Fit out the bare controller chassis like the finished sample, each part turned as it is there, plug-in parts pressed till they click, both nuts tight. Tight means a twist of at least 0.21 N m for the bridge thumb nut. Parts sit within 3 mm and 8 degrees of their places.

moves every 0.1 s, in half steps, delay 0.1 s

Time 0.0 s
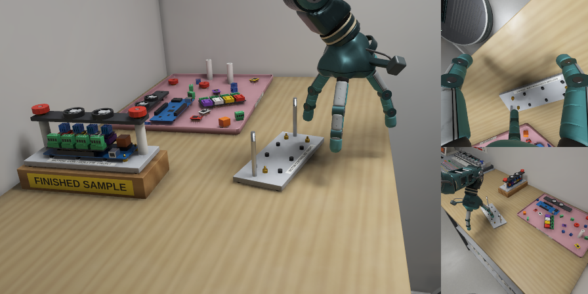C524 R548575437500600500401500488148t500416653i573542653m427542653e590492447

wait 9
R498500500
R490496497498500504500t500506500i495497500m505497500
R477492497497500512500t500512500i490494500m510494500
R461486492496500521500t500511500i490494500m510494500
R443476491496498531500t500509500i491495500m509495500
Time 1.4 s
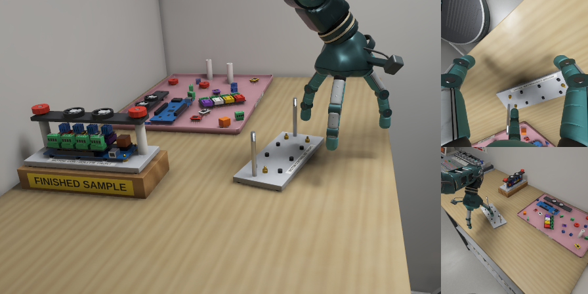C524 R545575437496600499401496488139t500422653i567539653m433539653e591494447

R426458490493494541500t500506500i491495500m509495500
R419438495493488547500t500505500i491495500m509495500
R419422509500478552500t500505500i491495500m509495500
R431414526508468553500t500507500i491495500m509495500
R461418547518458548500t500508500i490494500m510494500
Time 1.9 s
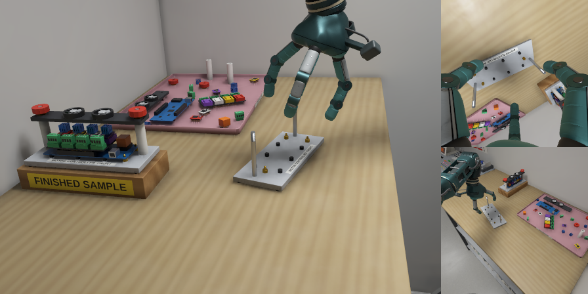C524 R523558436455589492414454476106t500435653i552530653m448530653e599504450

R494428565531450539500t500508500i490494500m510494500
R518448572541448523500t500508500i490494500m510494500
R533464575546448511500t500508500i490494500m510494500
R543480572546446495500t500508500i489494500m511494500
R550492567546446481500t500509500i489494500m511494500
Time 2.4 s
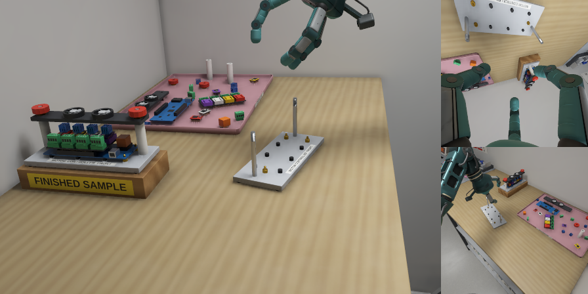C524 R524542454439579491450453427075t500448653i537521653m463521653e611515455

R552498562545444473500t500512500i489494500m511494500
R553502556540442467500t500512500i495497500m505497500
R560500549536440466500t500513499i496498499m504498499
R569500542530440466500t500503499i497498499m503498499
R573500536524440467500t500506498i489494496m511494496
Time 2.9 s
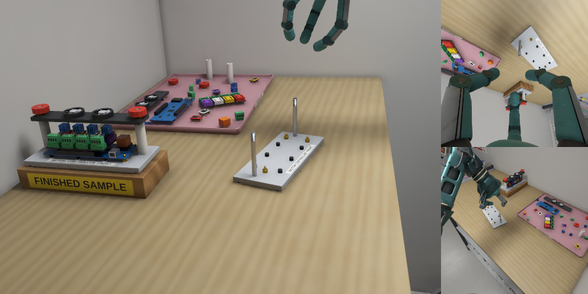C524 R540542470467594497493494400046t500466652i526515653m474515653e617518459

R570502528518442468500t500502500i499500500m501500500
R567508518510454469500t500503501
R560512511506468469500t500503501
R543516505503482477500t500502499i498499499m502499499
R524516501501490488500t500509496i488493495m512493495
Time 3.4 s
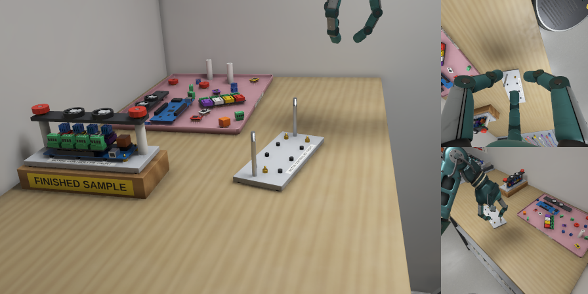C524 R557543476494600500533502406040t500469653i524514652m476514652e622521460

R510510499499496494500t500501500i501501500m499501500
Ri505503502m495503502
R500500500t500497502
hold
B500500499
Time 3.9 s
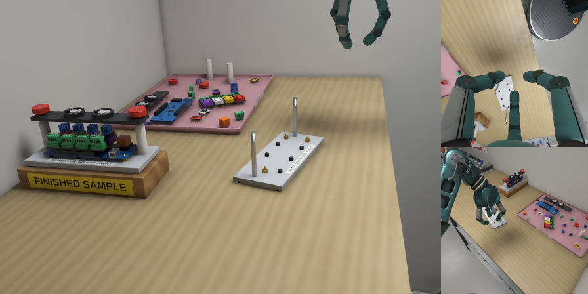C524 R561546476500600500537500407039t500472652i524514652m476514652e624522461

B500500491
B500500476
R500500502 B500500459
B500500446
R501500504 B500500437
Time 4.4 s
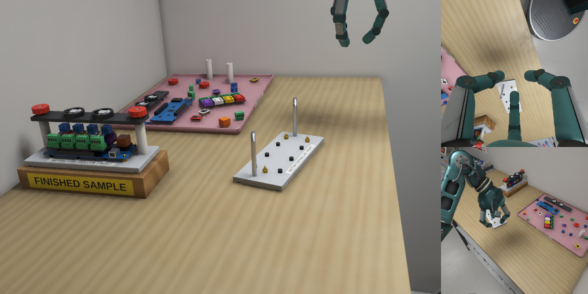C524 R562546483500600500531500405040t500472652i525514652m475514652e624522464

B500500433
B500500432
B500500437
B500500448
B500500462
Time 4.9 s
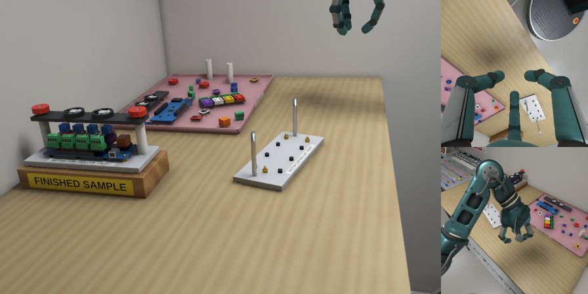C524 R571546514500600500505500400040t500472652i525514652m475514652e626522480

B500500478
R499500498 B503500492
R498500496 B513500500
B528500502
B542500501
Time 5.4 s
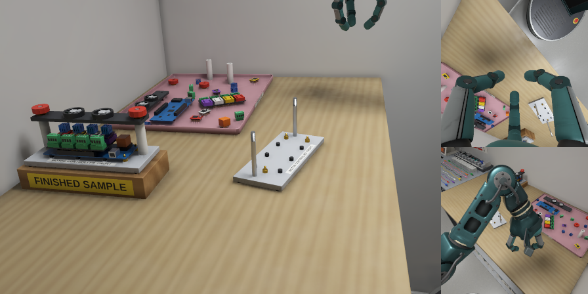C524 R573545521499600500499500400040t500472652i525514652m475514652e625522483

B551500500
B552500500
B546500500
B534500500
B518500500
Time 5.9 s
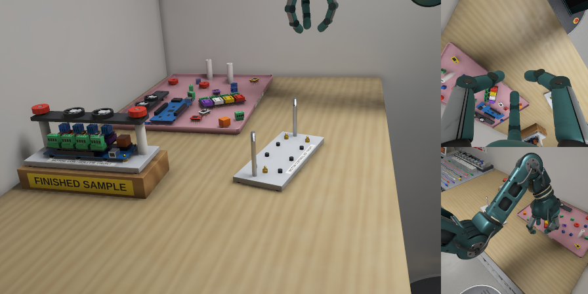C524 R545546528500600500499500400040t500472652i525514652m475514652e597522490

hold
R510494497 B499500498
B499500497
hold
hold
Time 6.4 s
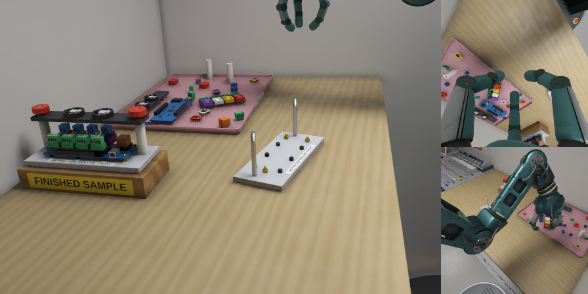C524 R545545529499600500499500400040t500472652i525514652m475514652e596522491

hold
hold
hold
R499498489500496500500t500502500i498499500m502499500
R490502478500490500500t500504500i496498500m504498500
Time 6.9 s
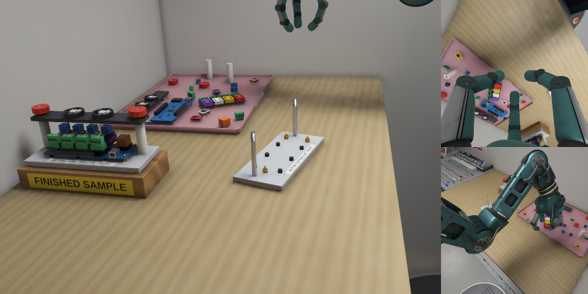C524 R544545529500600500499500400040t500472652i525514652m475514652e596522491

R482506460500480500500t500504500i496498500m504498500
R477512442500472500500t500504500i496498500m504498500
R473520423500462500500t500505498i493496497m507496497
R471530406500454500500t500501500i499499500m501499500
R471538395500452500500t500504499i495497498m505497498
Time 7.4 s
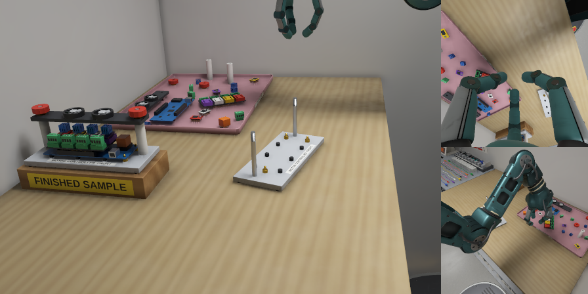C524 R539548516500600500520500402028t500478652i519511652m481511652e598524485

R474544388498450501500t500508497i490494495m510494495
R477544389498450501500t500499500i499500500m501500500
R481544389498450501500t500496502i505503503m495503503
R487538390498452501500
R491530395498454501500
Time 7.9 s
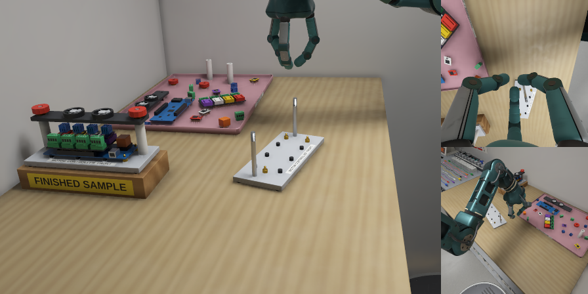C524 R532560486500600500563500422020t500480651i515509651m485509651e604526476

R496520411498460501500
R499512429498470501500
R501510456498482501500
R500510479498492501500
R499508494
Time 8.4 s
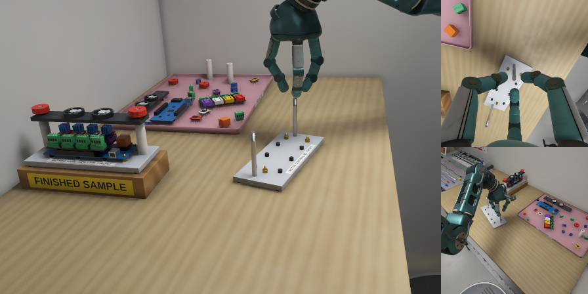C524 R531565465500600500584500446027t500478653i519511653m481511653e606527471

hold
R500500500500500500500
hold
R500502500
R502516503
R505530504
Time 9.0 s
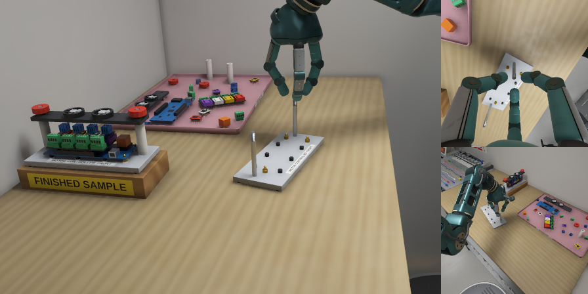C524 R531566464500600500585500447027t500477653i519511653m481511653e607527472

R504538503
R501538502
R500530500
R500518500
R500508500
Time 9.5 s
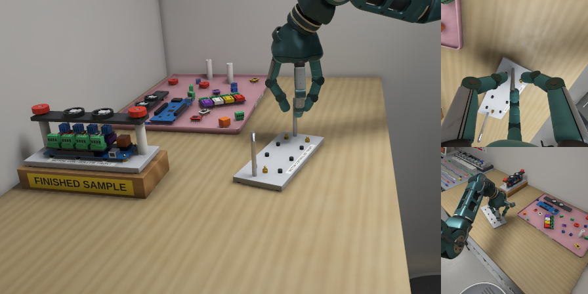C524 R531575464500600500585500447027t500478653i519511653m481511653e609527472

hold
hold
Rt500505500i495497500m505497500
hold
Rt500505500i495497500m505497500
Rt500505500i495497500m505497500
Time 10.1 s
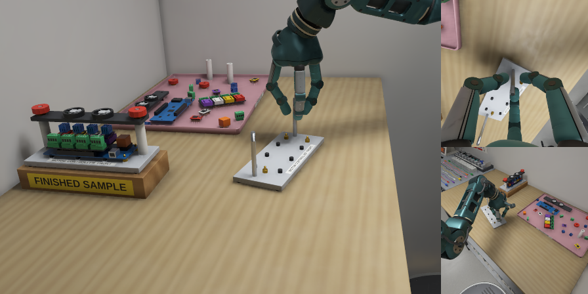C524 R531576464500600500585500447019t500482653i515509653m485509653e609527472

Rt500505500i495497500m505497500
Rt500505500i495497500m505497500
Rt500501500i498499499m502499499
Rt500505497i494496496m506496496
R502498499t500507496i492495494m508495494
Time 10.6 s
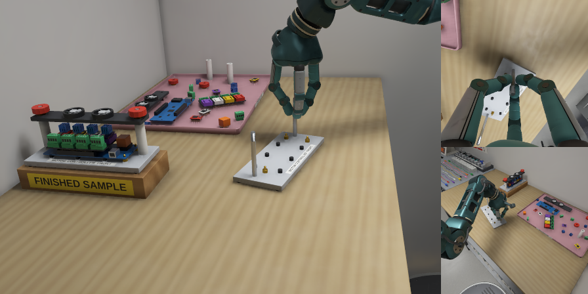C524 R531576464500600500585500447006t500487653i508505652m491505652e609527472

R502494499i493496496
R500490500t500509495i491495494m510494493
R500488500t500513493i487492492m514492491
R500488500t500515491i484491489m517490488
Rt500516491i483490488m518489488
Ri484491488m517490488
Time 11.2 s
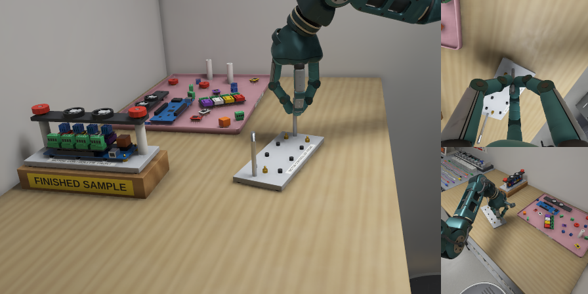C524 R531575464500600500585500447002t500488652i506504650m493504651e609528472

Rm517490488
Ri485491489
R503494501
R504494500500502500500
R511494499500504500500m516490488
R516494496500508500500
R524494494500512500500m516490488
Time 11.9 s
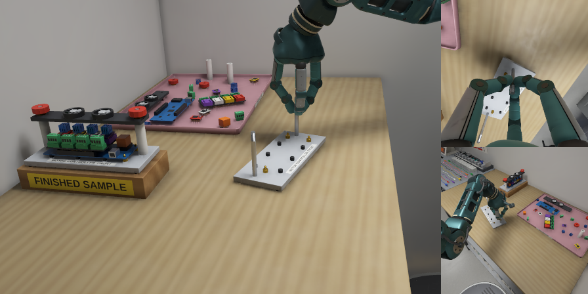C524 R532575464500600500584500445002t500488652i506504650m493504651e610528472

R531488490500516500500i486491489m516490489
R536488487500520500500i486491489m516489489
R538492486500522500500i486491490m516489489
R540494485500522500500i486491490m516489488
R541494484500524500500i486491490m516489488
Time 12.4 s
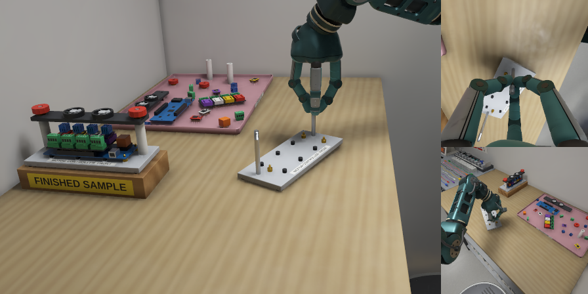C524 R541574460500600500573500432002t500488652i506503650m492504651e614528472

R540494482500524500500t500515491i487491490m516489488
R537494479500522500500i487491490m515489488
R536494478501522497500i487491490m515489488
R536494478501522497500i487491490m515488488
R529494479500520500500t500516491i486491490m516488488
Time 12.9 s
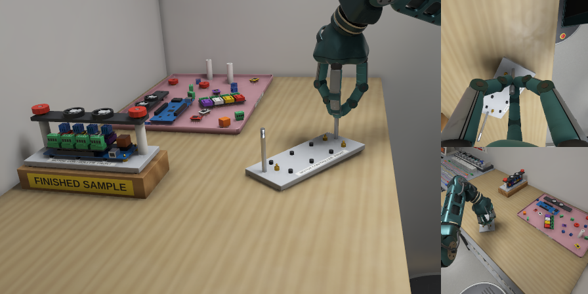C524 R551574453500600500555500416002t500488652i506503650m492504651e618529471

R523494485500516500500i486490490m517488488
R518494488499510498500i486490490m516488488
R514494492499506498500i486490490m516487488
R509498495500504500500i487490490m516487488
R504506500i487491490m516487488
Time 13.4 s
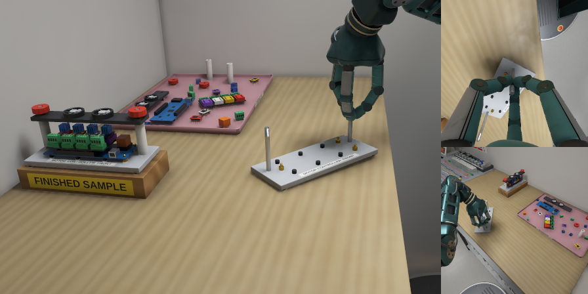C524 R555574450500600500547500412002t500488652i506503650m492504651e618529470

R503506501t500515491i487491490m515488488
Ri487491490m515488488
Ri487491490m514488488
Ri487490490m515487488
Rt500516491i486490490m515487488
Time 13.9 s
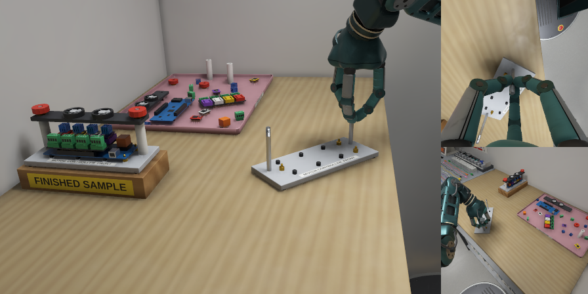C524 R555575450500600500546500411002t500488652i506503650m493504651e618529470

R501504502t500508496i493495495m508493495
Rt500499500i499500500m500500501
Ri501500500m499500500
Rt500499500i501501500m499501500
Rt500498500i502501500m499501499
R500502500t500497500i502501500m498501500
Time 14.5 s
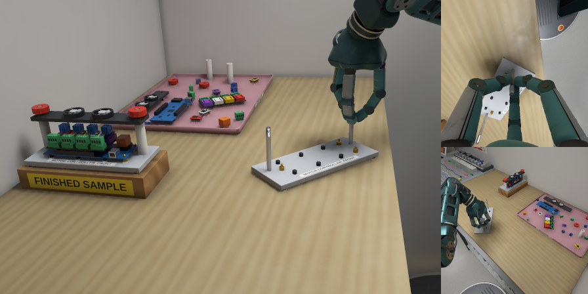C524 R556576450500600500546500411006t500486652i507504651m490506652e618529470

Rt500494500i508505501m493504500
R500500500t500496500i508505501m493504500
Rm494503501
Ri504502501
R500494500
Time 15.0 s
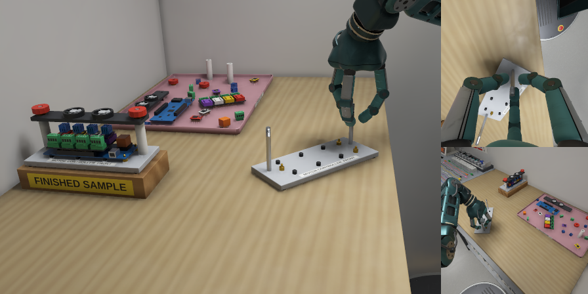C524 R556576450500600500546500411021t500480652i515509651m484509652e618529470

R500482500
R500466500
R500452500
R500458500
R500478500
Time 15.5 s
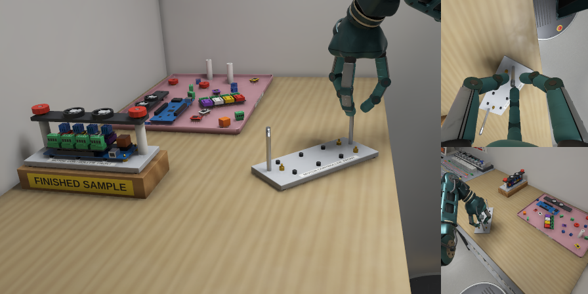C524 R555569450499600500546500411023t500480652i517510652m483510652e617529470

hold
hold
hold
R496492497
R489486492498500501500t500497500i503501500m498501500
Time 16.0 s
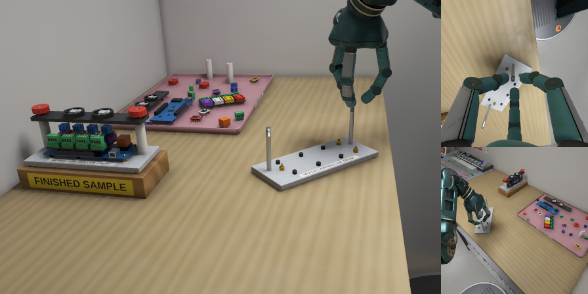C524 R555566450500600500546500411023t500480652i517510652m483510652e616529469

R473484485497498504500
R457486476
R437490464500496500500
R420496455503494496500
R411500451503494496500
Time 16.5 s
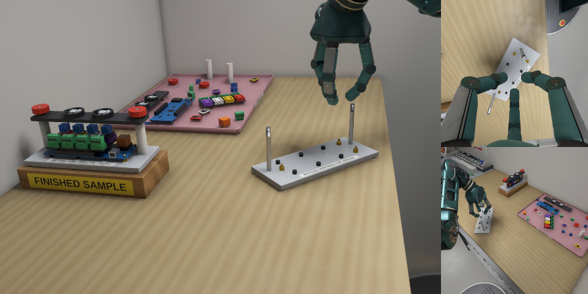C524 R541563442500600500549500413028t500477652i519511652m481511652e603524461

R407500449500494500500
R411498451498492501500
R418498456
R431500463499496503500
R447504470499496503500
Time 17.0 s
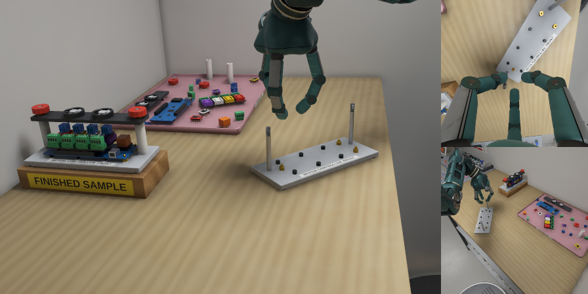C524 R520563431501600500553500415028t500477652i519511652m481511652e587514451

R468510484
R487514493
R497510499
R500502500
hold
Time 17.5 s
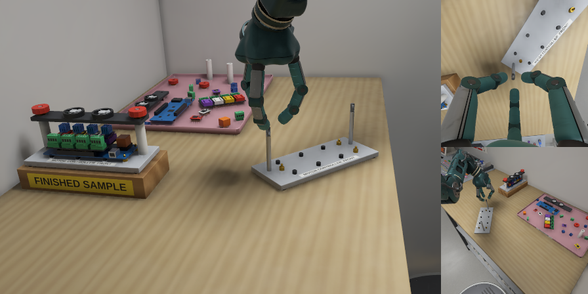C524 R514565428500600500555500416028t500477652i519511652m481511652e580507447

hold
R500518500
R502536499
R503542501
R500538500
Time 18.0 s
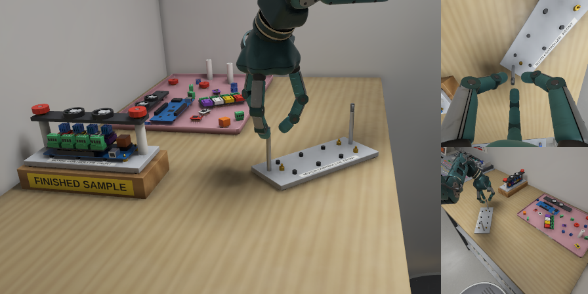C524 R514572428500600500555500416028t500477652i519511652m481511652e580507447

R500528500
R500516500
R500508500
hold
hold
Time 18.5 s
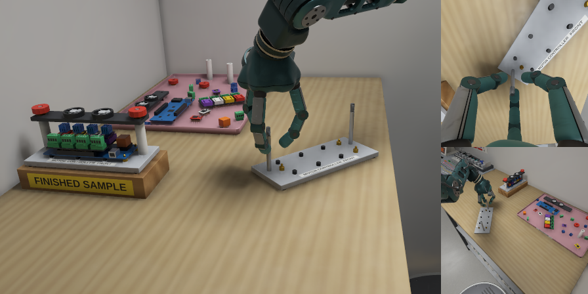C524 R514576427500600500555500416028t500477652i519511652m481511652e580507447

Rt500502500i498499500m502499500
Rt500504500i496498500m504498500
hold
Rt500504500i496498500m504498500
Rt500504500i496498500m504498500
Ri496498500m504498500
Rt500504500i496498500m504497500
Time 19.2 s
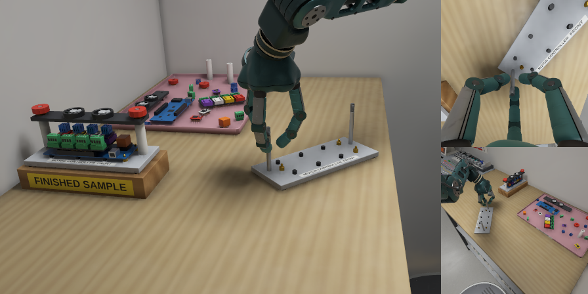C524 R514576428500600500555500416016t500484652i514508652m486508653e580507447

Rt500504501i496498500m505497500
Rt500504501i496498500
Rt500501499i497499498m503498498
Rt500507495i490494494m510494493
Rt500513492i485491489m517490488
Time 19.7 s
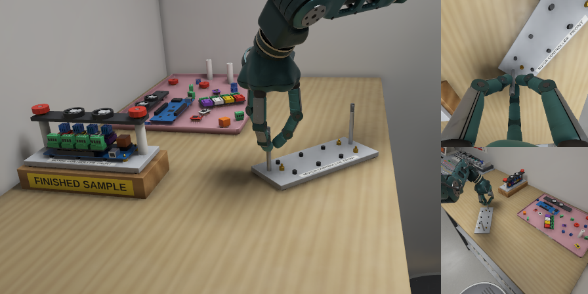C524 R514576428500600500555500416007t500487653i509505652m490506653e580507447

Rt500512493i488493492m515491490
R500494500i490494493m514492491
R500490500t500512493i489494493m515491490
R500488500t500514492i487493491m517490488
R500486500t500516491i485491489m519489486
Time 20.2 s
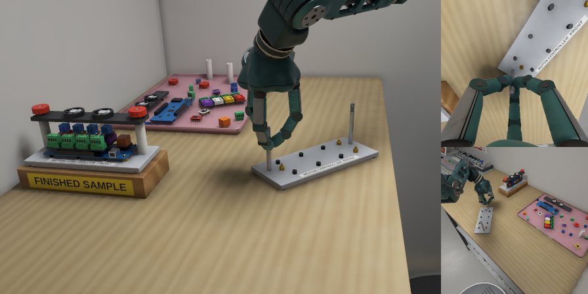C524 R514576428500600500555500416002t500488651i506503649m492505651e580507447

Rt500518490i482490487m521487484
Rt500519489i481489486m522487483
R498490501i482489486
Ri483489486m521487484
Rt500518489m520487484
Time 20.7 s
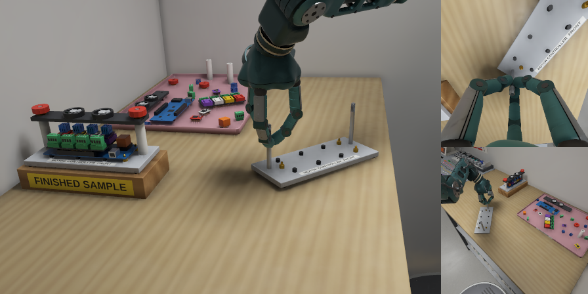C524 R515575428500600500555500416001t500488651i505503649m493504651e580507447

R499494498
R499500498i484490487m520487485
R499506498t500514492i487492490m515490489
R500504500t500505498i496497497m505496497
Rt500499500i501500500m499500500
Rt500499500
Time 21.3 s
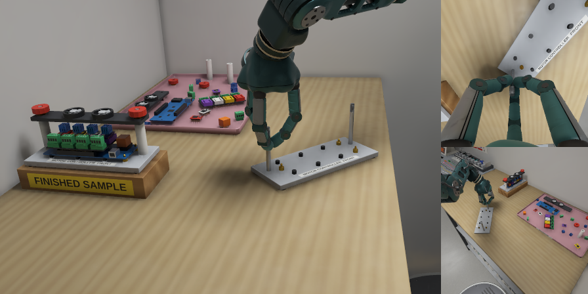C524 R514576427500600500555500416002t500487652i506503649m492504651e579507447

Rt500498500i501501500m499501500
Rt500498499i501501499m498501499
Rt500495500i506504500m494504500
Rt500495500i508505501m493504500
Rt500497501i508504503m494503501
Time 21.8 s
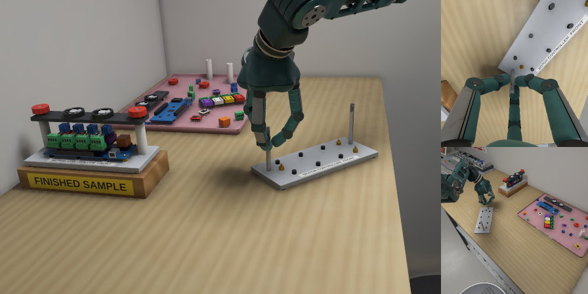C524 R514576427500600500555500416013t500482652i510506650m487507651e580507447

hold
R500498500i503502502m498501501
R500488500
R500474500
R501460502
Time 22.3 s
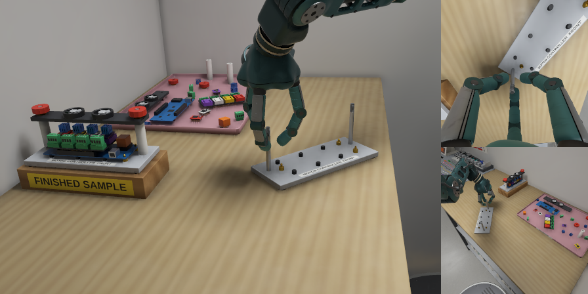C524 R514574428500600500555500416023t500480652i517510653m483510652e580507447

R501452502
R500466500
hold
hold
hold
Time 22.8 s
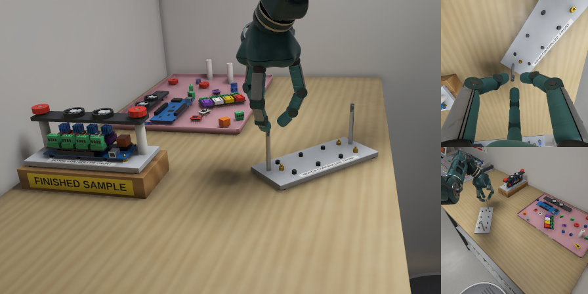C524 R514566428500600500555500416023t500480652i517510653m483510652e580508448

R500492500t500497500i502501500m498501500
R500486500
Rt500498500
R498500501
R498504501
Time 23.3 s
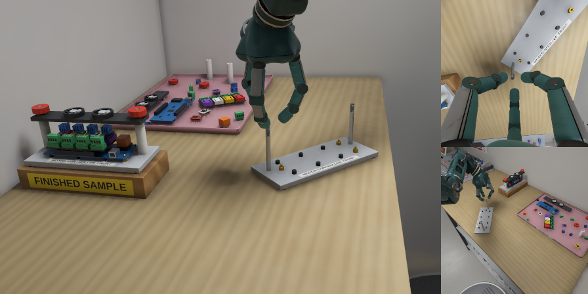C524 R514565428500600500555500416027t500478652i519511653m481511652e580508447

hold
hold
hold
R500518500
R500538500
R500544500
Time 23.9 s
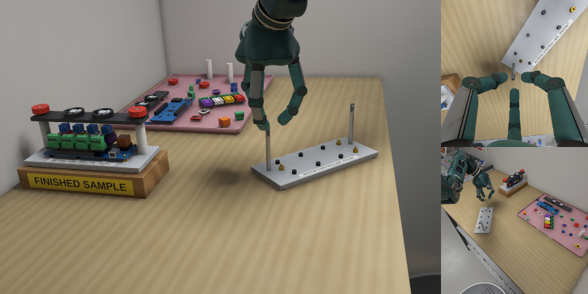C524 R514568428500600500555500416028t500478652i519511653m481511652e580507447

R500538500
R500528500
R500518500
R500508500
hold
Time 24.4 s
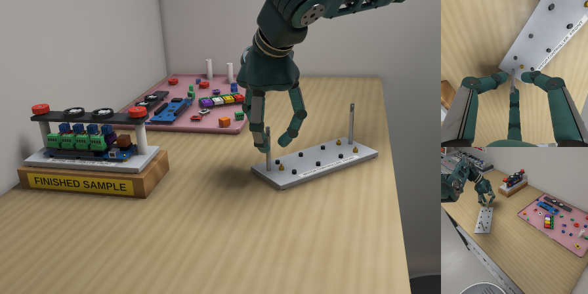C524 R514576428500600500555500416028t500478652i519511653m481511652e579506447

hold
Rt500505500i495497500m504498500
hold
Rt500505500i495497500m504498500
Rt500505500i495497500m504497500
Rt500505500i495497500m504497500
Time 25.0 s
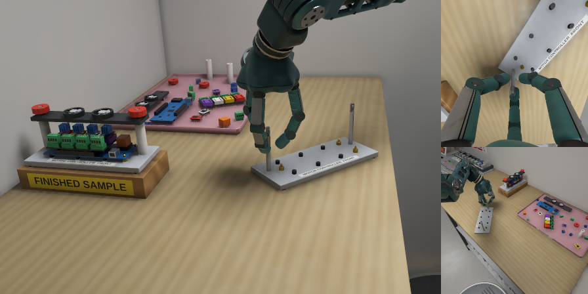C524 R514576428500600500555500416019t500482653i515508653m484509652e579506447

Rt500505500i495497500m504497500
Rt500504500m505497500
Rt500505497i494496496m506497496
Rt500510494i488493491m511493492
Rt500505497i494496496m505497496
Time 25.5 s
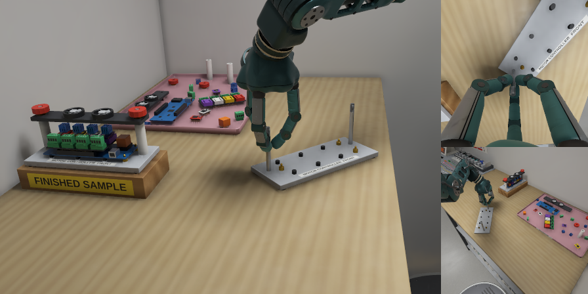C524 R514576428500600500555500416004t500488652i508504652m491505652e579507447

R502496499t500508496i492495495m508495495
R502492499t500510495i490494494m510494494
R500490500t500511494i489493493m511493493
R500486500t500513493i488493491m513492491
Rt500514492i486492490m515491490
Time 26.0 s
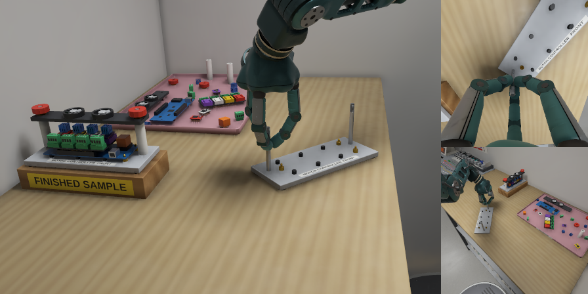C524 R514576428500600500555500416003t500488652i506504651m491505651e580507447

R499488498t500516491i484490489m516490489
hold
hold
Ri485491489m515490490
R499492498500498500500t500515491i485491489m514491490
R500492496
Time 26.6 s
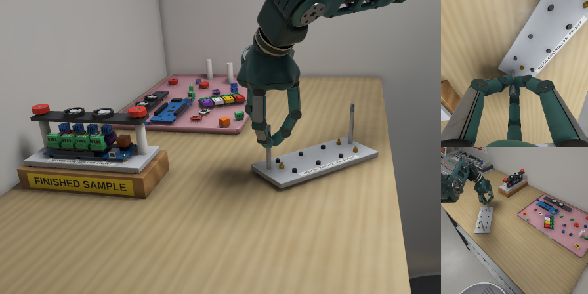C524 R514575428500600500555500416002t500488652i506504651m492505650e580507447

R502492492501496502500i486491490m513491491
R504494486501492502500t500514492i486491490m513491491
R504494479500488500500i486491490m513491491
R506488474500486500500i486491490m513491491
R510488469498482501500i486491490m513491491
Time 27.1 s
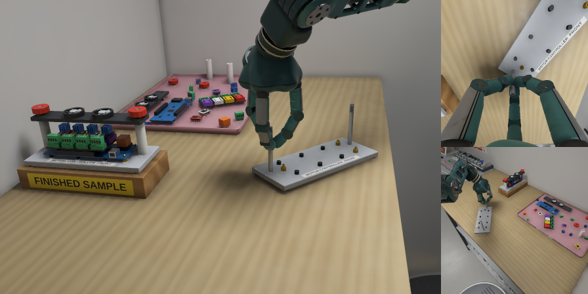C524 R515575425500600500560500420002t500488652i506504651m492505651e580507446

R511490466498480501500i486491490m513491491
R513492465500480500500i486491490m513491491
R515492466500480500500i486491490m512490491
R515492466498480501500i486491490m512490491
R518494467498480501500i487490490m512490491
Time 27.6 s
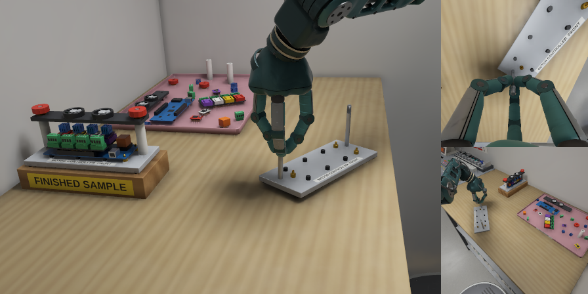C524 R519574415501600500574500433002t500488652i506504651m492505651e584508443

R518494467498480501500i487490490m512490491
R521492468500480500500i487490490m512490491
R520492470501480502500i487490490m512490491
R521492472498482501500i487490490m512490491
R519494476498484501500i487490490m512490491
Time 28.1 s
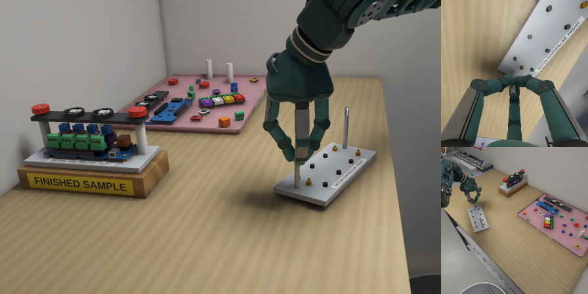C524 R524574408500600501585500447002t500488652i506504651m492505651e588510441

R516494480500486500500i487490490m512490491
R513492486500490500500t500515491i487490490m512490491
R509492491498494501500i487490490m512490491
R504498495i487490489m512490491
R503504496500498500500i487490489m512489491
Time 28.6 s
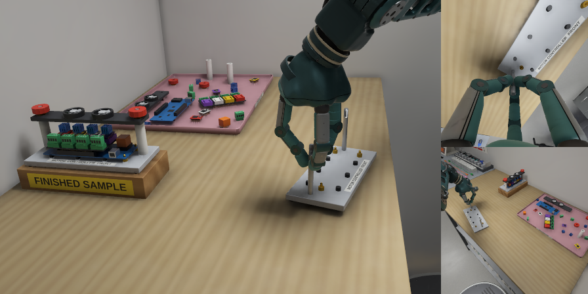C524 R528574403500600500590500456002t500489652i506504651m492505651e591512441

R502506499i487489490m512489491
Rt500516491i486489489m513489490
Ri486489489m513488489
Ri486489489m513488489
Ri486489489m513488489
R501502502t500508495i493494495m507494495
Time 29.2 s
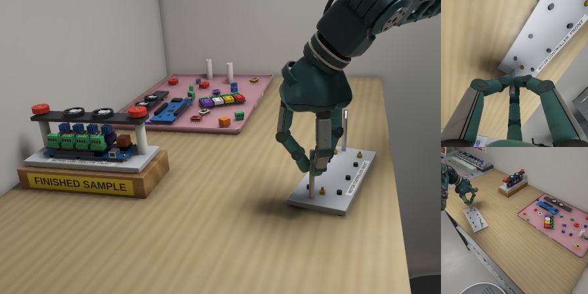C524 R528576402500600500590500457002t500489652i506504650m492505651e591511441

Rt500499500i500500501m501500500
Ri501500500m499500500
R501500502t500499500i501501500m499501500
Rt500499499i502501499m499501499
Rt500498500i502501500m498501500
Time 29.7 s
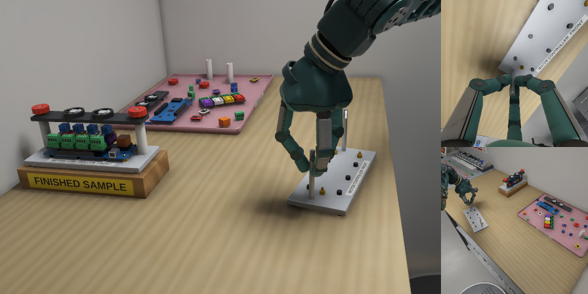C524 R528576402500600500590500457006t500486652i508505651m490506651e591511440

Rt500494500i507504500m494504500
Ri508505501m493504501
R501500502i507504501m495503501
hold
R500494500t500499501i502501501
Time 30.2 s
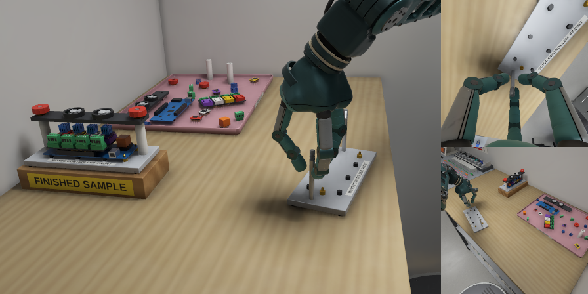C524 R528576403500600500590500457021t500481652i515509651m484510651e591511441

R500482500m499500501
R500468500
R500452500
R501456502
R501478502
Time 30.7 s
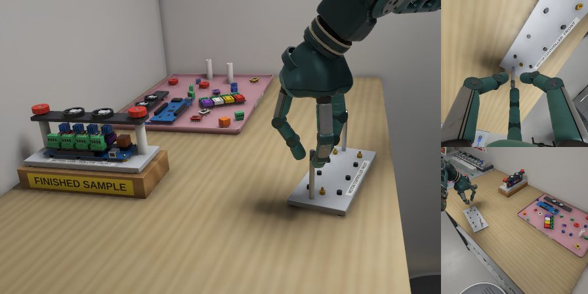C524 R528568403500600500590500457024t500479653i517510652m482510653e591512441

hold
hold
R497490504500502500500
R495482512500504500500t500498500i502501500m498501500
R486482533500508500500t500497500i503502500
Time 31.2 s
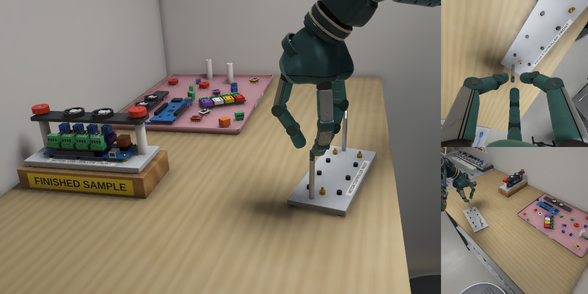C524 R528566403500600500590500457024t500479653i517510652m482510653e591512441

R478488558500514500500m498501500
R467494585500520500500
R463498606500524500500
R463500619500528500500
R465500622500530500500
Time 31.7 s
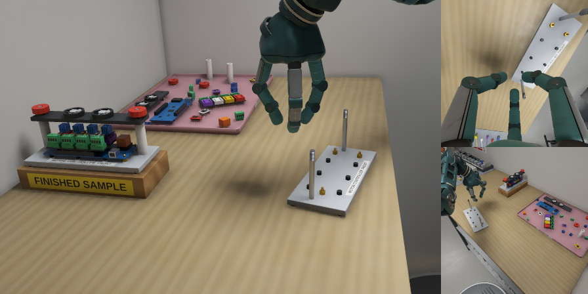C524 R520563425500600500581500442030t500477653i520512652m480511653e588515452

R469500625502532499500
R473500628502532499500
R476500628501532502500
R480500628501530502500
R485500630502532499500
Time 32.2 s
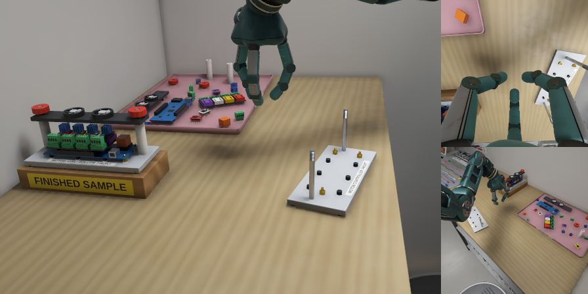C524 R513563456500600499562500422030t500477653i520512652m480511653e585516463

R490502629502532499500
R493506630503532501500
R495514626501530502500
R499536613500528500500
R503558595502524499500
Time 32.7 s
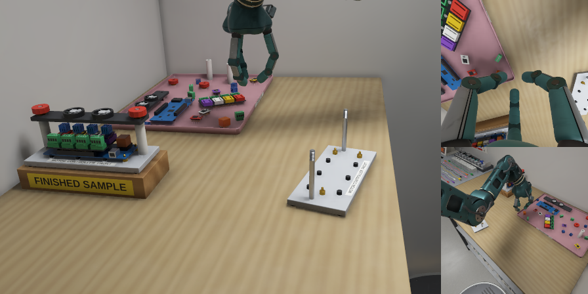C524 R510565491500600499537500407030t500477653i520512652m480511653e582516477

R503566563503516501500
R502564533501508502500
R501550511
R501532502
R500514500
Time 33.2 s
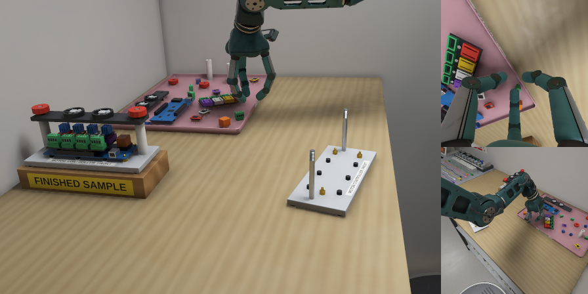C524 R511581507500600499524499403030t500476653i520512652m480511653e580514483

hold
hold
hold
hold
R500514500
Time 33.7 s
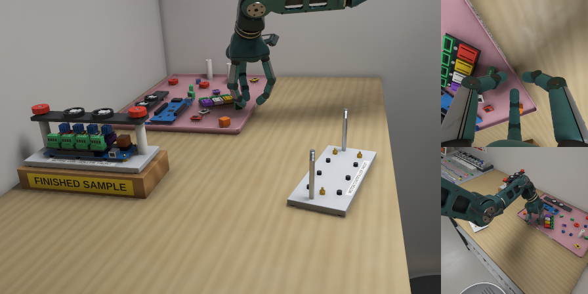C524 R511583507500600500524500403030t500476653i520512652m480511653e580514483

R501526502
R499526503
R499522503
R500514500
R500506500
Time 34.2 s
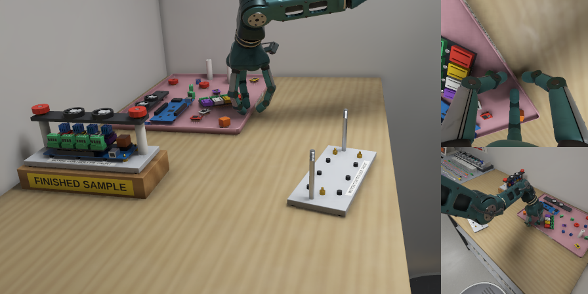C524 R511588507500600500524500403030t500476653i520512652m480511653e578513483

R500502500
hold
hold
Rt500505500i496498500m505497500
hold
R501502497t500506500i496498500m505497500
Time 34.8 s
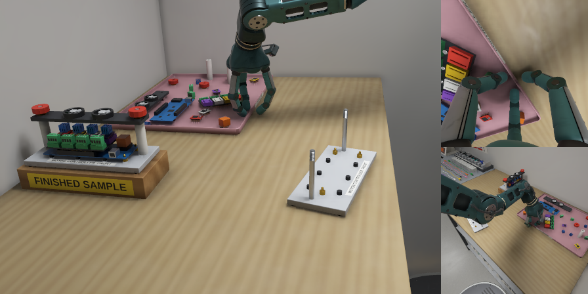C524 R511589507500600500524500403028t500478653i520511652m481511653e578513483

R503502494500496500500t500505500i496497500m505497500
R508502489500492500500t500505500i496498500m505497500
R509502483500488500500t500505500i496497500m505497500
R517502472499490498500t500500499i495497500m505497500
R526502456499492498500t500498500m505497500
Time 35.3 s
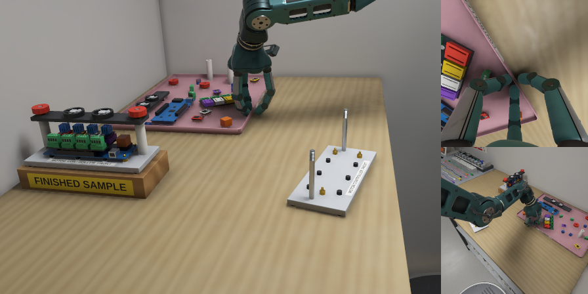C524 R512589504499600500530500405010t500487653i513507653m490506653e582516482

R531502446t500498500i495497500m504497500
R535502439500500500500t500501500i498499499m501500499
R532502443500504500500t500506498i492495495m506497496
R528502452500506500500t500510495i486492491m512493492
R522502465500506500500t500511494i483490489m515491490
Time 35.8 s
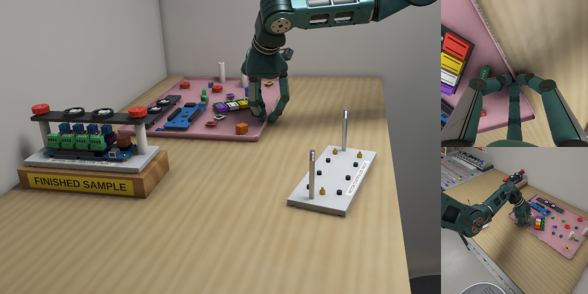C524 R520589490499600500531500405004t500489651i511506653m494504652e591521476

R516500475499506498500
R510500485499506498500t500507496
hold
R502500499500500500500
R502500499t500506498i485491491m513493492
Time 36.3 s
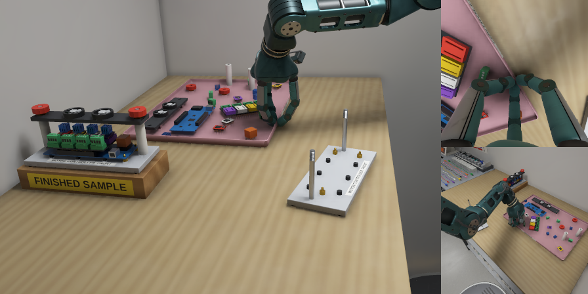C524 R523589486500600500527500404000t500492650i510506652m495503651e593522475

Rt500503499i488493493m510494494
R504500495t500504498
R509500491500502500500t500505497i486492492m512493492
R514500483t500507496i484491490m514492490
R520500475500504500500i483491490
R531500469500504500500
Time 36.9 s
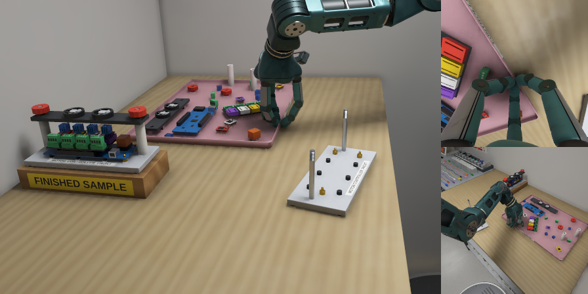C524 R525589483500600500525500403000t500492650i510506652m495503651e594522474

R539500462500504500500t500503498i488493493m510494494
R544500459500506500500
R546500460500508500500
R542500465499508498500
R535500473499508498500
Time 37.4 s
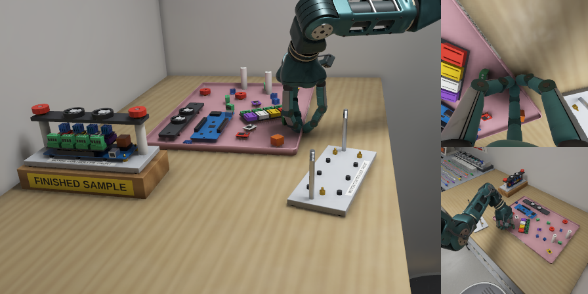C524 R536589473499600500520500402001t500491650i510506652m495503651e603526472

R526500481
R516500488500502500500
R510500494500498500500t500503499i490494494m508495495
R505500497500494500500t500497501i497498497m500500498
R502496499500494500500t500491502i505503499m491505500
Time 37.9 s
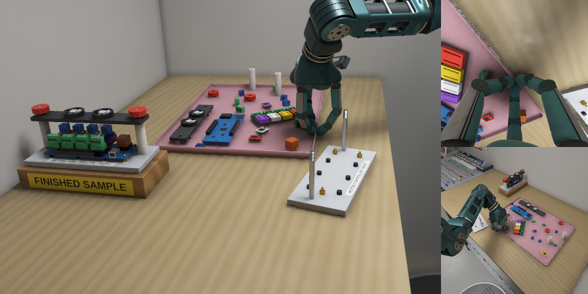C524 R541589470500600500518500402001t500491650i510506652m495503651e608527471

R500492500t500489502i507504500m488507501
R500482500t500491502i508505501m488507502
R500474500t500496501i505503501m494504501
R500476500
hold
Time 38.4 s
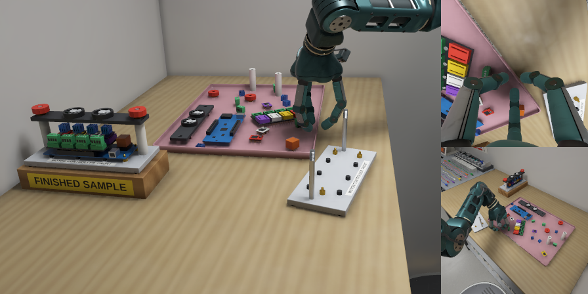C524 R542585469500600500520500402025t500479653i518510652m482510652e608527471

hold
Ri499500500
hold
R500494500
R499486503
R496472509500498500500t500499500i501501500m499501500
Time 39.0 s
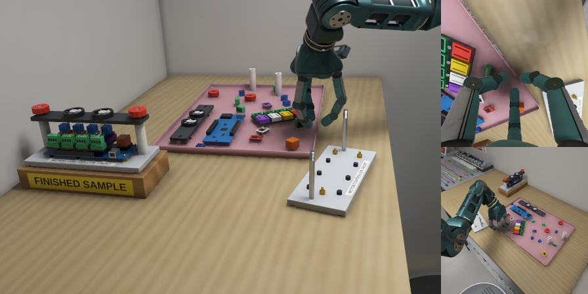C524 R541582470500600500520500402025t500479653i518510652m482510652e608527471

R493456520500494500500
R487450542499490498500
R480454566499488498500
R474466588500484500500
R472484605501480502500
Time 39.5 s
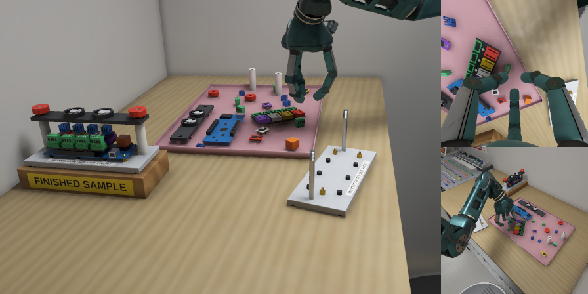C524 R538572481500600500528499404027t500478653i519511652m481511652e607527474

R476496612501478502500
R481500614500478500500
R483500613501478502500
R487500615503478501500
R492500612503478501500
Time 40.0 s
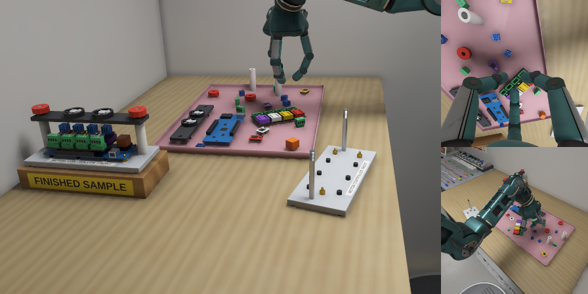C524 R532570515501600500549499413027t500478653i519511652m481511652e603526484

R498500607501478502500
R500500594501480502500
R502502577501482502500
R502506552501488502500
R504512528500494500500
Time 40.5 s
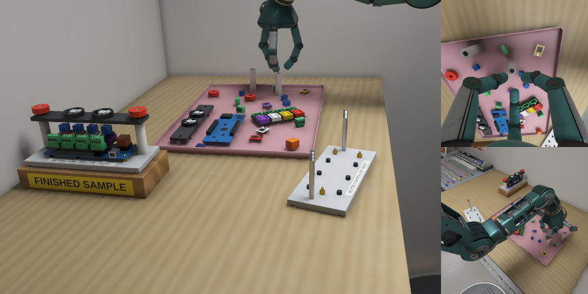C524 R532571537500600499562499422027t500478653i519511652m481511652e600524492

R501512511
hold
R500502500503500501500
hold
R501500497500500500500
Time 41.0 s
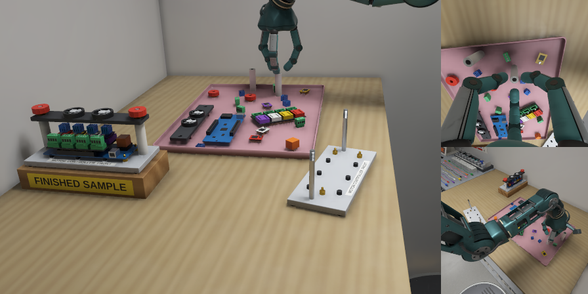C524 R532573539500600500564500423027t500478653i519511652m481511652e600523494

R499506498
R498518497
R498524497
R499522498
R500516500
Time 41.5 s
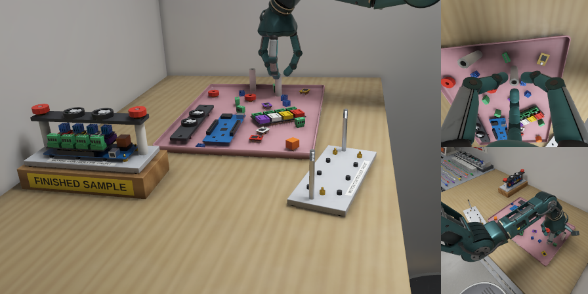C524 R532577539500600500564500423027t500478653i519511652m481511652e600523494

R500508500
R500504500
R500502500
hold
Rt500503500i498499500m502499500
Rt500506500i496498500m504498500
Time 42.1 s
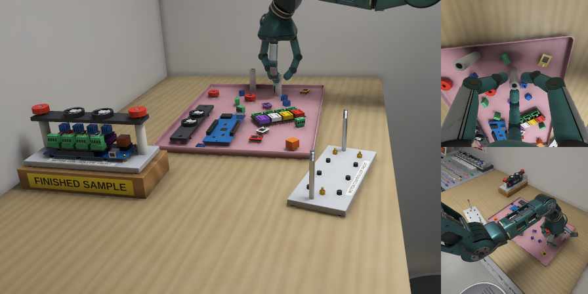C524 R532579539500600500564500423026t500479653i518511652m481511652e601524494

Ri496498500
Rt500506500i496497500m504498500
Rt500506500i496497500m504498500
Rt500506500i495497500m504498500
Rt500502499i499499499m501500500
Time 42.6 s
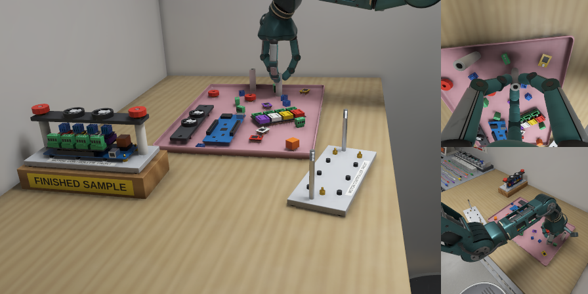C524 R532578539500600500564500423014t500487653i514508653m486508653e601524494

R500496500t500504497i495497496m505497497
R500492500t500506496i492495495m508496495
R500486500m507496496
R500484500
R500482500t500505498i493496497
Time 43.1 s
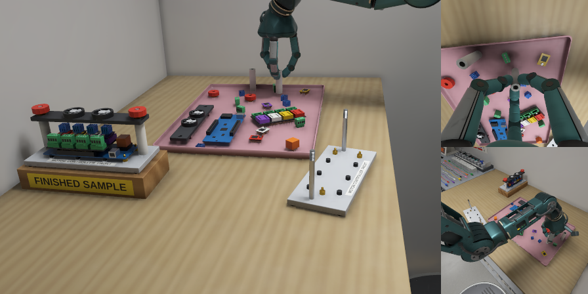C524 R532576539500600500564500423012t500488652i513508652m487508652e601523494

R500482500
hold
R500496500
hold
hold
R499490498
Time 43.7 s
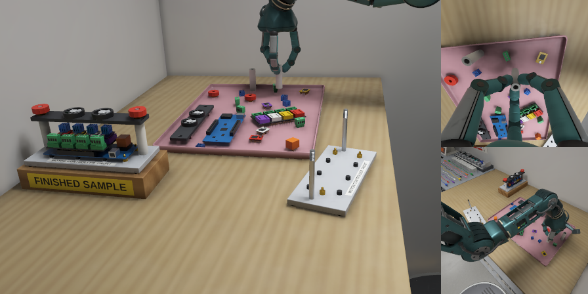C524 R532573539500600500564500423012t500488652i513508652m487508652e600523494

R500476496
R500458491
R498442480
R499430457500498500500
R500424434500496500500
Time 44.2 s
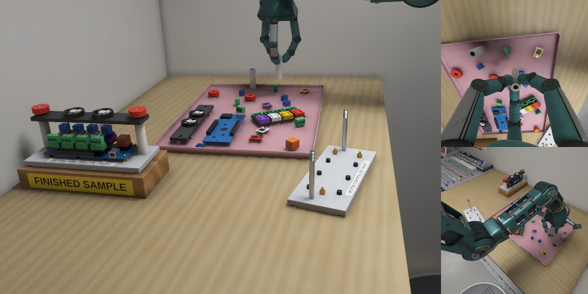C524 R531565536500600500564500423012t500488652i513508652m487508652e600523493

R500434410499492498500
R504450392497492499500
R507470381497490499500
R511486377499488498500
R516496377499488498500
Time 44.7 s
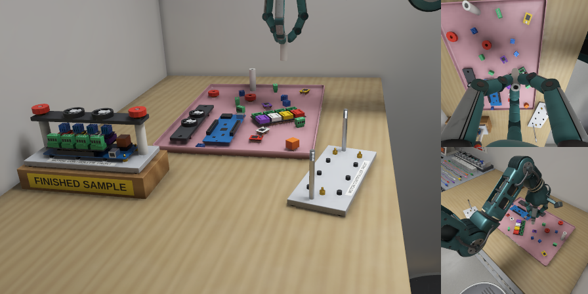C524 R532549512499600500569501427012t500488652i513508652m487508652e600525485

R520500376496486497500
R526502378496486497500
R529502380497484499500
R532502381497484499500
R535500382497484499500
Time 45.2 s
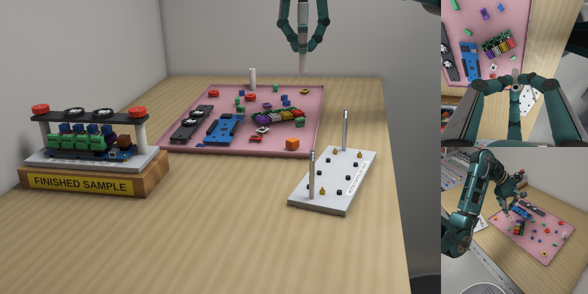C524 R539549475500600499579500438012t500488652i513508652m487508652e608527473

R539500386497484499500
R540502395497484499500
R535502416497486499500
R528504436497490499500
R517510461499494498500
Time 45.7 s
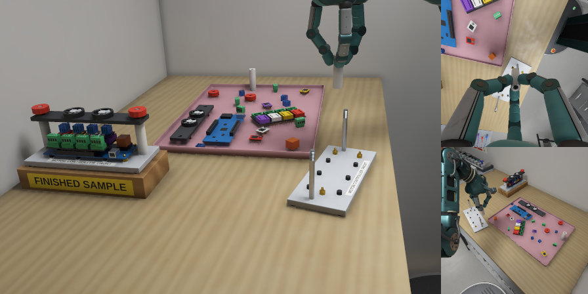C524 R548549449500600498586500449012t500488652i513508652m487508652e611528468

R507516484
R501512497
R500504500498500501500
hold
Ri492497496m507497497
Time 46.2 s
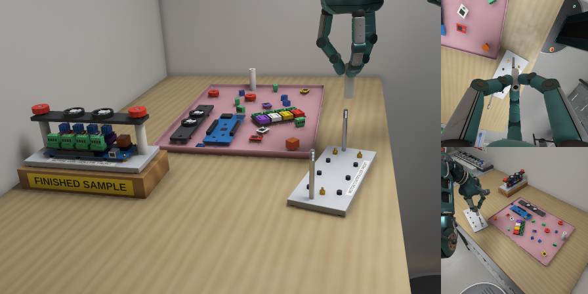C524 R550551444500600498587499451012t500488652i513508652m487508652e613528467

Ri492497496m507497497
R496502500i492497497m507497497
R492504498i492497497m507497497
R495510498i492497497m507497497
R497516499i492497496m507497497
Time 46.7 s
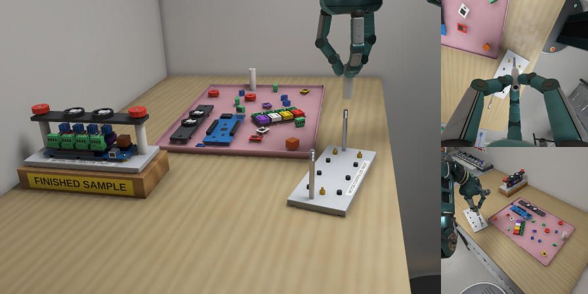C524 R550552444500600498587499451012t500488652i513508652m487508652e613528467

R500518500i492497496m507497497
R500516500i492497496m507497497
R501514502i492497497m508497497
R500512500i492497497m508497497
R500516500i492497497m508497497
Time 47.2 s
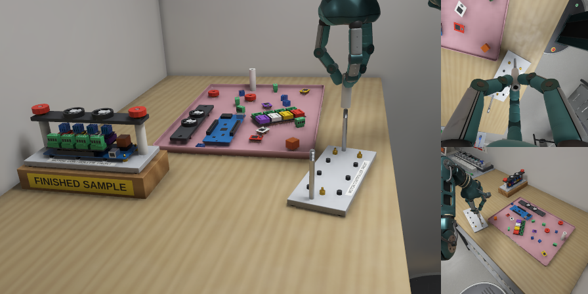C524 R549556444500600498587499451012t500488652i513507652m486508652e614528468

R500524500i492497496m507498496
R500540500i492497496m507498496
R500552500i492497496m507498497
R500558500i492497496m508497497
R500556500i492497496m508497497
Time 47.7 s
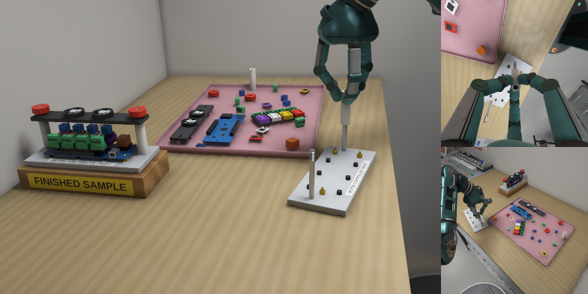C524 R549565444500600498587499451012t500488652i513507652m486508652e617529470

R500546500i492497496m508497496
R500534500i492497496m508497496
R500522500i492497496m508497496
R500510500t500504498i492497496m507498497
R501504502i492497496m507498497
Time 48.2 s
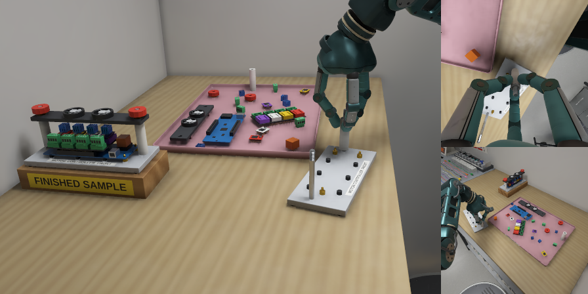C524 R549576444500600498587499451012t500488652i513508652m487508652e620529471

Ri492497496m507498497
R500500500i492497497m507497497
Ri492497497m508497497
Rt500503498i494498497m506498497
Rt500501499i498499499m502499499
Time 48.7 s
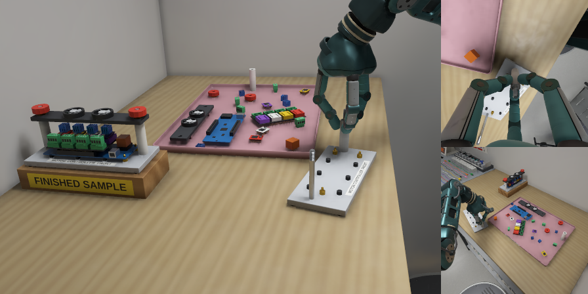C524 R549577444500600498587499451013t500487652i513508652m486508652e620529472

Rt500499500i500500499m499500500
Rt500499500i501501500m499501500
Rt500498500i502501500m498501500
Rt500498500i502501500m498501500
Rt500493500i505503500m495503500
Rt500493500i504502500
Rm498501500
hold
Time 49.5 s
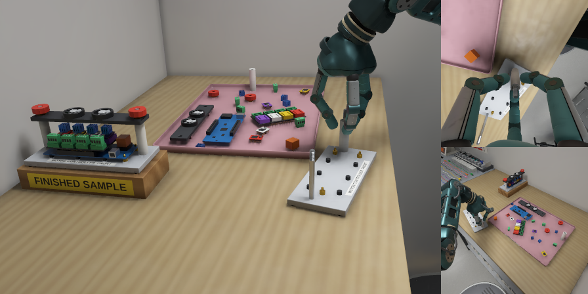C524 R549577444500600498587499451025t500480652i518510652m481511652e620529471

hold
hold
R500496500
R500488500
R500476500
R499456503
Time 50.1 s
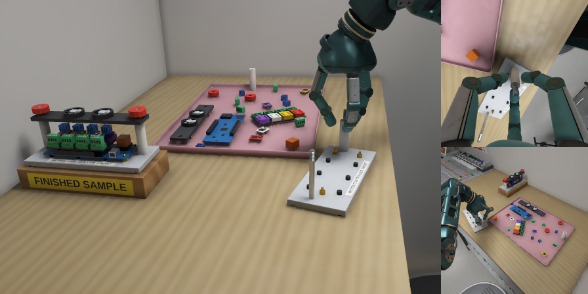C524 R549575444500600498587499451027t500478652i519511653m481511652e620529471

R494440510500502500500
R473452542500514500500
R454474578502526499500
R444490605501530497500
R441496616502532499500
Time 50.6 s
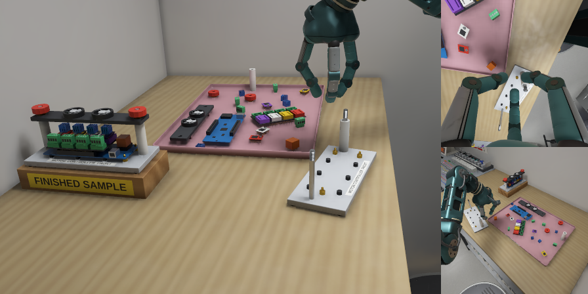C524 R541564459500600498579498438027t500478652i519511653m481511652e613528471

R445500618502532499500
R447500619502532499500
R451500621503530501500
R457500623503530501500
R459500624503528501500
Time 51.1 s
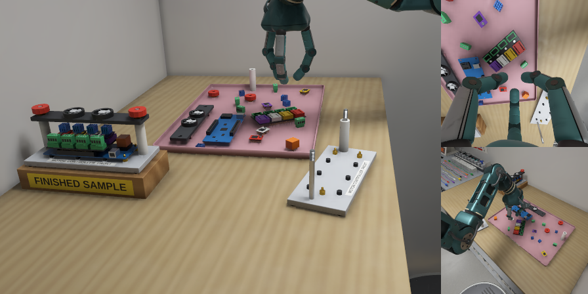C524 R527564492501600498557498418027t500478652i519511653m481511652e600525478

R464500623503526501500
R467500626503524501500
R470500627503524501500
R476500628503522501500
R480500628503520501500
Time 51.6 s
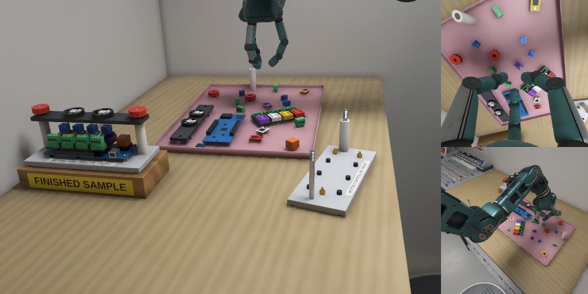C524 R519564523501600498539498408027t500478652i519511653m481511652e589519488

R484502623504520503500
R490508613504518503500
R494524588503512501500
R497538559503508501500
R498538529
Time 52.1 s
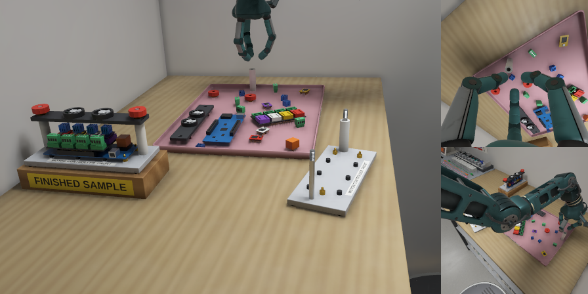C524 R517568552501600499524499403027t500478652i519511653m481511652e579509504

R499528507
R499514498501500502500
hold
hold
hold
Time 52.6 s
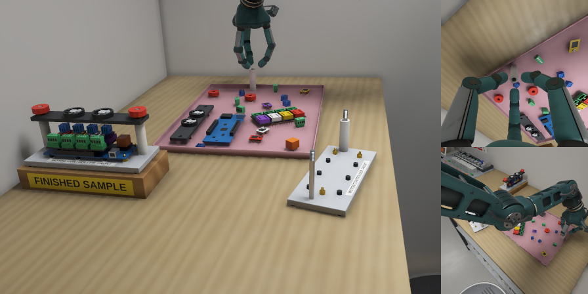C524 R517573554500600500523500403027t500478652i519511653m481511652e578507506

R497504499
R495508498
R495512498
R499518498
R500522500
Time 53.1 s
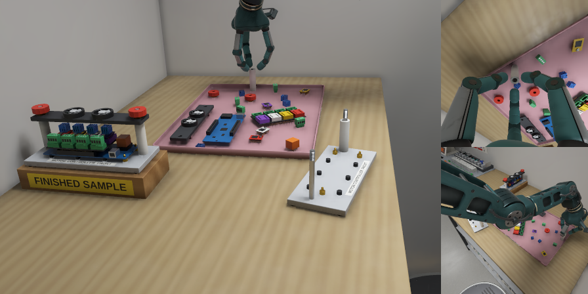C524 R516575554500600500523500403027t500478652i519511653m481511652e577506506

R500520500
R500512500
R500506500
hold
hold
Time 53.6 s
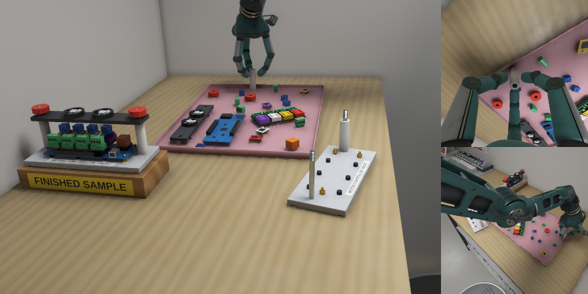C524 R516578554500600500523500403027t500478652i519511653m481511652e576505507

Rt500503500i497499500m502499500
Rt500505500i496497500m504498500
hold
Rt500505500i495497500m504498500
Rt500505500i495497500m504498500
Rt500505500i495497500m504498500
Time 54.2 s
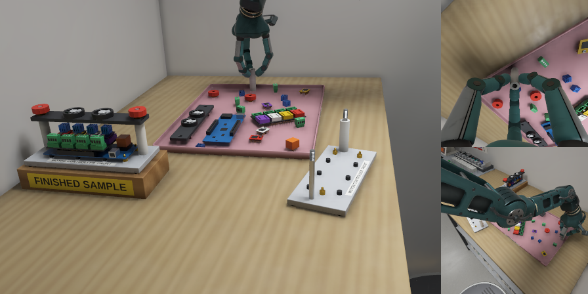C524 R516578554500600500523500403016t500484652i514508653m485508652e576505506

Rt500501500i498499499m501500500
R500496500t500503498i494497496m505497497
R500492500t500505497i492496495m507496496
R500488500
R500484500i494496497
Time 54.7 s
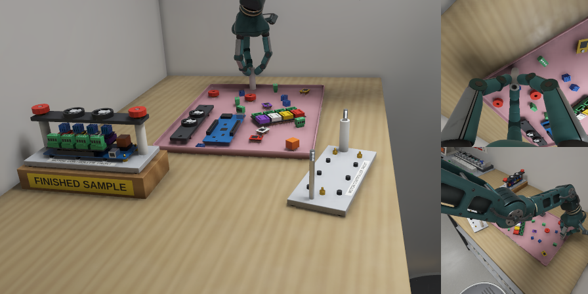C524 R516577554500600500523500403013t500486652i512507652m487508652e577505506

R500482500
R502482499
hold
R500496500
hold
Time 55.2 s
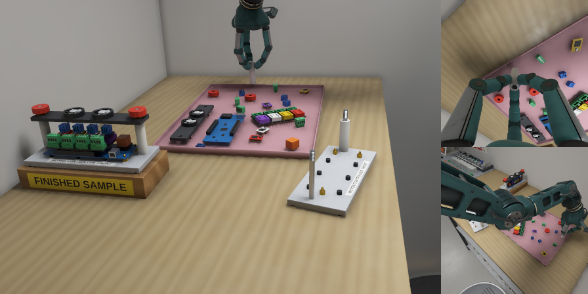C524 R516573554500600500523500403013t500486652i512507652m487508652e578506506

hold
R501500493501508497500
R504500482502516499500
R507498464500526500500
R515498446500536500500
R523492423502550499500
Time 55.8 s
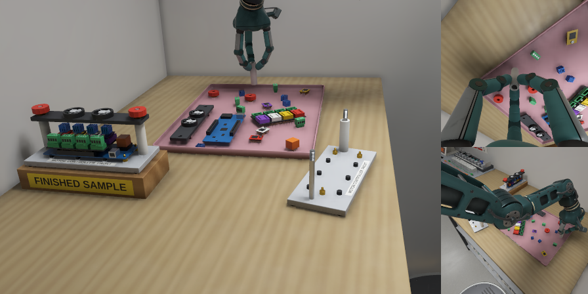C524 R517573550500600500512500401013t500486652i512507652m487508652e577507503

R530490405500560500500
R513486401500564512500
R493484401500564525500
R474480400498564533500
R463480397492560539500
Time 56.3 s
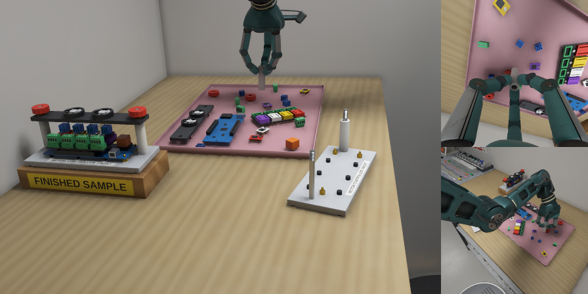C524 R520570526490599503459499409012t500486652i512507652m487508652e582514491

R456478392486556540500
R451478388480554541500
R449478384474550540500
R449478384468544536500
R452478385465540531500
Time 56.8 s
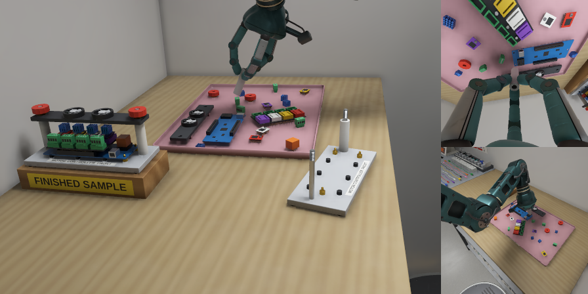C524 R507564496456590505424466444012t500486652i512507652m487508652e584517480

R454478381462538526500
R470478377459536516500
R487478374456534507500
R493478373456534499500
R498478373458536494500
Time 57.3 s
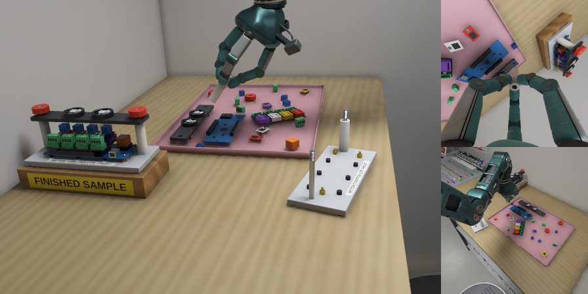C524 R498558464440580495421440490012t500486652i512507652m487508652e583516472

R509478373460538486500
R522480375461538476500
R536480377465542467500
R545480381472546458500
R550482385478550453500
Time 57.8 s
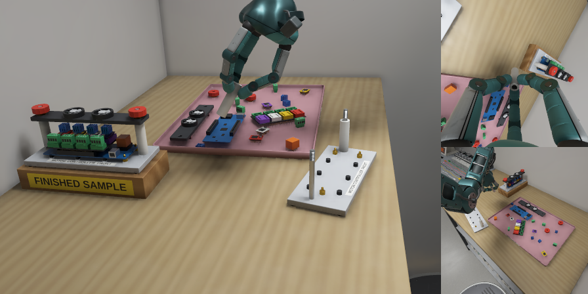C524 R503553430451586489418459539012t500486652i512507652m487508652e578511462

R553484390483552452500i495497497m506495496
R556488407492552454500
R558490428501548456500m506495496
R558494456508538461500m505495497
R551498481510526469500
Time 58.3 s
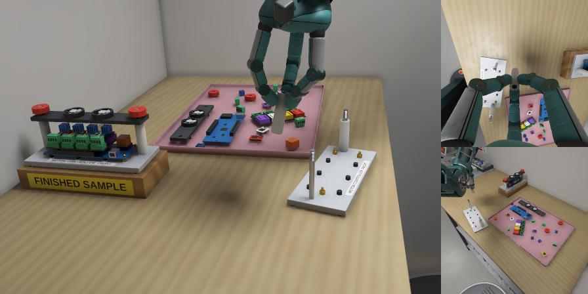C524 R519550404487599495438496578012t500486652i512507652m487508652e573503450

R534504495507514480500i495497498m504496498
R516508500503506489500t500504498i497498499m503497498
R506506499m504497498
Rm504496498
R500502500i496497498m504496498
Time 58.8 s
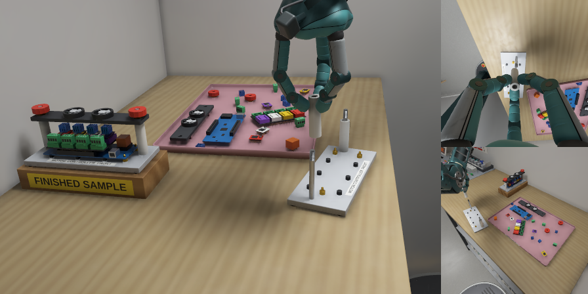C524 R527551401504600502448500586013t500486652i513507653m487508652e573501447

hold
hold
hold
hold
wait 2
R497500504500500504500
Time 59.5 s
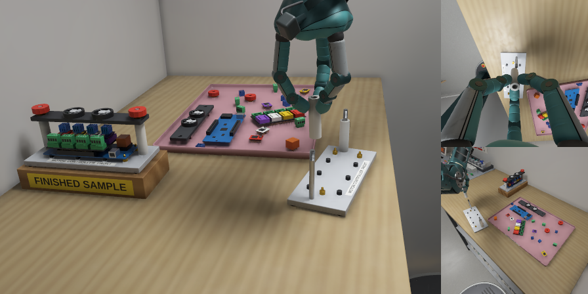C524 R527551401504600502448501585013t500486652i513507653m486508652e573501447

R496502505501500506500
R497508502
R498516501
R500518500
R500516500
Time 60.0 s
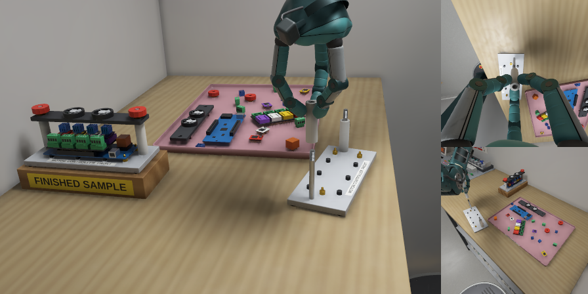C524 R527554402501600502448499585013t500486652i513507653m486508652e574502447

R500512500
R501512502
R501518502
R500526500
R500540500
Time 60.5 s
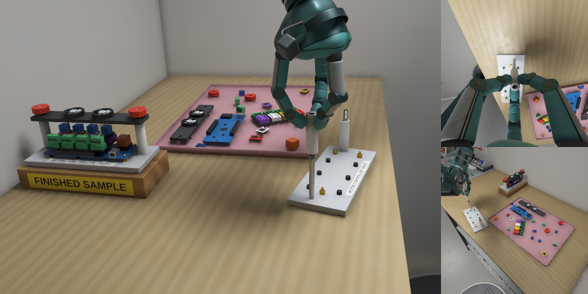C524 R527559402501600502448499585013t500486652i513507653m486508652e574503448

R500552500
R500558500
R500556500
R498546501
R497532499
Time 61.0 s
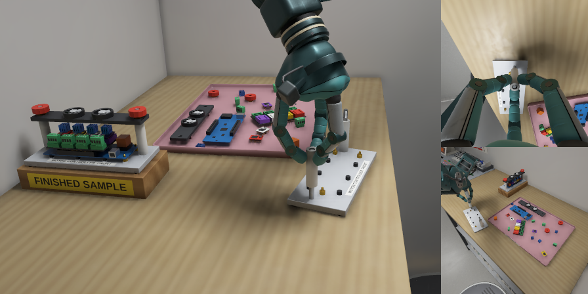C524 R527572402502600503448499585013t500486652i513507652m486508652e574502447

R497520499i495497497m505496497
R500512500i496498498
Rm504497498
Rm504497498
Rm504497498
Rm504497498
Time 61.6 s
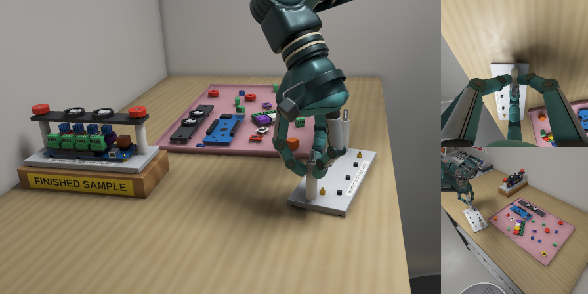C524 R527576402501600502448499585013t500486652i512507652m486508652e572500446

Rt500503499i497499499m503497499
Rt500501500i499500500m501499500
R498498501t500499500i501500500m499500500
Rt500499500i501501500
R498496501t500498499i502501499m498501499
R499488498t500498500i502501500m498501500
R500476500t500495500i505503500m496503500
R501458502t500495500
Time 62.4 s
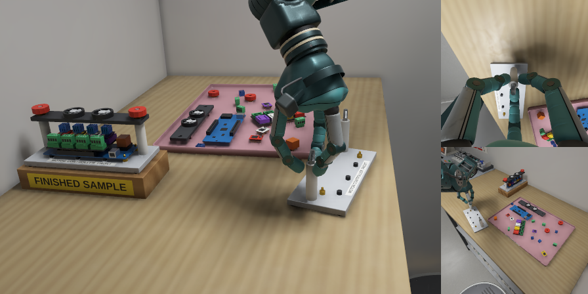C524 R526573402501600502448499585020t500482652i515509652m483510652e573501447

R501446511500502500500t500497500m499501500
R498452545500510500500t500497500i503502500m498501500
R497472584500520500500
R496488612498526501500t500498500
R499498625498528501500
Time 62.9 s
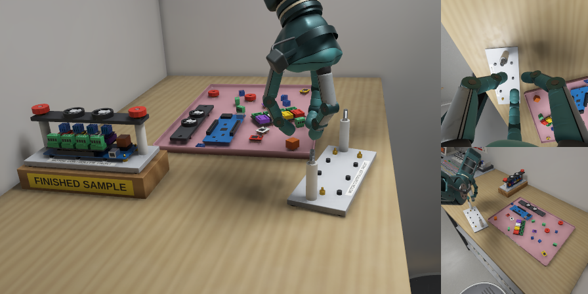C524 R526563414500600501457499590029t500477652i520511652m480511652e577508454

R502506627500530500500
R506516621500532500500
R507536606500528500500
R508556587500524500500
R506566561502516499500
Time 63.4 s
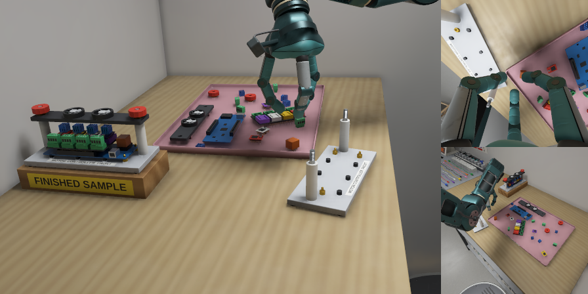C524 R527569446500600500483500598030t500476652i520512652m480512652e588519471

R502562533502508499500
R501546513500504500500
R500530504
R500514500
R500504500
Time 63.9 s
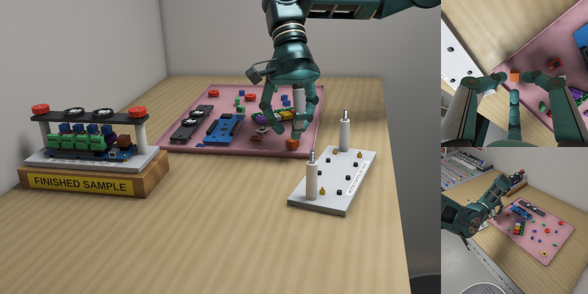C524 R528582452501600499489501599030t500476652i520512652m480512652e591521475

hold
hold
R500512500
R500524500503502501500
R500524500
R501518497
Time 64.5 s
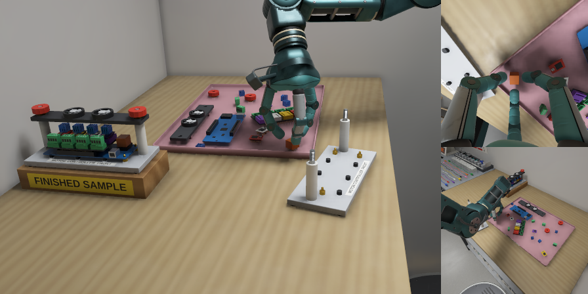C524 R527584453500600500490500599030t500476652i520512652m480512652e591521475

R500512500
R500506500
R500502500
hold
Rt500503500i498499500m502499500
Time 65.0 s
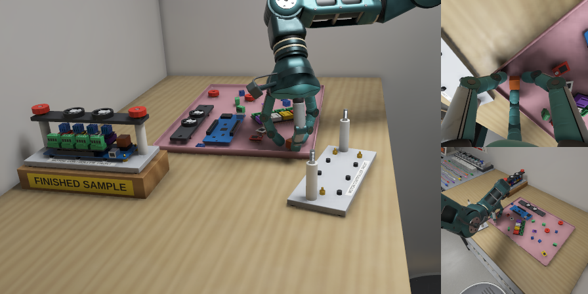C524 R527587452500600501490499599030t500476652i520512652m480512652e591521475

Rt500505500i496498500m504498500
hold
Rt500505500i496498500m504498500
Rt500505500i496498500m504498500
Rt500499500i501500500m504498500
Rt500502499i498499499m502499499
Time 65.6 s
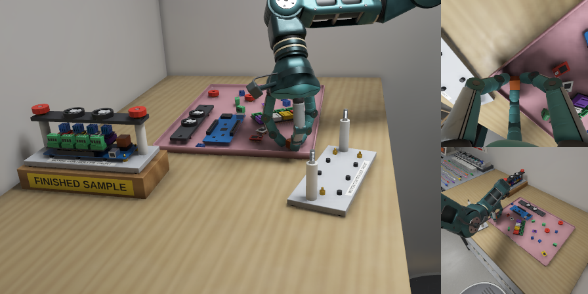C524 R527587452500600501490499599020t500482653i517510653m484509653e591521475

R500496500t500506497i493496497m505497497
R500492500
R500488500
R500484500i494496497
R500480500i494496497
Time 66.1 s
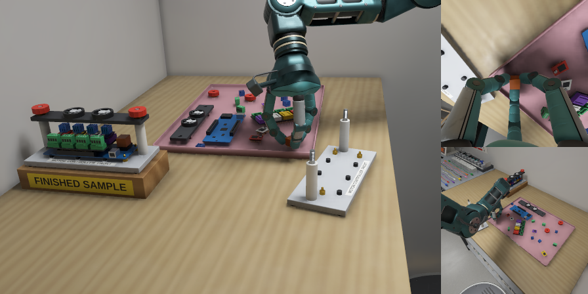C524 R528586452500600501490499599018t500483652i516509653m486508652e591521475

R500482500i494496497
R500490500
Ri493495497
Ri493495497
Rt500506498m504498498
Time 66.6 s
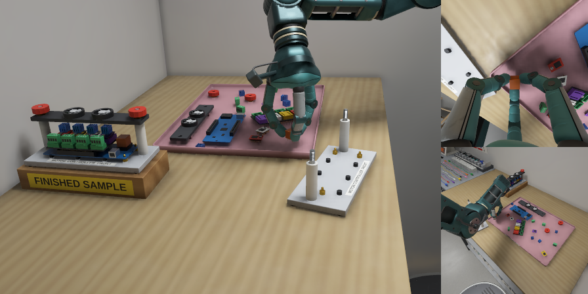C524 R528582452500600501490499599018t500483652i516509652m486508652e592521475

R498498501i493495496
R497490504500502500500
R491484509500506500500
R477484524500518500500i494495496
R459488541498530501500i494495496
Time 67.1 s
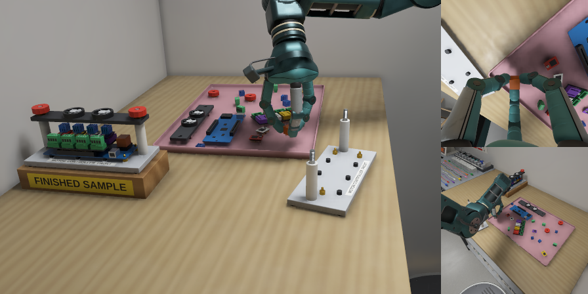C524 R526580454500600501494499600017t500483653i516509652m486508652e591521475

R445496561498542501500i494495496
R434500578501550502500i494494497
R432500591501556502500i494494497
R433498597501556502500i494494497
R438498599501554502500i494494497
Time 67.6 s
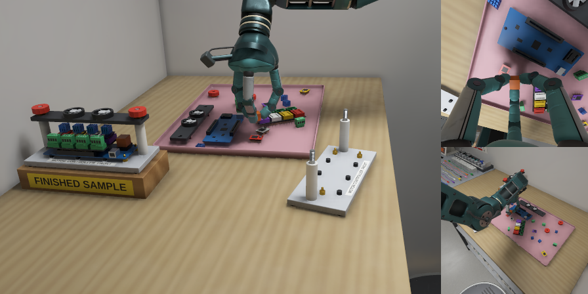C524 R510579474500600500537500593018t500483653i516509652m486508652e583516482

R444500596501550502500i494494497
R455502580499542503500i494494497
R468502561500532504500i494494497
R482510538501518502500i494494496
R493516516503508501500i494494496
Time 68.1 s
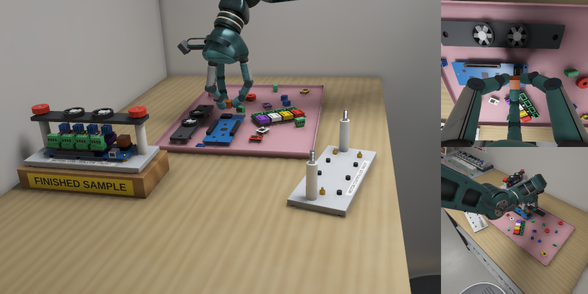C524 R497580496499600500571501571018t500483653i516509652m486508652e572507492

R497510504i494494496
Ri494494497
Ri494494497
Ri494494497
Rt500506497i494494497m503498499
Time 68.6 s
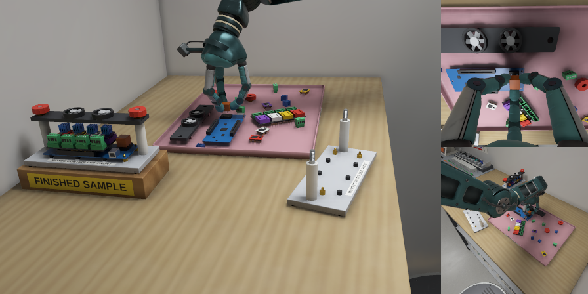C524 R497581496498600501571500570018t500483653i516509652m486508652e572506492

Ri494494497
R501500497i494494497
Ri494494497
Ri494494497
Ri494494497
Ri494494497
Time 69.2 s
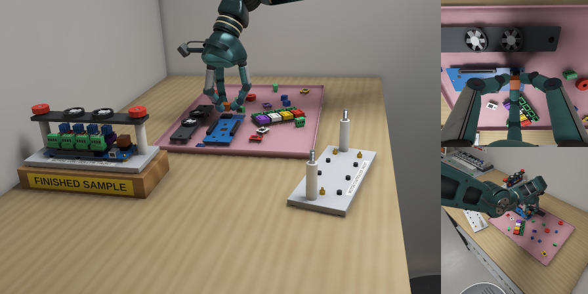C524 R497582496498600501571500570018t500483652i516509652m486508652e572506492

Ri494494497
R500502500i494494497
R498506501498500501500i494494497
R498508501i494494497
R498508501i494494497
R500508500i494494497
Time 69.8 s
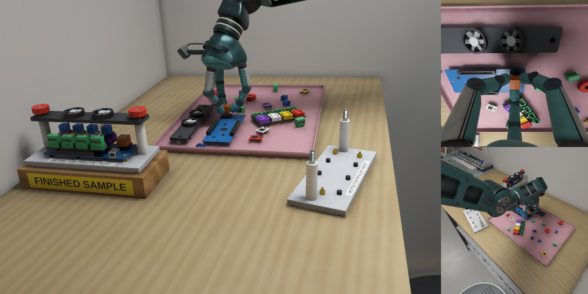C524 R497583496498600500571501570018t500483652i516509652m486508652e572506493

R500508500i494494497
R500510500i494494497
R500510500i494493497
R500510500i494494497
Ri494494497
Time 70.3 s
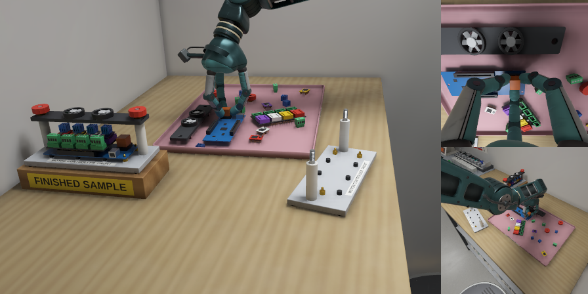C524 R497585496498600500571501570017t500484652i516509652m486508652e570504493

Ri494494497m503499499
Ri494494497
Ri494494497
R502508499i494494497
Ri494493497
R502506499t500503499i497497498m502499499
R502502499t500501500i499500500m500500501
R502500499t500499500i501500500m499501500
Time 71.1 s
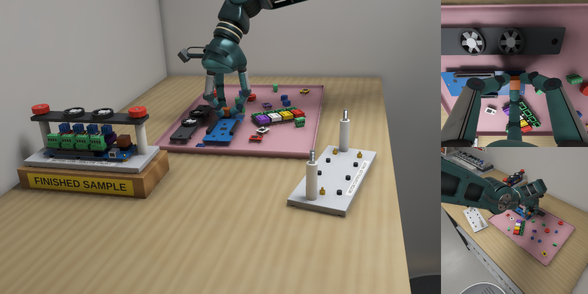C524 R497585496497600500571502570018t500483652i516509652m486508652e570504493

Rt500498500i501501500m498501500
Ri502501500m497501500
R500500500t500497500i502501500m497502500
Ri502501500m496502501
R500500500
Rm497502501
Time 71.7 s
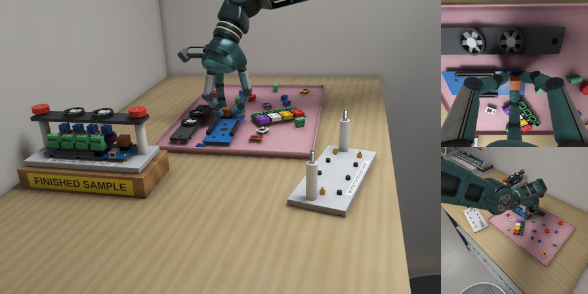C524 R497585496498600500571501570024t500479652i519511652m483510652e570505493

R502498499
R502492499
R502482499500498500500i499500500
R501470502
R508470498500490500500t500494500i504502500m496502500
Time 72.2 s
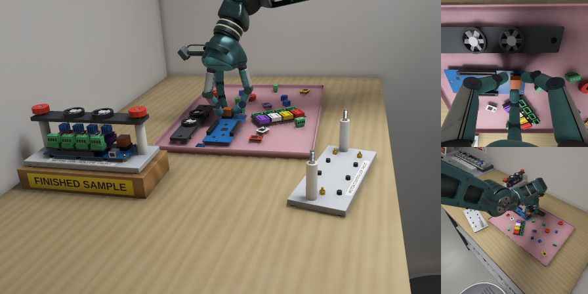C524 R497582496498600500571501571027t500479652i519511652m481511652e573507492

R518476495499476498500t500488500i510505500m491505500
R526484493499468498500t500484500i514508500m487508500
R528492493502464499500t500483500i516509500m484509500
R531500494502462499500t500483500i516509500m484509500
R532500496499460498500t500488500i512507500m488507500
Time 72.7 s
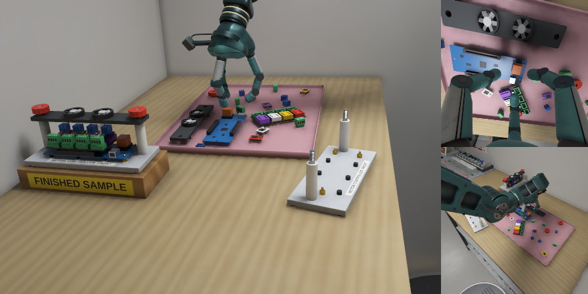C524 R503577495498600501550500586063t500459653i534520653m466520653e576510492

R533500498499462498500t500493500i507504500
R535500497501462497500
R536500498501462497500
R535500501499462498500
R534500504499462498500
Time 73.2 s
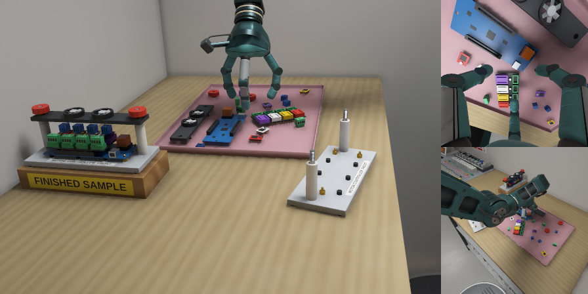C524 R512577494499600500516500599084t500450653i543525653m457525653e579512493

R534502504501462497500
R533502506501462497500
R532504507500464500500
R527510508500470500500
R522520506501478497500
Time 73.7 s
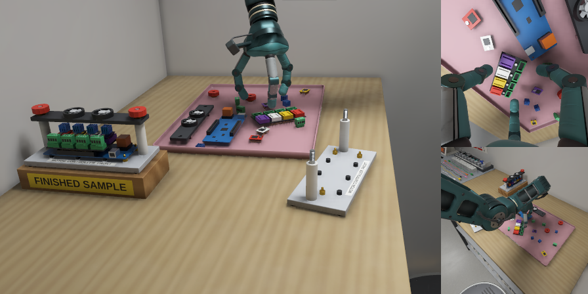C524 R520577495499600500483500599084t500450653i543525653m457525653e581513493

R514522504501486497500
R505518502
R501512502
R500504500500500500500
hold
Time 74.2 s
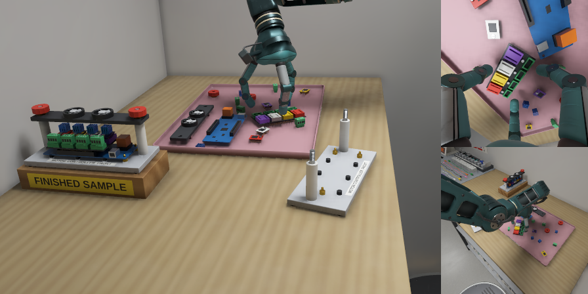C524 R524582496500600500472500596084t500450653i543525653m457525653e581513493

hold
hold
R499512498
R497524499
R498524501
R500518500
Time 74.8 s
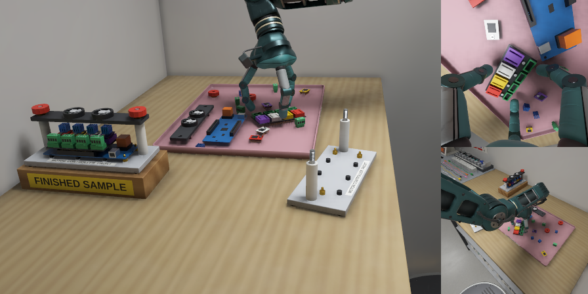C524 R523585496500600500472500596084t500450653i543525653m457525653e580512494

R500512500
R500506500
hold
R500502500
Rt500503500i498499500m502499500
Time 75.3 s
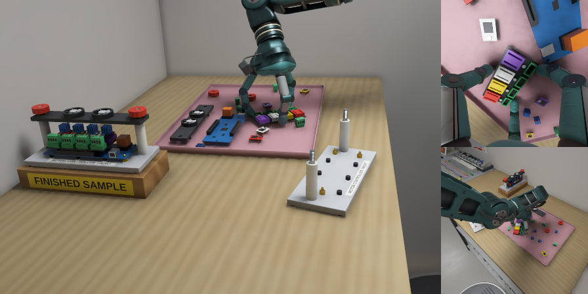C524 R523588496500600500472500596084t500450653i543525653m457525653e579512494

Rt500505500i496497500m504497500
Rt500505500
Rt500501500i496497500m504497500
Ri496497500m504497500
hold
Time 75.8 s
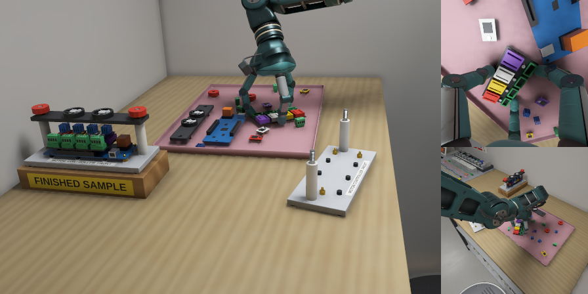C524 R523588496500600500472500596076t500452653i539523653m461523653e579511494

Rt500505499i495497499m506497499
Rt500507499i493496498m507496498
Rt500508499i493496498m507496498
Ri493496499m507496499
R500500500t500507499
R500498500
R500494500
R500488500
R500482500t500509499i494496499m506497499
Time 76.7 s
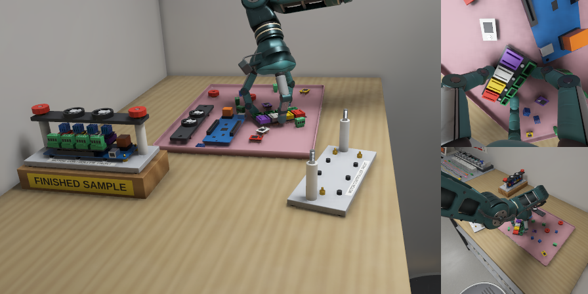C524 R523587496500600500472500596067t500454652i535520652m466520652e579512494

R502480499t500510499i492496499m507496499
R500482500t500511498i491495498m508495498
R500490500t500513498i490494498m509495498
R500496500i490494497m509494497
Rt500515497i489493496m509494497
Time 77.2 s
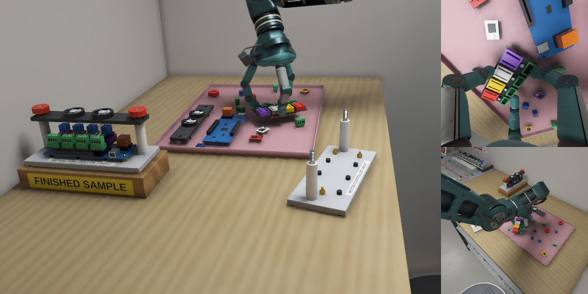C524 R523583496500600500472500596065t500454652i534519652m468519652e580513493

Rt500514498i490494497m508495498
R498498501t500512498i493495498m505496499
R497490502501498502500i494495499m504497499
R492482502501496506500t500511498i495496499m503497499
R484476504504490511500i495496499m503497499
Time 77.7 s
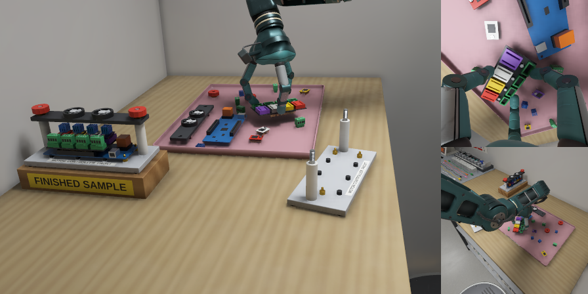C524 R523581496499600501471499596064t500454653i533519652m468518652e580513493

R477476508507482517500i495495498m503497499
R474480510509472520500i496495498m503497499
R474484510512464521500i496495499m503496499
R478490510513460520500i495494499m504496499
R484496509515456519500t500512498i494494499m505495499
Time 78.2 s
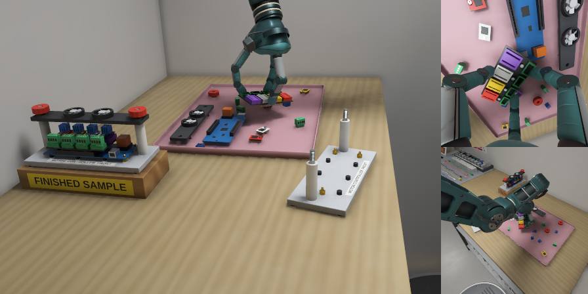C524 R516576499481598506450485585065t500454653i533519652m468519652e581514492

R487500510516454516500i494493498m505495499
R488500511518454513500i495494498m504495499
R491500512520454512500t500511498i496494498m503495499
R493500513520454512500i496494499m503496499
R495500512521454509500i496494499m502496499
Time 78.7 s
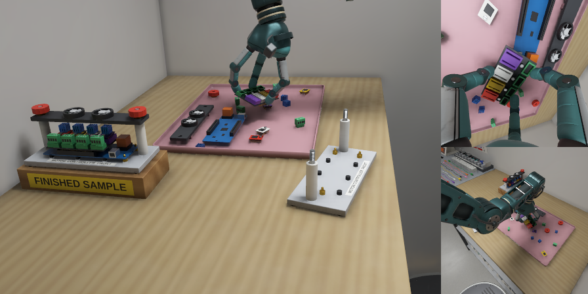C524 R512576503463592509421463549064t500454653i533519652m468519652e584516489

R500500512521454504500i496494499m502496499
R506500510521452500500i496494499m502496499
R509500509520452495500i496494499m503495499
R509500509519454494500i496493499m503495499
R510498510519454494500i496493499m503495499
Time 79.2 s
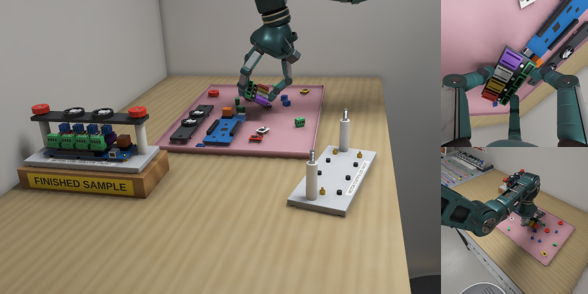C524 R513576505459591509409458506065t500454653i533519652m468519652e585517488

R516498507517452490500i496493499m503495499
R522500506517454486500i496493498m502495499
R525500504515454482500i497493498m502495499
R524500502513454482500i497494498m502495499
R526500501512454480500i497493499m502495499
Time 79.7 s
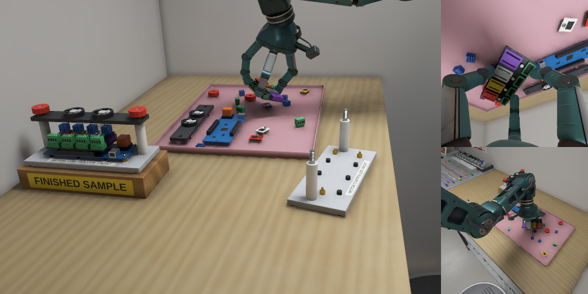C524 R518576507467594505413472460065t500454653i533519652m467519652e587518485

R526498501510454476500i496493499m503495499
R525498500507454476500t500512498i495492499m503494499
R521500497506454478500i495492499m503494499
R519500496504454479500i496492499m503494499
R514500497502454478500i497493498m502494499
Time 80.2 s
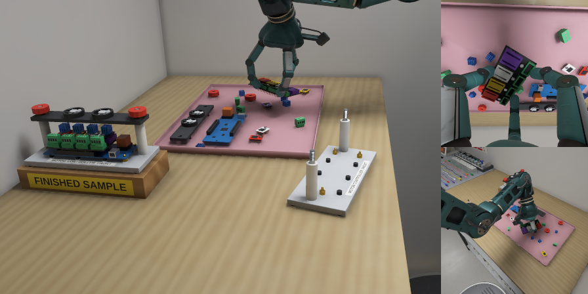C524 R526576507488599501438493422065t500454653i533519652m468519652e588519483

R510500497501454481500t500511498i497493498m501495499
R502500495502452483500i497494498m501495499
R487500493501450490500i497494499m501495499
R470498492501448497500t500512498i496493499m503494499
R463498491500448500500i495492499m504493499
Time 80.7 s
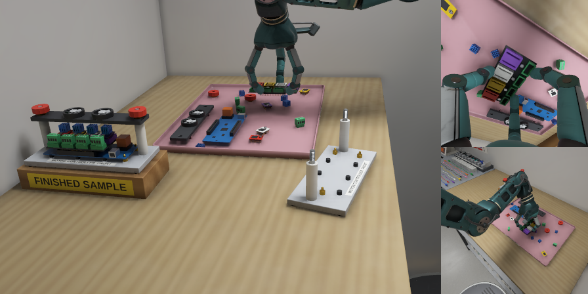C524 R526576505500600500475500403065t500454653i533519652m467519652e587519482

R461500488501448502500t500513498i495492499m504493499
R461500483501448502500i495492499m503493499
R461500480501448502500t500512498i496493498m502494499
R462500478501450502500t500511498i497493498m501494499
R465500474498450501500i497494498m500495499
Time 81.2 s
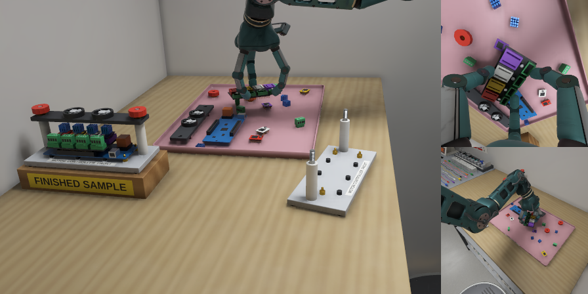C524 R515576501500600500524500403064t500454653i533519652m468519652e585518480

R466498471498448501500t500510498i498494499m500495499
R466498468501448502500t500511498i497494499m502494499
R467498466501448502500t500512498i495493499m504493499
R471500464498448501500t500513498i494492499m505492499
R474500462498450501500i494492499m504493499
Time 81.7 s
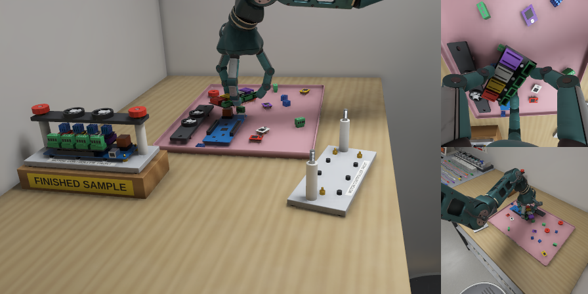C524 R505576493500600500568500426065t500454653i533519652m468519652e584517479

R478500460501450502500i495492498m503493499
R482500460501450502500t500511498i497493498m501494499
R486502459498454501500i498494498m500495499
R490508466498462501500t500510498i498495499m500496499
R493514474500470500500i498494499m501495499
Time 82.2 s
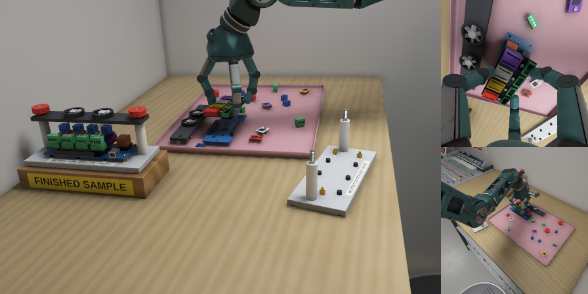C524 R500576482500600500593500464065t500454653i533519652m467519652e583516477

R496520484500482500500t500512498i495493499m503494499
R499522494t500513497i494492498m505493498
R502514499498498501500i494492498m505492498
R502504499t500513498i495492498m504493499
Ri495492498m503493499
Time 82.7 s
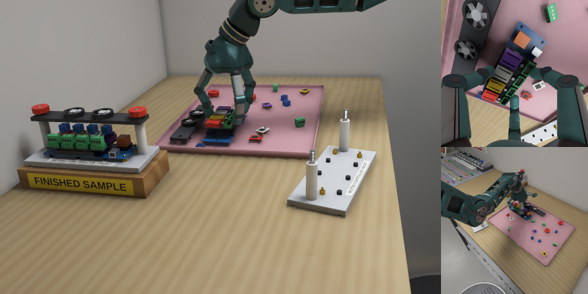C524 R499581479500600500597500475064t500454652i533519652m468519651e582516476

Ri495492498m503493499
R500500500t500512498i496492499m502494499
R500504500500502500500i496493499m502494499
R499508498i497493499m501494499
R499508498500502500500i496493499m501494499
R498508501i497493499m501494499
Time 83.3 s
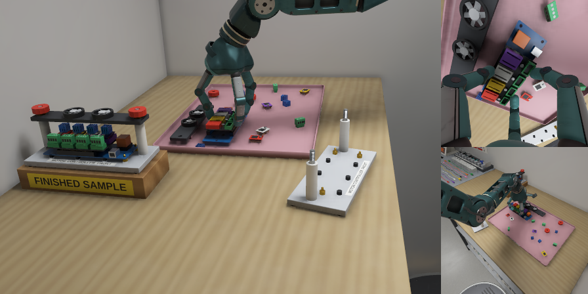C524 R500582478500600500597500474065t500454652i533519652m468519652e582516476

R500508500i497493498m501494499
R500508500i496493498m501494499
R500512500i496493498m502494499
R498512501i496492499m502493499
Rt500513498i495492499m503493499
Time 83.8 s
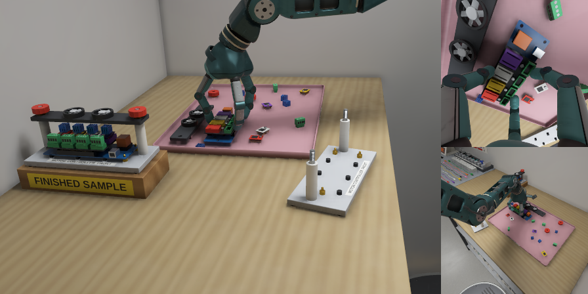C524 R499584479499600500597501474065t500454652i533519651m467519651e582515476

R502510499i495491499m504492499
Ri495492499m503492499
Ri495492499m503492499
Ri495492499m502493499
Ri496492499m502493499
Ri496492499m502493499
R503502501t500512498i496492499m502493499
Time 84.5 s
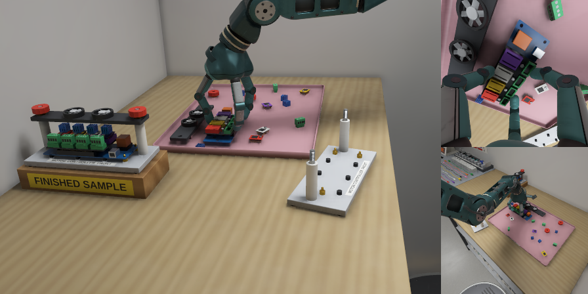C524 R499584479499600500597501474064t500454652i533519652m468519651e581515476

R503494501i496492499m502493499
R500488500i496492499m502493500
R498482501i496493499m502494500
R500476500i496493498m501494499
R502474499t500511498i497493499m501494499
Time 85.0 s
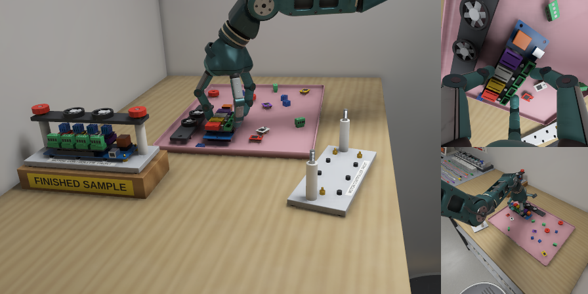C524 R499581479500600500597500474064t500454652i533519652m468519652e582516476

R502482499i497494499m501495499
R500494500i498494499m500495499
Ri497494499m500495500
Ri497494499m501495500
Ri497494498m502494499
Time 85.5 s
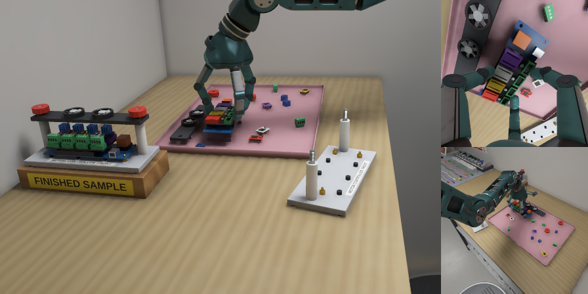C524 R499578479500600500597500474065t500454652i533519652m467519652e583516476

R500496500i497494499m502494499
R500488500i497494499m501494499
R500476500i497494499m501495499
R500458500i497494499m501495499
R501440497i497494499m501495499
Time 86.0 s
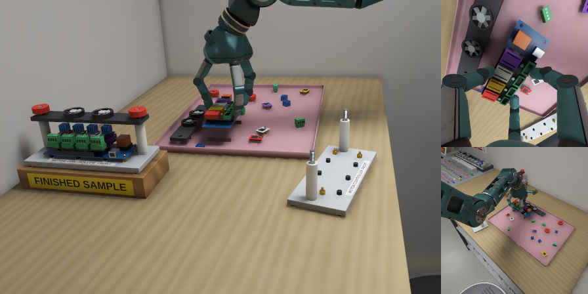C524 R499575479500600500597500474065t500454652i533519652m467519652e583516476

R507426484500502500500i497494499m501494499
R519424464500504500500i496493498m502494499
R536452434500508500500i496493498m502494499
R552484404501512497500i496493499m502494499
R562500394501512497500t500512498i497493499m502494499
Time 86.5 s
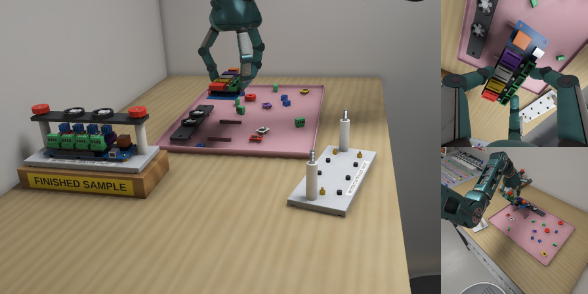C524 R505559468499600500595501469065t500454652i533519652m467519652e585517473

R565500395500512500500i496493499m502493499
R570500399499510498500i496493498m502494499
R572500403499510498500i496493498m502494499
R575500405499510498500i497493499m501494499
R576500407501510497500i497494499m501494499
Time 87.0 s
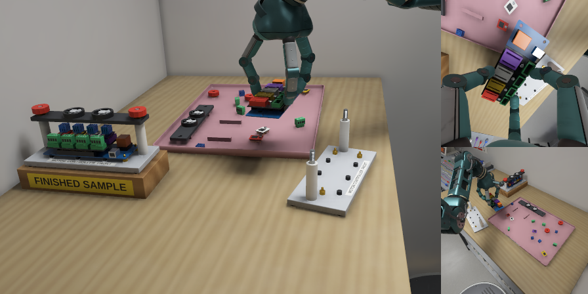C524 R524559440499600500591501460065t500454652i533519652m467519652e595521462

R580500409501508497500i497493499m502494499
R579508417499508498500i496493499m502494499
R561540441500506500500i496493499m502494499
R534572467500504500500i496493498m501494499
R514580488499502498500i497493498m501494499
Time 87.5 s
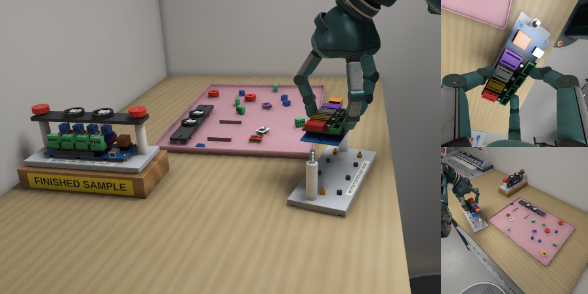C524 R543565419499600501588501453065t500454652i533519652m467519652e605523455

R502568499t500511498i497494498m501494499
R498548501i497494499m501494499
R500530500t500512498i496493499m502493499
R503512501t500513498i495492499m503493499
Ri495492498m503493499
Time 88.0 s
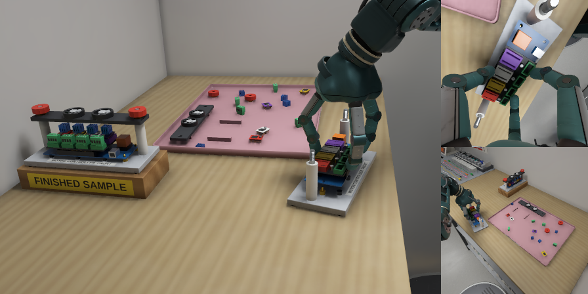C524 R543579418500600500588500452065t500454652i533519652m467519652e607524456

R500500500i496492498m502493499
Rt500512498i496493498m501494499
Ri497493499m501494500
Ri497494499m501494500
R500498500i497494499m501494499
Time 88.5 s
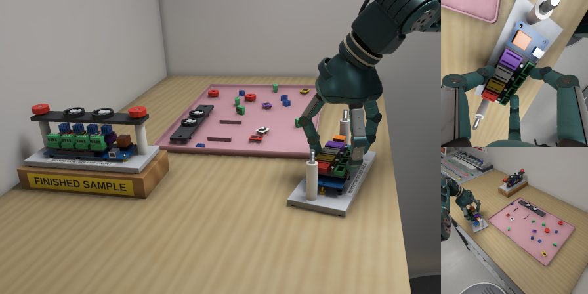C524 R543580418500600500588500452065t500454652i533519652m467519652e607524456

R497498499t500511498i497494499m501494499
R496500497i497494499m501495499
R496504497i497494499m501495499
R499506498i497494499m501495499
R500508500i497494499m501494499
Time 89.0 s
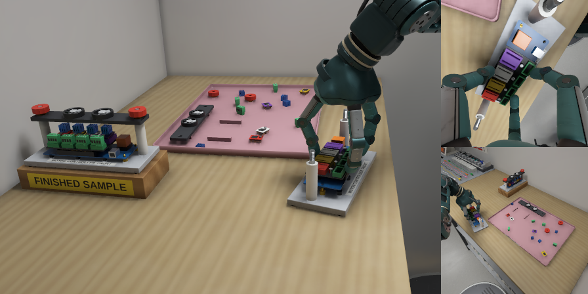C524 R543580418500600500588500452065t500454652i533519652m467519652e606524455

R500508500i497494499m501494499
R500508500i497493499m501494499
R501512502t500512498i496493499m502494499
Ri496493499m502494499
R500514500i496493499m502493499
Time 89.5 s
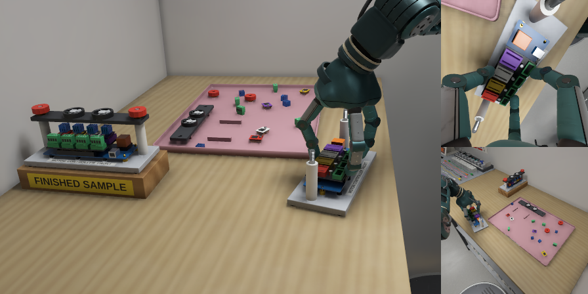C524 R543581418499600500588501452064t500454652i533519652m467519652e606524455

Ri496493499m502493499
Ri496493499m502493500
Rt500513498i496492499m502493500
Ri496492499m502493499
R501512502i496492499m502493499
R501506502t500512498i496493499m502493499
R501500502i496493499m502493499
R500494500i496493499m502494499
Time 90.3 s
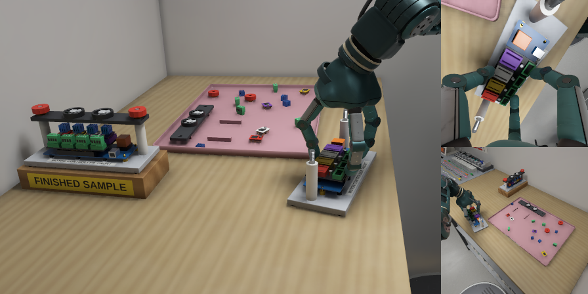C524 R543581418499600500588501452064t500454652i533519652m468519652e606524455

R500490500i496493499m501494499
R501490502i496493499m501494499
R501494502i497493499m501494500
Ri497493498m501494499
Ri497493498m501494499
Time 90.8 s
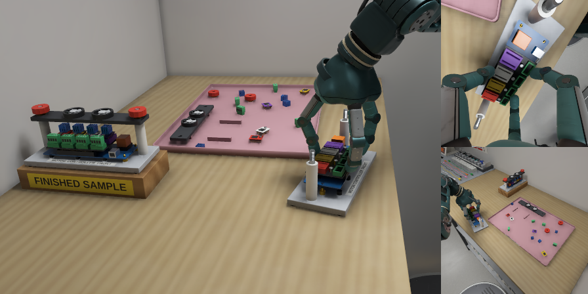C524 R543580418500600500588500452064t500454652i533519652m467519652e606524455

Rt500511498i497494499m501494499
R500504500i497494499m501494499
R500508500500502500500t500512498i496493499m502494499
R502508499i496493499m502493499
R500508500i496493499m502493499
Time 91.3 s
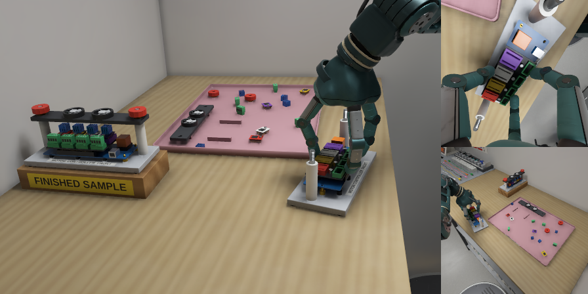C524 R543581418500600500588500452064t500454652i533519652m467519652e606524455

R500508500i496493498m502494499
R500512500i497493498m501494499
R500514500i497493499m501494499
R500514500i496493499m502494499
Rt500514498i494492499m504492499
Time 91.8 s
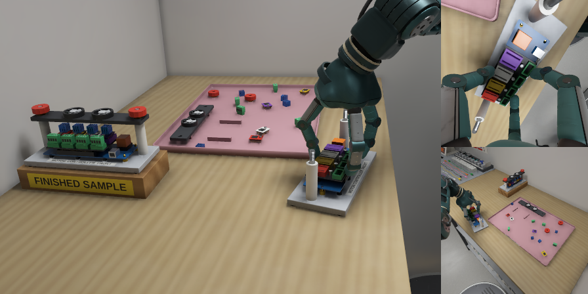C524 R543581418499600500588501452064t500454652i533519651m468519651e606523455

Ri494491499m504492499
Rt500514497i494491498m504492499
Ri494491498m504492499
Ri495491498m503492499
R500506500t500514498i495491499m503492499
R500500500i494491499m504492499
R500494500i494491499m504491499
R500490500i495491498m503492499
Ri496492498m501493499
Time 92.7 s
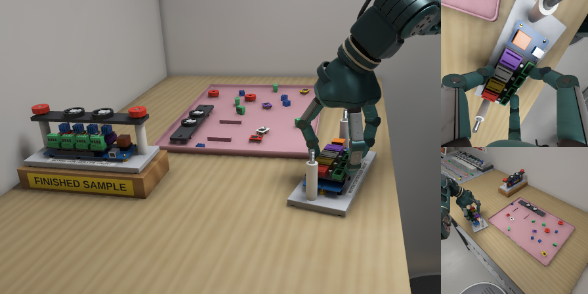C524 R543580418500600500588500452063t500454652i532519652m468518652e606524455

Rt500512498i497493499m500494500
R500498500i498494499m500495500
Rt500511498i499495499m500495499
Ri499495499m500495499
Rt500510498i499495499m500496499
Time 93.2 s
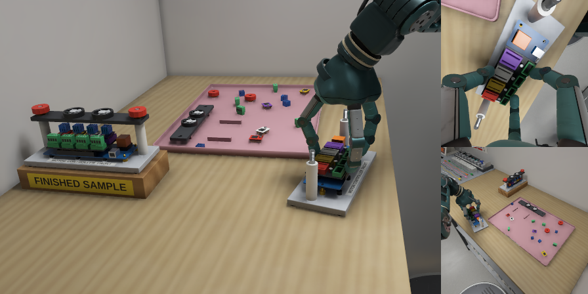C524 R543580418500600500588500452065t500454652i533519652m467519652e606524455

R500502500t500511498i498495499m501495499
R501506502i497494499m502494499
R501508502t500512498i496493498m503493499
R500508500i496493498m503493499
R500508500i496493499m503493499
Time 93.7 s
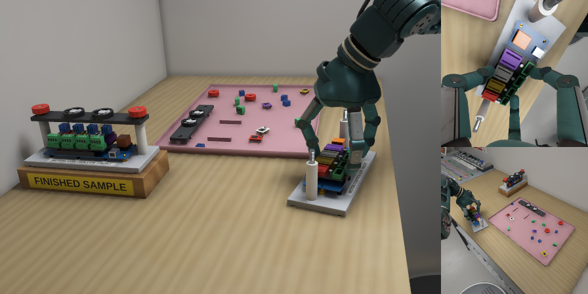C524 R543581418500600500588500452064t500454652i533519652m467519652e606524455

R500510500i497493499m502494499
R500512500i497493499m502494499
R500514500i497493499m502494499
Ri497493499m502494499
Ri496493499m502493499
Rt500513498i496492499m502493499
Ri496492499m503492499
R500512500i496492499m503492499
R500506500i496492499m502492499
R500498500i496492499m502493499
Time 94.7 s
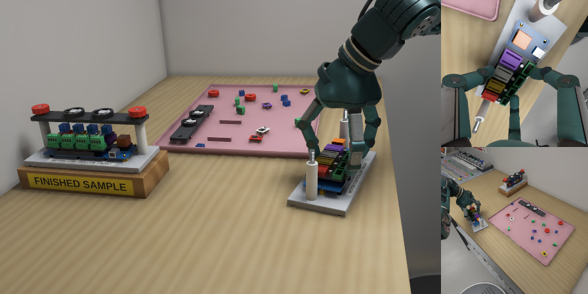C524 R543581418499600500588501452064t500454652i533519651m468519651e606524455

R500494500i496492499m502493499
R500490500i496492499m502493500
R500490500i497493499m502493500
Ri497493499m502493500
Rt500512498i498494499m501494499
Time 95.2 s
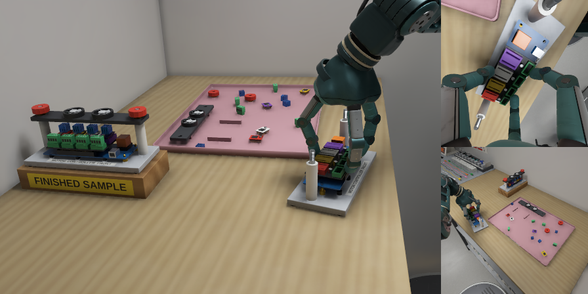C524 R543580418500600500588500452064t500454652i532519652m468519652e606524455

Rt500511498i498495499m500495499
R500500500t500510498i499496499m500496499
R501500502i499496499m500496499
R502502503i499495499m501495499
R502504503t500511498i497494499m503494499
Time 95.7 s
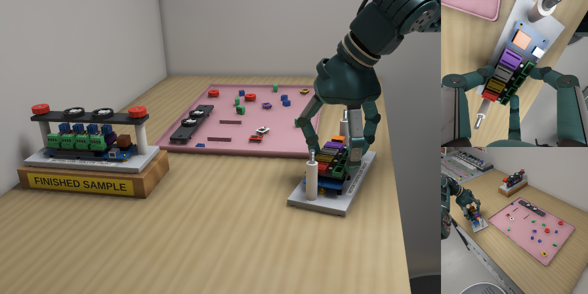C524 R543580418500600500588500452065t500454652i533519652m467519652e606524455

R501506502t500512498i495493499m504493499
R500506500t500513498i495493499m504493499
R500508500i496493499m503493499
R500508500t500512498i497494499m501494499
R500508500t500511498i498494499m500495499
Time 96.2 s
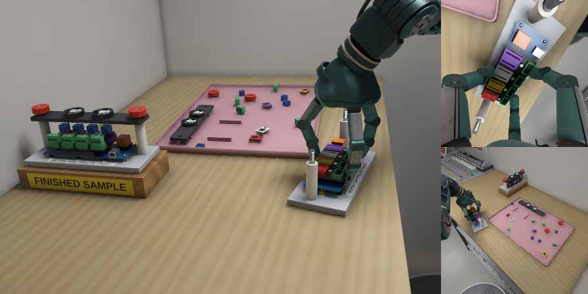C524 R543581418500600500588500452064t500454652i533519652m468518652e606524455

R500508500i498495499m499496500
R500506500t500510499i499495499m500496500
Ri498495499m501495500
Rt500511498i498494499m502494499
Ri498494499m502494499
Ri498494499m501495499
Rt500508499i499496499m501496499
R500502500t500503500i499499500m500499500
R500500500t500499500i501500500m499500500
Rt500499500i501501500m499501500
R500498500t500498500i502501500m498501500
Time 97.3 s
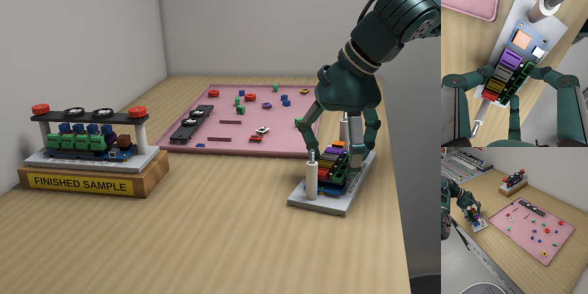C524 R543582418500600500588500452067t500452653i534519652m467519652e606524455

Rt500498500i502501500m498501500
Rt500495500i507504500m493504500
Rt500493500i511506501m489506501
Rt500496500
Rt500499500i506503500
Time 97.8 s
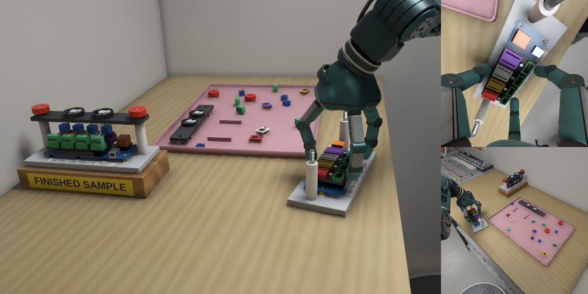C524 R543582418500600500588500452087t500445653i543525653m457525653e606524455

Rt500502500
R500490500
R499476503t500502500i497499500m502499500
R497458506500502500500t500507500i492496500m507496500
R491444517501506502500t500512500i490494500m510494500
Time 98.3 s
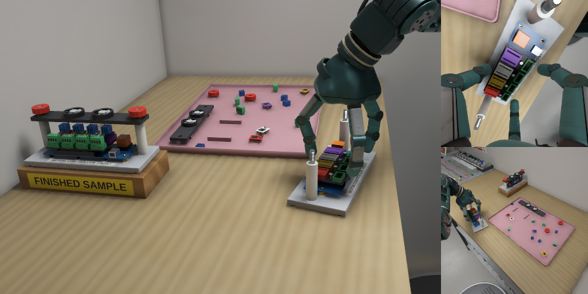C524 R543579419500600500587500451087t500447653i544526652m456526653e606524455

R480432539499516503500t500512500i490494500m510494500
R469432563497526504500t500512500i490494500m511494500
R459446587498534505500t500512500i490494500m511494500
R455464603498540505500t500503499i497498499m504498499
R457482611497544506500t500511497i486492496m514492495
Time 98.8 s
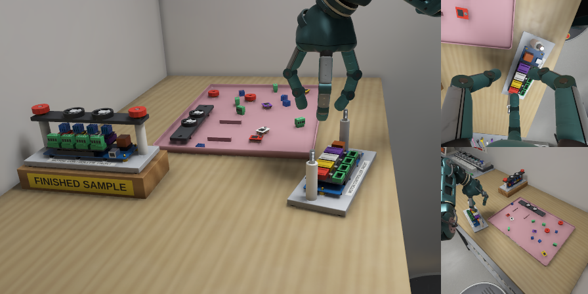C524 R534562438495600498572502430049t500467653i529517652m472516653e602524460

R459494615497546506500t500505500i497498500m504498500
R463500617497546506500t500503501i498499501
R468500619495548507500t500502500i497498500m503498500
R472500619495548507500t500500501i501500501m499501501
R476500621495550507500m498501500
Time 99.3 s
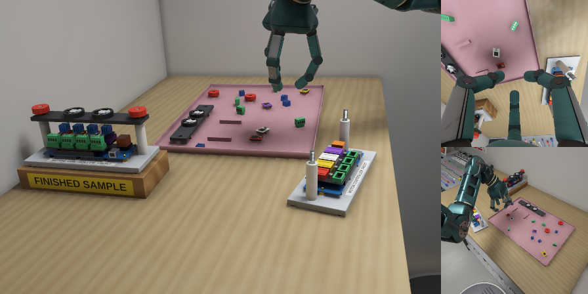C524 R525561466489599497539501408036t500473652i523513652m478513652e599524468

R479500622492550507500
R483502622491550508500
R487510620491548508500
R493524614492546507500t500500499
R496548599491542505500
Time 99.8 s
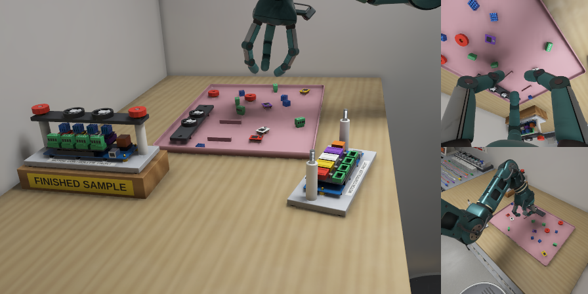C524 R520563499480598495493493400040t500472653i524514653m475514652e594522479

R497566580493534504500
R499570551497522504500
R499564526499510503500
R500548509
R501528502501502502500
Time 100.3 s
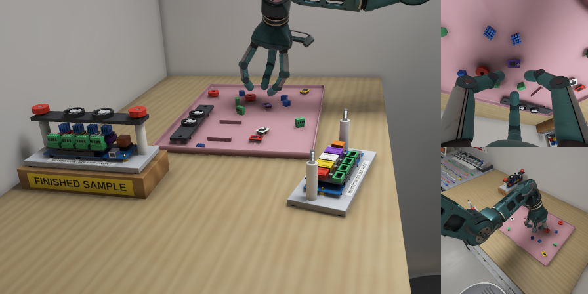C524 R519580515477597494471488405040t500472652i524514653m475514652e592521486

R502514499
R502506499500500500500
hold
hold
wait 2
R497510499
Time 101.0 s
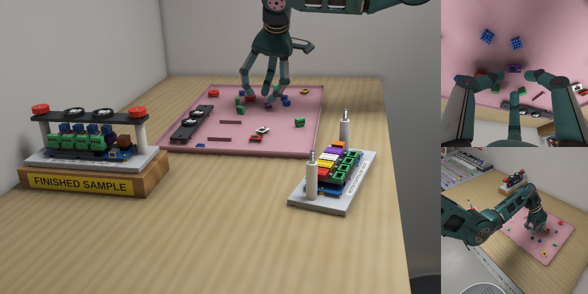C524 R519582515476597495471488405040t500472652i524514653m475514652e592521487

R497522499
R498524501
R500520500
R500512500502500499500
R500506500
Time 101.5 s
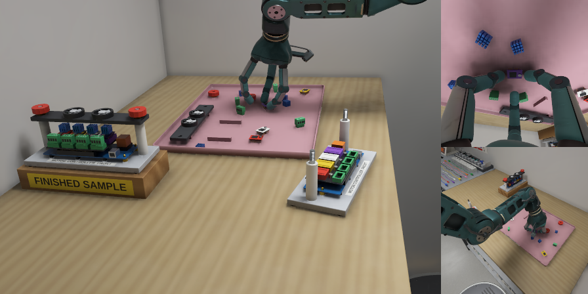C524 R519587515476597495471488405040t500472652i524514653m475514652e591521487

R500502500
hold
Rt500502500i497498500m502499500
Rt500504500i496497500m504498500
hold
Rt500504500i496498500m504498500
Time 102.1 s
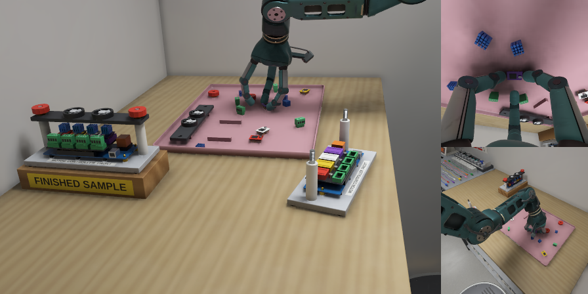C524 R519588515477597496471489405034t500475652i522512653m478513652e591520487

Rt500500501i498499499m501500500
Rt500501500i498499499m501499500
Ri497499499m501499499
Rt500502499i498499500
Rm501499500
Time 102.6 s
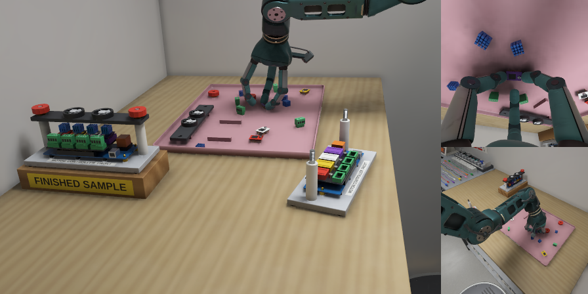C524 R519588515477597496471489405030t500476652i519511652m480511652e591520487

R500496500
R500492500
R500488500
R500484500
R500482500
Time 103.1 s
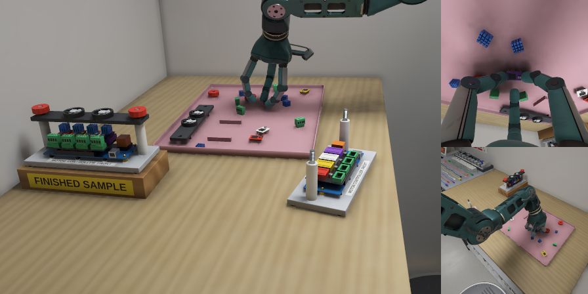C524 R519586515477597496471489405029t500476652i519511653m481511652e591520487

R500482500
R500490500
hold
hold
R499488498
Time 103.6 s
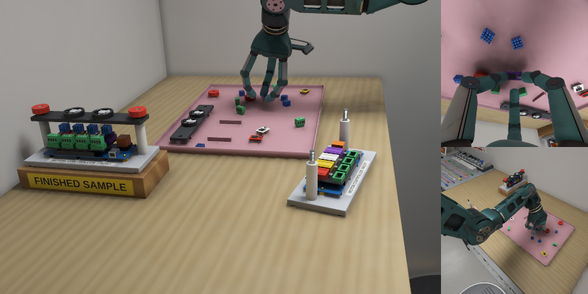C524 R519583515477597496471489405029t500476652i519511653m481511652e591521487

R501474493500498500500
R501460481500494500500
R503448464499492498500
R507450434499484498500
R509460406501476497500
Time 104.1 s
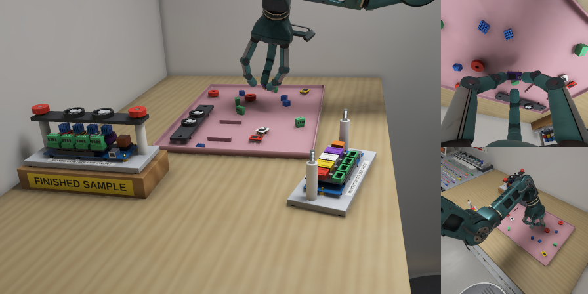C524 R520572507477597494478489403029t500476652i519511653m481511652e593522483

R515478384501470497500
R517492376501466497500
R523500373501464497500
R525500373500464500500
R531502375500464500500
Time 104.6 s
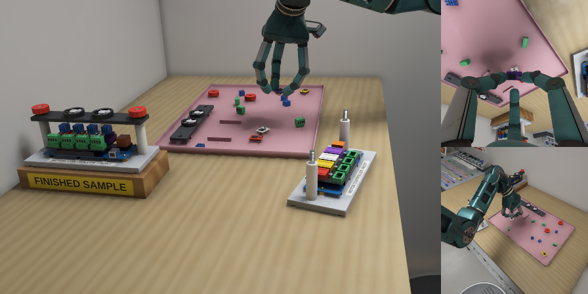C524 R524569477482598490505491401029t500476652i519511653m481511652e599524475

R534502373499464498500
R535500375497464499500
R539500377498464501500
R543502384498464501500
R542506394498468501500
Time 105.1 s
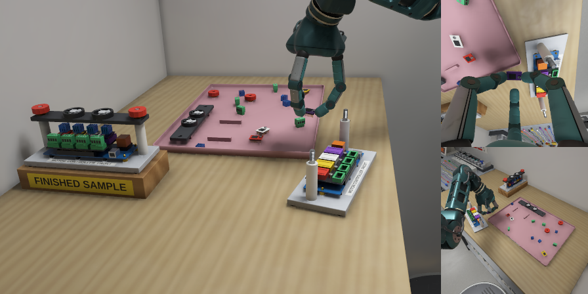C524 R534569443486598485538491408029t500476652i519511653m481511652e606526466

R533520420496476500500
R523534446496484500500
R512536473497490499500
R504528491
R500516500
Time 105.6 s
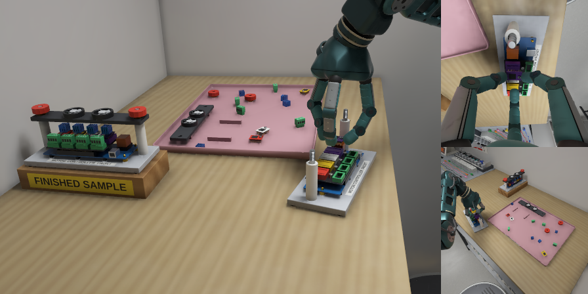C524 R541576426489598481554490416029t500476652i519511653m481511652e609526462

hold
hold
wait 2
R497500502499500503500
R492502502
hold
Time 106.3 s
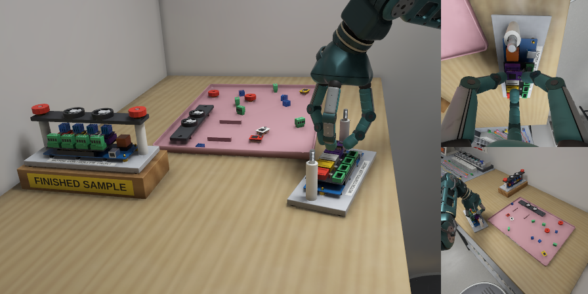C524 R541577426488597480554490416029t500476652i519511653m481511652e610526463

R498502501
R500504500
R500508500
R500506500
R500504500
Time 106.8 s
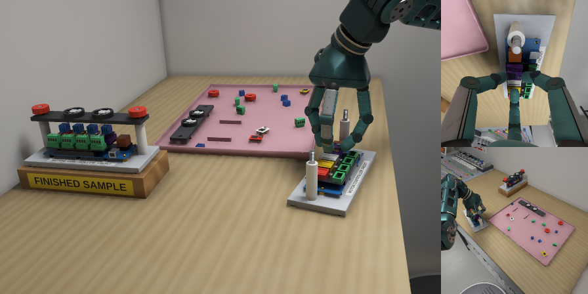C524 R540578427487597480554490416029t500476652i519511653m481511652e610526463

hold
hold
hold
R500498500
R500494500
R500490500
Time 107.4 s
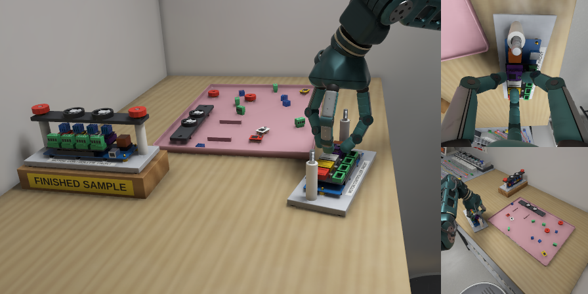C524 R540578427487597480554490416029t500476652i519511653m481511652e610526463

R500490500
R500492500
hold
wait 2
R501502502
R504504503
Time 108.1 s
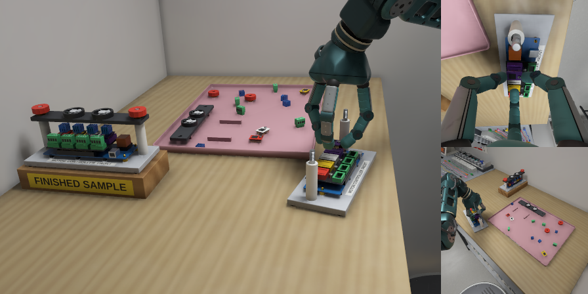C524 R540577427487597480554490416029t500476652i519511653m481511652e610526463

R504508503
R500508500
R500508500
hold
R500502500
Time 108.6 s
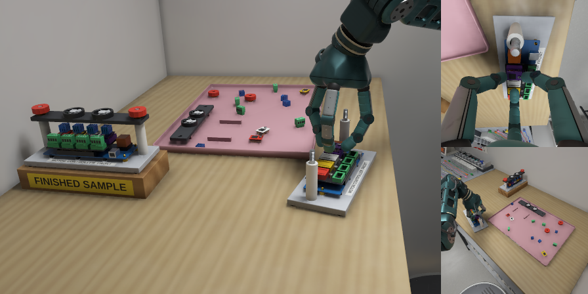C524 R541578427487597480554490416029t500476652i519511653m481511652e610526463

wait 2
Rt500501500i499499500
Ri500499500
Rt500499500i501500500
Rt500498500i501501500m499501500
Rt500498500i502501500m498501500
Rt500497500i503501500m497502500
Rt500496500i506503500m495503500
Rm495503500
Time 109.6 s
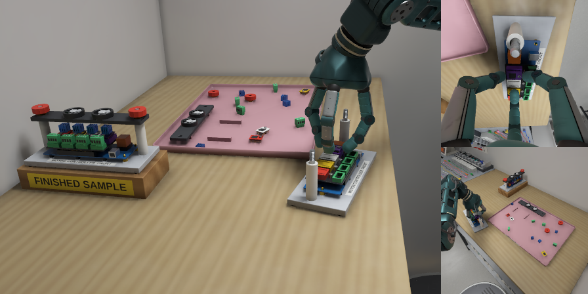C524 R541579427487597480554490416036t500472652i523513653m478513652e610527463

hold
hold
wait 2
R500496500
R500490500
R502484499
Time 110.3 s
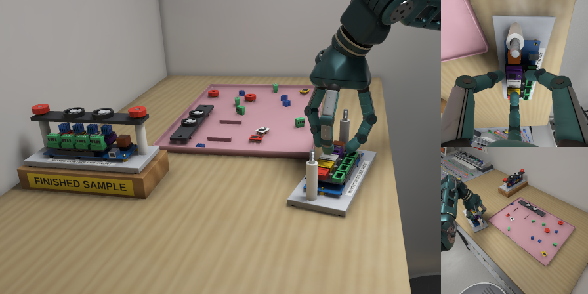C524 R541578427487597480554490416043t500471652i526515653m474515652e610526463

R509486495
R518492488
R522496483
R525502484
R515506489
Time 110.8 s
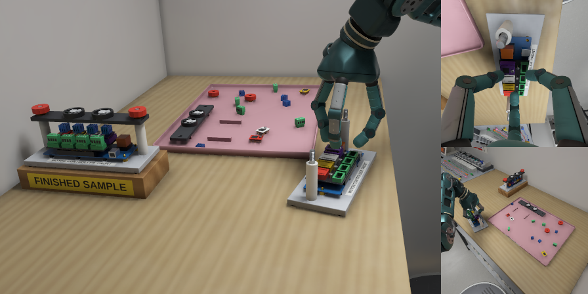C524 R544576424487597481554490416043t500471652i526515653m474515652e612527463

R504510495
R500514500
R500516500
hold
Rt500498501
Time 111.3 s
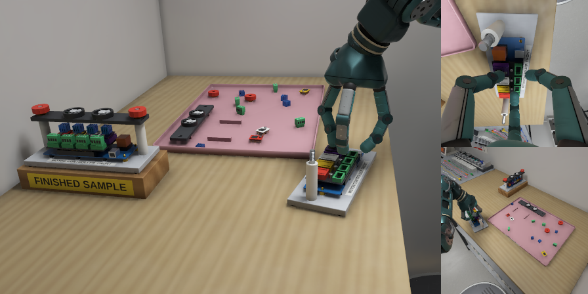C524 R546578423486597481554491416042t500472651i526515653m474515652e612527463

Rt500497501
Rt500497502
R502510499t500497502
Rt500496502
R502510499
R502502499
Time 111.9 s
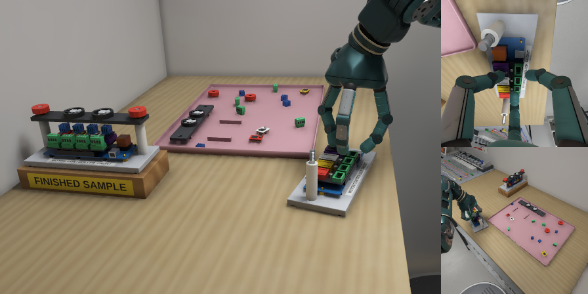C524 R546578423486597481554491416042t500472652i526515653m474515652e612527463

R502492499
R500484500t500496502
R497474504t500501500i498499499m501499500
R497458511499502498500t500506498i495497498m504498499
R495446524498504497500t500504499i499499500m501499501
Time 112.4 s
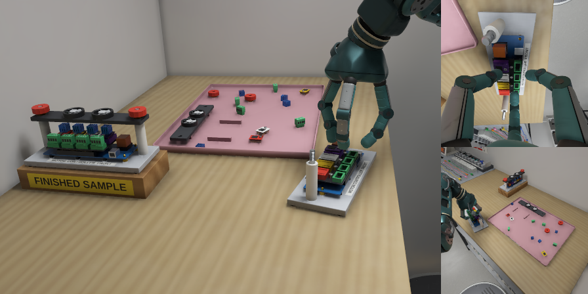C524 R546574423487597481554490416045t500468654i526515653m474515652e612527462

R488444552499508494500m500500501
R480450580501514490500
R479470601501518486500
R482488615501520486500
R488498621501522486500
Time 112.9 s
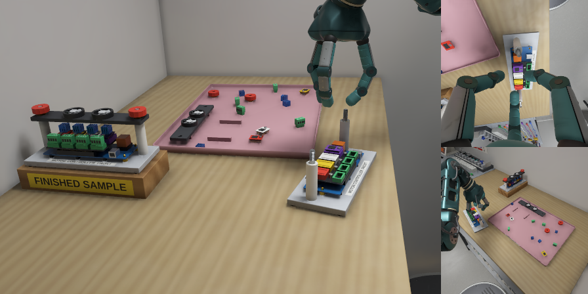C524 R542561440492598481544486411040t500472653i524514653m476514653e608526466

R491500619501522486500
R494502620504522486500
R497502621504522486500
R501500621504520486500
R506500621504520486500
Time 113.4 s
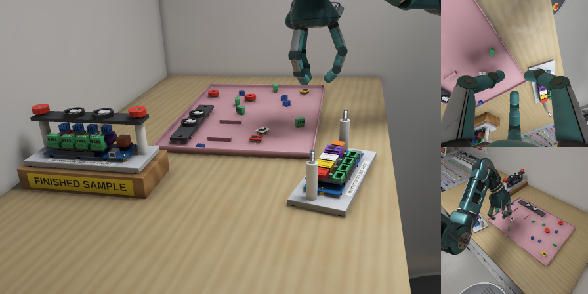C524 R540561473502598482523482404040t500472653i524514653m475514653e604526474

R510502620505520488500
R512500619507518487500
R516500619507516487500
R519502620505516488500
R522514616505516488500
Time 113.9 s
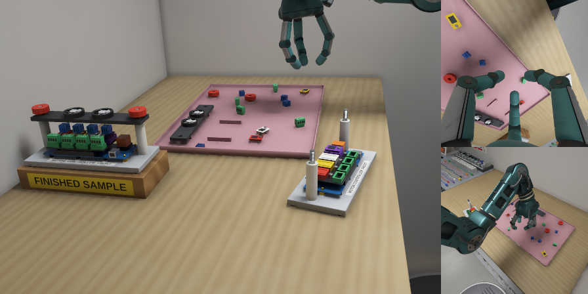C524 R544561506511598483504483402040t500472653i524514653m475514653e598524485

R523528611508514489500
R524546596507510492500
R522562580505508493500
R515568551504506495500
R507562528
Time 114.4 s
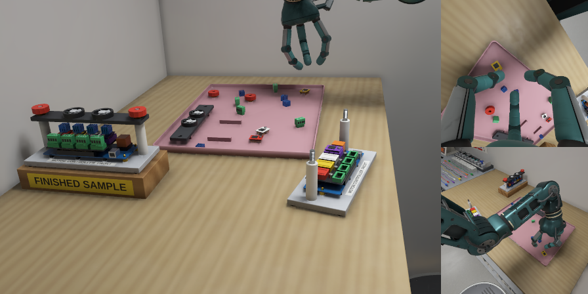C524 R550571534519597484490486401040t500472653i524514653m475514653e596521495

R501548511
R499530503502500499500
R499514498
R499504498
R500502500501500502500
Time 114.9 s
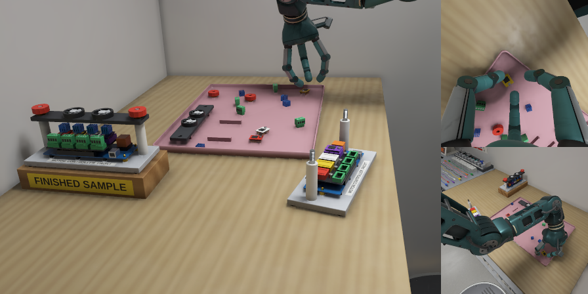C524 R551582538520597485489487401040t500472653i524514653m475514653e595521497

hold
R500502500
R499512498500502500500
R497524499
R497526499
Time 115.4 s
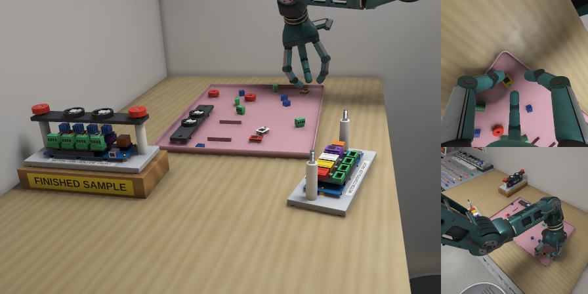C524 R551584538519597486488488401040t500472653i524514653m475514653e595520497

R499520498
R500512500
R500506500
R500504500
hold
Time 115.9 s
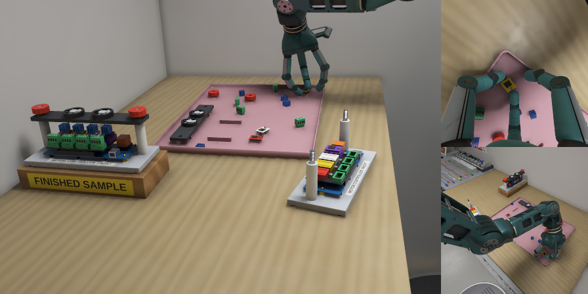C524 R551588538519597486488488401040t500472653i524514653m476514653e595520497

hold
Rt500503500i497498500m503498500
Rt500505500i495497500m505497500
R500502500500500500500t500505500
R502502499t500501499i498499499m502499499
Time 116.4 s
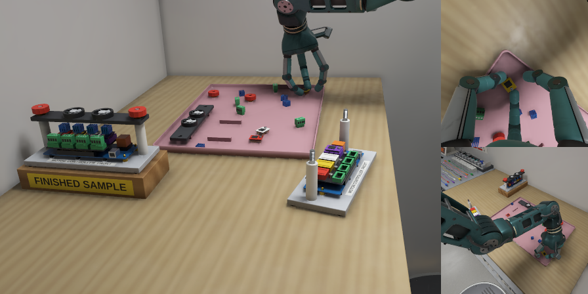C524 R551588538519597486488488401032t500476652i521512653m479512653e595520497

Rt500501499i498499499m502499499
R502498499t500502499i498499499m503499499
R500492500t500502500
R500486500
R500484500
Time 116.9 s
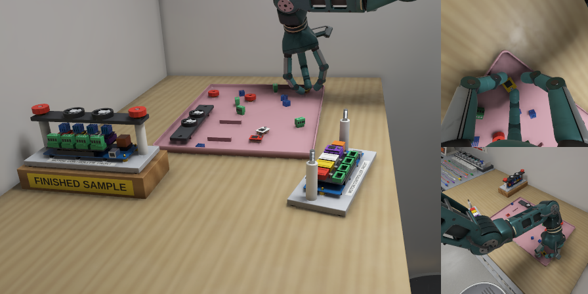C524 R551587538519597486488488401028t500477652i519511652m480511652e595520497

R500482500
R500482500
R500490500
hold
hold
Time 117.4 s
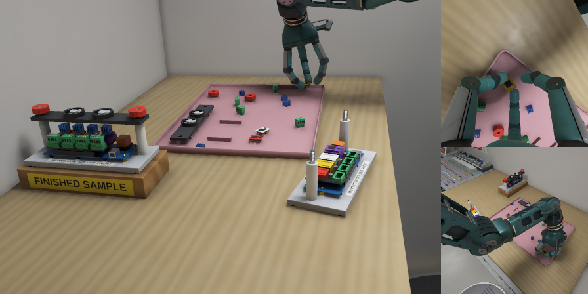C524 R551583538519597486488488401028t500477652i518511652m480511652e595521497

R499488498
R496476493500498500500
R488466479501490502500
R478460460502482503500
R462468432500470504500
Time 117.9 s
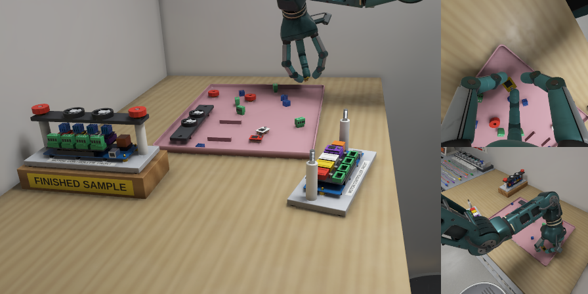C524 R549577535519597487493489401028t500477652i518511652m480511652e596521495

R453484407501458506500
R450496390501452506500
R451500383501448506500
R455500379500446504500
R463500376500448504500
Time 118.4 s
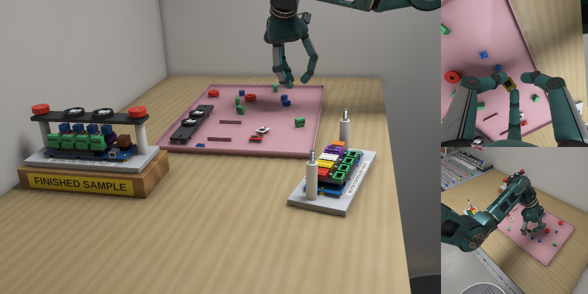C524 R536574508517598497535491407028t500477652i518511652m480511652e597524484

R469500375499450503500
R475500374499448503500
R482500373501448502500
R489502371500450500500
R496500369502450499500
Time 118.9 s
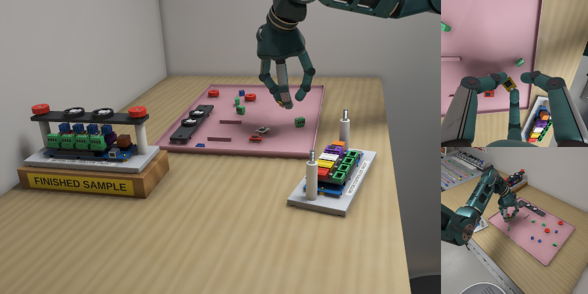C524 R529574470515599508578493438028t500477652i518511652m480511652e598524470

R501500371502450499500
R508500372501452497500
R514500373503454496500
R522500380503456496500
R524500388502458495500
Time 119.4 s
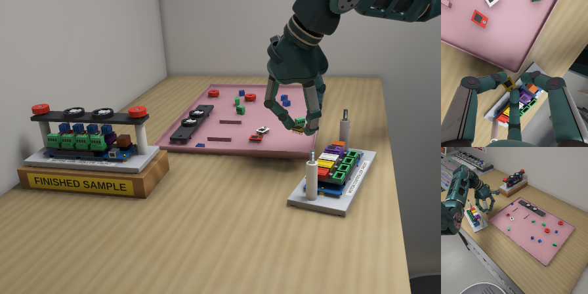C524 R531574438512598517597492475028t500477652i518511652m480511652e598522460

R524500408502466495500
R522502428501474497500
R514510455499484498500
R505516481499492498500
R501512497
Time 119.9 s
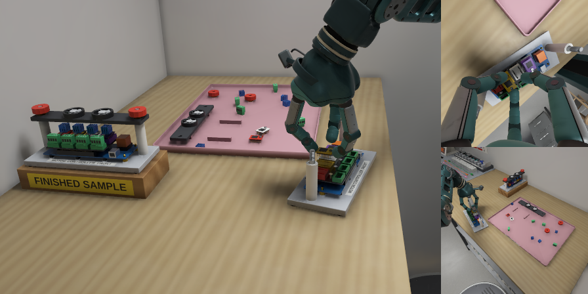C524 R537576419510597521599489500028t500477652i518511652m480511652e598519450

hold
hold
hold
R498504501503502501500
R497506502
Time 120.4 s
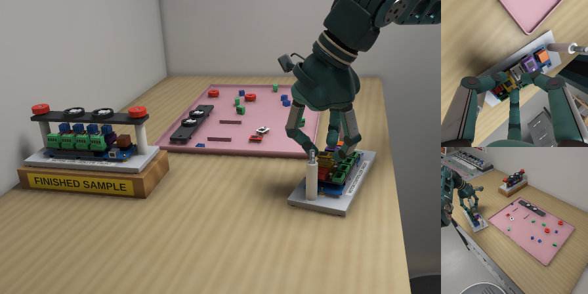C524 R536577419510597522599489500028t500477652i518511652m480511652e598519450

R496508500501502502500
R498508501
R500506500
R502504499
hold
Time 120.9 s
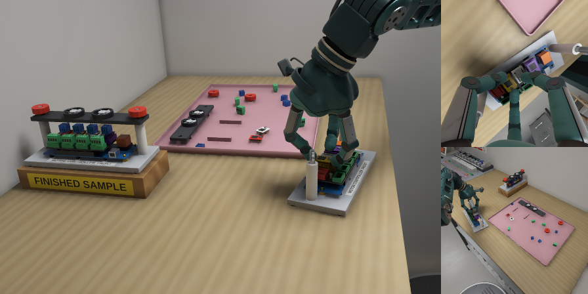C524 R536579419510597522599490499028t500477652i518511652m480511652e597519449

R500500500
hold
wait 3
R501500502
hold
hold
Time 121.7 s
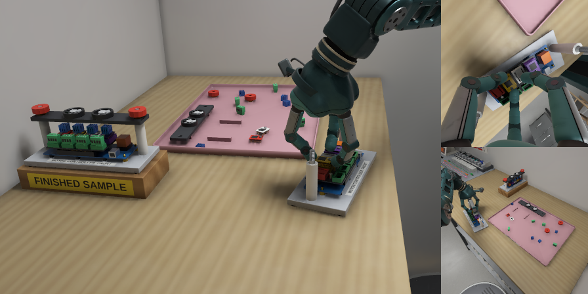C524 R536579419510597522600490499028t500477652i518511652m480511652e597519449

hold
Rt500501500m500499500
Rt500499500
Ri501501500m499500500
Rt500498500i502501500m498501500
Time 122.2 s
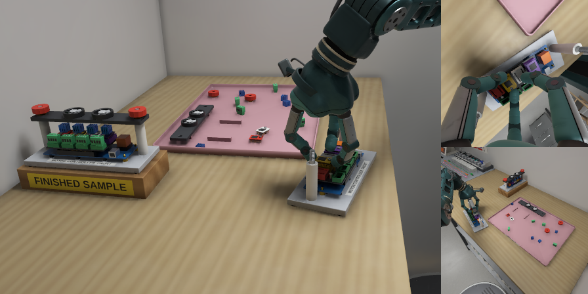C524 R536579419510597522600490499029t500476652i518511652m480512652e597519450

Rt500498500i503502500m498501500
Rt500497500m497502500
Rt500499500m498501500
Rm498501500
hold
R500498500
R500494500
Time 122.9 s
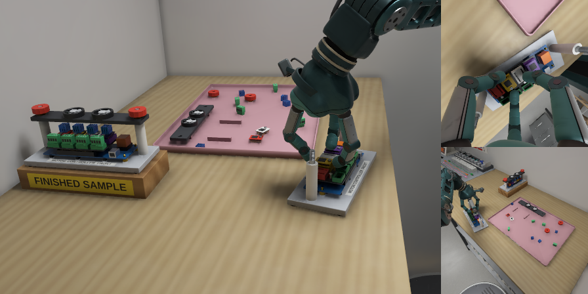C524 R536579419510597522600490499035t500474652i521512652m477513652e597519450

R500486500t500499500i501501500
R506484499
R515488494i502501501
R523494492502500499500
R526498490
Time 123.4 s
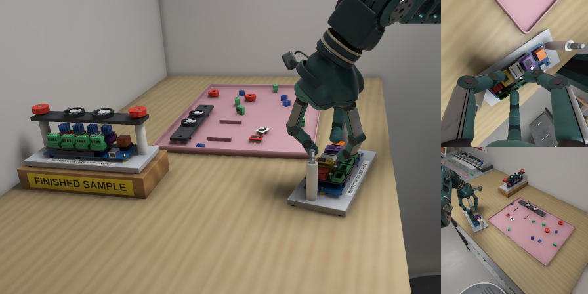C524 R539576418510597522599490499037t500473652i523513652m477513652e599519450

R521504493
R510508497
R502512499
R500514500
R500514500
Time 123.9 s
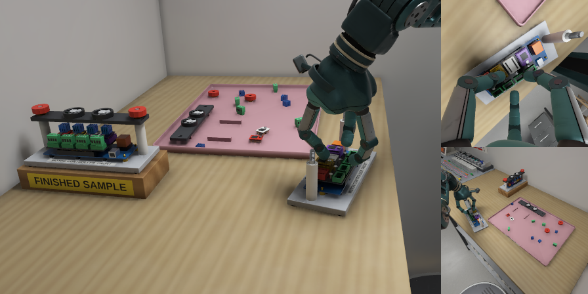C524 R542577417510597523600490499037t500473652i523514653m477513652e601520450

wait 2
Rt500497502
Rt500496502
hold
Rt500495502
R503504501
R503496501t500494503
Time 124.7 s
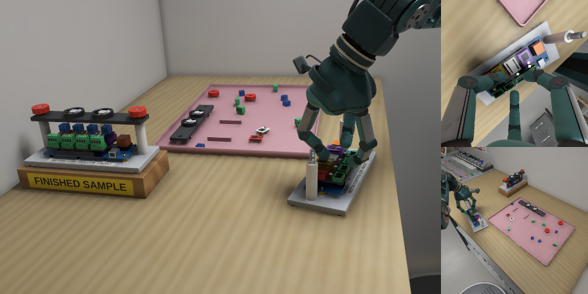C524 R541578417509597523600491499036t500474652i523514653m477513652e601520449

R499488503
R494482506499500498500
R484484520498502501500t500508499i495497500m504498500
R472492543497506502500t500510498
R459498566497510504500t500509498i495497500m504498500
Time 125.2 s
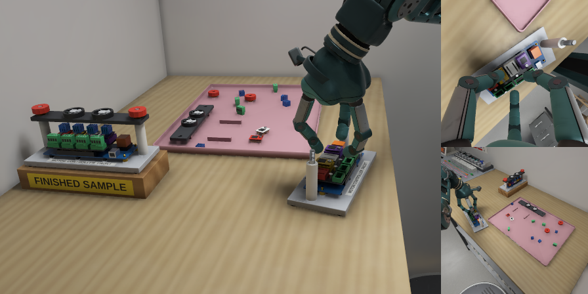C524 R538574422510597521600491497031t500476653i520512653m479512652e600521452

R447498585496512505500t500505499i496498500m504498500
R439500600494514506500t500505498i494497497m505497498
R438500610495516507500t500501500i499499500m501499500
R442500617495518507500t500503499i496498498m504498498
R446500620495518507500t500506497i491495496m508495496
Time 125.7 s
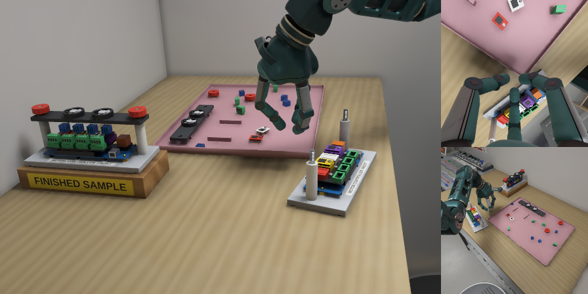C524 R522574449507599515598495483020t500482652i515509652m484509651e596522463

R451500621494516506500t500499500i499500500m500500501
R456500621494516506500t500497502i504502502
R459500624495518507500
R463500626495518507500
R468498628494516506500
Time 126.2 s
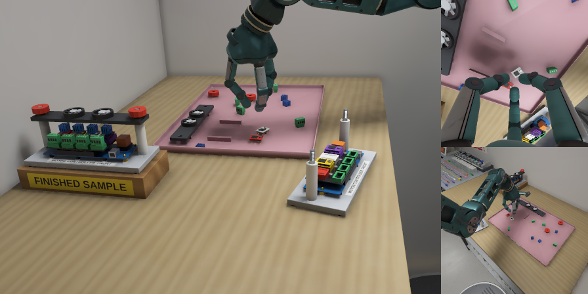C524 R511575479504600508595499469020t500481653i515509652m484509652e592521473

R475498627494516506500
R478500625494516506500
R483500622493514504500
R488506605495510503500
R494520579497508504500
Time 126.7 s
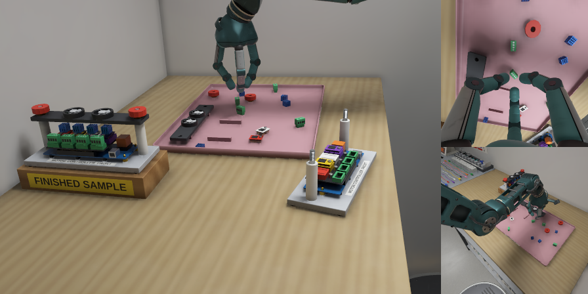C524 R505575513501600501590499456021t500481653i516509652m484509652e585517487

R497528548499506503500
R500528521
R500520504
hold
hold
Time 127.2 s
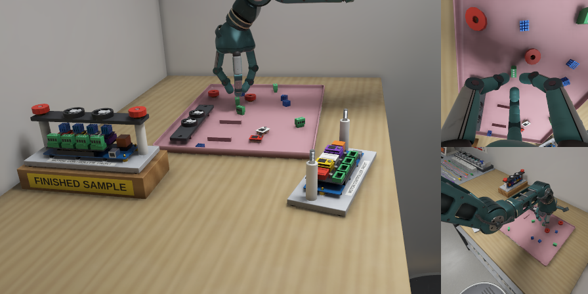C524 R504581522500600500588500453021t500481653i516509652m484509652e582514493

hold
hold
R499512498500498500500
R496524497
R496526497
R499520498
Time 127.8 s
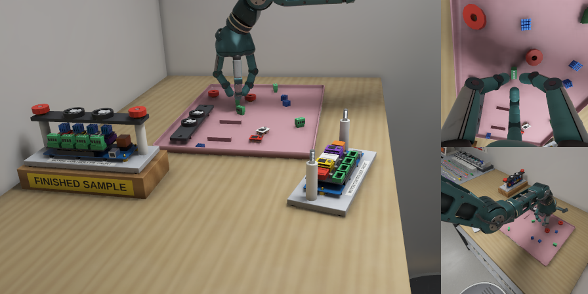C524 R504583522500600500589500453021t500481653i516509652m484509652e581513493

R502512499
R500506500
hold
hold
Rt500503500i498499500m502499500
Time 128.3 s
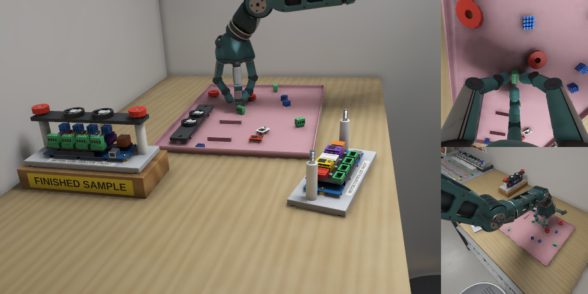C524 R504586522500600500589500453021t500481653i516509652m484509652e580513494

Rt500505500i496498500m504498500
Rt500506500
Rt500505500i496498500m504498500
Rt500501500i500500501m504498500
Rm504498500
Ri500500499m504497500
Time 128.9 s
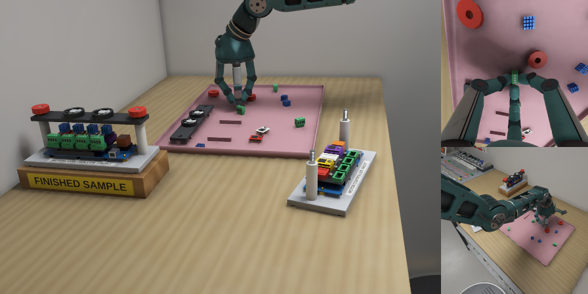C524 R504586522500600500589500453012t500486653i514508653m489506653e580513494

R500498500m505497500
R500492500m505497500
R500486500t500503499i498499499m502499499
R500484500t500506497i493496497m505497496
R502482499
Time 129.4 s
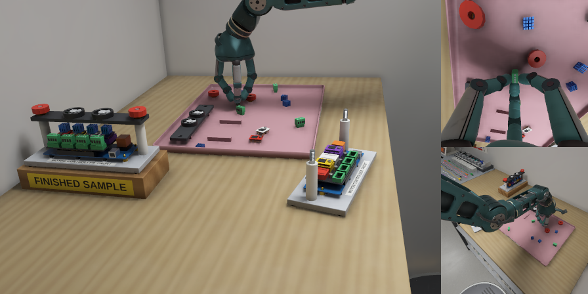C524 R504585522500600500589500453008t500486653i514508652m494503653e581513493

R500482500t500505498i493496497
R500490500
hold
hold
R503488501500502500500
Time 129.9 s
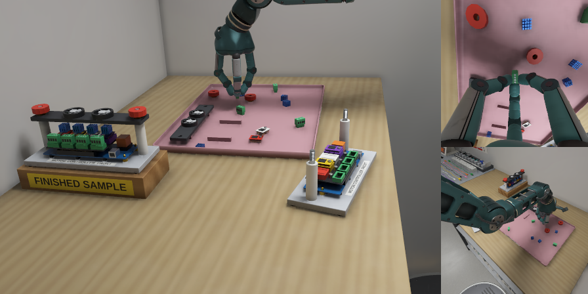C524 R504582521500600500588500453006t500488652i513507652m495503651e582514493

R504474500500506500500
R510464497500520500500
R516458491500534500500
R527464487498550501500
R538476481497564499500t500506497i492496496
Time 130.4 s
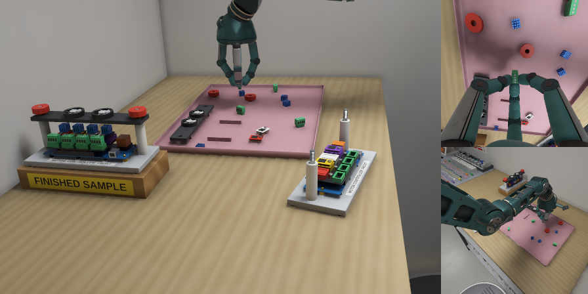C524 R507573520499600500578500437006t500488652i513507652m495503651e585516490

R545490475499572498500i491495496m505497497
R551496472499576498500t500507497
R556500464499576498500
R554502458497576499500
R547502453496576500500i491495495
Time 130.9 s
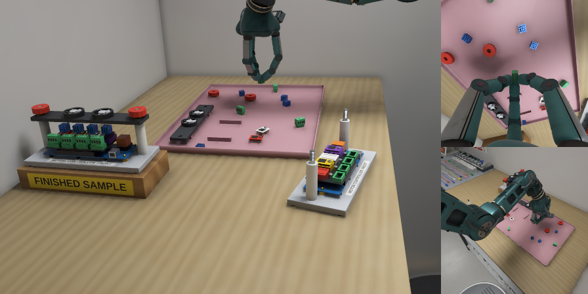C524 R520571512498600499520499402005t500488652i513507652m495503651e590520484

R533500449496574505500
R511502446494572517500
R489502444491568528500
R476502438486566533500
R474502432480564534500
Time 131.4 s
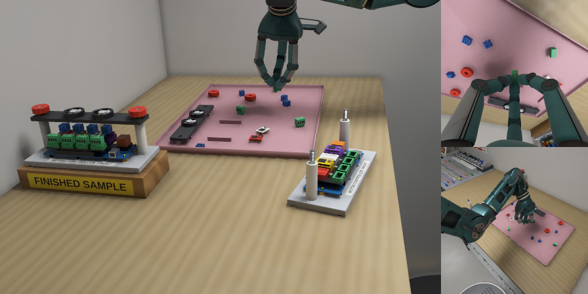C524 R524571500483599498461492409005t500488652i512507652m495503651e592522480

R471502424473562534500t500505498i493497497m502499499
R470500418467562532500t500505497i492497496m503498498
R478500411463562528500t500506497i491496496m504498498
R489502403458560519500t500507497i490496495m505497498
R504502397455558509500i490496495
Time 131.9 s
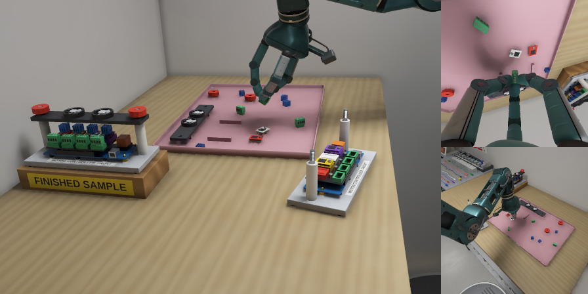C524 R516571478452588495425456452005t500488652i512507652m494503652e595523476

R515500395453558501500i490496495
R524498395450560493500i490496495
R533498399453558485500i490496495
R547498407458558473500i490496495m504498497
R561500416463558466500i490496495
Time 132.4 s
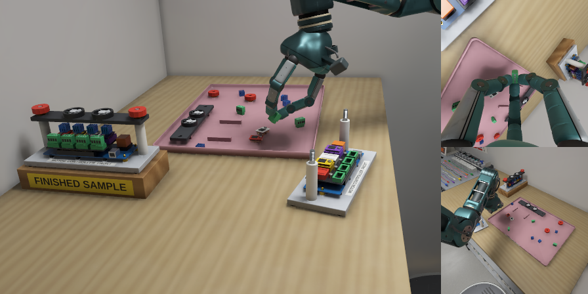C524 R521571450448585488415451519005t500488653i512507652m495503652e600525472

R567500428470556459500i490496494
R568498437477556455500i490496495
R564498446485556456500i490496495
R561502457491554459500t500507496i490496495
R557508475499544462500i490496495
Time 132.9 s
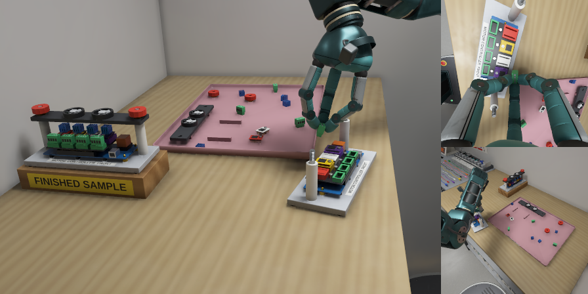C524 R541571430478597489434494575005t500488653i512507652m495503652e604526469

R551516490504530466500i490496495
R534522499503516477500i490496495
R514522501t500505498i493498497m503499499
R503514501i493498497
R500506500i493498497
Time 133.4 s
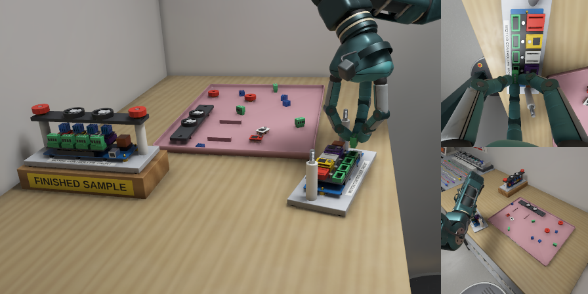C524 R551575428497600494449504586005t500488652i512507652m495503652e605526469

R500500500500500500500i492497497
Ri492497497
R498500501i492497496
R496504500499502498500i492497496
R495508498500502496500i492497496
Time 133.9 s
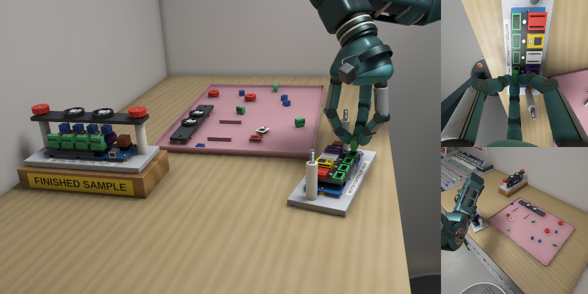C524 R551576428497600494449504586006t500488652i513507652m494503652e605526469

R497510499i493498497m503498498
R498510501i493498497
R500510500i493498497
R500508500i493497496
R500510500i493497496
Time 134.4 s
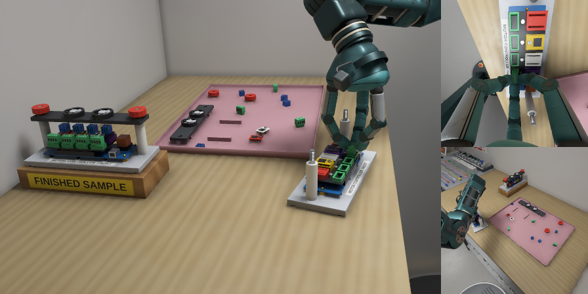C524 R550579427499600494450505587006t500488652i513507652m495503652e604526468

R500510500i493497496
R500508500i492497497
Rt499506497i492497497m504498498
Rt499507497i491497496
Ri490496496m505497498
Rt499507497i490496496
Rt499507497i490497496
Rt500505498i493497497m504498498
R500504500t500502499i497499499m501499499
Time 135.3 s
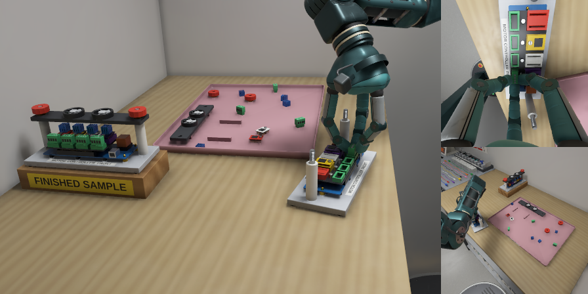C524 R550580427499600493450505586005t500488652i512507652m495503652e604526469

R500500500t500499500i501500500m499500500
R502500499t500499500i501501500m499501500
Rt500498500i502501500m498501500
R502500499t500497500i503501500m498501500
Rt500496500i504502500m497502500
Rt500498500i504503500
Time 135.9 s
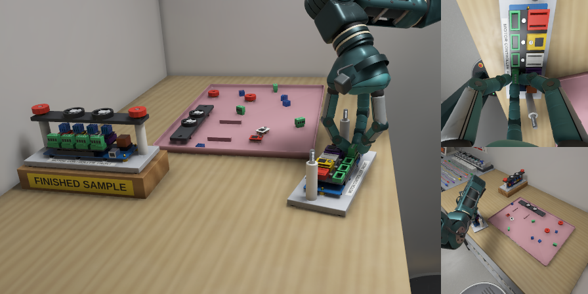C524 R550580427499600494450505587011t500484652i514508651m492505652e604526469

Ri504503501
Ri504503501
R497494499
R497490499t500498500i507504502m496502500
R497488499t500497500i509505502m492504500
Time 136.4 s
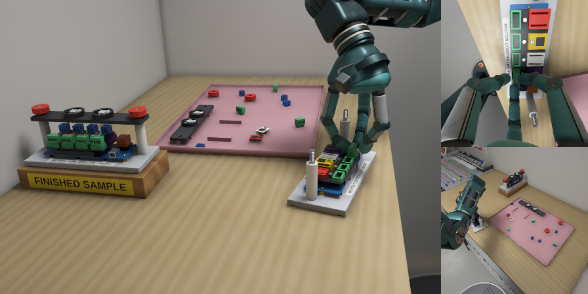C524 R550579427499600493450505587017t500483653i518511652m490506652e604526468

R500488500i502501501
R501486502i498499500
R501484502i495497500
R499482498
R494478497498496505500t500496500i501501500m496502501
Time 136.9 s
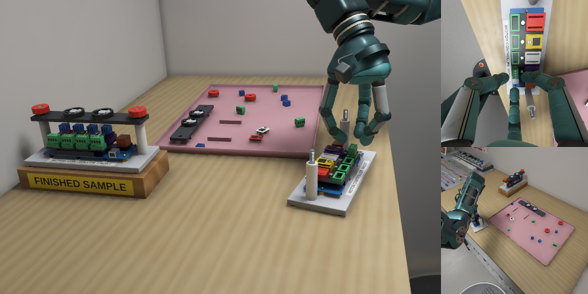C524 R550574427499600493450505587024t500480653i518510653m483510652e603525468

R482478496496486514500t500492500i506504500m493504501
R469482499494476522500m493504500
R463490503494462531500
R459496509497450536500
R455498514501444538500
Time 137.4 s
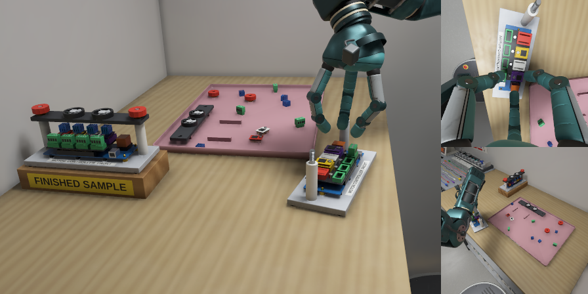C524 R543571427482598487431497572039t500472653i524514653m476514652e602525468

R450500517505442541500
R445502520509442545500
R443502525514444545500
R450502533520442539500
R458500540526442534500
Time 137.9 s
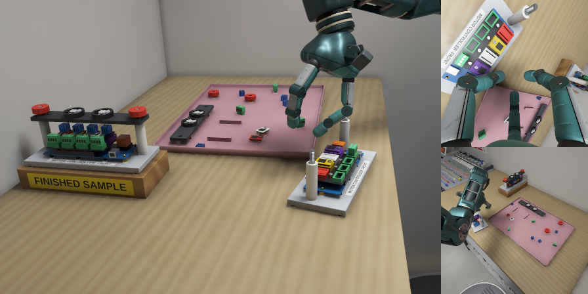C524 R528571433455586477412461526040t500472653i524514653m475514652e601525469

R466498546532440528500
R471500551535440522500
R473500550536440519500
R476500550537440516500
R490498552538440506500
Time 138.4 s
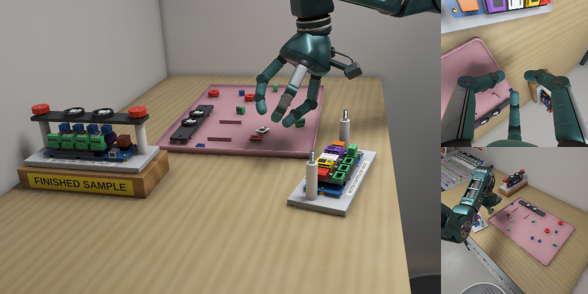C524 R519571446450583474426444463040t500472653i524514653m475514652e598524470

R504498553537438497500
R511498549535436492500
R514498545532436487500
R515500540528434484500
R517500534523434485500
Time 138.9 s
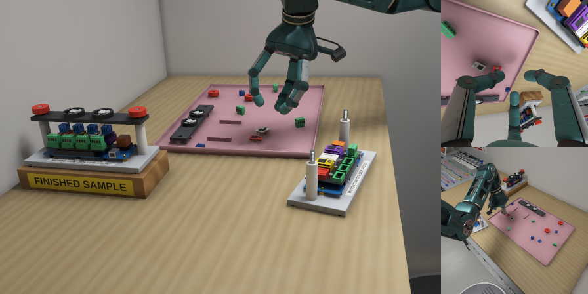C524 R521570460470593477463466413040t500472653i524514653m475514652e595523471

R513500527519432485500
R505500520515430485500
R484500512510430497500
R463502503505430509500
R453510494503432514500
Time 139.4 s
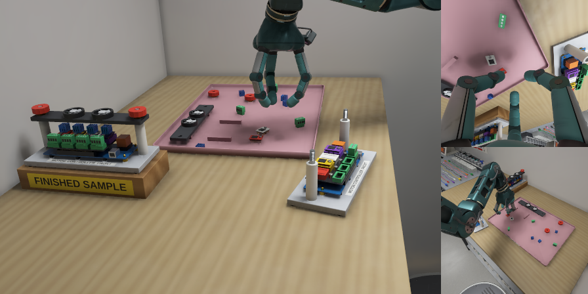C524 R521571465493597479523481405040t500472653i524514653m475514652e593522471

R453520490503436517500
R464536488501450513500
R474546490500464512500
R486542492499480507500
R496530497
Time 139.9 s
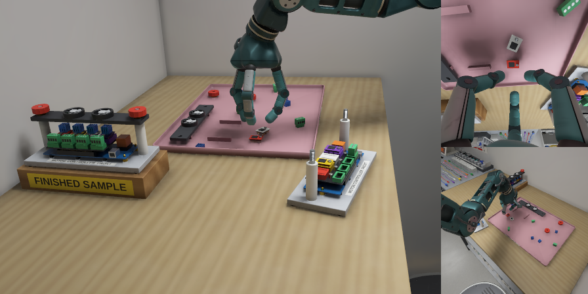C524 R511580463493597477567488427040t500472653i524514653m475514652e592521472

R500516500
hold
R502500499
hold
hold
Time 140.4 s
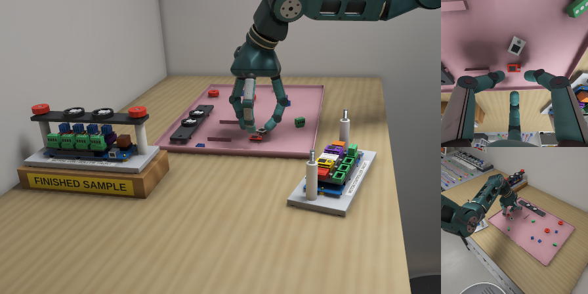C524 R511582463493597477567488427040t500472653i524514653m475514652e592521472

hold
R499514498
R497526499
R497526499
R500520500
R500512500501500502500
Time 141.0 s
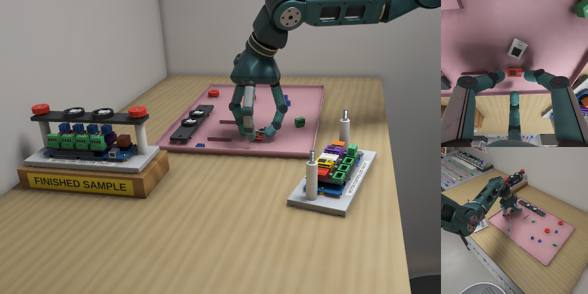C524 R510586463493597477567488427040t500472653i524514653m475514652e591521472

R500506500
hold
hold
R500502500t500503500i498499500m502499500
Rt500505500i496498500m504498500
Rt500505500
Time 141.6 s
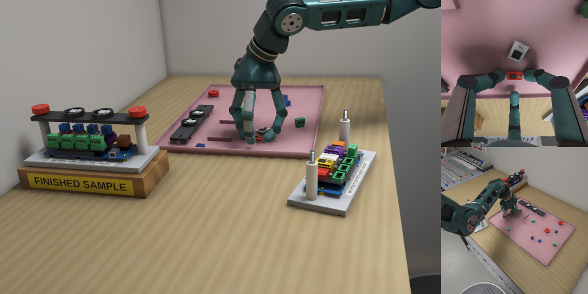C524 R510588463492597478567489427037t500474652i523513652m476514652e591521472

Rt500504500i496498500m504498500
Rt500501500i498499500m501499500
R500498500
R500494500t500501499i499499499
R500486500t500503499i498499499m501499500
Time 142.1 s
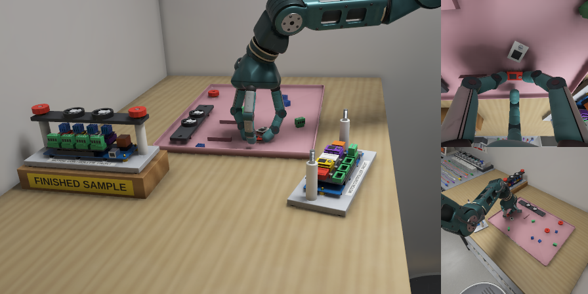C524 R510587463492597478567488427030t500477653i521512653m480512652e591521472

R500482500
R500482500t500502500
R500484500
R500488500
hold
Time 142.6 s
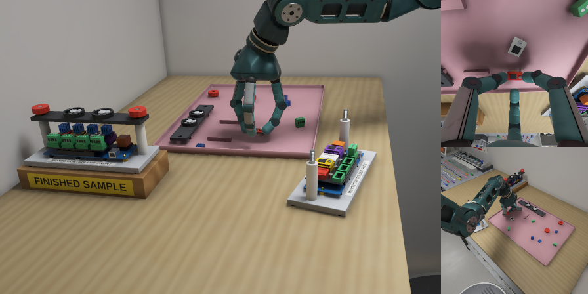C524 R510583463492597477567489427029t500478653i520512652m481511652e592521472

hold
hold
R500490496t500504498i495497498m503498498
R499482487500502500500
R498482464500506500500
R500488438500512500500t500503499
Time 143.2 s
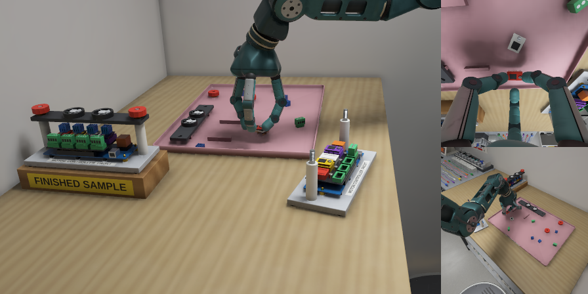C524 R510581461492597477567489426025t500479652i519511652m483510651e592521472

R504494413500518500500t500502500i497498499m502499500
R508500395500520500500t500497502i502501502m498501502
R510504387500522500500i503502502
R515508391500522500500t500497501
R512524415499518498500
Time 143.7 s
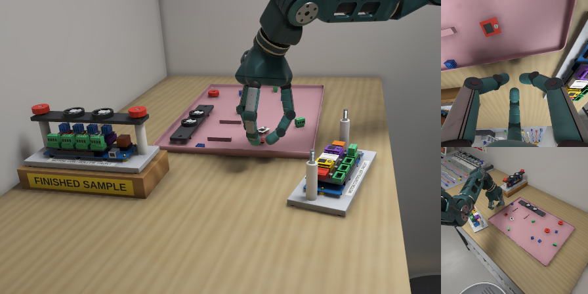C524 R511580437488597479554489417023t500480652i517510652m483510652e588518460

R510538444499512498500
R507536471
R503526489498502501500
R500518500
R500510500t500497500i503501500m497502500
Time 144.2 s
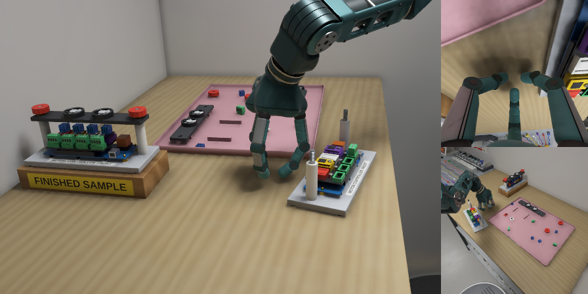C524 R514588424486597480545488412025t500479653i518511652m482510652e585512451

Rt500492500i507504500m493504500
R500502500t500491500
Rt500491500
Ri503502500
Rt500495501i503502501
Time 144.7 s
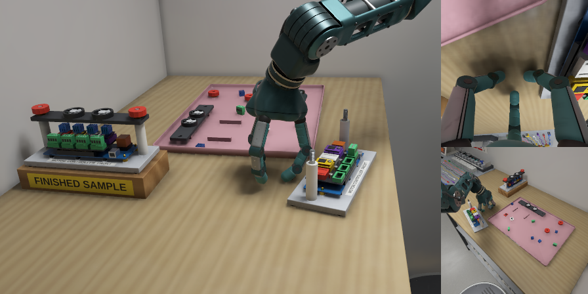C524 R514589423486597480545488412040t500471652i524514652m475514652e584512451

hold
R501502502t500499500i498499499m503498499
R501500502t500505499i493496498m507496498
R501490502t500508498i489494496m511494496
R499478503502496499500t500508498
R498466505508484498500t500498501i506503502m494503502
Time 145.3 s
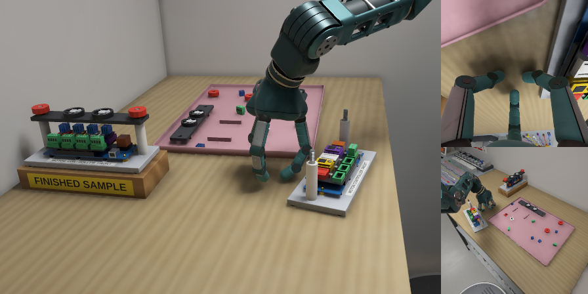C524 R514588424486597480545488412030t500474651i519511650m481511650e585513452

R498464508515470498500
R496476509522454494500
R499490510526442490500
R499496507527436487500
R503500505526432485500
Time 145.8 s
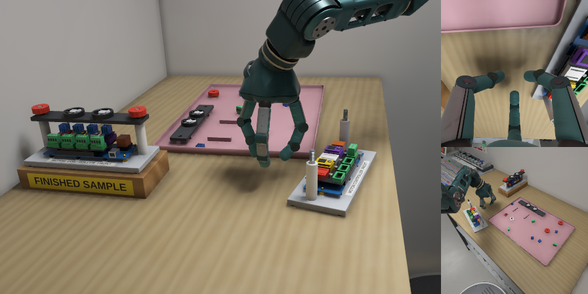C524 R514581427497600495576499435039t500472652i524514652m476514652e584512451

R509500504524434482500
R513500502521438479500
R512500500515448482500
R512504500512460484500
R510510501506474490500
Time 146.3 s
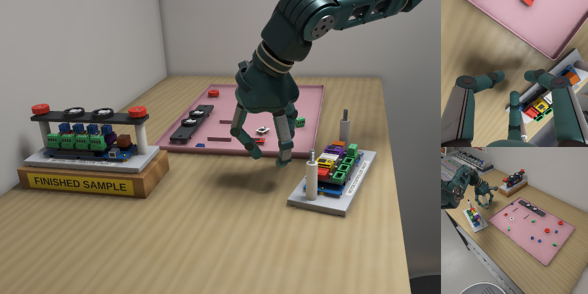C524 R516581428511598517598492485040t500472652i524514652m476514652e582510449

R505512502503488494500
R503510501501496497500
hold
hold
hold
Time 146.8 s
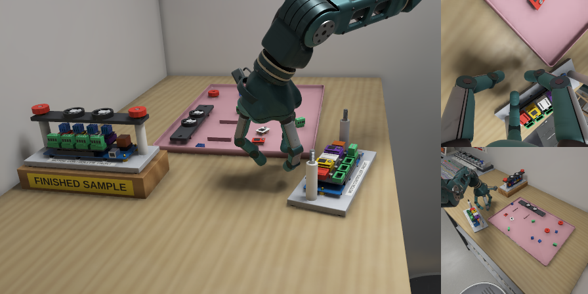C524 R517583428513597520599488494040t500472652i524514652m476514652e582509448

R498500508499500503500t500504500i496498500m504498500
R495500519499502507500
R490500535496502514500
R486496549494504517500t500502500i496498499m504498499
R484494566493506524500t500508498i490494496m510494496
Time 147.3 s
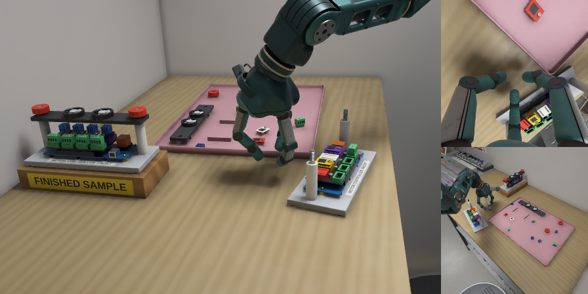C524 R516583433506598518600495493032t500476652i521512652m479512652e585513452

R480492580490508531500t500501500i499499500m501499500
R483492588489508534500t500504499i494497498m506497498
R486492586489508534500t500497501i505503502m495503502
R492496571490508531500
R496498558493508525500t500497501i505503502
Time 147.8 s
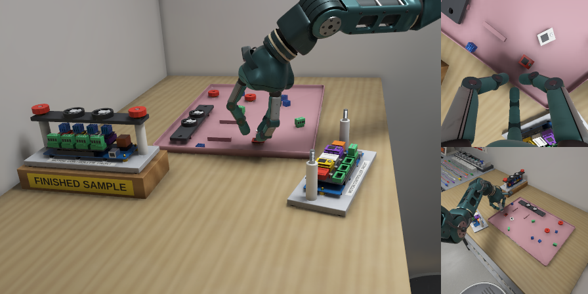C524 R510581455479597509596522484023t500479651i517510651m483510651e600524467

R497504536494506515500
R498508517
R499508503499500503500
R500504500501500502500
hold
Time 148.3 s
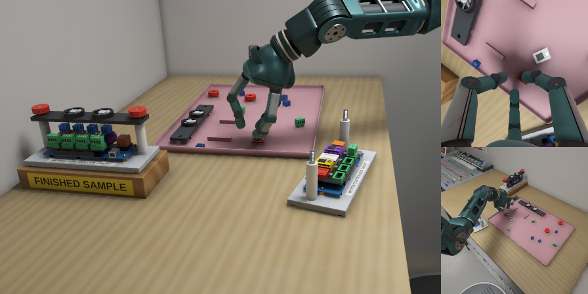C524 R510582461470595506593531480030t500477652i520512652m480512652e607527471

hold
R501502506
R501506511
R502514508
R502520503
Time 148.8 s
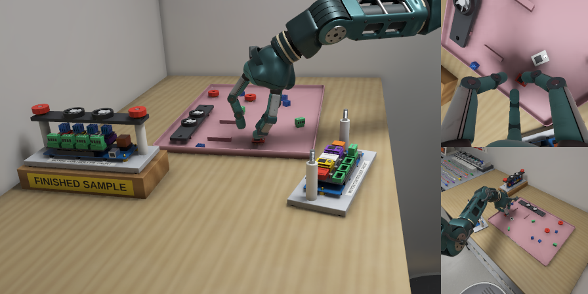C524 R510584462470595506593531480030t500477652i520512652m480512652e607527472

R500522500
R500518500
R500512500
R500506500
hold
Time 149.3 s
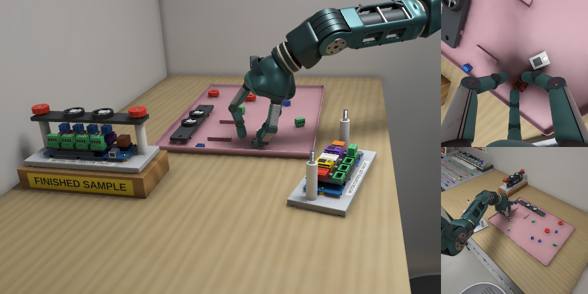C524 R510588462470595506593531480029t500477652i520512652m480512652e607527472

hold
Rt500502500i498499500m502499500
Rt500504500i496498500m504498500
hold
Rt500501500i499499500m501499500
hold
Ri499500499m501500499
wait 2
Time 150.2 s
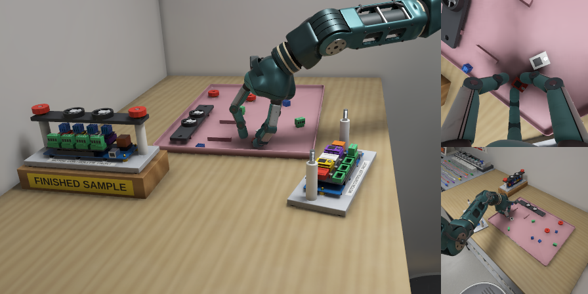C524 R510588462470595506593531480024t500480652i517510652m483510652e607527472

hold
R500500500
hold
hold
hold
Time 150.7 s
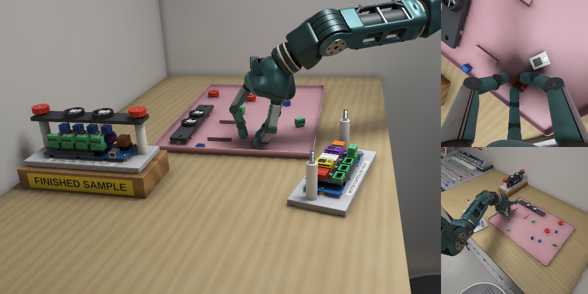C524 R510588462470595506593531480024t500480652i517510652m483510652e607527472

hold
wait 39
R500496500
R500492500
R500488500
R500484500
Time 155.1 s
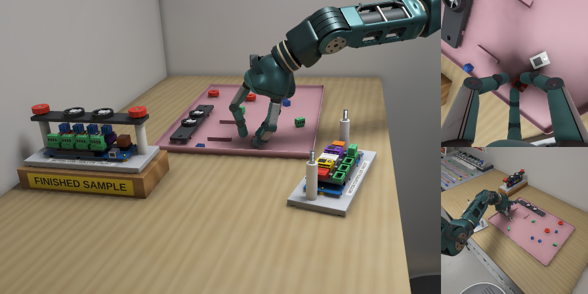C524 R510586462470595506593531480024t500480652i517510652m483510652e607527472

R500482500
R500482500
hold
R500496500
hold
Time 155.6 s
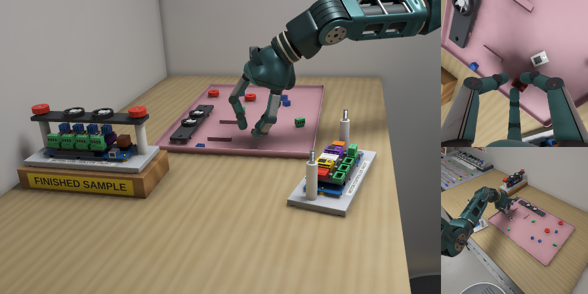C524 R510583462470595506593531480024t500480652i517510652m483510652e607527472

hold
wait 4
R499496503498506501500t500502499i497498499m503498499
R499494507496514500500t500508496i489494495m511494495
R501494513491524500500t500515493i481489489m519489489
R502498520487534501500t500516491i477487485m523487485
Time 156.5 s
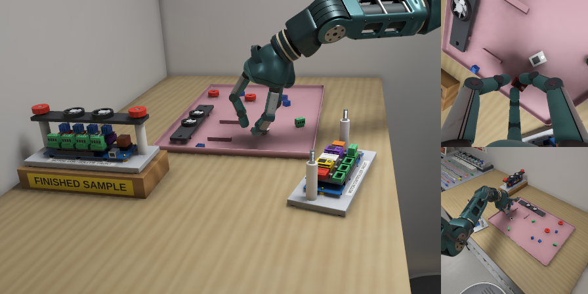C524 R510582464470595506591530473013t500485650i512507650m487507650e607527472

R507498526482548501500t500511495i486492491m514492491
R511500528479558500500t500491506i510506507m491505507
R514500529478564501500t500493504i504503504m496503504
R520500528475568500500t500492504i509505505m491505505
R524500523474570499500t500496502
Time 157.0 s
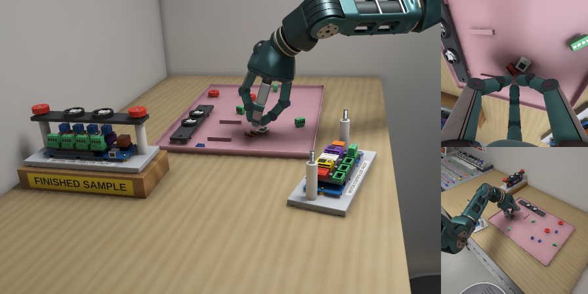C524 R514582471471596502560519422011t500485651i511507650m489506650e605526472

R526500518476570498500
R529500511476570495500
R531500506476570495500
R531500499476568495500
R532498491476570495500
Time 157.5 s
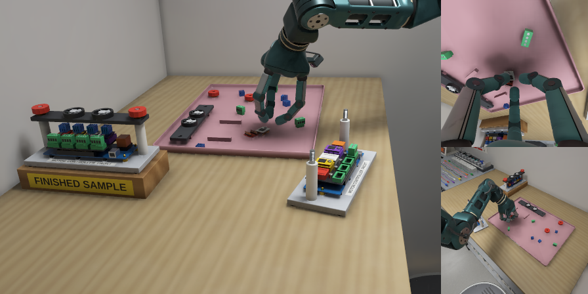C524 R522582474473596498498497400019t500482653i515509652m485509652e601525472

R531500485476570493500
R526500481475568496500
R510500474473566501500
R493500467472566507500
R483500461468566509500
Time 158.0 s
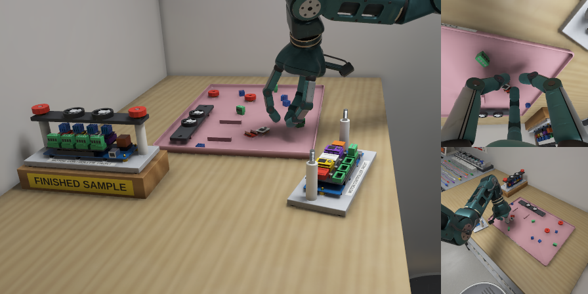C524 R526582468471595492444476421019t500482653i515509652m485509652e599524472

R480502456466566510500
R482500455466564505500
R485500453465564499500
R496500456467564491500
R508500457468564484500
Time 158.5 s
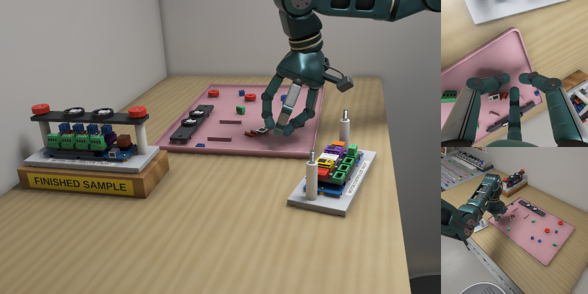C524 R522582456460591486412458478019t500482653i515509652m485509652e595522472

R513498458469564478500
R517498461473564472500
R522500465475562468500
R521500468479562466500
R506500467479562471500
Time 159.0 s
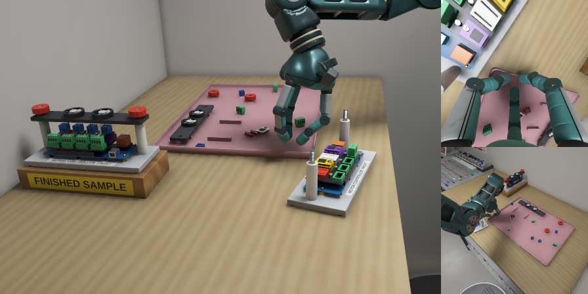C524 R527582445474595484411483542019t500482653i515509652m485509652e592521472

R488500466479566475500
R472500470479568479500
R460500474481570483500
R453500478482570485500
R449500483481570483500
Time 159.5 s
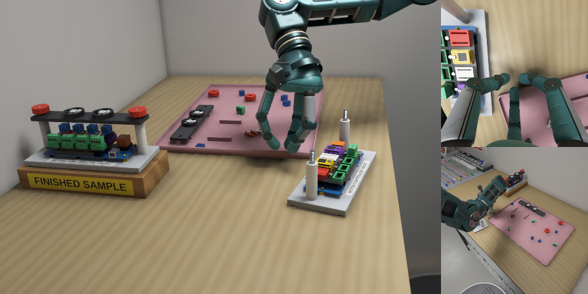C524 R521582437483596479453510588019t500482653i515509652m485509652e588519472

R446500489481570483500
R445500496483568482500
R446500503486566483500
R450504505487562485500
R460516506488552486500
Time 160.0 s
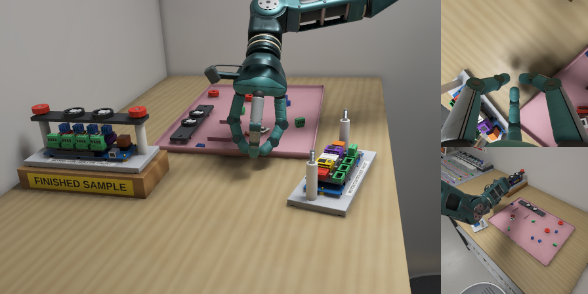C524 R506582434486595474523529593019t500482653i515509652m485509652e581515473

R471526509491540489500
R482528508495524496500
R492526502500510500500
R498518501500504500500
R500510500t500497500i503502500m497501500
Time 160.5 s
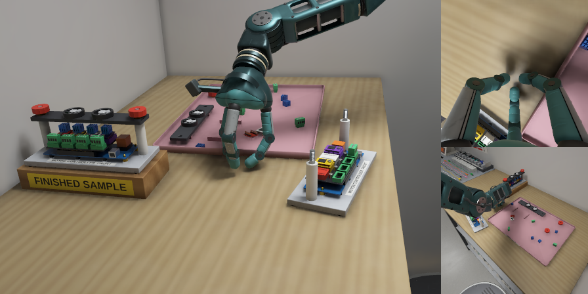C524 R501588436486595473543531585019t500482653i515509652m485509652e577512473

Rt500492500i507504500m493504500
R500502500t500492500i508504501m492504501
Ri507504501m492504501
Ri506504501m493504501
Ri506503501
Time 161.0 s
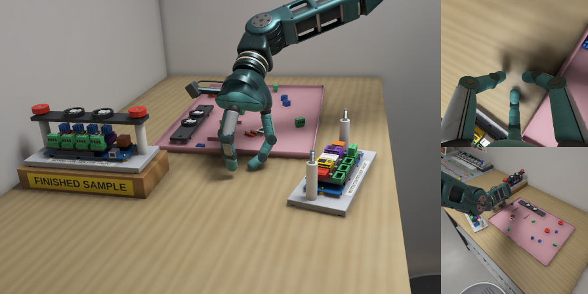C524 R501589436485595472544531584033t500474653i521512652m479512652e576511472

Ri505503501m495503501
Ri505503501
R503500501
R503494501m496502502
R500484500503498501500t500498500i504502502m496502502
R497472499509490504500i500500501m500500501
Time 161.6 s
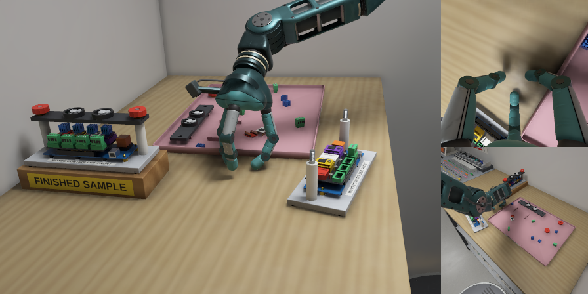C524 R501588436486595472544531584041t500474653i526515652m474515653e577512473

R497464499518482508500i498499500m502499499
R498472501528472509500i497498499
R497484504535466510500m502499499
R496492505537462509500
R495496507538462506500
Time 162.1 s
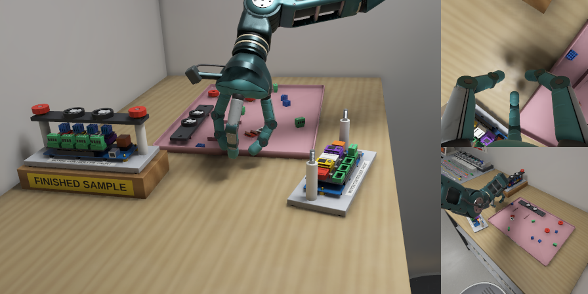C524 R500581437482598492520512597041t500472653i525515653m475514653e577512469

R499502510532468505500
R499504510527476503500
R501508506517486502500
R499510503507492501500
R501510502
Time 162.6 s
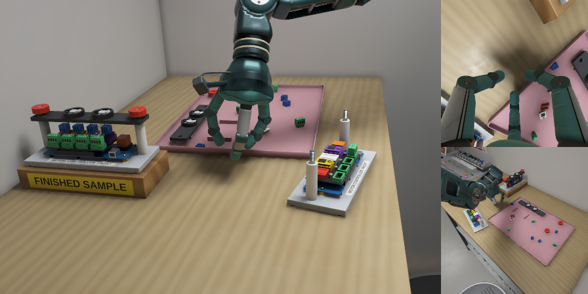C524 R500582439478597510498489599041t500472653i525514653m475514653e575509465

hold
hold
hold
R500494500
R500488504t500503500i497498500m503499500
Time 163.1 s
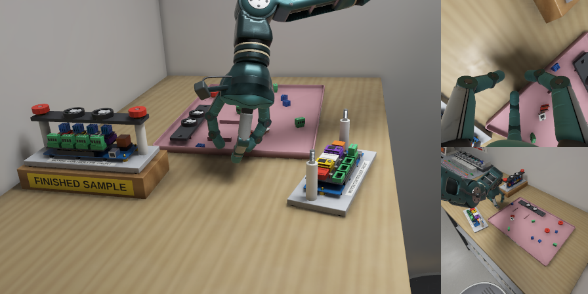C524 R500583440478597511496488599041t500472653i525514653m475514653e574508465

R504484516498500497500t500506500i495497500m504497500
R509484529497500495500m504497500
R516488546498500492500t500506500i495497500m505497500
R522496559496500489500t500505500i495497500m505497500
R525500564493500488500t500505500i495497500m505497500
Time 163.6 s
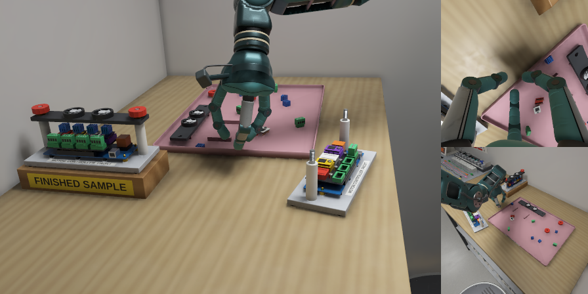C524 R502580446482598509496490599029t500478653i520512653m480512653e576511469

R525500566493500488500t500505500i495497500m505497500
R528500567496500489500t500505500i495497500m505497500
R528500567496502489500t500505500i495497500m505497500
R529500564495502487500t500505500i495497500m505497500
R529500560494500490500t500506500i495497500m505497500
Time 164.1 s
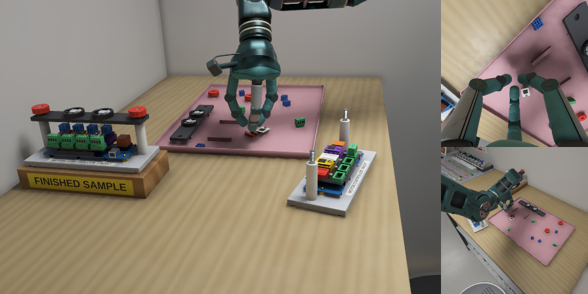C524 R510580465494600503495497600011t500487653i512507653m488507653e579513480

R525504548495500491500t500506500i495497500m505497500
R521506537498500492500t500506500i495497500m505497500
R509508520t500503499i496498498m504498498
R504512507t500512494i485491491m515491491
R500508500t500521487i474485481m525485481
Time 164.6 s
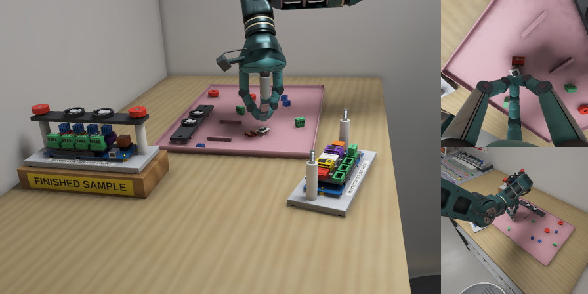C524 R516581475500600500495500600000t500493653i507504653m493504653e580514484

Rt500527482i468482472m532482472
Rm531482473
hold
R500502500
R497512499499500498500
R495520498
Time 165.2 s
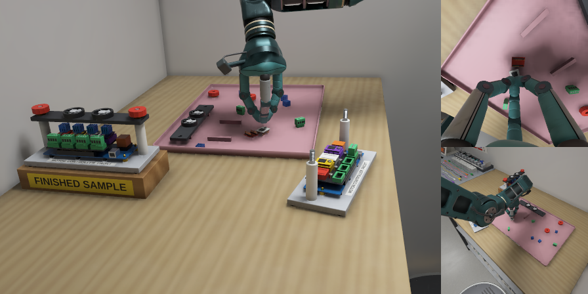C524 R516583475500600500495500600000t500494653i506503652m494503652e580514484

R496520500
R498516501
R504508503
R509502509
R516502516
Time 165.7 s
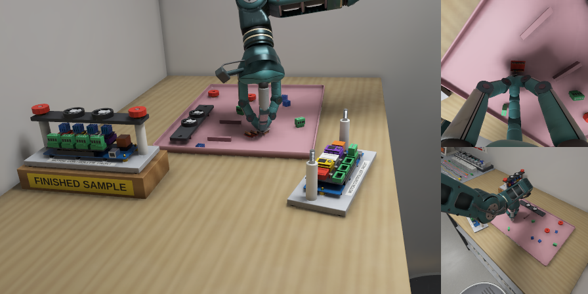C524 R515586475500600500495500600000t500494653i506503652m494503652e577512485

R518502520
R515502519
R511502512
R506502506
hold
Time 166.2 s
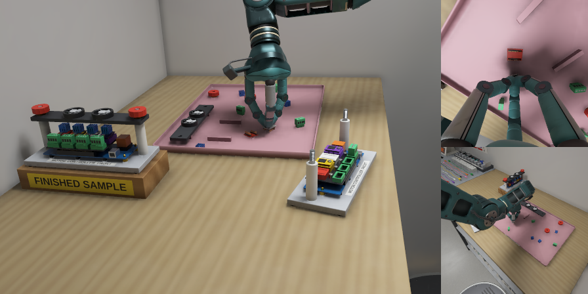C524 R519586479500600500495500600000t500494653i506503652m494503652e581515486

R501496502
R501488502
R500480500
R502478499
R502486499
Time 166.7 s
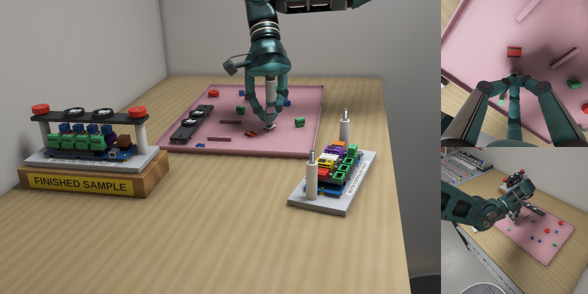C524 R519583479500600500495500600000t500494653i506503652m494503652e582515486

hold
hold
hold
hold
R497500499500506500500t500525483i470483474m530483474
R494498497500510500500t500516489i479488483m521488483
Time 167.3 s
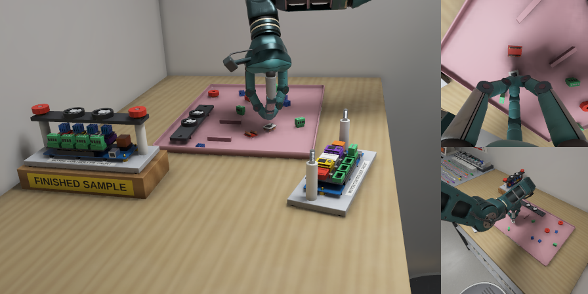C524 R519582479501600500495500600000t500494653i506503652m494503652e582515486

R487498493500516500500t500498497i498499495m502499495
R482498492500526500500t500487500i513507500m487507500
R476498490500534500500t500485501i514508501m486508501
R472496491501540502500t500487501
R470494492501544502500
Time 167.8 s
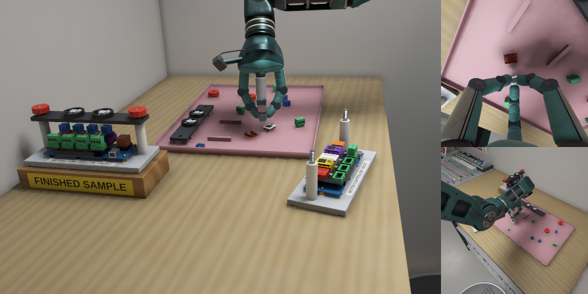C524 R515582478501600500515500599016t500483652i514508652m486508651e582515485

R471494493500544500500t500498500
R475496496500538500500
R483500498501528502500
R490504499501516502500
R497508499500508500500
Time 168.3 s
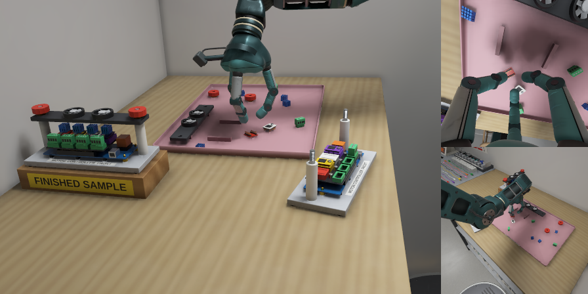C524 R508581476501600500550500587029t500477652i520511653m480511653e581515484

R498506501
hold
hold
hold
R497516502501498502500
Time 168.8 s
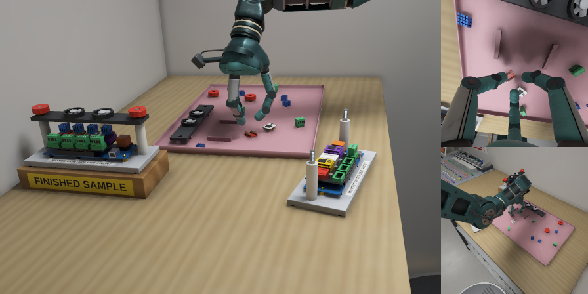C524 R507582476501600500553500585029t500477652i520512653m480512653e581515483

R493530504501496502500
R495528503
R496520500
R500514500
R502508499
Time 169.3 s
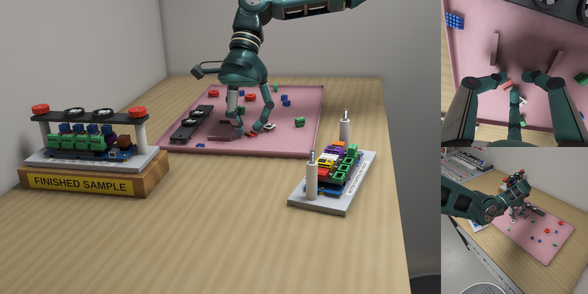C524 R506588477500600500551499586029t500477652i520512653m480512653e579513484

R502504499
R500502500
hold
Rt500503500i497498500m503498500
Rt500505500i495497500m505497500
Rt500505500
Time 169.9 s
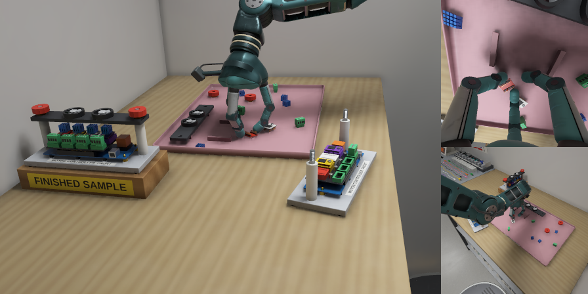C524 R506589477500600501551500586028t500478652i519511653m481511653e578513484

Rt500505500i495497500m505497500
Rt500503499i496498498m504498498
Rt500505497i492496496m508496496
hold
Rt500505498
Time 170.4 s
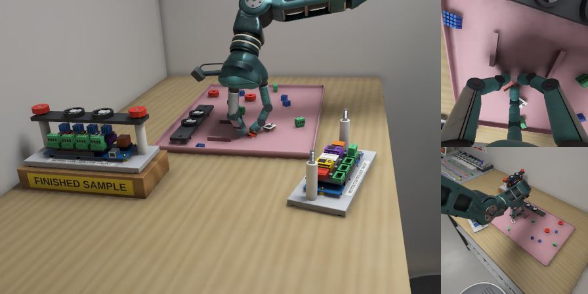C524 R506589477500600501551500586014t500484652i512507651m486508652e578513484

hold
R500496500
R500492500
R502486499
R502482499
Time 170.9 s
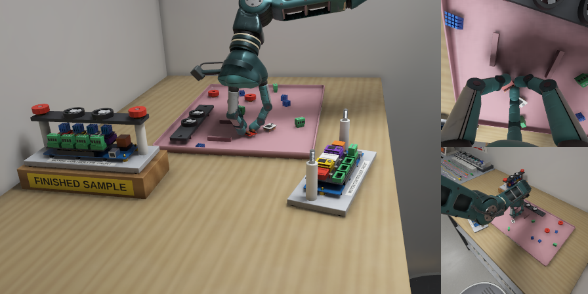C524 R506587477500600500551500586010t500484652i508504649m486508652e579513484

R500472500
R500466500
R500476500
hold
hold
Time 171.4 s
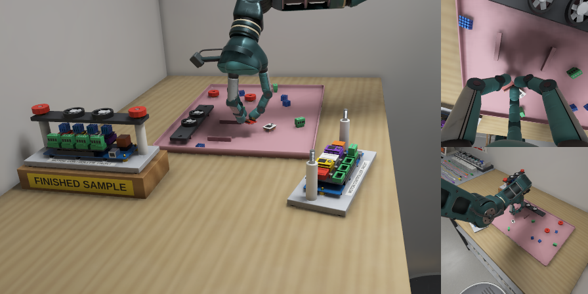C524 R506581477500600500551500586010t500484652i507504649m486508652e580514484

hold
R500492500
R501482502500498500500
R509478511500494504500
R514480522503490510500
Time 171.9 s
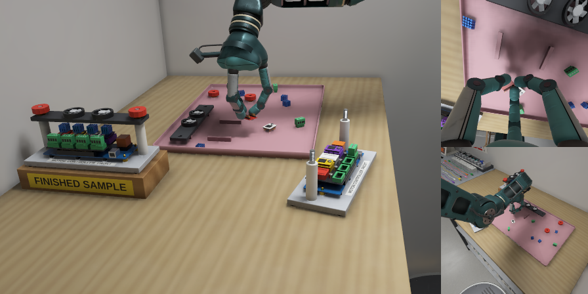C524 R507578478499600501549500587010t500484652i507504649m486508652e582515484

R524488535506486515500
R533496546509480520500
R539500549511476524500
R542500550512476525500
R545502548514476524500
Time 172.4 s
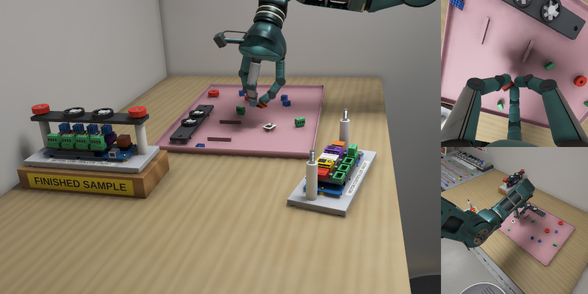C524 R514576488481598506534501594010t500484652i507504649m486508652e593522486

R546502545514478524500
R547502543515478523500
R550502541518478524500
R550502536518480524500
R549502534521482525500
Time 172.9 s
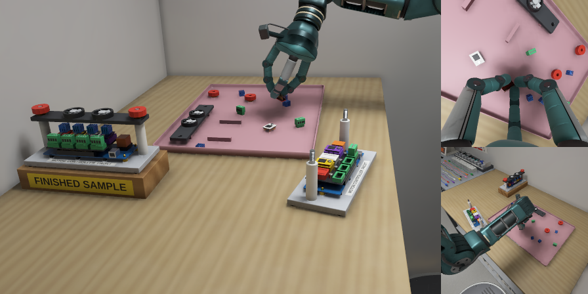C524 R528576501454588514513491599010t500484652i507504649m486508652e617529484

R550502532521482525500
R552502528521482525500
R553504525523484524500
R552504524524486526500
R552502519524488526500
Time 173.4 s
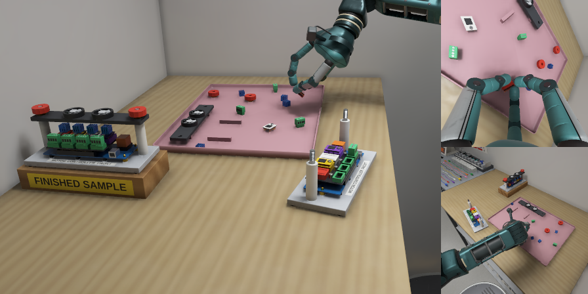C524 R540576508434572520502475597010t500484652i507504649m486508652e631530477

R552502515525488528500
R552502510523490528500
R552504507521494529500t500505498m505496498
R551504506519496530500
R550504504518496531500
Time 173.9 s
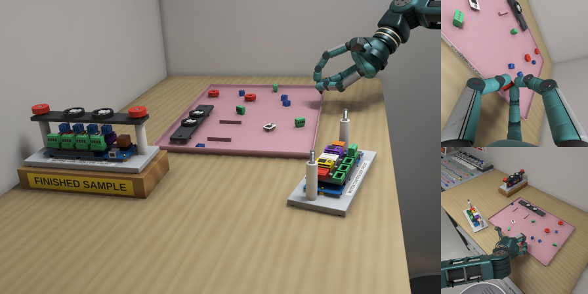C524 R554576512415547525503456590010t500484652i507504649m486508652e642528463

R551506492514498533500
R549510484510500531500
R537520484506502524500
R524532489504502519500
R510530494
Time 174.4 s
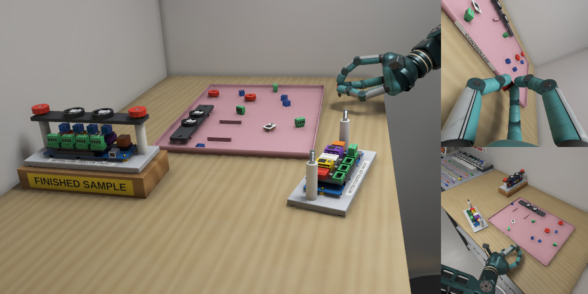C524 R566579509406520528515450585010t500485652i507504649m486508652e636526452

R503524498
R501518502
R499514503
R500510500m506495497
R499508498
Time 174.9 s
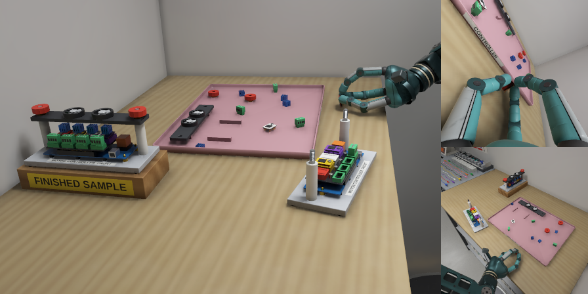C524 R567585509406518529517450585010t500485652i507504649m486508652e634527455

hold
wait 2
Rt500503499i501500501m505496498
R502502499i501501501m504497498
R506504499i502501501m504497498
R508504498t500503499m503497498
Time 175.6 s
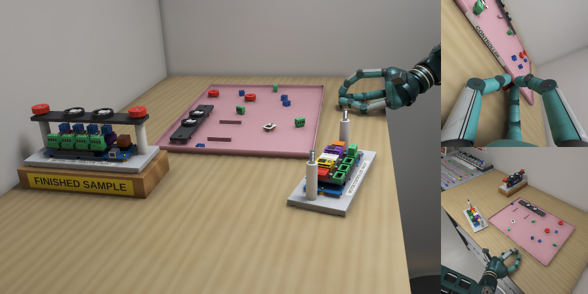C524 R567586509406518529516450585011t500484652i508505650m486508652e633527455

R510504497t500502499m503497498
R510504497m503497498
R510504497m503497498
R508504498i501501500m503497498
R505504497
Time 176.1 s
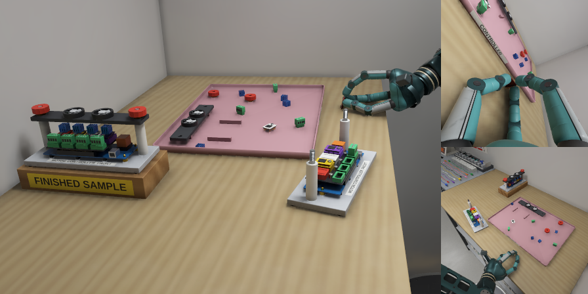C524 R569586508406518529516450585012t500484652i509505650m486508652e632527455

R502502499t500502499m502498499
Rt500501500i499500500m501499500
Rt500499500m499500500
Rt500498500i501500500
Rt500497500i502501500m498501500
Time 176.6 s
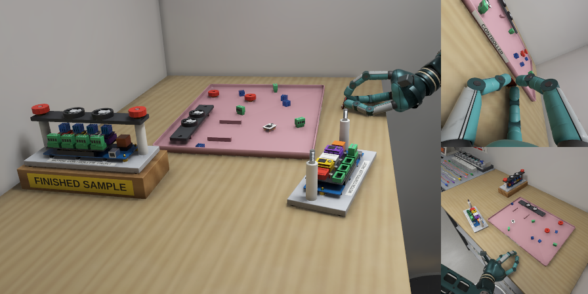C524 R570587508406518529517451585013t500484652i510506650m485509653e631527455

Rt500497500i503502500m498501500
Rt500493500i507504501m495503500
Rt500491501i508505502m495503500
Rt500490501i507504502
Rt500492500i505503501m497502500
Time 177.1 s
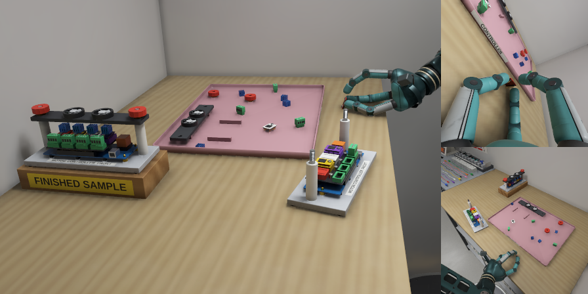C524 R570586508406518529517451586027t500478652i517510651m480511652e632527455

Rt500493500
hold
R502504495t500495501
R509502492t500498500m501500499
R517496490t500502500i497498499m504498499
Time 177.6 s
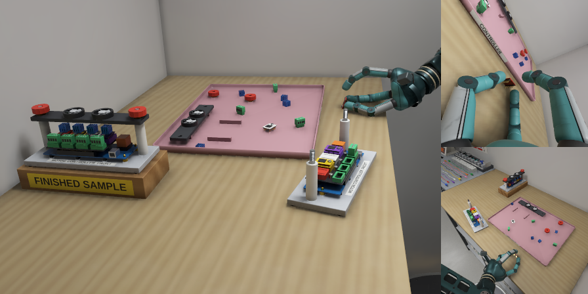C524 R570586508406519528516451586034t500473652i521512652m478513652e631527454

R525484488
R529470491
R519456496t500502500
R506450499t500500501i503502501m497502501
R500468500
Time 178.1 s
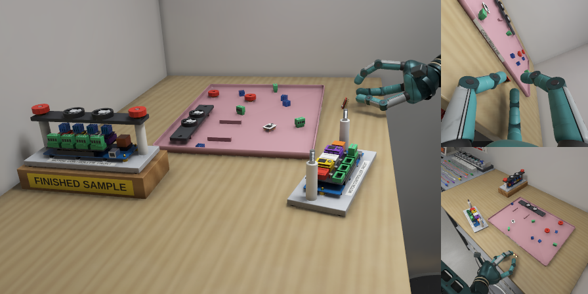C524 R576580506406518529516451585028t500475652i518510651m482510651e626525450

R498488501501500502500
hold
R500500500
Rt500504499i498499500m502499500
R497498499495500498500t500506499i496498500m504498500
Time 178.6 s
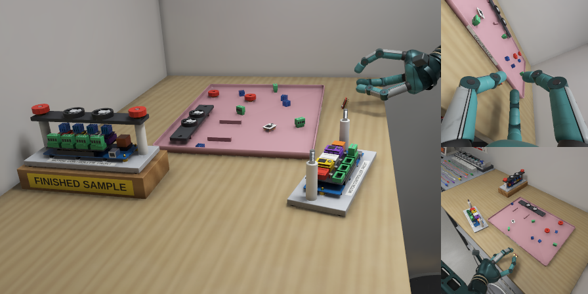C524 R576576506406518529517450585033t500475653i521512652m479512652e626525448

R495494498488502495500t500506500
R490492499478504489500t500504500i496498500m504498500
R484494500467508486500t500504500i496498500m504498500
R479496500455514482500t500505500i496498500m504498500
R474496503446518477500i496498500m504498500
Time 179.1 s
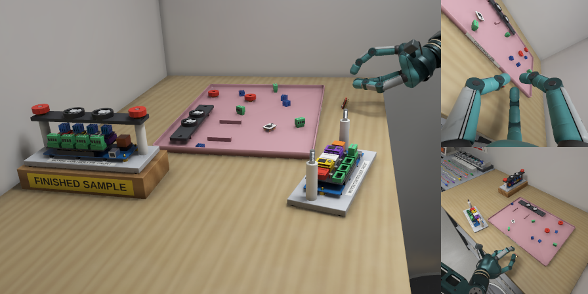C524 R573575506409532528517467593019t500483652i516509652m484509652e630524446

R469496510440524474500t500505500i496498500m504497500
R462498519439530472500t500505500i496498500m504497500
R461498520441534473500t500505500i496498500m505497500
R460496518442538475500t500505500i496498500m505497500
R465498511447544475500t500505500i496498500m505497500
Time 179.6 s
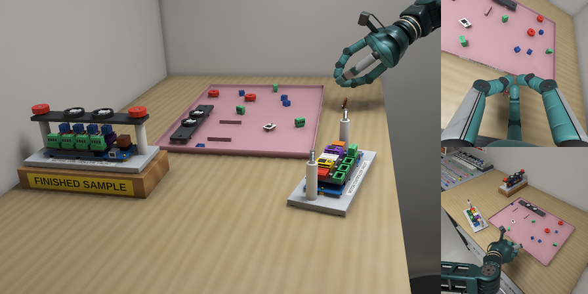C524 R564575510429567522540513591005t500491652i510506652m490506653e641526453

R472498504449548474500t500504500i496498500m505497500
R481498499453550474500i495497500
R486498496455552473500t500504498i496498498m506497497
R492498498459556472500t500513493i485492491m516491490
R496498500466558471500t500520488i477487483m525486482
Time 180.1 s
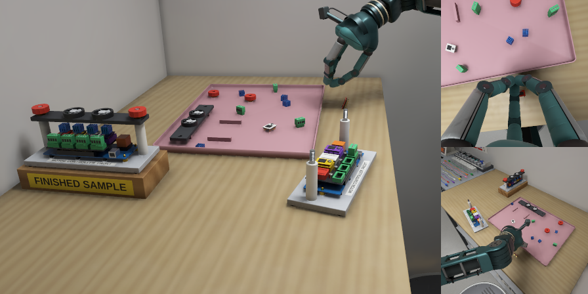C524 R559575510461591512584530546000t500493653i507504653m493504654e643528465

R498500501470560471500t500527482i469482473m533481471
R500500504472562470500
R505508504477562472500t500527482
R508518502483558473500
R509534500489544476500
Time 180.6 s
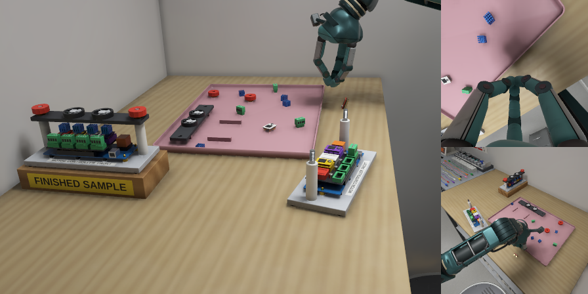C524 R560577511492600503599509488000t500494653i506503652m494503653e638530473

R509544500493530483500
R506540499498516492500
R504530500
R508516498
R510506497500500500500
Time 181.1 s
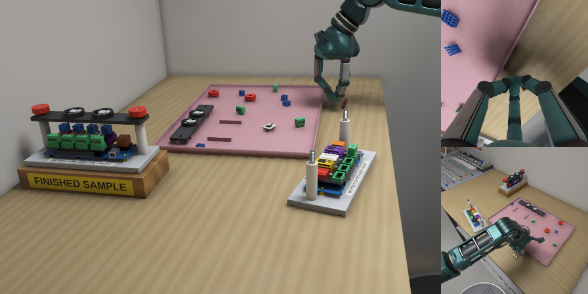C524 R562586511500600500596500473000t500494653i506503652m494503653e636530474

R510500497
R511498496
R512500498
R512500498
R510500497
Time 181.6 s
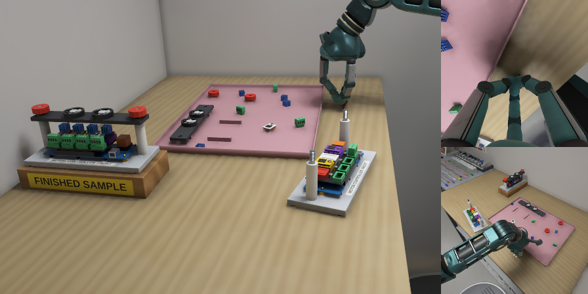C524 R565586510500600500596500473000t500494653i506503652m494503653e640529472

R511500496
R512500498
R510496497
R505480497
R502466499
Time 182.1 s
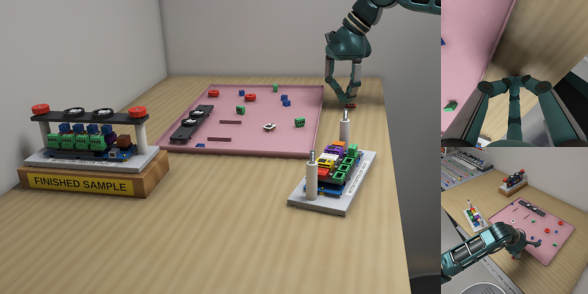C524 R568585509500600500596500473000t500494653i506503652m494503653e642529471

R502476499
R500492500
hold
hold
R494500497499496498500t500526482i471483474m531482472
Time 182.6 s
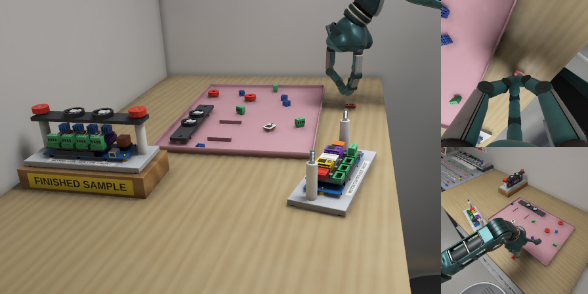C524 R568581509500600500596500473000t500494653i506503652m494503653e642529471

R482500492496492497500t500515489i481489484m521488482
R468500484496488497500t500493498i502501496m499501495
R455500477495482496500t500481500i517510500m483510499
R439500470494476494500t500484500i518510502m482511501
R427498463492472493500t500485501
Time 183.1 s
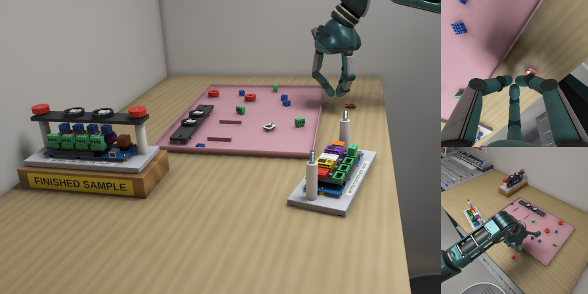C524 R560581505503600497599497485016t500482652i514508651m487508651e636530474

R422498454489470492500i507504501
R417498450487470493500
R417498446488472495500
R420498444488474495500
R426498445488476495500
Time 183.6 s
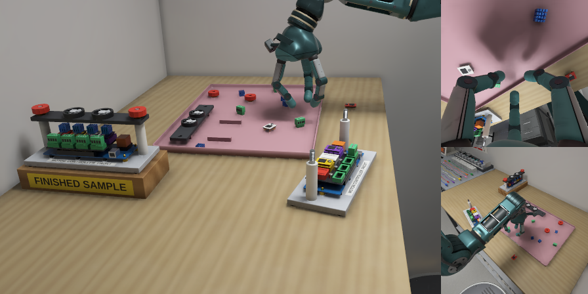C524 R536581490513599489598489515039t500472652i524514653m476514653e610528483

R430498448488478495500
R442498454491482496500
R457500464493488499500
R474504478496492500500
R488508491
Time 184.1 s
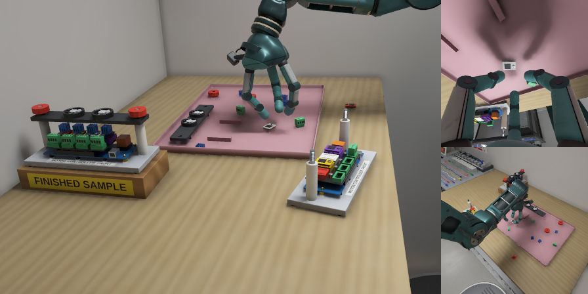C524 R523581479518597484594487530039t500472652i524514653m476514653e595523483

R496506497498500501500
hold
hold
R500512500
R497526499
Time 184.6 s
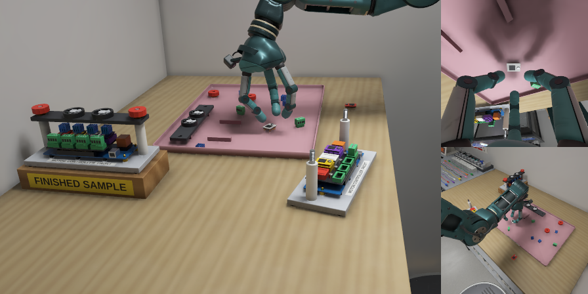C524 R522583478518597484594488531039t500472652i524514653m476514653e593522483

R497526499
R499520498
R500514500
R500508500
hold
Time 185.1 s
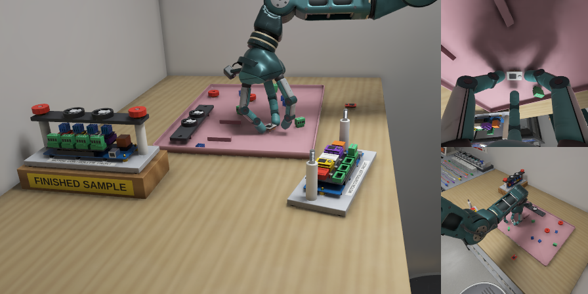C524 R521588478518597484594488531039t500472652i524514652m476514653e592521483

hold
Rt500502500i498499500m503498500
Rt500504500i496498500m505497500
hold
Rt500504500i496498500
R500500500t500501500i498499500m502499499
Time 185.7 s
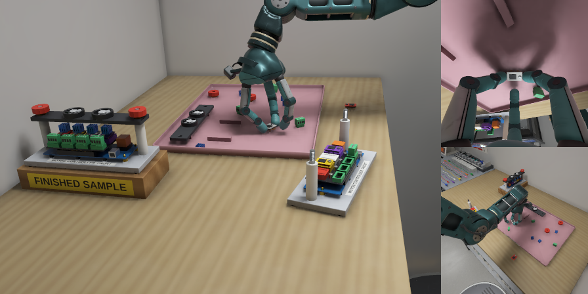C524 R521588478518597484594488531030t500477652i520512652m481511653e592521483

R500496500m502499499
R500492500t500501500i498499499m502499499
R500488500
R500484500
R500482500
R500482500
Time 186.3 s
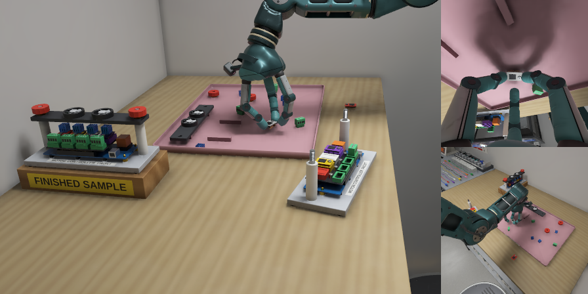C524 R521585478518597484594488531028t500477653i520511652m482510652e593522483

hold
R500496500i499499500
hold
Ri499499500
R500498500t500502499m501499500
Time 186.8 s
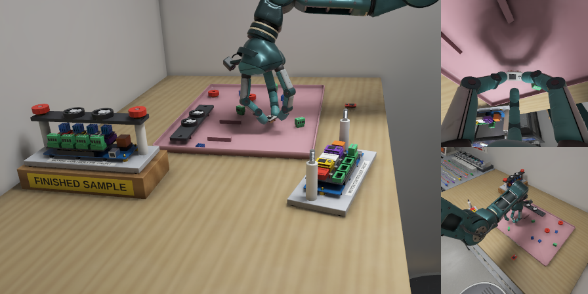C524 R521583478518597484594488531028t500477653i520511652m482510652e593522483

R501490497501498502500
R502478495499494503500
R504460482497484504500
R505448468494472506500
R512450448491454509500t500501500
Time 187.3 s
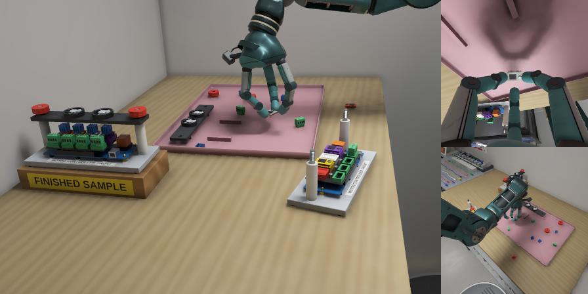C524 R522576475517597484591491539027t500477652i520512653m483510652e594522482

R519460432489440513500
R525476426488432516500
R531488428488426516500
R536498434488426516500
R541500438488426516500
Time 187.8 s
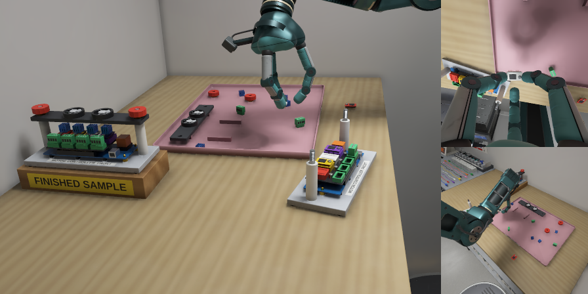C524 R527569459513598484559505581027t500477652i520512653m483510652e595523479

R544500443488426516500
R542500449489428518500
R535500455492428523500
R522500462494430526500
R508502466495434532500
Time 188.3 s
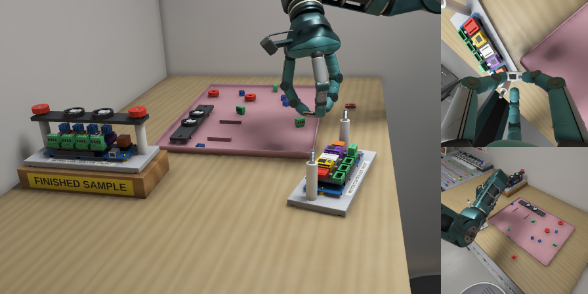C524 R538569444506598483491517598027t500477652i520512653m483510652e598524475

R494502469495438540500
R487500473498438542500
R484500475502438545500
R482500476505440545500
R480500477508440546500
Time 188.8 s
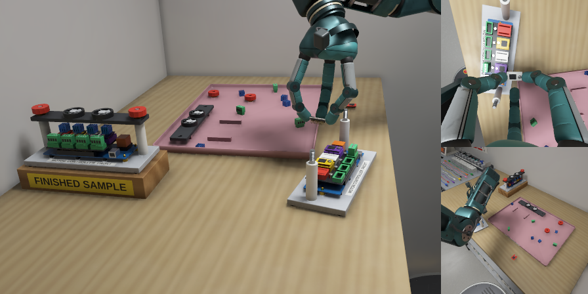C524 R536569435481596478432503573027t500477652i520512653m483510652e599524472

R476500477510440547500
R474500478512440546500
R475500480515440544500
R481500483519440542500
R487502485524440539500
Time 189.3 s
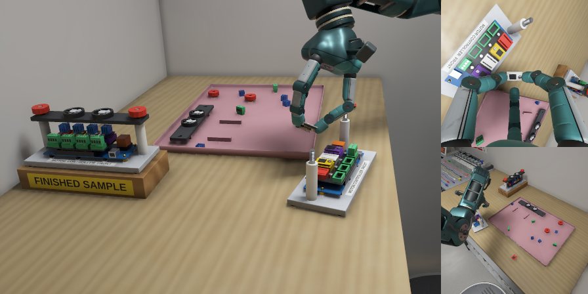C524 R529569429457585469410463524027t500477652i520512653m483510652e601525469

R490500487527438535500
R501498490531436526500
R510500494535436522500
R514500497536436519500
R515500498537436516500
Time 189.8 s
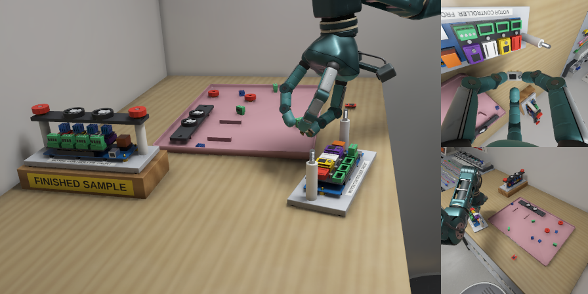C524 R528569426453580463430440461027t500477652i520512653m483510652e602525466

R515498498536434512500
R515498498535434510500
R517500497535434506500
R521500497536432503500
R520498495535432501500
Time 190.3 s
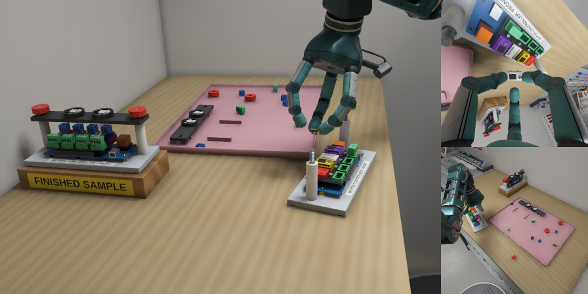C524 R533569426467588465478457412027t500477652i520512653m483510652e603525463

R519500494532432500500
R517502490530432500500
R516506488525438500500
R506520483517448502500
R498534480510460506500
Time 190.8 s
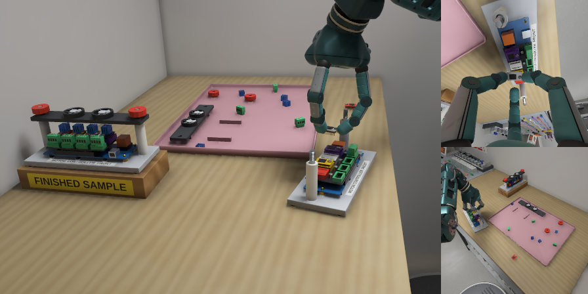C524 R538570423486597478542486410027t500477652i520512653m483510652e605524459

R497534486505478504500
R499528494501492502500
R499514498
R501504502
hold
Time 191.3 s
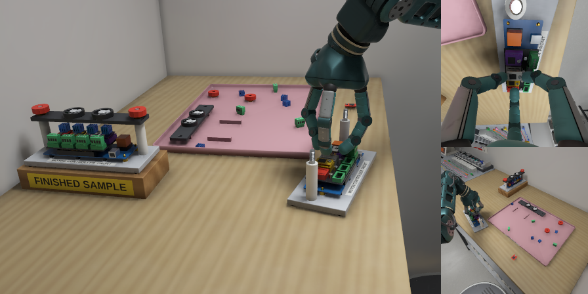C524 R538577421487597480555490417027t500477652i520512653m483510652e606525459

hold
R497500499501504502500
R495502498501508502500
R495504498500506500500
R497506499
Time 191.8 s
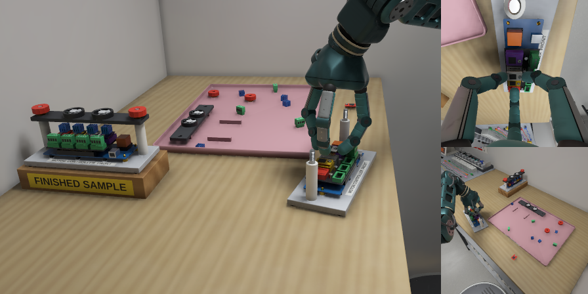C524 R537577421486597480552491415027t500477652i520512653m483510652e606525459

R500506500
R500506500
R500506500
R500504500
hold
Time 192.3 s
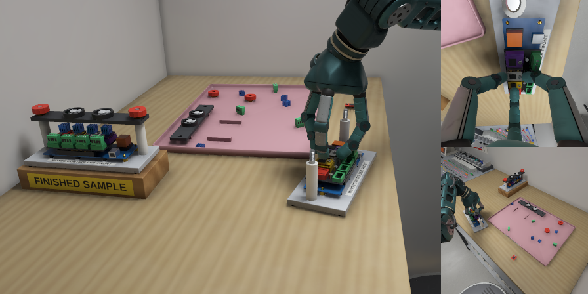C524 R537579421486597480552490415027t500477652i520512653m483510652e605524458

hold
hold
Rt500501500
Rt500499500i499500500
Ri501501500m499501500
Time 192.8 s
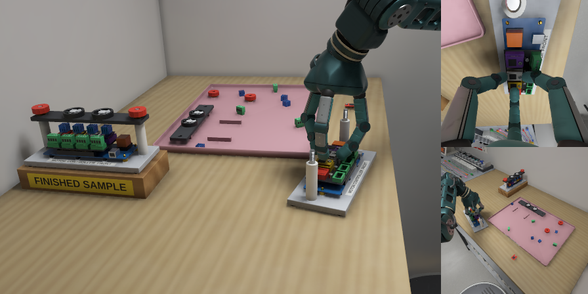C524 R537579421486597480552490415027t500477653i520512653m483510652e606524458

Rt500498500i502501500m498501500
Rt500498500i503502500m497502500
Rt500497500i504502500m497502500
Ri504502500
Ri504502500m498501500
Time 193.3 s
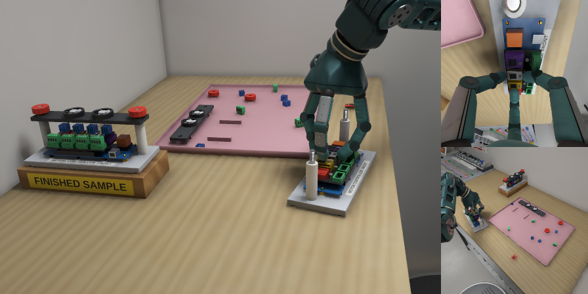C524 R537579421486597480552490415033t500474653i522513652m480511652e606524458

R500502500i504502501
hold
hold
R500500500
R500494500
R500486500
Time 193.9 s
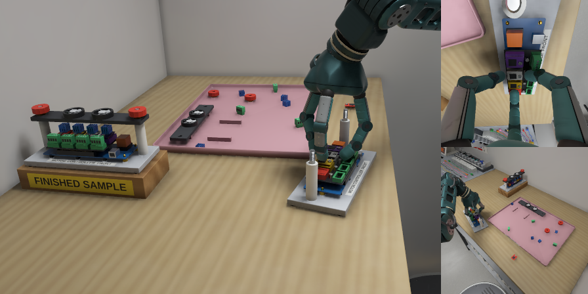C524 R537579421486597480552490415037t500473653i525515653m479512652e605524458

R505484497i499500500m498501500
R514486492i498499500
R523492487m498501501
R526498485
R521504488
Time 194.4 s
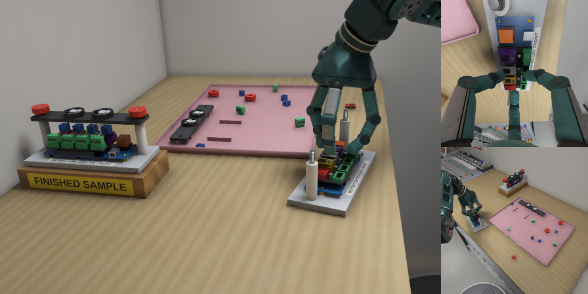C524 R541576419486597480552490415038t500473653i524514653m477513652e608525458

R509510495
R502512499
R498516501
R500514500
Rt500498501
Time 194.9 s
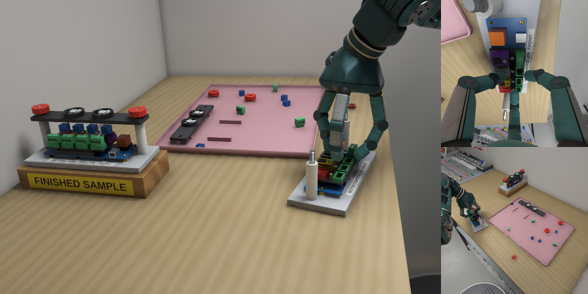C524 R542578418485597481551491415037t500475651i524514653m477514653e608525458

Rt500497501
hold
Rt500496502
hold
hold
R500502500t500495503
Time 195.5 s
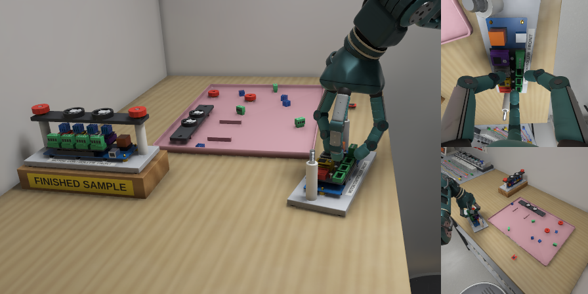C524 R542578418485597481552491415037t500474652i524514653m477514653e608525458

R500492500
R500484500
R499474503t500498500m499501500
R497458515500498500500t500501499
R495444532500494500500
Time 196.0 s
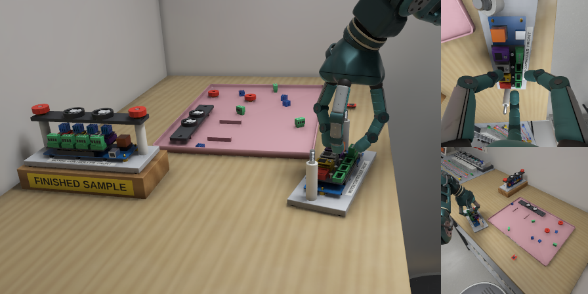C524 R542573418486597481552490415041t500469654i524514653m476514653e608525458

R496444562500490500500t500502499
R493452591500486500500
R498472611501482502500
R505490623501482502500
R517498628503484501500
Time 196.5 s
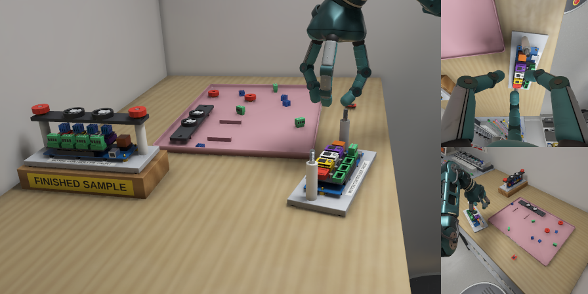C524 R541561440488597479562491422040t500471653i524514653m476514653e612528467

R525500626502488499500
R534500623500490500500
R541500619500492500500
R549502617502494499500
R555504614502496499500
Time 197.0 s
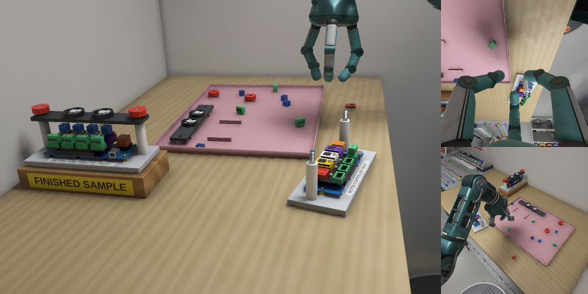C524 R550561474490597477570490429040t500471653i524514653m476514653e627530477

R562512610501498497500
R567524603
R561548585501500497500
R552568567501500497500
R534574545501500497500
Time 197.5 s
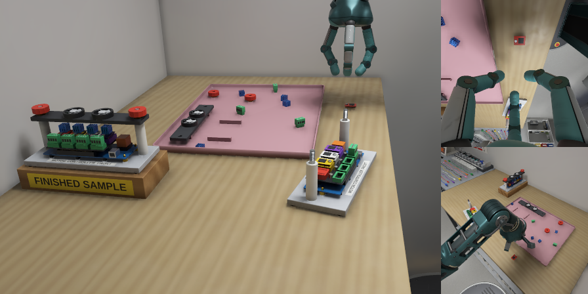C524 R568571503493597476571488430040t500471653i524514653m476514653e639529472

R520568523
R509550509
R504532503
R500516500
hold
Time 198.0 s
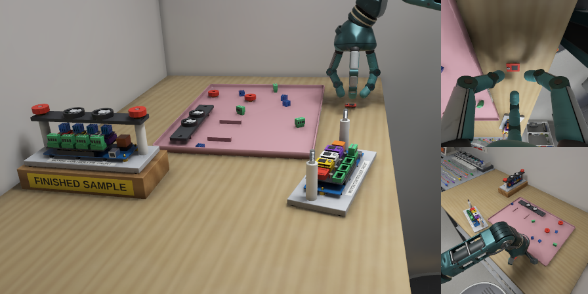C524 R571583506494597476571488430040t500471653i524514653m476514653e641529470

R500500500
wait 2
R497502499
R496506500
R496514500
R497520499
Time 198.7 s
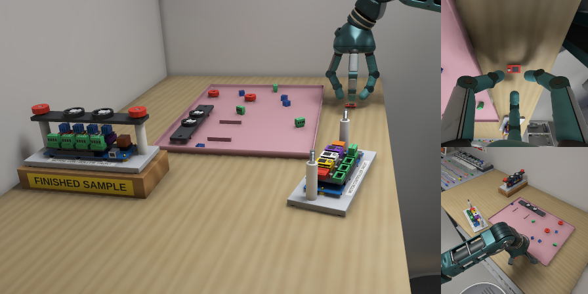C524 R570584506494597477571488430040t500471653i524514653m476514653e641529470

R500520500
R500518500
R500514500
R500508500
hold
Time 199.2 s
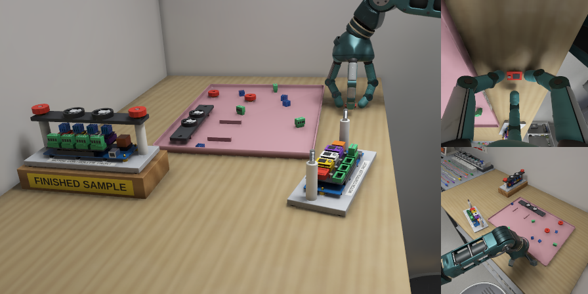C524 R570588506493597477571488430040t500472653i524514653m476514653e641529470

Rt500503500i497498500m503498500
Rt500506500i495497500m505497500
hold
Rt500502499i497498499m502499499
Rt500502499i497498499m502499499
R500498500m502499499
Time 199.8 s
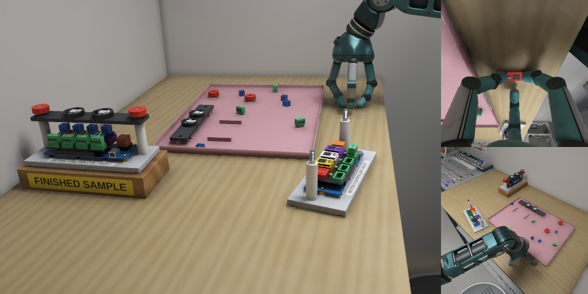C524 R570589506494597477571488430030t500477653i520512653m480512652e641529470

R500492500
R500486500
R500482500
R500482500
R500484500
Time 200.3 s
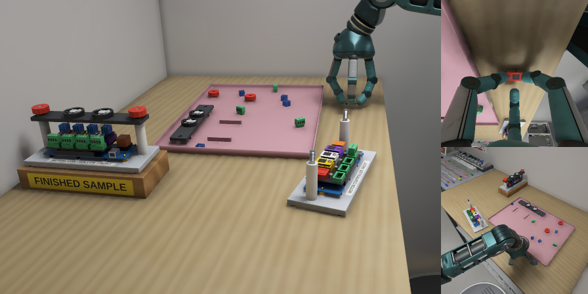C524 R570586506493597477571488430028t500477652i520511653m482511652e641529470

R500490500
hold
hold
hold
R496500500502506499500
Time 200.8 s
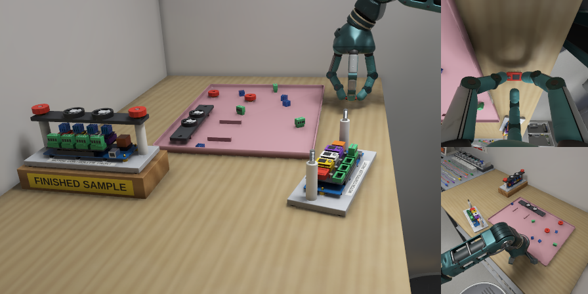C524 R570584506493597477571488430028t500477652i520511653m482511652e641529470

R492498502503512496500
R489498501502524492500
R487498501503536489500
R483494498505548488500
R482492492506556485500
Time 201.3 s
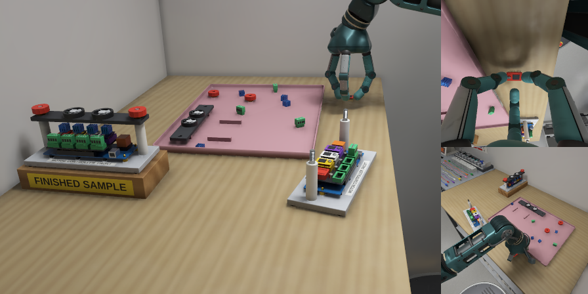C524 R567583506495598481548486413028t500477652i520511653m482511652e638530474

R481488483507564484500
R480484477508568486500
R466482473507570496500
R449482467507568508500
R429482459502566520500
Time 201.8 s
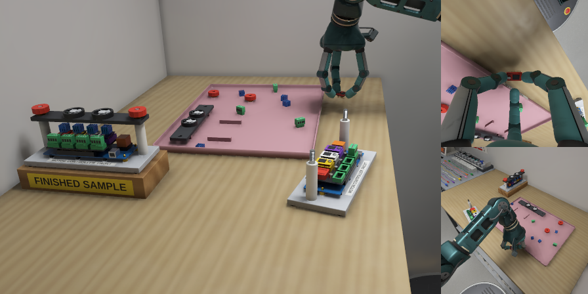C524 R558579500491599492486491401028t500477652i520511653m482511652e625530478

R416480453496564530500
R410480442489562534500
R409482432485560534500
R410482422476558532500
R415480414471554530500
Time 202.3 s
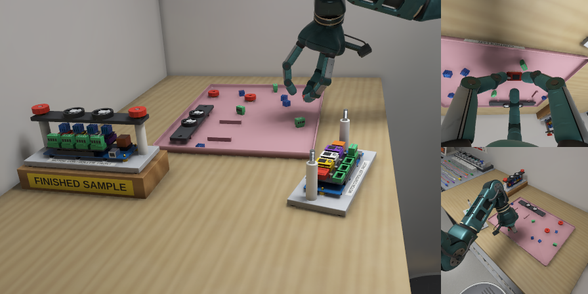C524 R534574483459591496440470426028t500477652i520511653m482511652e611528477

R420482410467550528500
R426482404463548523500
R438480397460548515500
R453480391459550505500
R470482389458552494500
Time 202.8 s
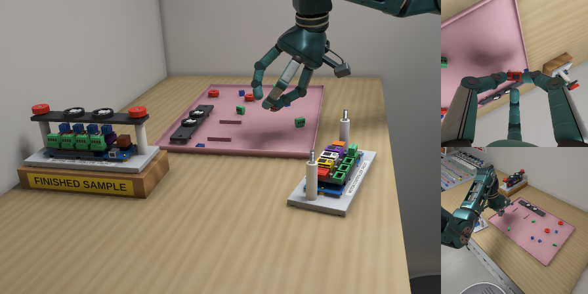C524 R515568456442581493422442475028t500477652i520511653m482511652e598524470

R484482390460552486500
R500482394463554479500
R512482402466556473500
R521484410474558466500
R525486417481558462500
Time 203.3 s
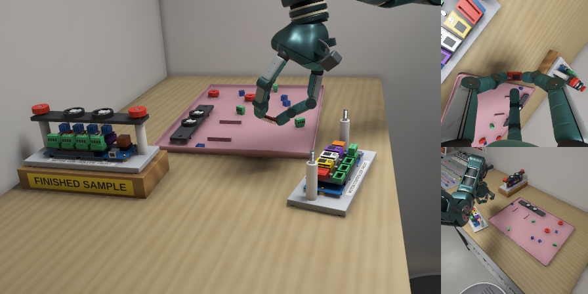C524 R516564428457590495415461535028t500477652i520511653m482511652e587517461

R524490425490560462500
R525492433497560463500
R534494454505554460500
R543496474514546460500
R543496487517536465500
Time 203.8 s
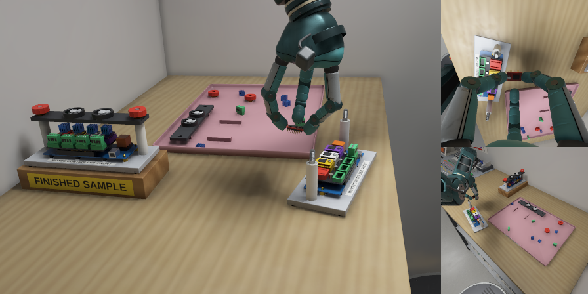C524 R525562414489599509433486573028t500477652i520511653m482511652e579508452

R539498496517528472500
R528500500513518482500
R517500502508510489500
R507498501504506495500
hold
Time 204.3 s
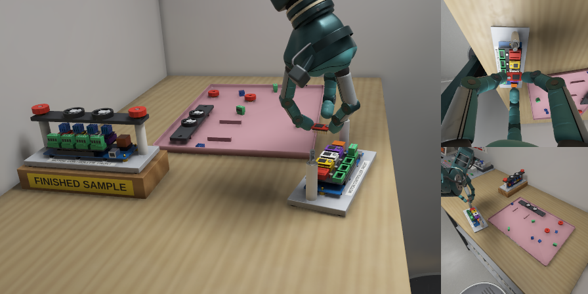C524 R533562413511597522446488584028t500477652i520511653m482511652e575503447

R500500500
hold
R500502500
R500510500e501510502
R500526500e501528502
R500540500e500540500
R500548500e500544500
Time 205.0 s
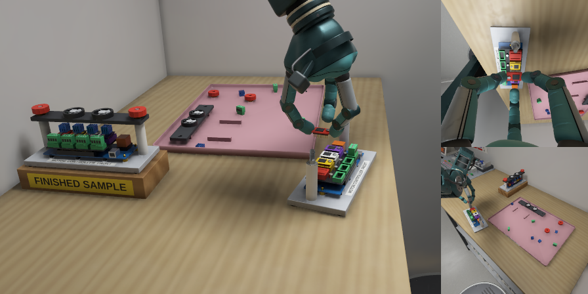C524 R533566413511597522446488584028t500477652i520511653m482511652e575508447

R498548501e500542500
R500542500e500542500
R500528500e500538500
hold
hold
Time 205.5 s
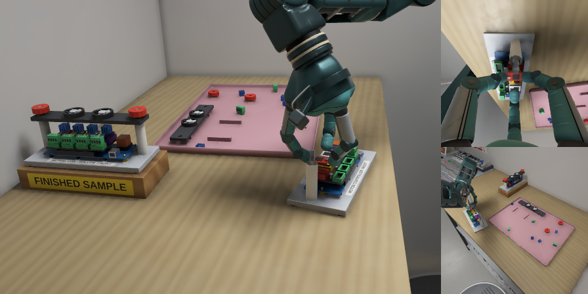C524 R533576413511597522446488584028t500477652i520511653m482511652e575517447

hold
hold
hold
R497502499497500499500
R495502498
R496504500
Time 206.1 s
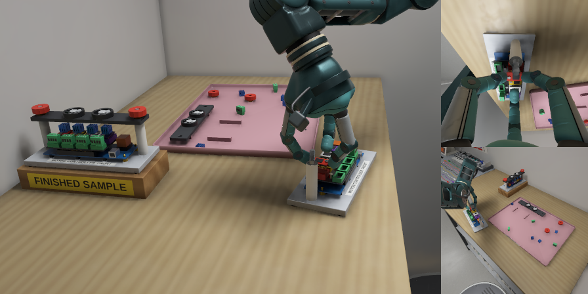C524 R533577413512597521446488584028t500477652i520511653m482511652e575517447

R498508501
R500510500
R500508500
R500506500
R500504500
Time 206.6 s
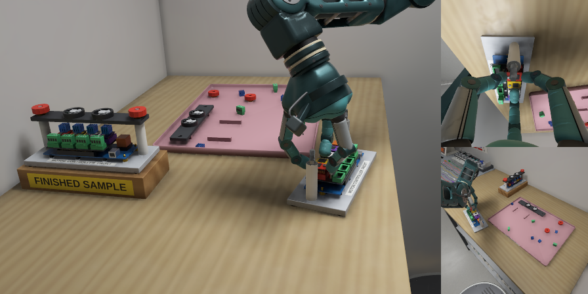C524 R533579413512597521446489584028t500477652i520511653m482511652e574517447

hold
hold
Rt500501500i499499500
Rt500499500i499500500
Ri501500500m499501500
Rt500498500i501501500m498501500
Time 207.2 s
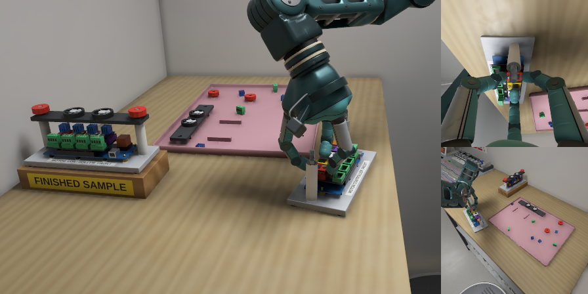C524 R532579413512597520446489584028t500477652i520512653m482511652e574517447

Rt500497500i502501500m497502500
Rt500497500i502501499
Rt500497500i502501499m498501500
Rt500499500m498501500
Ri502501500
hold
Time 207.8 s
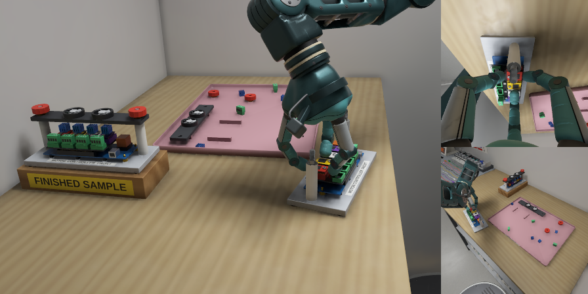C524 R533579413512597521446489584036t500473652i523513652m478513652e574517447

R500494500
R500486500
R506484499m499500501
R514486497
R521492493
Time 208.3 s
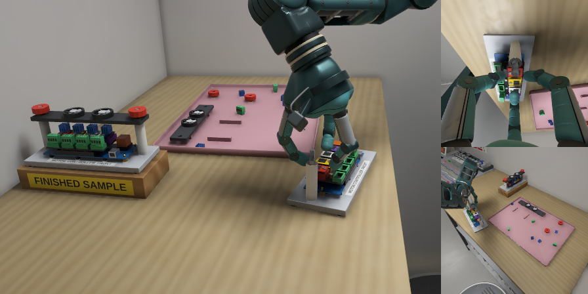C524 R533577413512597520446489584038t500473652i524514652m477513652e575517448

R525498491
R518504492
R507508496
R502512499
R500516500
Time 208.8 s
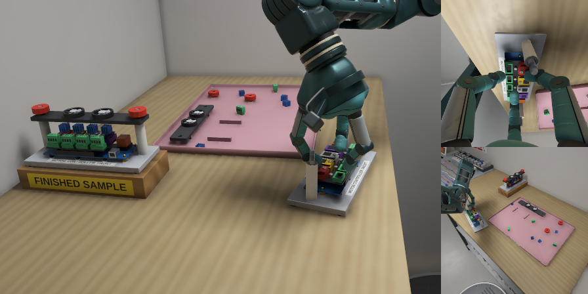C524 R537577411511597520447489584038t500473652i523514652m477514653e578520447

R501514502
R503512501
Ri502501502
hold
Ri503502503
Ri504502504
hold
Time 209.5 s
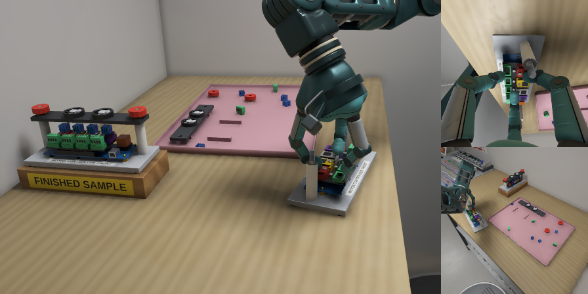C524 R537578411510597520447488584036t500473652i521512651m477514653e578520447

R504506500i505503504
R504498500
R502492503501500497500i505503503
R498486505500504500500i505503502
R487484518501512502500t500504500i493496499m505497500
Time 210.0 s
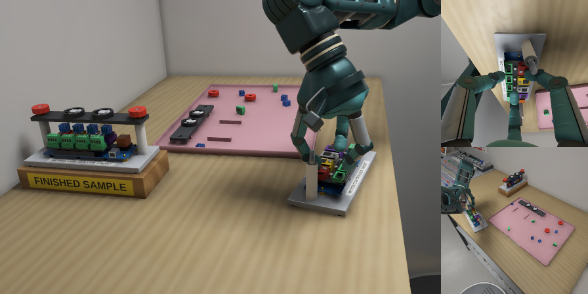C524 R537576411511597520447488584039t500473652i526515655m477514653e578521447

R475490537500524504500i491495498
R462496558499540510500t500504500m505497500
R451500576499552514500t500504501m504498500
R446500592499558514500t500501500i496497498m503498499
R444500600499562514500t500507497i489494495m510494495
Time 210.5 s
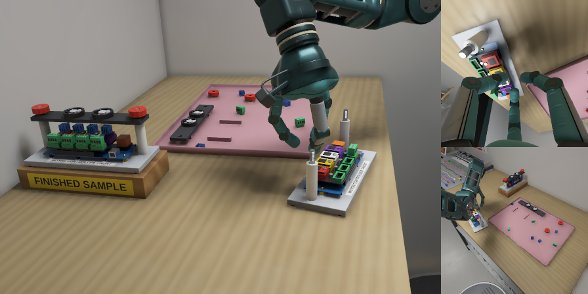C524 R528575425509598516479486597025t500479653i518510653m483510653e579525456

R447500605499564514500t500502500i499500500m501500500
R450500608498564513500m498501501
R456500610498564513500i505503502
R460500612499562510500
R465500614499562510500
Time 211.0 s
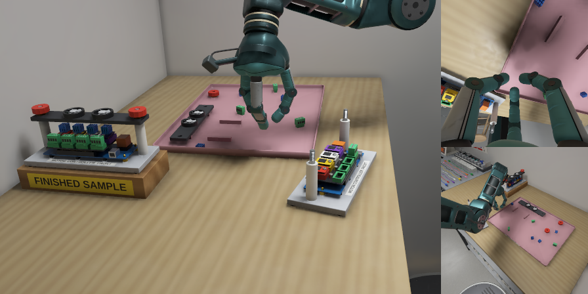C524 R513574458506599509545490588021t500481653i516509652m484509652e582530474

R472500614499562510500
R479500617498560508500
R483502617495560507500
R488502614495558507500
R494500611497554506500
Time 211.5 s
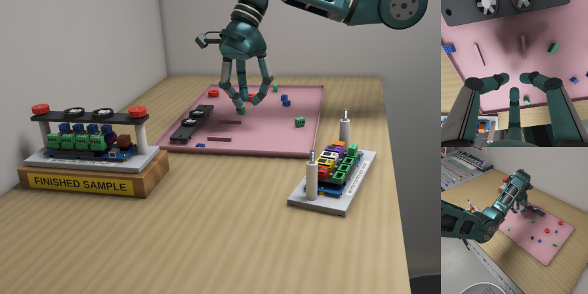C524 R507575489502600502587497549022t500481653i517510652m484509652e585531486

R498508595497546504500
R501524571499536503500
R501530543501522502500
R502528520501510502500
R502520503
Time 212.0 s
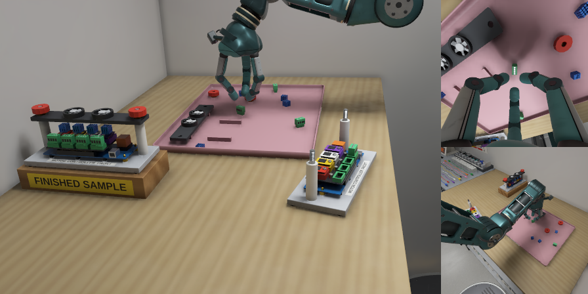C524 R507580506500600500597500522022t500481653i517510652m484509652e587532491

hold
hold
hold
R499512498
R498522497499500498500
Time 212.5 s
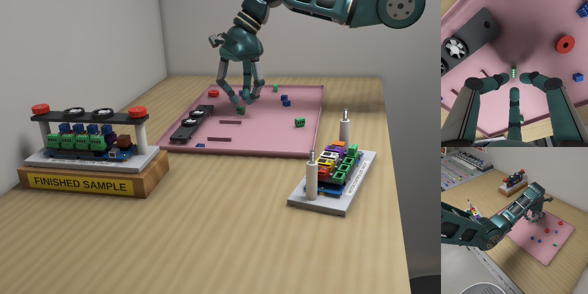C524 R507581506499600500597501522022t500481653i517510652m484509652e587532491

R498522497
R497518499
R500512500
R500506500
hold
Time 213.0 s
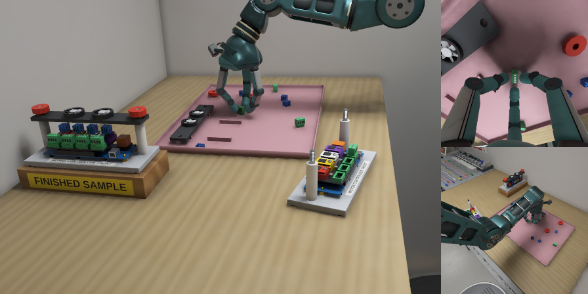C524 R507586506500600500597500522022t500481653i517510652m484509652e587532491

hold
Rt500503500i498499500m502499500
Rt500506500i496498500m504498500
hold
Rt500506500i496498500m504498500
Rt500506500i496498500m504498500
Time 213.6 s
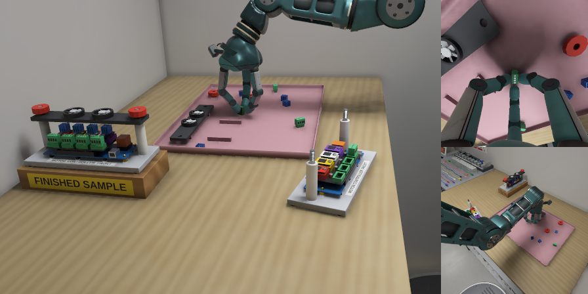C524 R507587506500600500597500522013t500486653i514508653m487507652e587532491

Rt500500499i500500499
Rt500499499i500500499m504498500
R500496500m504498500
R500492500m504498500
R500486500m504498500
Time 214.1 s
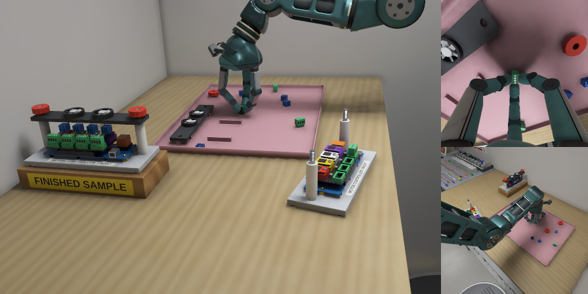C524 R507586505500600500597500522010t500486653i514508653m492505652e587532491

R500482500t500503499i497498499m502499499
R500482500t500506497i493496496m505497496
R500484500t500505498i494496497
R500490500t500505498
R500496500
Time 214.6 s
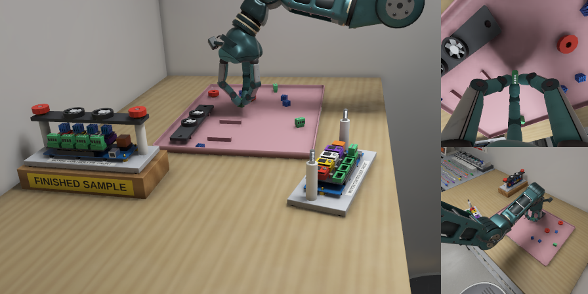C524 R507582506500600500597500522006t500487652i513508652m494503651e587532491

Ri494497498
hold
R500498500i493496497
R499490498t500505498m505497498
R499478494500498500500
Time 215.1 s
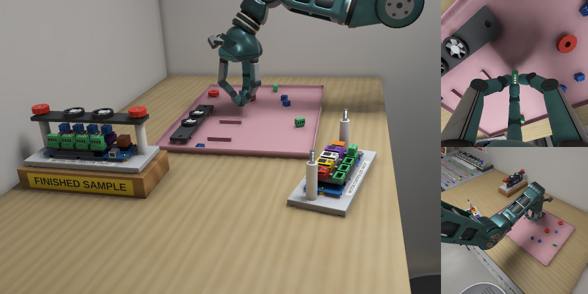C524 R507581505500600500597500522006t500488652i513507652m494503651e587532491

R499464478500490500500
R502458458500480500500
R503464427500466500500
R506478400498454501500t500506497
R512490386498446501500i493496496
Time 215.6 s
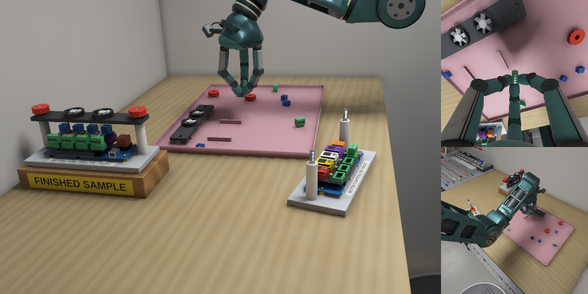C524 R507572493500600500591500541006t500488652i513507652m494503652e586532488

R518498380498442501500i492496496m506497497
R523500377497440499500t500506497i491496495m506497496
R528500379497440499500
R534500380497438502500
R539500382497438502500
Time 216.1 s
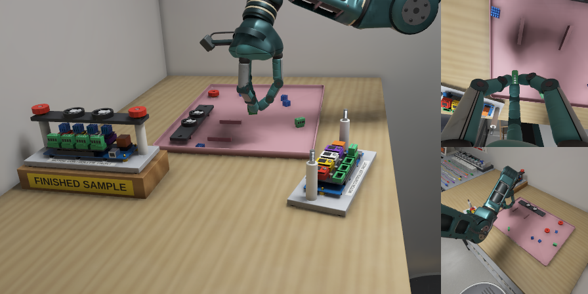C524 R513572460499600499556502583005t500488652i513507652m495503651e586533478

R545500383497436502500
R551500387497434502500
R555500389499432503500
R558498392499432503500
R559498401498434501500
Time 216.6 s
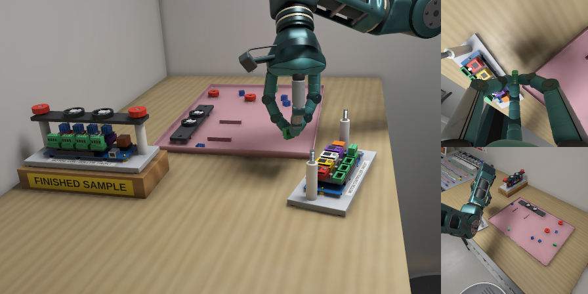C524 R528571426498600497490503599005t500488652i513507652m495503651e588533465

R559502412498436501500
R549510431497448502500
R536516450498462501500
R519520473498478501500
R507522492t500507497i491496496m505497498
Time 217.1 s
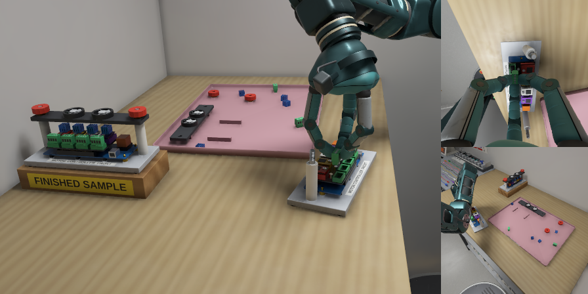C524 R540575409498600495449503586005t500488652i513507652m495503651e589532457

R501516502
hold
hold
hold
R500502500503504498500
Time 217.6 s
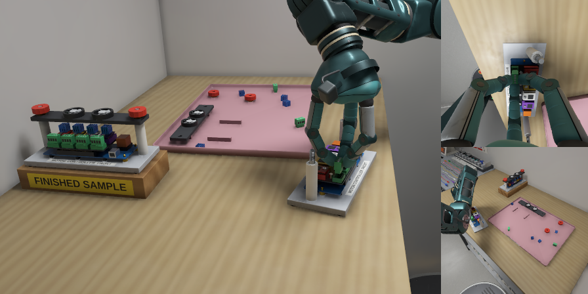C524 R540577409498600494449504586006t500488652i513507652m494503652e590532457

R499506498504506495500
R499508498
R500508500
R500510500
R500510500i491496496m505497497
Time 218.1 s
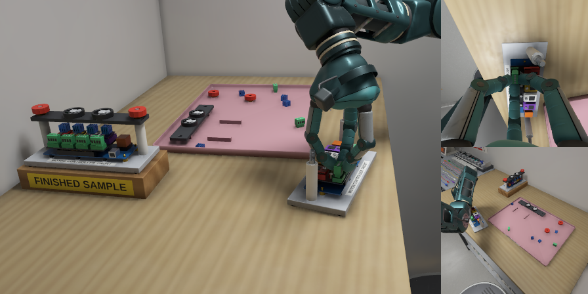C524 R540579409500600496451503587006t500488652i513507652m494503652e589531457

R500510500i491496496
R500510500i491496496
Ri491497496
Ri491497496
Ri491497496
Ri491497496
Ri491497496
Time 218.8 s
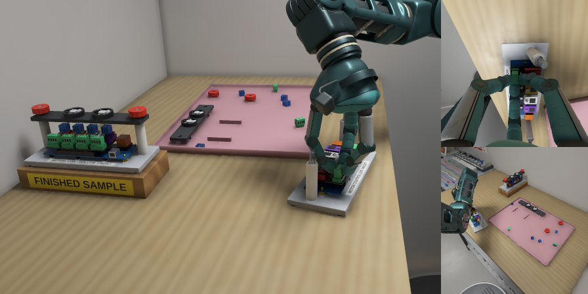C524 R540580409499600496451503587005t500488652i512507652m494503652e589532457

Ri491497496
Rt500505497i493498497m504498498
R500504500t500502499i498499499m501499499
R500500500t500499500i501500500m499500500
Rt500499500i501501500m499501500
R502500499t500498500i502501500m498501500
Rt500497500i503502500m498501500
Rt500496500i504502500m497502500
Rt500498500i504503501
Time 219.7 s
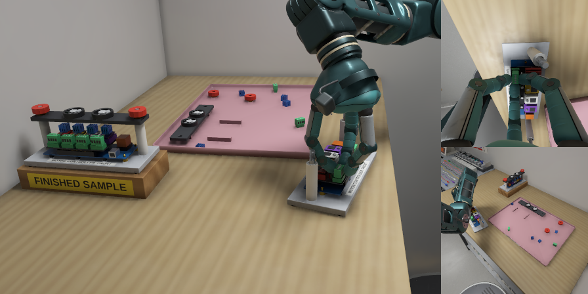C524 R540580409500600496451503587011t500485652i514508651m492505652e590532457

Ri504503501
Ri505503501
R497496499
R497492499t500498500i507504502m496503500
R497488499t500497500i508505502m493504500
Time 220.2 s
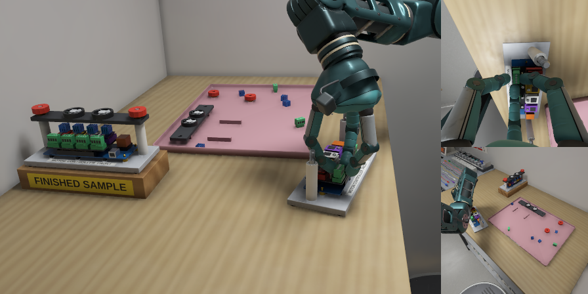C524 R540579409500600496451503587015t500483652i516509651m490506652e589532457

R498486501i509505502
R501486502i504503501
R501484502500502500500i498499500
R500482504500504500500i496497500
R499484510500508500500i495497500
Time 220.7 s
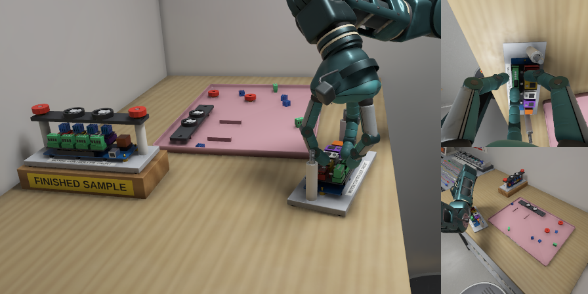C524 R540576409500600496452503587027t500480652i523513653m483510652e589531457

R492490527502522499500i495497500
R485496547502536499500t500503499i497498498m503498499
R481500568501550497500t500501500i498499499m500500501
R479500585501562497500i499500500
R480500599502568499500m499501501
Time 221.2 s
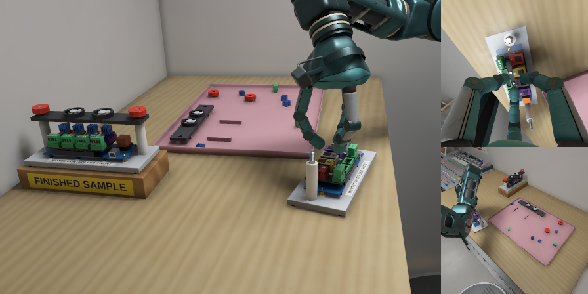C524 R537573419500600497476503597021t500482652i517510651m484509652e592534462

R481500605502572499500
R484500607502574499500
R488500610503574498500
R493502614503574498500
R497502618502572499500
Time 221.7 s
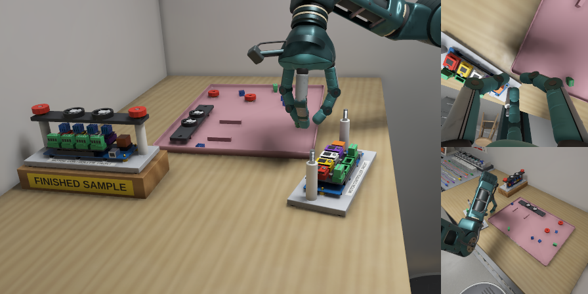C524 R532573447500600498543502590022t500481652i517510652m483510653e601540474

R503502615503570501500
R505506607504564500500
R508522585504550500500
R508536560504536500500
R503536530502520499500
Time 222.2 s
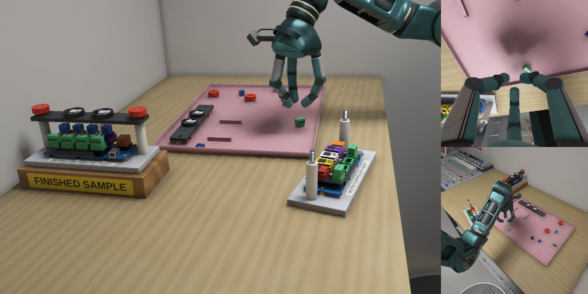C524 R533576478500600499589501546022t500481652i517510652m483510653e611543480

R501528511
R501516502
R500506500
hold
hold
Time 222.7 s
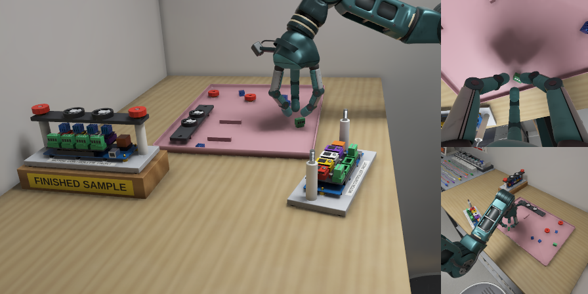C524 R534581481500600500591500541022t500481652i517510652m483510653e612543480

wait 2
R501510497
R501522497503498501500
R502524499
R502518499
R500512500
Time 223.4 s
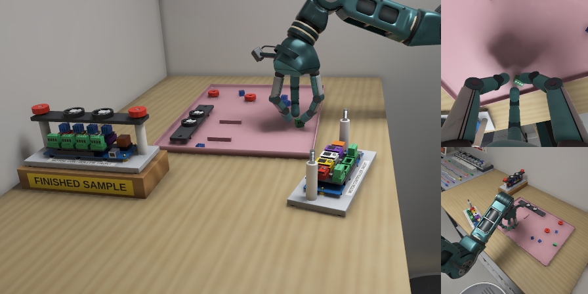C524 R534585480500600501591500542022t500481652i517510652m483510653e613543480

R500506500
R500502500
hold
Rt500502500i498499500m503498499
Rt500505500i496498500m505497499
Rm505497500
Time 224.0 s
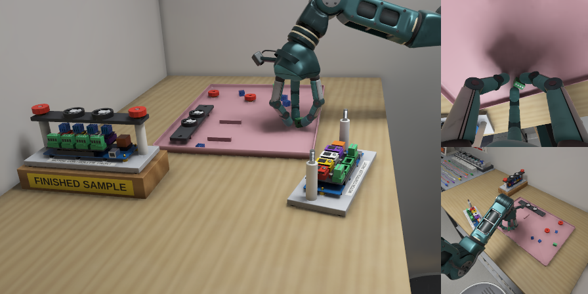C524 R534587480500600501591500542019t500482652i516509652m485509653e614543480

Rt500505500i496498500m504498500
Rt500505500i496498500m504498500
Rt500505500i500500499m500500499
Rt500505500i501500500
Rt500505500m500500499
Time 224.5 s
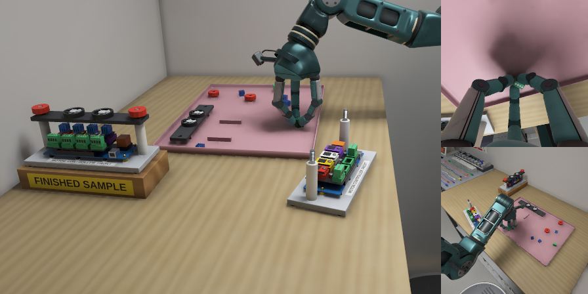C524 R534586480500600501591500542010t500490652i514508653m488507653e614543480

Rt500503500i499500500
Rt500502498i495497497m505497498
Rt500504496i491495495m509495496
Rt500504497
Rm507496497
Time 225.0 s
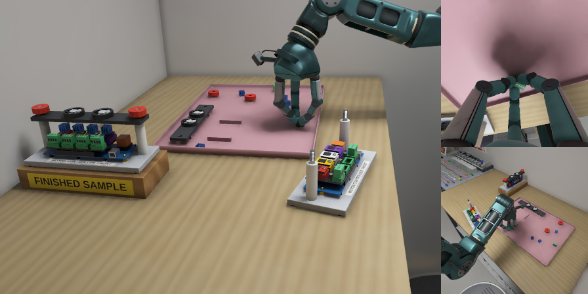C524 R534586480500600501591500542005t500494651i513507652m489506652e614543480

R500496500
R500492500
R500488500
R500484500m507496496
R500480500
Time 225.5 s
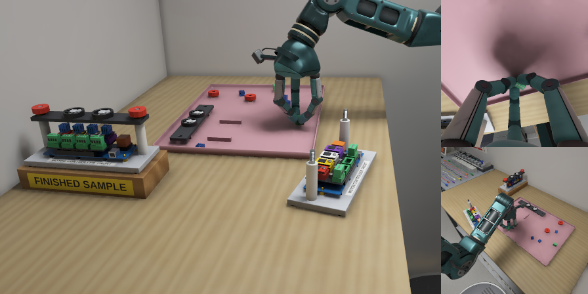C524 R534585480499600501591500542005t500494651i513507652m489506652e614543480

R500482500
R500490500
Rt500503499i493495497
Ri493495497
hold
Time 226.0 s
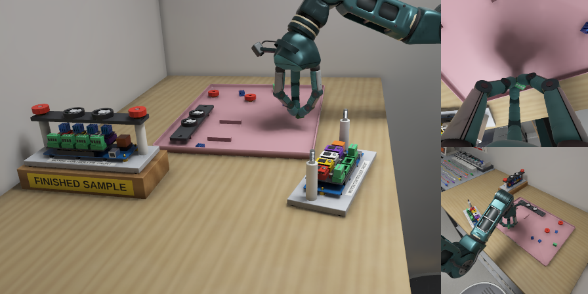C524 R534582480499600501591500542005t500494651i513507652m489506652e613543480

R499500498i493495496m507495496
R500500491499496498500i493495496m507495496
R499498478499492498500i493495496m507495496
R500492459500488500500i494495496m507495496
R501486440502482499500i494495496m507495496
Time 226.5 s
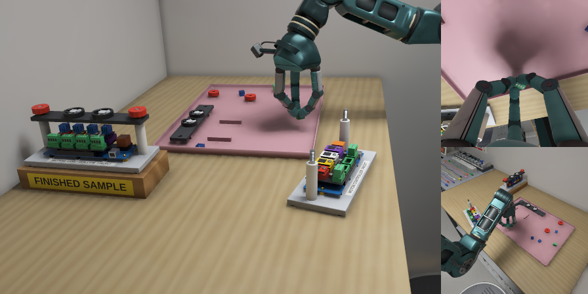C524 R534582478500600501590500544005t500494651i513507652m489506652e612543479

R503474420501476497500i494495496m507495496
R505462406501472497500i494495497m507495496
R508452399501470497500i494494497m507495496
R511446397501470497500i494494497m507495496
R516442397501470497500i494494497m507495496
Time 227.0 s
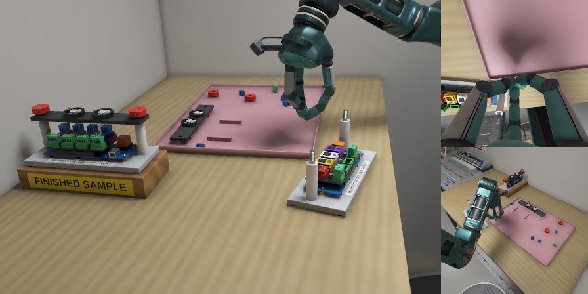C524 R535572453502600503575497566005t500494651i513507652m489506652e605541473

R519442395500470496500t500502498i494494496m507495495
R521448399500470496500i494494496m507495495
R524458404500472496500i494494496m507495496
R523472418500478496500i494494496m506495496
R518482435498482497500i494494496m506495496
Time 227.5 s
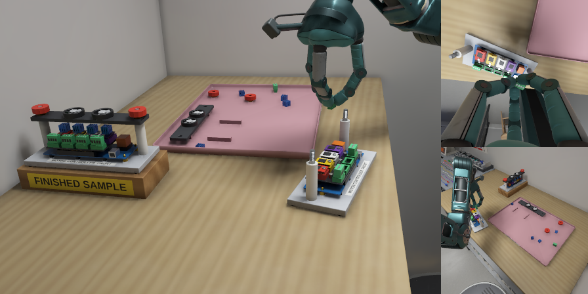C524 R541558426504600505555494584005t500494651i513507652m489506651e597536461

R514490455499488498500i494494497m506494496
R510496474499492498500i494494497m507494496
R505500488i494494497m507494496
Rt500502499i494494496m506494496
R500500500i494494496m506494496
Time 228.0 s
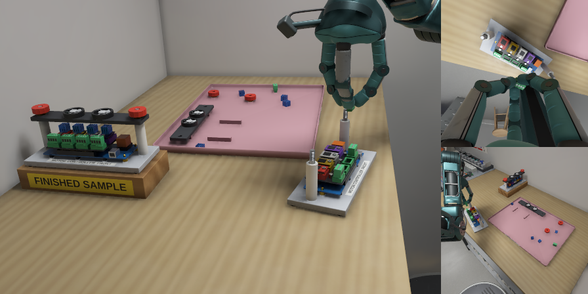C524 R544557417505600505547494588005t500494651i513507652m489506651e596535458

Ri494494496m506494496
Ri494494496m506494496
R500510500i494494496m506494496e500510500
R500524500i494494496m506494496e500526500
R500540500i494494496m506494496e502540499
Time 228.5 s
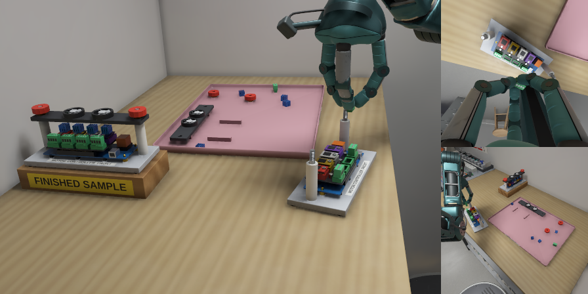C524 R544557417505600504547494588005t500494651i512507652m489506651e596536458

R500550500i494494496m506494496e504544503
R500550500i495494497m506494496e504544503
R500546500i495494497m506494496e503542501
R500540500i495493497m506494496e500540500
R500538500i494493496m506494496e500540500
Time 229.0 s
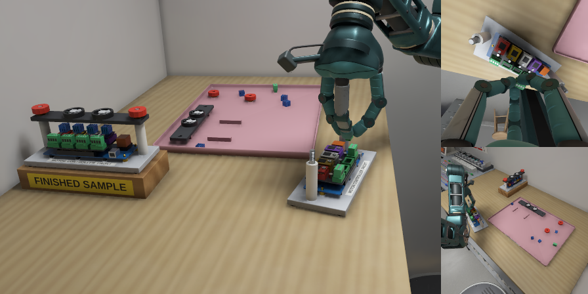C524 R544570417505600505547494588005t500494651i513507652m489506651e597547458

R498532501i494493496m506494496e496538497
R500518500i494493496m506494496e494530497
R500504500i495493496m506494496
Ri495493496m506494496
Ri495493496m506494496
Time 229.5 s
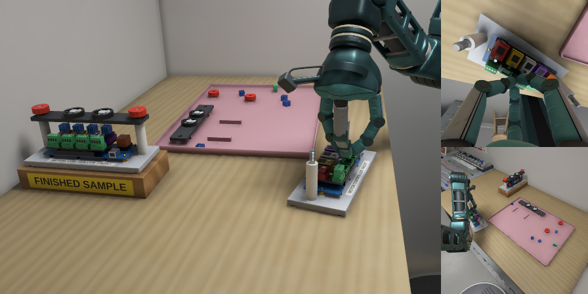C524 R544577417505600504547494588005t500494651i513507652m489506651e596556458

Ri495493497m506494496
Ri495493497m506494496
R500504500502498499500i495493497m506494496
R499508498i494493496m506494496
R501508497501498497500i494493496m506494496
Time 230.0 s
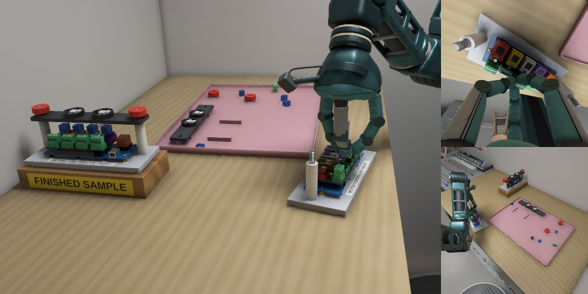C524 R544577417505600505547493588005t500494651i513507652m489506651e596555458

R502508499i495493496m506494496
R500508500t500503499i495493496m506494496
R500510500i495493496m506494496
R500510500i495493497m506494497
R500512500i495493497m506494497
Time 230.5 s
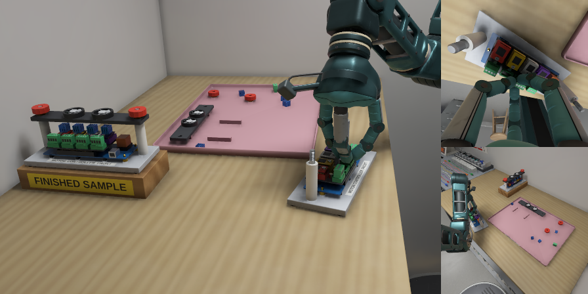C524 R544580416506600505546492588005t500494651i513507651m489506651e596556458

Ri495493497m506494496
R501508502i495493497m506494496
Ri495493497m506494496
Ri495493497m506494496
Ri495493497m506494496
Ri495493497m506494496
Ri496494498m506494497
Rt500501500i498497499m503497499
R500504500t500499500i500500501m500500501
R503502501i501501500m499500500
Rt500498500i502501500m499501500
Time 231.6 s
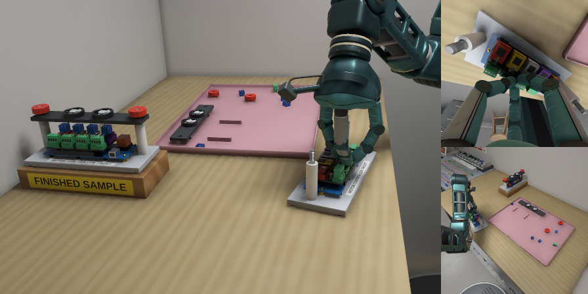C524 R544580416506600505546492588006t500494651i513507652m489507652e597556458

Rt500498500i502501500m498501499
R502502499t500496500i504502500m497502499
hold
Ri505503501m499500500
Rm501499500
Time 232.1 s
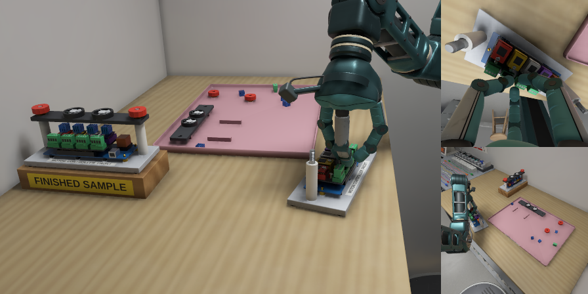C524 R544580416506600505546492589012t500490651i515508650m486508651e597556458

R501498502
R499494503i505503502
R499490503t500492501i509505502m497502501
R499486503t500491501i510506502
R499486503i510506503m496502501
R500484500t500497501i505503502m498501501
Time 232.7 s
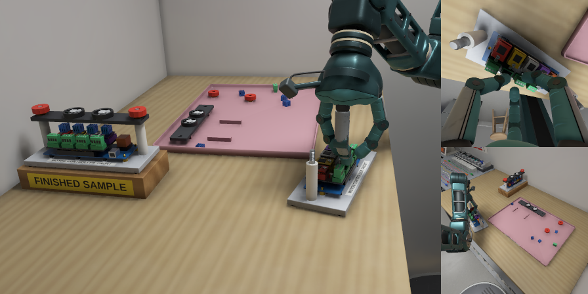C524 R544577416506600505546492588026t500481652i523513652m484509652e596555457

R497484499i500500501
R494482501t500499501m499501501
R478486510t500499500i494497499
R459492521498500501500i494497499
R436498533
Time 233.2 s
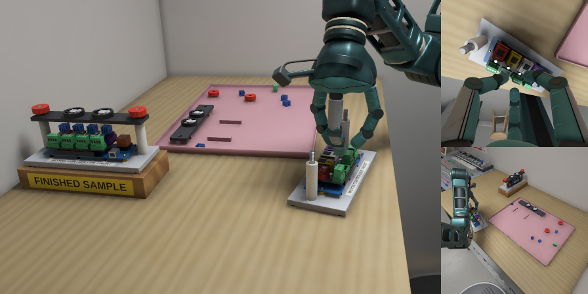C524 R540574419506600505546493588027t500479653i521512653m482510653e591553457

R414500543497498504500
R405500551
R402500557497496504500
R402498562497496504500
R403498568497496504500
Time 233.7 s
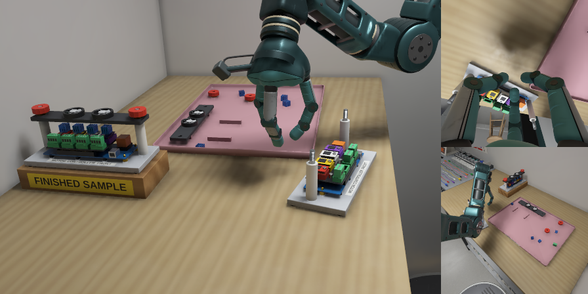C524 R517574431504600503544495590025t500479653i518511652m482510653e580547461

R404498570497494504500
R406500573498494505500
R411504575498494505500
R419510573497494504500
R436520558497494504500
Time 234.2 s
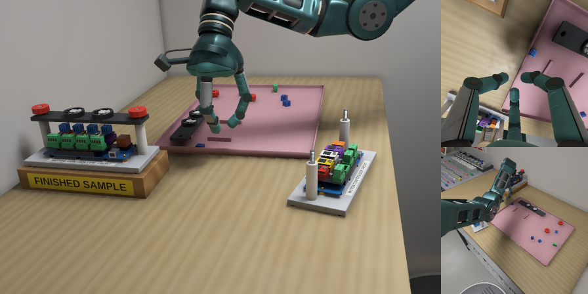C524 R491574451501600501539498592025t500479653i518511652m482510653e563533471

R458536540
R478542522499498503500
R492534507
R498518501
R500508500
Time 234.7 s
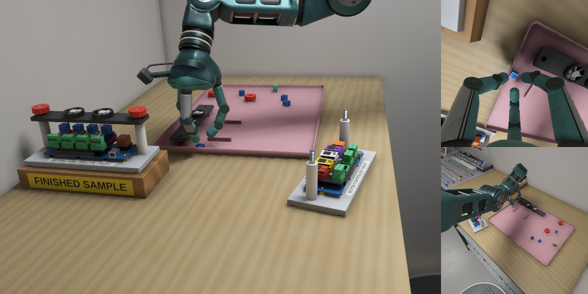C524 R483583458500600500537500593025t500479653i518511652m482510653e556522476

hold
hold
R500502500
R499510498
R498520497
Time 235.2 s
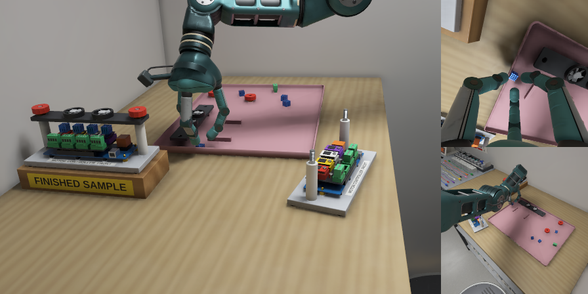C524 R483584458500600500537500593025t500479653i518511652m482510653e556523476

R499522498
R500518500
R500510500
R500504500
R500502500
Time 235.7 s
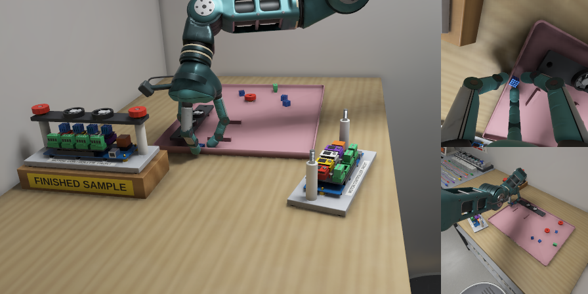C524 R483588458500600500537500593025t500479653i518511652m482510653e555521476

hold
Rt500505500i496498500m505497500
hold
Rt500501500i496498500m505497500
Rt500499499i496498500m505497499
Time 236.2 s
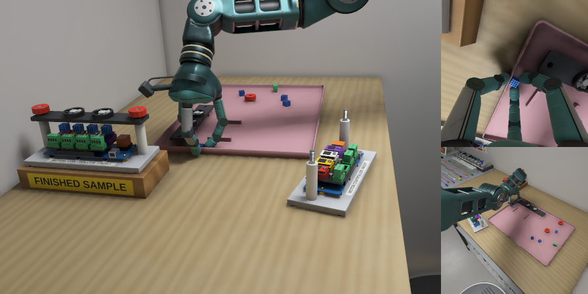C524 R483588458500600500537500593018t500481653i515509652m486508653e555521476

Ri496498500m505497499
Rt500505498i497498498m504498498
Rt500509498i493496496m508496496
Rt500509497i492496495m508496495
hold
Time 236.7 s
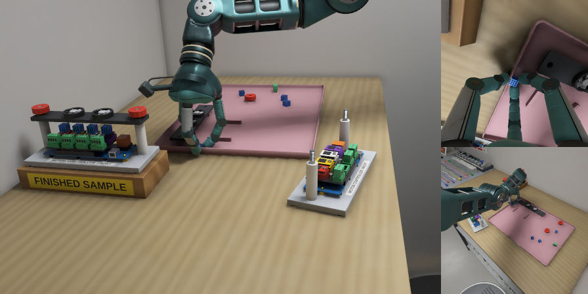C524 R483588458500600500537500593015t500482653i514508652m489506652e555521476

hold
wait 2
Rt500508497
Rm507497496
hold
hold
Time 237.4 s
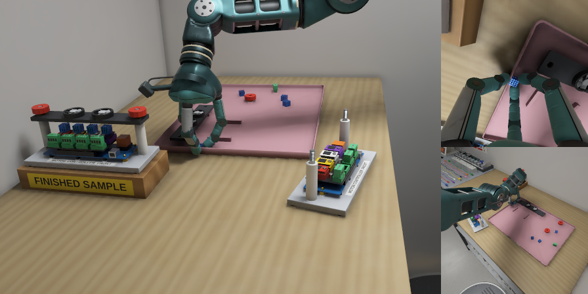C524 R483588458500600500537500593014t500482653i514508652m489506652e555521476

hold
Rm507497497
Rm507497497
Rm507497497
Rt500508496m507497496
Rm507497496
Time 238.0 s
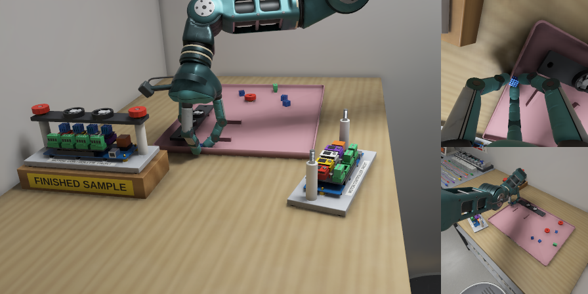C524 R483588458500600500537500593015t500482653i514508652m489506652e555521476

Rm507497496
Rm507498497
Rm507498497
Rm507498497
Ri493496497m507498497
Rm507498497
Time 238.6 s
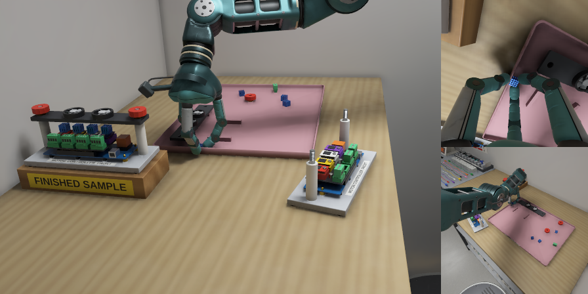C524 R483588458500600500537500593014t500482652i514508652m489506652e555521476

Rm507498497
Ri492496496m507498497
Ri492496496m507498497
Ri492496496m507498497
Ri492497496m507498497
Ri492497496m507499497
Ri492497496m507499497
Ri492497496m507499497
Ri492497496m507499497
Ri492497496m507499497
Ri492497496m507499497
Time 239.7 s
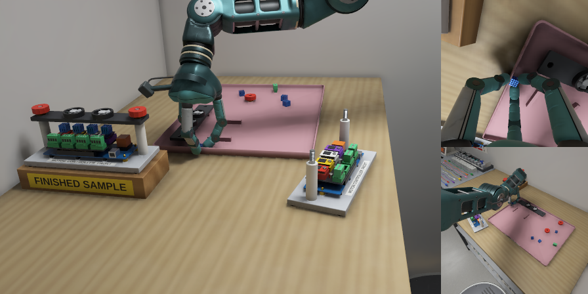C524 R483588458500600500537500593015t500482652i514508652m489506652e555521476

Ri492497496m507499497
Rt500509496i492497496m507499497
Ri492497496m507499497
Ri492497496m507499497
Ri492497496m507499497
Ri492497496m507499497
Ri492497496m507499497
Rt500508496i492497496m507499497
Ri492497496m508499497
Ri492497496m508499497
Ri492497496m508499497
R500496500t500508497i492497497m507499497
R500492500i491497497m507499497
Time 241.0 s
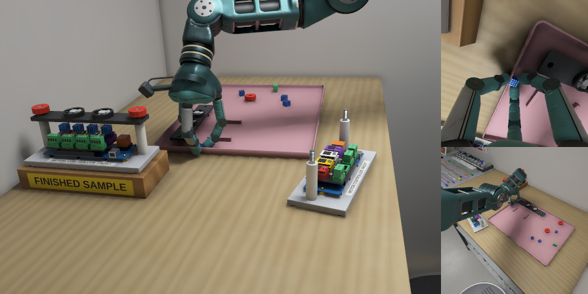C524 R483589458500600500537500593014t500482652i514508652m489506652e555521476

R500488500i491497497m507499497
R500482500i491497496m507499497
R500478500i491497496m507499497
R500478500i492497496m508499497
R500484500i492497496m508499497
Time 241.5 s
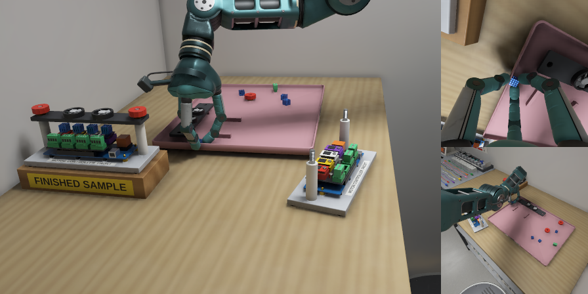C524 R483585458500600500537500593015t500482653i514508652m489506652e555522476

R500492500i492497496m508499497
Ri491497496m508499497
Ri491497496m508499497
Ri491497496m508499497
Ri492497496m508499497
Ri492498496m508499496
Ri491498496m508499496
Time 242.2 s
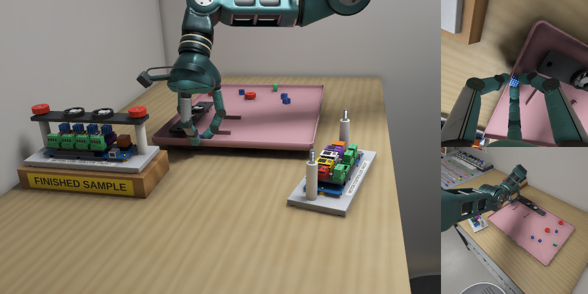C524 R483584458500600500537500593015t500482653i514508652m489506652e555522476

Ri491497496m508499497
Ri491497496m507499497
R500490500i491498496m507499497e500494500
R500478500i491498496m508499497e500482500
R500466500i491498496m508499497e500468500
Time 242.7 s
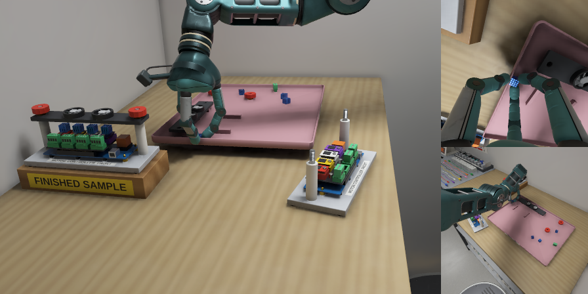C524 R483583458500600500537500593015t500482653i514508652m489506652e555522476

R502454499i491498496m508499496e500462500
R502448499i491497496m508499497e501460502
R503452501i491498496m504501498e501462502
R501462502i491498496m504501499e500462500
R501466502t500504498i493499497m503501499e500462500
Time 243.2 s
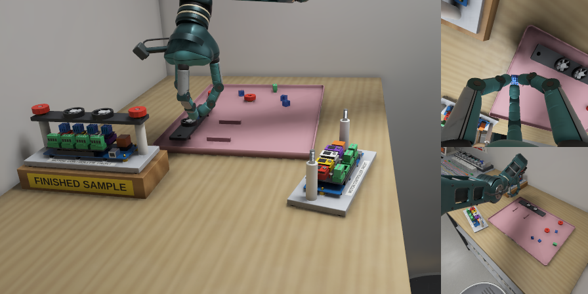C524 R483569458500600500537500593010t500485652i513508652m492505651e555510476

R500464500t500503499i495499498m501502500e500460500
R500460500i494499498m502501500e500460500
R502460499i494499498m502501500e500460500
R500458500i494499497m502501499e500460500
R500462500i494499497m502501499e500460500
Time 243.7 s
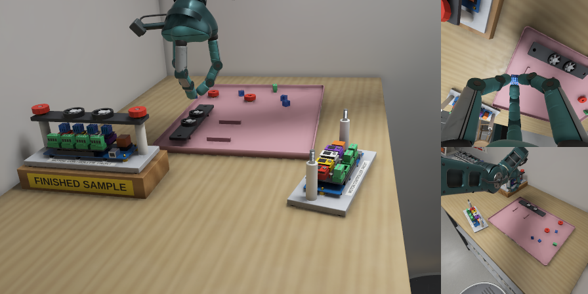C524 R483559458500600500537500593011t500484652i513508652m491505651e555501476

R500468500i494499497m502501499e500460500
R500478500i494499498m502501499e500462500
R500488500i494499498m502501499e500480500
Ri494499498m502501500
Ri494499498m502501500
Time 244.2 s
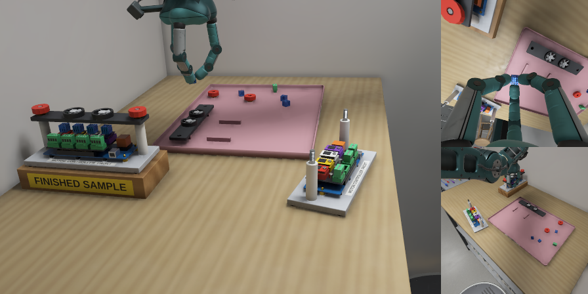C524 R483553458500600500537500593011t500484652i513508652m491505651e555491476

Ri494499498m502501500
Ri494499497m502501499
R502500499i494499497m502501499
R507500492500496500500i494499497m502501499
R514500481500488500500i494499498m502501500
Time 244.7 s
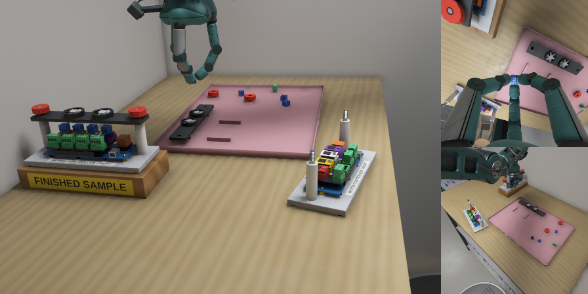C524 R483553458500600500537500593011t500484652i513508651m491505651e555492476

R525502463500478500500i494499498m502501500
R539508446499468498500i494499498m502501499
R553520431499456498500i494499498m502501499
R565528420497446499500i494499498m502501499
R577538416497440499500i494499498m502501500
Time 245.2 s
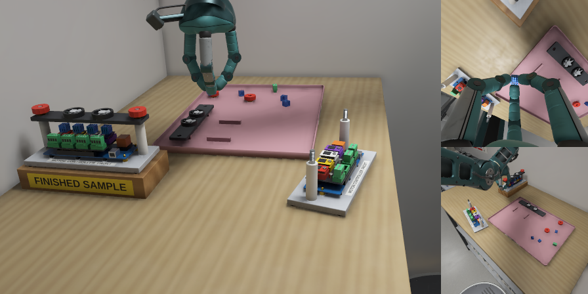C524 R493556444500600500507500600011t500484652i513508652m491505651e559498471

R583546415497436499500i494499497m502501499
R586552420498434501500t500504498i493498497m503501499
R587552426498432501500i493498497m503501499
R585546432497432499500i493498497m503501499
R580538439499436498500t500505497i492498496m503501499
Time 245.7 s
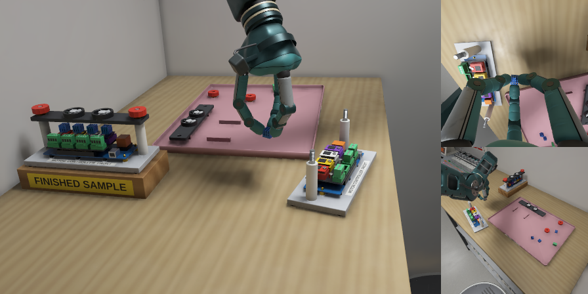C524 R518570420500600498442502582010t500484652i513508651m491505651e570508457

R569526452499444498500t500506497i492497496m504501499
R552514466497456499500i492497496m504501499
R530510481498474501500i493498497m504501499
R514510492500488500500i493498497m504501499
R505506497t500504498i494499498m502501499
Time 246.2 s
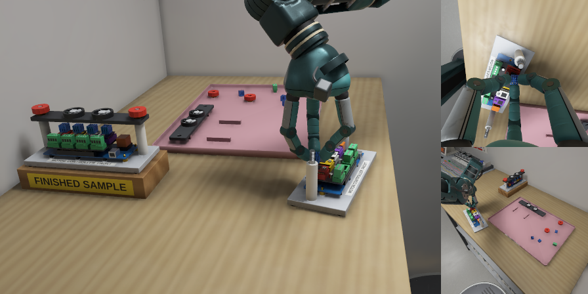C524 R531575412500600497418502557010t500485651i513507651m492505651e575510452

Rt500503499i495499498m501501500
Ri494499498m501501500
Ri494499498m502501500
Ri494499498m502501500
R498500501497510499500i494499497m502501499
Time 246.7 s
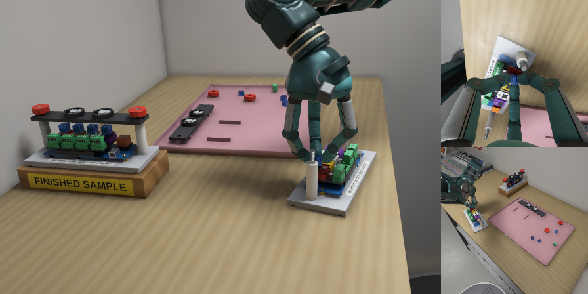C524 R531576412501600497418502557011t500484652i513508652m491505651e575510452

R499500503496520500500i494499497m502501499
R502500503496522500500i494499497m502501499
R502500503496524500500i494499498m502501500
R501500502497524502500i494499498m502501499
R503502501497522502500i494499498m502501499
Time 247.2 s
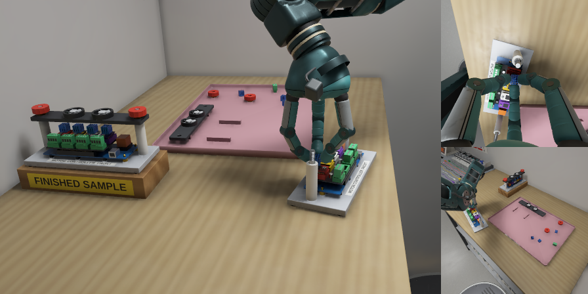C524 R531576412499600493431504573011t500484652i513508652m491505651e579515456

R501502502496522500500i494499498m502501500
R499502503496522500500i494499498m502501500
R500504500497514499500i494499498m502501500
R500506500i494499497m502501499
R500508500i494499497m502501499
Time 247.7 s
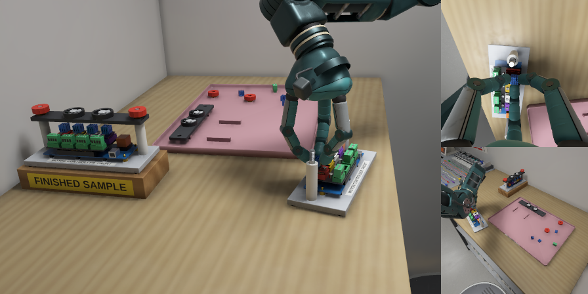C524 R531577412498600491443507582011t500484652i513508652m491505651e582518458

R500510500i494499497m502501499
R500510500i494499498m502501500
R501512502t500504498i494499498m502501500
R501510502t500505498i493498498m503501499
Ri493498497m504500498
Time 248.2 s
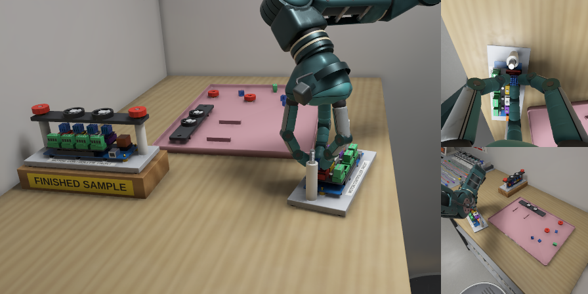C524 R531578412498600491443507582010t500484652i513507651m492505651e582518458

Rt500506497i492498497m504500498
Ri493498497m503501499
R500506500i494499498m503501499
Ri495499498m503501499
Rt500504499i496499499m502501500
R500504500t500501500i498500500m501500500
R500500500t500499500i501500500m499500500
R500500500t500499500m499501500
R500500500t500498500i501501500m498501500
Ri502501500m498501500
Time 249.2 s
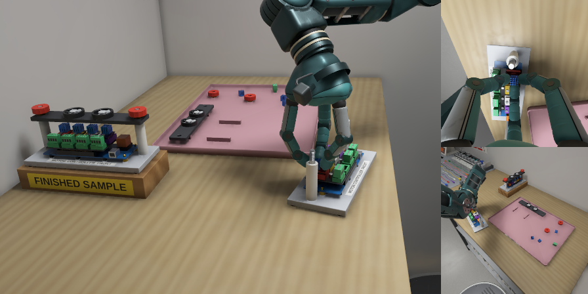C524 R531578412498600491443507582013t500482652i514508651m491505651e582518458

hold
hold
Rm495503501
R500496500t500499500i501501500m494503501
R500488500i502501500
R497478502501498502500t500498501i503501501m496502501
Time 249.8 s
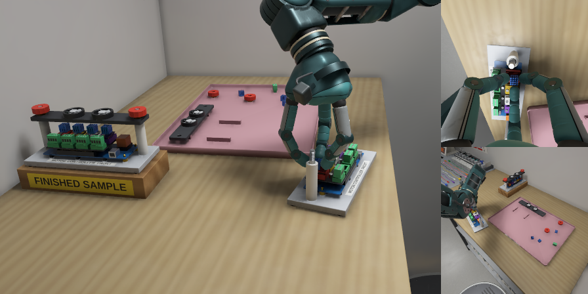C524 R531577412498600491443506582020t500481652i516509651m485509652e583518458

R486470508497492511500m497502501
R470468517494482522500
R463480541497468531500t500499500
R458492565501454538500
R453500584507446544500
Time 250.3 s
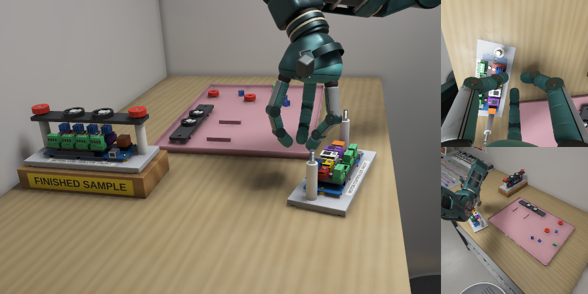C524 R524571419482597487428496569025t500479653i518510652m482510652e583519460

R449502593513444548500
R448502600521446546500
R450502608528448542500
R461500618536450535500
R474500625540452526500
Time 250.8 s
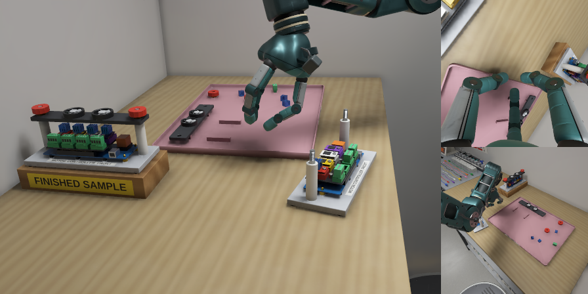C524 R510571446451586485414455522025t500479653i518510652m482510653e587523469

R484500623542454518500
R491500624544456510500
R500500626545456502500
R509500626544454496500
R529500621541452484500
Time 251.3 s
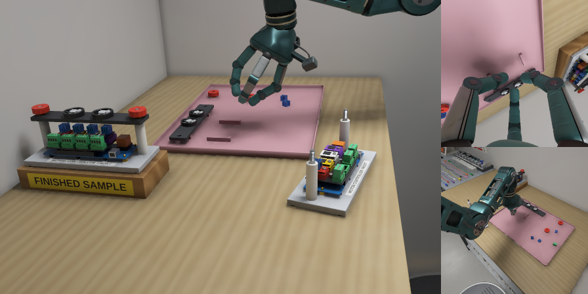C524 R507571480447585494422448465026t500479653i518510652m482510653e589524477

R549498617537450472500
R561498608533448465500
R567498603527446462500
R567500595519442460500
R563500588513438458500
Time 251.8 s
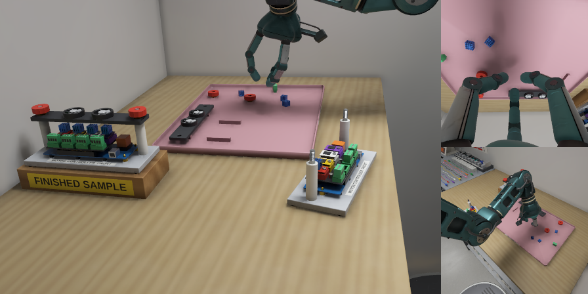C524 R525571513479598499447488416026t500479653i518510652m482510653e591525486

R551500584508434466500
R533500583504432475500
R510500584504428486500
R492500585504426495500
R488504578504428500500
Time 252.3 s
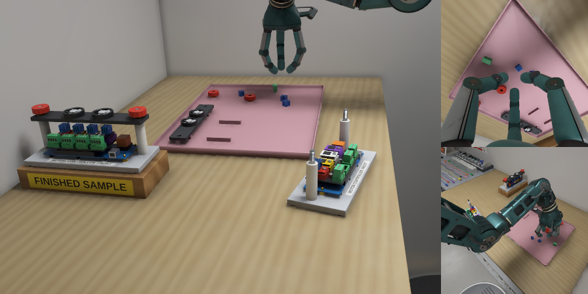C524 R533571534500600498501498400026t500479653i518510652m482510653e593525492

R488510564504434503500
R490528547502446503500
R493544532502462503500
R496544514501480502500
R497532502501492502500
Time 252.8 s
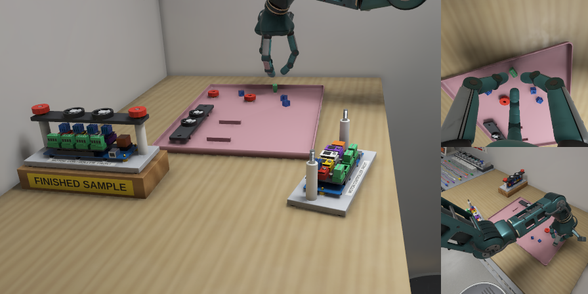C524 R531578548501600500548500412026t500479653i518510652m482510653e595525498

R497516499
hold
hold
hold
R497504499
R495508498
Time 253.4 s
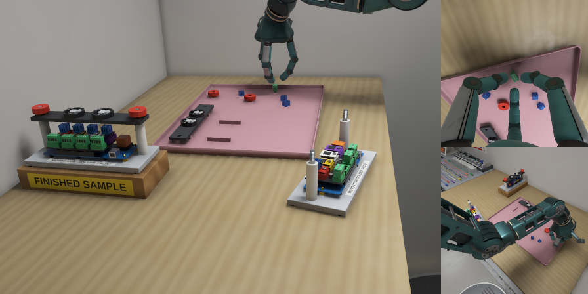C524 R530581548500600500550500413026t500479653i518510652m482510653e596525498

R495512498
R497518499
R499520498
R500518500
R500512500
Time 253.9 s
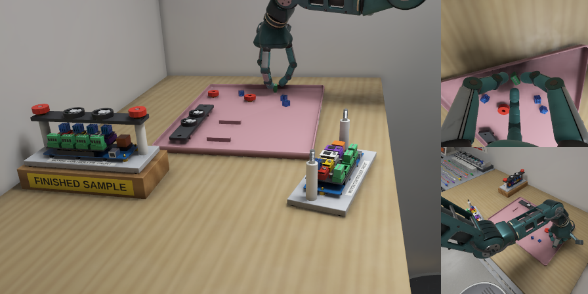C524 R530586548500600500550500413026t500479653i518510652m482510653e595525498

R500506500
hold
hold
R500500500t500503500i498499500m503499500
Rt500505500i496498500m504497500
Rt500505500
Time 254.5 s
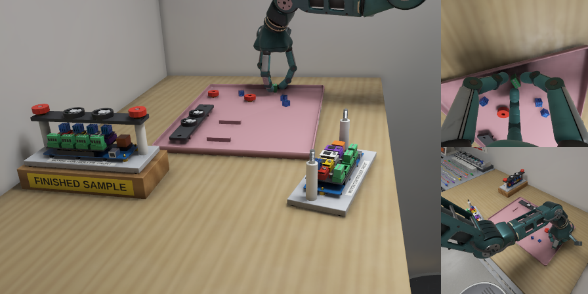C524 R530587548500600500550500413023t500480653i517510652m483510653e595525498

Rt500505500i496498500m505497500
Rt500505500i496498500m505497500
Rt500501500i499500500m501499500
Rt500503498i495497497m505497497
Rt500505497i493496496m506496496
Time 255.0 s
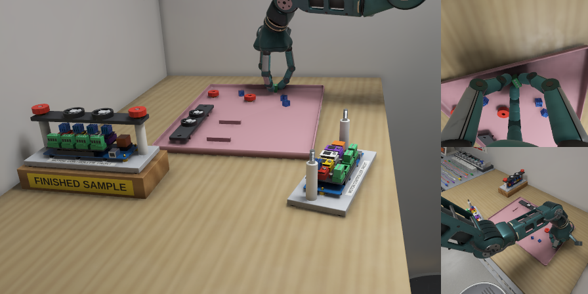C524 R529587548500600500550500413015t500485653i515508653m487508654e595525499

hold
R500496500t500503498i495497497m504498497
R500492500m504498498
R500486500
R500484500t500503499i495497498
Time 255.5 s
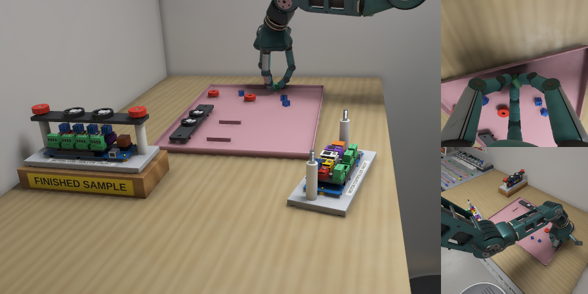C524 R530586548500600500550500413014t500486652i514508652m487507652e595525498

R500482500
R500482500
hold
hold
hold
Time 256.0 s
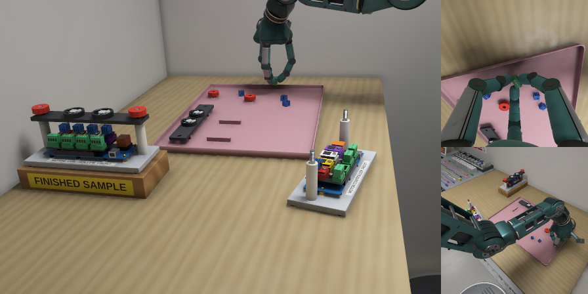C524 R530582548500600500550500413014t500486652i514508652m487507652e595525498

R500494500
R500480500e500482500
R500466500e500464500
R500456500e500456500
R502456499e500458500
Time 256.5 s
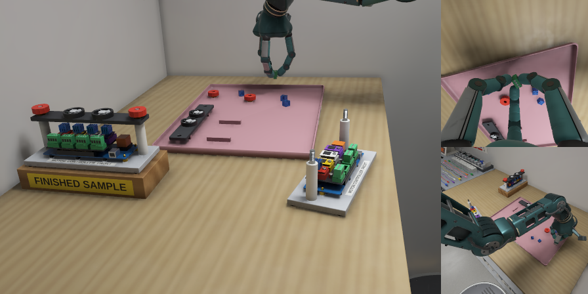C524 R529575548500600500550500413014t500486652i514508652m487507652e595518498

R500464500e500458500
R500482500e500474500
hold
hold
hold
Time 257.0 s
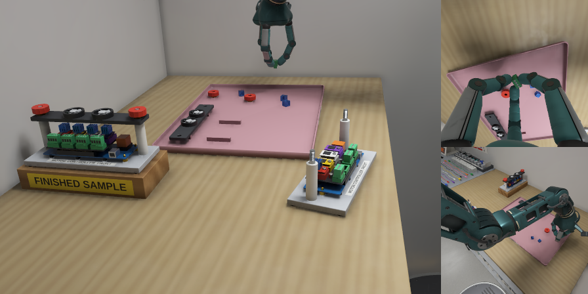C524 R530571548500600500550500413014t500486652i514508652m487507652e595513498

hold
R497494490500502500500
R494492478
R490494457500506500500i494496497m504499498
R488500438499508498500
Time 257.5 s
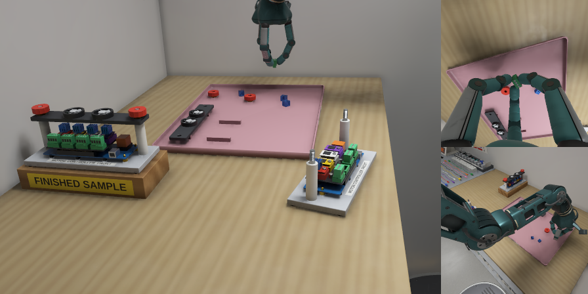C524 R528570543500600500547500412014t500486652i514508652m487507652e595514496

R483500413499510498500
R482500393499512498500
R483500384500512500500
R486500377500512500500
R489500373497512499500
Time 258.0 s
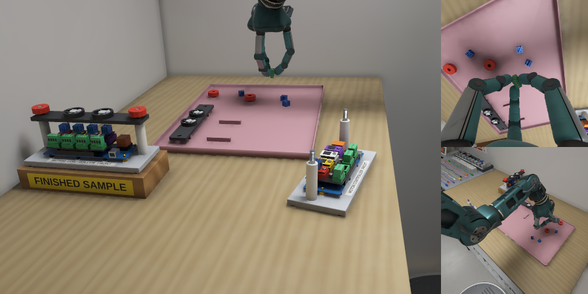C524 R524570518500600500539500408014t500486652i514508652m487507652e595515487

R493500373497512499500i493496497m505499498
R498500373499512498500t500504498i493495496m506498497
R503500374498510497500i493495496m506498497
R506500375496510497500i493495496m506498497
R509500373497510499500m506498498
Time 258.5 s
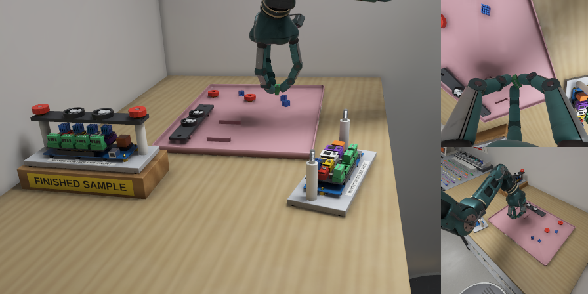C524 R524570483501600500529499404013t500486652i514508652m488507652e594515475

R515500375499510498500m506498498
R520500376499512498500m506498498
R523498377499514498500m506498497
R527500377498514497500m506498497
R532500377496512497500m506498497
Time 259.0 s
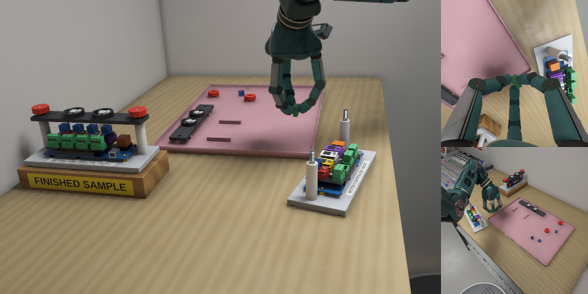C524 R530570445502600500516500401013t500486652i514508652m488507652e590511458

R534500380497514499500i493495496m506498497
R532500386497514502500i493495496m506499497
R528502395495514503500m506499498
R529514424497510499500m506499498
R530528456502508495500m506499498
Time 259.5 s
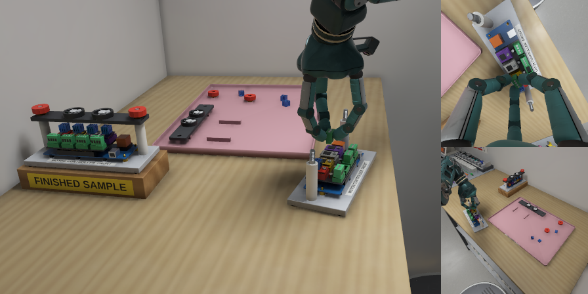C524 R538571416500600498504498400013t500486652i514508652m487507652e588504443

R521532479t500503499i494496497m505499498
R506524494i495496497m504500498
R500514500t500502499m504500498
Ri494496497m504500499
Ri494496497m504500499
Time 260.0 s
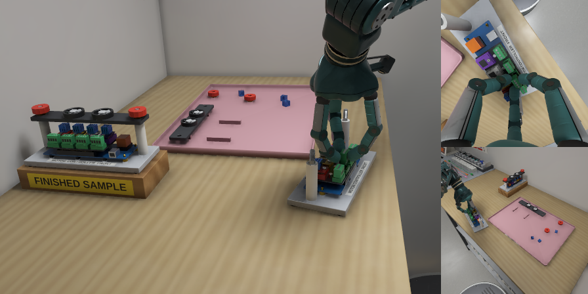C524 R541577414502600499502499400014t500485652i514508652m487507652e587501440

Ri494496497m504500499
Ri494496497m504500499
R501502502503500501500i494496497m504500499
R501506502503502501500i494496497m504500498
R500508500i494496497m504499498
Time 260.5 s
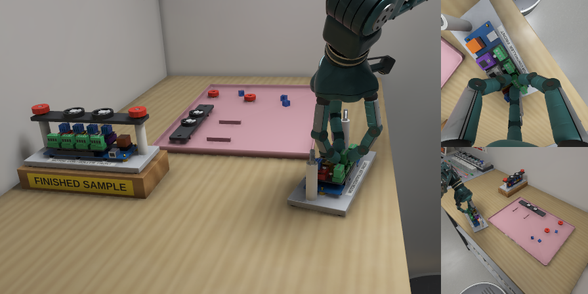C524 R541577414502600500502500400014t500485652i514508652m487508652e587501439

R500510500i494496497m504500498
R500510500i494496497m504500499
R500508500i494496497m504500499
R500510500i494496497m504500499
R501512502i494495497m505499498
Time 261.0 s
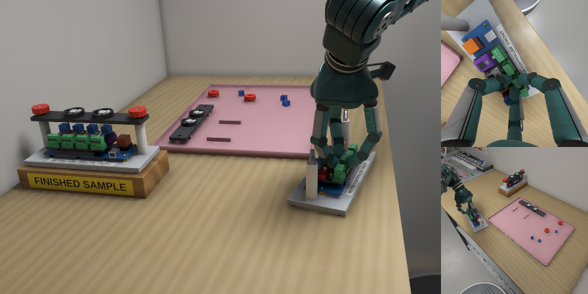C524 R541579414502600500501500400014t500486652i514508652m487507652e586500438

R501508502i494495497m504500498
Rt500503499i493495497m504499499
R501506502502500499500t500504498i493495496m505499498
Ri493495496m505499498
Ri493495497m506499498
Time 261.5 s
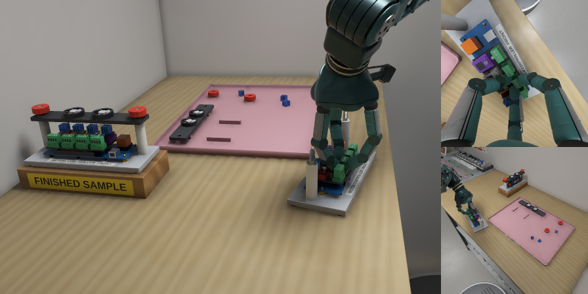C524 R541580414501600500502500400013t500486652i514508652m488507652e586499438

Ri493495497m505499498
Rt500503499i495496497m504499498
R501502502t500501500i498499499m501500500
R501500502t500499500i501500500m499500500
Rt500499500i501501500m499501500
R501498502t500498500i501501500m498501500
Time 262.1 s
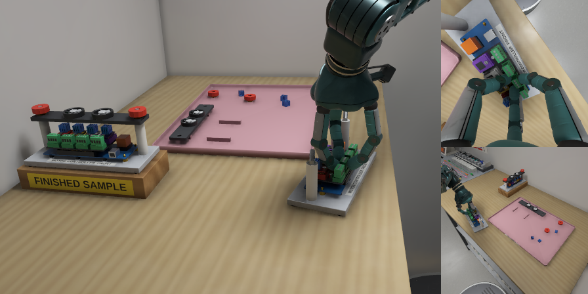C524 R541580414501600500502500400015t500484652i515509652m487507652e586499438

Rt500497500i502501500m497502500
Rt500496500i502501500m497502500
Rm496502500
Rt500495500
Rt500495501m496502501
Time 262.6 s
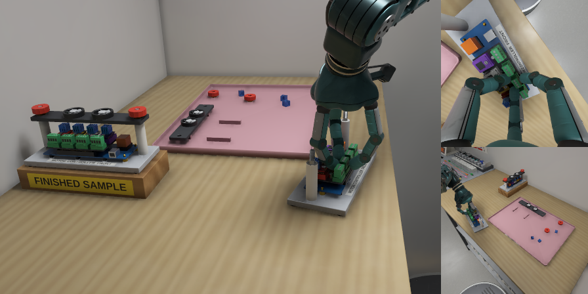C524 R541580414502600500501500400019t500483651i517510652m486508651e586499438

Rm496502501
Rt500495502
Rm495503501
R499490503t500494502
R498480505t500494503m495503502
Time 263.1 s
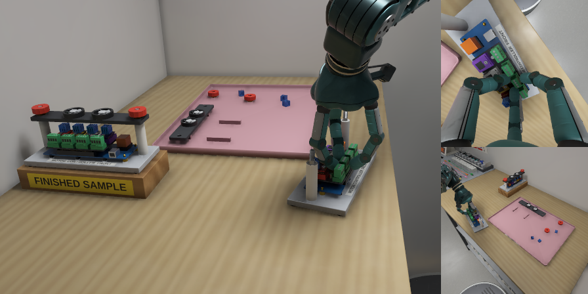C524 R541579413502600500502500400022t500482651i517510652m483510651e586500438

R490470515497504504500
R476464527493510508500
R465476556493518508500t500501500m501500500
R457492583493526508500t500502499
R454500602493530508500i501500500
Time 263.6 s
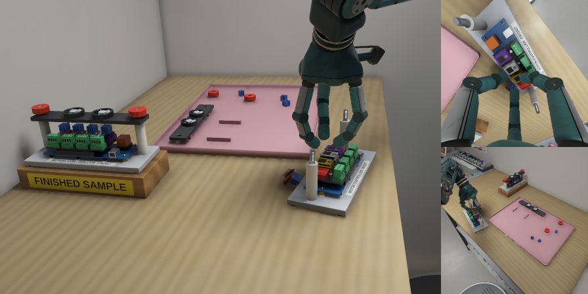C524 R534573425495600496489495401026t500478653i517510652m481511653e588506448

R456500610496532509500
R460500612498532508500
R464500616498532508500
R472500619498532508500
R484502619500532504500
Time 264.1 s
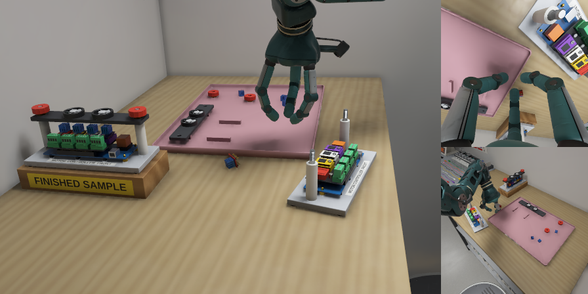C524 R523573457486599494460489409026t500479652i518510652m481511652e587510464

R490500620501532502500
R494500620503534501500
R499500622503534501500
R504500622501532502500
R514500618501532497500
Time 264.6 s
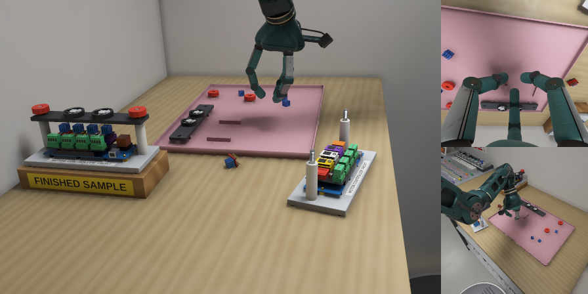C524 R522573490484599499434489426026t500479652i518510652m481511652e585511478

R523500615501532493500
R531506604500530488500
R536516590499528487500
R537528562498520485500
R536538535498512485500
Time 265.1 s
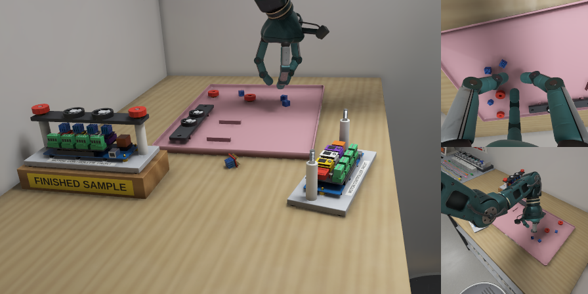C524 R530575515493600501417495444026t500479652i518510652m481511652e583509488

R524538514499506489500
R509528504
R501514502
hold
hold
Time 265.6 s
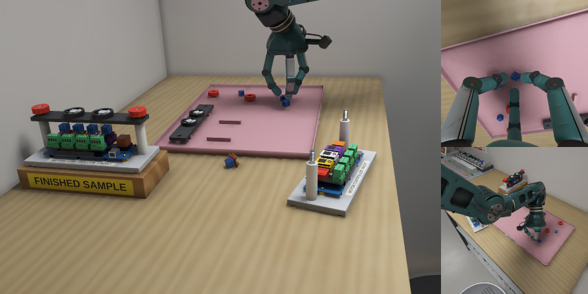C524 R534583518499600500415500448026t500479652i518510652m481511652e580506492

R497502499
R496506497499500498500
R496512497
R497518499
R499520498
R500518500
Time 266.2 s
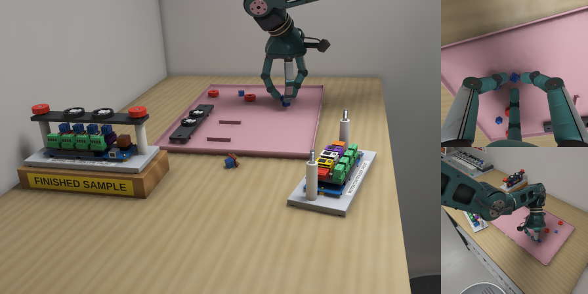C524 R534586517500600500415500448026t500479652i518510652m481511652e577503492

R500512500
R500506500
hold
hold
Rt500502500i498499500m502499500
Rt500505500i496498500m504498500
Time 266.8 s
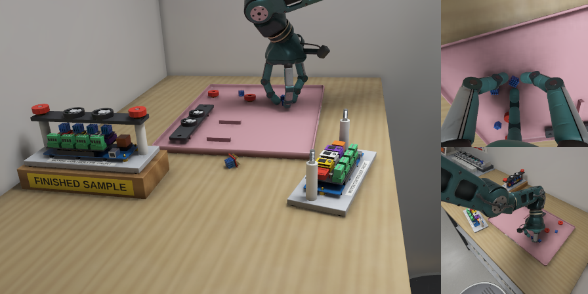C524 R533588517500600500415500448025t500479652i518510652m482511652e576502493

Rm504498500
Rt500505500i496498500m504497500
Rt500505500i496498500m505497500
Rt500505500i496498500
Rt500502499i497498498m503498498
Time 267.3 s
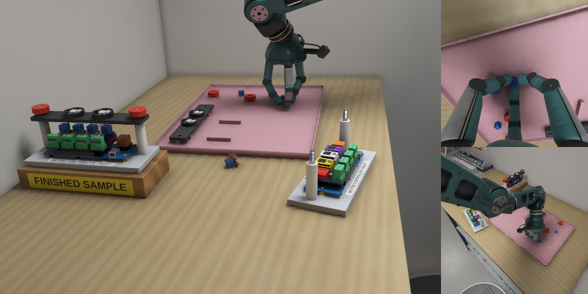C524 R533588517500600500415500448014t500486653i514508653m486508653e576502493

R500502500t500504497i493496496m507496496
Rt500506496i491495494m509495494
R500496500i492495496
R500492500m508495496
R500486500
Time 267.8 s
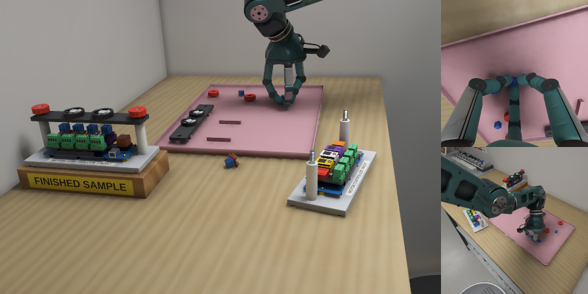C524 R533587517500600500415500448013t500486652i513507652m487508652e576503492

R502482499
R502482499
R500484500
R500490500
hold
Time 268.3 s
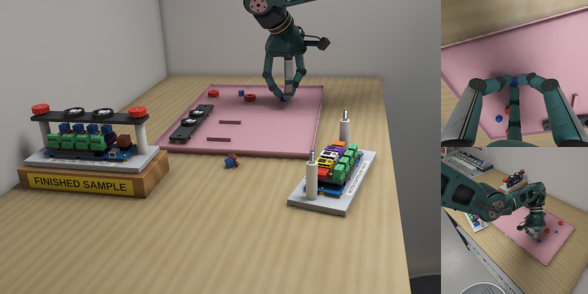C524 R533583517500600500415500448013t500486652i513507652m487508652e579505492

hold
R500490500
R498476501501500502500
R486462499504498507500
R471452493503498514500
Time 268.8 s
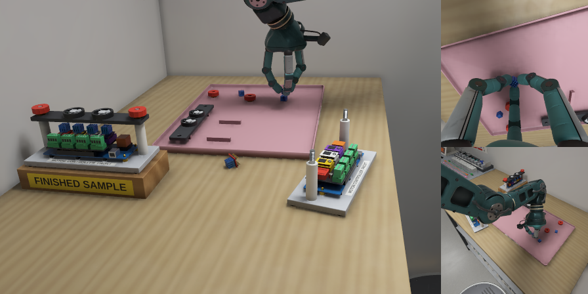C524 R533580518499600500415499448013t500486652i513507652m487508652e580506491

R456454470504494519500
R443464440503490521500
R447480410500486521500
R456494389497484515500
R464500378497482511500
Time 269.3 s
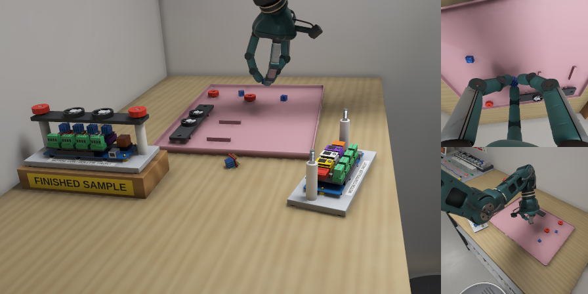C524 R520571502481598501421486440013t500486652i513507652m487508652e582508485

R469500375497482511500
R482500373495482507500
R494500370493482504500
R500500369494482501500
R505500369496482500500
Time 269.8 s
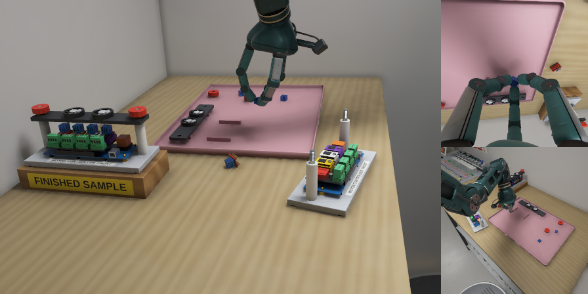C524 R514571463475597493435479427013t500486652i513507652m487508652e581507468

R510500371496482500500
R515500372495482498500
R528500374495482496500
R537498378498482492500
R548500389502484487500
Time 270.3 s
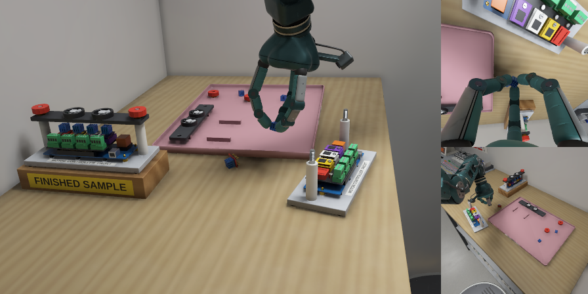C524 R520571428480597487447478418013t500486652i513507652m487508652e580503452

R554500408506486485500
R558506452512490480500
R552514491514496476500
R531522506507498484500
R510522506
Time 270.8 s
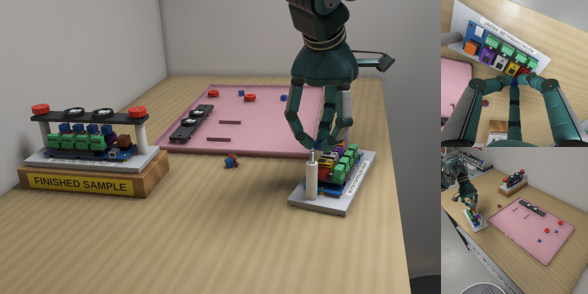C524 R534574417497600495451494413013t500486652i513507652m487508652e578495441

R500514504
R498504501500500500500
hold
hold
R500494500
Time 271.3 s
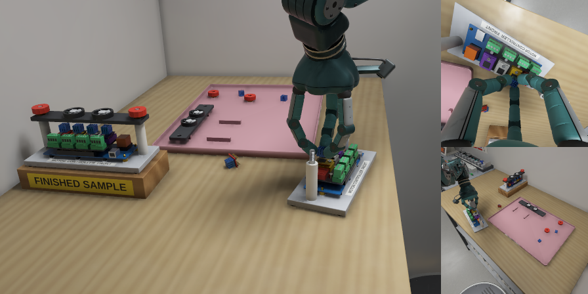C524 R534576417497600495452494413013t500486652i513507652m487508652e578495441

R497486499
R486476492495500507500
R474466482490502515500
R457454472483506523500
R438442463477512529500
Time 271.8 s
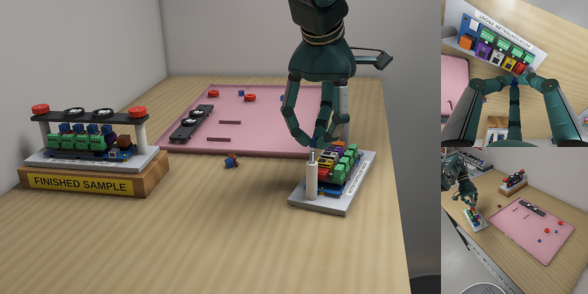C524 R530569414489599490451486414013t500486652i513507652m487508652e580497442

R428440465472522532500
R426438470468530534500
R440444488466538528500
R460452506467542519500
R475464521467546511500
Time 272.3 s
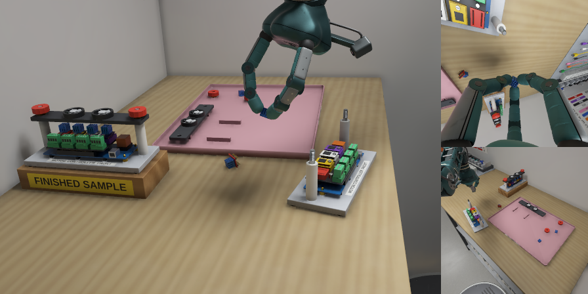C524 R510552407456585471438447442013t500486652i513507652m487508652e581501448

R485474527467548507500
R493484532469548499500
R494492533475550491500t500504498i491496495
R488496532477550483500
R481498527480550477500
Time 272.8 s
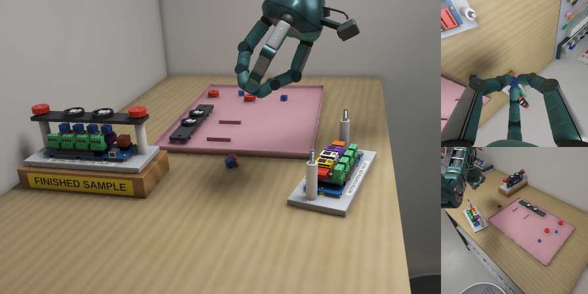C524 R507547415445579474420441491013t500486652i512507652m487508652e583506456

R481502524487548468500i492496496
R486504524491544464500
R491508525495542462500
R495514528498542460500
R507522528502538458500
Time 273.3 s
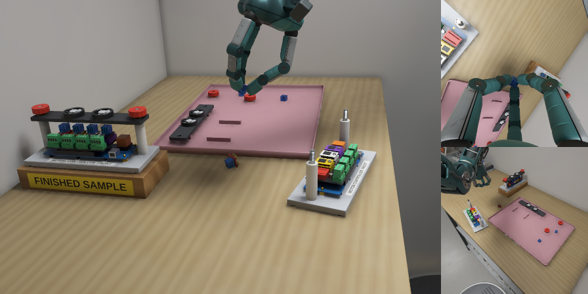C524 R504550423466593488410471533013t500486652i512507652m487508652e570496457

R516528528505534460500
R518536524505530468500
R515542519502524476500
R511536512501514486500
R506526506502506495500
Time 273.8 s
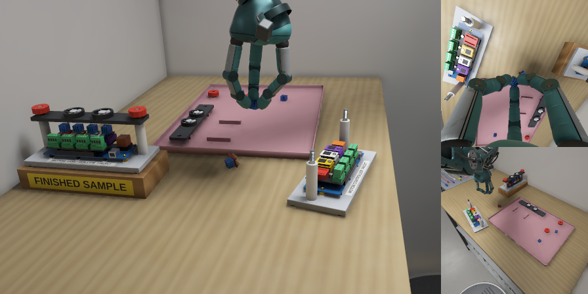C524 R509559429490599496416493554013t500486652i512507652m487508652e562487458

R504514503500504500500
R505506502500508500500
R507502505499516498500
R510502506498526497500
R516506512498536497500
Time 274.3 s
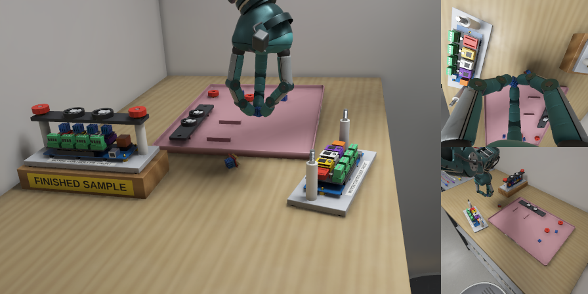C524 R510561430491600497422495562013t500486652i512507652m487508652e563488459

R518508515498546497500
R520512519498554497500
R519516521498558497500
R518520524498560497500
R516522528498562497500
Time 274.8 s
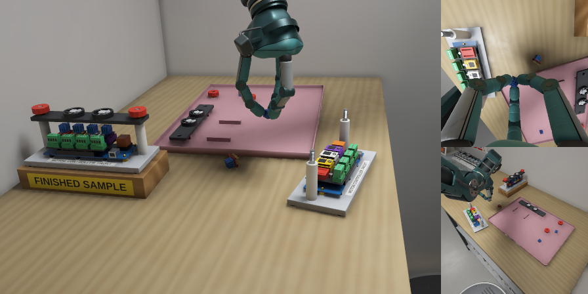C524 R515565434494600499460498591013t500486652i512507652m487508652e574501465

R514522533498560497500
R513522536500560496500
R515522540500560496500
R515520542501560497500
R515516544502558499500
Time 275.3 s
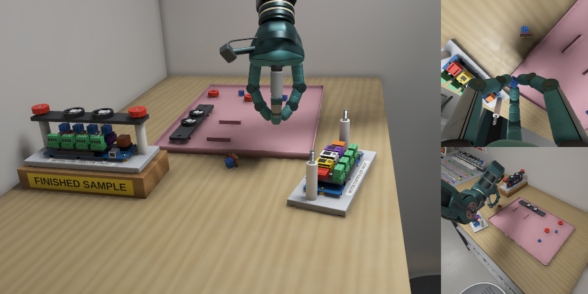C524 R519571444498600500516500599013t500486652i512507652m487508652e587511471

R515512544502554499500
R513508539502546499500
R510504531502536499500
R507502521502524499500
R505502513500514500500
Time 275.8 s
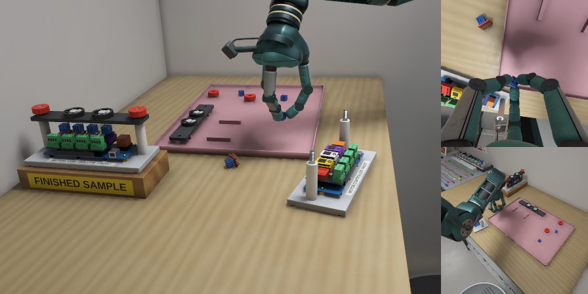C524 R523573454500600502556499583013t500486652i512507652m487508652e598517474

R502500508500508500500
hold
R500500500i492497496m509495495
hold
hold
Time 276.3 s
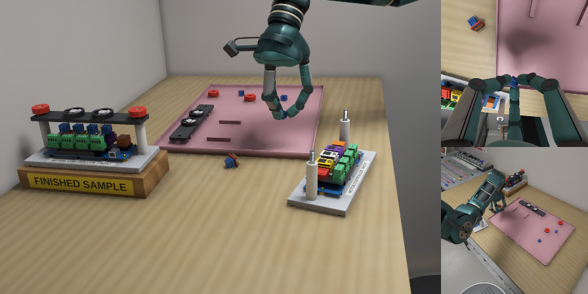C524 R523573456500600502561499580013t500486652i512507652m487508652e599517475

hold
R500504500
R500518500e499518498
R500534500e499536498
R500544500e500544500
R500542500e500542500
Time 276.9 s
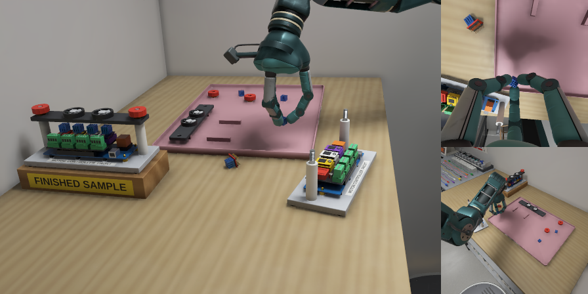C524 R523578456500600502560498580013t500486652i513507652m487508652e599524475

R500536500e500540500
R500520500e499526498
hold
hold
hold
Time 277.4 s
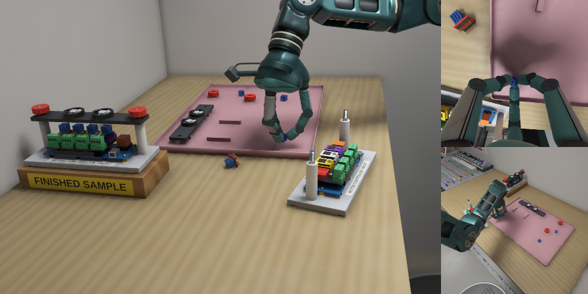C524 R523585456500600502560498580013t500486652i513507652m487508652e599529475

hold
R500512500
R500522500498500501500
R501520502
R501512502498500501500
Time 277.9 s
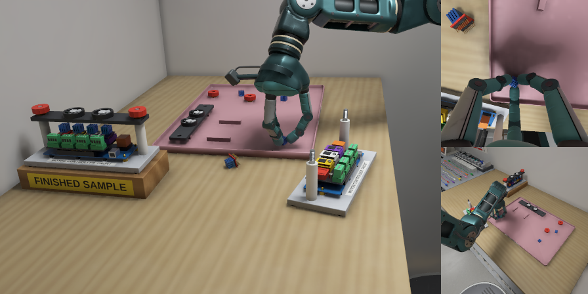C524 R523588456500600501560499580013t500486652i513507652m487508652e600529475

hold
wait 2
Rt500502499i496498498m504497498
Rt500501500i499500500m501500500
Rt500499500i501500500m499500500
Rt500498500i501501500m499501500
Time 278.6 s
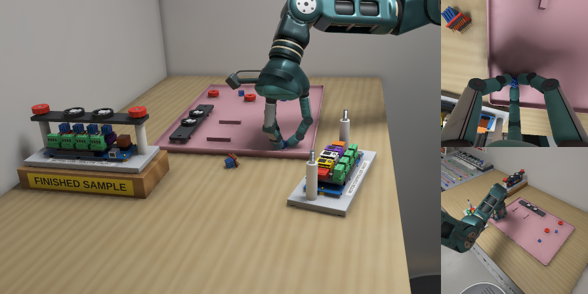C524 R523588456500600500560500580014t500485652i513508652m486508653e600529475

Rt500497500i502501500m498501500
Rt500497500i502501500m498501500
Rt500497500i503502500m497502500
Rt500497500
Ri502501500
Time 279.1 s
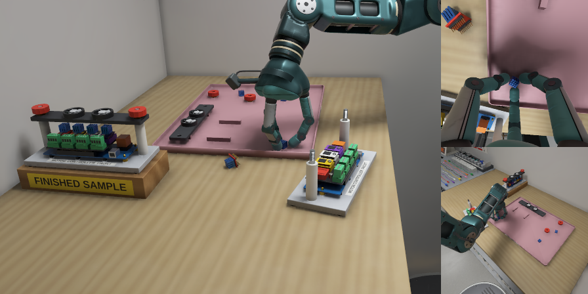C524 R523588456500600501560500580022t500481652i516509652m483510652e600529475

hold
Rt500499500i501501500
hold
R500492500
R500484500
R494474497500502500500t500502499i498499499m503498499
R481464490500508500500t500505498i493496497m507496497
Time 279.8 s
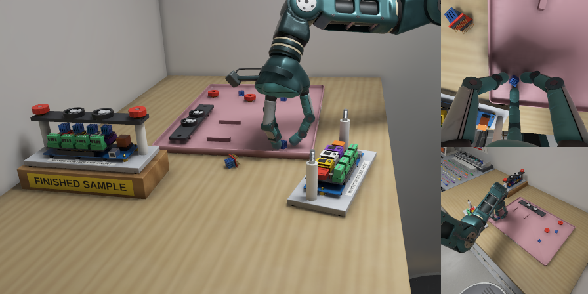C524 R523587456500600500560500580025t500479652i518511652m482510653e600529475

R457468476500518500500t500501500i499499499m502499499
R429484459500532500500t500503499i496498498m504498498
R410496450500540500500t500498502i503502502m496502502
R405500445500544500500t500498501
R416500448500542500500
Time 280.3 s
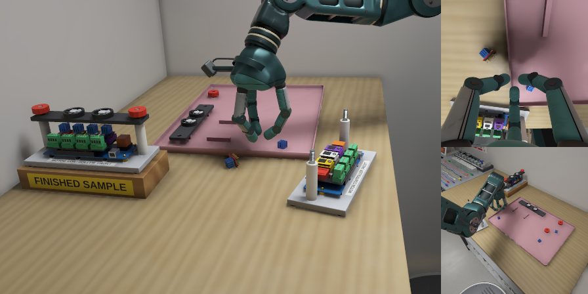C524 R506581447500600501579499562019t500481652i515509651m485509651e582520468

R432500456498536501500
R453504469499524503500
R475510484499514503500
R492512493
hold
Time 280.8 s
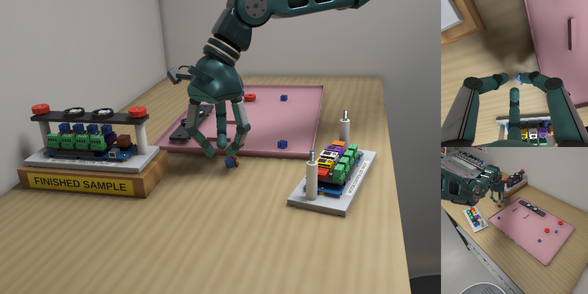C524 R493582438501600500591499541023t500480652i517510652m483510653e571509462

hold
hold
R502514503
R501526506503500501500
R503526505
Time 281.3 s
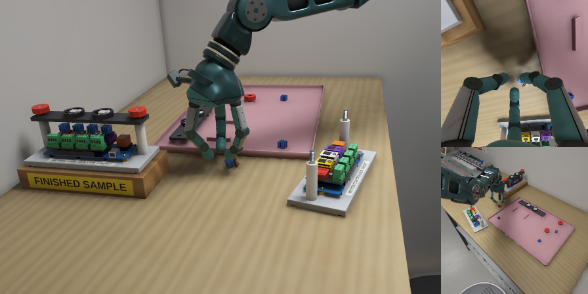C524 R493584438500600500591500541023t500480652i517510652m483510653e570509462

R504520503
R504516503
R503510501
hold
hold
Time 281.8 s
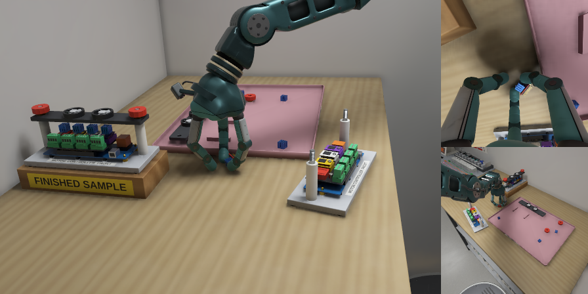C524 R494589439500600501591500541023t500480652i517510652m483510653e569508461

R501502502t500502500i498499500m503499500
Rt500505500i496498500m505497500
hold
Rt500504500i496498500
R500502500t500501499i496498498m504498498
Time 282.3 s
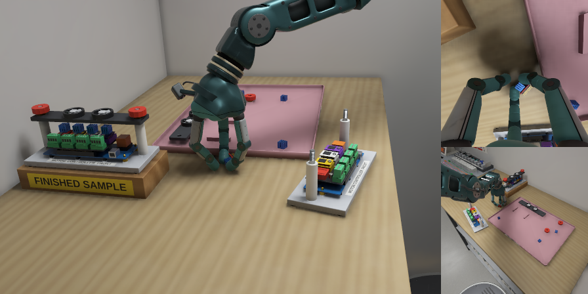C524 R494589439500600501591500541016t500484652i515508653m486508653e569508462

Rt500503498i494496496m506496496
hold
hold
hold
R500496500
R500492500
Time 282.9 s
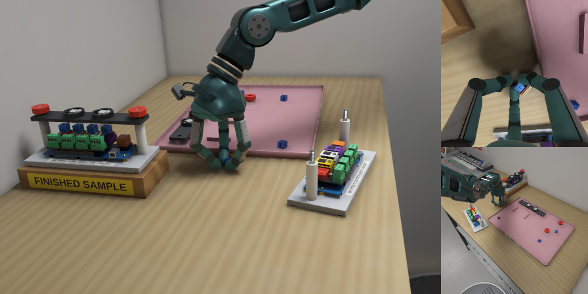C524 R494590439500600501591500541012t500488650i513508652m487508652e569508461

R500486500
R500480500
R500472500
R501466502
R500476500
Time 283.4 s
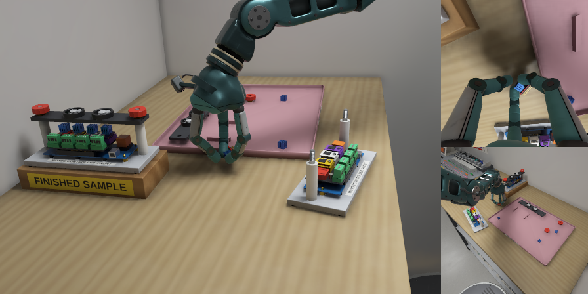C524 R494585439500600501591500541012t500488650i513508652m487508652e572510462

hold
hold
R500500500
hold
hold
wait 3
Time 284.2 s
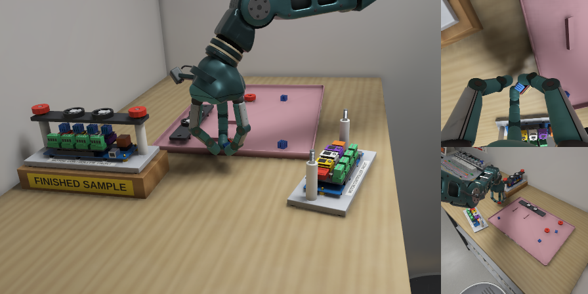C524 R494582439500600501591500541012t500488650i513508652m487508652e572511462

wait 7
R500492500
R501482502498500501500
R502478508496498505500
R509480516493494508500
R517488527488490516500
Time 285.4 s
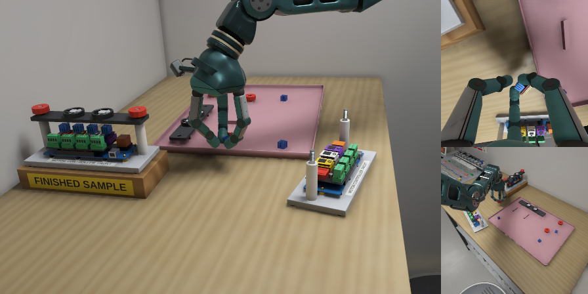C524 R494578440496600498590504542012t500488650i513508652m487508652e576515465

R524496535485486522500
R530500538483484528500
R535500538484484529500
R541502537484486529500
R546502534483486530500
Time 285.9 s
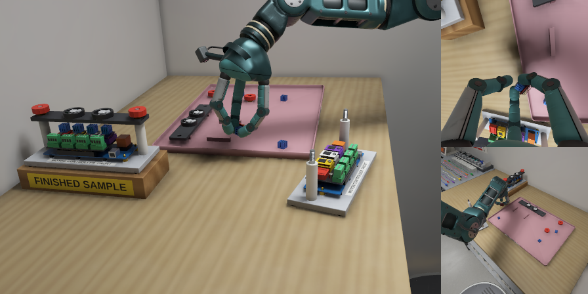C524 R502577450473595482579533552012t500488650i513508652m487508652e598529475

R552504531483486530500
R556504530484488529500
R561504530485490531500
R563504527484490532500
R568504524484492532500
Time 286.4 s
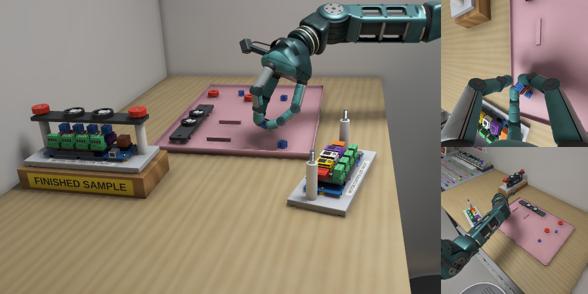C524 R516577457453581466562558553012t500488650i513508652m487508652e617534479

R573504523484494532500
R576506521481496531500
R578506521478498531500
R580506520478500531500
R581506519477500529500
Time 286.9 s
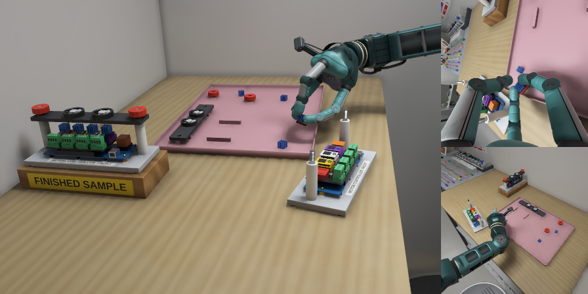C524 R536577462433556452539582542012t500488650i513508652m487508652e637534475

R579506518475502525500
R571508515475502521500
R557520512480502513500
R537532509485500506500
R518530504490500503500
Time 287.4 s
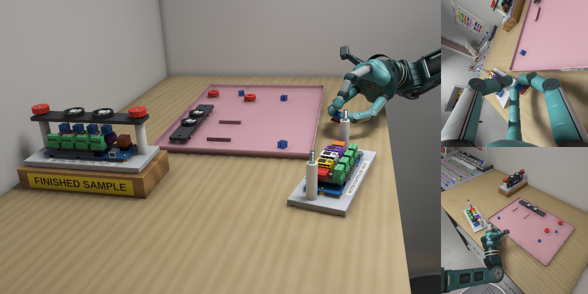C524 R554579466422531445521595524012t500488650i513508652m487508652e639534469

R504524500
R502520499
R500516500
R500512500
R500508500
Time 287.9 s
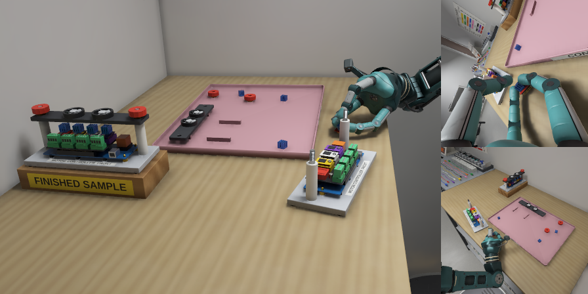C524 R555585467422529444520596521012t500488650i513508652m487508652e635534473

hold
hold
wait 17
R500502500t500499500i496497498m505497498
R504502503i496498498m504498498
R507500505t500498501i497498499
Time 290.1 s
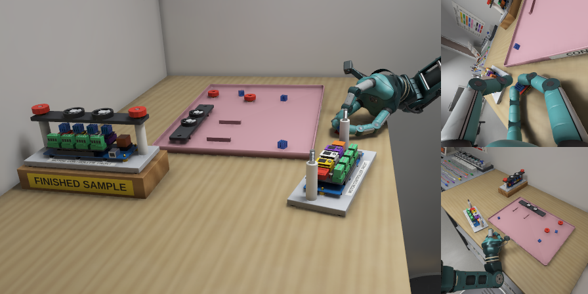C524 R556586467422529444521596521012t500487650i513508652m487508652e634535474

R507502505m503498499
R507502505i497498499
R507502505i497498499
R507502505m503498499
Ri497499499
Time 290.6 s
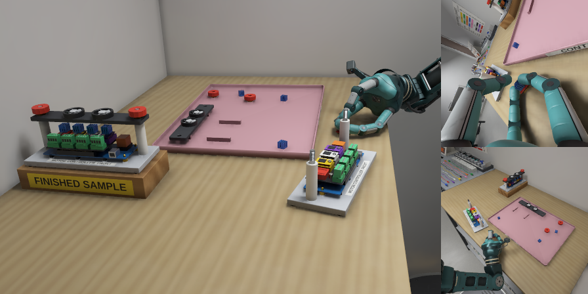C524 R558586468422529444521596521014t500486651i514508652m487508652e633535473

hold
hold
Rt500499500i498499499m502499499
R500498500t500497500i500500499m500500499
Rt500496501i502501500m498501500
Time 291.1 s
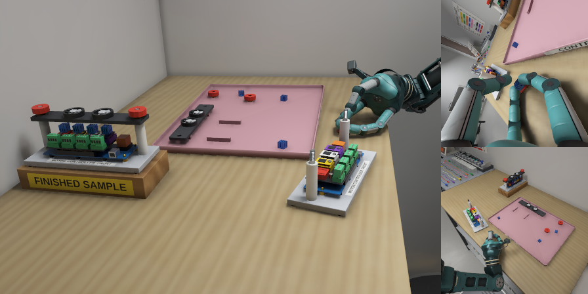C524 R558586468422529444521596521014t500485651i514508652m487508652e633535474

Rt500496501i503502500m497502500
R500498500t500494501i505503500m494504500
R500496500m495503500
hold
hold
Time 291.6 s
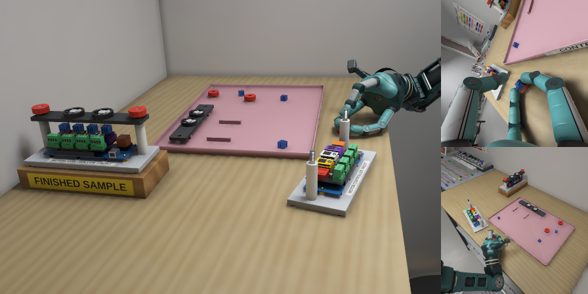C524 R558585468422529444521596521028t500478652i519511652m481511652e634534473

hold
R506496506
R512490509
R518482511
R518472511
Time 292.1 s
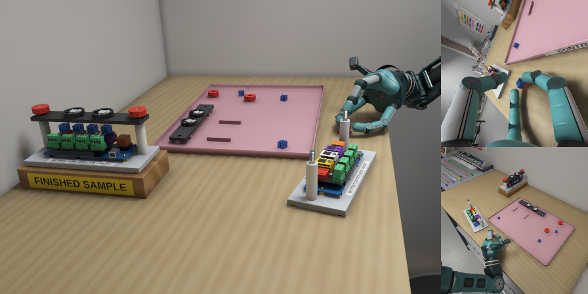C524 R560583470422529444521596521029t500477653i520511652m480512652e635534471

R508460507
R503456501
R500472500
R500490500
hold
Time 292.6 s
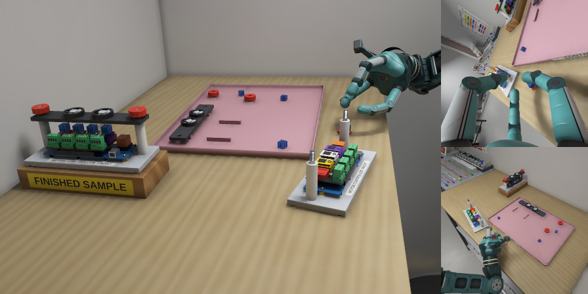C524 R562575471423529444521595521029t500477653i520511652m480512652e638533465

hold
hold
R500490500e498490501
R500474500e500474500
R500460500e502462499
R500456500e501458497
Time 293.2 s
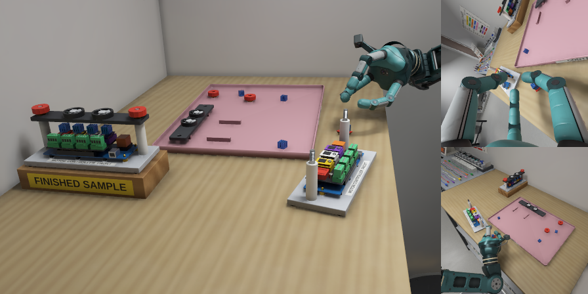C524 R562571471422529444521596521029t500477653i520511652m480512652e638531465

R500460500e500458500
R500470500e497466504
Re497482504
hold
hold
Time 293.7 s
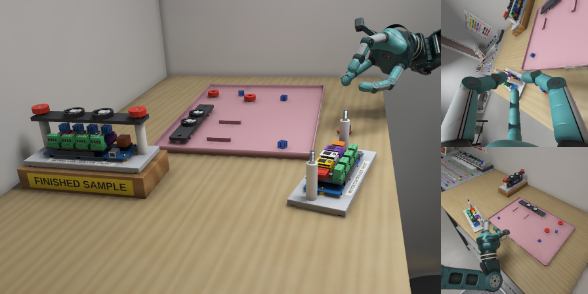C524 R562564471422529444521596521029t500477653i520511652m480512652e638522465

hold
hold
R500500496505498502500
R500500491514496504500t500502500i498499500m502499500
R499498482524492507500t500503499i497498499m503498499
R498500476535488513500t500508497i491495496m509495496
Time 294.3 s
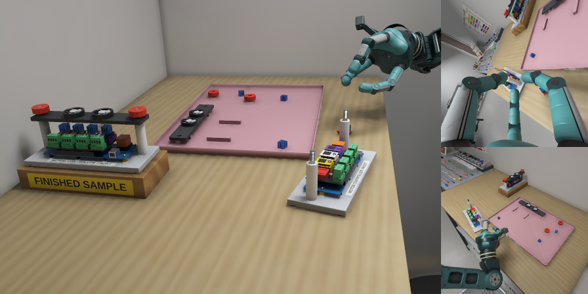C524 R561564469423533445517593531026t500479652i519511652m481511652e640521464

R496500472546482518500t500501500i499500500m501499500
R494500469555476520500t500504498i496498498m505497498
R488502475559472520500t500497501i504502502m496502502
R485504481562468520500t500497501i503502502
R486506483565464521500
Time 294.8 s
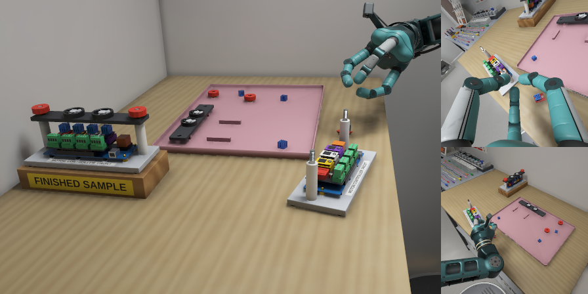C524 R560565462428546448493570571020t500482651i516509651m485509651e643521465

R490506483562462520500
R498506485561460519500
R506508485560458517500
R512508489557456516500
R515510494557454516500
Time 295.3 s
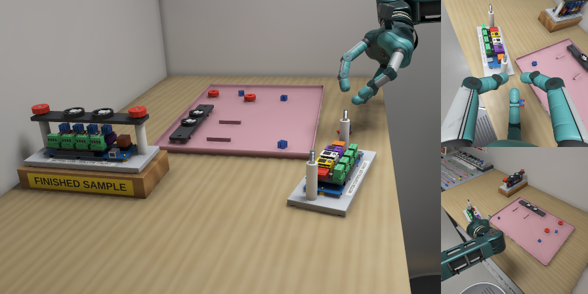C524 R560568458438564455449511585025t500479652i518510652m482510652e645521470

R520510498556452514500
R524512502552450512500
R525512509552448510500
R524512514552446510500
R506514519552446515500
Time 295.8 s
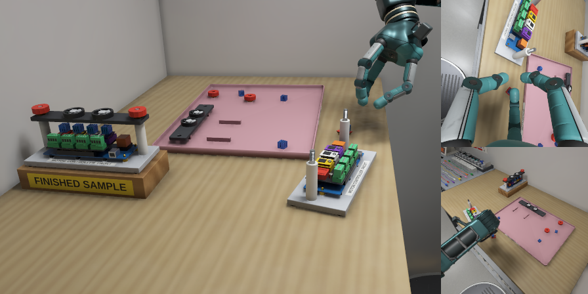C524 R566571459449577463417467546025t500479652i518510652m482510652e645522474

R487514526550446520500
R474514528549446518500
R472514527547446515500
R477514524546442509500
R484512520545440502500
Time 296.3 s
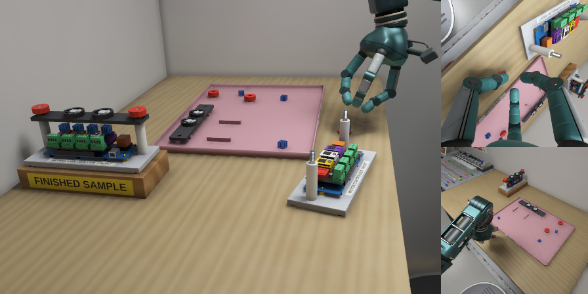C524 R561575467453584473417448479025t500479652i518510652m482510652e639523478

R488512516543440499500
R487512514542438497500
R492510511538436490500
R500510509534436483500
R503508505532436480500
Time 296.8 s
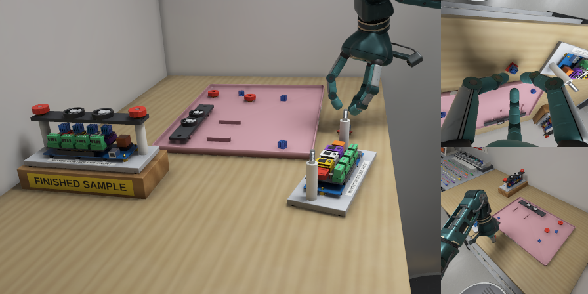C524 R559578470470594482442467425025t500479652i518510652m482510652e632523478

R503506501529436479500
R497504495525438479500
R491504489521440481500
R488504486517446486500
R488502486510458490500
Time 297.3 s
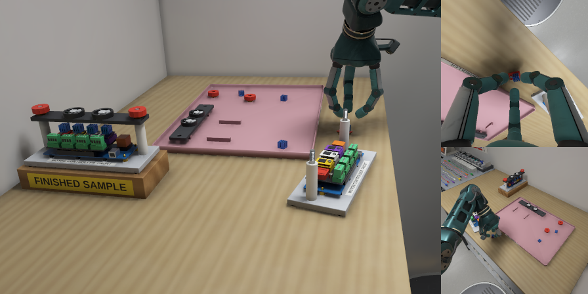C524 R559580470495600496492496400025t500479652i518510652m482510652e623523476

R491504489506474494500
R497508495503488496500
R499506498
R500502500500498500500
hold
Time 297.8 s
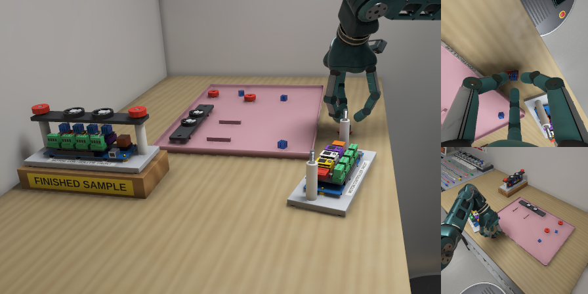C524 R557581468500600500510500400025t500479652i518510652m482510652e620522474

hold
R498512501
R498524501498498501500
R498524501
R500518500
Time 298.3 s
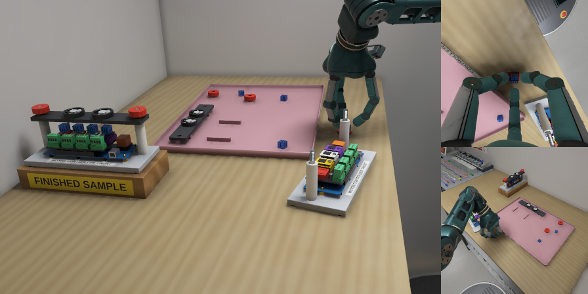C524 R557585468500600499511499401025t500479652i518510652m482510652e621522474

R500512500
R500506500
R500502500
hold
Rt500504500i496498500m503498500
hold
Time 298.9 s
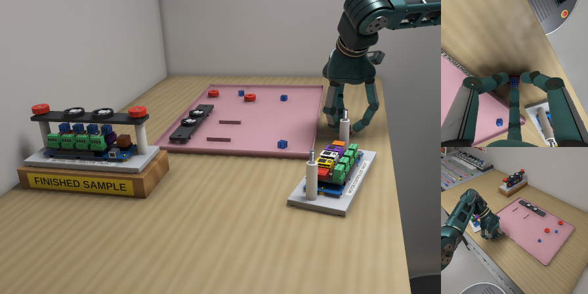C524 R557587468500600499511499401025t500479652i518510652m482510652e621522474

Rt500504500i496497500m504498500
Rt500504500i496497500m504498500
Rt500504500i496497500m504498500
Rt500499500i500500499m504498500
R500498500t500501499i497498498m501499499
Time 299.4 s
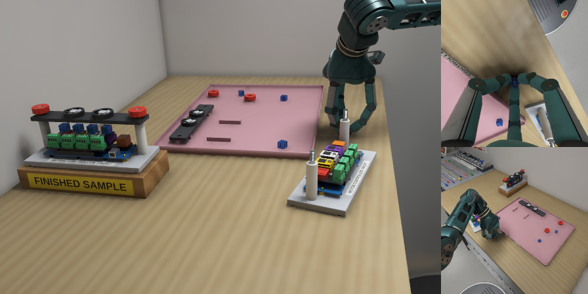C524 R557587468500600499511499401015t500484653i514508653m487508653e621522474

R500494500t500505498i493496496m505497497
R500490500t500506498
R500486500
R500482500
R500482500
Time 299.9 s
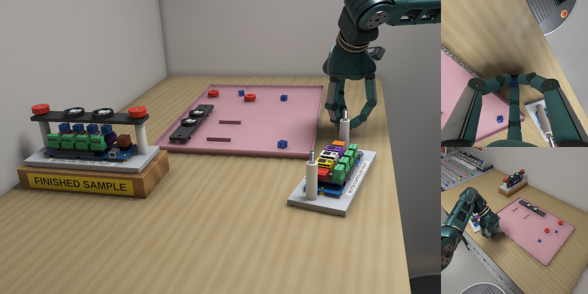C524 R557584468500600499511499401013t500485652i513508652m488507652e621523474

R500486500
hold
hold
hold
R500490500
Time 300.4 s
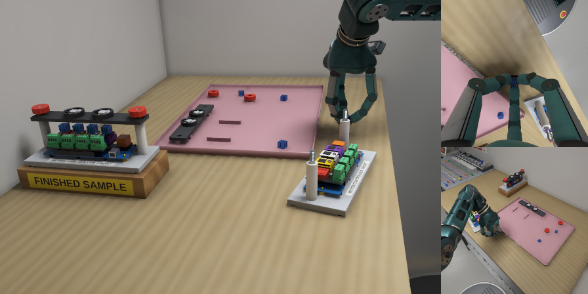C524 R557582468500600499511499401013t500485652i513508652m488507652e621523474

R497476499501502502500
R483464491498508508500
R467456482492516518500
R449460471485526527500
R437468462481534531500
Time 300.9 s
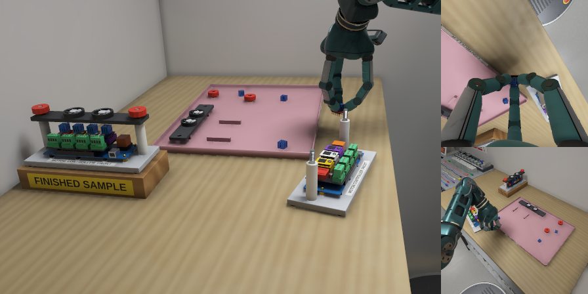C524 R552574465490599496503496400013t500485652i513508652m488507652e620522474

R440478458477542529500i495496498
R450486455474550524500i495496498m504497498
R455494452471552518500i495495498m504497498
R455498448468552516500i494495497m504497498
R462500448466552510500t500505498i494495497m504497498
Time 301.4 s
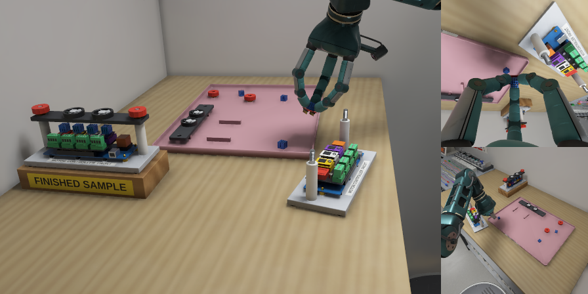C524 R536569452463591484464470412013t500485652i513507653m488507652e613521471

R469500449468552504500t500506497i493495496m505496497
R472500447468552500500t500507497i493494496m506496497
R474500446467552498500i492494496m506495497
R481498446467552494500i493494496m506496497
R489498447467552486500i493494496m506496497
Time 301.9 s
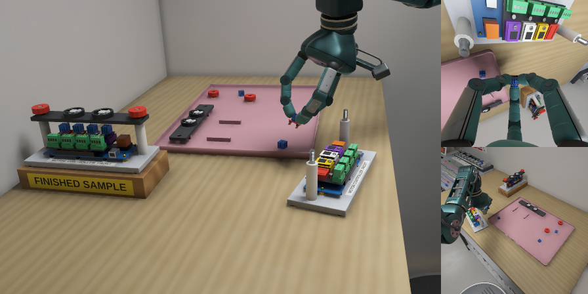C524 R528569436451585479427447457013t500485652i513507653m488507652e603518466

R495498450471550482500i493494496m506496497
R501500453476550477500i493494496m506496497
R509500458478552473500i493494496m506496497
R512498464481552470500i493493496m506496497
R516498468486552467500i493493496m506496497
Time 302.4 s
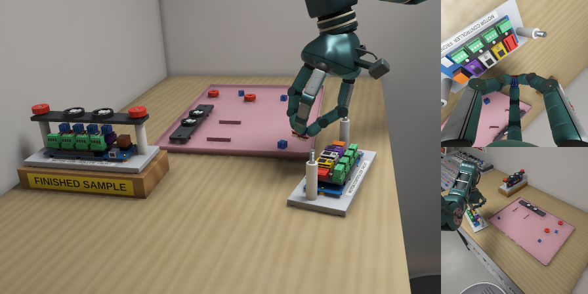C524 R529569424459589482409459505013t500485652i513507653m488507652e597515463

R521498472490552466500i493493496m506496497
R519498473493552467500i493493496m506496497
R514500476495552466500i493493496m506496497
R508500477499552469500i493493496m506496497
R502498478501554469500i493493496m506496497
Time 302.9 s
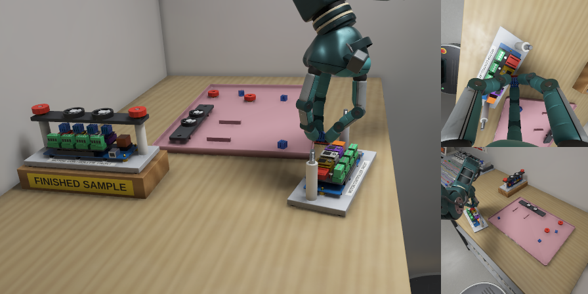C524 R534569417482598490415490552013t500485652i513507653m488507652e590511460

R497500479504552470500i493493496m506496497
R494502481506550474500i493493496m506496497
R486512483505542484500i493493496m505496497
R480522484502532495500i494494497m504496498
R485526490500518500500t500506497i495494497m503497498
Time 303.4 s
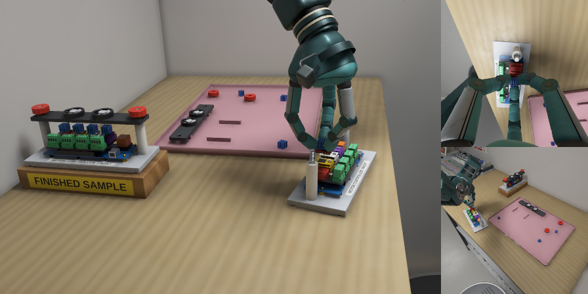C524 R531572411501600498448502585013t500485652i513507653m488507652e581504455

R494524497500506500500i494494496m504496498
R500514500i495494497m503497498
Ri495494497m503497498
Ri495495497m503497498
Ri495494497m503497498
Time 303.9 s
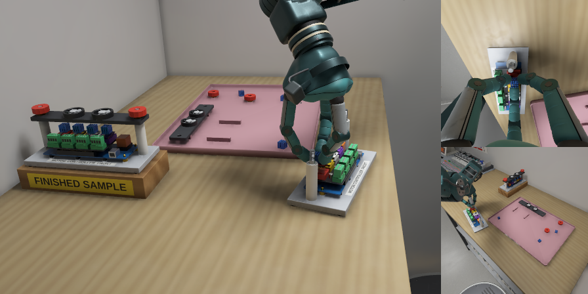C524 R531575411501600498450502587013t500485652i513507653m487507652e579503454

Ri495494497m503497498
R498504501501500502500i495494497m503497498
R498508501i495494497m503497498
R500508500i495494497m503497499
R500504500i495494497m503497499
R500504500i495494497m503497499
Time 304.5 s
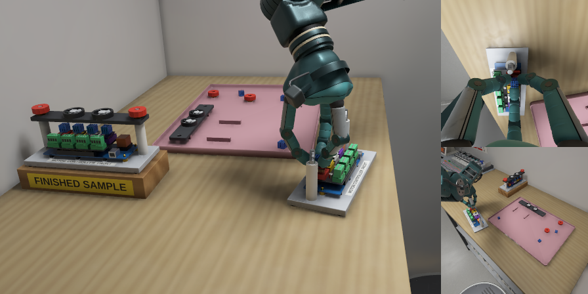C524 R531576411501600498450502587013t500485652i513507653m487507652e579503454

Ri495494497m503497498
R500504500i495494497m503497498
Ri495494497m503497498
R500502500i495494497m503497498
Ri495494497m503497498
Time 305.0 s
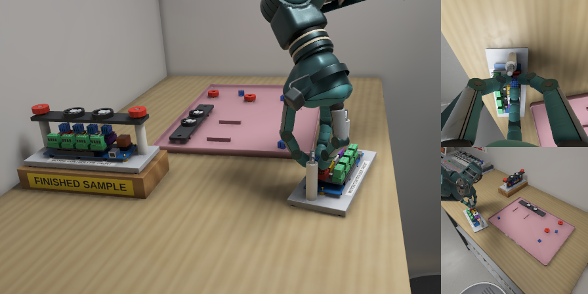C524 R530577411500600498450502587013t500485652i513507653m487507652e579502454

Ri495494497m503497498
Ri495494497m503497498
R500500500i495494497m503497499
R500504500i495494497m503497499
R500506500i495494497m503497499
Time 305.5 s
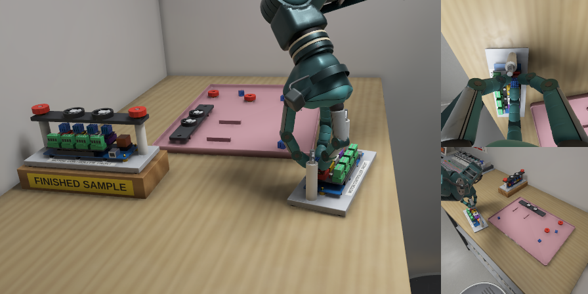C524 R531578411500600498450502587013t500485652i513507653m487507652e579502454

R500508500500502500500i495494497m503497498
R500510500i495494497m503497498
Ri494494496m504496497
Ri494493496m505495497
R500508500t500507497i493493496m506495497
Ri493493496m505495497
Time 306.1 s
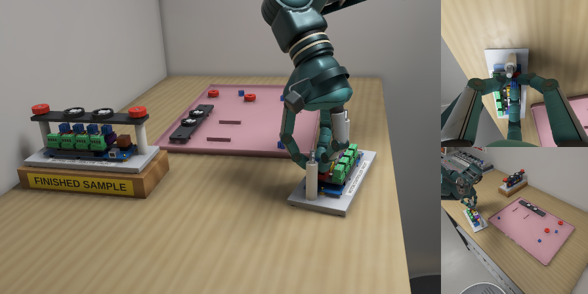C524 R530578411500600498451502587013t500485652i512507652m488507652e578502454

Ri494493496m505495497
Ri494493496m505495497
Rt500505498i495495497m504496498
R500504500t500502499i498498499m501499499
R500500500t500499500i501500500m499500500
R500500500t500499500m499501500
R500500500t500498500i501501500m498501500
Rt500498500i502501500m498501500
hold
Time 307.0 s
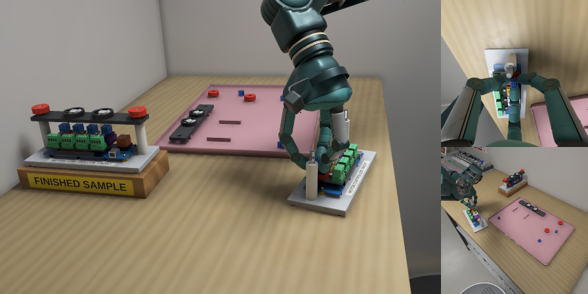C524 R530578411500600498451502587017t500483652i514508652m486508652e579502454

Ri502501500
Rt500499500
R500498500m499501500
R500488500i501501500
R501480502500498500500t500498500i502501500m498501500
R503472514500492500500
R507470533500482500500
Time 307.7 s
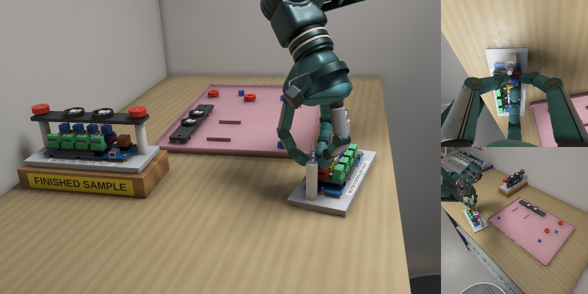C524 R530576411500600498450502587022t500481652i517510652m483510652e580503454

R513482564499464503500
R511498590499448507500
R491506599500442521500
R468508598500442532500
R457512600504442537500
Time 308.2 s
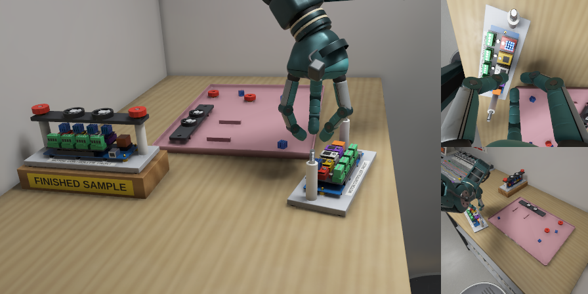C524 R531572429493600497423497563025t500479652i518510652m482510652e584508463

R453514604509444536500
R453514609515446535500
R457514611521448529500
R471512617527450519500
R491512619529450507500
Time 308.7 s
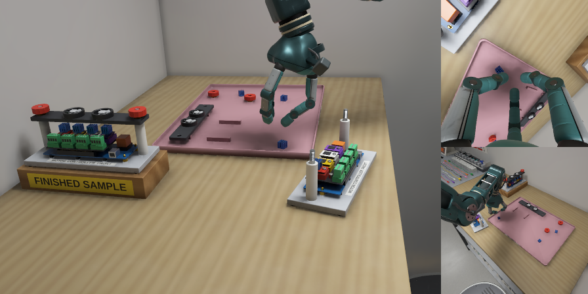C524 R518575457464593493407466516025t500479652i518510652m482510652e588512472

R507514620529452498500
R518514618528452489500
R534512614525450479500
R547510609520450470500
R557510606514448464500
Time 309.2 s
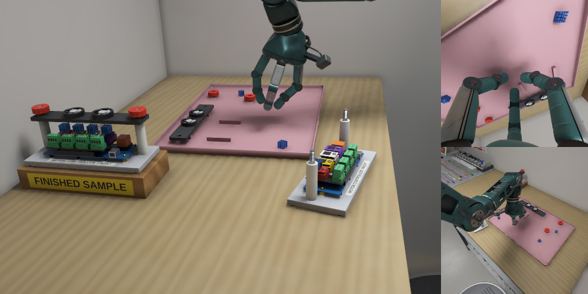C524 R522579490471596499411472464025t500479652i518510652m482510652e588512480

R558510603512444464500
R543508602507440471500
R522506597504442479500
R507504586503448489500
R495504569503458496500
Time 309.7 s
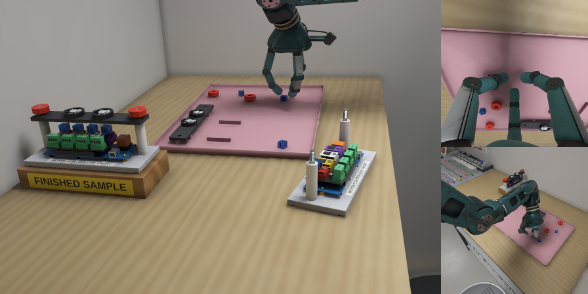C524 R535581517498600499437498422025t500479652i518510652m482510652e588511488

R492506543502472499500
R496508521503486501500
R499508507
hold
hold
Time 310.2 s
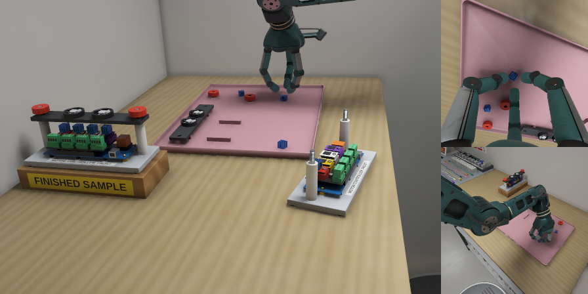C524 R534583528500600500456500410025t500479652i518510652m482510652e587511492

hold
R497512502
R497522504
R497522504
R498518501
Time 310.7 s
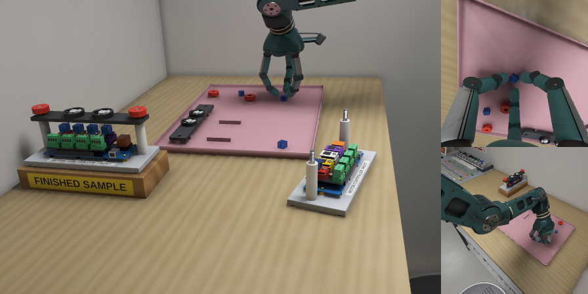C524 R534586528500600500456500410025t500479652i518510652m482510652e586510492

R500512500
R502506499
R500502500
hold
hold
Rt500502500i498499500m501499500
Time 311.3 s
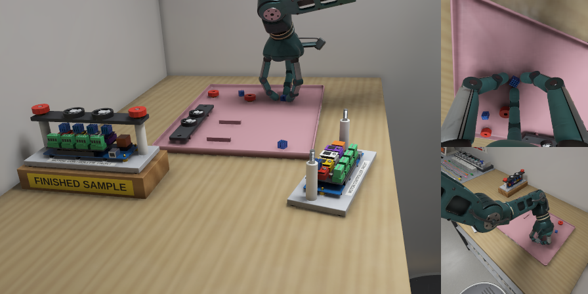C524 R533588528500600500456500410025t500479652i518510652m482510652e585509493

Rt500504500i496498500m503498500
Rt500504500
Rt500504500i496498500m503498500
Rt500504500i496498500m503498500
Rt500504500i496498500
Rt500501500i498499499m501500500
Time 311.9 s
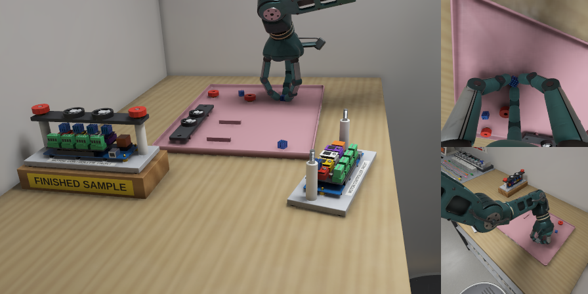C524 R533588528500600500456500410015t500485652i514508653m486508652e585509493

R500498500t500503498i494497497m505497498
R500494500t500506497i491495495m508495496
R500488500
R500482500
R502482499
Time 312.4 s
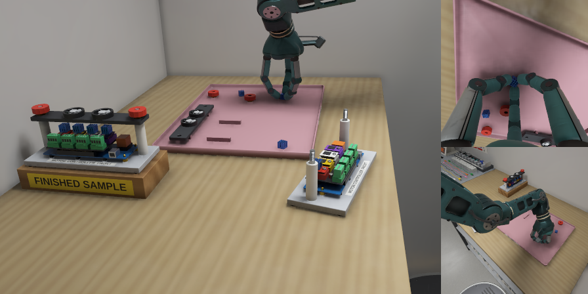C524 R533586528500600500456500410013t500486652i513507652m486508652e586510492

R502482499
hold
R498496501
hold
hold
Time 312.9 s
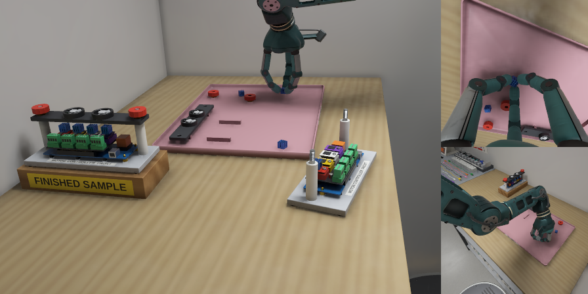C524 R534583528500600500456500410013t500486652i513507652m486508652e587510492

R500488500
R499474498
R499456489
R495446475
R489454440
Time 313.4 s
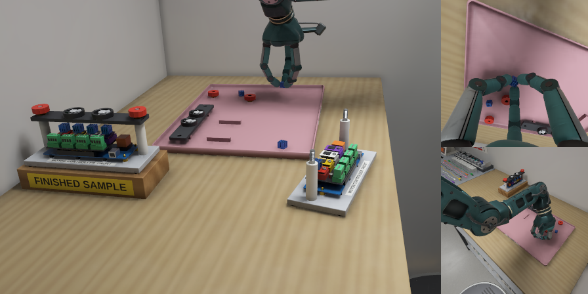C524 R533576527500600500456500410013t500486652i513507652m487508652e588511490

R482472402
R478488379497502499500
R478496370497502502500
R475500370496500505500
R473502373496500509500
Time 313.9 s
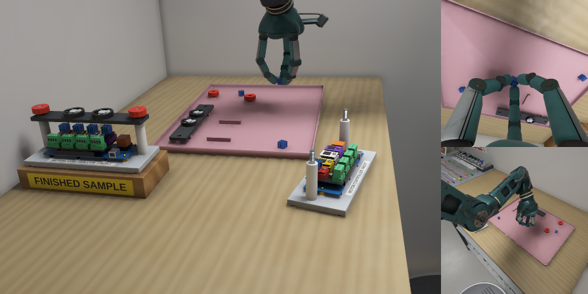C524 R528571498498600499455499411013t500486652i513507652m487508652e587511478

R470500372495500512500
R471500370493500513500
R473500371492500514500
R476500371490500515500
R491500370490500510500
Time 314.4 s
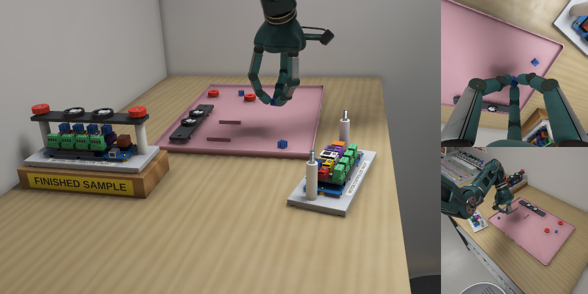C524 R521571466488599496456491411013t500486652i513507652m487508652e584509467

R505500369491502505500
R515500370493502499500
R523498373494502497500t500504498i492497496m508496495
R533498383494502494500
R541500401500502491500
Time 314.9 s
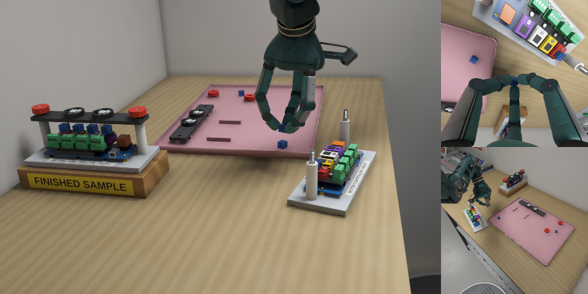C524 R523571427484598489454483413013t500486652i513507652m487508652e581501448

R549508445506502483500
R550514488511502478500
R532520505507500484500
R510522506
R499516503
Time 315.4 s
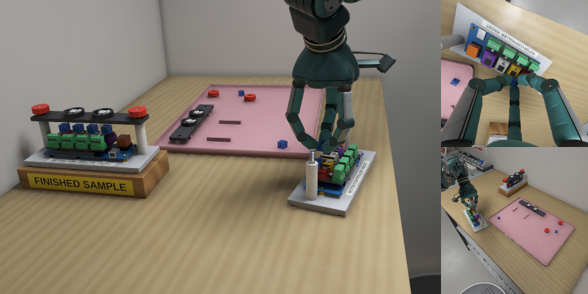C524 R534574417497600495452495413013t500486652i512507652m487508651e578495441

hold
hold
hold
R502504499500496500500
R502508499500492500500
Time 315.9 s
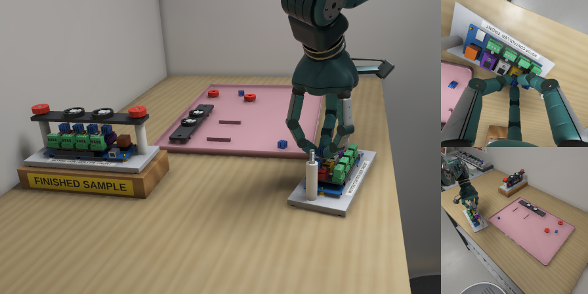C524 R534576417497600495452494413013t500486652i512507652m487508651e577494441

R501508497
R500508500500498500500
R500510500
R500512500
hold
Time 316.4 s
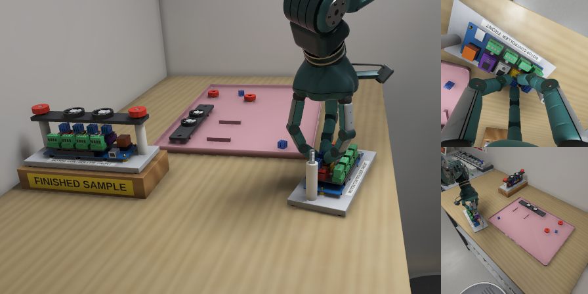C524 R534578417498600495455494411013t500486652i512507652m487508651e577493440

hold
Rt500505498i493497497m507496497
hold
hold
R503504501t500502499i496499499m503498499
R500500500t500499500i499500500m501500500
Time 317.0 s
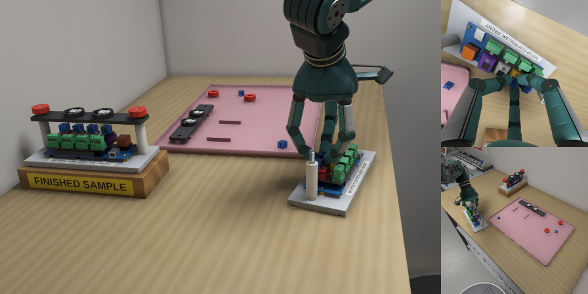C524 R534578417497600495455494411013t500486652i512507652m486508651e576492439

R500500500i501500500m499500500
R500500500t500498500i501501500m499501500
Rt500498500i502501500m498501500
hold
hold
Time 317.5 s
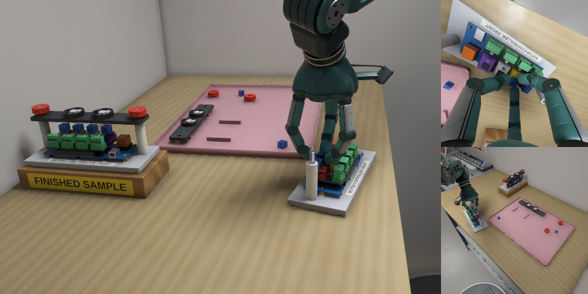C524 R534578417498600495455494411018t500483652i514508652m484509652e576493439

R500498500t500498500i502501500
hold
hold
R500492500i501501500m499500501
R500484500502498499500
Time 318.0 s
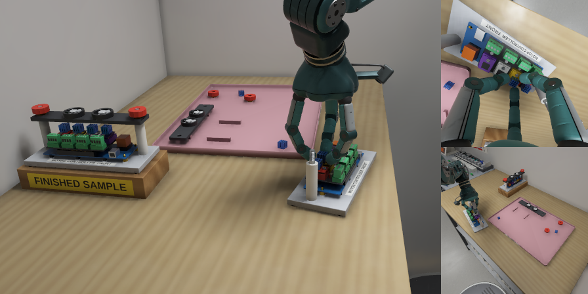C524 R534577417498600495455494411021t500481652i516509652m484509652e577493440

R500480500503494498500t500499500
R500476500506488494500
R500474500506478490500
R498474501505472488500t500499501i501501500m499501500
R494484510502478492500
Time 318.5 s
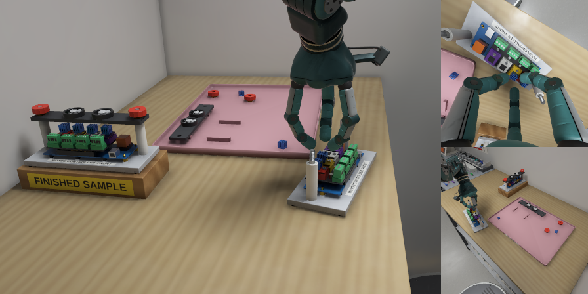C524 R534571417504600499467500406023t500480652i517510652m483510653e576492438

R489494522501488497500
R482500542500490500500
R474500560498486501500
R464498582498482501500
R457496600499480503500
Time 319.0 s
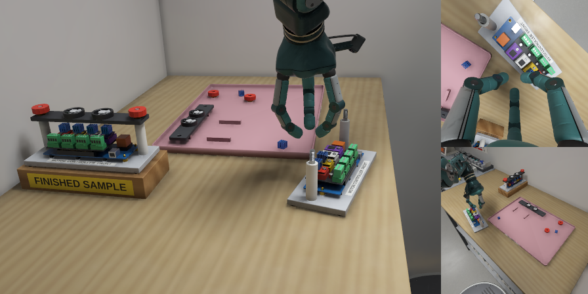C524 R529570428506600499481500402025t500479653i518510652m482510653e576495443

R455494612499476503500
R456492621499474503500
R458490622499476503500
R463490622499476503500
R466490624501476502500
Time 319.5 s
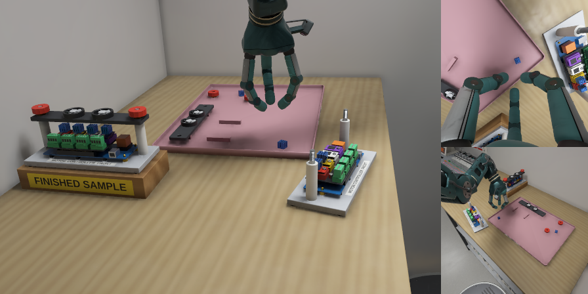C524 R516568463504600499505499400025t500479653i518510652m482510653e578504463

R469488625502476503500
R472488626500474504500
R475486624499474503500
R481486625501476502500
R484488626502476503500
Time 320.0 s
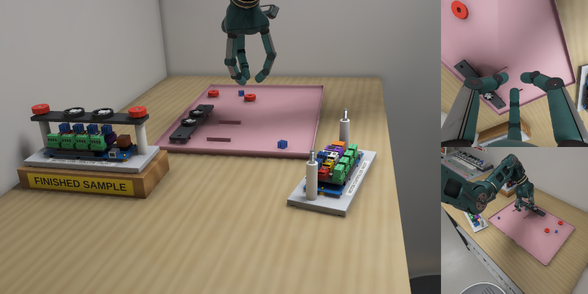C524 R509564497503600499529498404025t500479653i518510652m482510653e578506479

R487488629500474504500
R491488627499472503500
R495490622501474502500
R500492615502474503500
R504496597502478503500
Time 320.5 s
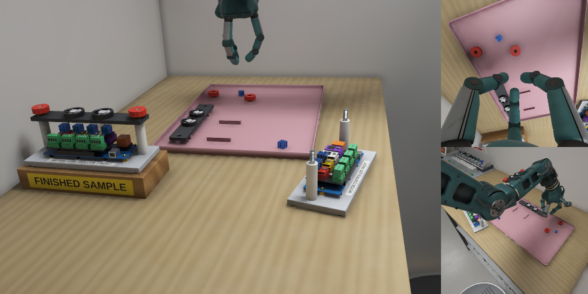C524 R507562528502600499549499413025t500479653i518510652m482510653e578504492

R504498576501482502500
R503498551501488502500
R501498531501492502500
R501500513
hold
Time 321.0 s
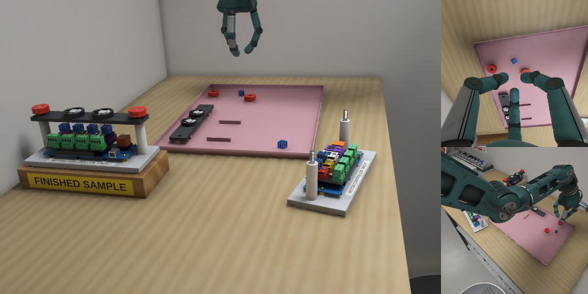C524 R508561544500600500560500420025t500479653i518510652m482510653e578501502

hold
R502500499
hold
R500504500
R500516500e500516500
R500532500e500534500
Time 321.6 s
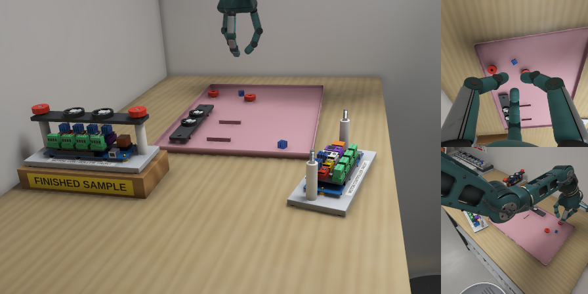C524 R508562544500600500560500420025t500479653i518510652m482510653e578502502

R500546500e500544500
R499554498e500542500
R500546500e500540500
R500540500e500540500
R500538500e500542500
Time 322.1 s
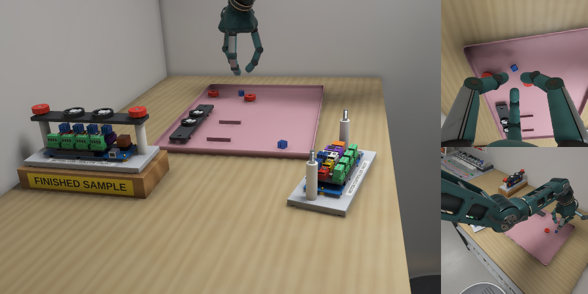C524 R508574544500600500560500420025t500479653i518510652m482510653e578512502

R500542500e500542500
R500536500e500542500
R500522500e500536500
hold
hold
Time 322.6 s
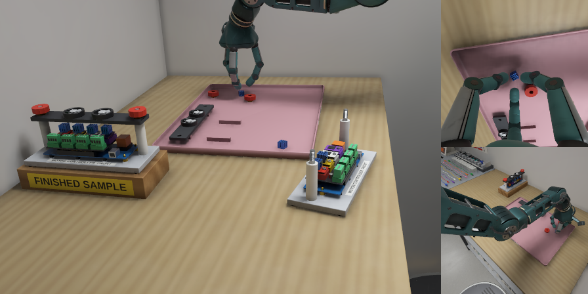C524 R508583544500600500560500420025t500479653i518510652m482510653e578523502

hold
hold
hold
R500512500
R498524501500502500500
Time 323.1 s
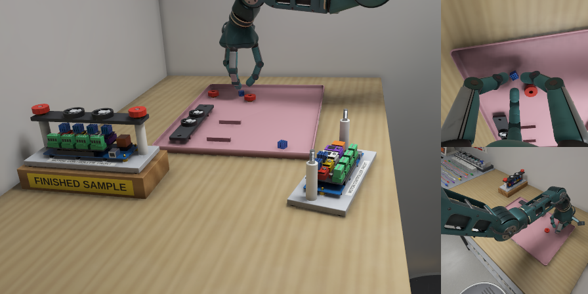C524 R508584544500600500560500420025t500479653i518510652m482510653e578523502

R500526500
R500520500
R500512500
R500506500
hold
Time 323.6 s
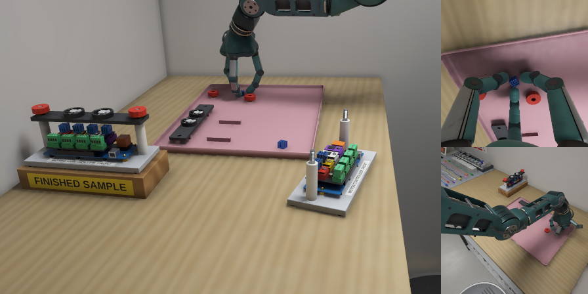C524 R508588544500600500560500420025t500479653i518510652m482510653e577522502

hold
Rt500504500i498499500m503498500
Rt500506500i496498500m505497500
Rt500506500i496498500
Rt500506500i496497500m505497500
Rt500501499i496497500m501499499
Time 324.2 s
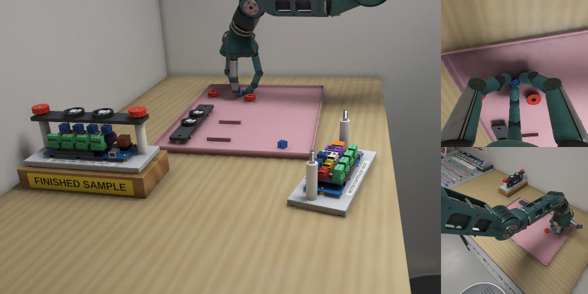C524 R508588544500600500560500420017t500484653i515509653m485508653e577522502

R500498500i495497500
R500494500t500505498i497499499m505497498
R500486500t500509497i494497496m509494496
R500482500i496497496
R500482500t500506498i495497497
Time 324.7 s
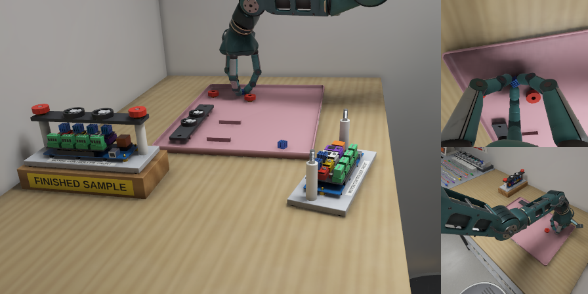C524 R507587544500600500560500420013t500486653i512507653m486508653e577523502

R500484500
R500490500
hold
hold
R501490497
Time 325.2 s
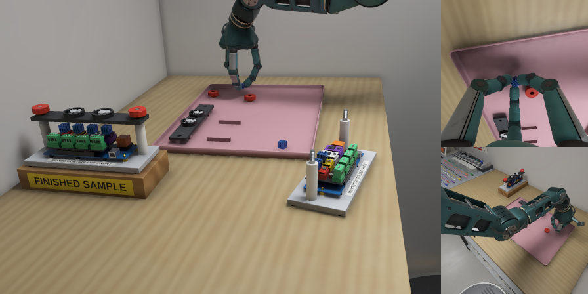C524 R507583544500600500560500420013t500486653i512507652m486508653e578523502

R501476493
R501462477500496500500
R500456454500492500500
R498464423498488501500
R501480396498484501500t500507497i494497497m509493495
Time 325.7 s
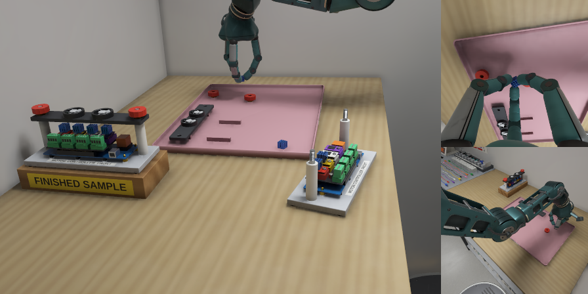C524 R507576539500600500562500421013t500486653i512507652m486508653e579525499

R505492378500480500500t500508496i493497496m510493494
R508498372500478500500i493496496m511493494
R513500371497476499500m510493495
R517500371497476499500m510493495
R522500371498474501500i493497497m510493495
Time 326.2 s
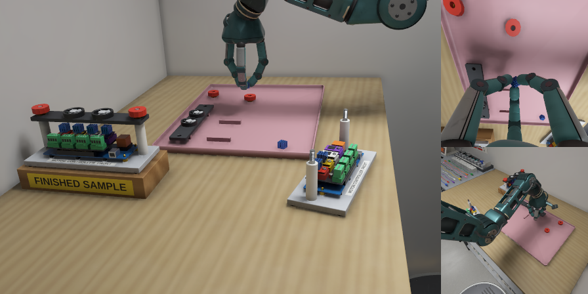C524 R509573507499600500576501435012t500487653i512507652m486508653e586533485

R525502373498474501500
R528502374498474501500i493497497m510493495
R533500374498472501500m510493495
R538500376499472498500m510493495
R542500378499472498500i493497497m510493495
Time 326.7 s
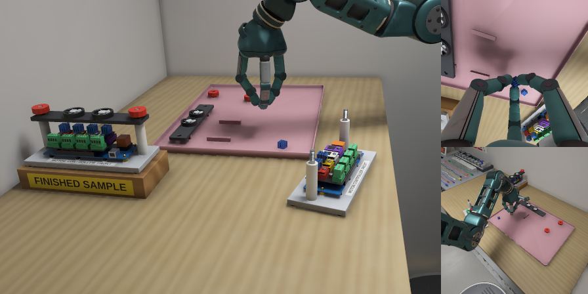C524 R518573468498600499591502458012t500487653i512507652m486508653e597538471

R544500379498470501500i493497497m510493495
R547500380498470501500i493497497m510493495
R550500385498472501500i493497496m510492494
R550500396498472501500i493497496m510492494
R545502413497476499500i493497497m510492495
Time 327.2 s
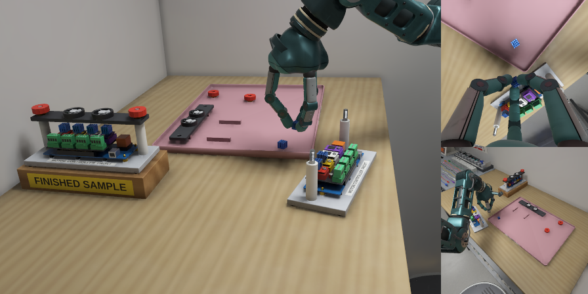C524 R530573436497600499599503484012t500487653i512507652m486508653e604539463

R536504434497482499500i493498497m510492495
R521510460499490498500i493498497m510492495
R509516483500496500500t499506498i496499498m508494496
R503512496i496499498m508494496
Ri496499498m508494496
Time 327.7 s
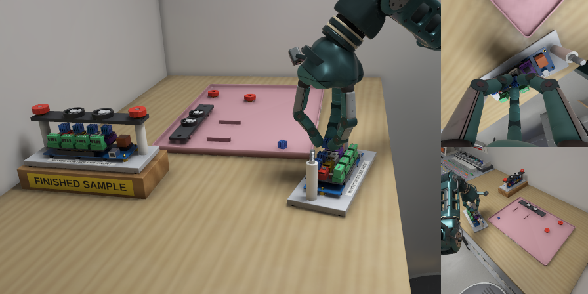C524 R537575423497600498600503496012t500487653i512507652m486508653e606540460

Ri496499498m508494496
Ri496499498m508494496
Ri496499498m508494496
R498502501i495499498m508494496
R498506501t499506497i495499498m508493496
R500508500i495499498m508493495
R500510500t499507497i495499498m509493495
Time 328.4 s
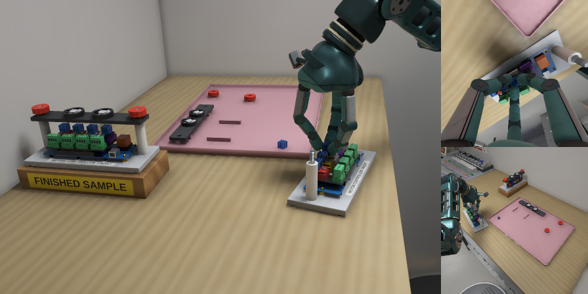C524 R537576423497600498600503496013t500487653i512507652m486508653e607540461

R500510500t499507497i495499498m509493495
R500512500t499507497i495499498m509493495
Ri494498498m509493495
R500508500t499508496i493498497m510492494
Rt499508496i493498497m510492494
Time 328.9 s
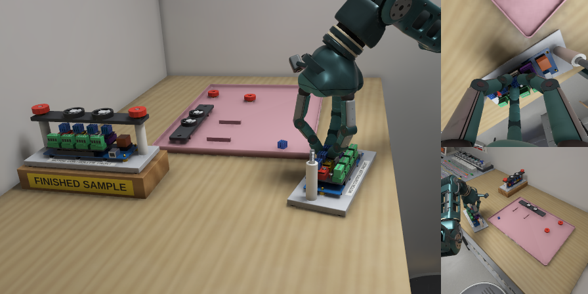C524 R537578423497600498600503496012t500487653i512507652m486508653e607540461

Rt499508496i493498497m510492495
Rt499507497i493498497m510492495
Rt499507497i493498497m510492495
Rt499506497i495499498m508494496
R500504500t500502499i498500499m503498499
R500500500t500499500i501500500m499500500
R500500500t500499500i501501500m499501500
R499498498t500498500i502501500m499501500
Rt500498500i502501500m498501500
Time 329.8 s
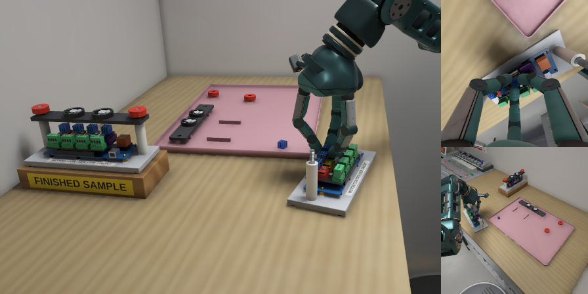C524 R537578423497600498600503496016t500485653i514508652m485509653e607540461

Rt500493500i505503500m496503500
Ri505503500m497502499
Ri503502500
hold
R501492502
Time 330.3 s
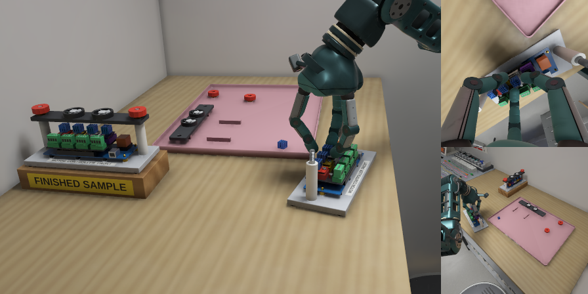C524 R537578423497600498600503496027t500478653i519511652m481511652e607540461

R501480502t500501499
R497468506i499500500m501500500
R491462517499502498500
R477474545501504497500
R465490572501506497500
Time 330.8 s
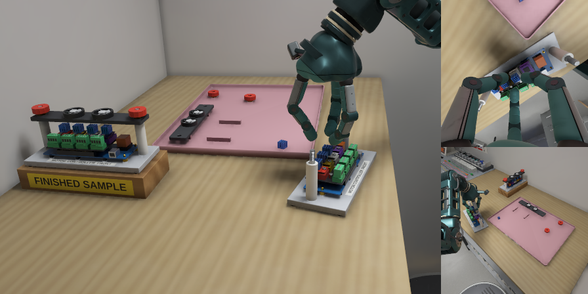C524 R536571426497600498600502495025t500479652i518510652m482511652e604539461

R459498590501508497500
R459504594502510499500
R464518587502508499500
R470534577503506498500
R480546555502506499500
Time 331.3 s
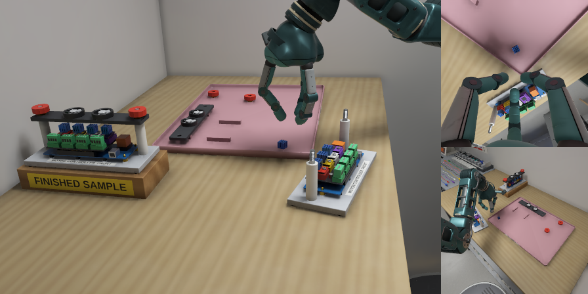C524 R526572447499600498599500488025t500479652i518510652m482510652e601539467

R490548531
R496538514
R500526504
hold
R500504500
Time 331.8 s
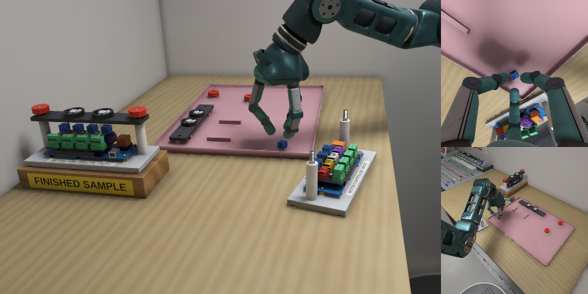C524 R523583456500600499599500485025t500479652i518510652m482510652e603540470

hold
hold
R499510498502502499500
R499522498503504501500
R499522498
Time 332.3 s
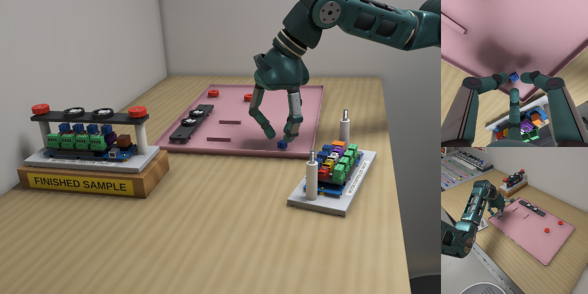C524 R523585456500600500599500484025t500479652i518510652m482510652e603540470

R499518498
R500512500
R500506500
hold
R500502500
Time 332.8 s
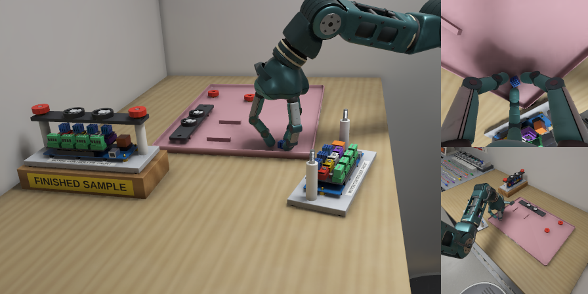C524 R523588455500600500599500484025t500479652i518510652m482510652e603540470

Rt500502500i499499500m502499500
Rt500504500i497498500m504498500
hold
Rt500504500i497498500m504498500
Rt500504500i497498500m504498500
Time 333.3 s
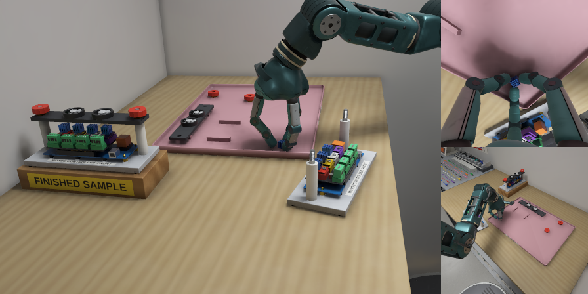C524 R523588455500600500599500484017t500483652i515509652m485508652e603540470

Rt500504500i497498500m504498500
Rt500499500i496498500m500500499
R500496500t500502499i497498499m504498498
R500492500t500506497i493496496m508495496
R500486500t500505498i496498497m506496497
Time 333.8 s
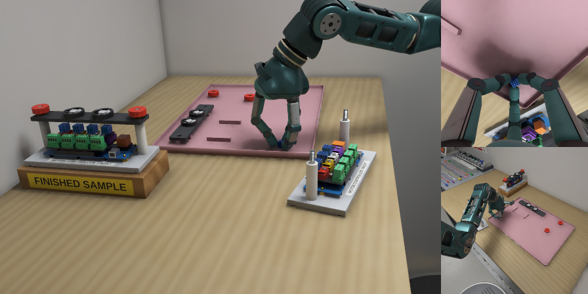C524 R523588455500600500599500484014t500484653i513508653m487508652e603540470

R500482500t500505498
R500482500m504497498
R500484500m504497498
R500488500m504497498
hold
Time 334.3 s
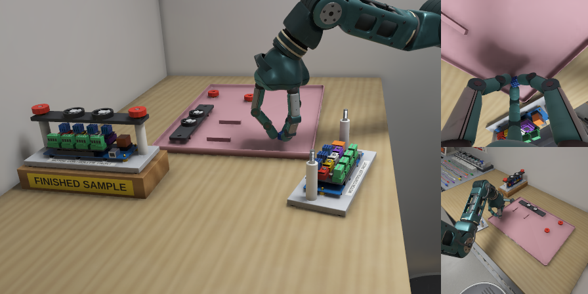C524 R523583455499600500599501484013t500484652i513507652m488507652e603540470

hold
hold
R504500491500498500500
R513498479500494500500
R524492461498490501500i497497498m503497498
R536482445499486503500i497497498m503497498
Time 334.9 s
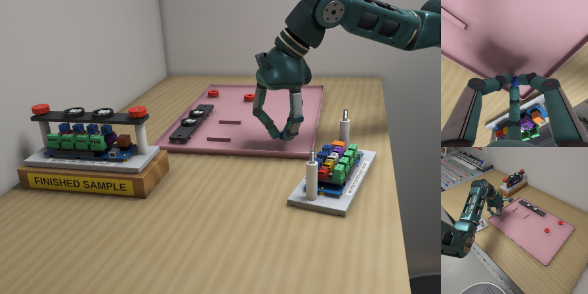C524 R525583452499600500599501487013t500484652i513507652m488507652e604540469

R549470429497480504500i498497499m503497499
R557462418497476504500i498497499m503497499
R556470425497478502500t500506497i497496498m504496498
R545482441498482501500t500507497i496496498m505495497
R528496464498488501500i495495497m506494496
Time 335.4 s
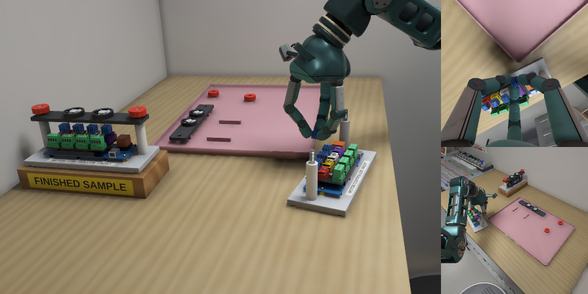C524 R538575433496600498600504505013t500485652i513507652m488507652e611542466

R514506483t500506497i496496498m505495497
R506508494i498497498m504496497
Rt500505498i498497499m503496498
Ri498497499m503496498
Ri498497499m504496498
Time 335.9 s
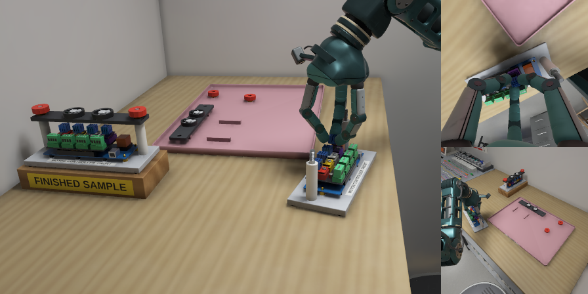C524 R541576429496600498599505509013t500485652i513507652m487507652e613542467

R500500500500498500500i498497499m504496498
R497500499501492497500i497497498m504495497
R495502498502490495500i497496498m504495497
R495504498500494496500t500505497i497496498m504495497
R499506498i497496498m504495497
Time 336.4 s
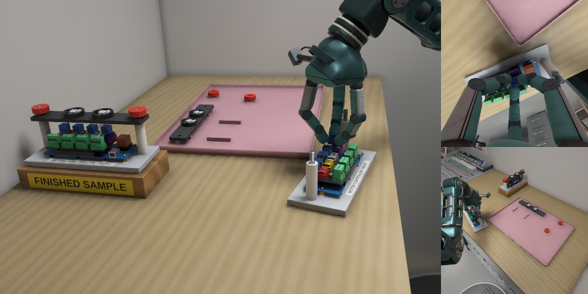C524 R540576429498600498599502514013t500485652i513507652m487507652e611542466

R501508502i497496498m504495497
R501510502i497496498m504495498
R500510500i497496498m504495498
R500510500i498497498m504495498
R500510500i498497499m504495498
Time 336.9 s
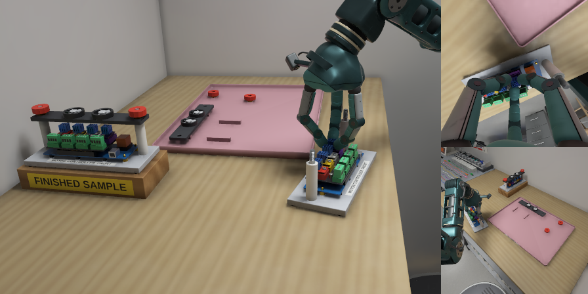C524 R540578429498600497599502514013t500485652i513507652m487507652e611542466

R500510500502500499500t500506497i497496498m505494497
Ri496495498m506494497
Rt500506498i495495497m507493496
Ri495495497m507493496
Ri495495497m507493496
R503506501t500504498i496496498m505495497
R503504501t500501499i499499499m502498499
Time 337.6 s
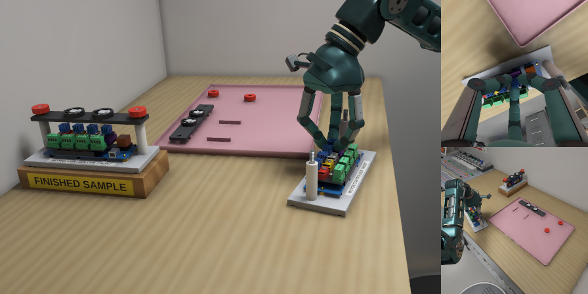C524 R540578429498600498599502514013t500486651i513507651m487508652e611542466

R503500501t500499500i501500500m499500500
Rt500499500i501501500m499501500
R500500500t500499500i502501500m498501500
R500498500t500498500i502501500m498501500
R500498500t500496500i503502500m496502500
Rt500497500
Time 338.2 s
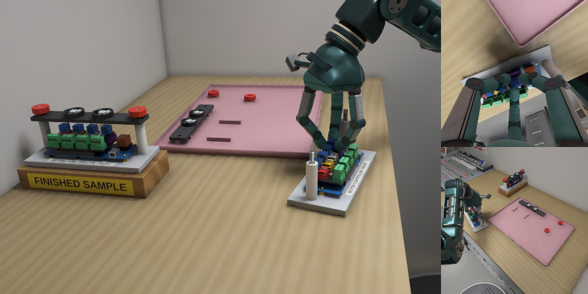C524 R541578429499600498599501514018t500483652i515509651m485509652e611542466

Rt500497500m497502500
R500498500i502501501
R500490500t500498501i502501501
R498478501t500496501i504502501m497502500
R489466509500502500500t500491500i508505500m492505500
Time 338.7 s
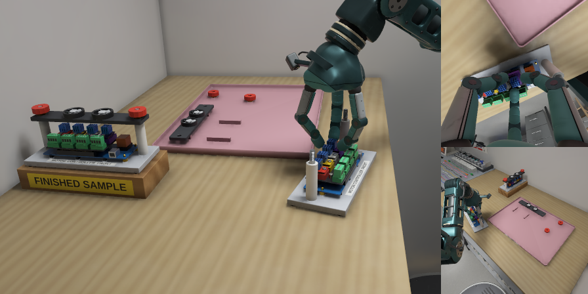C524 R541577429499600498599501514027t500478652i518511652m481511652e611542466

R474464519500506500500t500486500i512507500m488507500
R445476540500512500500t500487500i512507500m488507500
R421492563501518497500
R408498577502520499500t500496500
R405500583500520500500i502501500
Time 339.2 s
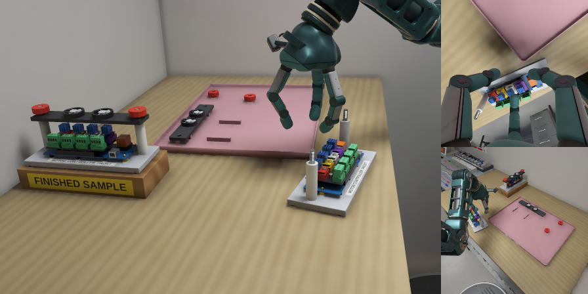C524 R527571440500600498600500504058t500462652i532519652m467519652e599538466

R408500586500518500500
R410498589503518501500
R413498590503516501500
R415500594501516502500
R417500597501516502500
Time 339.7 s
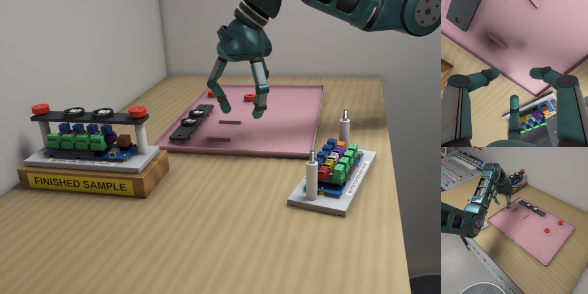C524 R504571461501600499599499488061t500461652i533519652m467519652e584531470

R420502598501514502500
R427512594501512502500
R438526585501510502500
R457540563501506502500
R473550538501504502500
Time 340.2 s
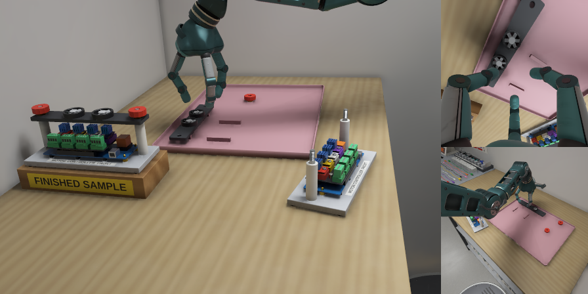C524 R484574487501600499597499476061t500461652i533519652m467519652e567517481

R486546517
R495530503
R499516498
hold
hold
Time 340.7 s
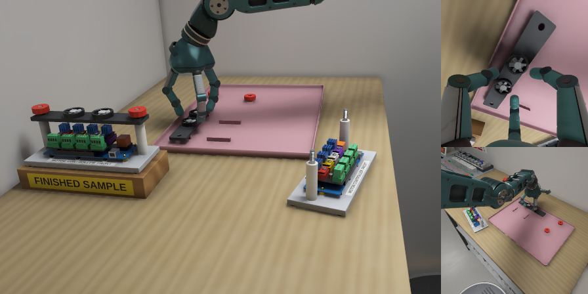C524 R480583492501600499597499474061t500461652i533519652m467519652e561510483

R502490499
R504478495t500503500i498499500m502499500
R510464485t500508500i493496500m507496500
R518452471500498500500t500512500i490494500m510494500
R536454450502496499500t500512500i490494500m510494500
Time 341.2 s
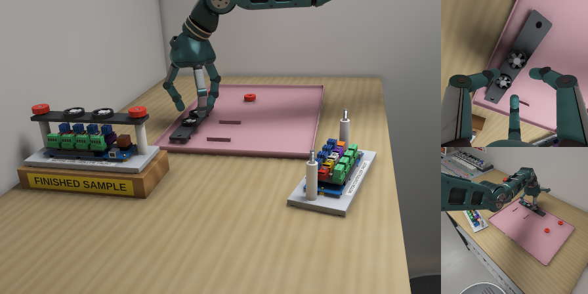C524 R481578491500600499597500474055t500465652i531518652m469518652e564514482

R551462428502496499500t500511500i490494500m510494500
R564478414500494500500t500503499i496498499m504498499
R573492409499492498500t500511496i486492494m514492494
R579500408499492498500t500502500i497498500m503498500
R580502409499492498500t500506498i492496497m507496497
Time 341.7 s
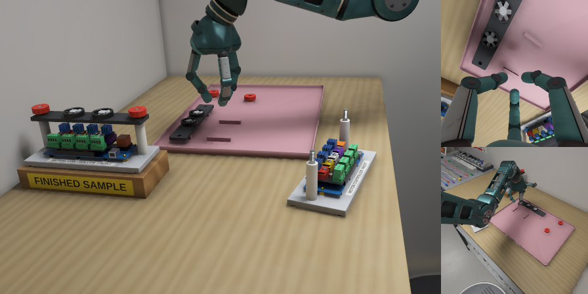C524 R498570469499600500598501480018t500482650i515509650m485509650e581529472

R584502412501492497500t500497502i504502503m496502503
R585502414501490497500t500503499i496497498m504497498
R586502415499488498500t500510496i488493494m512493494
R588502419499488498500t500498501i503502502m497502502
R588502423499486498500m493504504
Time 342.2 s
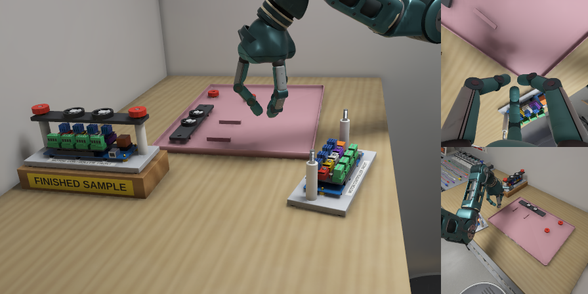C524 R518570448499600500599501488008t500486650i510506649m490506648e594536466

R582502433499486498500
R570502445499488498500
R554504458501490497500
R534510474
R515514489499498498500
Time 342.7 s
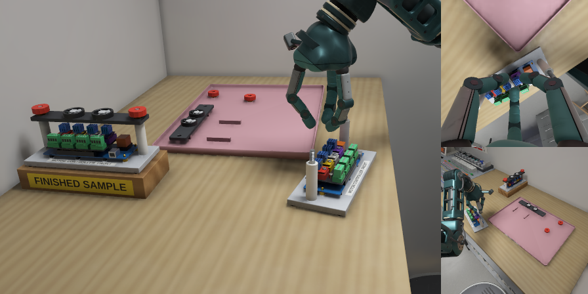C524 R539570431499600500600501499023t500480652i517510653m483510652e607540463

R503510498
R500504500
hold
hold
R500508496
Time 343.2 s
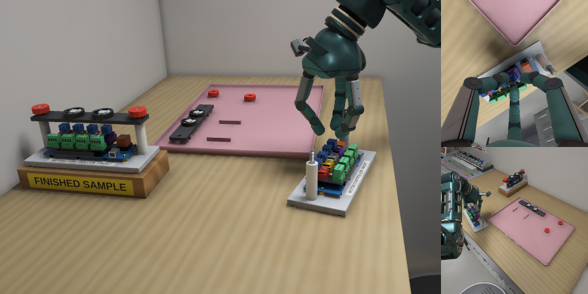C524 R541573430500600500600500500023t500480652i517510653m483510652e609541464

R499518494
R500522496
R502520499501500502500
R500514500
R500510500
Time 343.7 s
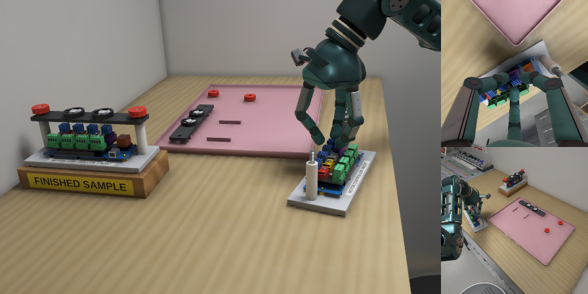C524 R541577429500600500600500500023t500480652i517510653m483510652e610541464

hold
hold
Rt500502500i497498500m502499500
Rt500504500i495497500m504498500
Rt500504500
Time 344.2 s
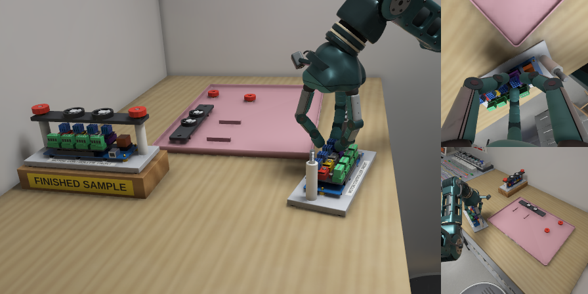C524 R541578429500600500600500500019t500482652i515509653m485509652e610541464

Rt500504500i495497500m504497500
Rt500504500i497498500m501500500
Rt500502499i496498498m504498498
Rt500505497i492495495m508495495
hold
Ri493496496
Rm507496497
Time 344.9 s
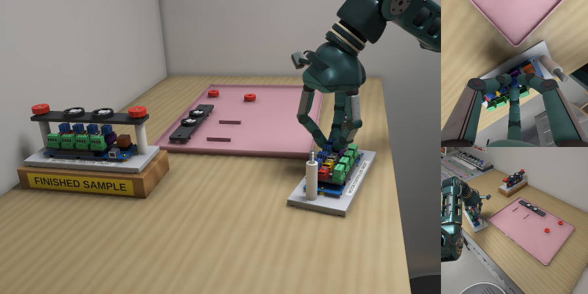C524 R541578429500600500600500500013t500485652i512507653m487508652e610541464

hold
R500498500
R500496500
R500496500
R500496500
R500496500
hold
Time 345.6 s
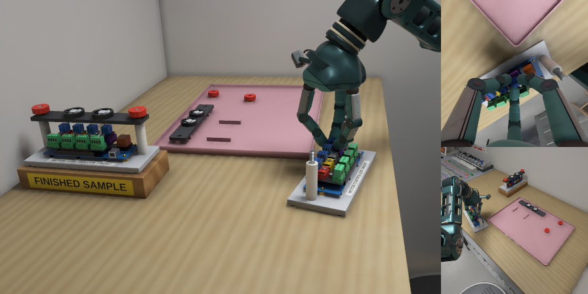C524 R541577429500600500600500500013t500485652i512507652m487508652e610541464

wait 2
R500502500
hold
R500502500
R500502500
R503502501500498500500
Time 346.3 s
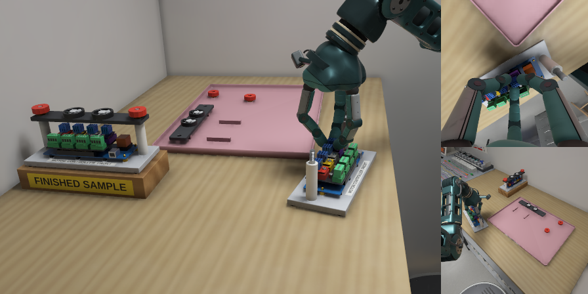C524 R541578429500600500600500500013t500485652i512507653m487508652e610541464

R503500501500496500500
R503498501500496500500
hold
hold
R498500501500502500500
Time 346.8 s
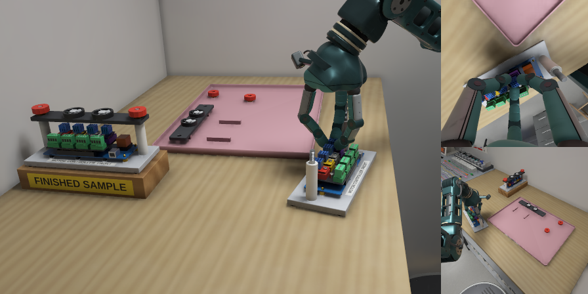C524 R541578429500600500600500502013t500485652i512507652m487508652e611542465

R497502499500506500500
R497502499
R499504498
R500506500
R500508500m506495496
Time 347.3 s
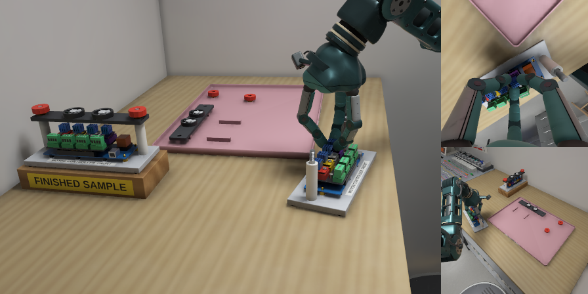C524 R541578429499600500600501500013t500485652i512507652m487508652e610541464

Rt500505498i493496496m507494496
Rm507494496
Rm507494496
Rm507494497
Rm507494497
Rm507494497
Rt500504498i495497497m505496497
R499504498t500501499i498499499m502499499
R499500498t500499500i501500500m499500500
Rt500499500m499501500
R500500500t500498500i501501500m498501500
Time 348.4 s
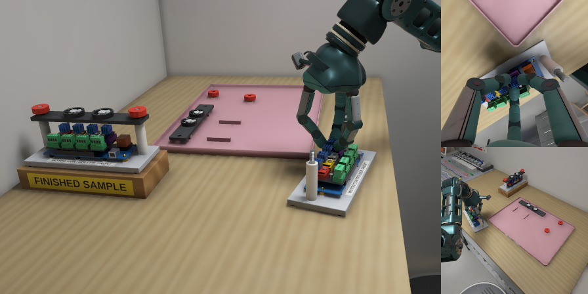C524 R541578429499600500600501500015t500484652i513507652m486508652e610541464

R500498500t500497500i502501500m498501500
Rt500496500i503502500m497502500
Rt500498500i503502500
Rt500499500i503502500
Rt500499500m499501500
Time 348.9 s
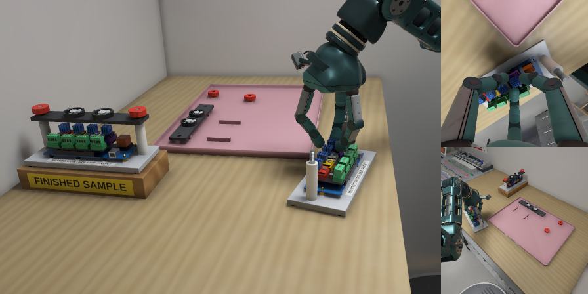C524 R541578429499600500600501500023t500480652i516509652m483510652e610541464

R500490500i502501500
R498478501t500497500i504502500m497502500
R489466509500502500500t500491500i508505500m492504500
R474464519500504500500t500486500i512507500m488507500
R446476542500508500500t500485500i513507500m487507500
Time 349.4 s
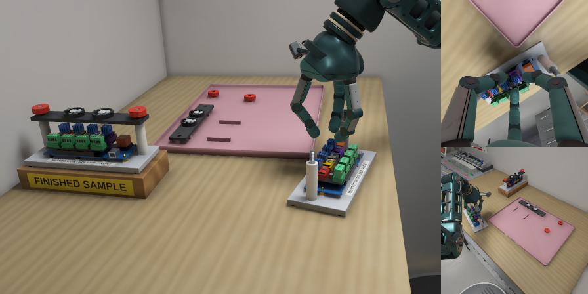C524 R538572431499600500600501498041t500471652i524514652m476514652e607540463

R421492563499514498500
R408500577499516498500
R405500583500514500500
R406500587501512502500
R408498590501512502500
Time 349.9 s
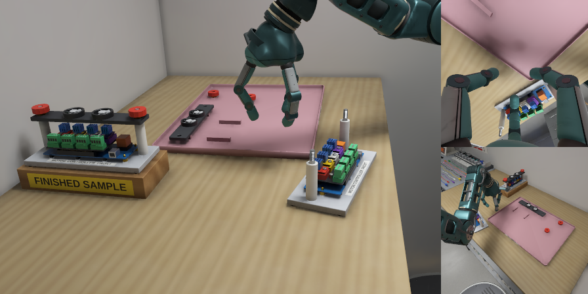C524 R514571452501600499599499486061t500461652i533519652m467519652e591535467

R414498592501512502500
R415500594501510502500
R417500597501508502500
R420502598501508502500
R427512596501508502500
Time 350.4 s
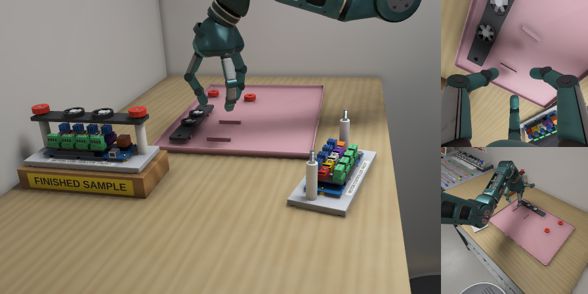C524 R491571478501600500597499477061t500461652i533519652m467519652e573523476

R438524585501506502500
R456538564
R472548541
R486546517499502503500
R495532503
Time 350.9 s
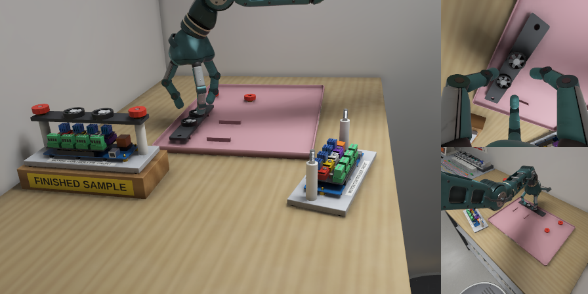C524 R480580493501600500596499474061t500461652i533519652m467519652e562512483

R499516498501500502500
hold
R502500499
hold
hold
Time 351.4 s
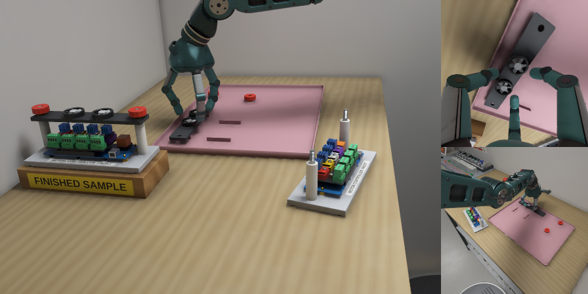C524 R480583493500600500596500473061t500461652i533519652m467519652e561510483

R500512500501500502500
R500524500
R500526500
R500520500
R500514500
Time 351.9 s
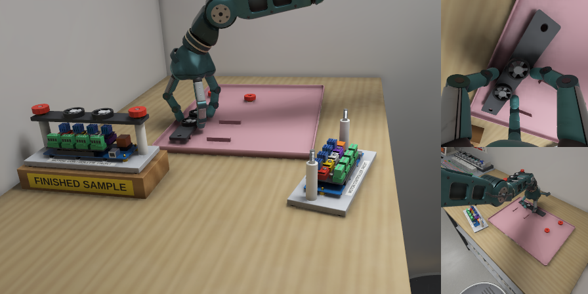C524 R480588493500600500596500473061t500461652i533519652m467519652e560508483

R500508500
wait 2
Rt500502500i498499500m502499500
R500500500t500504500i496498500m504498500
hold
Rt500504500i496498500m504498500
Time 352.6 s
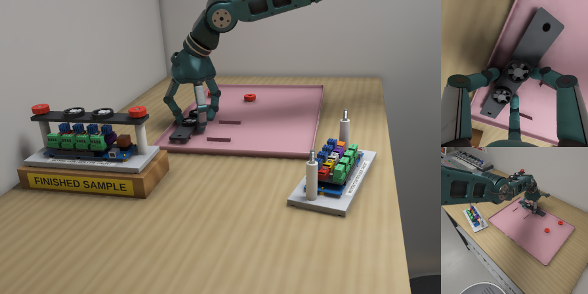C524 R480589493500600500596500473057t500463652i532518652m468518652e559507483

Rt500504500m503498500
Rt500508498i489494497m511494497
Rt500517494i478487490m522487490
Rt500523491i473484486m527484486
Rt500521492i482489491m518489491
Rt500520494i489494495m512493495
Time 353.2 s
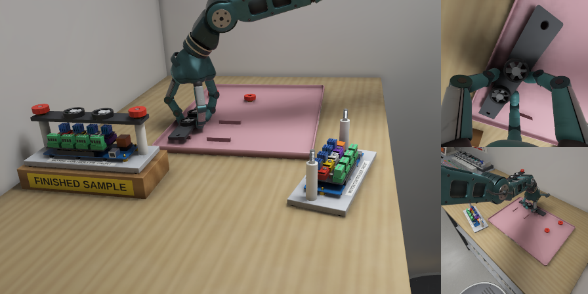C524 R480589493500600500596500473038t500463652i519511648m480511649e559507483

Rt500519494i494496498m507496497
Rt500518495i495497499m505497498
Rt500517495i496498498m504498498
Rt500516496i497498499m503498499
Rt500515496i498499499m503498499
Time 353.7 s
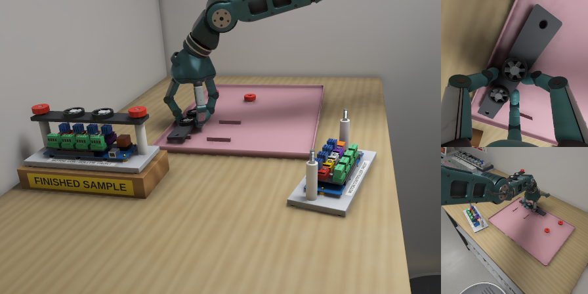C524 R480589493499600500596501473037t500462653i518510648m482510648e559507483

R500496500m502499499
R500492500t500514496
R500486500i498499499
R500482500
R500482500i497498499m503498499
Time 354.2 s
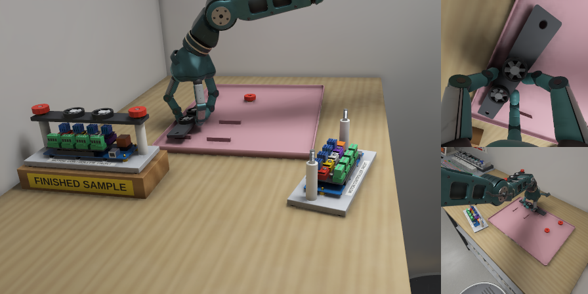C524 R480587493500600500596500473038t500461653i519511649m481511649e560509483

R500482500t500515496
R502488499m504498499
hold
R500500500
Rm503498499
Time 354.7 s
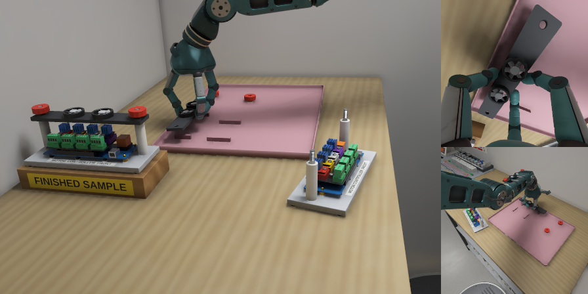C524 R480584493500600500596500473038t500461653i519511649m481511649e562511483

hold
R502500499t500513496i499499499m502499499
R504500491
R510500481500502500500m501499499
R521498463500506500500t500514496i498499499m503498499
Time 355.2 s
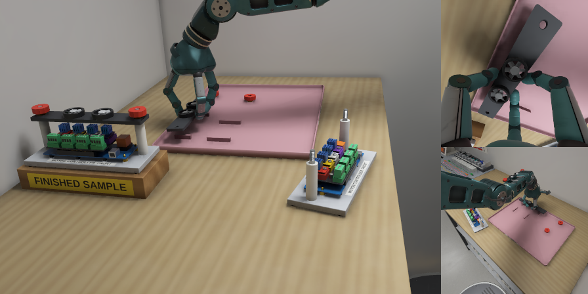C524 R481584492500600500596500473038t500461653i519511648m481511649e563513482

R531494446501506502500t500516496i496498499m505497498
R544492427501508502500t500517495i495497498
R555488414500510500500
R561482408500510500500t500516496
R567478407500510500500
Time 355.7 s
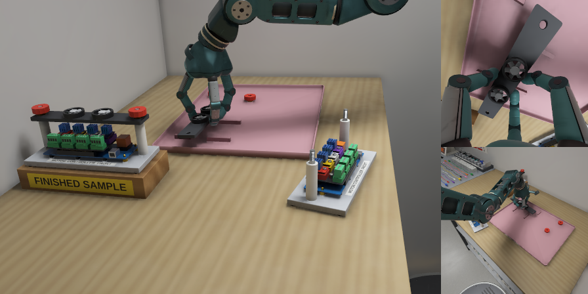C524 R490582476498600500594502467038t500462653i518511648m482511649e574524474

R572476407500510500500t500515496i497498499m504498498
R574472411502508499500
R576470411502506499500m503498499
R580470414500506500500
R582472417499506498500
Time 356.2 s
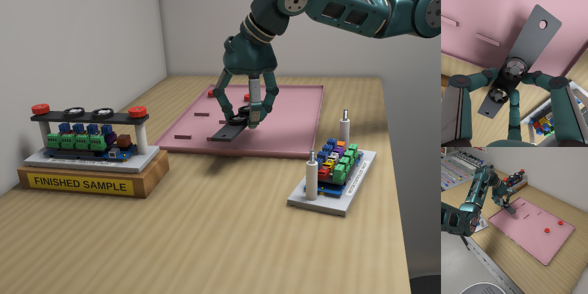C524 R512574449496600502591504459038t500461653i519511649m481511649e591534462

R583472419499506498500t500514496i498499499m503499499
R585472423500506500500
R589474425502504499500
R589480430502504499500
R585484434500504500500
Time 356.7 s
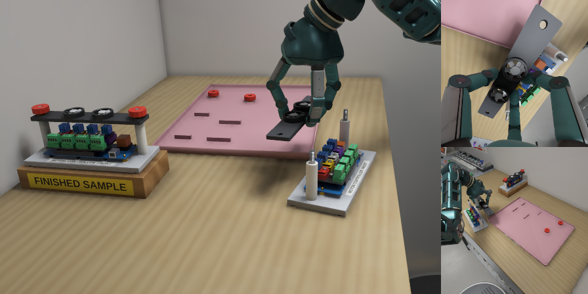C524 R533567430495600502589505454038t500461653i519511648m481511649e600537456

R573490446
R557496459501502497500
R535504476
R515510489
R505508497
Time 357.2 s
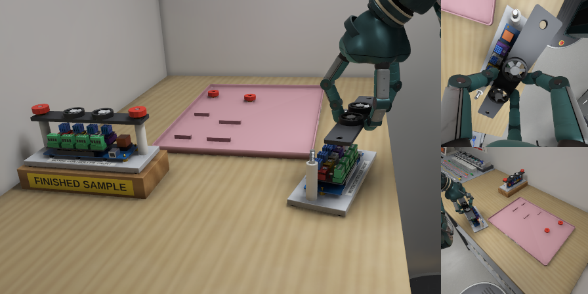C524 R551565417495600502587506452038t500461653i519511648m481511649e608538452

hold
hold
R480500509
R461500517501500502500
R454500521500500504500
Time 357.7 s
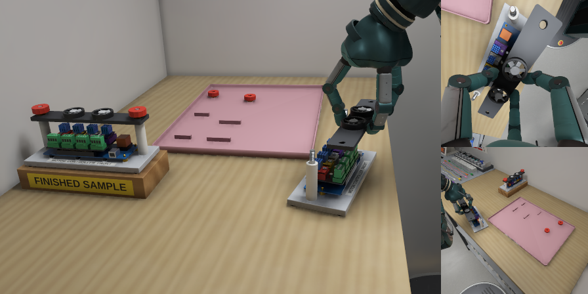C524 R549566418495600502587505452038t500461653i519511648m481511649e606537452

R458502519500500504500
R475510512
R493514504
R503510501
R502504499
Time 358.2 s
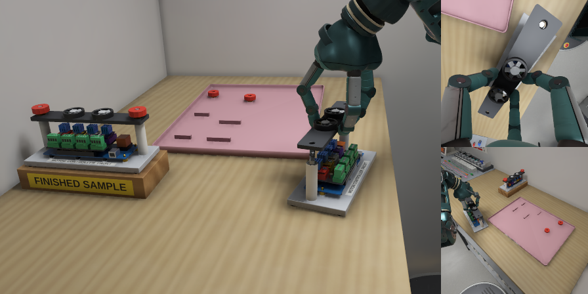C524 R541568421493600503587507452038t500461653i519511648m481511649e605537453

R500504500
R498508501
R501512502
R500516500
R499520498
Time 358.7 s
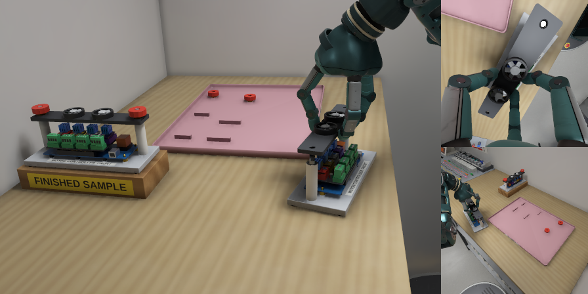C524 R542570421493600503587507452038t500461653i519511648m481511649e605538454

R500520500
R502516499
R499510498t500515496i497498499m504498498
R499504498
hold
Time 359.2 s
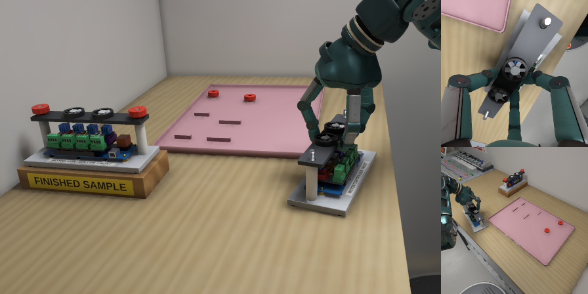C524 R542574421493600503587507452038t500462653i519511648m481511649e606538455

hold
Rt500513497i499499500m501499500
R500500500t500506498i507504502m493504502
R500498500t500497500i516509504m484509504
Rt500495500i518511504m481511504
Rt500494500i514508502m485509502
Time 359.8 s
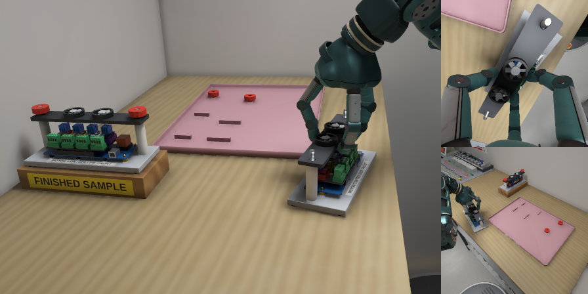C524 R541574421493600503587507452054t500460653i528516651m472516652e606538455

Rm493504500
R500498500t500499500
Ri501500500
R500498500
R500488500
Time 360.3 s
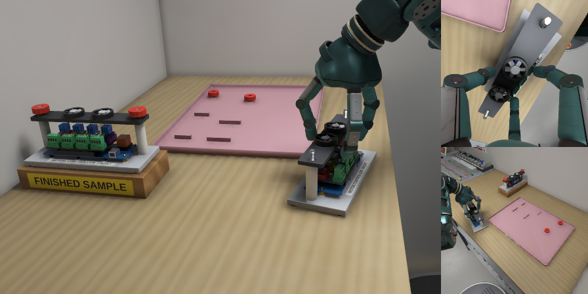C524 R542574421493600503587507452072t500456653i538522652m462522652e606538455

R498476501t500503500i498499500m502499500
R491460509500502500500t500508500i493496500m507496500
R481448524500504500500t500512500i490494500m510494500
R460456552500510500500t500512500i490494500m510494500
R440472577499514498500t500512500i489494500m510494500
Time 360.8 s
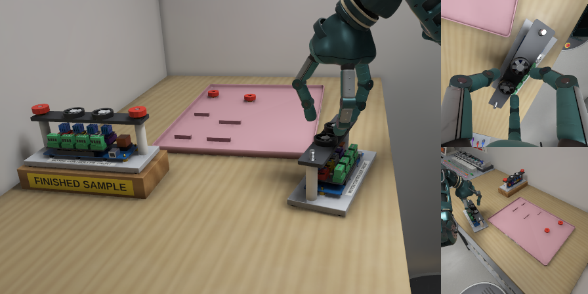C524 R537564427493600503585508448051t500467653i530517653m470517652e602536454

R430488596498516497500t500503499i496498499m504498499
R428498605499518498500t500511496i486492495m514492495
R430500608500518500500t500502500i497498500m503498500
R434498611500518500500t500505499i493496498m506496498
R439498612497518499500t500513495i485491493m515492493
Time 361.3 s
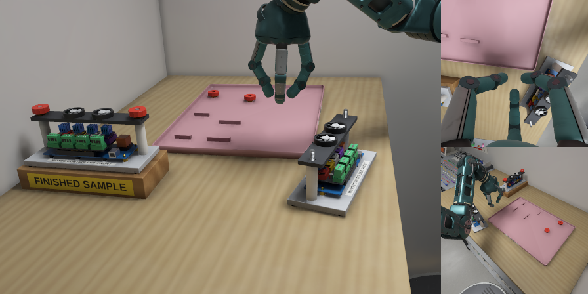C524 R520562452495600502577505436028t500477651i519511651m481511651e592534461

R443500615497516499500t500501500i498499500m502499500
R444500616500516500500t500494503i507504504m494504504
R446500617500516500500
R452500619500514500500
R456500621500512500500
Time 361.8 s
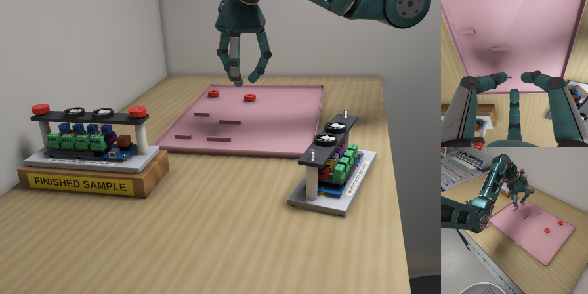C524 R504562484497600500566502425030t500476652i520512652m480512652e580529473

R458498622500512500500
R464498623500512500500
R466500624500510500500
R468500623500508500500
R475498619500508500500
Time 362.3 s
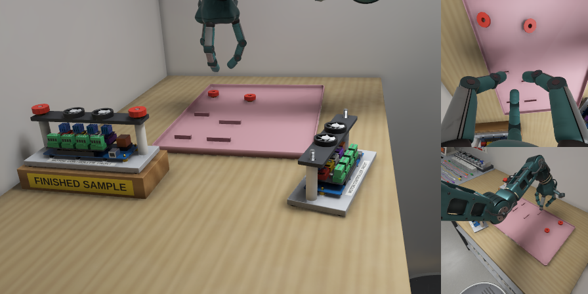C524 R494562518499600500558500418032t500475653i521512653m479512653e569519489

R479498615502508499500
R484500594502506499500
R488500573501504502500
R492502548501502502500
R495506528
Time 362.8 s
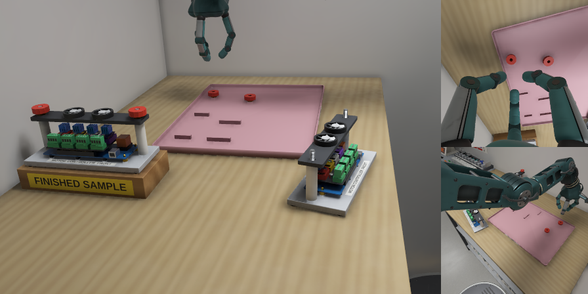C524 R490562544500600499553499415033t500475653i521512653m479512653e561503504

R497504511
R499502503
R500500500
hold
hold
R500510500e500510500
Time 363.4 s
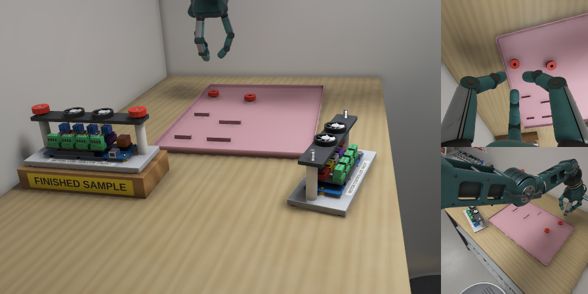C524 R489563546500600500553500415033t500475653i521512653m479512653e560499506

R500526500e500524500
R500540500e500536500
R500550500e498538501
R500548500e498536501
R500538500e498536501
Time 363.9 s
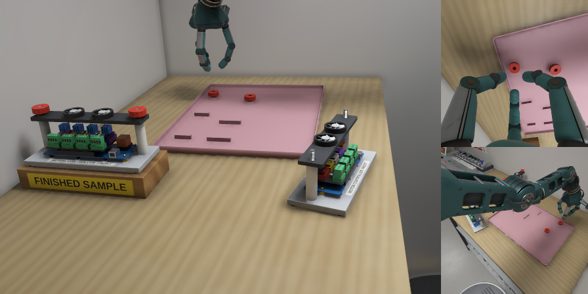C524 R489572546500600500553500415033t500475653i521512653m479512653e559506507

R500534500e500536500
R500536500e500536500
R500534500e500538500
R500524500e502542499
Re500528500
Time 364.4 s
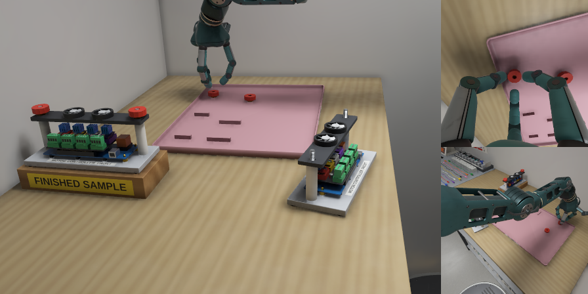C524 R489583546500600500553500415033t500475653i521512653m479512653e560518506

hold
hold
hold
hold
R498504497500502500500
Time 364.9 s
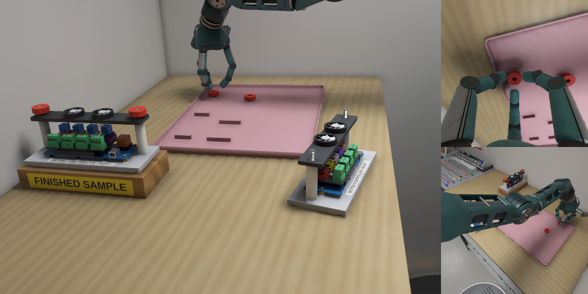C524 R489583546500600500553500415033t500475653i521512653m479512653e560519506

R497508495
R499514494
R501518497
R500520500
R500518500
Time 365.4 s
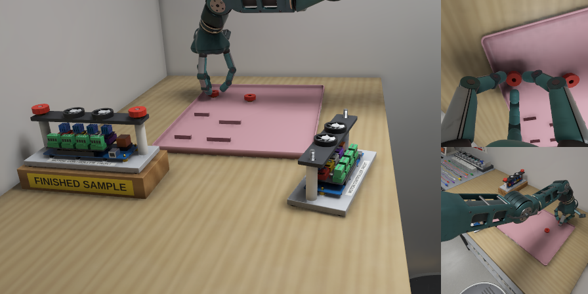C524 R489586545500600500552500415033t500475653i521512653m479512653e559518506

R500512500
R500506500
hold
R500502500
Rt500503500i497498500m503498500
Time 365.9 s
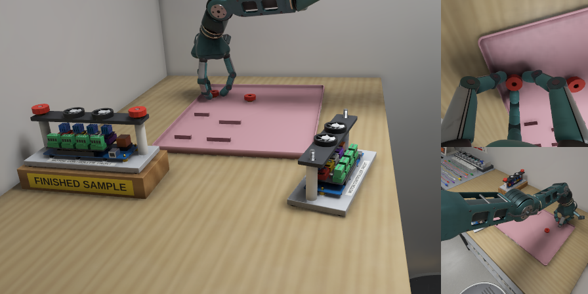C524 R489588545500600500552500415033t500475653i521512653m479512653e558517506

Rt500506500i495497500m505497500
hold
Rt500501500i495497500m501500500
Rt500504498i495497498m505497498
Rt500507497i492496496m509495496
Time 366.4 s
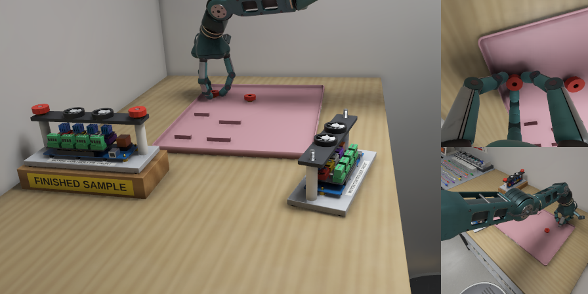C524 R489588545500600500552500415027t500478653i519511653m481511653e558517506

hold
R500498500
R500492500m507496496
R500486500
R500484500
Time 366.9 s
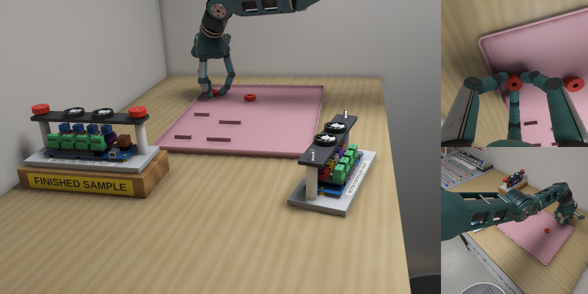C524 R489588545500600500552500415025t500479653i518510653m482510653e559518506

R500482500
R500482500
R500488500
hold
hold
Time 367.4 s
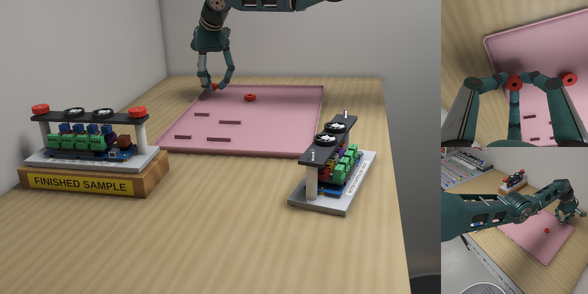C524 R489584545500600500552500415025t500479653i518510653m482510652e559519506

hold
R500496500
R500486500e500488500
R502472499e500470500
R500458500e500456500
R502450499e500458500
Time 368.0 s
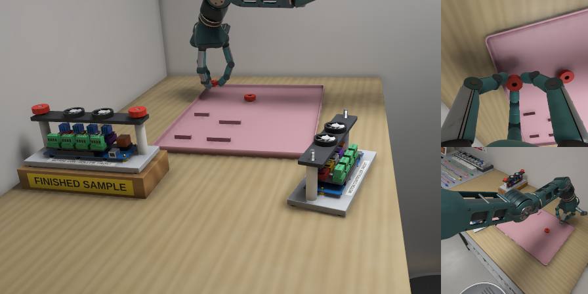C524 R489579545500600500552500415025t500479653i518510653m482510652e559513506

R502444499e502460499
R500448500e500458500
R500458500e498456501
R500460500e500456500
R500458500e500456500
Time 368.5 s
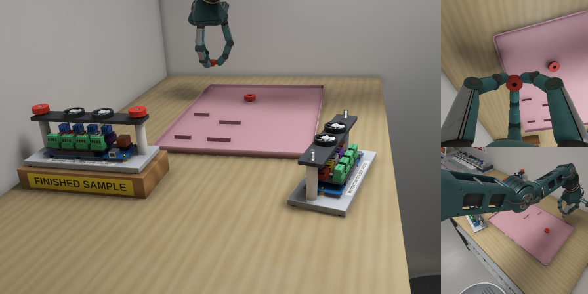C524 R489567545500600500552500415025t500479653i518510653m482510652e560504506

R500458500e500456500
R500460500e500458500
R500462500e500460500
R500472500e497458499
R500486500e497472499
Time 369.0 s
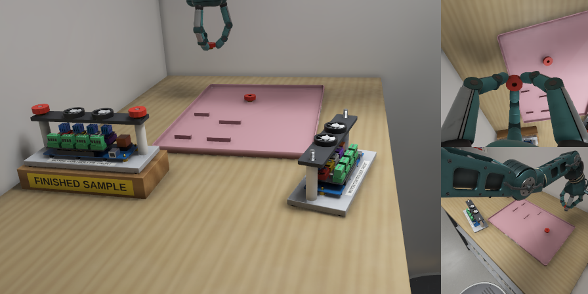C524 R489555545500600500552500415025t500479653i518510653m482510652e559490506

Rm506495497
hold
hold
hold
R500500488500498500500
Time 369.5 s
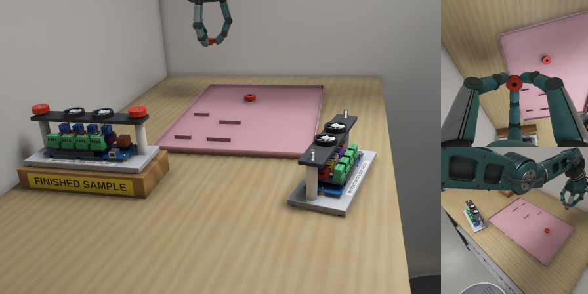C524 R489554545500600500552500415025t500479653i518510653m482511652e559489506

R500500475500494500500m506495497
R499500457500490500500m506495497
R499498436500486500500m506495497
R500500413500482500500m506495498
R501502396500478500500m506495498
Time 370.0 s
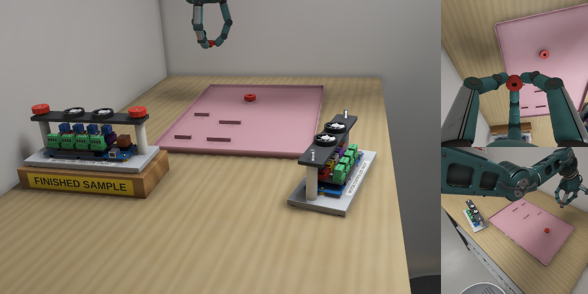C524 R489554536500600500558500419025t500479653i518510653m482511652e562496501

R504502385500474500500m506495497
R509502381500472500500m507495497
R512502379499472498500m507495497
R515504379499472498500t500506497m506495497
R518504380499470498500i493497497m506495497
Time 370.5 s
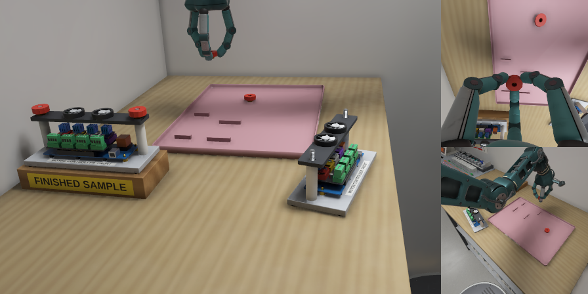C524 R490554505500600500576501435025t500479653i518510653m482511653e569509485

R521504378499470498500m506495497
R525504381500470500500m507495497
R528504381500470500500m507495497
R530502382497468499500i493497497m507495497
R535502382497468499500i493497497m507495497
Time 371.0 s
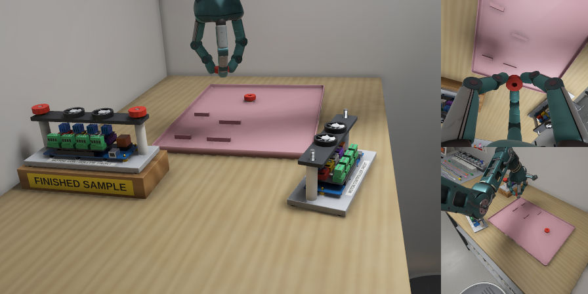C524 R497555472500600501591501459025t500479652i518510653m482511653e576516472

R538504384499468498500i493497497m507495497
R539504386500470500500i493497497m507495497
R544504386500468500500i493497497m507495497
R548504389499468498500i493497497m507495497
R552502388497468499500i493497497m507495497
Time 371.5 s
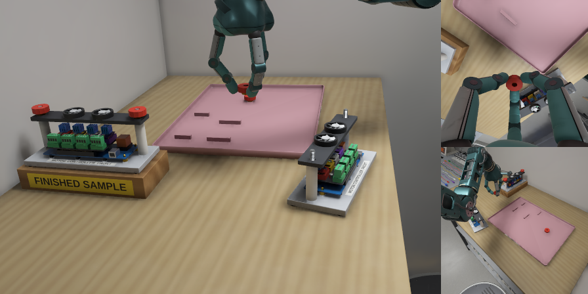C524 R507556440500600501599501488025t500479652i518510653m482511653e584519460

R554502392497468499500i493497497m507494497
R555502398500470500500i493497497m507494497
R552500404500472500500i493497497m507495497
R547500421499476498500i493497497m506495497
R537500438497480499500i493497497m506495497
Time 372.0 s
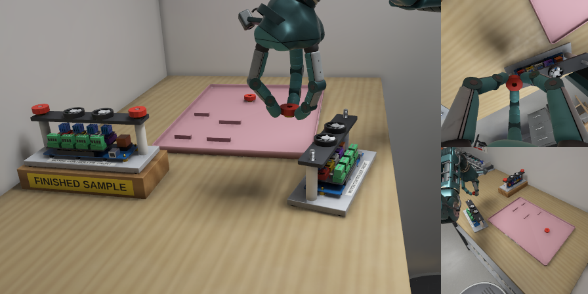C524 R522557412500600501598500518025t500479652i518510653m482511653e591520450

R523506464497488499500i493497497m507494497
R510510485500494500500i493497497m507494497
R503508496500498500500i493497497m507494497
Ri493497497m506495497
Ri493497497m506495497
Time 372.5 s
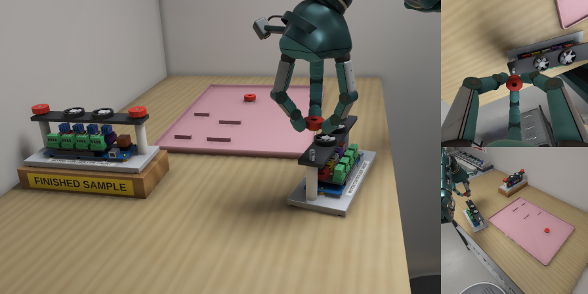C524 R527558402500600501596500528025t500479652i518510653m482511653e593520447

Ri493497497m507494497
R500502500i493497497m507494497
R498516501499500498500i493497497m507494497
R497530502i493497497m507494497
R498532501i493497497m507494497
R500526500i493497497m507494497
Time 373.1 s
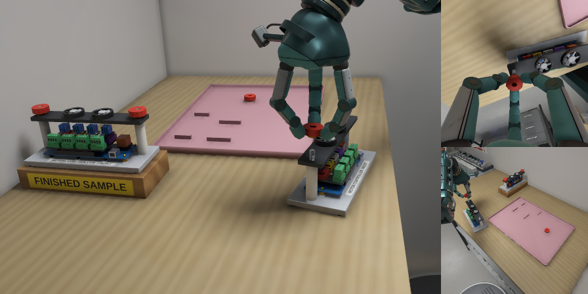C524 R527563402501600500596499528025t500479652i518510653m482511653e593521448

R500518500i493497497m507494496
R500512500i493497497m507494496
R500512500i493497497m506494496
R501512502i493497497m506495497
R501510502i493497497m506495497
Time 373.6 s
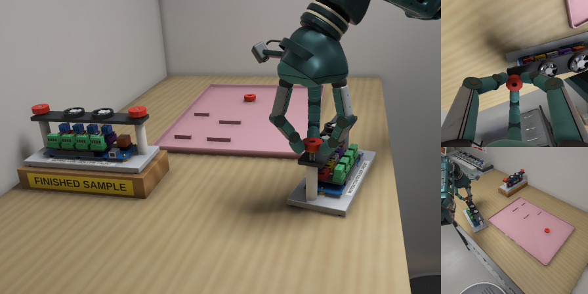C524 R527567402501600500596499528025t500479652i518510653m482510653e594521448

R500508500i493497497m506494497
Ri493497497m507494497
R500502500i493497497m506494497
Ri493497497m506494497
Ri493497497m506494497
R500500500497500499500t500504499i495498498m505496498
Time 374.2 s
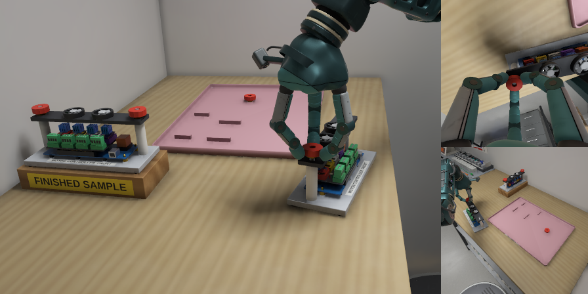C524 R527569402500600500596500528025t500479652i518510652m482511653e594521449

R500500500493500499500t500501499i498499499m502499499
R501500502488500500500t500501500i499500500m501499500
R501500502487500501500
R501500502489508501500t500501500i498499499m502499499
R500500500494544501500t500505498i494496497m507496497
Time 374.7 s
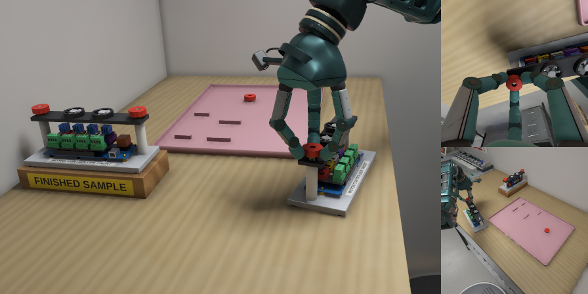C524 R527569402500600491597502526027t500478653i518511653m481511653e596523452

R502500499498584501500t500507497i492495496m509495495
R503500496500602500500t500506497i493496497m509495496
R501500497500606500500
R501498497502608499500i492496497m509495496
R501498497502608499500t500507497i491495496m511494495
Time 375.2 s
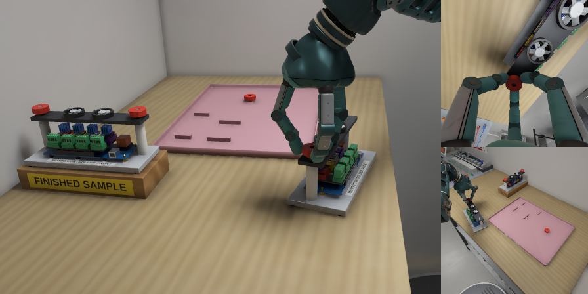C524 R527569402492599493580502440025t500479652i517510652m482511653e593518442

R501498497502608499500t500509496i490494495m512493494
R499498498502600499500t500506498i492495497m509495496
R499496498503568501500t500502499i497498499m503498499
R500494500502524499500t500499500i501500500m499500500
R500496500499464498500t500498500i501501500m499501500
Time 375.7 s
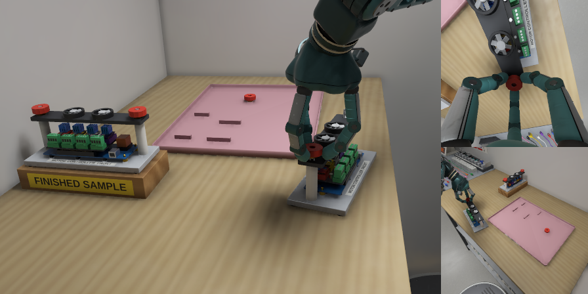C524 R527569402489599501523503403026t500478652i518510652m481511653e584505432

R498496501499414498500t500498500i502501500m498501500
R501498502500390500500t500498500m497502500
R502500503500384500500t500498500i502501500
R500502504500382500500t500499500i502501499
R497502504498382501500t500499500i502501500m498501500
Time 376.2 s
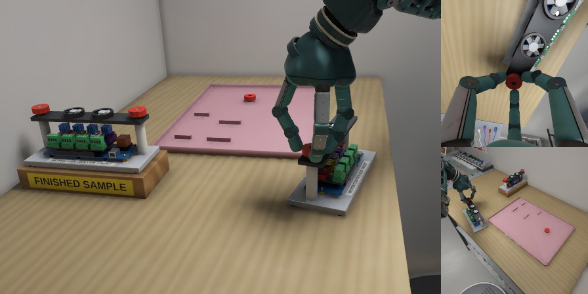C524 R527568402494600493589502454033t500475652i521512652m478512653e593518442

R498502501498384501500
R498502501498388501500t500501500i499500500m502499499
R498502501498420501500t500505500i496498500m505497500
R498500501497464502500
R502502499497524499500t500501500i498499500m502499500
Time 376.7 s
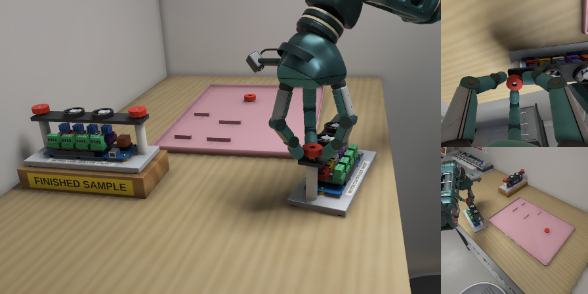C524 R527569402501600490591503541029t500477652i520512652m480511653e595523453

R504502500499580498500t500506497i491495496m509495495
R503502498502608499500t500511495i486492493m514492492
R502500499502616499500t500513495i486492493m514492493
R502498499500618500500t500514494i485491492m515491492
R502498499500618500500t500515493m515491492
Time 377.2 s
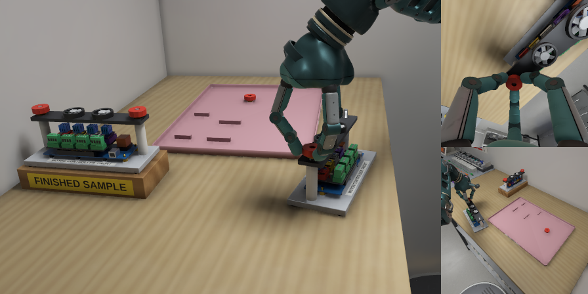C524 R527569402493599492588502452024t500479652i517510651m483510651e594519444

R501498497502618499500t500514494i485491492m514491492
R501498497502618499500t500512494i487492493m513492493
R502496499503588501500t500506498i494496497m506496497
R500494500502542499500t500499500i500500501m499500500
R500496500499482498500t500499500i501500500
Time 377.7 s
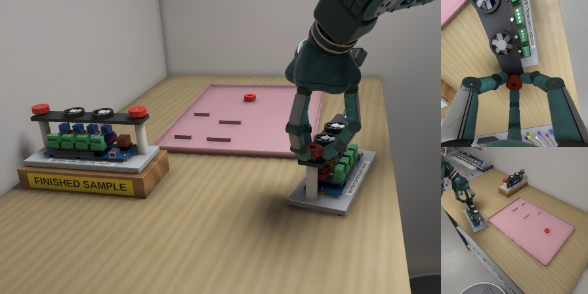C524 R527569402489599501523503403025t500478652i518510652m483510651e584505432

R501496502497426499500t500498500i501501500m499501500
R502498503498394501500t500498500i501501499m498501500
R500500504501384502500m498501500
R499502503501382502500
R498500501500382500500i502501500m498501500
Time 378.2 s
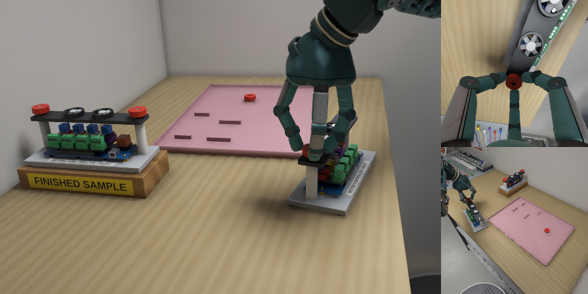C524 R527568402493600493585502448030t500475652i520511652m481511651e592517441

R497500504498382501500t500499500m498501501
R497502504498386501500i502501501m498501501
R498502501498410501500t500505500i497498501m503498501
R497500499498450501500t500505500
R500502500498506501500t500505500i496498500
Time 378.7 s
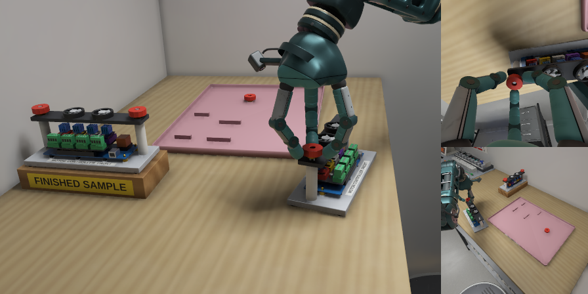C524 R527569402501600490591503542028t500478653i520511653m481511653e595523453

R503502501499564498500t500505498i493496497m507496497
R504502500499602498500t500509496i488493494m513492493
R503502498500614500500
R502500499502618499500i490494495m511494494
R501500497502618499500m510494495
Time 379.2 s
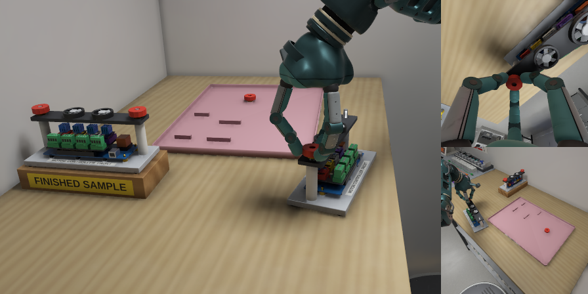C524 R527569402495599491595502469024t500479652i517510652m482510652e596522448

R501500497502620499500
R501498497502620499500m511493495
R501498497502598499500t500505498i494497497m506496497
R500496500502558499500t500501500i499500500m501500500
R500496500502502499500t500499500i501500500m499500500
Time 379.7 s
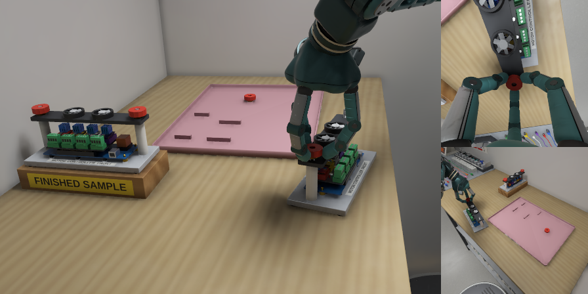C524 R527569402490599500522503403026t500479652i518511652m482511652e584505431

R500496500500442500500t500498500i501501500m499501500
R501498502497400499500t500498500i501501500m498501500
R502498503500386500500t500498500i502501500m497502500
R500500504501384502500
R499502503500382500500i502501500
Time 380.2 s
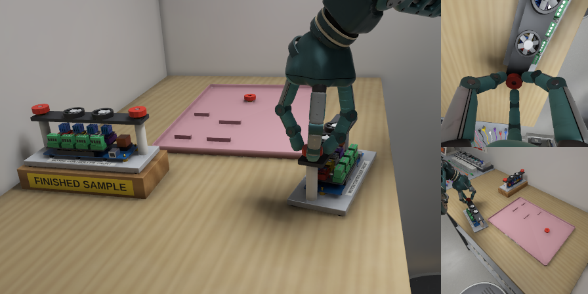C524 R527568402493600493587502452032t500475653i521512652m479512652e594519443

R497502504500382500500m499501500
R498502501498384501500t500499500
R498502501498400501500t500505500i496498500m503498500
R498502501498438501500m504498500
R500502500497486499500i496498500m504498500
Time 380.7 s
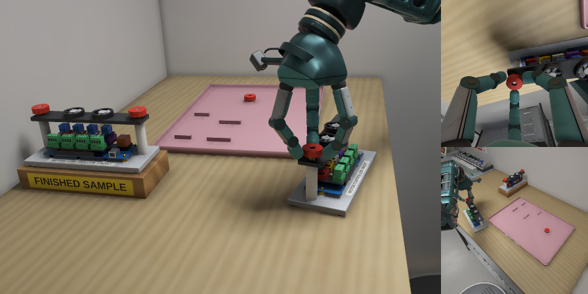C524 R527569402501600491593503538030t500477653i520512653m479512652e595523452

R502502499499546498500t500503498i496498498m504498498
R504502500499594498500t500506497i492495496m507496496
R503500498500614500500t500507497m507496497
R502500499500618500500t500509496i490494495m509495496
R501500497502618499500t500512495i486492493m513493494
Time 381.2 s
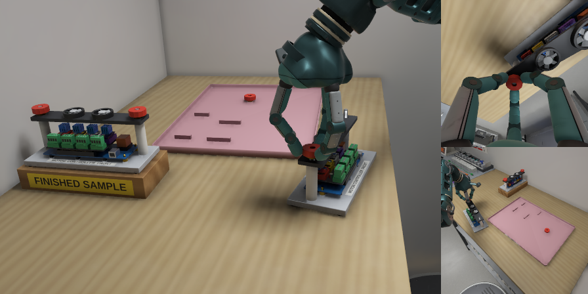C524 R527569402494599491593502465025t500479652i518510652m482510651e595521446

R501500497502620499500t500513494i485491492m513492493
R501498497503620501500i485491492
R501498497503608501500
R502498499502566499500
R500496500502524499500
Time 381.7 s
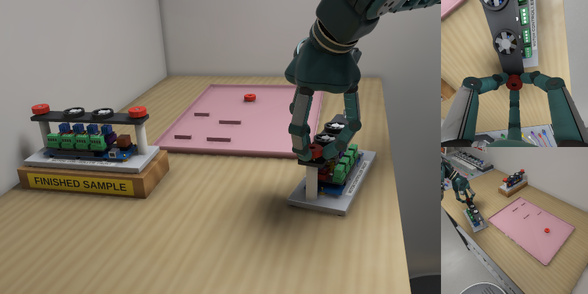C524 R527569402489599500526503404024t500480652i518510651m483510651e584506432

Rt500511496i487492494m510494495
Rt500509496i490493495m508495496
Ri490493495
Rt500509496i490493495
Ri490493495m508495496
Ri491493495
Rt500508497i491493496
Ri491493496
Ri491493496m507495497
Ri491493496m507495497
R499496498500504500500t500504499i496497498m503498499
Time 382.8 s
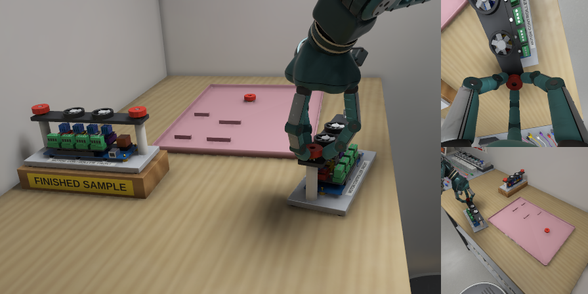C524 R527569402490599501525503403025t500479652i518510652m482510651e584505431

R499494498500508500500t500499500i500500499m500500499
R499496498500480500500i501501500m499500500
R500498500497430499500t500499500i501501500m498501500
R501500502497396499500t500499499i501501500
R500500504501386502500t500498499i502501500m497502500
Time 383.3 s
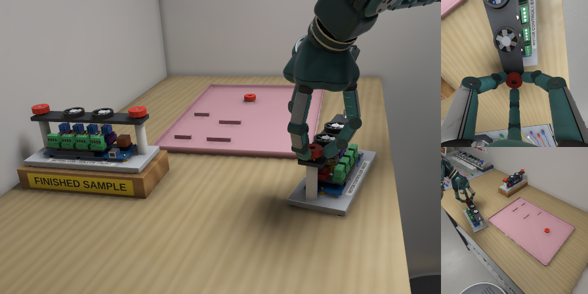C524 R527568402491600496553502415029t500476653i520512652m481511651e589513437

R500500504501382502500m498501500
R500502504500382500500t500499500
R499502503498384501500t500499500
R498504501498386501500m499501500
R497502502498406501500t500504500i496498500m502499501
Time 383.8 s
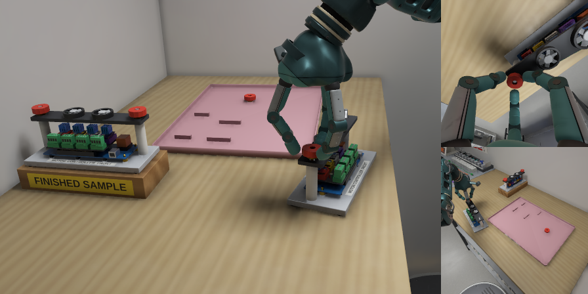C524 R527568402499600490600502509033t500474652i522513652m479512652e596523451

R498500501498444501500
R501502502498498501500i496498500m503498500
R503502501499560498500t500501500i497498499m502499499
R503502498499600498500t500505497i491495495m509495495
R503500496500614500500t500511495i485491492m515491492
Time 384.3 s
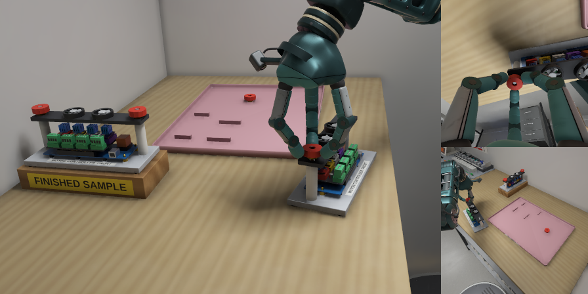C524 R527569402500599490597502524028t500478652i519511653m481511652e596523452

R501500497500620500500t500513494i482490490m517490491
R500500496502620499500t500516493i479488488m519489489
R500498496503620501500m520489489
R500498496503618501500t500514493m519489489
R500496496502602499500t500509496i487492493m512493494
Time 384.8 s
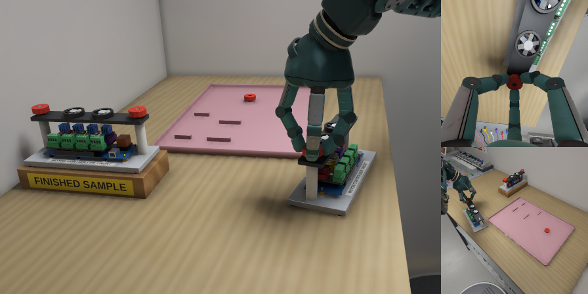C524 R527569402491599495566502425023t500480651i518510651m483510651e590514438

R501494497502564499500t500501499i498499499m502499499
R499494498500512500500t500499500i501500500m499500500
R499496498500448500500t500499500i501501500m499501500
R500496500500404500500t500499500i501501500m498501500
R501498502500388500500
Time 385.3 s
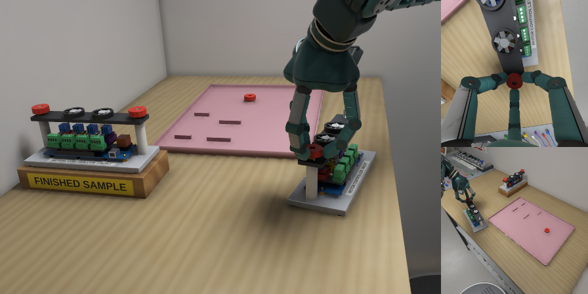C524 R527569402490599498539502408028t500477652i520511652m482511651e586508434

R499500503500384500500t500500499
R499502503500382500500
R499502503498384501500
R499502503498386501500
R497502504499396503500t500500501i501500500m501500501
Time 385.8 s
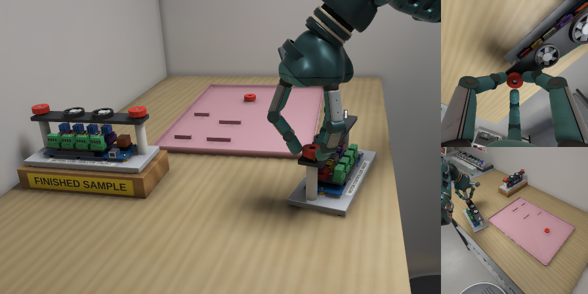C524 R527568402497600491600502492031t500477651i521512652m480512651e595522448

R497502502499432503500t500502501m502499501
R500502500498480501500t500502501m503498501
R502502499499542498500t500501501m500500501
R504502500501590497500t500508497i487493495m512493494
R503500498500610500500t500518491i476486487m523487486
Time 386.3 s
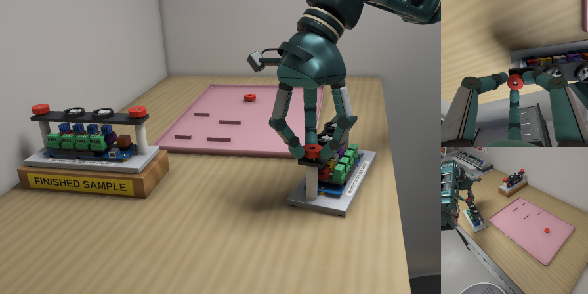C524 R527569402500599490598502519029t500478652i521512652m481511653e596523450

R502500499500616500500t500520490i475486486m525486484
R501498497500620500500t500518491i479488488m521488487
R501498497502620499500t500516492i482489490m519489489
R501498497502618499500t500515493i483490491m517489490
R501498497502612499500t500511495i487492494m513492493
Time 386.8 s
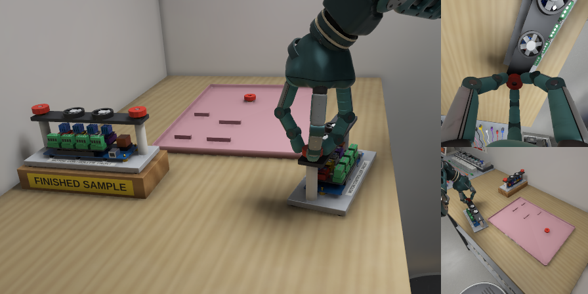C524 R527569402491599495562502421023t500479652i518510651m484509651e588512436

R502496499502574499500t500504498i495497498m505497498
R502494499t500499500i501500500m499500500
R500496500499466498500t500499500
R500496500499414498500t500499500i501501500m499501500
R502498503500388500500t500499500i501501500m498501500
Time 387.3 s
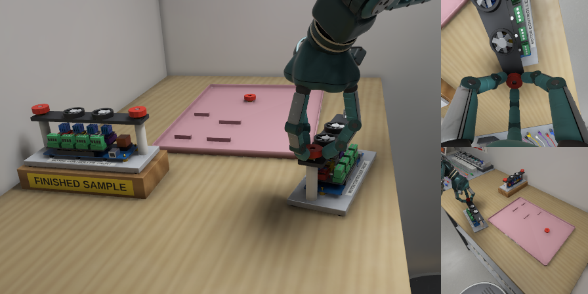C524 R527569402490599499533502406027t500477652i520511652m483510652e585507433

R502500503500384500500i501501499m498501500
R499502503500382500500t500499499
R497502504498382501500i499500500
R499502503498384501500t500499500i500500501m497502500
R499502503498390501500t500500501i501501501m500500501
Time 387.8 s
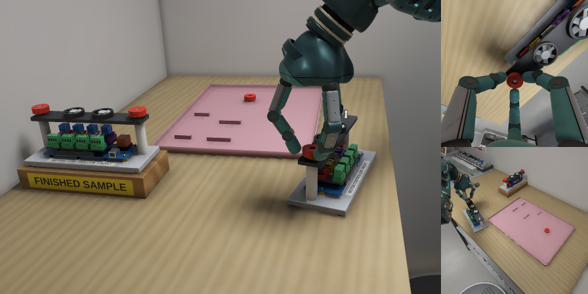C524 R527568402497600491599502486031t500475652i521512651m481511652e595522448

R498502501499420503500t500503501i497499501m502499501
R497500499498464501500t500504501i501501501
R502502499499524498500t500501500i499499500m502499500
R503502501499580498500t500506497i492495496m509495495
R504502500500608500500t500511494i484491492m516491491
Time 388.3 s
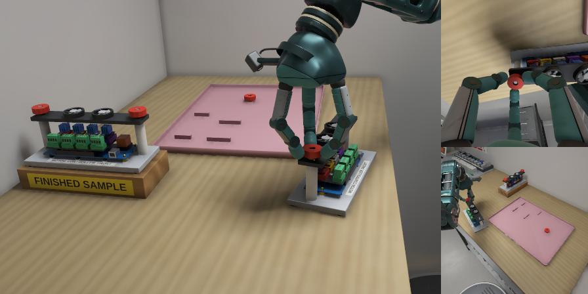C524 R527568402501599490594502534029t500478653i521512653m481511653e595523452

R501500497500616500500t500513494i483490491m517490490
R501498497500618500500t500513494i483490491m517490490
R501498497502620499500t500514493i482489490m518489489
R501498497502618499500
R501496497502618499500t500513494i484490491m516491491
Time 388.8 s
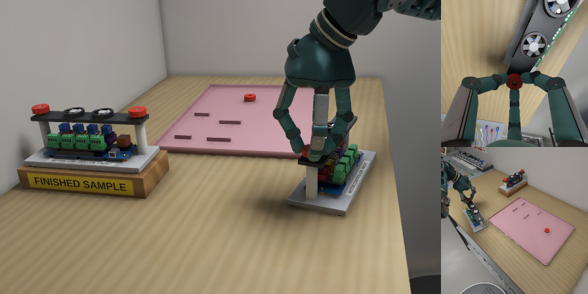C524 R527569402491599495567502426023t500479651i518510651m484509651e589513437

R502494499502588499500t500506498i492496497m507496497
R502494499502544499500t500499500i500500501m499500500
R500494500502482499500t500499500i501501500
R500496500499426498500t500499499i501501499m499501499
R502498503499394498500t500499500i501500499m498501500
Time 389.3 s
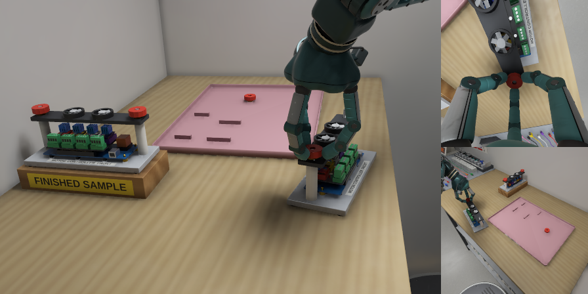C524 R527568402489599500530503405027t500477652i520512652m483510651e584506432

R502500503500384500500
R499502503500382500500
R499502503500382500500m497502500
R499502503498384501500
R499502503498386501500m498501500
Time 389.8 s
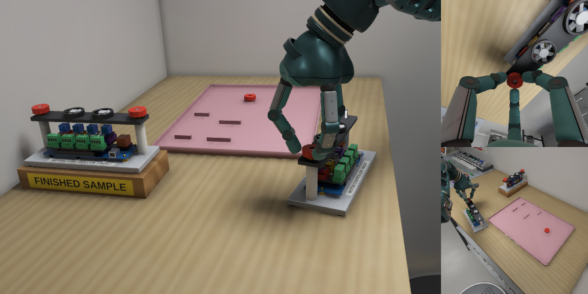C524 R527568402496600492598502479030t500476652i521512651m481511651e595521447

R497502502497414502500
R497502502497460502500
R500502500t500499500i501501500m499501501
R502500499t500498501i501501501m498501501
hold
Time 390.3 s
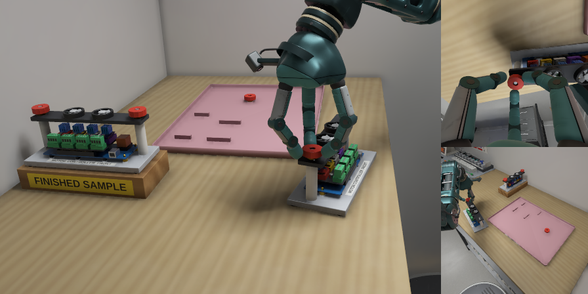C524 R527569402501599489592503539032t500476652i521512652m479512651e595524453

hold
hold
R502502503502500499500
hold
hold
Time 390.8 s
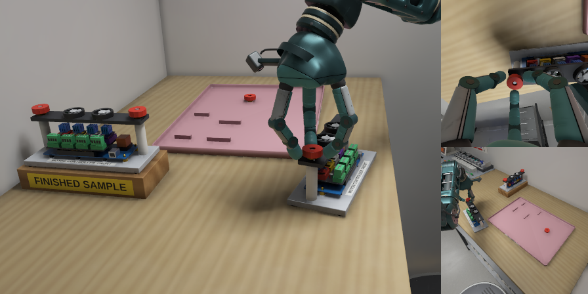C524 R527569402501599490592503539035t500474653i522513652m478513652e595524453

R500502500i501500500
hold
R500500500500498500500t500504500i497499500m502499501
R500500500500494500500t500506500i496497500m503498501
R500500500500498500500m504498500
R501500502500540500500t500503499i497498499m504498499
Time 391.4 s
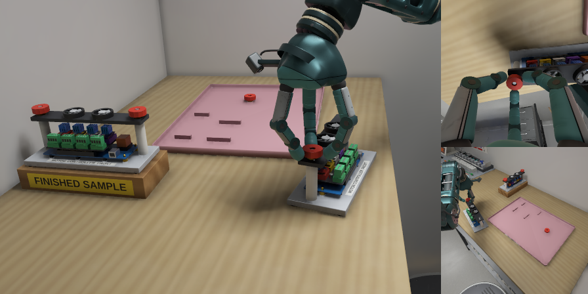C524 R527569402501600490591503541031t500477653i521512653m479512653e595524453

R503500501499586498500t500506497i493496496m508496496
R504500500500610500500i493496496
R503498498501616502500t500509497i492495497m510494496
R501498497501618502500t500512495i490494495m512493494
R501498497500618500500t500513495i488493495m514492494
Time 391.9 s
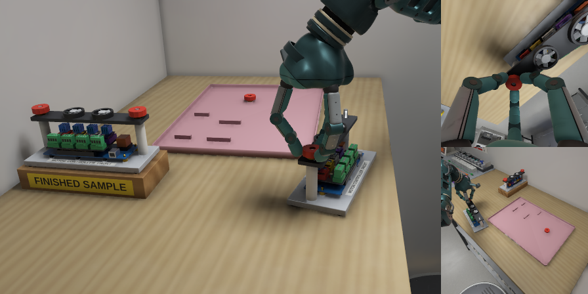C524 R527569402495599491595502468025t500479652i517510651m482511652e595521446

R501498497500618500500t500511495i489494495m513492494
R499498498502614499500t500508496i492495496m510494495
R499496498502578499500t500503499i497498499m504498499
R498494501502532499500t500499500i501500500m499500500
R498494501499468498500t500499500i501501500
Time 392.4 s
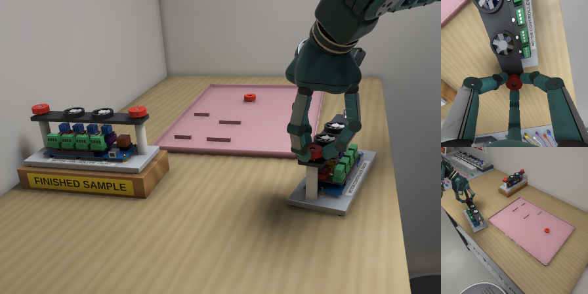C524 R527569402489599501523503403026t500479653i518510652m481511653e584504431

R499496503497412499500t500498499i501501499m498501499
R502498503498386501500t500498499i501501499
R502500503500382500500t500497500i502501500m497502500
R499502503500382500500i502501500
R497502502498384501500
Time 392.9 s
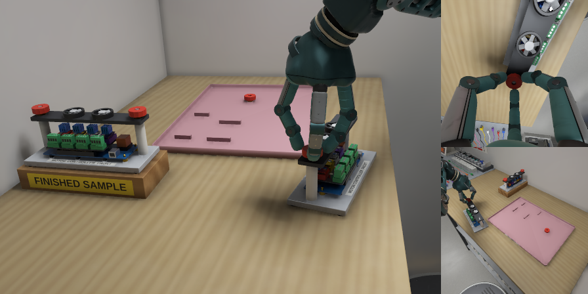C524 R527568402493600493583502445031t500475652i520512651m479512652e593518442

R498502501498384501500i501501500
R498502501499388503500t500502500i500500501m501500500
R498502501499422503500t500505500i498499501m504498500
R498502501498464501500t500505500i497498501
R503502501499524498500i496498500m504498500
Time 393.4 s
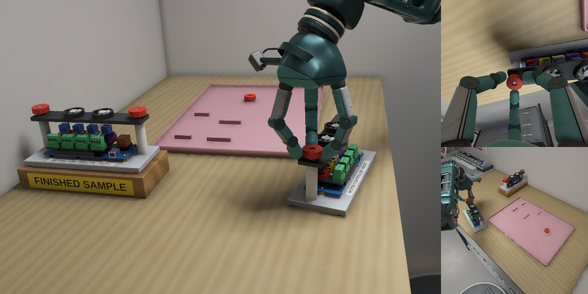C524 R527569403501600491591503541030t500477653i521512652m480512652e595524453

R504502500499580498500t500503498i496497498m504498498
R503502498499608498500t500507497i492495496m509495496
R502500499500616500500t500511495i488493494m511493494
R502500499500618500500t500512495i487492493m512493494
R501500497502618499500t500513494i487492492m513492493
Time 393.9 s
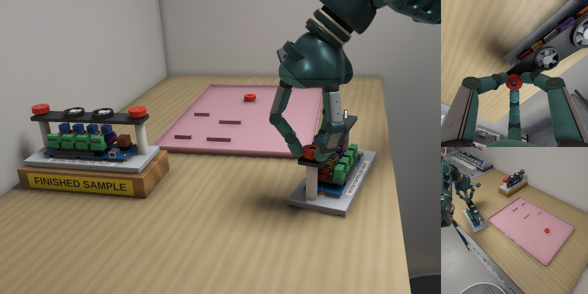C524 R527569402494599491592502462024t500479652i518510652m482510651e594519444

R501498497502618499500i487492493
R501498497502618499500t500511495i488493494m511493494
R500496500503588501500t500505498i495497498m505497498
R501494502502542499500t500499500i500500501m499500500
R501496502500480500500i501500500
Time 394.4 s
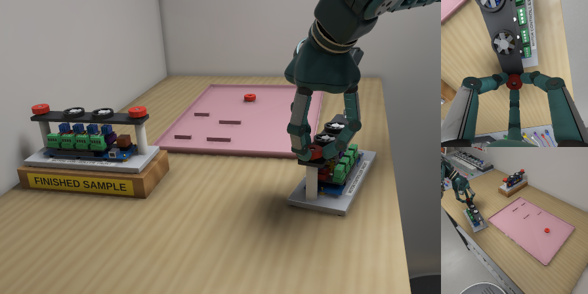C524 R527569402489599501523503403025t500479652i518511652m482510651e583504431

R501496502497422499500t500498500m499501500
R502498503497390499500t500498500i501501499m498501500
R500500504500382500500m498501500
R499502503501380502500t500499500
R497502502499382503500
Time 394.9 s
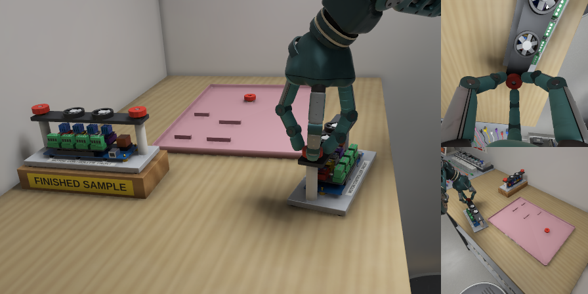C524 R527568402493600494580502441030t500476652i520511652m480511652e592517441

R497502502498384501500t500499500i501501500m499501500
R498502501498388501500t500500501i501501501m499501501
R498500501498414501500t500505500i498499501m503498501
R498500501498454501500m503498501
R500502500497510499500t500502500i499500500m501500500
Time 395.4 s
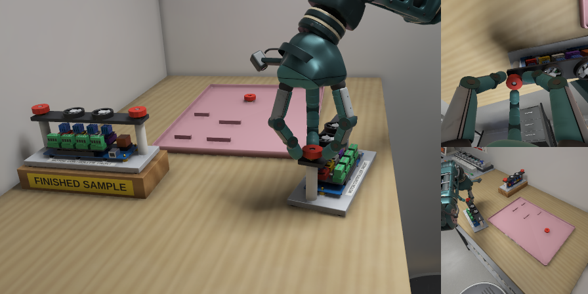C524 R527569403501600491593503537032t500476653i521512652m479512652e595524453

R504502500499570498500t500505498i494497497m506497497
R504502500500604500500t500507497i492495496m509495495
R502500499500616500500t500508496i492495496m509495495
R502498499500618500500t500509496i491495496m510494495
R501498497502618499500t500511495i489494495m512493494
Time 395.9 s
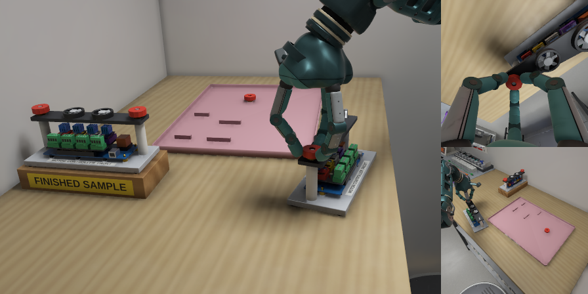C524 R527569402495599491594502466025t500479652i517510651m482511652e595520445

R501498497502618499500t500514494i486492493m516491492
R501498497500620500500
R499496498503596501500t500507497i493496496m508495496
R498494501502552499500t500499500i501500500m499500500
R498494501500494500500
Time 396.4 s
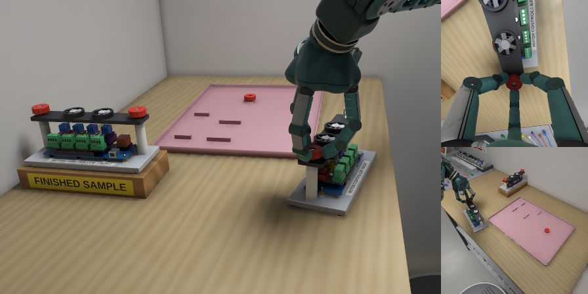C524 R527569402490599501524503403025t500479652i517510651m482511652e583504431

R500496500497432499500t500498500i501501500m499501500
R502498503499394498500t500498500i501500500m498501500
R500500504500382500500
R499500503499382503500t500499500
R499502503499382503500t500498500i501501500m499501500
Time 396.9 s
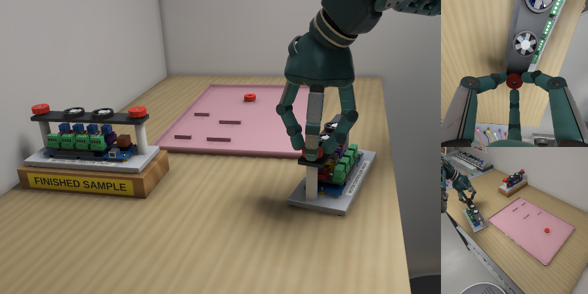C524 R527568402493600493584502446030t500476652i520511652m479512652e594519444

R499502503500384500500i502501500
R498502501500386500500i502501501m499501501
R497502502498406501500t500505500i497498501m503498501
R498502501497446502500t500505500i497498500
R500502500497500499500i496498500m504498500
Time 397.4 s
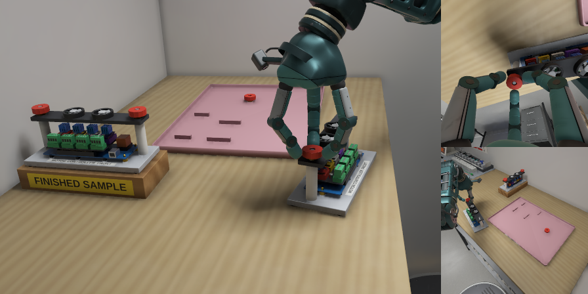C524 R527569403501600491592503539030t500477652i520512653m479512653e595524453

R503502501499558498500t500503498i495497497m506497497
R504502500499598498500t500506497i491495496m510494495
R503500498500614500500t500507497
R501500497502618499500t500510496i489493494m512493494
R501500497502620499500t500514494i484490491m516490491
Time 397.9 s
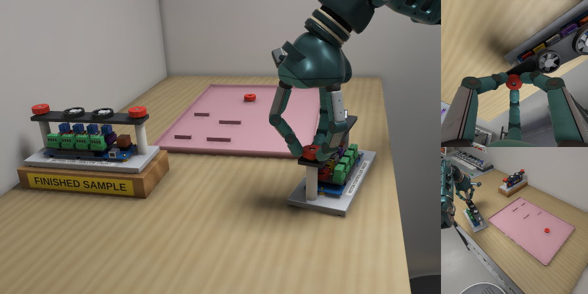C524 R527569403496599490598502481025t500479652i518510652m482510652e596522448

R501498497502620499500t500513494
R501498497502620499500
R499498498503600501500i485491492m515491492
R500498500503554501500i485490492m515491492
hold
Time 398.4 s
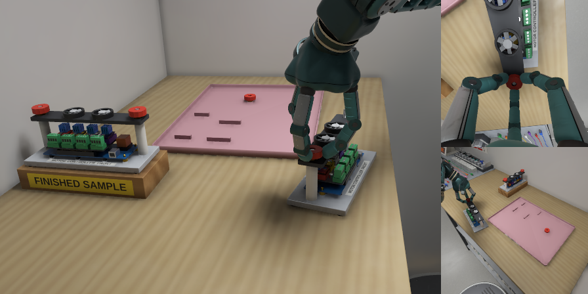C524 R527569402489599499532503405024t500479651i517510651m483510651e585507433

hold
hold
hold
R500496500499506498500t500508497i491494496m509494496
R500494500499502498500t500501499i498499499m502499499
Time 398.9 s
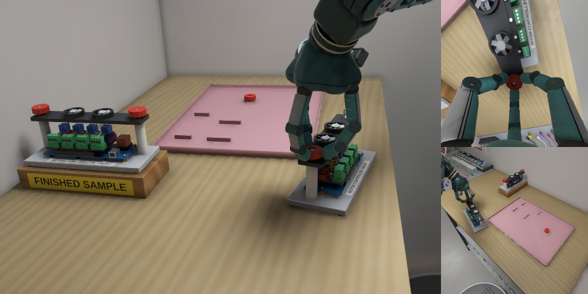C524 R527569402489599500525503403024t500479651i517510651m483510652e584505432

R500496500500458500500t500499500i501500500m499500500
R500498500500410500500t500499500i501501500m499501500
R502498503500388500500t500498500i501500500m498501500
R500498504498382501500m498501500
R499500503498382501500i501501499
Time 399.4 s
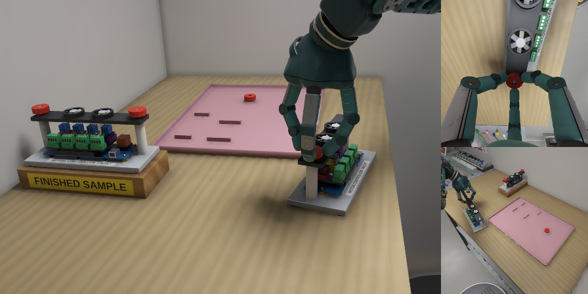C524 R527568402492600495570502429029t500477652i520511652m481511652e591515439

R499502503501382502500
R499504503501384502500t500499500i501501500m498501500
R498504501498390501500t500501500i500500501m501499500
R498502501497426499500t500504500i498499501m503498500
R498500501497470499500t500504501i497498501
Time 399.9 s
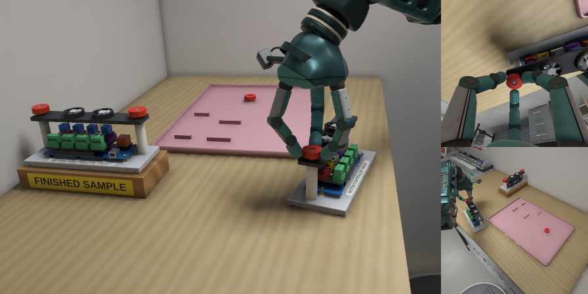C524 R527569402501600490593503535031t500476652i521512652m480512652e595523453

R502502499499530498500t500501500i498499499m502499499
R504504500499582498500t500505497i491495495m509495495
R503502498500608500500t500510494i486492492m515491492
R502500499502616499500t500513494i485491492m516490492
R501498497502620499500t500516492i481489489m521488488
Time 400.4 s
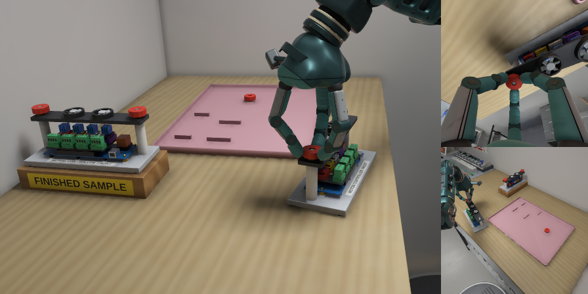C524 R527569402496599490598502482024t500479651i517510651m482510651e595521447

R501498497503620501500t500518491i478487487m523486486
R501498497503618501500i479488487
R499498498500616500500t500515493i482489490m519488489
R500496500502582499500t500507497i492495496m508495496
R498494501502538499500t500499500i501500500m499500500
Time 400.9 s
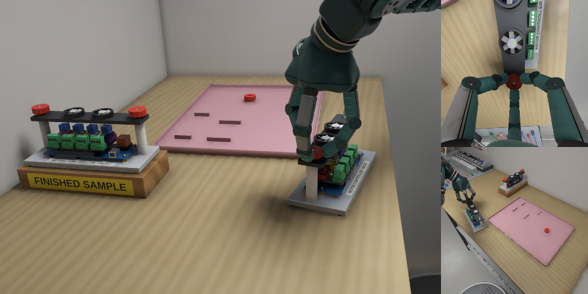C524 R527569402489599498538502407023t500479651i517510651m483510651e586508434

R498496501499478498500
R501496502499422498500t500498500i501501500m499501500
R502498503500392500500
R502500503500384500500
R499502503500382500500
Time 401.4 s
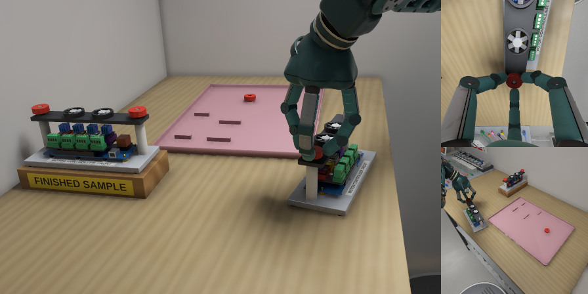C524 R527568402491600496565502424029t500477651i519511651m481511651e590514438

R498502501500382500500t500501500
R498502501498384501500
R497502504498386501500t500498501i502501501m498501501
R498502501498412501500t500498501i501501501m499501501
R497500499498454501500t500509497i489493495m512493495
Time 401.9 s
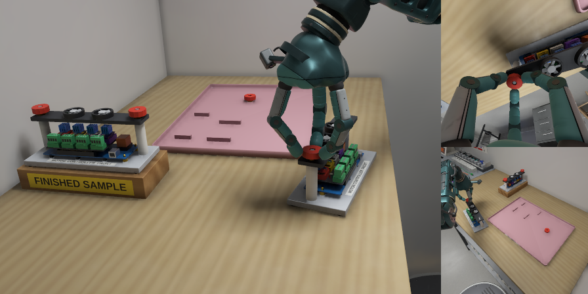C524 R527569402500600491597502524029t500477652i520511651m480511652e596523452

R500502500497512499500t500519491i477487486m524486486
R503502501499570498500t500524488i471483481m529483480
R504500500500604500500t500519490i474485483m527484482
R504500500500616500500t500517491m526485483
R503500498502620499500i475486484
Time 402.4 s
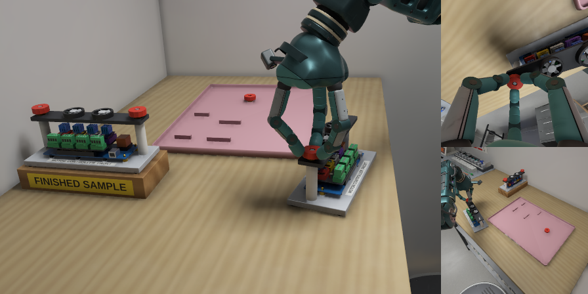C524 R527569402496599490599503488023t500481650i517510650m483510651e596522448

R503500498502620499500t500516492i476486485m525486484
R503500496502620499500
R502500495502620499500
R501498497502596499500t500508496i487493494m513493493
R501496497502554499500t500501500i499500500m500500501
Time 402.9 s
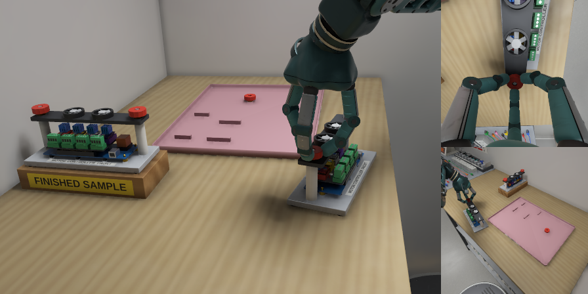C524 R527569402490599497543502410023t500481650i517510650m483510651e587510435

R501498497502496499500t500499500i501500500m499500500
R500498500500436500500t500499500m499501500
R500500500499398498500t500499499i500500499
R501500502500384500500
R501500502501382502500t500501499
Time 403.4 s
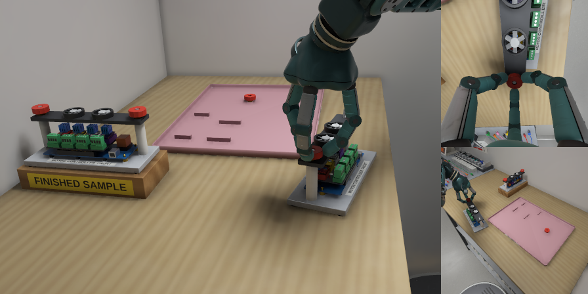C524 R527569402491600496560502420028t500477651i519511651m481511651e589513437

R500500504501382502500
R499502503500384500500t500502500
R498504501498386501500
R498502501498402501500t500496502i500500502m502499501
R498500501498442501500t500503499i494496498m508496497
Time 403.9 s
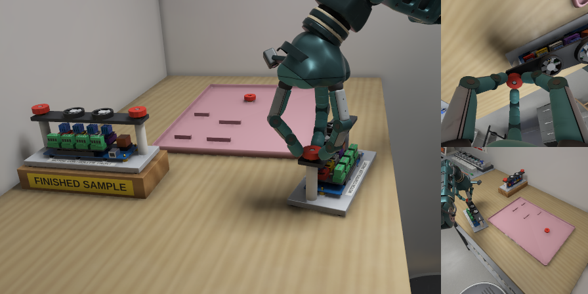C524 R527569402500600490598502518028t500478651i520511651m481511651e596523451

R498500501498492501500t500514494i482489491m520489489
R501502502500552500500t500524488i472484481m529483480
R503502501502596499500t500520490m527484481
R503502501502616499500i475485483m525485483
R502502499500618500500t500519490i476486484m524486484
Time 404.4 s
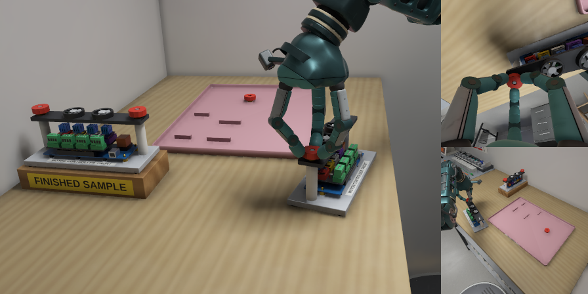C524 R527569402497599490600502495022t500480651i517510650m484509651e596522448

R502500499500618500500
R502500499502618499500t500518491i476486485m523487485
R502502499502618499500
R502500499502606499500t500512494i484491491m516491491
R501498502502566499500t500503499i496498498m504498498
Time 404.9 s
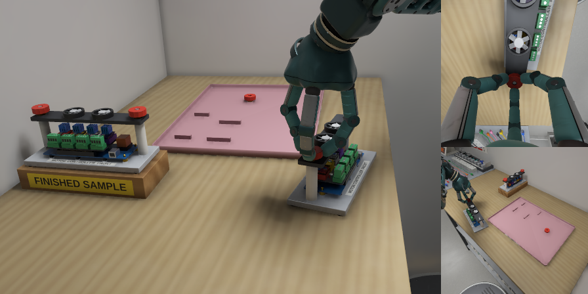C524 R527569402490599497549502413023t500480650i518510651m484509651e588511435

R501498502502514499500t500499500i501500500m499500500
R501498502499452498500t500498500i501500500
R501498502499406498500m500500499
R502498503500386500500
R499500503498382501500
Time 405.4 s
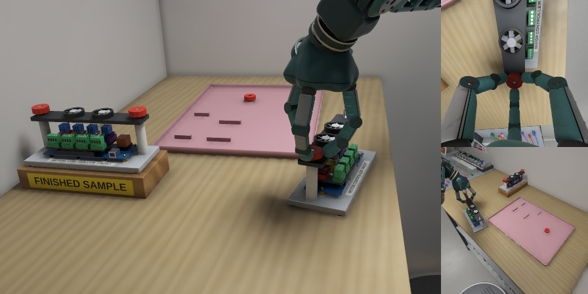C524 R527569402491600497555502416028t500477651i520511651m482510651e588512436

R498500501498380501500
R497500502499382503500
R497502502499384503500m501499500
R498502501497394502500
R498500501497434502500
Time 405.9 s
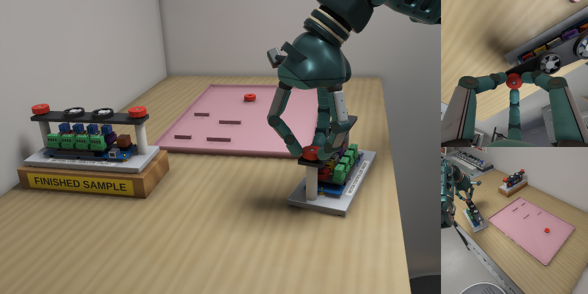C524 R527569402500600491598502521028t500477651i519511651m482511651e596523452

R496498500497476502500
hold
Rm502499500
Rt500501500m503498499
hold
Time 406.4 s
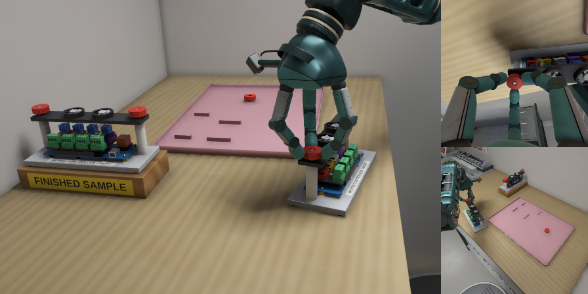C524 R527569402501599489592503540028t500478651i519511651m481511652e595524453

Rt500501500
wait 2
R498500501500494500500t500501502i503502502m499501501
R498500501500498500500
R500500500502540499500t500502499i496497498m505497498
R503502501502586499500t500510495i484491492m517490492
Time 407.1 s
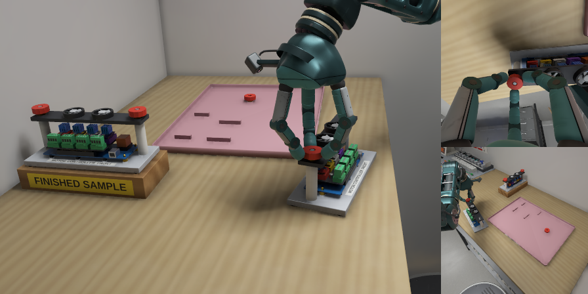C524 R527569403501599490593503537030t500478653i522512653m480512653e595524453

R502500499500610500500m517490491
R501498497500618500500t500511495i486492493m517490491
R499498498500618500500t500512494i484491492m519489489
R499498498501618502500t500514493i482489490m520488488
R499498498503618501500t500515492i480488488m523486486
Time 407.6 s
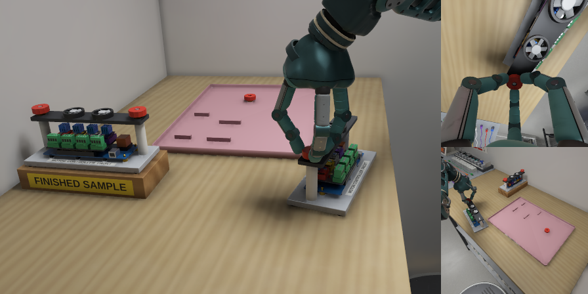C524 R527569402491599494572502430024t500480651i517510650m482510651e592516440

R498498497502614499500t500512494i483490491m519489489
R499496498502578499500t500505498i493496497m507496497
R498494501500532500500t500499500i501500500m499500500
R498496501499470498500t500499500m499501500
R498498501499416498500t500498500i501501500m499501500
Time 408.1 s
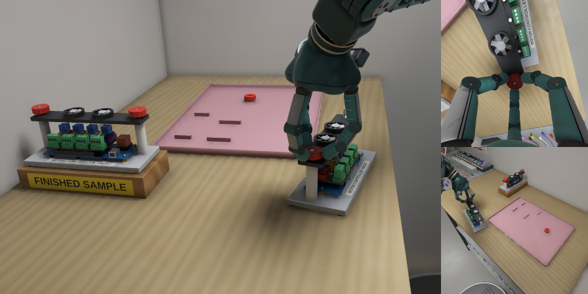C524 R527569402490599500532503405027t500479651i520512651m482511652e585507433

R501498502499390498500
R501500502498384501500
R499502503498382501500
R499502503500382500500
R498502501498384501500t500501500i499499500
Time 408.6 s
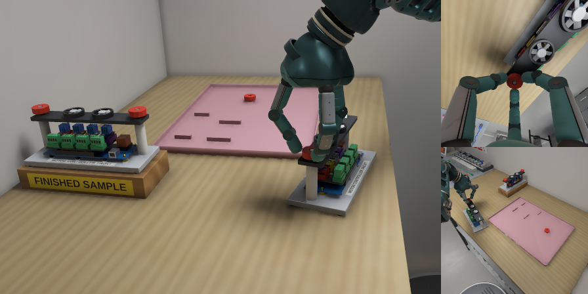C524 R527569402496600492596502472029t500477651i520512651m481511652e594520445

R498502501498388501500t500498501i502501501
R498502501498418501500t500502501i498499501m499501500
R497500499497458502500i498499501
R500502500497518499500t500504501i497498501
R504502500499574498500t500501500i499499500m501499500
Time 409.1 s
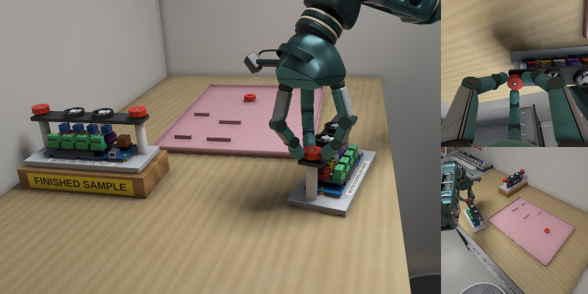C524 R526569402501599490592503540028t500479652i519511652m479512652e595523453

R506502499501606497500t500509496i487492493m514492494
R503500498500616500500t500518490i477487485m524486486
R501500497501618502500t500521489i476486484m525486485
R500498496502620499500t500519490i478487486m523487486
R498498497502620499500
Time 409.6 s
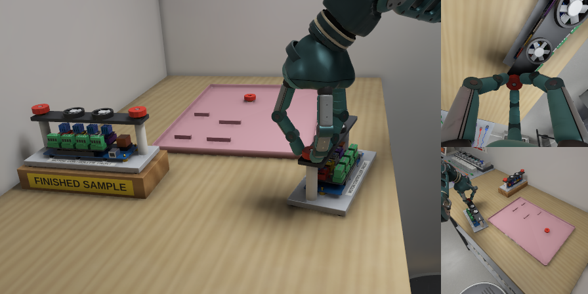C524 R527570402493599493583502445023t500480652i516509651m482510651e594520444

R498498497500620500500i479488487m522487487
R498496497503592501500t500509496i489494495m511493495
R497494499502550499500t500499500i499500500m500500501
R497494499500490500500t500499500i501500500m499500500
R497496499500432500500t500499500i501500500m499501500
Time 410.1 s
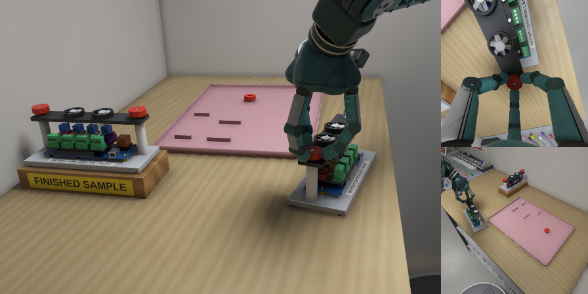C524 R527569402490599500528503404027t500478652i519511652m481511652e584506432

R498498501500396500500t500499499i500500499m498501499
R500498504500386500500t500499500i500500499
R500500504500382500500t500499500
R499502503500382500500i499500499
R497502504500384500500
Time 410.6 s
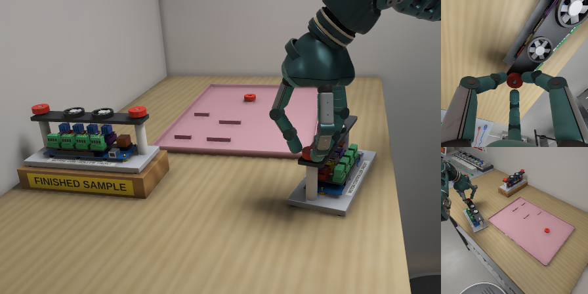C524 R527569402495600492594502466030t500477652i520512651m479512651e594519444

R497502504498386501500
R498502501498406501500t500504500i499499501m501499501
R498502501498444501500
R500502500498500501500i498499501m502499501
R504502500499560498500t500502501i497498501m498501501
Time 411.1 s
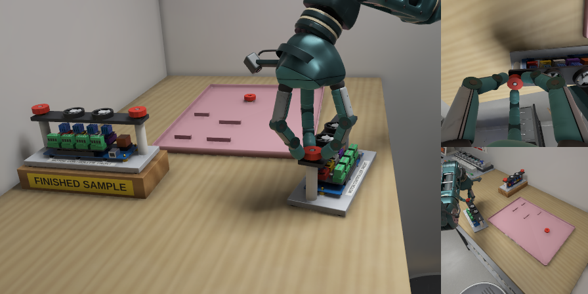C524 R526569402501599490591503541028t500480652i519511652m479512652e595523453

R504502500501598497500t500505498i494496497m507496497
R503502498500614500500t500512494i485491492m515491492
R503500496500620500500t500518490i479488486m522487487
R501498497500620500500t500518490
R500498496502620499500t500518491
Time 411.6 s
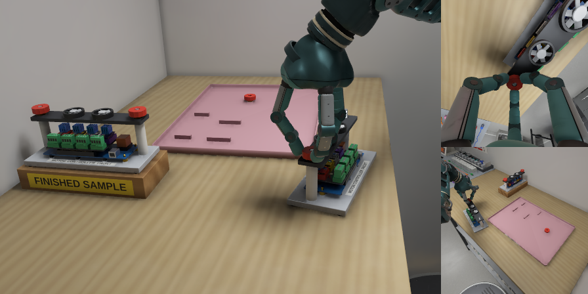C524 R527570403493599492581502441023t500481651i517510651m482511651e593518442

R499498494502620499500t500519490i479487487m522487487
R498496497503602501500i478487486m523486486
R498496497503556501500t500520490i478487486
R497496499502518499500i478487486m523486486
hold
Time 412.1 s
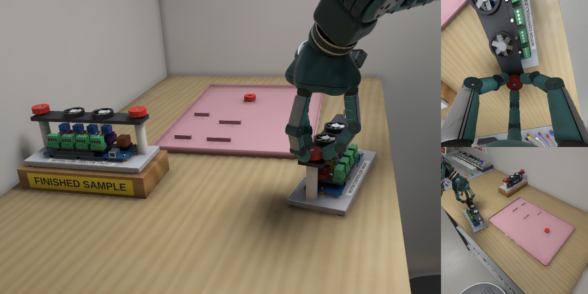C524 R527570402490599501525503403023t500481652i517510651m482510651e584505432

R497496499
R497496499500504500500t500512494i486492493m514491493
R496494497500510500500t500502499i497498499m503498499
R496494497498494501500t500499500i501500500m499500500
R497496499498446501500t500499500i501500500m499501500
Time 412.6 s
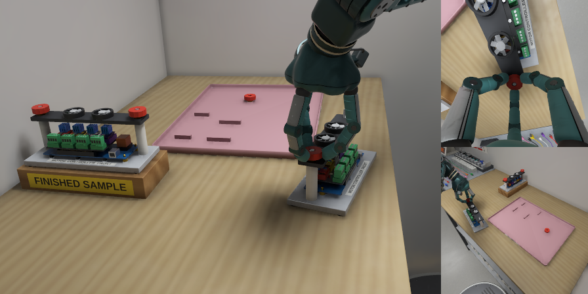C524 R527569402490600501523503403025t500479652i518510652m482511651e583504431

R500498500498406501500t500499499i501500499m498501500
R501500502500388500500t500499499i500500499m498501500
R500502504501396502500t500499500i501500500m501499501
R499502503501434502500t500499501i501501501
R499502503501486502500t500498501
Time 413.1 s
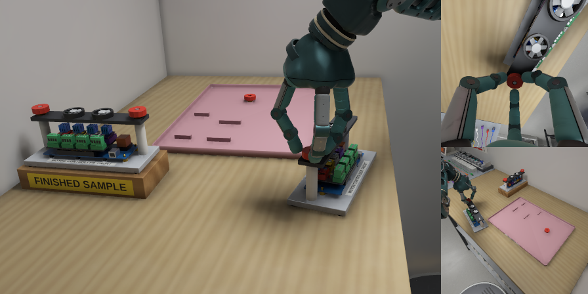C524 R527569402493600493589503455030t500476652i521512652m481511652e594519444

R499502498500550500500t500501500i499499500
R503502496499598498500t500512495i486492493m514492493
R501500497500616500500t500521490i475485485m525486485
R500498500501604502500t500524487i471483480m529483479
R501496502503560501500m526485481
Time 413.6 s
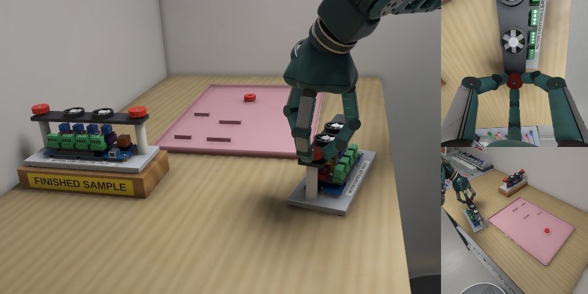C524 R527570402490599498540502409023t500479651i518510651m485509651e588511435

Ri472484482m525486483
hold
hold
R502494503499508498500t500516493i481489490m517490490
R502494503499504498500t500504499i495497498m504497498
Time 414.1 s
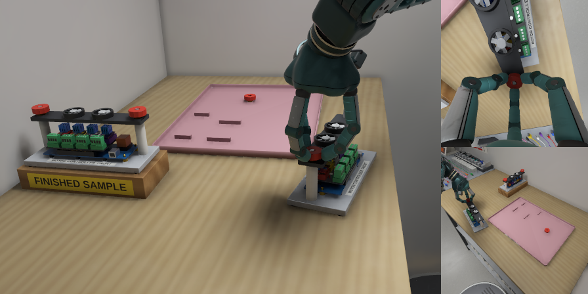C524 R527570402490599501523503403022t500479651i518510651m485509651e583504431

R502494503500462500500t500499500i501500500m499500500
R502496503498414501500t500499500
R502498503498390501500t500498499i501500499m499501499
R500500504499390503500t500502499i497499499m502499499
R499502503501422502500t500512495i486492493m514492493
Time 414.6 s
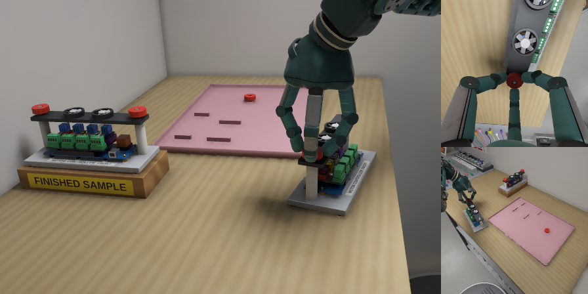C524 R527569402492600494576502435028t500476652i520511651m483510651e590514439

R499502503501466502500t500521491i475486486m525486485
R500502500500530500500t500523488i471483481m529483480
R500502500499586498500t500521489
R500504500500614500500m526485482
R498508501502614499500t500516491i475485483
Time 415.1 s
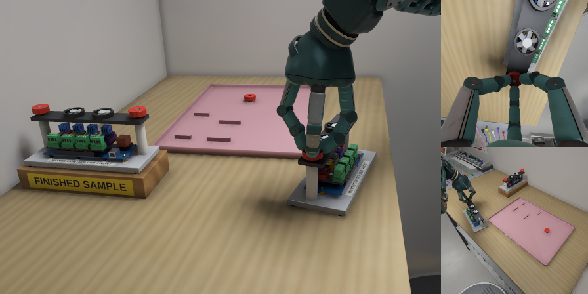C524 R527568402491599495564502423015t500484649i516509649m488507650e591515439

R499510503502576499500t500516491i477486485m523487483
R499510503502532499500
Rt500515492i478487487m522487484
Ri479488487
hold
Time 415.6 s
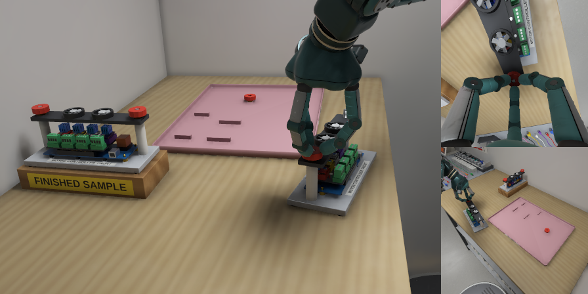C524 R527568402489599500526503403016t500484649i515509649m487507650e584504431

Rt500509495i485491491m516491489
Rt500498500i497498499m502499498
Rt500490503i508504503m491505502
R497510504t500488504i510506504m488507503
Rt500486504i512507504m487507503
Rt500491502m494503501
Rt500498500i502501500m499501500
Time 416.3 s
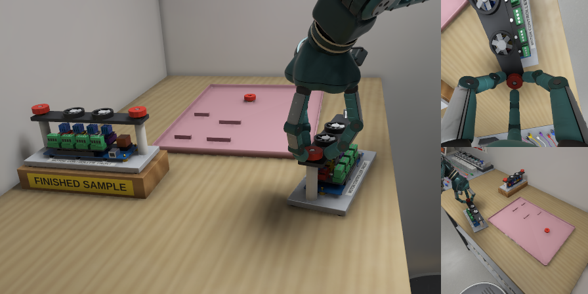C524 R527569402490599501525503403037t500473653i523513652m477513653e583504431

Rt500502500i499499500
hold
R500496500
R500488500
R499480503
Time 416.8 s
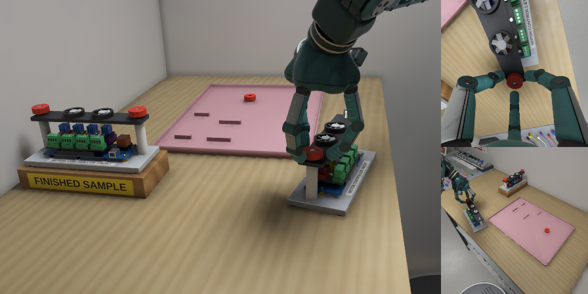C524 R527569402490599500524503403040t500472653i525514653m475514653e583504431

R492472518
R484468541499498498500
R472478573
R463492601501496497500
R458500617
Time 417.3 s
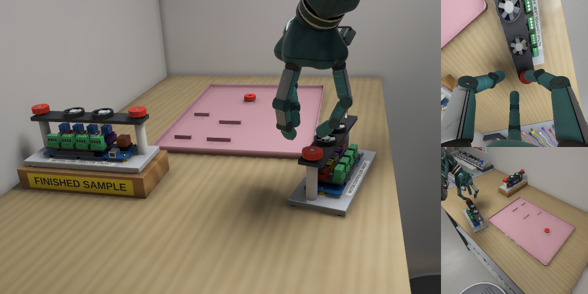C524 R523562411490600500525502403040t500472653i524514653m475514653e583509437

R459502624501498497500
R466502627501498497500
R471500629501498497500
R476500628501500497500
R478500629
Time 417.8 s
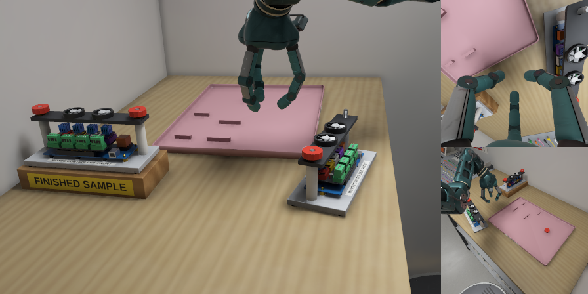C524 R513562445494600500528501404040t500472653i524514653m475514653e581516455

R484500631502500499500
R486500631501500497500
R491500631
R495500631503502496500
R500500631
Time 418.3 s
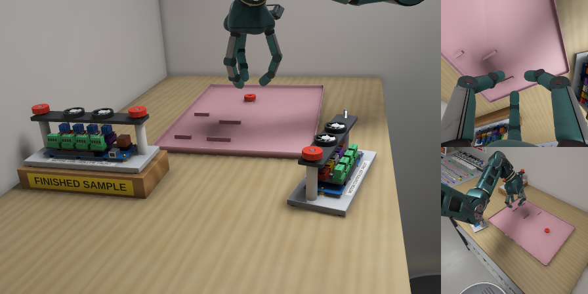C524 R509562484496600499528500404040t500472653i524514653m475514653e580519475

R503500632502500499500
R508506629501500497500
R510516625501500497500
R511540613
R512564594502498499500
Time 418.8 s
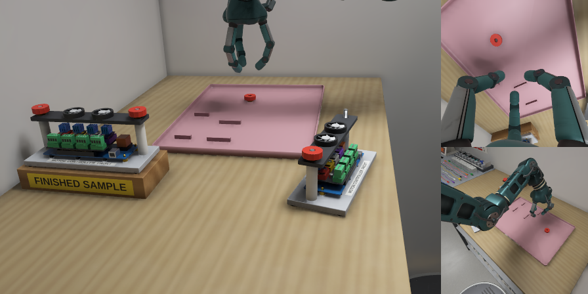C524 R510564516499600499528500404040t500472653i524514653m475514653e579518487

R510572563
R505566534
R502552512
R499534503
R500518500
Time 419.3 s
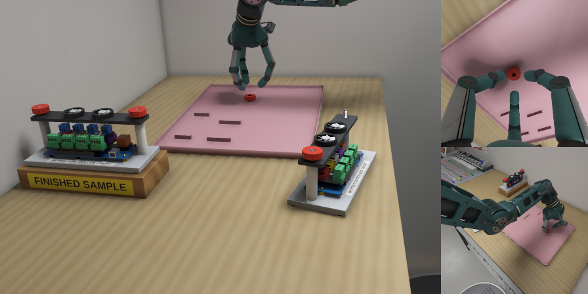C524 R513582532500600500529500404040t500472653i524514653m475514653e580517494

hold
hold
hold
hold
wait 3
R499512498
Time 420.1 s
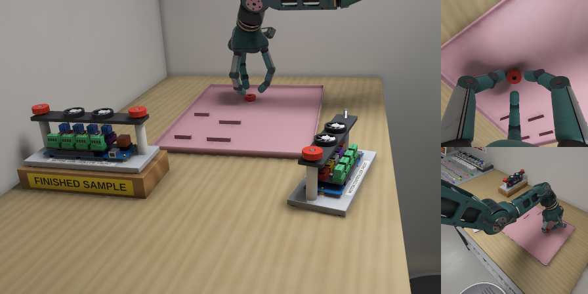C524 R513583532500600500528500404040t500472653i524514653m475514653e580517494

R499522498
R499524498
R500520500
R500512500
R500506500
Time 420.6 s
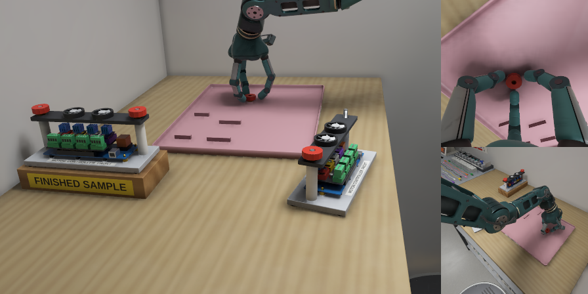C524 R512588531500600500528500404040t500472653i524514653m475514653e579516494

hold
hold
Rt500504500i497499500m503498500
Rt500506500i496497500m505497500
Rt500506500i495497500
Rt500506500i495497500m505497500
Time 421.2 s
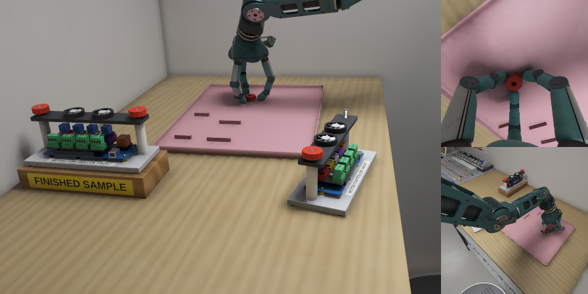C524 R512588531500600500528500404034t500476653i522513653m478513653e579516494

Rt500506500i495497500m505497500
Rt500501500i499500500m502499500
Rt500504498i495497498m505497498
Rt500506497i492495496m508495496
hold
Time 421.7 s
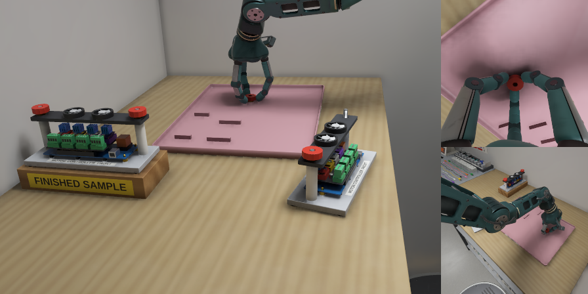C524 R512588531500600500528500404026t500480653i519511653m481511653e579516494

R500496500t500506497
R500492500
R500486500
R500484500
R500482500
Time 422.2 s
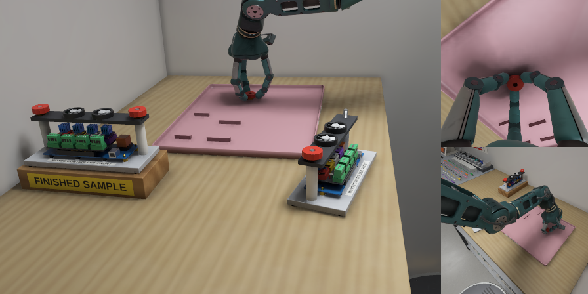C524 R512586531500600500528500404025t500480652i519511653m482511653e579517494

R500482500
hold
hold
hold
hold
R501498490500498500500
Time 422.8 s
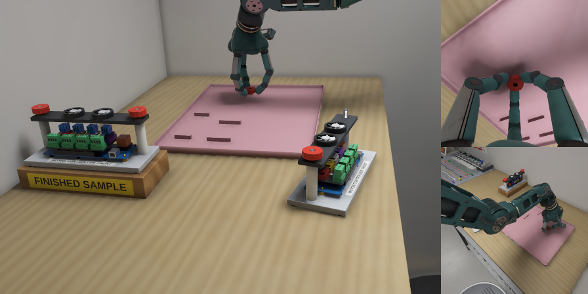C524 R512584531500600500528500404025t500480652i519511653m482511653e580517494

R505498476500492500500
R510496456499484498500
R512492436499478498500
R518484414500470500500
R525476397500464500500
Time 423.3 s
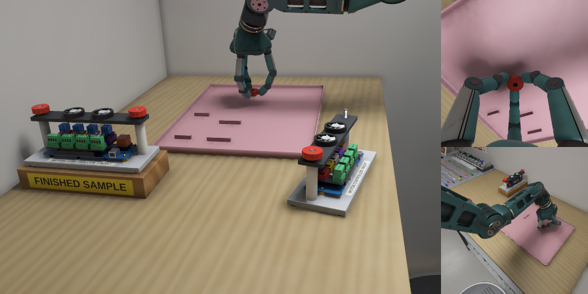C524 R514583522501600500539500408025t500480652i519511653m482511653e584521489

R530468389499460498500
R535462386497456499500
R539458386497454499500
R543454389497454499500
R545452392497454499500
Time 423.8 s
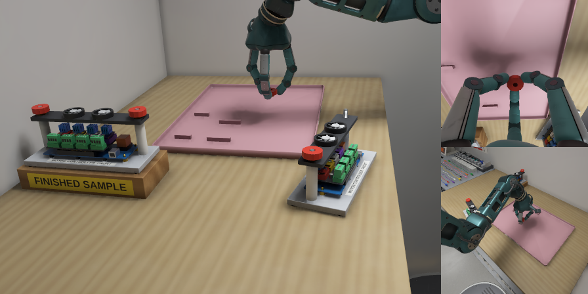C524 R523573492500600500571500429025t500480652i519511653m482511653e600529478

R549452390497454499500
R554456392499452498500
R558460394499450498500
R560468398496450497500
R559476405496452497500
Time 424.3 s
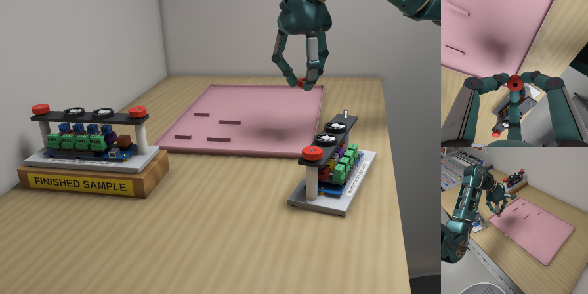C524 R537561463500600500594500467025t500480652i519511653m482511653e610532473

R552484421497458499500
R541492438497468499500
R527502462499480498500
R513510482499490498500
R503508494
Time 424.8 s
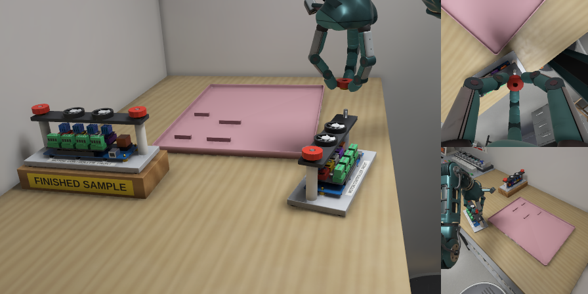C524 R549557444500600500600500500025t500480652i519511653m482511653e617534471

hold
Rt500505498m508496496
hold
R500502500
R500516500
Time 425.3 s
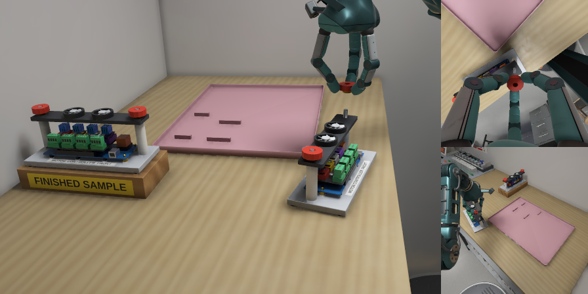C524 R550558443501600499600499502025t500480652i519511653m482511653e617534471

R498532501
R498534501
R500526500
R500518500
R500512500
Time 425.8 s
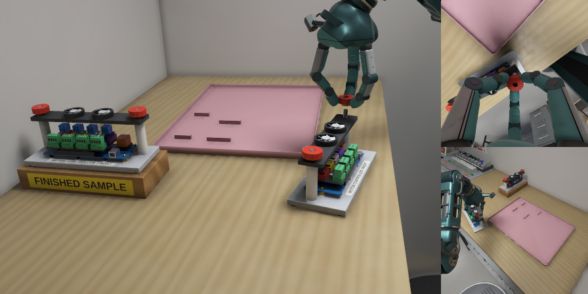C524 R550565443501600499600499502025t500480652i518511653m482511652e620534472

R500512500
R500512500
R500512500
R500508500
R500504500
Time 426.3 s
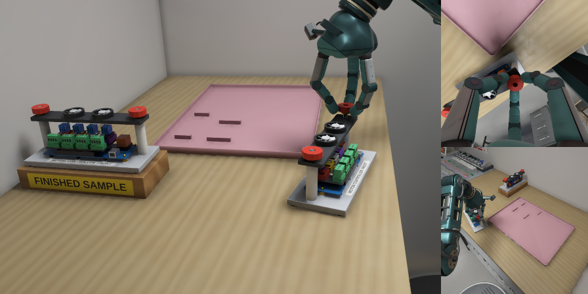C524 R550568443501600499600499502025t500480652i518511653m482511652e621534473

hold
hold
R501502502495500503500t500502499i496498498m504498498
R504500503489500504500t500499500i499499500m501499500
R504500503487500505500
R503500501490506503500t500501500m502499500
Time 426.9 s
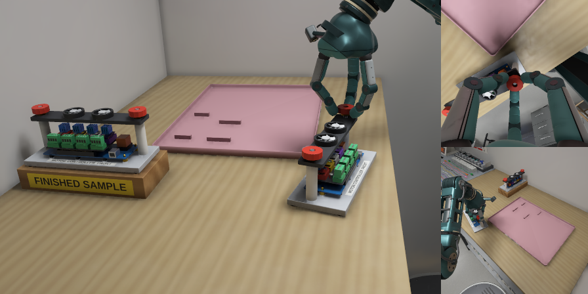C524 R550569443499600495600501502026t500479653i518511652m481511653e623534474

R503500501495540503500t500504498i496498498m504498498
R502502499498576501500t500507497i492495496m508495496
R501500497500594500500i493496497
R501500497500598500500t500507497i493496497
R501500497500598500500t500509497i492495496m509494496
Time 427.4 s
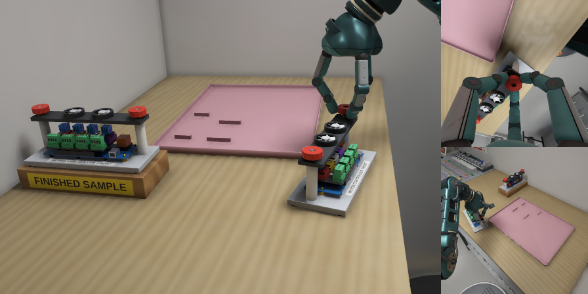C524 R550569443493599492589502455025t500479652i517510652m482511652e622534473

R501498497502590499500t500506498i494496497m507496497
R499496498502562499500t500502499i498499499m502499499
R500496500500522500500t500499500i501500500m499500500
R500496500499462498500t500498500i501501500m499501500
R501498502499412498500t500498500i501501500m498501500
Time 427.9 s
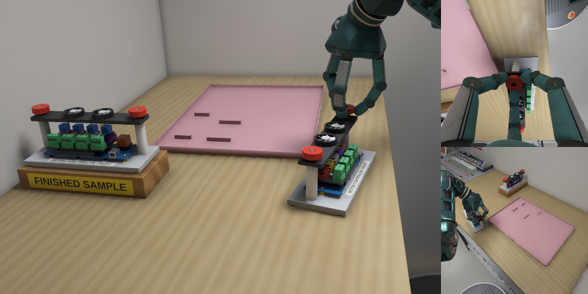C524 R550569443490599498549503413028t500477653i519511652m481511653e616533467

R499498503500392500500t500498500i502501500m498501500
R499500503498388501500t500497500i503502500m497502500
R498502501498386501500t500498500
R498502501499394503500t500504500i498499500m503498500
R497500499497428504500t500505498i496498498m505497498
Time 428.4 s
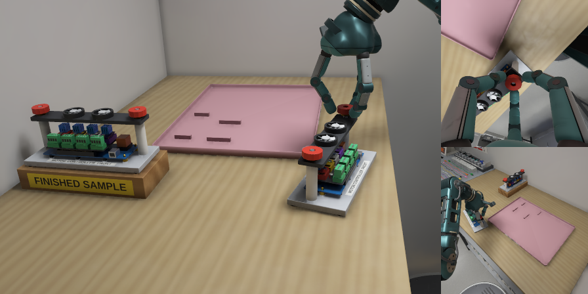C524 R550569444497600491599501485034t500474653i521512652m478513653e624535475

R498500501498474501500t500512495i486492494m515492493
R500500500500536500500t500503500i498499501m502499500
R502500499500588500500t500505498i495497498m507496497
R503500498500610500500t500513494i485491492m517490491
R502502499500614500500t500519490i478487486m523487486
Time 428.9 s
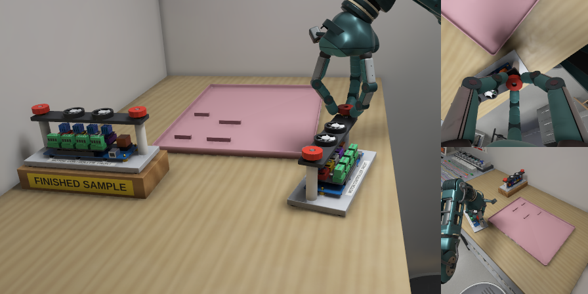C524 R550569443496600491599502485026t500478652i518511652m482511652e624535475

R502500499500612500500t500517492i481489489m520488488
R501498497502606499500t500512495i486492493m515491492
R499496498502570499500t500504499i496497498m505497498
R500496500t500499500i501500500m499500500
R501496502500464500500t500499500i501501500
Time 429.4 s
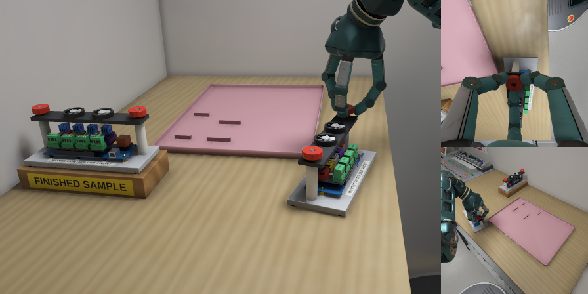C524 R550569443490599498545503411025t500479652i518510651m482510652e614533466

R501498502500412500500t500498500i501501500m499501500
R501498502500390500500t500498500i501501500m499501500
R499500503500388500500
R498502501498386501500
R497502499498394501500t500502500i499500501m502499500
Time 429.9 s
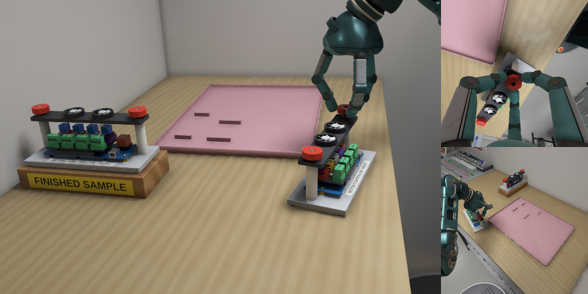C524 R550569444495600493593502464030t500476652i520511652m480511652e622534473

R497500499497428504500t500504499i496498499m505497498
R498500501497474502500t500513495i484491492m517490492
R503500501500536500500t500521489i474485483m526485483
R502500499500586500500t500521489i474485483m526485483
R502500499500608500500t500519490i477486485m525486484
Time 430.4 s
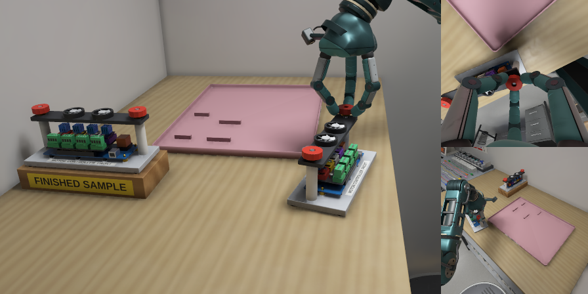C524 R550569443498600490600502504024t500479651i517510651m483510651e625535476

R502498499500614500500t500518491i477487486m524486485
R502498499500614500500i478487486m523486485
R502498499500608500500t500513494i483490491m518489490
R502496499502572499500t500504498i494497497m507496497
R500496500502524499500t500499500i501500500m499500500
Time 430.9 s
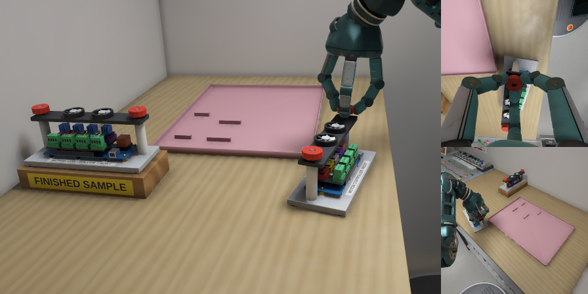C524 R550569443490599496555502417023t500480651i517510651m483510651e616533468

R501496502500464500500t500499500
R501498502500414500500t500499500i501500500m499501500
R501498502500392500500
R499500503500386500500
R498502501498386501500t500500499
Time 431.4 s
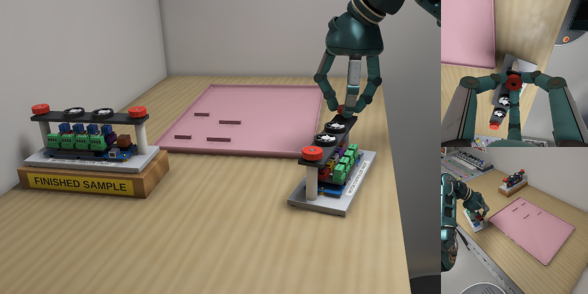C524 R550569443493600494583502445028t500477651i519511651m481511652e620534472

R497502499498392501500t500498501i500500501m499501501
R497500499499428503500t500503500i496498499m504497499
Rt500513495i484491492m517490491
R502500499497536499500t500522489i474485483m527484482
R502500499497588499500t500520489i473485482m527484481
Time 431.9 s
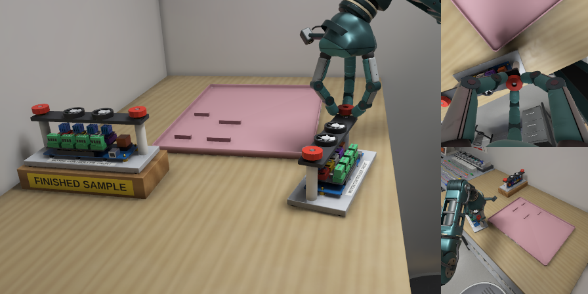C524 R550569444499600491599503516025t500479651i518510651m482510652e625535476

R502498499500610500500t500518490i475486484m526485483
R503498498500614500500t500518491
R501498497500614500500
R501498497502606499500t500514493i481489489m520489488
R502496499503572501500t500505498i493496497m507496497
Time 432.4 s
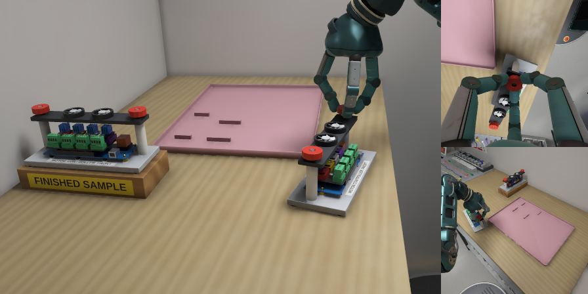C524 R550569443491599495563502423023t500480650i517510651m483510651e616533468

R502494499t500499500i501500500m499500500
R500496500499464498500t500499500
R501496502499412498500t500499500i501500500m499500500
R501498502500392500500
R499500503500388500500t500501499
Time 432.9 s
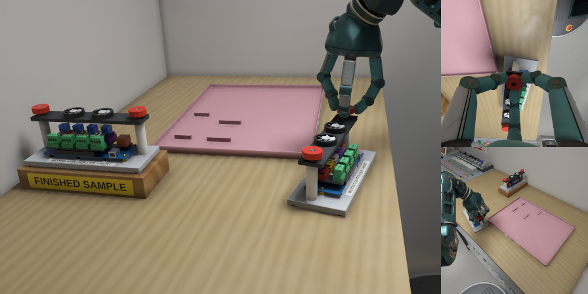C524 R550569443492600495571502429028t500477651i519511651m481511651e618534470

R498502501498386501500
R498502501499394503500m500500499
R497500499497436504500
R500500500498478501500
Ri499499499
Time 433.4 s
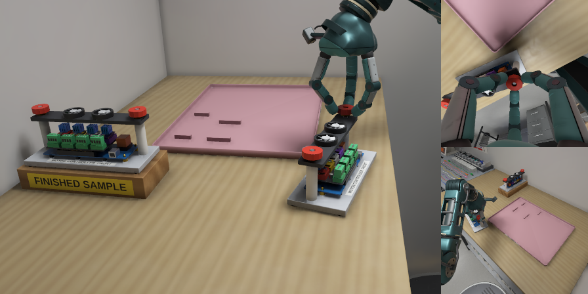C524 R550569443498600490599503512028t500478650i519511651m480511651e625535476

Rt500501500
R500500500500500500500t500495502i502501501m499500502
R500500500500494500500m501499501
R500500500500498500500i502501501m502499501
R503502501500540500500t500504499i495497498m505497498
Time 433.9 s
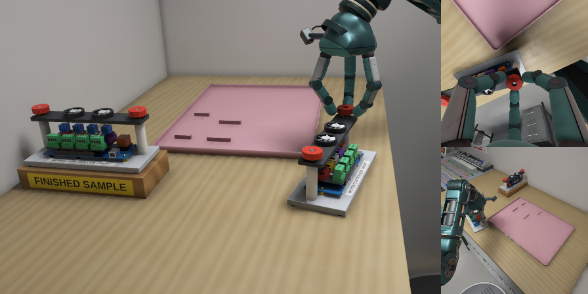C524 R550569443499599490599503516032t500474652i521512652m480511652e625535476

R503502501500586500500t500515494i482490491m516491491
R502500499500608500500t500523489i473484483m526485482
R499498498500612500500t500523488i475485483m527484481
R497498499500614500500i476486484m526485482
R498496501500606500500t500517492i482489489m520488488
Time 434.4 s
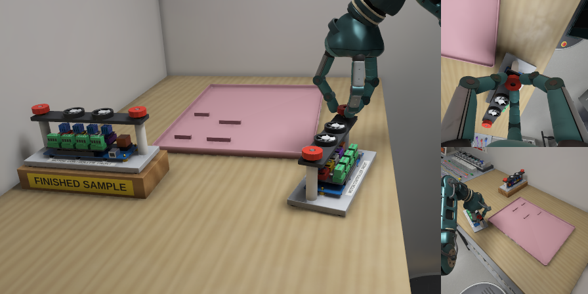C524 R550569443492599493578502437023t500478651i515509650m484509650e621534472

R499494503502572499500t500505498i493496497m507496497
R499494503502526499500t500499500i501500500m499500500
R499496503500464500500t500498500
R498496505500412500500
R500498504500390500500
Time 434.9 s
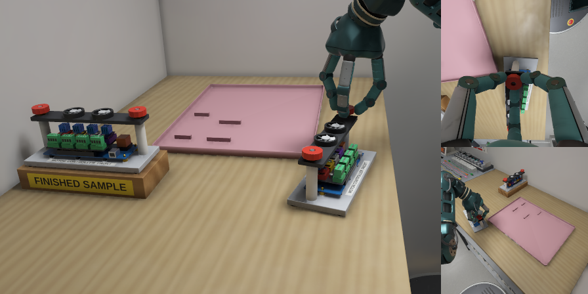C524 R550569443491599496562503422027t500476651i518511651m482510651e616533467

R499500503500386500500t500501500
R499502503498386501500t500502500
R497502502498392501500t500497501i503502502m498501501
R496500500499426503500t500506498i493496497m509495496
R497498499497472504500t500515493i481489489m520488488
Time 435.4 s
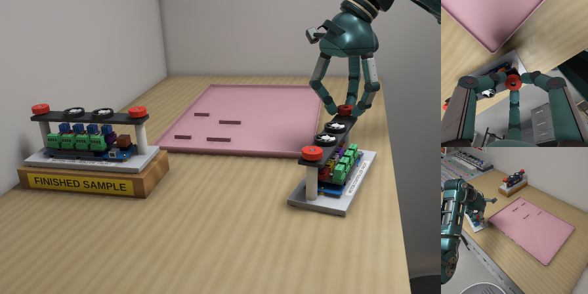C524 R550569444499600491599502510029t500475651i519511651m481511651e625535475

R500500500498536501500t500523489i472484481m529483481
R500500500500586500500t500517492i476486485m525486484
R502498499500608500500t500513494i481489489m520488488
R499498498500612500500t500516492i479488487m523487485
R499498498500614500500t500518491i477487485m526485483
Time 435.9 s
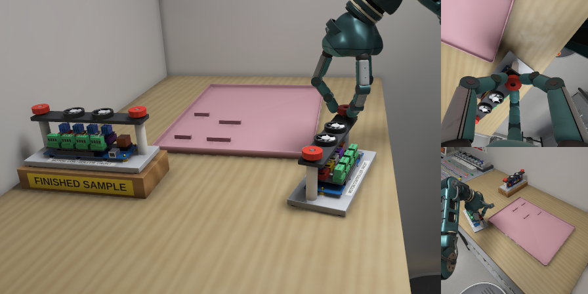C524 R550569443493600493584502446023t500479650i516509650m483510651e621534472

R500498500501606502500t500515493i481489488m521488487
R498496501501572502500t500505498i493496497m508496497
R498494501500526500500t500499500i501500500m499500500
R499496503499464498500t500499500
R500498504499414498500
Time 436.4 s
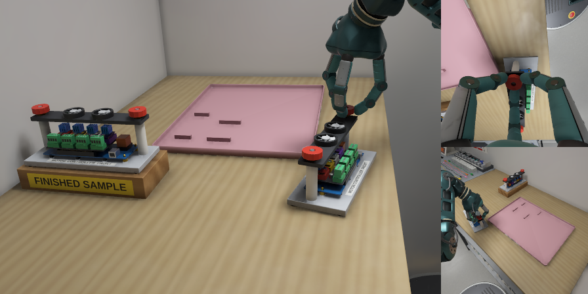C524 R550569443490599498549503413027t500477651i518510651m482511651e615533466

R500498504500390500500
R499500503500386500500
R500502500500386500500
R498502501498394501500t500496502i503502502m498501501
R497500499497428504500t500506498i493496497m509495496
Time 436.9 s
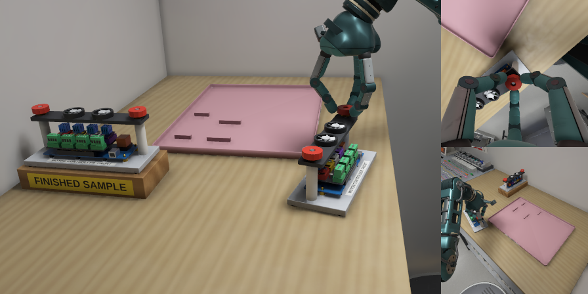C524 R550569444498600491600501495028t500476651i518510650m481511651e624535475

R498500501499474503500t500515494i480489489m520488489
R502502499500536500500t500523489i472484481m529483481
R502500499500588500500t500514494i480488488m521488488
R502500499500608500500i481489489
R501500497500614500500t500516492i479488487m523487486
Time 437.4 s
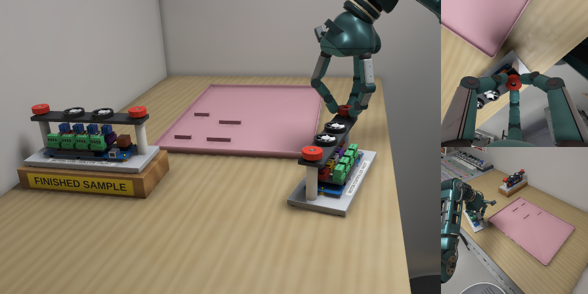C524 R550569444495600491597502475023t500479651i516509650m483510651e625535475

R499500498500614500500t500519490i476486484m525485483
R499500498500606500500t500515492i481489488m521488487
R500498500500570500500t500505498i493496497m508496497
R500496500t500499500i501500500m499500500
R499496503501464497500t500498500
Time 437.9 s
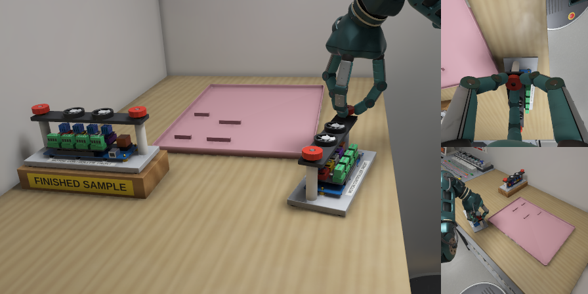C524 R550569443489599498545503411025t500479650i517510651m482510651e615533467

R499498503501412497500t500499500
R499498503500392500500
R501500502498388501500
R498502501498386501500
R498502501499392503500t500496502i501501502m497501501
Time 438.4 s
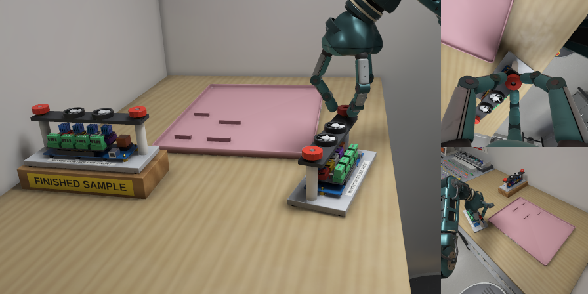C524 R550569444496600492597501474027t500476651i518510650m481511651e622534473

R497500499497428504500t500501500i498499500m503498499
R497500499497474502500t500511496i485492493m515491493
R502500499500536500500t500522490i474485483m527485484
R502500499500588500500t500521489i472484480m528484481
R501500497500610500500t500518491i476486484m524486484
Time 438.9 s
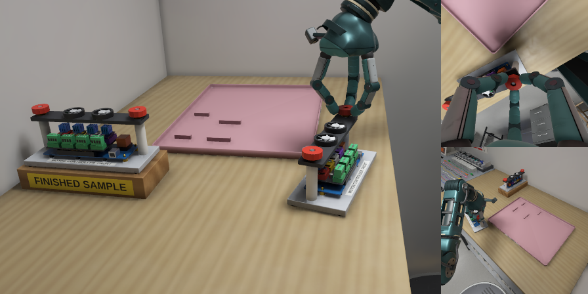C524 R550569444497600491600502496023t500478651i516509651m483510651e625535476

R501500497500614500500t500520489i475485482m526485482
R499498498500614500500
R499498498500608500500t500516493i480489488m521488488
R500496500502574499500t500505498i493496497m508496497
R498496501502526499500t500499500i501500500m499500500
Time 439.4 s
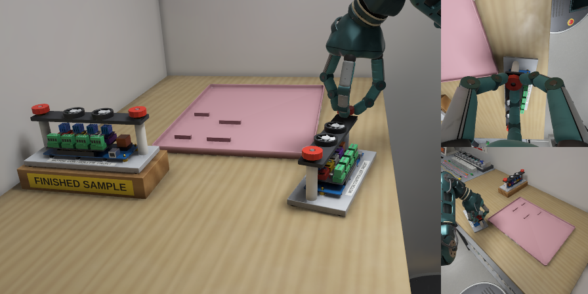C524 R550569443490599498547503412024t500478651i516509651m482510651e615533467

R499496503500464500500t500499500
R500498504500414500500t500499500i500500499
R499498503500392500500
R499500503500388500500
R499502503500386500500i498499499
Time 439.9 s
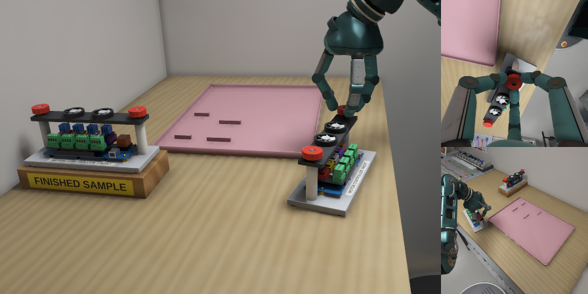C524 R550569444495600492593502464028t500477651i518511651m481511651e623534474

R498502501498394501500t500499502i501500502m498501502
R497502499499428503500t500501500i498499500m503498499
R500500500499474503500t500511496i486492493m515491493
R503502501499536498500t500520490i475485484m526485484
R502500499499586498500i476486484m525485484
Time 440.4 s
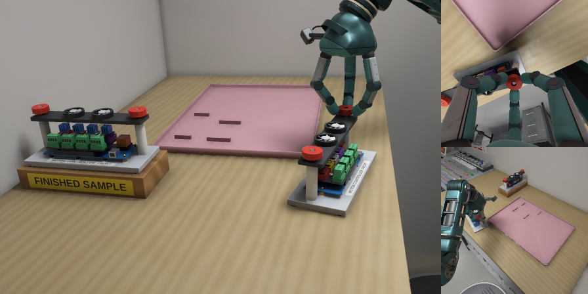C524 R550569444498600490600502504024t500479651i516509650m482510651e625535476

R502500499500608500500i478487485
R501500497501614502500t500519490i476486484m526485482
R501498497500614500500
R499498498500606500500
R500498500502566499500
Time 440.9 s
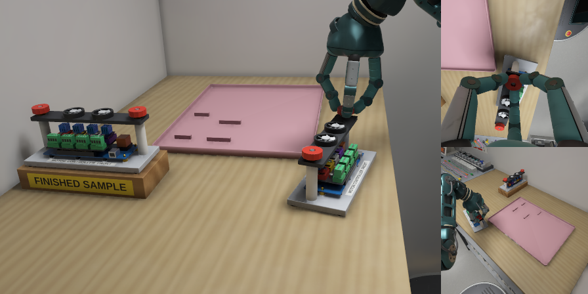C524 R550569443490599496556503417023t500479650i516509650m483510651e616533468

R498498501502524499500
hold
hold
R498496501500504500500t500515493i481489489m521488487
R498496501500502500500t500505498i493496497m508496497
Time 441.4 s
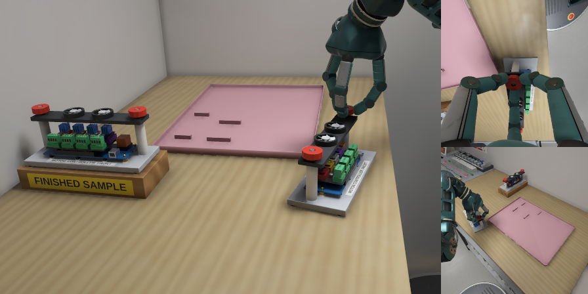C524 R550569443490599498546503411023t500479650i516509650m483510651e614533466

R498496501500460500500t500499500i501500500m499500500
R499496503497412499500t500499500
R499498503497390499500i500500499m499500499
R499500503498388501500
R498502501499388503500
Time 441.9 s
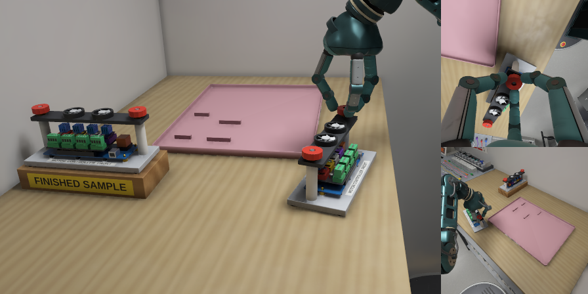C524 R550569444494600492589502455028t500477651i518511651m481511651e620534472

R497502499499396503500i498499500m503499500
R497500499499430503500t500510496i487492494m514492493
Rt500519491i476486485m525486485
R500502500500536500500t500521489i472484481m527485482
R502500499499586498500
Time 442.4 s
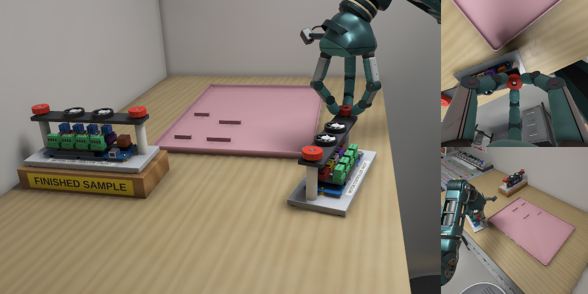C524 R550569443499600490599503512023t500479650i517510650m484509650e625535476

R502500499500608500500i474485482m525486483
R500500500500614500500
R500500500500614500500
R500500500500606500500t500515493i480488488m519489489
R500498500502570499500t500505498i493496497m507496497
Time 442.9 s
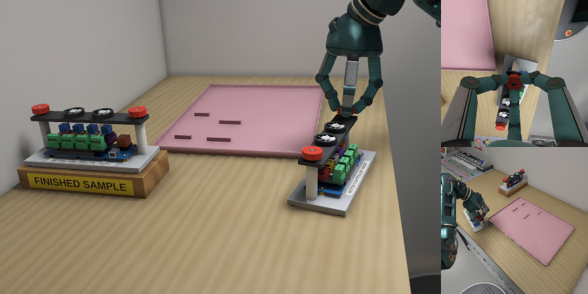C524 R550569443490599495563503422023t500479650i517510650m484509650e618534470

R500496500502526499500t500499500i501500500m499500500
R501498502500464500500t500499500
R501498502499412498500
R502498503500392500500
R499500503498386501500
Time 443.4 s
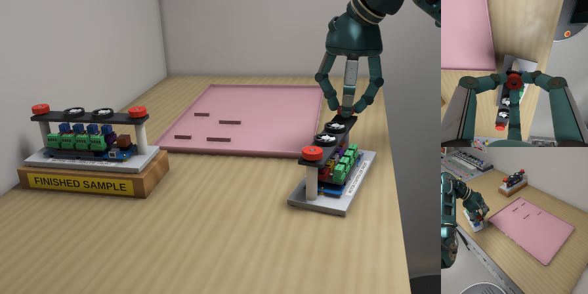C524 R550569443493600494583502445028t500477651i519511651m481511651e620534472

R498502501498386501500
R498502501499392503500t500496502i501501502m497502502
R497500499497428504500t500501500i498499499m503498499
Rt500512496i485491493m515491493
R500500500500534500500t500522489i474485483m527484483
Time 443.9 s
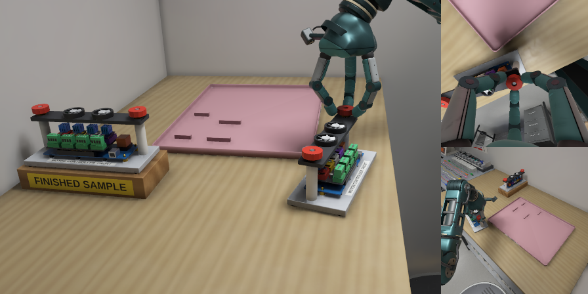C524 R550569443499600490599502515028t500476651i519511651m481511651e625535476

R500498500500586500500i475486484
R501498497500610500500t500515493i481489489m520488488
R501498497500614500500t500517492i479488487m523487486
R499498498500612500500t500519490i476486484m526485483
R499498498501606502500t500516492i480489488m521488487
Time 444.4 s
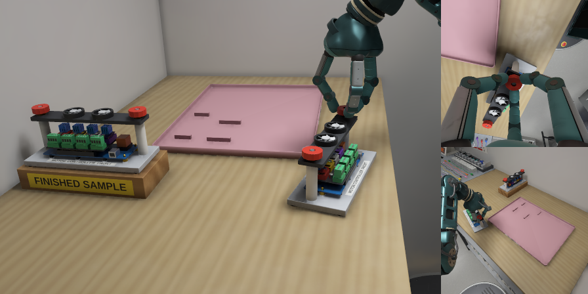C524 R550569443492599494578502437023t500479651i516509650m483510651e621534472

R499496498501572502500t500505498i493496497m508496497
R498494501502526499500t500499500i501500500m499500500
R498494501501464497500t500499500m499501500
R499496503499412498500i500500499
R502498503499390498500
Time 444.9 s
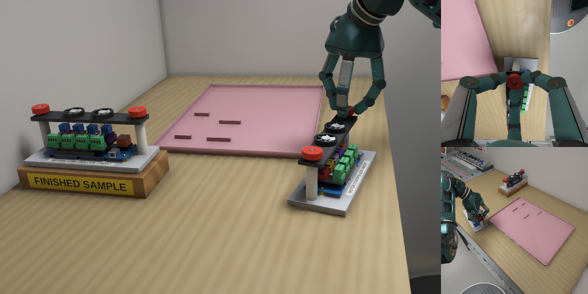C524 R550569443492600495571503429028t500477651i519511651m482511651e618534469

R499500503500388500500
R498502501498388501500
R498504501498394501500t500497501i504502502m498501501
R498502501497428504500t500506498i492496497m509495496
R500502500498474501500t500516494i480489490m521488489
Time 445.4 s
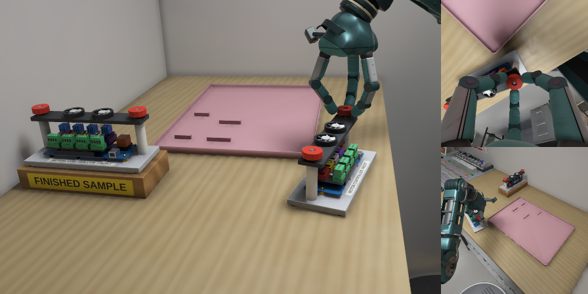C524 R550569443499600490599503514028t500477651i519511651m481511651e625535476

R503502501500536500500t500523489i472484482m529483481
R502500499500586500500t500518491i477487485m525486484
R502500499500608500500t500514493i482490489m520488488
R501500497500614500500t500516492i480489488m523487486
R501500497500614500500t500518490i478487485m525485483
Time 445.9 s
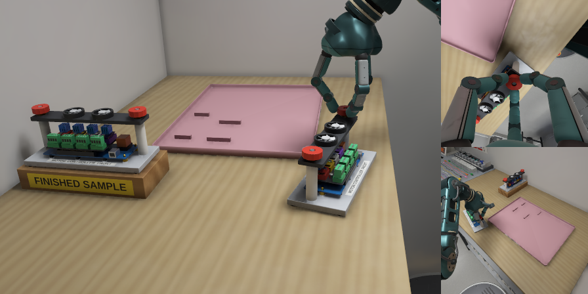C524 R550569444493599492589503455023t500480651i516509650m483510651e623534474

R501498497500606500500t500515493i482489489m521488488
R499498498500572500500t500505498i493496497m507496497
R499496498502526499500t500499500i501500500m499500500
R500496500499462498500t500498500
R501498502499412498500i500500499m499500500
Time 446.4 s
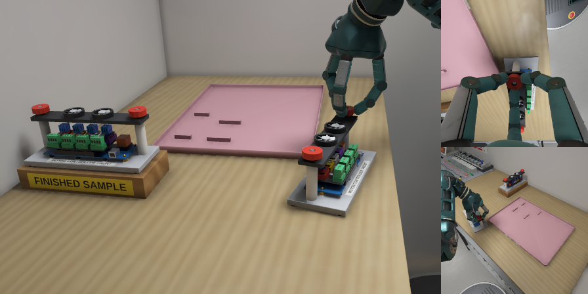C524 R550569443490599498549503413027t500478651i518511651m481511651e614533466

R499498503500392500500
R499500503500386500500
R498502501498386501500
R497502499498394501500t500497501i502501502m498501501
R497500499497430504500i504502502
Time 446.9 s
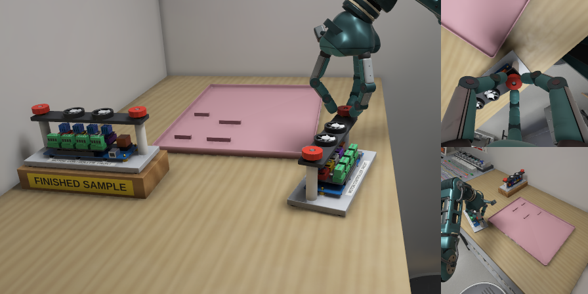C524 R550569443499600491600502504029t500476651i519511651m480511652e624535475

Rt500506498i492495497m510494496
R503502501500536500500t500517492i479488488m522487487
R503502501501588497500t500523488i472484481m529483480
R502500499500608500500t500520490i474485483
R501498497500612500500i476486484
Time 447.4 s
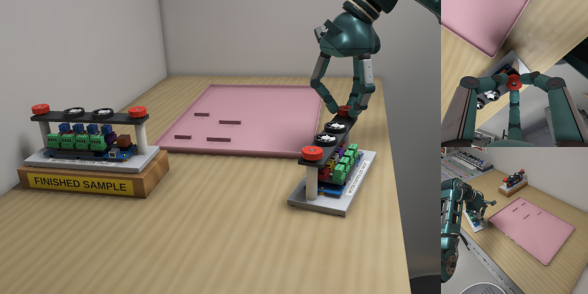C524 R550569443496600491597502475023t500480650i516509650m483510651e624535475

R501498497500614500500
R499498498502608499500t500515493i482489489m521488487
R499496498502572499500t500505498i493496497m508496497
R500496500502526499500t500499500i500500501m499500500
R498496501500464500500t500499500i500500499
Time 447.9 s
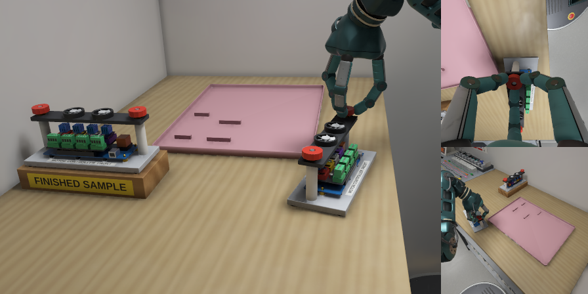C524 R550569443490599498545503411025t500479650i517510650m482510651e615533467

R499498503499414498500
R501498502500392500500i498499499
R499500503500386500500
R498502501500388500500i498499499
R498502501498396501500t500501499i498499499
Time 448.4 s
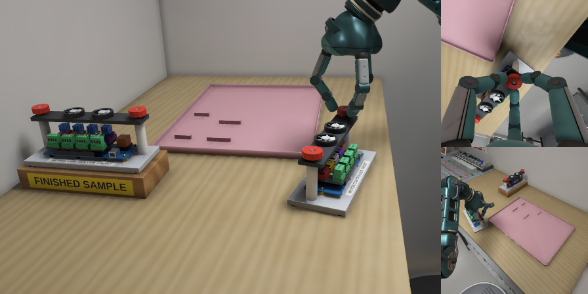C524 R550569444496600492597502475027t500477650i518510650m481511651e622534473

R498500501497434504500t500502499i498499499m502499499
R498500501i497498499m501499500
hold
hold
R500500500500494500500t500502500i495497499m506497498
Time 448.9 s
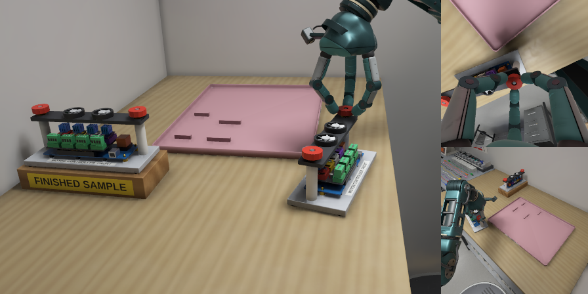C524 R550569444498599490599503514027t500478650i518511650m481511651e625535476

R500500500500496500500t500508497i487492494m514492493
R500502500499540498500t500513495i481489490m519489489
R500502500501588497500t500513494
R502502499502608499500t500514494i481489489m519489489
R500502500500612500500t500516492i479488487m521488487
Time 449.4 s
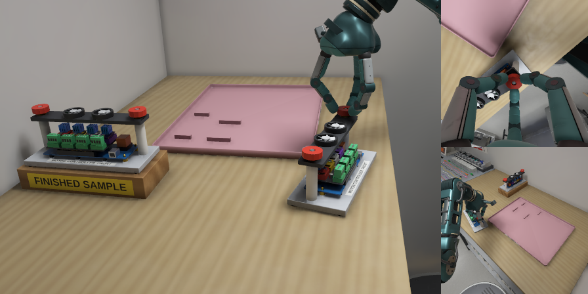C524 R550569443494599492594502465023t500478650i517510650m484510650e623534474

R500500500500614500500t500519490i476486484m524486484
R500500500502606499500t500515493i481489488m520489488
R500498500502572499500t500505498i493496497m507496497
R500498500502526499500t500499500i501500500m499500500
R499498503500464500500t500499500
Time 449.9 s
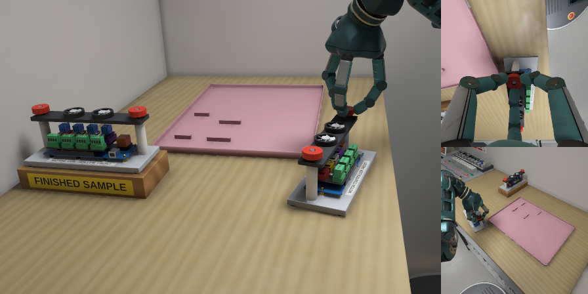C524 R550569443490599498545503411024t500478650i517510651m483510651e614533466

R500498504499412498500
R500500504500390500500
R499500503498386501500
R498502501498386501500
R497502499499392503500t500495502i503502502m498501501
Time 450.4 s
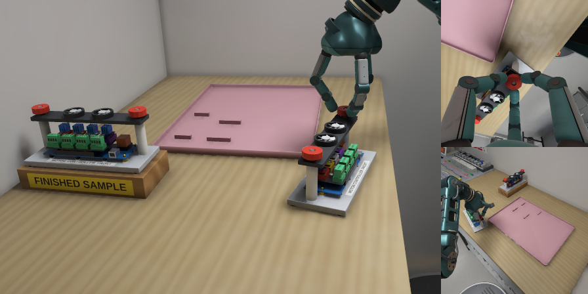C524 R550569444496600491596501474027t500477650i518511650m481511651e622534473

R497500499497426504500t500505499i492496497m509495496
R498498501497474504500t500515494i480489489m520488489
R500500500500536500500t500523488i472484481m528484481
R502498499500586500500t500515493i480488488m521488488
R501498497500608500500t500514494i482490490
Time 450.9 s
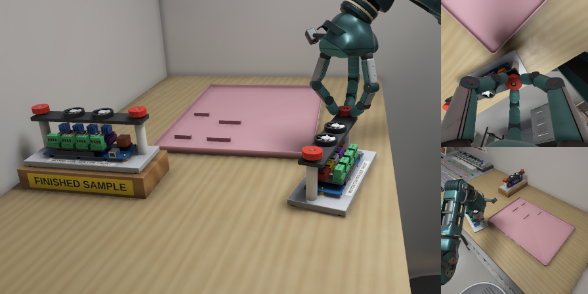C524 R550569444498600491600502495023t500479650i516509650m483510650e625535476

R499498498500614500500t500516492i480488487m523487486
R499498498500612500500t500519491i477487485m525485483
R499498498501606502500t500515493i481489488m521488487
R499496498500572500500t500505498i493496497m508496497
R498494501502526499500t500499500i501500500m499500500
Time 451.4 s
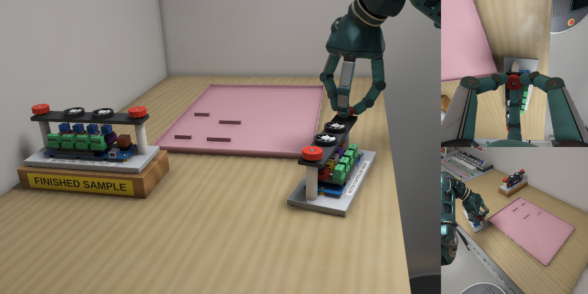C524 R550569443489599497550503413023t500479651i516509650m483510651e616533468

R498496501501464497500t500499500
R499498503499412498500
R500498504500390500500
R500498504498388501500
R499502503498386501500
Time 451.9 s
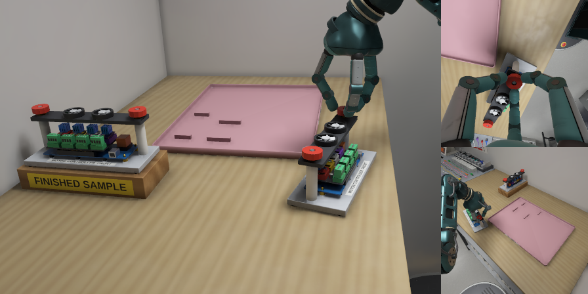C524 R550569444495600492593502464027t500477651i518510651m481511651e622534473

R498504501498392501500t500496502i503502502m497502502
R497502499499426503500t500506498i492496497m509495496
R497500499499474503500t500516493i480489489m521488488
R502500499498536501500t500524488i471484480m529483480
R502500499500586500500t500518491i476486484m525485484
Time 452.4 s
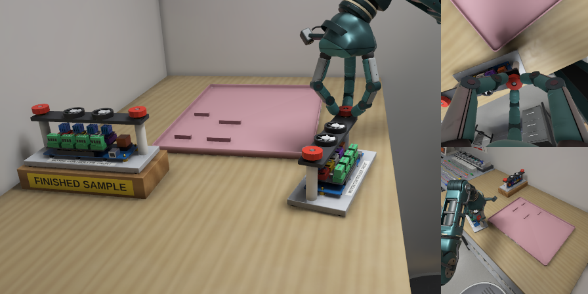C524 R550569444499600490599502512024t500479650i517510650m482510651e625535476

R502498499500608500500t500514494i481489489m521488488
R501498497500614500500t500517492i479488487m523486486
R499498498500614500500t500519490i476486484m526485483
R499498498500606500500t500515492i480489488m522488487
R499496498500572500500t500505498i493496497m508496497
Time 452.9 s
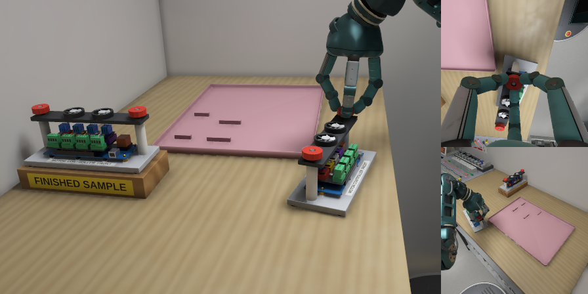C524 R550569443491599496563503423023t500479650i516509650m482510651e619534470

R497494499502526499500t500499500i501500500m499500500
R498496501499464498500t500498500
R499498503499414498500i500500499m499500499
R501498502500390500500
R499500503500386500500
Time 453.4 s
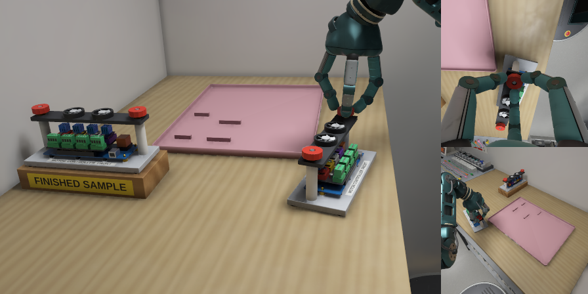C524 R550569443493600494577502437028t500477651i519511651m481511651e618534470

R499502503498386501500i498499499
R498502501498394501500t500496502i501501502m499501502
R497502499497430504500i502501502m501500502
Rt500501500i498499499m503498499
R503500501500536500500t500515494i483490491m517490491
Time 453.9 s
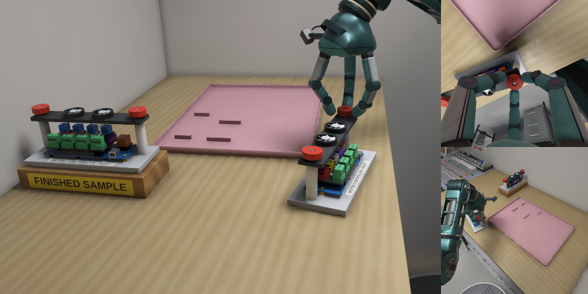C524 R550569444499599490599503516032t500474652i520511652m480512652e625535476

R503500501501586497500t500524489i473484483m526485483
R501500497500608500500t500522489i473484482m528484481
R501498497501614502500
R501498497500616500500t500520490i475486483
R498498497500606500500t500515493i481489489m522488487
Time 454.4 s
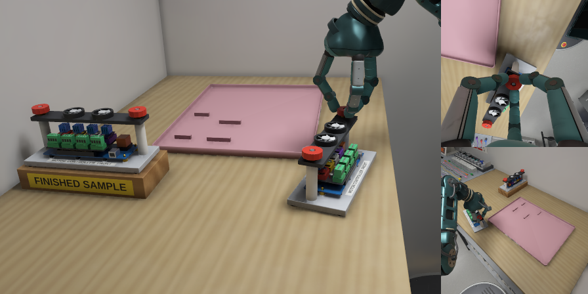C524 R550569444492599494578503437023t500480651i515509650m482510651e621534472

R497496499502572499500t500505498i493496497m508495497
R497494499502526499500t500499500i501500500m499500500
R498496501500464500500t500499500
R499498503499414498500t500499499i500500499m499501499
R499498503499392498500
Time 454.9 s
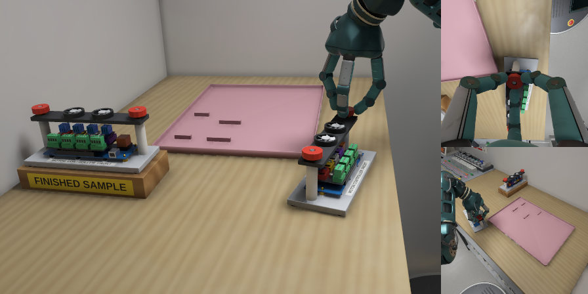C524 R550569443492600495571502429028t500477651i518511651m481511651e618534470

R498500501500388500500
R498502501499388503500i498499499
R498502501499394503500t500498503i503502502m499500502
R498500501499430503500t500495502m501499502
R498500501498474501500m502499501
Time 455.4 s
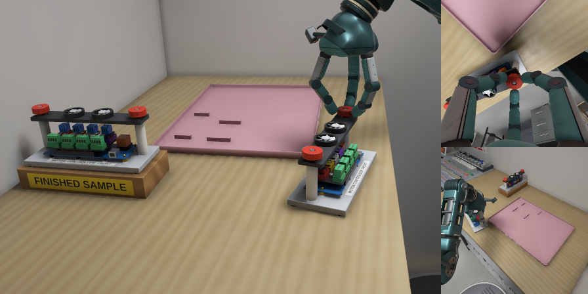C524 R550569444498600490599503511031t500476652i520512652m480512652e625535476

R502502499499536498500t500505499i495497498m505497498
R504502500499586498500t500517494i482490491m517490491
R502500499500608500500t500524489i472484483m526485482
R499500498503614501500t500523488i473485482m527484481
R499498498503614501500t500521489i476486484m525486483
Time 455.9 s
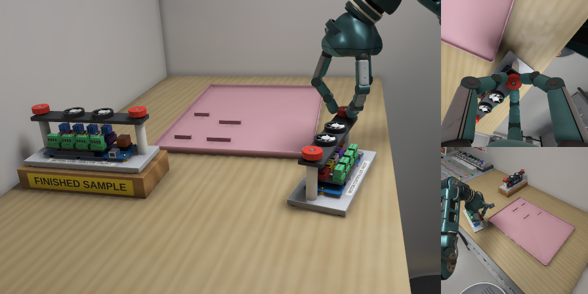C524 R550569443493599493584502446023t500479651i516509650m484509651e621534472

R500498500500606500500t500520490i477487485m523487485
R499496503500566500500t500519490i478487486
R499496503500524500500m522487486
Rt500519491
hold
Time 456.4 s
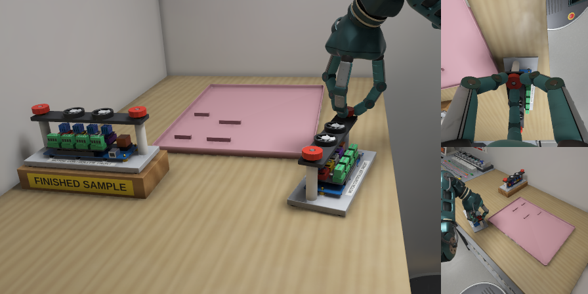C524 R550569443490599498546503412023t500479651i516510650m484509651e615533467

R499498503500500500500t500514493i483490490m517490490
R499496503500504500500t500505498i494497497m506496497
R499494503500500500500t500499500i501500500m499500500
R499496503500460500500t500499500
R499498503499412498500t500498500i501500500m499501500
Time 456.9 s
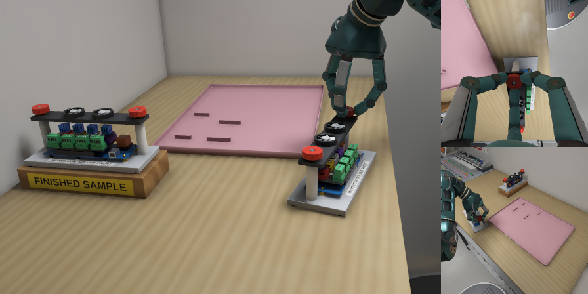C524 R550569443490599497555503417027t500477651i519511651m482510651e616533467

R500498504499390498500
R499500503498386501500
R498502501499386503500t500501499m501500499
R498502501499392503500t500501501i500500501m498501501
R497500499497426504500t500502501i498499501
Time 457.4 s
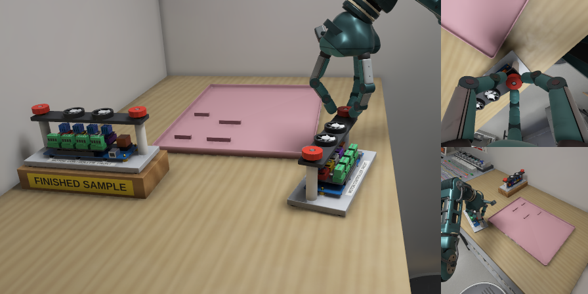C524 R550569444499600491600502503029t500476651i519511651m481511652e625535475

R497500499497472502500t500502501
R502500499498534501500i498499499m502499499
R502500499500586500500t500507497i491495495m510494495
R503500496500608500500t500510495i487492493m515491493
R500500496500614500500t500511495i486492493m515491493
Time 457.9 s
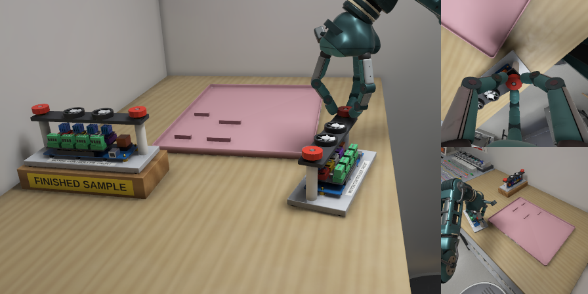C524 R550569444495599491597502475025t500479652i517510651m481511651e625535475

R499498498500614500500t500512494i485491492m516491492
R499498498500606500500t500510496i488493494m513493494
R499496498502572499500t500503499i496498498m505497498
R499494498502526499500t500499500i501500500m499500500
R498496501500464500500t500498500i501501500
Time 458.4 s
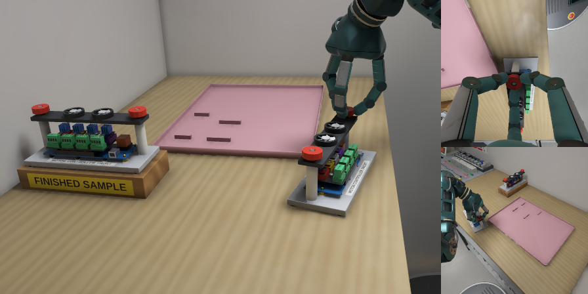C524 R550569443490599498545503411025t500478652i518510651m482511652e615533467

R498498501500412500500t500498500i501501500m498501500
R501498502500392500500
R499500503500388500500
R499502503500386500500i500500499
R498502501498394501500t500502501i499500501m501499501
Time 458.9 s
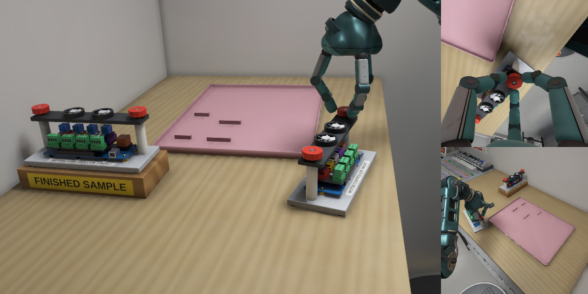C524 R550569443496600492597502475030t500476652i519511651m480512652e622534473

R497500499498430501500t500501500i499499500m502499500
R498500501499474503500t500509496i489493495m512493494
R502502499500536500500t500517491i478488487m521488487
R503502501500586500500t500516492i478487487m522488487
R502500499500608500500
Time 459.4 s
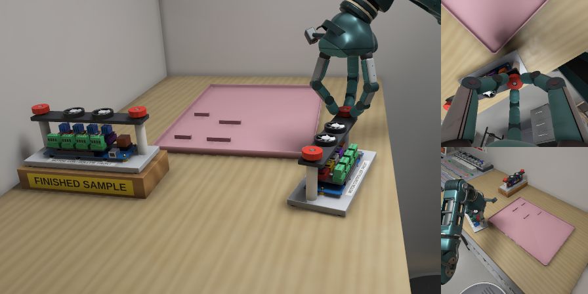C524 R550569443496600491599502486023t500481650i517510651m482510651e624535475

R503500498500614500500t500518491i475486484m525486484
R501498497500614500500
R501498497500608500500t500514493i481489489m519489489
R501498497502572499500t500504498i493496497m507496497
R501496497t500499500i501500500m499500500
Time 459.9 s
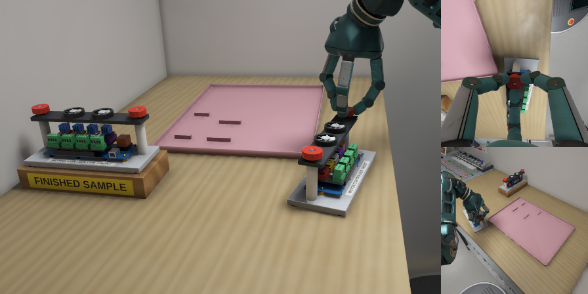C524 R550569444490599497550503413023t500481650i518510651m483510651e616533468

R500496500500464500500t500498500m499501500
R500498500500414500500i501500500
R501498502500390500500
R501500502500388500500
R499502503498388501500i499500499
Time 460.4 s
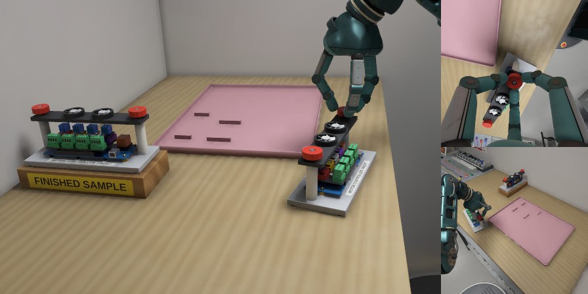C524 R550569443494600493589502455028t500478651i520511651m481511651e620534472

R498504501498394501500t500496502i500500501m497502502
R497502499498430501500t500501500i497498499m503499499
Rt500511496i485491493m515491493
R502500499500536500500t500521490i474485484m526485484
R502500499500588500500i475485484m525486484
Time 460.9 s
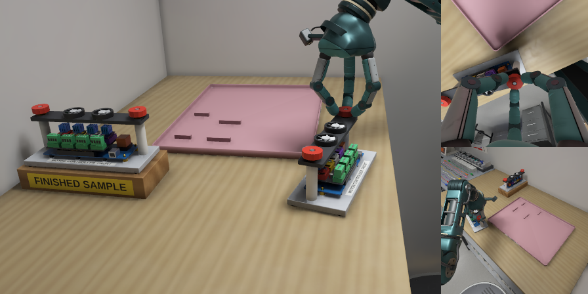C524 R550569443498600490600502504024t500480650i518510651m483510651e625535476

R502500499500608500500t500513493i480488488m520489488
R502500499500612500500t500514493i478487487m521488487
R502500499500614500500t500516491i476486484m524486484
R501498497502608499500t500513493i480489488m520489488
R501498497502574499500t500504498i493496497m507496497
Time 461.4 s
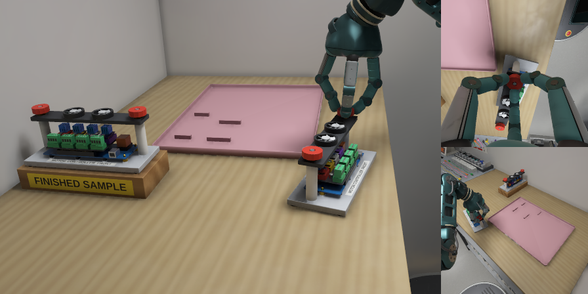C524 R550569443490599496556502417023t500481650i518510651m483510651e616533468

R502496499502526499500t500499500i501500500m499500500
R500496500500464500500t500499500m499501500
R500498500500414500500t500499500i501500500
R501498502500392500500
R501500502500386500500
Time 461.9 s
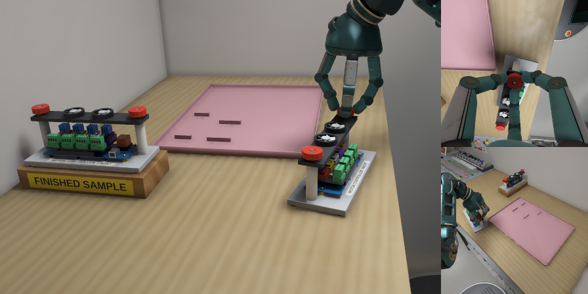C524 R550569443492600494578502437028t500478651i520511651m481511651e618534470

R498502501500386500500
R498504501498394501500t500496502i500500501m497502502
R498502501497430504500t500501500i497498499m502499499
R498500501499476503500t500511496i484491492m515491493
R502500499500536500500t500521490i474485484m526485484
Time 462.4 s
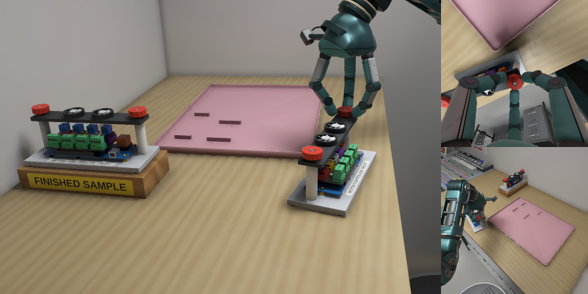C524 R550569443499600490599503516026t500479651i518511651m482510651e625535476

R502500499499586498500i475485484m525486484
R502500499500608500500t500513494i479488488m519489489
R502500499500614500500t500516492i477487486m521488487
R502498499500614500500t500518491i475485484m524486485
R499498498502608499500t500515493i479488488m519489489
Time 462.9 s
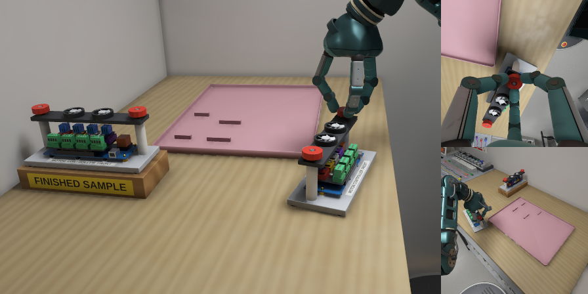C524 R550569443491599494571502429023t500480650i517510651m483510650e619534470

R499498498502572499500t500505498i493496497m507496497
R500496500500526500500t500499500i501500500m499500500
R500496500500464500500t500498500
R501498502500412500500i500500499m499500500
R501500502500390500500
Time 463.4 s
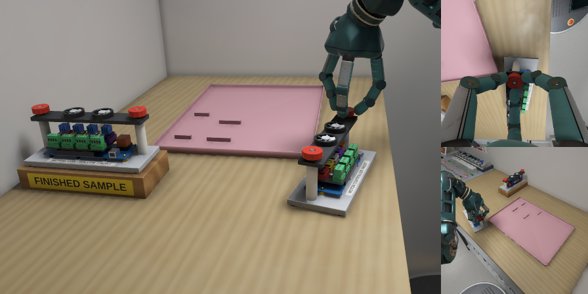C524 R550569443491600495570503429028t500477651i519511651m482511651e618534470

R499500503500386500500
R498502501498386501500
R498502501498394501500
R497500499499434503500m501500499
R498500501499476503500
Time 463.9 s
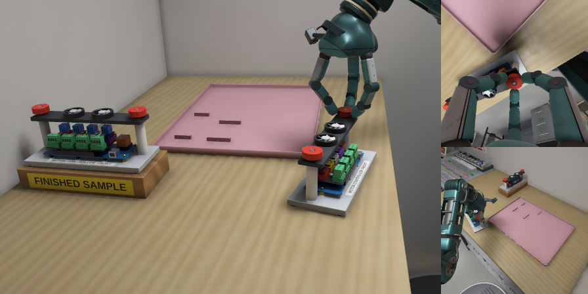C524 R550569443499600491599502510028t500477651i519511651m481511651e625535475

R500500500498496501500t500501500
hold
Rt500499502i503502502m497502502
R500500500500496500500t500501502
R501500502500498500500t500502501
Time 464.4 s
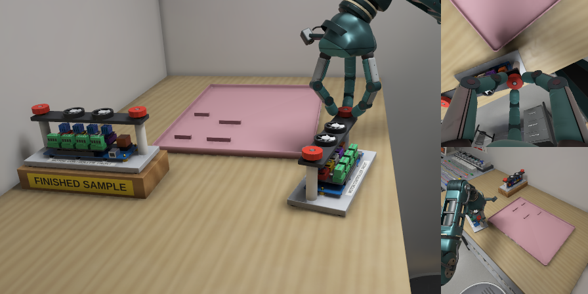C524 R550569443499600490599503516031t500477652i522513652m479512652e625535476

R501500502499538498500t500501500i499500500m501500500
R503502501499586498500t500509496i486492494m513492494
R503500498500608500500t500519490i475486486m524486486
R502500499503612501500t500525486i471483480m529483480
R501498497502614499500i475485483m527484482
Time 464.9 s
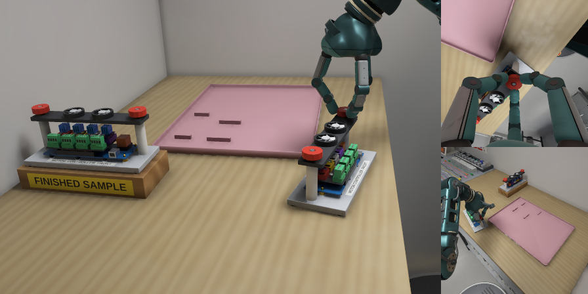C524 R550569444494599492589502455023t500479652i516509650m482510651e623534474

R499498498500608500500t500518491i481489489m521488488
R499496498500572500500t500506498i494496497m507496497
R497494499500524500500t500499500i501500500m499500500
R498496501500464500500t500498500i501501500
R499498503500414500500t500498500i501500500m498501500
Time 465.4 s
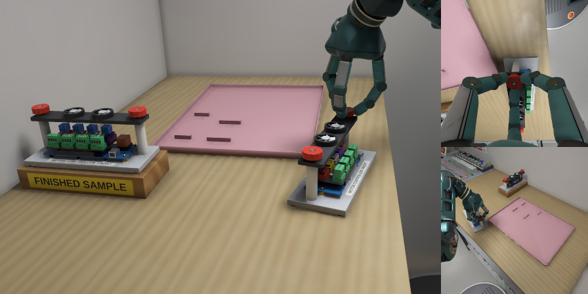C524 R550569443490599497555503417027t500477652i519511651m481511651e616533468

R499498503500390500500
R499500503500386500500i500500499
R498502501498388501500
R498502501498394501500t500502500i500500501m500500501
R498500501499428503500t500504500i502501502m502499501
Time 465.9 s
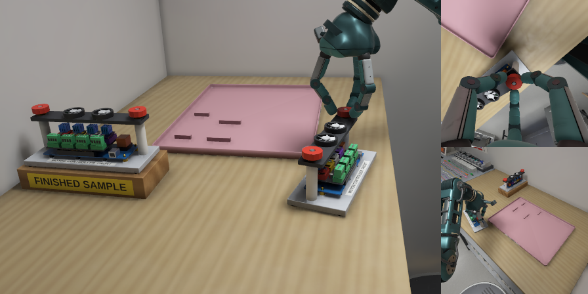C524 R550569444499600491600502504029t500477652i519511651m480512652e625535475

R498500501499474503500t500504500i503502502
R502502499498536501500t500499500m504498500
R504502500499588498500t500507497i490494496m510494495
R502500499500610500500t500515492i479488489m519489489
R500500500500612500500t500525487i472484482m526485482
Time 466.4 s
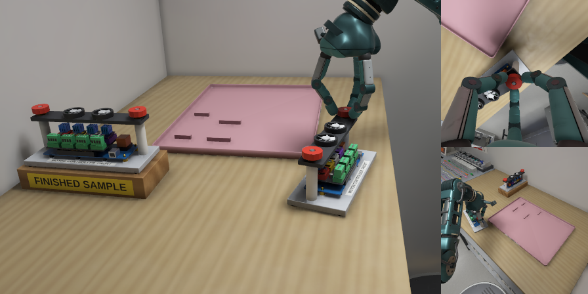C524 R550569443494599491594502465024t500479652i517510651m483510651e623534474

R500498500500614500500t500523488i476486485m523486485
R500498500502608499500t500516493i484491491m515491491
R501496502502572499500t500505498i495497498m505497498
R501494502500526500500t500499500i501500500m499500500
R501496502500466500500t500498500m499501500
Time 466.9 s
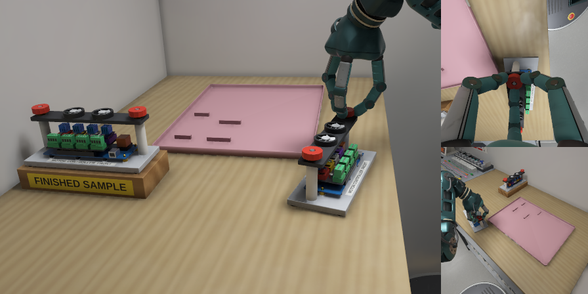C524 R550569443490599498546503411026t500478652i518511651m483510651e614533466

R500498504500414500500t500498500i501501500m499501500
R500498504500392500500t500498500i501501500m498501500
R499500503500386500500
R498502501498384501500m500500499
R497502499498392501500t500502500i499500501m501499501
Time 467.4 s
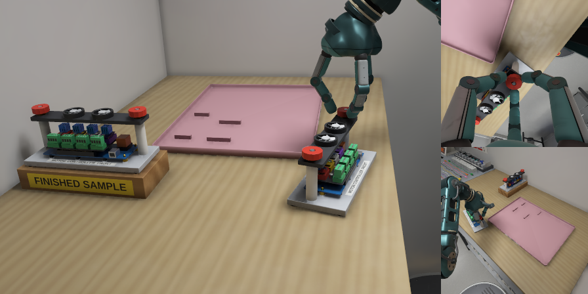C524 R550569444496600492597502474031t500475652i520512652m480511652e623534473

R497500499497428504500t500505500i498499501m498501501
R498498501497474504500i497498501
R502500499500536500500t500501500i499500500m501499500
R503500498500586500500t500508496i489494494m513493494
R503500498500608500500t500515492i482490489m521488489
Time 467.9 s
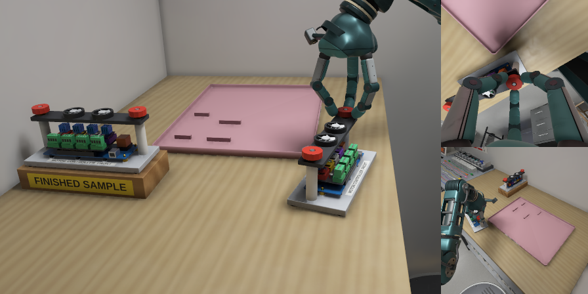C524 R550569444497600491600502495028t500478653i518511653m480512652e625535476

R501500497500612500500t500518491i479488487m522487487
R499498498500614500500t500520490i478487486m522487487
R500498500500608500500t500521489i476486485m522487486
R499498503500568500500
R497498502500526500500i479487486
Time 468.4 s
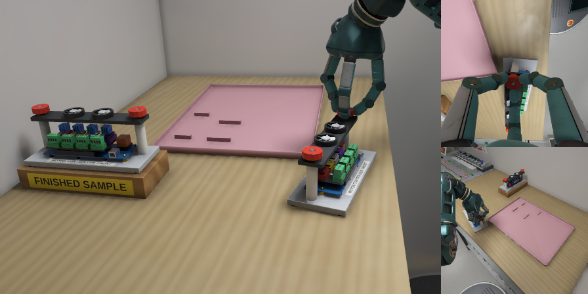C524 R550570443490599497549503413023t500479652i515509650m483510651e615533467

Ri480487487m524486485
R495498503500502500500
Rt500516492i485490491m518489490
Rt500505498i495497498m507496498
Rt500499500i501500500m499500500
Rt500499500
Rt500498500i501501499m499500499
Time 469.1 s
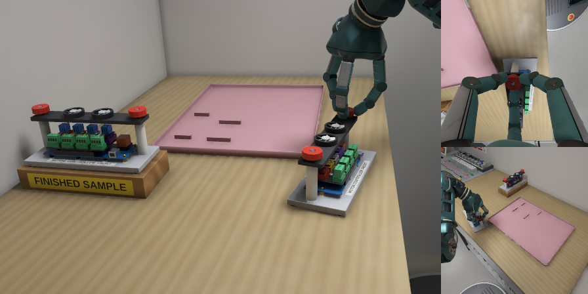C524 R550569443490599498547503412025t500478652i516509651m481511652e615533467

R497500499t500497500i501500499m499500499
Rt500496500i502501499m498501499
hold
Rt500499500
hold
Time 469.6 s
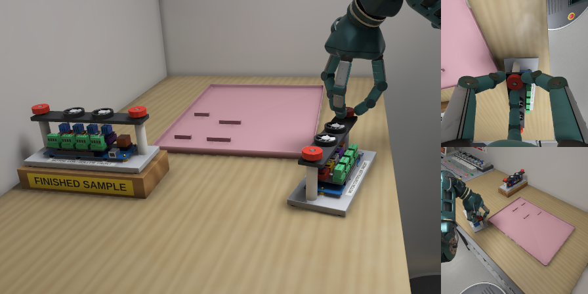C524 R550569444490599498547503412033t500474652i520511650m479512651e614533467

Ri502501501m499500501
Rt500499500i503502501m499501501
R500498500i503502502
Rm499501500
Ri502501501
Rm499501500
hold
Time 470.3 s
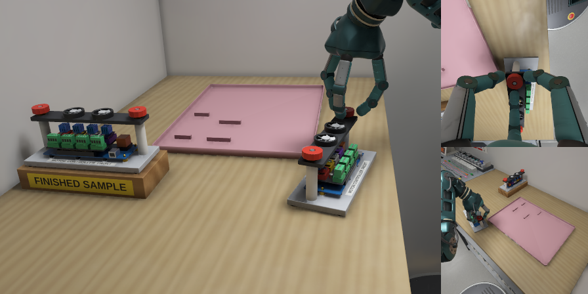C524 R550569443490599498547503412038t500473652i524514652m476514652e614533466

R500500500500492500500t500501500i499499500m501499500
R500500500500450500500t500503499i495497498m504498499
R501500502500406500500t500501500i499499500m501500500
R502500503500386500500t500502499i496498499m503498499
R500500504500390500500t500507498i492495497m508495497
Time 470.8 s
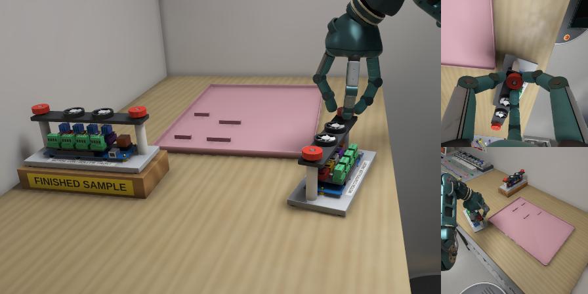C524 R550569443494600493588502452034t500474652i521512652m478513652e621534473

R497500502499432503500t500503501i497499501m502499501
R497500499499476503500i499499502m501499502
Rt500503499i495497498m506497498
Rt500513493i483490489m517490490
Rt500512494i483490490
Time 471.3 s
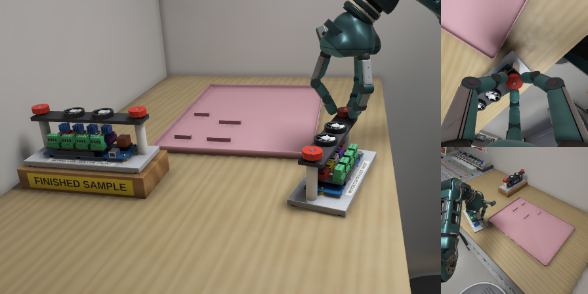C524 R550569444496600491598503481026t500478652i518510652m482510652e624535475

R500500500498506501500t500512494i483490490m516491491
R500498500498532501500t500513493i482489489m517490490
R500498500500562500500
R499498498500576500500t500515493i481489488m520489488
R498498497500580500500t500517492i479488487m523487486
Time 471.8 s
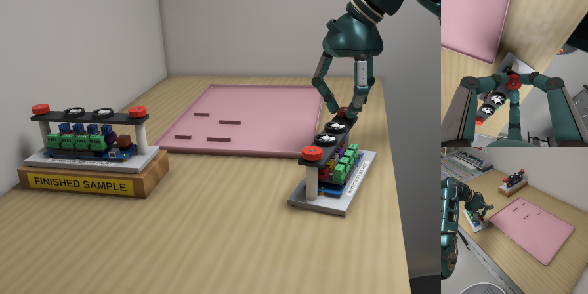C524 R550569444492599493584503446024t500479651i516509650m482510651e622534472

R498500497500582500500t500519490i476486484m526485483
R500500500502576499500t500521489i474485482m524486484
R502502503503548496500i472484481m518489489
Ri474484482m520488488
Rt500514492i476486484m523487484
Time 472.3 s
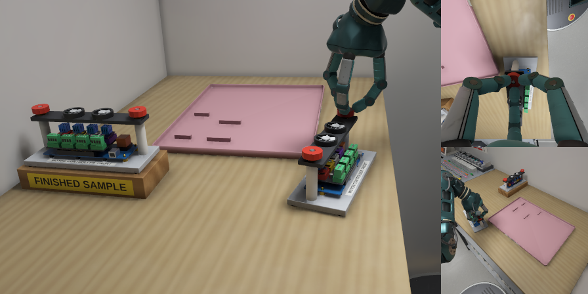C524 R550568443490599498548503412016t500484648i514508649m486508650e614533466

R497508502500502500500
hold
hold
R497506502i477487485m522487484
R495504503501496497500t500509496i484491491m516491490
R495504503503472496500t500498501i498499499m502499498
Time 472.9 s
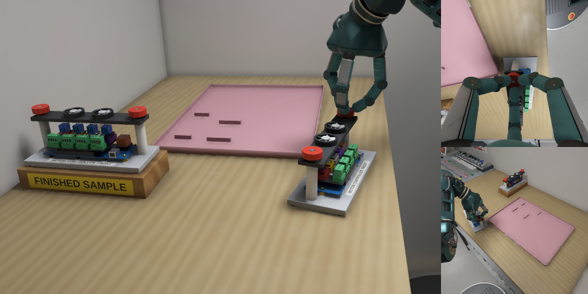C524 R550568443489599498548503412016t500484648i514508649m486508650e614533466

R495504503504446495500t500490504i508505503m492504502
R495506503504432495500t500488504i510506504m490506503
R497508502504430495500t500487504i511506504
R498506501504430495500t500493502m496502501
R500502500504430495500t500499500i501501500
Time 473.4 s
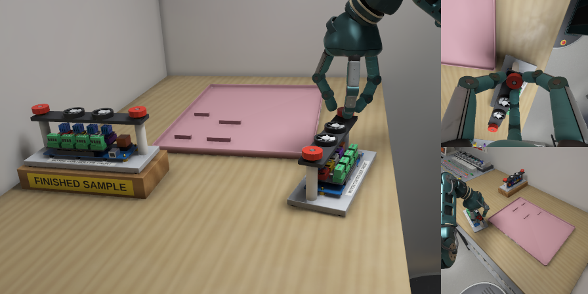C524 R550569443496600498586502448038t500472653i524514653m477513652e619534471

R500502500504430495500t500502500
R500502500505436497500i498499500
R499504503502460499500
R498504501
R500502500
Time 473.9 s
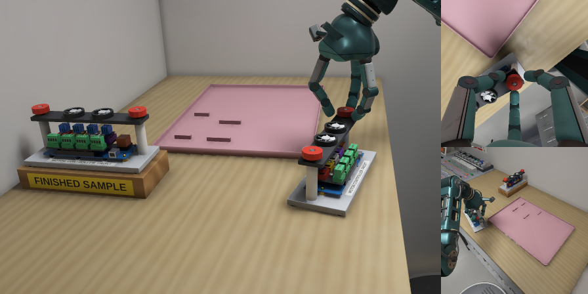C524 R550570443500600500600500496037t500473653i523514653m477513652e621534473

hold
hold
hold
hold
R502502499t500503500i497498500m502499500
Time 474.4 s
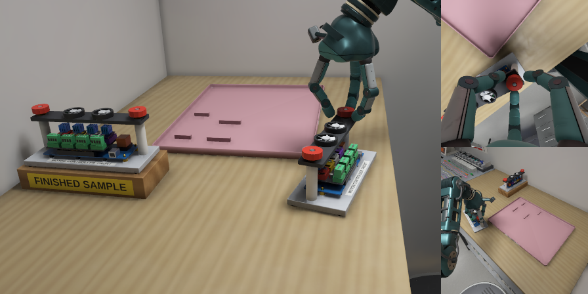C524 R550570443500600500600500497037t500473653i523513653m477513652e622534473

Rt500506500i495497500m504498500
hold
Rt500505500i496497500m504498500
Rt500501499i499499499m504498500
Rt500507497i492495496m506497497
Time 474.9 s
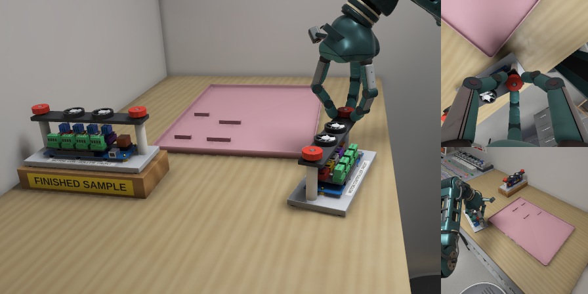C524 R550570443500600500600500497027t500478653i519511653m482511652e622534473

R500500500t500512495i486492493m511493494
Rm510494495
Rt500512495i485491492m511493494
Ri486492493
Rt500511495
Rm510494495
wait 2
R500498500502518499500
R500498500502538499500
R500500500500546500500t500512495i485491492m511494494
R500498500500544500500t500513494i484490491m513492493
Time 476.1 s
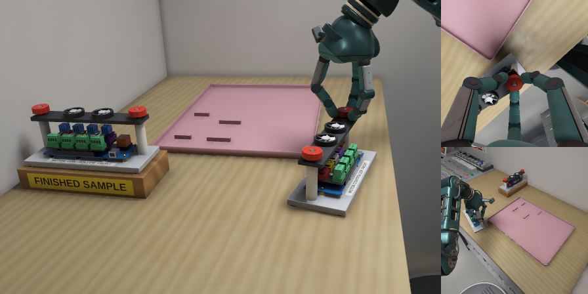C524 R550570443500600501598500479024t500479652i518510652m483510651e620534472

R500498500500528500500t500515493i482489490m515491492
Rm517490490
Rt500516492
R499498498500502500500t500516493m517490491
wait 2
Rt500508497i491495496m509495496
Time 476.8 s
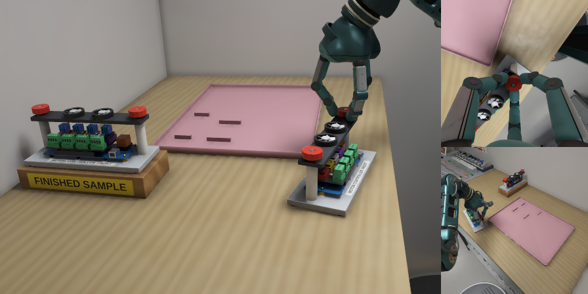C524 R550570444500600500593500464024t500479653i516509652m482510652e619534471

Rt500500499i499500500m501500500
Rt500499500i501500500m499500500
Rt500499500i501501500m499501500
Rt500499499i501501499m498501499
Rt500498499i502501499m498501499
Rt500496500i503502499m497502500
Rm498501500
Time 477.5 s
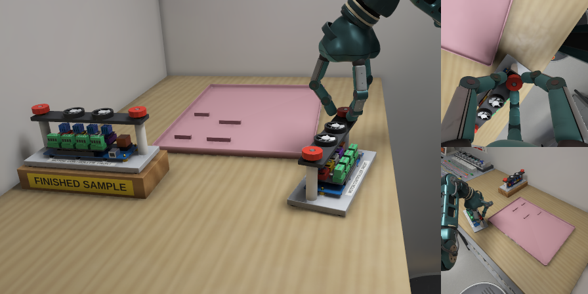C524 R550570443500600500593500463032t500475652i520512652m479512651e619534471

Ri503502500
Ri502501501m499501501
R500498500
R500492500i501501501
R500484500
R500478500
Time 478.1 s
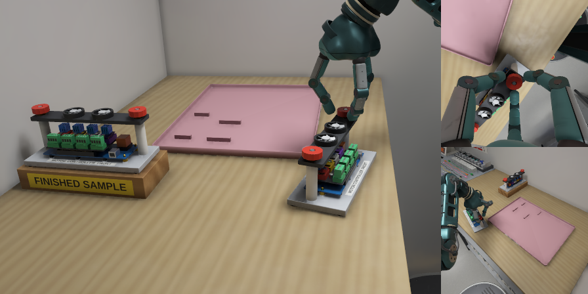C524 R550569443500600500593500463037t500473652i523513652m477513652e618534470

R499476503500502500500i499499500
R498478505500504500500t500506498i492495497m508496497
R494484515500512500500t500502500i498499500m502499500
R489490529500526500500t500504499i495497498m505497498
R482496546500540500500t500510496i487493494m512493494
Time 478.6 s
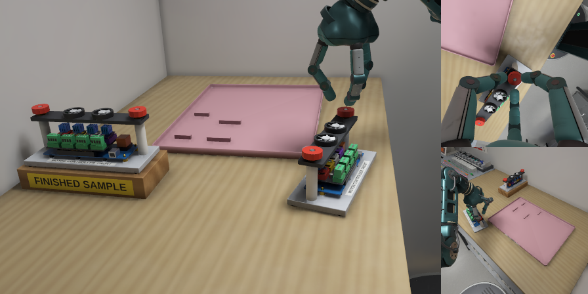C524 R549563446500600500590500456029t500476652i519511652m481511651e616533469

R477498561500552500500t500501500i499499500m501500500
R477502570500562500500t500504499i495497498m505497498
R481508573502566499500t500494503i508505504m493504504
R485526568502566499500t500496502
R489552561500560500500
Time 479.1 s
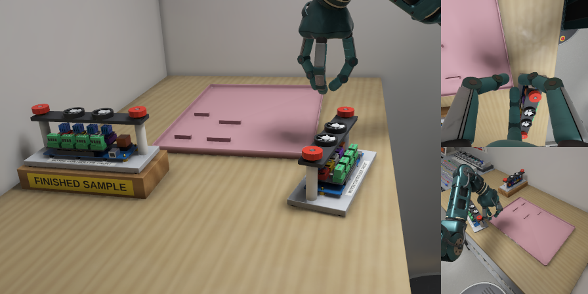C524 R544565463500600500554500416022t500479651i516509651m484509650e611532470

R492566548502546499500
R497568527502528499500
R499556510501514502500
R502538503
R500520500
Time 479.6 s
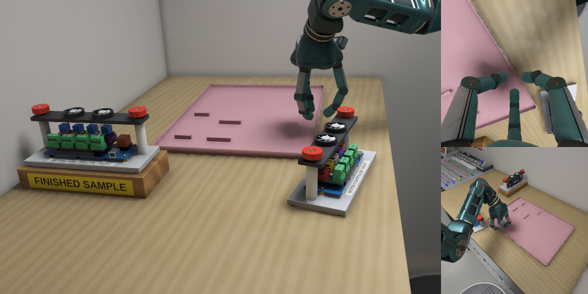C524 R542581472500600500526500403029t500477652i520512652m481511652e610532472

R500508500
hold
hold
R495512491
R491524484
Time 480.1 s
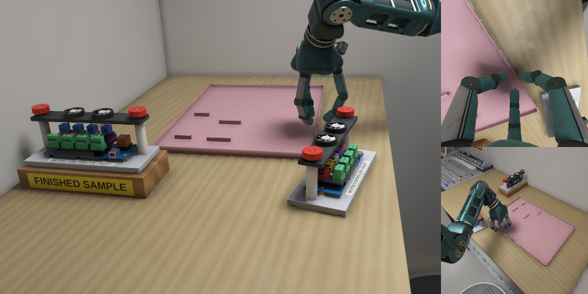C524 R542584471500600500526500403029t500477652i520512652m481511652e610532472

R493526488
R497522495
R500514500
R501508502
hold
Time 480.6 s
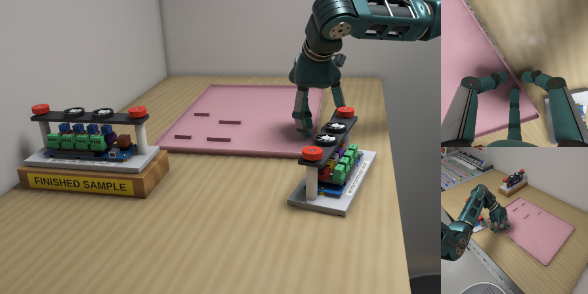C524 R541589470500600500526500403029t500477652i520512652m481511652e609532472

R500500500
Rt500502500i498499500m502499500
Rt500505500i496498500m504498500
hold
Rt500505500i496498500m504498500
Rt500505500i496498500m504498500
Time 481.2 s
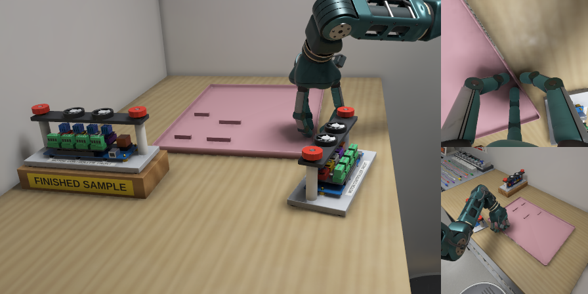C524 R541589470500600500526500403020t500482652i516509652m484509652e609532472

Rt500505500i496498500m504498500
Rt500505500i496497500m504498500
Rt500505500i496497500m504498500
Rt500505500i495497500m504498500
Rt500505500i499500500m504498500
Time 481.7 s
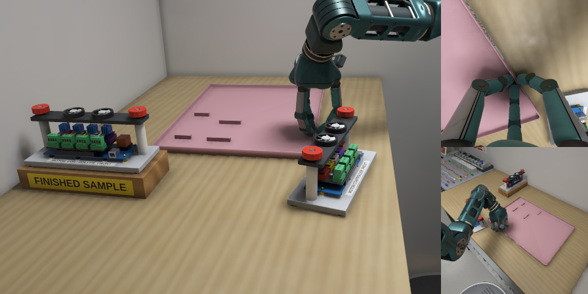C524 R541589470500600500526500403008t500489652i512507653m489506652e609532472

Rt500505500m504498500
R494500506t500499500m504498500
R490502510m505497500
R481502520500506500500t500505497i492495496m506497496
R476502527500510500500t500510495i487492493m509495493
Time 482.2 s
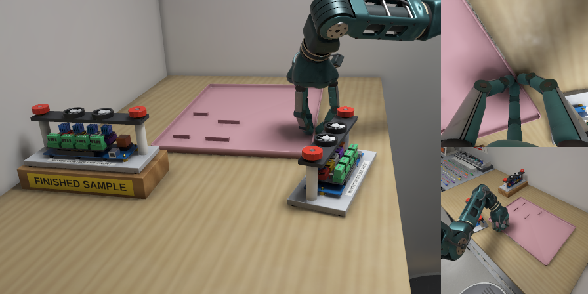C524 R540588471500600500526500403005t500490653i513508654m494504653e608532472

R470500540500510500500t500513494i483490490m512493491
R467500551500508500500t500510495i487493492m510494493
R470500549500502500500i488493493
R476500539502496499500t500510495i487492492
R482500529502494499500t500511494i485492491m512493492
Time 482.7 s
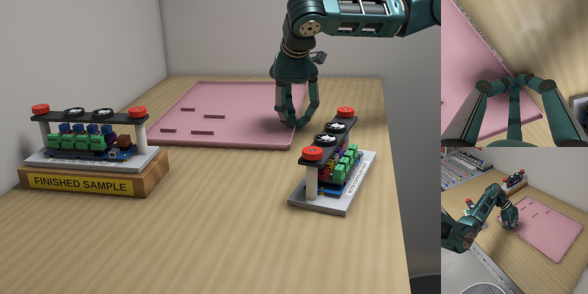C524 R532589482500600500520500402000t500493652i510506652m494503652e601530474

R486500519500496500500t500509496i488493493m510494494
hold
R497500502
Rt500510495i487492492m511494493
Rt500509495i488493493m510494493
R498500501
R492500507500498500500
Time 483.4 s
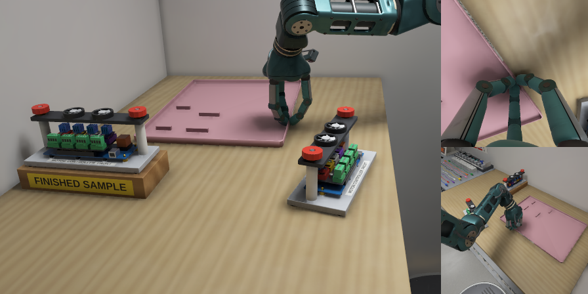C524 R530589486501600500522500403000t500493652i510506652m494504652e599529475

R487500514500496500500
R479500523500494500500
R468500534
R459500541500496500500
R452500545
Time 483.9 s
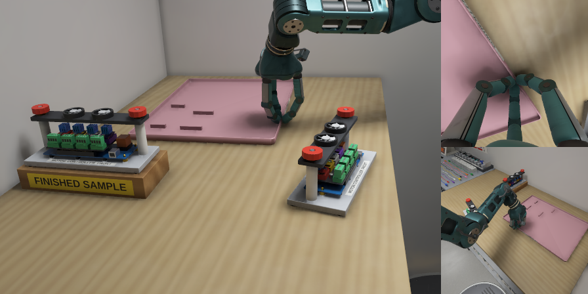C524 R524589492501600500526500403000t500493652i510506652m494504652e592526477

R456500541
R466500533
R476500523
R485500513t500507497i491495495m508496496
R492500507t500502499i497498499m503498499
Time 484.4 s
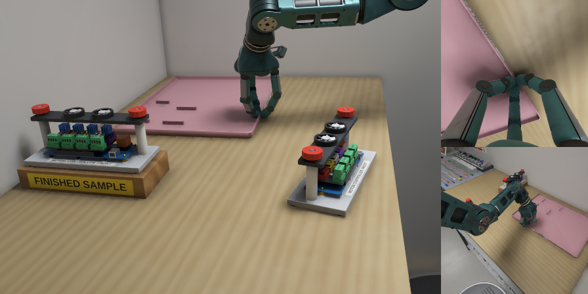C524 R514589501501600500527500404000t500493652i510506652m494504652e583521480

R497498504501502502500t500499500i501500500m499500500
R500494500t500499500
R500488500500500500500t500499499i501501499m498501499
R500478500t500498499i502501499m498501499
R500474500t500493500i505503500m495503500
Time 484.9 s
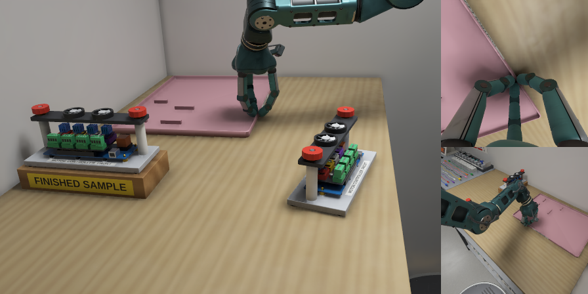C524 R514587501500600500526500404005t500491652i512507653m492504652e584521480

R502482499t500489501i507504500m491505501
Ri505503500
Rt500495500i501501500
hold
R498498501
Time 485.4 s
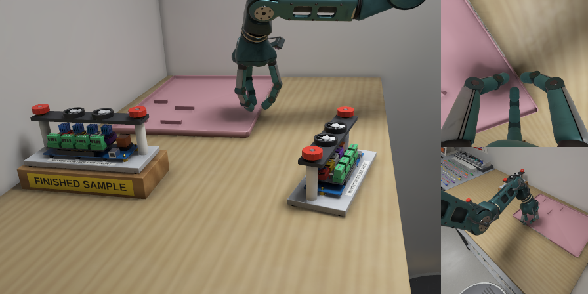C524 R514584501500600500526500404023t500480653i518511652m484510652e584522480

R500488500
R501476497t500503500i498499500m502499500
R500458488501494502500t500505500i496497500m504498500
R499440478502488503500t500505500m504498500
R502426455503478505500t500505500i495497500m504497500
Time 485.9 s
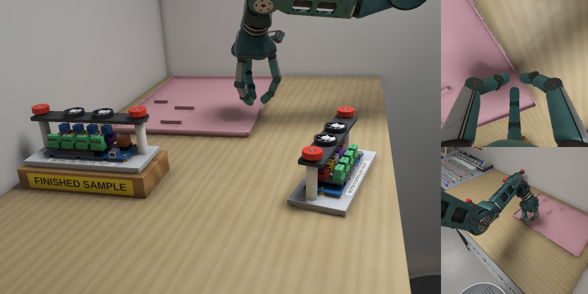C524 R514578500499600501528501404020t500482652i516509653m484509653e585522480

R505424431506468506500t500505500i495497500m505497500
R507434407509456509500t500505500i495497500
R513450387510446510500t500505500i495497500m505497500
R521472378513438511500t500505500i495497500m505497500
R529490376517436509500t500505500i495497500m505497500
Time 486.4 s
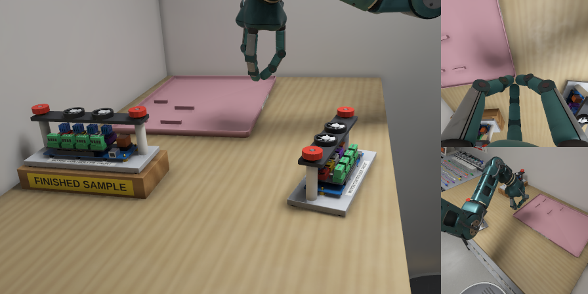C524 R515560480491599506558510419004t500490653i509505653m491505653e592526472

R537498378518436508500t500503499i495497498m504498498
R543500380518436508500t500512493i485491490m515491490
R551502382520436507500t500521487i474485480m526485480
R558502383522434506500t500526483i468482472m532482473
R565506388525434504500t500526483m531482473
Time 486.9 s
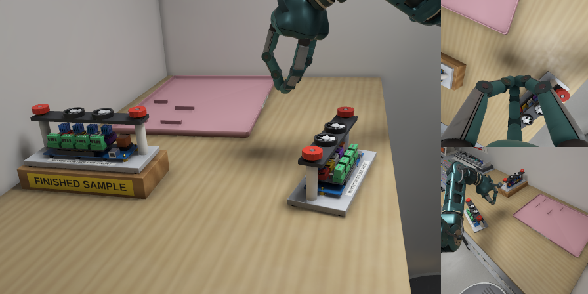C524 R525558447477596514592527470000t500493652i506503653m494503652e608531465

R570512396527438503500
R574528403526440501500
R576548411527442499500
R570570429525450500500
R557582445520462498500
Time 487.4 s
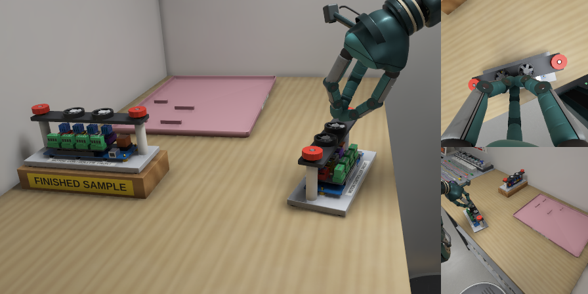C524 R544564419463591521590529533000t500494652i506503653m494503652e619533464

R537582468512476498500
R520572482506486499500
R508552493
R503534498
R501526502
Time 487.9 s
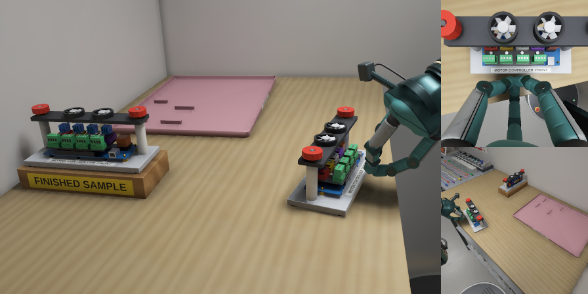C524 R553583410459588524581523554000t500494652i506503653m494503652e622533464

R500522500
R500518500
R498514501
R495506503
R490502506
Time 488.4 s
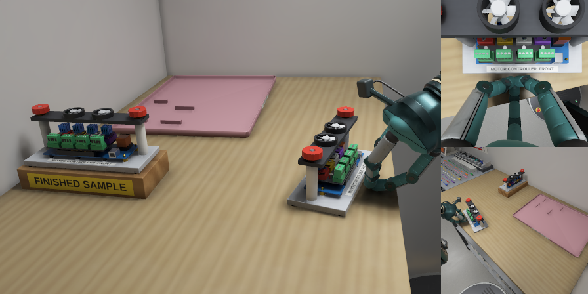C524 R553589410459588523581523554000t500494652i506503653m494503652e622533464

R484500512
R481500515
R473500522
R468500529
R460502543
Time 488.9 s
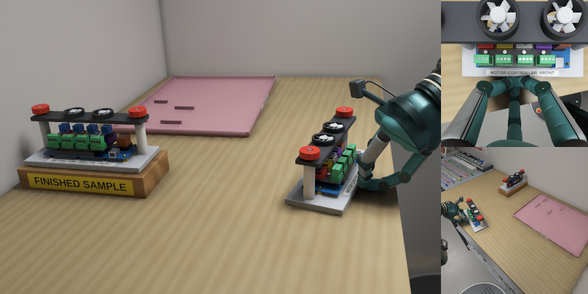C524 R550589412459589522581524554000t500494652i505503652m494503652e622534465

R455504550
R452504557
R451504560
R452504557
R455504550
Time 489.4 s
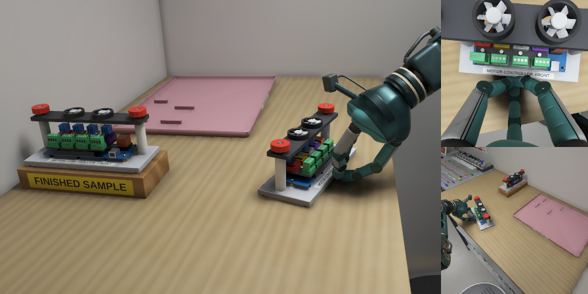C524 R542588421459589522581524554000t500494652i505503652m494503652e622534468

R461504545
R466504537
R473504529
R480504525
R491504517
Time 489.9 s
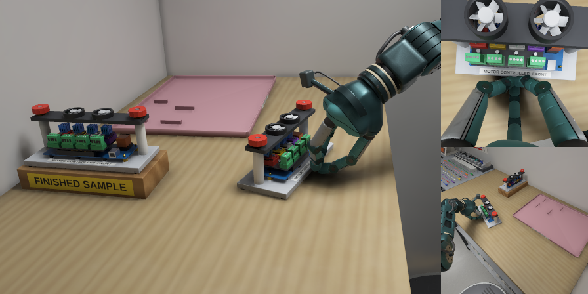C524 R535588428459589522581524554000t500494652i505503652m494503652e621534470

R499500507
R506480503
R509460500
R508468498
hold
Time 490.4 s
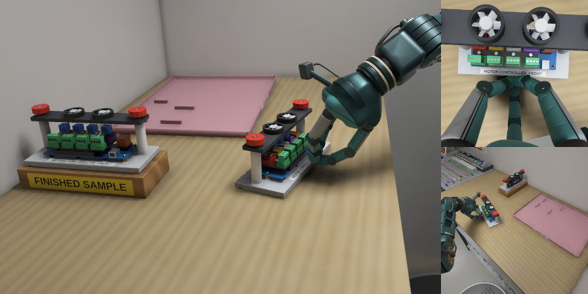C524 R536584430459588523581524554000t500494652i505503652m494503652e622534471

R501498497
R499500498
hold
hold
R503492501
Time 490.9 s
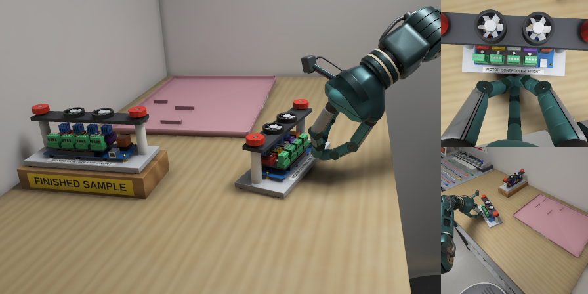C524 R536583429459588523581523554000t500494652i505503652m494503652e622534471

R504482500500504500500t500524484i470483474m530483474
R503472498500506500500t500512490i482489484m518490484
R503464498500508500500t500488499i507504497m493504497
R505454497500512500500t500475501i524514500m479512500
R510446497500514500500t500471502i524514502m476514502
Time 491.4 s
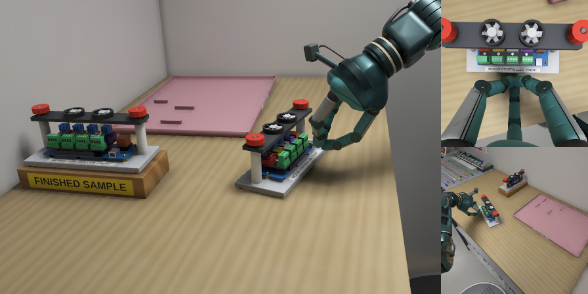C524 R537577429460588525583524551000t500492651i506504651m494504650e622534470

R510442497500514500500t500479501i521512502m478513502
R510440497500514500500t500490500m488507501
R509440495502514499500i505503500
R509442495502514499500
R507442496500514500500
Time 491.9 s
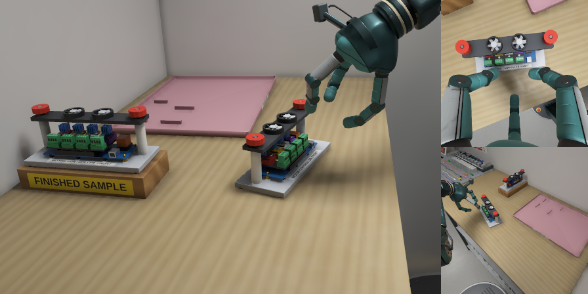C524 R540561428463588529589524540058t500462653i532518652m468519652e619533465

R508444498500512500500
R506452499502510499500
R506462499502510499500
R504474500
R502482499500504500500
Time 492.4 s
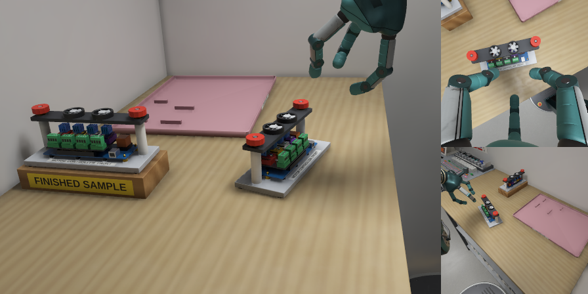C524 R542548428467588533592524530059t500462653i533519652m467519652e614531459

R502492499
hold
hold
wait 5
R500498500
hold
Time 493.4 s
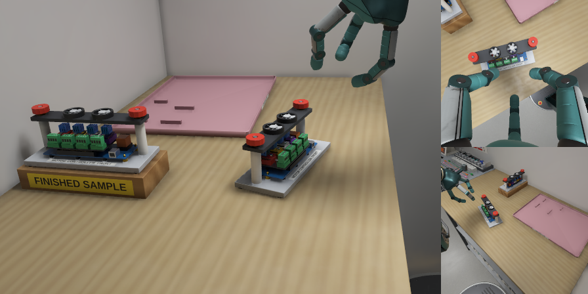C524 R542545427467588534593524528059t500462653i533519652m467519652e614531458

hold
hold
hold
hold
hold
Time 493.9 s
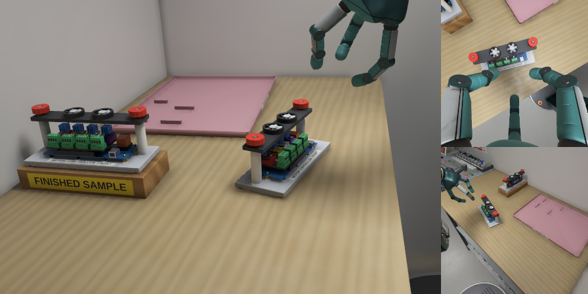C524 R542545427467588534593524528059t500462653i533519652m467519652e613531458

hold
hold
hold
hold
hold
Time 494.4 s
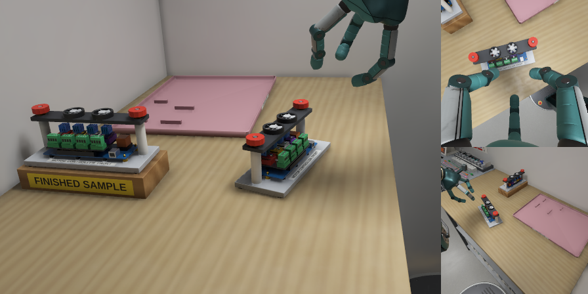C524 R542545427467588534593524528059t500462653i533519652m467519652e613531458

done
